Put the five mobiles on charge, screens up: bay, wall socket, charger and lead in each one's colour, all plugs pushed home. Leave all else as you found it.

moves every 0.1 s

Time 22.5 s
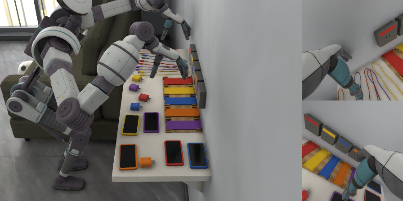C533 R516699604500600500600500501119t521486652i530630654m506630655e419711545 L532705728500600500400500498119t522514652i530370654m506370654e472687833

hold
L495500500
L488501500
L476502500
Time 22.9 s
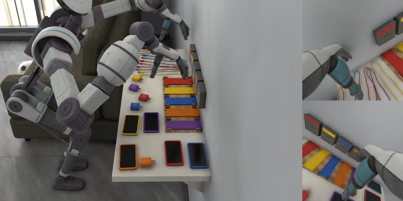C533 R516699604500600500600500501119t521486652i530630654m506630655e419711545 L529705728500600500400500498119t522514652i530370654m506370654e472687833

L463503500
L455504500e492499511
L453504500e491492511
L460503500e490483511
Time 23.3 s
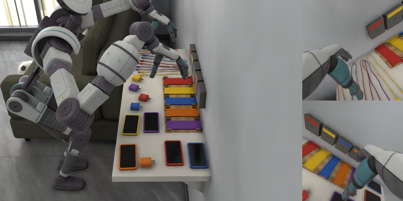C533 R516699604500600500600500501119t521486652i530630654m506630655e419711545 L511707728501600499400501498119t522514652i530370654m506370654e468686837

L471502500e492482507
L484502500
L494501500
hold
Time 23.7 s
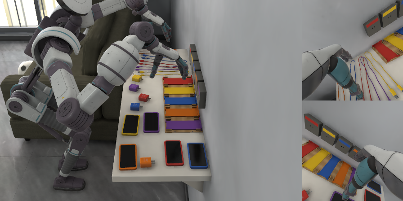C533 R516699604500600500600500501119t521486652i530630654m506630655e419711545 L505707728501600500400501498119t522514652i530370654m506370654e466682839

hold
hold
R500498500 L500498500
R500495500e498493500 L500495500e502504497
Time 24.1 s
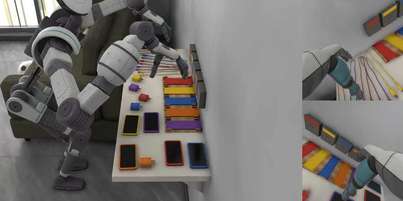C533 R516699604500600500600500501119t521486652i530630654m506630655e419711545 L505707728500600500400500498119t522514652i530370654m506370654e466682839

R499490500e497488499 L500490500e503505494
R499485500e496483499 L500486500e503502495
R499482500e498482500 L499482500e502497495
R500477500e498478501 L500477500500500499500e501491495
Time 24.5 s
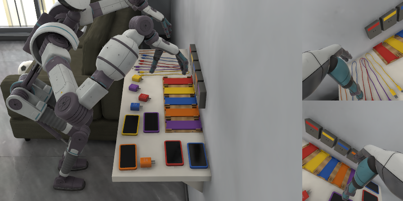C533 R516692604500600500600500501119t521486652i530630654m506630655e418705545 L505700728500600499400500498119t522514652i530370654m506370654e467682837

R500475500e500477501 L500475499e501489494
R500471500500500499500e502476502 L499471500e502487493
R500474500e502478502 L500474500e501487494
R500477500e500479501 L500478500e500486496
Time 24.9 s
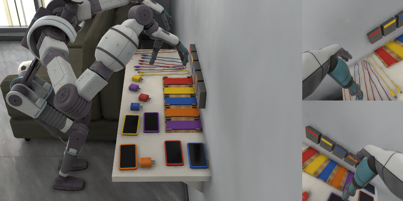C533 R516681604500600500600500501119t521486652i530630654m506630655e419695546 L504689728501600499400501498119t522514652i530370654m506370654e468677835

R500481500e499480501 L500481500e499486497
R500479500e499479501 L500480500e499485497
R500478500e499478501 L500478500e499484497
R500477500e500477501 L500477500e499484497
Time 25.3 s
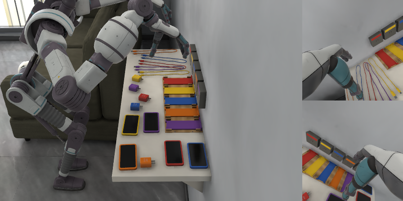C533 R516672604501600500600499501119t521486652i530630654m506630655e419686546 L504680728501600500400501498119t522514652i530370654m506370654e467671834

R500478500e499478501 L500478500e499484497
R500477500e499477501 L500478500e499483497
R500478500e498478500 L500478500e498482497
R500477500e498478501 L500477500e498482497
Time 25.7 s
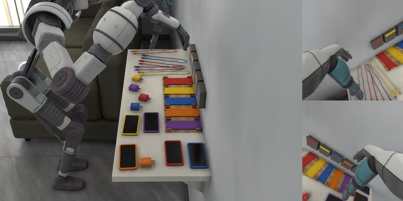C533 R516662604500600500600500501119t521486652i530630654m506630655e418677547 L504670728501600500400501498119t522514652i530370654m506370654e467664833

R499476500e498476501 L500476500e498481497
R499477500e497476500 L500477500500500499500e497481498
R500479500e497478500 L500479500e497482499
R500480500500500499500e497480501 L499480500e497483498
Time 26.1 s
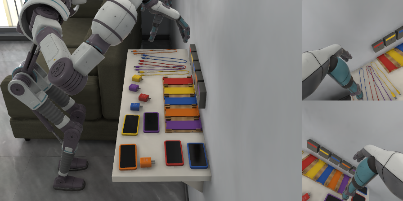C533 R516653604501600500600499501119t521486652i530630654m506630655e418667547 L504661728502600500400502498119t522514652i530370654m506370654e465656832

R500478500e497478501 L499479500e496483498
R500478500e496476501 L500478499e495481498
R499476500e496474501 L500477499e494479498
R499476501e495473501 L499477500e493479498
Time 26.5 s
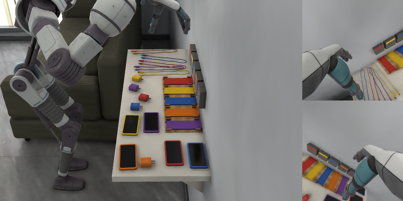C533 R516643604501600500600499501119t521486652i530630654m506630655e416657548 L504651728502600500400502498119t522514652i530370654m506370654e464648831

R500477501e494473501 L499477500e492480498
R500478500e494473501 L500478500e491480498
R500479500e493474502 L500479500e491481498
R500480500e493475502 L500481500e490483497
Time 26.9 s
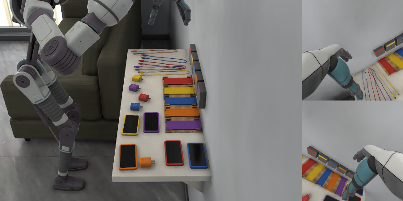C533 R516634604501600500600499501119t521486652i530630654m506630655e414646548 L504642728501600500400501498119t522514652i530370654m506370654e460640830

R501485500e492476502 L501485500e488485498
R501490500500500500500e490478502 L501490500e486488498
R501497500500500501500e494486502 L501496500500500501500e490497497
R502501500500500501500e498494501 L502501500e496505496
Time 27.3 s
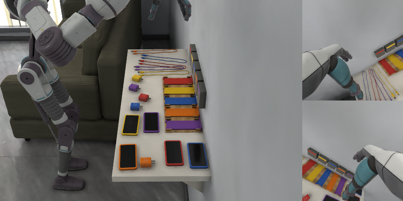C533 R516630604500600500600500501119t521486652i530630654m506630655e411637549 L504638728500600500400500498119t522514652i530370654m506370654e455635829

R502505500 L502505500500500501500e501509497
R502500500
hold
L498497500
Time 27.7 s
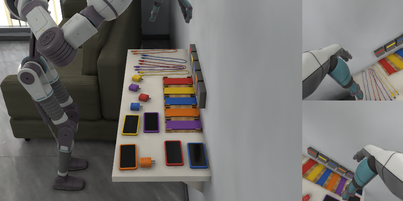C533 R517632604500600500600501501119t521486652i530630654m506630655e411637549 L505639728500600500400500498119t522514652i530370654m506370654e455637828

hold
Re497494498
Re494488496
Re492484495
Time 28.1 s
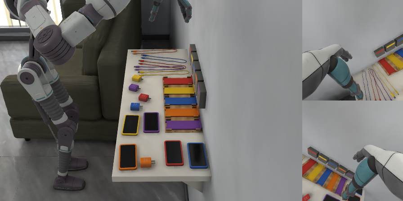C533 R517632604500600500600500501119t521486652i530630654m506630655e410635549 L505639728500600500400500498119t522514652i530370654m506370654e455637828

R500498500e492483495
Re492483495
Re491485495
Re492486496
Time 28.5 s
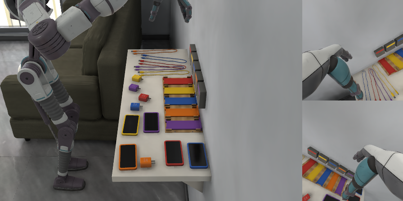C533 R516631604500600500600500501119t521486652i530630654m506630655e407628547 L505639728500600500400500498119t522514652i530370654m506370654e455637828

Re493486497
Re493486497
Re493486497
Re494487498
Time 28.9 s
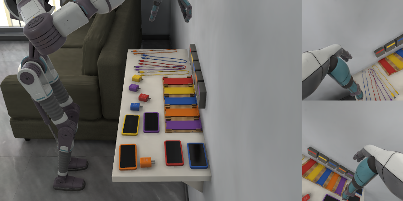C533 R516632604499600500600501501119t521486652i530630654m506630655e404622545 L505639728500600500400500498119t522514652i530370654m506370654e455637828

Re494489498
Re495488499
R500500500500500500500e496489499
Re495487499
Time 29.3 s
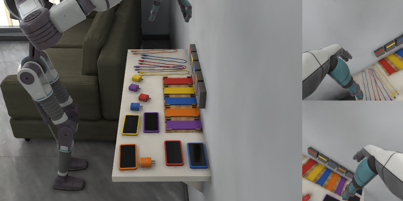C533 R516631604499600500600501501119t521486652i530630654m506630655e402618545 L505639728500600500400500498119t522514652i530370654m506370654e455637828

Re495488499
Re495489499
Re495489499
Re494488499
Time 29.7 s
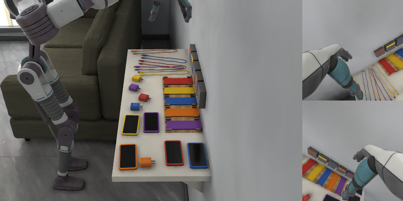C533 R517631604499600500600501501119t521486652i530630654m506630655e400613544 L505639728500600500400500498119t522514652i530370654m506370654e455637828

R500498500
Re496489500
Re496489500
Re495488500
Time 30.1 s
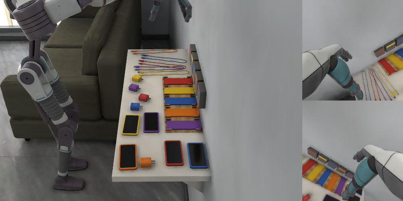C533 R517631604499600500600501501119t521486652i530630654m506630655e398608544 L505639728500600500400500498119t522514652i530370654m506370654e455637828

R499499500e495489500
Re495489500
Re497489501
R501503496t500503501i500497501m500496500 L500503503e497496506
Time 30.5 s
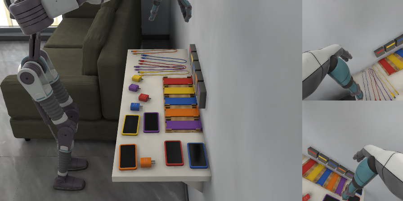C533 R516631604500600500600500501119t521486652i530630654m506630655e396604544 L505639728500600500400500498119t522514652i530370654m506370654e455637828

R501512491t500507501i500493501m500493500 L500511508500499500500e491492514
R500527483t500510501i500490501m500490500 L500523516500497500500e483488526
R501536475t500511500i500489500m500489500 L499531524500496500500e476492533
R501548468t500510500i500490500m500489500e482518492 L499542531500495500500e472508533
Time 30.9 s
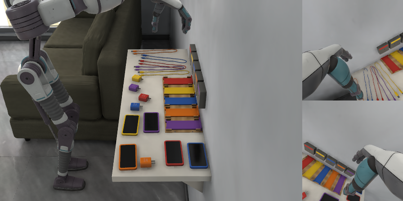C533 R517644596499600500600501501099t522498653i530617655m506618654e392608542 L505650736500600500400500494119t522514652i530370654m506370654e449633837

R501551465t500510500i500490500m500489500e482518492 L499547534500495500500e470520531
R501552464t500505501i500498500m500498500e482518493 L500548536500495500500e468522530
R502554464500500500500t500517500i500491500m500495500 L499549536500495500500e467521528
R502554464t500503500i500499500m500498500 L499547534500495500500e468518525
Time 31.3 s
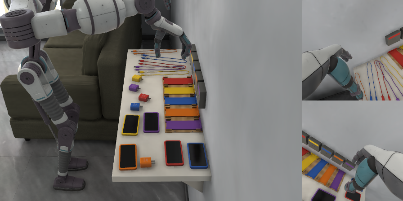C533 R517666581499600500600501502078t521511654i530608655m506611654e385615540 L505670751500600500401500486119t522514652i530370654m506370654e436642850

R502553464t500499500i500500499m500499500 L499545532500495500500e470516522
R501554464500500500500t500509500i500492500m500493500 L500537526500496500500e475512517
R501554464t500498500i500499500m500498500 L500526518500497500500
R502553464 L500513510
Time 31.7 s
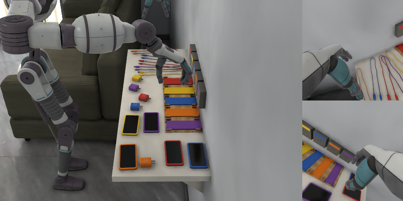C533 R517688566499600500600501502072t521514654i530605655m506606655e382620539 L504684761500600500402500481119t522514652i530370654m506370654e426647857

R502555464 L500507504500499500500
R502554464500500500500
R502553465
R501547469
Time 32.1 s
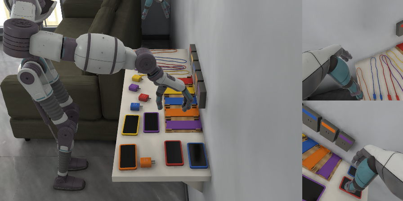C533 R518708553498600501600502502078t521509654i530607655m506608654e384623539 L504685761500600500402500481119t522514652i530370654m506370654e424647858

R501537476e509500502
R501529482500501499500e511492503
R500524483499502499500e509498502
R499517487e504503501
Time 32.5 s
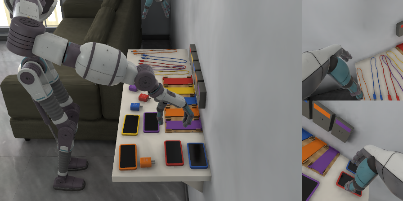C533 R518723543499600500600501500079t521508654i530607655m506608654e388623540 L505685761500600500402500481119t522514652i530370654m506370654e425647858

R498511493499501500500e500505500
hold
hold
hold
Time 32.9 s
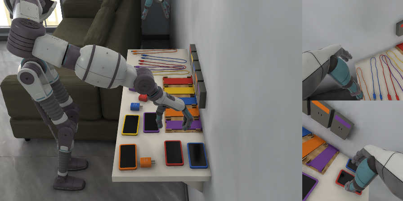C533 R517724542499600500600501500079t521508654i530607655m506608654e388624540 L504685761500600500402500481119t522514652i530370654m506370654e425648858

R500499501
hold
hold
Re497506499
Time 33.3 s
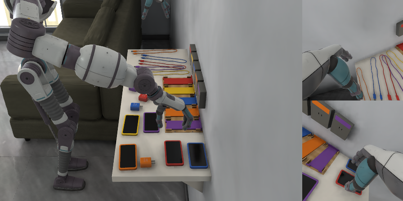C533 R518724542499600500600501500079t521508654i530607655m506608654e388624540 L504685761500600500402500481119t522514652i530370654m506370654e425648858

hold
Re496508499 L500500500
hold
hold
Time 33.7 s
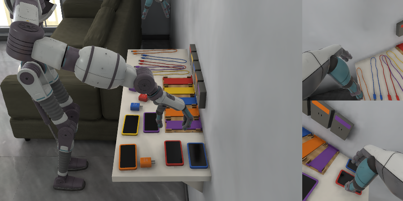C533 R517724542499600499600501500079t521508654i530607655m506608654e387627540 L504684761500600500402500481119t522514652i530370654m506370654e425648858

R500501501e499504500
hold
hold
hold
hold
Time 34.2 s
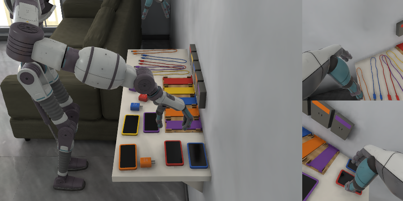C533 R517724542499600499600501500079t521508654i530607655m506608654e387628540 L504685761500600500402500481119t522514652i530370654m506370654e425648858

R501504500e504495501
R501507498e508488502
R501506495499501500500e507487502
Re503493501
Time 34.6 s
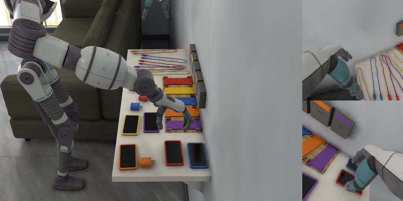C533 R518726542499600499600501500079t521508654i530607655m506608654e389624540 L504685761500600500402500481119t522514652i530370654m506370654e425648858

hold
hold
hold
hold
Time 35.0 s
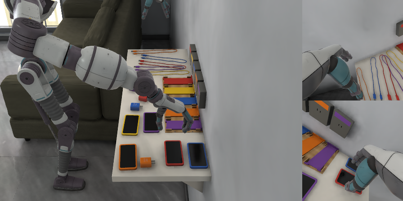C533 R518726541499600499600501499079t521508654i530607655m506608654e389624540 L504685761500600500402500481119t522514652i530370654m506370654e425648858

hold
R493494503
R484486506501501500500
R471474510501502500500
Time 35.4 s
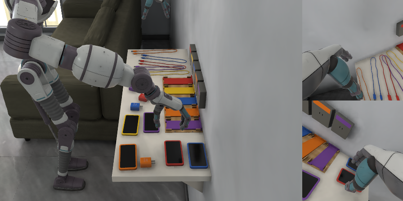C533 R514723543499600499600501498079t521508654i530607655m506608654e385624539 L505685761500600500402500481119t522514652i530370654m506370654e425648858

R461465514500503500500
R455459516500503500500
R453458517501503500500
R455459517501503501500
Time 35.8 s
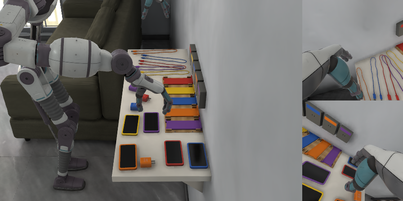C533 R495706550500600499600500493079t521508654i530607655m506608654e361630536 L504684761500600500402500481119t522514652i530370654m506370654e425648858

R458462516501503501500
R468470513501502502500
R478480508
R490491504
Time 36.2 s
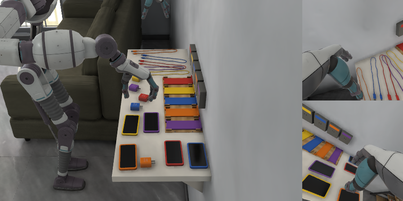C533 R483694555499600500600501491079t521508654i530607655m506608654e346635537 L504684761500600500402500481119t522514652i530370654m506370654e425648858

R497498501
hold
hold
R500500500500501500500
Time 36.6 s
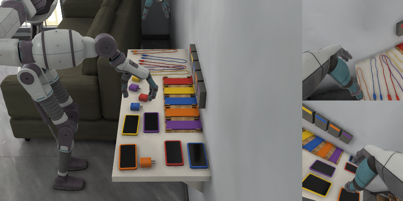C533 R483694555498600500600502491079t521508654i530607655m506608654e345635537 L505685761500600500402500481119t522514652i530370654m506370654e425648858

R500499501
R500499501501500500500
R500500502502500499500
R501501503503501499500
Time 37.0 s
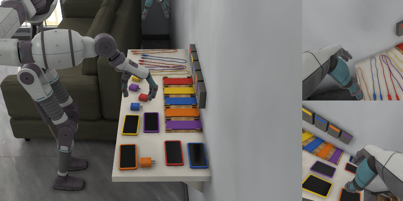C533 R483694555499600502599501490079t521508654i530607655m506608654e345635537 L504685761500600500402500481119t522514652i530370654m506370654e425648858

R501500504503502499500
R501499505504502499500e499496500
R500499506505502499500e499495500
R501499507506503499500e499496500
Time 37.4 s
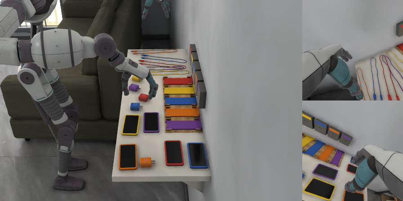C533 R483694558501600508599500487079t521508654i530607655m506608654e345634537 L505684761500600500402500481119t522514652i530370654m506370654e425647858

R501500508507504499500e498498500
R501499509507504499500e497498500
R502497510508504498500e496496500
R502497511509505498500
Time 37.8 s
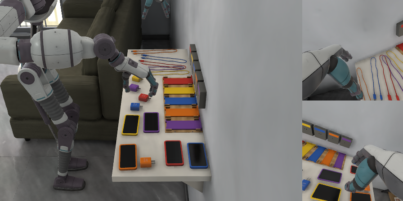C533 R484693562504598519598500481079t521508654i530607655m506608654e344632537 L505684761500600500402500481119t522514652i530370654m506370654e425647857

R501497511510505499500
R502496512511505499500e496496500
R502496512512506498500e496493500
R503495513513507498500e496494500
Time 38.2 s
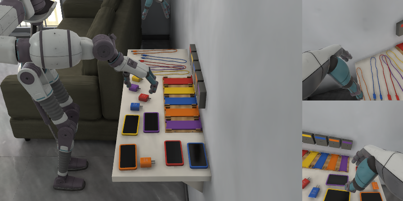C533 R485691568508594534596502472079t521508654i530607655m506608654e343631537 L505685761500600500402500481119t522514652i530370654m506370654e425648858

R503492513514507498500e496495500
R502494513515508499500e497496500
R504491513515508499500e496494500
R504491513516509499500e497493500
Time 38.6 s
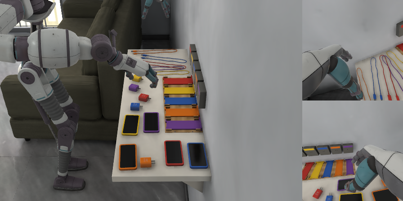C533 R487687574515584552592507462079t521508654i530607655m506608654e342628537 L504685761500600500402500481119t522514652i530370654m506370654e424647857

R504492513517509500500e497494500
R505485511518510499500e496493501
R504491510518510500500e498493500 Le501502501
R505489510519511500500e496493500
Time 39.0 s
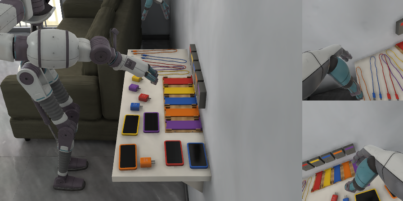C533 R488684579522571567587517453079t521508654i530607655m506608654e341626537 L504686761499600500402499481119t522514652i530370654m506370654e425649858

R507481509519511499500e496491500
R504490508520511501500e498491500
R506488507521512501500e500492501
R508482505521513501500e497490500
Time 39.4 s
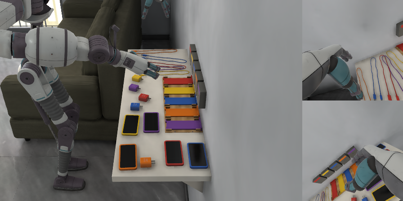C533 R492674583537547580577533445079t521508654i530607655m506608654e340622537 L504684761500600500402500481119t522514652i530370654m506370654e425647858

R507486504522513502500e498491500
R507482501523513501500e500489501
R506489499523513502500e502490501
R508485498523514502500e501490501
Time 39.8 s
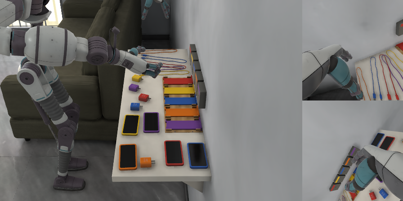C533 R496667584552520583565553446079t521508654i530607655m506608654e340618538 L504685761500600500402500481119t522514652i530370654m506370654e425648858

R509484496524514502500e500489500
R508489494524514503500e502489500
R508488492525515502500e504489501
R508490491525515503500
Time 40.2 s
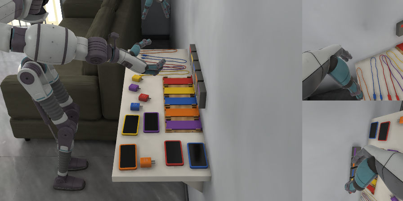C533 R500660580569495572552573456079t521508654i530607655m506608654e341614538 L504685761500600500402500481119t522514652i530370654m506370654e425647858

R508492491524515503500
R507492491524514503500
R506496492523514503500
R505498494522513503500
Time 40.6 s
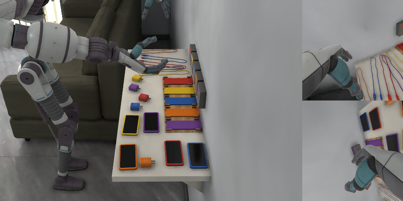C533 R504656576583476551541587474079t521508654i530607655m506608654e343609538 L504685761500600500402500481119t522514652i530370654m506370654e425648858

R504500497521512503500
R504502501520510502500e509492500
R503505505519509502500e511492500
R502506509518508502500e512493500
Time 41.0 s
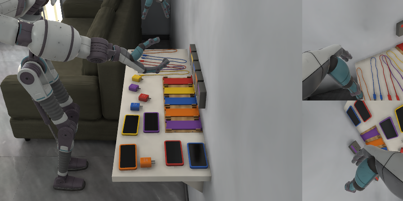C533 R506657575589468533537593492079t521508654i530607655m506608654e347605538 L504684761500600500402500481119t522514652i530370654m506370654e425647858

R501507511517508502500e512495500
R501507513516507502500e513496500
R500509515516506502500e514497500
R499509515516505502500e513497500
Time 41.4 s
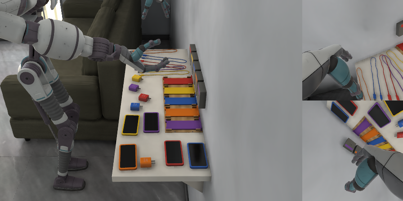C533 R506660581592464513534593513079t521508654i530607655m506608654e352603538 L504684761500600500402500481119t522514652i530370654m506370654e425647858

R499511515516506502500e512499499
R500512514517506502500e514502499
R501514513517507503500e515505499
R504514510518508503500e514510498
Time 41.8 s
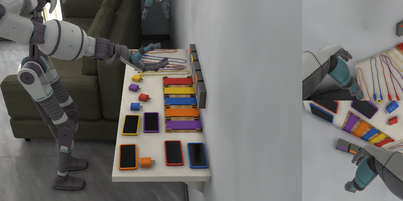C533 R506665585594466495534588532079t521508654i530607655m506608654e358604538 L505684761500600500402500481119t522514652i530370654m506370654e425647858

R507518508519509503500e518517498
R512518503520511504500e516525497
R516518497522513505500e516529497
R517517493524514505500e513533497
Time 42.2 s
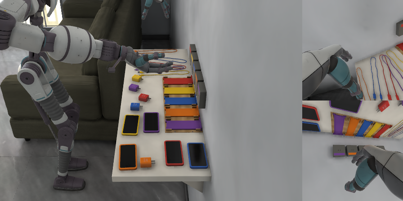C533 R511673585593475473536579550079t521508654i530607655m506608654e365614537 L504685761500600500402500481119t522514652i530370654m506370654e425648858

R515513489525516505500e508532500
R511512488526516505500e507530500
R507510488526516504500e504525500
R504509488526516504500e503524500
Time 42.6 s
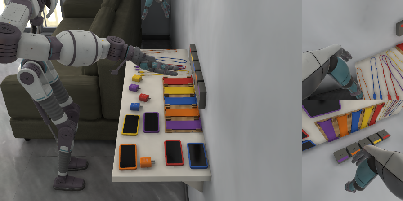C533 R516680579583499444547557568079t521508654i530607655m506608654e368627537 L504685761500600500402500481119t522514652i530370654m506370654e425648858

R501509487525516504500e499524500
R497511486525516505500e496523501
R494514485526517505500e495522501
R493510486525517504500e493520501
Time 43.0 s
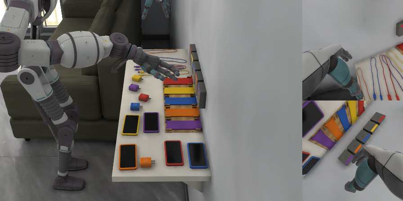C533 R514686573567527431560535572079t521508654i530607655m506608654e367636537 L505685761500600500402500481119t522514652i530370654m506370654e425647858

R491512488523516505500e492520501
R489509488522515504500e490520502
R486511488522515505500e489518502
R485511488521515505500e489516502
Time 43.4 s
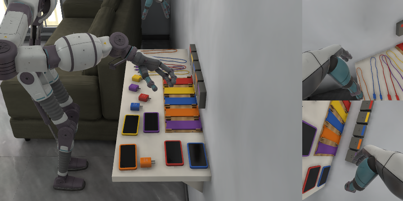C533 R508691568548554431574517565079t521508654i530607655m506608654e363644538 L504685761500600500402500481119t522514652i530370654m506370654e425648858

R485508488520514504500e488512502
R483509489520514505500e487512502
R483508489519513505500e486512502
R483504490518513504500e486510502
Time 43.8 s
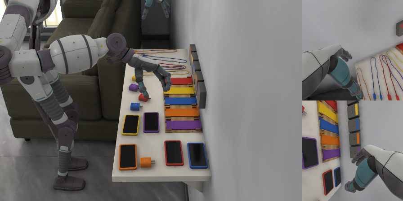C533 R500695564532575442585505552079t521508654i530607655m506608654e357650539 L504684761500600500402500481119t522514652i530370654m506370654e425647858

R482505490518513504500e485508502
R481504491517512504500e486509503
R481502491516511504500e486507503
R482502492515511504500e486505502
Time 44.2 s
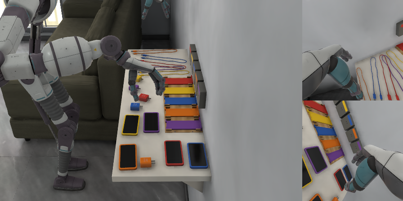C533 R492697561518589457593499537079t521508654i530607655m506608654e350654540 L504685761500600500402500481119t522514652i530370654m506370654e425647858

R483500492514510504500e487504502
R483500492513509504500e486504502
R484497493512509504500e487504502
R483498494511509504500e488503502
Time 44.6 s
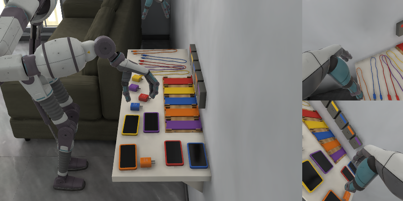C533 R484697559509596473597498524079t521508654i530607655m506608654e345656541 L504685761500600500402500481119t522514652i530370654m506370654e425647858

R485497494511508503500e488502502
R485497494510507502500e488500502
R487496495509506502500e489501502
R487496496508505503500e492502502
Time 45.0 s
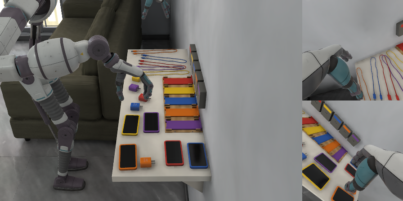C533 R478696557504599486599498514079t521508654i530607655m506608654e339657542 L504684761500600500402500481119t522514652i530370654m506370654e425647858

R489496495507505502500e491499501
R490497496506505502500e492499501
R491497497506504502500e494499501
R493495497505504501500e493499501
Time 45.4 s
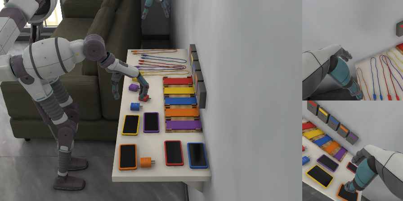C533 R474694556501600495600500507079t521508654i530607655m506608654e336657543 L505684761500600500402500481119t522514652i530370654m506370654e425647858

R493498497504503501500e496499501
R494498498503502501500e497500501
R496498498502502501500
R498499499502501500500
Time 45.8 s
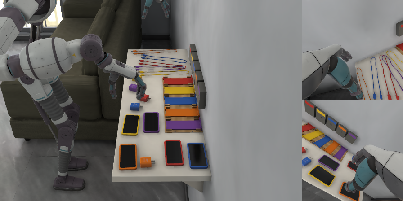C533 R471693555499600499600501504079t521508654i530607655m506608654e334657543 L504684761500600500402500481119t522514652i530370654m506370654e425647858

hold
R499500500
hold
hold
hold
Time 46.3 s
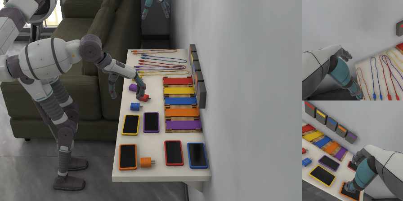C533 R471693556500600500600500504079t521508654i530607655m506608654e333658543 L504685761500600500402500481119t522514652i530370654m506370654e425647858

R506506497
R513513494500501501500
R524522489
R533530484e527478490
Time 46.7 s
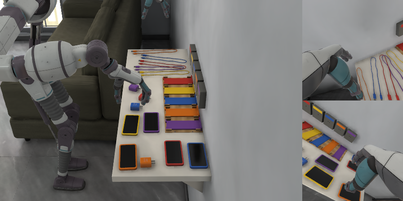C533 R478700552498600500600502503079t521508654i530607655m506608654e338655541 L504684761500600500402500481119t522514652i530370654m506370654e425647858

R539537481e535472489
R541539480e541464489
R540538481500501499500e546458491
R538535483e551453495
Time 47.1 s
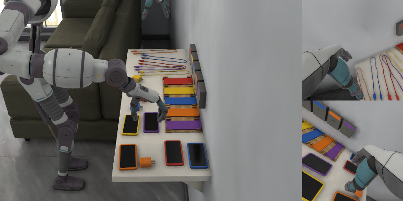C533 R494716544498600501600502502079t521508654i530607655m506608654e355639537 L504685761500600500402500481119t522514652i530370654m506370654e425648858

R536533483
R534532482499501499500
R532532483
R531529484e564471515
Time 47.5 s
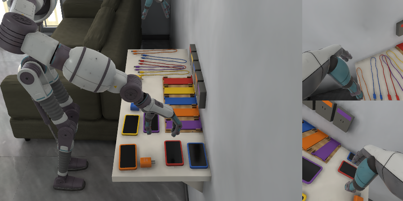C533 R508729538498600501600502502079t521508654i530607655m506608654e382619539 L504685761500600500402500481119t522514652i530370654m506370654e425647858

R530528484e557488516
R526524486499501499500e544500514
R518520490e530507510
R511511494
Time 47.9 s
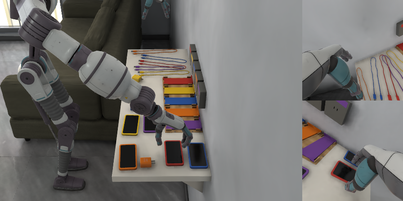C533 R518739533498600501600502501079t521508654i530607655m506608654e400617544 L505685761500600500402500481119t522514652i530370654m506370654e425647858

R505504497
hold
hold
R500501501i500501500
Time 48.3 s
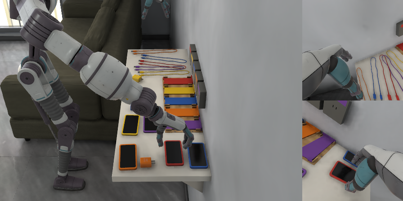C533 R518739532498600500600502501079t521508654i530608655m506608654e402618545 L504684761500600500402500481119t522514652i530370654m506370654e425647858

R500507502
R500514503
R500522503500500501500
R500525503e512513504
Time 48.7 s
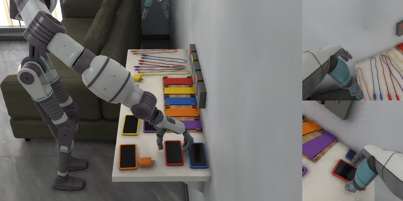C533 R518746534498600501600502501079t521508654i530608655m506608654e404621546 L504685761500600500402500481119t522514652i530370654m506370654e425647858

R500524502500499500500e515507506
R500519501e517500508
R498517500500500501500m500502501e516500507
R498519499t500501500i500499500m500499501e510503505
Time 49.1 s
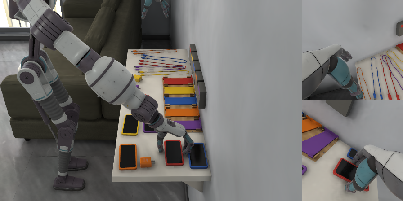C533 R519748534499600501600501501079t521507653i529607655m506606654e410621548 L504684762500600500402500481119t522514652i530370654m506370654e425647857

R497520499t501505500i500496500m500495501
R497520499t501508500i500492500m500492501
Rt501513500i501490500m500495500
Ri501495500m500495500
Ri501495500
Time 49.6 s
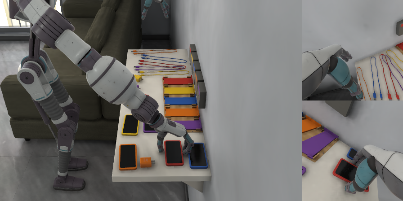C533 R520749534499600501600501501078t520506653i529605654m505604654e412620549 L504685762500600500402500481119t522514652i530370654m506370654e425648858

hold
Rt501514500m500500501
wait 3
Rt501507501i500496501
Rt501514500i500492500m500496500
Rt502522500i500487500m501494500
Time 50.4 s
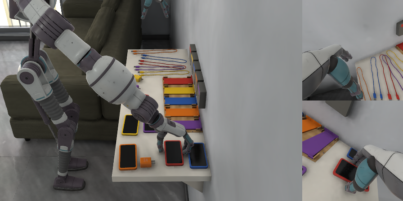C533 R519749534499600501600501501078t520506653i529606654m505604654e411620549 L504685762500600500402500481119t522514652i530370654m506370654e425648858

Rt502523499i500486500m501494500
R496518499
R496515499t502522499m500495500
R496510499t502521499i500485499m500494500
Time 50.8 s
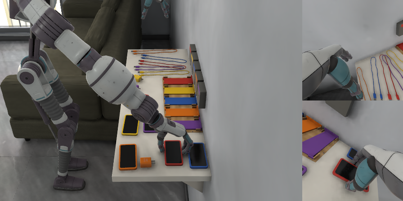C533 R519748534499600501600501502069t521512653i529603655m506602654e411620549 L504685762500600500402500481119t522514652i530370654m506370654e425648858

R497505499e496500498
R498496499
R498487499t501520498i500487499m500492499
R500477500
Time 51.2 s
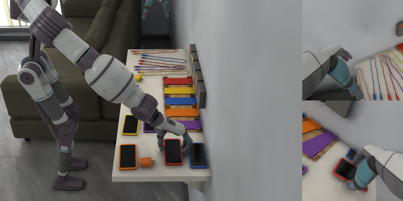C533 R519745534498600501600502502068t521513653i530602655m506602655e409617548 L505684761500600500402500481119t522514652i530370654m506370654e425648858

R500474501e494484499
R499479501e493489498
R499487500e496492499
hold
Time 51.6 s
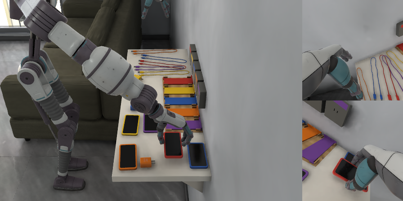C533 R518737534498600500600502502068t521513653i530602655m506602655e406612547 L504684761500600500402500481119t522514652i530370654m506370654e425647858

R500500500
hold
hold
hold
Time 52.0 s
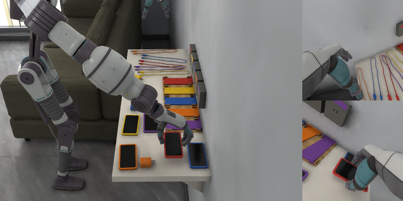C533 R519737534498600501600502502068t521513653i530602655m506602655e406611547 L505684761500600500402500481119t522514652i530370654m506370654e425647858

hold
R500502500
R500503500
R499502500
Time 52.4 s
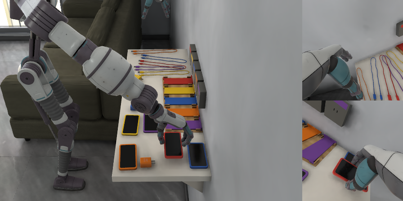C533 R519737534498600501600502502068t521513653i530602655m506602655e406611547 L505684761500600500402500481119t522514652i530370654m506370654e425647858

hold
hold
hold
R498501510500497500500
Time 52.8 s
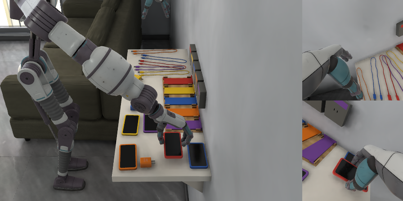C533 R518737534498600501600502502068t521513653i530602655m506602655e406611547 L504684761500600500402500481119t522514652i530370654m506370654e425647858

R496501522500493500500
R493500538499487499500
R491499551499482499500
R489500560500479499500
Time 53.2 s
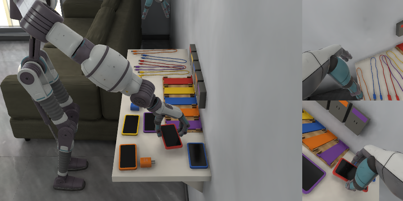C533 R515737551499600499597501523068t521513653i530602655m506602655e403611546 L504684761500600500402500481119t522514652i530370654m506370654e425647858

R488500564500478499500e494504497
R488500565500478499500
R489499565501478499500
R488500565501478499500
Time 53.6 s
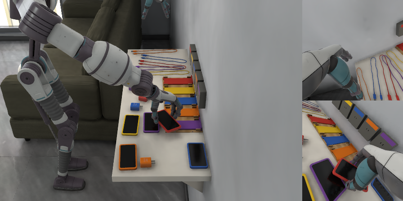C533 R511737578501600499585500552068t521513653i530602655m506602655e402612545 L505684761500600500402500481119t522514652i530370654m506370654e425647858

R487500564501478499500
R488499565501478499500e509507503
R488500564502478499500e515506506
R489501562502479499500e517506507
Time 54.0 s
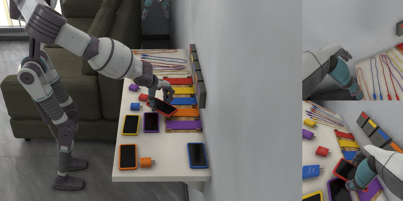C533 R506737605503600501565497576068t521513653i530602655m506602655e406614547 L504684761500600500402500481119t522514652i530370654m506370654e425647858

R490500558501480499500e518506508
R491501545501484499500e516506507
R495499530501490500500e511504505
R496501514501495500500e505504502
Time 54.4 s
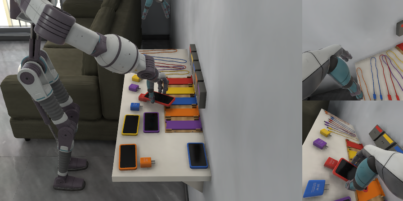C533 R503737622504600502548497587068t521513653i530602655m506602655e413616550 L505685761500600500402500481119t522514652i530370654m506370654e425648858

hold
R500500500501500500500
R500500500
hold
hold
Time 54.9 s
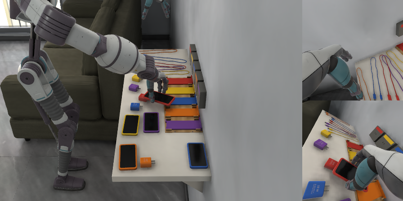C533 R503737622504600503548496588068t521513653i530602655m506602655e413616550 L505684761500600500402500481119t522514652i530370654m506370654e425647858

R500499500
R500498500
hold
hold
hold
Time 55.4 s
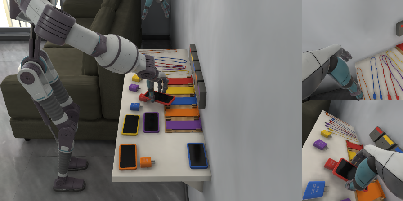C533 R503737622504600503548496588068t521513653i530602655m506602655e413616550 L504684761500600500402500481119t522514652i530370654m506370654e425647858

B500499503
B499494514
B498488529
R500500499 B496482544
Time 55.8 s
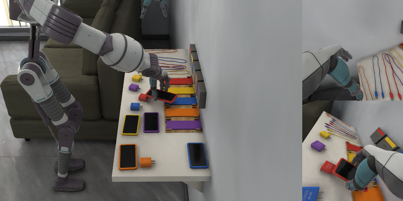C533 R507737628504600503543496590068t521513653i530602655m506602655e418616550 L501685767500600500403500475119t522514652i530370654m506370654e419648858

B496476556
B495472565
B495469572
B495469575
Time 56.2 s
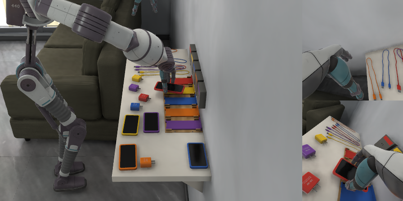C533 R518737647503600504525495597068t521513653i530602655m506602655e445616554 L485684782500600500410500457119t522514652i530370654m506370654e389647857

B495469575
B496470571
B496473564
B496478553
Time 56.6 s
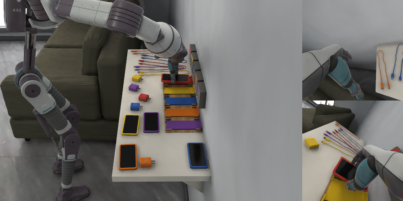C533 R525737667502600504507496600068t521513653i530602655m506602655e474616564 L469684794500600500419500441119t522514652i530370654m506370654e356647849

B497483540
B498489526
B499496512
hold
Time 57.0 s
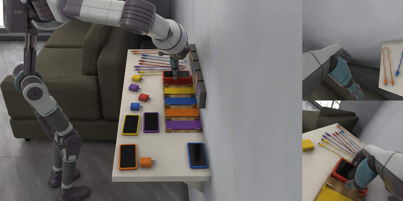C533 R528737677502600504498496600068t521513653i530602655m506602655e485616570 L460684799500600500424500435119t522514652i530370654m506370654e343648844

hold
hold
hold
hold
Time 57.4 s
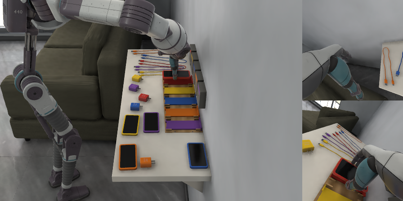C533 R527737677502600504499496600068t521513653i530602655m506602655e485616570 L460685799500600500424500435119t522514652i530370654m506370654e343648844

R501504502
R501508506
R501511508500499500500
R501510507
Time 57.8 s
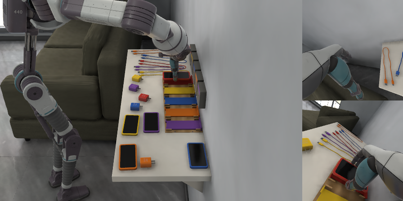C533 R528741680502600504498496600068t521513653i530602655m506602655e486618572 L460685799500600500424500435119t522514652i530370654m506370654e344648844

R500506503
hold
R500499500
Rt500520498m501492498
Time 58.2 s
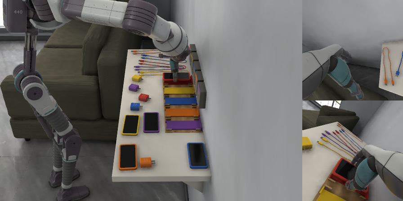C533 R528742680502600505498495600068t521513653i530602655m506602655e487619573 L460684799500600500424500435119t522514652i530370654m506370654e344647844

R500500500
R501501498501500500500
R503502496
R504504494e499502498
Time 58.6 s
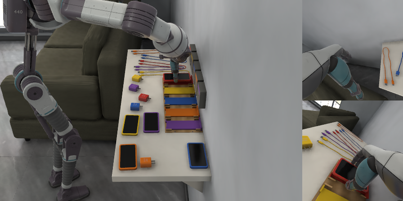C533 R529742679502600506498494600068t521513653i530601655m506602654e486620572 L460685799500600500424500435119t522514652i530370654m506370654e343648844

R504504495501501499500e500500500
R503505497e501499502
R502504499e502499504
R501503500e503499505
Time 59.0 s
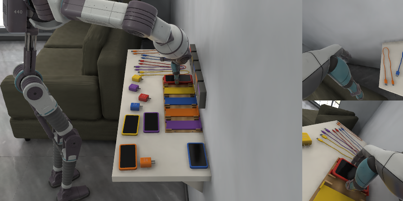C533 R530744678503600506498494600068t521513653i530601655m507602654e487620573 L460684799500600500424500435119t522514652i530370654m506370654e343647844

R500503499
R500502498499500500500
R500500499498500500500
R500501501496500500500
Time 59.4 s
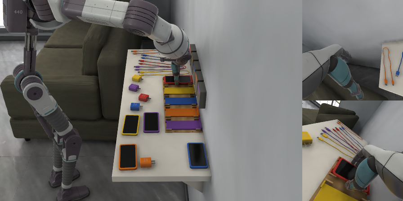C533 R530745678502600504499496600068t521513653i530601655m506602654e488619574 L460684799500600500424500435119t522514652i530370654m506370654e343647844

R500503502495500500500
R500502501496500500500
R500501500497499500500
hold
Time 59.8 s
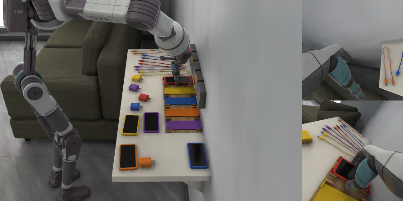C533 R530746678502600499498501600068t521513653i530601655m506602654e490616579 L460685799500600500424500435119t522514652i530370654m506370654e344648844

hold
Rt501515499i500490499m500494499
Rt500505500i500497500m500498500
R500501500500500500500t500499500i500501500m500501500
hold
Rt500499500m500501500
Ri500501500m500501500
Rt500497500i500503500m500503500
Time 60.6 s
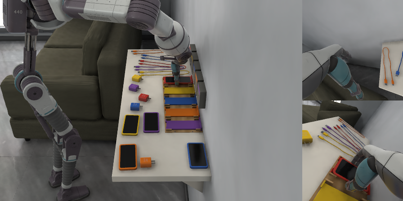C533 R530746678502600499498501600072t521511654i530604655m506604654e490616580 L460685799500600500424500435119t522514652i530370654m506370654e343648844

Rt500496500i500505500m500505500
Rm500504500
R500499500t500498500i500502500m500502500
Rt501500500
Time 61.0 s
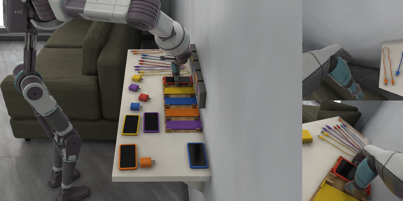C533 R530746678502600499498501600080t521508654i530608655m506608654e490616580 L460685799500600500424500435119t522514652i530370654m506370654e344648844

hold
R500500499
hold
hold
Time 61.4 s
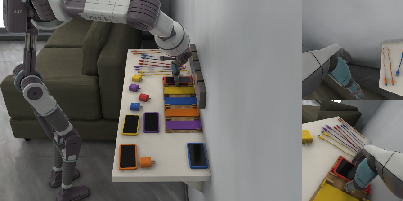C533 R530746677502600499498501600080t522508654i530608655m506608654e490616579 L460685799500600500424500435119t522514652i530370654m506370654e343648844

R500497500
R499493499
R496486499
R493481500
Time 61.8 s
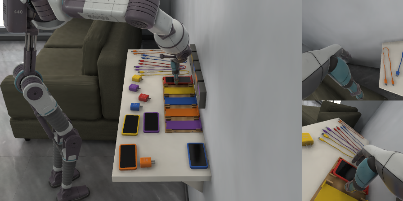C533 R529743677502600499498501600080t522508654i530608655m506608654e489613578 L460685799500600500424500435119t522514652i530370654m506370654e343648844

R491482500
R492486500
R495493500
hold
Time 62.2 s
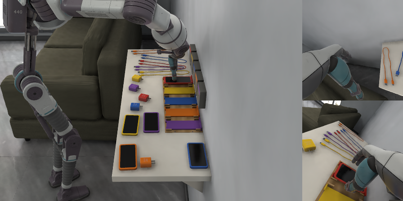C533 R526737677503600499498501600080t522508654i530608655m506608654e488609576 L460685799500600500424500435119t522514652i530370654m506370654e343647844

R500500500
hold
hold
hold
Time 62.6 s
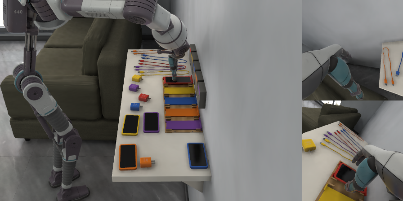C533 R526737677502600499498501600080t522508654i530608655m506608654e488608576 L460685799500600500424500435119t522514652i530370654m506370654e344648844

R495492500t500497500i500503500m500503500 L495500508
R490483500 L490500517
R483469501e490471493 L482500531
R477462500e488466494 L474500541
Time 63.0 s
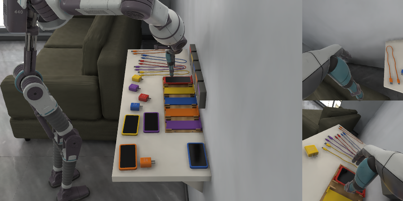C533 R522728677503600499499501600085t521505654i530611655m506611654e485603574 L456685808500600501424500435119t522514652i530370654m506370654e336646845

R480465501e488468494 L469500550
R485477500 L468500553
R493490500 L469501554
R499497500 L470500553
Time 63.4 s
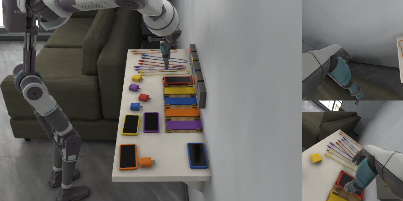C533 R516720677503600499499501600085t521505654i530611655m506611654e481593572 L442685830500600500424500435119t522514652i530370654m506370654e313640844

L471500553
L470499553500499500500
R500499500 L469500551
L472500547
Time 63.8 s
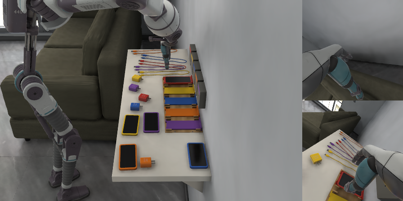C533 R516720677502600499499501600085t521505654i530611655m506611654e481593572 L429684852500600500424500434119t522514652i530370654m506370654e295634841

L479500536
L487500523
L494500511
hold
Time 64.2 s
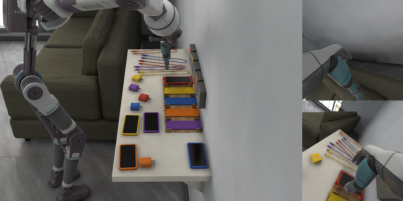C533 R517720677502600499499501600085t521505654i530611655m506611654e481593572 L424685860500600500424500435119t522514652i530370654m506370654e289631839

hold
hold
hold
B499498497
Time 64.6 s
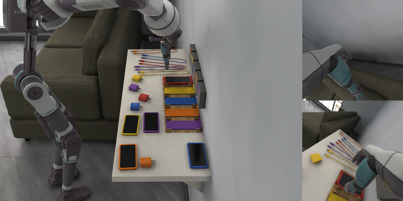C533 R516720677502600499499501600085t521505654i530611655m506611654e481593572 L424685860500600500425500434119t522514652i530370654m506370654e289631839

B497494493
B494489488
B492485484
B490481479
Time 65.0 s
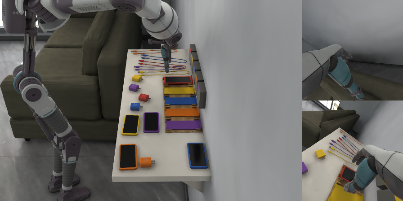C533 R517720665502600498502502600085t521505654i530611655m506611654e478593564 L431685852500600500422500437119t522514652i530370654m506370654e294631836

B488477474
B485473470
B484470468
B482467465
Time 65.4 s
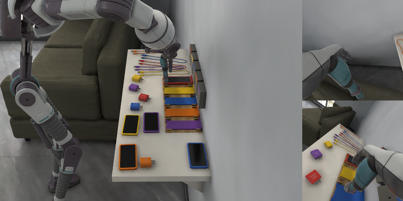C533 R515720638502600498511502599085t521505654i530611655m506611654e469593542 L447685832500600500417500444119t522514652i530370654m506370654e307631828

B481465462
B480463460
B479463459
B479462458
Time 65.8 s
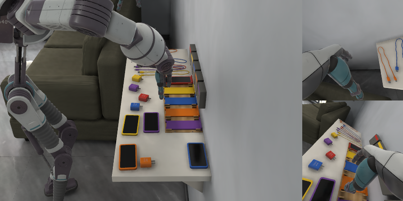C533 R509720601502600498523501597085t521505654i530611655m506611654e452593512 L464685801500600500411500455119t522514652i530370654m506370654e325631815

B479462457
B479462458
B479463459
B480464461
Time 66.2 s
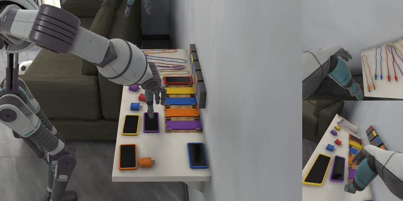C533 R499720564502600498535501594085t521505654i530611655m506611654e431593483 L478685768500600500406500466119t522514652i530370654m506370654e342631799

B482466463
B483469466
B485472469
B487475473
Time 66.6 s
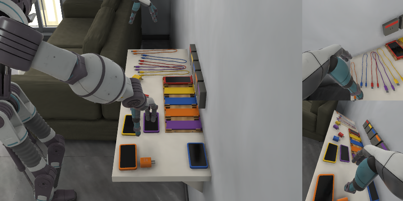C533 R487720536502600498543501590085t521505654i530611655m506611654e411593460 L487684741500600500403500475119t522514652i530370654m506370654e355631784

B489479477
B491483481
B493487485
B495491490
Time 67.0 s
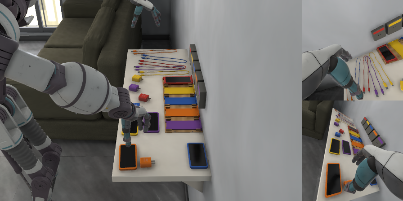C533 R480720521502600498548501588085t521505654i530611655m506611654e398593449 L490684726500600501402500480119t522514652i530370654m506370654e361631775

hold
hold
hold
hold
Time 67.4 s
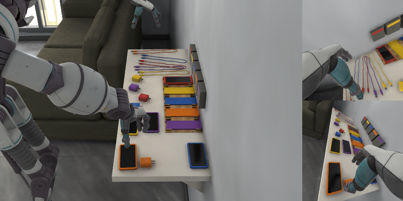C533 R479720521501600498548501588085t521505654i530611655m506611654e397593447 L490685726500600500402500480119t522514652i530370654m506370654e362631774

hold
hold
hold
hold
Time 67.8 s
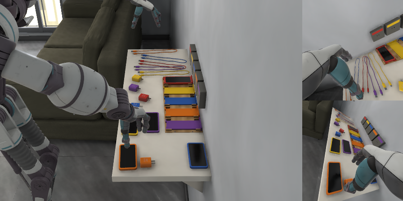C533 R479720520501600498548501587085t521505654i530611655m506611654e397593447 L490684726500600500402500481119t522514652i530370654m506370654e362631774

hold
hold
hold
R498500497
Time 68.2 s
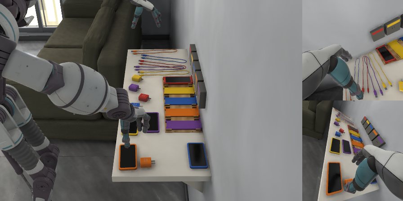C533 R479720520501600498548501588085t521505654i530611655m506611654e397593447 L490685726500600500402500481119t522514652i530370654m506370654e362631774

R495499494500501501500
R492498491500502502500e489502494
R490498489500502502500e484504491
R488499487499503503500e482505490
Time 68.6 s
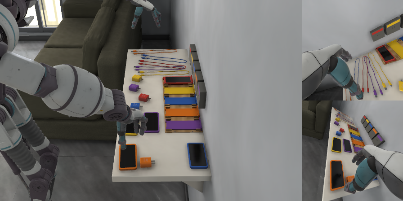C533 R476719516499600497551503586085t521505654i530611655m506611654e392594445 L490685726500600500402500481119t522514652i530370654m506370654e362631774

R486498485499504504500e479506489
R483500483499504504500e478507489
R481501482499505505500e474510487
R479501482499506505500e472513486
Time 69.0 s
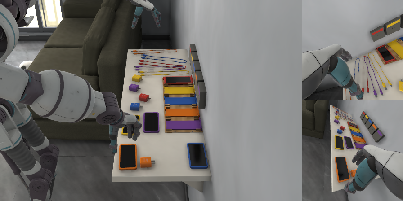C533 R468719509493600496556507582085t521505654i530611655m506611654e382597440 L490685726500600500402500481119t522514652i530370654m506370654e362631774

R478502482498507505500e470516486
R478504484498507505500e469520486
R478507485498508506500e471524487
R479509487497508505500e471527488
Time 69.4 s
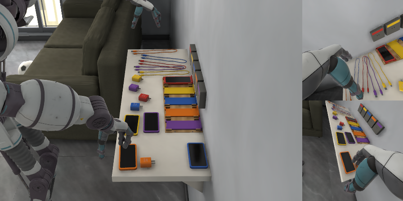C533 R458721502485599495564514575085t521505654i530611655m506611654e369606434 L490685726500600500402500481119t522514652i530370654m506370654e362631774

R481510490497509505500e472531490
R483510493497510504500e473534492
R485511496497511504500e475537494
R488512501497511503500e478540497
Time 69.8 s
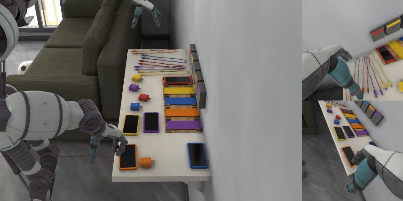C533 R451725499478597493574521564085t521505654i530611655m506611654e357621431 L490684726500600500402500481119t522514652i530370654m506370654e362631774

R492513504497511502500e481543500
R497512508497512501500e487545502
R502510511497512499500e490546504
R505509514497512498500e493547506
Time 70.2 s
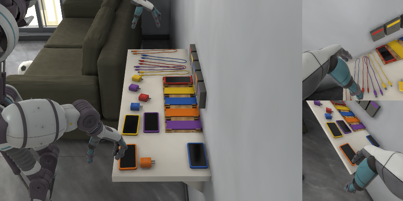C533 R450730503477597493584523549085t521505654i530611655m506611654e351640431 L490684726500600500402500481119t522514652i530370654m506370654e362631774

R508508517497512498500e499547508
R512504519498512496500
R515501521498512495500
R516500521499512495500e507541513
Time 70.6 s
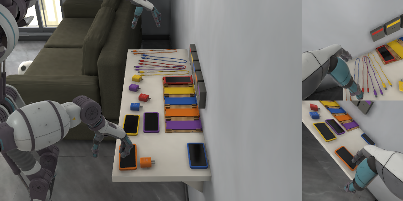C533 R456732510481598495593520532085t521505654i530611655m506611654e351659435 L490684726500600500402500481119t522514652i530370654m506370654e362631774

R518497522500512494500e510536513
R518494522500511493500e512532513
R517494521500510494500e513531513
R516492520500509494500e513526513
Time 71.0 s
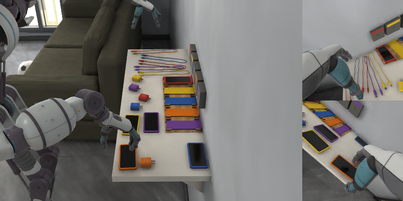C533 R464730519489599497598512517085t521505654i530611655m506611654e356673441 L490685726500600500402500481119t522514652i530370654m506370654e362631774

R516490518501508494500e512522512
R514491516501507494500e511519511
R511493514501506495500e510516510
R509493511501505496500e508511508
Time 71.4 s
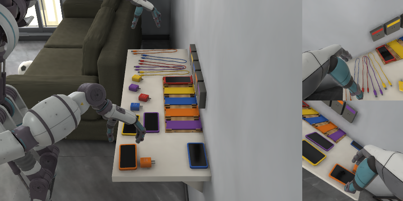C533 R470726526496600499600504507085t521505654i530611655m506611654e361681446 L490684726500600500402500481119t522514652i530370654m506370654e362631774

R507494508501504497500e506508506
R504498505
R501499503500501499500
hold
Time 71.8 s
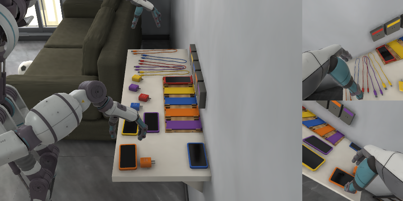C533 R471725528498600500600502503085t521505654i530611655m506611654e363684448 L490685726500600500402500481119t522514652i530370654m506370654e362631774

hold
hold
hold
R500507499
R500514499
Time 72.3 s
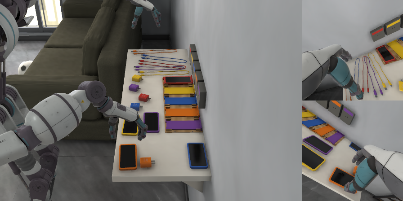C533 R471726528498600500600502503085t521505654i530611655m506611654e362684448 L490684726500600500402500481119t522514652i530370654m506370654e362631774

R500523499
R500527499
R499526498
R500519498
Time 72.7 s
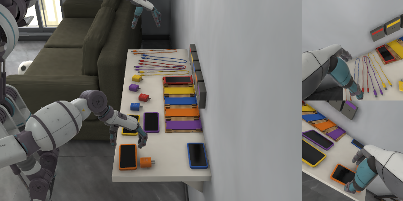C533 R471736527498600500600502504085t521505654i530611655m506611654e360688449 L490685726500600500402500481119t522514652i530370654m506370654e362631774

R500510499
hold
hold
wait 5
R500506500500499500500
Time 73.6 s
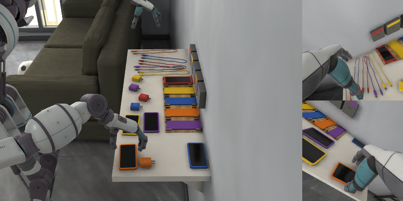C533 R471739527498600500600502504085t521505654i530611655m506611654e359688450 L490685726500600500402500481119t522514652i530370654m506370654e362631774

R500514499
R500522499500499500500
R500525500500499500500
R500523500
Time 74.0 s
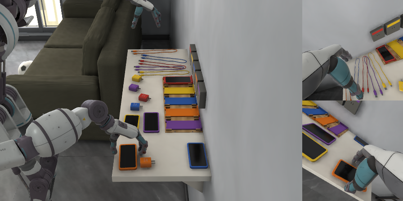C533 R471747527498600500600502505085t521505654i530611655m506611654e357691451 L490685726500600500402500481119t522514652i530370654m506370654e362631774

R500517500
R499514500
R499516499i500499500m500498501
Ri500495500m500495501
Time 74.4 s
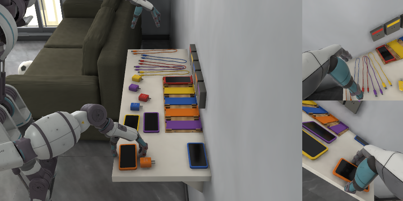C533 R471749527501600500600499505085t521505653i530611655m506610653e356692452 L490684726500600500402500481119t522514652i530370654m506370654e362631774

R499515499i500491500m500491501
Ri500488500m500488501
Rt500501500i500487500m500488501
Rt500504500i500498500m500500501
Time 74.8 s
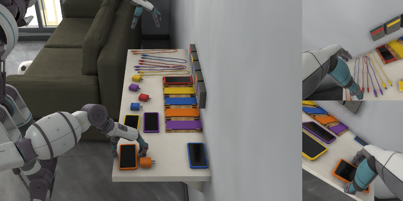C533 R472749527502600500600498505084t521501653i529606654m506606654e356692452 L490685726500600500402500480119t522514652i530370654m506370654e362631774

Rt501513501i500495501m500498501
Rt501520501i500492500m500496500
Rt501522500i500488500m500493500
R499513499
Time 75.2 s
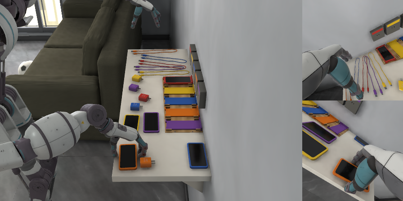C533 R471749527502600500600498505082t521505653i529607655m506607654e356692452 L490685726500600500402500481119t522514652i530370654m506370654e362631774

R499511499
R499506499
R500500499
R501492499
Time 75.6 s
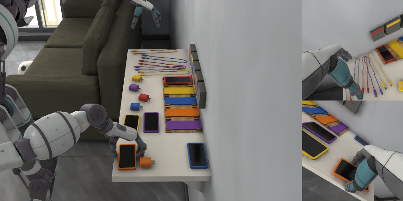C533 R470748527500600500600500505074t521507653i529602655m506602654e356692451 L490685726500600500402500481119t522514652i530370654m506370654e362631774

R502483499
R502475500t501519498i500487498m500492499e511487494
R500474500i500484498
R499479500t501517498i500486499m500490500
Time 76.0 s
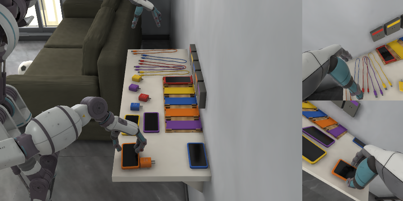C533 R471740526499600500600501505046t522526652i529590653m506595653e359688449 L491684726500600500402500480119t522514652i530370654m506370654e362631774

R499487501t499494501i500506501m500501501
R500495500
Rm500504501
hold
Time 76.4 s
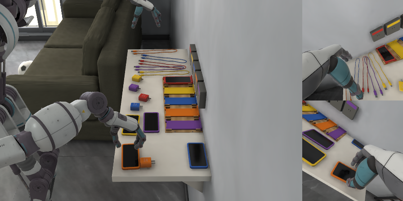C533 R471736527498600500600502505053t521522653i529595654m506596654e360686448 L490684726500600500402500481119t522514652i530370654m506370654e362631774

R500500500 L500500500
R500498500t500496500i500504500m500503500
R500497500t500493500i500507500m500506500
R500497500t500490500i500510500m500510500
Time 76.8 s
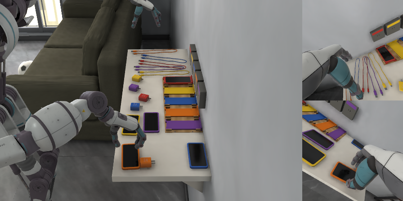C533 R471735527498600500600502505060t521518653i530599654m506599654e360686448 L490684726500600500402500481119t522514652i530370654m506370654e362631774

R500496500t500489500i500511500m500511500
Rt500490500i500509500m500510500
Ri500506500
hold
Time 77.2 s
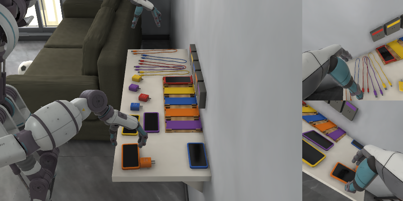C533 R471734527498600500600502505084t521506653i530610654m505611654e360686448 L490684726500600500402500481119t522514652i530370654m506370654e362631774

hold
R500500500
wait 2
R501505500
R502511501
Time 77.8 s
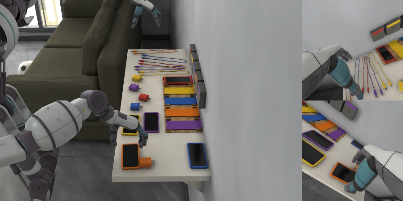C533 R472735527498600500600502505086t521505653i530611654m505611654e360686448 L490684726500600500402500481119t522514652i530370654m506370654e362631774

R503520502
R505527502500499500500
R504530502
R503527501
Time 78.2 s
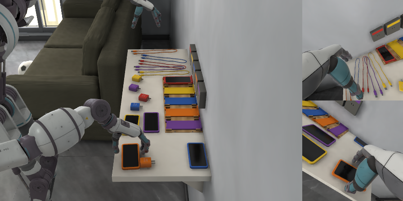C533 R473746527498600500600502506086t521505653i530611654m505611654e360691451 L490684726500600500402500481119t522514652i530370654m506370654e362631774

R501522501
R500517500
R499515500
R499516500t501502500i500498500m501499501
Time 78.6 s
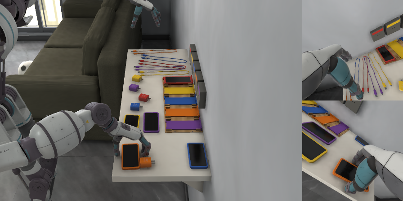C533 R474748528499600500600501506085t520505653i529611654m505610653e359693453 L490684726500600500402500481119t522514652i530370654m506370654e362631774

R499517500t501505500i500495500m501496501
Rt501509500i500492500m501492501
Rt501513500i500489500m501489501
Rt501515500i500486500m500488501
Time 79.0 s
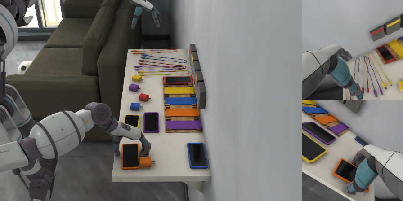C533 R474748528499600500600501506085t520503652i530608654m505609653e359693453 L490685726500600500402500481119t522514652i530370654m506370654e362631774

Rt501516501
Ri500494501m500490501
R498517499t501515501i500500501m501495501
Rm501495500
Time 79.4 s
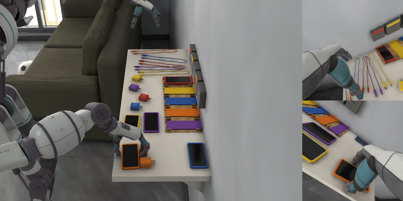C533 R474748528499600500600501506075t520507653i529602655m505602654e359693453 L490685726500600500402500481119t522514652i530370654m506370654e362631774

hold
Rt501503500i500499500m500499500
Rt502510500i500494499m500498500
Rt502517500i500489499m500496500
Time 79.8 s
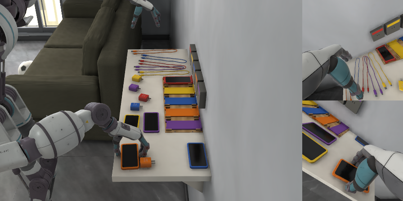C533 R474748528499600500600501506073t520508653i529603654m506600654e359693453 L490684726500600500402500481119t522514652i530370654m506370654e362631774

Rt502521499i500487499m500495499
Rm500496500
R498516499t502523499i500487499m500494500
R499514499m500494500
R499510499t502522499i500487499m500493500
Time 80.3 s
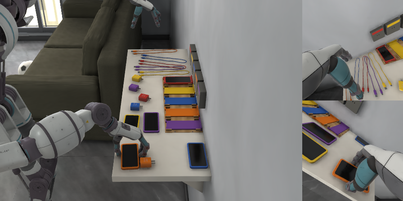C533 R474748528499600500600501506069t520510653i529599654m506599654e359693453 L490684726500600500402500481119t522514652i530370654m506370654e362631774

R499504499
R499496499
R499487499
R500478499
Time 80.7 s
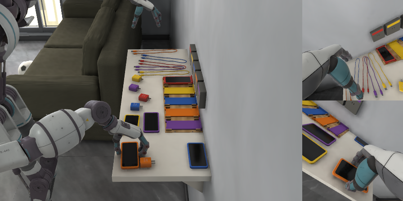C533 R474745527499600500600501506068t520511653i529599654m506600655e360692452 L491684726500600500402500481119t522514652i530370654m506370654e362631774

R499474500
R499478501
R500485500
R500493499
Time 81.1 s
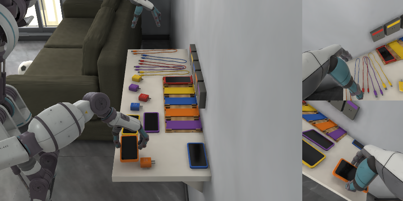C533 R474736527499600500600501506068t520511653i529599654m506600655e361689450 L490684726500600500402500481119t522514652i530370654m506370654e362631774

R500498500
hold
hold
hold
Ri500487499m500492498
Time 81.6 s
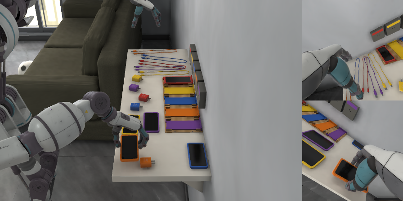C533 R474736528498600500600502506068t520511653i529599654m506600655e362689450 L490684726500600500402500481119t522514652i530370654m506370654e362631774

R499501500
R499502500
hold
hold
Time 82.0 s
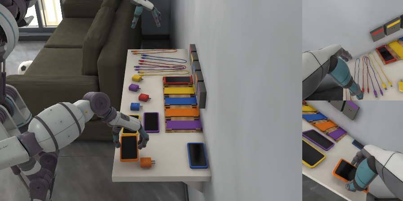C533 R474737527498600500600502506068t520511653i529599655m506599655e361689450 L490684726500600500402500481119t522514652i530370654m506370654e362631774

hold
R504500507500496500500
R511500515500491500500
R520500528500484499500
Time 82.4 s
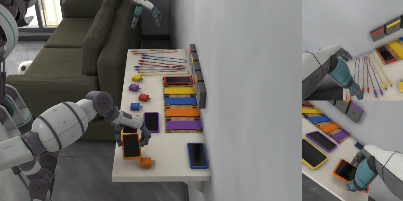C533 R477737532499600500599501515068t520511653i529599655m506599654e364690452 L490684726500600500402500481119t522514652i530370654m506370654e362631774

R527500538500479499500
R532500545500475499500
R535500548501472498500
R536499549501471498500
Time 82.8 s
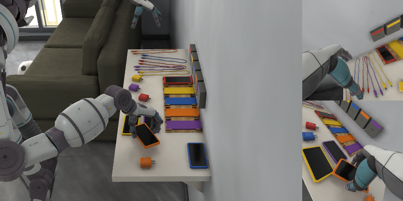C533 R490737550500600500586500550068t521511653i529599655m506599654e381696461 L491684726500600500402500480119t522514652i530370654m506370654e362631774

R536499549501472498500
R536499549501472498500
R535500549502472499500
R535499549502472499500
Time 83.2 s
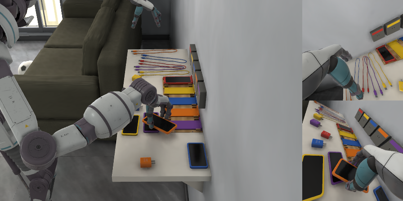C533 R505737571501600502559498581068t521511653i529599655m506599654e403698475 L490684726500600500402500480119t522514652i530370654m506370654e362631774

R536500550502472499500
R536500549501472499500
R535501548501472499500t500521498
R532505545501474499500
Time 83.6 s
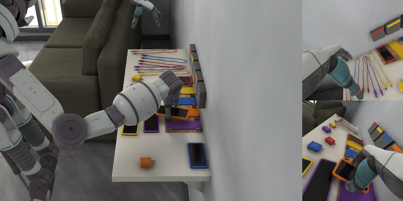C533 R520738591500600504522496598068t520511653i529599655m506599654e425695497 L491684726500600500402500480119t522514652i530370654m506370654e362631774

R528509541501477499500
R521510530501483499500
R513508518501490499500
R506505507500496499500
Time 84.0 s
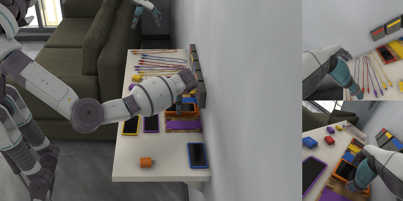C533 R528742602499600506500494600068t520511653i529599655m506599654e437692516 L491684726500600500402500481119t522514652i530370654m506370654e362631774

hold
R500499500
hold
hold
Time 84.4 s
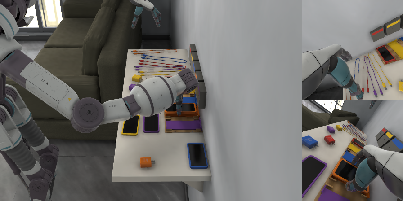C533 R528742602500600506500494600068t520511653i529599655m506599654e438692517 L490684726500600500402500481119t522514652i530370654m506370654e362631774

R501501500
R502503499
R503505499
R504505500
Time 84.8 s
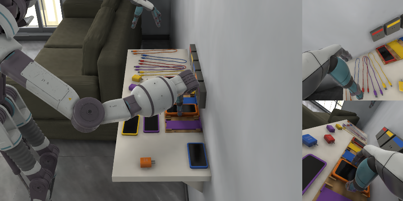C533 R529744602500600506500494600068t520511653i529599655m506599654e438692518 L490684726500600500402500481119t522514652i530370654m506370654e362631774

R503505500
R502504500
R500503499
R500501499
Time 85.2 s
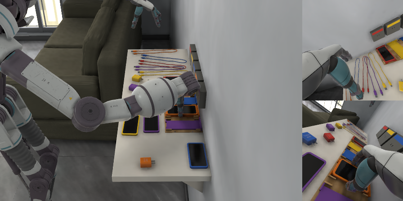C533 R530746602500600506500494600068t520511653i529599655m506599654e438692519 L491684726500600500402500481119t522514652i530370654m506370654e362631774

R500501498499500500500
R500501499498500500500
R500502500497500500500
R500502501496500500500
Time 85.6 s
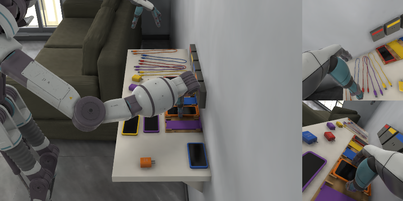C533 R530747602499600503500497600068t520511653i529599655m506599654e439692519 L490684726500600500402500481119t522514652i530370654m506370654e362631774

R500502501496500500500
hold
R499501500499500500500
hold
R500501500
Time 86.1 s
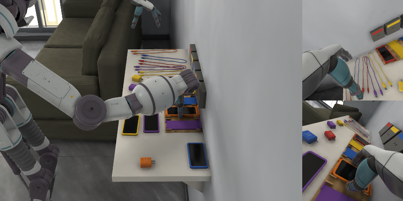C533 R530747602499600500500500600068t520511653i529599655m506599654e439691520 L490684726500600500402500481119t522514652i530370654m506370654e362631774

hold
R500499500
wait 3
R500500500t501518499i500489499m501493499
R500501500t501507500i500495500m500497500
Rt500499500i500501500m500501500
R500502500
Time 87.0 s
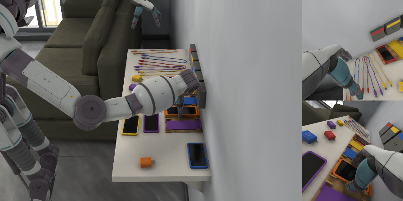C533 R530747602499600500500500600070t520510653i529600655m506600655e439691520 L490684726500600500402500481119t522514652i530370654m506370654e362631774

Ri500501500m500501500
Rt500499500i500501500m500501500
Rt500498500i500502500m500502500
Rt500495500i500507500m500507500
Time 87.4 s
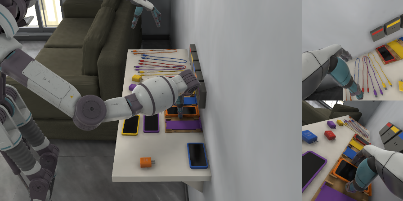C533 R530747602499600500500500600073t520508653i529602655m506602655e439691520 L490684726500600500402500481119t522514652i530370654m506370654e362631774

Rt501497500
Rt501499500
Rt501502500m500501500
Rt501503500
hold
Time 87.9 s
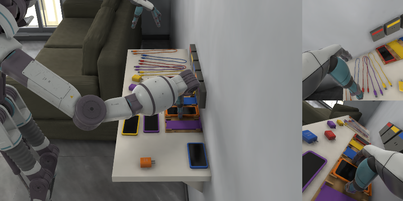C533 R530747602499600500500500600080t521507653i529608655m506608655e439691520 L490684726500600500402500481119t522514652i530370654m506370654e362631774

R500500499
hold
R500497499
R500494499
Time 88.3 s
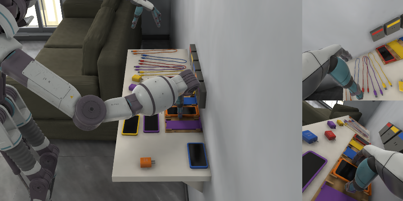C533 R530746602499600500500500600080t521508653i529608655m506608655e439691520 L490684726500600500402500481119t522514652i530370654m506370654e362631774

R497487499
R493482500
R491482500
R491485500
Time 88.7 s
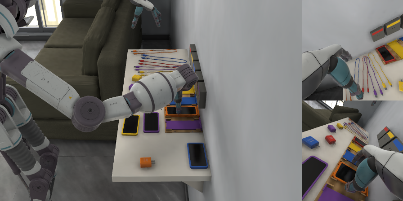C533 R528740601500600500500500600080t521508653i529608655m506608655e439690517 L490684726500600500402500481119t522514652i530370654m506370654e362631774

R494492500
hold
R500500500
hold
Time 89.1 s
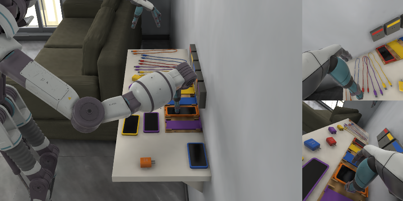C533 R526738601499600500500500600080t521508653i529608655m506608655e438690515 L490684726500600500402500481119t522514652i530370654m506370654e362631774

hold
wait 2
R501499500
hold
hold
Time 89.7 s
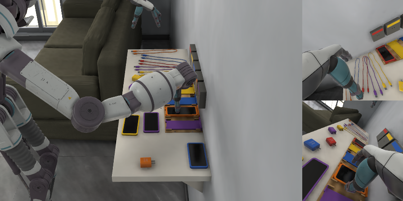C533 R526738601499600500500500600080t521508653i529608655m506608655e439690515 L490684726500600500402500481119t522514652i530370654m506370654e362631774

hold
Rt500499500i500501500
Rt500490500i500513497m500507499
Rt497472496i500529491m500518496
Rt500457485i500539484m500539486
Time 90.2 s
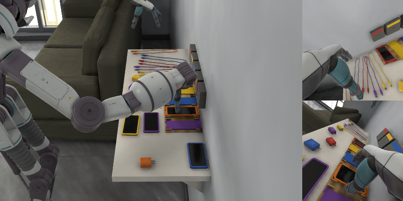C533 R526738601499600500500500600100t520498653i529620652m506615654e439690515 L490684726500600500402500481119t522514652i530370654m506370654e362631774

Rt502462482i500535482m500539483
Rt502474481m500533482
Rt500488488i500514490m500517488
Rt499495493m500509493
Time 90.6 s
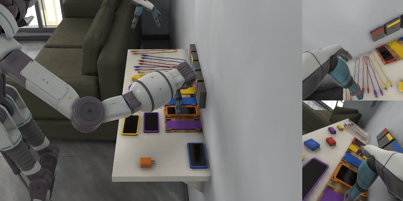C533 R526738601499600500500500600119t522459634i529654635m506655636e439690515 L490684726500600500402500481119t522514652i530370654m506370654e362631774

hold
R500500496t500503501i500496504m500497504
R502499487500500499500t501505504i500494505m500495505
R504499474t501505504i500494505m500495505
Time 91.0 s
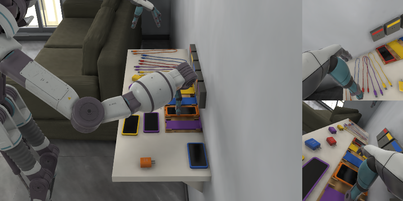C533 R527738599500600499500501600119t521458632i529656634m505657635e438690514 L490684726500600500402500481119t522514652i530370654m506370654e362631774

R507500457500500498500t501504506i500496504m500495505
R509500443500500497500t500502503i501500500m500499500
R510500436500500497500t500504502i500497502m500498501e489492466
R511499435500501497500t500501501i500499501m500499501
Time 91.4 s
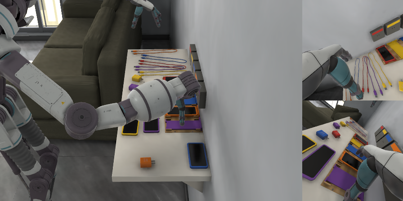C533 R530738578504600500500500600119t522462636i530653637m506654637e434688503 L490684726500600500402500481119t522514652i530370654m506370654e362631774

R511500434499501497500t500503501i500497502m500498501
R510500435499500497500t500506503i500495502m500497501
R511500435499500497500t500499500i501500500m501500500
R512500436499500497500i500502500m500501501
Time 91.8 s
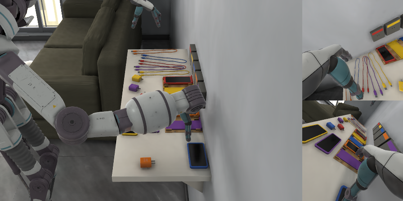C533 R535737550508600499500501600119t522467639i530649639m506651639e430685491 L490684726500600500402500481119t522514652i530370654m506370654e362631774

R513500438499500497500t499495498i500503499
R513500446t500498500e500487488
R512499461500500498500e503488494
R508499476
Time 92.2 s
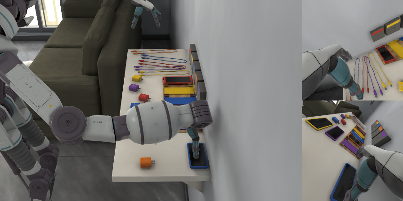C533 R540737528512599500500500600119t522463638i530652638m506653639e429680487 L490684726500600500402500481119t522514652i530370654m506370654e362631774

R504499490
hold
hold
hold
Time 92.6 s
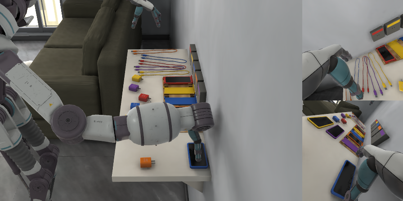C533 R541737525512599500500500600119t522463638i530652638m506653639e430680487 L490684726500600500402500481119t522514652i530370654m506370654e362631774

R500506500
R500512500
R500520500
R500524499
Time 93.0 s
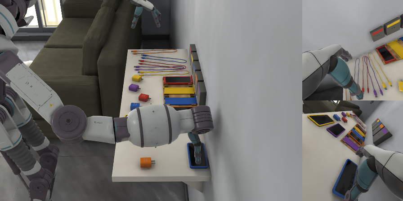C533 R541741525512599499500501600119t522463638i530652638m506653639e430681488 L490684726500600500402500481119t522514652i530370654m506370654e362631774

R499526499
R500522500
R500514500
R500509500
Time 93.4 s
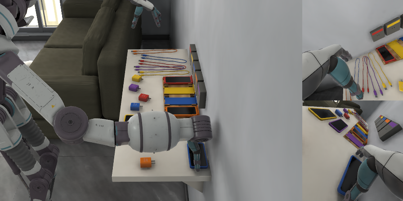C533 R541751525512599500500500600119t522463638i530652638m506653639e430684491 L490684726500600500402500481119t522514652i530370654m506370654e362631774

hold
hold
hold
Rt500504502i500497503m500495503
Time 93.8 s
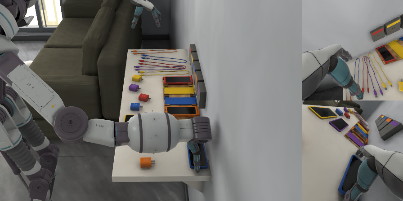C533 R541752525512599499500501600119t522463638i530652638m506653640e430684491 L490684726500600500402500481119t522514652i530370654m506370654e362631774

Rt500508504i500493506m500492506
Rt500511507i500490508m500489508
Rt500510506i500489508m500489508
Ri500494504m500494504
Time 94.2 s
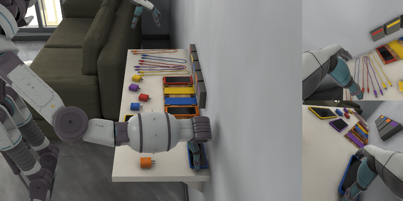C533 R541751525512599500500500600119t522473644i530643646m506644647e430684491 L490684726500600500402500481119t522514652i530370654m506370654e362631774

Rt500496499i500499501m500493504
Rt500493496i500495502m500497501
Rt500498498i500492503m500495501
Rt500505501i500490504m500494501
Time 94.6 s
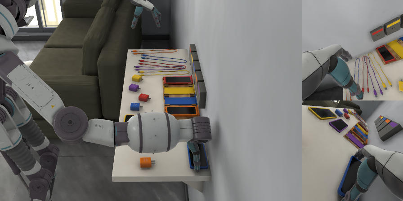C533 R541751525512599501500499600119t522469642i530639648m505642648e430684491 L490684726500600500402500481119t522514652i530370654m506370654e362631774

Rt500508503i500491503m500493501
Rt500509504i500488505m500492503
Rt499509503i500486505m501491503
Ri500486506
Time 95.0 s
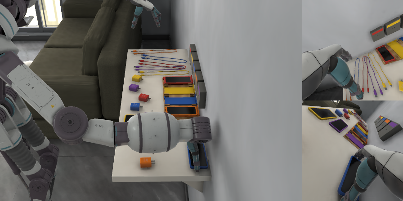C533 R541751525513599501500499600119t522473644i530640648m505640649e430684491 L490684726500600500402500481119t522514652i530370654m506370654e362631774

hold
Rt499507502
hold
hold
R497504500
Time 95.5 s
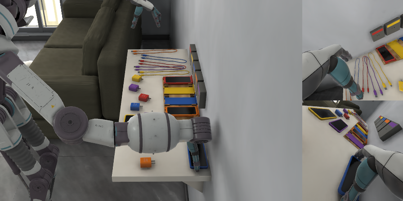C533 R541751525512599501500499600119t522474645i530640648m506640649e430684491 L490684726500600500402500481119t522514652i530370654m506370654e362631774

R493504500
R486504500
R480504499
R478504499
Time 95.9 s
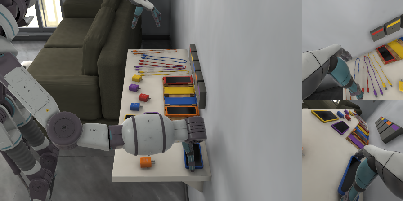C533 R535751525513599501501499600119t523474645i530641648m505640649e425686487 L490684726500600500402500481119t522514652i530370654m506370654e362631774

R479505499e482504482
R483505500t498506502m501491503
R488505500
R494505500
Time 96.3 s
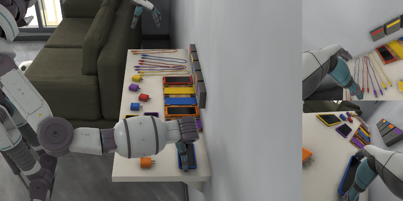C533 R529751525513599501501499600119t522473645i529640648m505640650e419688481 L490684726500600500402500481119t522514652i530370654m506370654e362631774

hold
hold
R500500500500500500500
hold
R500501500t498506502i500484505
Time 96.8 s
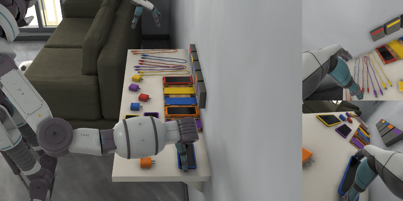C533 R529750525513599502501498600119t522473645i530640649m506640650e418688480 L490684726500600500402500481119t522514652i530370654m506370654e362631774

hold
R500501500t501503501i500491503m500495501
Rt500501500i500499500m500499500
Rt500500499i500501500m500501500
Rt497499499i500501499m500501499
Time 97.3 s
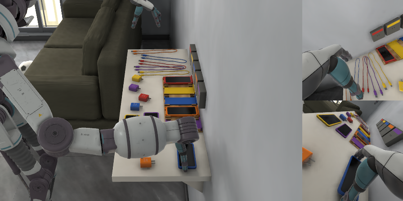C533 R529751525513599501501499600119t523472644i530641648m506641650e419688480 L490684726500600500402500481119t522514652i530370654m506370654e362631774

Rt498499499m500501499
Rt500499499i500501499m500501499
Rt498496497i500504497m500504496
Rt498493496i500509492m500508493
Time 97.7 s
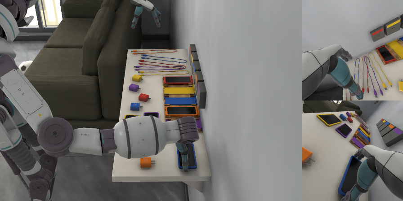C533 R529751525513599501501499600119t522470642i530643647m506643648e419688481 L490684726500600500402500481119t522514652i530370654m506370654e362631774

Rt500494496i500508493
Rt501497498i500505496
Rt501501501i500501500m500501499
hold
Ri499499500
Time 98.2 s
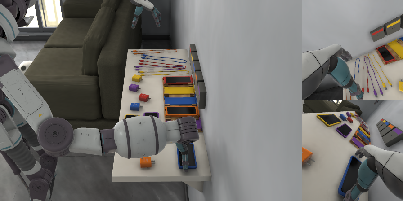C533 R529751525513599501501499600119t521466640i530650641m506650642e419688481 L490684726500600500402500481119t522514652i530370654m506370654e362631774

Rt500501500
hold
R498502500498500501500
R498500499
R499493499498499500500t501500500
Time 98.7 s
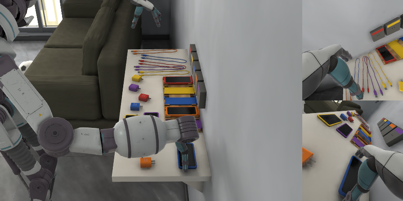C533 R529750525512599499501501600119t520467640i530649640m506650642e419688480 L490684726500600500402500481119t522514652i530370654m506370654e362631774

R498484500
R495475501500500500500
R492472500
R491475499
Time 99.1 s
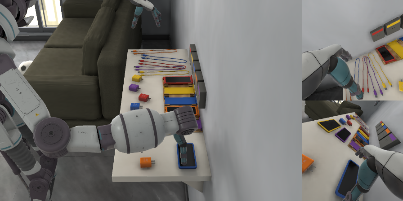C533 R526740525513599498500502600119t521467640i530649640m506650642e417685477 L490684726500600500402500481119t522514652i530370654m506370654e362631774

R493483500
R497492500
hold
hold
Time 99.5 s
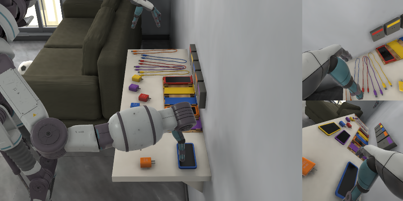C533 R525737525512599499500501600119t521467640i530649640m506650642e416684475 L490684726500600500402500481119t522514652i530370654m506370654e362631774

hold
Ri500499501
Rt500503502i500496504m500498501
Rt501509507i500488509m500492506
Rt497515510i500484511m500489509
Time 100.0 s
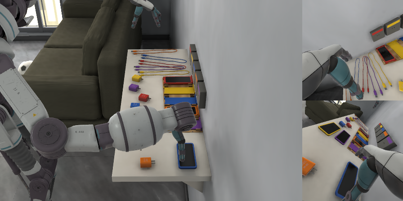C533 R525737525512599499500501600119t521470643i529645644m506647644e416684475 L490684726500600500402500481119t522514652i530370654m506370654e362631774

Rt498517509i500485509m500489509
Rt502512505m500487507
Rt502506502
Rt502502501
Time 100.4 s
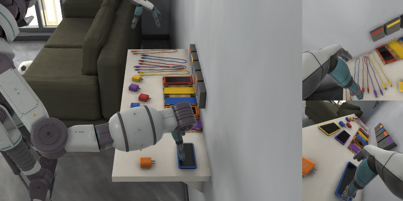C533 R525737525512599499500501600119t521486651i529631653m506632654e416684475 L490684726500600500402500481119t522514652i530370654m506370654e362631774

Rm500498501
hold
hold
R501500501500505501500t500502501i500495501m500497500
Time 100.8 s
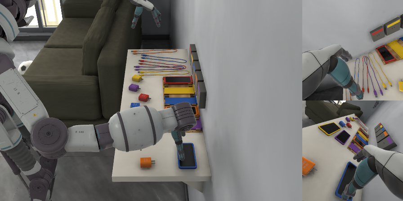C533 R525737525512599499500501600119t521486652i529630653m506630654e416684475 L490684726500600500402500481119t522514652i530370654m506370654e362631774

R501501501500512501500t500506501i500491501m500494500
R502501501500522502500t500509501i500489501m500491500
R503501502501530502500t500511501i501489500m500489500
R504501503502536502500t500511501i500495500m500489500e481503487
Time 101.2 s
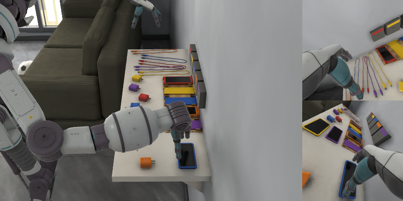C533 R526737526508600495529502596105t521494653i530618655m506621654e412686472 L490684726500600500402500481119t522514652i530370654m506370654e362631774

R504502503502539502500i500495500m500495500e482503487
R505501503502540502500t500504499i500496500m500495500
R504503504503540502500t500501498m500496500
R505501503503540501500t500496499m500498500
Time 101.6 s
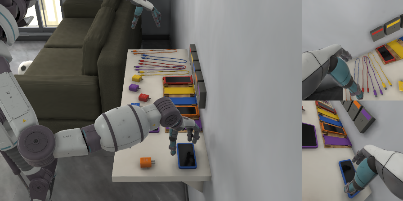C533 R528738527501600495576503564090t522502654i530612655m506613654e406688469 L490684726500600500402500481119t522514652i530370654m506370654e362631774

R504502502503539501500t500503500i500495500m500496500
R505502502503538500500t500502500i500499500m500499500
R506502502502535500500t500504500i500498500m500499500
R506501502501526500500i500502500
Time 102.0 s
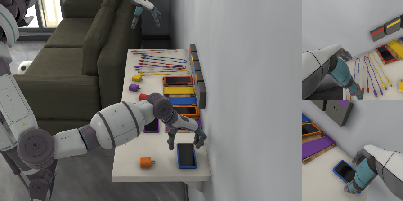C533 R530739527498600499599502515086t522504653i530609655m506611654e404693472 L490684726500600500402500481119t522514652i530370654m506370654e362631774

R504501501500517500500
R503500500500509500500
R501500500
R500500500
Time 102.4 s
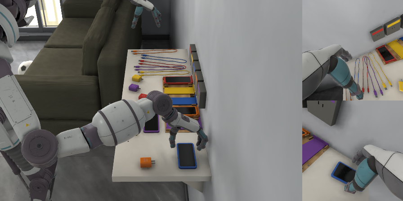C533 R531739528498600500600502499085t522505653i530611655m506611654e405696475 L490684726500600500402500481119t522514652i530370654m506370654e362631774

hold
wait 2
R501507500
R501514500
R501521500
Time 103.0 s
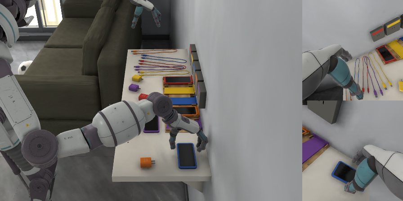C533 R531742528497600500600503499085t522505653i530611655m506611654e405697476 L490684726500600500402500481119t522514652i530370654m506370654e362631774

R501523499500500499500
R501523499
R500519499
R499515500
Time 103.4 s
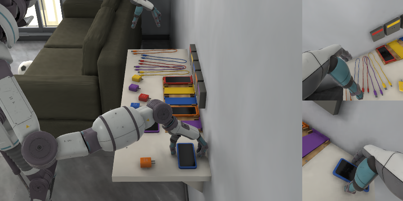C533 R532749527499600500600501499085t522504653i530611655m506610654e404699478 L490684726500600500402500481119t522514652i530370654m506370654e362631774

R499517500t500502500i500498500m500498501
Rt500505500i500494500m500494501
Rt500508500i500491500m500491501
Rt500512500i500488500m500488501
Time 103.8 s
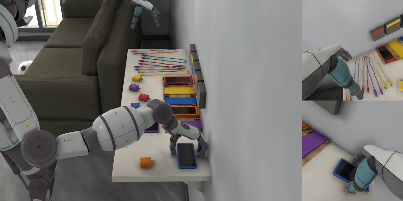C533 R532749528499600500600501499085t521503653i530608654m506609654e404699478 L490685726500600500402500481119t522514652i530370654m506370654e362631774

Rt500514500i500487500m500488501
Ri500494500
R498517499t501515500i500499500m500490500
Ri500501500m500495500
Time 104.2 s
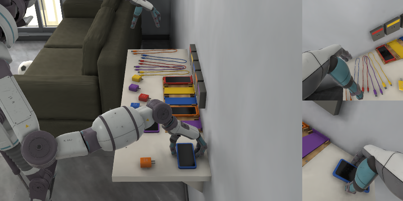C533 R532749528500600500600500499076t521506653i530601654m505604654e404700478 L490685726500600500402500481119t522514652i530370654m506370654e362631774

Rt501514500
Rt501504500i500499500m501500500
Rt501510501i500494500m501498500
Rt501517500i500489500m501495500
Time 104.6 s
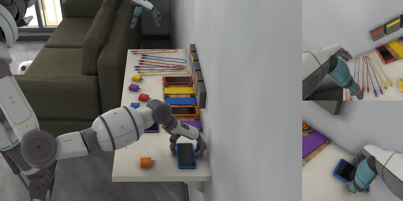C533 R532749528499600500600501499073t521508653i530602654m506602654e404700478 L490684726500600500402500481119t522514652i530370654m506370654e362631774

Rt502523499i500486499m500493500
R499515499
R499513499t502522499i500487499m500494500
R499508499t502522499i500487499m500493500
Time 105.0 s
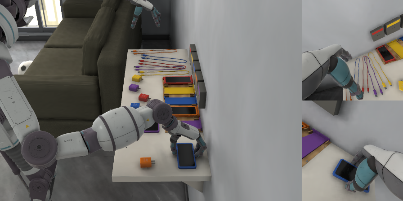C533 R532749528499600500600501499069t521511653i530600654m506601654e404700478 L490684726500600500402500481119t522514652i530370654m506370654e362631774

R499502499
R499493499
R500484499
R500475500
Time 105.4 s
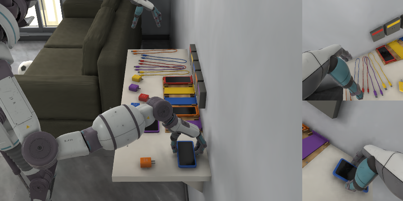C533 R532746527499600500600501499068t521512653i530600655m506601655e404699477 L491684726500600500402500481119t522514652i530370654m506370654e362631774

R499474500
R499481500e504491496
R500488500e503493497
R500495500e502496499
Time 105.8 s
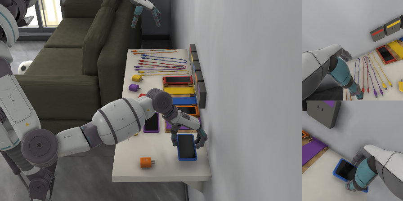C533 R532736527499600500600501499068t521512653i530600655m506601655e405695475 L490684726500600500402500481119t522514652i530370654m506370654e362631774

hold
hold
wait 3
R499503501
hold
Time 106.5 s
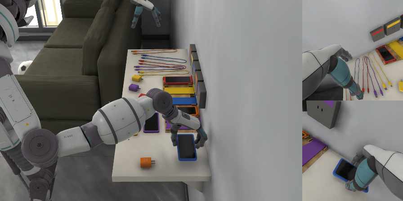C533 R532737528498600500600502499068t521512653i530600655m506601655e406695475 L490684726500600500402500481119t522514652i530370654m506370654e362631774

hold
hold
R497501508500496500500
R494501520500491500500
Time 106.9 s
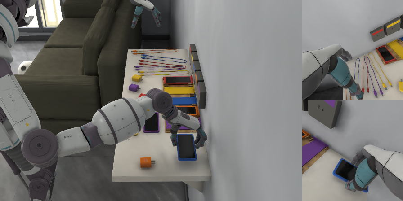C533 R531737529498600500600502501068t521512653i530600655m506601655e405695475 L490684726500600500402500481119t522514652i530370654m506370654e362631774

R491501537499484499500
R491500550499478499500
R491500560500473499500
R493500563500472499500t500521498i500486499m500492498
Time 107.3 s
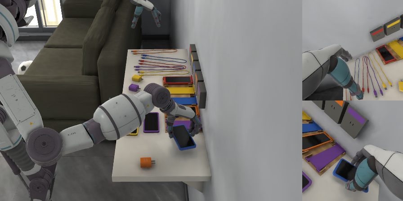C533 R528737548500600499595501531068t521512653i530600655m506601655e409696479 L490684726500600500402500480119t522514652i530370654m506370654e362631774

R496500565500471499500
R497500565501471499500
R499500565501471499500
R500500565501470499500
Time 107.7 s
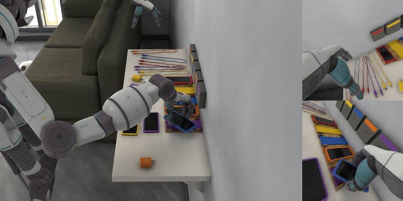C533 R526738575502600499574499567068t521512653i530600655m506600655e418696489 L491684726500600500402500481119t522514652i530370654m506370654e362631774

R501499565501470499500
R501499565501471499500
R501500565501471499500
R501501564501471499500
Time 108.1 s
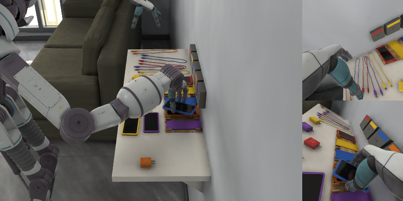C533 R527738602503600501539497592068t521512653i530600655m506600655e431695507 L490684726500600500402500480119t522514652i530370654m506370654e362631774

R502504560501473499500
R503508554501476500500
R502510539501482500500
R501510525501489500500
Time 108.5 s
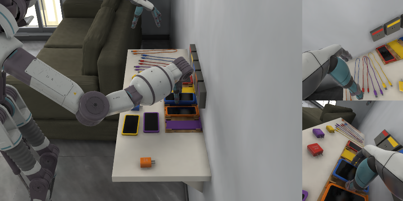C533 R528741624502600504505496600068t521512653i530600655m506600655e441691529 L491684726500600500402500480119t522514652i530370654m506370654e362631774

R500506511501495499500
R500501503
hold
hold
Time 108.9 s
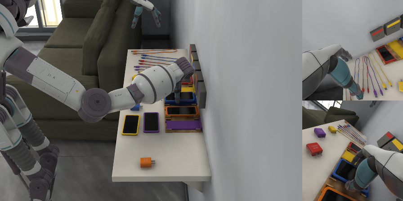C533 R528742627503600505501495600068t521512653i530600655m506600655e442691532 L490684726500600500402500481119t522514652i530370654m506370654e362631774

hold
hold
R500499500
R500498500
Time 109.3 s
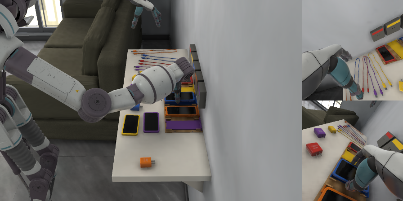C533 R528742627503600505501495600068t521512653i530600655m506600655e442691532 L491684726500600500402500481119t522514652i530370654m506370654e362631774

hold
hold
hold
R501502500500500501500
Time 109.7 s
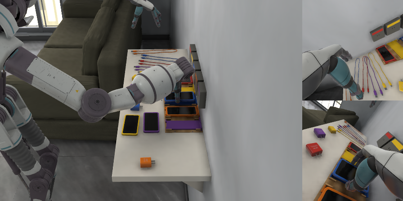C533 R528742627502600505501495600068t521512653i530600655m506600655e442691532 L490684726500600500402500481119t522514652i530370654m506370654e362631774

R503504500e503497502
R504505500501500502500
R504505499
R503504500
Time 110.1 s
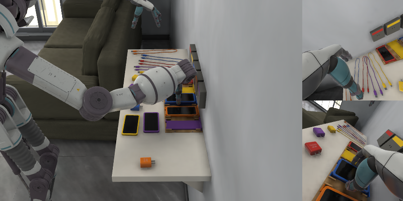C533 R530744627500600506501494600068t521512653i530600655m506600655e443690534 L491684726500600500402500481119t522514652i530370654m506370654e362631774

R502504499
R501503499t502521498i499486498
R500502499
R500501499499501500500
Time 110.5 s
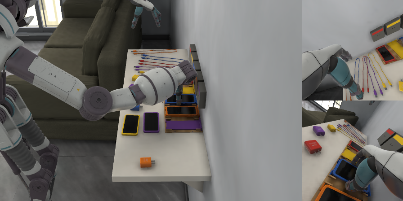C533 R530746627500600506501494600068t521512653i529599655m506600655e443691535 L490684726500600500402500481119t522514652i530370654m506370654e362631774

R500501499497501500500
R500502500496500500500
R500503501496500500500
R500503501496500500500
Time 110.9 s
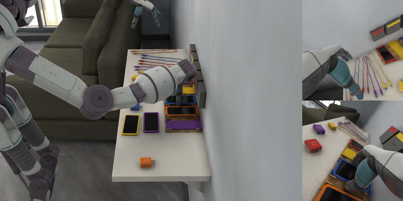C533 R530747627500600502502498600068t521512653i529599655m506600655e444690536 L490684726500600500402500481119t522514652i530370654m506370654e362631774

hold
R500501500499500500500
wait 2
R500501500t500511499i500493499m500496499
Rt500499500i500499500m500499500
Ri500501500m500501500
hold
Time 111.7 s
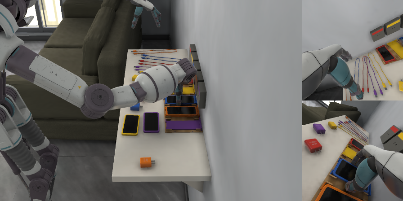C533 R530747627500600499501501600072t521509653i530601655m506601655e444689536 L490684726500600500402500481119t522514652i530370654m506370654e362631774

Rt501500500i500501500m500501500
Rt500499500i500501500m500502500
Rt500496500i500505500m500506500
Rt500496500i500508500m500508500
R500500500t500498500i500506500m500505500
Rt500501500
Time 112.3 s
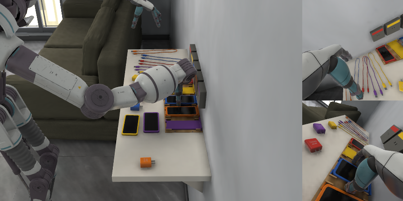C533 R530747627500600499501501600081t521506653i530607655m505608655e444689536 L490684726500600500402500481119t522514652i530370654m506370654e362631774

Rt500502500i500499500m500499500
Ri500499500
R500500499
hold
R500498499
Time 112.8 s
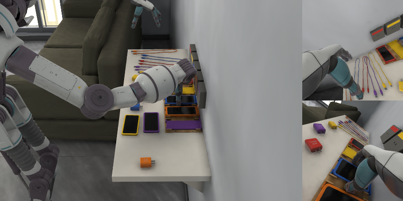C533 R530747626500600499501501600080t521507653i530608655m505608655e444689536 L490684726500600500402500481119t522514652i530370654m506370654e362631774

R500495499t500501500
R498489499
R494483500
R492481500
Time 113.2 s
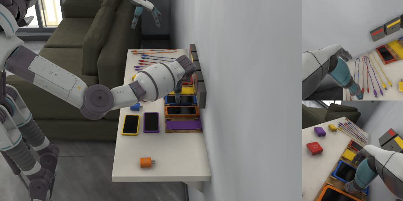C533 R528742626500600499501501600079t521508653i530608655m505608655e444689534 L491684726500600500402500481119t522514652i530370654m506370654e362631774

R492484499
R494490500
R497496501
R499499500
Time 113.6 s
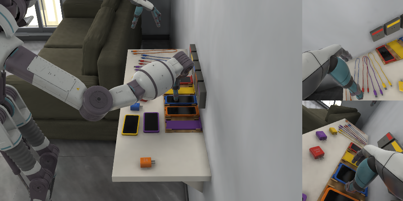C533 R526738626500600499501501600079t521508653i530608655m505608655e444688531 L490684726500600500402500481119t522514652i530370654m506370654e362631774

R500500500
hold
R496500497500503500500t500499500i500501500m500501500
R490498491500508500500
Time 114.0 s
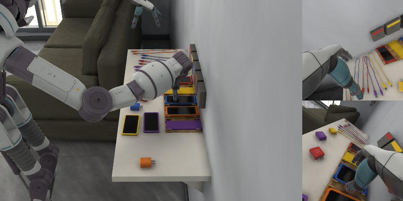C533 R525738626500600499505501600080t521508653i530608655m505608655e444689530 L491684726500600500402500481119t522514652i530370654m506370654e362631774

R479498482500517500500
R468498472500528500500
R458499465501535501500
R454498462501537501500
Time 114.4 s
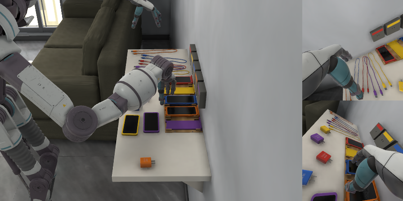C533 R514737616500600498539502592081t521507653i530608655m505609655e431697511 L491684726500600500402500481119t522514652i530370654m506370654e362631774

R453499462501538500500
R452500461500540500500
R451502461500541501500
R452501460500541501500
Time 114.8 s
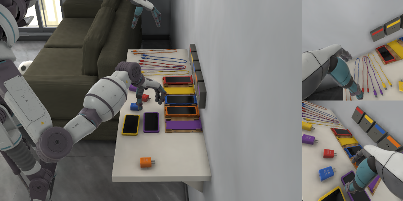C533 R491737597499600500587501550081t521507653i530608655m505609655e410707493 L490684726500600500402500481119t522514652i530370654m506370654e362631774

R453502460499540501500e457520484
R456504462499538501500e462518490
R463506468499532501500
R473508477498523502500
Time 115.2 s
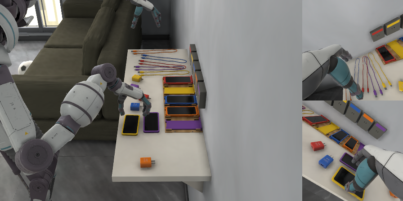C533 R475737584500600501600500506081t521507653i530608655m505609655e392715487 L490684726500600500402500481119t522514652i530370654m506370654e362631774

R484506487498514502500
R494504495
hold
hold
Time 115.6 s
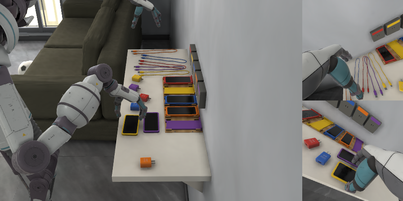C533 R471739581499600500600502493081t521507653i530608655m505609655e389717487 L490684726500600500402500481119t522514652i530370654m506370654e362631774

hold
R500507500
R500513500
R500519500
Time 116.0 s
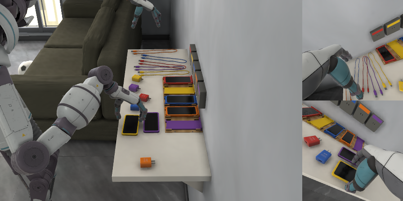C533 R471742581498600500600502494081t521507653i530608655m505609655e388717488 L490684726500600500402500481119t522514652i530370654m506370654e362631774

R500521500
R500518500
R500511500
R500505500e499498497
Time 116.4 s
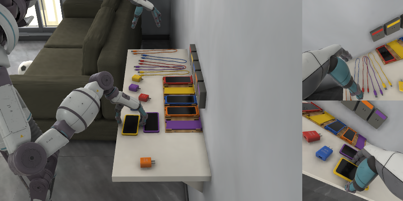C533 R471748581498600500600502494081t521507653i530609655m505608654e385719488 L490684726500600500402500481119t522514652i530370654m506370654e362631774

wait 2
Rt500501500
Ri500499500m501499500
hold
R500504500m501499501
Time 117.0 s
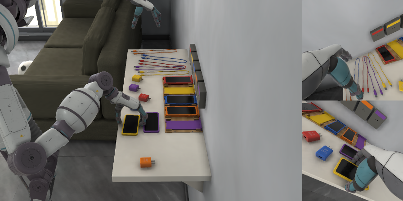C533 R471748581499600500600501494080t521508653i530608655m506608654e385718487 L490684726500600500402500481119t522514652i530370654m506370654e362631774

R499506500
R499509500m500499501
R499513500
R499515500
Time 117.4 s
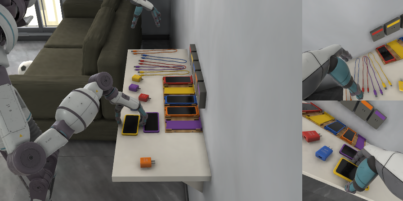C533 R471749581500600500600500493081t521506653i529608654m506608654e385718487 L490684726500600500402500481119t522514652i530370654m506370654e362631774

R499517500t501503500i500498500m500498501
Rt501502500i500495500m500495501
Ri500491500m500491501
Ri500488500m500488501
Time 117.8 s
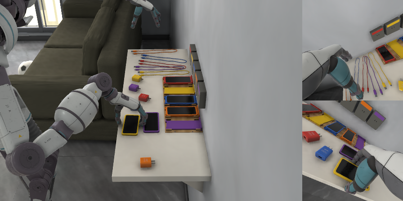C533 R472749581502600500600498493082t521504653i529606654m505606653e384718487 L490685726500600500402500481119t522514652i530370654m506370654e362631774

Rt501510501i500495501m500499501
Rt501518500i500492500m501498500
Rt502526500i500488500m501496500
R498514500
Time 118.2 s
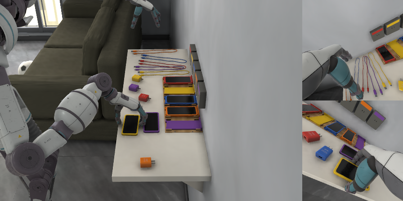C533 R471749581502600500600498493080t520506653i529607654m506607653e384718487 L490684726500600500402500481119t522514652i530370654m506370654e362631774

R499511500
R500506499
R501501499
R502492499
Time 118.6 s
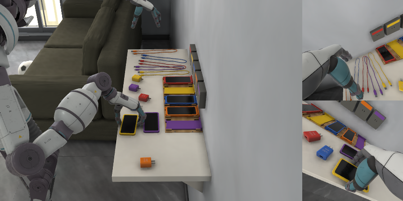C533 R470748581500600500600500494071t521510654i529601655m506602654e384719487 L490684726500600500402500481119t522514652i530370654m506370654e362631774

R503483500
R503475500t501520498i500487499m500494500
R500475500i500484498e513493500
R499480500t501518497i500486498m500492499
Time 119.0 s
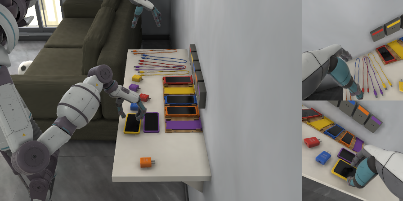C533 R471739581499600500600501494042t522530652i529589654m506597654e388717487 L490684726500600500402500481119t522514652i530370654m506370654e362631774

R500488500t499492501i501505501m500498501
R499496500
R500499500
hold
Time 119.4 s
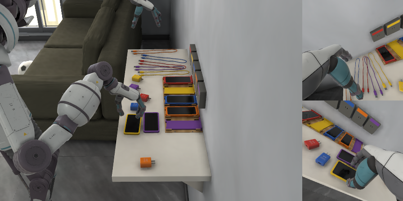C533 R471736581498600500600502494054t521521653i530595655m506596655e390716488 L491684726500600500402500481119t522514652i530370654m506370654e362631774

R500500500t500499500i499500500m500499500 L500500500
R500498500t500497500i500503500m500503500
R500497500t500493500i500506500m500506500
R500497500t500490500i500510500m500510500
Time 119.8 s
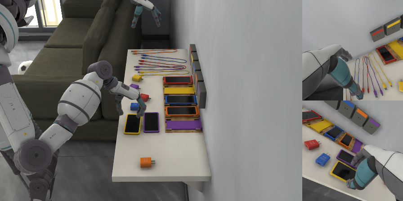C533 R471735581498600500600502494062t521517653i530599655m506600655e391716488 L490684726500600500402500481119t522514652i530370654m506370654e362631774

R500497500t501489500i500511500m500511500
R500497500
hold
Rt500498500
hold
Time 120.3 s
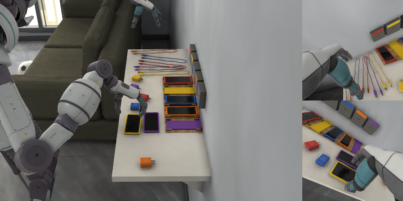C533 R471734581498600500600502494081t521507653i530609655m506609655e391716488 L490684726500600500402500481119t522514652i530370654m506370654e362631774

hold
hold
R499509502t500499500i500501500m500501500
R499517503t500496500i500505500m500504500
R499525504t500495500m500505500
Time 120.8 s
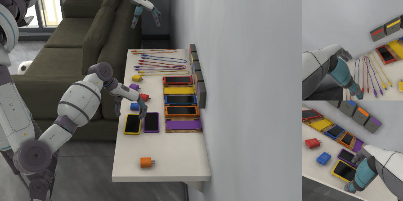C533 R471739581498600500600502494086t521505653i530611655m506611655e390717488 L490684726500600500402500481119t522514652i530370654m506370654e362631774

R500527503500500499500
R500524502
R499514501
R500506500
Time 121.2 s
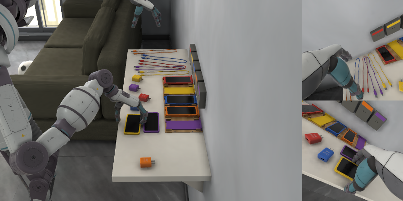C533 R471747582499600500600501494091t521502653i530613655m506614655e386719489 L490684726500600500402500481119t522514652i530370654m506370654e362631774

hold
hold
Rt500502500
Rt500505500i500497500
hold
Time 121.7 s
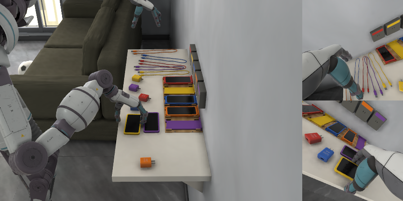C533 R471747582499600500600501494089t521504653i530613655m506614655e386719489 L490684726500600500402500481119t522514652i530370654m506370654e362631774

Rt500504500i500497500
Ri500496500
hold
R499501500t500502500i500499500m500499500
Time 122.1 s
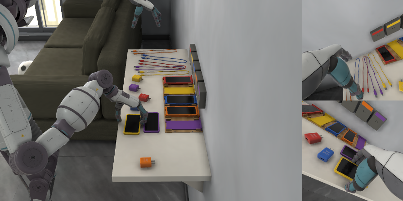C533 R471747582499600500600501494085t521507653i530611655m506614655e386719489 L490684726500600500402500481119t522514652i530370654m506370654e362631774

Rt500506500i500497500m500497500
hold
Rt500505500i500496500m500497500
R500501500t500504500i500496500m500496500
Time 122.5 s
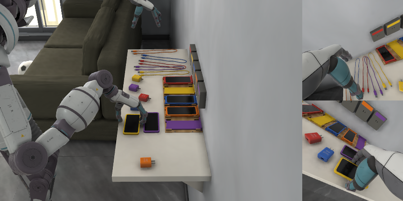C533 R471747582499600500600501494077t522513653i530609655m506612655e386719489 L490684726500600500402500481119t522514652i530370654m506370654e362631774

R500503500t500495500i500498500m500495500
R500506500e500499498
R499511500m499496500
R499515500
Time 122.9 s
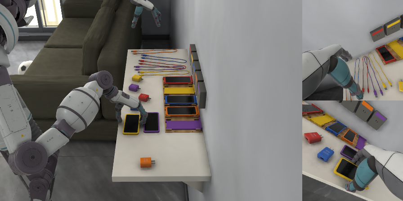C533 R471748582500600500600500494079t522509653i530608654m506609654e386719488 L490684726500600500402500481119t522514652i530370654m506370654e362631774

R499515500m500497500
R498517500t500502500i500498500
Rt500506500i500494500m500495500
R498517500t500509500i500491500m500491501
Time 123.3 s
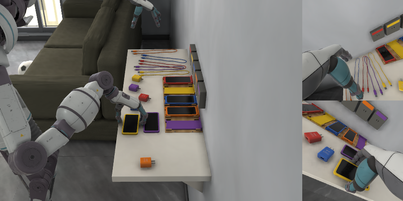C533 R471748582499600500600501494079t521508653i530608654m505608654e386719489 L490684726500600500402500481119t522514652i530370654m506370654e362631774

Rt500512500i500488500m500488501
hold
Rt501509500i500498500m501498500
Rt502517500i500495500m501497500
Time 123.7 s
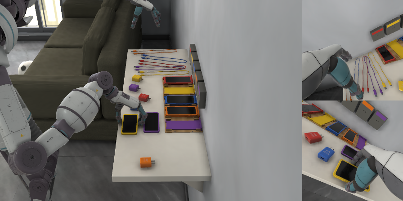C533 R471748583500600500600500494073t520509653i530601655m505604654e386719489 L490684726500600500402500481119t522514652i530370654m506370654e362631774

Rt502523499i500491500m501496500
hold
R500515499t502523498i500488499m500494500
R500513499i500487499m500494500
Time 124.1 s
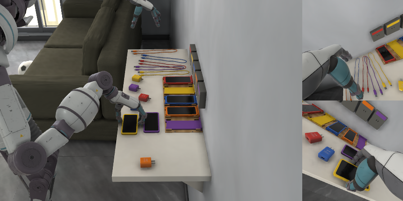C533 R471748582499600500600501494070t520513653i530602655m506604654e385719489 L490684726500600500402500481119t522514652i530370654m506370654e362631774

R500508499
R500502499
R500493499t502521498i500487499m500493500
R500484499
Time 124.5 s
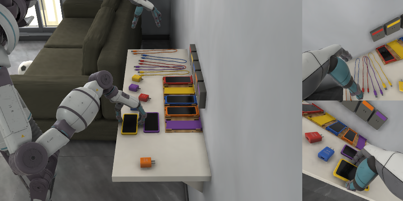C533 R471747582499600500600501494068t521514653i530602655m506604655e386719489 L491684726500600500402500481119t522514652i530370654m506370654e362631774

R501475500e511493500
R500474500e512493500
R500479500e510495500
R499488500
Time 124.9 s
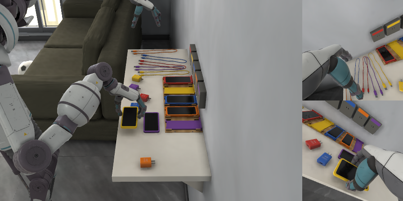C533 R471737582499600500600501494068t521514653i530602655m506603655e390717489 L490684726500600500402500481119t522514652i530370654m506370654e362631774

R500494501
hold
hold
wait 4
R499501499
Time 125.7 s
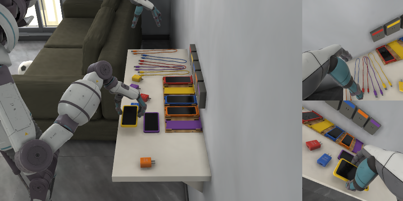C533 R471736582499600500600501494068t521514653i530602655m506603655e391717489 L491684726500600500402500481119t522514652i530370654m506370654e362631774

hold
hold
R500501500
hold
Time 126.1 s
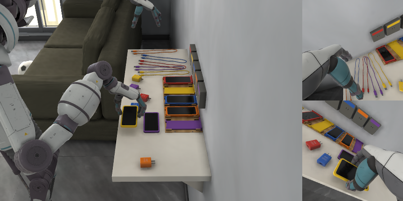C533 R471736582499600500600501494068t521514653i530602655m506603655e391717489 L490684726500600500402500481119t522514652i530370654m506370654e362631774

R503500504500497500500
R509500512500492500500
R519500524500485500500
R529500536500477499500
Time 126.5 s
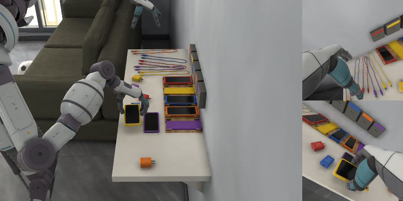C533 R475737587499600500600501505068t521514653i530602655m506603655e395716491 L490684726500600500402500481119t522514652i530370654m506370654e362631774

R537500545500471498500
R541500550500468498500
R541500551500466498500e544481522
R542498552501466498500e545478524
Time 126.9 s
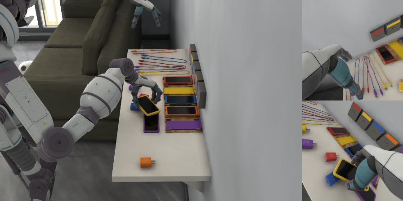C533 R491737607500600498588501548068t521514653i530602655m506603655e412710500 L491684726500600500402500480119t522514652i530370654m506370654e362631774

R542498551502466498500
R542499551502466498500
R542500551502466498500
R543500552502467498500
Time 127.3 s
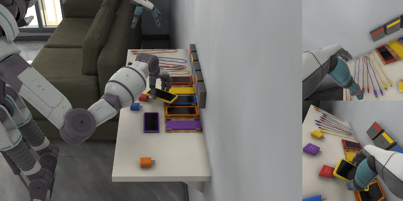C533 R509738628502600499554499584068t521514653i530602655m506603655e431699515 L491684726500600500402500480119t522514652i530370654m506370654e362631774

R542502550503468499500
R539506547502469499500
R532510539502475499500
R522510528502482499500
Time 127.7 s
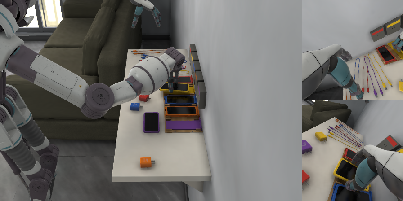C533 R525740648502600503514496599068t521514653i530602655m506603655e445689541 L491684726500600500402500480119t522514652i530370654m506370654e362631774

R512508515501490499500
R505503506
hold
hold
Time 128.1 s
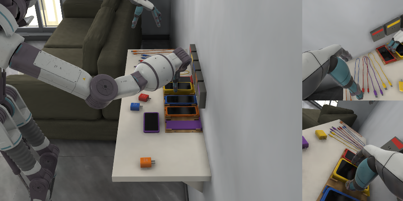C533 R528742652502600505504495600068t521514653i530602655m506603655e447686549 L491684726500600500402500481119t522514652i530370654m506370654e362631774

R500499499500500499500
R501501500
R502503500501500499500t500521498m500493498
R503504500
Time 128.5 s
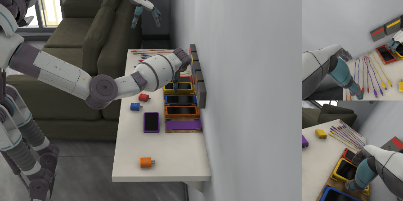C533 R528743652503600505504495600068t521514653i530602655m506603655e447687549 L491684726500600500402500481119t522514652i530370654m506370654e362631774

R503505499501500500500
R503505499501500500500
R502505499
R501504500
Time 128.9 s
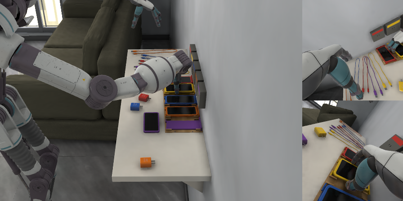C533 R530745651503600506504494600068t520514653i530602655m506603654e446687550 L491684726500600500402500481119t522514652i530370654m506370654e362631774

R500502500
R500502499499500500500
R500501499498500500500
R500501500497500500500
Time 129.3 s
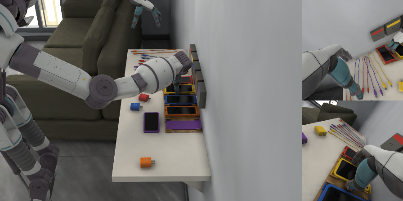C533 R530746651503600505504495600068t520514653i530602655m506603654e446687551 L491684726500600500402500481119t522514652i530370654m506370654e362631774

R499502501496500500500
R499502501496500500500
R500501501497500499500
R500501500
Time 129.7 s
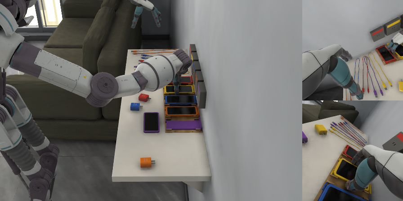C533 R530747651503600500505500600068t520514653i530602655m506604654e447686552 L490684726500600500402500481119t522514652i530370654m506370654e362631774

R500501500499500500500
hold
hold
Rt502515499i499490499m500494499
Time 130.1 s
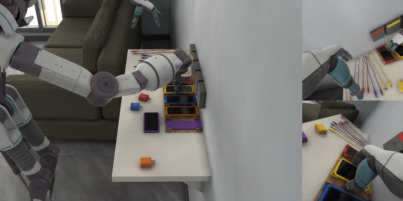C533 R530747651503600499505501600068t520514653i530602655m506603654e447685553 L490684726500600500402500481119t522514652i530370654m506370654e362631774

Rt500505500i500497500m500498500
Rt500499500i500501500m500501500
hold
Ri500501500m500501500
Rt500499500i500501500m500501500
Rt500497500i500503500m500503500
Rt501494500i500505500m500505500
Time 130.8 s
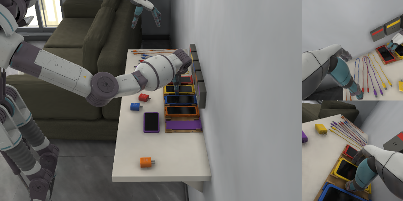C533 R530747651503600499505501600074t520511653i530605655m506606654e447685553 L490684726500600500402500481119t522514652i530370654m506370654e362631774

Rt501495500i500504500
Rt501498500i500501500m500502500
R500500500m500499500
Rm500498500
R500500499
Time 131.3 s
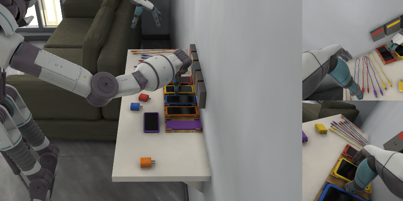C533 R530747651503600499505501600080t521508653i530608655m506609654e447686553 L490684726500600500402500481119t522514652i530370654m506370654e362631774

hold
hold
R500497499
R499493499
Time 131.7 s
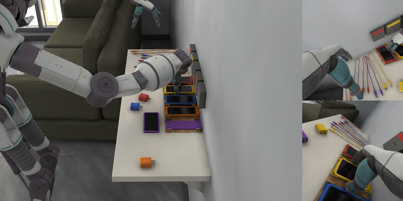C533 R530746650503600499505501600079t521508653i530608655m506608654e447686552 L490684726500600500402500481119t522514652i530370654m506370654e362631774

R496486499
R493481500
R492482500
R492486500
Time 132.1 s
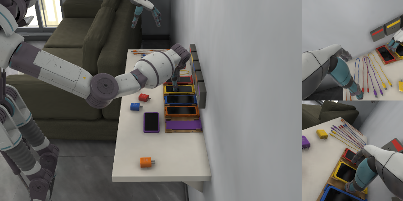C533 R527739650503600499505501600079t521508653i530608655m506608654e448685549 L490684726500600500402500481119t522514652i530370654m506370654e362631774

R494493500
hold
hold
hold
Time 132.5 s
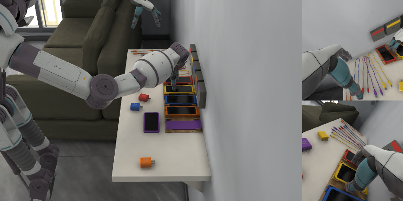C533 R526738650503600499505501600079t521508653i530608655m506608654e448685547 L491684726500600500402500481119t522514652i530370654m506370654e362631774

hold
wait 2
R500499500
hold
hold
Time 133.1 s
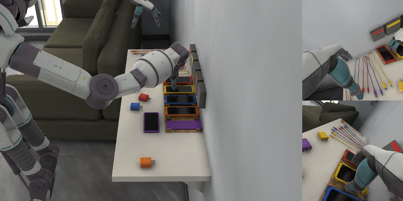C533 R526738650503600499505501600079t521508653i530608655m506608654e448685547 L490684726500600500402500481119t522514652i530370654m506370654e362631774

hold
R496499492500505500500t500498500i500502500m500501500
R492498482500512500500t500496500i500504500m500504500
R485498466500522501500
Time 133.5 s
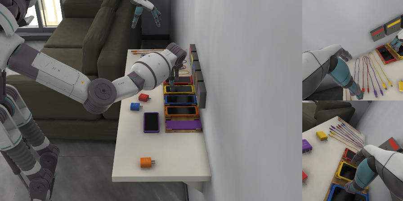C533 R524738646503600498516502599084t521506653i530610655m506610654e446687542 L491684726500600500402500481119t522514652i530370654m506370654e362631774

R478498454501530501500
R474499445501535501500
R472500443501537501500
R472500443501538501500e463519445
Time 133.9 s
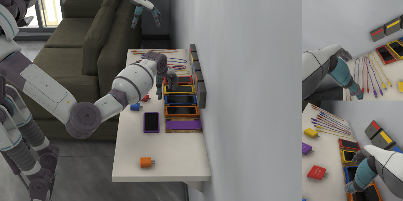C533 R513737623501600498563501578087t521504653i530612655m506612654e434696516 L490684725500600500402500481119t522514652i530370654m506370654e362631774

R472501443501538502500
R473501443500538502500
R473502443500538502500
R474503445500536501500
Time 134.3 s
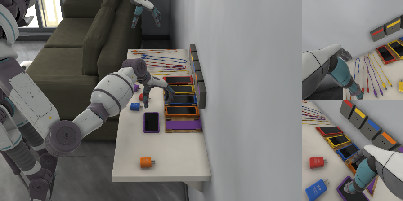C533 R501737599499600500594501533087t521504653i530612655m506612654e417704498 L490684726500600500402500481119t522514652i530370654m506370654e362631774

R476505450500533501500
R482507462499525501500
R489507475498517501500e487505493
R495505488498508501500
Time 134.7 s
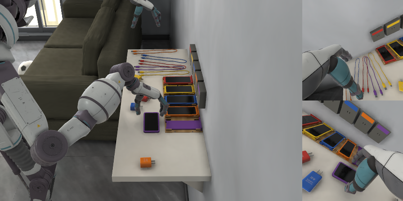C533 R494739585499600501600501501087t521504653i530612655m506612654e406709491 L490684726500600500402500481119t522514652i530370654m506370654e362631774

hold
hold
hold
R500506500
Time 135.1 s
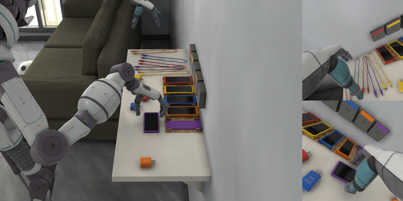C533 R494739585498600500600502500087t521504653i530612655m506612654e406709491 L491684726500600500402500481119t522514652i530370654m506370654e362631774

R500513501
R499519501500501500500
R500521501
R500517501
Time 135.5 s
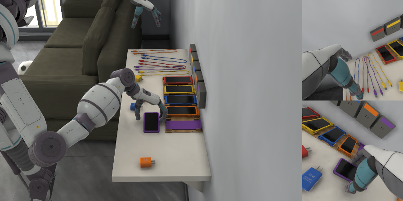C533 R494747585498600500600502499087t521504653i530612655m506612654e404711492 L491684726500600500402500481119t522514652i530370654m506370654e362631774

R500511500
R500505500
hold
hold
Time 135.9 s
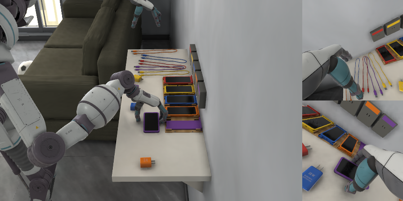C533 R494749585499600500600501499087t521504653i530612655m506612654e403712492 L490684726500600500402500481119t522514652i530370654m506370654e362631774

Rt500503500i500498500m500498501
Rt500502500i500499500m500499500
Rt501507500i500496500m500498500
Rt501513500i500492500m500496500
Rt501519500i499488500m500493500
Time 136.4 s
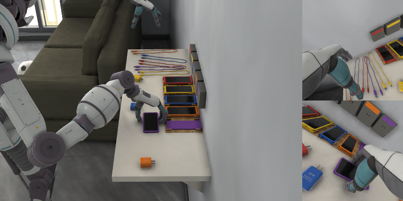C533 R494749585499600500600501499076t522512653i530606654m506610654e402712492 L490684726500600500402500481119t522514652i530370654m506370654e362631774

Rt501514500i499491500m500494500
Ri500493500m500493500
R501504499t500501500i500498500m500498501
R500506499t500497500i501500500m500499501
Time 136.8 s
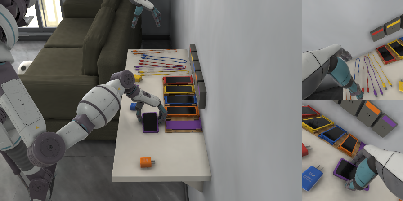C533 R494749585499600500600501500070t522514653i530604655m506605654e403712492 L490684726500600500402500481119t522514652i530370654m506370654e362631774

R500510500
R499513500
R499516500
R499517499t500501500i499499500
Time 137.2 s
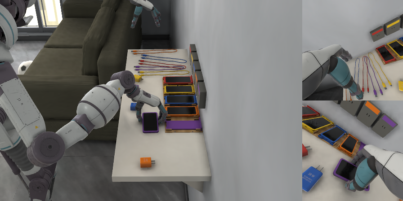C533 R494749585499600500600501499071t521513653i530605654m506605654e403712493 L490684726500600500402500481119t522514652i530370654m506370654e362631774

Rt500507500i499495500m500498500
Rt501514499i499491500m500496500
Rt501519499i499487500m501494500
hold
R499515499t501521498i500487499m501493500
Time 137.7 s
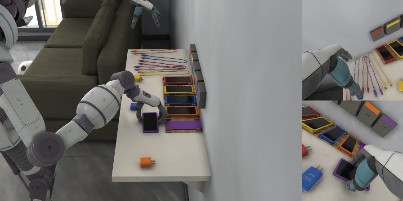C533 R494749585499600501600501500070t521513653i530603655m506604654e402712492 L490684726500600500402500481119t522514652i530370654m506370654e362631774

R499513499i500487499m500493500
R499508499e500499498
R499502499
R499493499
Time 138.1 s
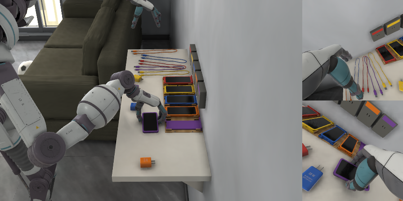C533 R494748585499600500600501500068t521515653i530603655m506604654e403712492 L490684726500600500402500481119t522514652i530370654m506370654e362631774

R500484499
R501475500
R499474501
R499480501
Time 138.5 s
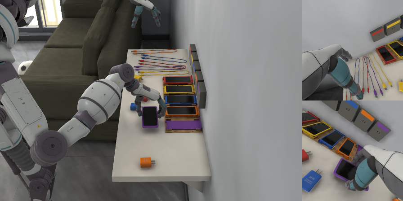C533 R494739585499600500600501500068t521515653i530603655m506604655e405710492 L490684726500600500402500481119t522514652i530370654m506370654e362631774

R500487500
R500494500
hold
hold
hold
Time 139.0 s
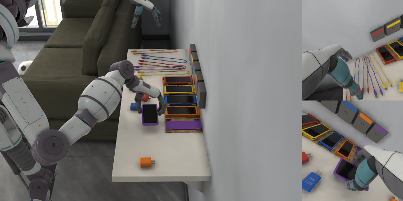C533 R494736585499600500600501499068t521515653i530603655m506604655e407709492 L490684726500600500402500481119t522514652i530370654m506370654e362631774

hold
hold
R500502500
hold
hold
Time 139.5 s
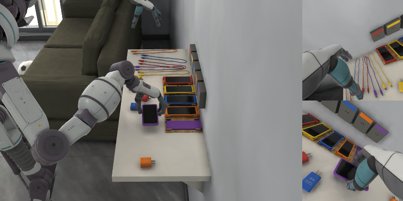C533 R494737585498600500600502499068t521515653i530603655m506604655e406709492 L491684726500600500402500481119t522514652i530370654m506370654e362631774

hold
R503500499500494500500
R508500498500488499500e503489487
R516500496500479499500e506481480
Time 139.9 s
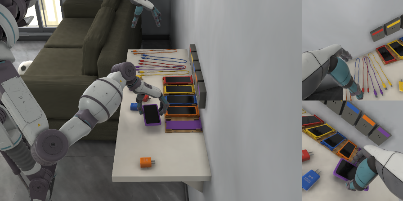C533 R496737585499600499599501511068t521515653i530602655m506604655e407707490 L490684726500600500402500481119t522514652i530370654m506370654e362631774

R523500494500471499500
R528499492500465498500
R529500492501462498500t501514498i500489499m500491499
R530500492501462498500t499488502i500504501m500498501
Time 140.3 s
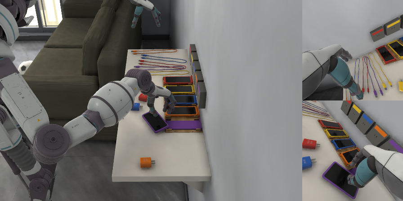C533 R507737582501600499581500558035t522536651i530588654m506594654e412696482 L490684726500600500402500481119t522514652i530370654m506370654e362631774

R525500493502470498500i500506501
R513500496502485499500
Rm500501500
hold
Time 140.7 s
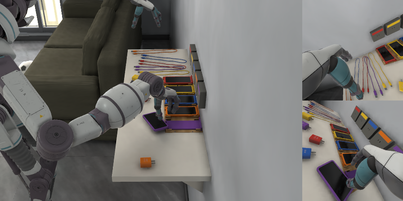C533 R512737581502600500568498574055t521520653i530595655m506596655e416691480 L491684726500600500402500481119t522514652i530370654m506370654e362631774

R499500500500500500500
R500500500t500496501i500506500m500502500
Rt500479501i500520498m500515499
Rt499458494i500542490m500538493
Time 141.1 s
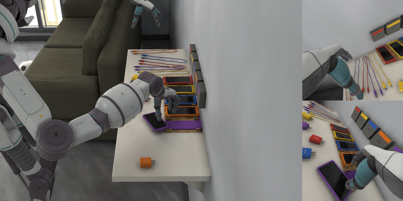C533 R512737581502600500568498574077t521509655i530608654m506604654e416691480 L491684726500600500402500481119t522514652i530370654m506370654e362631774

Rt500447482i500551481m500549485
Rt501457479i500543479m500544482
Rt500474482
Rt500489490i500511492m500512493
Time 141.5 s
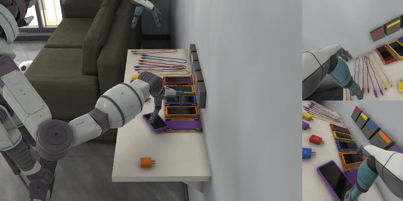C533 R512737581502600500568498574119t521458634i530657633m505654637e416691480 L490684726500600500402500481119t522514652i530370654m506370654e362631774

Rt500496495m500508494
hold
Rt500500499i500499501m500500501
R498500500500495500500t500504503i500496505m500495505
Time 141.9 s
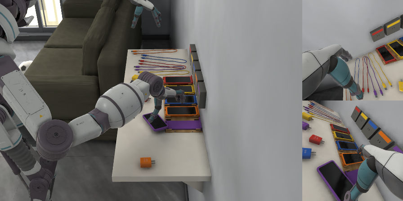C533 R512737581502600500567498574119t521456630i530659631m505658634e416691480 L490684726500600500402500481119t522514652i530370654m506370654e362631774

R495500500500488500500t500505504i500495505
R491500500500478501500t500505503i500494505m500495504
R487501499499467501500t500504503i500495504
R485500499499460501500t500503504i500499501m501500500
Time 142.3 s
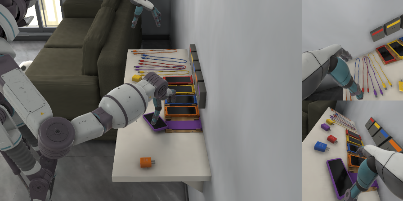C533 R508737580501600500535499594119t521461635i530652638m505653639e418688480 L490684726500600500402500481119t522514652i530370654m506370654e362631774

R484500500500457502500t500503502i500498501m500499500
R484500501499456502500t500500501i500499501m500500501
R484500501498457502500t500502500i500498501m500499500
R487499500498466502500t500505503i500496502m500498501
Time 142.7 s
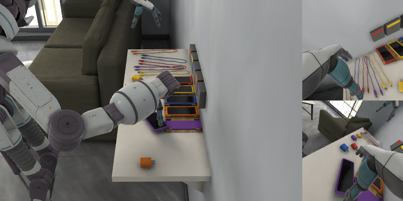C533 R501737581500600500475500597119t521463637i530651638m506652639e425685486 L491684726500600500402500480119t522514652i530370654m506370654e362631774

R491499500499476502500t500500501i500501500m501500500
R494500500499486502500m500501501
Ri500502499m500501500
R500500499
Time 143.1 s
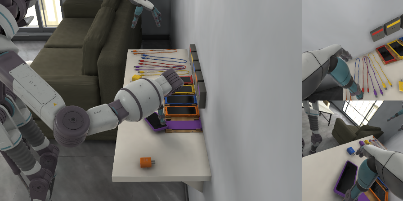C533 R499737580499600499459500591119t521463638i530652638m506653639e429684490 L490684726500600500402500481119t522514652i530370654m506370654e362631774

R500501500
hold
R499503501499500500500
R498508501497501499500
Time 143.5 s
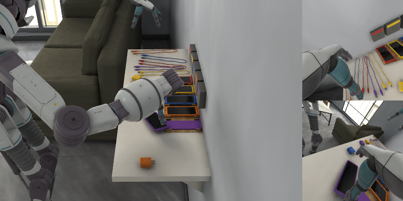C533 R499738580498600498459501591119t521463638i530651638m506652639e429684490 L490684726500600500402500481119t522514652i530370654m506370654e362631774

R497515501495501498500
R496521501494502497500
R496522501495501497500
R498520500497501498500
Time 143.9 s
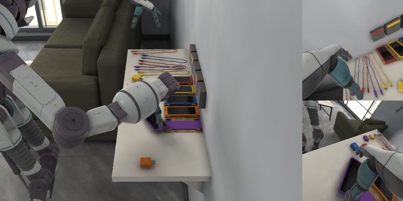C533 R497746580502600491461509592119t521463638i530651638m506652639e429686491 L490684726500600500402500481119t522514652i530370654m506370654e362631774

R499514500
R499510500
R500505500
R500502500
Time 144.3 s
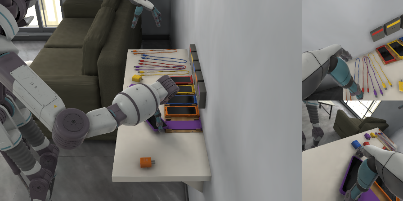C533 R497749580502599490461510592119t521463638i530651638m506652639e428687491 L490684726500600500402500481119t522514652i530370654m506370654e362631774

hold
Rt500502502i500498502m500498502
Rt500506504i500495505m500494505
Rt500510506i500491507m500491507
Rt500511506i500489508m500489508
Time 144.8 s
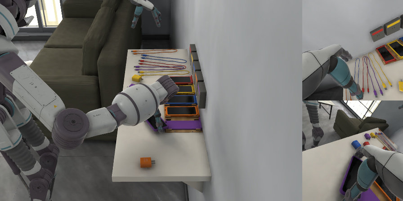C533 R497749581502600490461510592119t521468641i530647643m506649643e428687491 L490684726500600500402500481119t522514652i530370654m506370654e362631774

R500501500499500500500i500489507m500487508
R500502499t500503502i500495503m500493504
Rt500491495i500501499m500491504
Rt500494497i500497502m500496501
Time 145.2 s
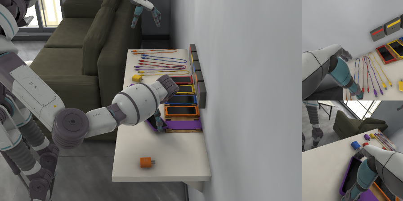C533 R497749581502600491461509592119t521472644i530641647m506645647e428687491 L490684726500600500402500480119t522514652i530370654m506370654e362631774

Rt500501500i500494503m500494501
Rt500510504i500489504m500491502
Rt500511505i500489504m500490503
Rt500510504i500489504m500489504
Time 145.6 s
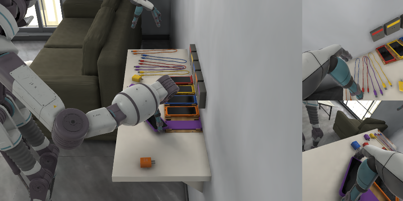C533 R497749581502600492461508592119t521471643i530638649m506643647e428687491 L490684726500600500402500481119t522514652i530370654m506370654e362631774

Rt500510504
Rt500511504i499488505
Ri499486505
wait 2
R498504497
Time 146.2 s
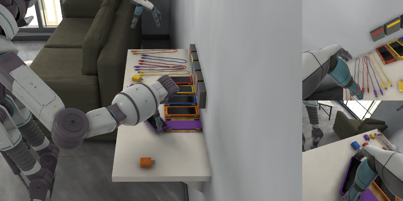C533 R497748581502600492461508592119t521473645i530639649m506641648e428687491 L490684726500600500402500481119t522514652i530370654m506370654e362631774

R494504495
R488505493498500500500t501508503e494498489
R484505491
R483506490500499501500
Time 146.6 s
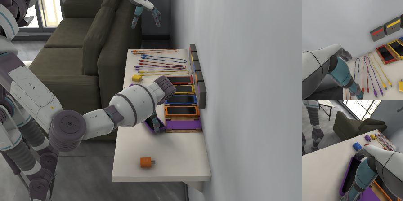C533 R493748579502600492462508592119t522473645i530639649m504640649e425687487 L490684726500600500402500481119t522514652i530370654m506370654e362631774

R484508491502499502500
R487509492502499502500t499508502i500495501m501493503
R490509493502499502500t502505502
R493510495502500502500t502503502i501504498m501501500
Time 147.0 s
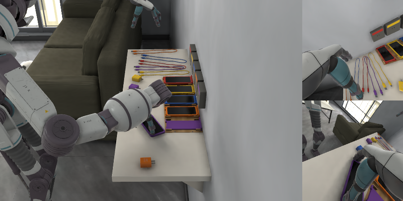C533 R488749577500600497461503592119t518479646i529627653m505634651e421688483 L490684726500600500402500481119t522514652i530370654m506370654e362631774

R495511497502500502500t505494498i501514493m501510495
Rt508489495i500519489m501516491
Rt509487494i500517490m501514492
R500507497t503490494m500510493
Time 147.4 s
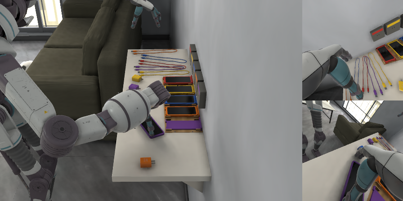C533 R487750576500600496460503592119t520470643i530645643m506647644e420689482 L490684726500600500402500481119t522514652i530370654m506370654e362631774

R500503497t498494495m500503498
R500496498t500497496
R500488499t501499498m500499501
R500478500t502501500
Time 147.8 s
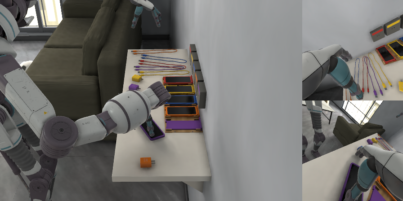C533 R487748576499600498461501592119t520463637i530649641m506650642e420688482 L491684726500600500402500481119t522514652i530370654m506370654e362631774

R500472500t501502502
R500473501t500502503
R500479501
R500489500
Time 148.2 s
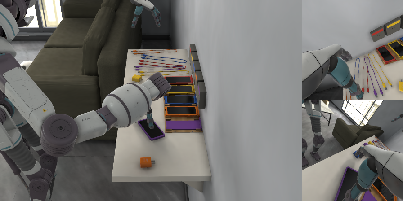C533 R487738576499600499461501592119t521466640i530649641m506649642e421685480 L490684726500600500402500481119t522514652i530370654m506370654e362631774

Rt500501500
hold
hold
hold
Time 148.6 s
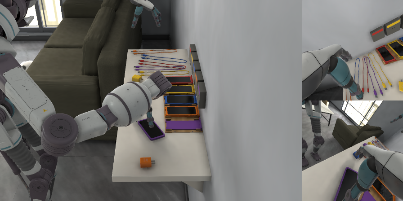C533 R487737576499600499461501592119t521466640i530649641m506649642e421685480 L491684726500600500402500481119t522514652i530370654m506370654e362631774

Rt500502502i500498503m500499501
Rt501507506i500492507m500494504
Rt500513509i500485511m500488509
Rt500517509i500484510m500489509
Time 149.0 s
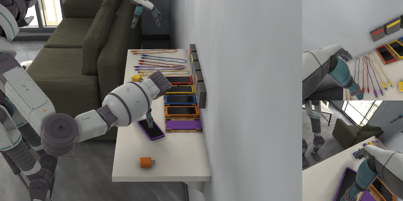C533 R487737576499600499461501592119t521475647i530640649m506642648e421685480 L490684726500600500402500481119t522514652i530370654m506370654e362631774

Rt501513506i500487506m500488508
Rm500491505
Rt500503502m500493503
hold
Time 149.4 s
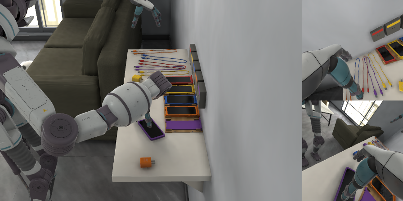C533 R487737576498600499461501592119t522485652i530629653m506631654e421685480 L490684726500600500402500481119t522514652i530370654m506370654e362631774

hold
R501500500500505500500t500504501i500494501m500498500
R502501499500512500500t500507502i500490502m500495500e493498491
R503501497500521500500t500510501i500488501m500492500
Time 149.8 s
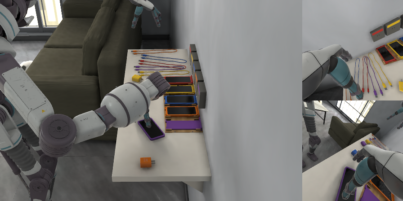C533 R487737576498600498472501596114t521490653i529622655m506627655e420684479 L491684726500600500402500481119t522514652i530370654m506370654e362631774

R505501495500529500500t500511501i500489500m500490500
R506502494501535499500t500510500i500489500m500489500
R506502494501538499500i500496500m500489500
R506501494501539499500i500495500m500489500
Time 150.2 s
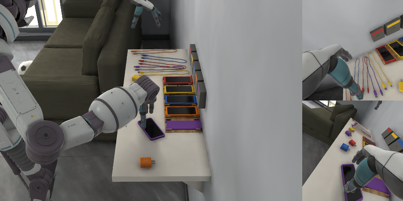C533 R490738573497600498523502597089t522503654i529611655m506614655e411685471 L490684726500600500402500481119t522514652i530370654m506370654e362631774

R506501495501539499500t500501498m500495500
R506502495500539499500m500496500
R506502496500539499500t500504500
R506501495500537499500t500501500m500499500
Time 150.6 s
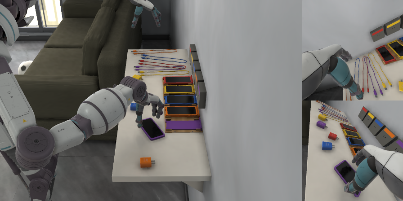C533 R492739571497600499571503570083t522505653i529608654m506609655e404688467 L490684726500600500402500481119t522514652i530370654m506370654e362631774

R506501496500534499500t500504500i500497500m500499500
R505501497500526499500t500501500i501500500
R503501498499517499500t500502500i500499500
R502501499499508499500t500501500i500501500
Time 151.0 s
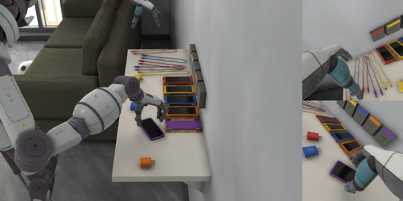C533 R494739570498600500590502543081t522506653i530607654m506608655e401694470 L490684726500600500402500481119t522514652i530370654m506370654e362631774

R501500500i500501500
hold
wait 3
R500499500
hold
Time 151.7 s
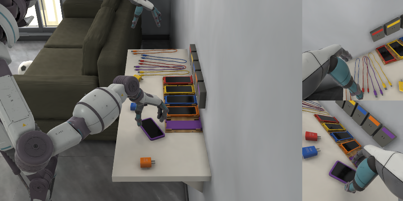C533 R494739570498600499590502543081t522507653i530608654m506608655e401694470 L490684726500600500402500481119t522514652i530370654m506370654e362631774

hold
hold
R500507500
R500514500
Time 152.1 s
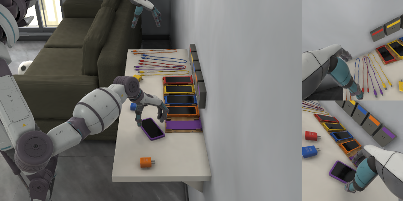C533 R494741570498600499590502543081t522507653i530608654m506608655e401694470 L490684726500600500402500481119t522514652i530370654m506370654e362631774

R499522500
R499524500
R499523500
R500518500
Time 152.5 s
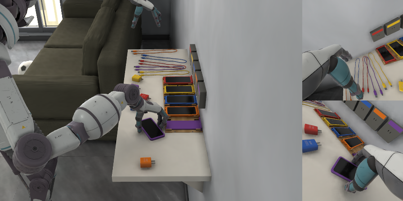C533 R494749570499600500590501543080t522507653i530608654m506607654e398698472 L490684726500600500402500481119t522514652i530370654m506370654e362631774

R499514500
R498516499500500501500t500502500i500498500m500499501e498502500
Rt500506500i500494500m500495501
R499516499t500509500i500490500m500491501
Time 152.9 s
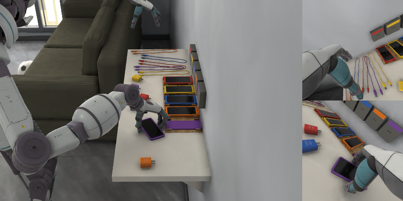C533 R494749570499600500591501543080t521506653i530607654m505606654e398697472 L490684726500600500402500481119t522514652i530370654m506370654e362631774

Rt500513500i500488500m500489501
Ri500494500
Ri500501500m501495500
Rt501514500m501495500
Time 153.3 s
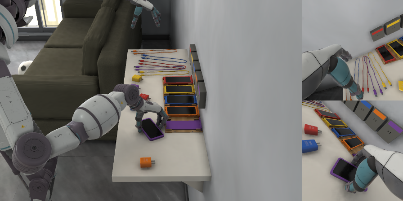C533 R494749571499600500590501543074t521508653i530602654m506603654e398697472 L490684726500600500402500481119t522514652i530370654m506370654e362631774

hold
Rt501507500
Rt501507501m500500501
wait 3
Rt501505500i500497500m500499500
Rt501512500i500492500m500497500
Rt501519499i500488500m500494500
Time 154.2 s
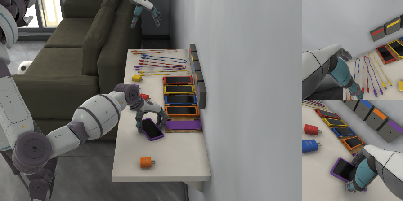C533 R494749571498600500590501543071t521510653i530601654m506601654e399697472 L490684726500600500402500481119t522514652i530370654m506370654e362631774

Rt501522499i500487500
R498514499
R498512499t502522499i500487499m500494500
R499507499t502521498
R499501499
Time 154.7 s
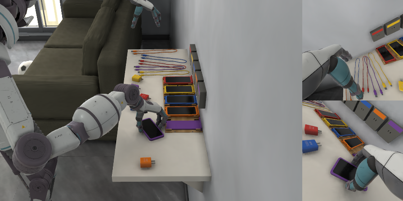C533 R494749570498600500590502543068t521512653i530601655m506602654e399697471 L490684726500600500402500481119t522514652i530370654m506370654e362631774

R499493499
R499483499
R500475500
R500474500
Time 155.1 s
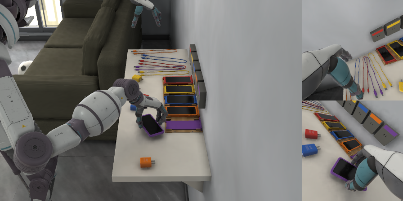C533 R494741570498600500590502543068t521513653i530601655m506602655e400695470 L490683726500600500402500481119t522514652i530370654m506370654e362631774

R500481500
R500488500
R500495500
hold
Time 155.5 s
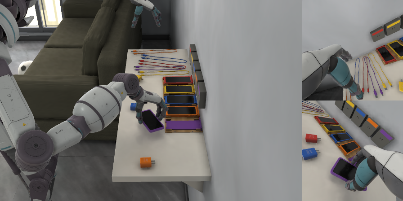C533 R494736570498600500590502543068t521513653i530601655m506602655e401693470 L491684726500600500402500481119t522514652i530370654m506370654e362631774

hold
hold
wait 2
R499502500
hold
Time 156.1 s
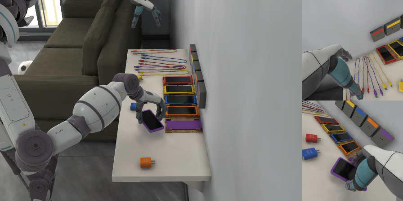C533 R494736570498600500590502543068t521513653i530601655m506602655e401693470 L491684726500600500402500481119t522514652i530370654m506370654e362631774

hold
hold
R507501501500494500500t500520498i500486498m500492498
R516501503500486499500
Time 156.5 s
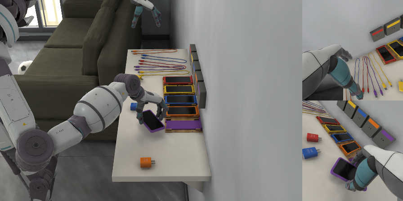C533 R496737570498600499588502548068t521513653i530600655m506601655e402693470 L490684726500600500402500481119t522514652i530370654m506370654e362631774

R527500505501476499500
R535501506501469499500
R539500507502466499500
R539501508502466499500e537482520
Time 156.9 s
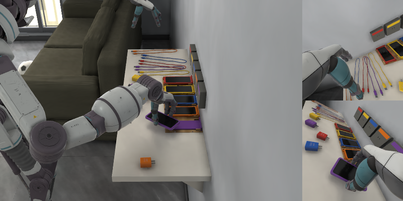C533 R510737573499600501559500581068t521512653i530600654m506601654e413687474 L491684726500600500402500480119t522514652i530370654m506370654e362631774

R539502507502466499500e539485527
R539504506502466499500
R537509507503467499500
R531509506502473499500
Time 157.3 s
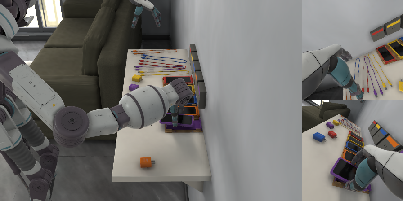C533 R526740576499600505514495599068t520512653i530600654m506601654e429683489 L491684726500600500402500480119t522514652i530370654m506370654e362631774

R522509505501481499500
R511506502500490499500
hold
R500499499499499500500
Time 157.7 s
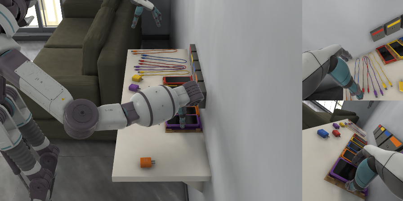C533 R530742577499600506501494600068t520512653i530600654m506601654e436683499 L491684726500600500402500481119t522514652i530370654m506370654e362631774

hold
hold
hold
hold
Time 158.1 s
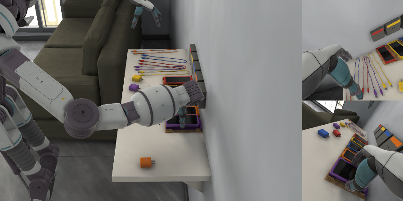C533 R530742577499600505500495600068t520512653i530600654m506601654e436682499 L491684726500600500402500481119t522514652i530370654m506370654e362631774

hold
R500498500
hold
hold
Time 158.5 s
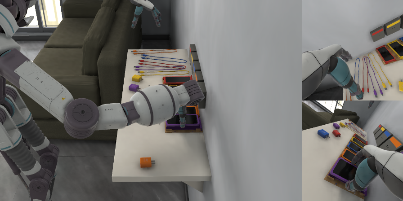C533 R530741577499600505501495600068t520512653i530600654m506601654e436682499 L490684726500600500402500481119t522514652i530370654m506370654e362631774

hold
R500502500
R501504500500501500500
R503506501
R504506501501501500500
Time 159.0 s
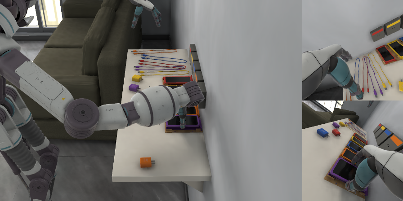C533 R531743577499600505501495600068t520512653i530600654m506601654e436683500 L490684726500600500402500481119t522514652i530370654m506370654e362631774

R503505501
R501505500t502521498i500488499
R501503499
R500502498499500500500
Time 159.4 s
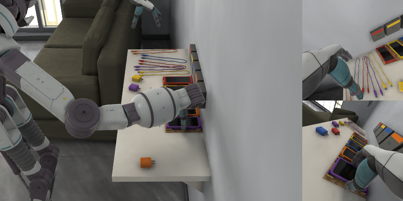C533 R532745577499600506502494600068t521512653i530600654m506601654e437684501 L491684726500600500402500481119t522514652i530370654m506370654e362631774

R500501499498500500500
R499502500497500500500
R500502500497500500500
R500502501496500500500
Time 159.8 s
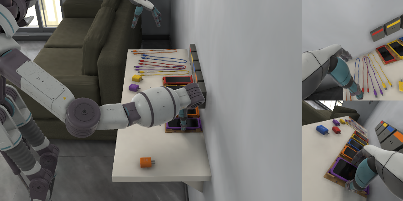C533 R532746577499600503502497600068t521512653i530600654m506601654e437683502 L491684726500600500402500481119t522514652i530370654m506370654e362631774

R500501501496500500500
hold
hold
hold
hold
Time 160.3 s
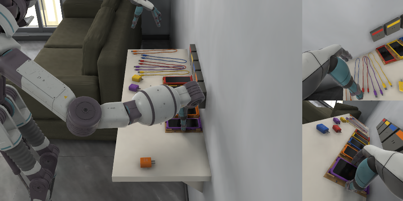C533 R532747577499600499502501600068t521512653i530600654m506601654e438682502 L491684726500600500402500481119t522514652i530370654m506370654e362631774

R500501500t501516499i499490499m500495499
Rt500505500i500497500m500498500
Rt500499500i500501500m500501500
hold
Ri500501500m500501500
Rt500499500i500501500m500501500
Rt500498500i500503500m500503500
Rt500496500i500507500m500506500
Ri500505500m500505500
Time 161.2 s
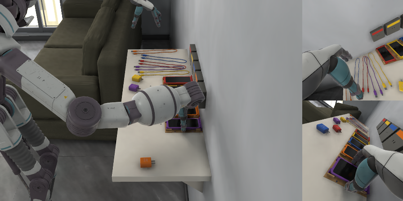C533 R532747577499600499502501600074t521509653i530604655m506604654e438683502 L490684726500600500402500481119t522514652i530370654m506370654e362631774

Rt500499500m500503500
Rt500501500
hold
R500500499
hold
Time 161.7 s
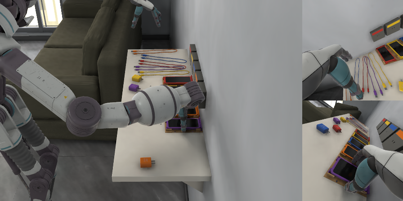C533 R532747576499600499502501600080t521508653i530608655m506608654e438682502 L490684726500600500402500481119t522514652i530370654m506370654e362631774

R500500499
R500497499
R499493499
R496486500
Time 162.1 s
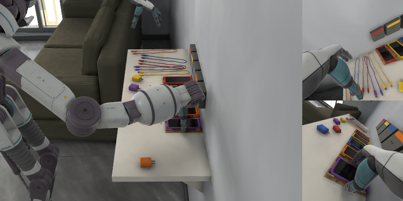C533 R532745576499600499502501600080t521508653i530608655m506608654e438682502 L491684726500600500402500481119t522514652i530370654m506370654e362631774

R493481500e498492488
R492481500
R492486500500500500500
R495493500
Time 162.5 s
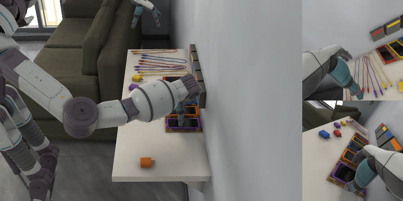C533 R528738576499600499502501600080t521508653i530608655m506608654e437680497 L490684726500600500402500481119t522514652i530370654m506370654e362631774

hold
hold
hold
R491499506500500499500t500501500i500498500m500498500
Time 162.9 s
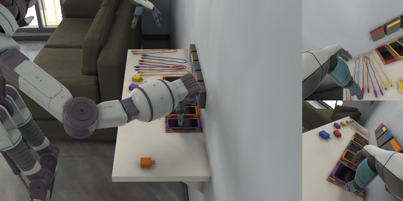C533 R528738576499600499502501600080t521508653i530608655m506608654e437680497 L491684726500600500402500481119t522514652i530370654m506370654e362631774

R480499513500501498500t500505500i500495500m500495500
R465499522500501496500t500508500i500491500m500491500
R453498529500501494500t500511500i500495500m500495500
R445497534500502494500t500504500i500495500m500495500e478509477
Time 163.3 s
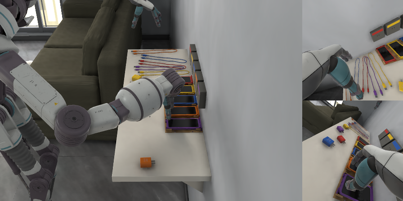C533 R513737587506600498504502600064t521516653i530600655m506601654e430683490 L491684726500600500402500481119t522514652i530370654m506370654e362631774

R442497536500502494500t500503500i500496500m500496500
R442498537500502494500t500498500i500499500m501500500
R442498538501501494500t501504500i500497500m500499500
R444499536501501494500t501500500i500499500m500499500
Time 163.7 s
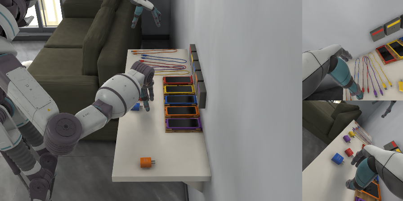C533 R489736602516599497507502600060t521518653i530597655m506599654e423687484 L490684726500600500402500481119t522514652i530370654m506370654e362631774

R448498533500501494500i500499500m499500500
R460498526500501496500t500507499i500495499m500497499
R473499517500501497500t499501500i500499500m500499500
R487500508t500504500i500498500m500498500
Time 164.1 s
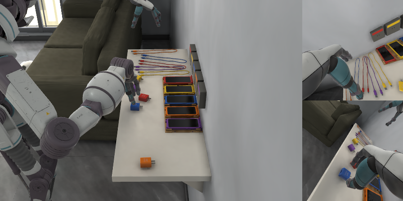C533 R474735612522597496509502600054t522521653i530595654m506597654e419693486 L490684726500600500402500481119t522514652i530370654m506370654e362631774

Rt500498500i500502500
Rt500499500i500501500
R501500500
R500501500
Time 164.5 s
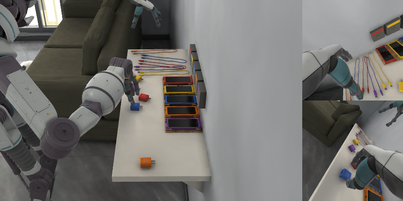C533 R474735612522597496509502600055t521520653i530596654m506596654e419693486 L491684726500600500402500481119t522514652i530370654m506370654e362631774

R500507500
R500515500500499500500
R500523500
R500525500
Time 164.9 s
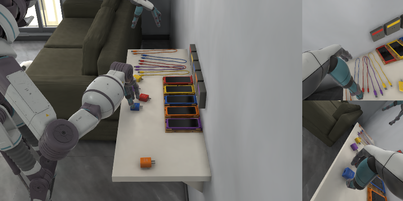C533 R474742612522598496508502600056t521520653i530596654m506596654e417695486 L490684726500600500402500481119t522514652i530370654m506370654e362631774

R500521500
R500513500
R500506500
hold
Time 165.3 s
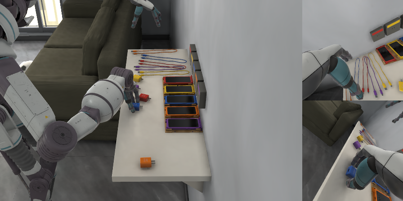C533 R474747612522598496508502600056t521520653i530596654m506596654e416697487 L490684726500600500402500481119t522514652i530370654m506370654e362631774

hold
Rt500502500i500499500m500499500
Rt500505500i500495500m500495500
Rt500509500i500492500m500492500
Rt500511500i500489500m500489500
Rt500511500i500489500m500489500
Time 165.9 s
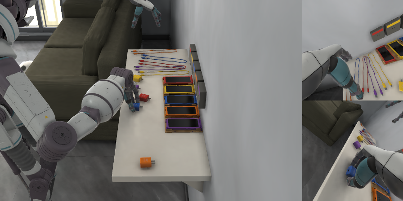C533 R474747612522598497508502600040t522528653i530588654m506588654e416697486 L490684726500600500402500481119t522514652i530370654m506370654e362631774

Rt500510500i500489500m500489500
Rt500504499i500498499m500499499
Rt501517495i500491497m501497498
Rt503530490i500484494m501493496
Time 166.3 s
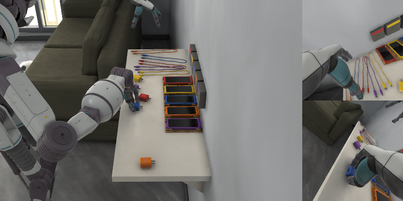C533 R474747612522598496508502600035t521529654i530584655m505584655e416697486 L490684726500600500402500481119t522514652i530370654m506370654e362631774

Rt503533489i500481494m501490496
R500498500t503533490i499478494m500487496
R500493500t503532490
R500486500
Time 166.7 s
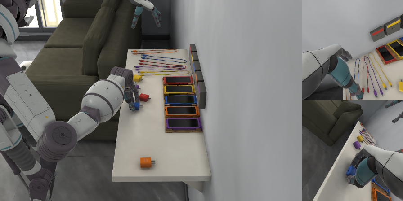C533 R474746612522598496508502600033t521531653i530584655m506585654e416697486 L490684726500600500402500481119t522514652i530370654m506370654e362631774

R500477500i500478493
R500471500
R501474500
R500482500
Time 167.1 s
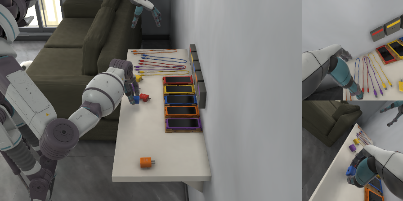C533 R474736612522597497508502600033t521531653i530584655m506584654e419693486 L490684726500600500402500481119t522514652i530370654m506370654e362631774

R500491500
hold
hold
R507497502500499500500e505495502
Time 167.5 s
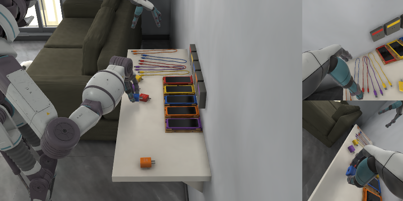C533 R474734612522598497508502600033t521531653i530584655m506584654e419693486 L490684726500600500402500481119t522514652i530370654m506370654e362631774

R516492505500499498500e510493505
R529486509500499496500
R538484512500498495500
R547479514500498494500
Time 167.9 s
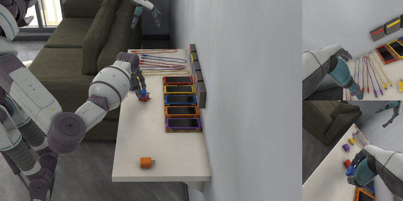C533 R483730614525597497506502600033t521531653i530584655m506584654e426689490 L490684726500600500402500481119t522514652i530370654m506370654e362631774

R550477515500498493500
R551477516500498492500
R551477515500498492500
R550477515500498492500
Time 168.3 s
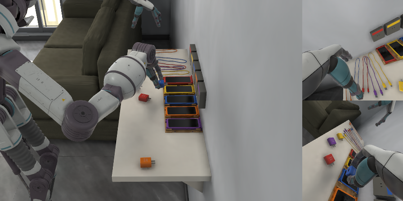C533 R507720621536593498503501600033t521531653i530584655m506584654e436684501 L490684726500600500402500480119t522514652i530370654m506370654e362631774

R549478514500498493500
R545482512500498494500
R539487508500499495500
R531493504
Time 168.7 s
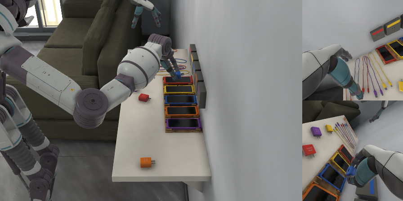C533 R525713626542591499500501600033t521531653i530584655m506584654e444679511 L491684726500600500402500480119t522514652i530370654m506370654e362631774

R524497501500500498500
R516499500
R510500500
hold
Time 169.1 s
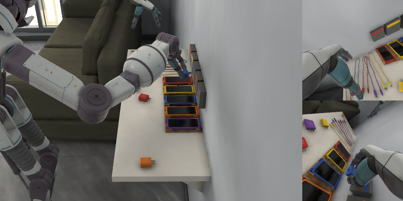C533 R534711627544590499500501600033t521531653i530584655m506584654e446677515 L491684726500600500402500481119t522514652i530370654m506370654e362631774

R501500500
hold
hold
R502499500
R505499501500500501500
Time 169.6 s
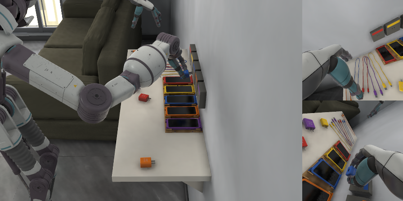C533 R535711627544590499500501600033t521531653i530584655m506584654e446677515 L490684726500600500402500481119t522514652i530370654m506370654e362631774

R505499501
R504500500e502496501
Re501497498
R501499498
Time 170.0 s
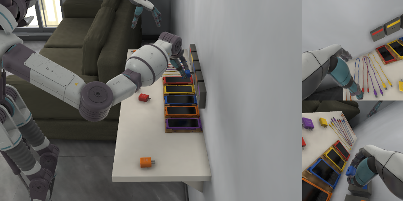C533 R536711627543590499500501600033t522531653i530584655m506584654e447675516 L490684726500600500402500481119t522514652i530370654m506370654e362631774

R501500497
R501500497
R501501498
R500501498
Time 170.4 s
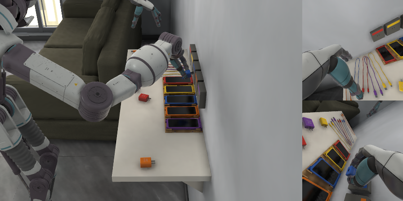C533 R537711626544590499500501600033t521531653i530584655m506585654e447675515 L490684726500600500402500481119t522514652i530370654m506370654e362631774

R500502499
R501503500500501501500
R502501500500501506500
R504496500500500512500
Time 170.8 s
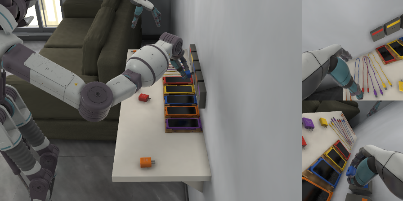C533 R537712626542591499500501600033t521531653i530584655m506585654e448675516 L490684726500600500402500481119t522514652i530370654m506370654e362631774

R507492500500500516500
R508491500500500517500
R505494500500500512500
hold
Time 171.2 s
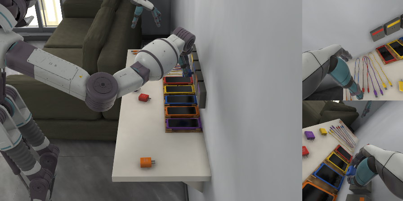C533 R538709626521598500500501600033t522531653i530584655m506584654e452670524 L491684726500600500402500481119t522514652i530370654m506370654e362631774

R501499499500501501500
hold
hold
R503500500
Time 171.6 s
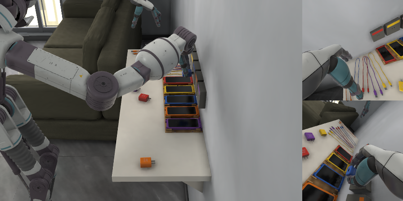C533 R538708626520598500500500600033t521531653i530584654m506585655e452670524 L490684726500600500402500481119t522514652i530370654m506370654e362631774

R505500500
R508499499
R510500499
R510500499
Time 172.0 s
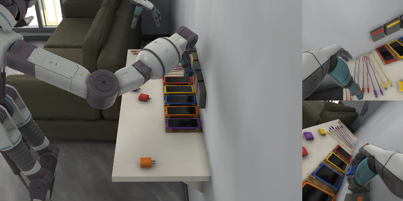C533 R540708626520598500500500600033t523531653i530584655m506584655e453669526 L490684726500600500402500480119t522514652i530370654m506370654e362631774

R511500499
R512501498
R513501498
R511501498
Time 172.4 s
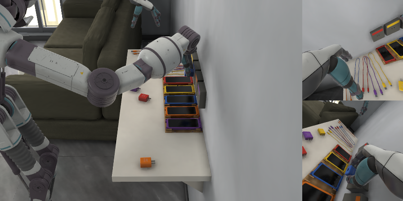C533 R541708627519598500500500600032t525531653i531584654m506583654e454669528 L490684726500600500402500481119t522514652i530370654m506370654e362631774

R511501498
hold
R510501498
R504501498
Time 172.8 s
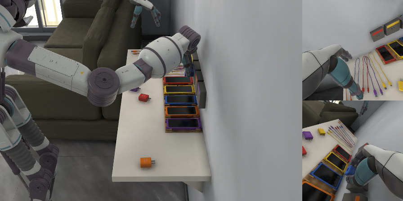C533 R542708627519598500499500600032t526531653i531584654m506583654e454668528 L490683726500600500402500481119t522514652i530370654m506370654e362631774

R499501498
R499501498
hold
hold
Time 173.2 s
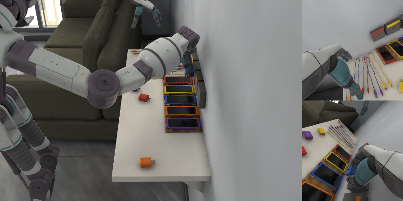C533 R541708627520598500500500600032t524531653i531584654m505584654e453669527 L491684726500600500402500481119t522514652i530370654m506370654e362631774

R500500500500500500500
Rt503533489
hold
hold
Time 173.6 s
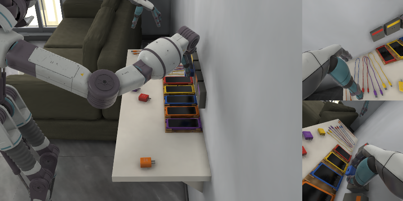C533 R541708627520598500500500600033t523531653i530584654m505584655e453669527 L490684726500600500402500481119t522514652i530370654m506370654e362631774

Rt502529492i499482495m501490497
Rt501512497i500492498m500496498
Rt500499500i500501500m500501500
hold
Ri500501500
Rt500500499m500501500
Rt500498500i500502500m500502500
Rt500495500i500506500m500506500
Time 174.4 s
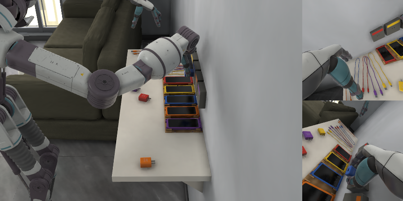C533 R541708627520598500500500600038t523528653i531586655m505586655e453669527 L490684726500600500402500481119t522514652i530370654m506370654e362631774

Rt499493500i499509500m500508500
Rt498495500i499505500m501506500
Rt498498500
Rt499500500
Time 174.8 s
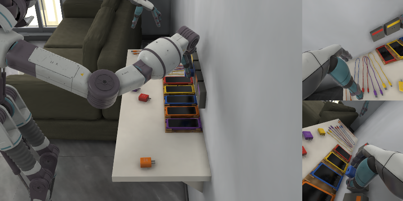C533 R541708627520598500500500600051t522522653i530593655m506594655e453669527 L490684726500600500402500481119t522514652i530370654m506370654e362631774

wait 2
R500500499
hold
R500501499499501500500
hold
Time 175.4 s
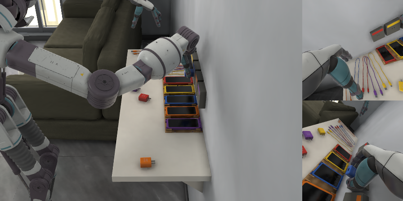C533 R541709626520598499501501600051t522522653i530593655m506594655e453669526 L490684726500600500402500481119t522514652i530370654m506370654e362631774

R500500500500500500500
R495499500
R489498500
R482497500
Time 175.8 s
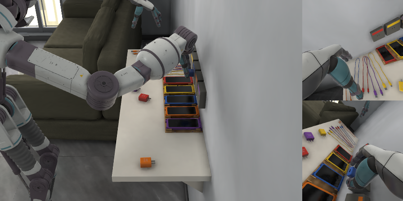C533 R538708626520598499501501600051t522522653i530593655m506594655e452670525 L491684726500600500402500481119t522514652i530370654m506370654e362631774

R477497500
R478498500
R484498500
R492498500
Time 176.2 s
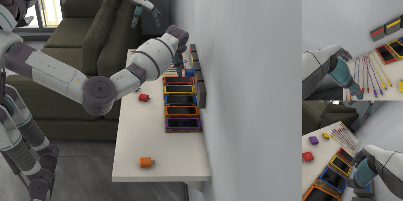C533 R530707626521598499501501600051t522522653i530593655m506594655e450672520 L490684726500600500402500481119t522514652i530370654m506370654e362631774

hold
hold
hold
hold
hold
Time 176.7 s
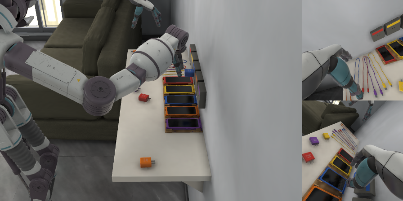C533 R530707626520598499501501600051t522522653i530593655m506594655e450672519 L491684726500600500402500481119t522514652i530370654m506370654e362631774

R492504504500502500500t500497500i500503500m500503500
R483508509500504500500
R470515516500506500500t500498500
R461518522500508499500
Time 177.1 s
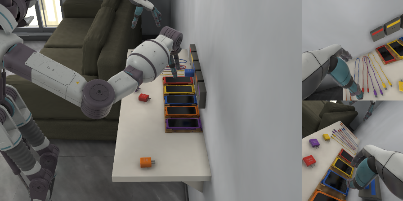C533 R523710630520598498506501600056t521520653i530596655m506596655e448676518 L491684726500600500402500481119t522514652i530370654m506370654e362631774

R452523526500510499500e488520496
R449525527500511499500
R449525528500511500500
R449525528500511500500
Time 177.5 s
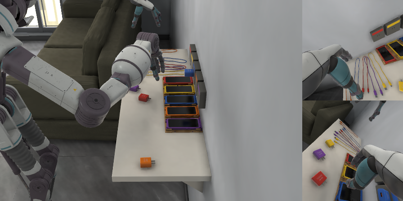C533 R503720641521598494522501598056t521520653i530596655m506597655e443685518 L490684726500600500402500481119t522514652i530370654m506370654e362631774

R449525528500511500500
R449525528500511499500
R451524527500511499500
R455521525500510500500
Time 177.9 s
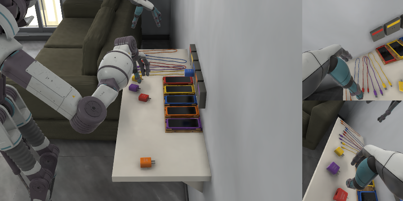C533 R482730652520597491538501593056t521520653i530596655m506597655e436698525 L491684726500600500402500481119t522514652i530370654m506370654e362631774

R465517519499508500500
R477511513499505500500
R489505506
hold
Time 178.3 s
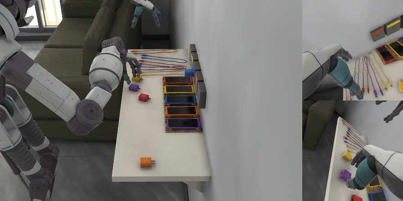C533 R471735658519597488545502589056t521520653i530596655m506597655e432704531 L490684726500600500402500481119t522514652i530370654m506370654e362631774

hold
hold
hold
hold
R501500500
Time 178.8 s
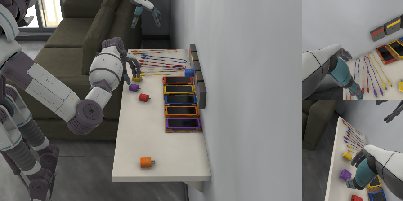C533 R471735658519597488545502589056t521520653i530596655m506597655e432704531 L490684726500600500402500481119t522514652i530370654m506370654e362631774

hold
hold
hold
R500507500e500500497
R500515500500499500500
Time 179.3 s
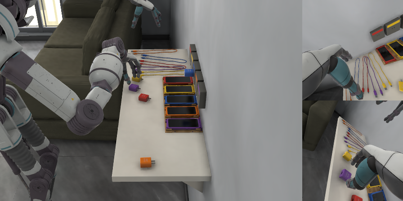C533 R471736658519597488545502589056t521520653i530596655m506597655e432704531 L490684726500600500402500481119t522514652i530370654m506370654e362631774

R500524499
R500526499
R500521499
R500513500
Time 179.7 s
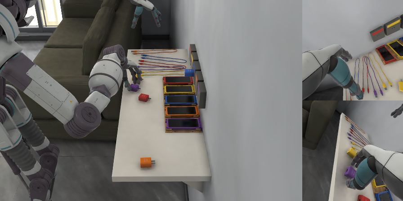C533 R471746657519597488544502590056t521520653i530596655m506597655e429707530 L491684726500600500402500481119t522514652i530370654m506370654e362631774

R500506501
hold
hold
Rt500502500i500498500m500498500
R500500500500499500500t500506500i500494500m500494500
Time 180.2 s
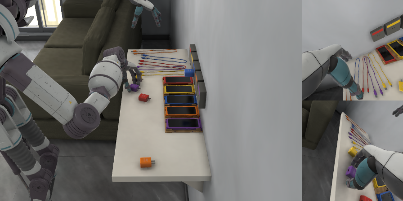C533 R471747658519597489544502590054t522521653i530595655m506596655e429708530 L490684726500600500402500481119t522514652i530370654m506370654e362631774

Rt500509500i500491500m500491500
Rt500511500i500489500m500489500
Rt500510500i500489500m500489500
Rt500510500i500489500m500489500
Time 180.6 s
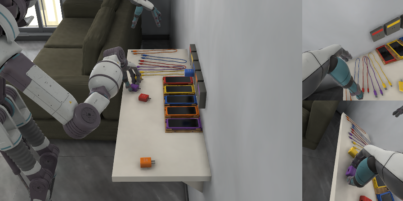C533 R471747658520597489543502590035t521529654i530585655m506585655e429708530 L490684726500600500402500481119t522514652i530370654m506370654e362631774

Rt500504499i500496499m500499499
Rt501518495i500489496m500496497
Rt503531490i500482493m500493495
Rt504533489i500480493m500490496
R500499500t504534489i499477493m500488496
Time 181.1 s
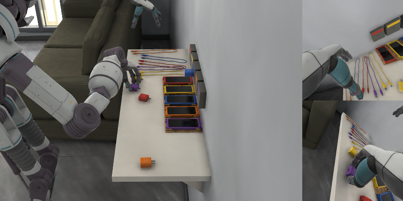C533 R471747658519597489543502590033t521531653i530584654m506585654e429708530 L491684726500600500402500481119t522514652i530370654m506370654e362631774

R500493500t504533489
R500486500
R500476500
R500471500
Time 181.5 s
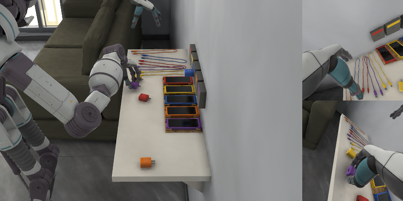C533 R471742658520597489543502590033t521531653i529584655m506584654e430706530 L490684726500600500402500481119t522514652i530370654m506370654e362631774

R500474500
R500482500
R500490500
hold
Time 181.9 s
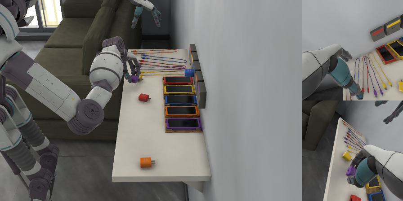C533 R471734658520597489543502590033t521531653i529584655m505584654e433703531 L490684726500600500402500481119t522514652i530370654m506370654e362631774

hold
hold
R504498493500499499500e503495492
R510496485500498499500e504491484
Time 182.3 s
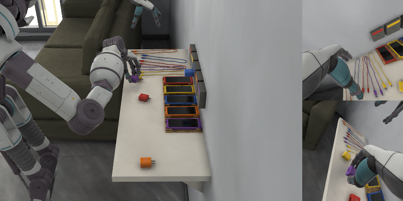C533 R472733656520597489543502591033t521531653i529584655m505584654e433703530 L490684726500600500402500481119t522514652i530370654m506370654e362631774

R519492472499496498500
R525489461499494497500
R530487454499493496500
R532487451499492496500
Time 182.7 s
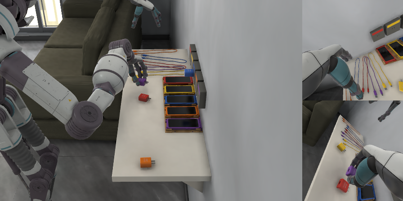C533 R483729640526596489534501594033t521531653i529584655m505584654e434696516 L491684726500600500402500481119t522514652i530370654m506370654e362631774

R533486450498492496500
R533486450498492497500
R533487451499492497500
R533486450499492496500
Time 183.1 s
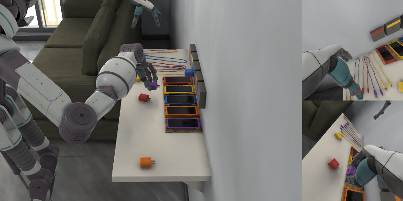C533 R497723619532594491523501597033t521531653i529584655m505584654e433686498 L490684726500600500402500481119t522514652i530370654m506370654e362631774

R533486450499492496500e493473463
R533486450499492496500
R533486450499492496500
R532487450499492496500
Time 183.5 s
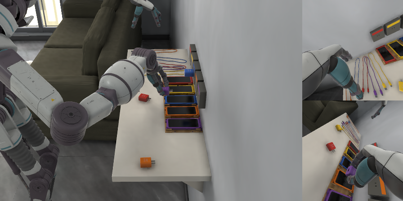C533 R511717598539592494511502599033t522531653i529584655m505584654e430676484 L490684726500600500402500481119t522514652i530370654m506370654e362631774

R533486451500493496500
R533486453500493496500
R531490460500494497500t502533489
R529492470499496498500
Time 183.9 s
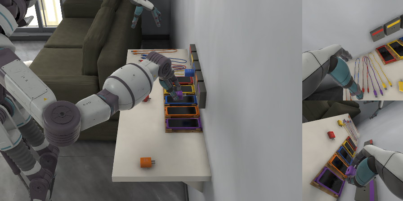C533 R524712580544590499501501600033t522531653i529584655m505584654e426670476 L490684726500600500402500481119t522514652i530370654m506370654e362631774

R526496484499498499500
R523497494
R517499499
R511500500
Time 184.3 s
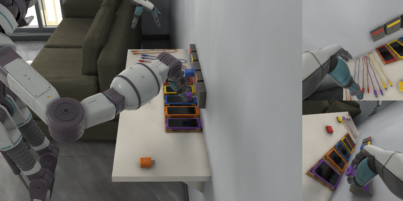C533 R533711577544590499500501600033t522531653i529584655m505584654e429668478 L491684726500600500402500480119t522514652i530370654m506370654e362631774

R504500500
hold
hold
R500500500
hold
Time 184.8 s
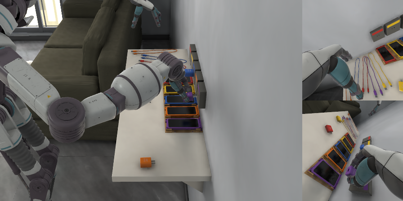C533 R534711577544590499500502600033t522531653i529584655m505584654e430668479 L490684726500600500402500481119t522514652i530370654m506370654e362631774

R503500501
R506499501501501500500
R506499500
R504500499
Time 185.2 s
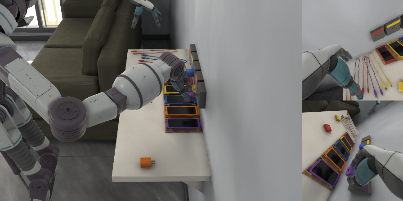C533 R536711577544590499501501600033t522531653i529584655m505584654e431669480 L491684726500600500402500481119t522514652i530370654m506370654e362631774

hold
R501500498
hold
R501500497
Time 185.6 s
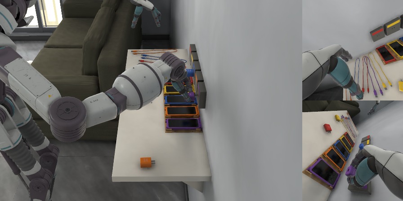C533 R536711577544590499501501600033t522531653i529584655m506584654e431669480 L490684726500600500402500481119t522514652i530370654m506370654e362631774

hold
R501501498
R502503499
R502503500500500501500e502497500
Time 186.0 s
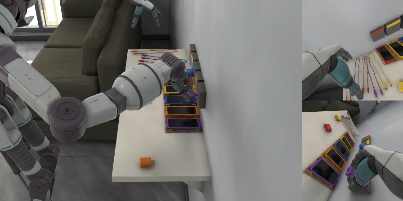C533 R536711576544590499500501600032t522531653i529584655m506584654e430669480 L490684726500600500402500481119t522514652i530370654m506370654e362631774

R503500500500500506500
R506496500500500511500t501533489
R508491501500500516500
R509490501500500517500
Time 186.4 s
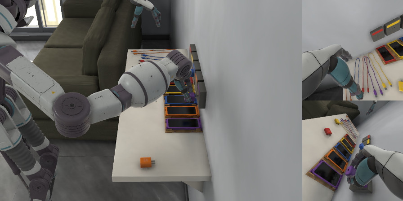C533 R536710576531595500500500600032t522531653i529584655m506584654e435666484 L490684726500600500402500481119t522514652i530370654m506370654e362631774

R507493501499500511500
hold
hold
R504499500500501500500
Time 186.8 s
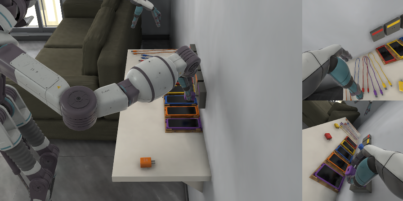C533 R537708576521598499500501600032t523531653i529584655m506584654e439664488 L490684726500600500402500481119t522514652i530370654m506370654e362631774

hold
hold
R501501500
R499501500500500497500
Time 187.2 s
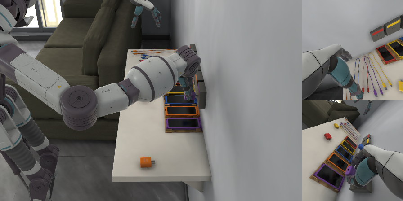C533 R537708576521598499500501600032t523531653i529584655m506584654e439663488 L490684726500600500402500481119t522514652i530370654m506370654e362631774

R495503501500500491500
R491505501500499485500
R490506501501499483500
R493505501501499485500
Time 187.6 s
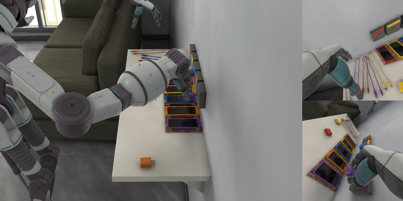C533 R535710577537593499500501600032t521531653i529584655m505584654e433667481 L491684726500600500402500481119t522514652i530370654m506370654e362631774

R496503500500499490500
hold
hold
hold
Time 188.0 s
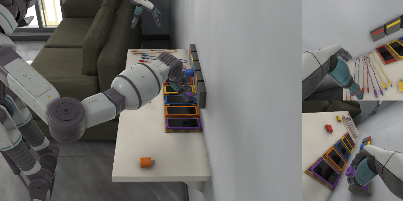C533 R534711577545589499499502600032t521531653i529584655m505584654e430668479 L490684726500600500402500481119t522514652i530370654m506370654e362631774

R502501501500499501500
R504501501500498501500
R505500501
R504500500
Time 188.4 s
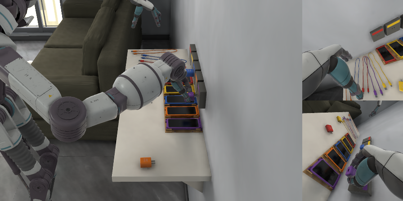C533 R535711577544590500497501600032t521531653i529584655m505584654e431668480 L490684726500600500402500481119t522514652i530370654m506370654e362631774

R503500499
R502500498
R502500497
R502500497
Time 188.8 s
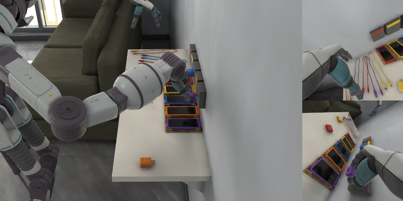C533 R536711577544590500497501600032t521531653i529584655m506584654e431668480 L490684726500600500402500481119t522514652i530370654m506370654e362631774

R502501497
hold
R502502498
R502503499500501501500e502497500
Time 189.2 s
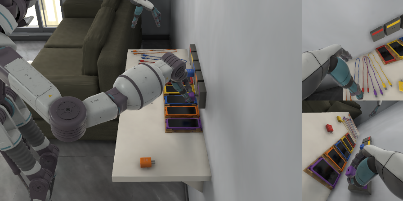C533 R536711576544590500497501600032t521531653i529584655m506584654e431668480 L490684726500600500402500481119t522514652i530370654m506370654e362631774

R504501500500501506500
R506496500500500511500
R508492501500500516500
R509491501500500517500t500533489m501489497
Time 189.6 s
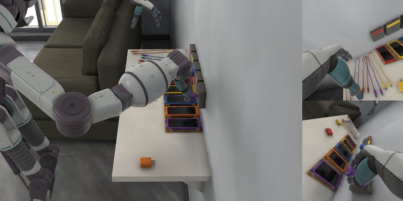C533 R536710576531595500497501600032t522531653i529584655m506584654e436666484 L490684726500600500402500481119t522514652i530370654m506370654e362631774

R508493501500500512500
R505497500
hold
hold
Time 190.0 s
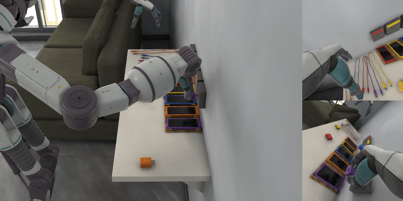C533 R537708576521598500497500600032t523531653i529584655m506584655e439664489 L490684726500600500402500481119t522514652i530370654m506370654e362631774

R501501500
R499501500500500498500
R495503500500500491500
R491505501500500485500
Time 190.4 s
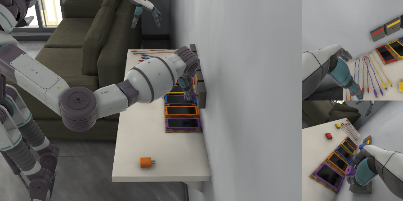C533 R536709577526597500498501600032t522531653i529584655m506584655e437664486 L491684726500600500402500481119t522514652i530370654m506370654e362631774

R490506501500500483500
R492504501500500485500e482506481
R496503501500500491500e489502488
hold
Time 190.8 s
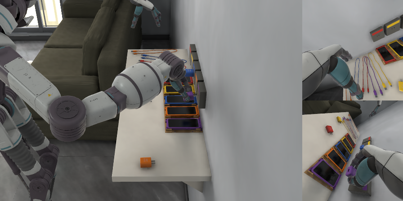C533 R534710577545589499498502600033t519531653i529584655m506585655e431667479 L490684726500600500402500481119t522514652i530370654m506370654e362631774

hold
R501500500501499500500
hold
R499500499500500500500
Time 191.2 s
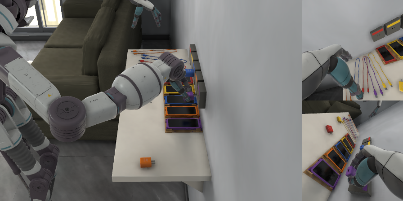C533 R534711577545589500497501600033t519531653i529584655m506585655e430667479 L491684726500600500402500481119t522514652i530370654m506370654e362631774

hold
hold
R503499501
R506499501500501500500
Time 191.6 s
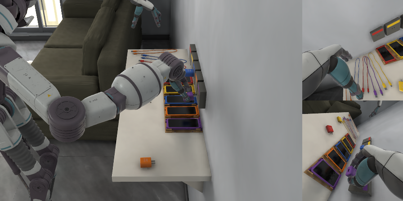C533 R534711577545589500498501600033t519531653i529584655m506585655e431667479 L490684726500600500402500481119t522514652i530370654m506370654e362631774

R506499501t503532490m500487496
R504499500
hold
R502500497
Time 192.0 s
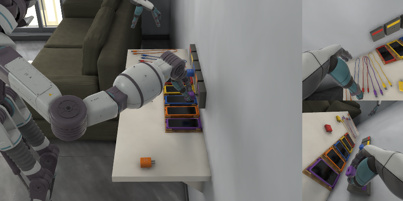C533 R536710577545589499498501600033t520531653i529584655m506585655e431667480 L490684726500600500402500481119t522514652i530370654m506370654e362631774

hold
R502500496
hold
R502501497
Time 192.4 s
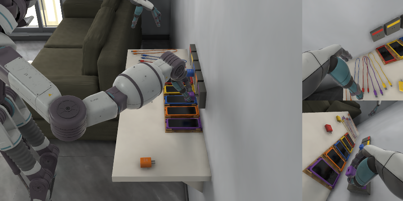C533 R536710577545589500498501600033t520531653i529584655m506585655e431667479 L490684726500600500402500481119t522514652i530370654m506370654e362631774

R502503498
R503503499500500501500t503533489
R504500500500500506500
R506496500500501512500
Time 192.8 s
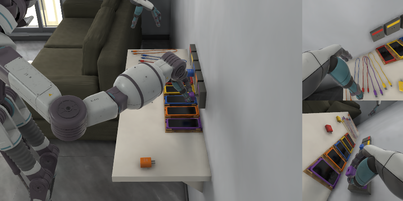C533 R536711576542591500498501600033t521531653i529584655m506585655e432667480 L490684726500600500402500481119t522514652i530370654m506370654e362631774

R509493500500501516500
R510492500500500517500
R508495500500500512500
hold
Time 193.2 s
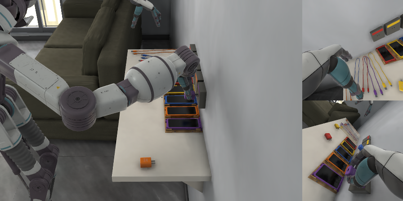C533 R537708577522598500498500600032t523531653i529584655m506584655e439663488 L490684726500600500402500480119t522514652i530370654m506370654e362631774

hold
hold
R503501499
R501501499499500499500
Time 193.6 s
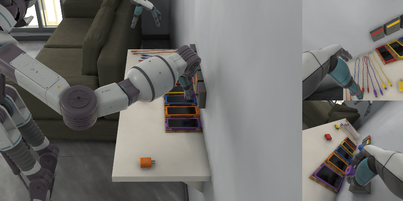C533 R537708577521598500498500600032t523531653i529584655m506584655e439663488 L490684726500600500402500481119t522514652i530370654m506370654e362631774

R498503499499500496500
R495504500500500493500
R493506500500500488500
R492506500500500485500e482506479
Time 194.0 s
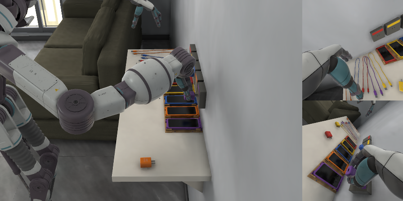C533 R536709577531595499498502600032t521531653i529584655m506584655e436665484 L491684726500600500402500481119t522514652i530370654m506370654e362631774

R492505501500500486500
R494504501501499490500
R497502501501499495500
R500501500500500498500
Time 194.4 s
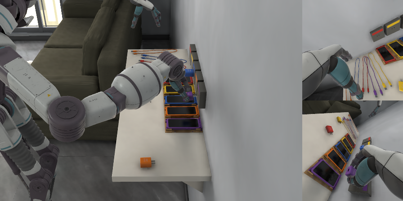C533 R534711577545589500498501600032t521531653i529584655m506584655e430667478 L490684726500600500402500481119t522514652i530370654m506370654e362631774

hold
hold
hold
hold
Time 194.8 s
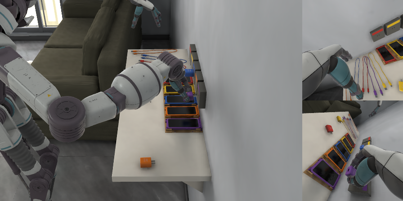C533 R534711577546589499498502600032t521531653i529584655m506584655e430667478 L490684726500600500402500481119t522514652i530370654m506370654e362631774

R499500500
hold
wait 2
R503500501501501501500
R506501502501503501500
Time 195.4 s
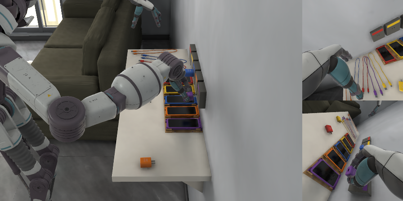C533 R534711577545589500499501600032t521531653i529584655m506584655e430667478 L490684726500600500402500481119t522514652i530370654m506370654e362631774

R506501501
R504500500t501533489
R502499499
R501499498
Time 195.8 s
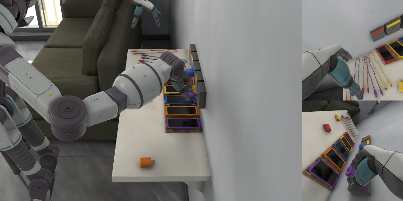C533 R536711577545590499501501600032t521531653i529584655m506584655e431667480 L490684726500600500402500481119t522514652i530370654m506370654e362631774

R501500497
hold
R501501498
R501501497
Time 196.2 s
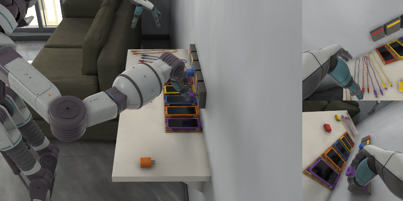C533 R536711577545590499501501600032t521531653i529584655m506585655e431667479 L490684726500600500402500481119t522514652i530370654m506370654e362631774

R502502498
R502503500500500501500
R504500500500500506500
R506496500500501512500
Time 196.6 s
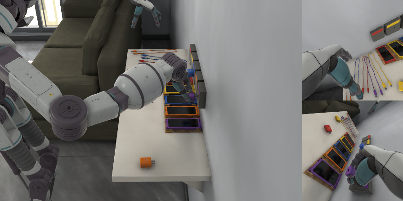C533 R536711577539592499501501600032t521531653i529584655m506585655e432667480 L490684726500600500402500481119t522514652i530370654m506370654e362631774

R508491501500501516500
R509490501500500517500
R507493501500500511500
hold
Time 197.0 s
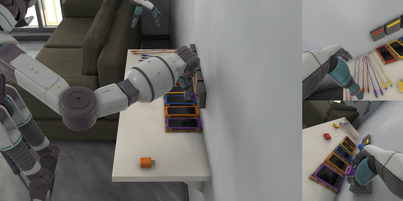C533 R537708577522598499501500600032t522531653i529584655m506584655e439664488 L490684726500600500402500481119t522514652i530370654m506370654e362631774

hold
hold
R501500500
R499501500500500498500
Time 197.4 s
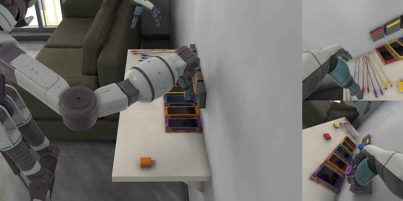C533 R537708577521598499501501600032t522531653i529584655m506584655e439664488 L490684726500600500402500481119t522514652i530370654m506370654e362631774

R495503500500500492500
R491505500500499485500
R490505500500498483500e480506477
R492504500500499485500
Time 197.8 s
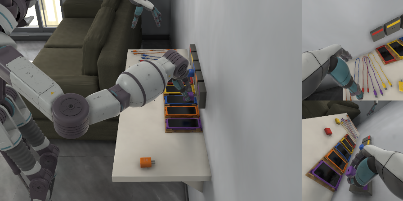C533 R534710577540592499500501600032t521531653i529584655m506584655e433666481 L490684726500600500402500481119t522514652i530370654m506370654e362631774

R496502500500499491500
R498503500
hold
hold
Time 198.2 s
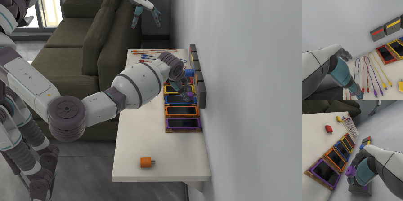C533 R534711577544590499499501600032t521531653i529584655m506584655e430667478 L491684726500600500402500481119t522514652i530370654m506370654e362631774

hold
hold
R502500499501502500500
R505500499501503500500
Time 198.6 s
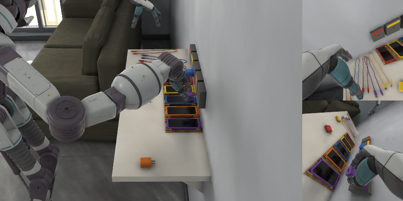C533 R534711577544590499501500600032t521531653i529584655m506584655e430667478 L490684726500600500402500481119t522514652i530370654m506370654e362631774

R505501499
R504500500500501500500
R502500499
hold
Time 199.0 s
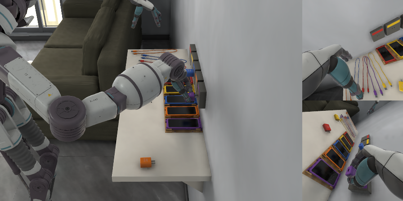C533 R536711576544590499502500600032t521531653i529584655m506584655e431667479 L490684726500600500402500481119t522514652i530370654m506370654e362631774

R501500498m501487495
R501500497
hold
R501501498
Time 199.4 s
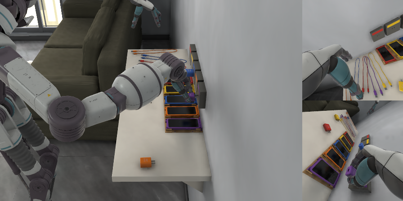C533 R536711576544590499502500600032t521531653i529584655m506585655e430667478 L490684726500600500402500481119t522514652i530370654m506370654e362631774

R501502499
R502503500
R503499501500500505500
R505496501500500512500
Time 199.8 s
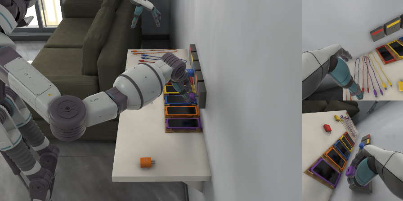C533 R536711576540592499502500600032t521531653i529584655m506584655e431667479 L490684726500600500402500481119t522514652i530370654m506370654e362631774

R508491501500501516500
R509490501500501517500
R507493501500500511500
hold
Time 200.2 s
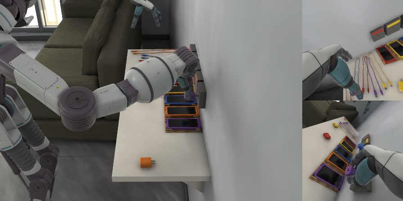C533 R537708576522598499502500600032t522531653i530584655m506584655e438663487 L490684726500600500402500481119t522514652i530370654m506370654e362631774

hold
hold
R501500500
R499500501500500498500
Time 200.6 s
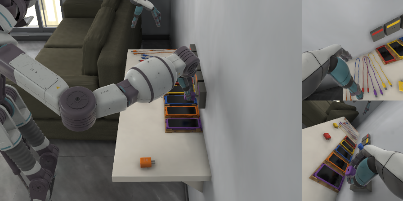C533 R537708576522598499502501600032t522531653i529584655m506584655e438663487 L490684726500600500402500481119t522514652i530370654m506370654e362631774

R495503501500499492500
R491505502499499486500
R490506501499498483500
R492504502500498485500e483506482
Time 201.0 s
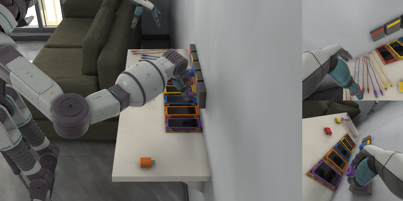C533 R534710577540592498500502600032t521531653i529584655m506584655e433666481 L490684726500600500402500481119t522514652i530370654m506370654e362631774

R495503501501499491500
hold
hold
R501501501500499500500
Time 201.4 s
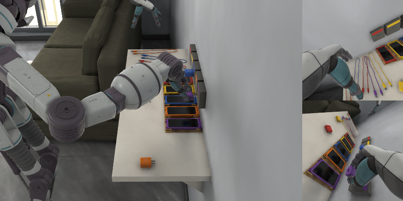C533 R534710577545589499500501600032t521531653i529584655m506584655e430667478 L490684726500600500402500481119t522514652i530370654m506370654e362631774

R500500500
R501500500
R503501500500499500500
R505502501
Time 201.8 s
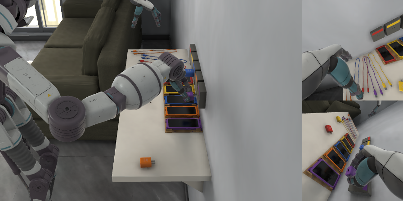C533 R535711577545589500498501600032t521531653i529584655m506584655e430667479 L490684726500600500402500481119t522514652i530370654m506370654e362631774

R505502500499499501500
hold
R501500499
R501500497
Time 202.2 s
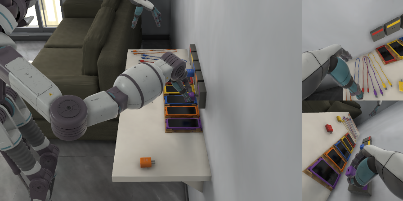C533 R536711577544590500498502600032t521531653i529584655m506584655e431667480 L490684726500600500402500481119t522514652i530370654m506370654e362631774

R501500497
R501500497t503532489m500487495
hold
R501501499
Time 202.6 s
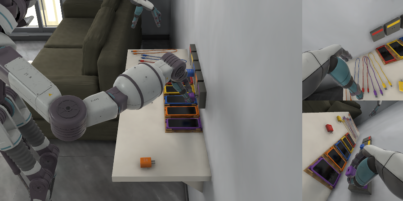C533 R536711576544590500498502600032t521531653i529584655m506584655e431667479 L490684726500600500402500481119t522514652i530370654m506370654e362631774

R501503500
R502502500500500503500
R504498500500500508500
R506493501500500513500
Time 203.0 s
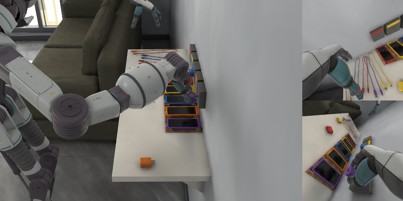C533 R536711576537593500497501600032t522531653i529584655m506584654e433667481 L490684726500600500402500481119t522514652i530370654m506370654e362631774

R508491502500500517500
R508491501500500515500
R505495501500500508500
hold
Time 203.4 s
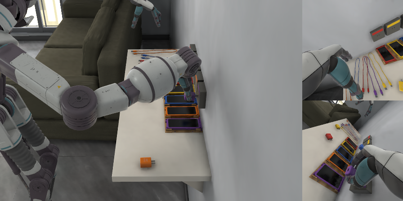C533 R537709576521598500497501600032t523531653i529584655m506583654e439663488 L490684726500600500402500481119t522514652i530370654m506370654e362631774

hold
Rt499533490i500478493
R502499501
R500499501
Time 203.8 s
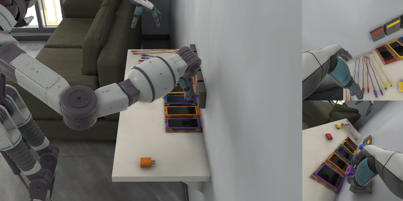C533 R537709576521598500497501600032t523530653i530583655m506583654e439663488 L490684726500600500402500481119t522514652i530370654m506370654e362631774

R496501501500500495500
R492504501500500488500
R490505501500499484500e481506476
R491504500500499483500
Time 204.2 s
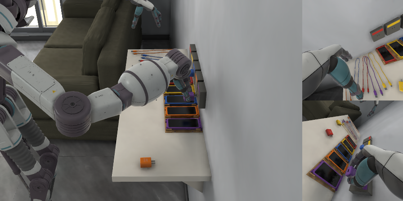C533 R535710577537593499497502600033t520530653i530583655m506584654e434665482 L491684726500600500402500481119t522514652i530370654m506370654e362631774

R494502501500499487500
hold
hold
Rt503534489
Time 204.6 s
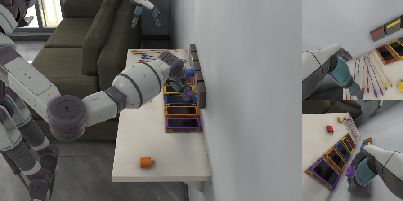C533 R534710577545589500497502600033t520530653i530583655m506584654e431666478 L490684726500600500402500481119t522514652i530370654m506370654e362631774

R500501500
hold
hold
hold
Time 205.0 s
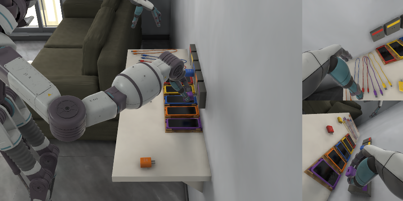C533 R534711577545589500497502600033t520530653i530583655m506584654e431666478 L490684726500600500402500481119t522514652i530370654m506370654e362631774

R500500500
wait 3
R502499500501501500500
R505499500501503500500
R506500500
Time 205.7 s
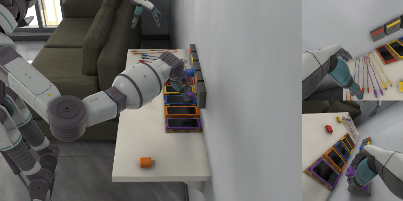C533 R535710577545589500498501600033t520530653i530583655m506584654e431667479 L490684726500600500402500481119t522514652i530370654m506370654e362631774

R504500500
R502500499
hold
R502500497
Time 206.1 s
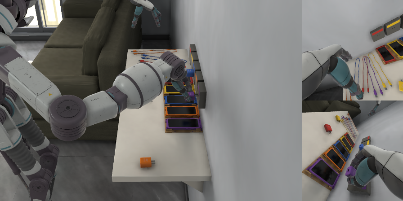C533 R536710577545589499499501600033t521530653i530583655m506584654e431667479 L490684726500600500402500481119t522514652i530370654m506370654e362631774

Rt504534489m500488496
R502501497
R501501498
R500502499
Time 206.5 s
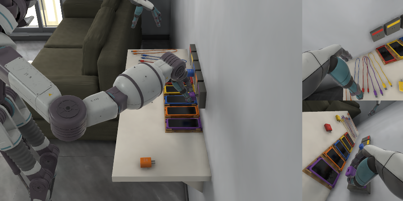C533 R536711576545589500499501600033t521530653i530583655m506584654e431667479 L491684726500600500402500481119t522514652i530370654m506370654e362631774

R500502500500500501500
R502500500500500506500
R504496500500500512500
R507493500500500516500
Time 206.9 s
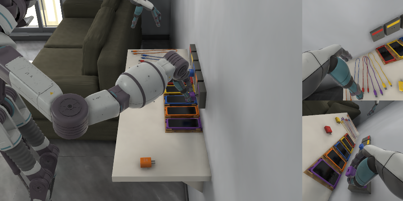C533 R536710576538593500499501600033t521530653i530583655m505584654e434666482 L490684726500600500402500481119t522514652i530370654m506370654e362631774

R508492501499500517500
R506494501499500512500
R503497500
hold
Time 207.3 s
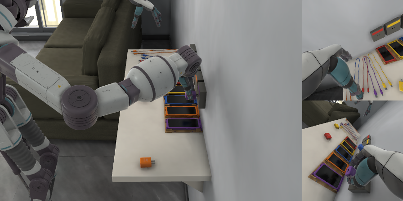C533 R538708577522598500498501600033t522530653i530583655m505583654e439663488 L491684726500600500402500481119t522514652i530370654m506370654e362631774

hold
R503500500500501501500
R506500500
R509500499
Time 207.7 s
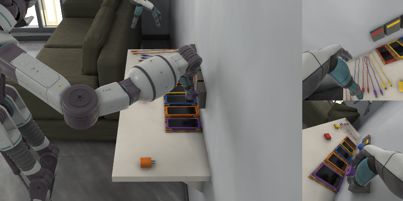C533 R538708577521598500499501600032t522530653i530583655m506583654e440663489 L490684726500600500402500481119t522514652i530370654m506370654e362631774

R510501499
R510501499
R511501499
R512501498
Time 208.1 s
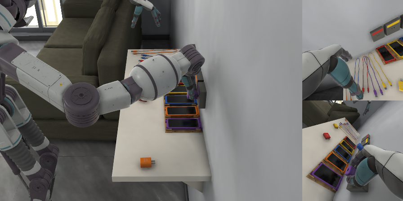C533 R540707577521598500499501600032t524530653i530583655m506583654e442662491 L490684726500600500402500481119t522514652i530370654m506370654e362631774

R513502498
R512503498
R511502498
hold
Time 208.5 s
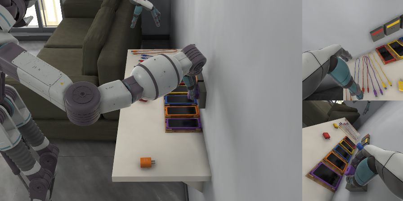C533 R541707577520598500498501600032t526530653i531583655m506583654e442662492 L490684726500600500402500481119t522514652i530370654m506370654e362631774

hold
R504502498
R499502498e496498492
R499502499500501499500
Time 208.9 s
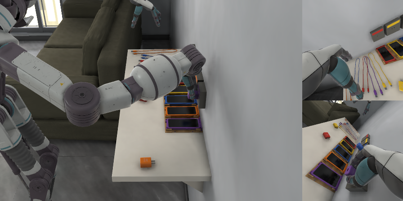C533 R541707577521598500499501600032t524530653i530583655m505583654e442662491 L490684726500600500402500481119t522514652i530370654m506370654e362631774

R500501499
hold
hold
Rt501525493i499483495m501491497
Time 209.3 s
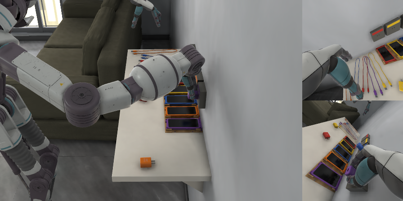C533 R541707577522598500499501600033t524530653i530583655m505583654e441662490 L490684726500600500402500481119t522514652i530370654m506370654e362631774

Rt500509498i500494499m500497499
Rt500499500i500501500m500501500
hold
Rt500499500i500501500
Rm500501500
Rt500497500i500502500m500502500
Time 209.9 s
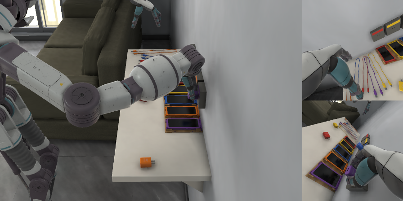C533 R541708576522598500499501600038t524528653i530586655m505586655e441662490 L490684726500600500402500481119t522514652i530370654m506370654e362631774

Rt499494500i500506500m500507500
Rt498493500i499509500m501509500
Rt498496500i499506500m501506500
hold
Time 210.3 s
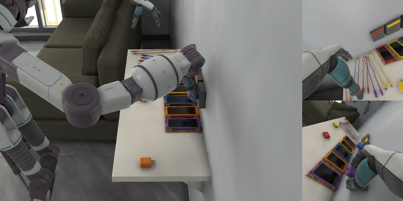C533 R541708576522598499499501600052t522522653i529594655m506594655e441662490 L490684726500600500402500481119t522514652i530370654m506370654e362631774

Ri500499500
Rt499501500m500499500
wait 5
R499500500
R494500500
R488499500
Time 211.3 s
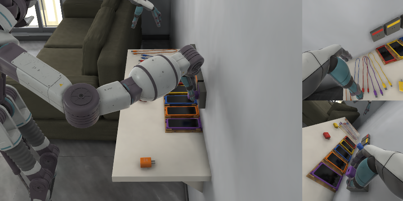C533 R539708577522598499499501600050t521523653i530593655m506593655e441662490 L491684726500600500402500481119t522514652i530370654m506370654e362631774

R481498499
R476496499
R479497500
R486498500
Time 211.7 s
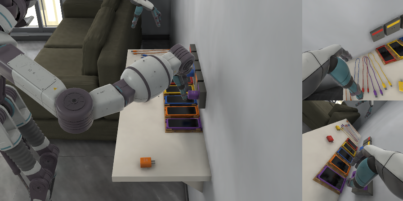C533 R531706576522597499499501600050t521523653i530593655m506593655e436663484 L490684726500600500402500481119t522514652i530370654m506370654e362631774

R493500501
hold
hold
hold
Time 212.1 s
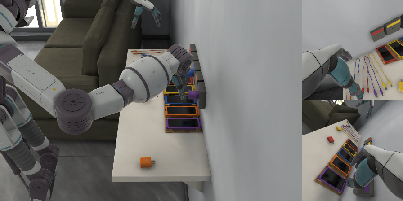C533 R530706577522598499499501600050t521523653i530593655m506593655e436663483 L491684726500600500402500481119t522514652i530370654m506370654e362631774

R494502494t500499500i500501500m500501500
R488505487t500497500i500503500m500503500
R479511475500499500500e479501475
R474515465e472501468
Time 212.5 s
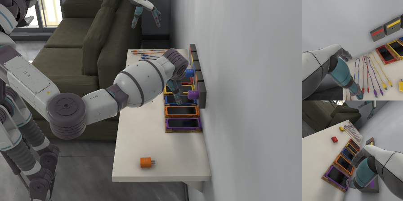C533 R523709570522598499498501600055t521521653i530596655m506596655e431663477 L491684726500600500402500481119t522514652i530370654m506370654e362631774

R470519457e465502464
R469522453500499501500e462503465
R470522452500498501500e461501466
R471522452e461499468
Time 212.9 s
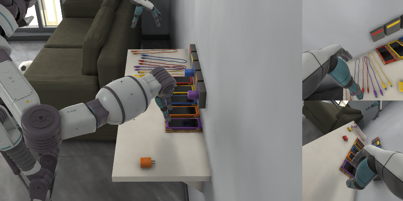C533 R510718550522598500497501600055t521520653i530596655m506596655e415664462 L490684726500600500402500481119t522514652i530370654m506370654e362631774

R471523452500499501500e460497470
R471521451500499500500e460494472
R470522451500498500500e461493474
R470523452e462492476
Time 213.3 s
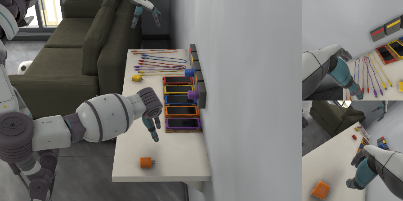C533 R498727530522598500495501600055t521520653i530596655m506596655e398662450 L490684726500600500402500481119t522514652i530370654m506370654e362631774

R473521454500499501500e465490480
R475518458500499501500e469489483
R481515468e477491488
R487512480
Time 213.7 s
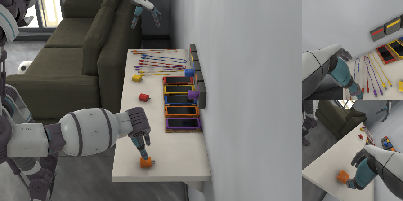C533 R488734514521598501494500600055t521520653i530596655m506596655e385658442 L490684726500600500402500481119t522514652i530370654m506370654e362631774

R495504491
R498502497
hold
hold
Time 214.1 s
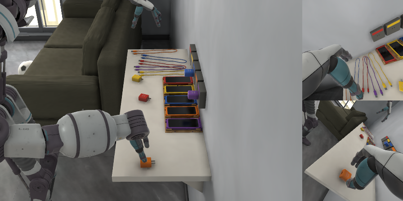C533 R487735513521598501494501600055t521520653i530596655m506596655e383657442 L491684726500600500402500481119t522514652i530370654m506370654e362631774

hold
hold
hold
R500500501
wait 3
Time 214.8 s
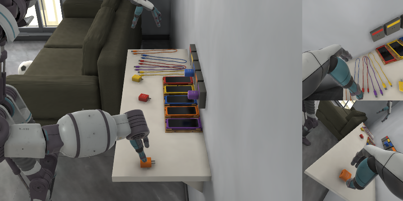C533 R487735513521598501494501600055t521520653i530596655m506596655e384657442 L490684726500600500402500481119t522514652i530370654m506370654e362631774

R500507500
R501515499
R501524499500501500500
R501526499
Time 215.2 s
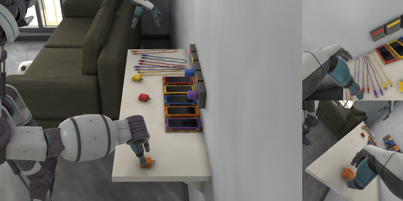C533 R487742513521598501494501600055t521520653i530596655m506596655e384659443 L490684726500600500402500481119t522514652i530370654m506370654e362631774

R499522500
R500513499
R500506499
hold
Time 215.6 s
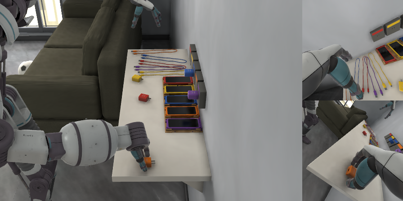C533 R487747512521598501495501600055t521520653i530596655m506596655e384662444 L490684726500600500402500481119t522514652i530370654m506370654e362631774

hold
Rt500504500i500495500m500496500
Rt500508500i500492500m500493500
Rt500511500i500489500m500490500
Rt500512500i500489500m500489500
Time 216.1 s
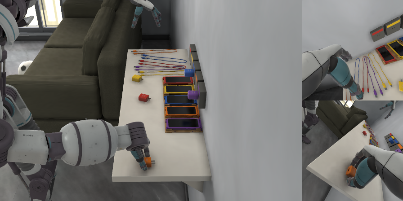C533 R487747513521598501495501600042t521527653i530588655m506590655e384662444 L490684726500600500402500481119t522514652i530370654m506370654e362631774

Rt500510500i500489500m500488500
Rt500499499i500497499m500499499
Rt501512497i500491497m500497498
Rt503526492i500484494m500494496
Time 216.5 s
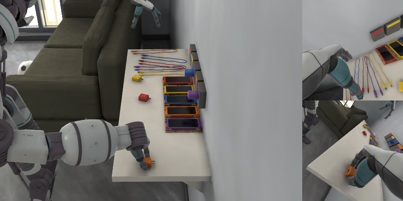C533 R487747513521598500495501600036t521528653i530583655m506585655e384662444 L490684726500600500402500481119t522514652i530370654m506370654e362631774

Rt504535489i500479493m500490496
hold
R500496501t504534490i499478493m500489497
R500491500
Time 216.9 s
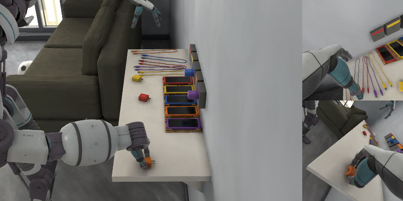C533 R487746513521598501495501600033t521530653i530583655m506584654e384662444 L490684726500600500402500481119t522514652i530370654m506370654e362631774

R500482500
R499473500
R500471500
R500476500
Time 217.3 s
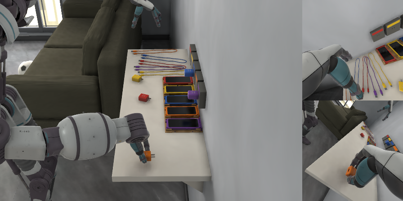C533 R487737513522598500495501600033t521531653i529583655m505584654e383658442 L491684726500600500402500481119t522514652i530370654m506370654e362631774

R500487500e501492498
R500495500
hold
hold
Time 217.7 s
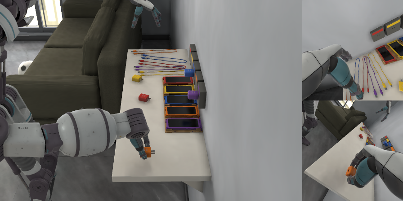C533 R487733513521598500495501600033t521531653i529583655m505584654e383656441 L491684726500600500402500481119t522514652i530370654m506370654e362631774

hold
R503497507
R507495517500500499500
R513492531500501497500
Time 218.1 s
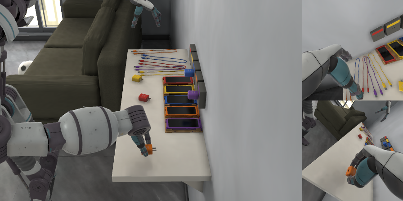C533 R489732516522598501495501600033t521531653i529583655m505584654e385657442 L490684726500600500402500481119t522514652i530370654m506370654e362631774

R517490543500501496500
R521487551500501496500
R522485555500501496500e531511518
R522485555501501495500e532510520
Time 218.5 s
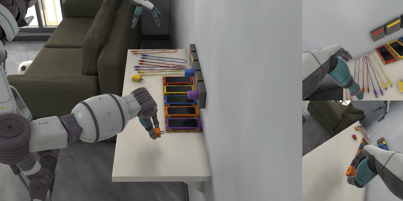C533 R498727538528596500497501600033t521531653i529583655m505584654e396662449 L490684726500600500402500480119t522514652i530370654m506370654e362631774

R522486555501501495500e532511522
R521486555500501495500e533511525
R521486555500501495500t503533489e534510528
R522485555501501495500e534509529
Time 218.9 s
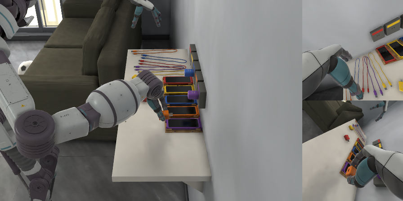C533 R507722558533594499498501600033t521531653i529583655m505584654e410667459 L490684726500600500402500481119t522514652i530370654m506370654e362631774

R522485555501501495500e534508532
R521487555500501495500e534507534
R522485555500501495500
R522487554500501495500
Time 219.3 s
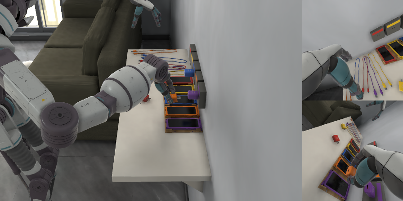C533 R518715584539592499500501600033t521531653i529583655m505584655e425670474 L490684726500600500402500480119t522514652i530370654m506370654e362631774

R522487552500501495500
R523489543500501496500
R523492532500500497500
R522496518
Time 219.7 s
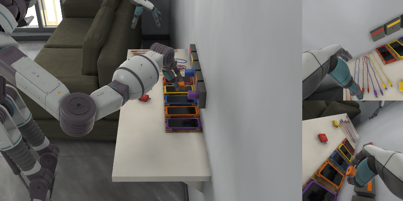C533 R528711601544590498500502600033t521531653i529583655m505584655e436671489 L491684726500600500402500480119t522514652i530370654m506370654e362631774

R520498507
R516500500501500499500
R511500499
R505500499
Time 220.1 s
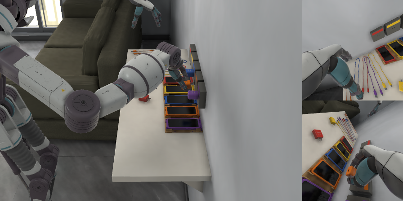C533 R534711602544590499501501600033t521531653i529583655m505584655e439670494 L491684726500600500402500481119t522514652i530370654m506370654e362631774

hold
hold
hold
R503500501
R505500501e504496502
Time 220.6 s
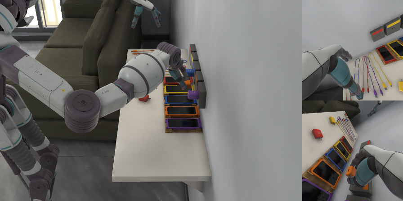C533 R534711602544590499501501600033t521531653i529583655m505584655e440671494 L490684726500600500402500481119t522514652i530370654m506370654e362631774

R505499501
R504499500
R502500499
R501500498
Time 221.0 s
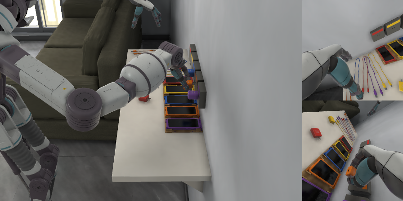C533 R536711602544590499500501600033t521531653i529583655m505584655e441669494 L490684726500600500402500481119t522514652i530370654m506370654e362631774

R501500497
hold
R500501498
R500501498
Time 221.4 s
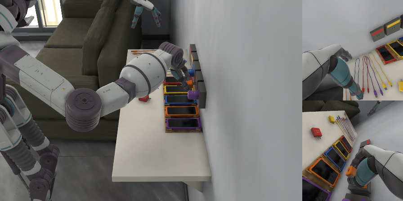C533 R536711601544590499500501600033t521531653i529583655m505584655e440669494 L490684726500600500402500481119t522514652i530370654m506370654e362631774

R500502499
R501503500500501501500
R502500500500501506500
R504495500500500512500
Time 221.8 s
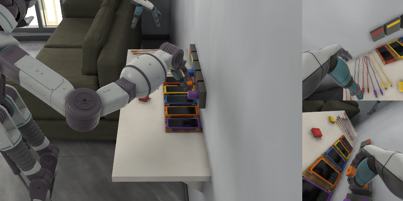C533 R536712601543590499501501600033t520531653i529583655m505584655e441669495 L490684726500600500402500481119t522514652i530370654m506370654e362631774

R507491500500500516500
R507491501500500517500
R505493501499501512500
hold
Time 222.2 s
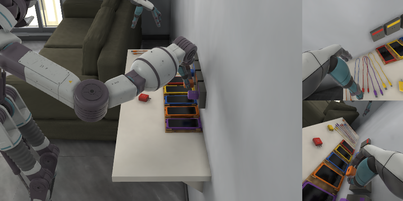C533 R538709601522598499500501600033t521531653i529583655m505584655e447665503 L491684726500600500402500481119t522514652i530370654m506370654e362631774

hold
hold
R503499499
R506499499
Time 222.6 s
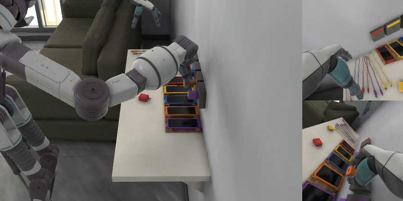C533 R538708601521598498501501600033t521531653i529583655m505584655e447665503 L490684726500600500402500481119t522514652i530370654m506370654e362631774

R508499499
R510500499501500499500
R510500499
R511500499t501533489m501489495
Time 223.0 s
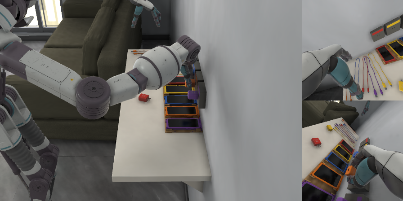C533 R540708602521598499500501600032t523531653i530584655m506584655e448665505 L490684726500600500402500481119t522514652i530370654m506370654e362631774

R512500499
R513501498t501532490i499476493m500489496
R512501498
R511500498
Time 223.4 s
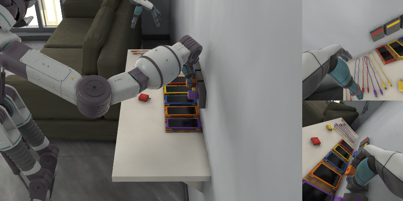C533 R541708602521598500500501600032t525531653i530584655m506584654e449664507 L490684726500600500402500481119t522514652i530370654m506370654e362631774

hold
R509500498
R504500498
R498500498
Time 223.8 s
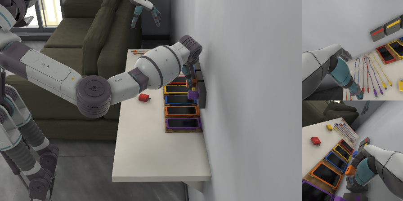C533 R541708602521598500500501600032t525531653i530584655m506584654e449665507 L490684726500600500402500481119t522514652i530370654m506370654e362631774

R498500499
hold
R500500499
hold
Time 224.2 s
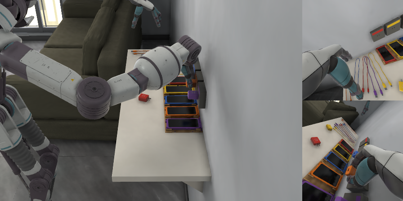C533 R541708602522598499500500600033t523531653i529584655m505584655e448665505 L490684726500600500402500481119t522514652i530370654m506370654e362631774

Rt502525493i500482495m501492497
Rt501509498i500494498m500497499
Rt500499500i500501500m500501500
hold
Rt500499500
Rt500499500i499500500m500501500
Rt500497500i500502500m500502500
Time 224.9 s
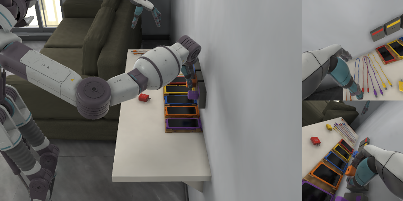C533 R541708601522598499501500600037t523529653i529586655m505586655e448665505 L490684726500600500402500481119t522514652i530370654m506370654e362631774

Rt500494500i500507500m500506500
Rt499494500i501509499m501508499
Ri501506499m501505499
Ri501502500
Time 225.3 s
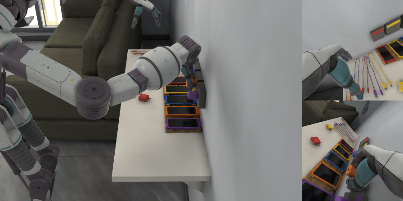C533 R541708601522598499501501600051t522523653i530594654m506594654e448665505 L491684726500600500402500481119t522514652i530370654m506370654e362631774

Rt499500500i500499500
L500500500
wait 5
R499500500
R494500500
R488499500e496497491
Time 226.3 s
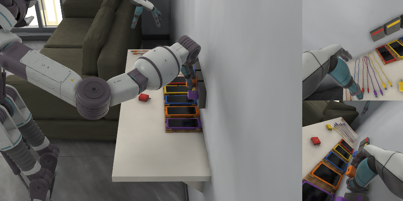C533 R540708601522598499501501600050t522523653i530593655m506594654e448665504 L491684726500600500402500481119t522514652i530370654m506370654e362631774

R481497500e494498486
R477495500
R478499499
R485498500
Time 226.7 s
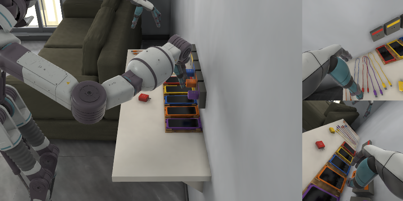C533 R531707601522597499501501600050t522523653i530593655m506594654e445665498 L490684726500600500402500481119t522514652i530370654m506370654e362631774

R494498500500500501500
hold
R500500501
R500499500
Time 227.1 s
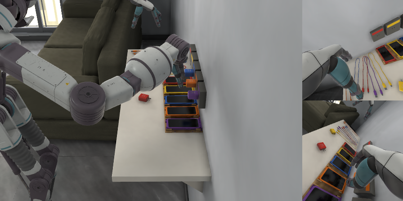C533 R530707601521598499501501600050t522523653i530593655m506594654e444665498 L491684726500600500402500481119t522514652i530370654m506370654e362631774

hold
hold
R494500495500505501500 L498504496501506500500t500497501i500503501m500503500
R487500489500512501500 L497510492501513500500t500494501i500507501m500507500
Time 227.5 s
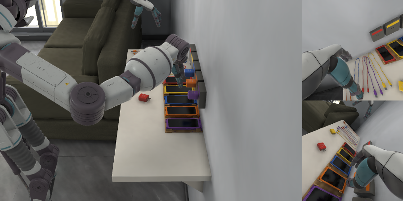C533 R529707601521598498503501600050t522523653i530593655m506594654e443665497 L490685725500600501401500484119t522513652i530371654m506370654e362631774

R482500479500523503500 L494518485502523500500t500490501i500510501m500510500
R482500470501532504500 L491523479503531500500t500489501i500510500m500511500
R485500463502539505500 L490528475503537499500t500489500i500510500m500511500
R490500460503542505500 L490530474503540499500t500489500i500510500m500511500
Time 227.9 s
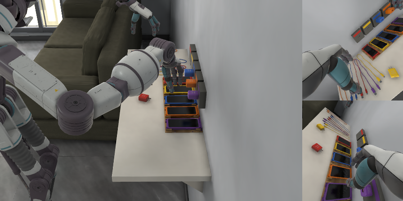C533 R522707591515599492538502593050t522523653i530593655m506594654e435666483 L488692719501600505402500518100t522502654i530382655m506381654e360632775

R494500459504543505500 L490531474503542498500t500490500i500511500m500511500
R495500459504544504500e480501477 L490532474502542498500t500490500i500511500m500511500
R497500458504544503500 L490532474502541498500t500489500i500511500m500511500
R500500458504544502500 L489531474502541497500t500490500i500510500m500510500
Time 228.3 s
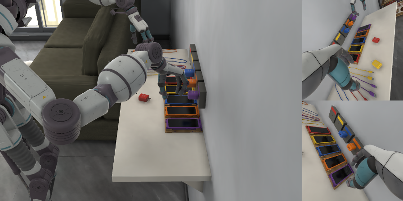C533 R519706571503600492589501545050t522523653i530593655m506594654e426667473 L483707707509599508434500575070t522488654i530398655m506397654e364636774

R505501458505542502500 L489531474501542497500t500492500i500504500m500505500
R508500461505539501500 L490531474501542497500t500498500i500503500m500504500e525519492
R508500470503531501500 L491531475500542497500t500498500
R505501481501521501500 L491531475500541497500t500498500i500505500m500502500
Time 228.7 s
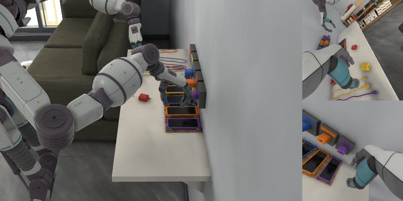C533 R520706556499600499600501492050t522523653i530593655m506594654e422670471 L479720696518598502489500599058t522482654i530403655m506403654e373644771

R503501491500510500500 L490530476499539497500t499500500i500501500
R501500498499503500500 L491527478499536497500t500499500
R500500500 L493520483499528498500
L495514489500519499500
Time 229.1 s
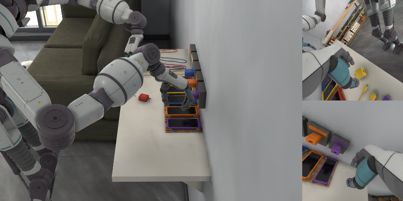C533 R521706554499600499598501482050t522523653i530593655m506594654e423670472 L476730687521597492535500594056t521480654i530405655m506404654e383654765

L497507494500510500500
hold
L500500500
hold
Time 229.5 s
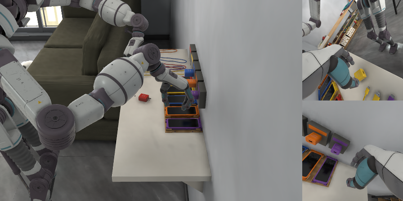C533 R521706554498600499598501483050t522523653i530593655m506594654e423670472 L475732685520597489546500589055t522480654i530404655m506404654e385656764

hold
hold
L501507500e502499500
Re501497499 L501515500
L501522500
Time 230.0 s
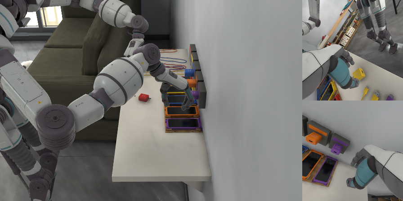C533 R521707554498600499598502483050t522523653i530593655m506594654e423670472 L475736685520597489546501589055t522480653i530404655m506404654e386656764

L501524501500500499500
L500522501
L500514500
L501505500
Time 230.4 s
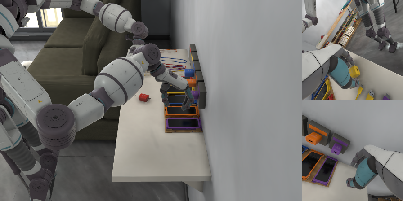C533 R521707554498600499598501483050t522523653i530593655m506594654e423670471 L476744685521597489546500589055t522480654i530404655m506404654e387659762

hold
hold
Lt500498500i500502500m500502500
Lt500495500i500506500m500505500
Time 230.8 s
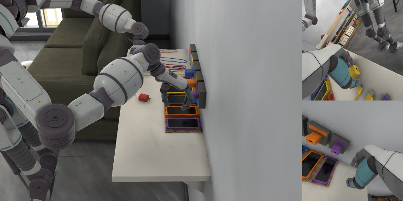C533 R521707554498600499598501483050t522523653i530593655m506594654e423669471 L476744685521597489546500589054t522479654i530405655m506405654e387660762

Lt500491500i500509500m500508500
Lt500489500i500511500m500510500
Lt500489500i500511500m500511500
Lt500489500i500512500m500512500
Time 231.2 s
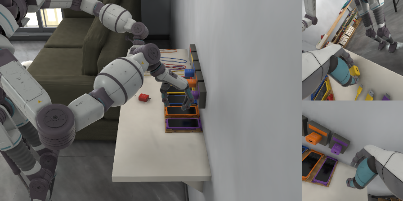C533 R521706554498600499598501483050t522523653i530593655m506594654e423669471 L476744685521597489546500589035t522471654i530415655m506415655e387660762

Lt500495498i500505498m500501499
Lt501481494i500511496m500503497
Lt503468489i500518493m500507496
Lt503465489i499521493m500510496
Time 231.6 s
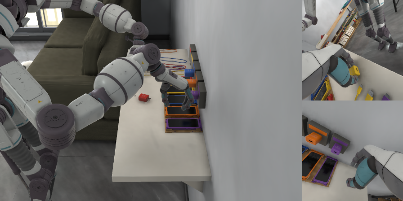C533 R521707554498600499598501483050t522523653i530593655m506594654e423670471 L476744686521597489546500589033t521469653i530416655m506415654e387660762

L500498500i499523492m500512496
L500493500
L500487500t504467489i500523493
L500477500
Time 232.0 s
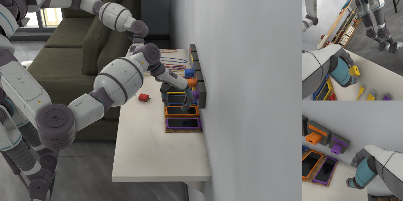C533 R521706554498600499598501483050t522523653i530593655m506594654e423669471 L476741686521597489546500589033t521469653i530417654m505415654e386659763

L500471499
L500473499
L500482500
L500491500
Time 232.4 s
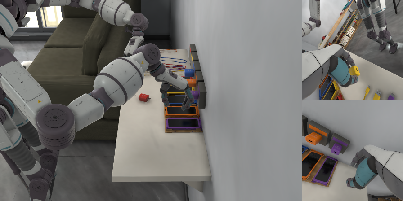C533 R521707554498600499598501483050t522523653i530593655m506594654e423669471 L476731685521597489546500589032t521469653i530416655m505415654e385655764

hold
hold
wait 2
L507496496500498499500
L516492490499495498500e508499497
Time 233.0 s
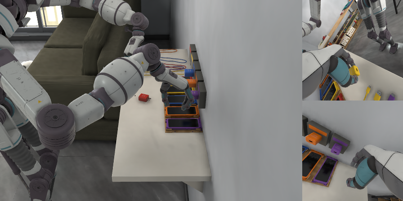C533 R521706554498600499598501483050t522523653i530593655m506594654e423669471 L477730685521597489545500589032t522469653i530416655m505415654e386655764

L528487482499492497500e515500493
L538483475498489495500e520503490
L545479470498487494500e524505488
L547478469498487493500e526506486
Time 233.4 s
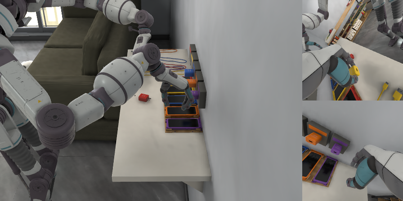C533 R521707554498600499598502483050t522523653i530593655m506594654e423669471 L492724676528595491531500595032t522469653i530416655m505415654e394656760

L549476468498486493500e527504484
L549476468498486492500e528502483
L548477467498486492500e529502481
L547479468499487492500e530502480
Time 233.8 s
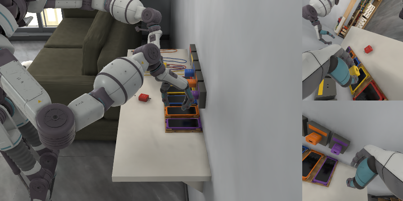C533 R521707554498600499598502483050t522523653i530593655m506594654e423670471 L512714663538592495512500599032t522469653i530416655m505415654e406658753

L545480473499489493500e528500480
L541486479500491495500
L534492488500494496500
L526495494
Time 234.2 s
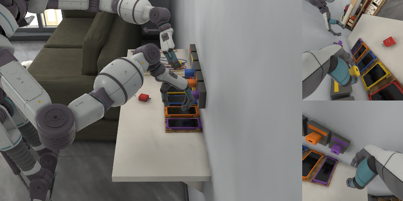C533 R521707553498600499598501483050t522523653i530593655m506594654e423669471 L530707654545590500499500600032t521469653i530416655m505415654e418658744

L518499499
L511499500
L505500501
L502500500
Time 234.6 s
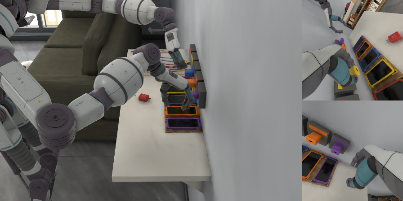C533 R521707554498600499598501483050t522523653i530593655m506594654e423669471 L535707653545589500499500600032t521469653i530416655m505415654e421659741

hold
hold
L502500500500500499500
L504500499500500498500
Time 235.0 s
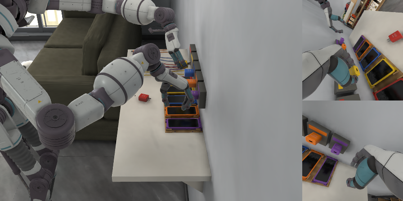C533 R521706554498600499598501483050t522523653i530593655m506594654e423669471 L536707653546589500499500600032t521469653i530416655m505415654e421659741

L505500499
L504500500
L502499501
L501499502
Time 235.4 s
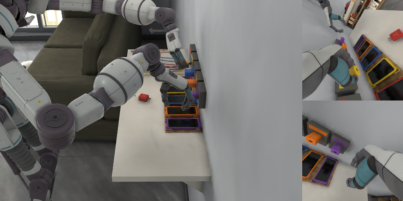C533 R521706554498600499598501483050t522523653i530593655m506594654e423669471 L537707653547588500499500600032t522469653i530416655m505415654e422659740

L501500503
hold
L500501502
hold
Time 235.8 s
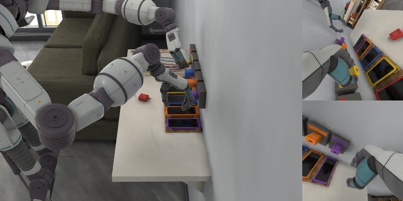C533 R521707553498600499598501483050t522523653i530593655m506594654e423669471 L538707654547588500499500600032t521469653i530416655m505415654e421659740

L500502502
L501503501500500501500
L503500500500500506500
L505496500500499512500
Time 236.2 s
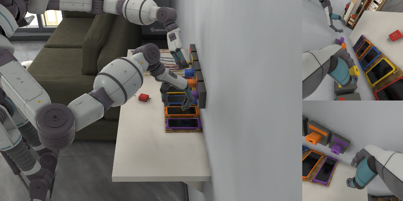C533 R521706554498600499598501483050t522523653i530593655m506594654e423669471 L538707654543591500499501600032t521469653i530416655m505415654e423659739

L507492500500499516500
L507491499500500517500e525487478
L505493499500500512500
hold
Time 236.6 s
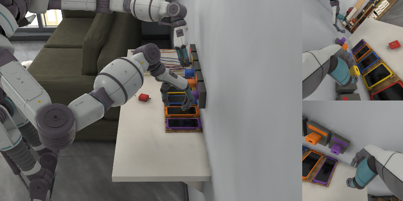C533 R521707553498600499598501483050t522523653i530593655m506594654e423669471 L539705653525597499499501600032t522469653i530416655m505415654e431655732

hold
hold
L503500501
L505500500
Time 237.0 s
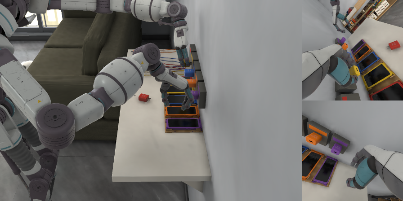C533 R521706554498600499598501483050t522523653i530593655m506594654e423669471 L539705654524597499499501600032t522469653i530416655m505415654e431655731

L508500500
L510500501
L510500501
L511500501
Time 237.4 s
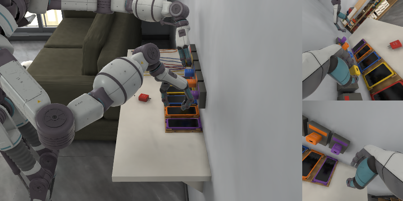C533 R521706554499600499598501483050t522523653i530593655m506594654e423669471 L541704653524597499499501600032t524469653i531416655m505416654e433655729

L512501501
L512501502501499499500
L511501502
L511501502
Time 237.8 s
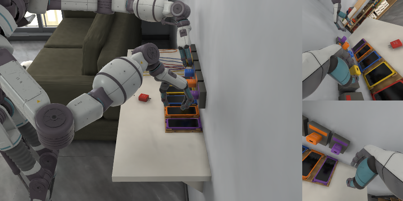C533 R521706554499600499598501483050t522523653i530593655m506594654e423669471 L543704653523597500500500600032t525469653i531416655m506416654e434655727

hold
L510501501
L504501501
L499501501
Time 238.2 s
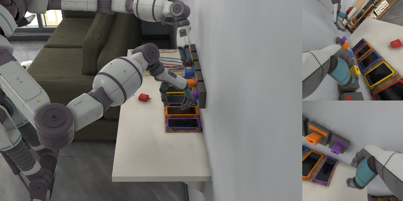C533 R521706554499600499598501483050t522523653i530593655m506594654e423669471 L542704653524597500500500600032t524469653i531416655m505416654e434655728

L499501501
hold
hold
L500500500500500500500
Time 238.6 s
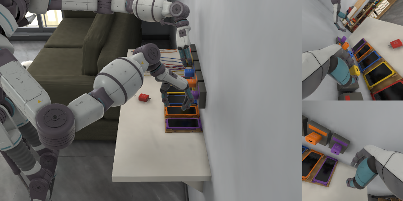C533 R521706553498600499598501483050t522523653i530593655m506594654e423669471 L542705653524597500499500600032t523469653i531416655m505416654e433655729

hold
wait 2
Lt502471491i499520494m501509497
Lt501488497i500508498m501504499
Lt500501500i500499500m500499500
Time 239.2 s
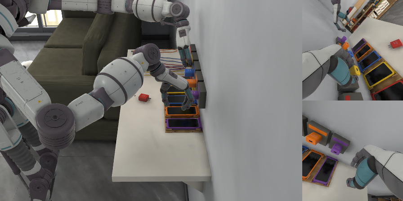C533 R521707554498600499598501483050t522523653i530593655m506594654e423669471 L542705653524597500499500600034t523470653i531416655m505415654e433655729

hold
hold
Lt500500499i500499500m500499500
Lt500502500i500498500m500498500
Lt500506500i500494500m500494500
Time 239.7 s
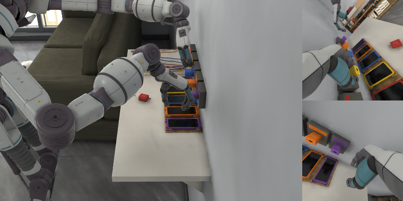C533 R521707554498600499598501483050t522523653i530593655m506594654e423669471 L542705653524597500499500600039t523472653i531413655m505412654e433655729

Lt499508501i499492500m500492500
Lt499505500i499495500m501495500
hold
Lt499499500
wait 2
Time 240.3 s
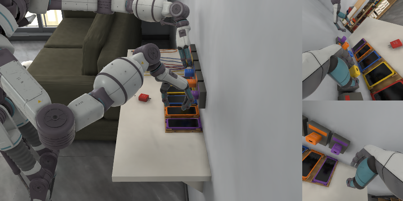C533 R521707554498600499598501483050t522523653i530593655m506594654e423669471 L542705653524597500499500600050t521477653i530407655m506406654e433655729

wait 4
L500500501
L496500501
L490499501
L482497501
L476496500
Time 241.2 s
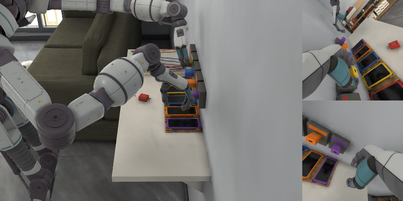C533 R521707554498600499598502483050t522523653i530593655m506594654e423669471 L538704654524597500499500600050t521477653i530407655m506406654e431655732

L478497500
L484498500
L492499500
hold
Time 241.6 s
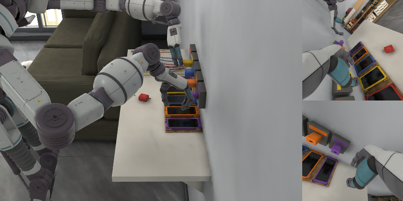C533 R521706554498600499598501483050t522523653i530593655m506594654e423669471 L531703654525597500499500600050t521477653i530407655m506406654e426655737

hold
hold
L493504498500501500500t500501500
L484510494500504500500t500503500i500497500m500497500
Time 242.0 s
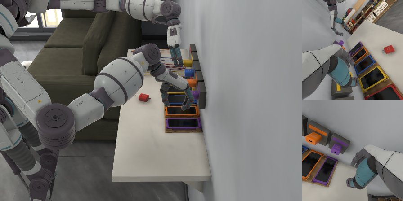C533 R521707554498600499598501483050t522523653i530593655m506594654e423669471 L530704653524597500500500600050t521477653i530407655m506406654e426656737

L472519489500507500500e490506508
L463524485500510500500e487508509
L457528482500512500500e486511509
L453531481500512501500e486514507
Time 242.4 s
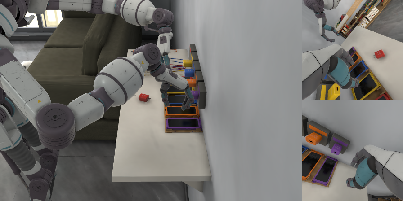C533 R521706554498600499598501483050t522523653i530593655m506594654e423669471 L516713647525597497513500599055t521480653i530404655m506403654e421659741

L452533481500513501500e486515507
L452531481499513501500e487514505
L454530482500512501500e489513503
L459527483500511501500e491512502
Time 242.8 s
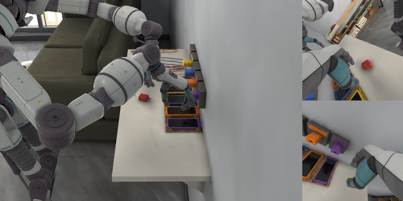C533 R521706554498600499598501483050t522523653i530593655m506594654e423669471 L496726639523597493530499595056t521480653i530404655m506403654e415665743

L469520487500509501500
L479514491500506501500
L490506496
hold
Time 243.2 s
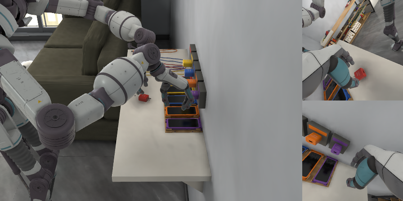C533 R521706554498600499598501483050t522523653i530593655m506594654e423669471 L486733635522597492539499592056t521480653i530404655m506403654e413668743

hold
hold
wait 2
L501500499
hold
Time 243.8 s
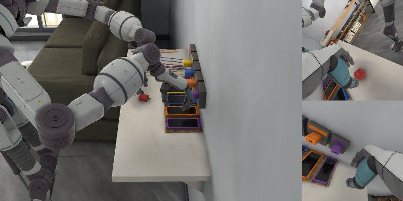C533 R521707554498600499598501483050t522523653i530593655m506594654e423669471 L486733635522597491539499592056t521480653i530404655m506403654e413668743

hold
hold
L500507501
L500515501
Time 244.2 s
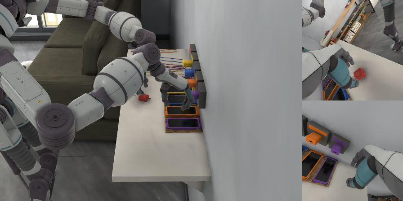C533 R521706554498600499598501483050t522523653i530593655m506594654e423669471 L487735635522597492539499592056t521480653i530404655m506403654e413669743

L500524501
L501526500
L501521500
L500513500
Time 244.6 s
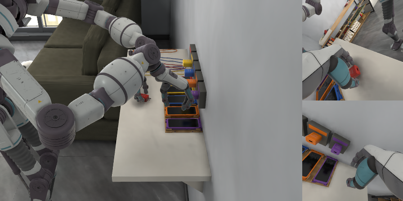C533 R521707554498600499598501483050t522523653i530593655m506594654e423669471 L487744635522597491539499592056t521480653i530404655m506403654e412673741

L500505500
hold
hold
Lt500496500i500505500m500504500
Lt500492500i500508500m500507500
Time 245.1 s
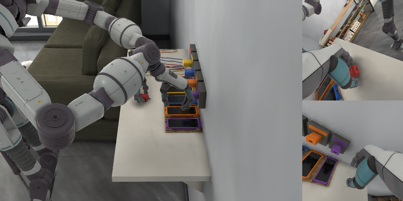C533 R521706554498600499598501483050t522523653i530593655m506594654e423669471 L487745635522597492539499592055t521479653i530404655m506404654e412674741

Lt500489500i500511500m500510500
Lt500488500i500511500m500511500
Lt500489500i500511500m500511500
Lt500501500i500503500m500501500
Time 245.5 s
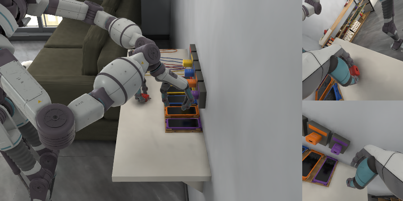C533 R521706554498600499598501483050t522523653i530593655m506594654e423669471 L487745635522597492539499592035t521470654i530415656m506414655e412674741

Lt501488497i500509497m500502498
Lt502474492i500516494m500506496
Lt504465488i500521492m500510496
hold
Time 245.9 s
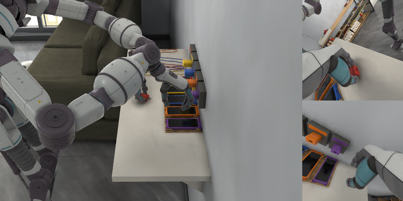C533 R521707554498600499598501483050t522523653i530593655m506594654e423669471 L487745635522597492539499592033t521469653i530416655m506414654e412674741

L500496500t504466489i499524493m501512497
L500491500t503467489e501493502
L500482500e502489504
L500472500
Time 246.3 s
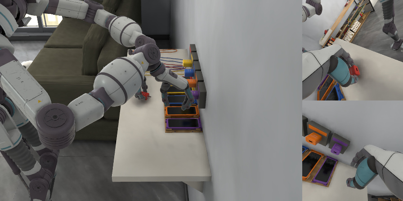C533 R521706554499600499598501483050t522523653i530593655m506594654e423669471 L487741635522597492539499592033t521469653i530416655m506415655e413671742

L499472500
L500477500
L500487500
L500495500
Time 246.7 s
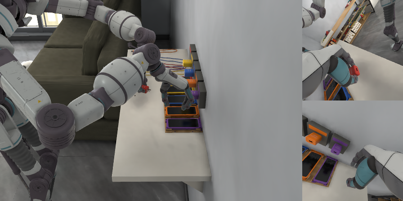C533 R521706554498600499598501483050t522523653i530593655m506594654e423669471 L487731635522597492539499592033t521469653i530416655m506415655e413668743

hold
hold
hold
L505497506499498499500
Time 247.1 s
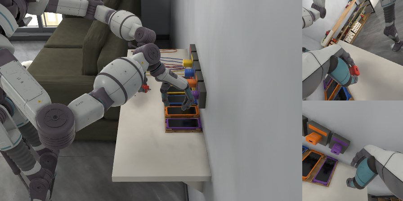C533 R521707554498600499598501483050t522523653i530593655m506594654e423669471 L487731635522597491539499592033t521469653i530416655m506415655e413668743

L512493513499496498500
L522487525498493497500
L530482533498491495500
L536479540498489494500e489485514
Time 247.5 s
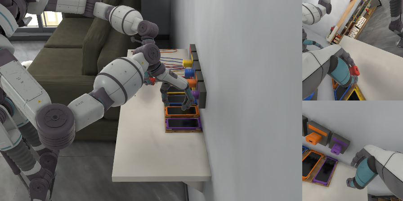C533 R521706554498600499598501483050t522523653i530593655m506594654e423669471 L497725646528596492528500596033t521469653i530416655m506415655e410665747

L538478541498488493500e490485513
L539478542498488493500e491487512
L538479541499488493500
L539478541499487493500
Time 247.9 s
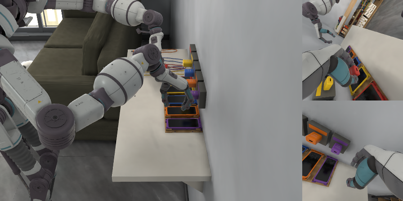C533 R521707554498600499598502483050t522523653i530593655m506594654e423670471 L514716664538592495511501599033t521469653i530416655m506415655e406660752

L539477539499488493500
L536482534500490494500
L533486526500492495500
L529492515e510496494
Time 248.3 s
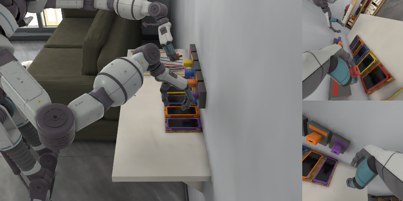C533 R521706554498600499598501483050t522523653i530593655m506594654e423669471 L529708678545589499498502600033t521469653i530416655m506415655e407658752

L525497506501498498500
L518499500
L511500499
L505499500
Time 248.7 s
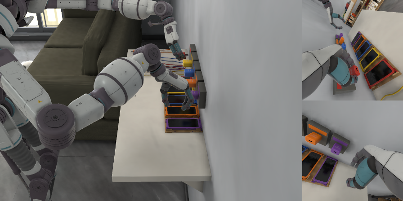C533 R521707554498600499598502483050t522523653i530593655m506594654e423669471 L536708678546589501497501600033t521469653i530416655m506415655e411657749

hold
L500500500
hold
hold
hold
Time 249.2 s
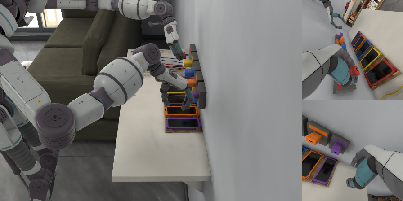C533 R521707554498600499598501483050t522523653i530593655m506594654e423669471 L536708678546589501497501600033t521469653i530416655m506415655e412657749

L502500499
L504500499
L505500500t504467489m500512496
R500500500 L504500501
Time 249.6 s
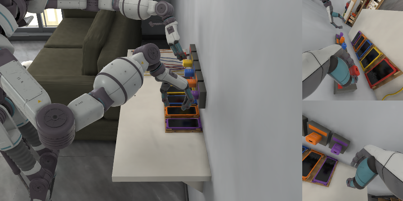C533 R521706554498600499598501483050t522523653i530593655m506594654e423669471 L537708678546589501497501600033t521469653i530416655m506415655e413658748

L503500501
L501499502
hold
L501500503
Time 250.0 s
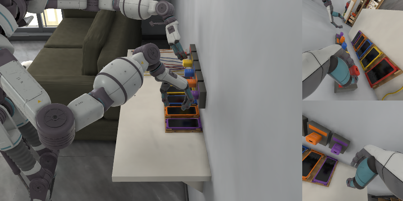C533 R521706554498600499598501483050t522523653i530593655m506594654e423669471 L538708679546589501497501600032t522469653i530416655m506415655e413658748

hold
L500501502
L500502501
L501503501
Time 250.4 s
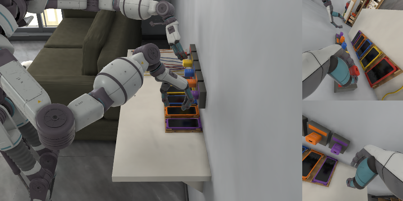C533 R521706553498600499598501483050t522523653i530593655m506594654e423669471 L538708679546589501497501600032t521469653i530416655m506415655e413658747

L502500500500500506500
L504496500500500512500
L507492499500499516500
L508491499500499517500
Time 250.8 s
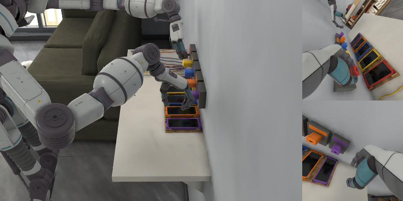C533 R521706554498600499598501483050t522523653i530593655m506594654e423669471 L539706679531595500497501600033t521469653i530416655m506415655e419657743

L505493500501500512500
L502497500501500505500
hold
hold
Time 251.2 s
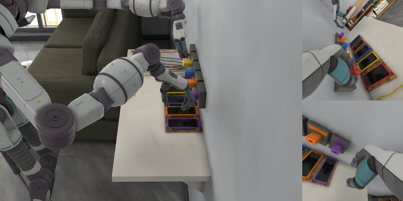C533 R521706554498600499598501483050t522523653i530593655m506594654e423669471 L539705679523597500497500600033t522469653i530416655m506415655e425655739

L503500501
L506500500
L508499500
L510500501
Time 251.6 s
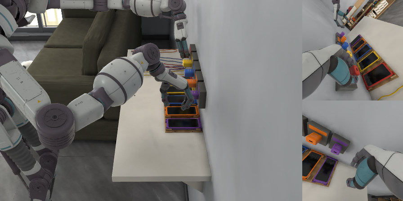C533 R521706554498600499598501483050t522523653i530593655m506594654e423669471 L541705678523597500497500600032t523469653i530416655m506415655e426655737

L510500501
L511500501
L512500502e506496495
L513501502e506495495
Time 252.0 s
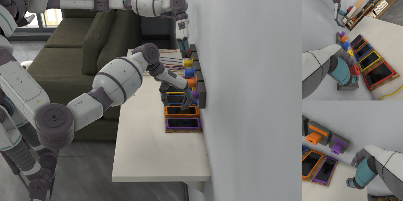C533 R521706554499600499598501483050t522523653i530593655m506594654e423669471 L543705678523597500498500600032t525469653i530416655m506415655e428654735

L511501502
L511500502
hold
L510500502500498499500
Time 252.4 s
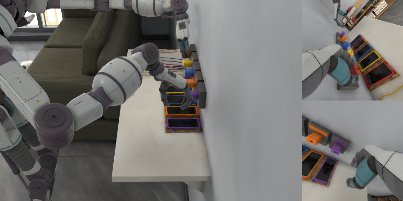C533 R520706554499600499598501483050t522523653i530593655m506594654e423669471 L543705678522597500498500600032t526469653i531416655m506415654e429654734

L504500501
L499500501
L499500501
L500500501
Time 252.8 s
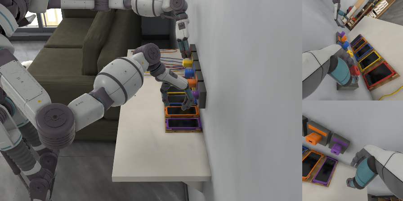C533 R521706554498600499598501483050t522523653i530593655m506594654e423669471 L542705678523597500497500600032t523469653i530416655m506415655e427654736

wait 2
Lt502474493i499518495m500509497
Lt501491498i500506498m500503499
Lt500501500i500499500m500499500
hold
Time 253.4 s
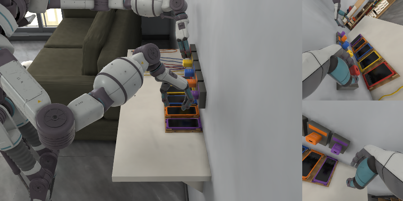C533 R521706554498600499598501483050t522523653i530593655m506594654e423669471 L542705679523597500497500600036t523470653i530414655m505413655e427654736

Lt500501500
Li499500500m500499500
Lt500503500i500498500m500498500
Lt499506500i500493500m500494500
Lt499508500i500491499m500491499
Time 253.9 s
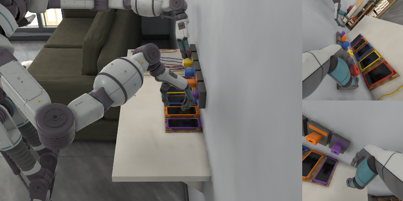C533 R521707554498600499598501483050t522523653i530593655m506594654e423669471 L542705679523597501497500600044t523474653i530409655m505409655e427654736

Lt499505500i500494499m500493499
Lt499502500i500499500
Li500501500
hold
Li500501500m500501501
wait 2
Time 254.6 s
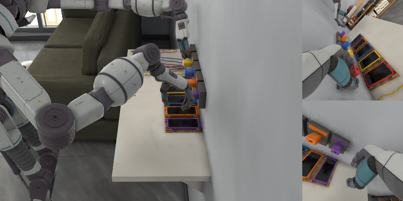C533 R521706554498600499598501483050t522523653i530593655m506594654e423669471 L542705679523597501497500600051t522478653i530407655m505405655e427654736

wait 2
L499500500m501501500
L494499500
L488499500
L480497500m500501500
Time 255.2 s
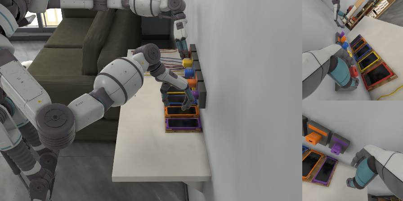C533 R521707554498600499598502483050t522523653i530593655m506594654e423669471 L539705679523597501496500600051t522478653i530407655m506406655e425654738

L476496501
L479497501
L485499500
hold
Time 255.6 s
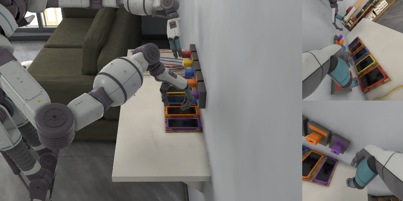C533 R521706554498600499598501483050t522523653i530593655m506594654e423669471 L531704679524597501496500600051t522478653i530407655m506406655e419654744

L499500499
hold
L500500500
hold
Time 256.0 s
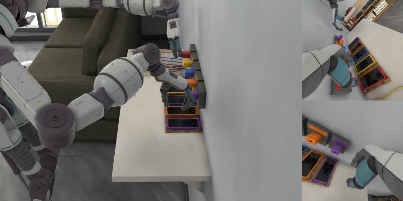C533 R521707554498600499598501483050t522523653i530593655m506594654e423669471 L531704679523597501497500600051t522478653i530407655m506406655e418654744

Lt499503501i499494501m500505497
Lt500514502i497483502m500521485
Lt500527501i494475501m501537461
Lt500531498i493471497m502532450
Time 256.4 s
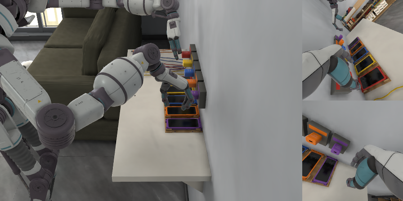C533 R521706554498600499598501483050t522523653i530593655m506594654e423669471 L531704679523597501497500600066t521497656i526385657m507437628e418654744

Lt500522497i495480496m502518459
Lt500511497m501504480
Lm501502492
Lm500500494
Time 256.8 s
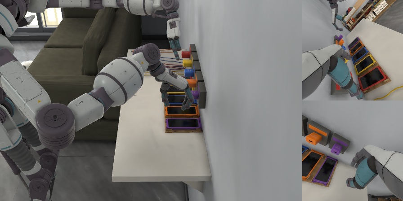C533 R521706554498600499598501483050t522523653i530593655m506594654e423669471 L531704679523597501497500600084t521513652i522371653m509447597e418654744

hold
Lm500499497
hold
L499500501t500494501i499502500
L496502506500499501500t500490501i499505501
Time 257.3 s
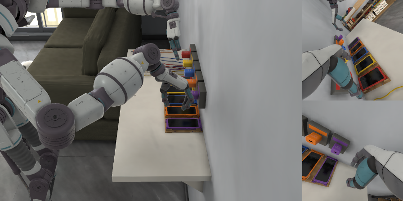C533 R521706554498600499598501483050t522523653i530593655m506594654e423669471 L531704679523597501497500600083t521512652i522372653m509446593e418654745

L492506514500498501500t500488501i499507501e490497509
L486512528499496502500t500489500i500506500e481498516
L480516540499495503500t500489500i500506499e473500521
L475520548498494504500t500489500i500506498e468501523
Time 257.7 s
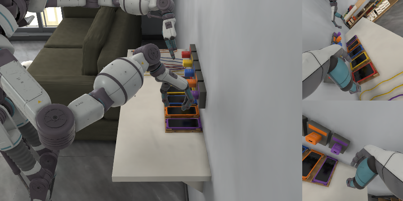C533 R521707554498600499598502483050t522523653i530593655m506594654e423669471 L524709692520598501491501600060t521496653i521386655m509446593e411654750

L473520550498493504500t500490499i500506499
L473520551499493504500t501490494i500507500
L473521550499493504500t502488486i500509497
L473521551498493504500t502489482i500511491
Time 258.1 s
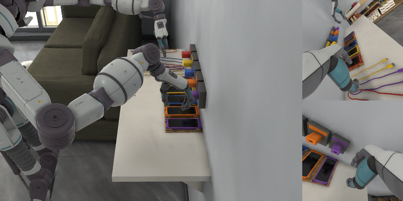C533 R521707554498600499598501483050t522523653i530593655m506594654e423669471 L513718713514599501480502598039t523481644i522396653m509446593e397654759

L473521551498493504500t501494487i502511486e470494515
L473522551498493504500t501494493i503509484e473493514
L473521551499493504500t501493498i503509489
L472523551498493505500t500490499i502509495
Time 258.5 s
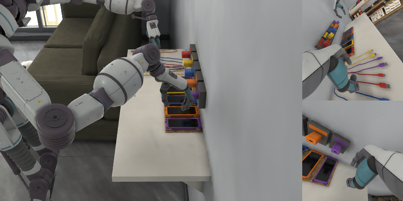C533 R521707554498600499598502483050t522523653i530593655m506594654e423670471 L501727734509600499470503595024t525472634i525409636m509446593e385652765

L474520551498493504500t500492499i501510499
L473521552498493504500i501510500
L473522551498493504500i501506500
L474520549498493503500t500496500i501504500e486496505
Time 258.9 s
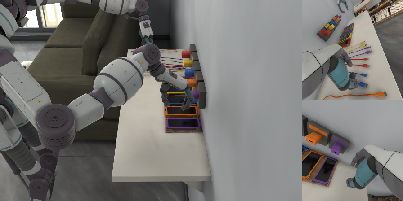C533 R521706554498600499598501483050t522523653i530593655m506594654e423669471 L489736756504600496460505592012t524466633i526420636m509446593e377651768

L476519545499494503500t500501499i501504498m500500499
L481514535499495503500t500503500i500501500m499500500
L488511523499497502500t500501500m500500501
L494506511t500497501m500500501
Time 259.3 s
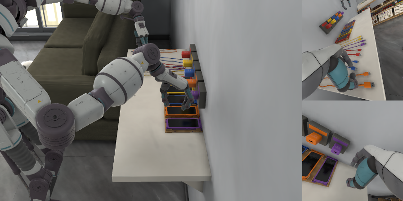C533 R521706554498600499598501483050t522523653i530593655m506594654e423669471 L482741769501600494454506589012t524466633i526421635m508446593e374651769

hold
L500499500t500496498i500504498m500500499
Lt501491496i502510496m500500496
Lt500499500i499500500m500500499
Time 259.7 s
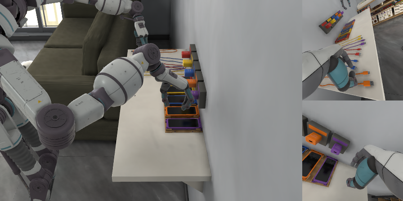C533 R521706554498600499598501483050t522523653i530593655m506594654e423669471 L482741769501600494455506589002t525459631i527427633m508446591e373651769

Li500497501m500500501 B497497495
Li499494502 B491490486
B483483476
B477476467
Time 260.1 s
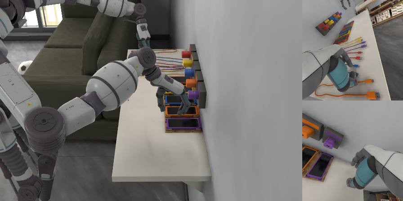C533 R517707545498600498598502479050t522523653i530593655m506594654e415669465 L485743761500600493458506590007t524462633i526422635m508446593e376651764

B471471460
B468468456
B467467454
B468469455
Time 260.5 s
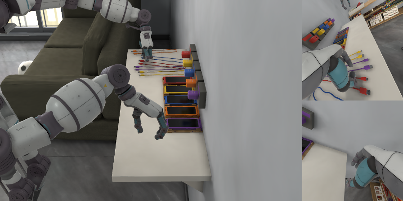C533 R491706504498600499594501465050t522523653i530593655m506594654e384669444 L490741723500600494471506596008t524462633i526422635m508446593e383651745

B470471459
B475475465
B481481473
L502502501500499500500 B488489483
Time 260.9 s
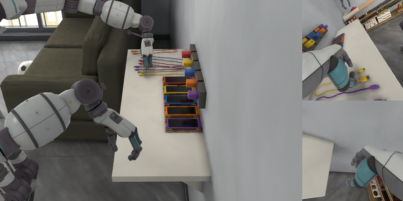C533 R472706482499600500590501457050t522523653i530593655m506594654e356669429 L490740700500600495480505598008t524462633i526422635m508446593e386651729

hold
hold
L502503503
hold
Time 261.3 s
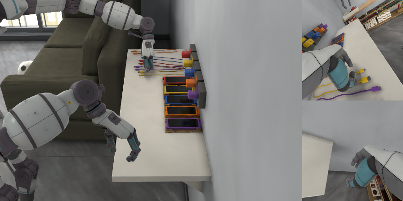C533 R471707481498600499590502456050t522523653i530593655m506594654e353669428 L492742699499600494480505598008t524462633i526422635m508446593e387651728

hold
hold
hold
hold
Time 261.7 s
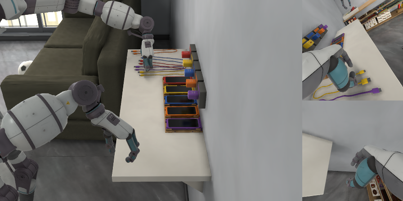C533 R470706480498600500590501456050t522523653i530593655m506594654e353669428 L491741698500600494480505598008t524462633i526422635m508446593e387651728

hold
hold
L499500499
L496503499503501500500
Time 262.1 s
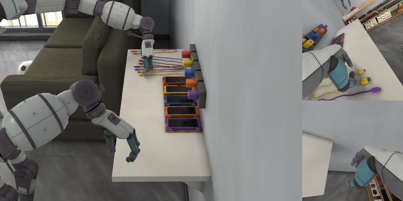C533 R470706480498600500590501456050t522523653i530593655m506594654e353669428 L491742698499600495480505598008t524462633i526422635m508446593e386651728

L493508498507501501500
L491514498509501502500
L490518498510502502500
L493517498508502501500
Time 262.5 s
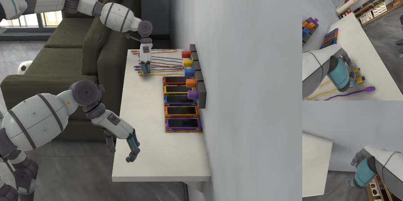C533 R470707480498600499590501456050t522523653i530593655m506594654e353669428 L487748698497600508482492598008t524462633i526422635m508446593e386650728

L496512497504501501500
L499508495
L501504492
L502502489
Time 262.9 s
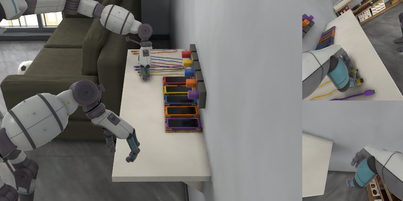C533 R470706480498600499590501456050t522523653i530593655m506594654e353669428 L487751695496599510483490598008t524462633i526422635m508446593e387652728

L502501489498499499500
L501501492494497498500
L501501497491495498500
L500502501490495498500
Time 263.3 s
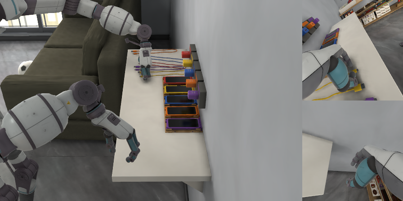C533 R470706480498600500590501456050t522523653i530593655m506594654e353669428 L488751692498600501478499597008t524462633i526422635m508446593e386652728

L500502502491496498500t500499500
hold
hold
hold
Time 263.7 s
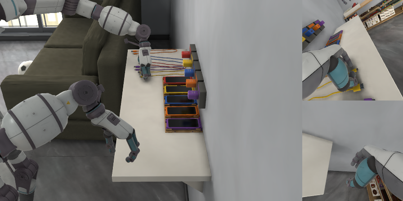C533 R470707480498600500590501456050t522523653i530593655m506594654e353669428 L488751692500600495475504597007t524461633i526422635m508446593e384653729

L500503500t500497500i500503500
Lt500495500i500504500
Li500505500
Li501505500
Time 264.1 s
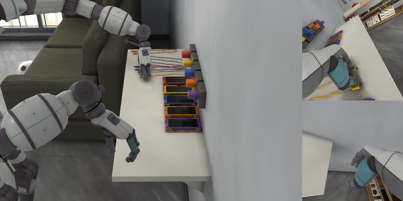C533 R470707480498600500590501456050t522523653i530593655m506594654e353669428 L487751693500600496475504597001t525457633i527426635m508446593e384653729

Lt499497500i500505500
Li501505500
Lt500502500i501505500
Lt500500499i500501499m500500499
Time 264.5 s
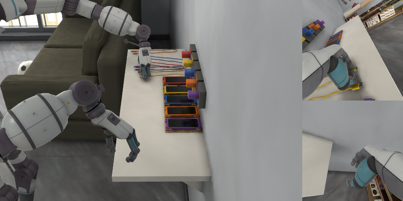C533 R470706480498600500590501456050t522523653i530593655m506594654e353669428 L488751692500600495475505597000t524457633i527430636m508446593e384653729

Lt500498498i500502498m500500496
hold
Lt500496499i500503499m500500496
Lm500500496
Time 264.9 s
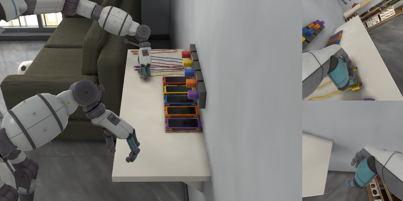C533 R470706480498600500590501456050t522523653i530593655m506594654e353669428 L488751692500600495475505597000t524456632i527429635m509446588e384653729

Lm500500496
hold
Li501504498m500500496
L500500500t501495498i501505497m500500496
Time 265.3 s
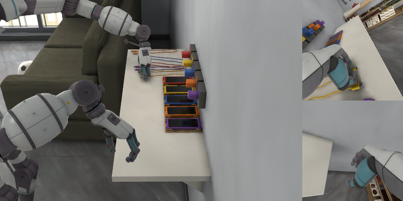C533 R470706480498600500590501456050t522523653i530593655m506594654e353669428 L488751692500600495475505597000t524456633i527429635m509446584e384653729

L500498500i501506497
L500492500500499500500m500499497
L500483499500498500500m500499497
L500478496500492500500
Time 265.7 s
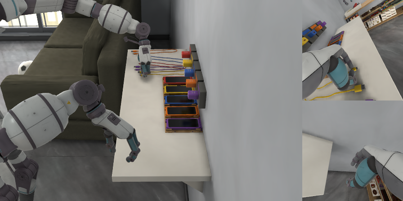C533 R470706480498600499590501456050t522523653i530593655m506594654e353669428 L488746692500600495473505596000t524456633i527429635m509445580e383651730

L499478490500484500500
L499483485500476500500
L499488483500472500500
L499492482500471500500
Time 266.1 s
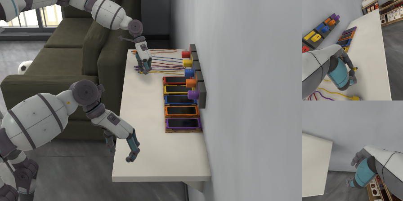C533 R470706480498600500590501456050t522523653i530593655m506594654e353669428 L487740686501600496442504581000t524456633i527429635m509445579e376643735

L499493484499473499500
L500494486499478499500
L500495488500481499500
L500496489500482499500
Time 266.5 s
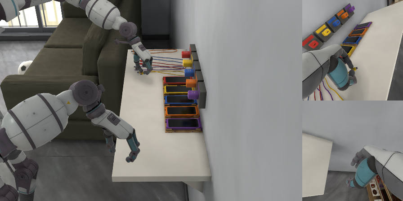C533 R470706480498600500590501456050t522523653i530593655m506594654e353669428 L488737681502600496419504558000t524456633i527429635m509445579e372637738

L499496489500482499500
L499495489500483499500
L500495489500482500500
L500496489500482500500
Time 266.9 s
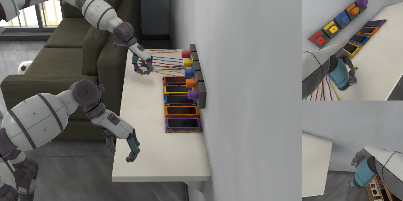C533 R470706480498600500590501456050t522523653i530593655m506594654e353669428 L487735676503600497407504536000t524456633i527429635m509445579e371635738

L500496489500482500500
L500496488501481500500
L502496486501476500500
L503497483501470500500
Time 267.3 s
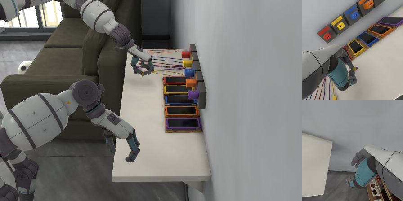C533 R470706480498600499590501456050t522523653i530593655m506594654e353669428 L487734672504600498401504511000t524456633i527429635m509445579e372637738

L506499482500465500500
L511505482501461500500
L515511483501458500500
L518515483501456500500e542549463
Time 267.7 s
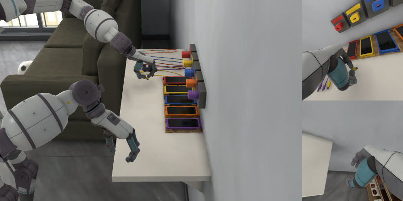C533 R470706480498600499590501456050t522523653i530593655m506594654e353669428 L492736664505600499413504450000t524456633i527429635m509445579e382651730

L519516485502456501500e545548456
L519516484502456501500e545547449
L517518484502459501500e541544447
L515518486502465501500e534536450
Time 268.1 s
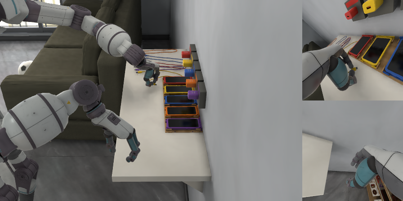C533 R470706480498600499590501456050t522523653i530593655m506594654e353669428 L499742659505600501451503413000t524456633i527429635m509445579e399669712

L512519490502473501500e526528459
L509518494501484501500
L506516497500493499500
L504509498498498493500
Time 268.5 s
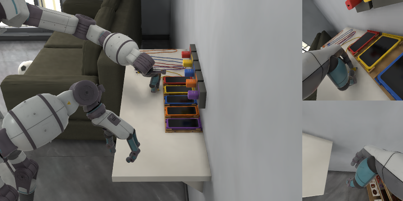C533 R470706480498600499590501456050t522523653i530593655m506594654e353670428 L504750656506600502477503403000t524456633i527429635m509445579e406678700

L503504499497500487500
L504501498496501484500
L507499498496501485500
L508499498497501491500
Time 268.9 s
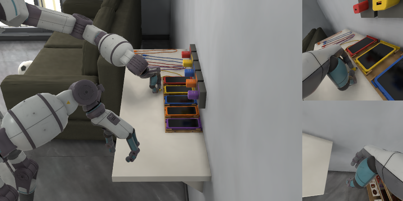C533 R470706480498600500590501456050t522523653i530593655m506594654e353669428 L507750655526597497476503403000t524456633i527429635m509445579e402679704

L506501500
L503501500500500499500
hold
hold
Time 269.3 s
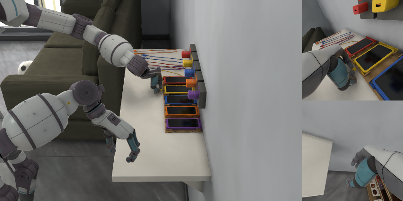C533 R470707480498600500590501456050t522523653i530593655m506594654e353669428 L508750655527596497476503403000t524456633i527429635m509445579e401679704

hold
hold
hold
L500500501
hold
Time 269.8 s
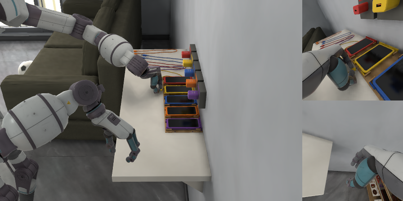C533 R470707480498600500590501456050t522523653i530593655m506594654e353669428 L508750655527596497476503403000t524456633i527429635m509445579e401679704

hold
hold
L501501500500501497500t501493497i501506497
L502501500499501495500i501507497
L503501500499501496500t501492497
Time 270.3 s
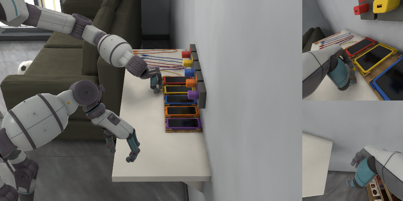C533 R470707480498600500590501456050t522523653i530593655m506594654e353670428 L509750655530595496476504403000t524456633i527429635m509445579e400680705

hold
L502501500
L502502500
hold
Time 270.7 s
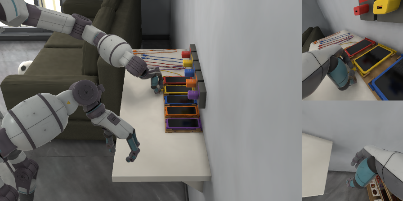C533 R470706480498600500590501456050t522523653i530593655m506594654e353669428 L510750655532595496475504403000t524456633i527429636m509445579e400680705

L501501500
L501500502
L501500503e502496501
L502499503502500505500
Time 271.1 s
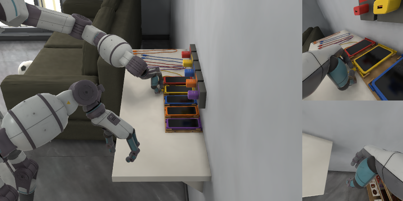C533 R470706480498600500590501456050t522523653i530593655m506594654e353669428 L510750656532595496475504403000t524456633i527429636m509445579e400679705

L502497501503500509500
L502497499503498511500
L502497498503496511500
L501498497503493510500
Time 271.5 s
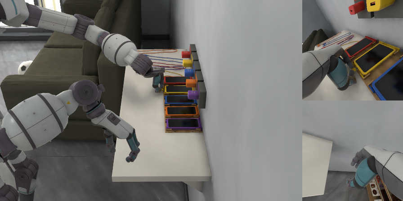C533 R470706480498600499590501456050t522523653i530593655m506594654e353669428 L510749656518598500477504403000t524456633i527429636m509445579e405679700

L501498497502491509500
L501499496502490506500
L501499496501489504500
L501499495501488502500
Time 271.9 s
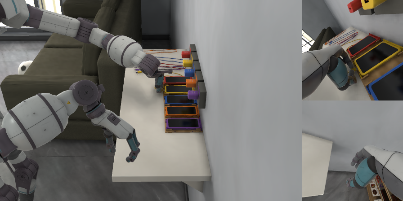C533 R470706480498600499590501456050t522523653i530593655m506594654e353669428 L510749655509600504490505401000t524456633i527429636m509445579e410681693

L502499496500488500500
L501501497500493500500
hold
hold
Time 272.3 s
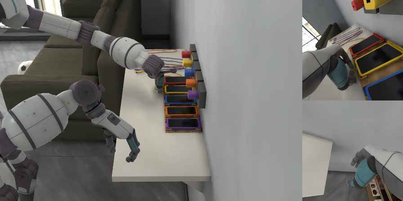C533 R470706480498600499590501456050t522523653i530593655m506594654e353669428 L510749654508600505501505400000t524456633i527429636m509445579e412682688

hold
L499500500
L497500500t502494497
L493501501500501501500e497497506
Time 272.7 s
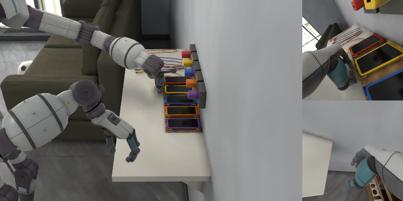C533 R470706480498600500590501456050t522523653i530593655m506594654e353669428 L509749654508600505501505400000t524456633i527429636m509445579e412683689

L489502502500504502500e494496511
L487504503500509503500i501506496e491495516
L488507505499513502500
L492503504499512496500t502494498
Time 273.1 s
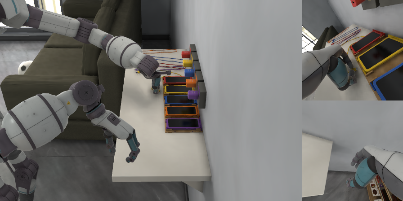C533 R470707480498600500590502456050t522523653i530593655m506594654e353670428 L504751655506600504489505401000t524456633i527429636m509445579e409681695

L496499502498508489500
L501498498497504485500i501506497
L506497498497502483500t501494497
L507498498498501488500i501505498
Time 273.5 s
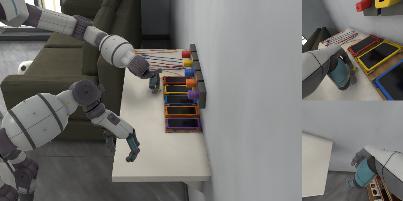C533 R470706480498600500590501456050t522523653i530593655m506594654e353669428 L506750655525597500482505402000t525456634i527430635m509445579e402680702

L506500499
L504500500499500498500
L502500500
hold
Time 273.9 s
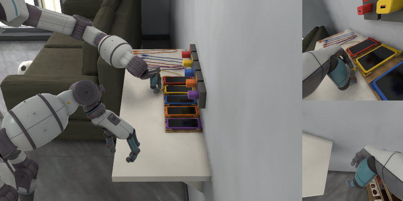C533 R470707480498600500590501456050t522523653i530593655m506594654e353669428 L508749655530595499482505402000t525456634i527430635m509445579e401680703

hold
L502500502498506499500t501492496i501507497
L505501503496512499500
L505500504497510499500t501491495i501508496
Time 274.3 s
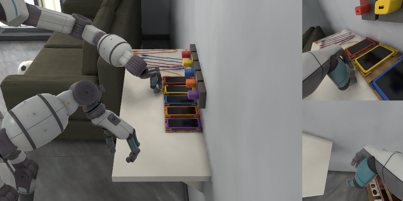C533 R470707480498600500590501456050t522523653i530593655m506594654e353669428 L509750655530595494474502403000t525456634i527430636m509445579e400679706

L503499502498504499500
L502500500
hold
L502501500
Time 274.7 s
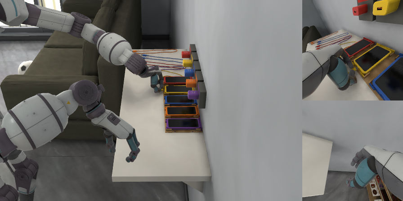C533 R470707480498600500590501456050t522523653i530593655m506594654e353669428 L510749655531595492471501404000t525456634i527430636m509445579e399678707

L502501500e502497499
L501502500
L501501501
L500502502
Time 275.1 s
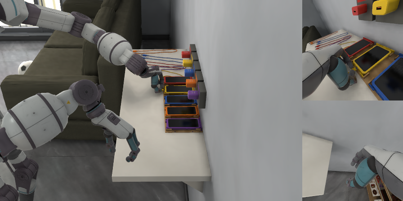C533 R470706480498600499590501456050t522523653i530593655m506594654e353669428 L510750656531595492471501404000t525456634i527430636m509445579e399678707

L501500503500500501500
L501499503502500505500
L502497502503500509500
L502497500503498511500
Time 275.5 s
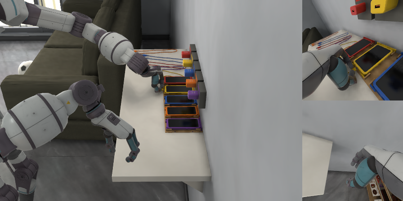C533 R470706480498600499590501456050t522523653i530593655m506594654e353669428 L510749657525597494471501404000t524456634i527430635m509445579e401677705

L502497498503496511500
L502497497503493510500
L501498497503491508500
L501498497502490506500
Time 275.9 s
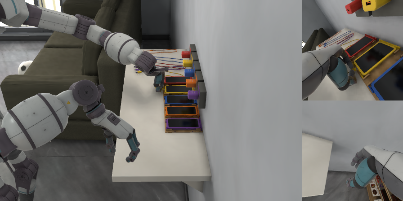C533 R470706480498600499590501456050t522523653i530593655m506594654e353669428 L510748656512599499479501402000t524456634i527430636m509445579e407679698

L501499496501489504500
L501499496500488502500
L501500496500488500500
L501500497501492500500
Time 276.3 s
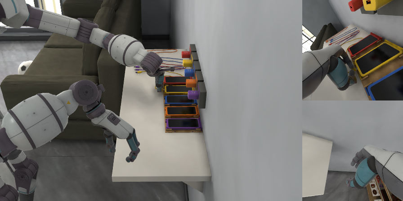C533 R470706480498600499590501456050t522523653i530593655m506594654e353669428 L510748655508600500496501400000t524456634i527430636m509445579e411681692

hold
hold
hold
L502501499500498499500t502486493i502512494m500500501
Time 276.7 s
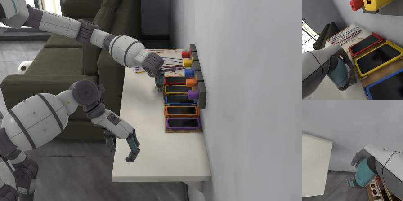C533 R470706480498600499590501456050t522523653i530593655m506594654e353669428 L510748654508600501498502400000t524456634i527430636m509445579e411681690

L502501499500497499500t503480488i504518489e504499497
L503501498500498500500t504479488
L504500499t504479488i504519488m500500499
L504500499
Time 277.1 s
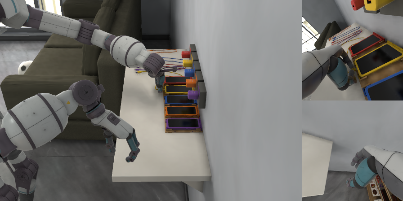C533 R470706480498600500590501456050t522523653i530593655m506594654e353669428 L510748654508600502501502400000t524455633i527429636m509445580e412681689

L505500499
hold
hold
hold
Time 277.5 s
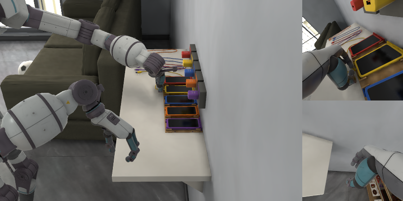C533 R470706480498600499590501456050t522523653i530593655m506594654e353669428 L510748654508600502501502400000t523455633i527429637m509445579e413681689

L505501499
L506501499
L507500499
L508501498t506480489i504521486
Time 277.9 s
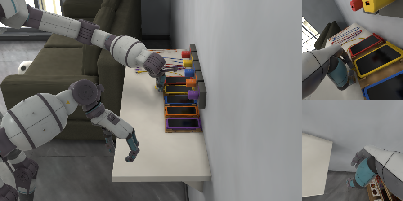C533 R470706480498600499590501456050t522523653i530593655m506594654e353669428 L511748654508600502501502400000t522455633i527429637m509445579e413681689

L508501499
L506501499
L503500499
L500500499
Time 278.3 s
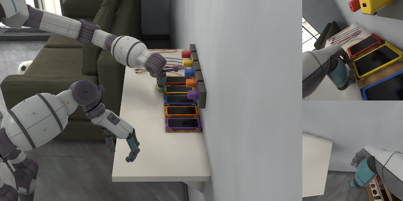C533 R470706480498600499590501456050t522523653i530593655m506594654e353669428 L512748654508600502501502400000t521455633i527429637m509445579e413681688

L499500499
hold
hold
Lt506485492i503516490
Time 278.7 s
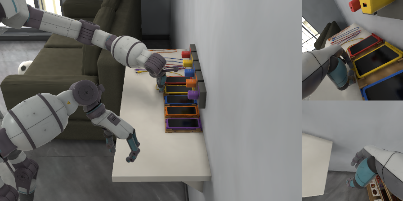C533 R470706480498600500590501456050t522523653i530593655m506594654e353669428 L512748654508600502501502400000t522455633i528429637m509445579e413681688

Lt502495498i501506497
Lt500501500i501500500
Li501499500
R500500500 Lt500501500i500498500
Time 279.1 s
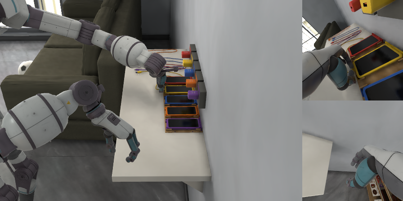C533 R470707480498600500590501456050t522523653i530593655m506594654e353669428 L512748654508600502501502400000t522456633i528428637m509445579e413681688

Lt500502500
Lt501504500i499496500m500501504
Lt502507500i499494499m500501508
Lt502505500m500501511
hold
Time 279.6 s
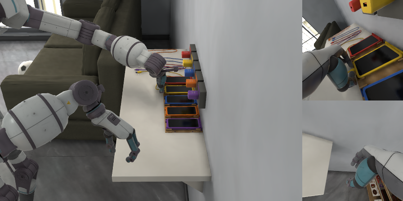C533 R470707480498600500590501456050t522523653i530593655m506594654e353669428 L512748654508600502501502400006t523461633i527423636m509446586e413681688

Lm500500506
hold
Lm500500502
hold
Lm500500501
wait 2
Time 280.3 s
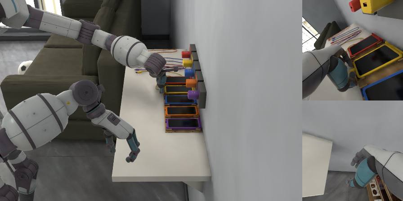C533 R470707480498600500590501456050t522523653i530593655m506594654e353669428 L512748654508600502501502400008t524462633i527422636m509446593e413681688

L500497500
L498492500
L493484500
L487478500
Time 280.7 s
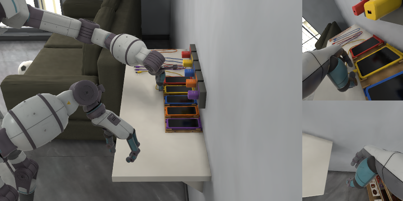C533 R470707480498600500590501456050t522523653i530593655m506594654e353669428 L510744654508600502501502400008t524462633i527422636m509446593e413680690

L486479500
L487483501
L492492500
hold
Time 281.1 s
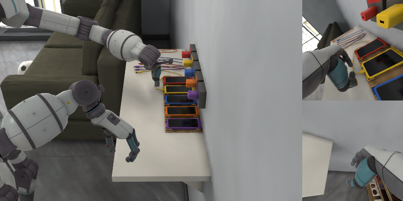C533 R470706480498600500590501456050t522523653i530593655m506594654e353669428 L505738654508600502501502400008t524462633i527422636m509446593e410678694

hold
L501500500
hold
hold
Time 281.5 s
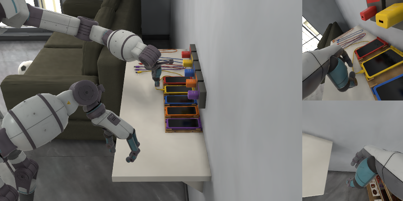C533 R470707480498600500590501456050t522523653i530593655m506594654e353669428 L506738654508600502501502400008t524462633i527422636m509446593e411678694

L498500505500506500500t500502500i499498499e496493510
L497500510500513500500e489488522
L494500519500524500500e478482537
L491501526499533500500e467475549
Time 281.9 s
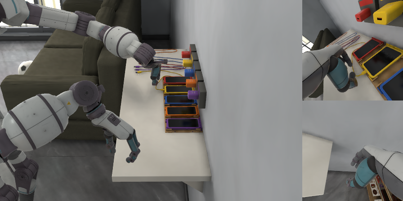C533 R470707480498600500590502456050t522523653i530593655m506594654e353669428 L504738659508600500476502403010t524464633i526420635m509446593e406674702

L489501531499539500500e459466556
L488501532499542499500
L488502533499543499500
L489501533498544500500
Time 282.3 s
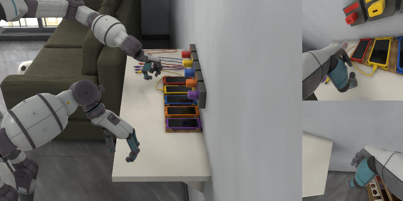C533 R470707480498600500590501456050t522523653i530593655m506594654e353669428 L500739672506600497426502433010t524464633i526420635m509446593e390660723

L489500532498544500500
L489500531498542499500
L491500528498536499500
L493500523497530499500
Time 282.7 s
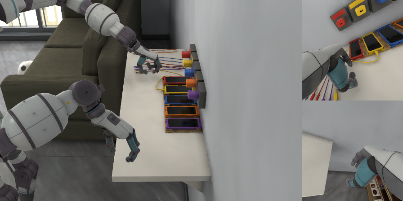C533 R470706480498600500590501456050t522523653i530593655m506594654e353669428 L496739684503600494401502484010t524464633i526420635m509446593e376644735

L495501520497526500500
L495501518498523500500
L496500516499520499500
L496500515499518499500
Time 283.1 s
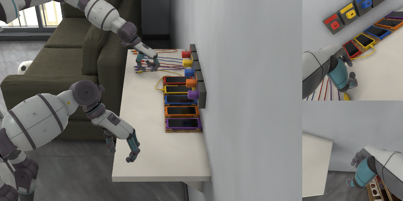C533 R470707480498600500590501456050t522523653i530593655m506594654e353669428 L493739691501600492401502516010t524464633i526420635m509446593e371638738

L496500514499518500500
L497500514499518500500
L497500514499518500500
L496501514499519501500
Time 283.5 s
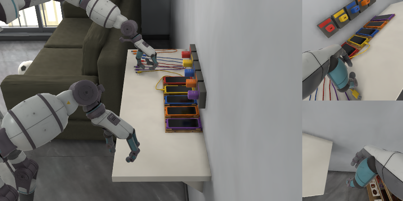C533 R470707480498600500590501456050t522523653i530593655m506594654e353669428 L492739696499600492409502541010t524464633i526420635m509446593e371637738

L496501514499520501500
L496501514499520500500
L495502517500523500500
L494503522500530501500
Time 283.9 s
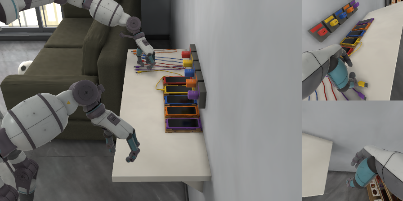C533 R470706480498600500590501456050t522523653i530593655m506594654e353669428 L489740703496600492427502568010t524464633i526420635m509446593e372640737

L494503523499532501500
L495504517499525501500
L496503511500515501500
L498502505501507501500
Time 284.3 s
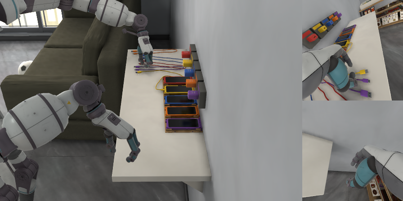C533 R470707480498600499590501456050t522523653i530593655m506594654e353669428 L487741710494600493451503587010t524464633i526420635m509446593e378648733

hold
hold
hold
L495502497501505501500
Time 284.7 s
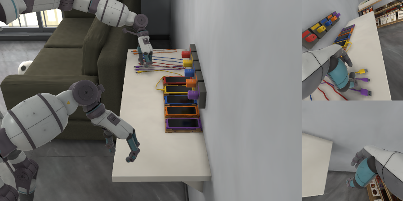C533 R470707480498600500590501456050t522523653i530593655m506594654e353669428 L487741710493600494452502588010t524464633i526420635m509446593e378649733

L490504494502509501500
L488510492506510502500
L489516492508510503500
L494518493507506503500
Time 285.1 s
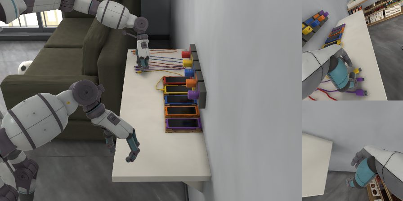C533 R470706480498600499590501456050t522523653i530593655m506594654e353669428 L482746707490599503465494594010t524464633i526420635m509446593e379650732

L499517496505502502500
L501512496503500501500
L502506493
L503502490
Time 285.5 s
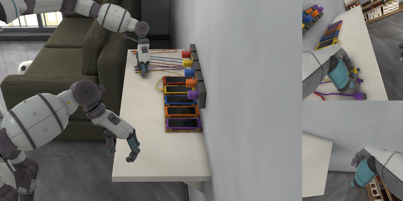C533 R470706480498600499590501456050t522523653i530593655m506594654e353669428 L483751705489599507466490593011t524464633i526420635m509446593e381652731

L504500489499499500500
L504500491495497498500
L503501496492496497500
L500501501492495497500
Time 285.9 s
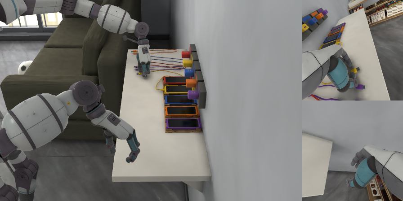C533 R470707480498600500590501456050t522523653i530593655m506594654e353669428 L484751701490600500462496593011t524464633i526420635m509446593e381654730

L499501502494496497500
L499500502496498498500
L500500500498499499500
hold
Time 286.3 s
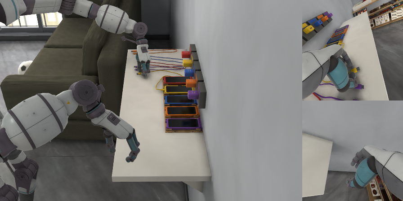C533 R470706480498600500590501456050t522523653i530593655m506594654e353669428 L484751702493600494459503591011t524464633i526420635m509446593e379653731

Lt500497500i500501500
Lt500499500i500505500
hold
Li500505500
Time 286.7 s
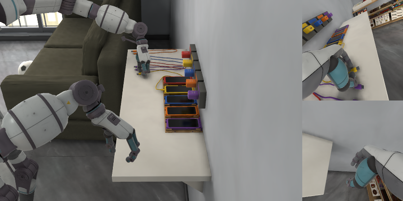C533 R470706480498600500590501456050t522523653i530593655m506594654e353669428 L484751702493600494459503591007t524463633i526424635m509446593e379653731

Lt500501500i500505500
Li500505500
Li500505500
Li501505500
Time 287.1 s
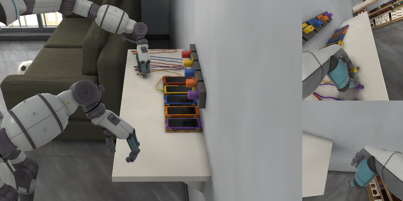C533 R470707480498600500590501456050t522523653i530593655m506594654e353669428 L484751702493600494459503591005t524464633i527429635m509446593e379653731

Li500505500
Li500505500
Lt500496499i500501499m500500499
Lt501494498i501501498m500500497
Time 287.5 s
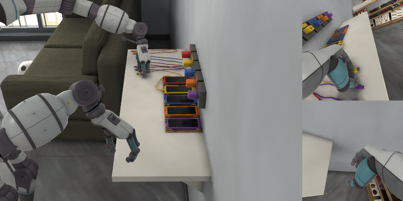C533 R470707480498600500590501456050t522523653i530593655m506594654e353669428 L484751702493600494459503591004t524463633i527432636m509446592e379653731

Lm500501496
L500501500t501494499i501504498m500500496
L500501500t500496499m500500496
L500502500m500500496
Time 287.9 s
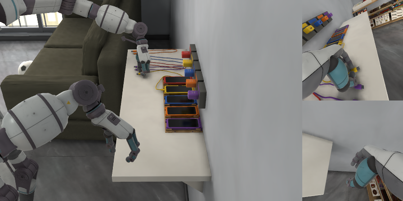C533 R470706480498600500590501456050t522523653i530593655m506594654e353669428 L484751702494600494459503591002t524462633i528431636m509446587e379653731

Lt500495499i500505498m500500496
hold
Lt501494498i501506497m500500496
hold
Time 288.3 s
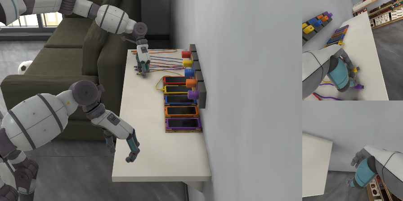C533 R470707480498600500590501456050t522523653i530593655m506594654e353669428 L484751702494600494459503591002t524462633i527431636m509446583e379654731

hold
L500500500m500499498
L500497500m500499498
L500488500t501493498i501507497m500499498
L500478499500498500500m500499498
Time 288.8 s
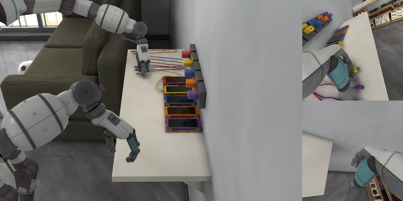C533 R470707480498600499590501456050t522523653i530593655m506594654e353669428 L484749702493600494459503591003t524462633i527431636m509445580e379652732

L500466495500492501500
L500457491499486502500
L501449486498479503500
L500444483498474504500
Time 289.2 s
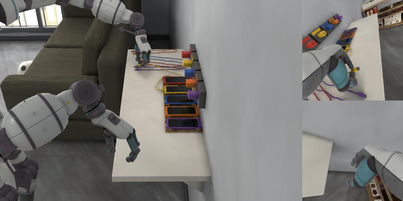C533 R470706480498600500590501456050t522523653i530593655m506594654e353669428 L484732698492599492442502581003t524462634i527431636m509444578e373640737

L500442481497471503500
L500442480496470503500
L500447478496471503500
L501451477496473502500
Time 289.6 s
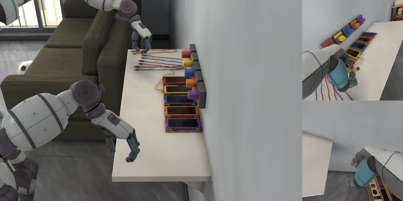C533 R470706480498600500590501456050t522523653i530593655m506594654e353669428 L484708689492598484414501550003t524462634i527431636m509444578e364623741

L501457475496475501500e487480503
L502460473496476501500e490485502
L503462471496476501500e495492501
L502463470496476501500
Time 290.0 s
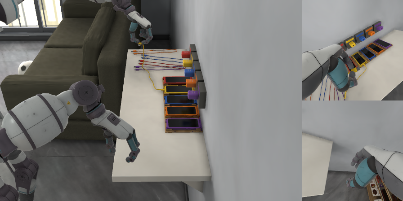C533 R470707480498600500590502456050t522523653i530593655m506594654e353670428 L485691678497597477401501517003t524462634i527431636m509444578e359616742

L503460469496475500500
L504466468496474501500
L509472468496472500500
L518488472496470499500
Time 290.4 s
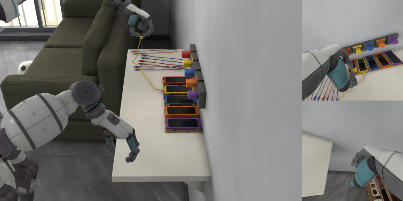C533 R470706480498600499590501456050t522523653i530593655m506594654e353669428 L487676665506596472402500479003t524462634i527431636m509444578e363621741

L528510479496469499500
L535530486496469499500
L539542490496468498500
L540547491497468498500
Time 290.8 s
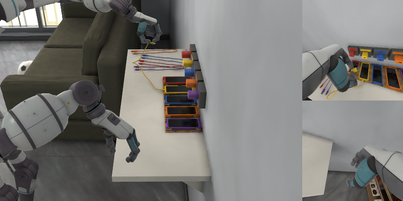C533 R470707480498600499590501456050t522523653i530593655m506594654e353669428 L501684658522593471421499439003t524462634i527431636m509444578e380643733

L540549491498469497500
L540547493498470497500e541553455
L539545495498470497500e538546453
L535538496499474497500e534538455
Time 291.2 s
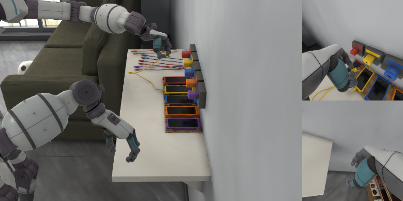C533 R470706480498600499590501456050t522523653i530593655m506594654e353669428 L519702657536591479454497411003t524462634i527431636m509444578e397665716

L530529497500479498500e529529460
L523518498501485498500
L515508499501491499500
L507506499501495500500
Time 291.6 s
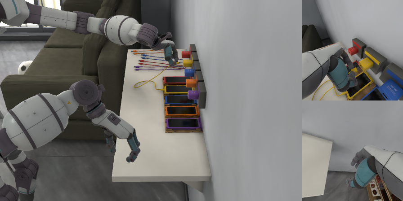C533 R470706480498600499590501456050t522523653i530593655m506594654e353669428 L529710656543590487475498403003t524462634i527431636m509444578e406674703

hold
hold
hold
hold
L502500500500501502500t501492497i502508495
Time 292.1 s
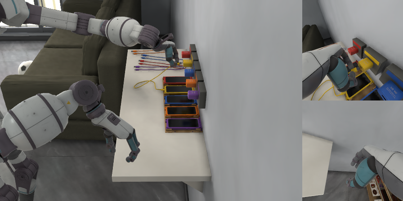C533 R470707480498600499590501456050t522523653i530593655m506594654e353669428 L530711656543590489477498403003t524462634i527431636m509444578e407674701

L503499501500501504500i502509495
L504499501
hold
L502502500
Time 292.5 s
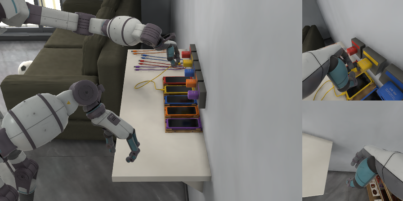C533 R470707480498600499590501456050t522523653i530593655m506594654e353669428 L531711656539591488477497403003t524462634i528431636m509444578e408674700

L501502501
L501502502
L501501504501500501500
L501498503502500506500
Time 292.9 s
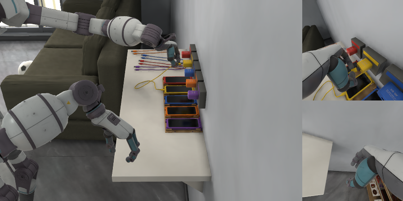C533 R470707480498600500590501456050t522523653i530593655m506594654e353669428 L531712657539591489477498403003t524462634i528431636m509444578e408674700

L502496501503500511500
L502495499503499513500
L502496499504497514500
L502496498503494512500
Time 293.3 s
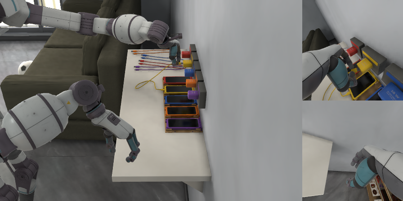C533 R470707480498600499590501456050t522523653i530593655m506594654e353669428 L531710657523597493479498402003t523462634i528431636m509444578e415672694

L502496497503492510500
L501497496502490508500e519493476
L501497495502488506500
L502498495501488503500
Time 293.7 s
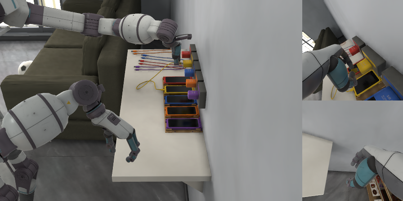C533 R470706480498600499590501456050t522523653i530593655m506594654e353669428 L531709656512599498493499400003t524461634i528431636m509444578e422670684

L502500496501490501500
L501501498
hold
hold
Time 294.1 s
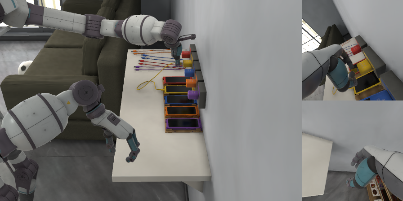C533 R470706480498600499590501456050t522523653i530593655m506594654e353669428 L531709655511599499502499400003t524461634i528431636m509444578e425670680

L503501499500499500500t502490495i502511493m500500501
L504501498500498500500t502483492i503516489
L505501498t503480490i504519487
L506501499
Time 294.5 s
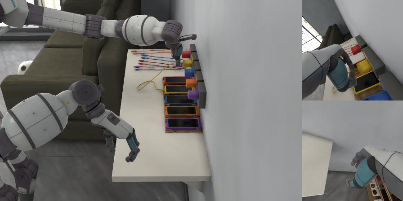C533 R470706480498600499590501456050t522523653i530593655m506594654e353669428 L532709655510599500504499400003t523461634i527431636m509444579e425670678

L506501499t504478490i504521486
L507501499m500500499
L507501499
L508501499
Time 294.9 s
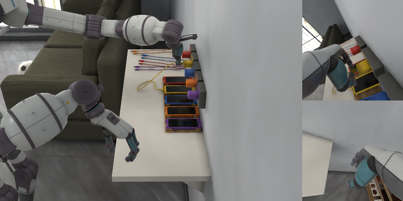C533 R470706480498600499590501456050t522523653i530593655m506594654e353669428 L532709655510599500504499400002t521460634i528431637m509444579e426669678

L509502499
L509502499
L508502498
L508502498
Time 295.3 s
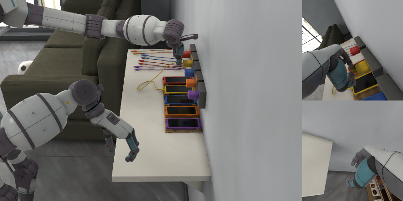C533 R469706480498600499590501456050t522523653i530593655m506594654e353669428 L533709655511599500504499400002t520460634i528431637m509444578e426669677

hold
hold
L501502499
L497501499
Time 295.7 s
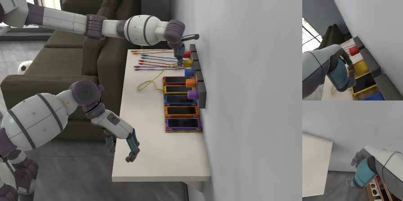C533 R470706480498600499590501456050t522523653i530593655m506594654e353669428 L534709655511599500504499400002t521460634i528431637m509444578e427669676

hold
Lt505478488i503520486
hold
hold
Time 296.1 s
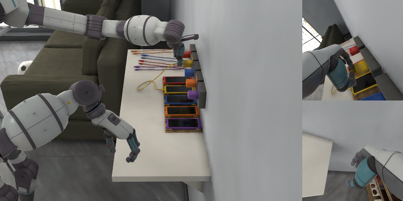C533 R470707480498600500590501456050t522523653i530593655m506594654e353669428 L534709655511599500504499400002t522461635i529432637m509444578e426669677

hold
Lt504483491i502516490
Lt501494497i500506497
Lt500501500i500499500
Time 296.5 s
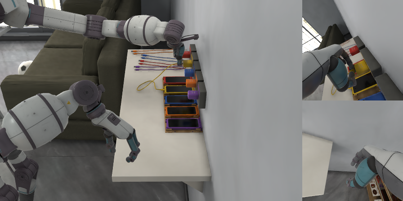C533 R470707480498600500590501456050t522523653i530593655m506594654e353669428 L534709655511599500504499400002t521461635i528432637m509444578e426669677

hold
Lt500501500
Lt500502500i500498500
Lt501503499i499493499m500501506
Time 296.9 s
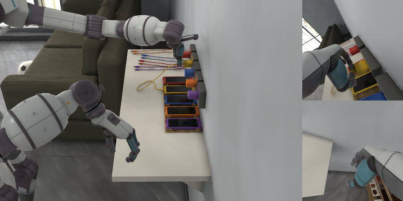C533 R470706480498600500590501456050t522523653i530593655m506594654e353669428 L534709655511599500503499400004t521462635i528430636m509444578e426669677

Lt502505499i498490499m500500507
Lt502502499i498492499m500500507
Lt502500500m500500508
Lt501497500m500500507
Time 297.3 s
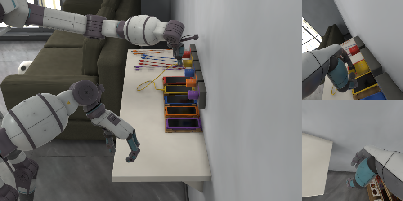C533 R470707480498600500590501456050t522523653i530593655m506594654e353669428 L534709655511599500503499400011t524465633i526421635m509445587e426669677

Lm500501506
hold
hold
L498500499501499500500
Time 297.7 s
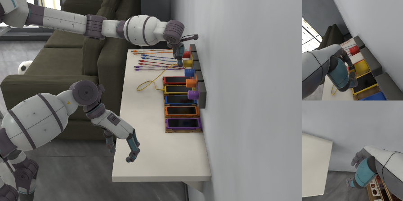C533 R470707480498600500590501456050t522523653i530593655m506594654e353669428 L534709655511599500503499400008t524463633i526421635m509446593e426669677

L497500498502498500500
L496501496503497500500e503494500
L495501496503497501500e504488502
L496500498503498501500e504488502
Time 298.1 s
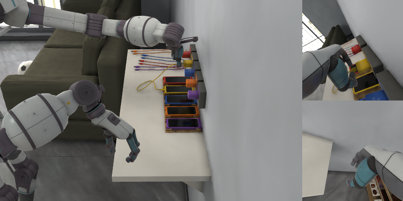C533 R470707480498600499590501456050t522523653i530593655m506594654e353669428 L532709654510599504507504400008t524462633i526421635m509446593e427667677

L498499499e502492501
L499501500500499500500e501497501
hold
hold
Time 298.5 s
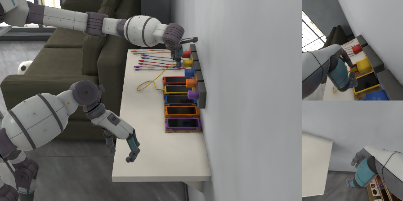C533 R470707480498600500590502456050t522523653i530593655m506594654e353669428 L531710654510599505508504400008t524462633i526421635m509446593e428665677

Li500502500
Lt500496500i500505500
hold
Lt500496500i501505500
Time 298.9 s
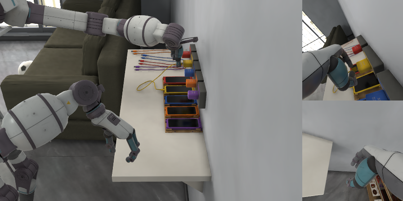C533 R470707480498600500590501456050t522523653i530593655m506594654e353669428 L531709654510599505508504400003t524459634i527425635m509446593e428665677

Lt500497500i501505500
Lt500497500i501505500
Lt500497500i500499500
Lt500498498i500504498
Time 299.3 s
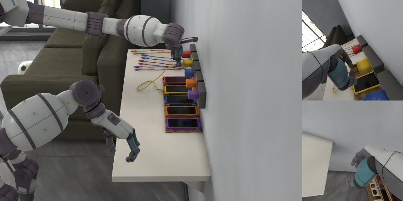C533 R470706480498600499590501456050t522523653i530593655m506594654e353669428 L531709654510599505508504400000t524457634i527427636m509446593e428665678

L500500500t501490494i502511494m500500497
Lt502484491i503518490m500501496
Lt503481489i504519488
Lt502480490i502520488m500500496
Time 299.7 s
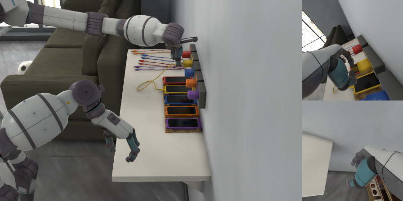C533 R470706480498600499590501456050t522523653i530593655m506594654e353669428 L531709654510599505509504400000t524457633i531428636m509447589e428665678

Lm500500496
Lm500500496
Lt505480489m500500496
hold
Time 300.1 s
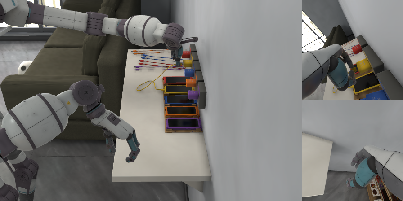C533 R470707480498600500590501456050t522523653i530593655m506594654e353669428 L531709654510599505508504400000t522457634i528428636m509447584e428665678

L501500500m500500496
L502500500
L503500500m500499497
L504500499
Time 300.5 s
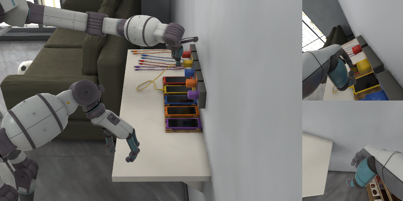C533 R470706480498600500590501456050t522523653i530593655m506594654e353669428 L532709654510599505508504400000t522457634i528428636m509446580e428665677

L505500499
L505500499t506480488m500498499
L506501499
L507501499
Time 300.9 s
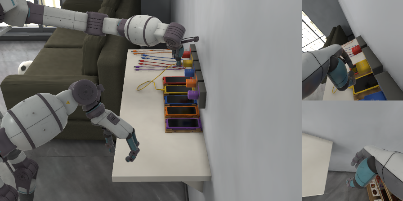C533 R470706480498600499590501456050t522523653i530593655m506594654e353669428 L532709654510599505509504400001t521457634i527428636m509444579e428665676

L507501499
L507501499
L506502499
hold
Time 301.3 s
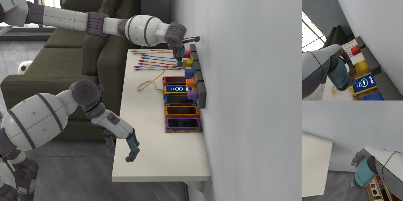C533 R470706480498600499590501456050t522523653i530593655m506594654e353669428 L534709654510599505509504400001t521457634i527428636m509444579e429665675

L502501498
L500501498t508480489
hold
hold
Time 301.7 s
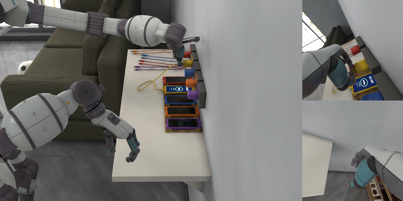C533 R470706480498600500590501456050t522523653i530593655m506594654e353669428 L533709654510599505508504400001t522457634i527428637m509444579e429665676

hold
L500500500
hold
hold
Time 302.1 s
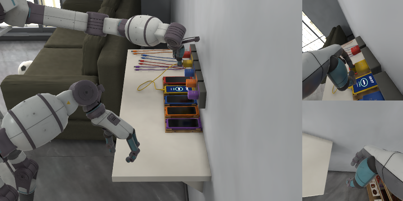C533 R470707480498600500590501456050t522523653i530593655m506594654e353669428 L533709654510599505508504400001t522457634i528428636m509444579e429665676

hold
Lt506482491i503518490
Lt503492496i501508496
Lt501500500i501500500
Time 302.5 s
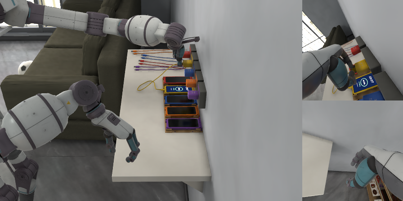C533 R470707480498600500590501456050t522523653i530593655m506594654e353669428 L533709654510599505508504400001t522458634i527428637m509444579e429665676

Lt500501500i501499500
Li500498500
Lt500502500
Lt500503500i500497500
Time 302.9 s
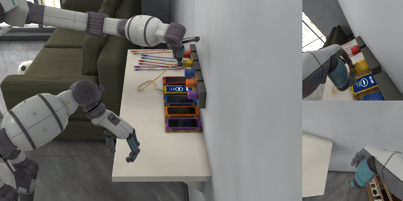C533 R470707480498600500590501456050t522523653i530593655m506594654e353669428 L533709654510599505508504400003t523459634i527426637m509444579e429665676

Lt500505499i499494499m500501506
Lt501505499i499494499m500502509
Lt501503499m500502509
Lm500500507
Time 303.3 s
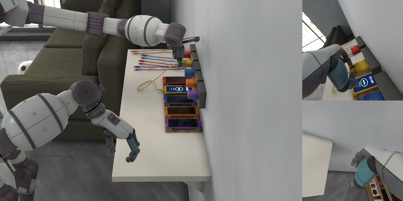C533 R470706480498600500590501456050t522523653i530593655m506594654e353669428 L533709654510599505508504400010t523464633i526420636m509446588e429665676

Lt501500500m500500505
Lm500500504
hold
hold
hold
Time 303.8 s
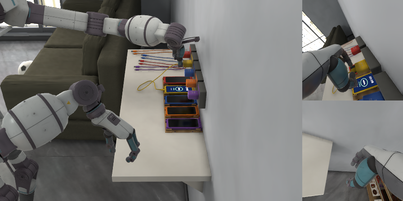C533 R470707480498600500590501456050t522523653i530593655m506594654e353669428 L533709654510599505508504400010t524464633i526420636m509446592e429665676

hold
L500498500
L499494500
L494485499e501482511
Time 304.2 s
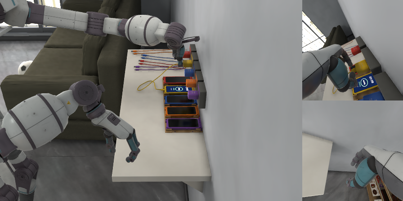C533 R470707480498600500590501456050t522523653i530593655m506594654e353669428 L533709654510599505508504400010t524464633i526420636m509446593e429665676

L489478499e501465521
L486476501e500461523
L486482502e499468519
L491491501e499481512
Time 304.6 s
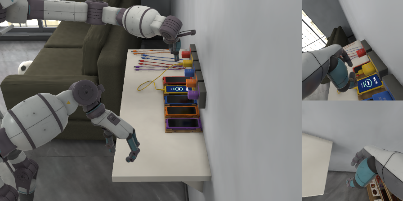C533 R470706480498600500590501456050t522523653i530593655m506594654e353669428 L528700654511599506508505400010t524464633i526420636m509446593e429651685

L497496500
L500500500
L501499500500500501500
L500499501t500499500i500502500
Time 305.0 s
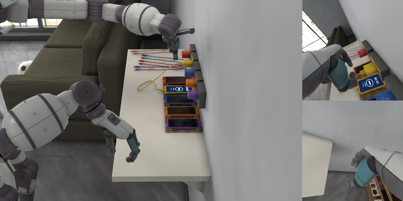C533 R470707480498600500590501456050t522523653i530593655m506594654e353669428 L527699654510599505508504400010t524464633i526420636m509446593e429649686

L497502505500505500500i500502499
L495505510500512500500t500497499i500504498m500500499
L490511520500523501500t500499500i500501500m500500501
L486515528500532501500i500502500m500500499
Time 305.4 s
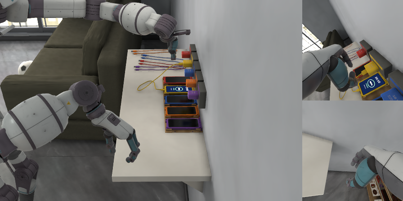C533 R470707480498600500590502456050t522523653i530593655m506594654e353669428 L525701657510599504491505401007t524462633i526423634m509446592e424649694

L483518535499539501500t500497499i500503499m500500497e451490563
L482518537499543501500t500500501i500499500m500499500e445485563
L481519537499544501500e441482559
L481519536499544500500t500501501
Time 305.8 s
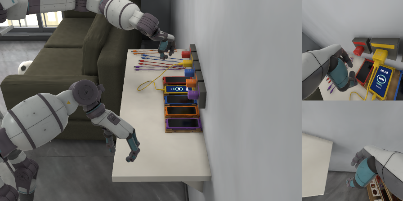C533 R470706480498600500590501456050t522523653i530593655m506594654e353669428 L518709672508600500437505423007t524461633i526423635m509445592e403644718

L482519536499544500500m500500501
L482519536499543500500
L484517533498539500500
L487514529498533500500
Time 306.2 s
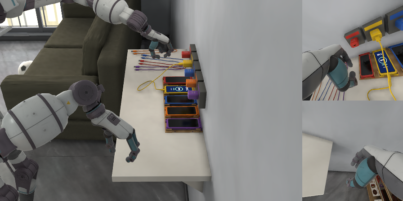C533 R470706480498600500590501456050t522523653i530593655m506594654e353669428 L511717686505600496404504473007t524461634i526422635m509445593e383637733

L489512525498529499500
L490511522499526499500
L491510520499523499500
L492509518499521500500
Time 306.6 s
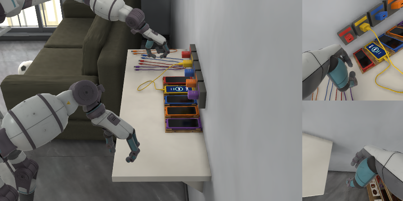C533 R470707480498600500590501456050t522523653i530593655m506594654e353669428 L507721695504600495401505511007t524461634i526422635m509445593e375634737

L493509518499520500500
L493509518499520500500
L493509518499521500500
L492510518500521500500
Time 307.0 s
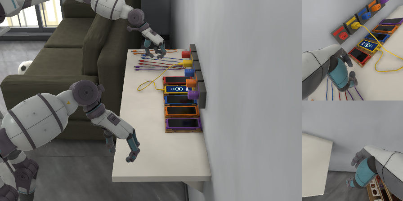C533 R470707480498600500590501456050t522523653i530593655m506594654e353669428 L504725702503600494407505536007t524461634i526422635m509445593e374634737

L492510517500521500500
L492511519500523500500
L490512523500528500500
L488514527500533500500e516527488
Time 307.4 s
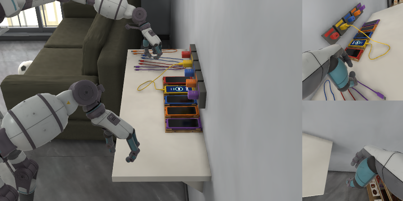C533 R470706480498600500590501456050t522523653i530593655m506594654e353669428 L499730711501600494427505569007t524461634i526422635m509445593e378638735

L486517530500537500500e524535482
L484521534500541500500
L485519534500541500500
L486518531501538501500
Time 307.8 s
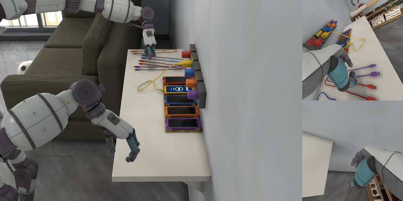C533 R470706480498600499590501456050t522523653i530593655m506594654e353669428 L493737724501600493475507597007t524461634i526422635m509445593e389652726

L488515525502531502500
L491510517502523502500
L494505510502514502500
hold
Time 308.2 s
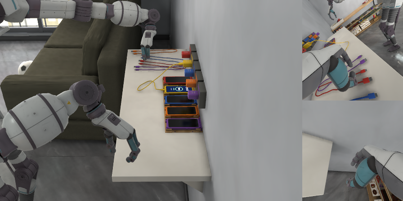C533 R470707480498600499590501456050t522523653i530593655m506594654e353669428 L489741732499600493510507599007t524461634i526422635m509445593e405658712

hold
hold
L499501500
L497505500504501500500
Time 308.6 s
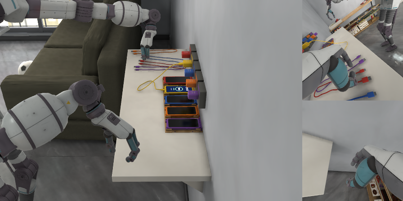C533 R470706480498600499590501456050t522523653i530593655m506594654e353669428 L489741732498600494511506599007t524461634i526422635m509445593e405658711

L493509500507501500500
L488513500509501499500
L486517500510502498500
L489516500508502498500
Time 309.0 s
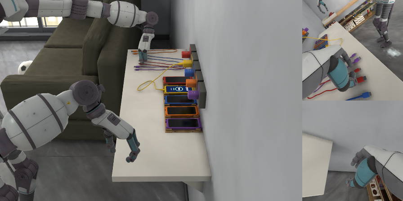C533 R470706480498600500590501456050t522523653i530593655m506594654e353669428 L485747733499600507513493599007t524461634i526422635m509445593e396656720

L494513498e492496507
L498508496
L500505494498499500500
L499504495494498501500
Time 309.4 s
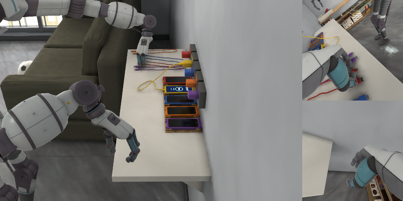C533 R470707480498600500590501456050t522523653i530593655m506594654e353669428 L483750731499600510513490599007t524461634i527423634m509445593e394656722

L499503497491498501500
L501503500490498501500i499498502
L501503502492498501500
L501503501495499501500
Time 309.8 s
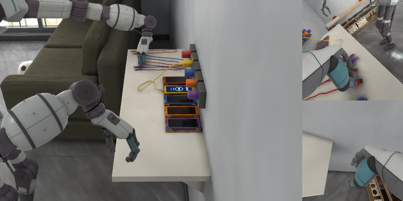C533 R470706480498600499590501456050t522523653i530593655m506594654e353669428 L483751731498600498510502599007t525461633i526422636m509445593e397660717

L500503501t499499500i500502499
Lt500496500i501506499
hold
Li501505500
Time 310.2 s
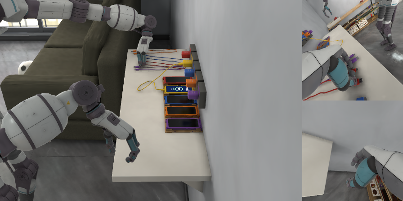C533 R470707480498600500590501456050t522523653i530593655m506594654e353669428 L483751731498600496510504599002t524458632i527426635m509445593e398660717

Lt500497501i500505500
Li500505500
Lt500497501i500505500
Lt500500499i500501499
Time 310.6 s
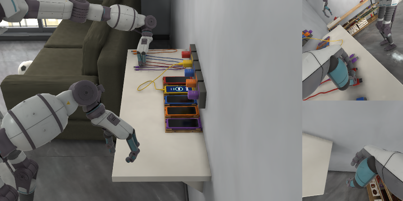C533 R470707480498600500590501456050t522523653i530593655m506594654e353669428 L483751731498600496510504599000t524457633i527430636m509445593e398660717

Lt500498498i500502498m500500498
Li501503497m500501496
Lt501497499i501504498
Lm500500496
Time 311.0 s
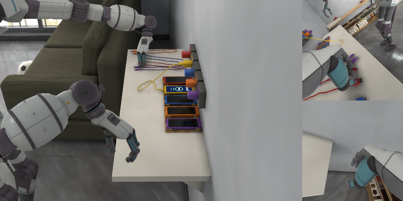C533 R470707480498600500590501456050t522523653i530593655m506594654e353669428 L483751731498600496510504599000t524457632i527430635m509446590e399660716

Lm500500496
Lm500500496
Lm500500496
hold
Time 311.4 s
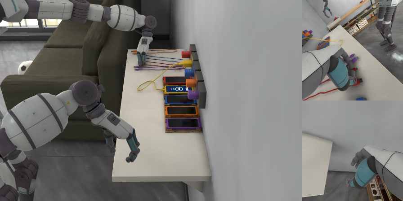C533 R470706480498600500590501456050t522523653i530593655m506594654e353669428 L483751731498600496510505599000t524457633i527430635m509446585e399661716

Lm500500497
hold
Lm500499498
hold
hold
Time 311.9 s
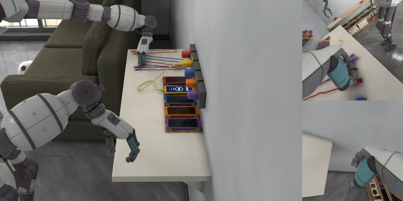C533 R470707480498600500590501456050t522523653i530593655m506594654e353669428 L483751731498600495510505599000t524457633i527430635m509445581e399661716

hold
hold
hold
hold
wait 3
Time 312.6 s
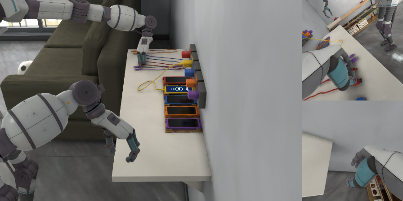C533 R470706480498600500590501456050t522523653i530593655m506594654e353669428 L483751731498600495510505599000t524457633i527430635m509445581e399661716

hold
L500500499t500495499
L500496499i501505498m500500499
L501489499t501494498m500500498
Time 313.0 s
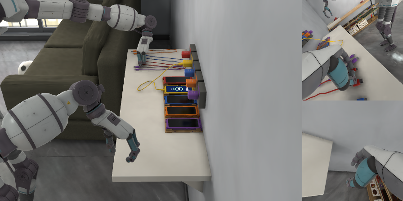C533 R470707480498600500590501456050t522523653i530593655m506594654e353669428 L483750731497600495510505599000t524457633i528430636m509445581e398660717

L501480499500499500500i501506497
L504469493501498500500t501494497
L506462487501496500500
L507460480501491500500m500499499
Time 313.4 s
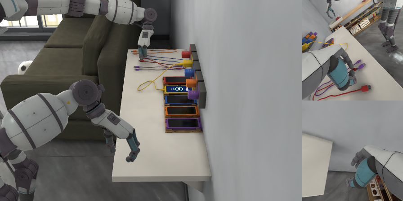C533 R470706480498600500590501456050t522523653i530593655m506594654e353669428 L485737727498600497505503600000t524457633i528430636m509445579e393654723

L505464477501487500500
L497477480500486499500
L488493485499488499500
L480508493499492500500
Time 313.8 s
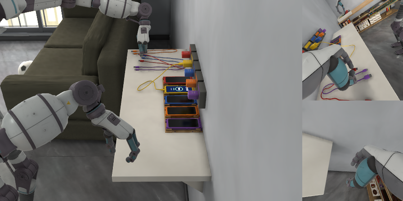C533 R470707480498600500590502456050t522523653i530593655m506594654e353669428 L483729719498600498488501599000t524457633i528430636m509444578e382645732

L477518498499496500500
L477523501
L478524501
L481524500
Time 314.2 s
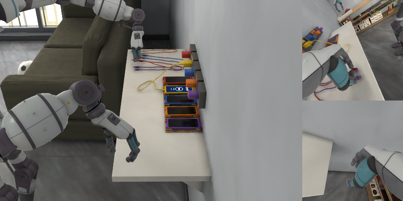C533 R470706480498600500590501456050t522523653i530593655m506594654e353669428 L474738719498600498486502599000t524457633i528430636m509444578e375641736

L483524500
L486522500e498499501
L490520501
L496516501
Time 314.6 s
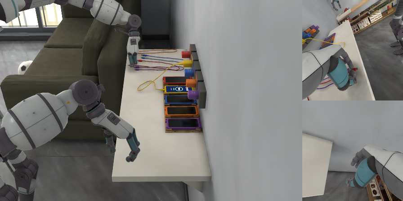C533 R470706480498600500590501456050t522523653i530593655m506594654e353669428 L469747719499600498485502599000t524457633i528430636m509444578e373641736

L497515500
L499509500
L500505500
L500503500
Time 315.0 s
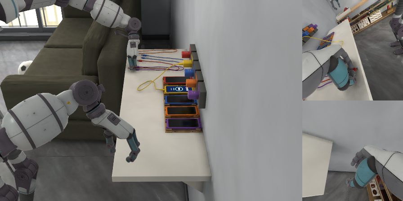C533 R470706480498600500590501456050t522523653i530593655m506594654e353669428 L469750719498600498486502599000t524457633i528430636m509444578e374643736

hold
hold
hold
hold
Lt500497499i500503499
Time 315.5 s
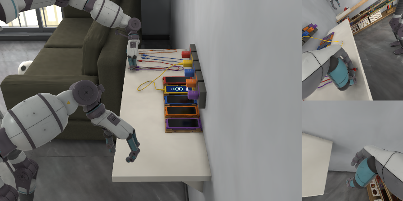C533 R470707480498600500590501456050t522523653i530593655m506594654e353669428 L469751719498600498486502599000t524457633i528430636m509444578e374643736

Lt499500500i500501500
Lt500501500i500499500
hold
Lt500502500i500498500
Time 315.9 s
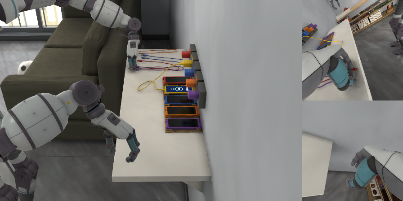C533 R470707480498600500590501456050t522523653i530593655m506594654e353669428 L468751719498600498486502599000t524457633i527430636m509444578e374643736

Lt500502500i500498500
Lt500506500i499495500m500500501
Lt500505500i499493500m500501506
Lt500503500m500500507
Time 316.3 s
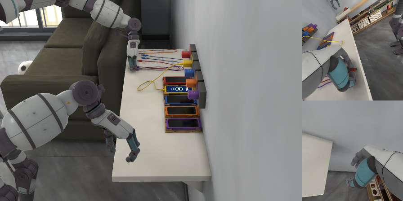C533 R470706480498600500590501456050t522523653i530593655m506594654e353669428 L469751719498600498486502599007t524462633i527425636m509444580e374644736

Lm500500507
Lt500499500m500500507
Lm500501506
Lm500501505
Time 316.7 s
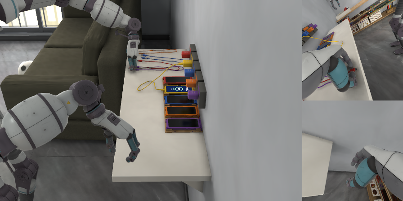C533 R470706480498600500590501456050t522523653i530593655m506594654e353669428 L469751719498600498486502599008t524462633i526421636m509445589e374644736

Lm500501503
hold
hold
L500498500
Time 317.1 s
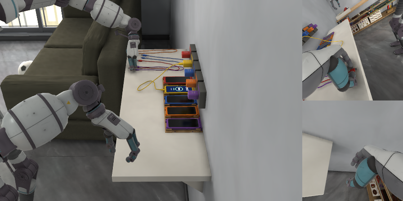C533 R470707480498600500590501456050t522523653i530593655m506594654e353669428 L469751719498600498486502599007t524462633i526421636m509446592e374644736

L500496500
L503489499
L507482498499501500500
L517479495499502500500
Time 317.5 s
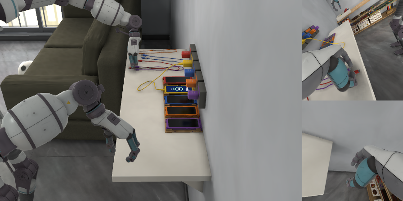C533 R470706480498600499590501456050t522523653i530593655m506594654e353669428 L471745719499600497486503599007t524462633i526421636m509446592e374642736

L529483492499504500500
L533489490498504500500
L529496491499503500500
L519500495500502500500
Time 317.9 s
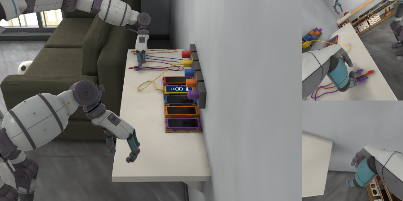C533 R470707480498600499590502456050t522523653i530593655m506594654e353669428 L482741715499600495491505599007t524462633i526421636m509446592e383649731

L508500498
hold
L499499500
hold
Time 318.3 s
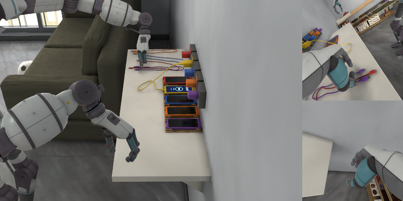C533 R470706480498600499590501456050t522523653i530593655m506594654e353669428 L483741715499600495492505600007t524462633i526421636m509446592e385650729

hold
L501501500
L501501500
hold
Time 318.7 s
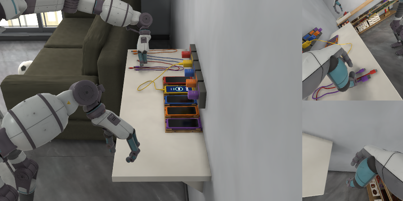C533 R470707480498600500590501456050t522523653i530593655m506594654e353669428 L484741715499600495492505600007t524462633i526421636m509446592e385651729

hold
L497504499503500500500
L493508497506500500500
L489513496508500501500
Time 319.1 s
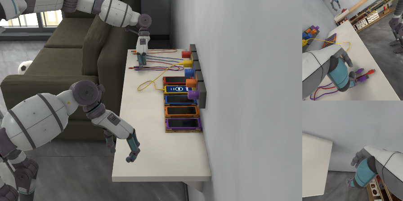C533 R470707480498600500590501456050t522523653i530593655m506594654e353669428 L482744714498600501492499600007t524462633i526421636m509446592e384650730

L488516496510500501500
L491517496508501500500e496495504
L496514497504501500500e500498501
L499509495501500500500
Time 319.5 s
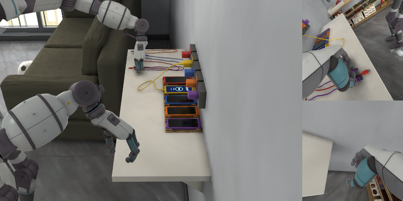C533 R470707480498600500590502456050t522523653i530593655m506594654e353670428 L479750713497599510493490599007t524462633i526421636m509446592e382648731

L501504492
L501501490499499500500
L500501488498499500500
L501501491494497499500
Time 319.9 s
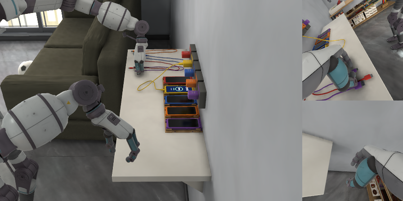C533 R470706480498600500590501456050t522523653i530593655m506594654e353670428 L479751709498600508491492599007t524462633i526422636m509446592e382649731

L501501496491495499500
L500502501490495499500
L500502502491496499500
hold
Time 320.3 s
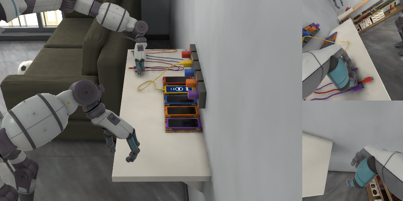C533 R470706480498600500590501456050t522523653i530593655m506594654e353670428 L480751708499600495485504599007t524461633i526422636m509446592e381650731

hold
L500503501t500498501i500504500
L500503501499500500500t501496501i501505500
Lt501496500i501506500
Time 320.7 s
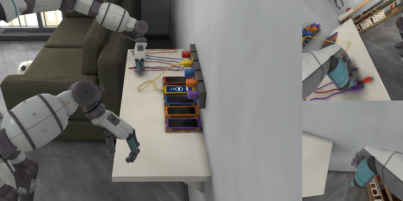C533 R470707480498600500590501456050t522523653i530593655m506594654e353670428 L480751708499600495484505599003t524459634i527425636m509446592e381650731

Lt500496500i500506500
Lt500497500i500505500
Lt500497500i500505500
Lt500501499i500501499
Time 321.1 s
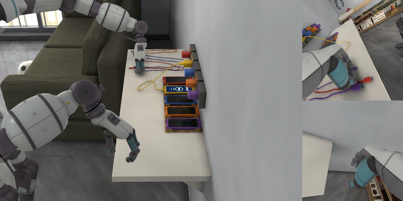C533 R470707480498600500590501456050t522523653i530593655m506594654e353670428 L480751708499600495484505599000t524456634i527430636m509446592e381650731

Lt501499499i501503498m500500498
Lt501498498m500501496
Lt501497499i501504498
Lt500497499m500500496
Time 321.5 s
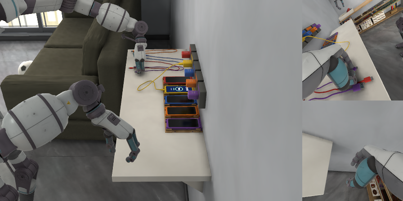C533 R470707480498600500590501456050t522523653i530593655m506594654e353670428 L480751708499600494484505599000t524457633i528430635m509447589e381650731

Lm500500496
Lm500500496
L499500501m500500496
L499498501t500496499
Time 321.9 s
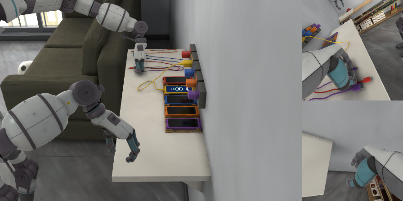C533 R470707480498600500590501456050t522523653i530593655m506594654e353670428 L479751708499600495484505599000t524457633i528430635m509446584e381650731

L500491500i501505498m500499497
L501482499t501495498
L503470496500501500500t501494498i501506498m500499497
L506460491501502500500
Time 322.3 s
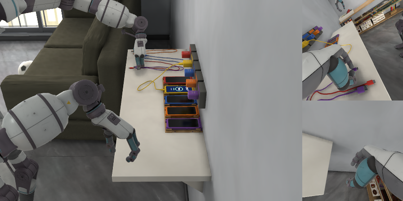C533 R470706480498600499590501456050t522523653i530593655m506594654e353670428 L480742707499600495485505599000t524457633i528431636m509445581e380647733

L510453484501503500500m500499498
L512450476501503500500
L515452467
L514457459500499501500e506490498
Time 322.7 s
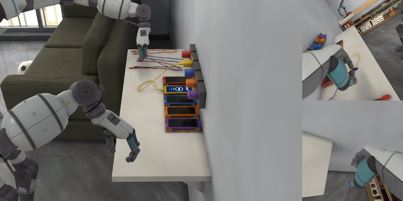C533 R470706480498600499590501456050t522523653i530593655m506594654e353670428 L485722696499600496488504599000t524457634i528431636m509444579e380642734

L513464452500496501500e508493497
L513466448500494500500
L512469446499493500500
L512469446499493500500
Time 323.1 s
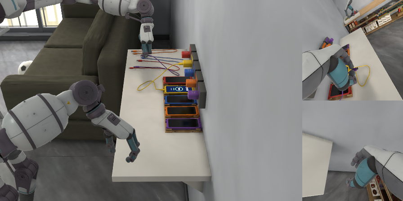C533 R470707480498600499590501456050t522523653i530593655m506594654e353670428 L491708674499600497479503598000t524457634i528431636m509444579e383640732

L510470445499489500500
L508472444500484499500
L504476444500479499500
L501479447499475499500
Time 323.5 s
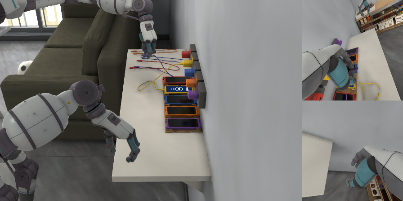C533 R470707480498600499590502456050t522523653i530593655m506594654e353670428 L494698654499600497460502592000t524457634i528431636m509444579e387640730

L499481449499473499500e501494500
L499482451499473499500e507495496
L499483451499474499500
L499486451500474499500
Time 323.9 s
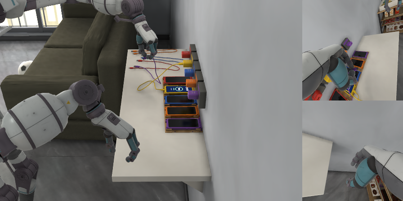C533 R470707480498600499590502456050t522523653i530593655m506594654e353669428 L493689631501600496425503566000t524457634i528431636m509444579e390639728

L500485449500473499500e525516481
L500486448500472499500e532521473
L499492444500471499500
L499497440501470499500
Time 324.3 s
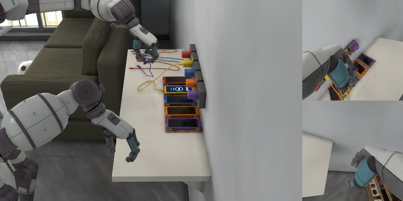C533 R470706480498600499590501456050t522523653i530593655m506594654e353669428 L493684608503600496405504531000t524457633i528431636m509444579e403646717

L498505437501470500500
L498511437501471500500e550525434
L498515438502471499500e547517430
L498520445502471499500e541515430
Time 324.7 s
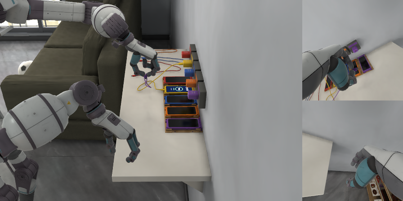C533 R470707480498600499590501456050t522523653i530593655m506594654e353669428 L493688582504600497401504489000t524457633i528431636m509444579e423656692

L499529460502472500500e529519438
L500544477502472501500e516527450
L503554494501472500500e506530463
L504561505501472500500e499532472
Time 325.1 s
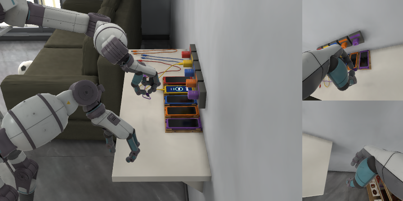C533 R470706480498600499590501456050t522523653i530593655m506594654e353669428 L494706574504600499413503450000t524456633i528431636m509444579e431665671

L505566510502472500500e496535474
L508564510502470500500e495534471
L512563511501466500500e494534465
L515560511501464500500e494531462
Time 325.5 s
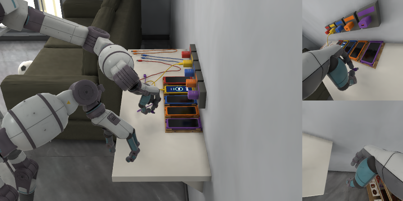C533 R470706480498600499590501456050t522523653i530593655m506594654e353669428 L498732579504600501445502417000t524456633i528431636m509444579e429680659

L515554511501468500500e495525463
L513545509501476500500t502494497m500500499e496518470
L509533506501486500500e497512480
L505522503501494497500e497508490
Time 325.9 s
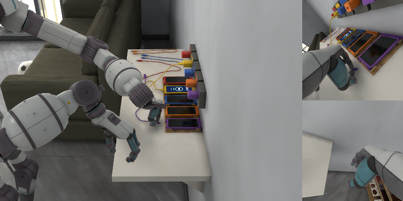C533 R470707480498600499590501456050t522523653i530593655m506594654e353669428 L503749581503600502472503404000t525457633i528431636m509444579e427688647

L503512500500499492500e496507502
L504504498498501486500e494506510
L505502498498501484500
L507500499498501485500
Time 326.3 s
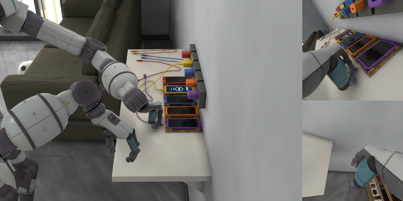C533 R470706480498600500590501456050t522523653i530593655m506594654e353669428 L506750581522598501472507404000t525457633i528431636m509444578e425690649

L507500499498501491500
L505501499499500496500
L503500500
hold
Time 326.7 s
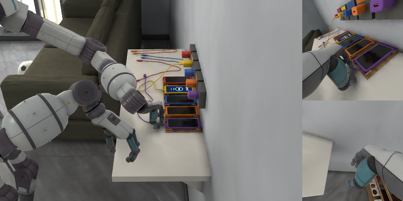C533 R470707480498600500590501456050t522523653i530593655m506594654e353669428 L508750581527596499473507404000t525457633i528431636m509444578e424691650

hold
L500500500
hold
hold
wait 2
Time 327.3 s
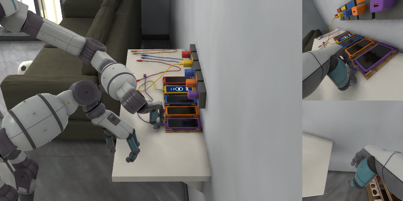C533 R470707480498600500590501456050t522523653i530593655m506594654e353669428 L508750581527596499473507404000t525457633i528431636m509444578e424691650

Le503496501
L499500499e509486503
Le514476505
Le516471504
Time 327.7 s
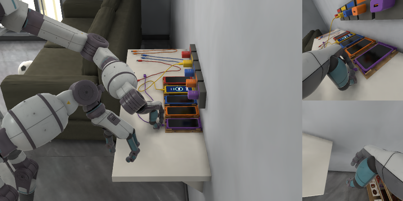C533 R470706480498600499590501456050t522523653i530593655m506594654e353669428 L508750580528596499472507404000t525456633i528431636m509444578e427686651

Le515471503
L500500501e515471501
Le514470500
Le514469498
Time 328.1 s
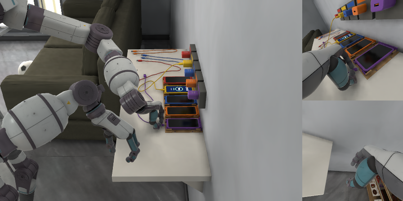C533 R470706480498600499590501456050t522523653i530593655m506594654e353669428 L508750580528596499473507404000t525456633i528431636m509444578e433674651

Le513469496
Le513470495
Le512469494
Le512469492
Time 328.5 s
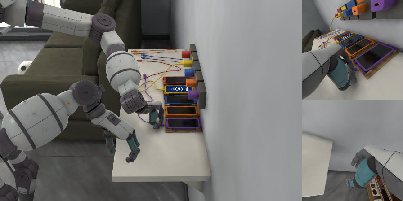C533 R470707480498600499590502456050t522523653i530593655m506594654e353669428 L508750580528596499473507404000t525456633i528431636m509444578e439661649

L500499500e510469490
Le507480493
hold
L500501501
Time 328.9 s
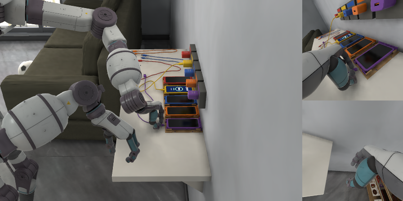C533 R470707480498600500590502456050t522523653i530593655m506594654e353670428 L507751580528596499472507404000t525456633i528431636m509444578e442653647

L501499501
hold
hold
L499499500497497496500
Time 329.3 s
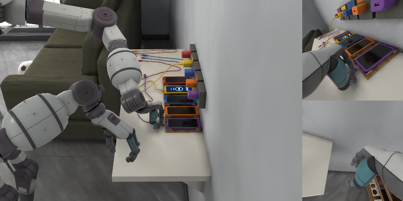C533 R470707480498600500590501456050t522523653i530593655m506594654e353670428 L508750580528596499473507404000t525456633i528431636m509444578e442653647

L499497500493495493500t501493497i501507495
L500498500494496494500i501508495
L502499500t501492497i501509495
Li501507496
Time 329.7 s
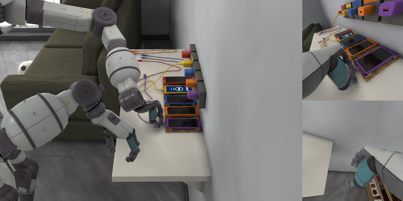C533 R470706480498600499590501456050t522523653i530593655m506594654e353670428 L508749580535594494478502403000t525457634i527431636m509444578e441654650

L502501500
L502501500
L502502500
hold
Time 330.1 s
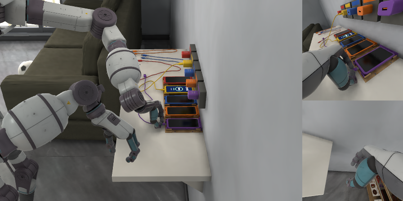C533 R470706480498600500590501456050t522523653i530593655m506594654e353670428 L509750580535594494478502403000t525457634i527431636m509444578e441654649

L501501500
L501500502
L501500503501500501500
L501499503502500505500
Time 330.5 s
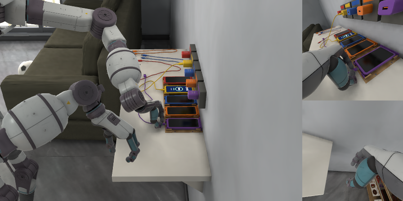C533 R470706480498600500590501456050t522523653i530593655m506594654e353670428 L509750581534594495478503403000t525457634i527431636m509444578e441654650

L501497501503499509500t500493497i501506497e503494492
L501496499503498511500t501495498i501504498
L502496497503496511500t500494497i501505498
L502497497503493510500t501495498i501504498
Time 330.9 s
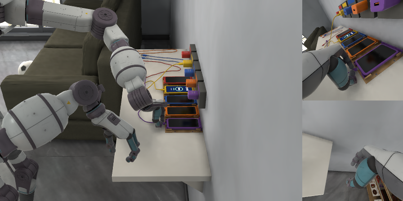C533 R470707480498600499590501456050t522523653i530593655m506594654e353670428 L509749581519598500481503402000t525457634i527431636m509444578e442653645

L501497497503491508500t500495498m500500501
L501498497502490505500
L501499497501489503500t501495497i501505497
L500500496500488501500t501494497
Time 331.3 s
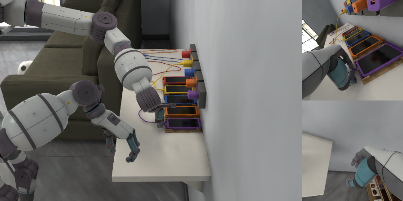C533 R470707480498600499590501456050t522523653i530593655m506594654e353670428 L509748580512599504496504400000t525457634i528431636m509444579e443654638

L500500496500489501500i501506497e500503484
L501500497500493500500t501493496i501507496m500500499
Lt501492496
L500501500
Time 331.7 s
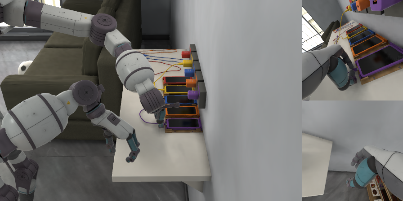C533 R470707480498600500590501456050t522523653i530593655m506594654e353669428 L509748579511599505505504400000t525457634i527431636m509444579e442655634

Li501508496
Lt502489495i502510495m500500501
L501500499500498500500t502484491i503515491
L502499499500496500500t503480489i504518488
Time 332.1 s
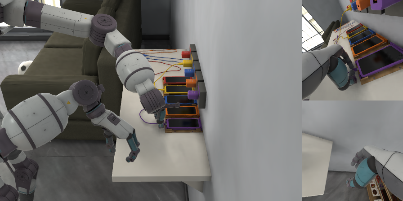C533 R470706480498600499590501456050t522523653i530593655m506594654e353669428 L509748579511599505507504400000t525456634i529431636m509444579e442656633

L503499499t503479488i504519487
L504500499t503480489i503520487
L504501500m500500499
L504501500
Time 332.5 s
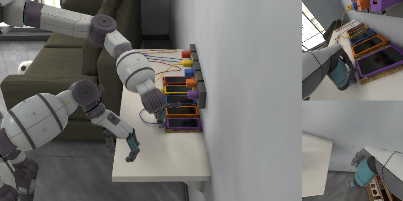C533 R470706480498600499590501456050t522523653i530593655m506594654e353669428 L509748579511599505508504400000t523456634i527431637m509444579e442656632

hold
hold
hold
L506501500
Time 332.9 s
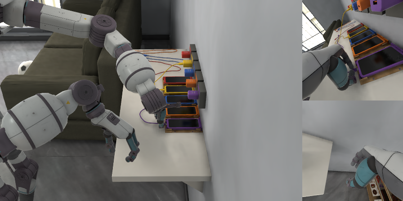C533 R470706480498600499590501456050t522523653i530593655m506594654e353669428 L509748579511599505508504400000t523456634i527431637m509444578e442656632

L507501500
L509501500
L510501500
L509502500
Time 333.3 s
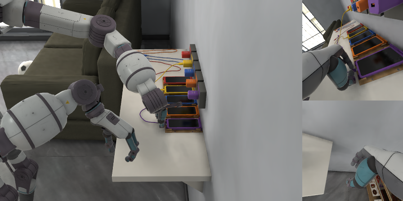C533 R469706480498600499590501456050t522523653i530593655m506594654e353669428 L510747579511599505508504400000t522456634i527430637m509444578e442656631

hold
L503502500
L500501500
hold
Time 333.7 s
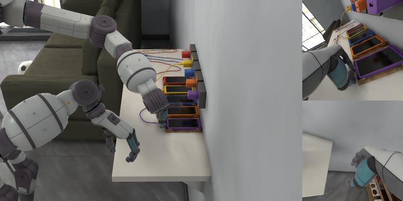C533 R470706480498600499590501456050t522523653i530593655m506594654e353669428 L511748579511599505508504400000t522456634i527430637m509444578e442656631

hold
hold
hold
L497499500t505483491i504517489
L493498500t504487493i503514491
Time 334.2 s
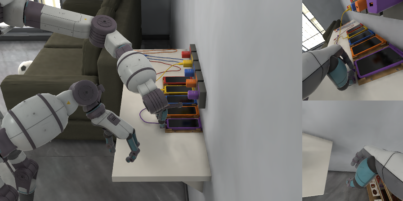C533 R470707480498600500590501456050t522523653i530593655m506594654e353669428 L510748578511599505508504400000t522456634i527430637m509444578e442656631

L486497500500499501500t504489494i503512492
L481496501500498503500t504490495i503511493
L480499500499497505500t504491496i502510494e500499507
L482503500498496506500t502492496i500509495e499501504
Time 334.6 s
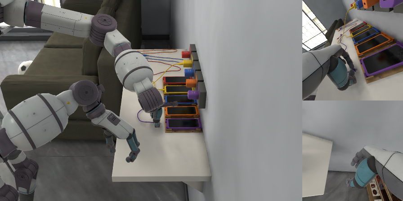C533 R470706480498600500590501456050t522523653i530593655m506594654e353669428 L503747579508600505511504401000t523456634i529431637m509444578e442656635

L487508499498496505500i500508495
L493510499499497504500t502493496
L497510500i501507496
L500506501t502494497i501505497
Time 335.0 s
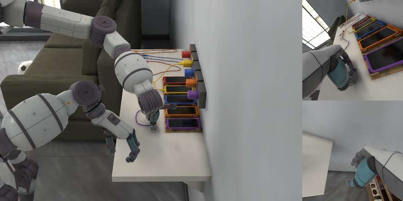C533 R470707480498600500590502456050t522523653i530593655m506594654e353669428 L499751578502600503515503401000t523457634i527431636m509444578e441658635

Lt500498499i500502499
L500502500t500500501i500499500
Lt500501500
Li500498500
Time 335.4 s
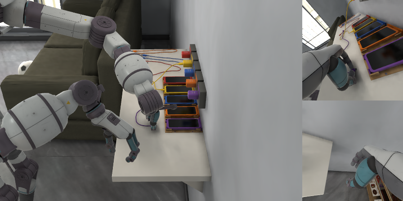C533 R470707480498600500590501456050t522523653i530593655m506594654e353669428 L499751578502600503515503401000t523457634i527430636m509444578e441659635

Lt500502500
Lt500504500i500496500
Lt501508501i499492500m500501504
Lt501506500m500500507
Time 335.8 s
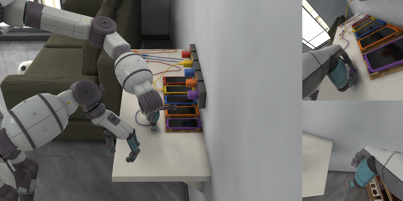C533 R470707480498600500590501456050t522523653i530593655m506594654e353669428 L499751578502600503515503401005t523461634i527426636m509445579e441659635

Lt501502500m500500507
Lt501498499i500499499m500500508
L500498500i500500499m500500507
L500496500m500501506
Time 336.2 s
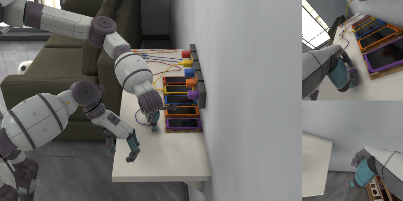C533 R470707480498600500590501456050t522523653i530593655m506594654e353669428 L499751578502600503514503401008t524462633i526422635m509445589e441659635

L498491500
L495487500
L492484499
L490483498
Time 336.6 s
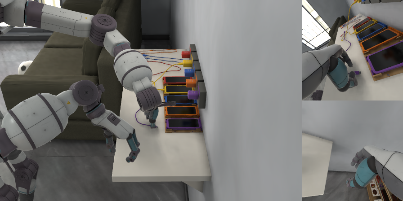C533 R470706480498600500590501456050t522523653i530593655m506594654e353669428 L498746578503600503514503401008t524462633i526422635m509446592e442656637

L491486498
L493490499501500501500
L496496500
hold
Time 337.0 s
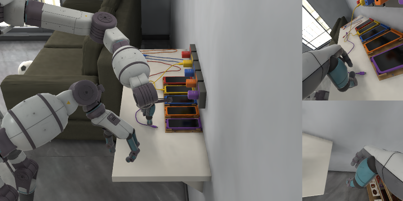C533 R470707480498600500590501456050t522523653i530593655m506594654e353669428 L494741578502600504514504401008t524462633i526422635m509446592e442655639

hold
Lm500500501
L500500500500501500500
L503500499500506500500e502494500
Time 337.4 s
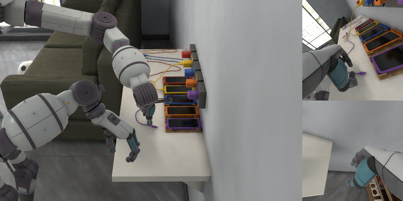C533 R470706480498600500590501456050t522523653i530593655m506594654e353669428 L495742578502600504513504401007t524462633i526422635m509446593e442655639

L506501498500513500500
L509503497501520500500
L510509497501524500500
L508515498500519500500
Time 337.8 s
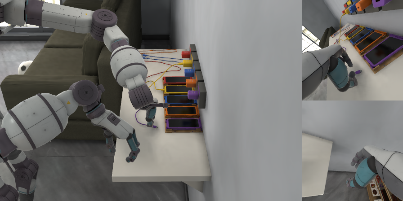C533 R470706480498600500590501456050t522523653i530593655m506594654e353669428 L498744577502600505484505401007t524462633i526422635m509446593e443652640

L504520499500511499500e499503500
L502519500
L501514499
L500509500500500500500
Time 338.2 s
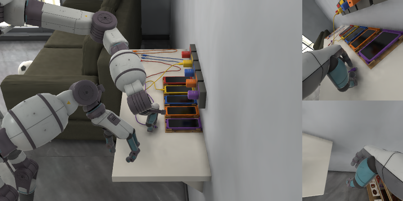C533 R470707480498600499590501456050t522523653i530593655m506594654e353669428 L499751576503600505479505402007t524462633i526422635m509446593e442654639

Lt500499500i500502500
L500501500t500496500i500505500
hold
Lt500496500i501505500
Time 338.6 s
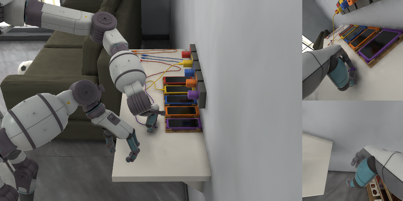C533 R470706480498600499590501456050t522523653i530593655m506594654e353669428 L499751576503600505478505403003t524459633i527425635m509446593e442655638

Li501505500
Lt500498500i501505500
Lt500501500i500502500
Lt500500499i500501499m500500499
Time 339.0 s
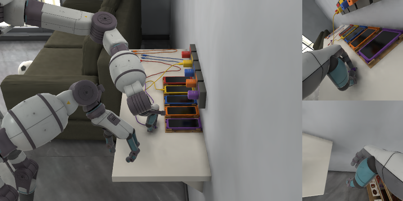C533 R470707480498600500590501456050t522523653i530593655m506594654e353669428 L499751576503600505478505402000t524458633i527429635m509446593e442655639

Lt500498499i500502499m500501496
hold
Lt500496499i500503499m500500496
Lm500500496
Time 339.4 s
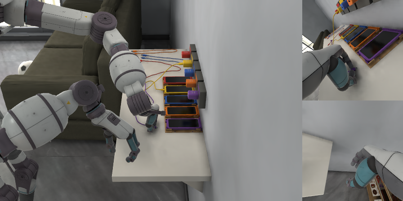C533 R470707480498600500590501456050t522523653i530593655m506594654e353669428 L499751576503600505478505402000t524457633i527430635m509446589e442655639

Lm500500496
Lt501497499m500500496
L501499501499500498500m500500497
L503498503499500496500m500499498
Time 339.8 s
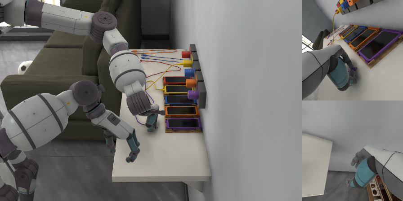C533 R470707480498600500590501456050t522523653i530593655m506594654e353669428 L500751577505600504479505402000t524457633i527430635m509446584e442655639

L507497506498500490500i501504498
L511498508497500485500t500496499m500499499
L513499509497500484500i501505498m500499498
L515500508497500487500t501495498e499498510
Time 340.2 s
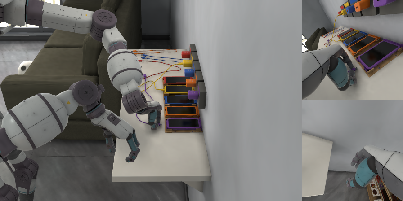C533 R470706480498600500590501456050t522523653i530593655m506594654e353669428 L505750580524597501480506402000t524457633i527430636m509445582e441655645

L512501504498500492500i501506497m500499497e500497504
L508501501
L503501500500500499500
hold
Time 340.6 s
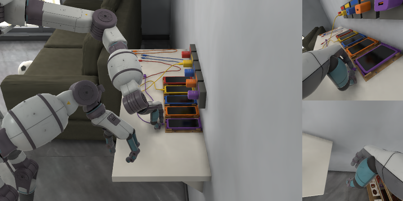C533 R470707480498600500590502456050t522523653i530593655m506594654e353669428 L508751580529596500480506402000t524457633i527430636m509444580e441654645

hold
hold
L497500500
L493499500
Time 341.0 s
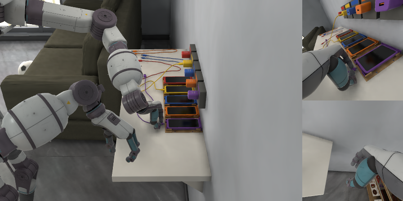C533 R470707480498600500590501456050t522523653i530593655m506594654e353669428 L507750580529596499480506402000t525457633i527430636m509444580e441654646

L488497500
L485495499500498502500
L486493498501493508500
L489492496501489514500
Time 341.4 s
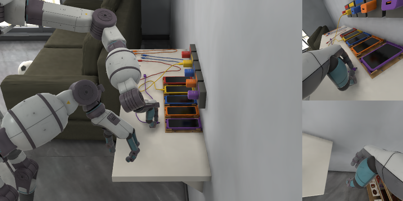C533 R470706480498600499590501456050t522523653i530593655m506594654e353669428 L501748580522597501486505401000t525457633i527430636m509444580e441654646

L494495495500487517500
L498501495500488516500e502503479
L500507496500491511500
L500509498500496506500
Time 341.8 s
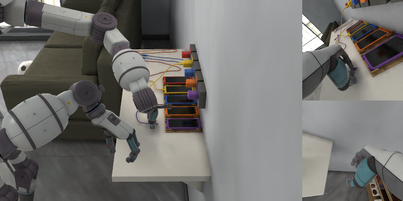C533 R470707480498600500590502456050t522523653i530593655m506594654e353669428 L500749578503600503500503400000t525457633i527430636m509444580e442656639

L500508500
L500505501t500496499i501505498m500500499
Lt500499499i500502499
Lt500501500i500499500m500500501
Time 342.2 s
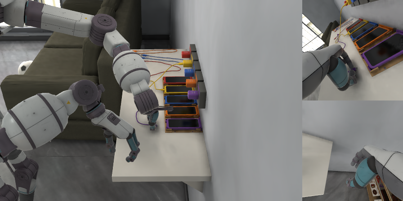C533 R470706480498600499590501456050t522523653i530593655m506594654e353669428 L499751579502600503500503400000t524457633i527430636m509444579e442657638

Lm500500501
Lt500501500i500498500
Lt500501500
Lt500503500i499497500
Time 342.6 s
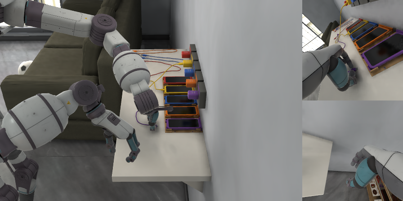C533 R470707480498600500590501456050t522523653i530593655m506594654e353669428 L500751578502600503500503400002t524458633i527428636m509444580e442657638

Lt500505500i499493500m500501504
Lt500504500m500501508
Lt500501500m500502509
Lm499500507
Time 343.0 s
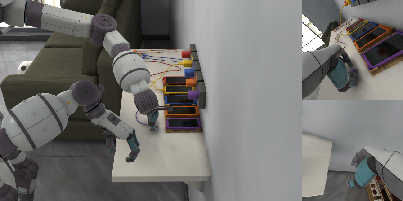C533 R470707480498600500590501456050t522523653i530593655m506594654e353669428 L500751578502600503500503400008t524462633i526421636m509446588e442657638

L500499500m499500505
L500496500
L498491500m500500502
L495487500500499500500
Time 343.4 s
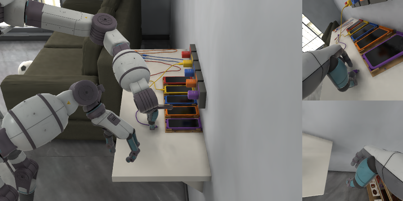C533 R470707480498600500590501456050t522523653i530593655m506594654e353669428 L499748578503600503500503400007t524461633i526421636m508446592e442656638

L492484500
L490483500m500500501
L491485500
L493490500e501492503
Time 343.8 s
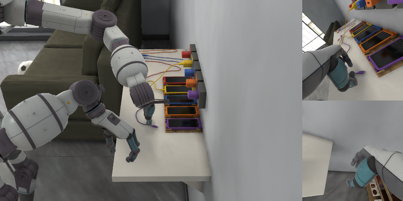C533 R470706480498600500590501456050t522523653i530593655m506594654e353669428 L495742578503600503500503400007t524461633i526421636m508446593e442654642

L496496500e501494500
Le501498499
L499501500
hold
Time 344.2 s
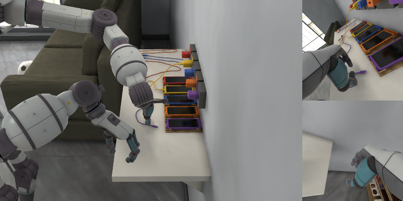C533 R470707480498600500590502456050t522523653i530593655m506594654e353670428 L494742578502600503501503400007t524461633i526421636m508446593e442653642

hold
hold
L503501499501505500500
L508501497501511500500
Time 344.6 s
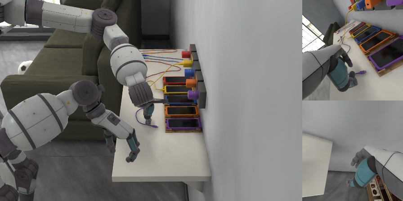C533 R470707480498600499590501456050t522523653i530593655m506594654e353669428 L495742578502600504496504400007t524461633i526421636m508446593e442652642

L511505496501515500500
L511510497501515500500
L509516498501511499500
L505517499500507499500
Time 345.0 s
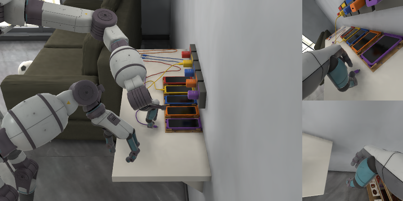C533 R470707480498600499590501456050t522523653i530593655m506594654e353669428 L500746577503600505478505403007t524461633i526421636m508446593e442652641

L501516499
L500511499
L500506500
L500503500
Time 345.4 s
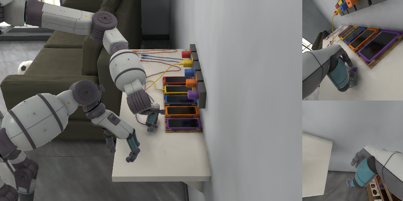C533 R470706480498600500590501456050t522523653i530593655m506594654e353669428 L500750577503600504476505403007t524461633i526421636m508446593e442655640

Le501497498
L500500500
hold
Lt500499500i500502499
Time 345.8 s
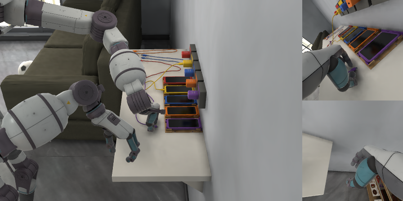C533 R470707480498600500590501456050t522523653i530593655m506594654e353669428 L500750577504600504476505403007t524461633i526421636m508446593e442654640

Lt500496500i501506499
hold
Lt500496500
Li500504500
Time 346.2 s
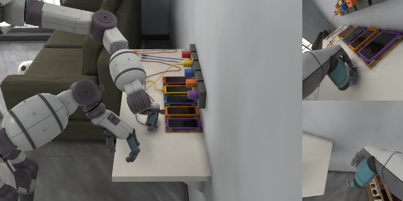C533 R470707480498600500590501456050t522523653i530593655m506594654e353669428 L500750577504600504476505403001t524457633i527427635m508446593e442654640

Lt500498500i500504500
Lt500497500i500504500
Lt500497500i501504500
Lt500500499i500501499
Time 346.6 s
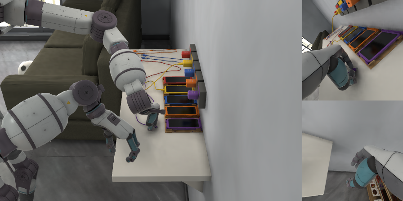C533 R470706480498600500590501456050t522523653i530593655m506594654e353669428 L500750577504600504476505403000t524456634i527430636m508446593e442654640

Lt501498498i501503498m500500497
L500501500m500501496
Lt500496499i500503499
L500501500t500496499i500503499m500500496
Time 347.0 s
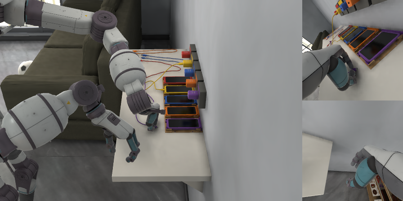C533 R470707480498600500590501456050t522523653i530593655m506594654e353669428 L500751577504600504476505403000t524457633i527430635m508447589e442654640

L500502500m500500496
Lm500500496
Lm500500496
L500502500
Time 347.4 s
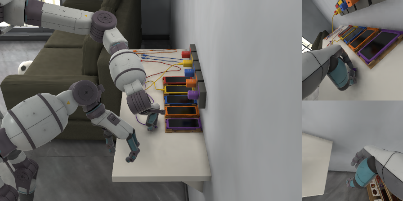C533 R470707480498600500590501456050t522523653i530593655m506594654e353669428 L500751577504600504476505403000t524456633i527430635m508446584e442654640

Lm500499497
hold
Lt501496498i501504498m500499498
L501500501500500499500t501495498i501505498m500499498
L503499502499500496500m500499497
L507498504497499491500t501494498i501506497
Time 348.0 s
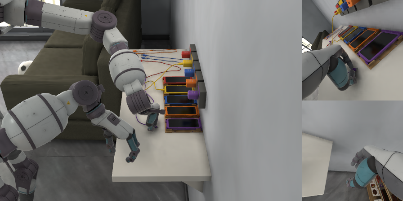C533 R470707480498600500590501456050t522523653i530593655m506594654e353669428 L500751577506600504476505403000t524456633i527430636m508445580e442654641

L511497506495498486500
L513497507494497485500
L514499507495498487500
L511500503497499492500
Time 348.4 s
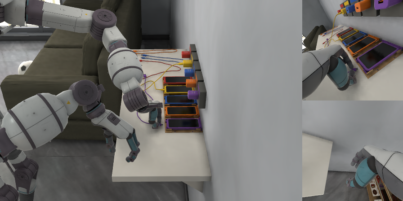C533 R470706480498600500590501456050t522523653i530593655m506594654e353669428 L506749579525597497480502402000t524456634i527430636m508444579e441655647

L507501501
L504500500e502497498
hold
hold
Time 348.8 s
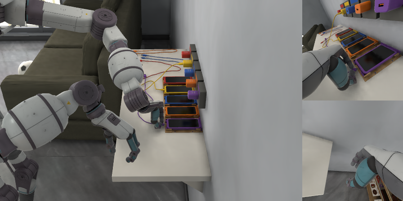C533 R470707480498600500590502456050t522523653i530593655m506594654e353670428 L508750580528596496481502402000t524456634i527430636m508444579e441654647

hold
hold
hold
L502500500500499497500t502492496i501507496
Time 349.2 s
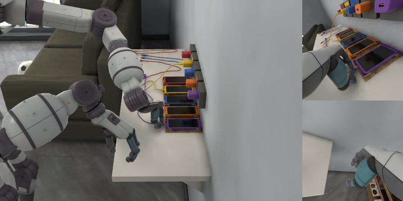C533 R470706480498600499590501456050t522523653i530593655m506594654e353669428 L509750580528596496481502402000t524456634i527430636m508444579e441654647

L504499500500498494500
L503500500t502491496i502508496
L503500500
L502501500
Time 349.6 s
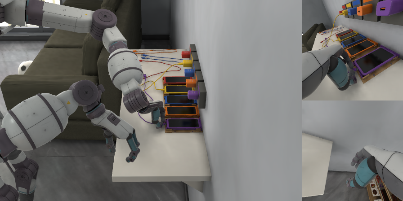C533 R470706480498600500590501456050t522523653i530593655m506594654e353669428 L510749580533594497483503402000t524456634i528430636m508444579e441655646

L501501500
L501502500
L501501501
L501501502
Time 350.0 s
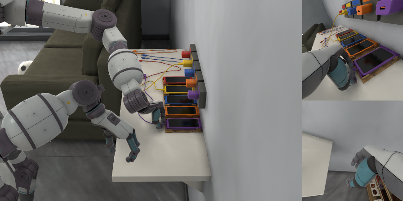C533 R470706480498600500590501456050t522523653i530593655m506594654e353669428 L510750580533594497482503402000t524456634i528430636m508444579e441655646

L501500503
L502499503501500504500
L502497502503499509500
L502497500503498511500
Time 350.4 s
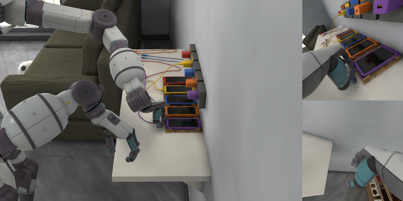C533 R470706480498600499590501456050t522523653i530593655m506594654e353669428 L510749581525597499483504402000t524456634i528430636m508444579e441655645

L502497498503496512500
L502497498503493510500e503498479
L502498497502491508500
L502499497501490505500
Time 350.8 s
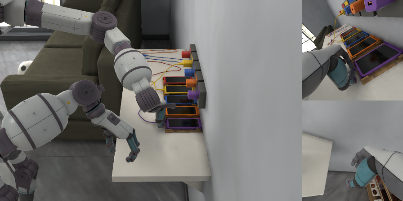C533 R470706480498600499590501456050t522523653i530593655m506594654e353669428 L510748580512599504492505400000t524456634i528430636m508444579e442654638

L501499497501488504500
L501499497501488502500
L502500497501489500500
L502500498500493500500
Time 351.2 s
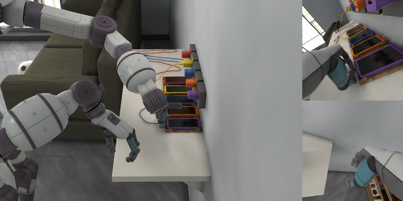C533 R470706480498600499590501456050t522523653i530593655m506594654e353669428 L510748579509599506506506400000t524456634i528430636m508444579e442657631

L501500499500497500500
L501500500500499500500
hold
Lt503489495i501510495
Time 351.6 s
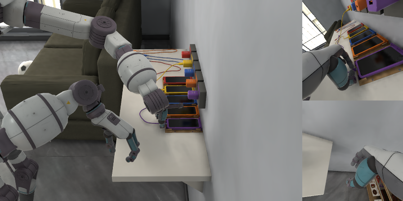C533 R470706480498600499590501456050t522523653i530593655m506594654e353669428 L510748579509599506509506401000t524456634i528430636m508444579e442657630

L502501499500498500500t504483491i502515491m500500501
L502501499500496500500t505480489i503518489
L503501499i503519488
L504501499t505479489m500500499
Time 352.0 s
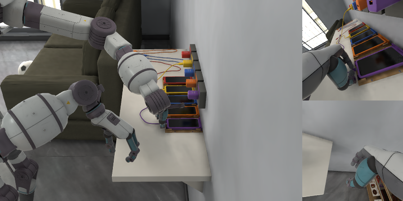C533 R470706480498600500590501456050t522523653i530593655m506594654e353669428 L510748579508599507513506401000t523456634i527430636m508444580e442658629

L504501500t506479488
L505501500
hold
hold
L505501500
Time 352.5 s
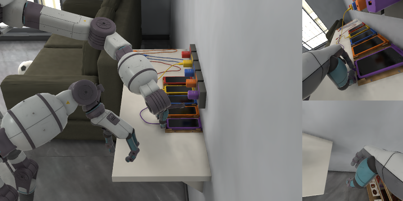C533 R470706480498600500590501456050t522523653i530593655m506594654e353669428 L511748579508599507513506401000t523455634i528430636m508444579e442658629

L507501500
L508501500
L508501500
hold
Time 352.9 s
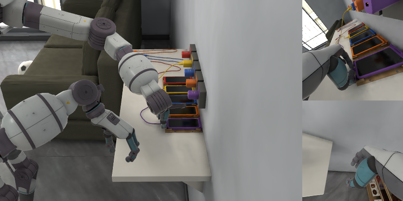C533 R470706480498600499590501456050t522523653i530593655m506594654e353669428 L512748579508599507513506401000t523455634i528429636m508444579e442658628

hold
L504501500
L502501500
L501501500
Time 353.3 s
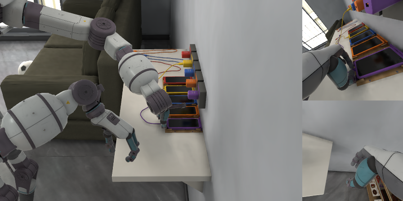C533 R470706480498600499590501456050t522523653i530593655m506594654e353669428 L512748579509599507513506401000t523455634i528430636m508444579e442658628

hold
hold
hold
L500500500
hold
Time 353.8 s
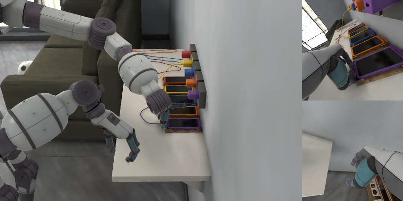C533 R470706480498600500590501456050t522523653i530593655m506594654e353669428 L512748579509599507513505401000t523455634i528430636m508444579e442658628

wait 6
Lt505485492i502515491
Lt501496498i500505498
Lt500501500i500499500
hold
Lt500501500i500498500
Lt500502500i500498500m500500501
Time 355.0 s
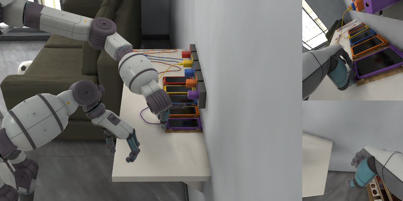C533 R470707480498600500590501456050t522523653i530593655m506594654e353669428 L512748579508599507513506401000t523456634i528428636m508444579e442658628

Lt501505500i499495500m500501506
Lt501506500i498493499m500502509
Lm500502509
Li499497499m500500507
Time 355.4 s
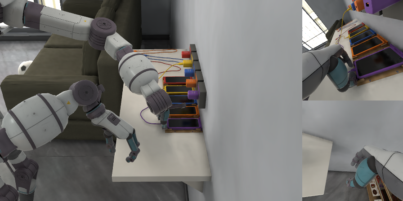C533 R470707480498600500590501456050t522523653i530593655m506594654e353669428 L512748579508599507513506401007t524462634i526422636m508447588e442658628

Lm500499505
Lm500499504
hold
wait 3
L500499500
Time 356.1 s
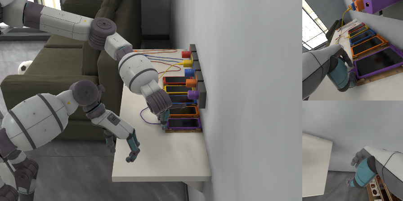C533 R470707480498600500590501456050t522523653i530593655m506594654e353669428 L512748579508599507513506401008t524462634i526422635m508446593e442658628

L500496500
L499492500
L494484500
L488478500
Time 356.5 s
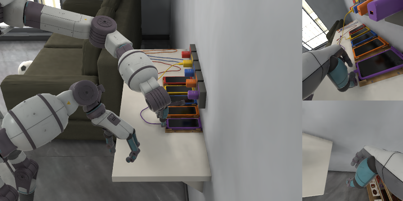C533 R470707480498600500590502456050t522523653i530593655m506594654e353669428 L510743579509599507513506401008t524462634i526422635m508446593e442656630

L486478500
L488484500
L493493500
L498498500
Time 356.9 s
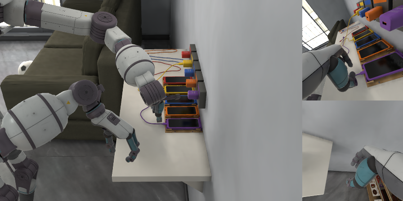C533 R470706480498600500590501456050t522523653i530593655m506594654e353669428 L506738579509599507513505401008t524462634i526422635m508446593e443653635

hold
hold
L497498505500506500500t500501499i499498500
L492495511500513500500e500489525
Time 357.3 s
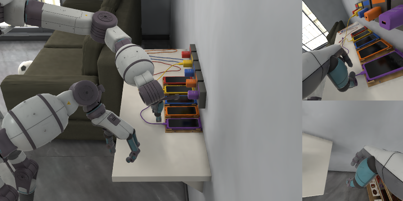C533 R470707480498600500590502456050t522523653i530593655m506594654e353669428 L505737580509599506507506400009t524463633i526421635m508446593e443653637

L487491521499523500500e498481546
L482488529499532501500e494476562
L478487535499537501500e488474573
L475486536498540501500e481473577
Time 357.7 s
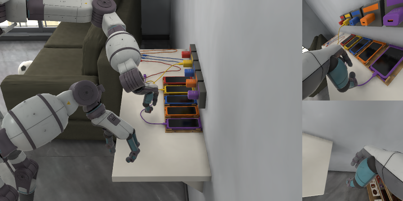C533 R470707480498600500590502456050t522523653i530593655m506594654e353670428 L497733591510599501461505408010t524463633i526420635m508446593e440644660

L475485536498541501500e473473578
L477485535499541501500e466475577
L481488534499541501500e460479575
L485492534498542502500e455483572
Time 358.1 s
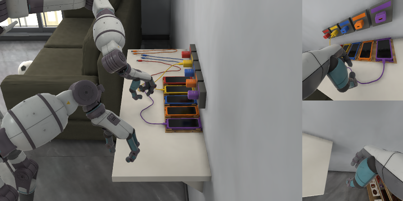C533 R470707480498600500590501456050t522523653i530593655m506594654e353669428 L488727605508600495416504447010t524463633i526420635m508446593e428634691

L490495533498542502500e451486567
L495497532498541501500e449489559
L498498531498541500500e451492549
L499499530498540500500e456492540
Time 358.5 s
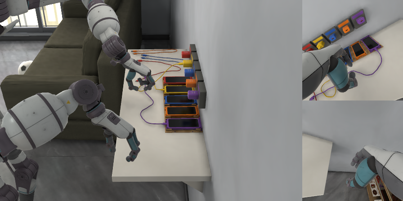C533 R470706480498600500590501456050t522523653i530593655m506594654e353669428 L485726618502600492400502504010t524463633i526419635m508446593e408628715

L499501527498534500500e466492529
L501499522498528500500
L501499520499526501500
L501500518499523501500
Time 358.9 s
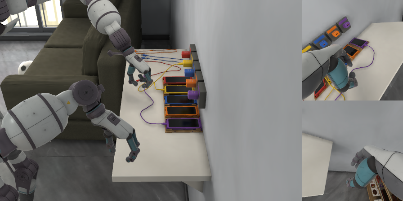C533 R470707480498600500590501456050t522523653i530593655m506594654e353669428 L484726627498600492411502545010t524463633i526419635m508446593e397625724

L502499516498520500500e494488504
L502500514499518500500
L502499514500517500500
L501500513500517501500e496507503
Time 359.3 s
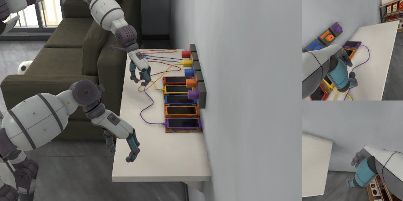C533 R470707480498600500590501456050t522523653i530593655m506594654e353669428 L484726633497600492426503567010t524463633i526419635m508446593e395622726

L501500514500518501500e493515505
L500500515499520501500e494517504
L500499516499521501500e497515502
L499501516500522501500e501515499
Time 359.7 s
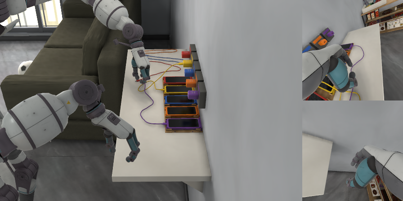C533 R470707480498600500590501456050t522523653i530593655m506594654e353669428 L483726639494600493448502585010t524463633i526419635m508446593e392628728

L499501518500526500500
L500499521500531500500
L499501525500536501500
L499501528500539501500
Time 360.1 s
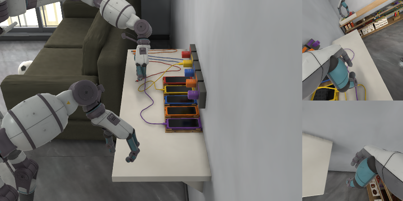C533 R470707480498600499590501456050t522523653i530593655m506594654e353669428 L482726649492600496492503600010t524463633i526419635m508446593e396632725

L500503531500541501500e527505479
L503507533501542501500e532504474
L506511534502542501500e535507470
L508515535502542502500e534510467
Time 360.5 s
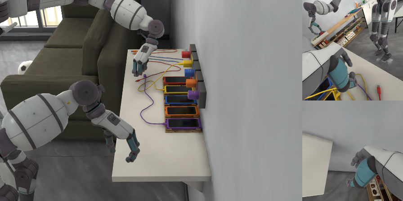C533 R470707480498600499590502456050t522523653i530593655m506594654e353670428 L483729663492600500549504587010t524463633i526419635m508446593e406635716

L509516536503542501500e534509466
L510517536503542501500e532505465
L509517536503541501500e528503467
L509516535503540500500e522503473
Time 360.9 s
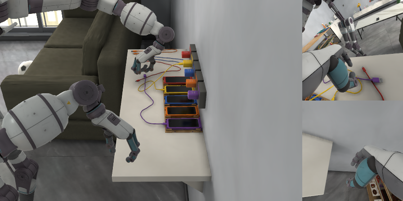C533 R470707480498600499590501456050t522523653i530593655m506594654e353670428 L487736677494600504590504544010t524463633i526419635m508446593e418638704

L508513529503533500500
L505510521504524500500
L504505513503514500500
L503501506
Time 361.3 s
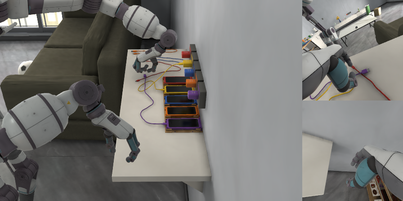C533 R470706480498600499590501456050t522523653i530593655m506594654e353669428 L489740685496600507599503516010t524463633i526419635m508446593e422639699

L501501502502502500500
L500501501
hold
L500501505501500499500
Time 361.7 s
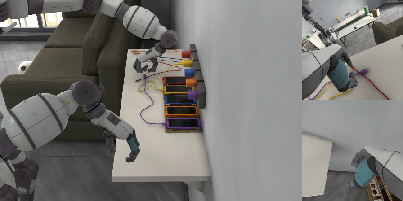C533 R470707480498600500590501456050t522523653i530593655m506594654e353669428 L489740685496600508599503515010t524463633i526419635m508446593e422639698

L499505512
L499511517
L499518517
L500521512
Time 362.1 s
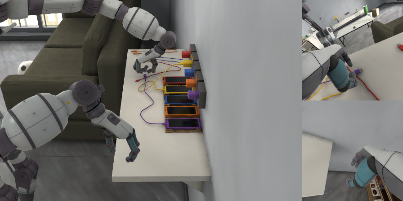C533 R470706480498600499590501456050t522523653i530593655m506594654e353669428 L489745692496600508599502515010t524463633i526419635m508446593e422642698

L500520506e503508494
L500513501
L500507499
hold
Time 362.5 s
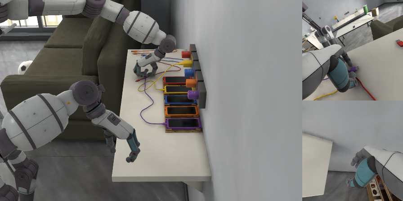C533 R470707480498600500590501456050t522523653i530593655m506594654e353670428 L489750693496600509599502515010t524463633i526419635m508446593e423645696

hold
hold
Lt500496500i500504500
Lt501495500i501505500
Li501505500
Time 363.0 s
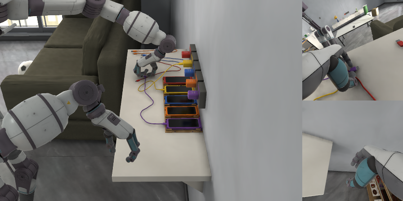C533 R470707480498600500590501456050t522523653i530593655m506594654e353670428 L489750693496600509599502515008t524462633i526421635m508446593e423645696

Lt500497500i501505500
Li501505500
Li500505500
Lt500502500i500501499
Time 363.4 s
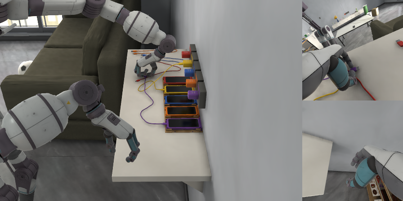C533 R470706480498600500590501456050t522523653i530593655m506594654e353669428 L489750693496600509599502515001t524458633i527427636m508446593e423645696

Lt500499499i500502498m500500499
Lt501498499m500500496
Li500502499
Lt500496499i500503499m500500496
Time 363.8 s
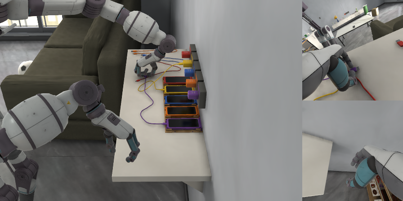C533 R470707480498600500590501456050t522523653i530593655m506594654e353670428 L489750693496600509599502515002t524459633i527428635m508445590e423645696

L500501500m500500496
Lt501495498i501504498m500500496
L500502500t501495498i501505498m500500496
Lm500500496
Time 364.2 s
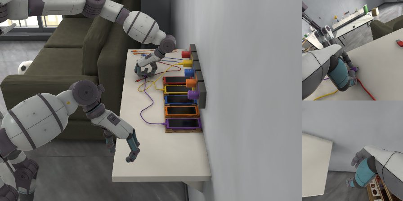C533 R470706480498600500590501456050t522523653i530593655m506594654e353669428 L489750693497600509599502515001t524458633i527427635m509445585e423645696

Lm500500496
hold
Lm500499497
hold
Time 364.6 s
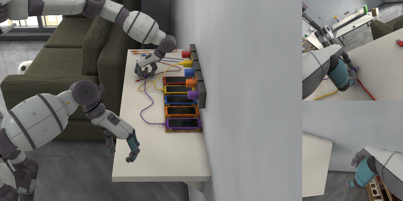C533 R470707480498600500590501456050t522523653i530593655m506594654e353670428 L489750693497600509599502515002t524458633i527427635m509445580e423645696

L500500500m500499498
L500498500i501506498
L500492499
L500483498500498500500
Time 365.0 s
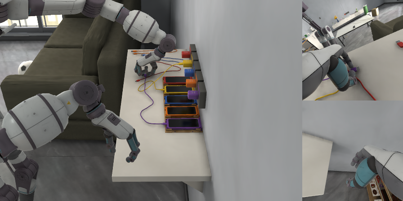C533 R470707480498600500590501456050t522523653i530593655m506594654e353670428 L489748692496600509599502515002t524459633i527428636m509444579e423644697

L500473493501493500500
L499465485502484500500e495483511
L499458474503474500500e493481512
L500454465503465501500e490481514
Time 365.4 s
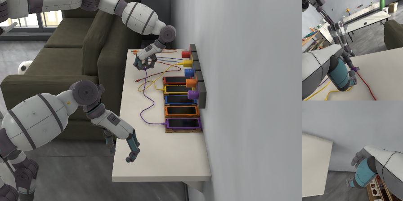C533 R470706480498600500590501456050t522523653i530593655m506594654e353670428 L488733684494599511591500542002t524459633i527428636m509444579e420637702

L500452460503460501500e487482518
L498453459502458502500e484483521
L499452459501457503500e481483523
L500451458501457503500e478483523
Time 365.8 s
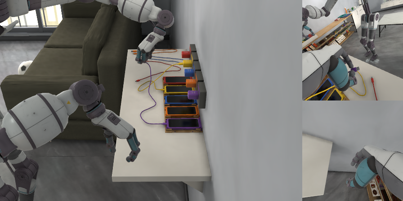C533 R470706480498600500590501456050t522523653i530593655m506594654e353669428 L488713667485598510551499586002t524459633i527428636m509444579e414629710

L499457456501457503500e477486523
L500459452500457503500e477487522
L500465449499457504500e478489520
L500471446499457503500e479491518
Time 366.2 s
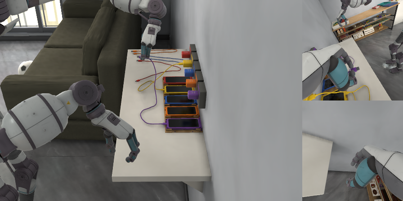C533 R470707480498600500590502456050t522523653i530593655m506594654e353670428 L488697647476597501492497600002t524459633i527428636m509444579e405623718

L500473446498458503500e480491516
L500474449497461502500e484490512
L499477453497464502500
L499479457497467501500
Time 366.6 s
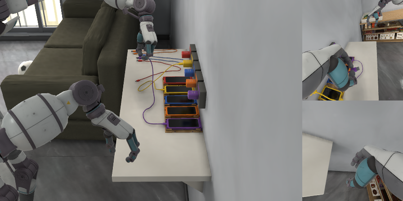C533 R470707480498600500590502456050t522523653i530593655m506594654e353669428 L487686625475596486442497581002t524459633i527428636m509444579e399619722

L500480460497470501500
L499483463498472501500
L499483464498473501500e503484496
L499483465497474500500
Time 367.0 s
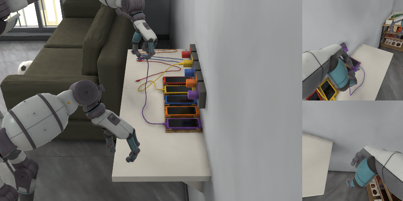C533 R470706480498600499590501456050t522523653i530593655m506594654e353669428 L487679610481595475415497552002t524459633i527428636m509444579e399614722

L499483465498474500500
L501489466498473501500e515494487
L504492467498472500500e519504485
L506497469498472500500e523513482
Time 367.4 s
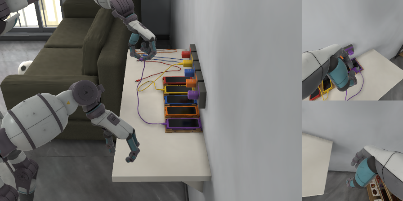C533 R470707480498600500590502456050t522523653i530593655m506594654e353669428 L488674596491594466401496516002t524459633i527428636m509444579e405611717

L514506472497470500500e528516476
L522518476497467500500
L528531478497463499500
L534539479497460498500
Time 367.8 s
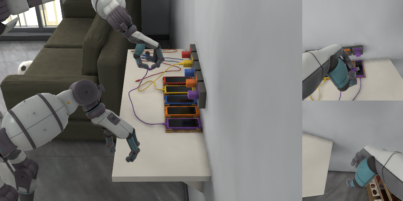C533 R470706480498600499590501456050t522523653i530593655m506594654e353670428 L499682586509592461406495467002t524459633i527428636m509444579e418617705

L538545480497458498500e544519441
L539547482497457498500e543521434
L539547486498457497500e538525431
L538545491499459497500e531529432
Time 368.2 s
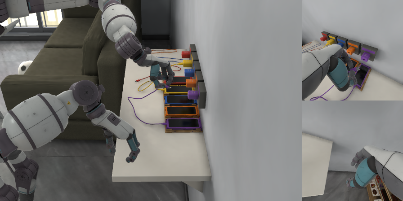C533 R470707480498600499590501456050t522523653i530593655m506594654e353670428 L516701580533589468441493419002t524459633i527428636m509444579e434626680

L536537495499464496500e524527437
L531528498500470497500e517522447
L524519499501478498500e512516458
L516509499501486498500
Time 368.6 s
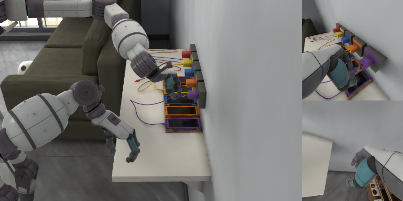C533 R470707480498600499590501456050t522523653i530593655m506594654e353670428 L529711580545588482476493403002t524459633i527428636m509444579e442635659

L509503499501492499500
L503502500
hold
L499501501500500499500
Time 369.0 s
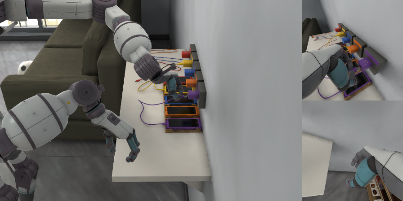C533 R470706480498600499590501456050t522523653i530593655m506594654e353669428 L530711580546587485480494402002t524459633i527428636m509444579e443636654

L500500500
hold
hold
hold
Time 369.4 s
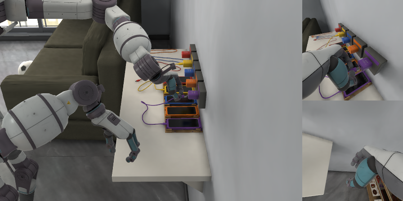C533 R470707480498600500590501456050t522523653i530593655m506594654e353669428 L530711580547587485480494402002t524459633i527428636m509444579e443637655

hold
hold
hold
hold
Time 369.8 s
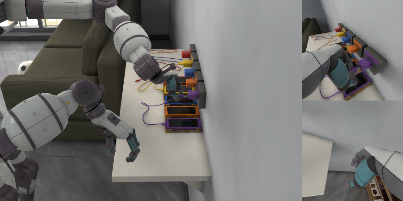C533 R470707480498600500590501456050t522523653i530593655m506594654e353669428 L530711580547587485480494402002t524459633i527428636m509444579e443637654

hold
L500500501501498501500t501494497i501506496
L501499502502496502500t501493497i501507496
L502499502502497502500t501492497i501508496
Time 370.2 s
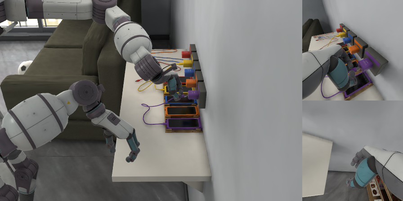C533 R470706480498600499590501456050t522523653i530593655m506594654e353669428 L530711580546588488483495402002t524459633i527428636m509444579e443637653

L503500501
L503500501
L503500501
L502501500
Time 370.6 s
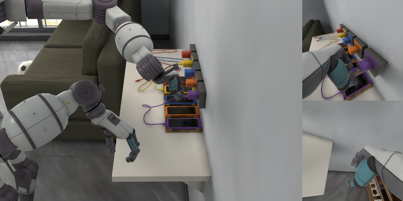C533 R470706480498600499590501456050t522523653i530593655m506594654e353670428 L531711580545588488484495401002t524459633i527428636m509444579e443637652

L502503500
L503503502
L503501504500500501500
L503497503502500506500
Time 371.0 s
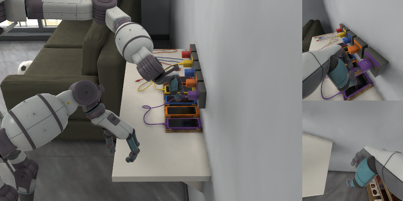C533 R470707480498600500590501456050t522523653i530593655m506594654e353670428 L531712581544589489484496401002t523459633i527428636m509444579e443637652

L503495502503500511500
L504495500504499513500e504492482
L504496499504497513500e504493477
L504496498503494512500e504496474
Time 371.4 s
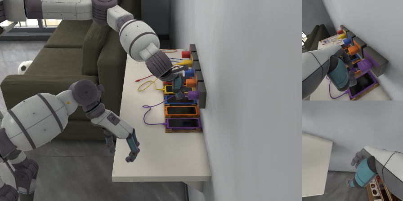C533 R470706480498600499590501456050t522523653i530593655m506594654e353669428 L531711581527596494487498401002t523459633i527428636m509444579e445635646

L504496497502492510500
L503498496502490508500
L503498496501488506500
L503499496501488503500
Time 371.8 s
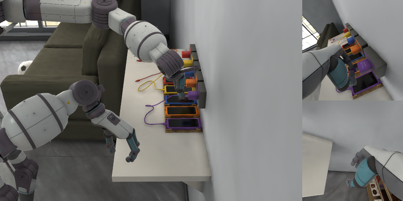C533 R470706480498600499590501456050t522523653i530593655m506594654e353669428 L531709580517598499502499400002t523459633i527428636m509444579e446635635

L503500496501490501500
hold
hold
hold
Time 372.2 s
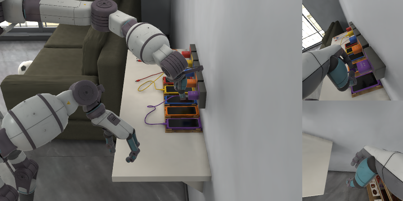C533 R470706480498600500590501456050t522523653i530593655m506594654e353669428 L532710579517599501509499400002t523459633i527428636m509444579e446636630

hold
L500500501
L498500501500500498500
L495501501499503494500t503494498i501506497
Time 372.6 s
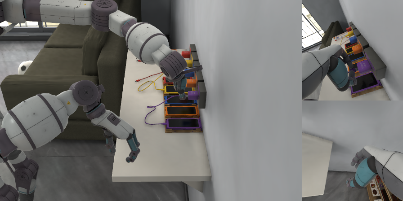C533 R470707480498600500590502456050t522523653i530593655m506594654e353669428 L531710579519598501508499400002t523459633i527428636m509444579e446636631

L493502502498507489500t503496499i501504498
L493503504496512481500i501503498m500500501e496496546
L495503504494515477500t501495498i501504498
L496503504494513480500
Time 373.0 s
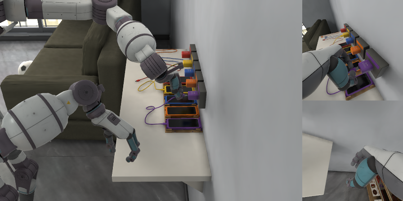C533 R470706480498600500590501456050t522523653i530593655m506594654e353669428 L530710580544589490490494401002t525459634i527428636m509444580e444635648

L497504502495509486500t500494497
L499503500497505493500i500505498m500500499
Lt501493497i501506497
Lt501493497
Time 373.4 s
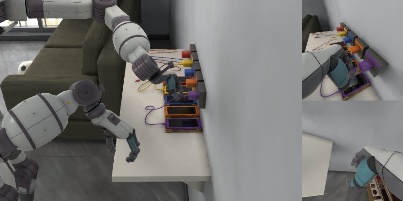C533 R470707480498600500590501456050t522523653i530593655m506594654e353669428 L530711580551584484483492402002t525459634i527428636m509444579e442637656

hold
hold
hold
Lt500495498i500504498
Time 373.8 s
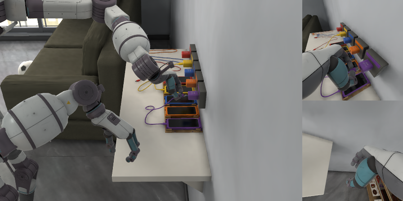C533 R470706480498600499590501456050t522523653i530593655m506594654e353669428 L530711580551584484483492402002t525459634i527428636m509444579e442637656

L500499501t500497498i500503498m500500501
Lm500501503
hold
Lm500501503
hold
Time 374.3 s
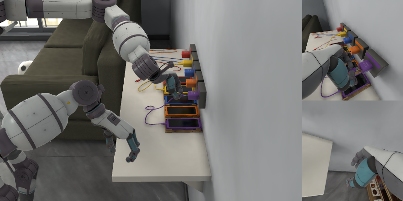C533 R470706480498600500590501456050t522523653i530593655m506594654e353669428 L530710581551584484483492402002t525459633i527428636m509445582e442636656

L501501499502502501500t501495498
L503501499505506504500
L505501498505506505500m500499499
L504500499
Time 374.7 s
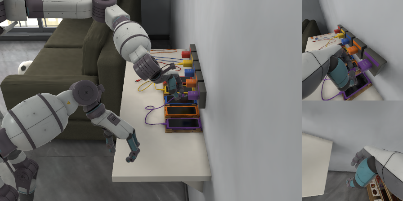C533 R470706480498600499590501456050t522523653i530593655m506594654e353669428 L531711580547587486478496403001t525459633i527428636m509445583e443636655

L502501499t500496498
L503500500
L503501500
L502502500
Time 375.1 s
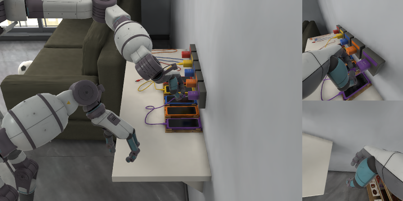C533 R470706480498600499590501456050t522523653i530593655m506594654e353669428 L532711580546588486477496403002t524459633i527428636m509444582e443636654

L501503501
L501501503e500496502
L501499504501500504500
L501496502502500509500
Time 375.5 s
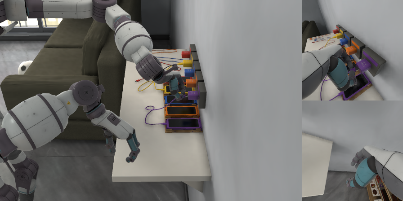C533 R470707480498600500590501456050t522523653i530593655m506594654e353670428 L532712581544589486477496403002t524459633i527428636m509444582e443635654

L501495500504500513500t501495498i501504498m500500499
L502496500504498514500t501496498
L502496499503496513500
L502496498502493511500
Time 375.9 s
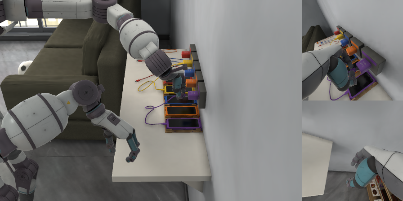C533 R470706480498600499590501456050t522523653i530593655m506594654e353669428 L532711581529595491479497402002t524459633i527428636m509444581e445634647

L502497497502491509500
L502498496501489506500
L502498496501489504500
L501499496500489502500t501495498e502500479
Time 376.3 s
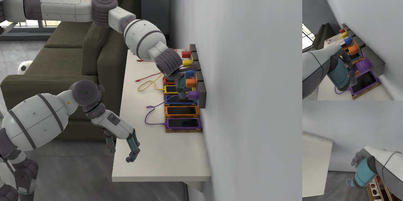C533 R470707480498600499590501456050t522523653i530593655m506594654e353669428 L532709580518598496495496400002t524459633i527428636m509445581e446635637

L501500497500492500500t501494498i500505498m500500499
L501500498t501493497m500500498
Li501506497
Lt501493497i501507497
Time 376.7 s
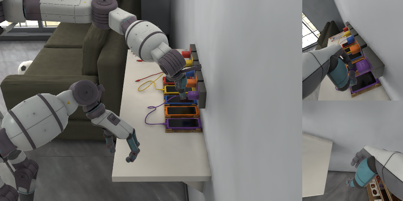C533 R470706480498600499590501456050t522523653i530593655m506594654e353669428 L532709579518598497502496400001t524458633i527428636m509444579e446635633

Lt502492496i502508496
L502500500500499500500t502487493i502513493m500500501
L503500500500498500500t503480490i504519489
L504501499
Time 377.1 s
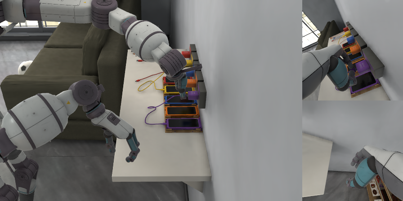C533 R470706480498600499590501456050t522523653i530593655m506594654e353669428 L533709579518598497504496400001t523458633i527428636m509445580e446635633

L504501499t504479489i504520488m500500499
L505501499
L506501500
L507501500
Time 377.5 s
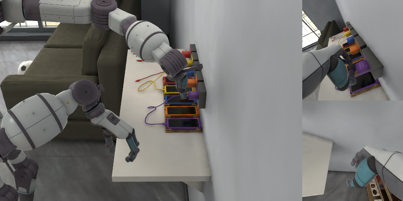C533 R470706480498600499590501456050t522523653i530593655m506594654e353669428 L533709579518598497504496400001t522457633i528427637m509445579e446635632

L507501500
L508501500
L508501500
L507501500
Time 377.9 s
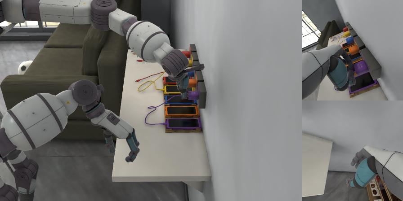C533 R470706480498600499590501456050t522523653i530593655m506594654e353669428 L535709579518598497504496400000t521457633i528427637m509445579e446635630

L507501500
L506501500500500500500
hold
L503502500t508480489
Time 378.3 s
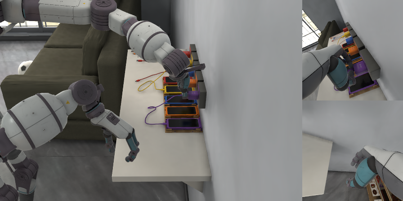C533 R470706480498600499590501456050t522523653i530593655m506594654e353669428 L535709579518598497505496400000t521457633i528428637m509445579e446635629

L500502500
L498502500
hold
Lt507481490i502519488
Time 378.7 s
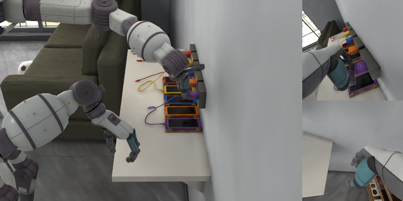C533 R470707480498600500590502456050t522523653i530593655m506594654e353669428 L535709579518598497504496400001t522457633i528428637m509445579e446635631

hold
hold
Lt506485492i501515491m500499498
Lt506489495i500511494
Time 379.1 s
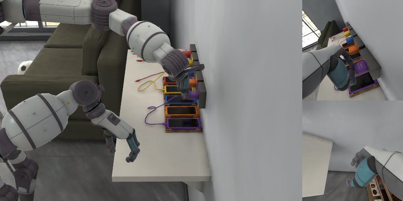C533 R470707480498600500590501456050t522523653i530593655m506594654e353669428 L535709579518598497504496400001t523457634i530428636m509444578e446635631

hold
L501501500t505487493i499513492m500500501
Lt504487494i500512493m500500501
Lt504486493
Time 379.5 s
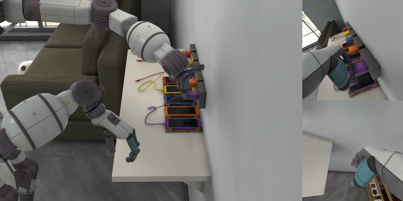C533 R470707480498600500590501456050t522523653i530593655m506594654e353669428 L535710579518598497504496400002t525458634i527429636m509444578e446635631

Lt504487494i502511494
Lt503486493i502512494
Li502511494
Lt501494498i500505498
Lt500501500i500499500
hold
Lt500501500
Lt500501500i500498500
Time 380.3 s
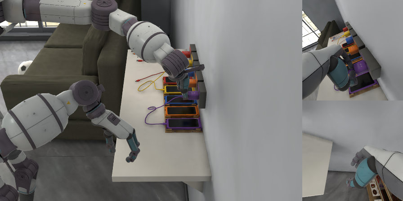C533 R470707480498600500590501456050t522523653i530593655m506594654e353669428 L535710579518598497504496400003t525460634i527428636m509444578e446635631

Lt500503500i499497500
Lt500506500i499493500m500501503
Lt500505499m500501507
Lt500502499i500496499
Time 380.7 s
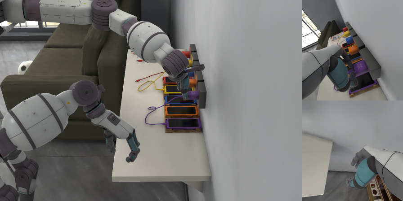C533 R470707480498600500590501456050t522523653i530593655m506594654e353669428 L535710579518598497504496400010t525464634i526422636m509445581e446635631

Lt499500499m500500507
Lt499498500m500500507
Lm500500506
Lm500501505
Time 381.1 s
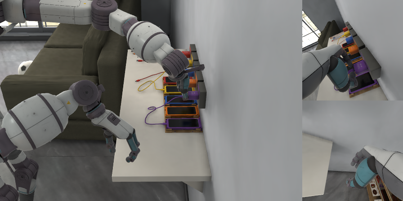C533 R470707480498600500590501456050t522523653i530593655m506594654e353669428 L535710579518598497504496400010t524463633i526421635m509445590e446635631

Lt500499500
hold
L499500499501500501500
L498500499
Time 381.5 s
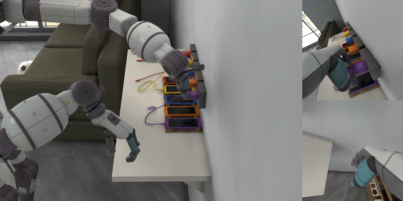C533 R470706480498600499590501456050t522523653i530593655m506594654e353669428 L535710579518598498504497400009t524463633i526421635m509446592e446635630

L497499499502499503500
L495499499504498504500
L495500498504498504500
L495500498504499504500
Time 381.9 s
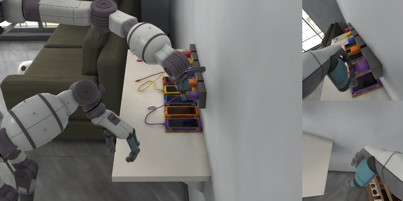C533 R470706480498600499590501456050t522523653i530593655m506594654e353669428 L533709579513599502506501400008t524463633i526421635m509446592e446636626

L497500500
hold
L499500501500499501500
Lt500498500i500503500
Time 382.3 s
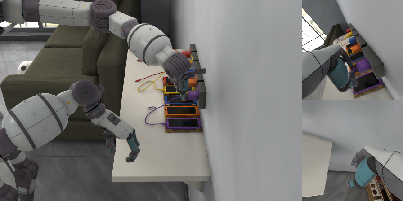C533 R470706480498600499590501456050t522523653i530593655m506594654e353669428 L532709579510599504507503400008t524463633i526421635m509446592e446636624

L500500499t500496500i500505500
Lt500496500
Lt500496500i501505500
Lt500497500i501505500
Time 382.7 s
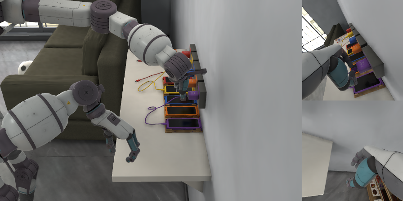C533 R470707480498600500590501456050t522523653i530593655m506594654e353669428 L532709579510599504507503400002t524459634i527426635m509446592e446636624

Lt500497500i501505500
Lt500497499i500505500
Lt500497498i500503498
Lm500500498
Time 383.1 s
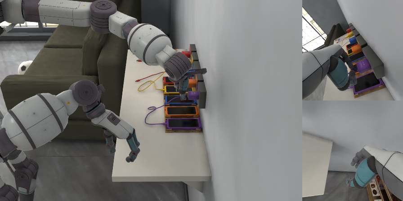C533 R470707480498600500590501456050t522523653i530593655m506594654e353669428 L532709579510599504507503400000t524457634i527430635m509446592e446636624

Lm500500497
Lt500497498i500503499
Lt500497499m500500498
Lt500499501i500500502m500500503
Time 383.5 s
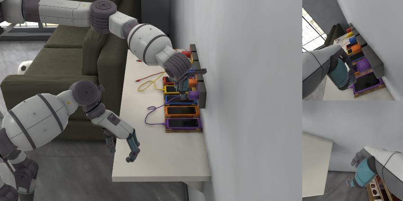C533 R470706480498600500590501456050t522523653i530593655m506594654e353669428 L532709579510599504507503400000t524453631i528433634m509446589e446636624

Lt500497502i500502502
hold
Lt500496500
L501500500t501497498i501504498
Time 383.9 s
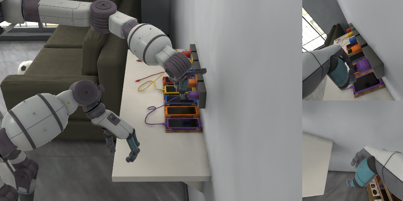C533 R470706480498600500590501456050t522523653i530593655m506594654e353669428 L532709579510599504507503400000t524451633i528434636m509446593e446636624

L502500500t501489494i502511494m500500497
L503500500t501493496i501508495m500501496
L503500500t500498499i500503499
L503500500t500500499i500501500m500500496
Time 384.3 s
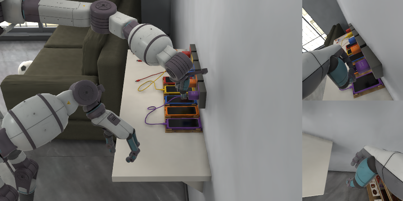C533 R470707480498600499590501456050t522523653i530593655m506594654e353669428 L533709579510599504507503400000t524451633i528435635m509447589e446636623

L503500500m500500496
L503501500i500500499m500500496
L504501500t500499500m500499497
L504501500m500499499
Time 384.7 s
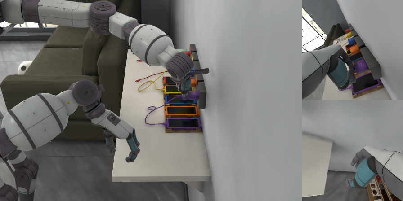C533 R470707480498600499590501456050t522523653i530593655m506594654e353669428 L534709579510599504507503400000t524452632i528434635m509446584e446636622

L503501500
L502500500i500501500m500500501
hold
L499500500
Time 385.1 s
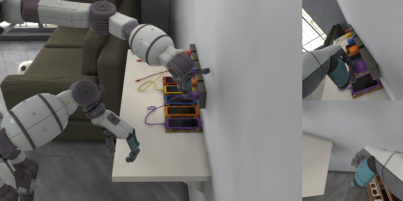C533 R470706480498600500590501456050t522523653i530593655m506594654e353669428 L535709579510599504507503400000t524452633i528434635m509446585e446636621

L496501500
Li500502499
Lt500498499
hold
hold
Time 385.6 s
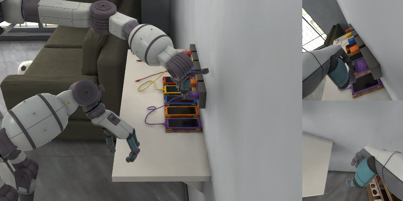C533 R470707480498600500590501456050t522523653i530593655m506594654e353669428 L534709579510599504507503400000t524451633i528435635m509446585e446636622

L499498500t501500500i500501500m500500501
L498495500t500505501i499493501m500500503
L496490500t500512501i498486500m500498504
L494486500t500513502i498485500m500498505
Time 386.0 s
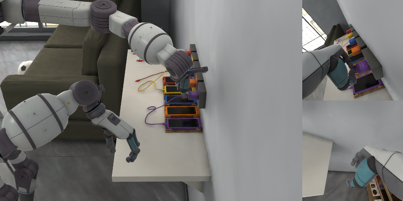C533 R470707480498600500590501456050t522523653i530593655m506594654e353669428 L532707579510599504507503400003t524458633i527426635m509445588e446635623

L490484500t500510501m500500503
L488485499t500504500m500501504
L490488499
L493492500
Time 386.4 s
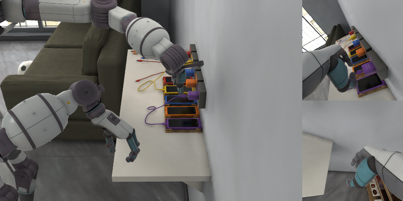C533 R470706480498600500590501456050t522523653i530593655m506594654e353669428 L528701578511599504507503400012t524465634i526419635m509445593e446632628

hold
hold
hold
L500503500
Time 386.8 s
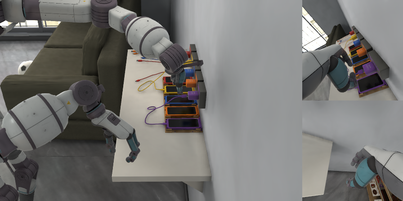C533 R470707480498600500590501456050t522523653i530593655m506594654e353669428 L528700578510599504507503400012t524465634i526419635m509445593e446632629

L499507500500500499500e500500499
L499514500e500504499
L499517500500499499500e500507499
L499519500500499499500
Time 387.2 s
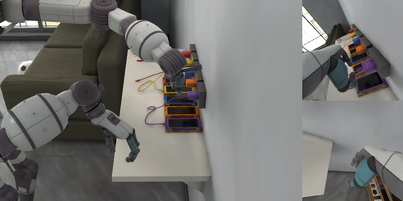C533 R470707480498600500590502456050t522523653i530593655m506594654e353669428 L527707579511599504508503400012t524465634i526419635m509445593e446634629

L500516499
L501511499
L500510500
L499506500
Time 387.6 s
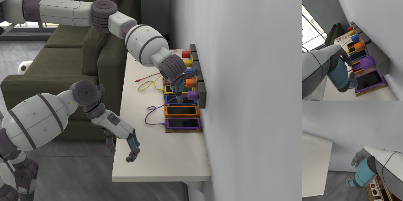C533 R470706480498600499590501456050t522523653i530593655m506594654e353670428 L527711578512599504508503400012t524465634i526419635m509445593e446637628

L500503500
L500501500
hold
Lt500497500i500502500
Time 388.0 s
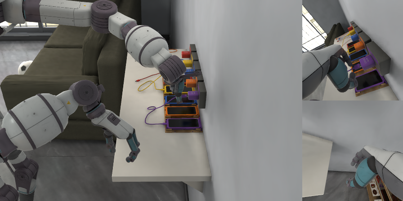C533 R470707480498600500590501456050t522523653i530593655m506594654e353670428 L527712578512599504508503400012t524465634i526419635m509445593e446637628

Lt500494500i500505500
hold
Lt500497500i500505500
Li500505500
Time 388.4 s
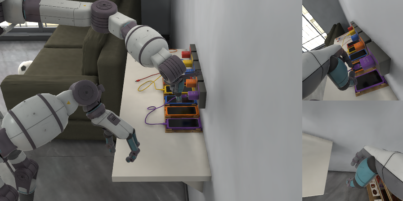C533 R470707480498600500590501456050t522523653i530593655m506594654e353670428 L527712578512599504508503400004t524459634i526424636m509445593e446637628

Lt500499500i501505500
Lt500497500i501505500
Lt500496500i501505500
Lt500496499i500505500
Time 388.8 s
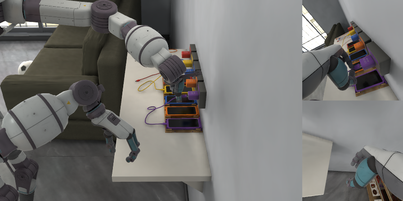C533 R470707480498600500590501456050t522523653i530593655m506594654e353670428 L527712578512599504508503400000t524456634i527430636m509445593e446637628

Lt500496500i500505500
Lt500496500i500500499
Lt500496500
Lt500495500i500498500
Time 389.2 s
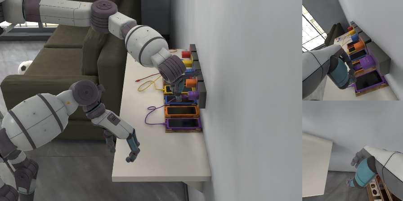C533 R470707480498600500590501456050t522523653i530593655m506594654e353670428 L527712578512599504508503400000t524452634i527431635m509445593e446637628

Lt500495499
Lt500499499i500502500
Lt501498498i501505498m500500497
Lt501496497i501507497m500501496
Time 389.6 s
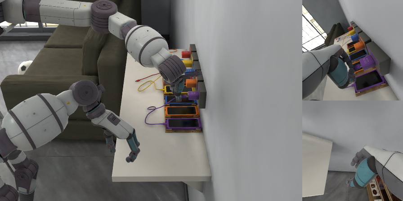C533 R470707480498600500590501456050t522523653i530593655m506594654e353670428 L527712578512599504508503400000t524450633i528432635m509445591e446637628

hold
Lm500500497
Lt501498498i501502498m500500499
Lt500503499i500497499m500500502
Lt500507500i499494500m500500503
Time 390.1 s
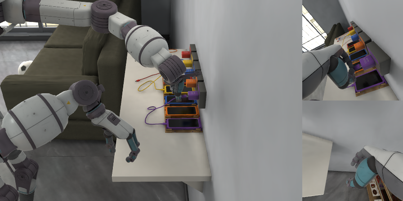C533 R470707480498600500590501456050t522523653i530593655m506594654e353670428 L527712578512599504508503400000t524451633i528432635m509446589e446637628

Li499493501m500500504
hold
Li500498500
hold
hold
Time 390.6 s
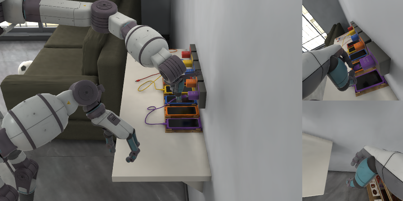C533 R470707480498600500590501456050t522523653i530593655m506594654e353670428 L527712578512599504508503400002t524458633i527425635m509446593e446637628

hold
hold
L500499500
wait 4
Lt500503500i499497500
Lt500507500i499494500
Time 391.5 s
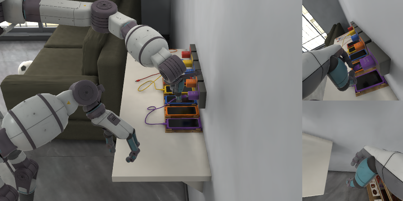C533 R470707480498600500590501456050t522523653i530593655m506594654e353670428 L527711578512599504508503400002t524458633i527425635m509446593e446637628

Li499494500
hold
hold
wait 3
L501500500
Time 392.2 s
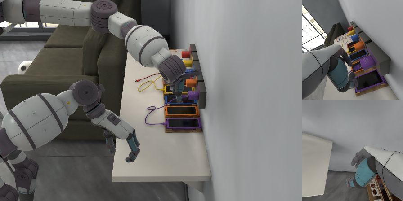C533 R470707480498600500590501456050t522523653i530593655m506594654e353670428 L527711578512599504508503400011t524465633i526419635m509446593e446637628

L502501500
L504502500
L506503501
L507503501
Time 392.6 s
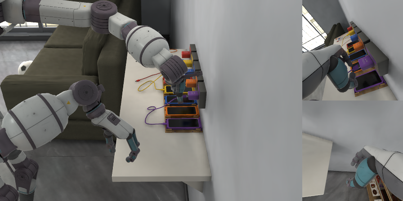C533 R470707480498600499590501456050t522523653i530593655m506594654e353670428 L529712578512599504508503400011t524465633i526419635m509446593e446638627

L507503500
L506502500
hold
L501500500
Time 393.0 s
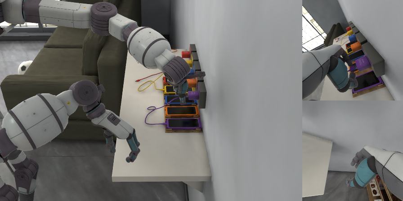C533 R470707480498600499590501456050t522523653i530593655m506594654e353670428 L531713578512599504508503400011t524465633i526419635m509446593e446638624

hold
Lt500496500i500503500
Lt500495500i500505500
hold
Li500505500
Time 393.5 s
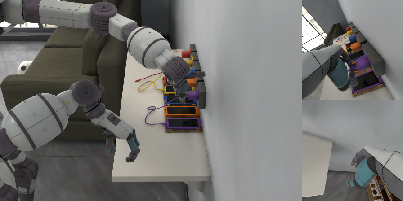C533 R470707480498600500590501456050t522523653i530593655m506594654e353670428 L531713578512599504508503400006t524461633i526422635m509446593e446638624

Lt500498500i501505500
Li501505500
Lt500502500i500501500
Lt501495497i501506496m500500498
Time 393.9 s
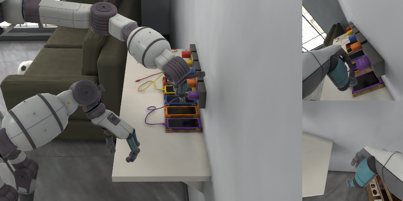C533 R470706480498600500590501456050t522523653i530593655m506594654e353670428 L531713579512599504508503400003t524460634i527426636m509446593e446638624

Lt502487493i503513492m500501496
Lt503481490i504517489
Lt502483492i503516491m500500496
L501500500t502483493i501518491m500500496
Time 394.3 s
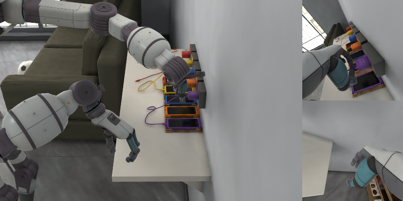C533 R470706480498600500590501456050t522523653i530593655m506594654e353670428 L531713579512599504509503400000t525457631i531428634m509447588e446638625

Lm500500496
L501500499500500500500m500500496
Li500518489m500500496
hold
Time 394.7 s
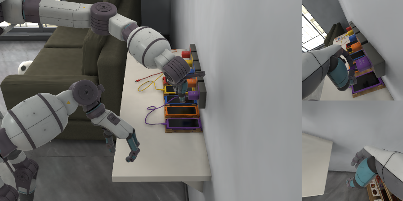C533 R470706480498600499590501456050t522523653i530593655m506594654e353670428 L531713579512599504509503400000t524456632i530428635m509446583e446638625

Lm500500497
L501498499500500500500
Lt504484492m500499498
L503498500
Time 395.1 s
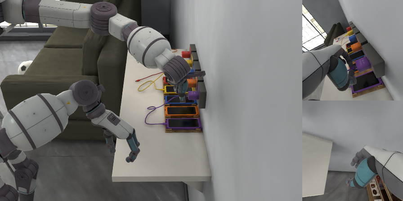C533 R470706480498600499590501456050t522523653i530593655m506594654e353670428 L531713579512599504509503400000t523456632i529427635m509446580e446638624

L504499500
L504499499m500499499
L505500499
L506500500
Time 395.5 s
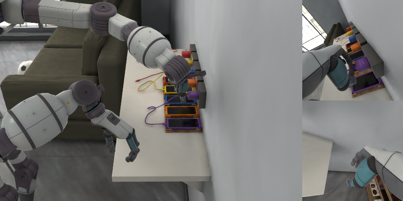C533 R470706480498600499590501456050t522523653i530593655m506594654e353670428 L532712579512599504509503400000t523456632i528427635m509445579e446638623

L507500500
L507500500
L508500500
L508500500
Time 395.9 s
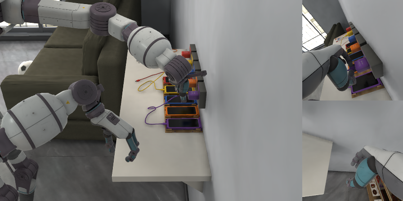C533 R470706480498600499590501456050t522523653i530593655m506594654e353670428 L533712579512599504509503400000t522456632i528427635m509445579e446638623

hold
L507501500
L507501500
hold
L506501499
L503501499
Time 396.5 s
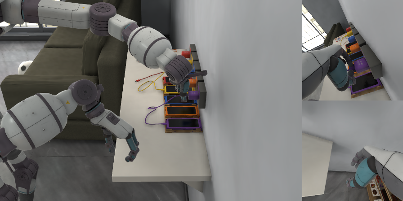C533 R469706480498600499590501456050t522523653i530593655m506594654e353670428 L533712579513599504509503400000t522456631i528427635m509445579e446638622

L502501500
hold
hold
hold
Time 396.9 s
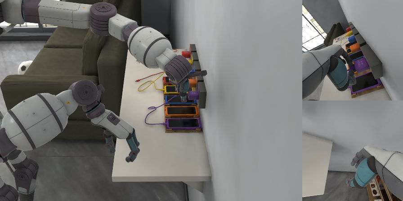C533 R470706480498600499590501456050t522523653i530593655m506594654e353670428 L533712579513599504509503400000t522456632i528427635m509445579e446638623

L504501499
L506501499
L507501500
L507500500
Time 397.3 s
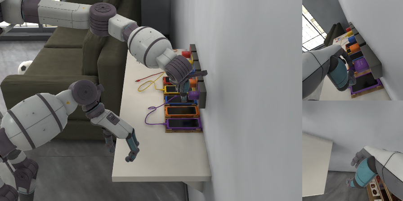C533 R469706480498600499590501456050t522523653i530593655m506594654e353670428 L533712579512599504509503400000t522456631i528427635m509445579e446639622

L507501500
L508501500
hold
L507500499
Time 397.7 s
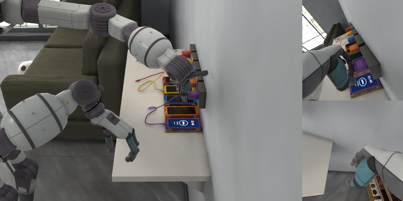C533 R469706480498600499590501456050t522523653i530593655m506594654e353670428 L534712579513599504509503400000t521456631i528427635m509445579e446639621

hold
L508501500
hold
L507501500
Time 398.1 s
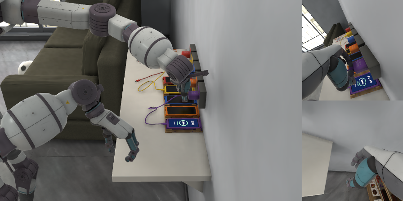C533 R469706480498600499590501456050t522523653i530593655m506594654e353670428 L534712579513599504509503400000t521456631i528427635m509445579e446639621

L504501500
L501501500
hold
L502501500
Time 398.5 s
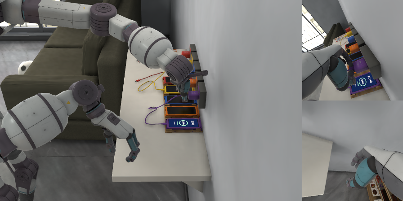C533 R470706480498600500590501456050t522523653i530593655m506594654e353670428 L534712579513599504509503400000t522456631i528427635m509445579e446639622

L502501500
hold
L501501500500500500500
hold
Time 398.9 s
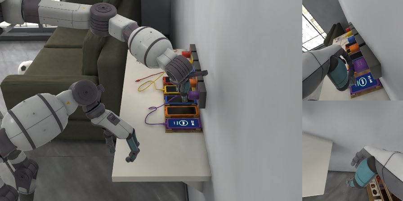C533 R470706480498600500590501456050t522523653i530593655m506594654e353670428 L534712579513599504509503400000t522456631i529428635m509445579e446639622

hold
hold
L500500500t504484492i502518490
hold
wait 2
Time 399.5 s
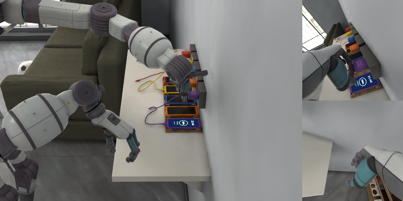C533 R470707480498600500590501456050t522523653i530593655m506594654e353670428 L534712579513599504509503400000t522456631i528428635m509445579e446639622

R500499498 Lt504485493i503517491
R498494491 Lt502492497i501509496
R495487481 Lt500499500i501500500
R491477466 L500500500t500501500
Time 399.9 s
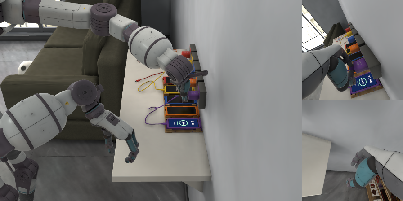C533 R469704476498600499590501456050t522523653i530593655m506594654e351668426 L534712579513599504509503400001t522458632i527427635m509445579e446639622

R489472456 Li501499500
R490475460
R493483472e485486488 Lt501501499i500499499
R497492486 L501499500t501505501i499495499m500500501
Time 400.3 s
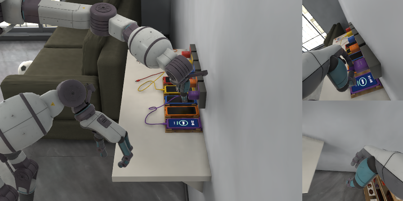C533 R465694461498600500590502456050t522523653i530593655m506594654e343662420 L534712579513599504509503400003t522459632i528425635m509445579e446639622

L501494500t501507501i498493499m500501507
R500499500 L495485501500501500500t502506501i498494500m500502509
R500499500500501500500 L487478502500504500500t501499501i499500501m500502509
L478477506500512501500m500500507
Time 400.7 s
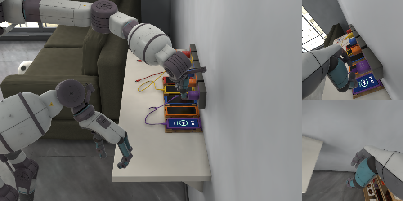C533 R465694460498600500590502456050t522523653i530593655m506594654e342661419 L532707579513599504507503400012t524465633i526419635m509447588e446636627

R499500501 L470481511500520502500e498481555
L467487516500529502500m500499503e493480567
L466492519500537502500e488482573
L466496521500541503500e483485574
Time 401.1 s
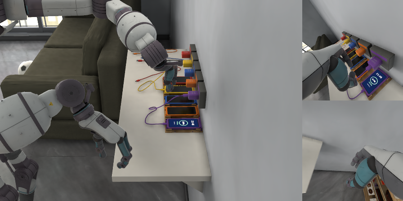C533 R465693460498600500590502456050t522523653i530593655m506594654e342661419 L519700584513599500467504406007t524462633i526421636m509446592e444628653

L466498521500541503500e478487572
L468497521501541503500e474488570
L469500521501542502500e469492568
L472508522501542502500e465498566
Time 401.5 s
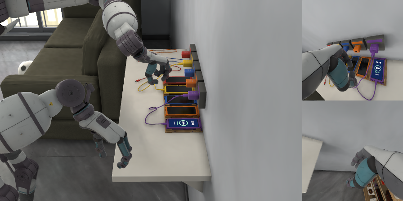C533 R465694460498600500590502456050t522523653i530593655m506594654e342661419 L505700592508600497420505440007t524462633i526421636m509446592e434623682

L477513524500542501500e461501564
L481523527500542501500e459506559
L485529529500542501500e458509554
L487530529500542500500e459507547
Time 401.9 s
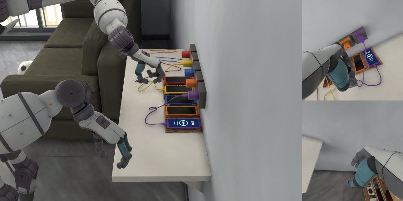C533 R465693460498600500590502456050t522523653i530593655m506594654e342661419 L497708603504600496400504497007t524462633i526421636m509446592e418625705

L488531528499541500500e463505539
L489528525499537500500e472500528
L491523522499532500500e481495518
L492521520499528500500e487494512
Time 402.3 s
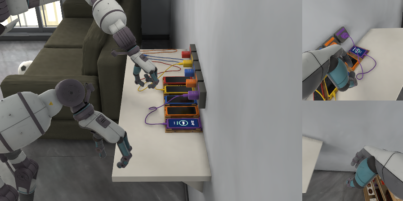C533 R465693460498600500590502456050t522523653i530593655m506594654e342661419 L492719613502600495413504548007t524462633i526421636m509446592e407625717

L494518517499524500500e492495507
L496516515499520499500e495497504
L496514514499519499500e497500502
L495514514500518500500e496507503
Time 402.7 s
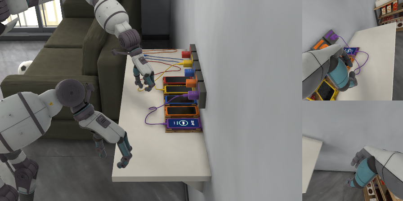C533 R465693460498600500590502456050t522523653i530593655m506594654e342661419 L489726619502600494432505573007t524462633i526421636m509446592e404624719

L496513512500516500500e497511503
L496511509500514500500e498511502
L498507505e499507501
L500501502500503500500e499502501
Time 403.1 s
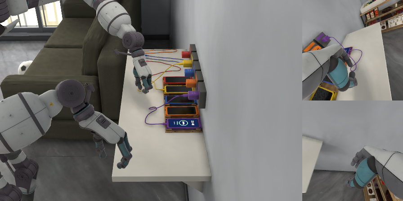C533 R465693460498600500590502456050t522523653i530593655m506594654e342661419 L488730623501600494447505585007t524462633i526421636m509446592e403627720

hold
hold
hold
hold
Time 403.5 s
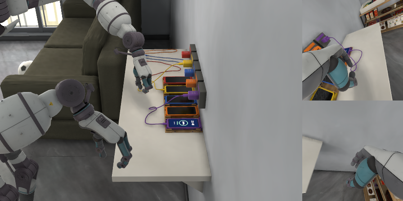C533 R465693460498600500590501456050t522523653i530593655m506594654e342661419 L488730623501600495448505585007t524462633i526421636m509446592e403627720

B500502501
B500507504
B500513509
B500520513
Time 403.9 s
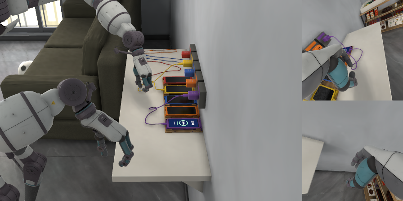C533 R467694463498600500590502457050t522523653i530593655m506594654e345661422 L487730627501600495447505585007t524462633i526421636m509446592e402627724

B500526517
L501501503499500500500 B500531520
B500534522
B500535522
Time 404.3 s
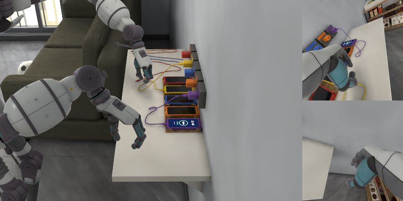C533 R476694485498600500592502462050t522523653i530593655m506594654e357661436 L488730650502600494442506581007t524462633i526421636m509446592e396628741

B500535522
B500534522
B500532521
B500528518
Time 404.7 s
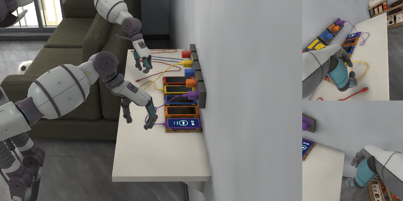C533 R485693510498600499595502468050t522523653i530593655m506594654e369661454 L486730675502600494437506577007t524462633i526421636m509446592e389628760

B500522514
B500516511
B501509506
hold
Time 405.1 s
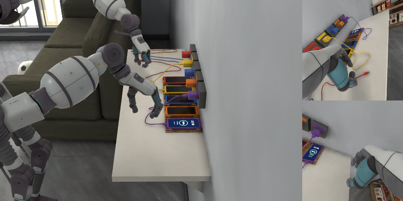C533 R489693524498600499596502471050t522523653i530593655m506594654e375661463 L485730689502600494434506575007t524462633i526421636m509446592e385628770

hold
hold
hold
hold
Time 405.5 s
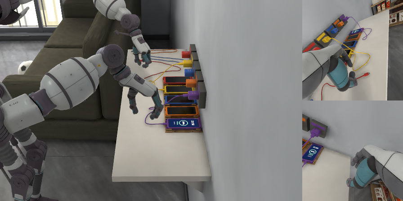C533 R490694522498600500596502471050t522523653i530593655m506594654e375661463 L485730687502600495435506575007t524462633i526421636m509446592e386628769

hold
hold
hold
hold
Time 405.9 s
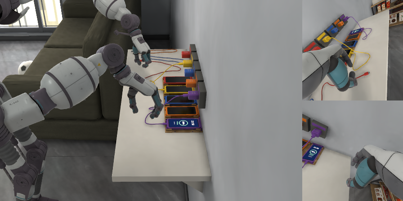C533 R490694523498600499596502471050t522523653i530593655m506594654e375661463 L485730688502600494435506575007t524462633i526421636m509446592e386628770

hold
L500511500
L500522500
L499528499
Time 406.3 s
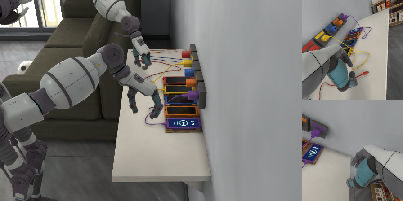C533 R489693523498600499596502471050t522523653i530593655m506594654e375661463 L485735688502600494435505575007t524462633i526421636m509446592e387629769

L500525499
L500515499
hold
L500499500
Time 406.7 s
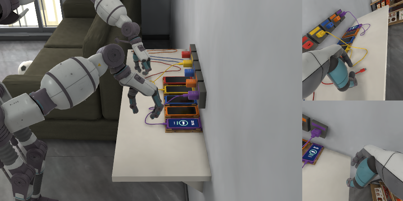C533 R490694523498600499596502471050t522523653i530593655m506594654e375661463 L485741688502600494435505575007t524462633i526421636m509446592e389632768

hold
hold
hold
L498504498499500501500
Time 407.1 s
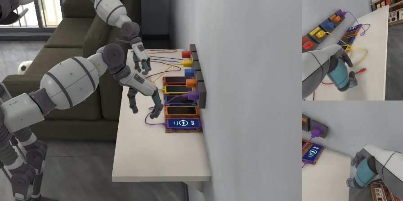C533 R490694523498600499596502471050t522523653i530593655m506594654e375661463 L485741687502600494435506575007t524462633i526421636m509446592e389632768

L495508496497499503500
L493514494495499506500
L492517493495499506500e505511496
L493517494496499504500e505509496
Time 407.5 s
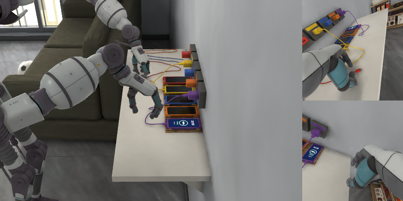C533 R489694523498600499596502471050t522523653i530593655m506594654e375661463 L482746685495599489433505574007t524462633i526421636m509446592e390636767

L497514497498499502500
L499508499499500501500
L499504499
hold
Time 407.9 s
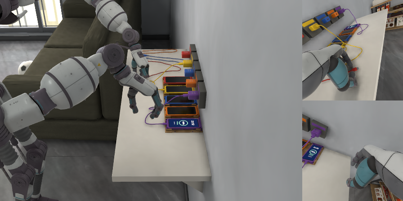C533 R490693523498600499596502471050t522523653i530593655m506594654e375661463 L481750684494599487433505574007t524462633i526421636m509446592e391638766

hold
Li500502500
Lt501496500i501505500
Li501505500
Li501505500
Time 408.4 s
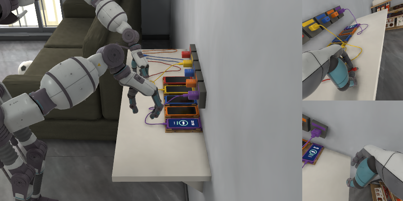C533 R490694523498600499596502471050t522523653i530593655m506594654e375661463 L481751684494599487433506574003t524459633i527425636m509446592e391638766

Lt500497500i500505500
Lt500497500i501505500
Lt500497500i501505500
Lt500496500i501505500
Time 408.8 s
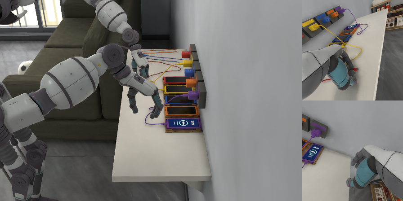C533 R490694523498600499596502471050t522523653i530593655m506594654e375661463 L481750684494599487433506574000t524456634i528430636m509446592e391638766

Lt500499499i500502499
Lt500497497i500503497m500500497
Lm500501496
Lt501495498i501505498
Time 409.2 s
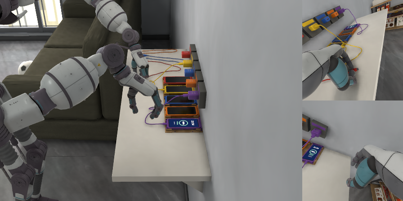C533 R490694523498600499596502471050t522523653i530593655m506594654e375661463 L481751684494599487433505574000t524457633i527431636m509446590e391638766

L501501500m500500496
Lm500500496
L500502500
Lm500500496
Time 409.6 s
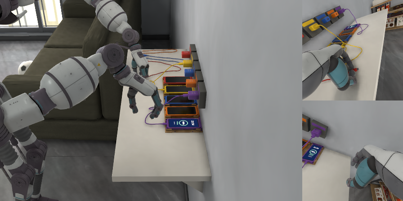C533 R489693523498600499596502471050t522523653i530593655m506594654e375661463 L481751684494599487433506574000t524457634i528431636m509446585e391638766

hold
hold
L500500500t501493497i501506497m500499497
L500497500t501492497
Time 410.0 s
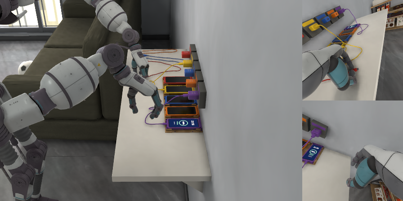C533 R489694523498600499596502471050t522523653i530593655m506594654e375661463 L481750684494599487433506574000t524457634i528431636m509446582e391638766

L500489500500499500500
L501482500500496500500i501507496m500499498
L501483500500492500500
L502488500500488500500e502479500
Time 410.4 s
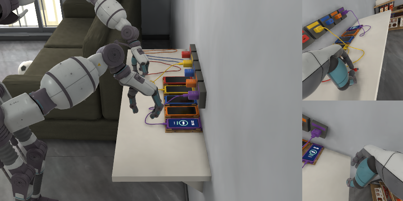C533 R490693523498600499596502471050t522523653i530593655m506594654e375661463 L482745684494599486429506570000t524457634i528431636m509444579e389634767

L503491499500486501500e504478499
L504492498500485501500e503484499
L502498498501486501500e499496501
L503498498500486500500
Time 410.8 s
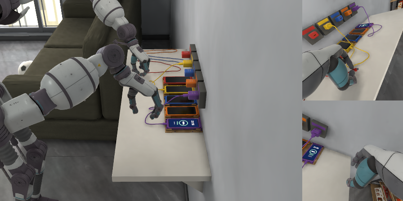C533 R490694523498600499596502471050t522523653i530593655m506594654e375661463 L483742683496599486416505554000t524457634i528431636m509444579e390628767

L503498499500486500500
L503499500500486500500
L504499500501486499500
L504499499501484500500
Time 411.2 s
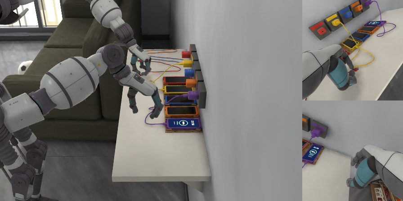C533 R490693523498600499596502471050t522523653i530593655m506594654e375661463 L484742683499599485407504536000t524457634i528431636m509444579e387633768

L505499498500477500500
L506498497500471500500
L508499497501466500500
L510499498501461499500
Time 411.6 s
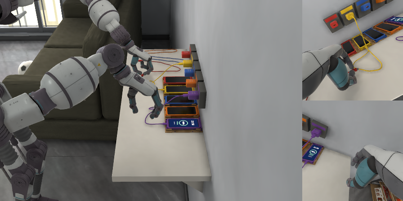C533 R489693523498600499596502471050t522523653i530593655m506594654e375661463 L487741683504599486400503497000t524457634i528431636m509444579e388640767

L513502499501458499500e526517480
L516504501501456500500e534516473
L518506503501456501500e538516468
L518508504501456501500e539518464
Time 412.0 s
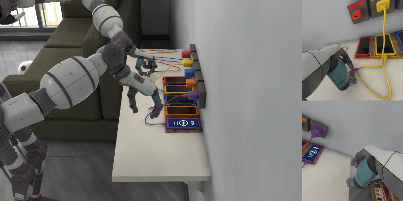C533 R490693523498600499596502471050t522523653i530593655m506594654e375661463 L494742684512599489420503440000t524457634i528431636m509444579e399647758

L518508505502457501500e539519461
L518508504502458501500e536519459
L516510503502464501500e531518461
L513513502502474501500
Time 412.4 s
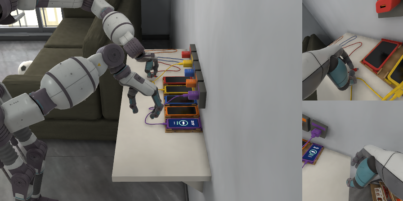C533 R490693523498600499596501471050t522523653i530593655m506594654e375661463 L502745686516599497467503406000t524457634i528431636m509444579e413655743

L509516501502484501500
L506514500501493499500
L504508497499499495500
L501504494497501489500
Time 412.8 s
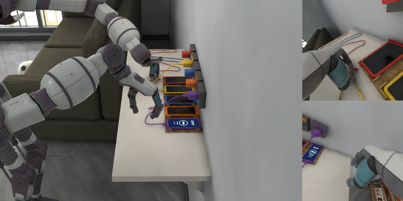C533 R490693523498600499596502471050t522523653i530593655m506594654e375661463 L505750686518598500481503402000t524457634i528431636m509444579e416659737

L501500491496501485500
L503498488496500485500e494503505
L505499489497500488500
L506500493
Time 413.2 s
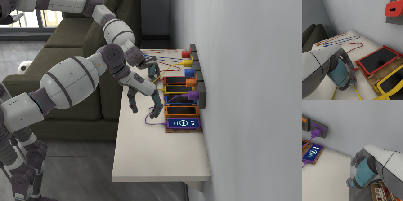C533 R489693523498600499596501471050t522523653i530593655m506594654e375661463 L507749682537593495481502402000t524457634i528431636m509444579e414661739

L504502496
L503500498500500499500
hold
hold
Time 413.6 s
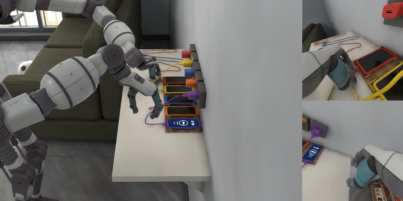C533 R490694523498600499596502471050t522523653i530593655m506594654e375661463 L508750681539592495481503402000t524457634i528431636m509444579e414662738

hold
hold
L502499500499500497500
L503499500499500495500t502491496i501508495
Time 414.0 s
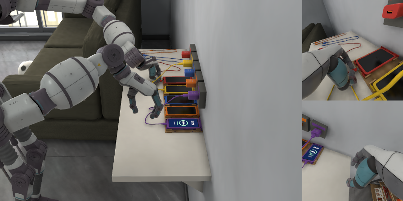C533 R490694523498600499596502471050t522523653i530593655m506594654e375661463 L509750680540591494481502402000t524457634i528431636m509444579e414662739

L503500501500500496500i501509495
L503500500
L502501500500500499500t502490495
hold
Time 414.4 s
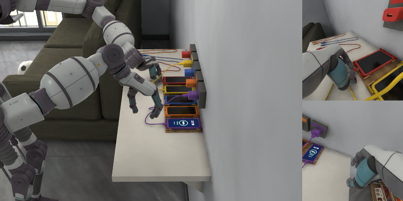C533 R490693523498600499596502471050t522523653i530593655m506594654e375661463 L510749681544590494481503402000t524457634i527431636m509444579e414662739

L501502500
hold
L501501502
L501500503500500501500
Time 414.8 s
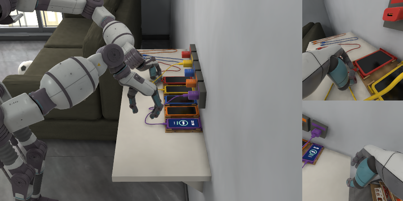C533 R489693523498600499596502471050t522523653i530593655m506594654e375661463 L510750681544590494481503402000t524457634i527431636m509444579e414663739

L502499503502500505500
L502497502503499509500
L502496500503498511500e512493488
L502496498503496511500e514494485
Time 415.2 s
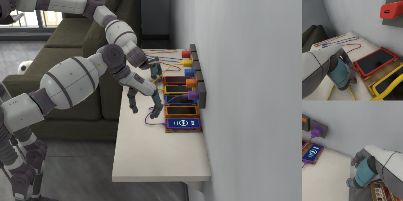C533 R489693523498600499596502471050t522523653i530593655m506594654e375661463 L510749682536593497481504402000t524457634i527431636m509444579e416661736

L502497498503493510500e515497483
L502498497503491509500
L502498497502490506500
L502498496501489503500
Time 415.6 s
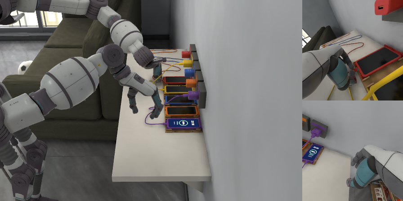C533 R490693523498600499596502471050t522523653i530593655m506594654e375661463 L510748681523597504492505400000t524457634i527431636m509444579e421661729

L501499497500488502500
L501500496500488501500
L502500497500492500500
hold
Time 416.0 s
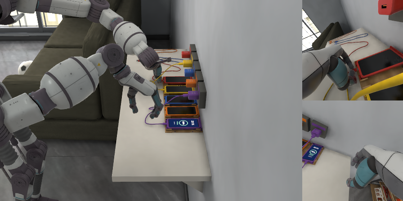C533 R489693523498600499596502471050t522523653i530593655m506594654e375661463 L509748680521598507507505400000t524457634i527431636m509444579e424663724

hold
hold
L502500499501498500500t502488494i502510494
L503500499501496500500t503482490i503516490m500500501
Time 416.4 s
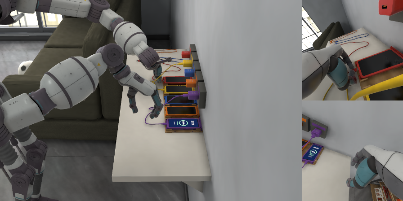C533 R489693523498600499596502471050t522523653i530593655m506594654e375661463 L509748680521598507509506401000t524457634i527431636m509444579e424663724

L504500499t503479488i504519487
L505500499t504479488i504520487
L505500500m500500499
L505500500t504479488
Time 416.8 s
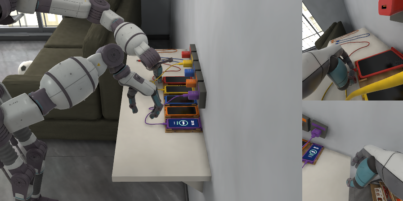C533 R489693523498600499596501471050t522523653i530593655m506594654e375661463 L510748679520598508511506401000t524456634i527431637m509444580e425664722

L505500500
hold
hold
L506500500
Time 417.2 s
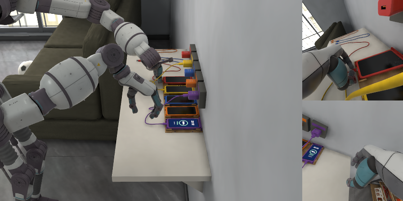C533 R489693523498600499596502471050t522523653i530593655m506594654e375661463 L510748679520598508511506401000t523456634i527431637m509444579e425664722

L507500500
L508500499
L509501499
L508501500
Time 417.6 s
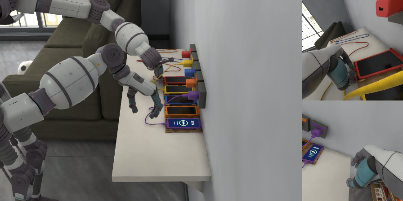C533 R489693523498600499596501471050t522523653i530593655m506594654e375661463 L511748679520598508511506401000t523456634i527430637m509444579e425664721

hold
L504500500
L502500500
hold
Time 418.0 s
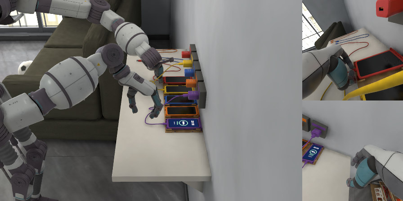C533 R489693523498600499596501471050t522523653i530593655m506594654e375661463 L511748679521598508511506401000t523456634i527431637m509444579e425664722

hold
hold
L500500500
hold
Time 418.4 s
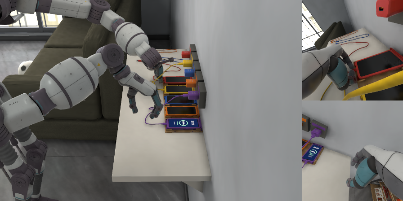C533 R489693523498600499596502471050t522523653i530593655m506594654e375661463 L511748679521597508511506401000t524456634i527431637m509444579e425664722

hold
hold
Lt503482490i504518488
Lt501492497i501508496
Lt500501500i500499500
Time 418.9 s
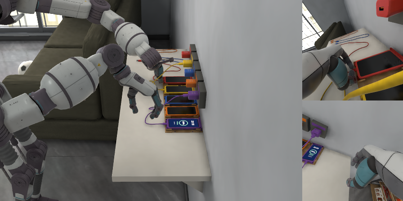C533 R490694523498600499596502471050t522523653i530593655m506594654e375661463 L511748679521597508511506401000t523456634i527431637m509444579e425664722

hold
hold
Lt500502500i500498500
Lt500504499i499495499m500501505
Lt500506500i499492499m500500507
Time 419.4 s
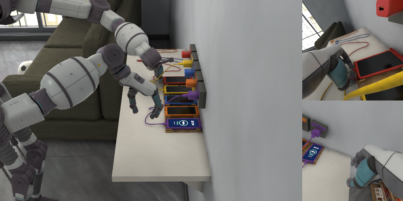C533 R490694523498600499596502471050t522523653i530593655m506594654e375661463 L511748679521598508511506401001t523458634i527428637m509445579e425664722

Li499493499m500499509
Lt501502500m500500508
Lm499501506
Lm499501505
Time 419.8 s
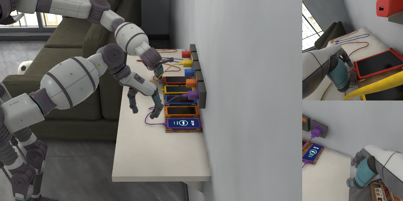C533 R490694523498600499596502471050t522523653i530593655m506594654e375661463 L511748679521598508511506401008t524462634i526421636m509445590e425664722

hold
hold
hold
hold
hold
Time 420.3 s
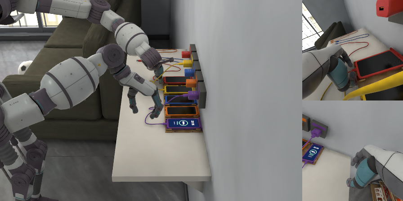C533 R490694523498600499596502471050t522523653i530593655m506594654e375661463 L511748679521598508511506401008t524462633i526421636m508446593e425664722

L501497500
L501494500
L496486500
L489479500
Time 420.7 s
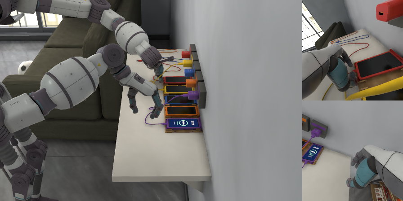C533 R490694523498600499596502471050t522523653i530593655m506594654e375661463 L511745679521598508511506401008t524462633i526421636m508446593e425663723

L486477500
L486482501
L491491500
L497497500
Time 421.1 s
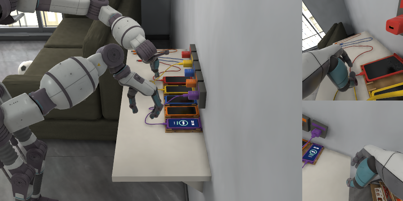C533 R489693523498600499596502471050t522523653i530593655m506594654e375661463 L505738679521597508511506401008t524462633i526421636m508446593e423661728

hold
hold
L498499504499506501500t500501500i500499500e497493509
L496498510499513502500e491488520
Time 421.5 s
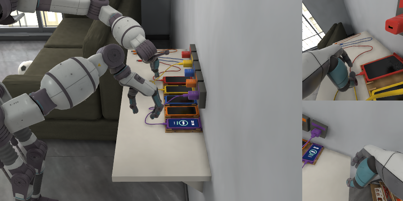C533 R490694523498600499596502471050t522523653i530593655m506594654e375661463 L505738679520598507508506400008t524462633i526421636m508446593e422660729

L493497519499523503500e481484534
L491496525499532503500t500501500e471480545
L490496530499537504500e462477552
L489495531500540505500e456477552
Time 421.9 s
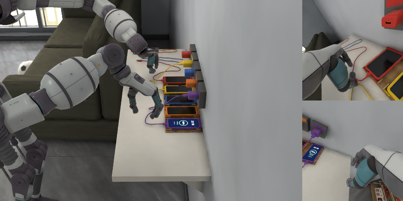C533 R490693523498600500596502471050t522523653i530593655m506594654e375661463 L502736689517599499467505406010t524463633i526420636m508445593e412652745

L489495531500542504500e452477550
L489496531500542503500e450478547
L490499531500542503500e450481541
L492500530500542502500e452483535
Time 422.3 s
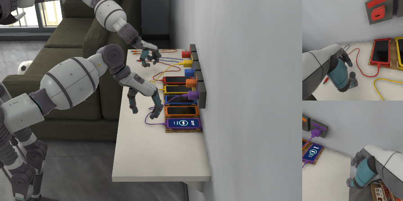C533 R489694523498600500596502471050t522523653i530593655m506594654e375661463 L497736701508600494419503441010t524463633i526420636m508445593e393643764

L493500529499541500500e456483529
L493504528498539500500
L495503524498533499500
L497502520498526499500e483488509
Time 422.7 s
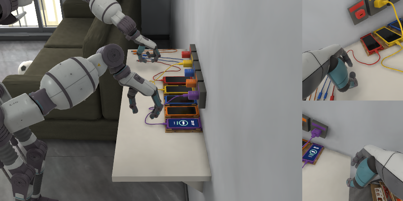C533 R489693523498600499596501471050t522523653i530593655m506594654e375661463 L494736712503600492400502492010t524463633i526420636m508445593e378638773

L497502516498522500500e491489505
L498501515499520500500e493491504
L498503515499519500500e497495502
L499501514499518500500
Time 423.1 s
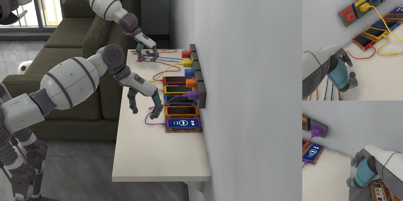C533 R489694523498600499596502471050t522523653i530593655m506594654e375661463 L493738718500600491403502522010t524463633i526420636m508445593e375634775

L499501513499518500500
L498503512499517500500
L498503512499518500500e498511500
L498502514500520500500e498516499
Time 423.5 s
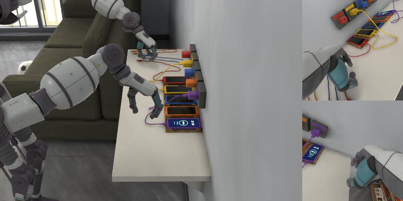C533 R490694523498600499596502471050t522523653i530593655m506594654e375661463 L492738723498600491411503546010t524463633i526420636m508445593e375635775

L497503516500522500500e500519498
L497502516499524500500
L495504519499528501500
L496503523500534500500
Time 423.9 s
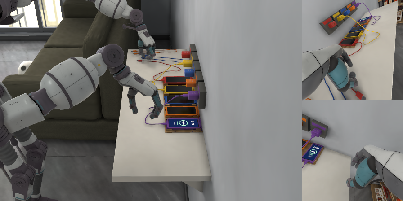C533 R489694523498600499596502471050t522523653i530593655m506594654e375661463 L490739730495600492433503574010t524463633i526420636m508445593e376642773

L496504525500538500500
L495506525500538501500
L496504522500533501500e533511479
L497503517501525501500
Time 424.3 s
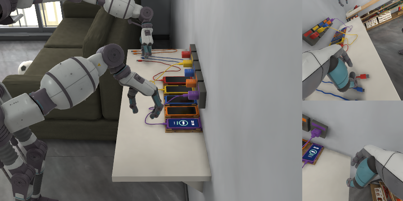C533 R490694523498600499596502471050t522523653i530593655m506594654e375661463 L488741740493600494479505598010t524464633i526420636m508445593e387649766

L498501511502515502500
L499501505502507502500
L500500501
hold
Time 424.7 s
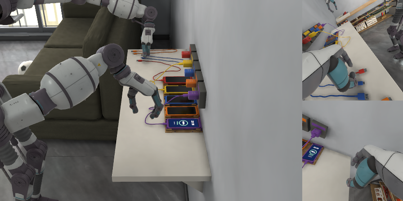C533 R490693523498600499596502471050t522523653i530593655m506594654e375661463 L487741743491600496493504600010t524464633i526420636m508445593e392650763

hold
L496504500503501500500
L493509499506503500500
L490515498508504500500
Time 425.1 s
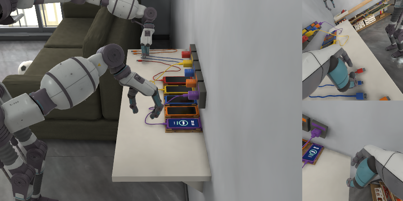C533 R490694523498600499596502471050t522523653i530593655m506594654e375661463 L486743743491600500494499600010t524464633i526420636m508445593e391649764

L489518497509505500500
L491517498507504500500
L496513498
L499508496
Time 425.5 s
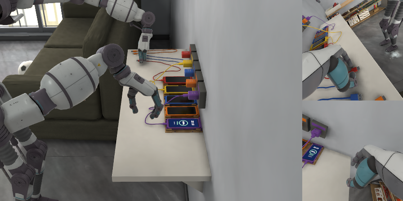C533 R490694523498600499596502471050t522523653i530593655m506594654e375661463 L483750743491599510499490599010t524464633i526420636m508445593e391650764

L500504493499500500500
L500501494495499500500
L500501497492498500500i500499500
L500501501492498500500
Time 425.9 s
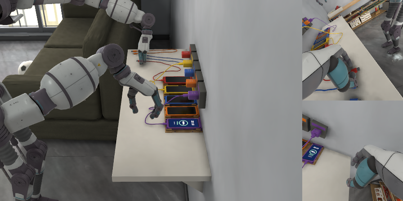C533 R490694523498600499596502471050t522523653i530593655m506594654e375661463 L483751740491600504498496600010t524464633i526420636m508445593e391652763

L500501502493498500500e501502499
hold
L500501501498499500500
hold
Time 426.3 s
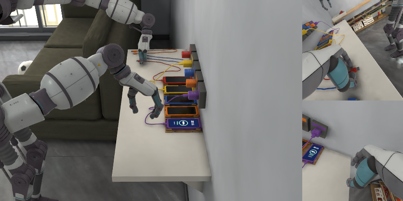C533 R490693523498600499596502471050t522523653i530593655m506594654e375661463 L483751741491600497496502600011t524464633i526420636m508445593e391652763

L500500500t500497500i500504500
Lt500495500i501505500
Li501505500
Li501506500
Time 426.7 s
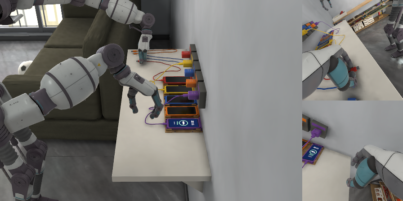C533 R490693523498600499596502471050t522523653i530593655m506594654e375661463 L483751741491600497496502600005t524461633i527424636m508445593e391652763

Lt500498500i500505500
Lt500498500i500505500
Lt500501499i500501499
Lt500499498i500502498m500500498
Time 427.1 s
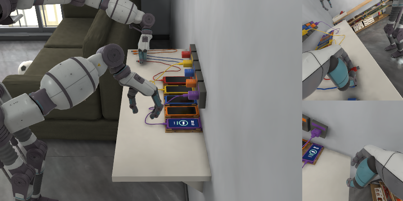C533 R490694523498600499596502471050t522523653i530593655m506594654e375661463 L483751741491600497496502600002t524460634i527428636m508445593e391652763

Lt500496497i501504497m501501496
Lt500496498
Lt500497499i500503499m500500496
L500501500m500500496
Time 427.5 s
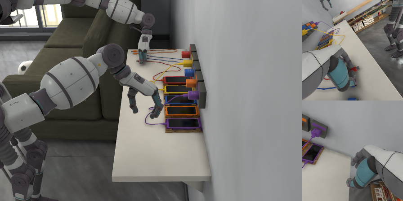C533 R490693523498600499596502471050t522523653i530593655m506594654e375661463 L483751741491600497496503600002t524459632i527428635m509446589e391652763

Lm500500496
L500502500m500500496
hold
hold
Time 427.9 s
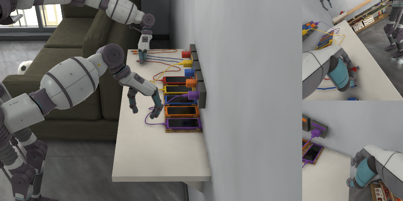C533 R489693523498600499596502471050t522523653i530593655m506594654e375661463 L483751741491600497496503600002t524460632i527428635m509446584e391653763

L500499500
L500495500
L500487499i501504499
L500476497500497500500t501496499i501504498
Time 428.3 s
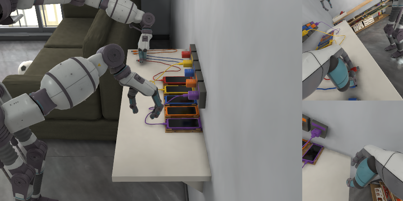C533 R490694523498600499596502471050t522523653i530593655m506594654e375661463 L483749741491600497496503600002t524460632i527428635m509446583e390651764

L501464492500490501500t501495499i501505498m500499499
L500455487500483503500
L500447481499475504500t500494498i501506497m500499497e471472520
L500442477499468504500e466470522
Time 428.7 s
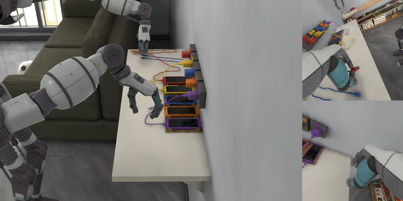C533 R490694523498600499596502471050t522523653i530593655m506594654e375661463 L483731735489599495473501596002t524459633i527428636m509445582e381643771

L500440474498465504500e463472521
L499443473497465504500m500500498e466478517
L502446471497467504500
L503451470496468503500
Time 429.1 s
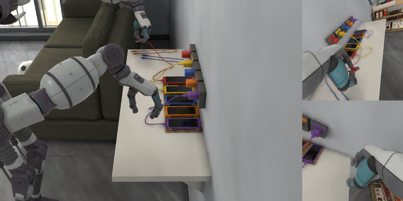C533 R490693523498600499596501471050t522523653i530593655m506594654e375661463 L483707724487598487430500572002t524459633i527428636m509445579e368633778

L503459467496470503500
L503463466496472502500
L504465464497473502500
L504466464496473501500
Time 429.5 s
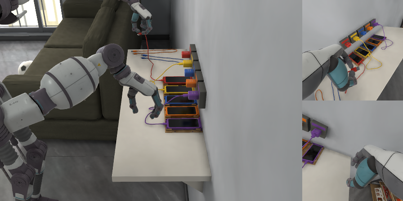C533 R490693523498600499596502471050t522523653i530593655m506594654e375661463 L484691709490597477407499537002t524459633i527428636m509445579e363629780

L504466463496473501500
L504469464496472501500
L506473464496471501500
L511480466496470500500e525495491
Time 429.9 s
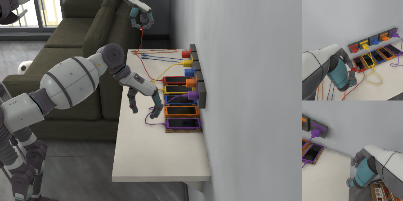C533 R489693523498600499596502471050t522523653i530593655m506594654e375661463 L487677694500595469400499498002t524459633i527428636m509445579e367628778

L520497471496468500500
L529517477496466499500
L536536483496464499500
L540547488496464498500
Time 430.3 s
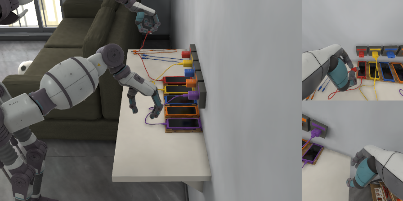C533 R489693523498600499596502471050t522523653i530593655m506594654e375661463 L498682684516593466413498451002t524459633i527428636m509445579e383630771

L542551490496464498500e553522465
L542551492497464497500e554523460
L540548493498465496500e551525456
L538545495499467497500e546527454
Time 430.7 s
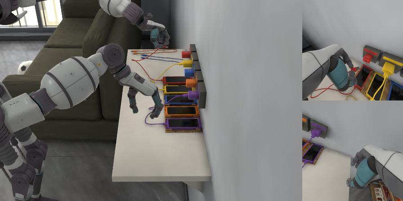C533 R490694523498600499596502471050t522523653i530593655m506594654e375661463 L516702681535590473447496415002t524459633i527428636m509445579e404639755

L534533497499472497500e538522458
L528524499500479498500
L519515500500486498500
L512506500500492499500
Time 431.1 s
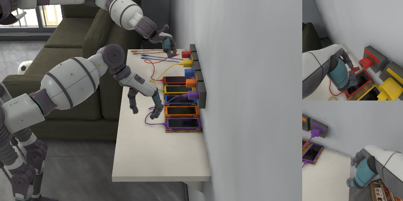C533 R490694523498600499596502471050t522523653i530593655m506594654e375661463 L529711680545588484475495403002t524459633i527428636m509445579e417647741

L504503501501496500500
hold
hold
hold
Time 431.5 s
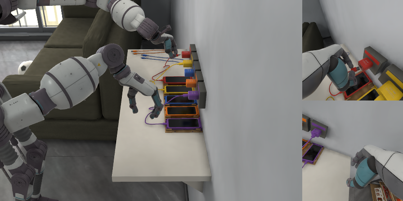C533 R489693523498600499596502471050t522523653i530593655m506594654e375661463 L530712680546588486479496402002t524459633i527428636m509445579e418647739

hold
L502500500504496499500
L503499499506492498500t502493498i501508496
L503500497505493498500t502492498
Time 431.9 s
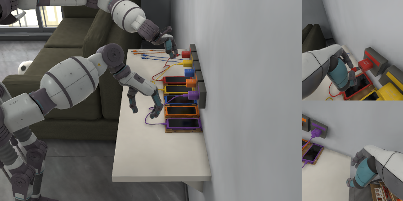C533 R489693523498600499596502471050t522523653i530593655m506594654e375661463 L531712681548588492484500401002t524459633i527428636m509445579e420648736

L503501499
L503502500t501492497
L502502501
L501502502
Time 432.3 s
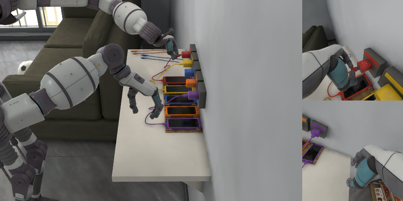C533 R490693523498600499596502471050t522523653i530593655m506594654e375661463 L532712681549587496487502401002t524459634i527428636m509445579e422649734

L501500504500500501500
L501498503502500506500
L501496502503500511500e509490490
L502495500503499514500e513489484
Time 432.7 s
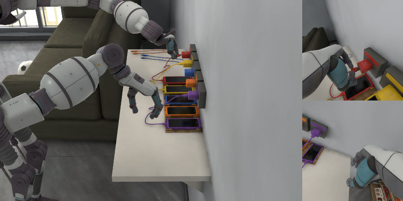C533 R489693523498600499596502471050t522523653i530593655m506594654e375661463 L532712681542591497486504401002t524459634i527428636m509445579e423647733

L502495500503497514500e514491481
L502496498503494512500
L502497498503491510500
L502497496502489508500
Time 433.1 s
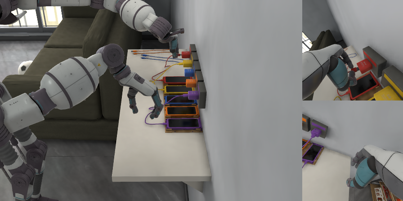C533 R490694523498600499596502471050t522523653i530593655m506594654e375661463 L531710681525597503493505400002t524459634i527428636m509445579e429644724

L502497496501489506500
L502498496500489503500
L502500497500490501500
L502501497
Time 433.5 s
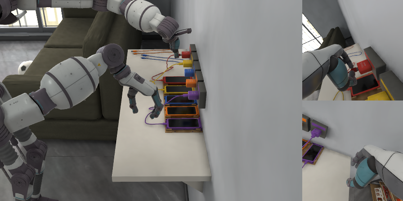C533 R490693523498600499596502471050t522523653i530593655m506594654e375661463 L532710680519598507508505400002t524459633i527428636m509445579e433645716

hold
hold
hold
L503500499500499500500t503487494i503513492m500500501
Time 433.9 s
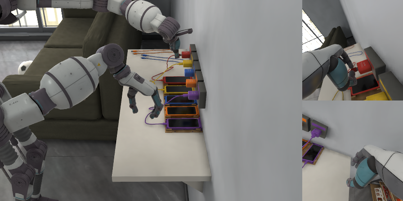C533 R489693523498600499596502471050t522523653i530593655m506594654e375661463 L532710679518598507509506401002t524459633i527428636m509445579e433645715

L504500499500498500500t504481490i504519488
L505500499t504480490
L506500499t504480490i504520487m500500499
L507500499
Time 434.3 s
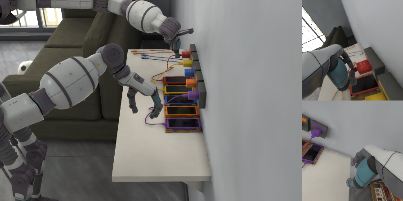C533 R489693523498600499596501471050t522523653i530593655m506594654e375661463 L532710679518598508511506401001t523458633i527428636m509445580e434646713

L507500500
L507500500
L508500500
L509500500
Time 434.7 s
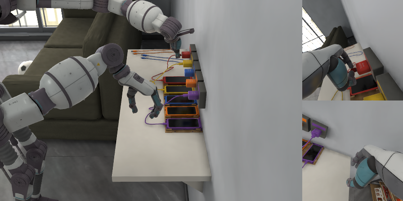C533 R489693523498600499596501471050t522523653i530593655m506594654e375661463 L533710679518598508511506401001t522458633i527428636m509445579e434646713

L509501500
L507501499
L507501500
hold
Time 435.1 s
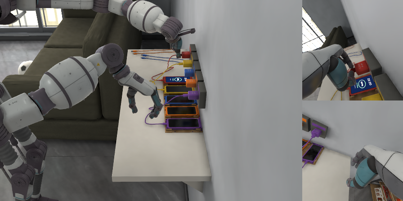C533 R489693523498600499596501471050t522523653i530593655m506594654e375661463 L534710679518598508511506401001t521458633i527428636m509445579e435646712

hold
L503501499
L500501499
hold
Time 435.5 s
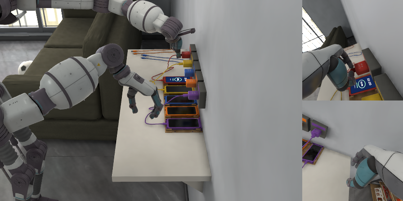C533 R489693523498600499596502471050t522523653i530593655m506594654e375661463 L534710679518598508511506401001t521458633i527428636m509445579e435646712

L500501500t505480490i504520488
Le501497500
hold
hold
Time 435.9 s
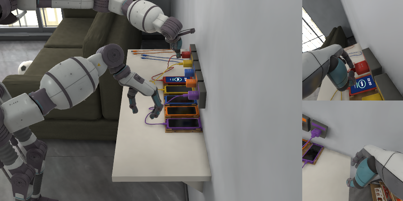C533 R489694523498600499596502471050t522523653i530593655m506594654e375661463 L534710679518598508511506401001t522458634i528429636m509445579e435645712

L501501500500500500500
Lt503485492i502516491
Lt501495498i500506498
Lt500501500i500499500
hold
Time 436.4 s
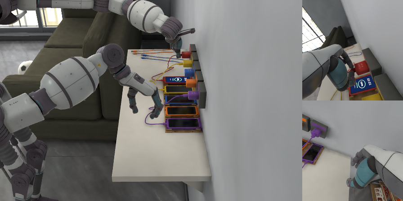C533 R490693523498600499596502471050t522523653i530593655m506594654e375661463 L534710679519598508511506401001t521458634i527428637m509445579e435645712

Lt501501500
Lt500502500i500498500
Lt500504500i500496500
Lt501508500i499492500m500501504
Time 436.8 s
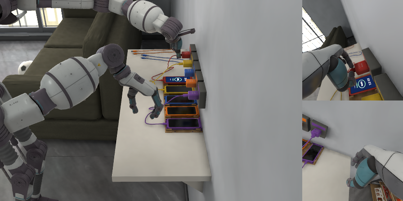C533 R490694523498600499596502471050t522523653i530593655m506594654e375661463 L534710679518598508511506401004t521460633i528426636m509445579e435645712

Lt502506500i499493499m500502508
Lt502502500m500501511
Lt501498500i499499499
Lt501498500m500499506
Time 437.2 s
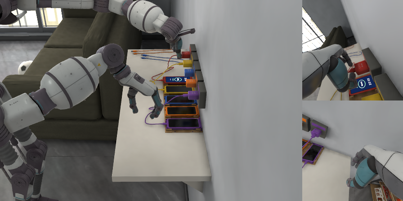C533 R490693523498600499596502471050t522523653i530593655m506594654e375661463 L534710679518598508511506401011t523465633i527419635m509446589e435645712

hold
Lm500500502
Lm500500501
L499496500m500500501
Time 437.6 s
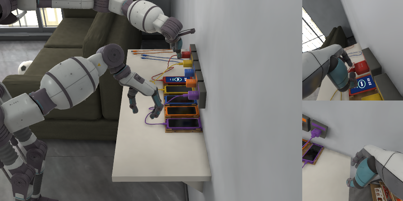C533 R490693523498600499596502471050t522523653i530593655m506594654e375661463 L534710679518598508511506401010t524464633i526420635m509446592e435645712

L498492500
L492484502500502500500
L485480505500505501500t500499500i500502500
L478481514500513502500
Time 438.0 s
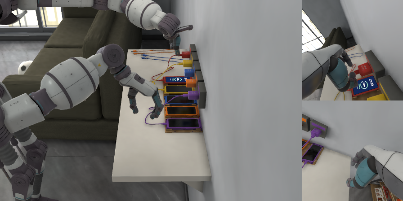C533 R490694523498600500596502471050t522523653i530593655m506594654e375661463 L531704680519598507508506400010t524464633i526420635m509446593e433643717

L473488522500523504500t501496498i501504498m500500498e472486553
L471497532500532505500t500498500i500501500m500500501e461486565
L473504537500539506500t500498499i500503499m500500499e452487568
L473509540501542506500t500501501i500499501m500500501e445490566
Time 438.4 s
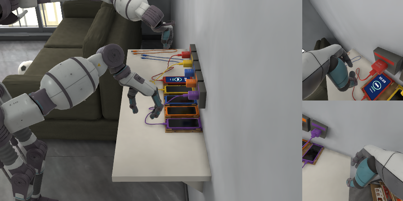C533 R489694523498600500596502471050t522523653i530593655m506594654e375661463 L520702691514599502466507406006t524461633i526423635m509446593e418637742

L474507539502542505500e441490561
L474508538502542505500e438492555
L476511537502543504500e438494548
L479513535501543502500e440494541
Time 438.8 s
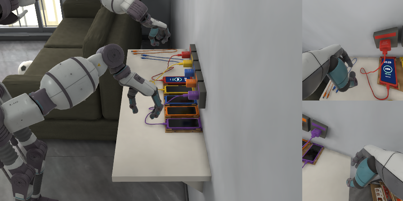C533 R490693523498600500596502471050t522523653i530593655m506594654e375661463 L509705707507600500418506443007t524462633i527422635m509446593e394634764

L482517533500542501500e446495533
L487518528500538501500e458495523
L492517524499534500500e470495515
L494516520498530500500e479496510
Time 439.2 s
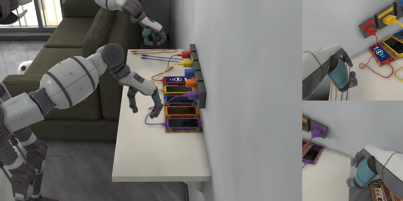C533 R490693523498600499596501471050t522523653i530593655m506594654e375661463 L503712718505600500400505496008t524462633i527422635m509446593e377632774

L495517519498526500500
L496513517498523499500
L496512516498522499500
L496513516499522500500
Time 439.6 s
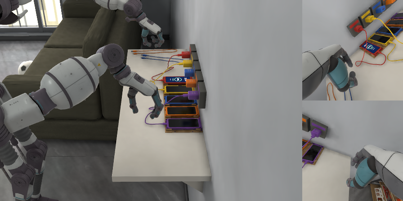C533 R490693523498600499596502471050t522523653i530593655m506594654e375661463 L500718725504600497405505531008t524462633i527422635m509446593e373632776

L496513515499522500500
L497512514499522500500
L496513515499522500500e505514497
L496514516500523501500e508517495
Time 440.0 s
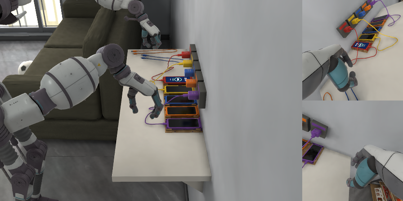C533 R490694523498600499596502471050t522523653i530593655m506594654e375661463 L499723731503600495419505559008t524462633i527422635m509446593e374635775

L494517518500526501500
L495517519499529500500
L494519522499534500500
L493522525500539501500
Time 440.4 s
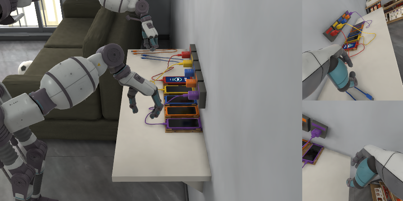C533 R489693523498600499596501471050t522523653i530593655m506594654e375661463 L496730739502600494451506587008t524462633i527422635m509446593e380643771

L492524526501541501500
L492524525501540501500e546519466
L493519521501533502500e542514467
L496512515501523502500e532510473
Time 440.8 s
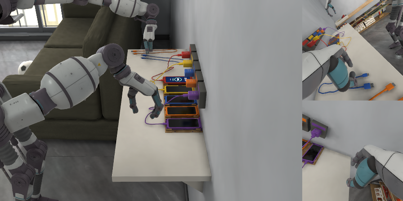C533 R490693523498600499596501471050t522523653i530593655m506594654e375661463 L492739749499600493503507600008t524462633i527422635m509446593e396651759

L497508508502513502500
hold
hold
hold
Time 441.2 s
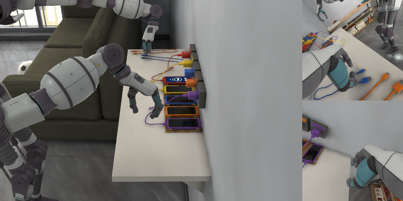C533 R490693523498600499596502471050t522523653i530593655m506594654e375661463 L492741751498600495515506599008t524462633i527422635m509446593e401653755

L499501500501500501500
L498504500503500502500
L495508500507500503500
L491514500510499505500
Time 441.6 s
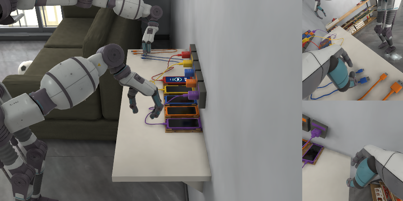C533 R490694523498600499596502471050t522523653i530593655m506594654e375661463 L490743751495600500515501599008t524462633i527422635m509446593e401653755

L490517500511498506500
L492517500509498505500
L496514499505499503500
L497509497
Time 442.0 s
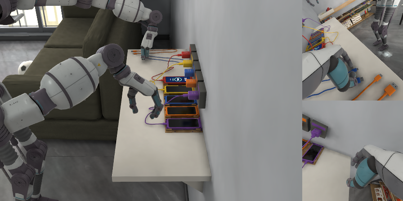C533 R490693523498600499596502471050t522523653i530593655m506594654e375661463 L487750752488599512513490599008t524462633i527422635m509446593e401653755

L498505493
L499502490500499500500
L499500489498499500500
L499500493494497501500
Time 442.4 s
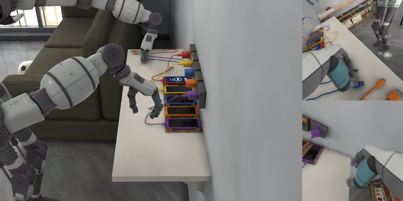C533 R489693523498600499596502471050t522523653i530593655m506594654e375661463 L486751748487599511512491599008t524462633i527422635m509446593e400654756

L500499497490496501500e502505496
L501500501490496501500
L501499502492496500500
hold
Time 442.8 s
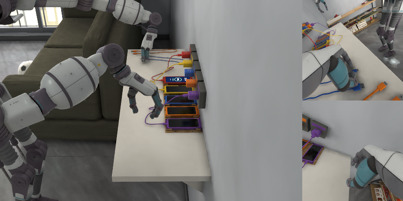C533 R490694523498600499596502471050t522523653i530593655m506594654e375661463 L486751747486599497506504600008t524462633i527422635m509446593e401656754

L500500501498499500500
hold
Lt500496500i500503500
Lt500494500i500505500
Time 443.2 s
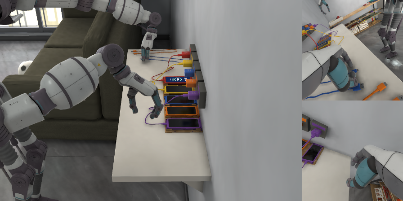C533 R490694523498600499596502471050t522523653i530593655m506594654e375661463 L486750747486599496505505600007t524462633i527422635m509446593e401657754

hold
Li500505500
Lt499497500i500505500
Li501505500
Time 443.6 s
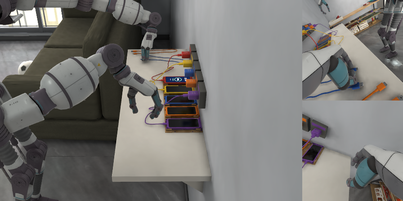C533 R489694523498600499596502471050t522523653i530593655m506594654e375661463 L486751747486599496505505600000t525456633i527429635m509446593e401657754

Lt500497500i501505500
Lt500500499i500501499
Lt500498498i500503498m500500496
hold
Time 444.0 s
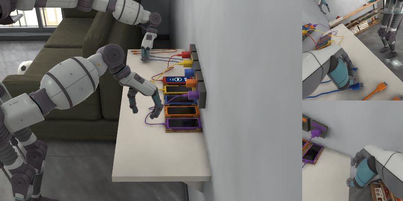C533 R490694523498600499596502471050t522523653i530593655m506594654e375661463 L486751747486599496505505600000t524456633i527430636m509446592e401657754

Lt501496498i501504498
L500501500m500500496
L500502500m500500496
Lm500500496
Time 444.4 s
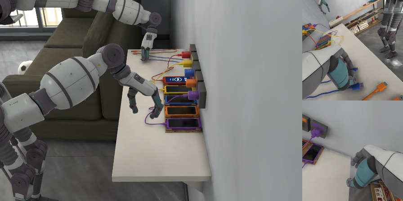C533 R490693523498600499596502471050t522523653i530593655m506594654e375661463 L486751747486599496505505600000t524456633i527430636m509446586e401657754

L499502500m500500496
hold
Lm500500497
hold
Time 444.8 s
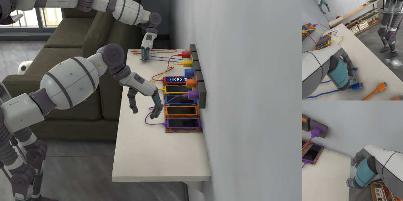C533 R490694523498600499596502471050t522523653i530593655m506594654e375661463 L486751747486599496505505600000t524456633i527430636m509446582e401657754

hold
L500500500t501494498i501506497m500499498
L500496500
L499488499500499500500m500499498
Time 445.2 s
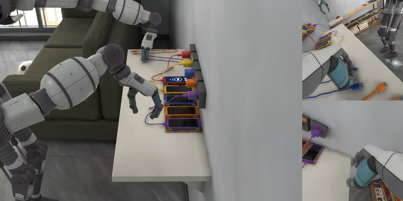C533 R490694523498600499596502471050t522523653i530593655m506594654e375661463 L486750747486599496505505600000t524456633i527430636m509445580e401657754

L498478497500496500500t501493497
L494469490500488500500
L488463483500479500500e456471538
L482460477500470500500e442466543
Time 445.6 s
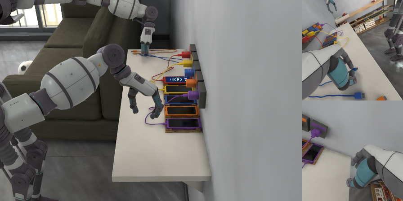C533 R490694523498600500596502471050t522523653i530593655m506594654e375661463 L484739743486599495489504599000t524456634i527430636m509444579e390649764

L479460472500465500500e437466540
L479462470499464499500
L480465470499465499500
L483467470499466499500
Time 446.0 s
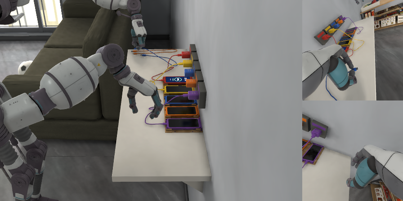C533 R489694523498600500596502471050t522523653i530593655m506594654e375661463 L476723732490599491443502582000t524456634i527430636m509444579e365636778

L486473469499471499500
L489480468499475499500
L491484466499478499500
L494488462499480499500
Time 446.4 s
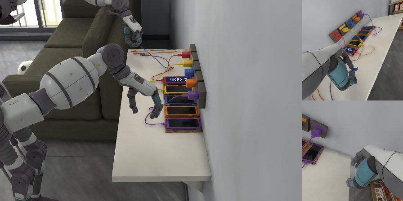C533 R489694523498600500596502471050t522523653i530593655m506594654e375661463 L471713718495599488416503554000t524456634i527430636m509444579e353630782

L496492458499481500500
L497495456499482500500
L498496454500482500500
L498496452500482500500
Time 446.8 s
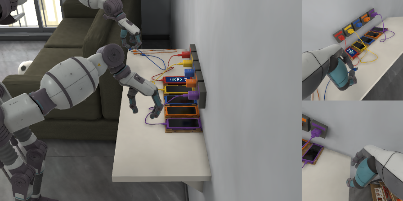C533 R490693523498600499596502471050t522523653i530593655m506594654e375661463 L470711700498599486405503530000t524456634i527430636m509444579e356631782

L499495449500481499500
L498495444500478499500
L499497440500476499500
L501501439501474500500
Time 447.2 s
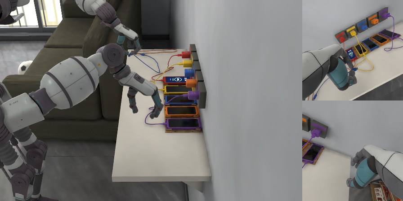C533 R489693523498600499596502471050t522523653i530593655m506594654e375661463 L470709677504599485400504500000t524456634i527430636m509444579e371638776

L505507440501472500500
L509517446501469500500e573536449
L513525451501468500500e570538441
L515529454502467500500e567534433
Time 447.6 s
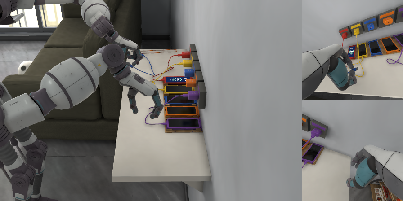C533 R490694523498600499596502471050t522523653i530593655m506594654e375661463 L473715655510599487409503458000t524456634i527430636m509444579e399653757

L516532455502466501500e564528427
L522534459502466501500e555528425
L528538464502467501500e542534425
L536539474502470501500e530532432
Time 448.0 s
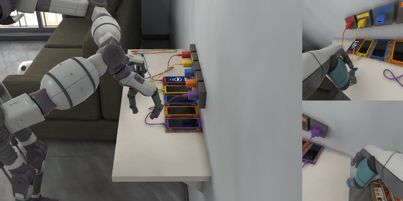C533 R490694523498600499596502471050t522523653i530593655m506594654e375661463 L483729638514599493439502421000t524456634i527430636m509444579e421666728

L543540484502474500500e521527440
L542539493502478500500e514522451
L537535497501483500500e510517459
L527529499500489500500e505512472
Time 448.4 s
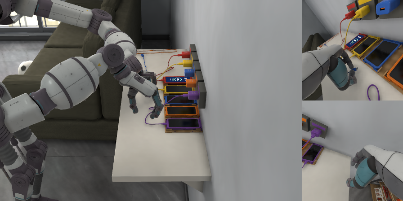C533 R490693523498600499596502471050t522523653i530593655m506594654e375661463 L500744633514599499468503405000t524456634i527430636m509444579e428675706

L516524500500495499500
L508515500499498495500
L504509499497500491500
L504502497495500487500
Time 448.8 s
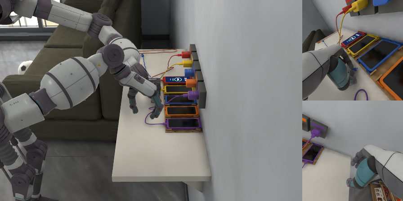C533 R490694523498600499596502471050t522523653i530593655m506594654e375661463 L505751633520598498473503404000t524456634i527430636m509444579e427679702

L505499495494501485500
L506499495495501488500
L506501497498500493500e499500503
hold
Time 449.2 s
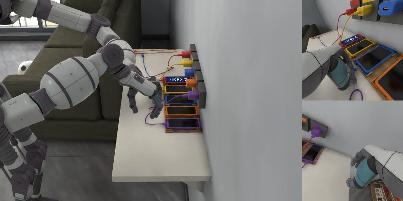C533 R489693523498600499596502471050t522523653i530593655m506594654e375661463 L508750631536593492473502404000t524456634i527430636m509444579e425680705

L502500499500500499500
hold
hold
L502499500500499497500
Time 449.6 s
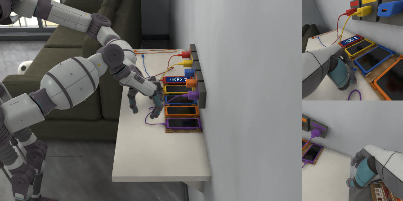C533 R490694523498600499596502471050t522523653i530593655m506594654e375661463 L508750631537593492473502404000t524456634i527430636m509444579e425680705

L504499500500498495500t502491496i501507497
L503500500500498496500
L502501500i501508496
L502501500
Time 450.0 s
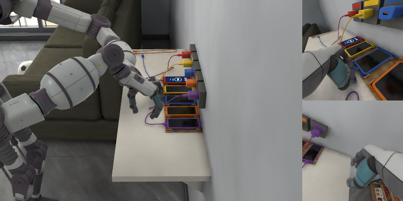C533 R490694523498600499596502471050t522523653i530593655m506594654e375661463 L510750631542591493475503403000t525456634i527430636m509444579e425681704

hold
L501501500
L501502501
L501502502
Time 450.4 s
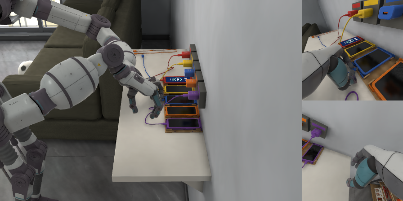C533 R489693523498600499596502471050t522523653i530593655m506594654e375661463 L510750631542591492475503403000t524456634i527430636m509444579e425681704

L501501503500500501500
L501499503501500505500
L502498502503499509500
L502497500504498511500
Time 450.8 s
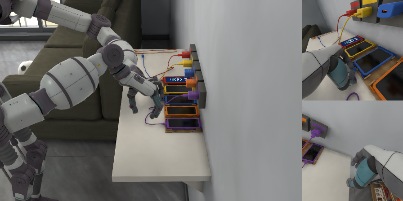C533 R489693523498600499596502471050t522523653i530593655m506594654e375661463 L510750632536593494475504403000t524456634i527430636m509444579e426680703

L502497498504496511500
L502497498503493510500e509494480
L502497498502491508500
L502497497501490505500
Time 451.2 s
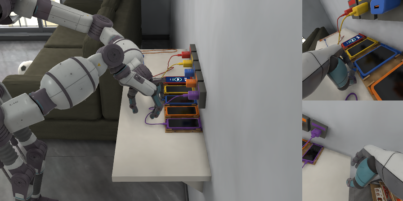C533 R490693523498600499596502471050t522523653i530593655m506594654e375661463 L510749631522597501483504402000t524456634i527430636m509444579e430678696

L501499496501489503500
L501500496501488502500
L501500496500488501500
L501500497500492500500
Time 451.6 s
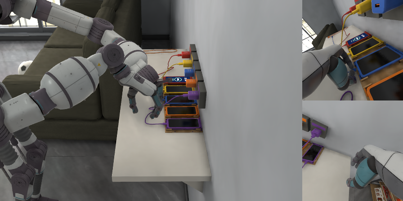C533 R490693523498600499596502471050t522523653i530593655m506594654e375661463 L510749630518598504499505400000t523456634i527430636m509444579e431680688

hold
hold
hold
hold
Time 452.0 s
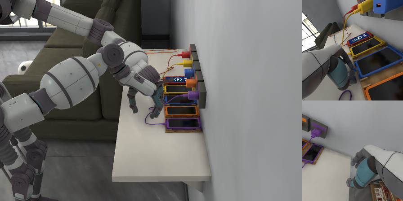C533 R489693523498600499596502471050t522523653i530593655m506594654e375661463 L510749630518598505502505400000t524456634i527430636m509444579e431680686

L502501499500498500500t504486493i502512493m500500501
L502501499500497500500t505480489i504518489
L503500499500497500500t505479488i504519488m500499500
L504500500m500500499
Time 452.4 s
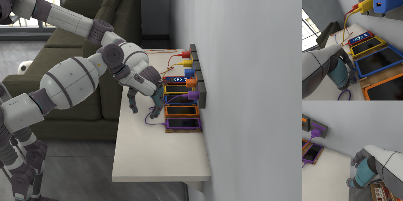C533 R489693523498600499596502471050t522523653i530593655m506594654e375661463 L510749629518598506505505400000t524456634i527430636m509444580e431680685

L505500500
L505500500
hold
hold
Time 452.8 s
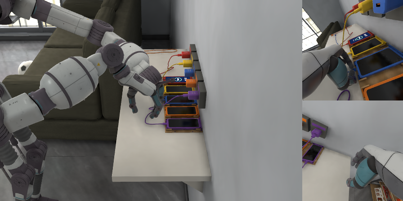C533 R489693523498600499596501471050t522523653i530593655m506594654e375661463 L510749629518598506505505400000t524456634i528430636m509444579e431680684

L506500500
L507500500
L508500499
L508501499
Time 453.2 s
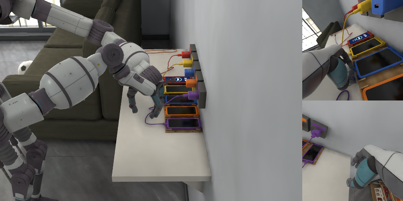C533 R489693523498600499596501471050t522523653i530593655m506594654e375661463 L511749629518598506505505400000t522455633i528430636m509444579e431680684

L507500500
hold
L502500500
L499501500
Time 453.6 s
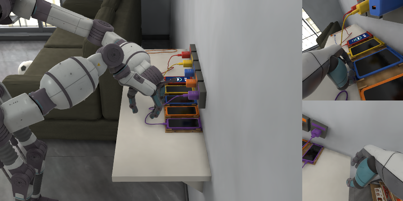C533 R489693523498600499596502471050t522523653i530593655m506594654e375661463 L512749629518598506505505400000t522455633i528430636m509444579e432680683

L499501500
hold
hold
hold
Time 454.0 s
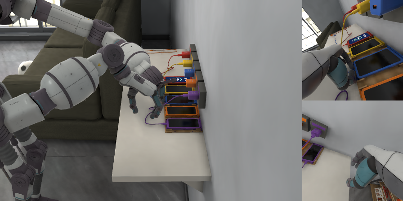C533 R490694523498600499596502471050t522523653i530593655m506594654e375661463 L512749629518598506505505400000t523456634i528430636m509444579e431680684

Lt503489495i501510494
Lt500499500i500501500
Lt500501500i500499500
hold
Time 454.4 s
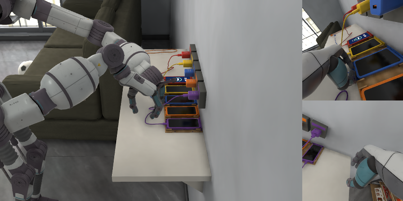C533 R490694523498600499596502471050t522523653i530593655m506594654e375661463 L512749629518598506505505400000t523456634i527430637m509444579e431680684

Lt500502500i500498500
Lt500502500i500498500
Lt500505500i499495500m500500501
Lt501505499i499493499m500501506
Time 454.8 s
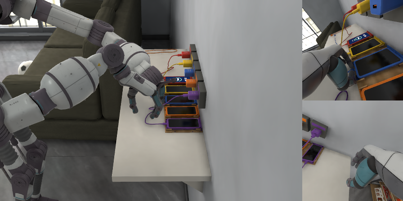C533 R490694523498600499596502471050t522523653i530593655m506594654e375661463 L512749629518598506505505400002t523458634i527427636m509444579e431680684

Lt501503499i499495499m500502509
Lt501501500m500502509
Lm500500507
Lm500499505
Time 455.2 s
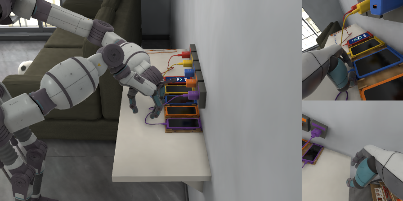C533 R490694523498600499596502471050t522523653i530593655m506594654e375661463 L512749629518598506505505400007t524462633i526422635m509447589e431680684

L499500500
L497500500m500500502
L496500500e501498504
L496500500
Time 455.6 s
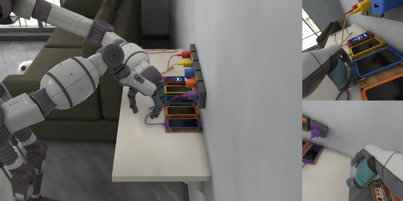C533 R490694523498600499596502471050t522523653i530593655m506594654e375661463 L511749629518598506505505400007t524462633i526422635m509446592e431680684

hold
L499500500
hold
hold
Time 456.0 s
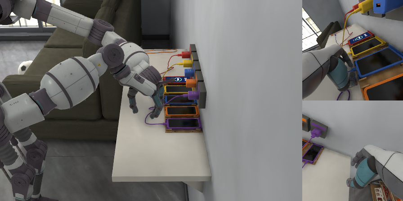C533 R490693523498600499596502471050t522523653i530593655m506594654e375661463 L510749629518598506505505400007t524462634i526422635m509446592e431680685

Le502494501
Le507484502
Le510476503
Le511473502
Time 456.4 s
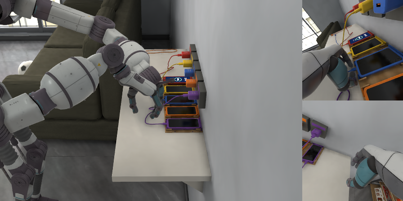C533 R490693523498600499596502471050t522523653i530593655m506594654e375661463 L510749629519598506505505400007t524462634i526422635m509446592e434675685

Le511472501
L500499501e511472499
Le510472498
Le509473496
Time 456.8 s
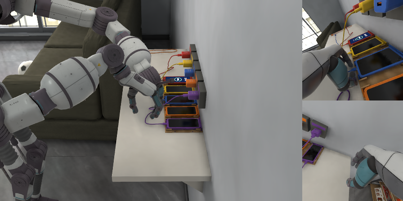C533 R490694523498600499596502471050t522523653i530593655m506594654e375661463 L510749629519598506505505400007t524462634i526422635m509446592e438663685

hold
hold
hold
hold
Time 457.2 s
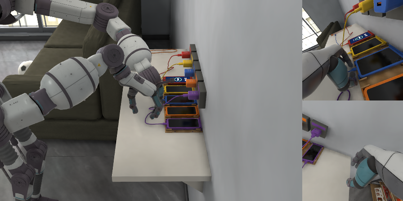C533 R490694523498600499596502471050t522523653i530593655m506594654e375661463 L510749629518598506505505400007t524462634i526422635m509446592e440659684

hold
L499501500500499500500
L499502499501498500500
L499503499501497500500
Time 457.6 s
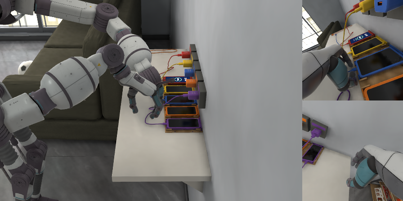C533 R490693523498600499596502471050t522523653i530593655m506594654e375661463 L510749629518598506507505400007t524462634i526422635m509446592e440660684

L499503499501496500500
L498503499501496500500
L499502498501497500500
hold
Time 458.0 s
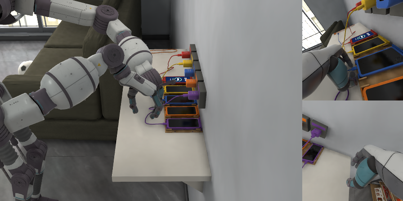C533 R490694523498600499596502471050t522523653i530593655m506594654e375661463 L509750629518598508512506401007t524462634i526422635m509446592e440661681

L500500500
hold
hold
hold
hold
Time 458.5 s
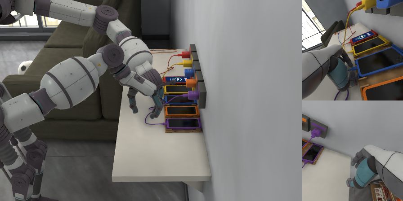C533 R490693523498600499596502471050t522523653i530593655m506594654e375661463 L509750629518598509512507401007t524462634i526422635m509446592e439661681

hold
hold
hold
L501500501t500498500i500502500
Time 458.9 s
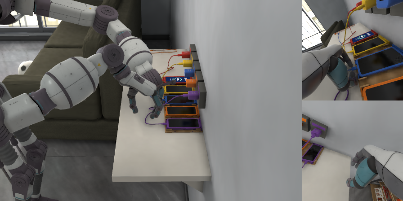C533 R490694523498600499596502471050t522523653i530593655m506594654e375661463 L509750629518598509512507401007t524462634i526422635m509446592e439661681

Lt500495500i500505500
hold
Lt500496500i501505500
Lt500497500i501505500
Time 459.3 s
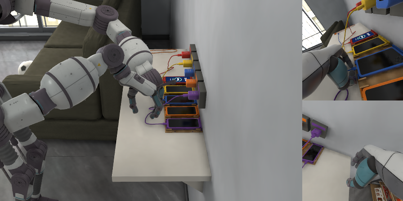C533 R490694523498600499596502471050t522523653i530593655m506594654e375661463 L510750629518598509512507401000t524457634i527427636m509446592e440661681

Lt500502500i500501500
Lt501495496i501506496m500500498
Lt502487492i503513492m500500496
Lt503481489i504517489
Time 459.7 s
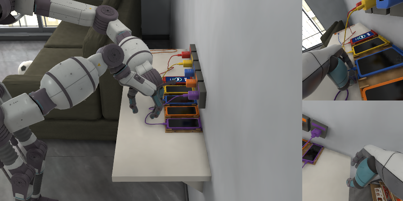C533 R490694523498600499596502471050t522523653i530593655m506594654e375661463 L510750629518598509512507401000t524456632i528429634m509446591e440661681

Lt502483491i503516491m500500496
Lt503482492i503516491m500500496
Lm500500496
Lm500500496
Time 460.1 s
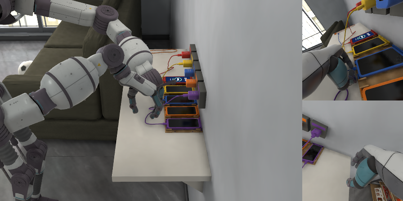C533 R490693523498600499596502471050t522523653i530593655m506594654e375661463 L510750629518598509512507401000t524455632i527430634m509446586e440661681

Lt503483491m500500496
L501501499
L502500499m500500496
L502500500
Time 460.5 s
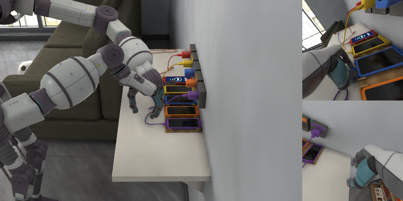C533 R490694523498600499596502471050t522523653i530593655m506594654e375661463 L510750629518598509512507401000t524455632i527430634m509446581e440661680

L503500500e502496497
L504500500m500498499
L505500500
L506500500
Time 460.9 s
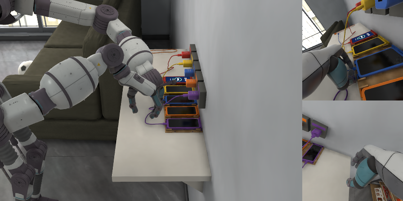C533 R489693523498600499596502471050t522523653i530593655m506594654e375661463 L510750629518598509512507401000t523454632i527430634m509445579e440660680

L507500499
L507500499
L507501499
hold
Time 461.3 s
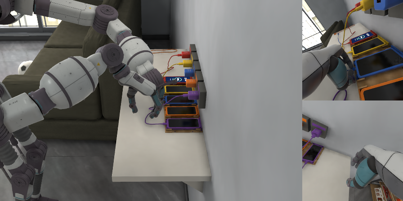C533 R489693523498600499596501471050t522523653i530593655m506594654e375661463 L511750629518598509512507401000t521454631i527430634m509444579e440660679

L505501499500500500500
L502501499
L499501499
hold
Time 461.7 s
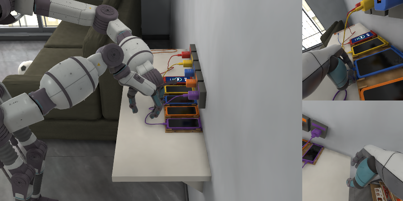C533 R489693523498600499596502471050t522523653i530593655m506594654e375661463 L511750629518598509513506401000t522454631i527430634m509444579e440660680

Lt506484492
hold
hold
hold
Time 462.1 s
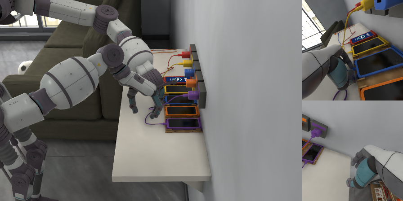C533 R489693523498600499596502471050t522523653i530593655m506594654e375661463 L511750629518598509513507401000t522454631i527430634m509444579e440661680

L502500500
L503500499
L505500499
L506500499
L507500499
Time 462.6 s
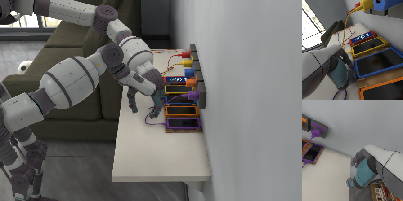C533 R489693523498600499596501471050t522523653i530593655m506594654e375661463 L511750629518598509513507401000t521454631i527430634m509444579e440661679

L508501499
L509501499t508484492
L508500499
L509500499t505484492
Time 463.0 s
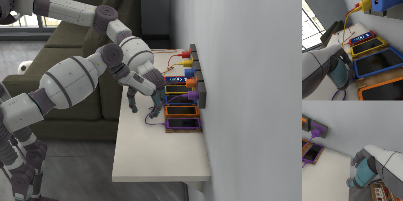C533 R489693523498600499596501471050t522523653i530593655m506594654e375661463 L512750629518598509513507401000t521453631i527430635m509444579e440661679

L511501499
L511501499
L510501500
L510501500
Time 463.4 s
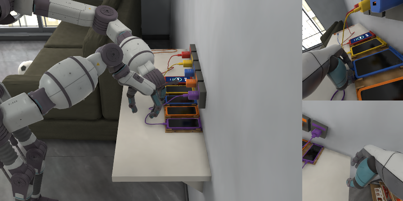C533 R489693523498600499596501471050t522523653i530593655m506594654e375661463 L513750629518598509513507401000t519453630i527429635m509444579e440661678

hold
L502502500
hold
L503503500500500501500
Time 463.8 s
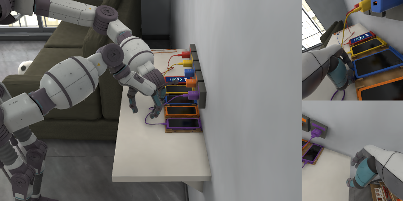C533 R490693523498600499596502471050t522523653i530593655m506594654e375661463 L512750629518598509513507401000t519453630i527429635m509444579e440661678

hold
hold
hold
L501501500500500500500
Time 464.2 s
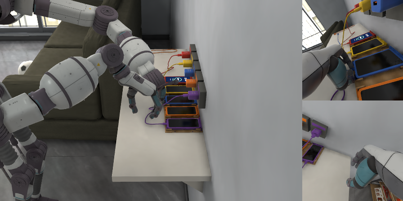C533 R489693523498600499596502471050t522523653i530593655m506594654e375661463 L512750629518598509513507401000t519453630i527429635m509444579e440661678

hold
hold
hold
hold
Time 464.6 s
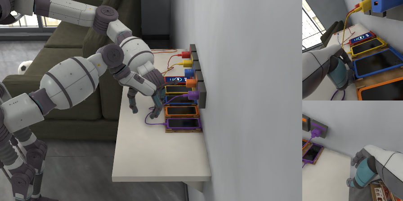C533 R489693523498600499596502471050t522523653i530593655m506594654e375661463 L512750629519598509513507401000t520453631i527430635m509444579e440661679

L500500500
hold
hold
hold
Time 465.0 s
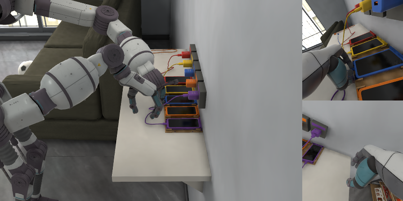C533 R490694523498600499596502471050t522523653i530593655m506594654e375661463 L512750629519598509513507401000t520453631i527430635m509444579e440661679

L500500500
hold
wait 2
Lt505489495i503513493
L502501500t502496499i501505498
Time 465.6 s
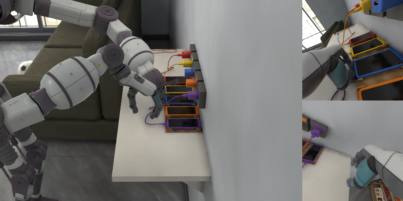C533 R490694523498600499596502471050t522523653i530593655m506594654e375661463 L512750629518598509513507401000t520453631i528430635m509444579e440661679

L503502500t500501500i499500500
L504502500i499499500
L503502500500500501500t500501500i499499500
Lt501501500i500499500
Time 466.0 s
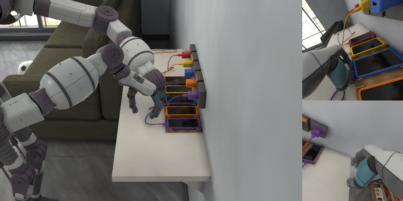C533 R489693523498600499596502471050t522523653i530593655m506594654e375661463 L512750629518598509513507401000t519455631i527428635m509444579e440661678

Lt501503500i500497500
Lt502507501i499493500m500501504
Lt504508502i499492500m500502508
Lt504506502m500502509
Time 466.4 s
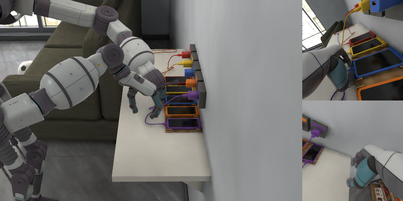C533 R489693523498600499596502471050t522523653i530593655m506594654e375661463 L512750628518598509513507401004t520459631i527423634m509445583e440661678

Lt505505502i499495501m500501509
L502502500t506505503i500499501
L502502500t506505503i500502500m500500504
L502502500500500500500t506505503i500503500
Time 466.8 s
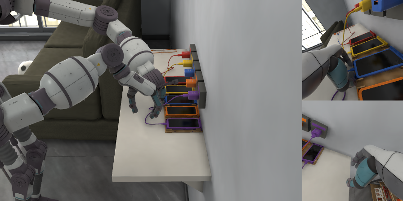C533 R489693523498600499596501471050t522523653i530593655m506594654e375661463 L512750629518598509513507401007t522461632i526420635m509446592e440661679

L502501500t506505504
L501497499t506505504
L500492499
L497482499
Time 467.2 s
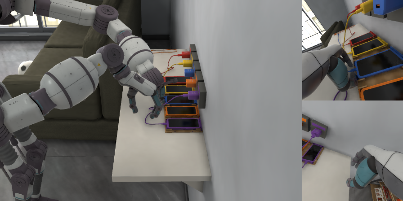C533 R490693523498600499596502471050t522523653i530593655m506594654e375661463 L511748629518598509512507401010t527465635i526422635m509446592e440661680

L492474500t504503501
L488474500t498498498e502486512
L488481501t496496498
L493489500
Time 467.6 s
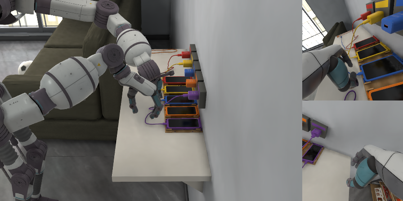C533 R489693523498600499596502471050t522523653i530593655m506594654e375661463 L507738629519598509513507401009t525463634i526422635m509446592e441656685

hold
hold
hold
R500499500
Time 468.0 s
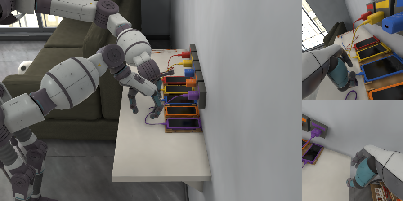C533 R490694523498600499596502471050t522523653i530593655m506594654e375661463 L507738629518598509513507401008t524462634i526422635m509446592e441655685

hold
hold
L499500500
hold
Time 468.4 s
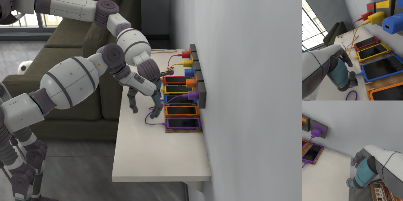C533 R490693523498600499596502471050t522523653i530593655m506594654e375661463 L506738629518598509513507401008t524462634i526422635m509446592e441655685

hold
hold
L494496502500506501500t500502500i500498500
L487492504499513502500
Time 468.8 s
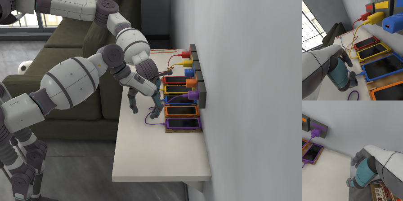C533 R490694523498600499596502471050t522523653i530593655m506594654e375661463 L505737629518598508507507400009t524463634i526421635m509446592e440655687

L477485508498524503500
L468480511498533504500e491473553
L463476513499538505500e487466559
L462476515500541505500e482466561
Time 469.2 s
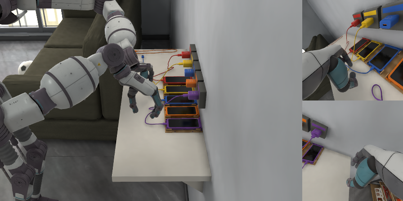C533 R490693523498600500596502471050t522523653i530593655m506594654e375661463 L492728633514599499460505408010t524464634i526420635m509446592e437645707

L467482522500542505500e475470565
L475487530500542504500e467473570
L484493539500542503500e456476574
L490497546499543502500e445481576
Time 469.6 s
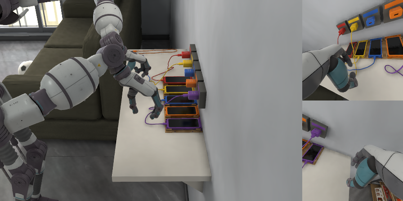C533 R490694523498600500596502471050t522523653i530593655m506594654e375661463 L482724646507600495414503448010t524464634i526420635m509446592e424634734

L493498549498543501500e436483575
L494500550498543500500e433487567
L495499546498540500500e437489554
L496499542498536500500e445489541
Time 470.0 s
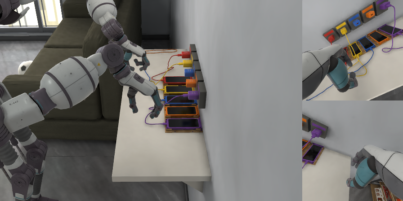C533 R489693523498600499596501471050t522523653i530593655m506594654e375661463 L479724665502600492400502505010t524464634i526420635m509446592e399627761

L497500537498531500500
L499501530499525500500
L500500525499521500500
L500500523499519501500
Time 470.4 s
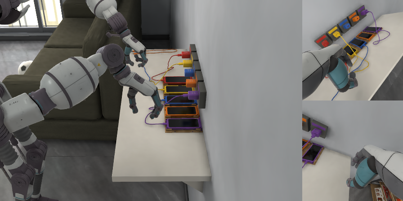C533 R490693523498600499596502471050t522523653i530593655m506594654e375661463 L478724677499600491409503541010t524464634i526420635m509446592e385623770

L499500523499519501500
L500501521499518500500
L502502520499516500500
L503503519500516501500e495506503
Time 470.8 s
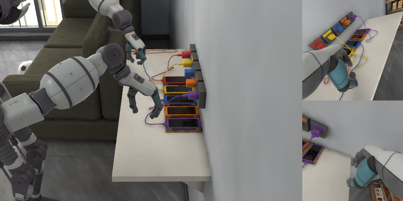C533 R489693523498600499596502471050t522523653i530593655m506594654e375661463 L477724685497600491422503562010t524464634i526420635m509446592e381621772

L502503519500516501500e495513503
L501503519500517500500e493517504
L502504521500520500500e496521502
L503506525500524501500
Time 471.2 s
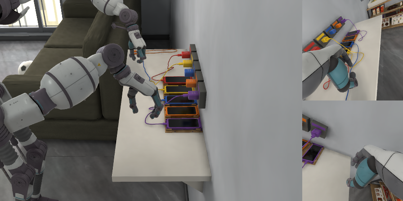C533 R490693523498600499596502471050t522523653i530593655m506594654e375661463 L478726694494600493441502581010t524464634i526420635m509446592e379627773

L505508527499526501500
L507509530499530500500
L507511536500535500500
L507512541500540501500e534511479
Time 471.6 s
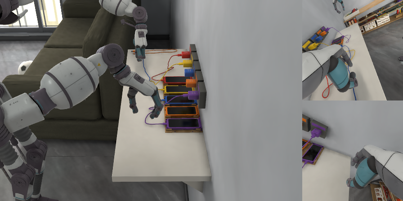C533 R490693523498600499596502471050t522523653i530593655m506594654e375661463 L480729706493600495477503597010t524464634i526420635m509446592e385633770

L507513543501542501500e541510473
L508513544501543501500e543511469
L508513544502543501500e543512466
L507514544503543501500e542512465
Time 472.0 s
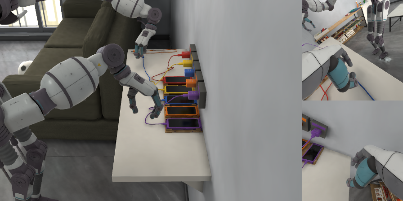C533 R490694523498600499596502471050t522523653i530593655m506594654e375661463 L482735726492600499544504590010t524464634i526420635m509446592e401638759

L508513544503543501500e539510464
L507512544503542501500e535509465
L506511542503541501500e528507469
L506508535503535500500e520503476
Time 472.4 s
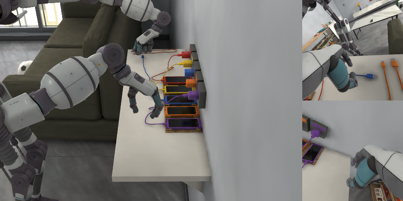C533 R490693523498600499596501471050t522523653i530593655m506594654e375661463 L485740744494600503586504551010t524464634i526420635m509446592e414642746

L504507526504525501500e513502484
L503504516504515501500
hold
hold
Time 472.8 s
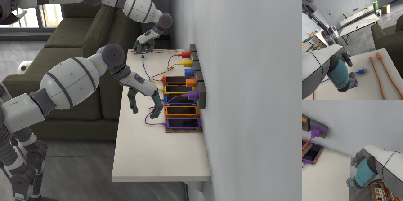C533 R490693523498600499596502471050t522523653i530593655m506594654e375661463 L486741749494600506594504534010t524464634i526420635m509446592e417644741

L500499501
hold
hold
L501500500
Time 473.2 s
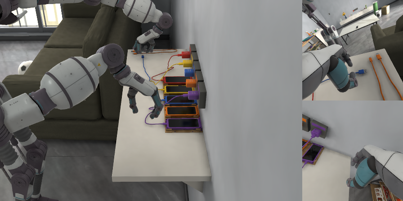C533 R490693523498600499596502471050t522523653i530593655m506594654e375661463 L486741750494600508594503534010t524464634i526420635m509446592e417643741

hold
L501500500
hold
hold
hold
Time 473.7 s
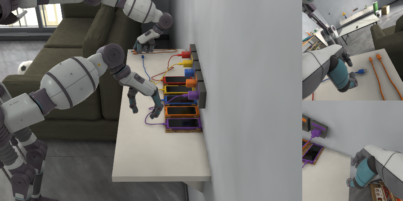C533 R490693523498600499596502471050t522523653i530593655m506594654e375661463 L486741750494600508594503534010t524464634i526420635m509446592e418644741

L499503505501505500500
L497506509502509500500
L496513510502510500500
L496518509502508500500
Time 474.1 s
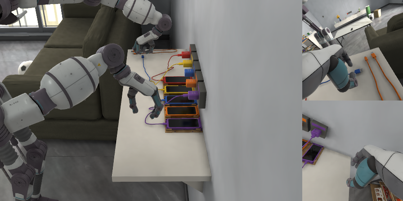C533 R490693523498600499596502471050t522523653i530593655m506594654e375661463 L485745753495599510597503523010t524464634i526420635m509446592e417644741

L498520506
L499516503501502500500
L500510500
L500505500
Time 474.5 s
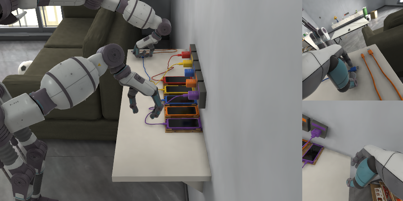C533 R490693523498600499596502471050t522523653i530593655m506594654e375661463 L485751754495599512598503521010t524464634i526420635m509446592e418648739

hold
hold
Lt500497500i500502500
Lt500494499i500505500
hold
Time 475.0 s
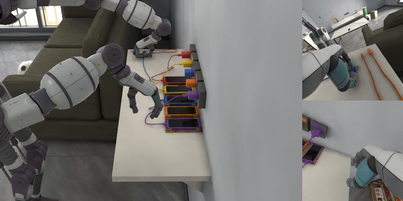C533 R490693523498600499596502471050t522523653i530593655m506594654e375661463 L485751754495599512598502521007t524462633i526422635m509446592e418648739

Lt500496500i501505500
Li501505500
Li501505500
Lt500502499i500501499
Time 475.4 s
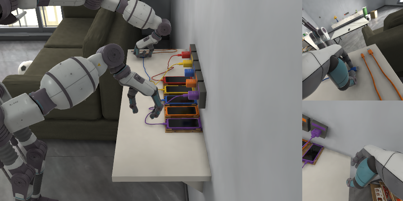C533 R490693523498600499596502471050t522523653i530593655m506594654e375661463 L485751754495599512598502521002t524459634i527426636m509446592e418648739

Lt500499498i500502498m500500498
Lt500497497i500503497m500501496
hold
L500501500t501495499i501504499m500500496
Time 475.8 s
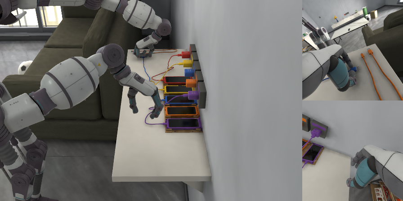C533 R490693523498600499596502471050t522523653i530593655m506594654e375661463 L485751754495599512598502521001t524459632i527427635m509447589e418648739

Lm500500496
L500501500m500500496
Lt500496499m500500496
Lm500500496
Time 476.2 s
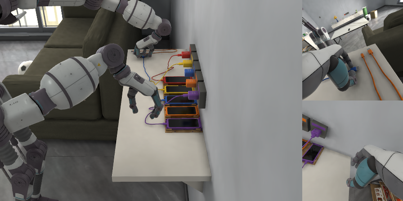C533 R489693523498600499596502471050t522523653i530593655m506594654e375661463 L485751754495599512598502521001t525458633i527427635m509447585e418649739

hold
Lm500499497
hold
L500499500i500505498m500499498
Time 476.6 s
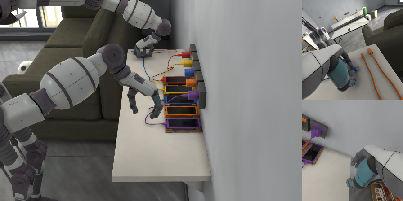C533 R490694523498600499596502471050t522523653i530593655m506594654e375661463 L485751754495599512598502521001t525458633i527427635m509446580e418649739

L500496500m500499498
L500488499500499500500t501495498i501506497e498489505
L500479498501497500500m500499499e497484507
L499471492503490500500e496483509
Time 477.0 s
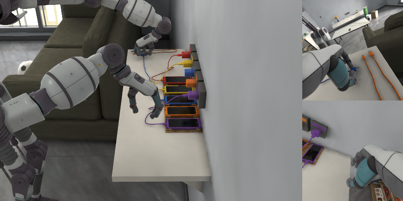C533 R490693523498600499596502471050t522523653i530593655m506594654e375661463 L485748754495599512598502522002t525458633i527427635m509445579e418645741

L499467484505481501500e496485508
L500465476507471502500e497486506
L500465471508464504500e497488506
L501464468508460505500e496488506
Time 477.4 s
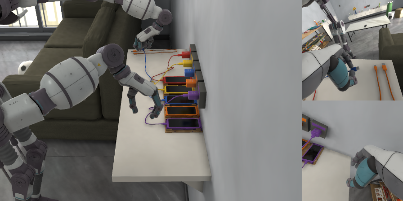C533 R490693523498600499596502471050t522523653i530593655m506594654e375661463 L484732745487597519582500557002t525458633i527428635m509444578e416638744

L501464467508458507500e495489507
L501463468507458508500e492488510
L500465468506458509500e488488514
L501464468504458509500e483487518
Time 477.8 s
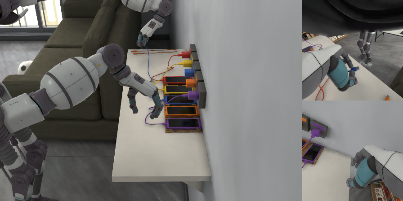C533 R490694523498600499596502471050t522523653i530593655m506594654e375661463 L484717731466593516536497593002t525458633i527427635m509444578e413633749

L501464467502458509500e478487522
L500467462500460507500e474487525
L499471457499463505500e469488527
L499471451499465502500e465487528
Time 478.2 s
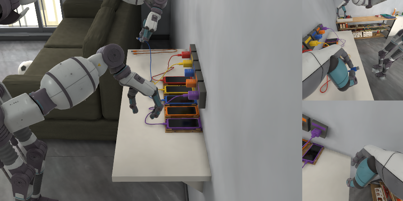C533 R490693523498600499596502471050t522523653i530593655m506594654e375661463 L484703715453588496481495598002t525458633i527427635m509444578e403627758

L499473446498466500500e464489527
L499473443498467499500e466489524
L499473443499467499500e469489520
L499473443499467499500e473488516
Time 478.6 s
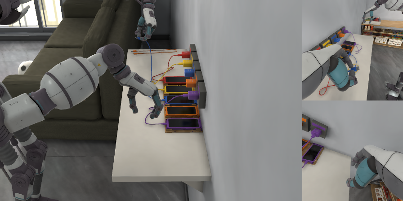C533 R489694523498600500596502471050t522523653i530593655m506594654e375661463 L484692691459588475439494579002t525458633i527427635m509444578e390622767

L498474445498468498500e478486512
L497478450498471498500e485486508
L498480456499475498500e491484504
L499482460499477499500
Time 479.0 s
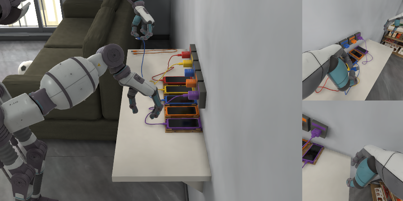C533 R489694523498600499596502471050t522523653i530593655m506594654e375661463 L483682670473588460412495548002t525459633i527427635m509444578e385615770

L499482463499479499500
L498486465500481499500
L498486466500481499500
L499484464500481499500e514491490
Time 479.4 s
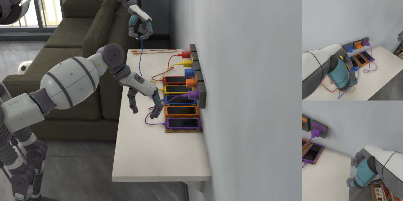C533 R490693523498600499596502471050t522523653i530593655m506594654e375661463 L484675654486588454402496521002t525459633i527427635m509444578e387608767

L499485464500480500500e519502488
L501486463500479500500e526510484
L507494465500475500500e534515478
L515505467500470499500e543515469
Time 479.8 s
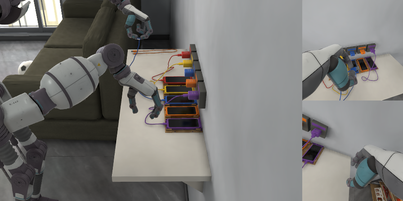C533 R489694523498600499596502471050t522523653i530593655m506594654e375661463 L485670639501587452401495489002t525459633i527427635m509444578e397610761

L526520474500466499500
L535535482501464499500
L540545489501464500500e551516448
L541548492501464500500e548518444
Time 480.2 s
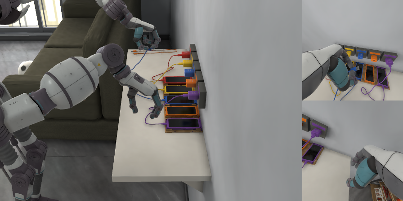C533 R490694523498600499596502471050t522523653i530593655m506594654e375661463 L499682631524587457418495443002t525459633i527427635m509444578e417616743

L541548494501465500500e545522440
L541548494501465500500e541526438
L539547495502467500500e535529438
L537542496502470500500e528528441
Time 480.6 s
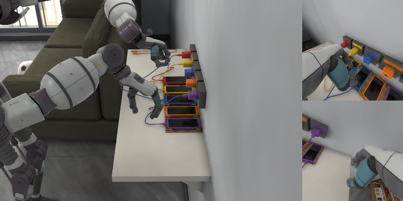C533 R489694523498600499596502471050t522523653i530593655m506594654e375661463 L517701630541587473454494412002t525459633i527427635m509444578e434627719

L532531498502476500500e520522450
L526523500502481500500e515517459
L520512501501487500500
L513506501500492500500
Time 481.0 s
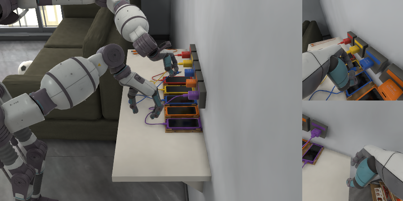C533 R490694523498600499596502471050t522523653i530593655m506594654e375661463 L528710630546587486479495402002t525459633i527427635m509444578e440634702

L506504501500496500500
L502502500501498500500
hold
hold
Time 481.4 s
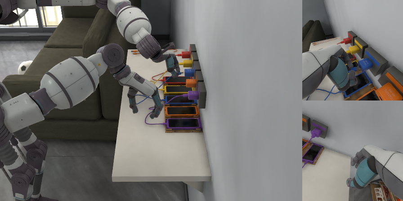C533 R490693523498600499596502471050t522523653i530593655m506594654e375661463 L530711630547588488484495401002t525459633i527427635m509444578e441635700

L501500501502501500500
L503499501504502501500t500493498i501508497
L504499501504501501500i501508496
L503500501t500492497
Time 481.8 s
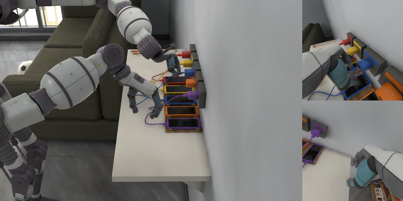C533 R490693523498600499596502471050t522523653i530593655m506594654e375661463 L531711630546588491483499402002t525459633i527428636m509444578e441634698

L502503500
L501503500
L501502502
L501500504500500501500
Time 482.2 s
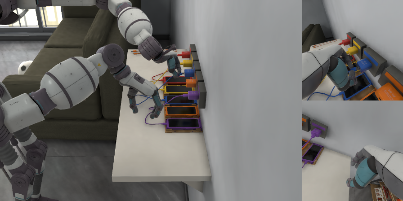C533 R490693523498600499596502471050t522523653i530593655m506594654e375661463 L532712631546589492483500402002t524458633i527428636m509444578e441635698

L501498503501500506500
L501496501503500511500
L502495500504499513500e505492483
L502495499504497513500e505492479
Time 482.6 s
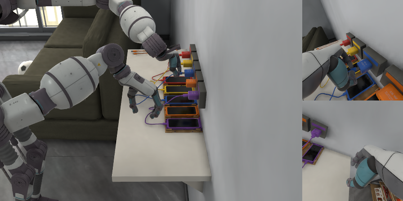C533 R490693523498600499596502471050t522523653i530593655m506594654e375661463 L532711631534594495483501401002t524458633i527428636m509444578e442633694

L502495498503494512500
L502496497502492510500
L502498496502490508500
L502498496501489506500
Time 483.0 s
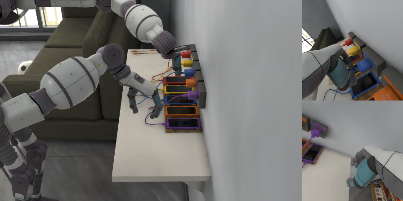C533 R490694523498600499596502471050t522523653i530593655m506594654e375661463 L532710631520598501493502400002t524458633i527428636m509444578e444633684

L502498496501489503500
L502499496500490500500
L501501497500494499500
L501501499
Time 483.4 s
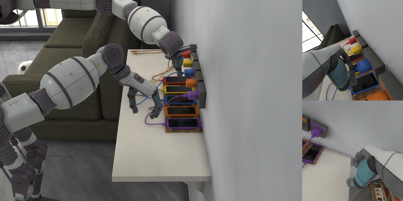C533 R490693523498600499596502471050t522523653i530593655m506594654e375661463 L532709629517598503507502400002t524458633i527428636m509444578e445635677

hold
hold
L502500500501499500500t502487495i502513493m500500501
L504500499500498500500t503481491i504519489
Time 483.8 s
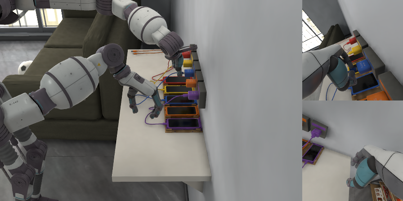C533 R489693523498600499596502471050t522523653i530593655m506594654e375661463 L532709629517598504507503400002t523458633i527428636m509444579e445635676

L505500499t504480490i504519488
L505500500t504480490i505520488
L506500500i504521487m500500499
L506501500
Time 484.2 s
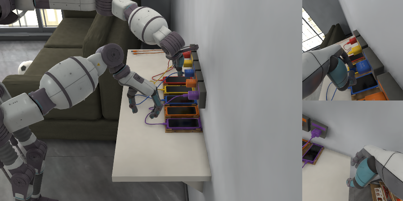C533 R489693523498600499596501471050t522523653i530593655m506594654e375661463 L533709629517599504509502400001t523458633i527427636m509444579e445635675

L507501500
L508501500
L508501500
L508501500
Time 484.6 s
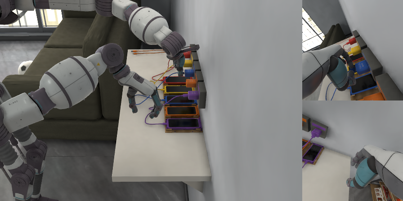C533 R489693523498600499596501471050t522523653i530593655m506594654e375661463 L534709629517598504509502400001t521457633i529428636m509444578e445635674

L508501500
L508501500
Lt508480490
L504501500
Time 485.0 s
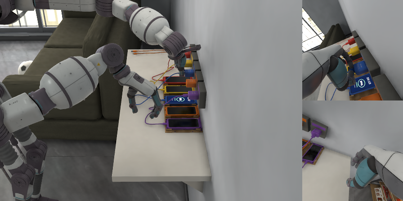C533 R489693523498600499596501471050t522523653i530593655m506594654e375661463 L535709629517599504509502400001t520457633i529428636m509444578e445635673

L500501500
L498501500
L497501500
Le501496500
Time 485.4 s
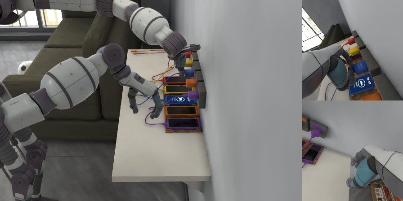C533 R490694523498600499596502471050t522523653i530593655m506594654e375661463 L535709629517598504509502400001t521457634i529428636m509444578e445635674

hold
Lt508479489i502520487
hold
hold
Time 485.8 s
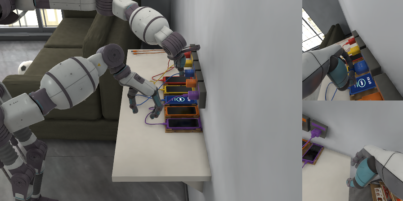C533 R490694523498600499596502471050t522523653i530593655m506594654e375661463 L534709629517598504509502400001t523458634i528429636m509444578e445634674

hold
hold
hold
Li504518488
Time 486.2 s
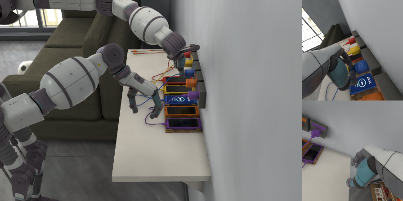C533 R489693523498600499596502471050t522523653i530593655m506594654e375661463 L534709629517598504508502400001t526459635i527430636m509444578e445634674

hold
Lt504483491i503514492
Lt501494497i501505497
Lt500501500i501500500
Li500499500
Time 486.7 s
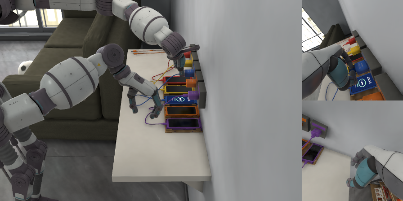C533 R489693523498600499596502471050t522523653i530593655m506594654e375661463 L534709629517598504508502400002t525459635i528430636m509444578e445634674

Lt500501500i500498500
Lt500501500
Lt500503500i499496500
Lt500507500i499493500m500501504
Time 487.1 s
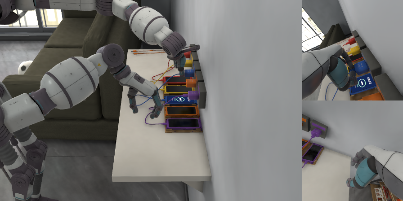C533 R490693523498600499596502471050t522523653i530593655m506594654e375661463 L534709629517598504509502400004t525461635i527427636m509444578e445634674

Lt500507499i499492500m500501507
Lt499502499i499495500m500500507
Lm500500508
Lt499497499m500500507
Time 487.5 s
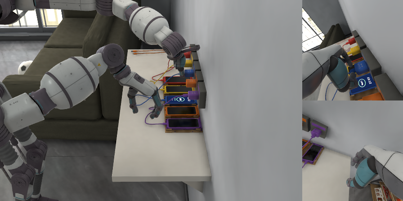C533 R490693523498600499596502471050t522523653i530593655m506594654e375661463 L534709629517598504509502400012t525465634i526420636m509445586e445634674

Lm500501506
hold
hold
hold
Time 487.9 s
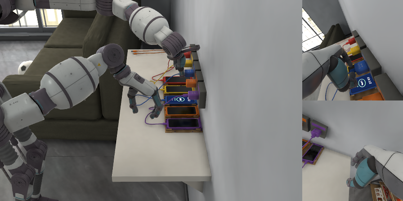C533 R490693523498600499596502471050t522523653i530593655m506594654e375661463 L534709629517598504509502400010t524464633i526420636m509446592e445634674

Lm500500501
L500498500
L499495500
L494489501
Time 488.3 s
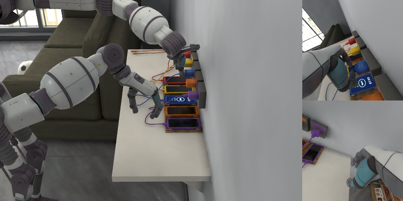C533 R490693523498600499596502471050t522523653i530593655m506594654e375661463 L534708629517598504508502400010t524463633i526420636m509446593e445634675

L486484502
L476480504
L470479505e497486527
L472483504e497482522
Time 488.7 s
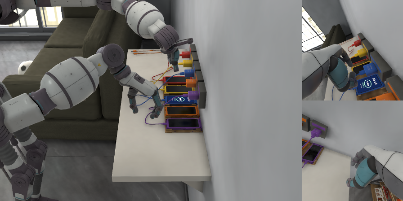C533 R490693523498600500596502471050t522523653i530593655m506594654e375661463 L525701630518598504508502400010t524463633i526420636m509446593e444629684

L479489503e498480513
L489496502e500487505
hold
hold
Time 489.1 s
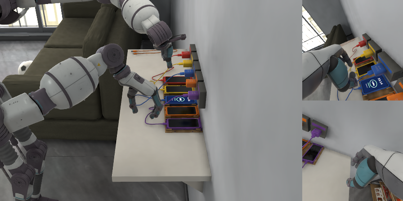C533 R489694523498600499596502471050t522523653i530593655m506594654e375661463 L520698631518598504508502400010t524463633i526420636m509446593e444624688

hold
L496499506500506501500t500499500i500502500
L491499514501513501500i500502499
L485499526501523500500t500497499i500504498m500500498
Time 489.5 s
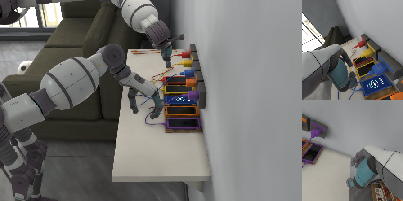C533 R490694523498600500596502471050t522523653i530593655m506594654e375661463 L518698633517599503500503400009t524463633i526421635m509446593e443623693

L479499535500533501500t500501500i500501500m500499500e478484568
L475499542500539501500t500498499i500502499m500500499e469482579
L473498544500541501500t500500501i500499501m500500501e460485583
L472501545501541501500e452491583
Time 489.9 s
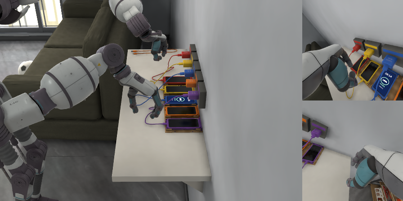C533 R490693523498600500596502471050t522523653i530593655m506594654e375661463 L509697649516599496450505414006t524462633i526423634m509446592e431616723

L474503546501541501500e444496581
L477507548500539501500e438502577
L480512552499537500500e432508572
L481517556498535500500e429512564
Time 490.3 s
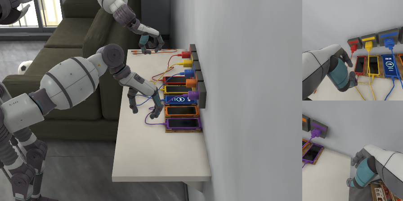C533 R489694523498600500596502471050t522523653i530593655m506594654e375661463 L499701668511599491411506454007t524462634i526422635m509446593e407617754

L484518557498533500500e430512554
L485519554498530500500e438510542
L487518550498528500500
L489516544498525500500
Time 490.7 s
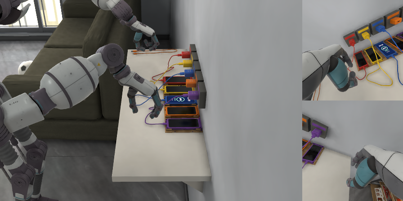C533 R489693523498600499596502471050t522523653i530593655m506594654e375661463 L493707688506599487400505493007t524462634i526422635m509446593e382621772

L492512538499521500500e470501514
L492512534499519501500
L493510532499518500500
L493512532499517500500
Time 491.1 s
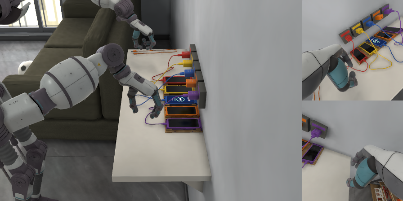C533 R490693523498600499596502471050t522523653i530593655m506594654e375661463 L488713705501599486404505527007t524462634i526422635m509446593e371621777

L493511531499516500500e485512506
L494511530499516500500e487514505
L493512531500517501500e492514503
L493513533500519501500
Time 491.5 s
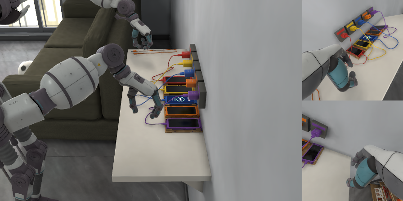C533 R489693523498600499596502471050t522523653i530593655m506594654e375661463 L485718718497599485413505549007t524462634i526422635m509446593e366627779

L493515537500520500500
L493516540500520500500
L494520546500522501500
L495524552500525501500
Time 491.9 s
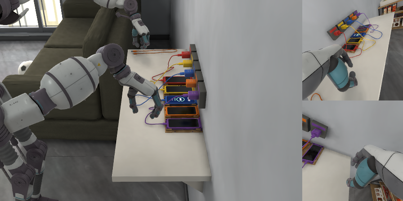C533 R489693523498600499596501471050t522523653i530593655m506594654e375661463 L481725734493599487431505572007t524462634i526422635m509446593e367630778

L496527556500526501500e530512487
L496528556500525501500e536514483
L496526554500524501500e539517479
L496524549501522501500
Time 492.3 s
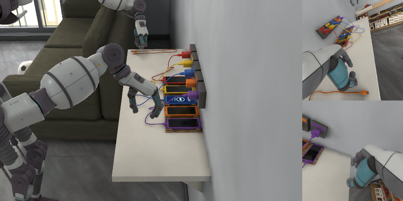C533 R490693523498600499596501471050t522523653i530593655m506594654e375661463 L479735758490599489461507592007t524462634i526422635m509446593e380636772

L497519537502517501500
L498513524502512501500e523519484
L499506512e512512492
hold
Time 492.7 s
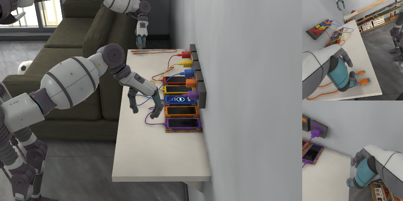C533 R490693523498600499596502471050t522523653i530593655m506594654e375661463 L478741769488599491478506597007t524462634i526422635m509446593e390644766

L500500501501501501500
L500499500
hold
hold
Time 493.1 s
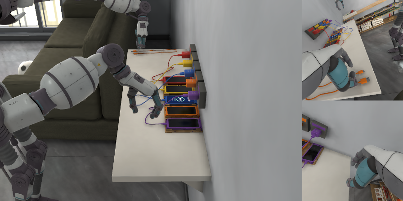C533 R490693523498600499596502471050t522523653i530593655m506594654e375661463 L478741769487599492479505598007t524462634i526422635m509446593e390644765

hold
L497504499503500501500
L494508498506501501500
L491513497509501501500
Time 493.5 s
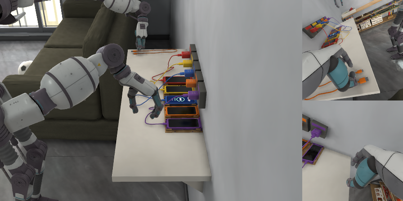C533 R490693523498600499596502471050t522523653i530593655m506594654e375661463 L477742769486599495479502598007t524462634i526422635m509446593e389643766

L490517496510501501500
L492517496508501501500
L496514497505501501500
L500509495
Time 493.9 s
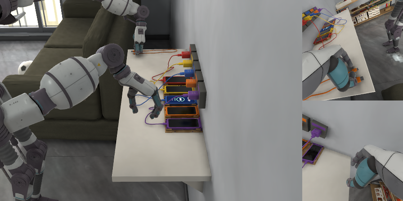C533 R489693523498600499596502471050t522523653i530593655m506594654e375661463 L474749768485599507481490598007t524462634i526422635m509446593e387642768

L501505492
L502501491499499500500
L502500490497499499500
L501500493493497498500
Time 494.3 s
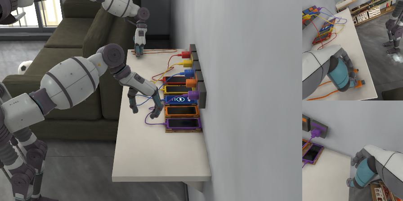C533 R490693523498600499596502471050t522523653i530593655m506594654e375661463 L474751765485599506480491598007t524462634i526422635m509446593e387643767

L501499497491496498500
L500499502491496498500
L500500502492497498500e500504499
L499501502495498499500
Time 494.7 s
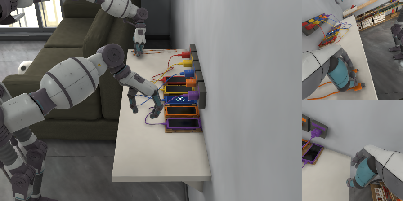C533 R490693523498600499596502471050t522523653i530593655m506594654e375661463 L475750764487599493475503597007t524462634i526422635m509446593e386645767

hold
hold
Lt500498500i500502500
Lt500495500i500505500
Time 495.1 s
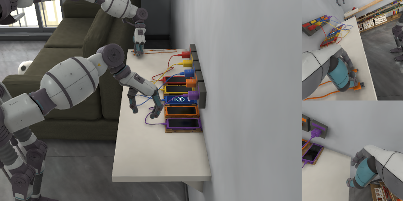C533 R490693523498600499596502471050t522523653i530593655m506594654e375661463 L475750764488599492474505597007t524462634i526423635m509446593e386646767

Lt500495500
Lt500496500i501505500
Lt500497500i501505500
Lt500497500i501505500
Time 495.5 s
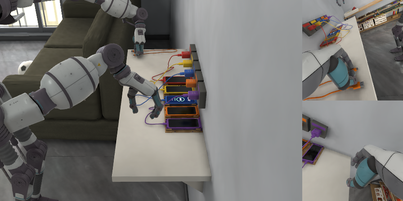C533 R490693523498600499596502471050t522523653i530593655m506594654e375661463 L475750764488599492474505597000t524457634i527429635m509446593e386646767

Lt500496499i501505500
Lt500500499i500501499
L500500500t500497498i500503498m500500497
Lm500501496
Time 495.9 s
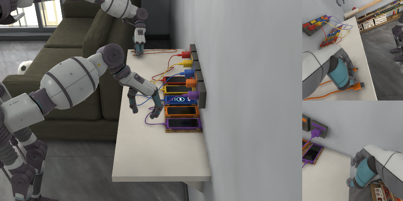C533 R490693523498600499596502471050t522523653i530593655m506594654e375661463 L475750764488599492474505597000t524457634i527430636m509446592e386646767

Lt500495498i500504498
Li501504498m500500496
L500501500m500500496
L500502500m500500496e498505500
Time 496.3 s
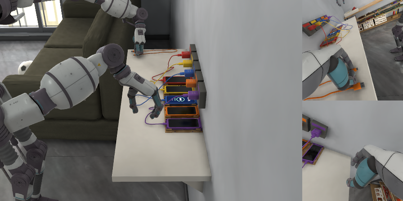C533 R490693523498600499596502471050t522523653i530593655m506594654e375661463 L475750764488599492474505597000t524457634i527430636m509446588e386646767

Lt501496498m500500496e497506500
L500502500
hold
Lm500499498
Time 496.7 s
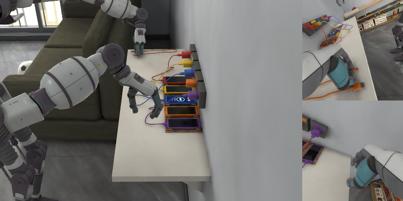C533 R489693523498600499596502471050t522523653i530593655m506594654e375661463 L475750764488599492474505597000t524457634i528430636m509446583e386647767

hold
Lt501495498m500499498
L500499500t502493497i501506497m500499498
L500496500m500499498
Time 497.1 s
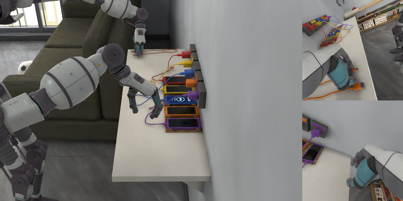C533 R490694523498600499596502471050t522523653i530593655m506594654e375661463 L475750764488599492474505597000t524457634i528430635m509445581e386647767

L500487499500499500500t501493497m500499498
L500478496500497500500
L498469487500491500500
L495464477500484500500
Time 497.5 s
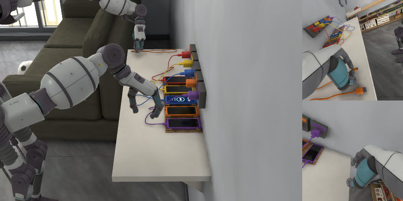C533 R490693523498600499596502471050t522523653i530593655m506594654e375661463 L475743761488599491469504595000t524457634i528430635m509444579e380642771

L494458465500477500500
L492457458500472500500
L492459455500470499500
L493462456500471499500
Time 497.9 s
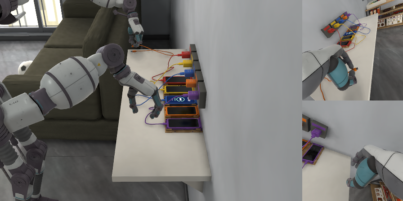C533 R489693523498600500596502471050t522523653i530593655m506594654e375661463 L472725746491599489436503577000t524457634i528430635m509444579e360632781

L495468455499475499500
L497475454499478499500
L498481453499481500500
L499485451499483500500
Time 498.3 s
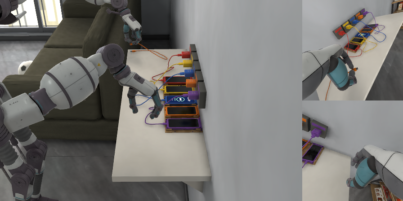C533 R489693523498600499596502471050t522523653i530593655m506594654e375661463 L470714727495599487415503552000t524457634i528430635m509444579e350629783

L500489448499485499500
L500491446499485499500
L500492446500485500500
L500492446500485500500e526501493
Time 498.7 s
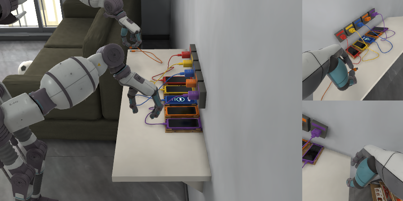C533 R490693523498600499596502471050t522523653i530593655m506594654e375661463 L471711707498599486406503534000t524457634i528430635m509444579e354630782

L501491443500484499500
L501490440500483499500
L500491437500482500500
L501491436500483500500e556507476
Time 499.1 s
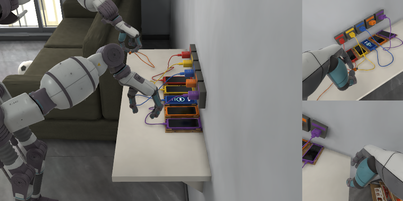C533 R489693523498600499596502471050t522523653i530593655m506594654e375661463 L471706680502599485400503508000t524457634i528430635m509444579e370631777

L502493436500483500500e562507470
L503496436501484500500e567509462
L505501436501485500500e568513455
L506504435501486500500e568513447
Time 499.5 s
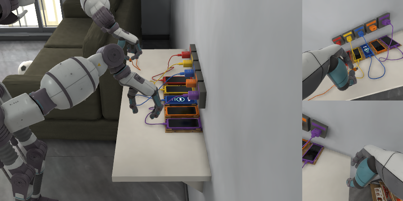C533 R490693523498600499596502471050t522523653i530593655m506594654e375661463 L472704653506599486401504485000t524457634i528430635m509444579e397635762

L506507435501487500500e565515441
L506508435501487500500e560516436
L507508436501487501500e555516432
L508507436501487500500e549515429
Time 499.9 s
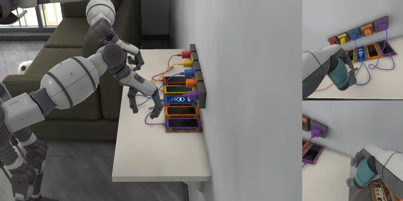C533 R490693523498600499596501471050t522523653i530593655m506594654e375661463 L476707626508599487406504467000t524457634i528430635m509444579e421641737

L507509437501487500500e542516427
L510509443500485500500e534516428
L516512457500479500500e526517434
L523518475501472500500e518521441
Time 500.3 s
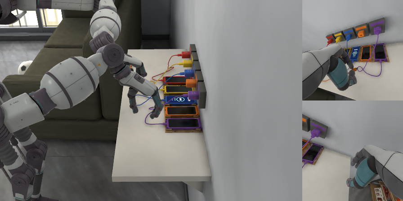C533 R490694523498600499596502471050t522523653i530593655m506594654e375661463 L480711603511599489416503445000t524457634i528430635m509444579e436648707

L532521494501465500500e512518449
L537526507501460500500e510509454
L538531512501458500500e507513456
L535535510501461499500e502522457
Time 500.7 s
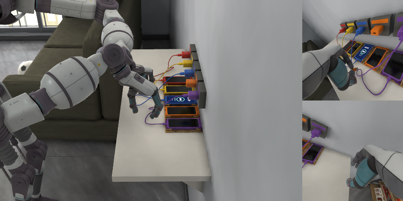C533 R490693523498600499596502471050t522523653i530593655m506594654e375661463 L493719603514599496451503413000t524457634i528430635m509444579e440654687

L528543507501469499500e498528461
L520548503500481499500e495526470
L510549500500497499500e494523484
L504542499500507499500e495517496
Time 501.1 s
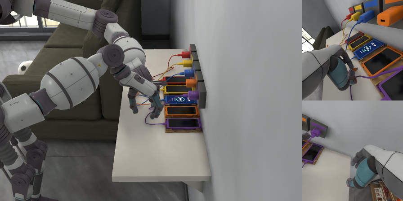C533 R490694523498600499596502471050t522523653i530593655m506594654e375661463 L504740605514599501485503401000t524457634i528430635m509444579e439665674

L501533500500509499500e496512501
L502524501499507497500
L503512501497504493500
L502506502496502489500
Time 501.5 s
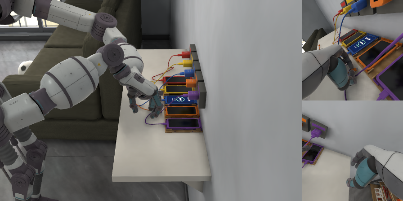C533 R490693523498600499596501471050t522523653i530593655m506594654e375661463 L505750605519598499476503403000t524457634i528430635m509444579e437669676

L503501503495501485500e494511519
L505499503495500485500
L506499502496500490500
L505499500498500495500
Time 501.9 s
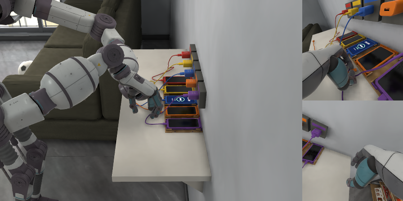C533 R489693523498600499596502471050t522523653i530593655m506594654e375661463 L507749606536593493476502403000t524457634i528430635m509444579e436672682

L503501500
hold
hold
hold
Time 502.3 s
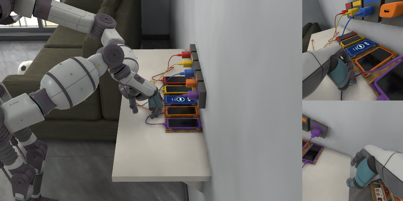C533 R490693523498600499596502471050t522523653i530593655m506594654e375661463 L508750605537592492476501403000t524457634i528430635m509444579e435672682

L502500500499496495500i501507497
L503500500498493491500t501491496i501508496
L502501499498494493500
L503500499
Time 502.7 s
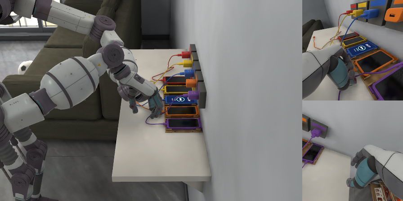C533 R490694523498600499596502471050t522523653i530593655m506594654e375661463 L509750606545589493482501402000t524457634i527430636m509444579e435674681

L503501500
L503502500
L503502500
hold
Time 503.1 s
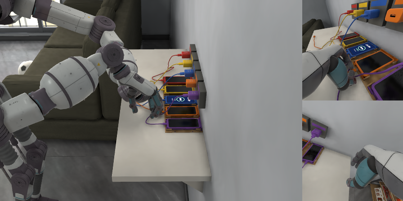C533 R489693523498600499596502471050t522523653i530593655m506594654e375661463 L510750606546589493484501401000t523457634i527431636m509444579e435675680

L503501501
L503500503
L503499503502500504500
L503498502503500509500e504492492
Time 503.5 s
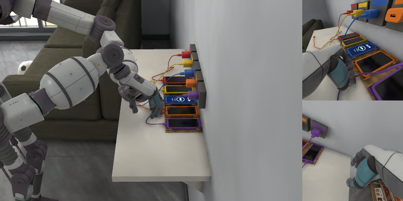C533 R489693523498600499596502471050t522523653i530593655m506594654e375661463 L510750606546589493483501401000t522457634i527431636m509444579e435674680

L504497500503498512500
L504496498503496512500
L503497498503493510500
L503498497503491508500
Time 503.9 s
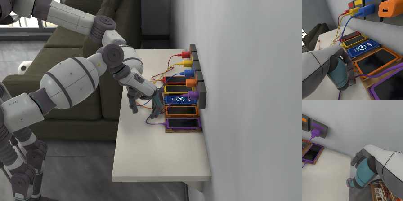C533 R489693523498600499596502471050t522523653i530593655m506594654e375661463 L510749606530595500488503401000t522457634i527431636m509444579e436672674

L502499497502489506500
L502499496501489503500
L502500496500488502500
L502500496500489501500
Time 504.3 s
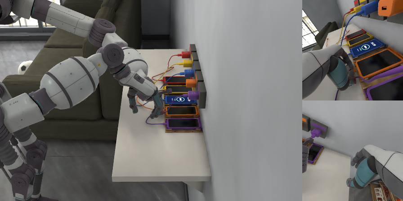C533 R489693523498600499596502471050t522523653i530593655m506594654e375661463 L510748605524597505504504400000t522457634i527431636m509444579e436673665

L502500497500493500500
hold
hold
L502501500500498500500t503489495i502510495
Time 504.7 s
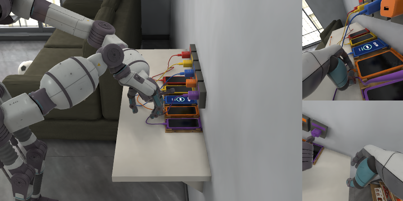C533 R489693523498600499596502471050t522523653i530593655m506594654e375661463 L510748604523597507511504401000t522456634i527430636m509444579e436674662

L503501499500496500500t504483491i503516491m500500501e501497492
Lt505479489i504519488
L505500499
L505501500i502520487m500500499
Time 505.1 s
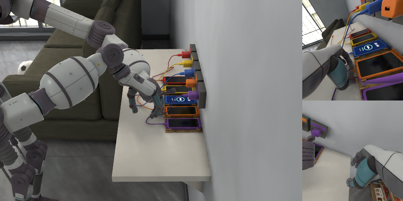C533 R489693523498600499596502471050t522523653i530593655m506594654e375661463 L510748604523597508514504401000t521455633i528430636m509444580e436673660

L505501500t506480489
hold
hold
hold
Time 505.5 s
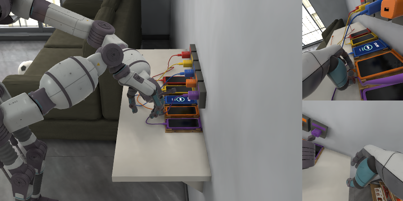C533 R489693523498600499596501471050t522523653i530593655m506594654e375661463 L510748604523597508514504401000t521455634i528430636m509444579e436673660

L503502500t506483491i503518489
L501502500t505486493i502515492
L497503500500503501500t505488494i502513493
L492504501500506503500t505489495i502512494
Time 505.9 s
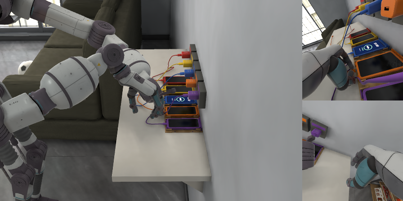C533 R490693523498600499596502471050t522523653i530593655m506594654e375661463 L510749604523597507513504401000t521456634i527430637m509444579e436673661

L488505502499512505500t505490495i502511494
L488505503499517505500i502510495
L492504504498515499500t504491496i502509495
L495502503497511491500t503491496e500499529
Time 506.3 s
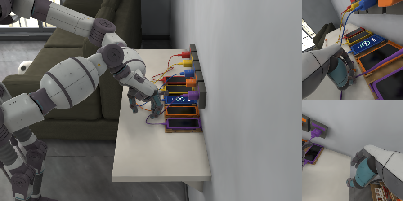C533 R489693523498600499596502471050t522523653i530593655m506594654e375661463 L506750605521598502493503400000t523456634i528431637m509444579e436674670

L499500502496506485500i501508495
L503497502495502483500
L505497501496500487500t502491496i501508496
L506499501498500493500
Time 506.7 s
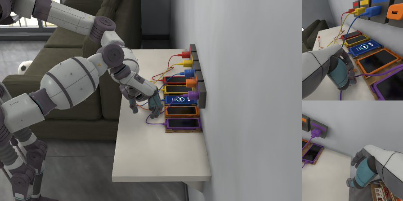C533 R490693523498600499596502471050t522523653i530593655m506594654e375661463 L507749605540591495488500401000t523457634i528431636m509444579e435674679

Li501507496
Lt502492496
L500500499
hold
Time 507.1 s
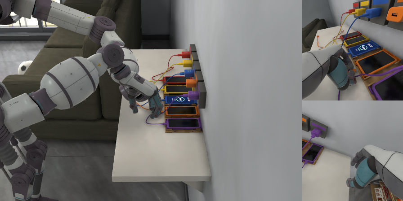C533 R490693523498600499596502471050t522523653i530593655m506594654e375661463 L508749605542591495488500401000t523457634i527431636m509444579e435675679

hold
hold
L502500500500501497500t502490495i501509495
L504499500500501494500
L504500501
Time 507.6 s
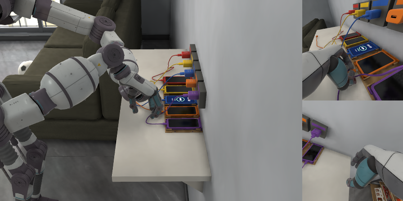C533 R490693523498600499596502471050t522523653i530593655m506594654e375661463 L509749605546589494487501401000t523457634i527431636m509444579e435675679

L503500500i502509495
L503501500
L503502500
hold
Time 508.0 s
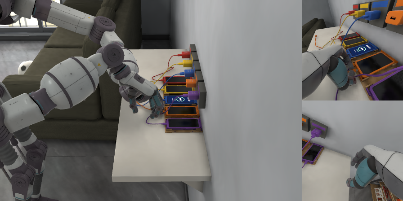C533 R490693523498600499596502471050t522523653i530593655m506594654e375661463 L510749605547588494487501401000t523457634i528431636m509444579e435675679

hold
L502501502
L502500503
L502499503501500504500e503494499
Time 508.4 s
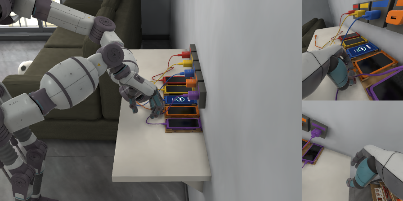C533 R489693523498600499596502471050t522523653i530593655m506594654e375661463 L510749606547588494487500401000t522457634i528431636m509444579e435675679

L503498502503500509500
L503497500504498511500
L503497499503496511500
L503497499503493510500
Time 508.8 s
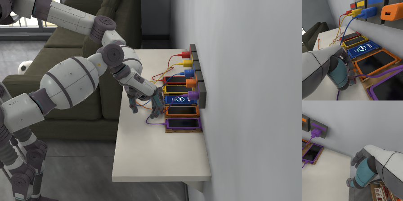C533 R489693523498600499596502471050t522523653i530593655m506594654e375661463 L510748606534594499489503401000t522457634i528431636m509444579e436673675

L503497498502491508500
L502498498501489506500
L502499498501488504500
L502500497501488502500
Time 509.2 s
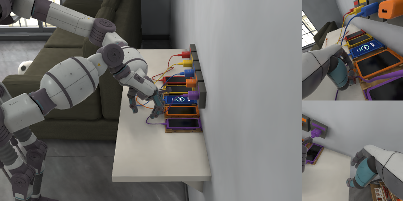C533 R489693523498600499596502471050t522523653i530593655m506594654e375661463 L510748605525597504503504400000t522457634i528431636m509444579e436673666

L502500497501489500500
L502500498500492500500e500498487
hold
hold
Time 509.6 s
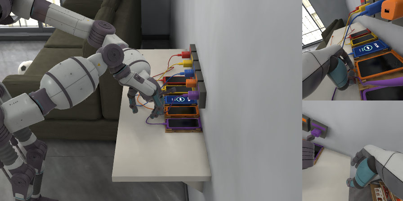C533 R489693523498600499596502471050t522523653i530593655m506594654e375661463 L510747604524597508514504401000t522457634i528431636m509444579e436673661

L501501500
hold
Lt503488494i502511494
L502501500500498500500t504482491i503517490m500500501
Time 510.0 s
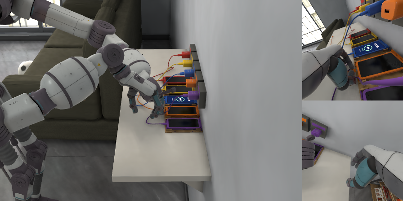C533 R489693523498600499596502471050t522523653i530593655m506594654e375661463 L510748604524597508514504401000t522456634i528431636m509444579e436673661

L502501499500497500500t505478488i504520487
L504501499500497500500
hold
L505501500m500500499
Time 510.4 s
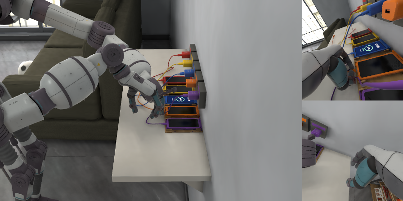C533 R489693523498600499596501471050t522523653i530593655m506594654e375661463 L511748604524597508517504402000t522456634i527431637m509444579e436673659

L506501500
hold
hold
L505502500
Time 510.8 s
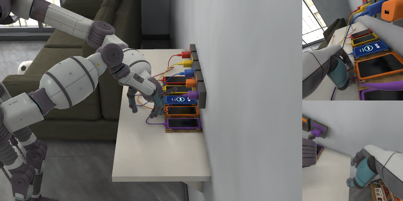C533 R489693523498600499596501471050t522523653i530593655m506594654e375661463 L511747604523597508517504402000t521456634i527430637m509444579e436673658

hold
hold
L503502500t505483491i504517490
L501502500500501500500t505486493i503514492
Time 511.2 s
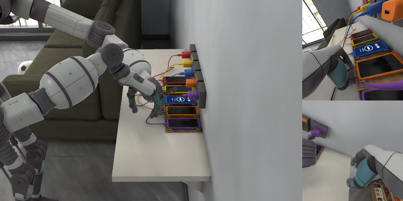C533 R489693523498600499596501471050t522523653i530593655m506594654e375661463 L511747604524597508517504402000t521456634i527430637m509444579e436673659

L497503500500503501500t504487494i502513493
L492504501500507502500t504489494i502511493
L488507502499514505500t503489495i502510494
L488508503499519506500t503490495
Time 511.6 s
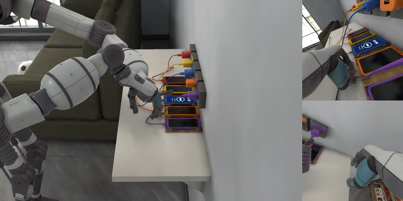C533 R490694523498600500596502471050t522523653i530593655m506594654e375661463 L507750604520598504502504400000t522456635i527431637m509444579e436674664

L491504504499518500500i502509495e501497530
L494501503498513493500t503491495e500497530
L498499503496507486500e498500527
L503497502496503482500t502491496
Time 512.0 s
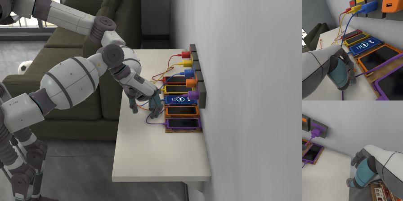C533 R490693523498600499596502471050t522523653i530593655m506594654e375661463 L506749605533594497486502401000t523457634i528431637m509444579e436673676

L505497501497501486500i501508496
L505499500498500493500
hold
L502500500
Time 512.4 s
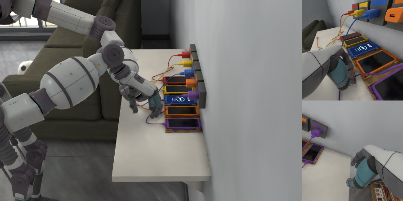C533 R490693523498600499596502471050t522523653i530593655m506594654e375661463 L508749605542591495486501401000t523456635i527431637m509444579e435674679

hold
hold
hold
hold
L503501500498500497500t502490495i502509495
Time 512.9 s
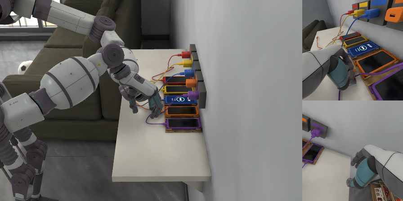C533 R490693523498600499596502471050t522523653i530593655m506594654e375661463 L508749605542591495486501401000t523456635i527431637m509444579e435674679

L506502501497500494500t502489495i502510495
L506502501
L503501500499500498500
L502501499
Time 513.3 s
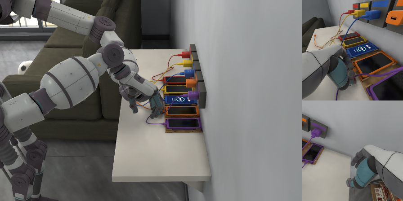C533 R490693523498600499596502471050t522523653i530593655m506594654e375661463 L510749605547588493486499401000t523456635i527431637m509444579e434675680

L502502500
hold
L502502500
L502502502
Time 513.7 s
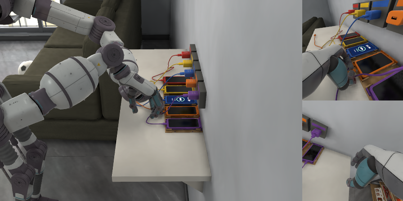C533 R489693523498600499596502471050t522523653i530593655m506594654e375661463 L511749605547588493486499401000t523456635i527431637m509444579e434675680

L502501503500500501500
L503500503502500505500
L503498502503499509500
L504497500504498511500e506492486
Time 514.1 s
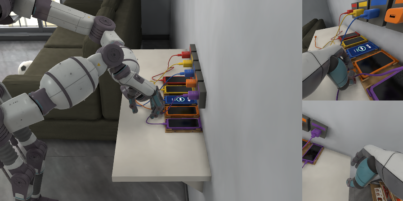C533 R489693523498600499596502471050t522523653i530593655m506594654e375661463 L511749606542591494486500401000t522456634i527431637m509444579e435674679

L504498499504496512500e506492481
L503498499503493510500e504495478
L503498498502491508500
L503499498501489506500
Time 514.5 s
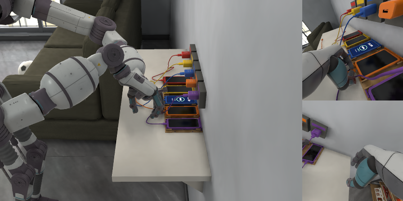C533 R490693523498600499596501471050t522523653i530593655m506594654e375661463 L511748606530595500493502400000t522456634i527431637m509444579e436672671

L502499497501488504500
L502500497501488501500
L502500497501489500500
L502500498500493500500
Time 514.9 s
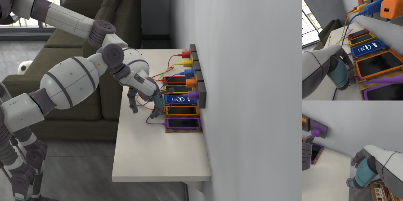C533 R489693523498600499596502471050t522523653i530593655m506594654e375661463 L511748605525597506511503401000t522456634i527431637m509444579e436673662

L502500499500497500500
hold
hold
L502500500500498500500t503487494i502512493m500500501
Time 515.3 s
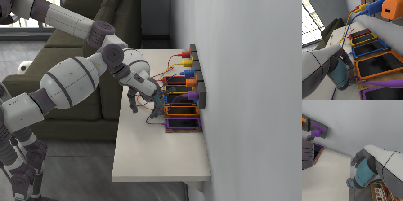C533 R489693523498600499596502471050t522523653i530593655m506594654e375661463 L511748604525597507514503401000t522456634i527431637m509444579e436674661

L503500499500496500500t505481490i504518489
L504501499t506478488i505521486
L505501499t506478487
L506500500m500500499
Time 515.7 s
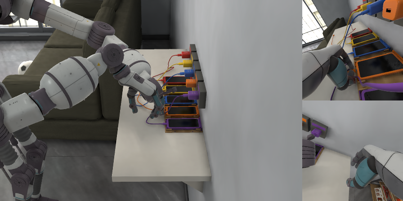C533 R489693523498600499596501471050t522523653i530593655m506594654e375661463 L511748604524597508517503402000t521456634i527430637m509444579e436674659

Lt506478487i505522485
L506501500
hold
hold
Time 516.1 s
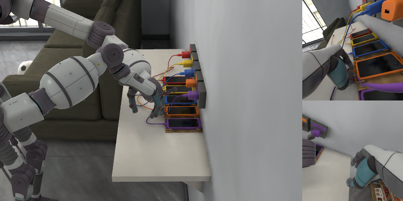C533 R489693523498600499596501471050t522523653i530593655m506594654e375661463 L511748604524597508517503402000t520455634i527431637m509444579e436674659

hold
hold
hold
hold
hold
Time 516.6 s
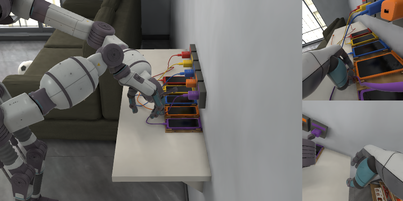C533 R489693523498600499596502471050t522523653i530593655m506594654e375661463 L511748604524597508517503402000t521455634i527431637m509444578e436674659

hold
hold
hold
hold
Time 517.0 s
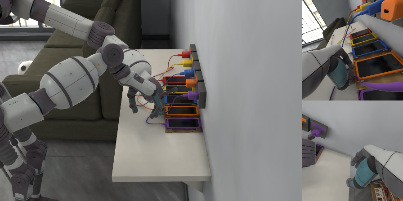C533 R489693523498600499596502471050t522523653i530593655m506594654e375661463 L511748604524597508517503402000t521455634i527431637m509444578e436674659

hold
hold
hold
hold
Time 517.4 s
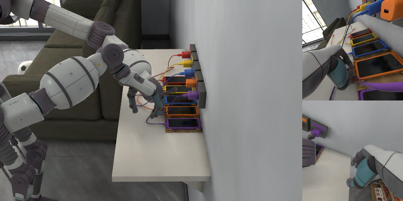C533 R489693523498600499596502471050t522523653i530593655m506594654e375661463 L511748604524597508517503402000t521454634i527431637m509444578e436674659

hold
hold
hold
hold
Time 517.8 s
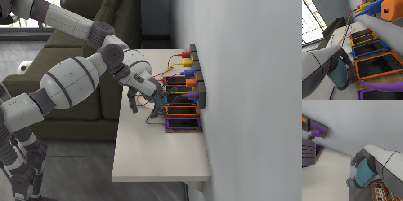C533 R489693523498600499596502471050t522523653i530593655m506594654e375661463 L512748604524597508517503402000t521454633i527432637m509444578e436674659

hold
Lt506481490i504517488
L501500500i503516490
hold
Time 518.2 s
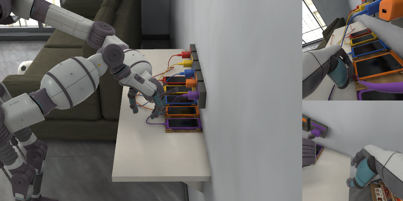C533 R490694523498600499596502471050t522523653i530593655m506594654e375661463 L512748604524597508517503402000t522449631i528437634m509444578e436673658

hold
Lt505482491i503516489
hold
hold
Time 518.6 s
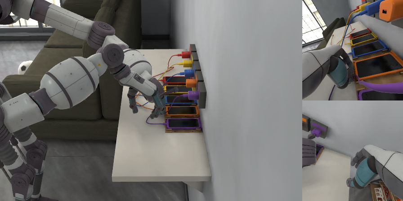C533 R490693523498600499596502471050t522523653i530593655m506594654e375661463 L512748604524597508517503402000t522449632i529437634m509444578e436673658

hold
Li503517488
hold
Lt505482490
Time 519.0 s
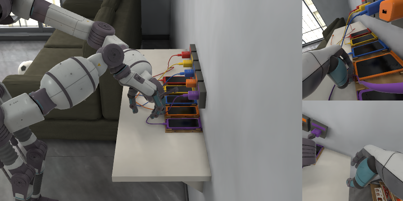C533 R490693523498600499596502471050t522523653i530593655m506594654e375661463 L512748604524597508517503402000t522449632i529437634m509444578e436673658

hold
hold
hold
hold
hold
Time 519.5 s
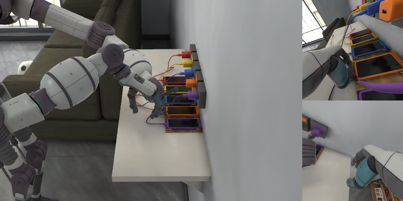C533 R490693523498600499596502471050t522523653i530593655m506594654e375661463 L512748604524597508517503402000t522449632i529437634m509444578e436673658

hold
hold
hold
hold
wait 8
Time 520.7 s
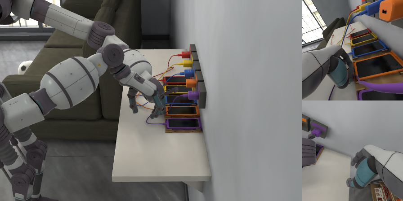C533 R490693523498600499596502471050t522523653i530593655m506594654e375661463 L512748604524597508517503402000t522449632i529437634m509444578e436673658

hold
hold
hold
hold
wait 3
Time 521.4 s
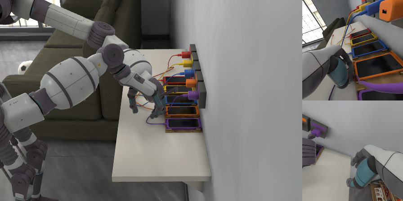C533 R490693523498600499596502471050t522523653i530593655m506594654e375661463 L512748604524597508517503402000t522449632i529437634m509444578e436673658

hold
hold
hold
hold
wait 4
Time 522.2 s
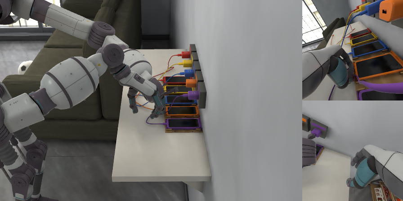C533 R490693523498600499596502471050t522523653i530593655m506594654e375661463 L512748604524597508517503402000t522449632i529437634m509444578e436673658

hold
hold
hold
hold
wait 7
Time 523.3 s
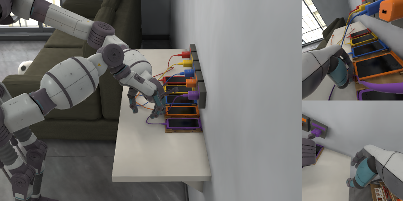C533 R490693523498600499596502471050t522523653i530593655m506594654e375661463 L512748604524597508517503402000t522449632i529437634m509444578e436673658

hold
hold
hold
hold
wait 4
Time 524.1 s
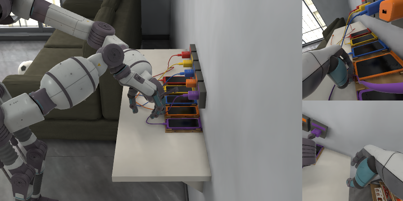C533 R490693523498600499596502471050t522523653i530593655m506594654e375661463 L512748604524597508517503402000t522449632i529437634m509444578e436673658

hold
hold
hold
hold
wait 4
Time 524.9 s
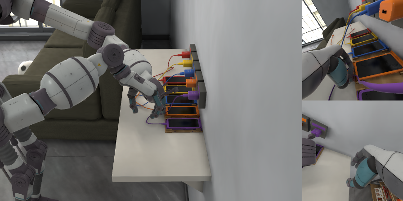C533 R490693523498600499596502471050t522523653i530593655m506594654e375661463 L512748604524597508517503402000t522449632i529437634m509444578e436673658

hold
hold
hold
hold
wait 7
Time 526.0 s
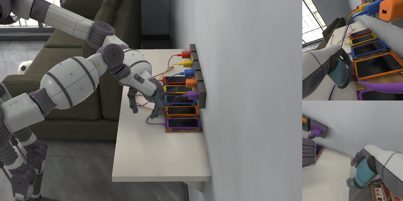C533 R490693523498600499596502471050t522523653i530593655m506594654e375661463 L512748604524597508517503402000t522449632i529437634m509444578e436673658

hold
hold
hold
hold
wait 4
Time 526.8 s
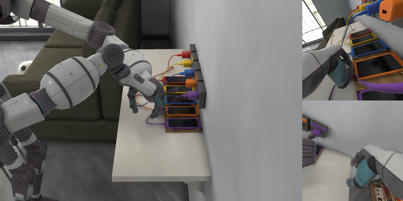C533 R490693523498600499596502471050t522523653i530593655m506594654e375661463 L512748604524597508517503402000t522449632i529437634m509444578e436673658

hold
hold
hold
hold
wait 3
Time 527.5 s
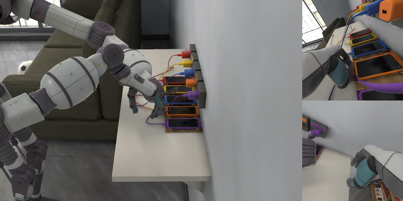C533 R490693523498600499596502471050t522523653i530593655m506594654e375661463 L512748604524597508517503402000t522449632i529437634m509444578e436673658

hold
hold
hold
hold
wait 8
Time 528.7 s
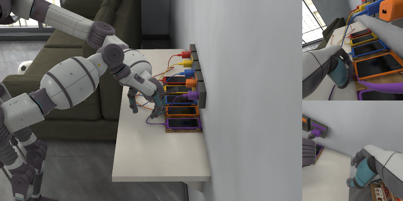C533 R490693523498600499596502471050t522523653i530593655m506594654e375661463 L512748604524597508517503402000t522449632i529437634m509444578e436673658

hold
hold
hold
hold
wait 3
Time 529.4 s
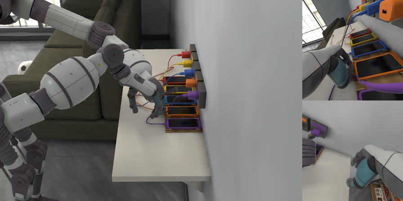C533 R490693523498600499596502471050t522523653i530593655m506594654e375661463 L512748604524597508517503402000t522449632i529437634m509444578e436673658

hold
hold
hold
hold
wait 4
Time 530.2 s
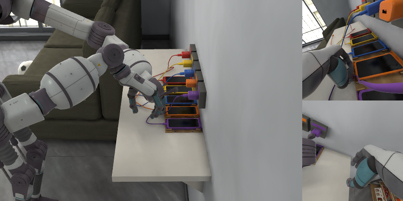C533 R490693523498600499596502471050t522523653i530593655m506594654e375661463 L512748604524597508517503402000t522449632i529437634m509444578e436673658

hold
hold
hold
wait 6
L500499500t504487493i502512492m500501502
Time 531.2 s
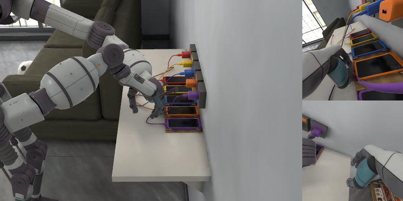C533 R490693523498600499596502471050t522523653i530593655m506594654e375661463 L512748604524597508517503402000t522449632i529437634m509444578e436673658

L500497500t503498498i500501497m500501508
L499496500t502500501i499497501m500501509
L497494500500500502500t503505502i499493501m500500507
L495492500500501504500t502508502i499491501m499500507
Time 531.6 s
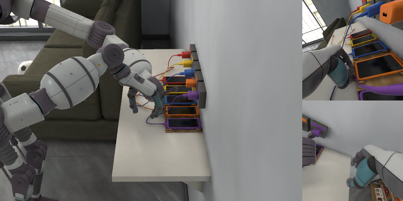C533 R490693523498600499596502471050t522523653i530593655m506594654e375661463 L512747604523597508517503402000t523450633i528433635m509445587e436673659

L491490500499502505500t501511502i498489500m499500506
L487490500499503505500t500509500e503494511
L485492501500504505500i499495500m500500502e504491511
L486493500501504505500e505488509
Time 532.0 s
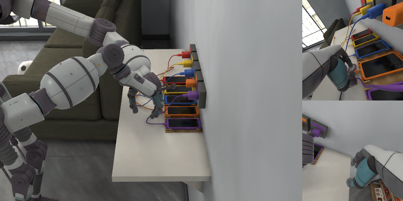C533 R490693523498600499596502471050t522523653i530593655m506594654e375661463 L507742604517598506513504401006t524461634i526423635m508445593e437670663

L489496500501503504500e504490506
L492497500e503493504
L496498500
L498500500500500501500
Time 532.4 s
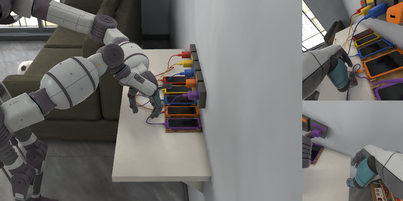C533 R490693523498600499596502471050t522523653i530593655m506594654e375661463 L503741604515599506510505401008t524462633i526422635m508446593e438667665

L500501500
hold
hold
hold
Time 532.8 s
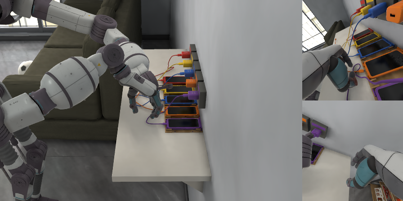C533 R490693523498600499596502471050t522523653i530593655m506594654e375661463 L503741604514599506510505401008t524462633i526422635m508446593e438667665

hold
L499500499
hold
hold
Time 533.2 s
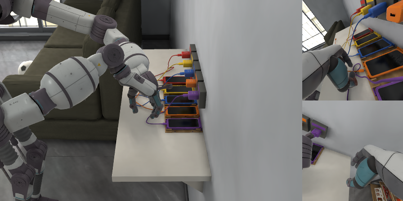C533 R490693523498600499596502471050t522523653i530593655m506594654e375661463 L503741604514599506510505401008t524462633i526422635m508446593e438668665

hold
L499500496500501500500t500495500i500503500
L498501492500503501500t500494500i501505500
L496502485500505502500t500494500
L495503479499507502500i501505500
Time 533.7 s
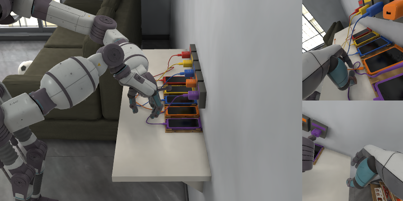C533 R490693523498600499596502471050t522523653i530593655m506594654e375661463 L502742601513599506506505400001t524457633i527426635m508446593e438668663

L493503475499508502500t500498500i500504500
L493504476499508502500t500501500i499500500e500498486
L494507479499507502500t500498498i500503498m500500499
L497509485499505501500t500500499i500501500m501500500
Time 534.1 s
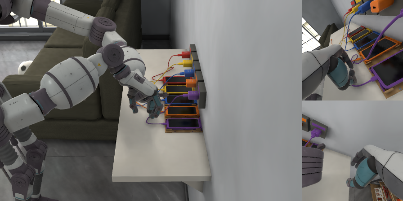C533 R490693523498600499596502471050t522523653i530593655m506594654e375661463 L499743591510599503494504400000t524456633i527428635m508446593e438667657

L497514492500503501500t500499499i500502499m500500499
L498515496500502500500t501496499i501504499m500500497
L494515497500504500500t501492497i501507496m500501496
L489511495500506500500i501506497m500500496
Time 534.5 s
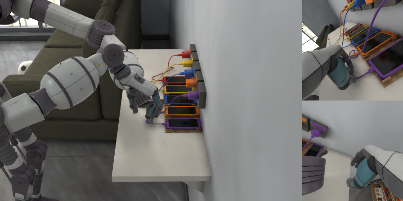C533 R490694523498600499596502471050t522523653i530593655m506594654e375661463 L498750588509600503490504401000t525452631i528433633m509446590e437670655

L481506492500510500500t499503502i499497502m500500503
L476502489499514500500t499504503i499496503m500500503e502499512
L474500487499515500500m500500503
L473500486500515500500m500500501
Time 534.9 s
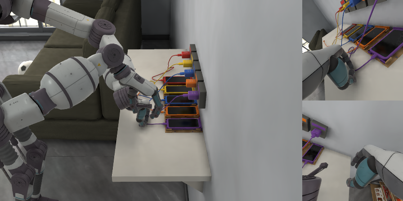C533 R490693523498600499596502471050t522523653i530593655m506594654e375661463 L489751583510599501472503404000t524454633i527430635m509446592e437671659

L473501485500513500500i500499500
L474501484500512501500
L475500483500511501500e501499498
L476499483500510500500e501497496
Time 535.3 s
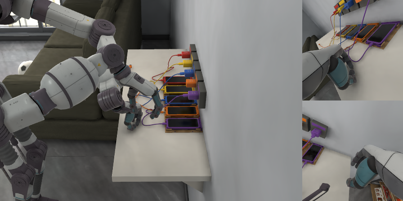C533 R490694523498600499596502471050t522523653i530593655m506594654e375661463 L478751577510599499455504411000t524454634i527430635m509446592e437671660

L477498484500509500500
L480497486500508501500
L488492491500506501500
L496486498500504500500
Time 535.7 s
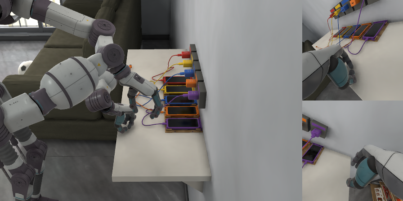C533 R489694523498600499596502471050t522523653i530593655m506594654e375661463 L470749571510599498445504417000t524454634i527430635m509446592e437671658

L505480509500500500500
L511478521500495501500t500501499i500498500e506487518
L516478535500490501500t500505499i499495500e505487527
L519479545500487500500t500507500i499492500e503490534
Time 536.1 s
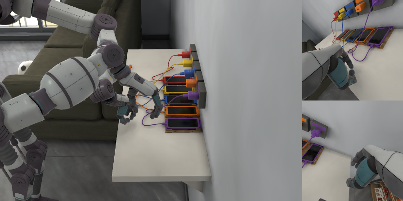C533 R490693523498600500596502471050t522523653i530593655m506594654e375661463 L473740579510599498450504414000t524455633i527428635m509446592e439666665

L521484548500486500500i499494500e504485533
L523489544500485500500e506479526
L527495533500485499500e504485514
L529502522501486499500
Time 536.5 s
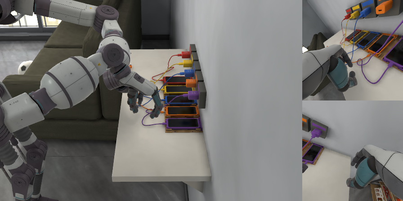C533 R490693523498600499596501471050t522523653i530593655m506594654e375661463 L483735597511599500469503405007t524461634i526422635m509446592e441659677

L530507515501487499500
L531509511501488498500
L530510510501489497500
L527509508501490497500e500502486
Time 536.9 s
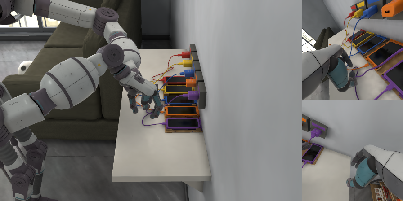C533 R490693523498600499596502471050t522523653i530593655m506594654e375661463 L496739603513599503487505401007t524461634i526422635m509446592e440662673

L521507507500492498500
L514504504500495498500
L506503502
L502501500500499499500
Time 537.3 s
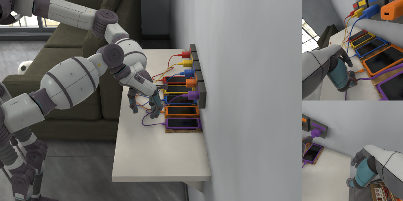C533 R490694523498600499596502471050t522523653i530593655m506594654e375661463 L502741605514599505495505400007t524461634i526422635m509446592e440662670

hold
L499500500
L500500500
L502502501500502500500
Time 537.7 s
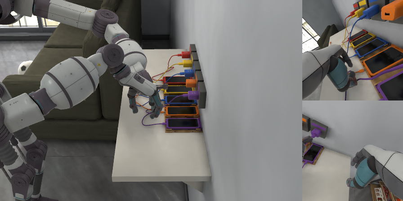C533 R490693523498600499596502471050t522523653i530593655m506594654e375661463 L502741605515599504496505400007t524461634i526422635m509446592e440662670

L505505501500505500500
L509510501500508500500
L512513501500510499500
L510515501500509499500
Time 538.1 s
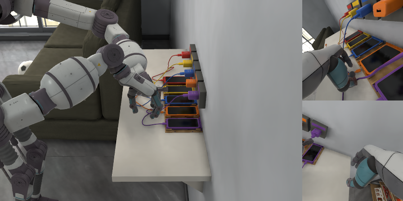C533 R490693523498600499596502471050t522523653i530593655m506594654e375661463 L506745605515599503486505401007t524461634i526422635m509446592e440663670

L507515501500506500500
L504512500500503500500
L502508500e500500499
L500505500
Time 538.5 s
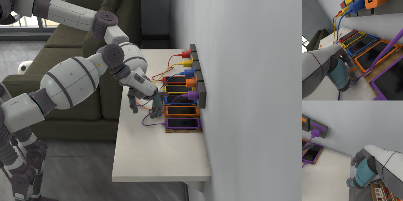C533 R490693523498600499596502471050t522523653i530593655m506594654e375661463 L508750605515599502480506402007t524461634i526422635m509446592e440664670

Lt500496500i500502500
Lt500493500i500505500
hold
Li501505500
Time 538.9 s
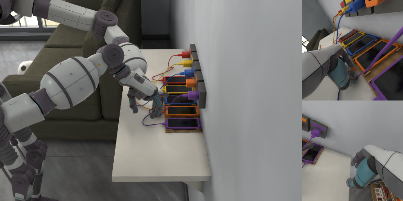C533 R490693523498600499596502471050t522523653i530593655m506594654e375661463 L508750605515599502480505402000t524456634i527426636m509446592e440664670

Lt500498500i501505500
Lt500498500i501505500
Lt500501500i500502500
Lt500498498i500503498
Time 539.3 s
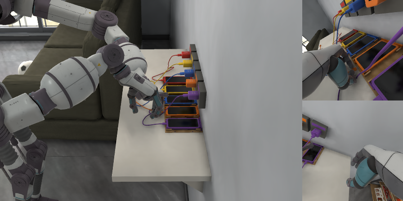C533 R490693523498600499596502471050t522523653i530593655m506594654e375661463 L508750605515599502480505402000t524455634i527429636m509446592e440664670

Lt501496497i501505497m500500496
L499500500
L497500499500498500500m500500496
L495500498500490500500m500500496
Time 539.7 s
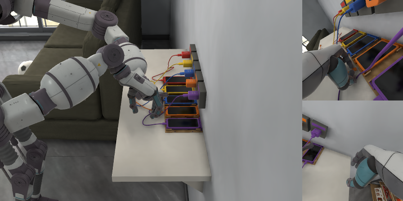C533 R490693523498600499596502471050t522523653i530593655m506594654e375661463 L507750605515599502481505402000t524456634i527429636m509446589e440664670

L494500496500483500500m500500496
L496501495500481500500m500500496
L498503495500484500500m500500496
L499503498500490500500
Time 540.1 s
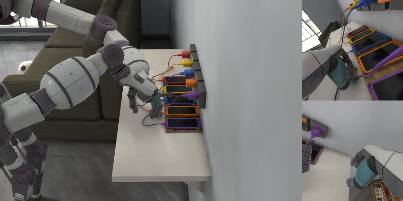C533 R490693523498600499596502471050t522523653i530593655m506594654e375661463 L506751604514599506505505400000t524455633i527429636m509446584e438668662

L500502499m500499497
L500502500
hold
hold
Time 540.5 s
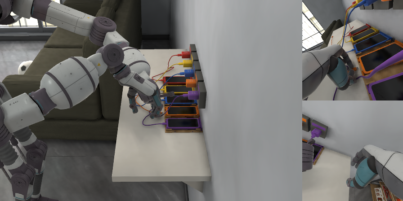C533 R489693523498600499596502471050t522523653i530593655m506594654e375661463 L505751604514599506509505400000t524455633i527429636m509445581e438669661

L500501500501502499500t500495498
L499499501500505497500t501494498i501507497m500500499e502495509
L499498502500512491500
L499497505499519487500m500499498
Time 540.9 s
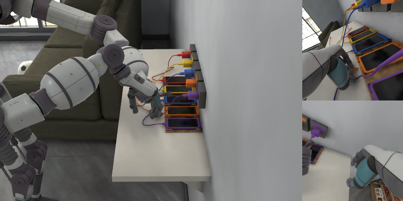C533 R490693523498600500596502471050t522523653i530593655m506594654e375661463 L506750604521598505501505400000t524455633i527429636m509445580e439667665

L499499505498521486500
L502499505497518487500t501493497
L503500503498512492500
L504501501499505497500e501495509
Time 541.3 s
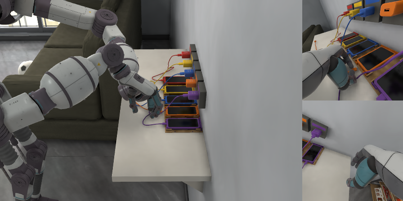C533 R489693523498600499596502471050t522523653i530593655m506594654e375661463 L507750605537593495477504403000t524456634i527430636m509444579e438665679

L504501500499501499500
hold
hold
hold
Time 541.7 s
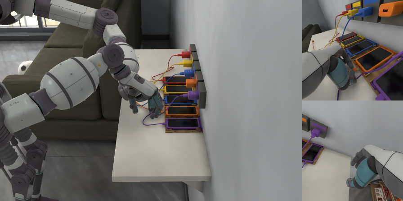C533 R490693523498600499596502471050t522523653i530593655m506594654e375661463 L508750605538592494476504403000t524455634i527430636m509444579e439665679

hold
hold
L501499500498496498500t501492496i501508496
L502498500496493496500t501491496
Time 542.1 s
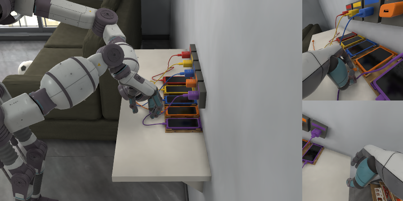C533 R490693523498600499596502471050t522523653i530593655m506594654e375661463 L508750605539592494478503402000t524455634i527430636m509444579e439665679

L502499500496494497500
L502500500
L503500500
hold
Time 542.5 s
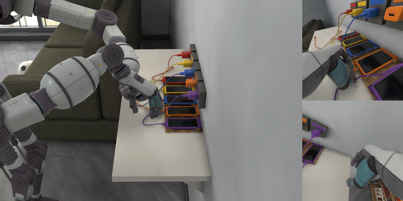C533 R490693523498600499596502471050t522523653i530593655m506594654e375661463 L509749605542591493483500401000t524455634i527429636m509444579e438666679

L502501500
L501502500
L501502500
hold
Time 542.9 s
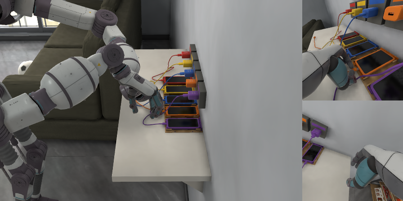C533 R490693523498600499596502471050t522523653i530593655m506594654e375661463 L510750605542591493483500401000t524455634i527429636m509444579e438666679

L501501502
L501501503500500501500
L501499503502500505500
L501497501503500509500
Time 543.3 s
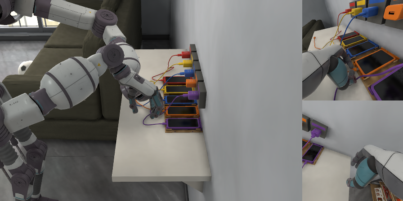C533 R489693523498600499596502471050t522523653i530593655m506594654e375661463 L510750606539592494483500401000t524455634i527430636m509444579e438666679

L502497499503498511500
L502497499503496511500e503494482
L502497498503493510500
L502497497503491508500
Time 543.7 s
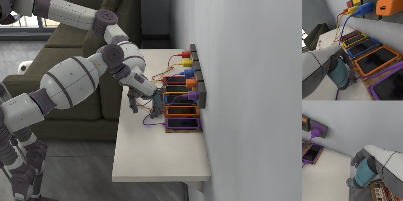C533 R490693523498600499596501471050t522523653i530593655m506594654e375661463 L510748606525597499488502401000t523455634i527430636m509444579e439664672

L501499497502490505500
L502498497501489503500
L502499496500488501500
L502500496500488500500
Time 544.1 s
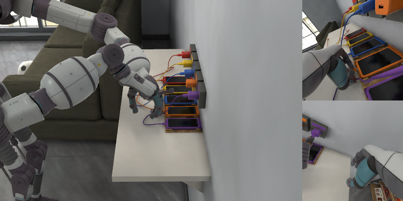C533 R490693523498600499596502471050t522523653i530593655m506594654e375661463 L510748605519598504504503400000t523455634i527429637m509444579e439666664

hold
hold
hold
L502500499500498500500t502489495i502511494
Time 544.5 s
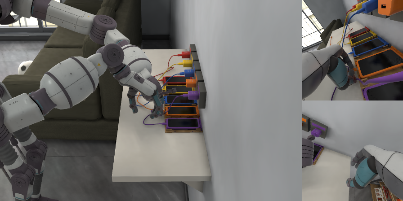C533 R489693523498600499596502471050t522523653i530593655m506594654e375661463 L509748604519598505510503401000t523455634i527429637m509444579e439666661

L502500498500496500500t503483491i504516490m500501501
L503501498t503480489i504520487
L504501499t504479488
L505500500m500500499
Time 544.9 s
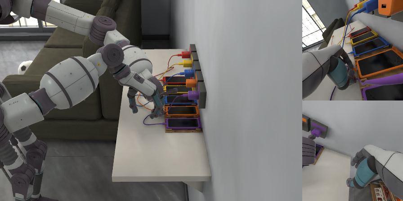C533 R489693523498600499596502471050t522523653i530593655m506594654e375661463 L510748604518598506514503401000t523454634i527429637m509445580e438667659

L506500500
Li504521486m500499499
hold
hold
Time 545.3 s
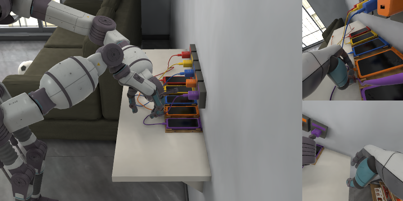C533 R489693523498600499596501471050t522523653i530593655m506594654e375661463 L510748604518598506514503401000t523454634i527429637m509444578e438667659

hold
L505501501
L507501501
L508501500
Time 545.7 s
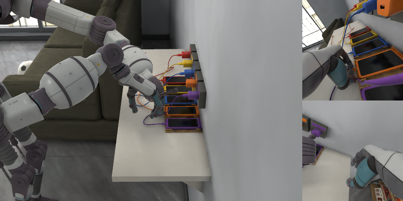C533 R489693523498600499596501471050t522523653i530593655m506594654e375661463 L510748604518598506513503401000t523454633i527428637m509444579e438667658

L509501500
L507501500
hold
L504500501
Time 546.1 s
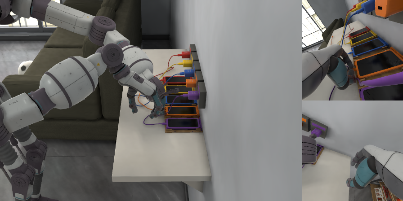C533 R489693523498600499596501471050t522523653i530593655m506594654e375661463 L511748604518598506514504401000t523454633i527428637m509444579e438667658

L502500501
hold
hold
hold
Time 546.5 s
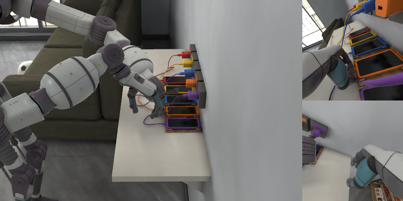C533 R490693523498600499596502471050t522523653i530593655m506594654e375661463 L511748604518598506514503401000t523454634i527429637m509444579e438667658

L500500500
hold
hold
hold
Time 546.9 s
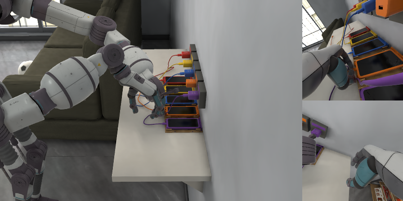C533 R490693523498600499596502471050t522523653i530593655m506594654e375661463 L511748604519598506514503401000t523454634i527429637m509444579e438667659

hold
Lt504480489i505521487
Lt503488493i503513491m500501504
Lt501501498i500501496m500502509
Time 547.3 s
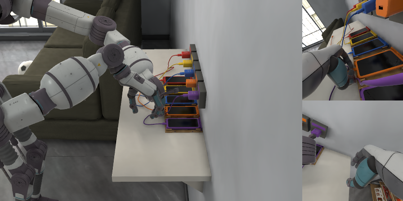C533 R490693523498600499596502471050t522523653i530593655m506594654e375661463 L511748604519598506513503401000t523454634i527429637m509445581e438667659

Lt501507500i500493498m500501508
Lt501509501i499492499m500501510
Lt500508501i499492500m500500507
Lt500503500i500498500
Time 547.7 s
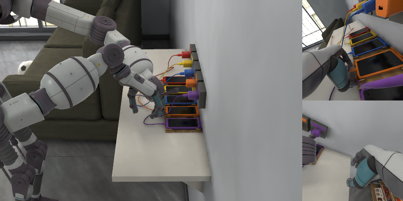C533 R490693523498600499596502471050t522523653i530593655m506594654e375661463 L511748604519598506513503401008t524462634i526421635m509446592e438667659

hold
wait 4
L500499500
L501496500
L499490500
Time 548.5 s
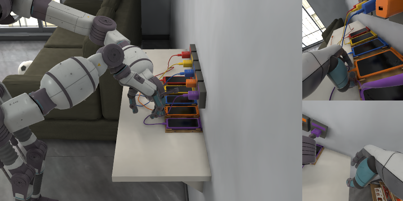C533 R490693523498600499596502471050t522523653i530593655m506594654e375661463 L511748604519598506513503401008t524462633i527422635m509446593e438667659

L493482501
L488478501
L486480500
L488486500
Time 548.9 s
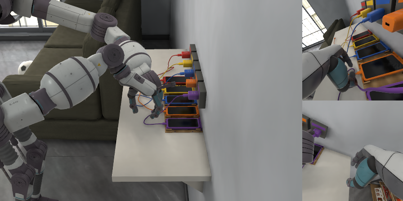C533 R490693523498600499596502471050t522523653i530593655m506594654e375661463 L507739604519598506513503401008t524462633i527422635m509446593e439664664

L493493500
hold
hold
hold
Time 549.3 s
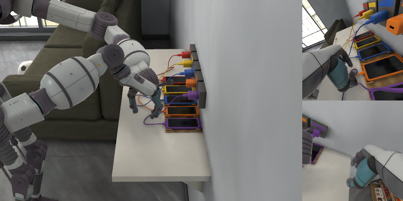C533 R490694523498600499596502471050t522523653i530593655m506594654e375661463 L505738604519598506513503401008t524462633i527422635m509446593e440664665

L493495501500504501500t500502500i499498500e502494509
L484488503500511501500
L473478506500520502500
L463473509500527504500
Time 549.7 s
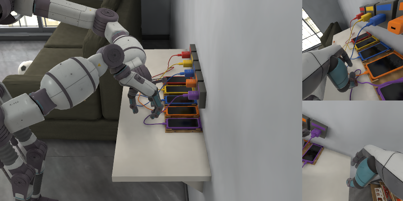C533 R490694523498600500596502471050t522523653i530593655m506594654e375661463 L499733604518598503498504400010t524464633i526420635m509446593e440660674

L460472514500533505500e499475556
L463476520500536504500e496470561
L472484530500538503500e490470568
L481493538500540503500e482472574
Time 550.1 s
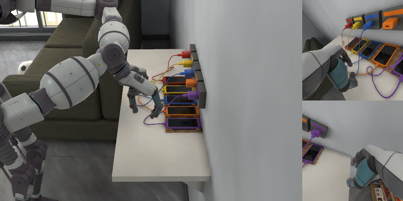C533 R489693523498600500596502471050t522523653i530593655m506594654e375661463 L484723612514599496449504414011t524464633i526420635m509446593e439649699

L488497543500541502500e473474580
L490497544500542501500e464475582
L490499545499542501500e455478582
L490499545499542501500e448479579
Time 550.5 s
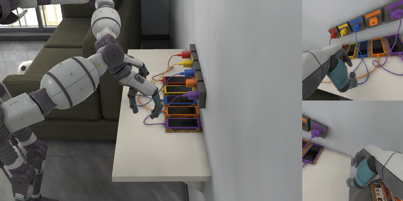C533 R490693523498600500596502471050t522523653i530593655m506594654e375661463 L479722630508599491409503458011t524464633i526420635m509446593e425639732

L490498545499542501500e442480574
L491498544498542501500e441481565
L493498540498539501500e446482552
L494500537498535501500e455484539
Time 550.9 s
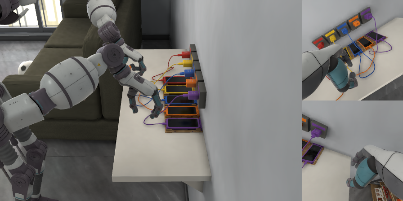C533 R489694523498600500596502471050t522523653i530593655m506594654e375661463 L475722647500599489401502515011t524464633i526420635m509446593e403631757

L496498532498530500500e464483528
L496500527498525500500
L498499522499521500500
L497501520499519501500e491481506
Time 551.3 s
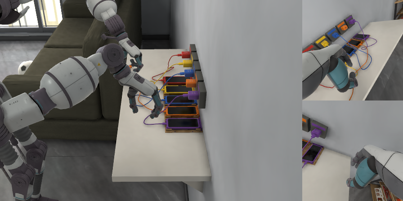C533 R490693523498600499596502471050t522523653i530593655m506594654e375661463 L472722659496599489414503551011t524464633i526420635m509446593e392625766

L498501520499519501500
L500501519499519501500
L501502518500518501500e494503504
L501504518500518500500e492514505
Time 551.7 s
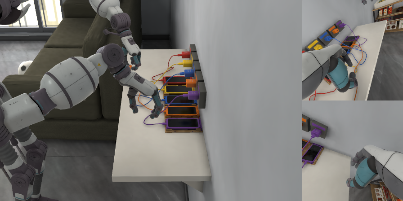C533 R490693523498600499596502471050t522523653i530593655m506594654e375661463 L471722666493599490431502572011t524464633i526420635m509446593e389621768

L499505518500518500500e492520505
L499505518499520501500e494522503
L499508521500524501500e500521500
L500508523500528500500e506515496
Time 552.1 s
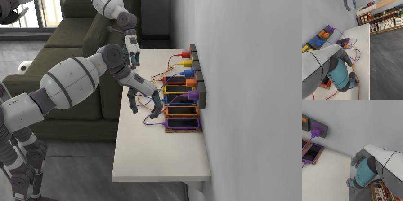C533 R490693523498600499596501471050t522523653i530593655m506594654e375661463 L470724674490599493456502590011t524464633i526420635m509446593e386629769

L499511526500532501500e513513492
L500512530500537501500e519511487
L499514533500541501500e525511483
L499514534500542501500e528509480
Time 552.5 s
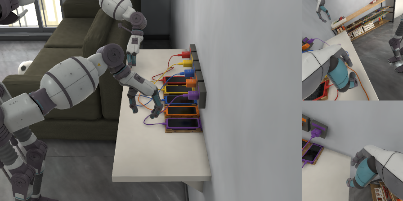C533 R490693523498600499596501471050t522523653i530593655m506594654e375661463 L469729687489599498506503600011t524464633i526420635m509446593e392634765

L498515534501542501500e529508478
L499514533502542501500e528507477
L498514534503542501500e527506478
L498515535503542501500e524504479
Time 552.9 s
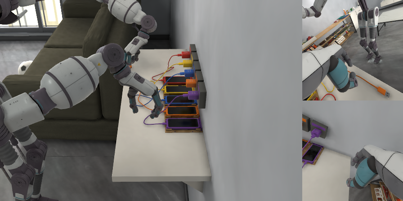C533 R490693523498600499596502471050t522523653i530593655m506594654e375661463 L468735701490599504562503579011t524464633i526420635m509446593e402638757

L498514534503541501500e520502482
L499511532502539501500e517496485
L497511526503532501500e513495489
L499507519503523500500e508496493
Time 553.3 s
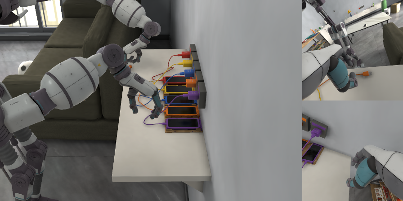C533 R490694523498600499596502471050t522523653i530593655m506594654e375661463 L467741714493599509593503536011t524464633i526420635m509446593e408637752

L501503511502514500500
L500502505502506500500
hold
hold
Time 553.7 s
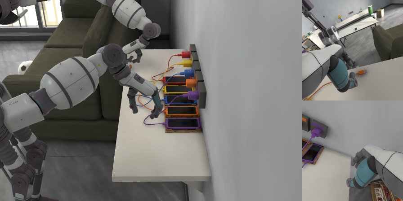C533 R489694523498600499596502471050t522523653i530593655m506594654e375661463 L467742716494599511597503524011t524464633i526420635m509446593e409637751

hold
hold
hold
L501500501
hold
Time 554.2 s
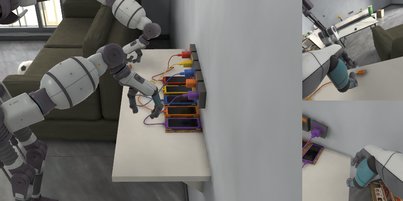C533 R490693523498600499596502471050t522523653i530593655m506594654e375661463 L467741717494599512597503524011t524464633i526420635m509446593e409637751

L500500501
hold
hold
L500504503500502500500
L499509507500504500500
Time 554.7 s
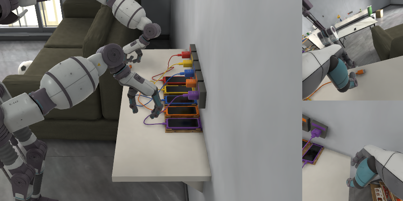C533 R490693523498600499596502471050t522523653i530593655m506594654e375661463 L467742717495599512597502523011t524464633i526420635m509446593e409637751

L499516510500506500500
L499519510500507499500
L499517508500505499500
L500513504500503500500
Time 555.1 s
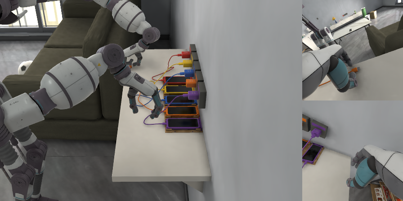C533 R490693523498600499596502471050t522523653i530593655m506594654e375661463 L467749722496599512599502515011t524464633i526420635m509446593e410640750

L500508501
L500504500
hold
L500500500t500497500i500502500
Lt500494500i501505500
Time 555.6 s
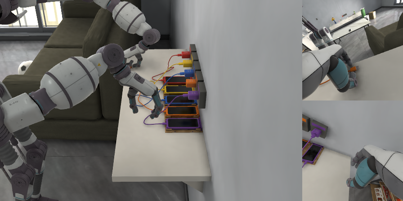C533 R490693523498600499596502471050t522523653i530593655m506594654e375661463 L467751722496599512599502514010t524464633i526420635m509446593e410641749

hold
Li501505500
Li500505500
Lt500498500i500505500
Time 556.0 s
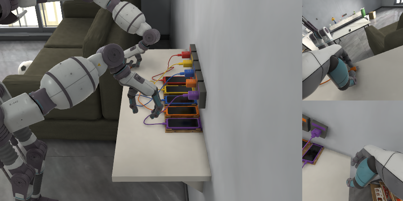C533 R490693523498600499596502471050t522523653i530593655m506594654e375661463 L467751722496599512599502514002t524458633i527425635m509446593e410641749

Lt500502500i500500499
Lt500500499i500501499m500500499
Lt500498498i500502498m500500496
L500501500t500498498
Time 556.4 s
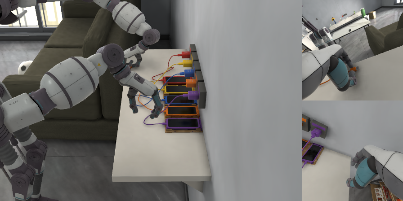C533 R490693523498600499596502471050t522523653i530593655m506594654e375661463 L467751722496599512599502514002t524459633i527427635m509446592e410641749

Lt500497499i500504499m500500496
L500501500m500500496
L500501500i501504499m500500496
Lt501496499m500500496
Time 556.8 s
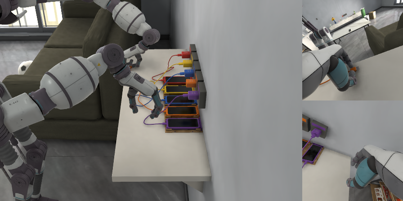C533 R489693523498600499596502471050t522523653i530593655m506594654e375661463 L467751722496599512599502514002t524459633i527428635m509446586e410641749

Lt501495498i501505498m500500496
Lm500500496
hold
Lm500499497
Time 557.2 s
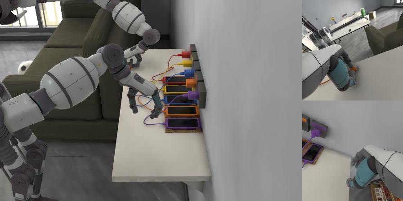C533 R490694523498600499596502471050t522523653i530593655m506594654e375661463 L467751722496599512599502514001t524459633i527428635m509446581e410641749

L500499500
L500496500m500499498
L500488500500499500500t500495498i501506497e499491503
L501480498501497500500
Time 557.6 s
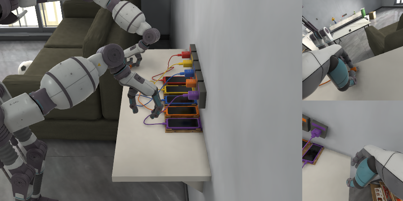C533 R490693523498600499596502471050t522523653i530593655m506594654e375661463 L467749722496599512599502514002t524459633i527428635m509444579e410640750

L501472492503490500500
L502468486505481500500
L503466479507472502500e500489501
L504466474509464504500e502489499
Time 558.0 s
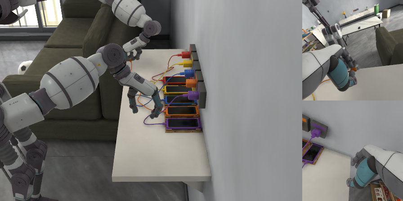C533 R489693523498600499596502471050t522523653i530593655m506594654e375661463 L467736716492598518592501538002t524459633i527428635m509444579e409635752

L506466471509460505500e502490499
L506467472509459506500e499491502
L505466472507458508500e496491505
L505467473506458509500e492492508
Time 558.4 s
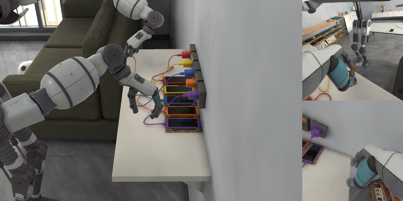C533 R490694523498600499596502471050t522523653i530593655m506594654e375661463 L468722704472594520556499583002t524459633i527428635m509444579e409631752

L505466473504458509500e489491511
L505466472503459509500e484491514
L506467467501460508500e481491516
L506470460499462506500e480491517
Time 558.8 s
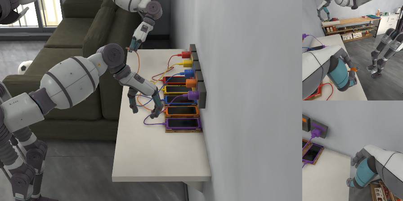C533 R490693523498600499596502471050t522523653i530593655m506594654e375661463 L470707691453588503501497600002t524459633i527428635m509444579e403626757

L507472454499463503500e479490517
L508472449499464500500e479489516
L508471447499465499500e480487514
L506474447499466499500e484486511
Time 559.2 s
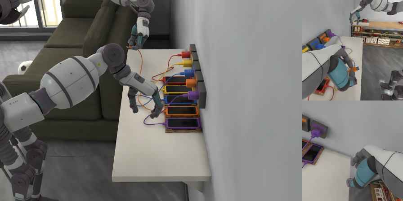C533 R490693523498600499596502471050t522523653i530593655m506594654e375661463 L473695670455587479452496588002t524459633i527428635m509444579e396621763

L506475450498468498500e489483507
L506476453499470498500
L505479459499474499500
L504483464499478499500
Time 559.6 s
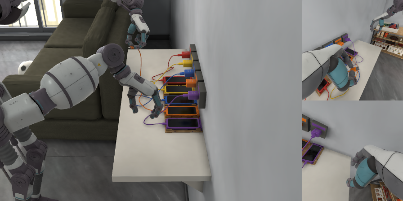C533 R490693523498600499596502471050t522523653i530593655m506594654e375661463 L476685650467587462420496560002t524459633i527428635m509444579e394613763

L503486469499480498500e505470491
L503486471500481498500
L503485472500483499500e510469485
L502487472500484500500e512483486
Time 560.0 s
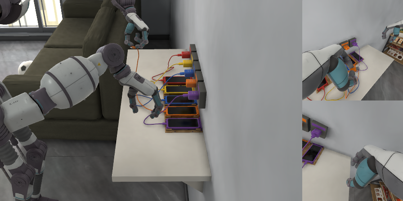C533 R490693523498600499596502471050t522523653i530593655m506594654e375661463 L478679637479587454407497537002t524459633i527428635m509444579e397600759

L503487472500483499500e512497490
L503486472500483499500e514505490
L504486469500481499500e520512486
L506484463501477499500e529516478
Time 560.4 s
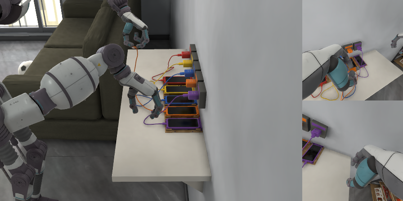C533 R490693523498600499596502471050t522523653i530593655m506594654e375661463 L480673625491587451401497513002t524459633i527428635m509444579e404601754

L509487460500473499500e537511466
L517498462500470499500
L525512469500467499500
L534528478501466499500e545510442
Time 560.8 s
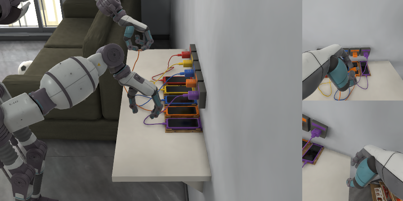C533 R489693523498600499596502471050t522523653i530593655m506594654e375661463 L488672610512586451404497471002t524459633i527428635m509444579e420605737

L539540486501466500500e542516439
L541546490501466500500t501495499e539522437
L542547491501466499500e535527435
L541549492501466499500e530531434
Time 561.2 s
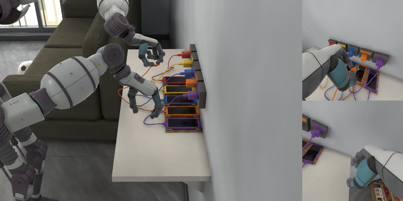C533 R490694523498600499596502471050t522523653i530593655m506594654e375661463 L505689606533586462429497430002t524459633i527428635m509444579e436613713

L540547494501467499500e524533435
L537544496501469500500e519533439
L534538498502473500500e514531444
L530527499502479500500e509524454
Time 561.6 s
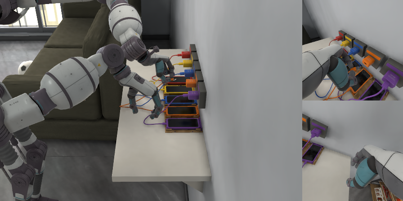C533 R490694523498600499596502471050t522523653i530593655m506594654e375661463 L522707605546586480465497406002t525459634i527428635m509444579e444627688

L525515499501485500500e505516465
L517509500500490500500e502510476
L510506501501494500500
hold
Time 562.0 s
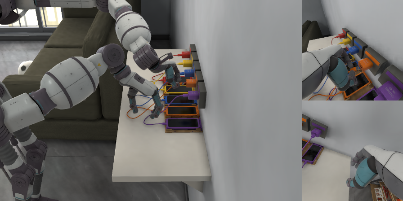C533 R490693523498600499596502471050t522523653i530593655m506594654e375661463 L530711605549587488481497402002t525459634i527428635m509444579e445631678

hold
hold
hold
L503499501500501503500t500494498i501507496
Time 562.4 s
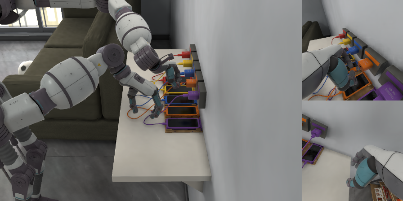C533 R490693523498600499596502471050t522523653i530593655m506594654e375661463 L530711605549587489481498402002t525459634i527428635m509444579e445631677

L505499501501503506500t500493497i501508495
L505499501i502509495
L503500501500501502500
L502502500
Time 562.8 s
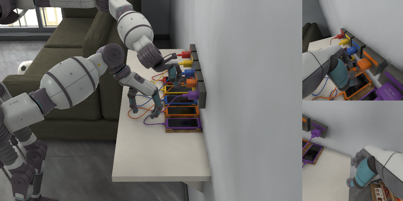C533 R490693523498600499596502471050t522523653i530593655m506594654e375661463 L532711605543589488479497402002t524459634i527428635m509444579e445631677

L501502501
L501502502
L501500504500500501500
L501497503502500505500
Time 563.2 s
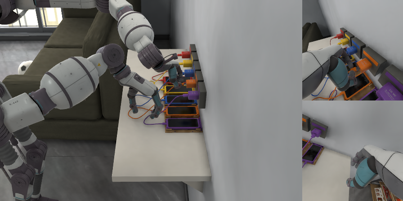C533 R490693523498600499596502471050t522523653i530593655m506594654e375661463 L532712606543590488478497402002t524459634i527428635m509444579e445632677

L502496501503500510500
L502495499504499513500
L502496499504497514500
L502496498503494512500e502498474
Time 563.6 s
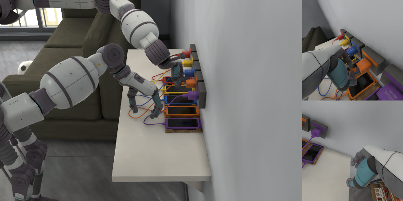C533 R490693523498600499596502471050t522523653i530593655m506594654e375661463 L532710606527596493481498402002t524459634i528429635m509444579e446631671

L502497497502491510500
L501497497502490508500
L501498496501489506500t502492497
L502499496501489503500
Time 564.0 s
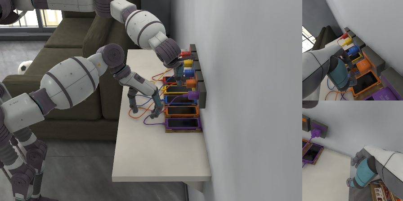C533 R490693523498600499596502471050t522523653i530593655m506594654e375661463 L532709605516599498495499400002t524459634i528429635m509444579e446632660

L502500496501490500500
hold
hold
L501500500500500500500
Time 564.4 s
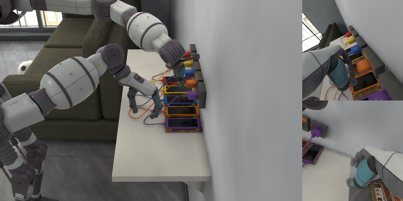C533 R489693523498600499596502471050t522523653i530593655m506594654e375661463 L532709604516599500504499400002t524459634i528429635m509444579e445633654

hold
hold
hold
L503501500500499500500
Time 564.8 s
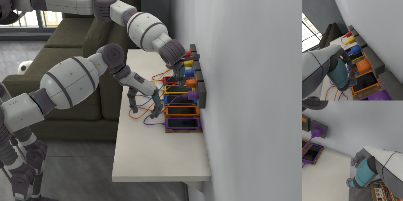C533 R489693523498600499596502471050t522523653i530593655m506594654e375661463 L532709604515599500504499400002t524459634i528429635m509444579e445633654

L504501500500498500500t503486494i502512493m500500501
L505500500t504480490i503517489
L505500500t504479490i503518489
L506501500m500500499
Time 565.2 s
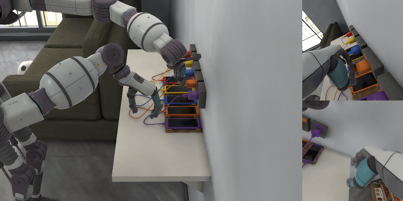C533 R489693523498600499596501471050t522523653i530593655m506594654e375661463 L533709604515599500506499400001t523458634i529429635m509444580e445634652

L507501500t505479489
L507501500i502519488
L507501500
L508502500
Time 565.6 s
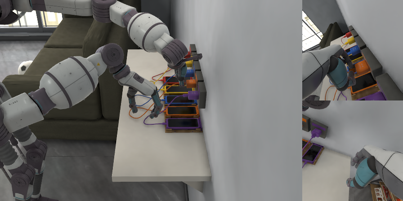C533 R489693523498600499596501471050t522523653i530593655m506594654e375661463 L534709604515599500506499400001t520458634i527428635m509444579e445634651

L508502500
L508502500
L507502500
hold
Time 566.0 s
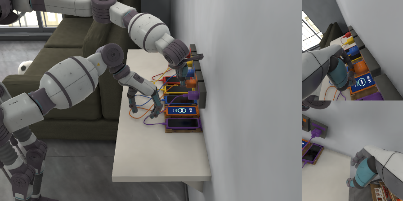C533 R489693523498600499596501471050t522523653i530593655m506594654e375661463 L535709604515599500506499400001t520458634i527428635m509444579e445635650

hold
L502502500t509479489
L499501500
L499501500
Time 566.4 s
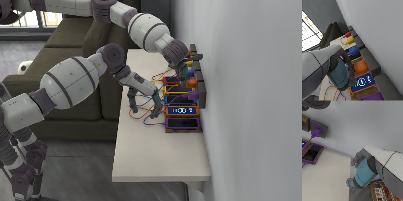C533 R490693523498600499596502471050t522523653i530593655m506594654e375661463 L535709604515599500506499400001t522459635i527429635m509444579e445634651

hold
Li504518489
hold
hold
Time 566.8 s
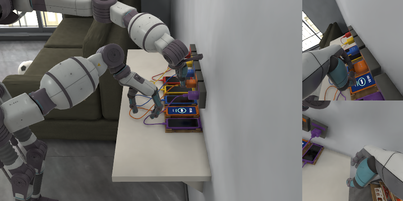C533 R490693523498600499596502471050t522523653i530593655m506594654e375661463 L534709604515599500505499400002t522459635i527429635m509444579e445634651

Lt506483491i503514492
Lt502494498i501505498
Lt500501500i500499500
hold
L500501500i499498500
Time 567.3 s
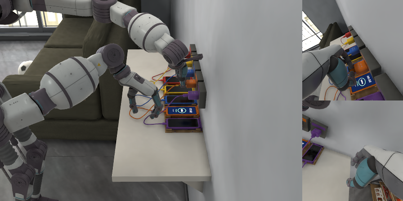C533 R489693523498600499596502471050t522523653i530593655m506594654e375661463 L534709604515599500505499400002t522460635i527429635m509444579e445634651

Lt500502500
Lt500504500i500496500
Lt500507500i499493500m500501504
Lt501505499i499493500m500500507
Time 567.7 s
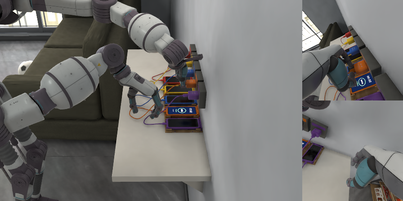C533 R490693523498600499596502471050t522523653i530593655m506594654e375661463 L534709604515599500506499400008t522463635i527425635m509445579e445635651

Lt502501498m500500507
Lm500500508
Lm500500507
Lm500501506
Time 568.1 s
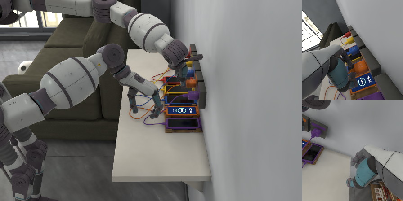C533 R490693523498600499596502471050t522523653i530593655m506594654e375661463 L534709604515599500506499400011t524464633i526420635m509445589e445635651

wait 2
Lt500499500
hold
L500498500
L498494500
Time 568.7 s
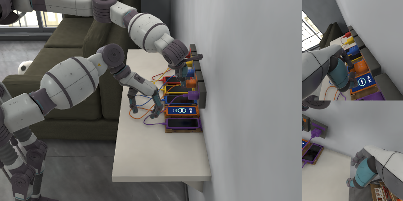C533 R490693523498600499596502471050t522523653i530593655m506594654e375661463 L534709604515599500506499400010t524464633i526420635m509446592e445634651

L492488500e502489510
L484483501e502485517
L473480500e502484526
L466479500e502485530
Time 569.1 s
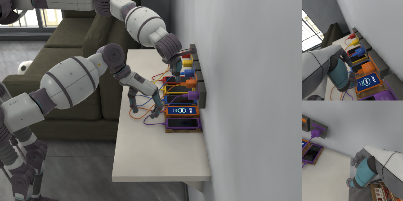C533 R490693523498600499596502471050t522523653i530593655m506594654e375661463 L526701604516599500505499400010t524464633i526420635m509446592e445629658

L468486500
L478489500
L489494500
L496499500
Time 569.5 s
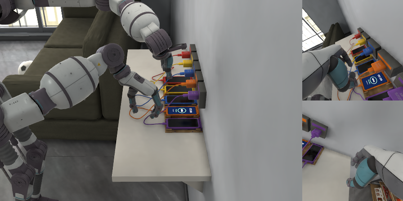C533 R490693523498600499596502471050t522523653i530593655m506594654e375661463 L518698604516599500505499400010t524464633i526420635m509446592e446626666

hold
L500500499
hold
hold
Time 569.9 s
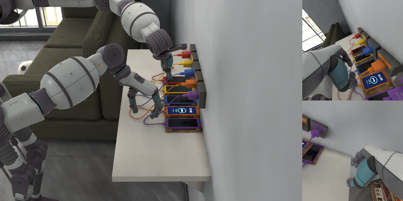C533 R490693523498600499596502471050t522523653i530593655m506594654e375661463 L518698604515599500506499400010t524464633i526420635m509446592e446626666

hold
hold
L500500499
hold
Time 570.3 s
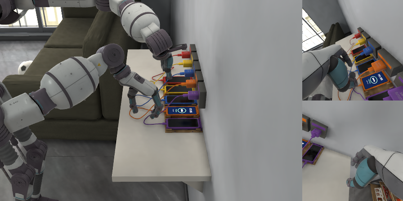C533 R490693523498600499596502471050t522523653i530593655m506594654e375661463 L518698604515599500505499400010t524464633i526420635m509446592e446626666

hold
hold
L491497501500502501500
L480493502500505502500e500490515
L464486503500508504500e498468521
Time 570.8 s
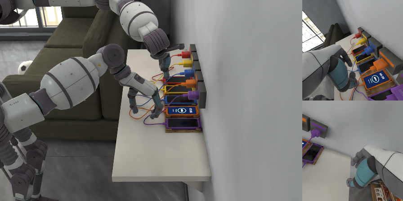C533 R490694523498600499596502471050t522523653i530593655m506594654e375661463 L514697604514599500502499400010t524464633i526420635m509446592e446625669

L451481504501511506500e495445521
L444478505501512508500e491431516
L445481506501512509500e488432509
L458484504501509508500e489452507
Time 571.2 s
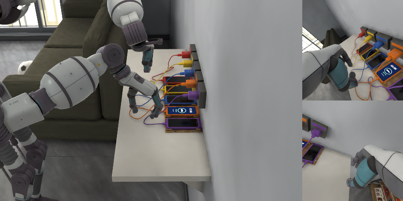C533 R489693523498600499596502471050t522523653i530593655m506594654e375661463 L492689606506600499485500401010t524464633i526420635m509446592e443599676

L472489503501506506500e494477506
L486496501
hold
L501498500
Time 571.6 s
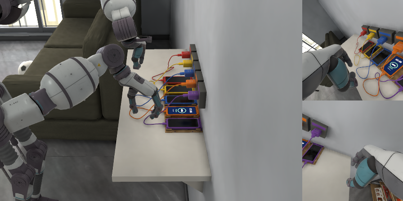C533 R490694523498600499596502471050t522523653i530593655m506594654e375661463 L484686606502600500480500402010t524464633i526420635m509446592e441593678

hold
hold
hold
hold
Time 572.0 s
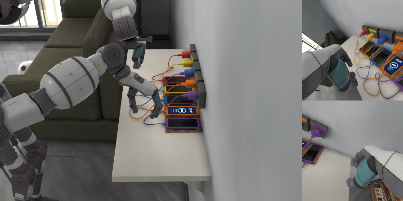C533 R489693523498600499596502471050t522523653i530593655m506594654e375661463 L484686606501600500480500402010t524464633i526420635m509446592e441593678

hold
hold
hold
hold
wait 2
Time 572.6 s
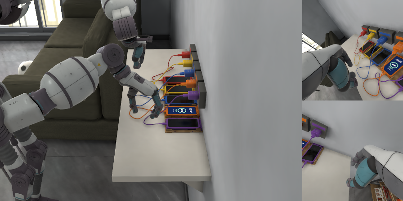C533 R490693523498600499596502471050t522523653i530593655m506594654e375661463 L484686606501600500480500402010t524464633i526420635m509446592e441593678

hold
hold
hold
hold
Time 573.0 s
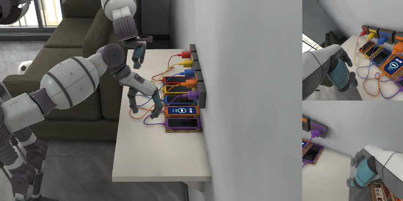C533 R490693523498600499596502471050t522523653i530593655m506594654e375661463 L485686606501600500480500402010t524464633i526420635m509446592e441593678

done
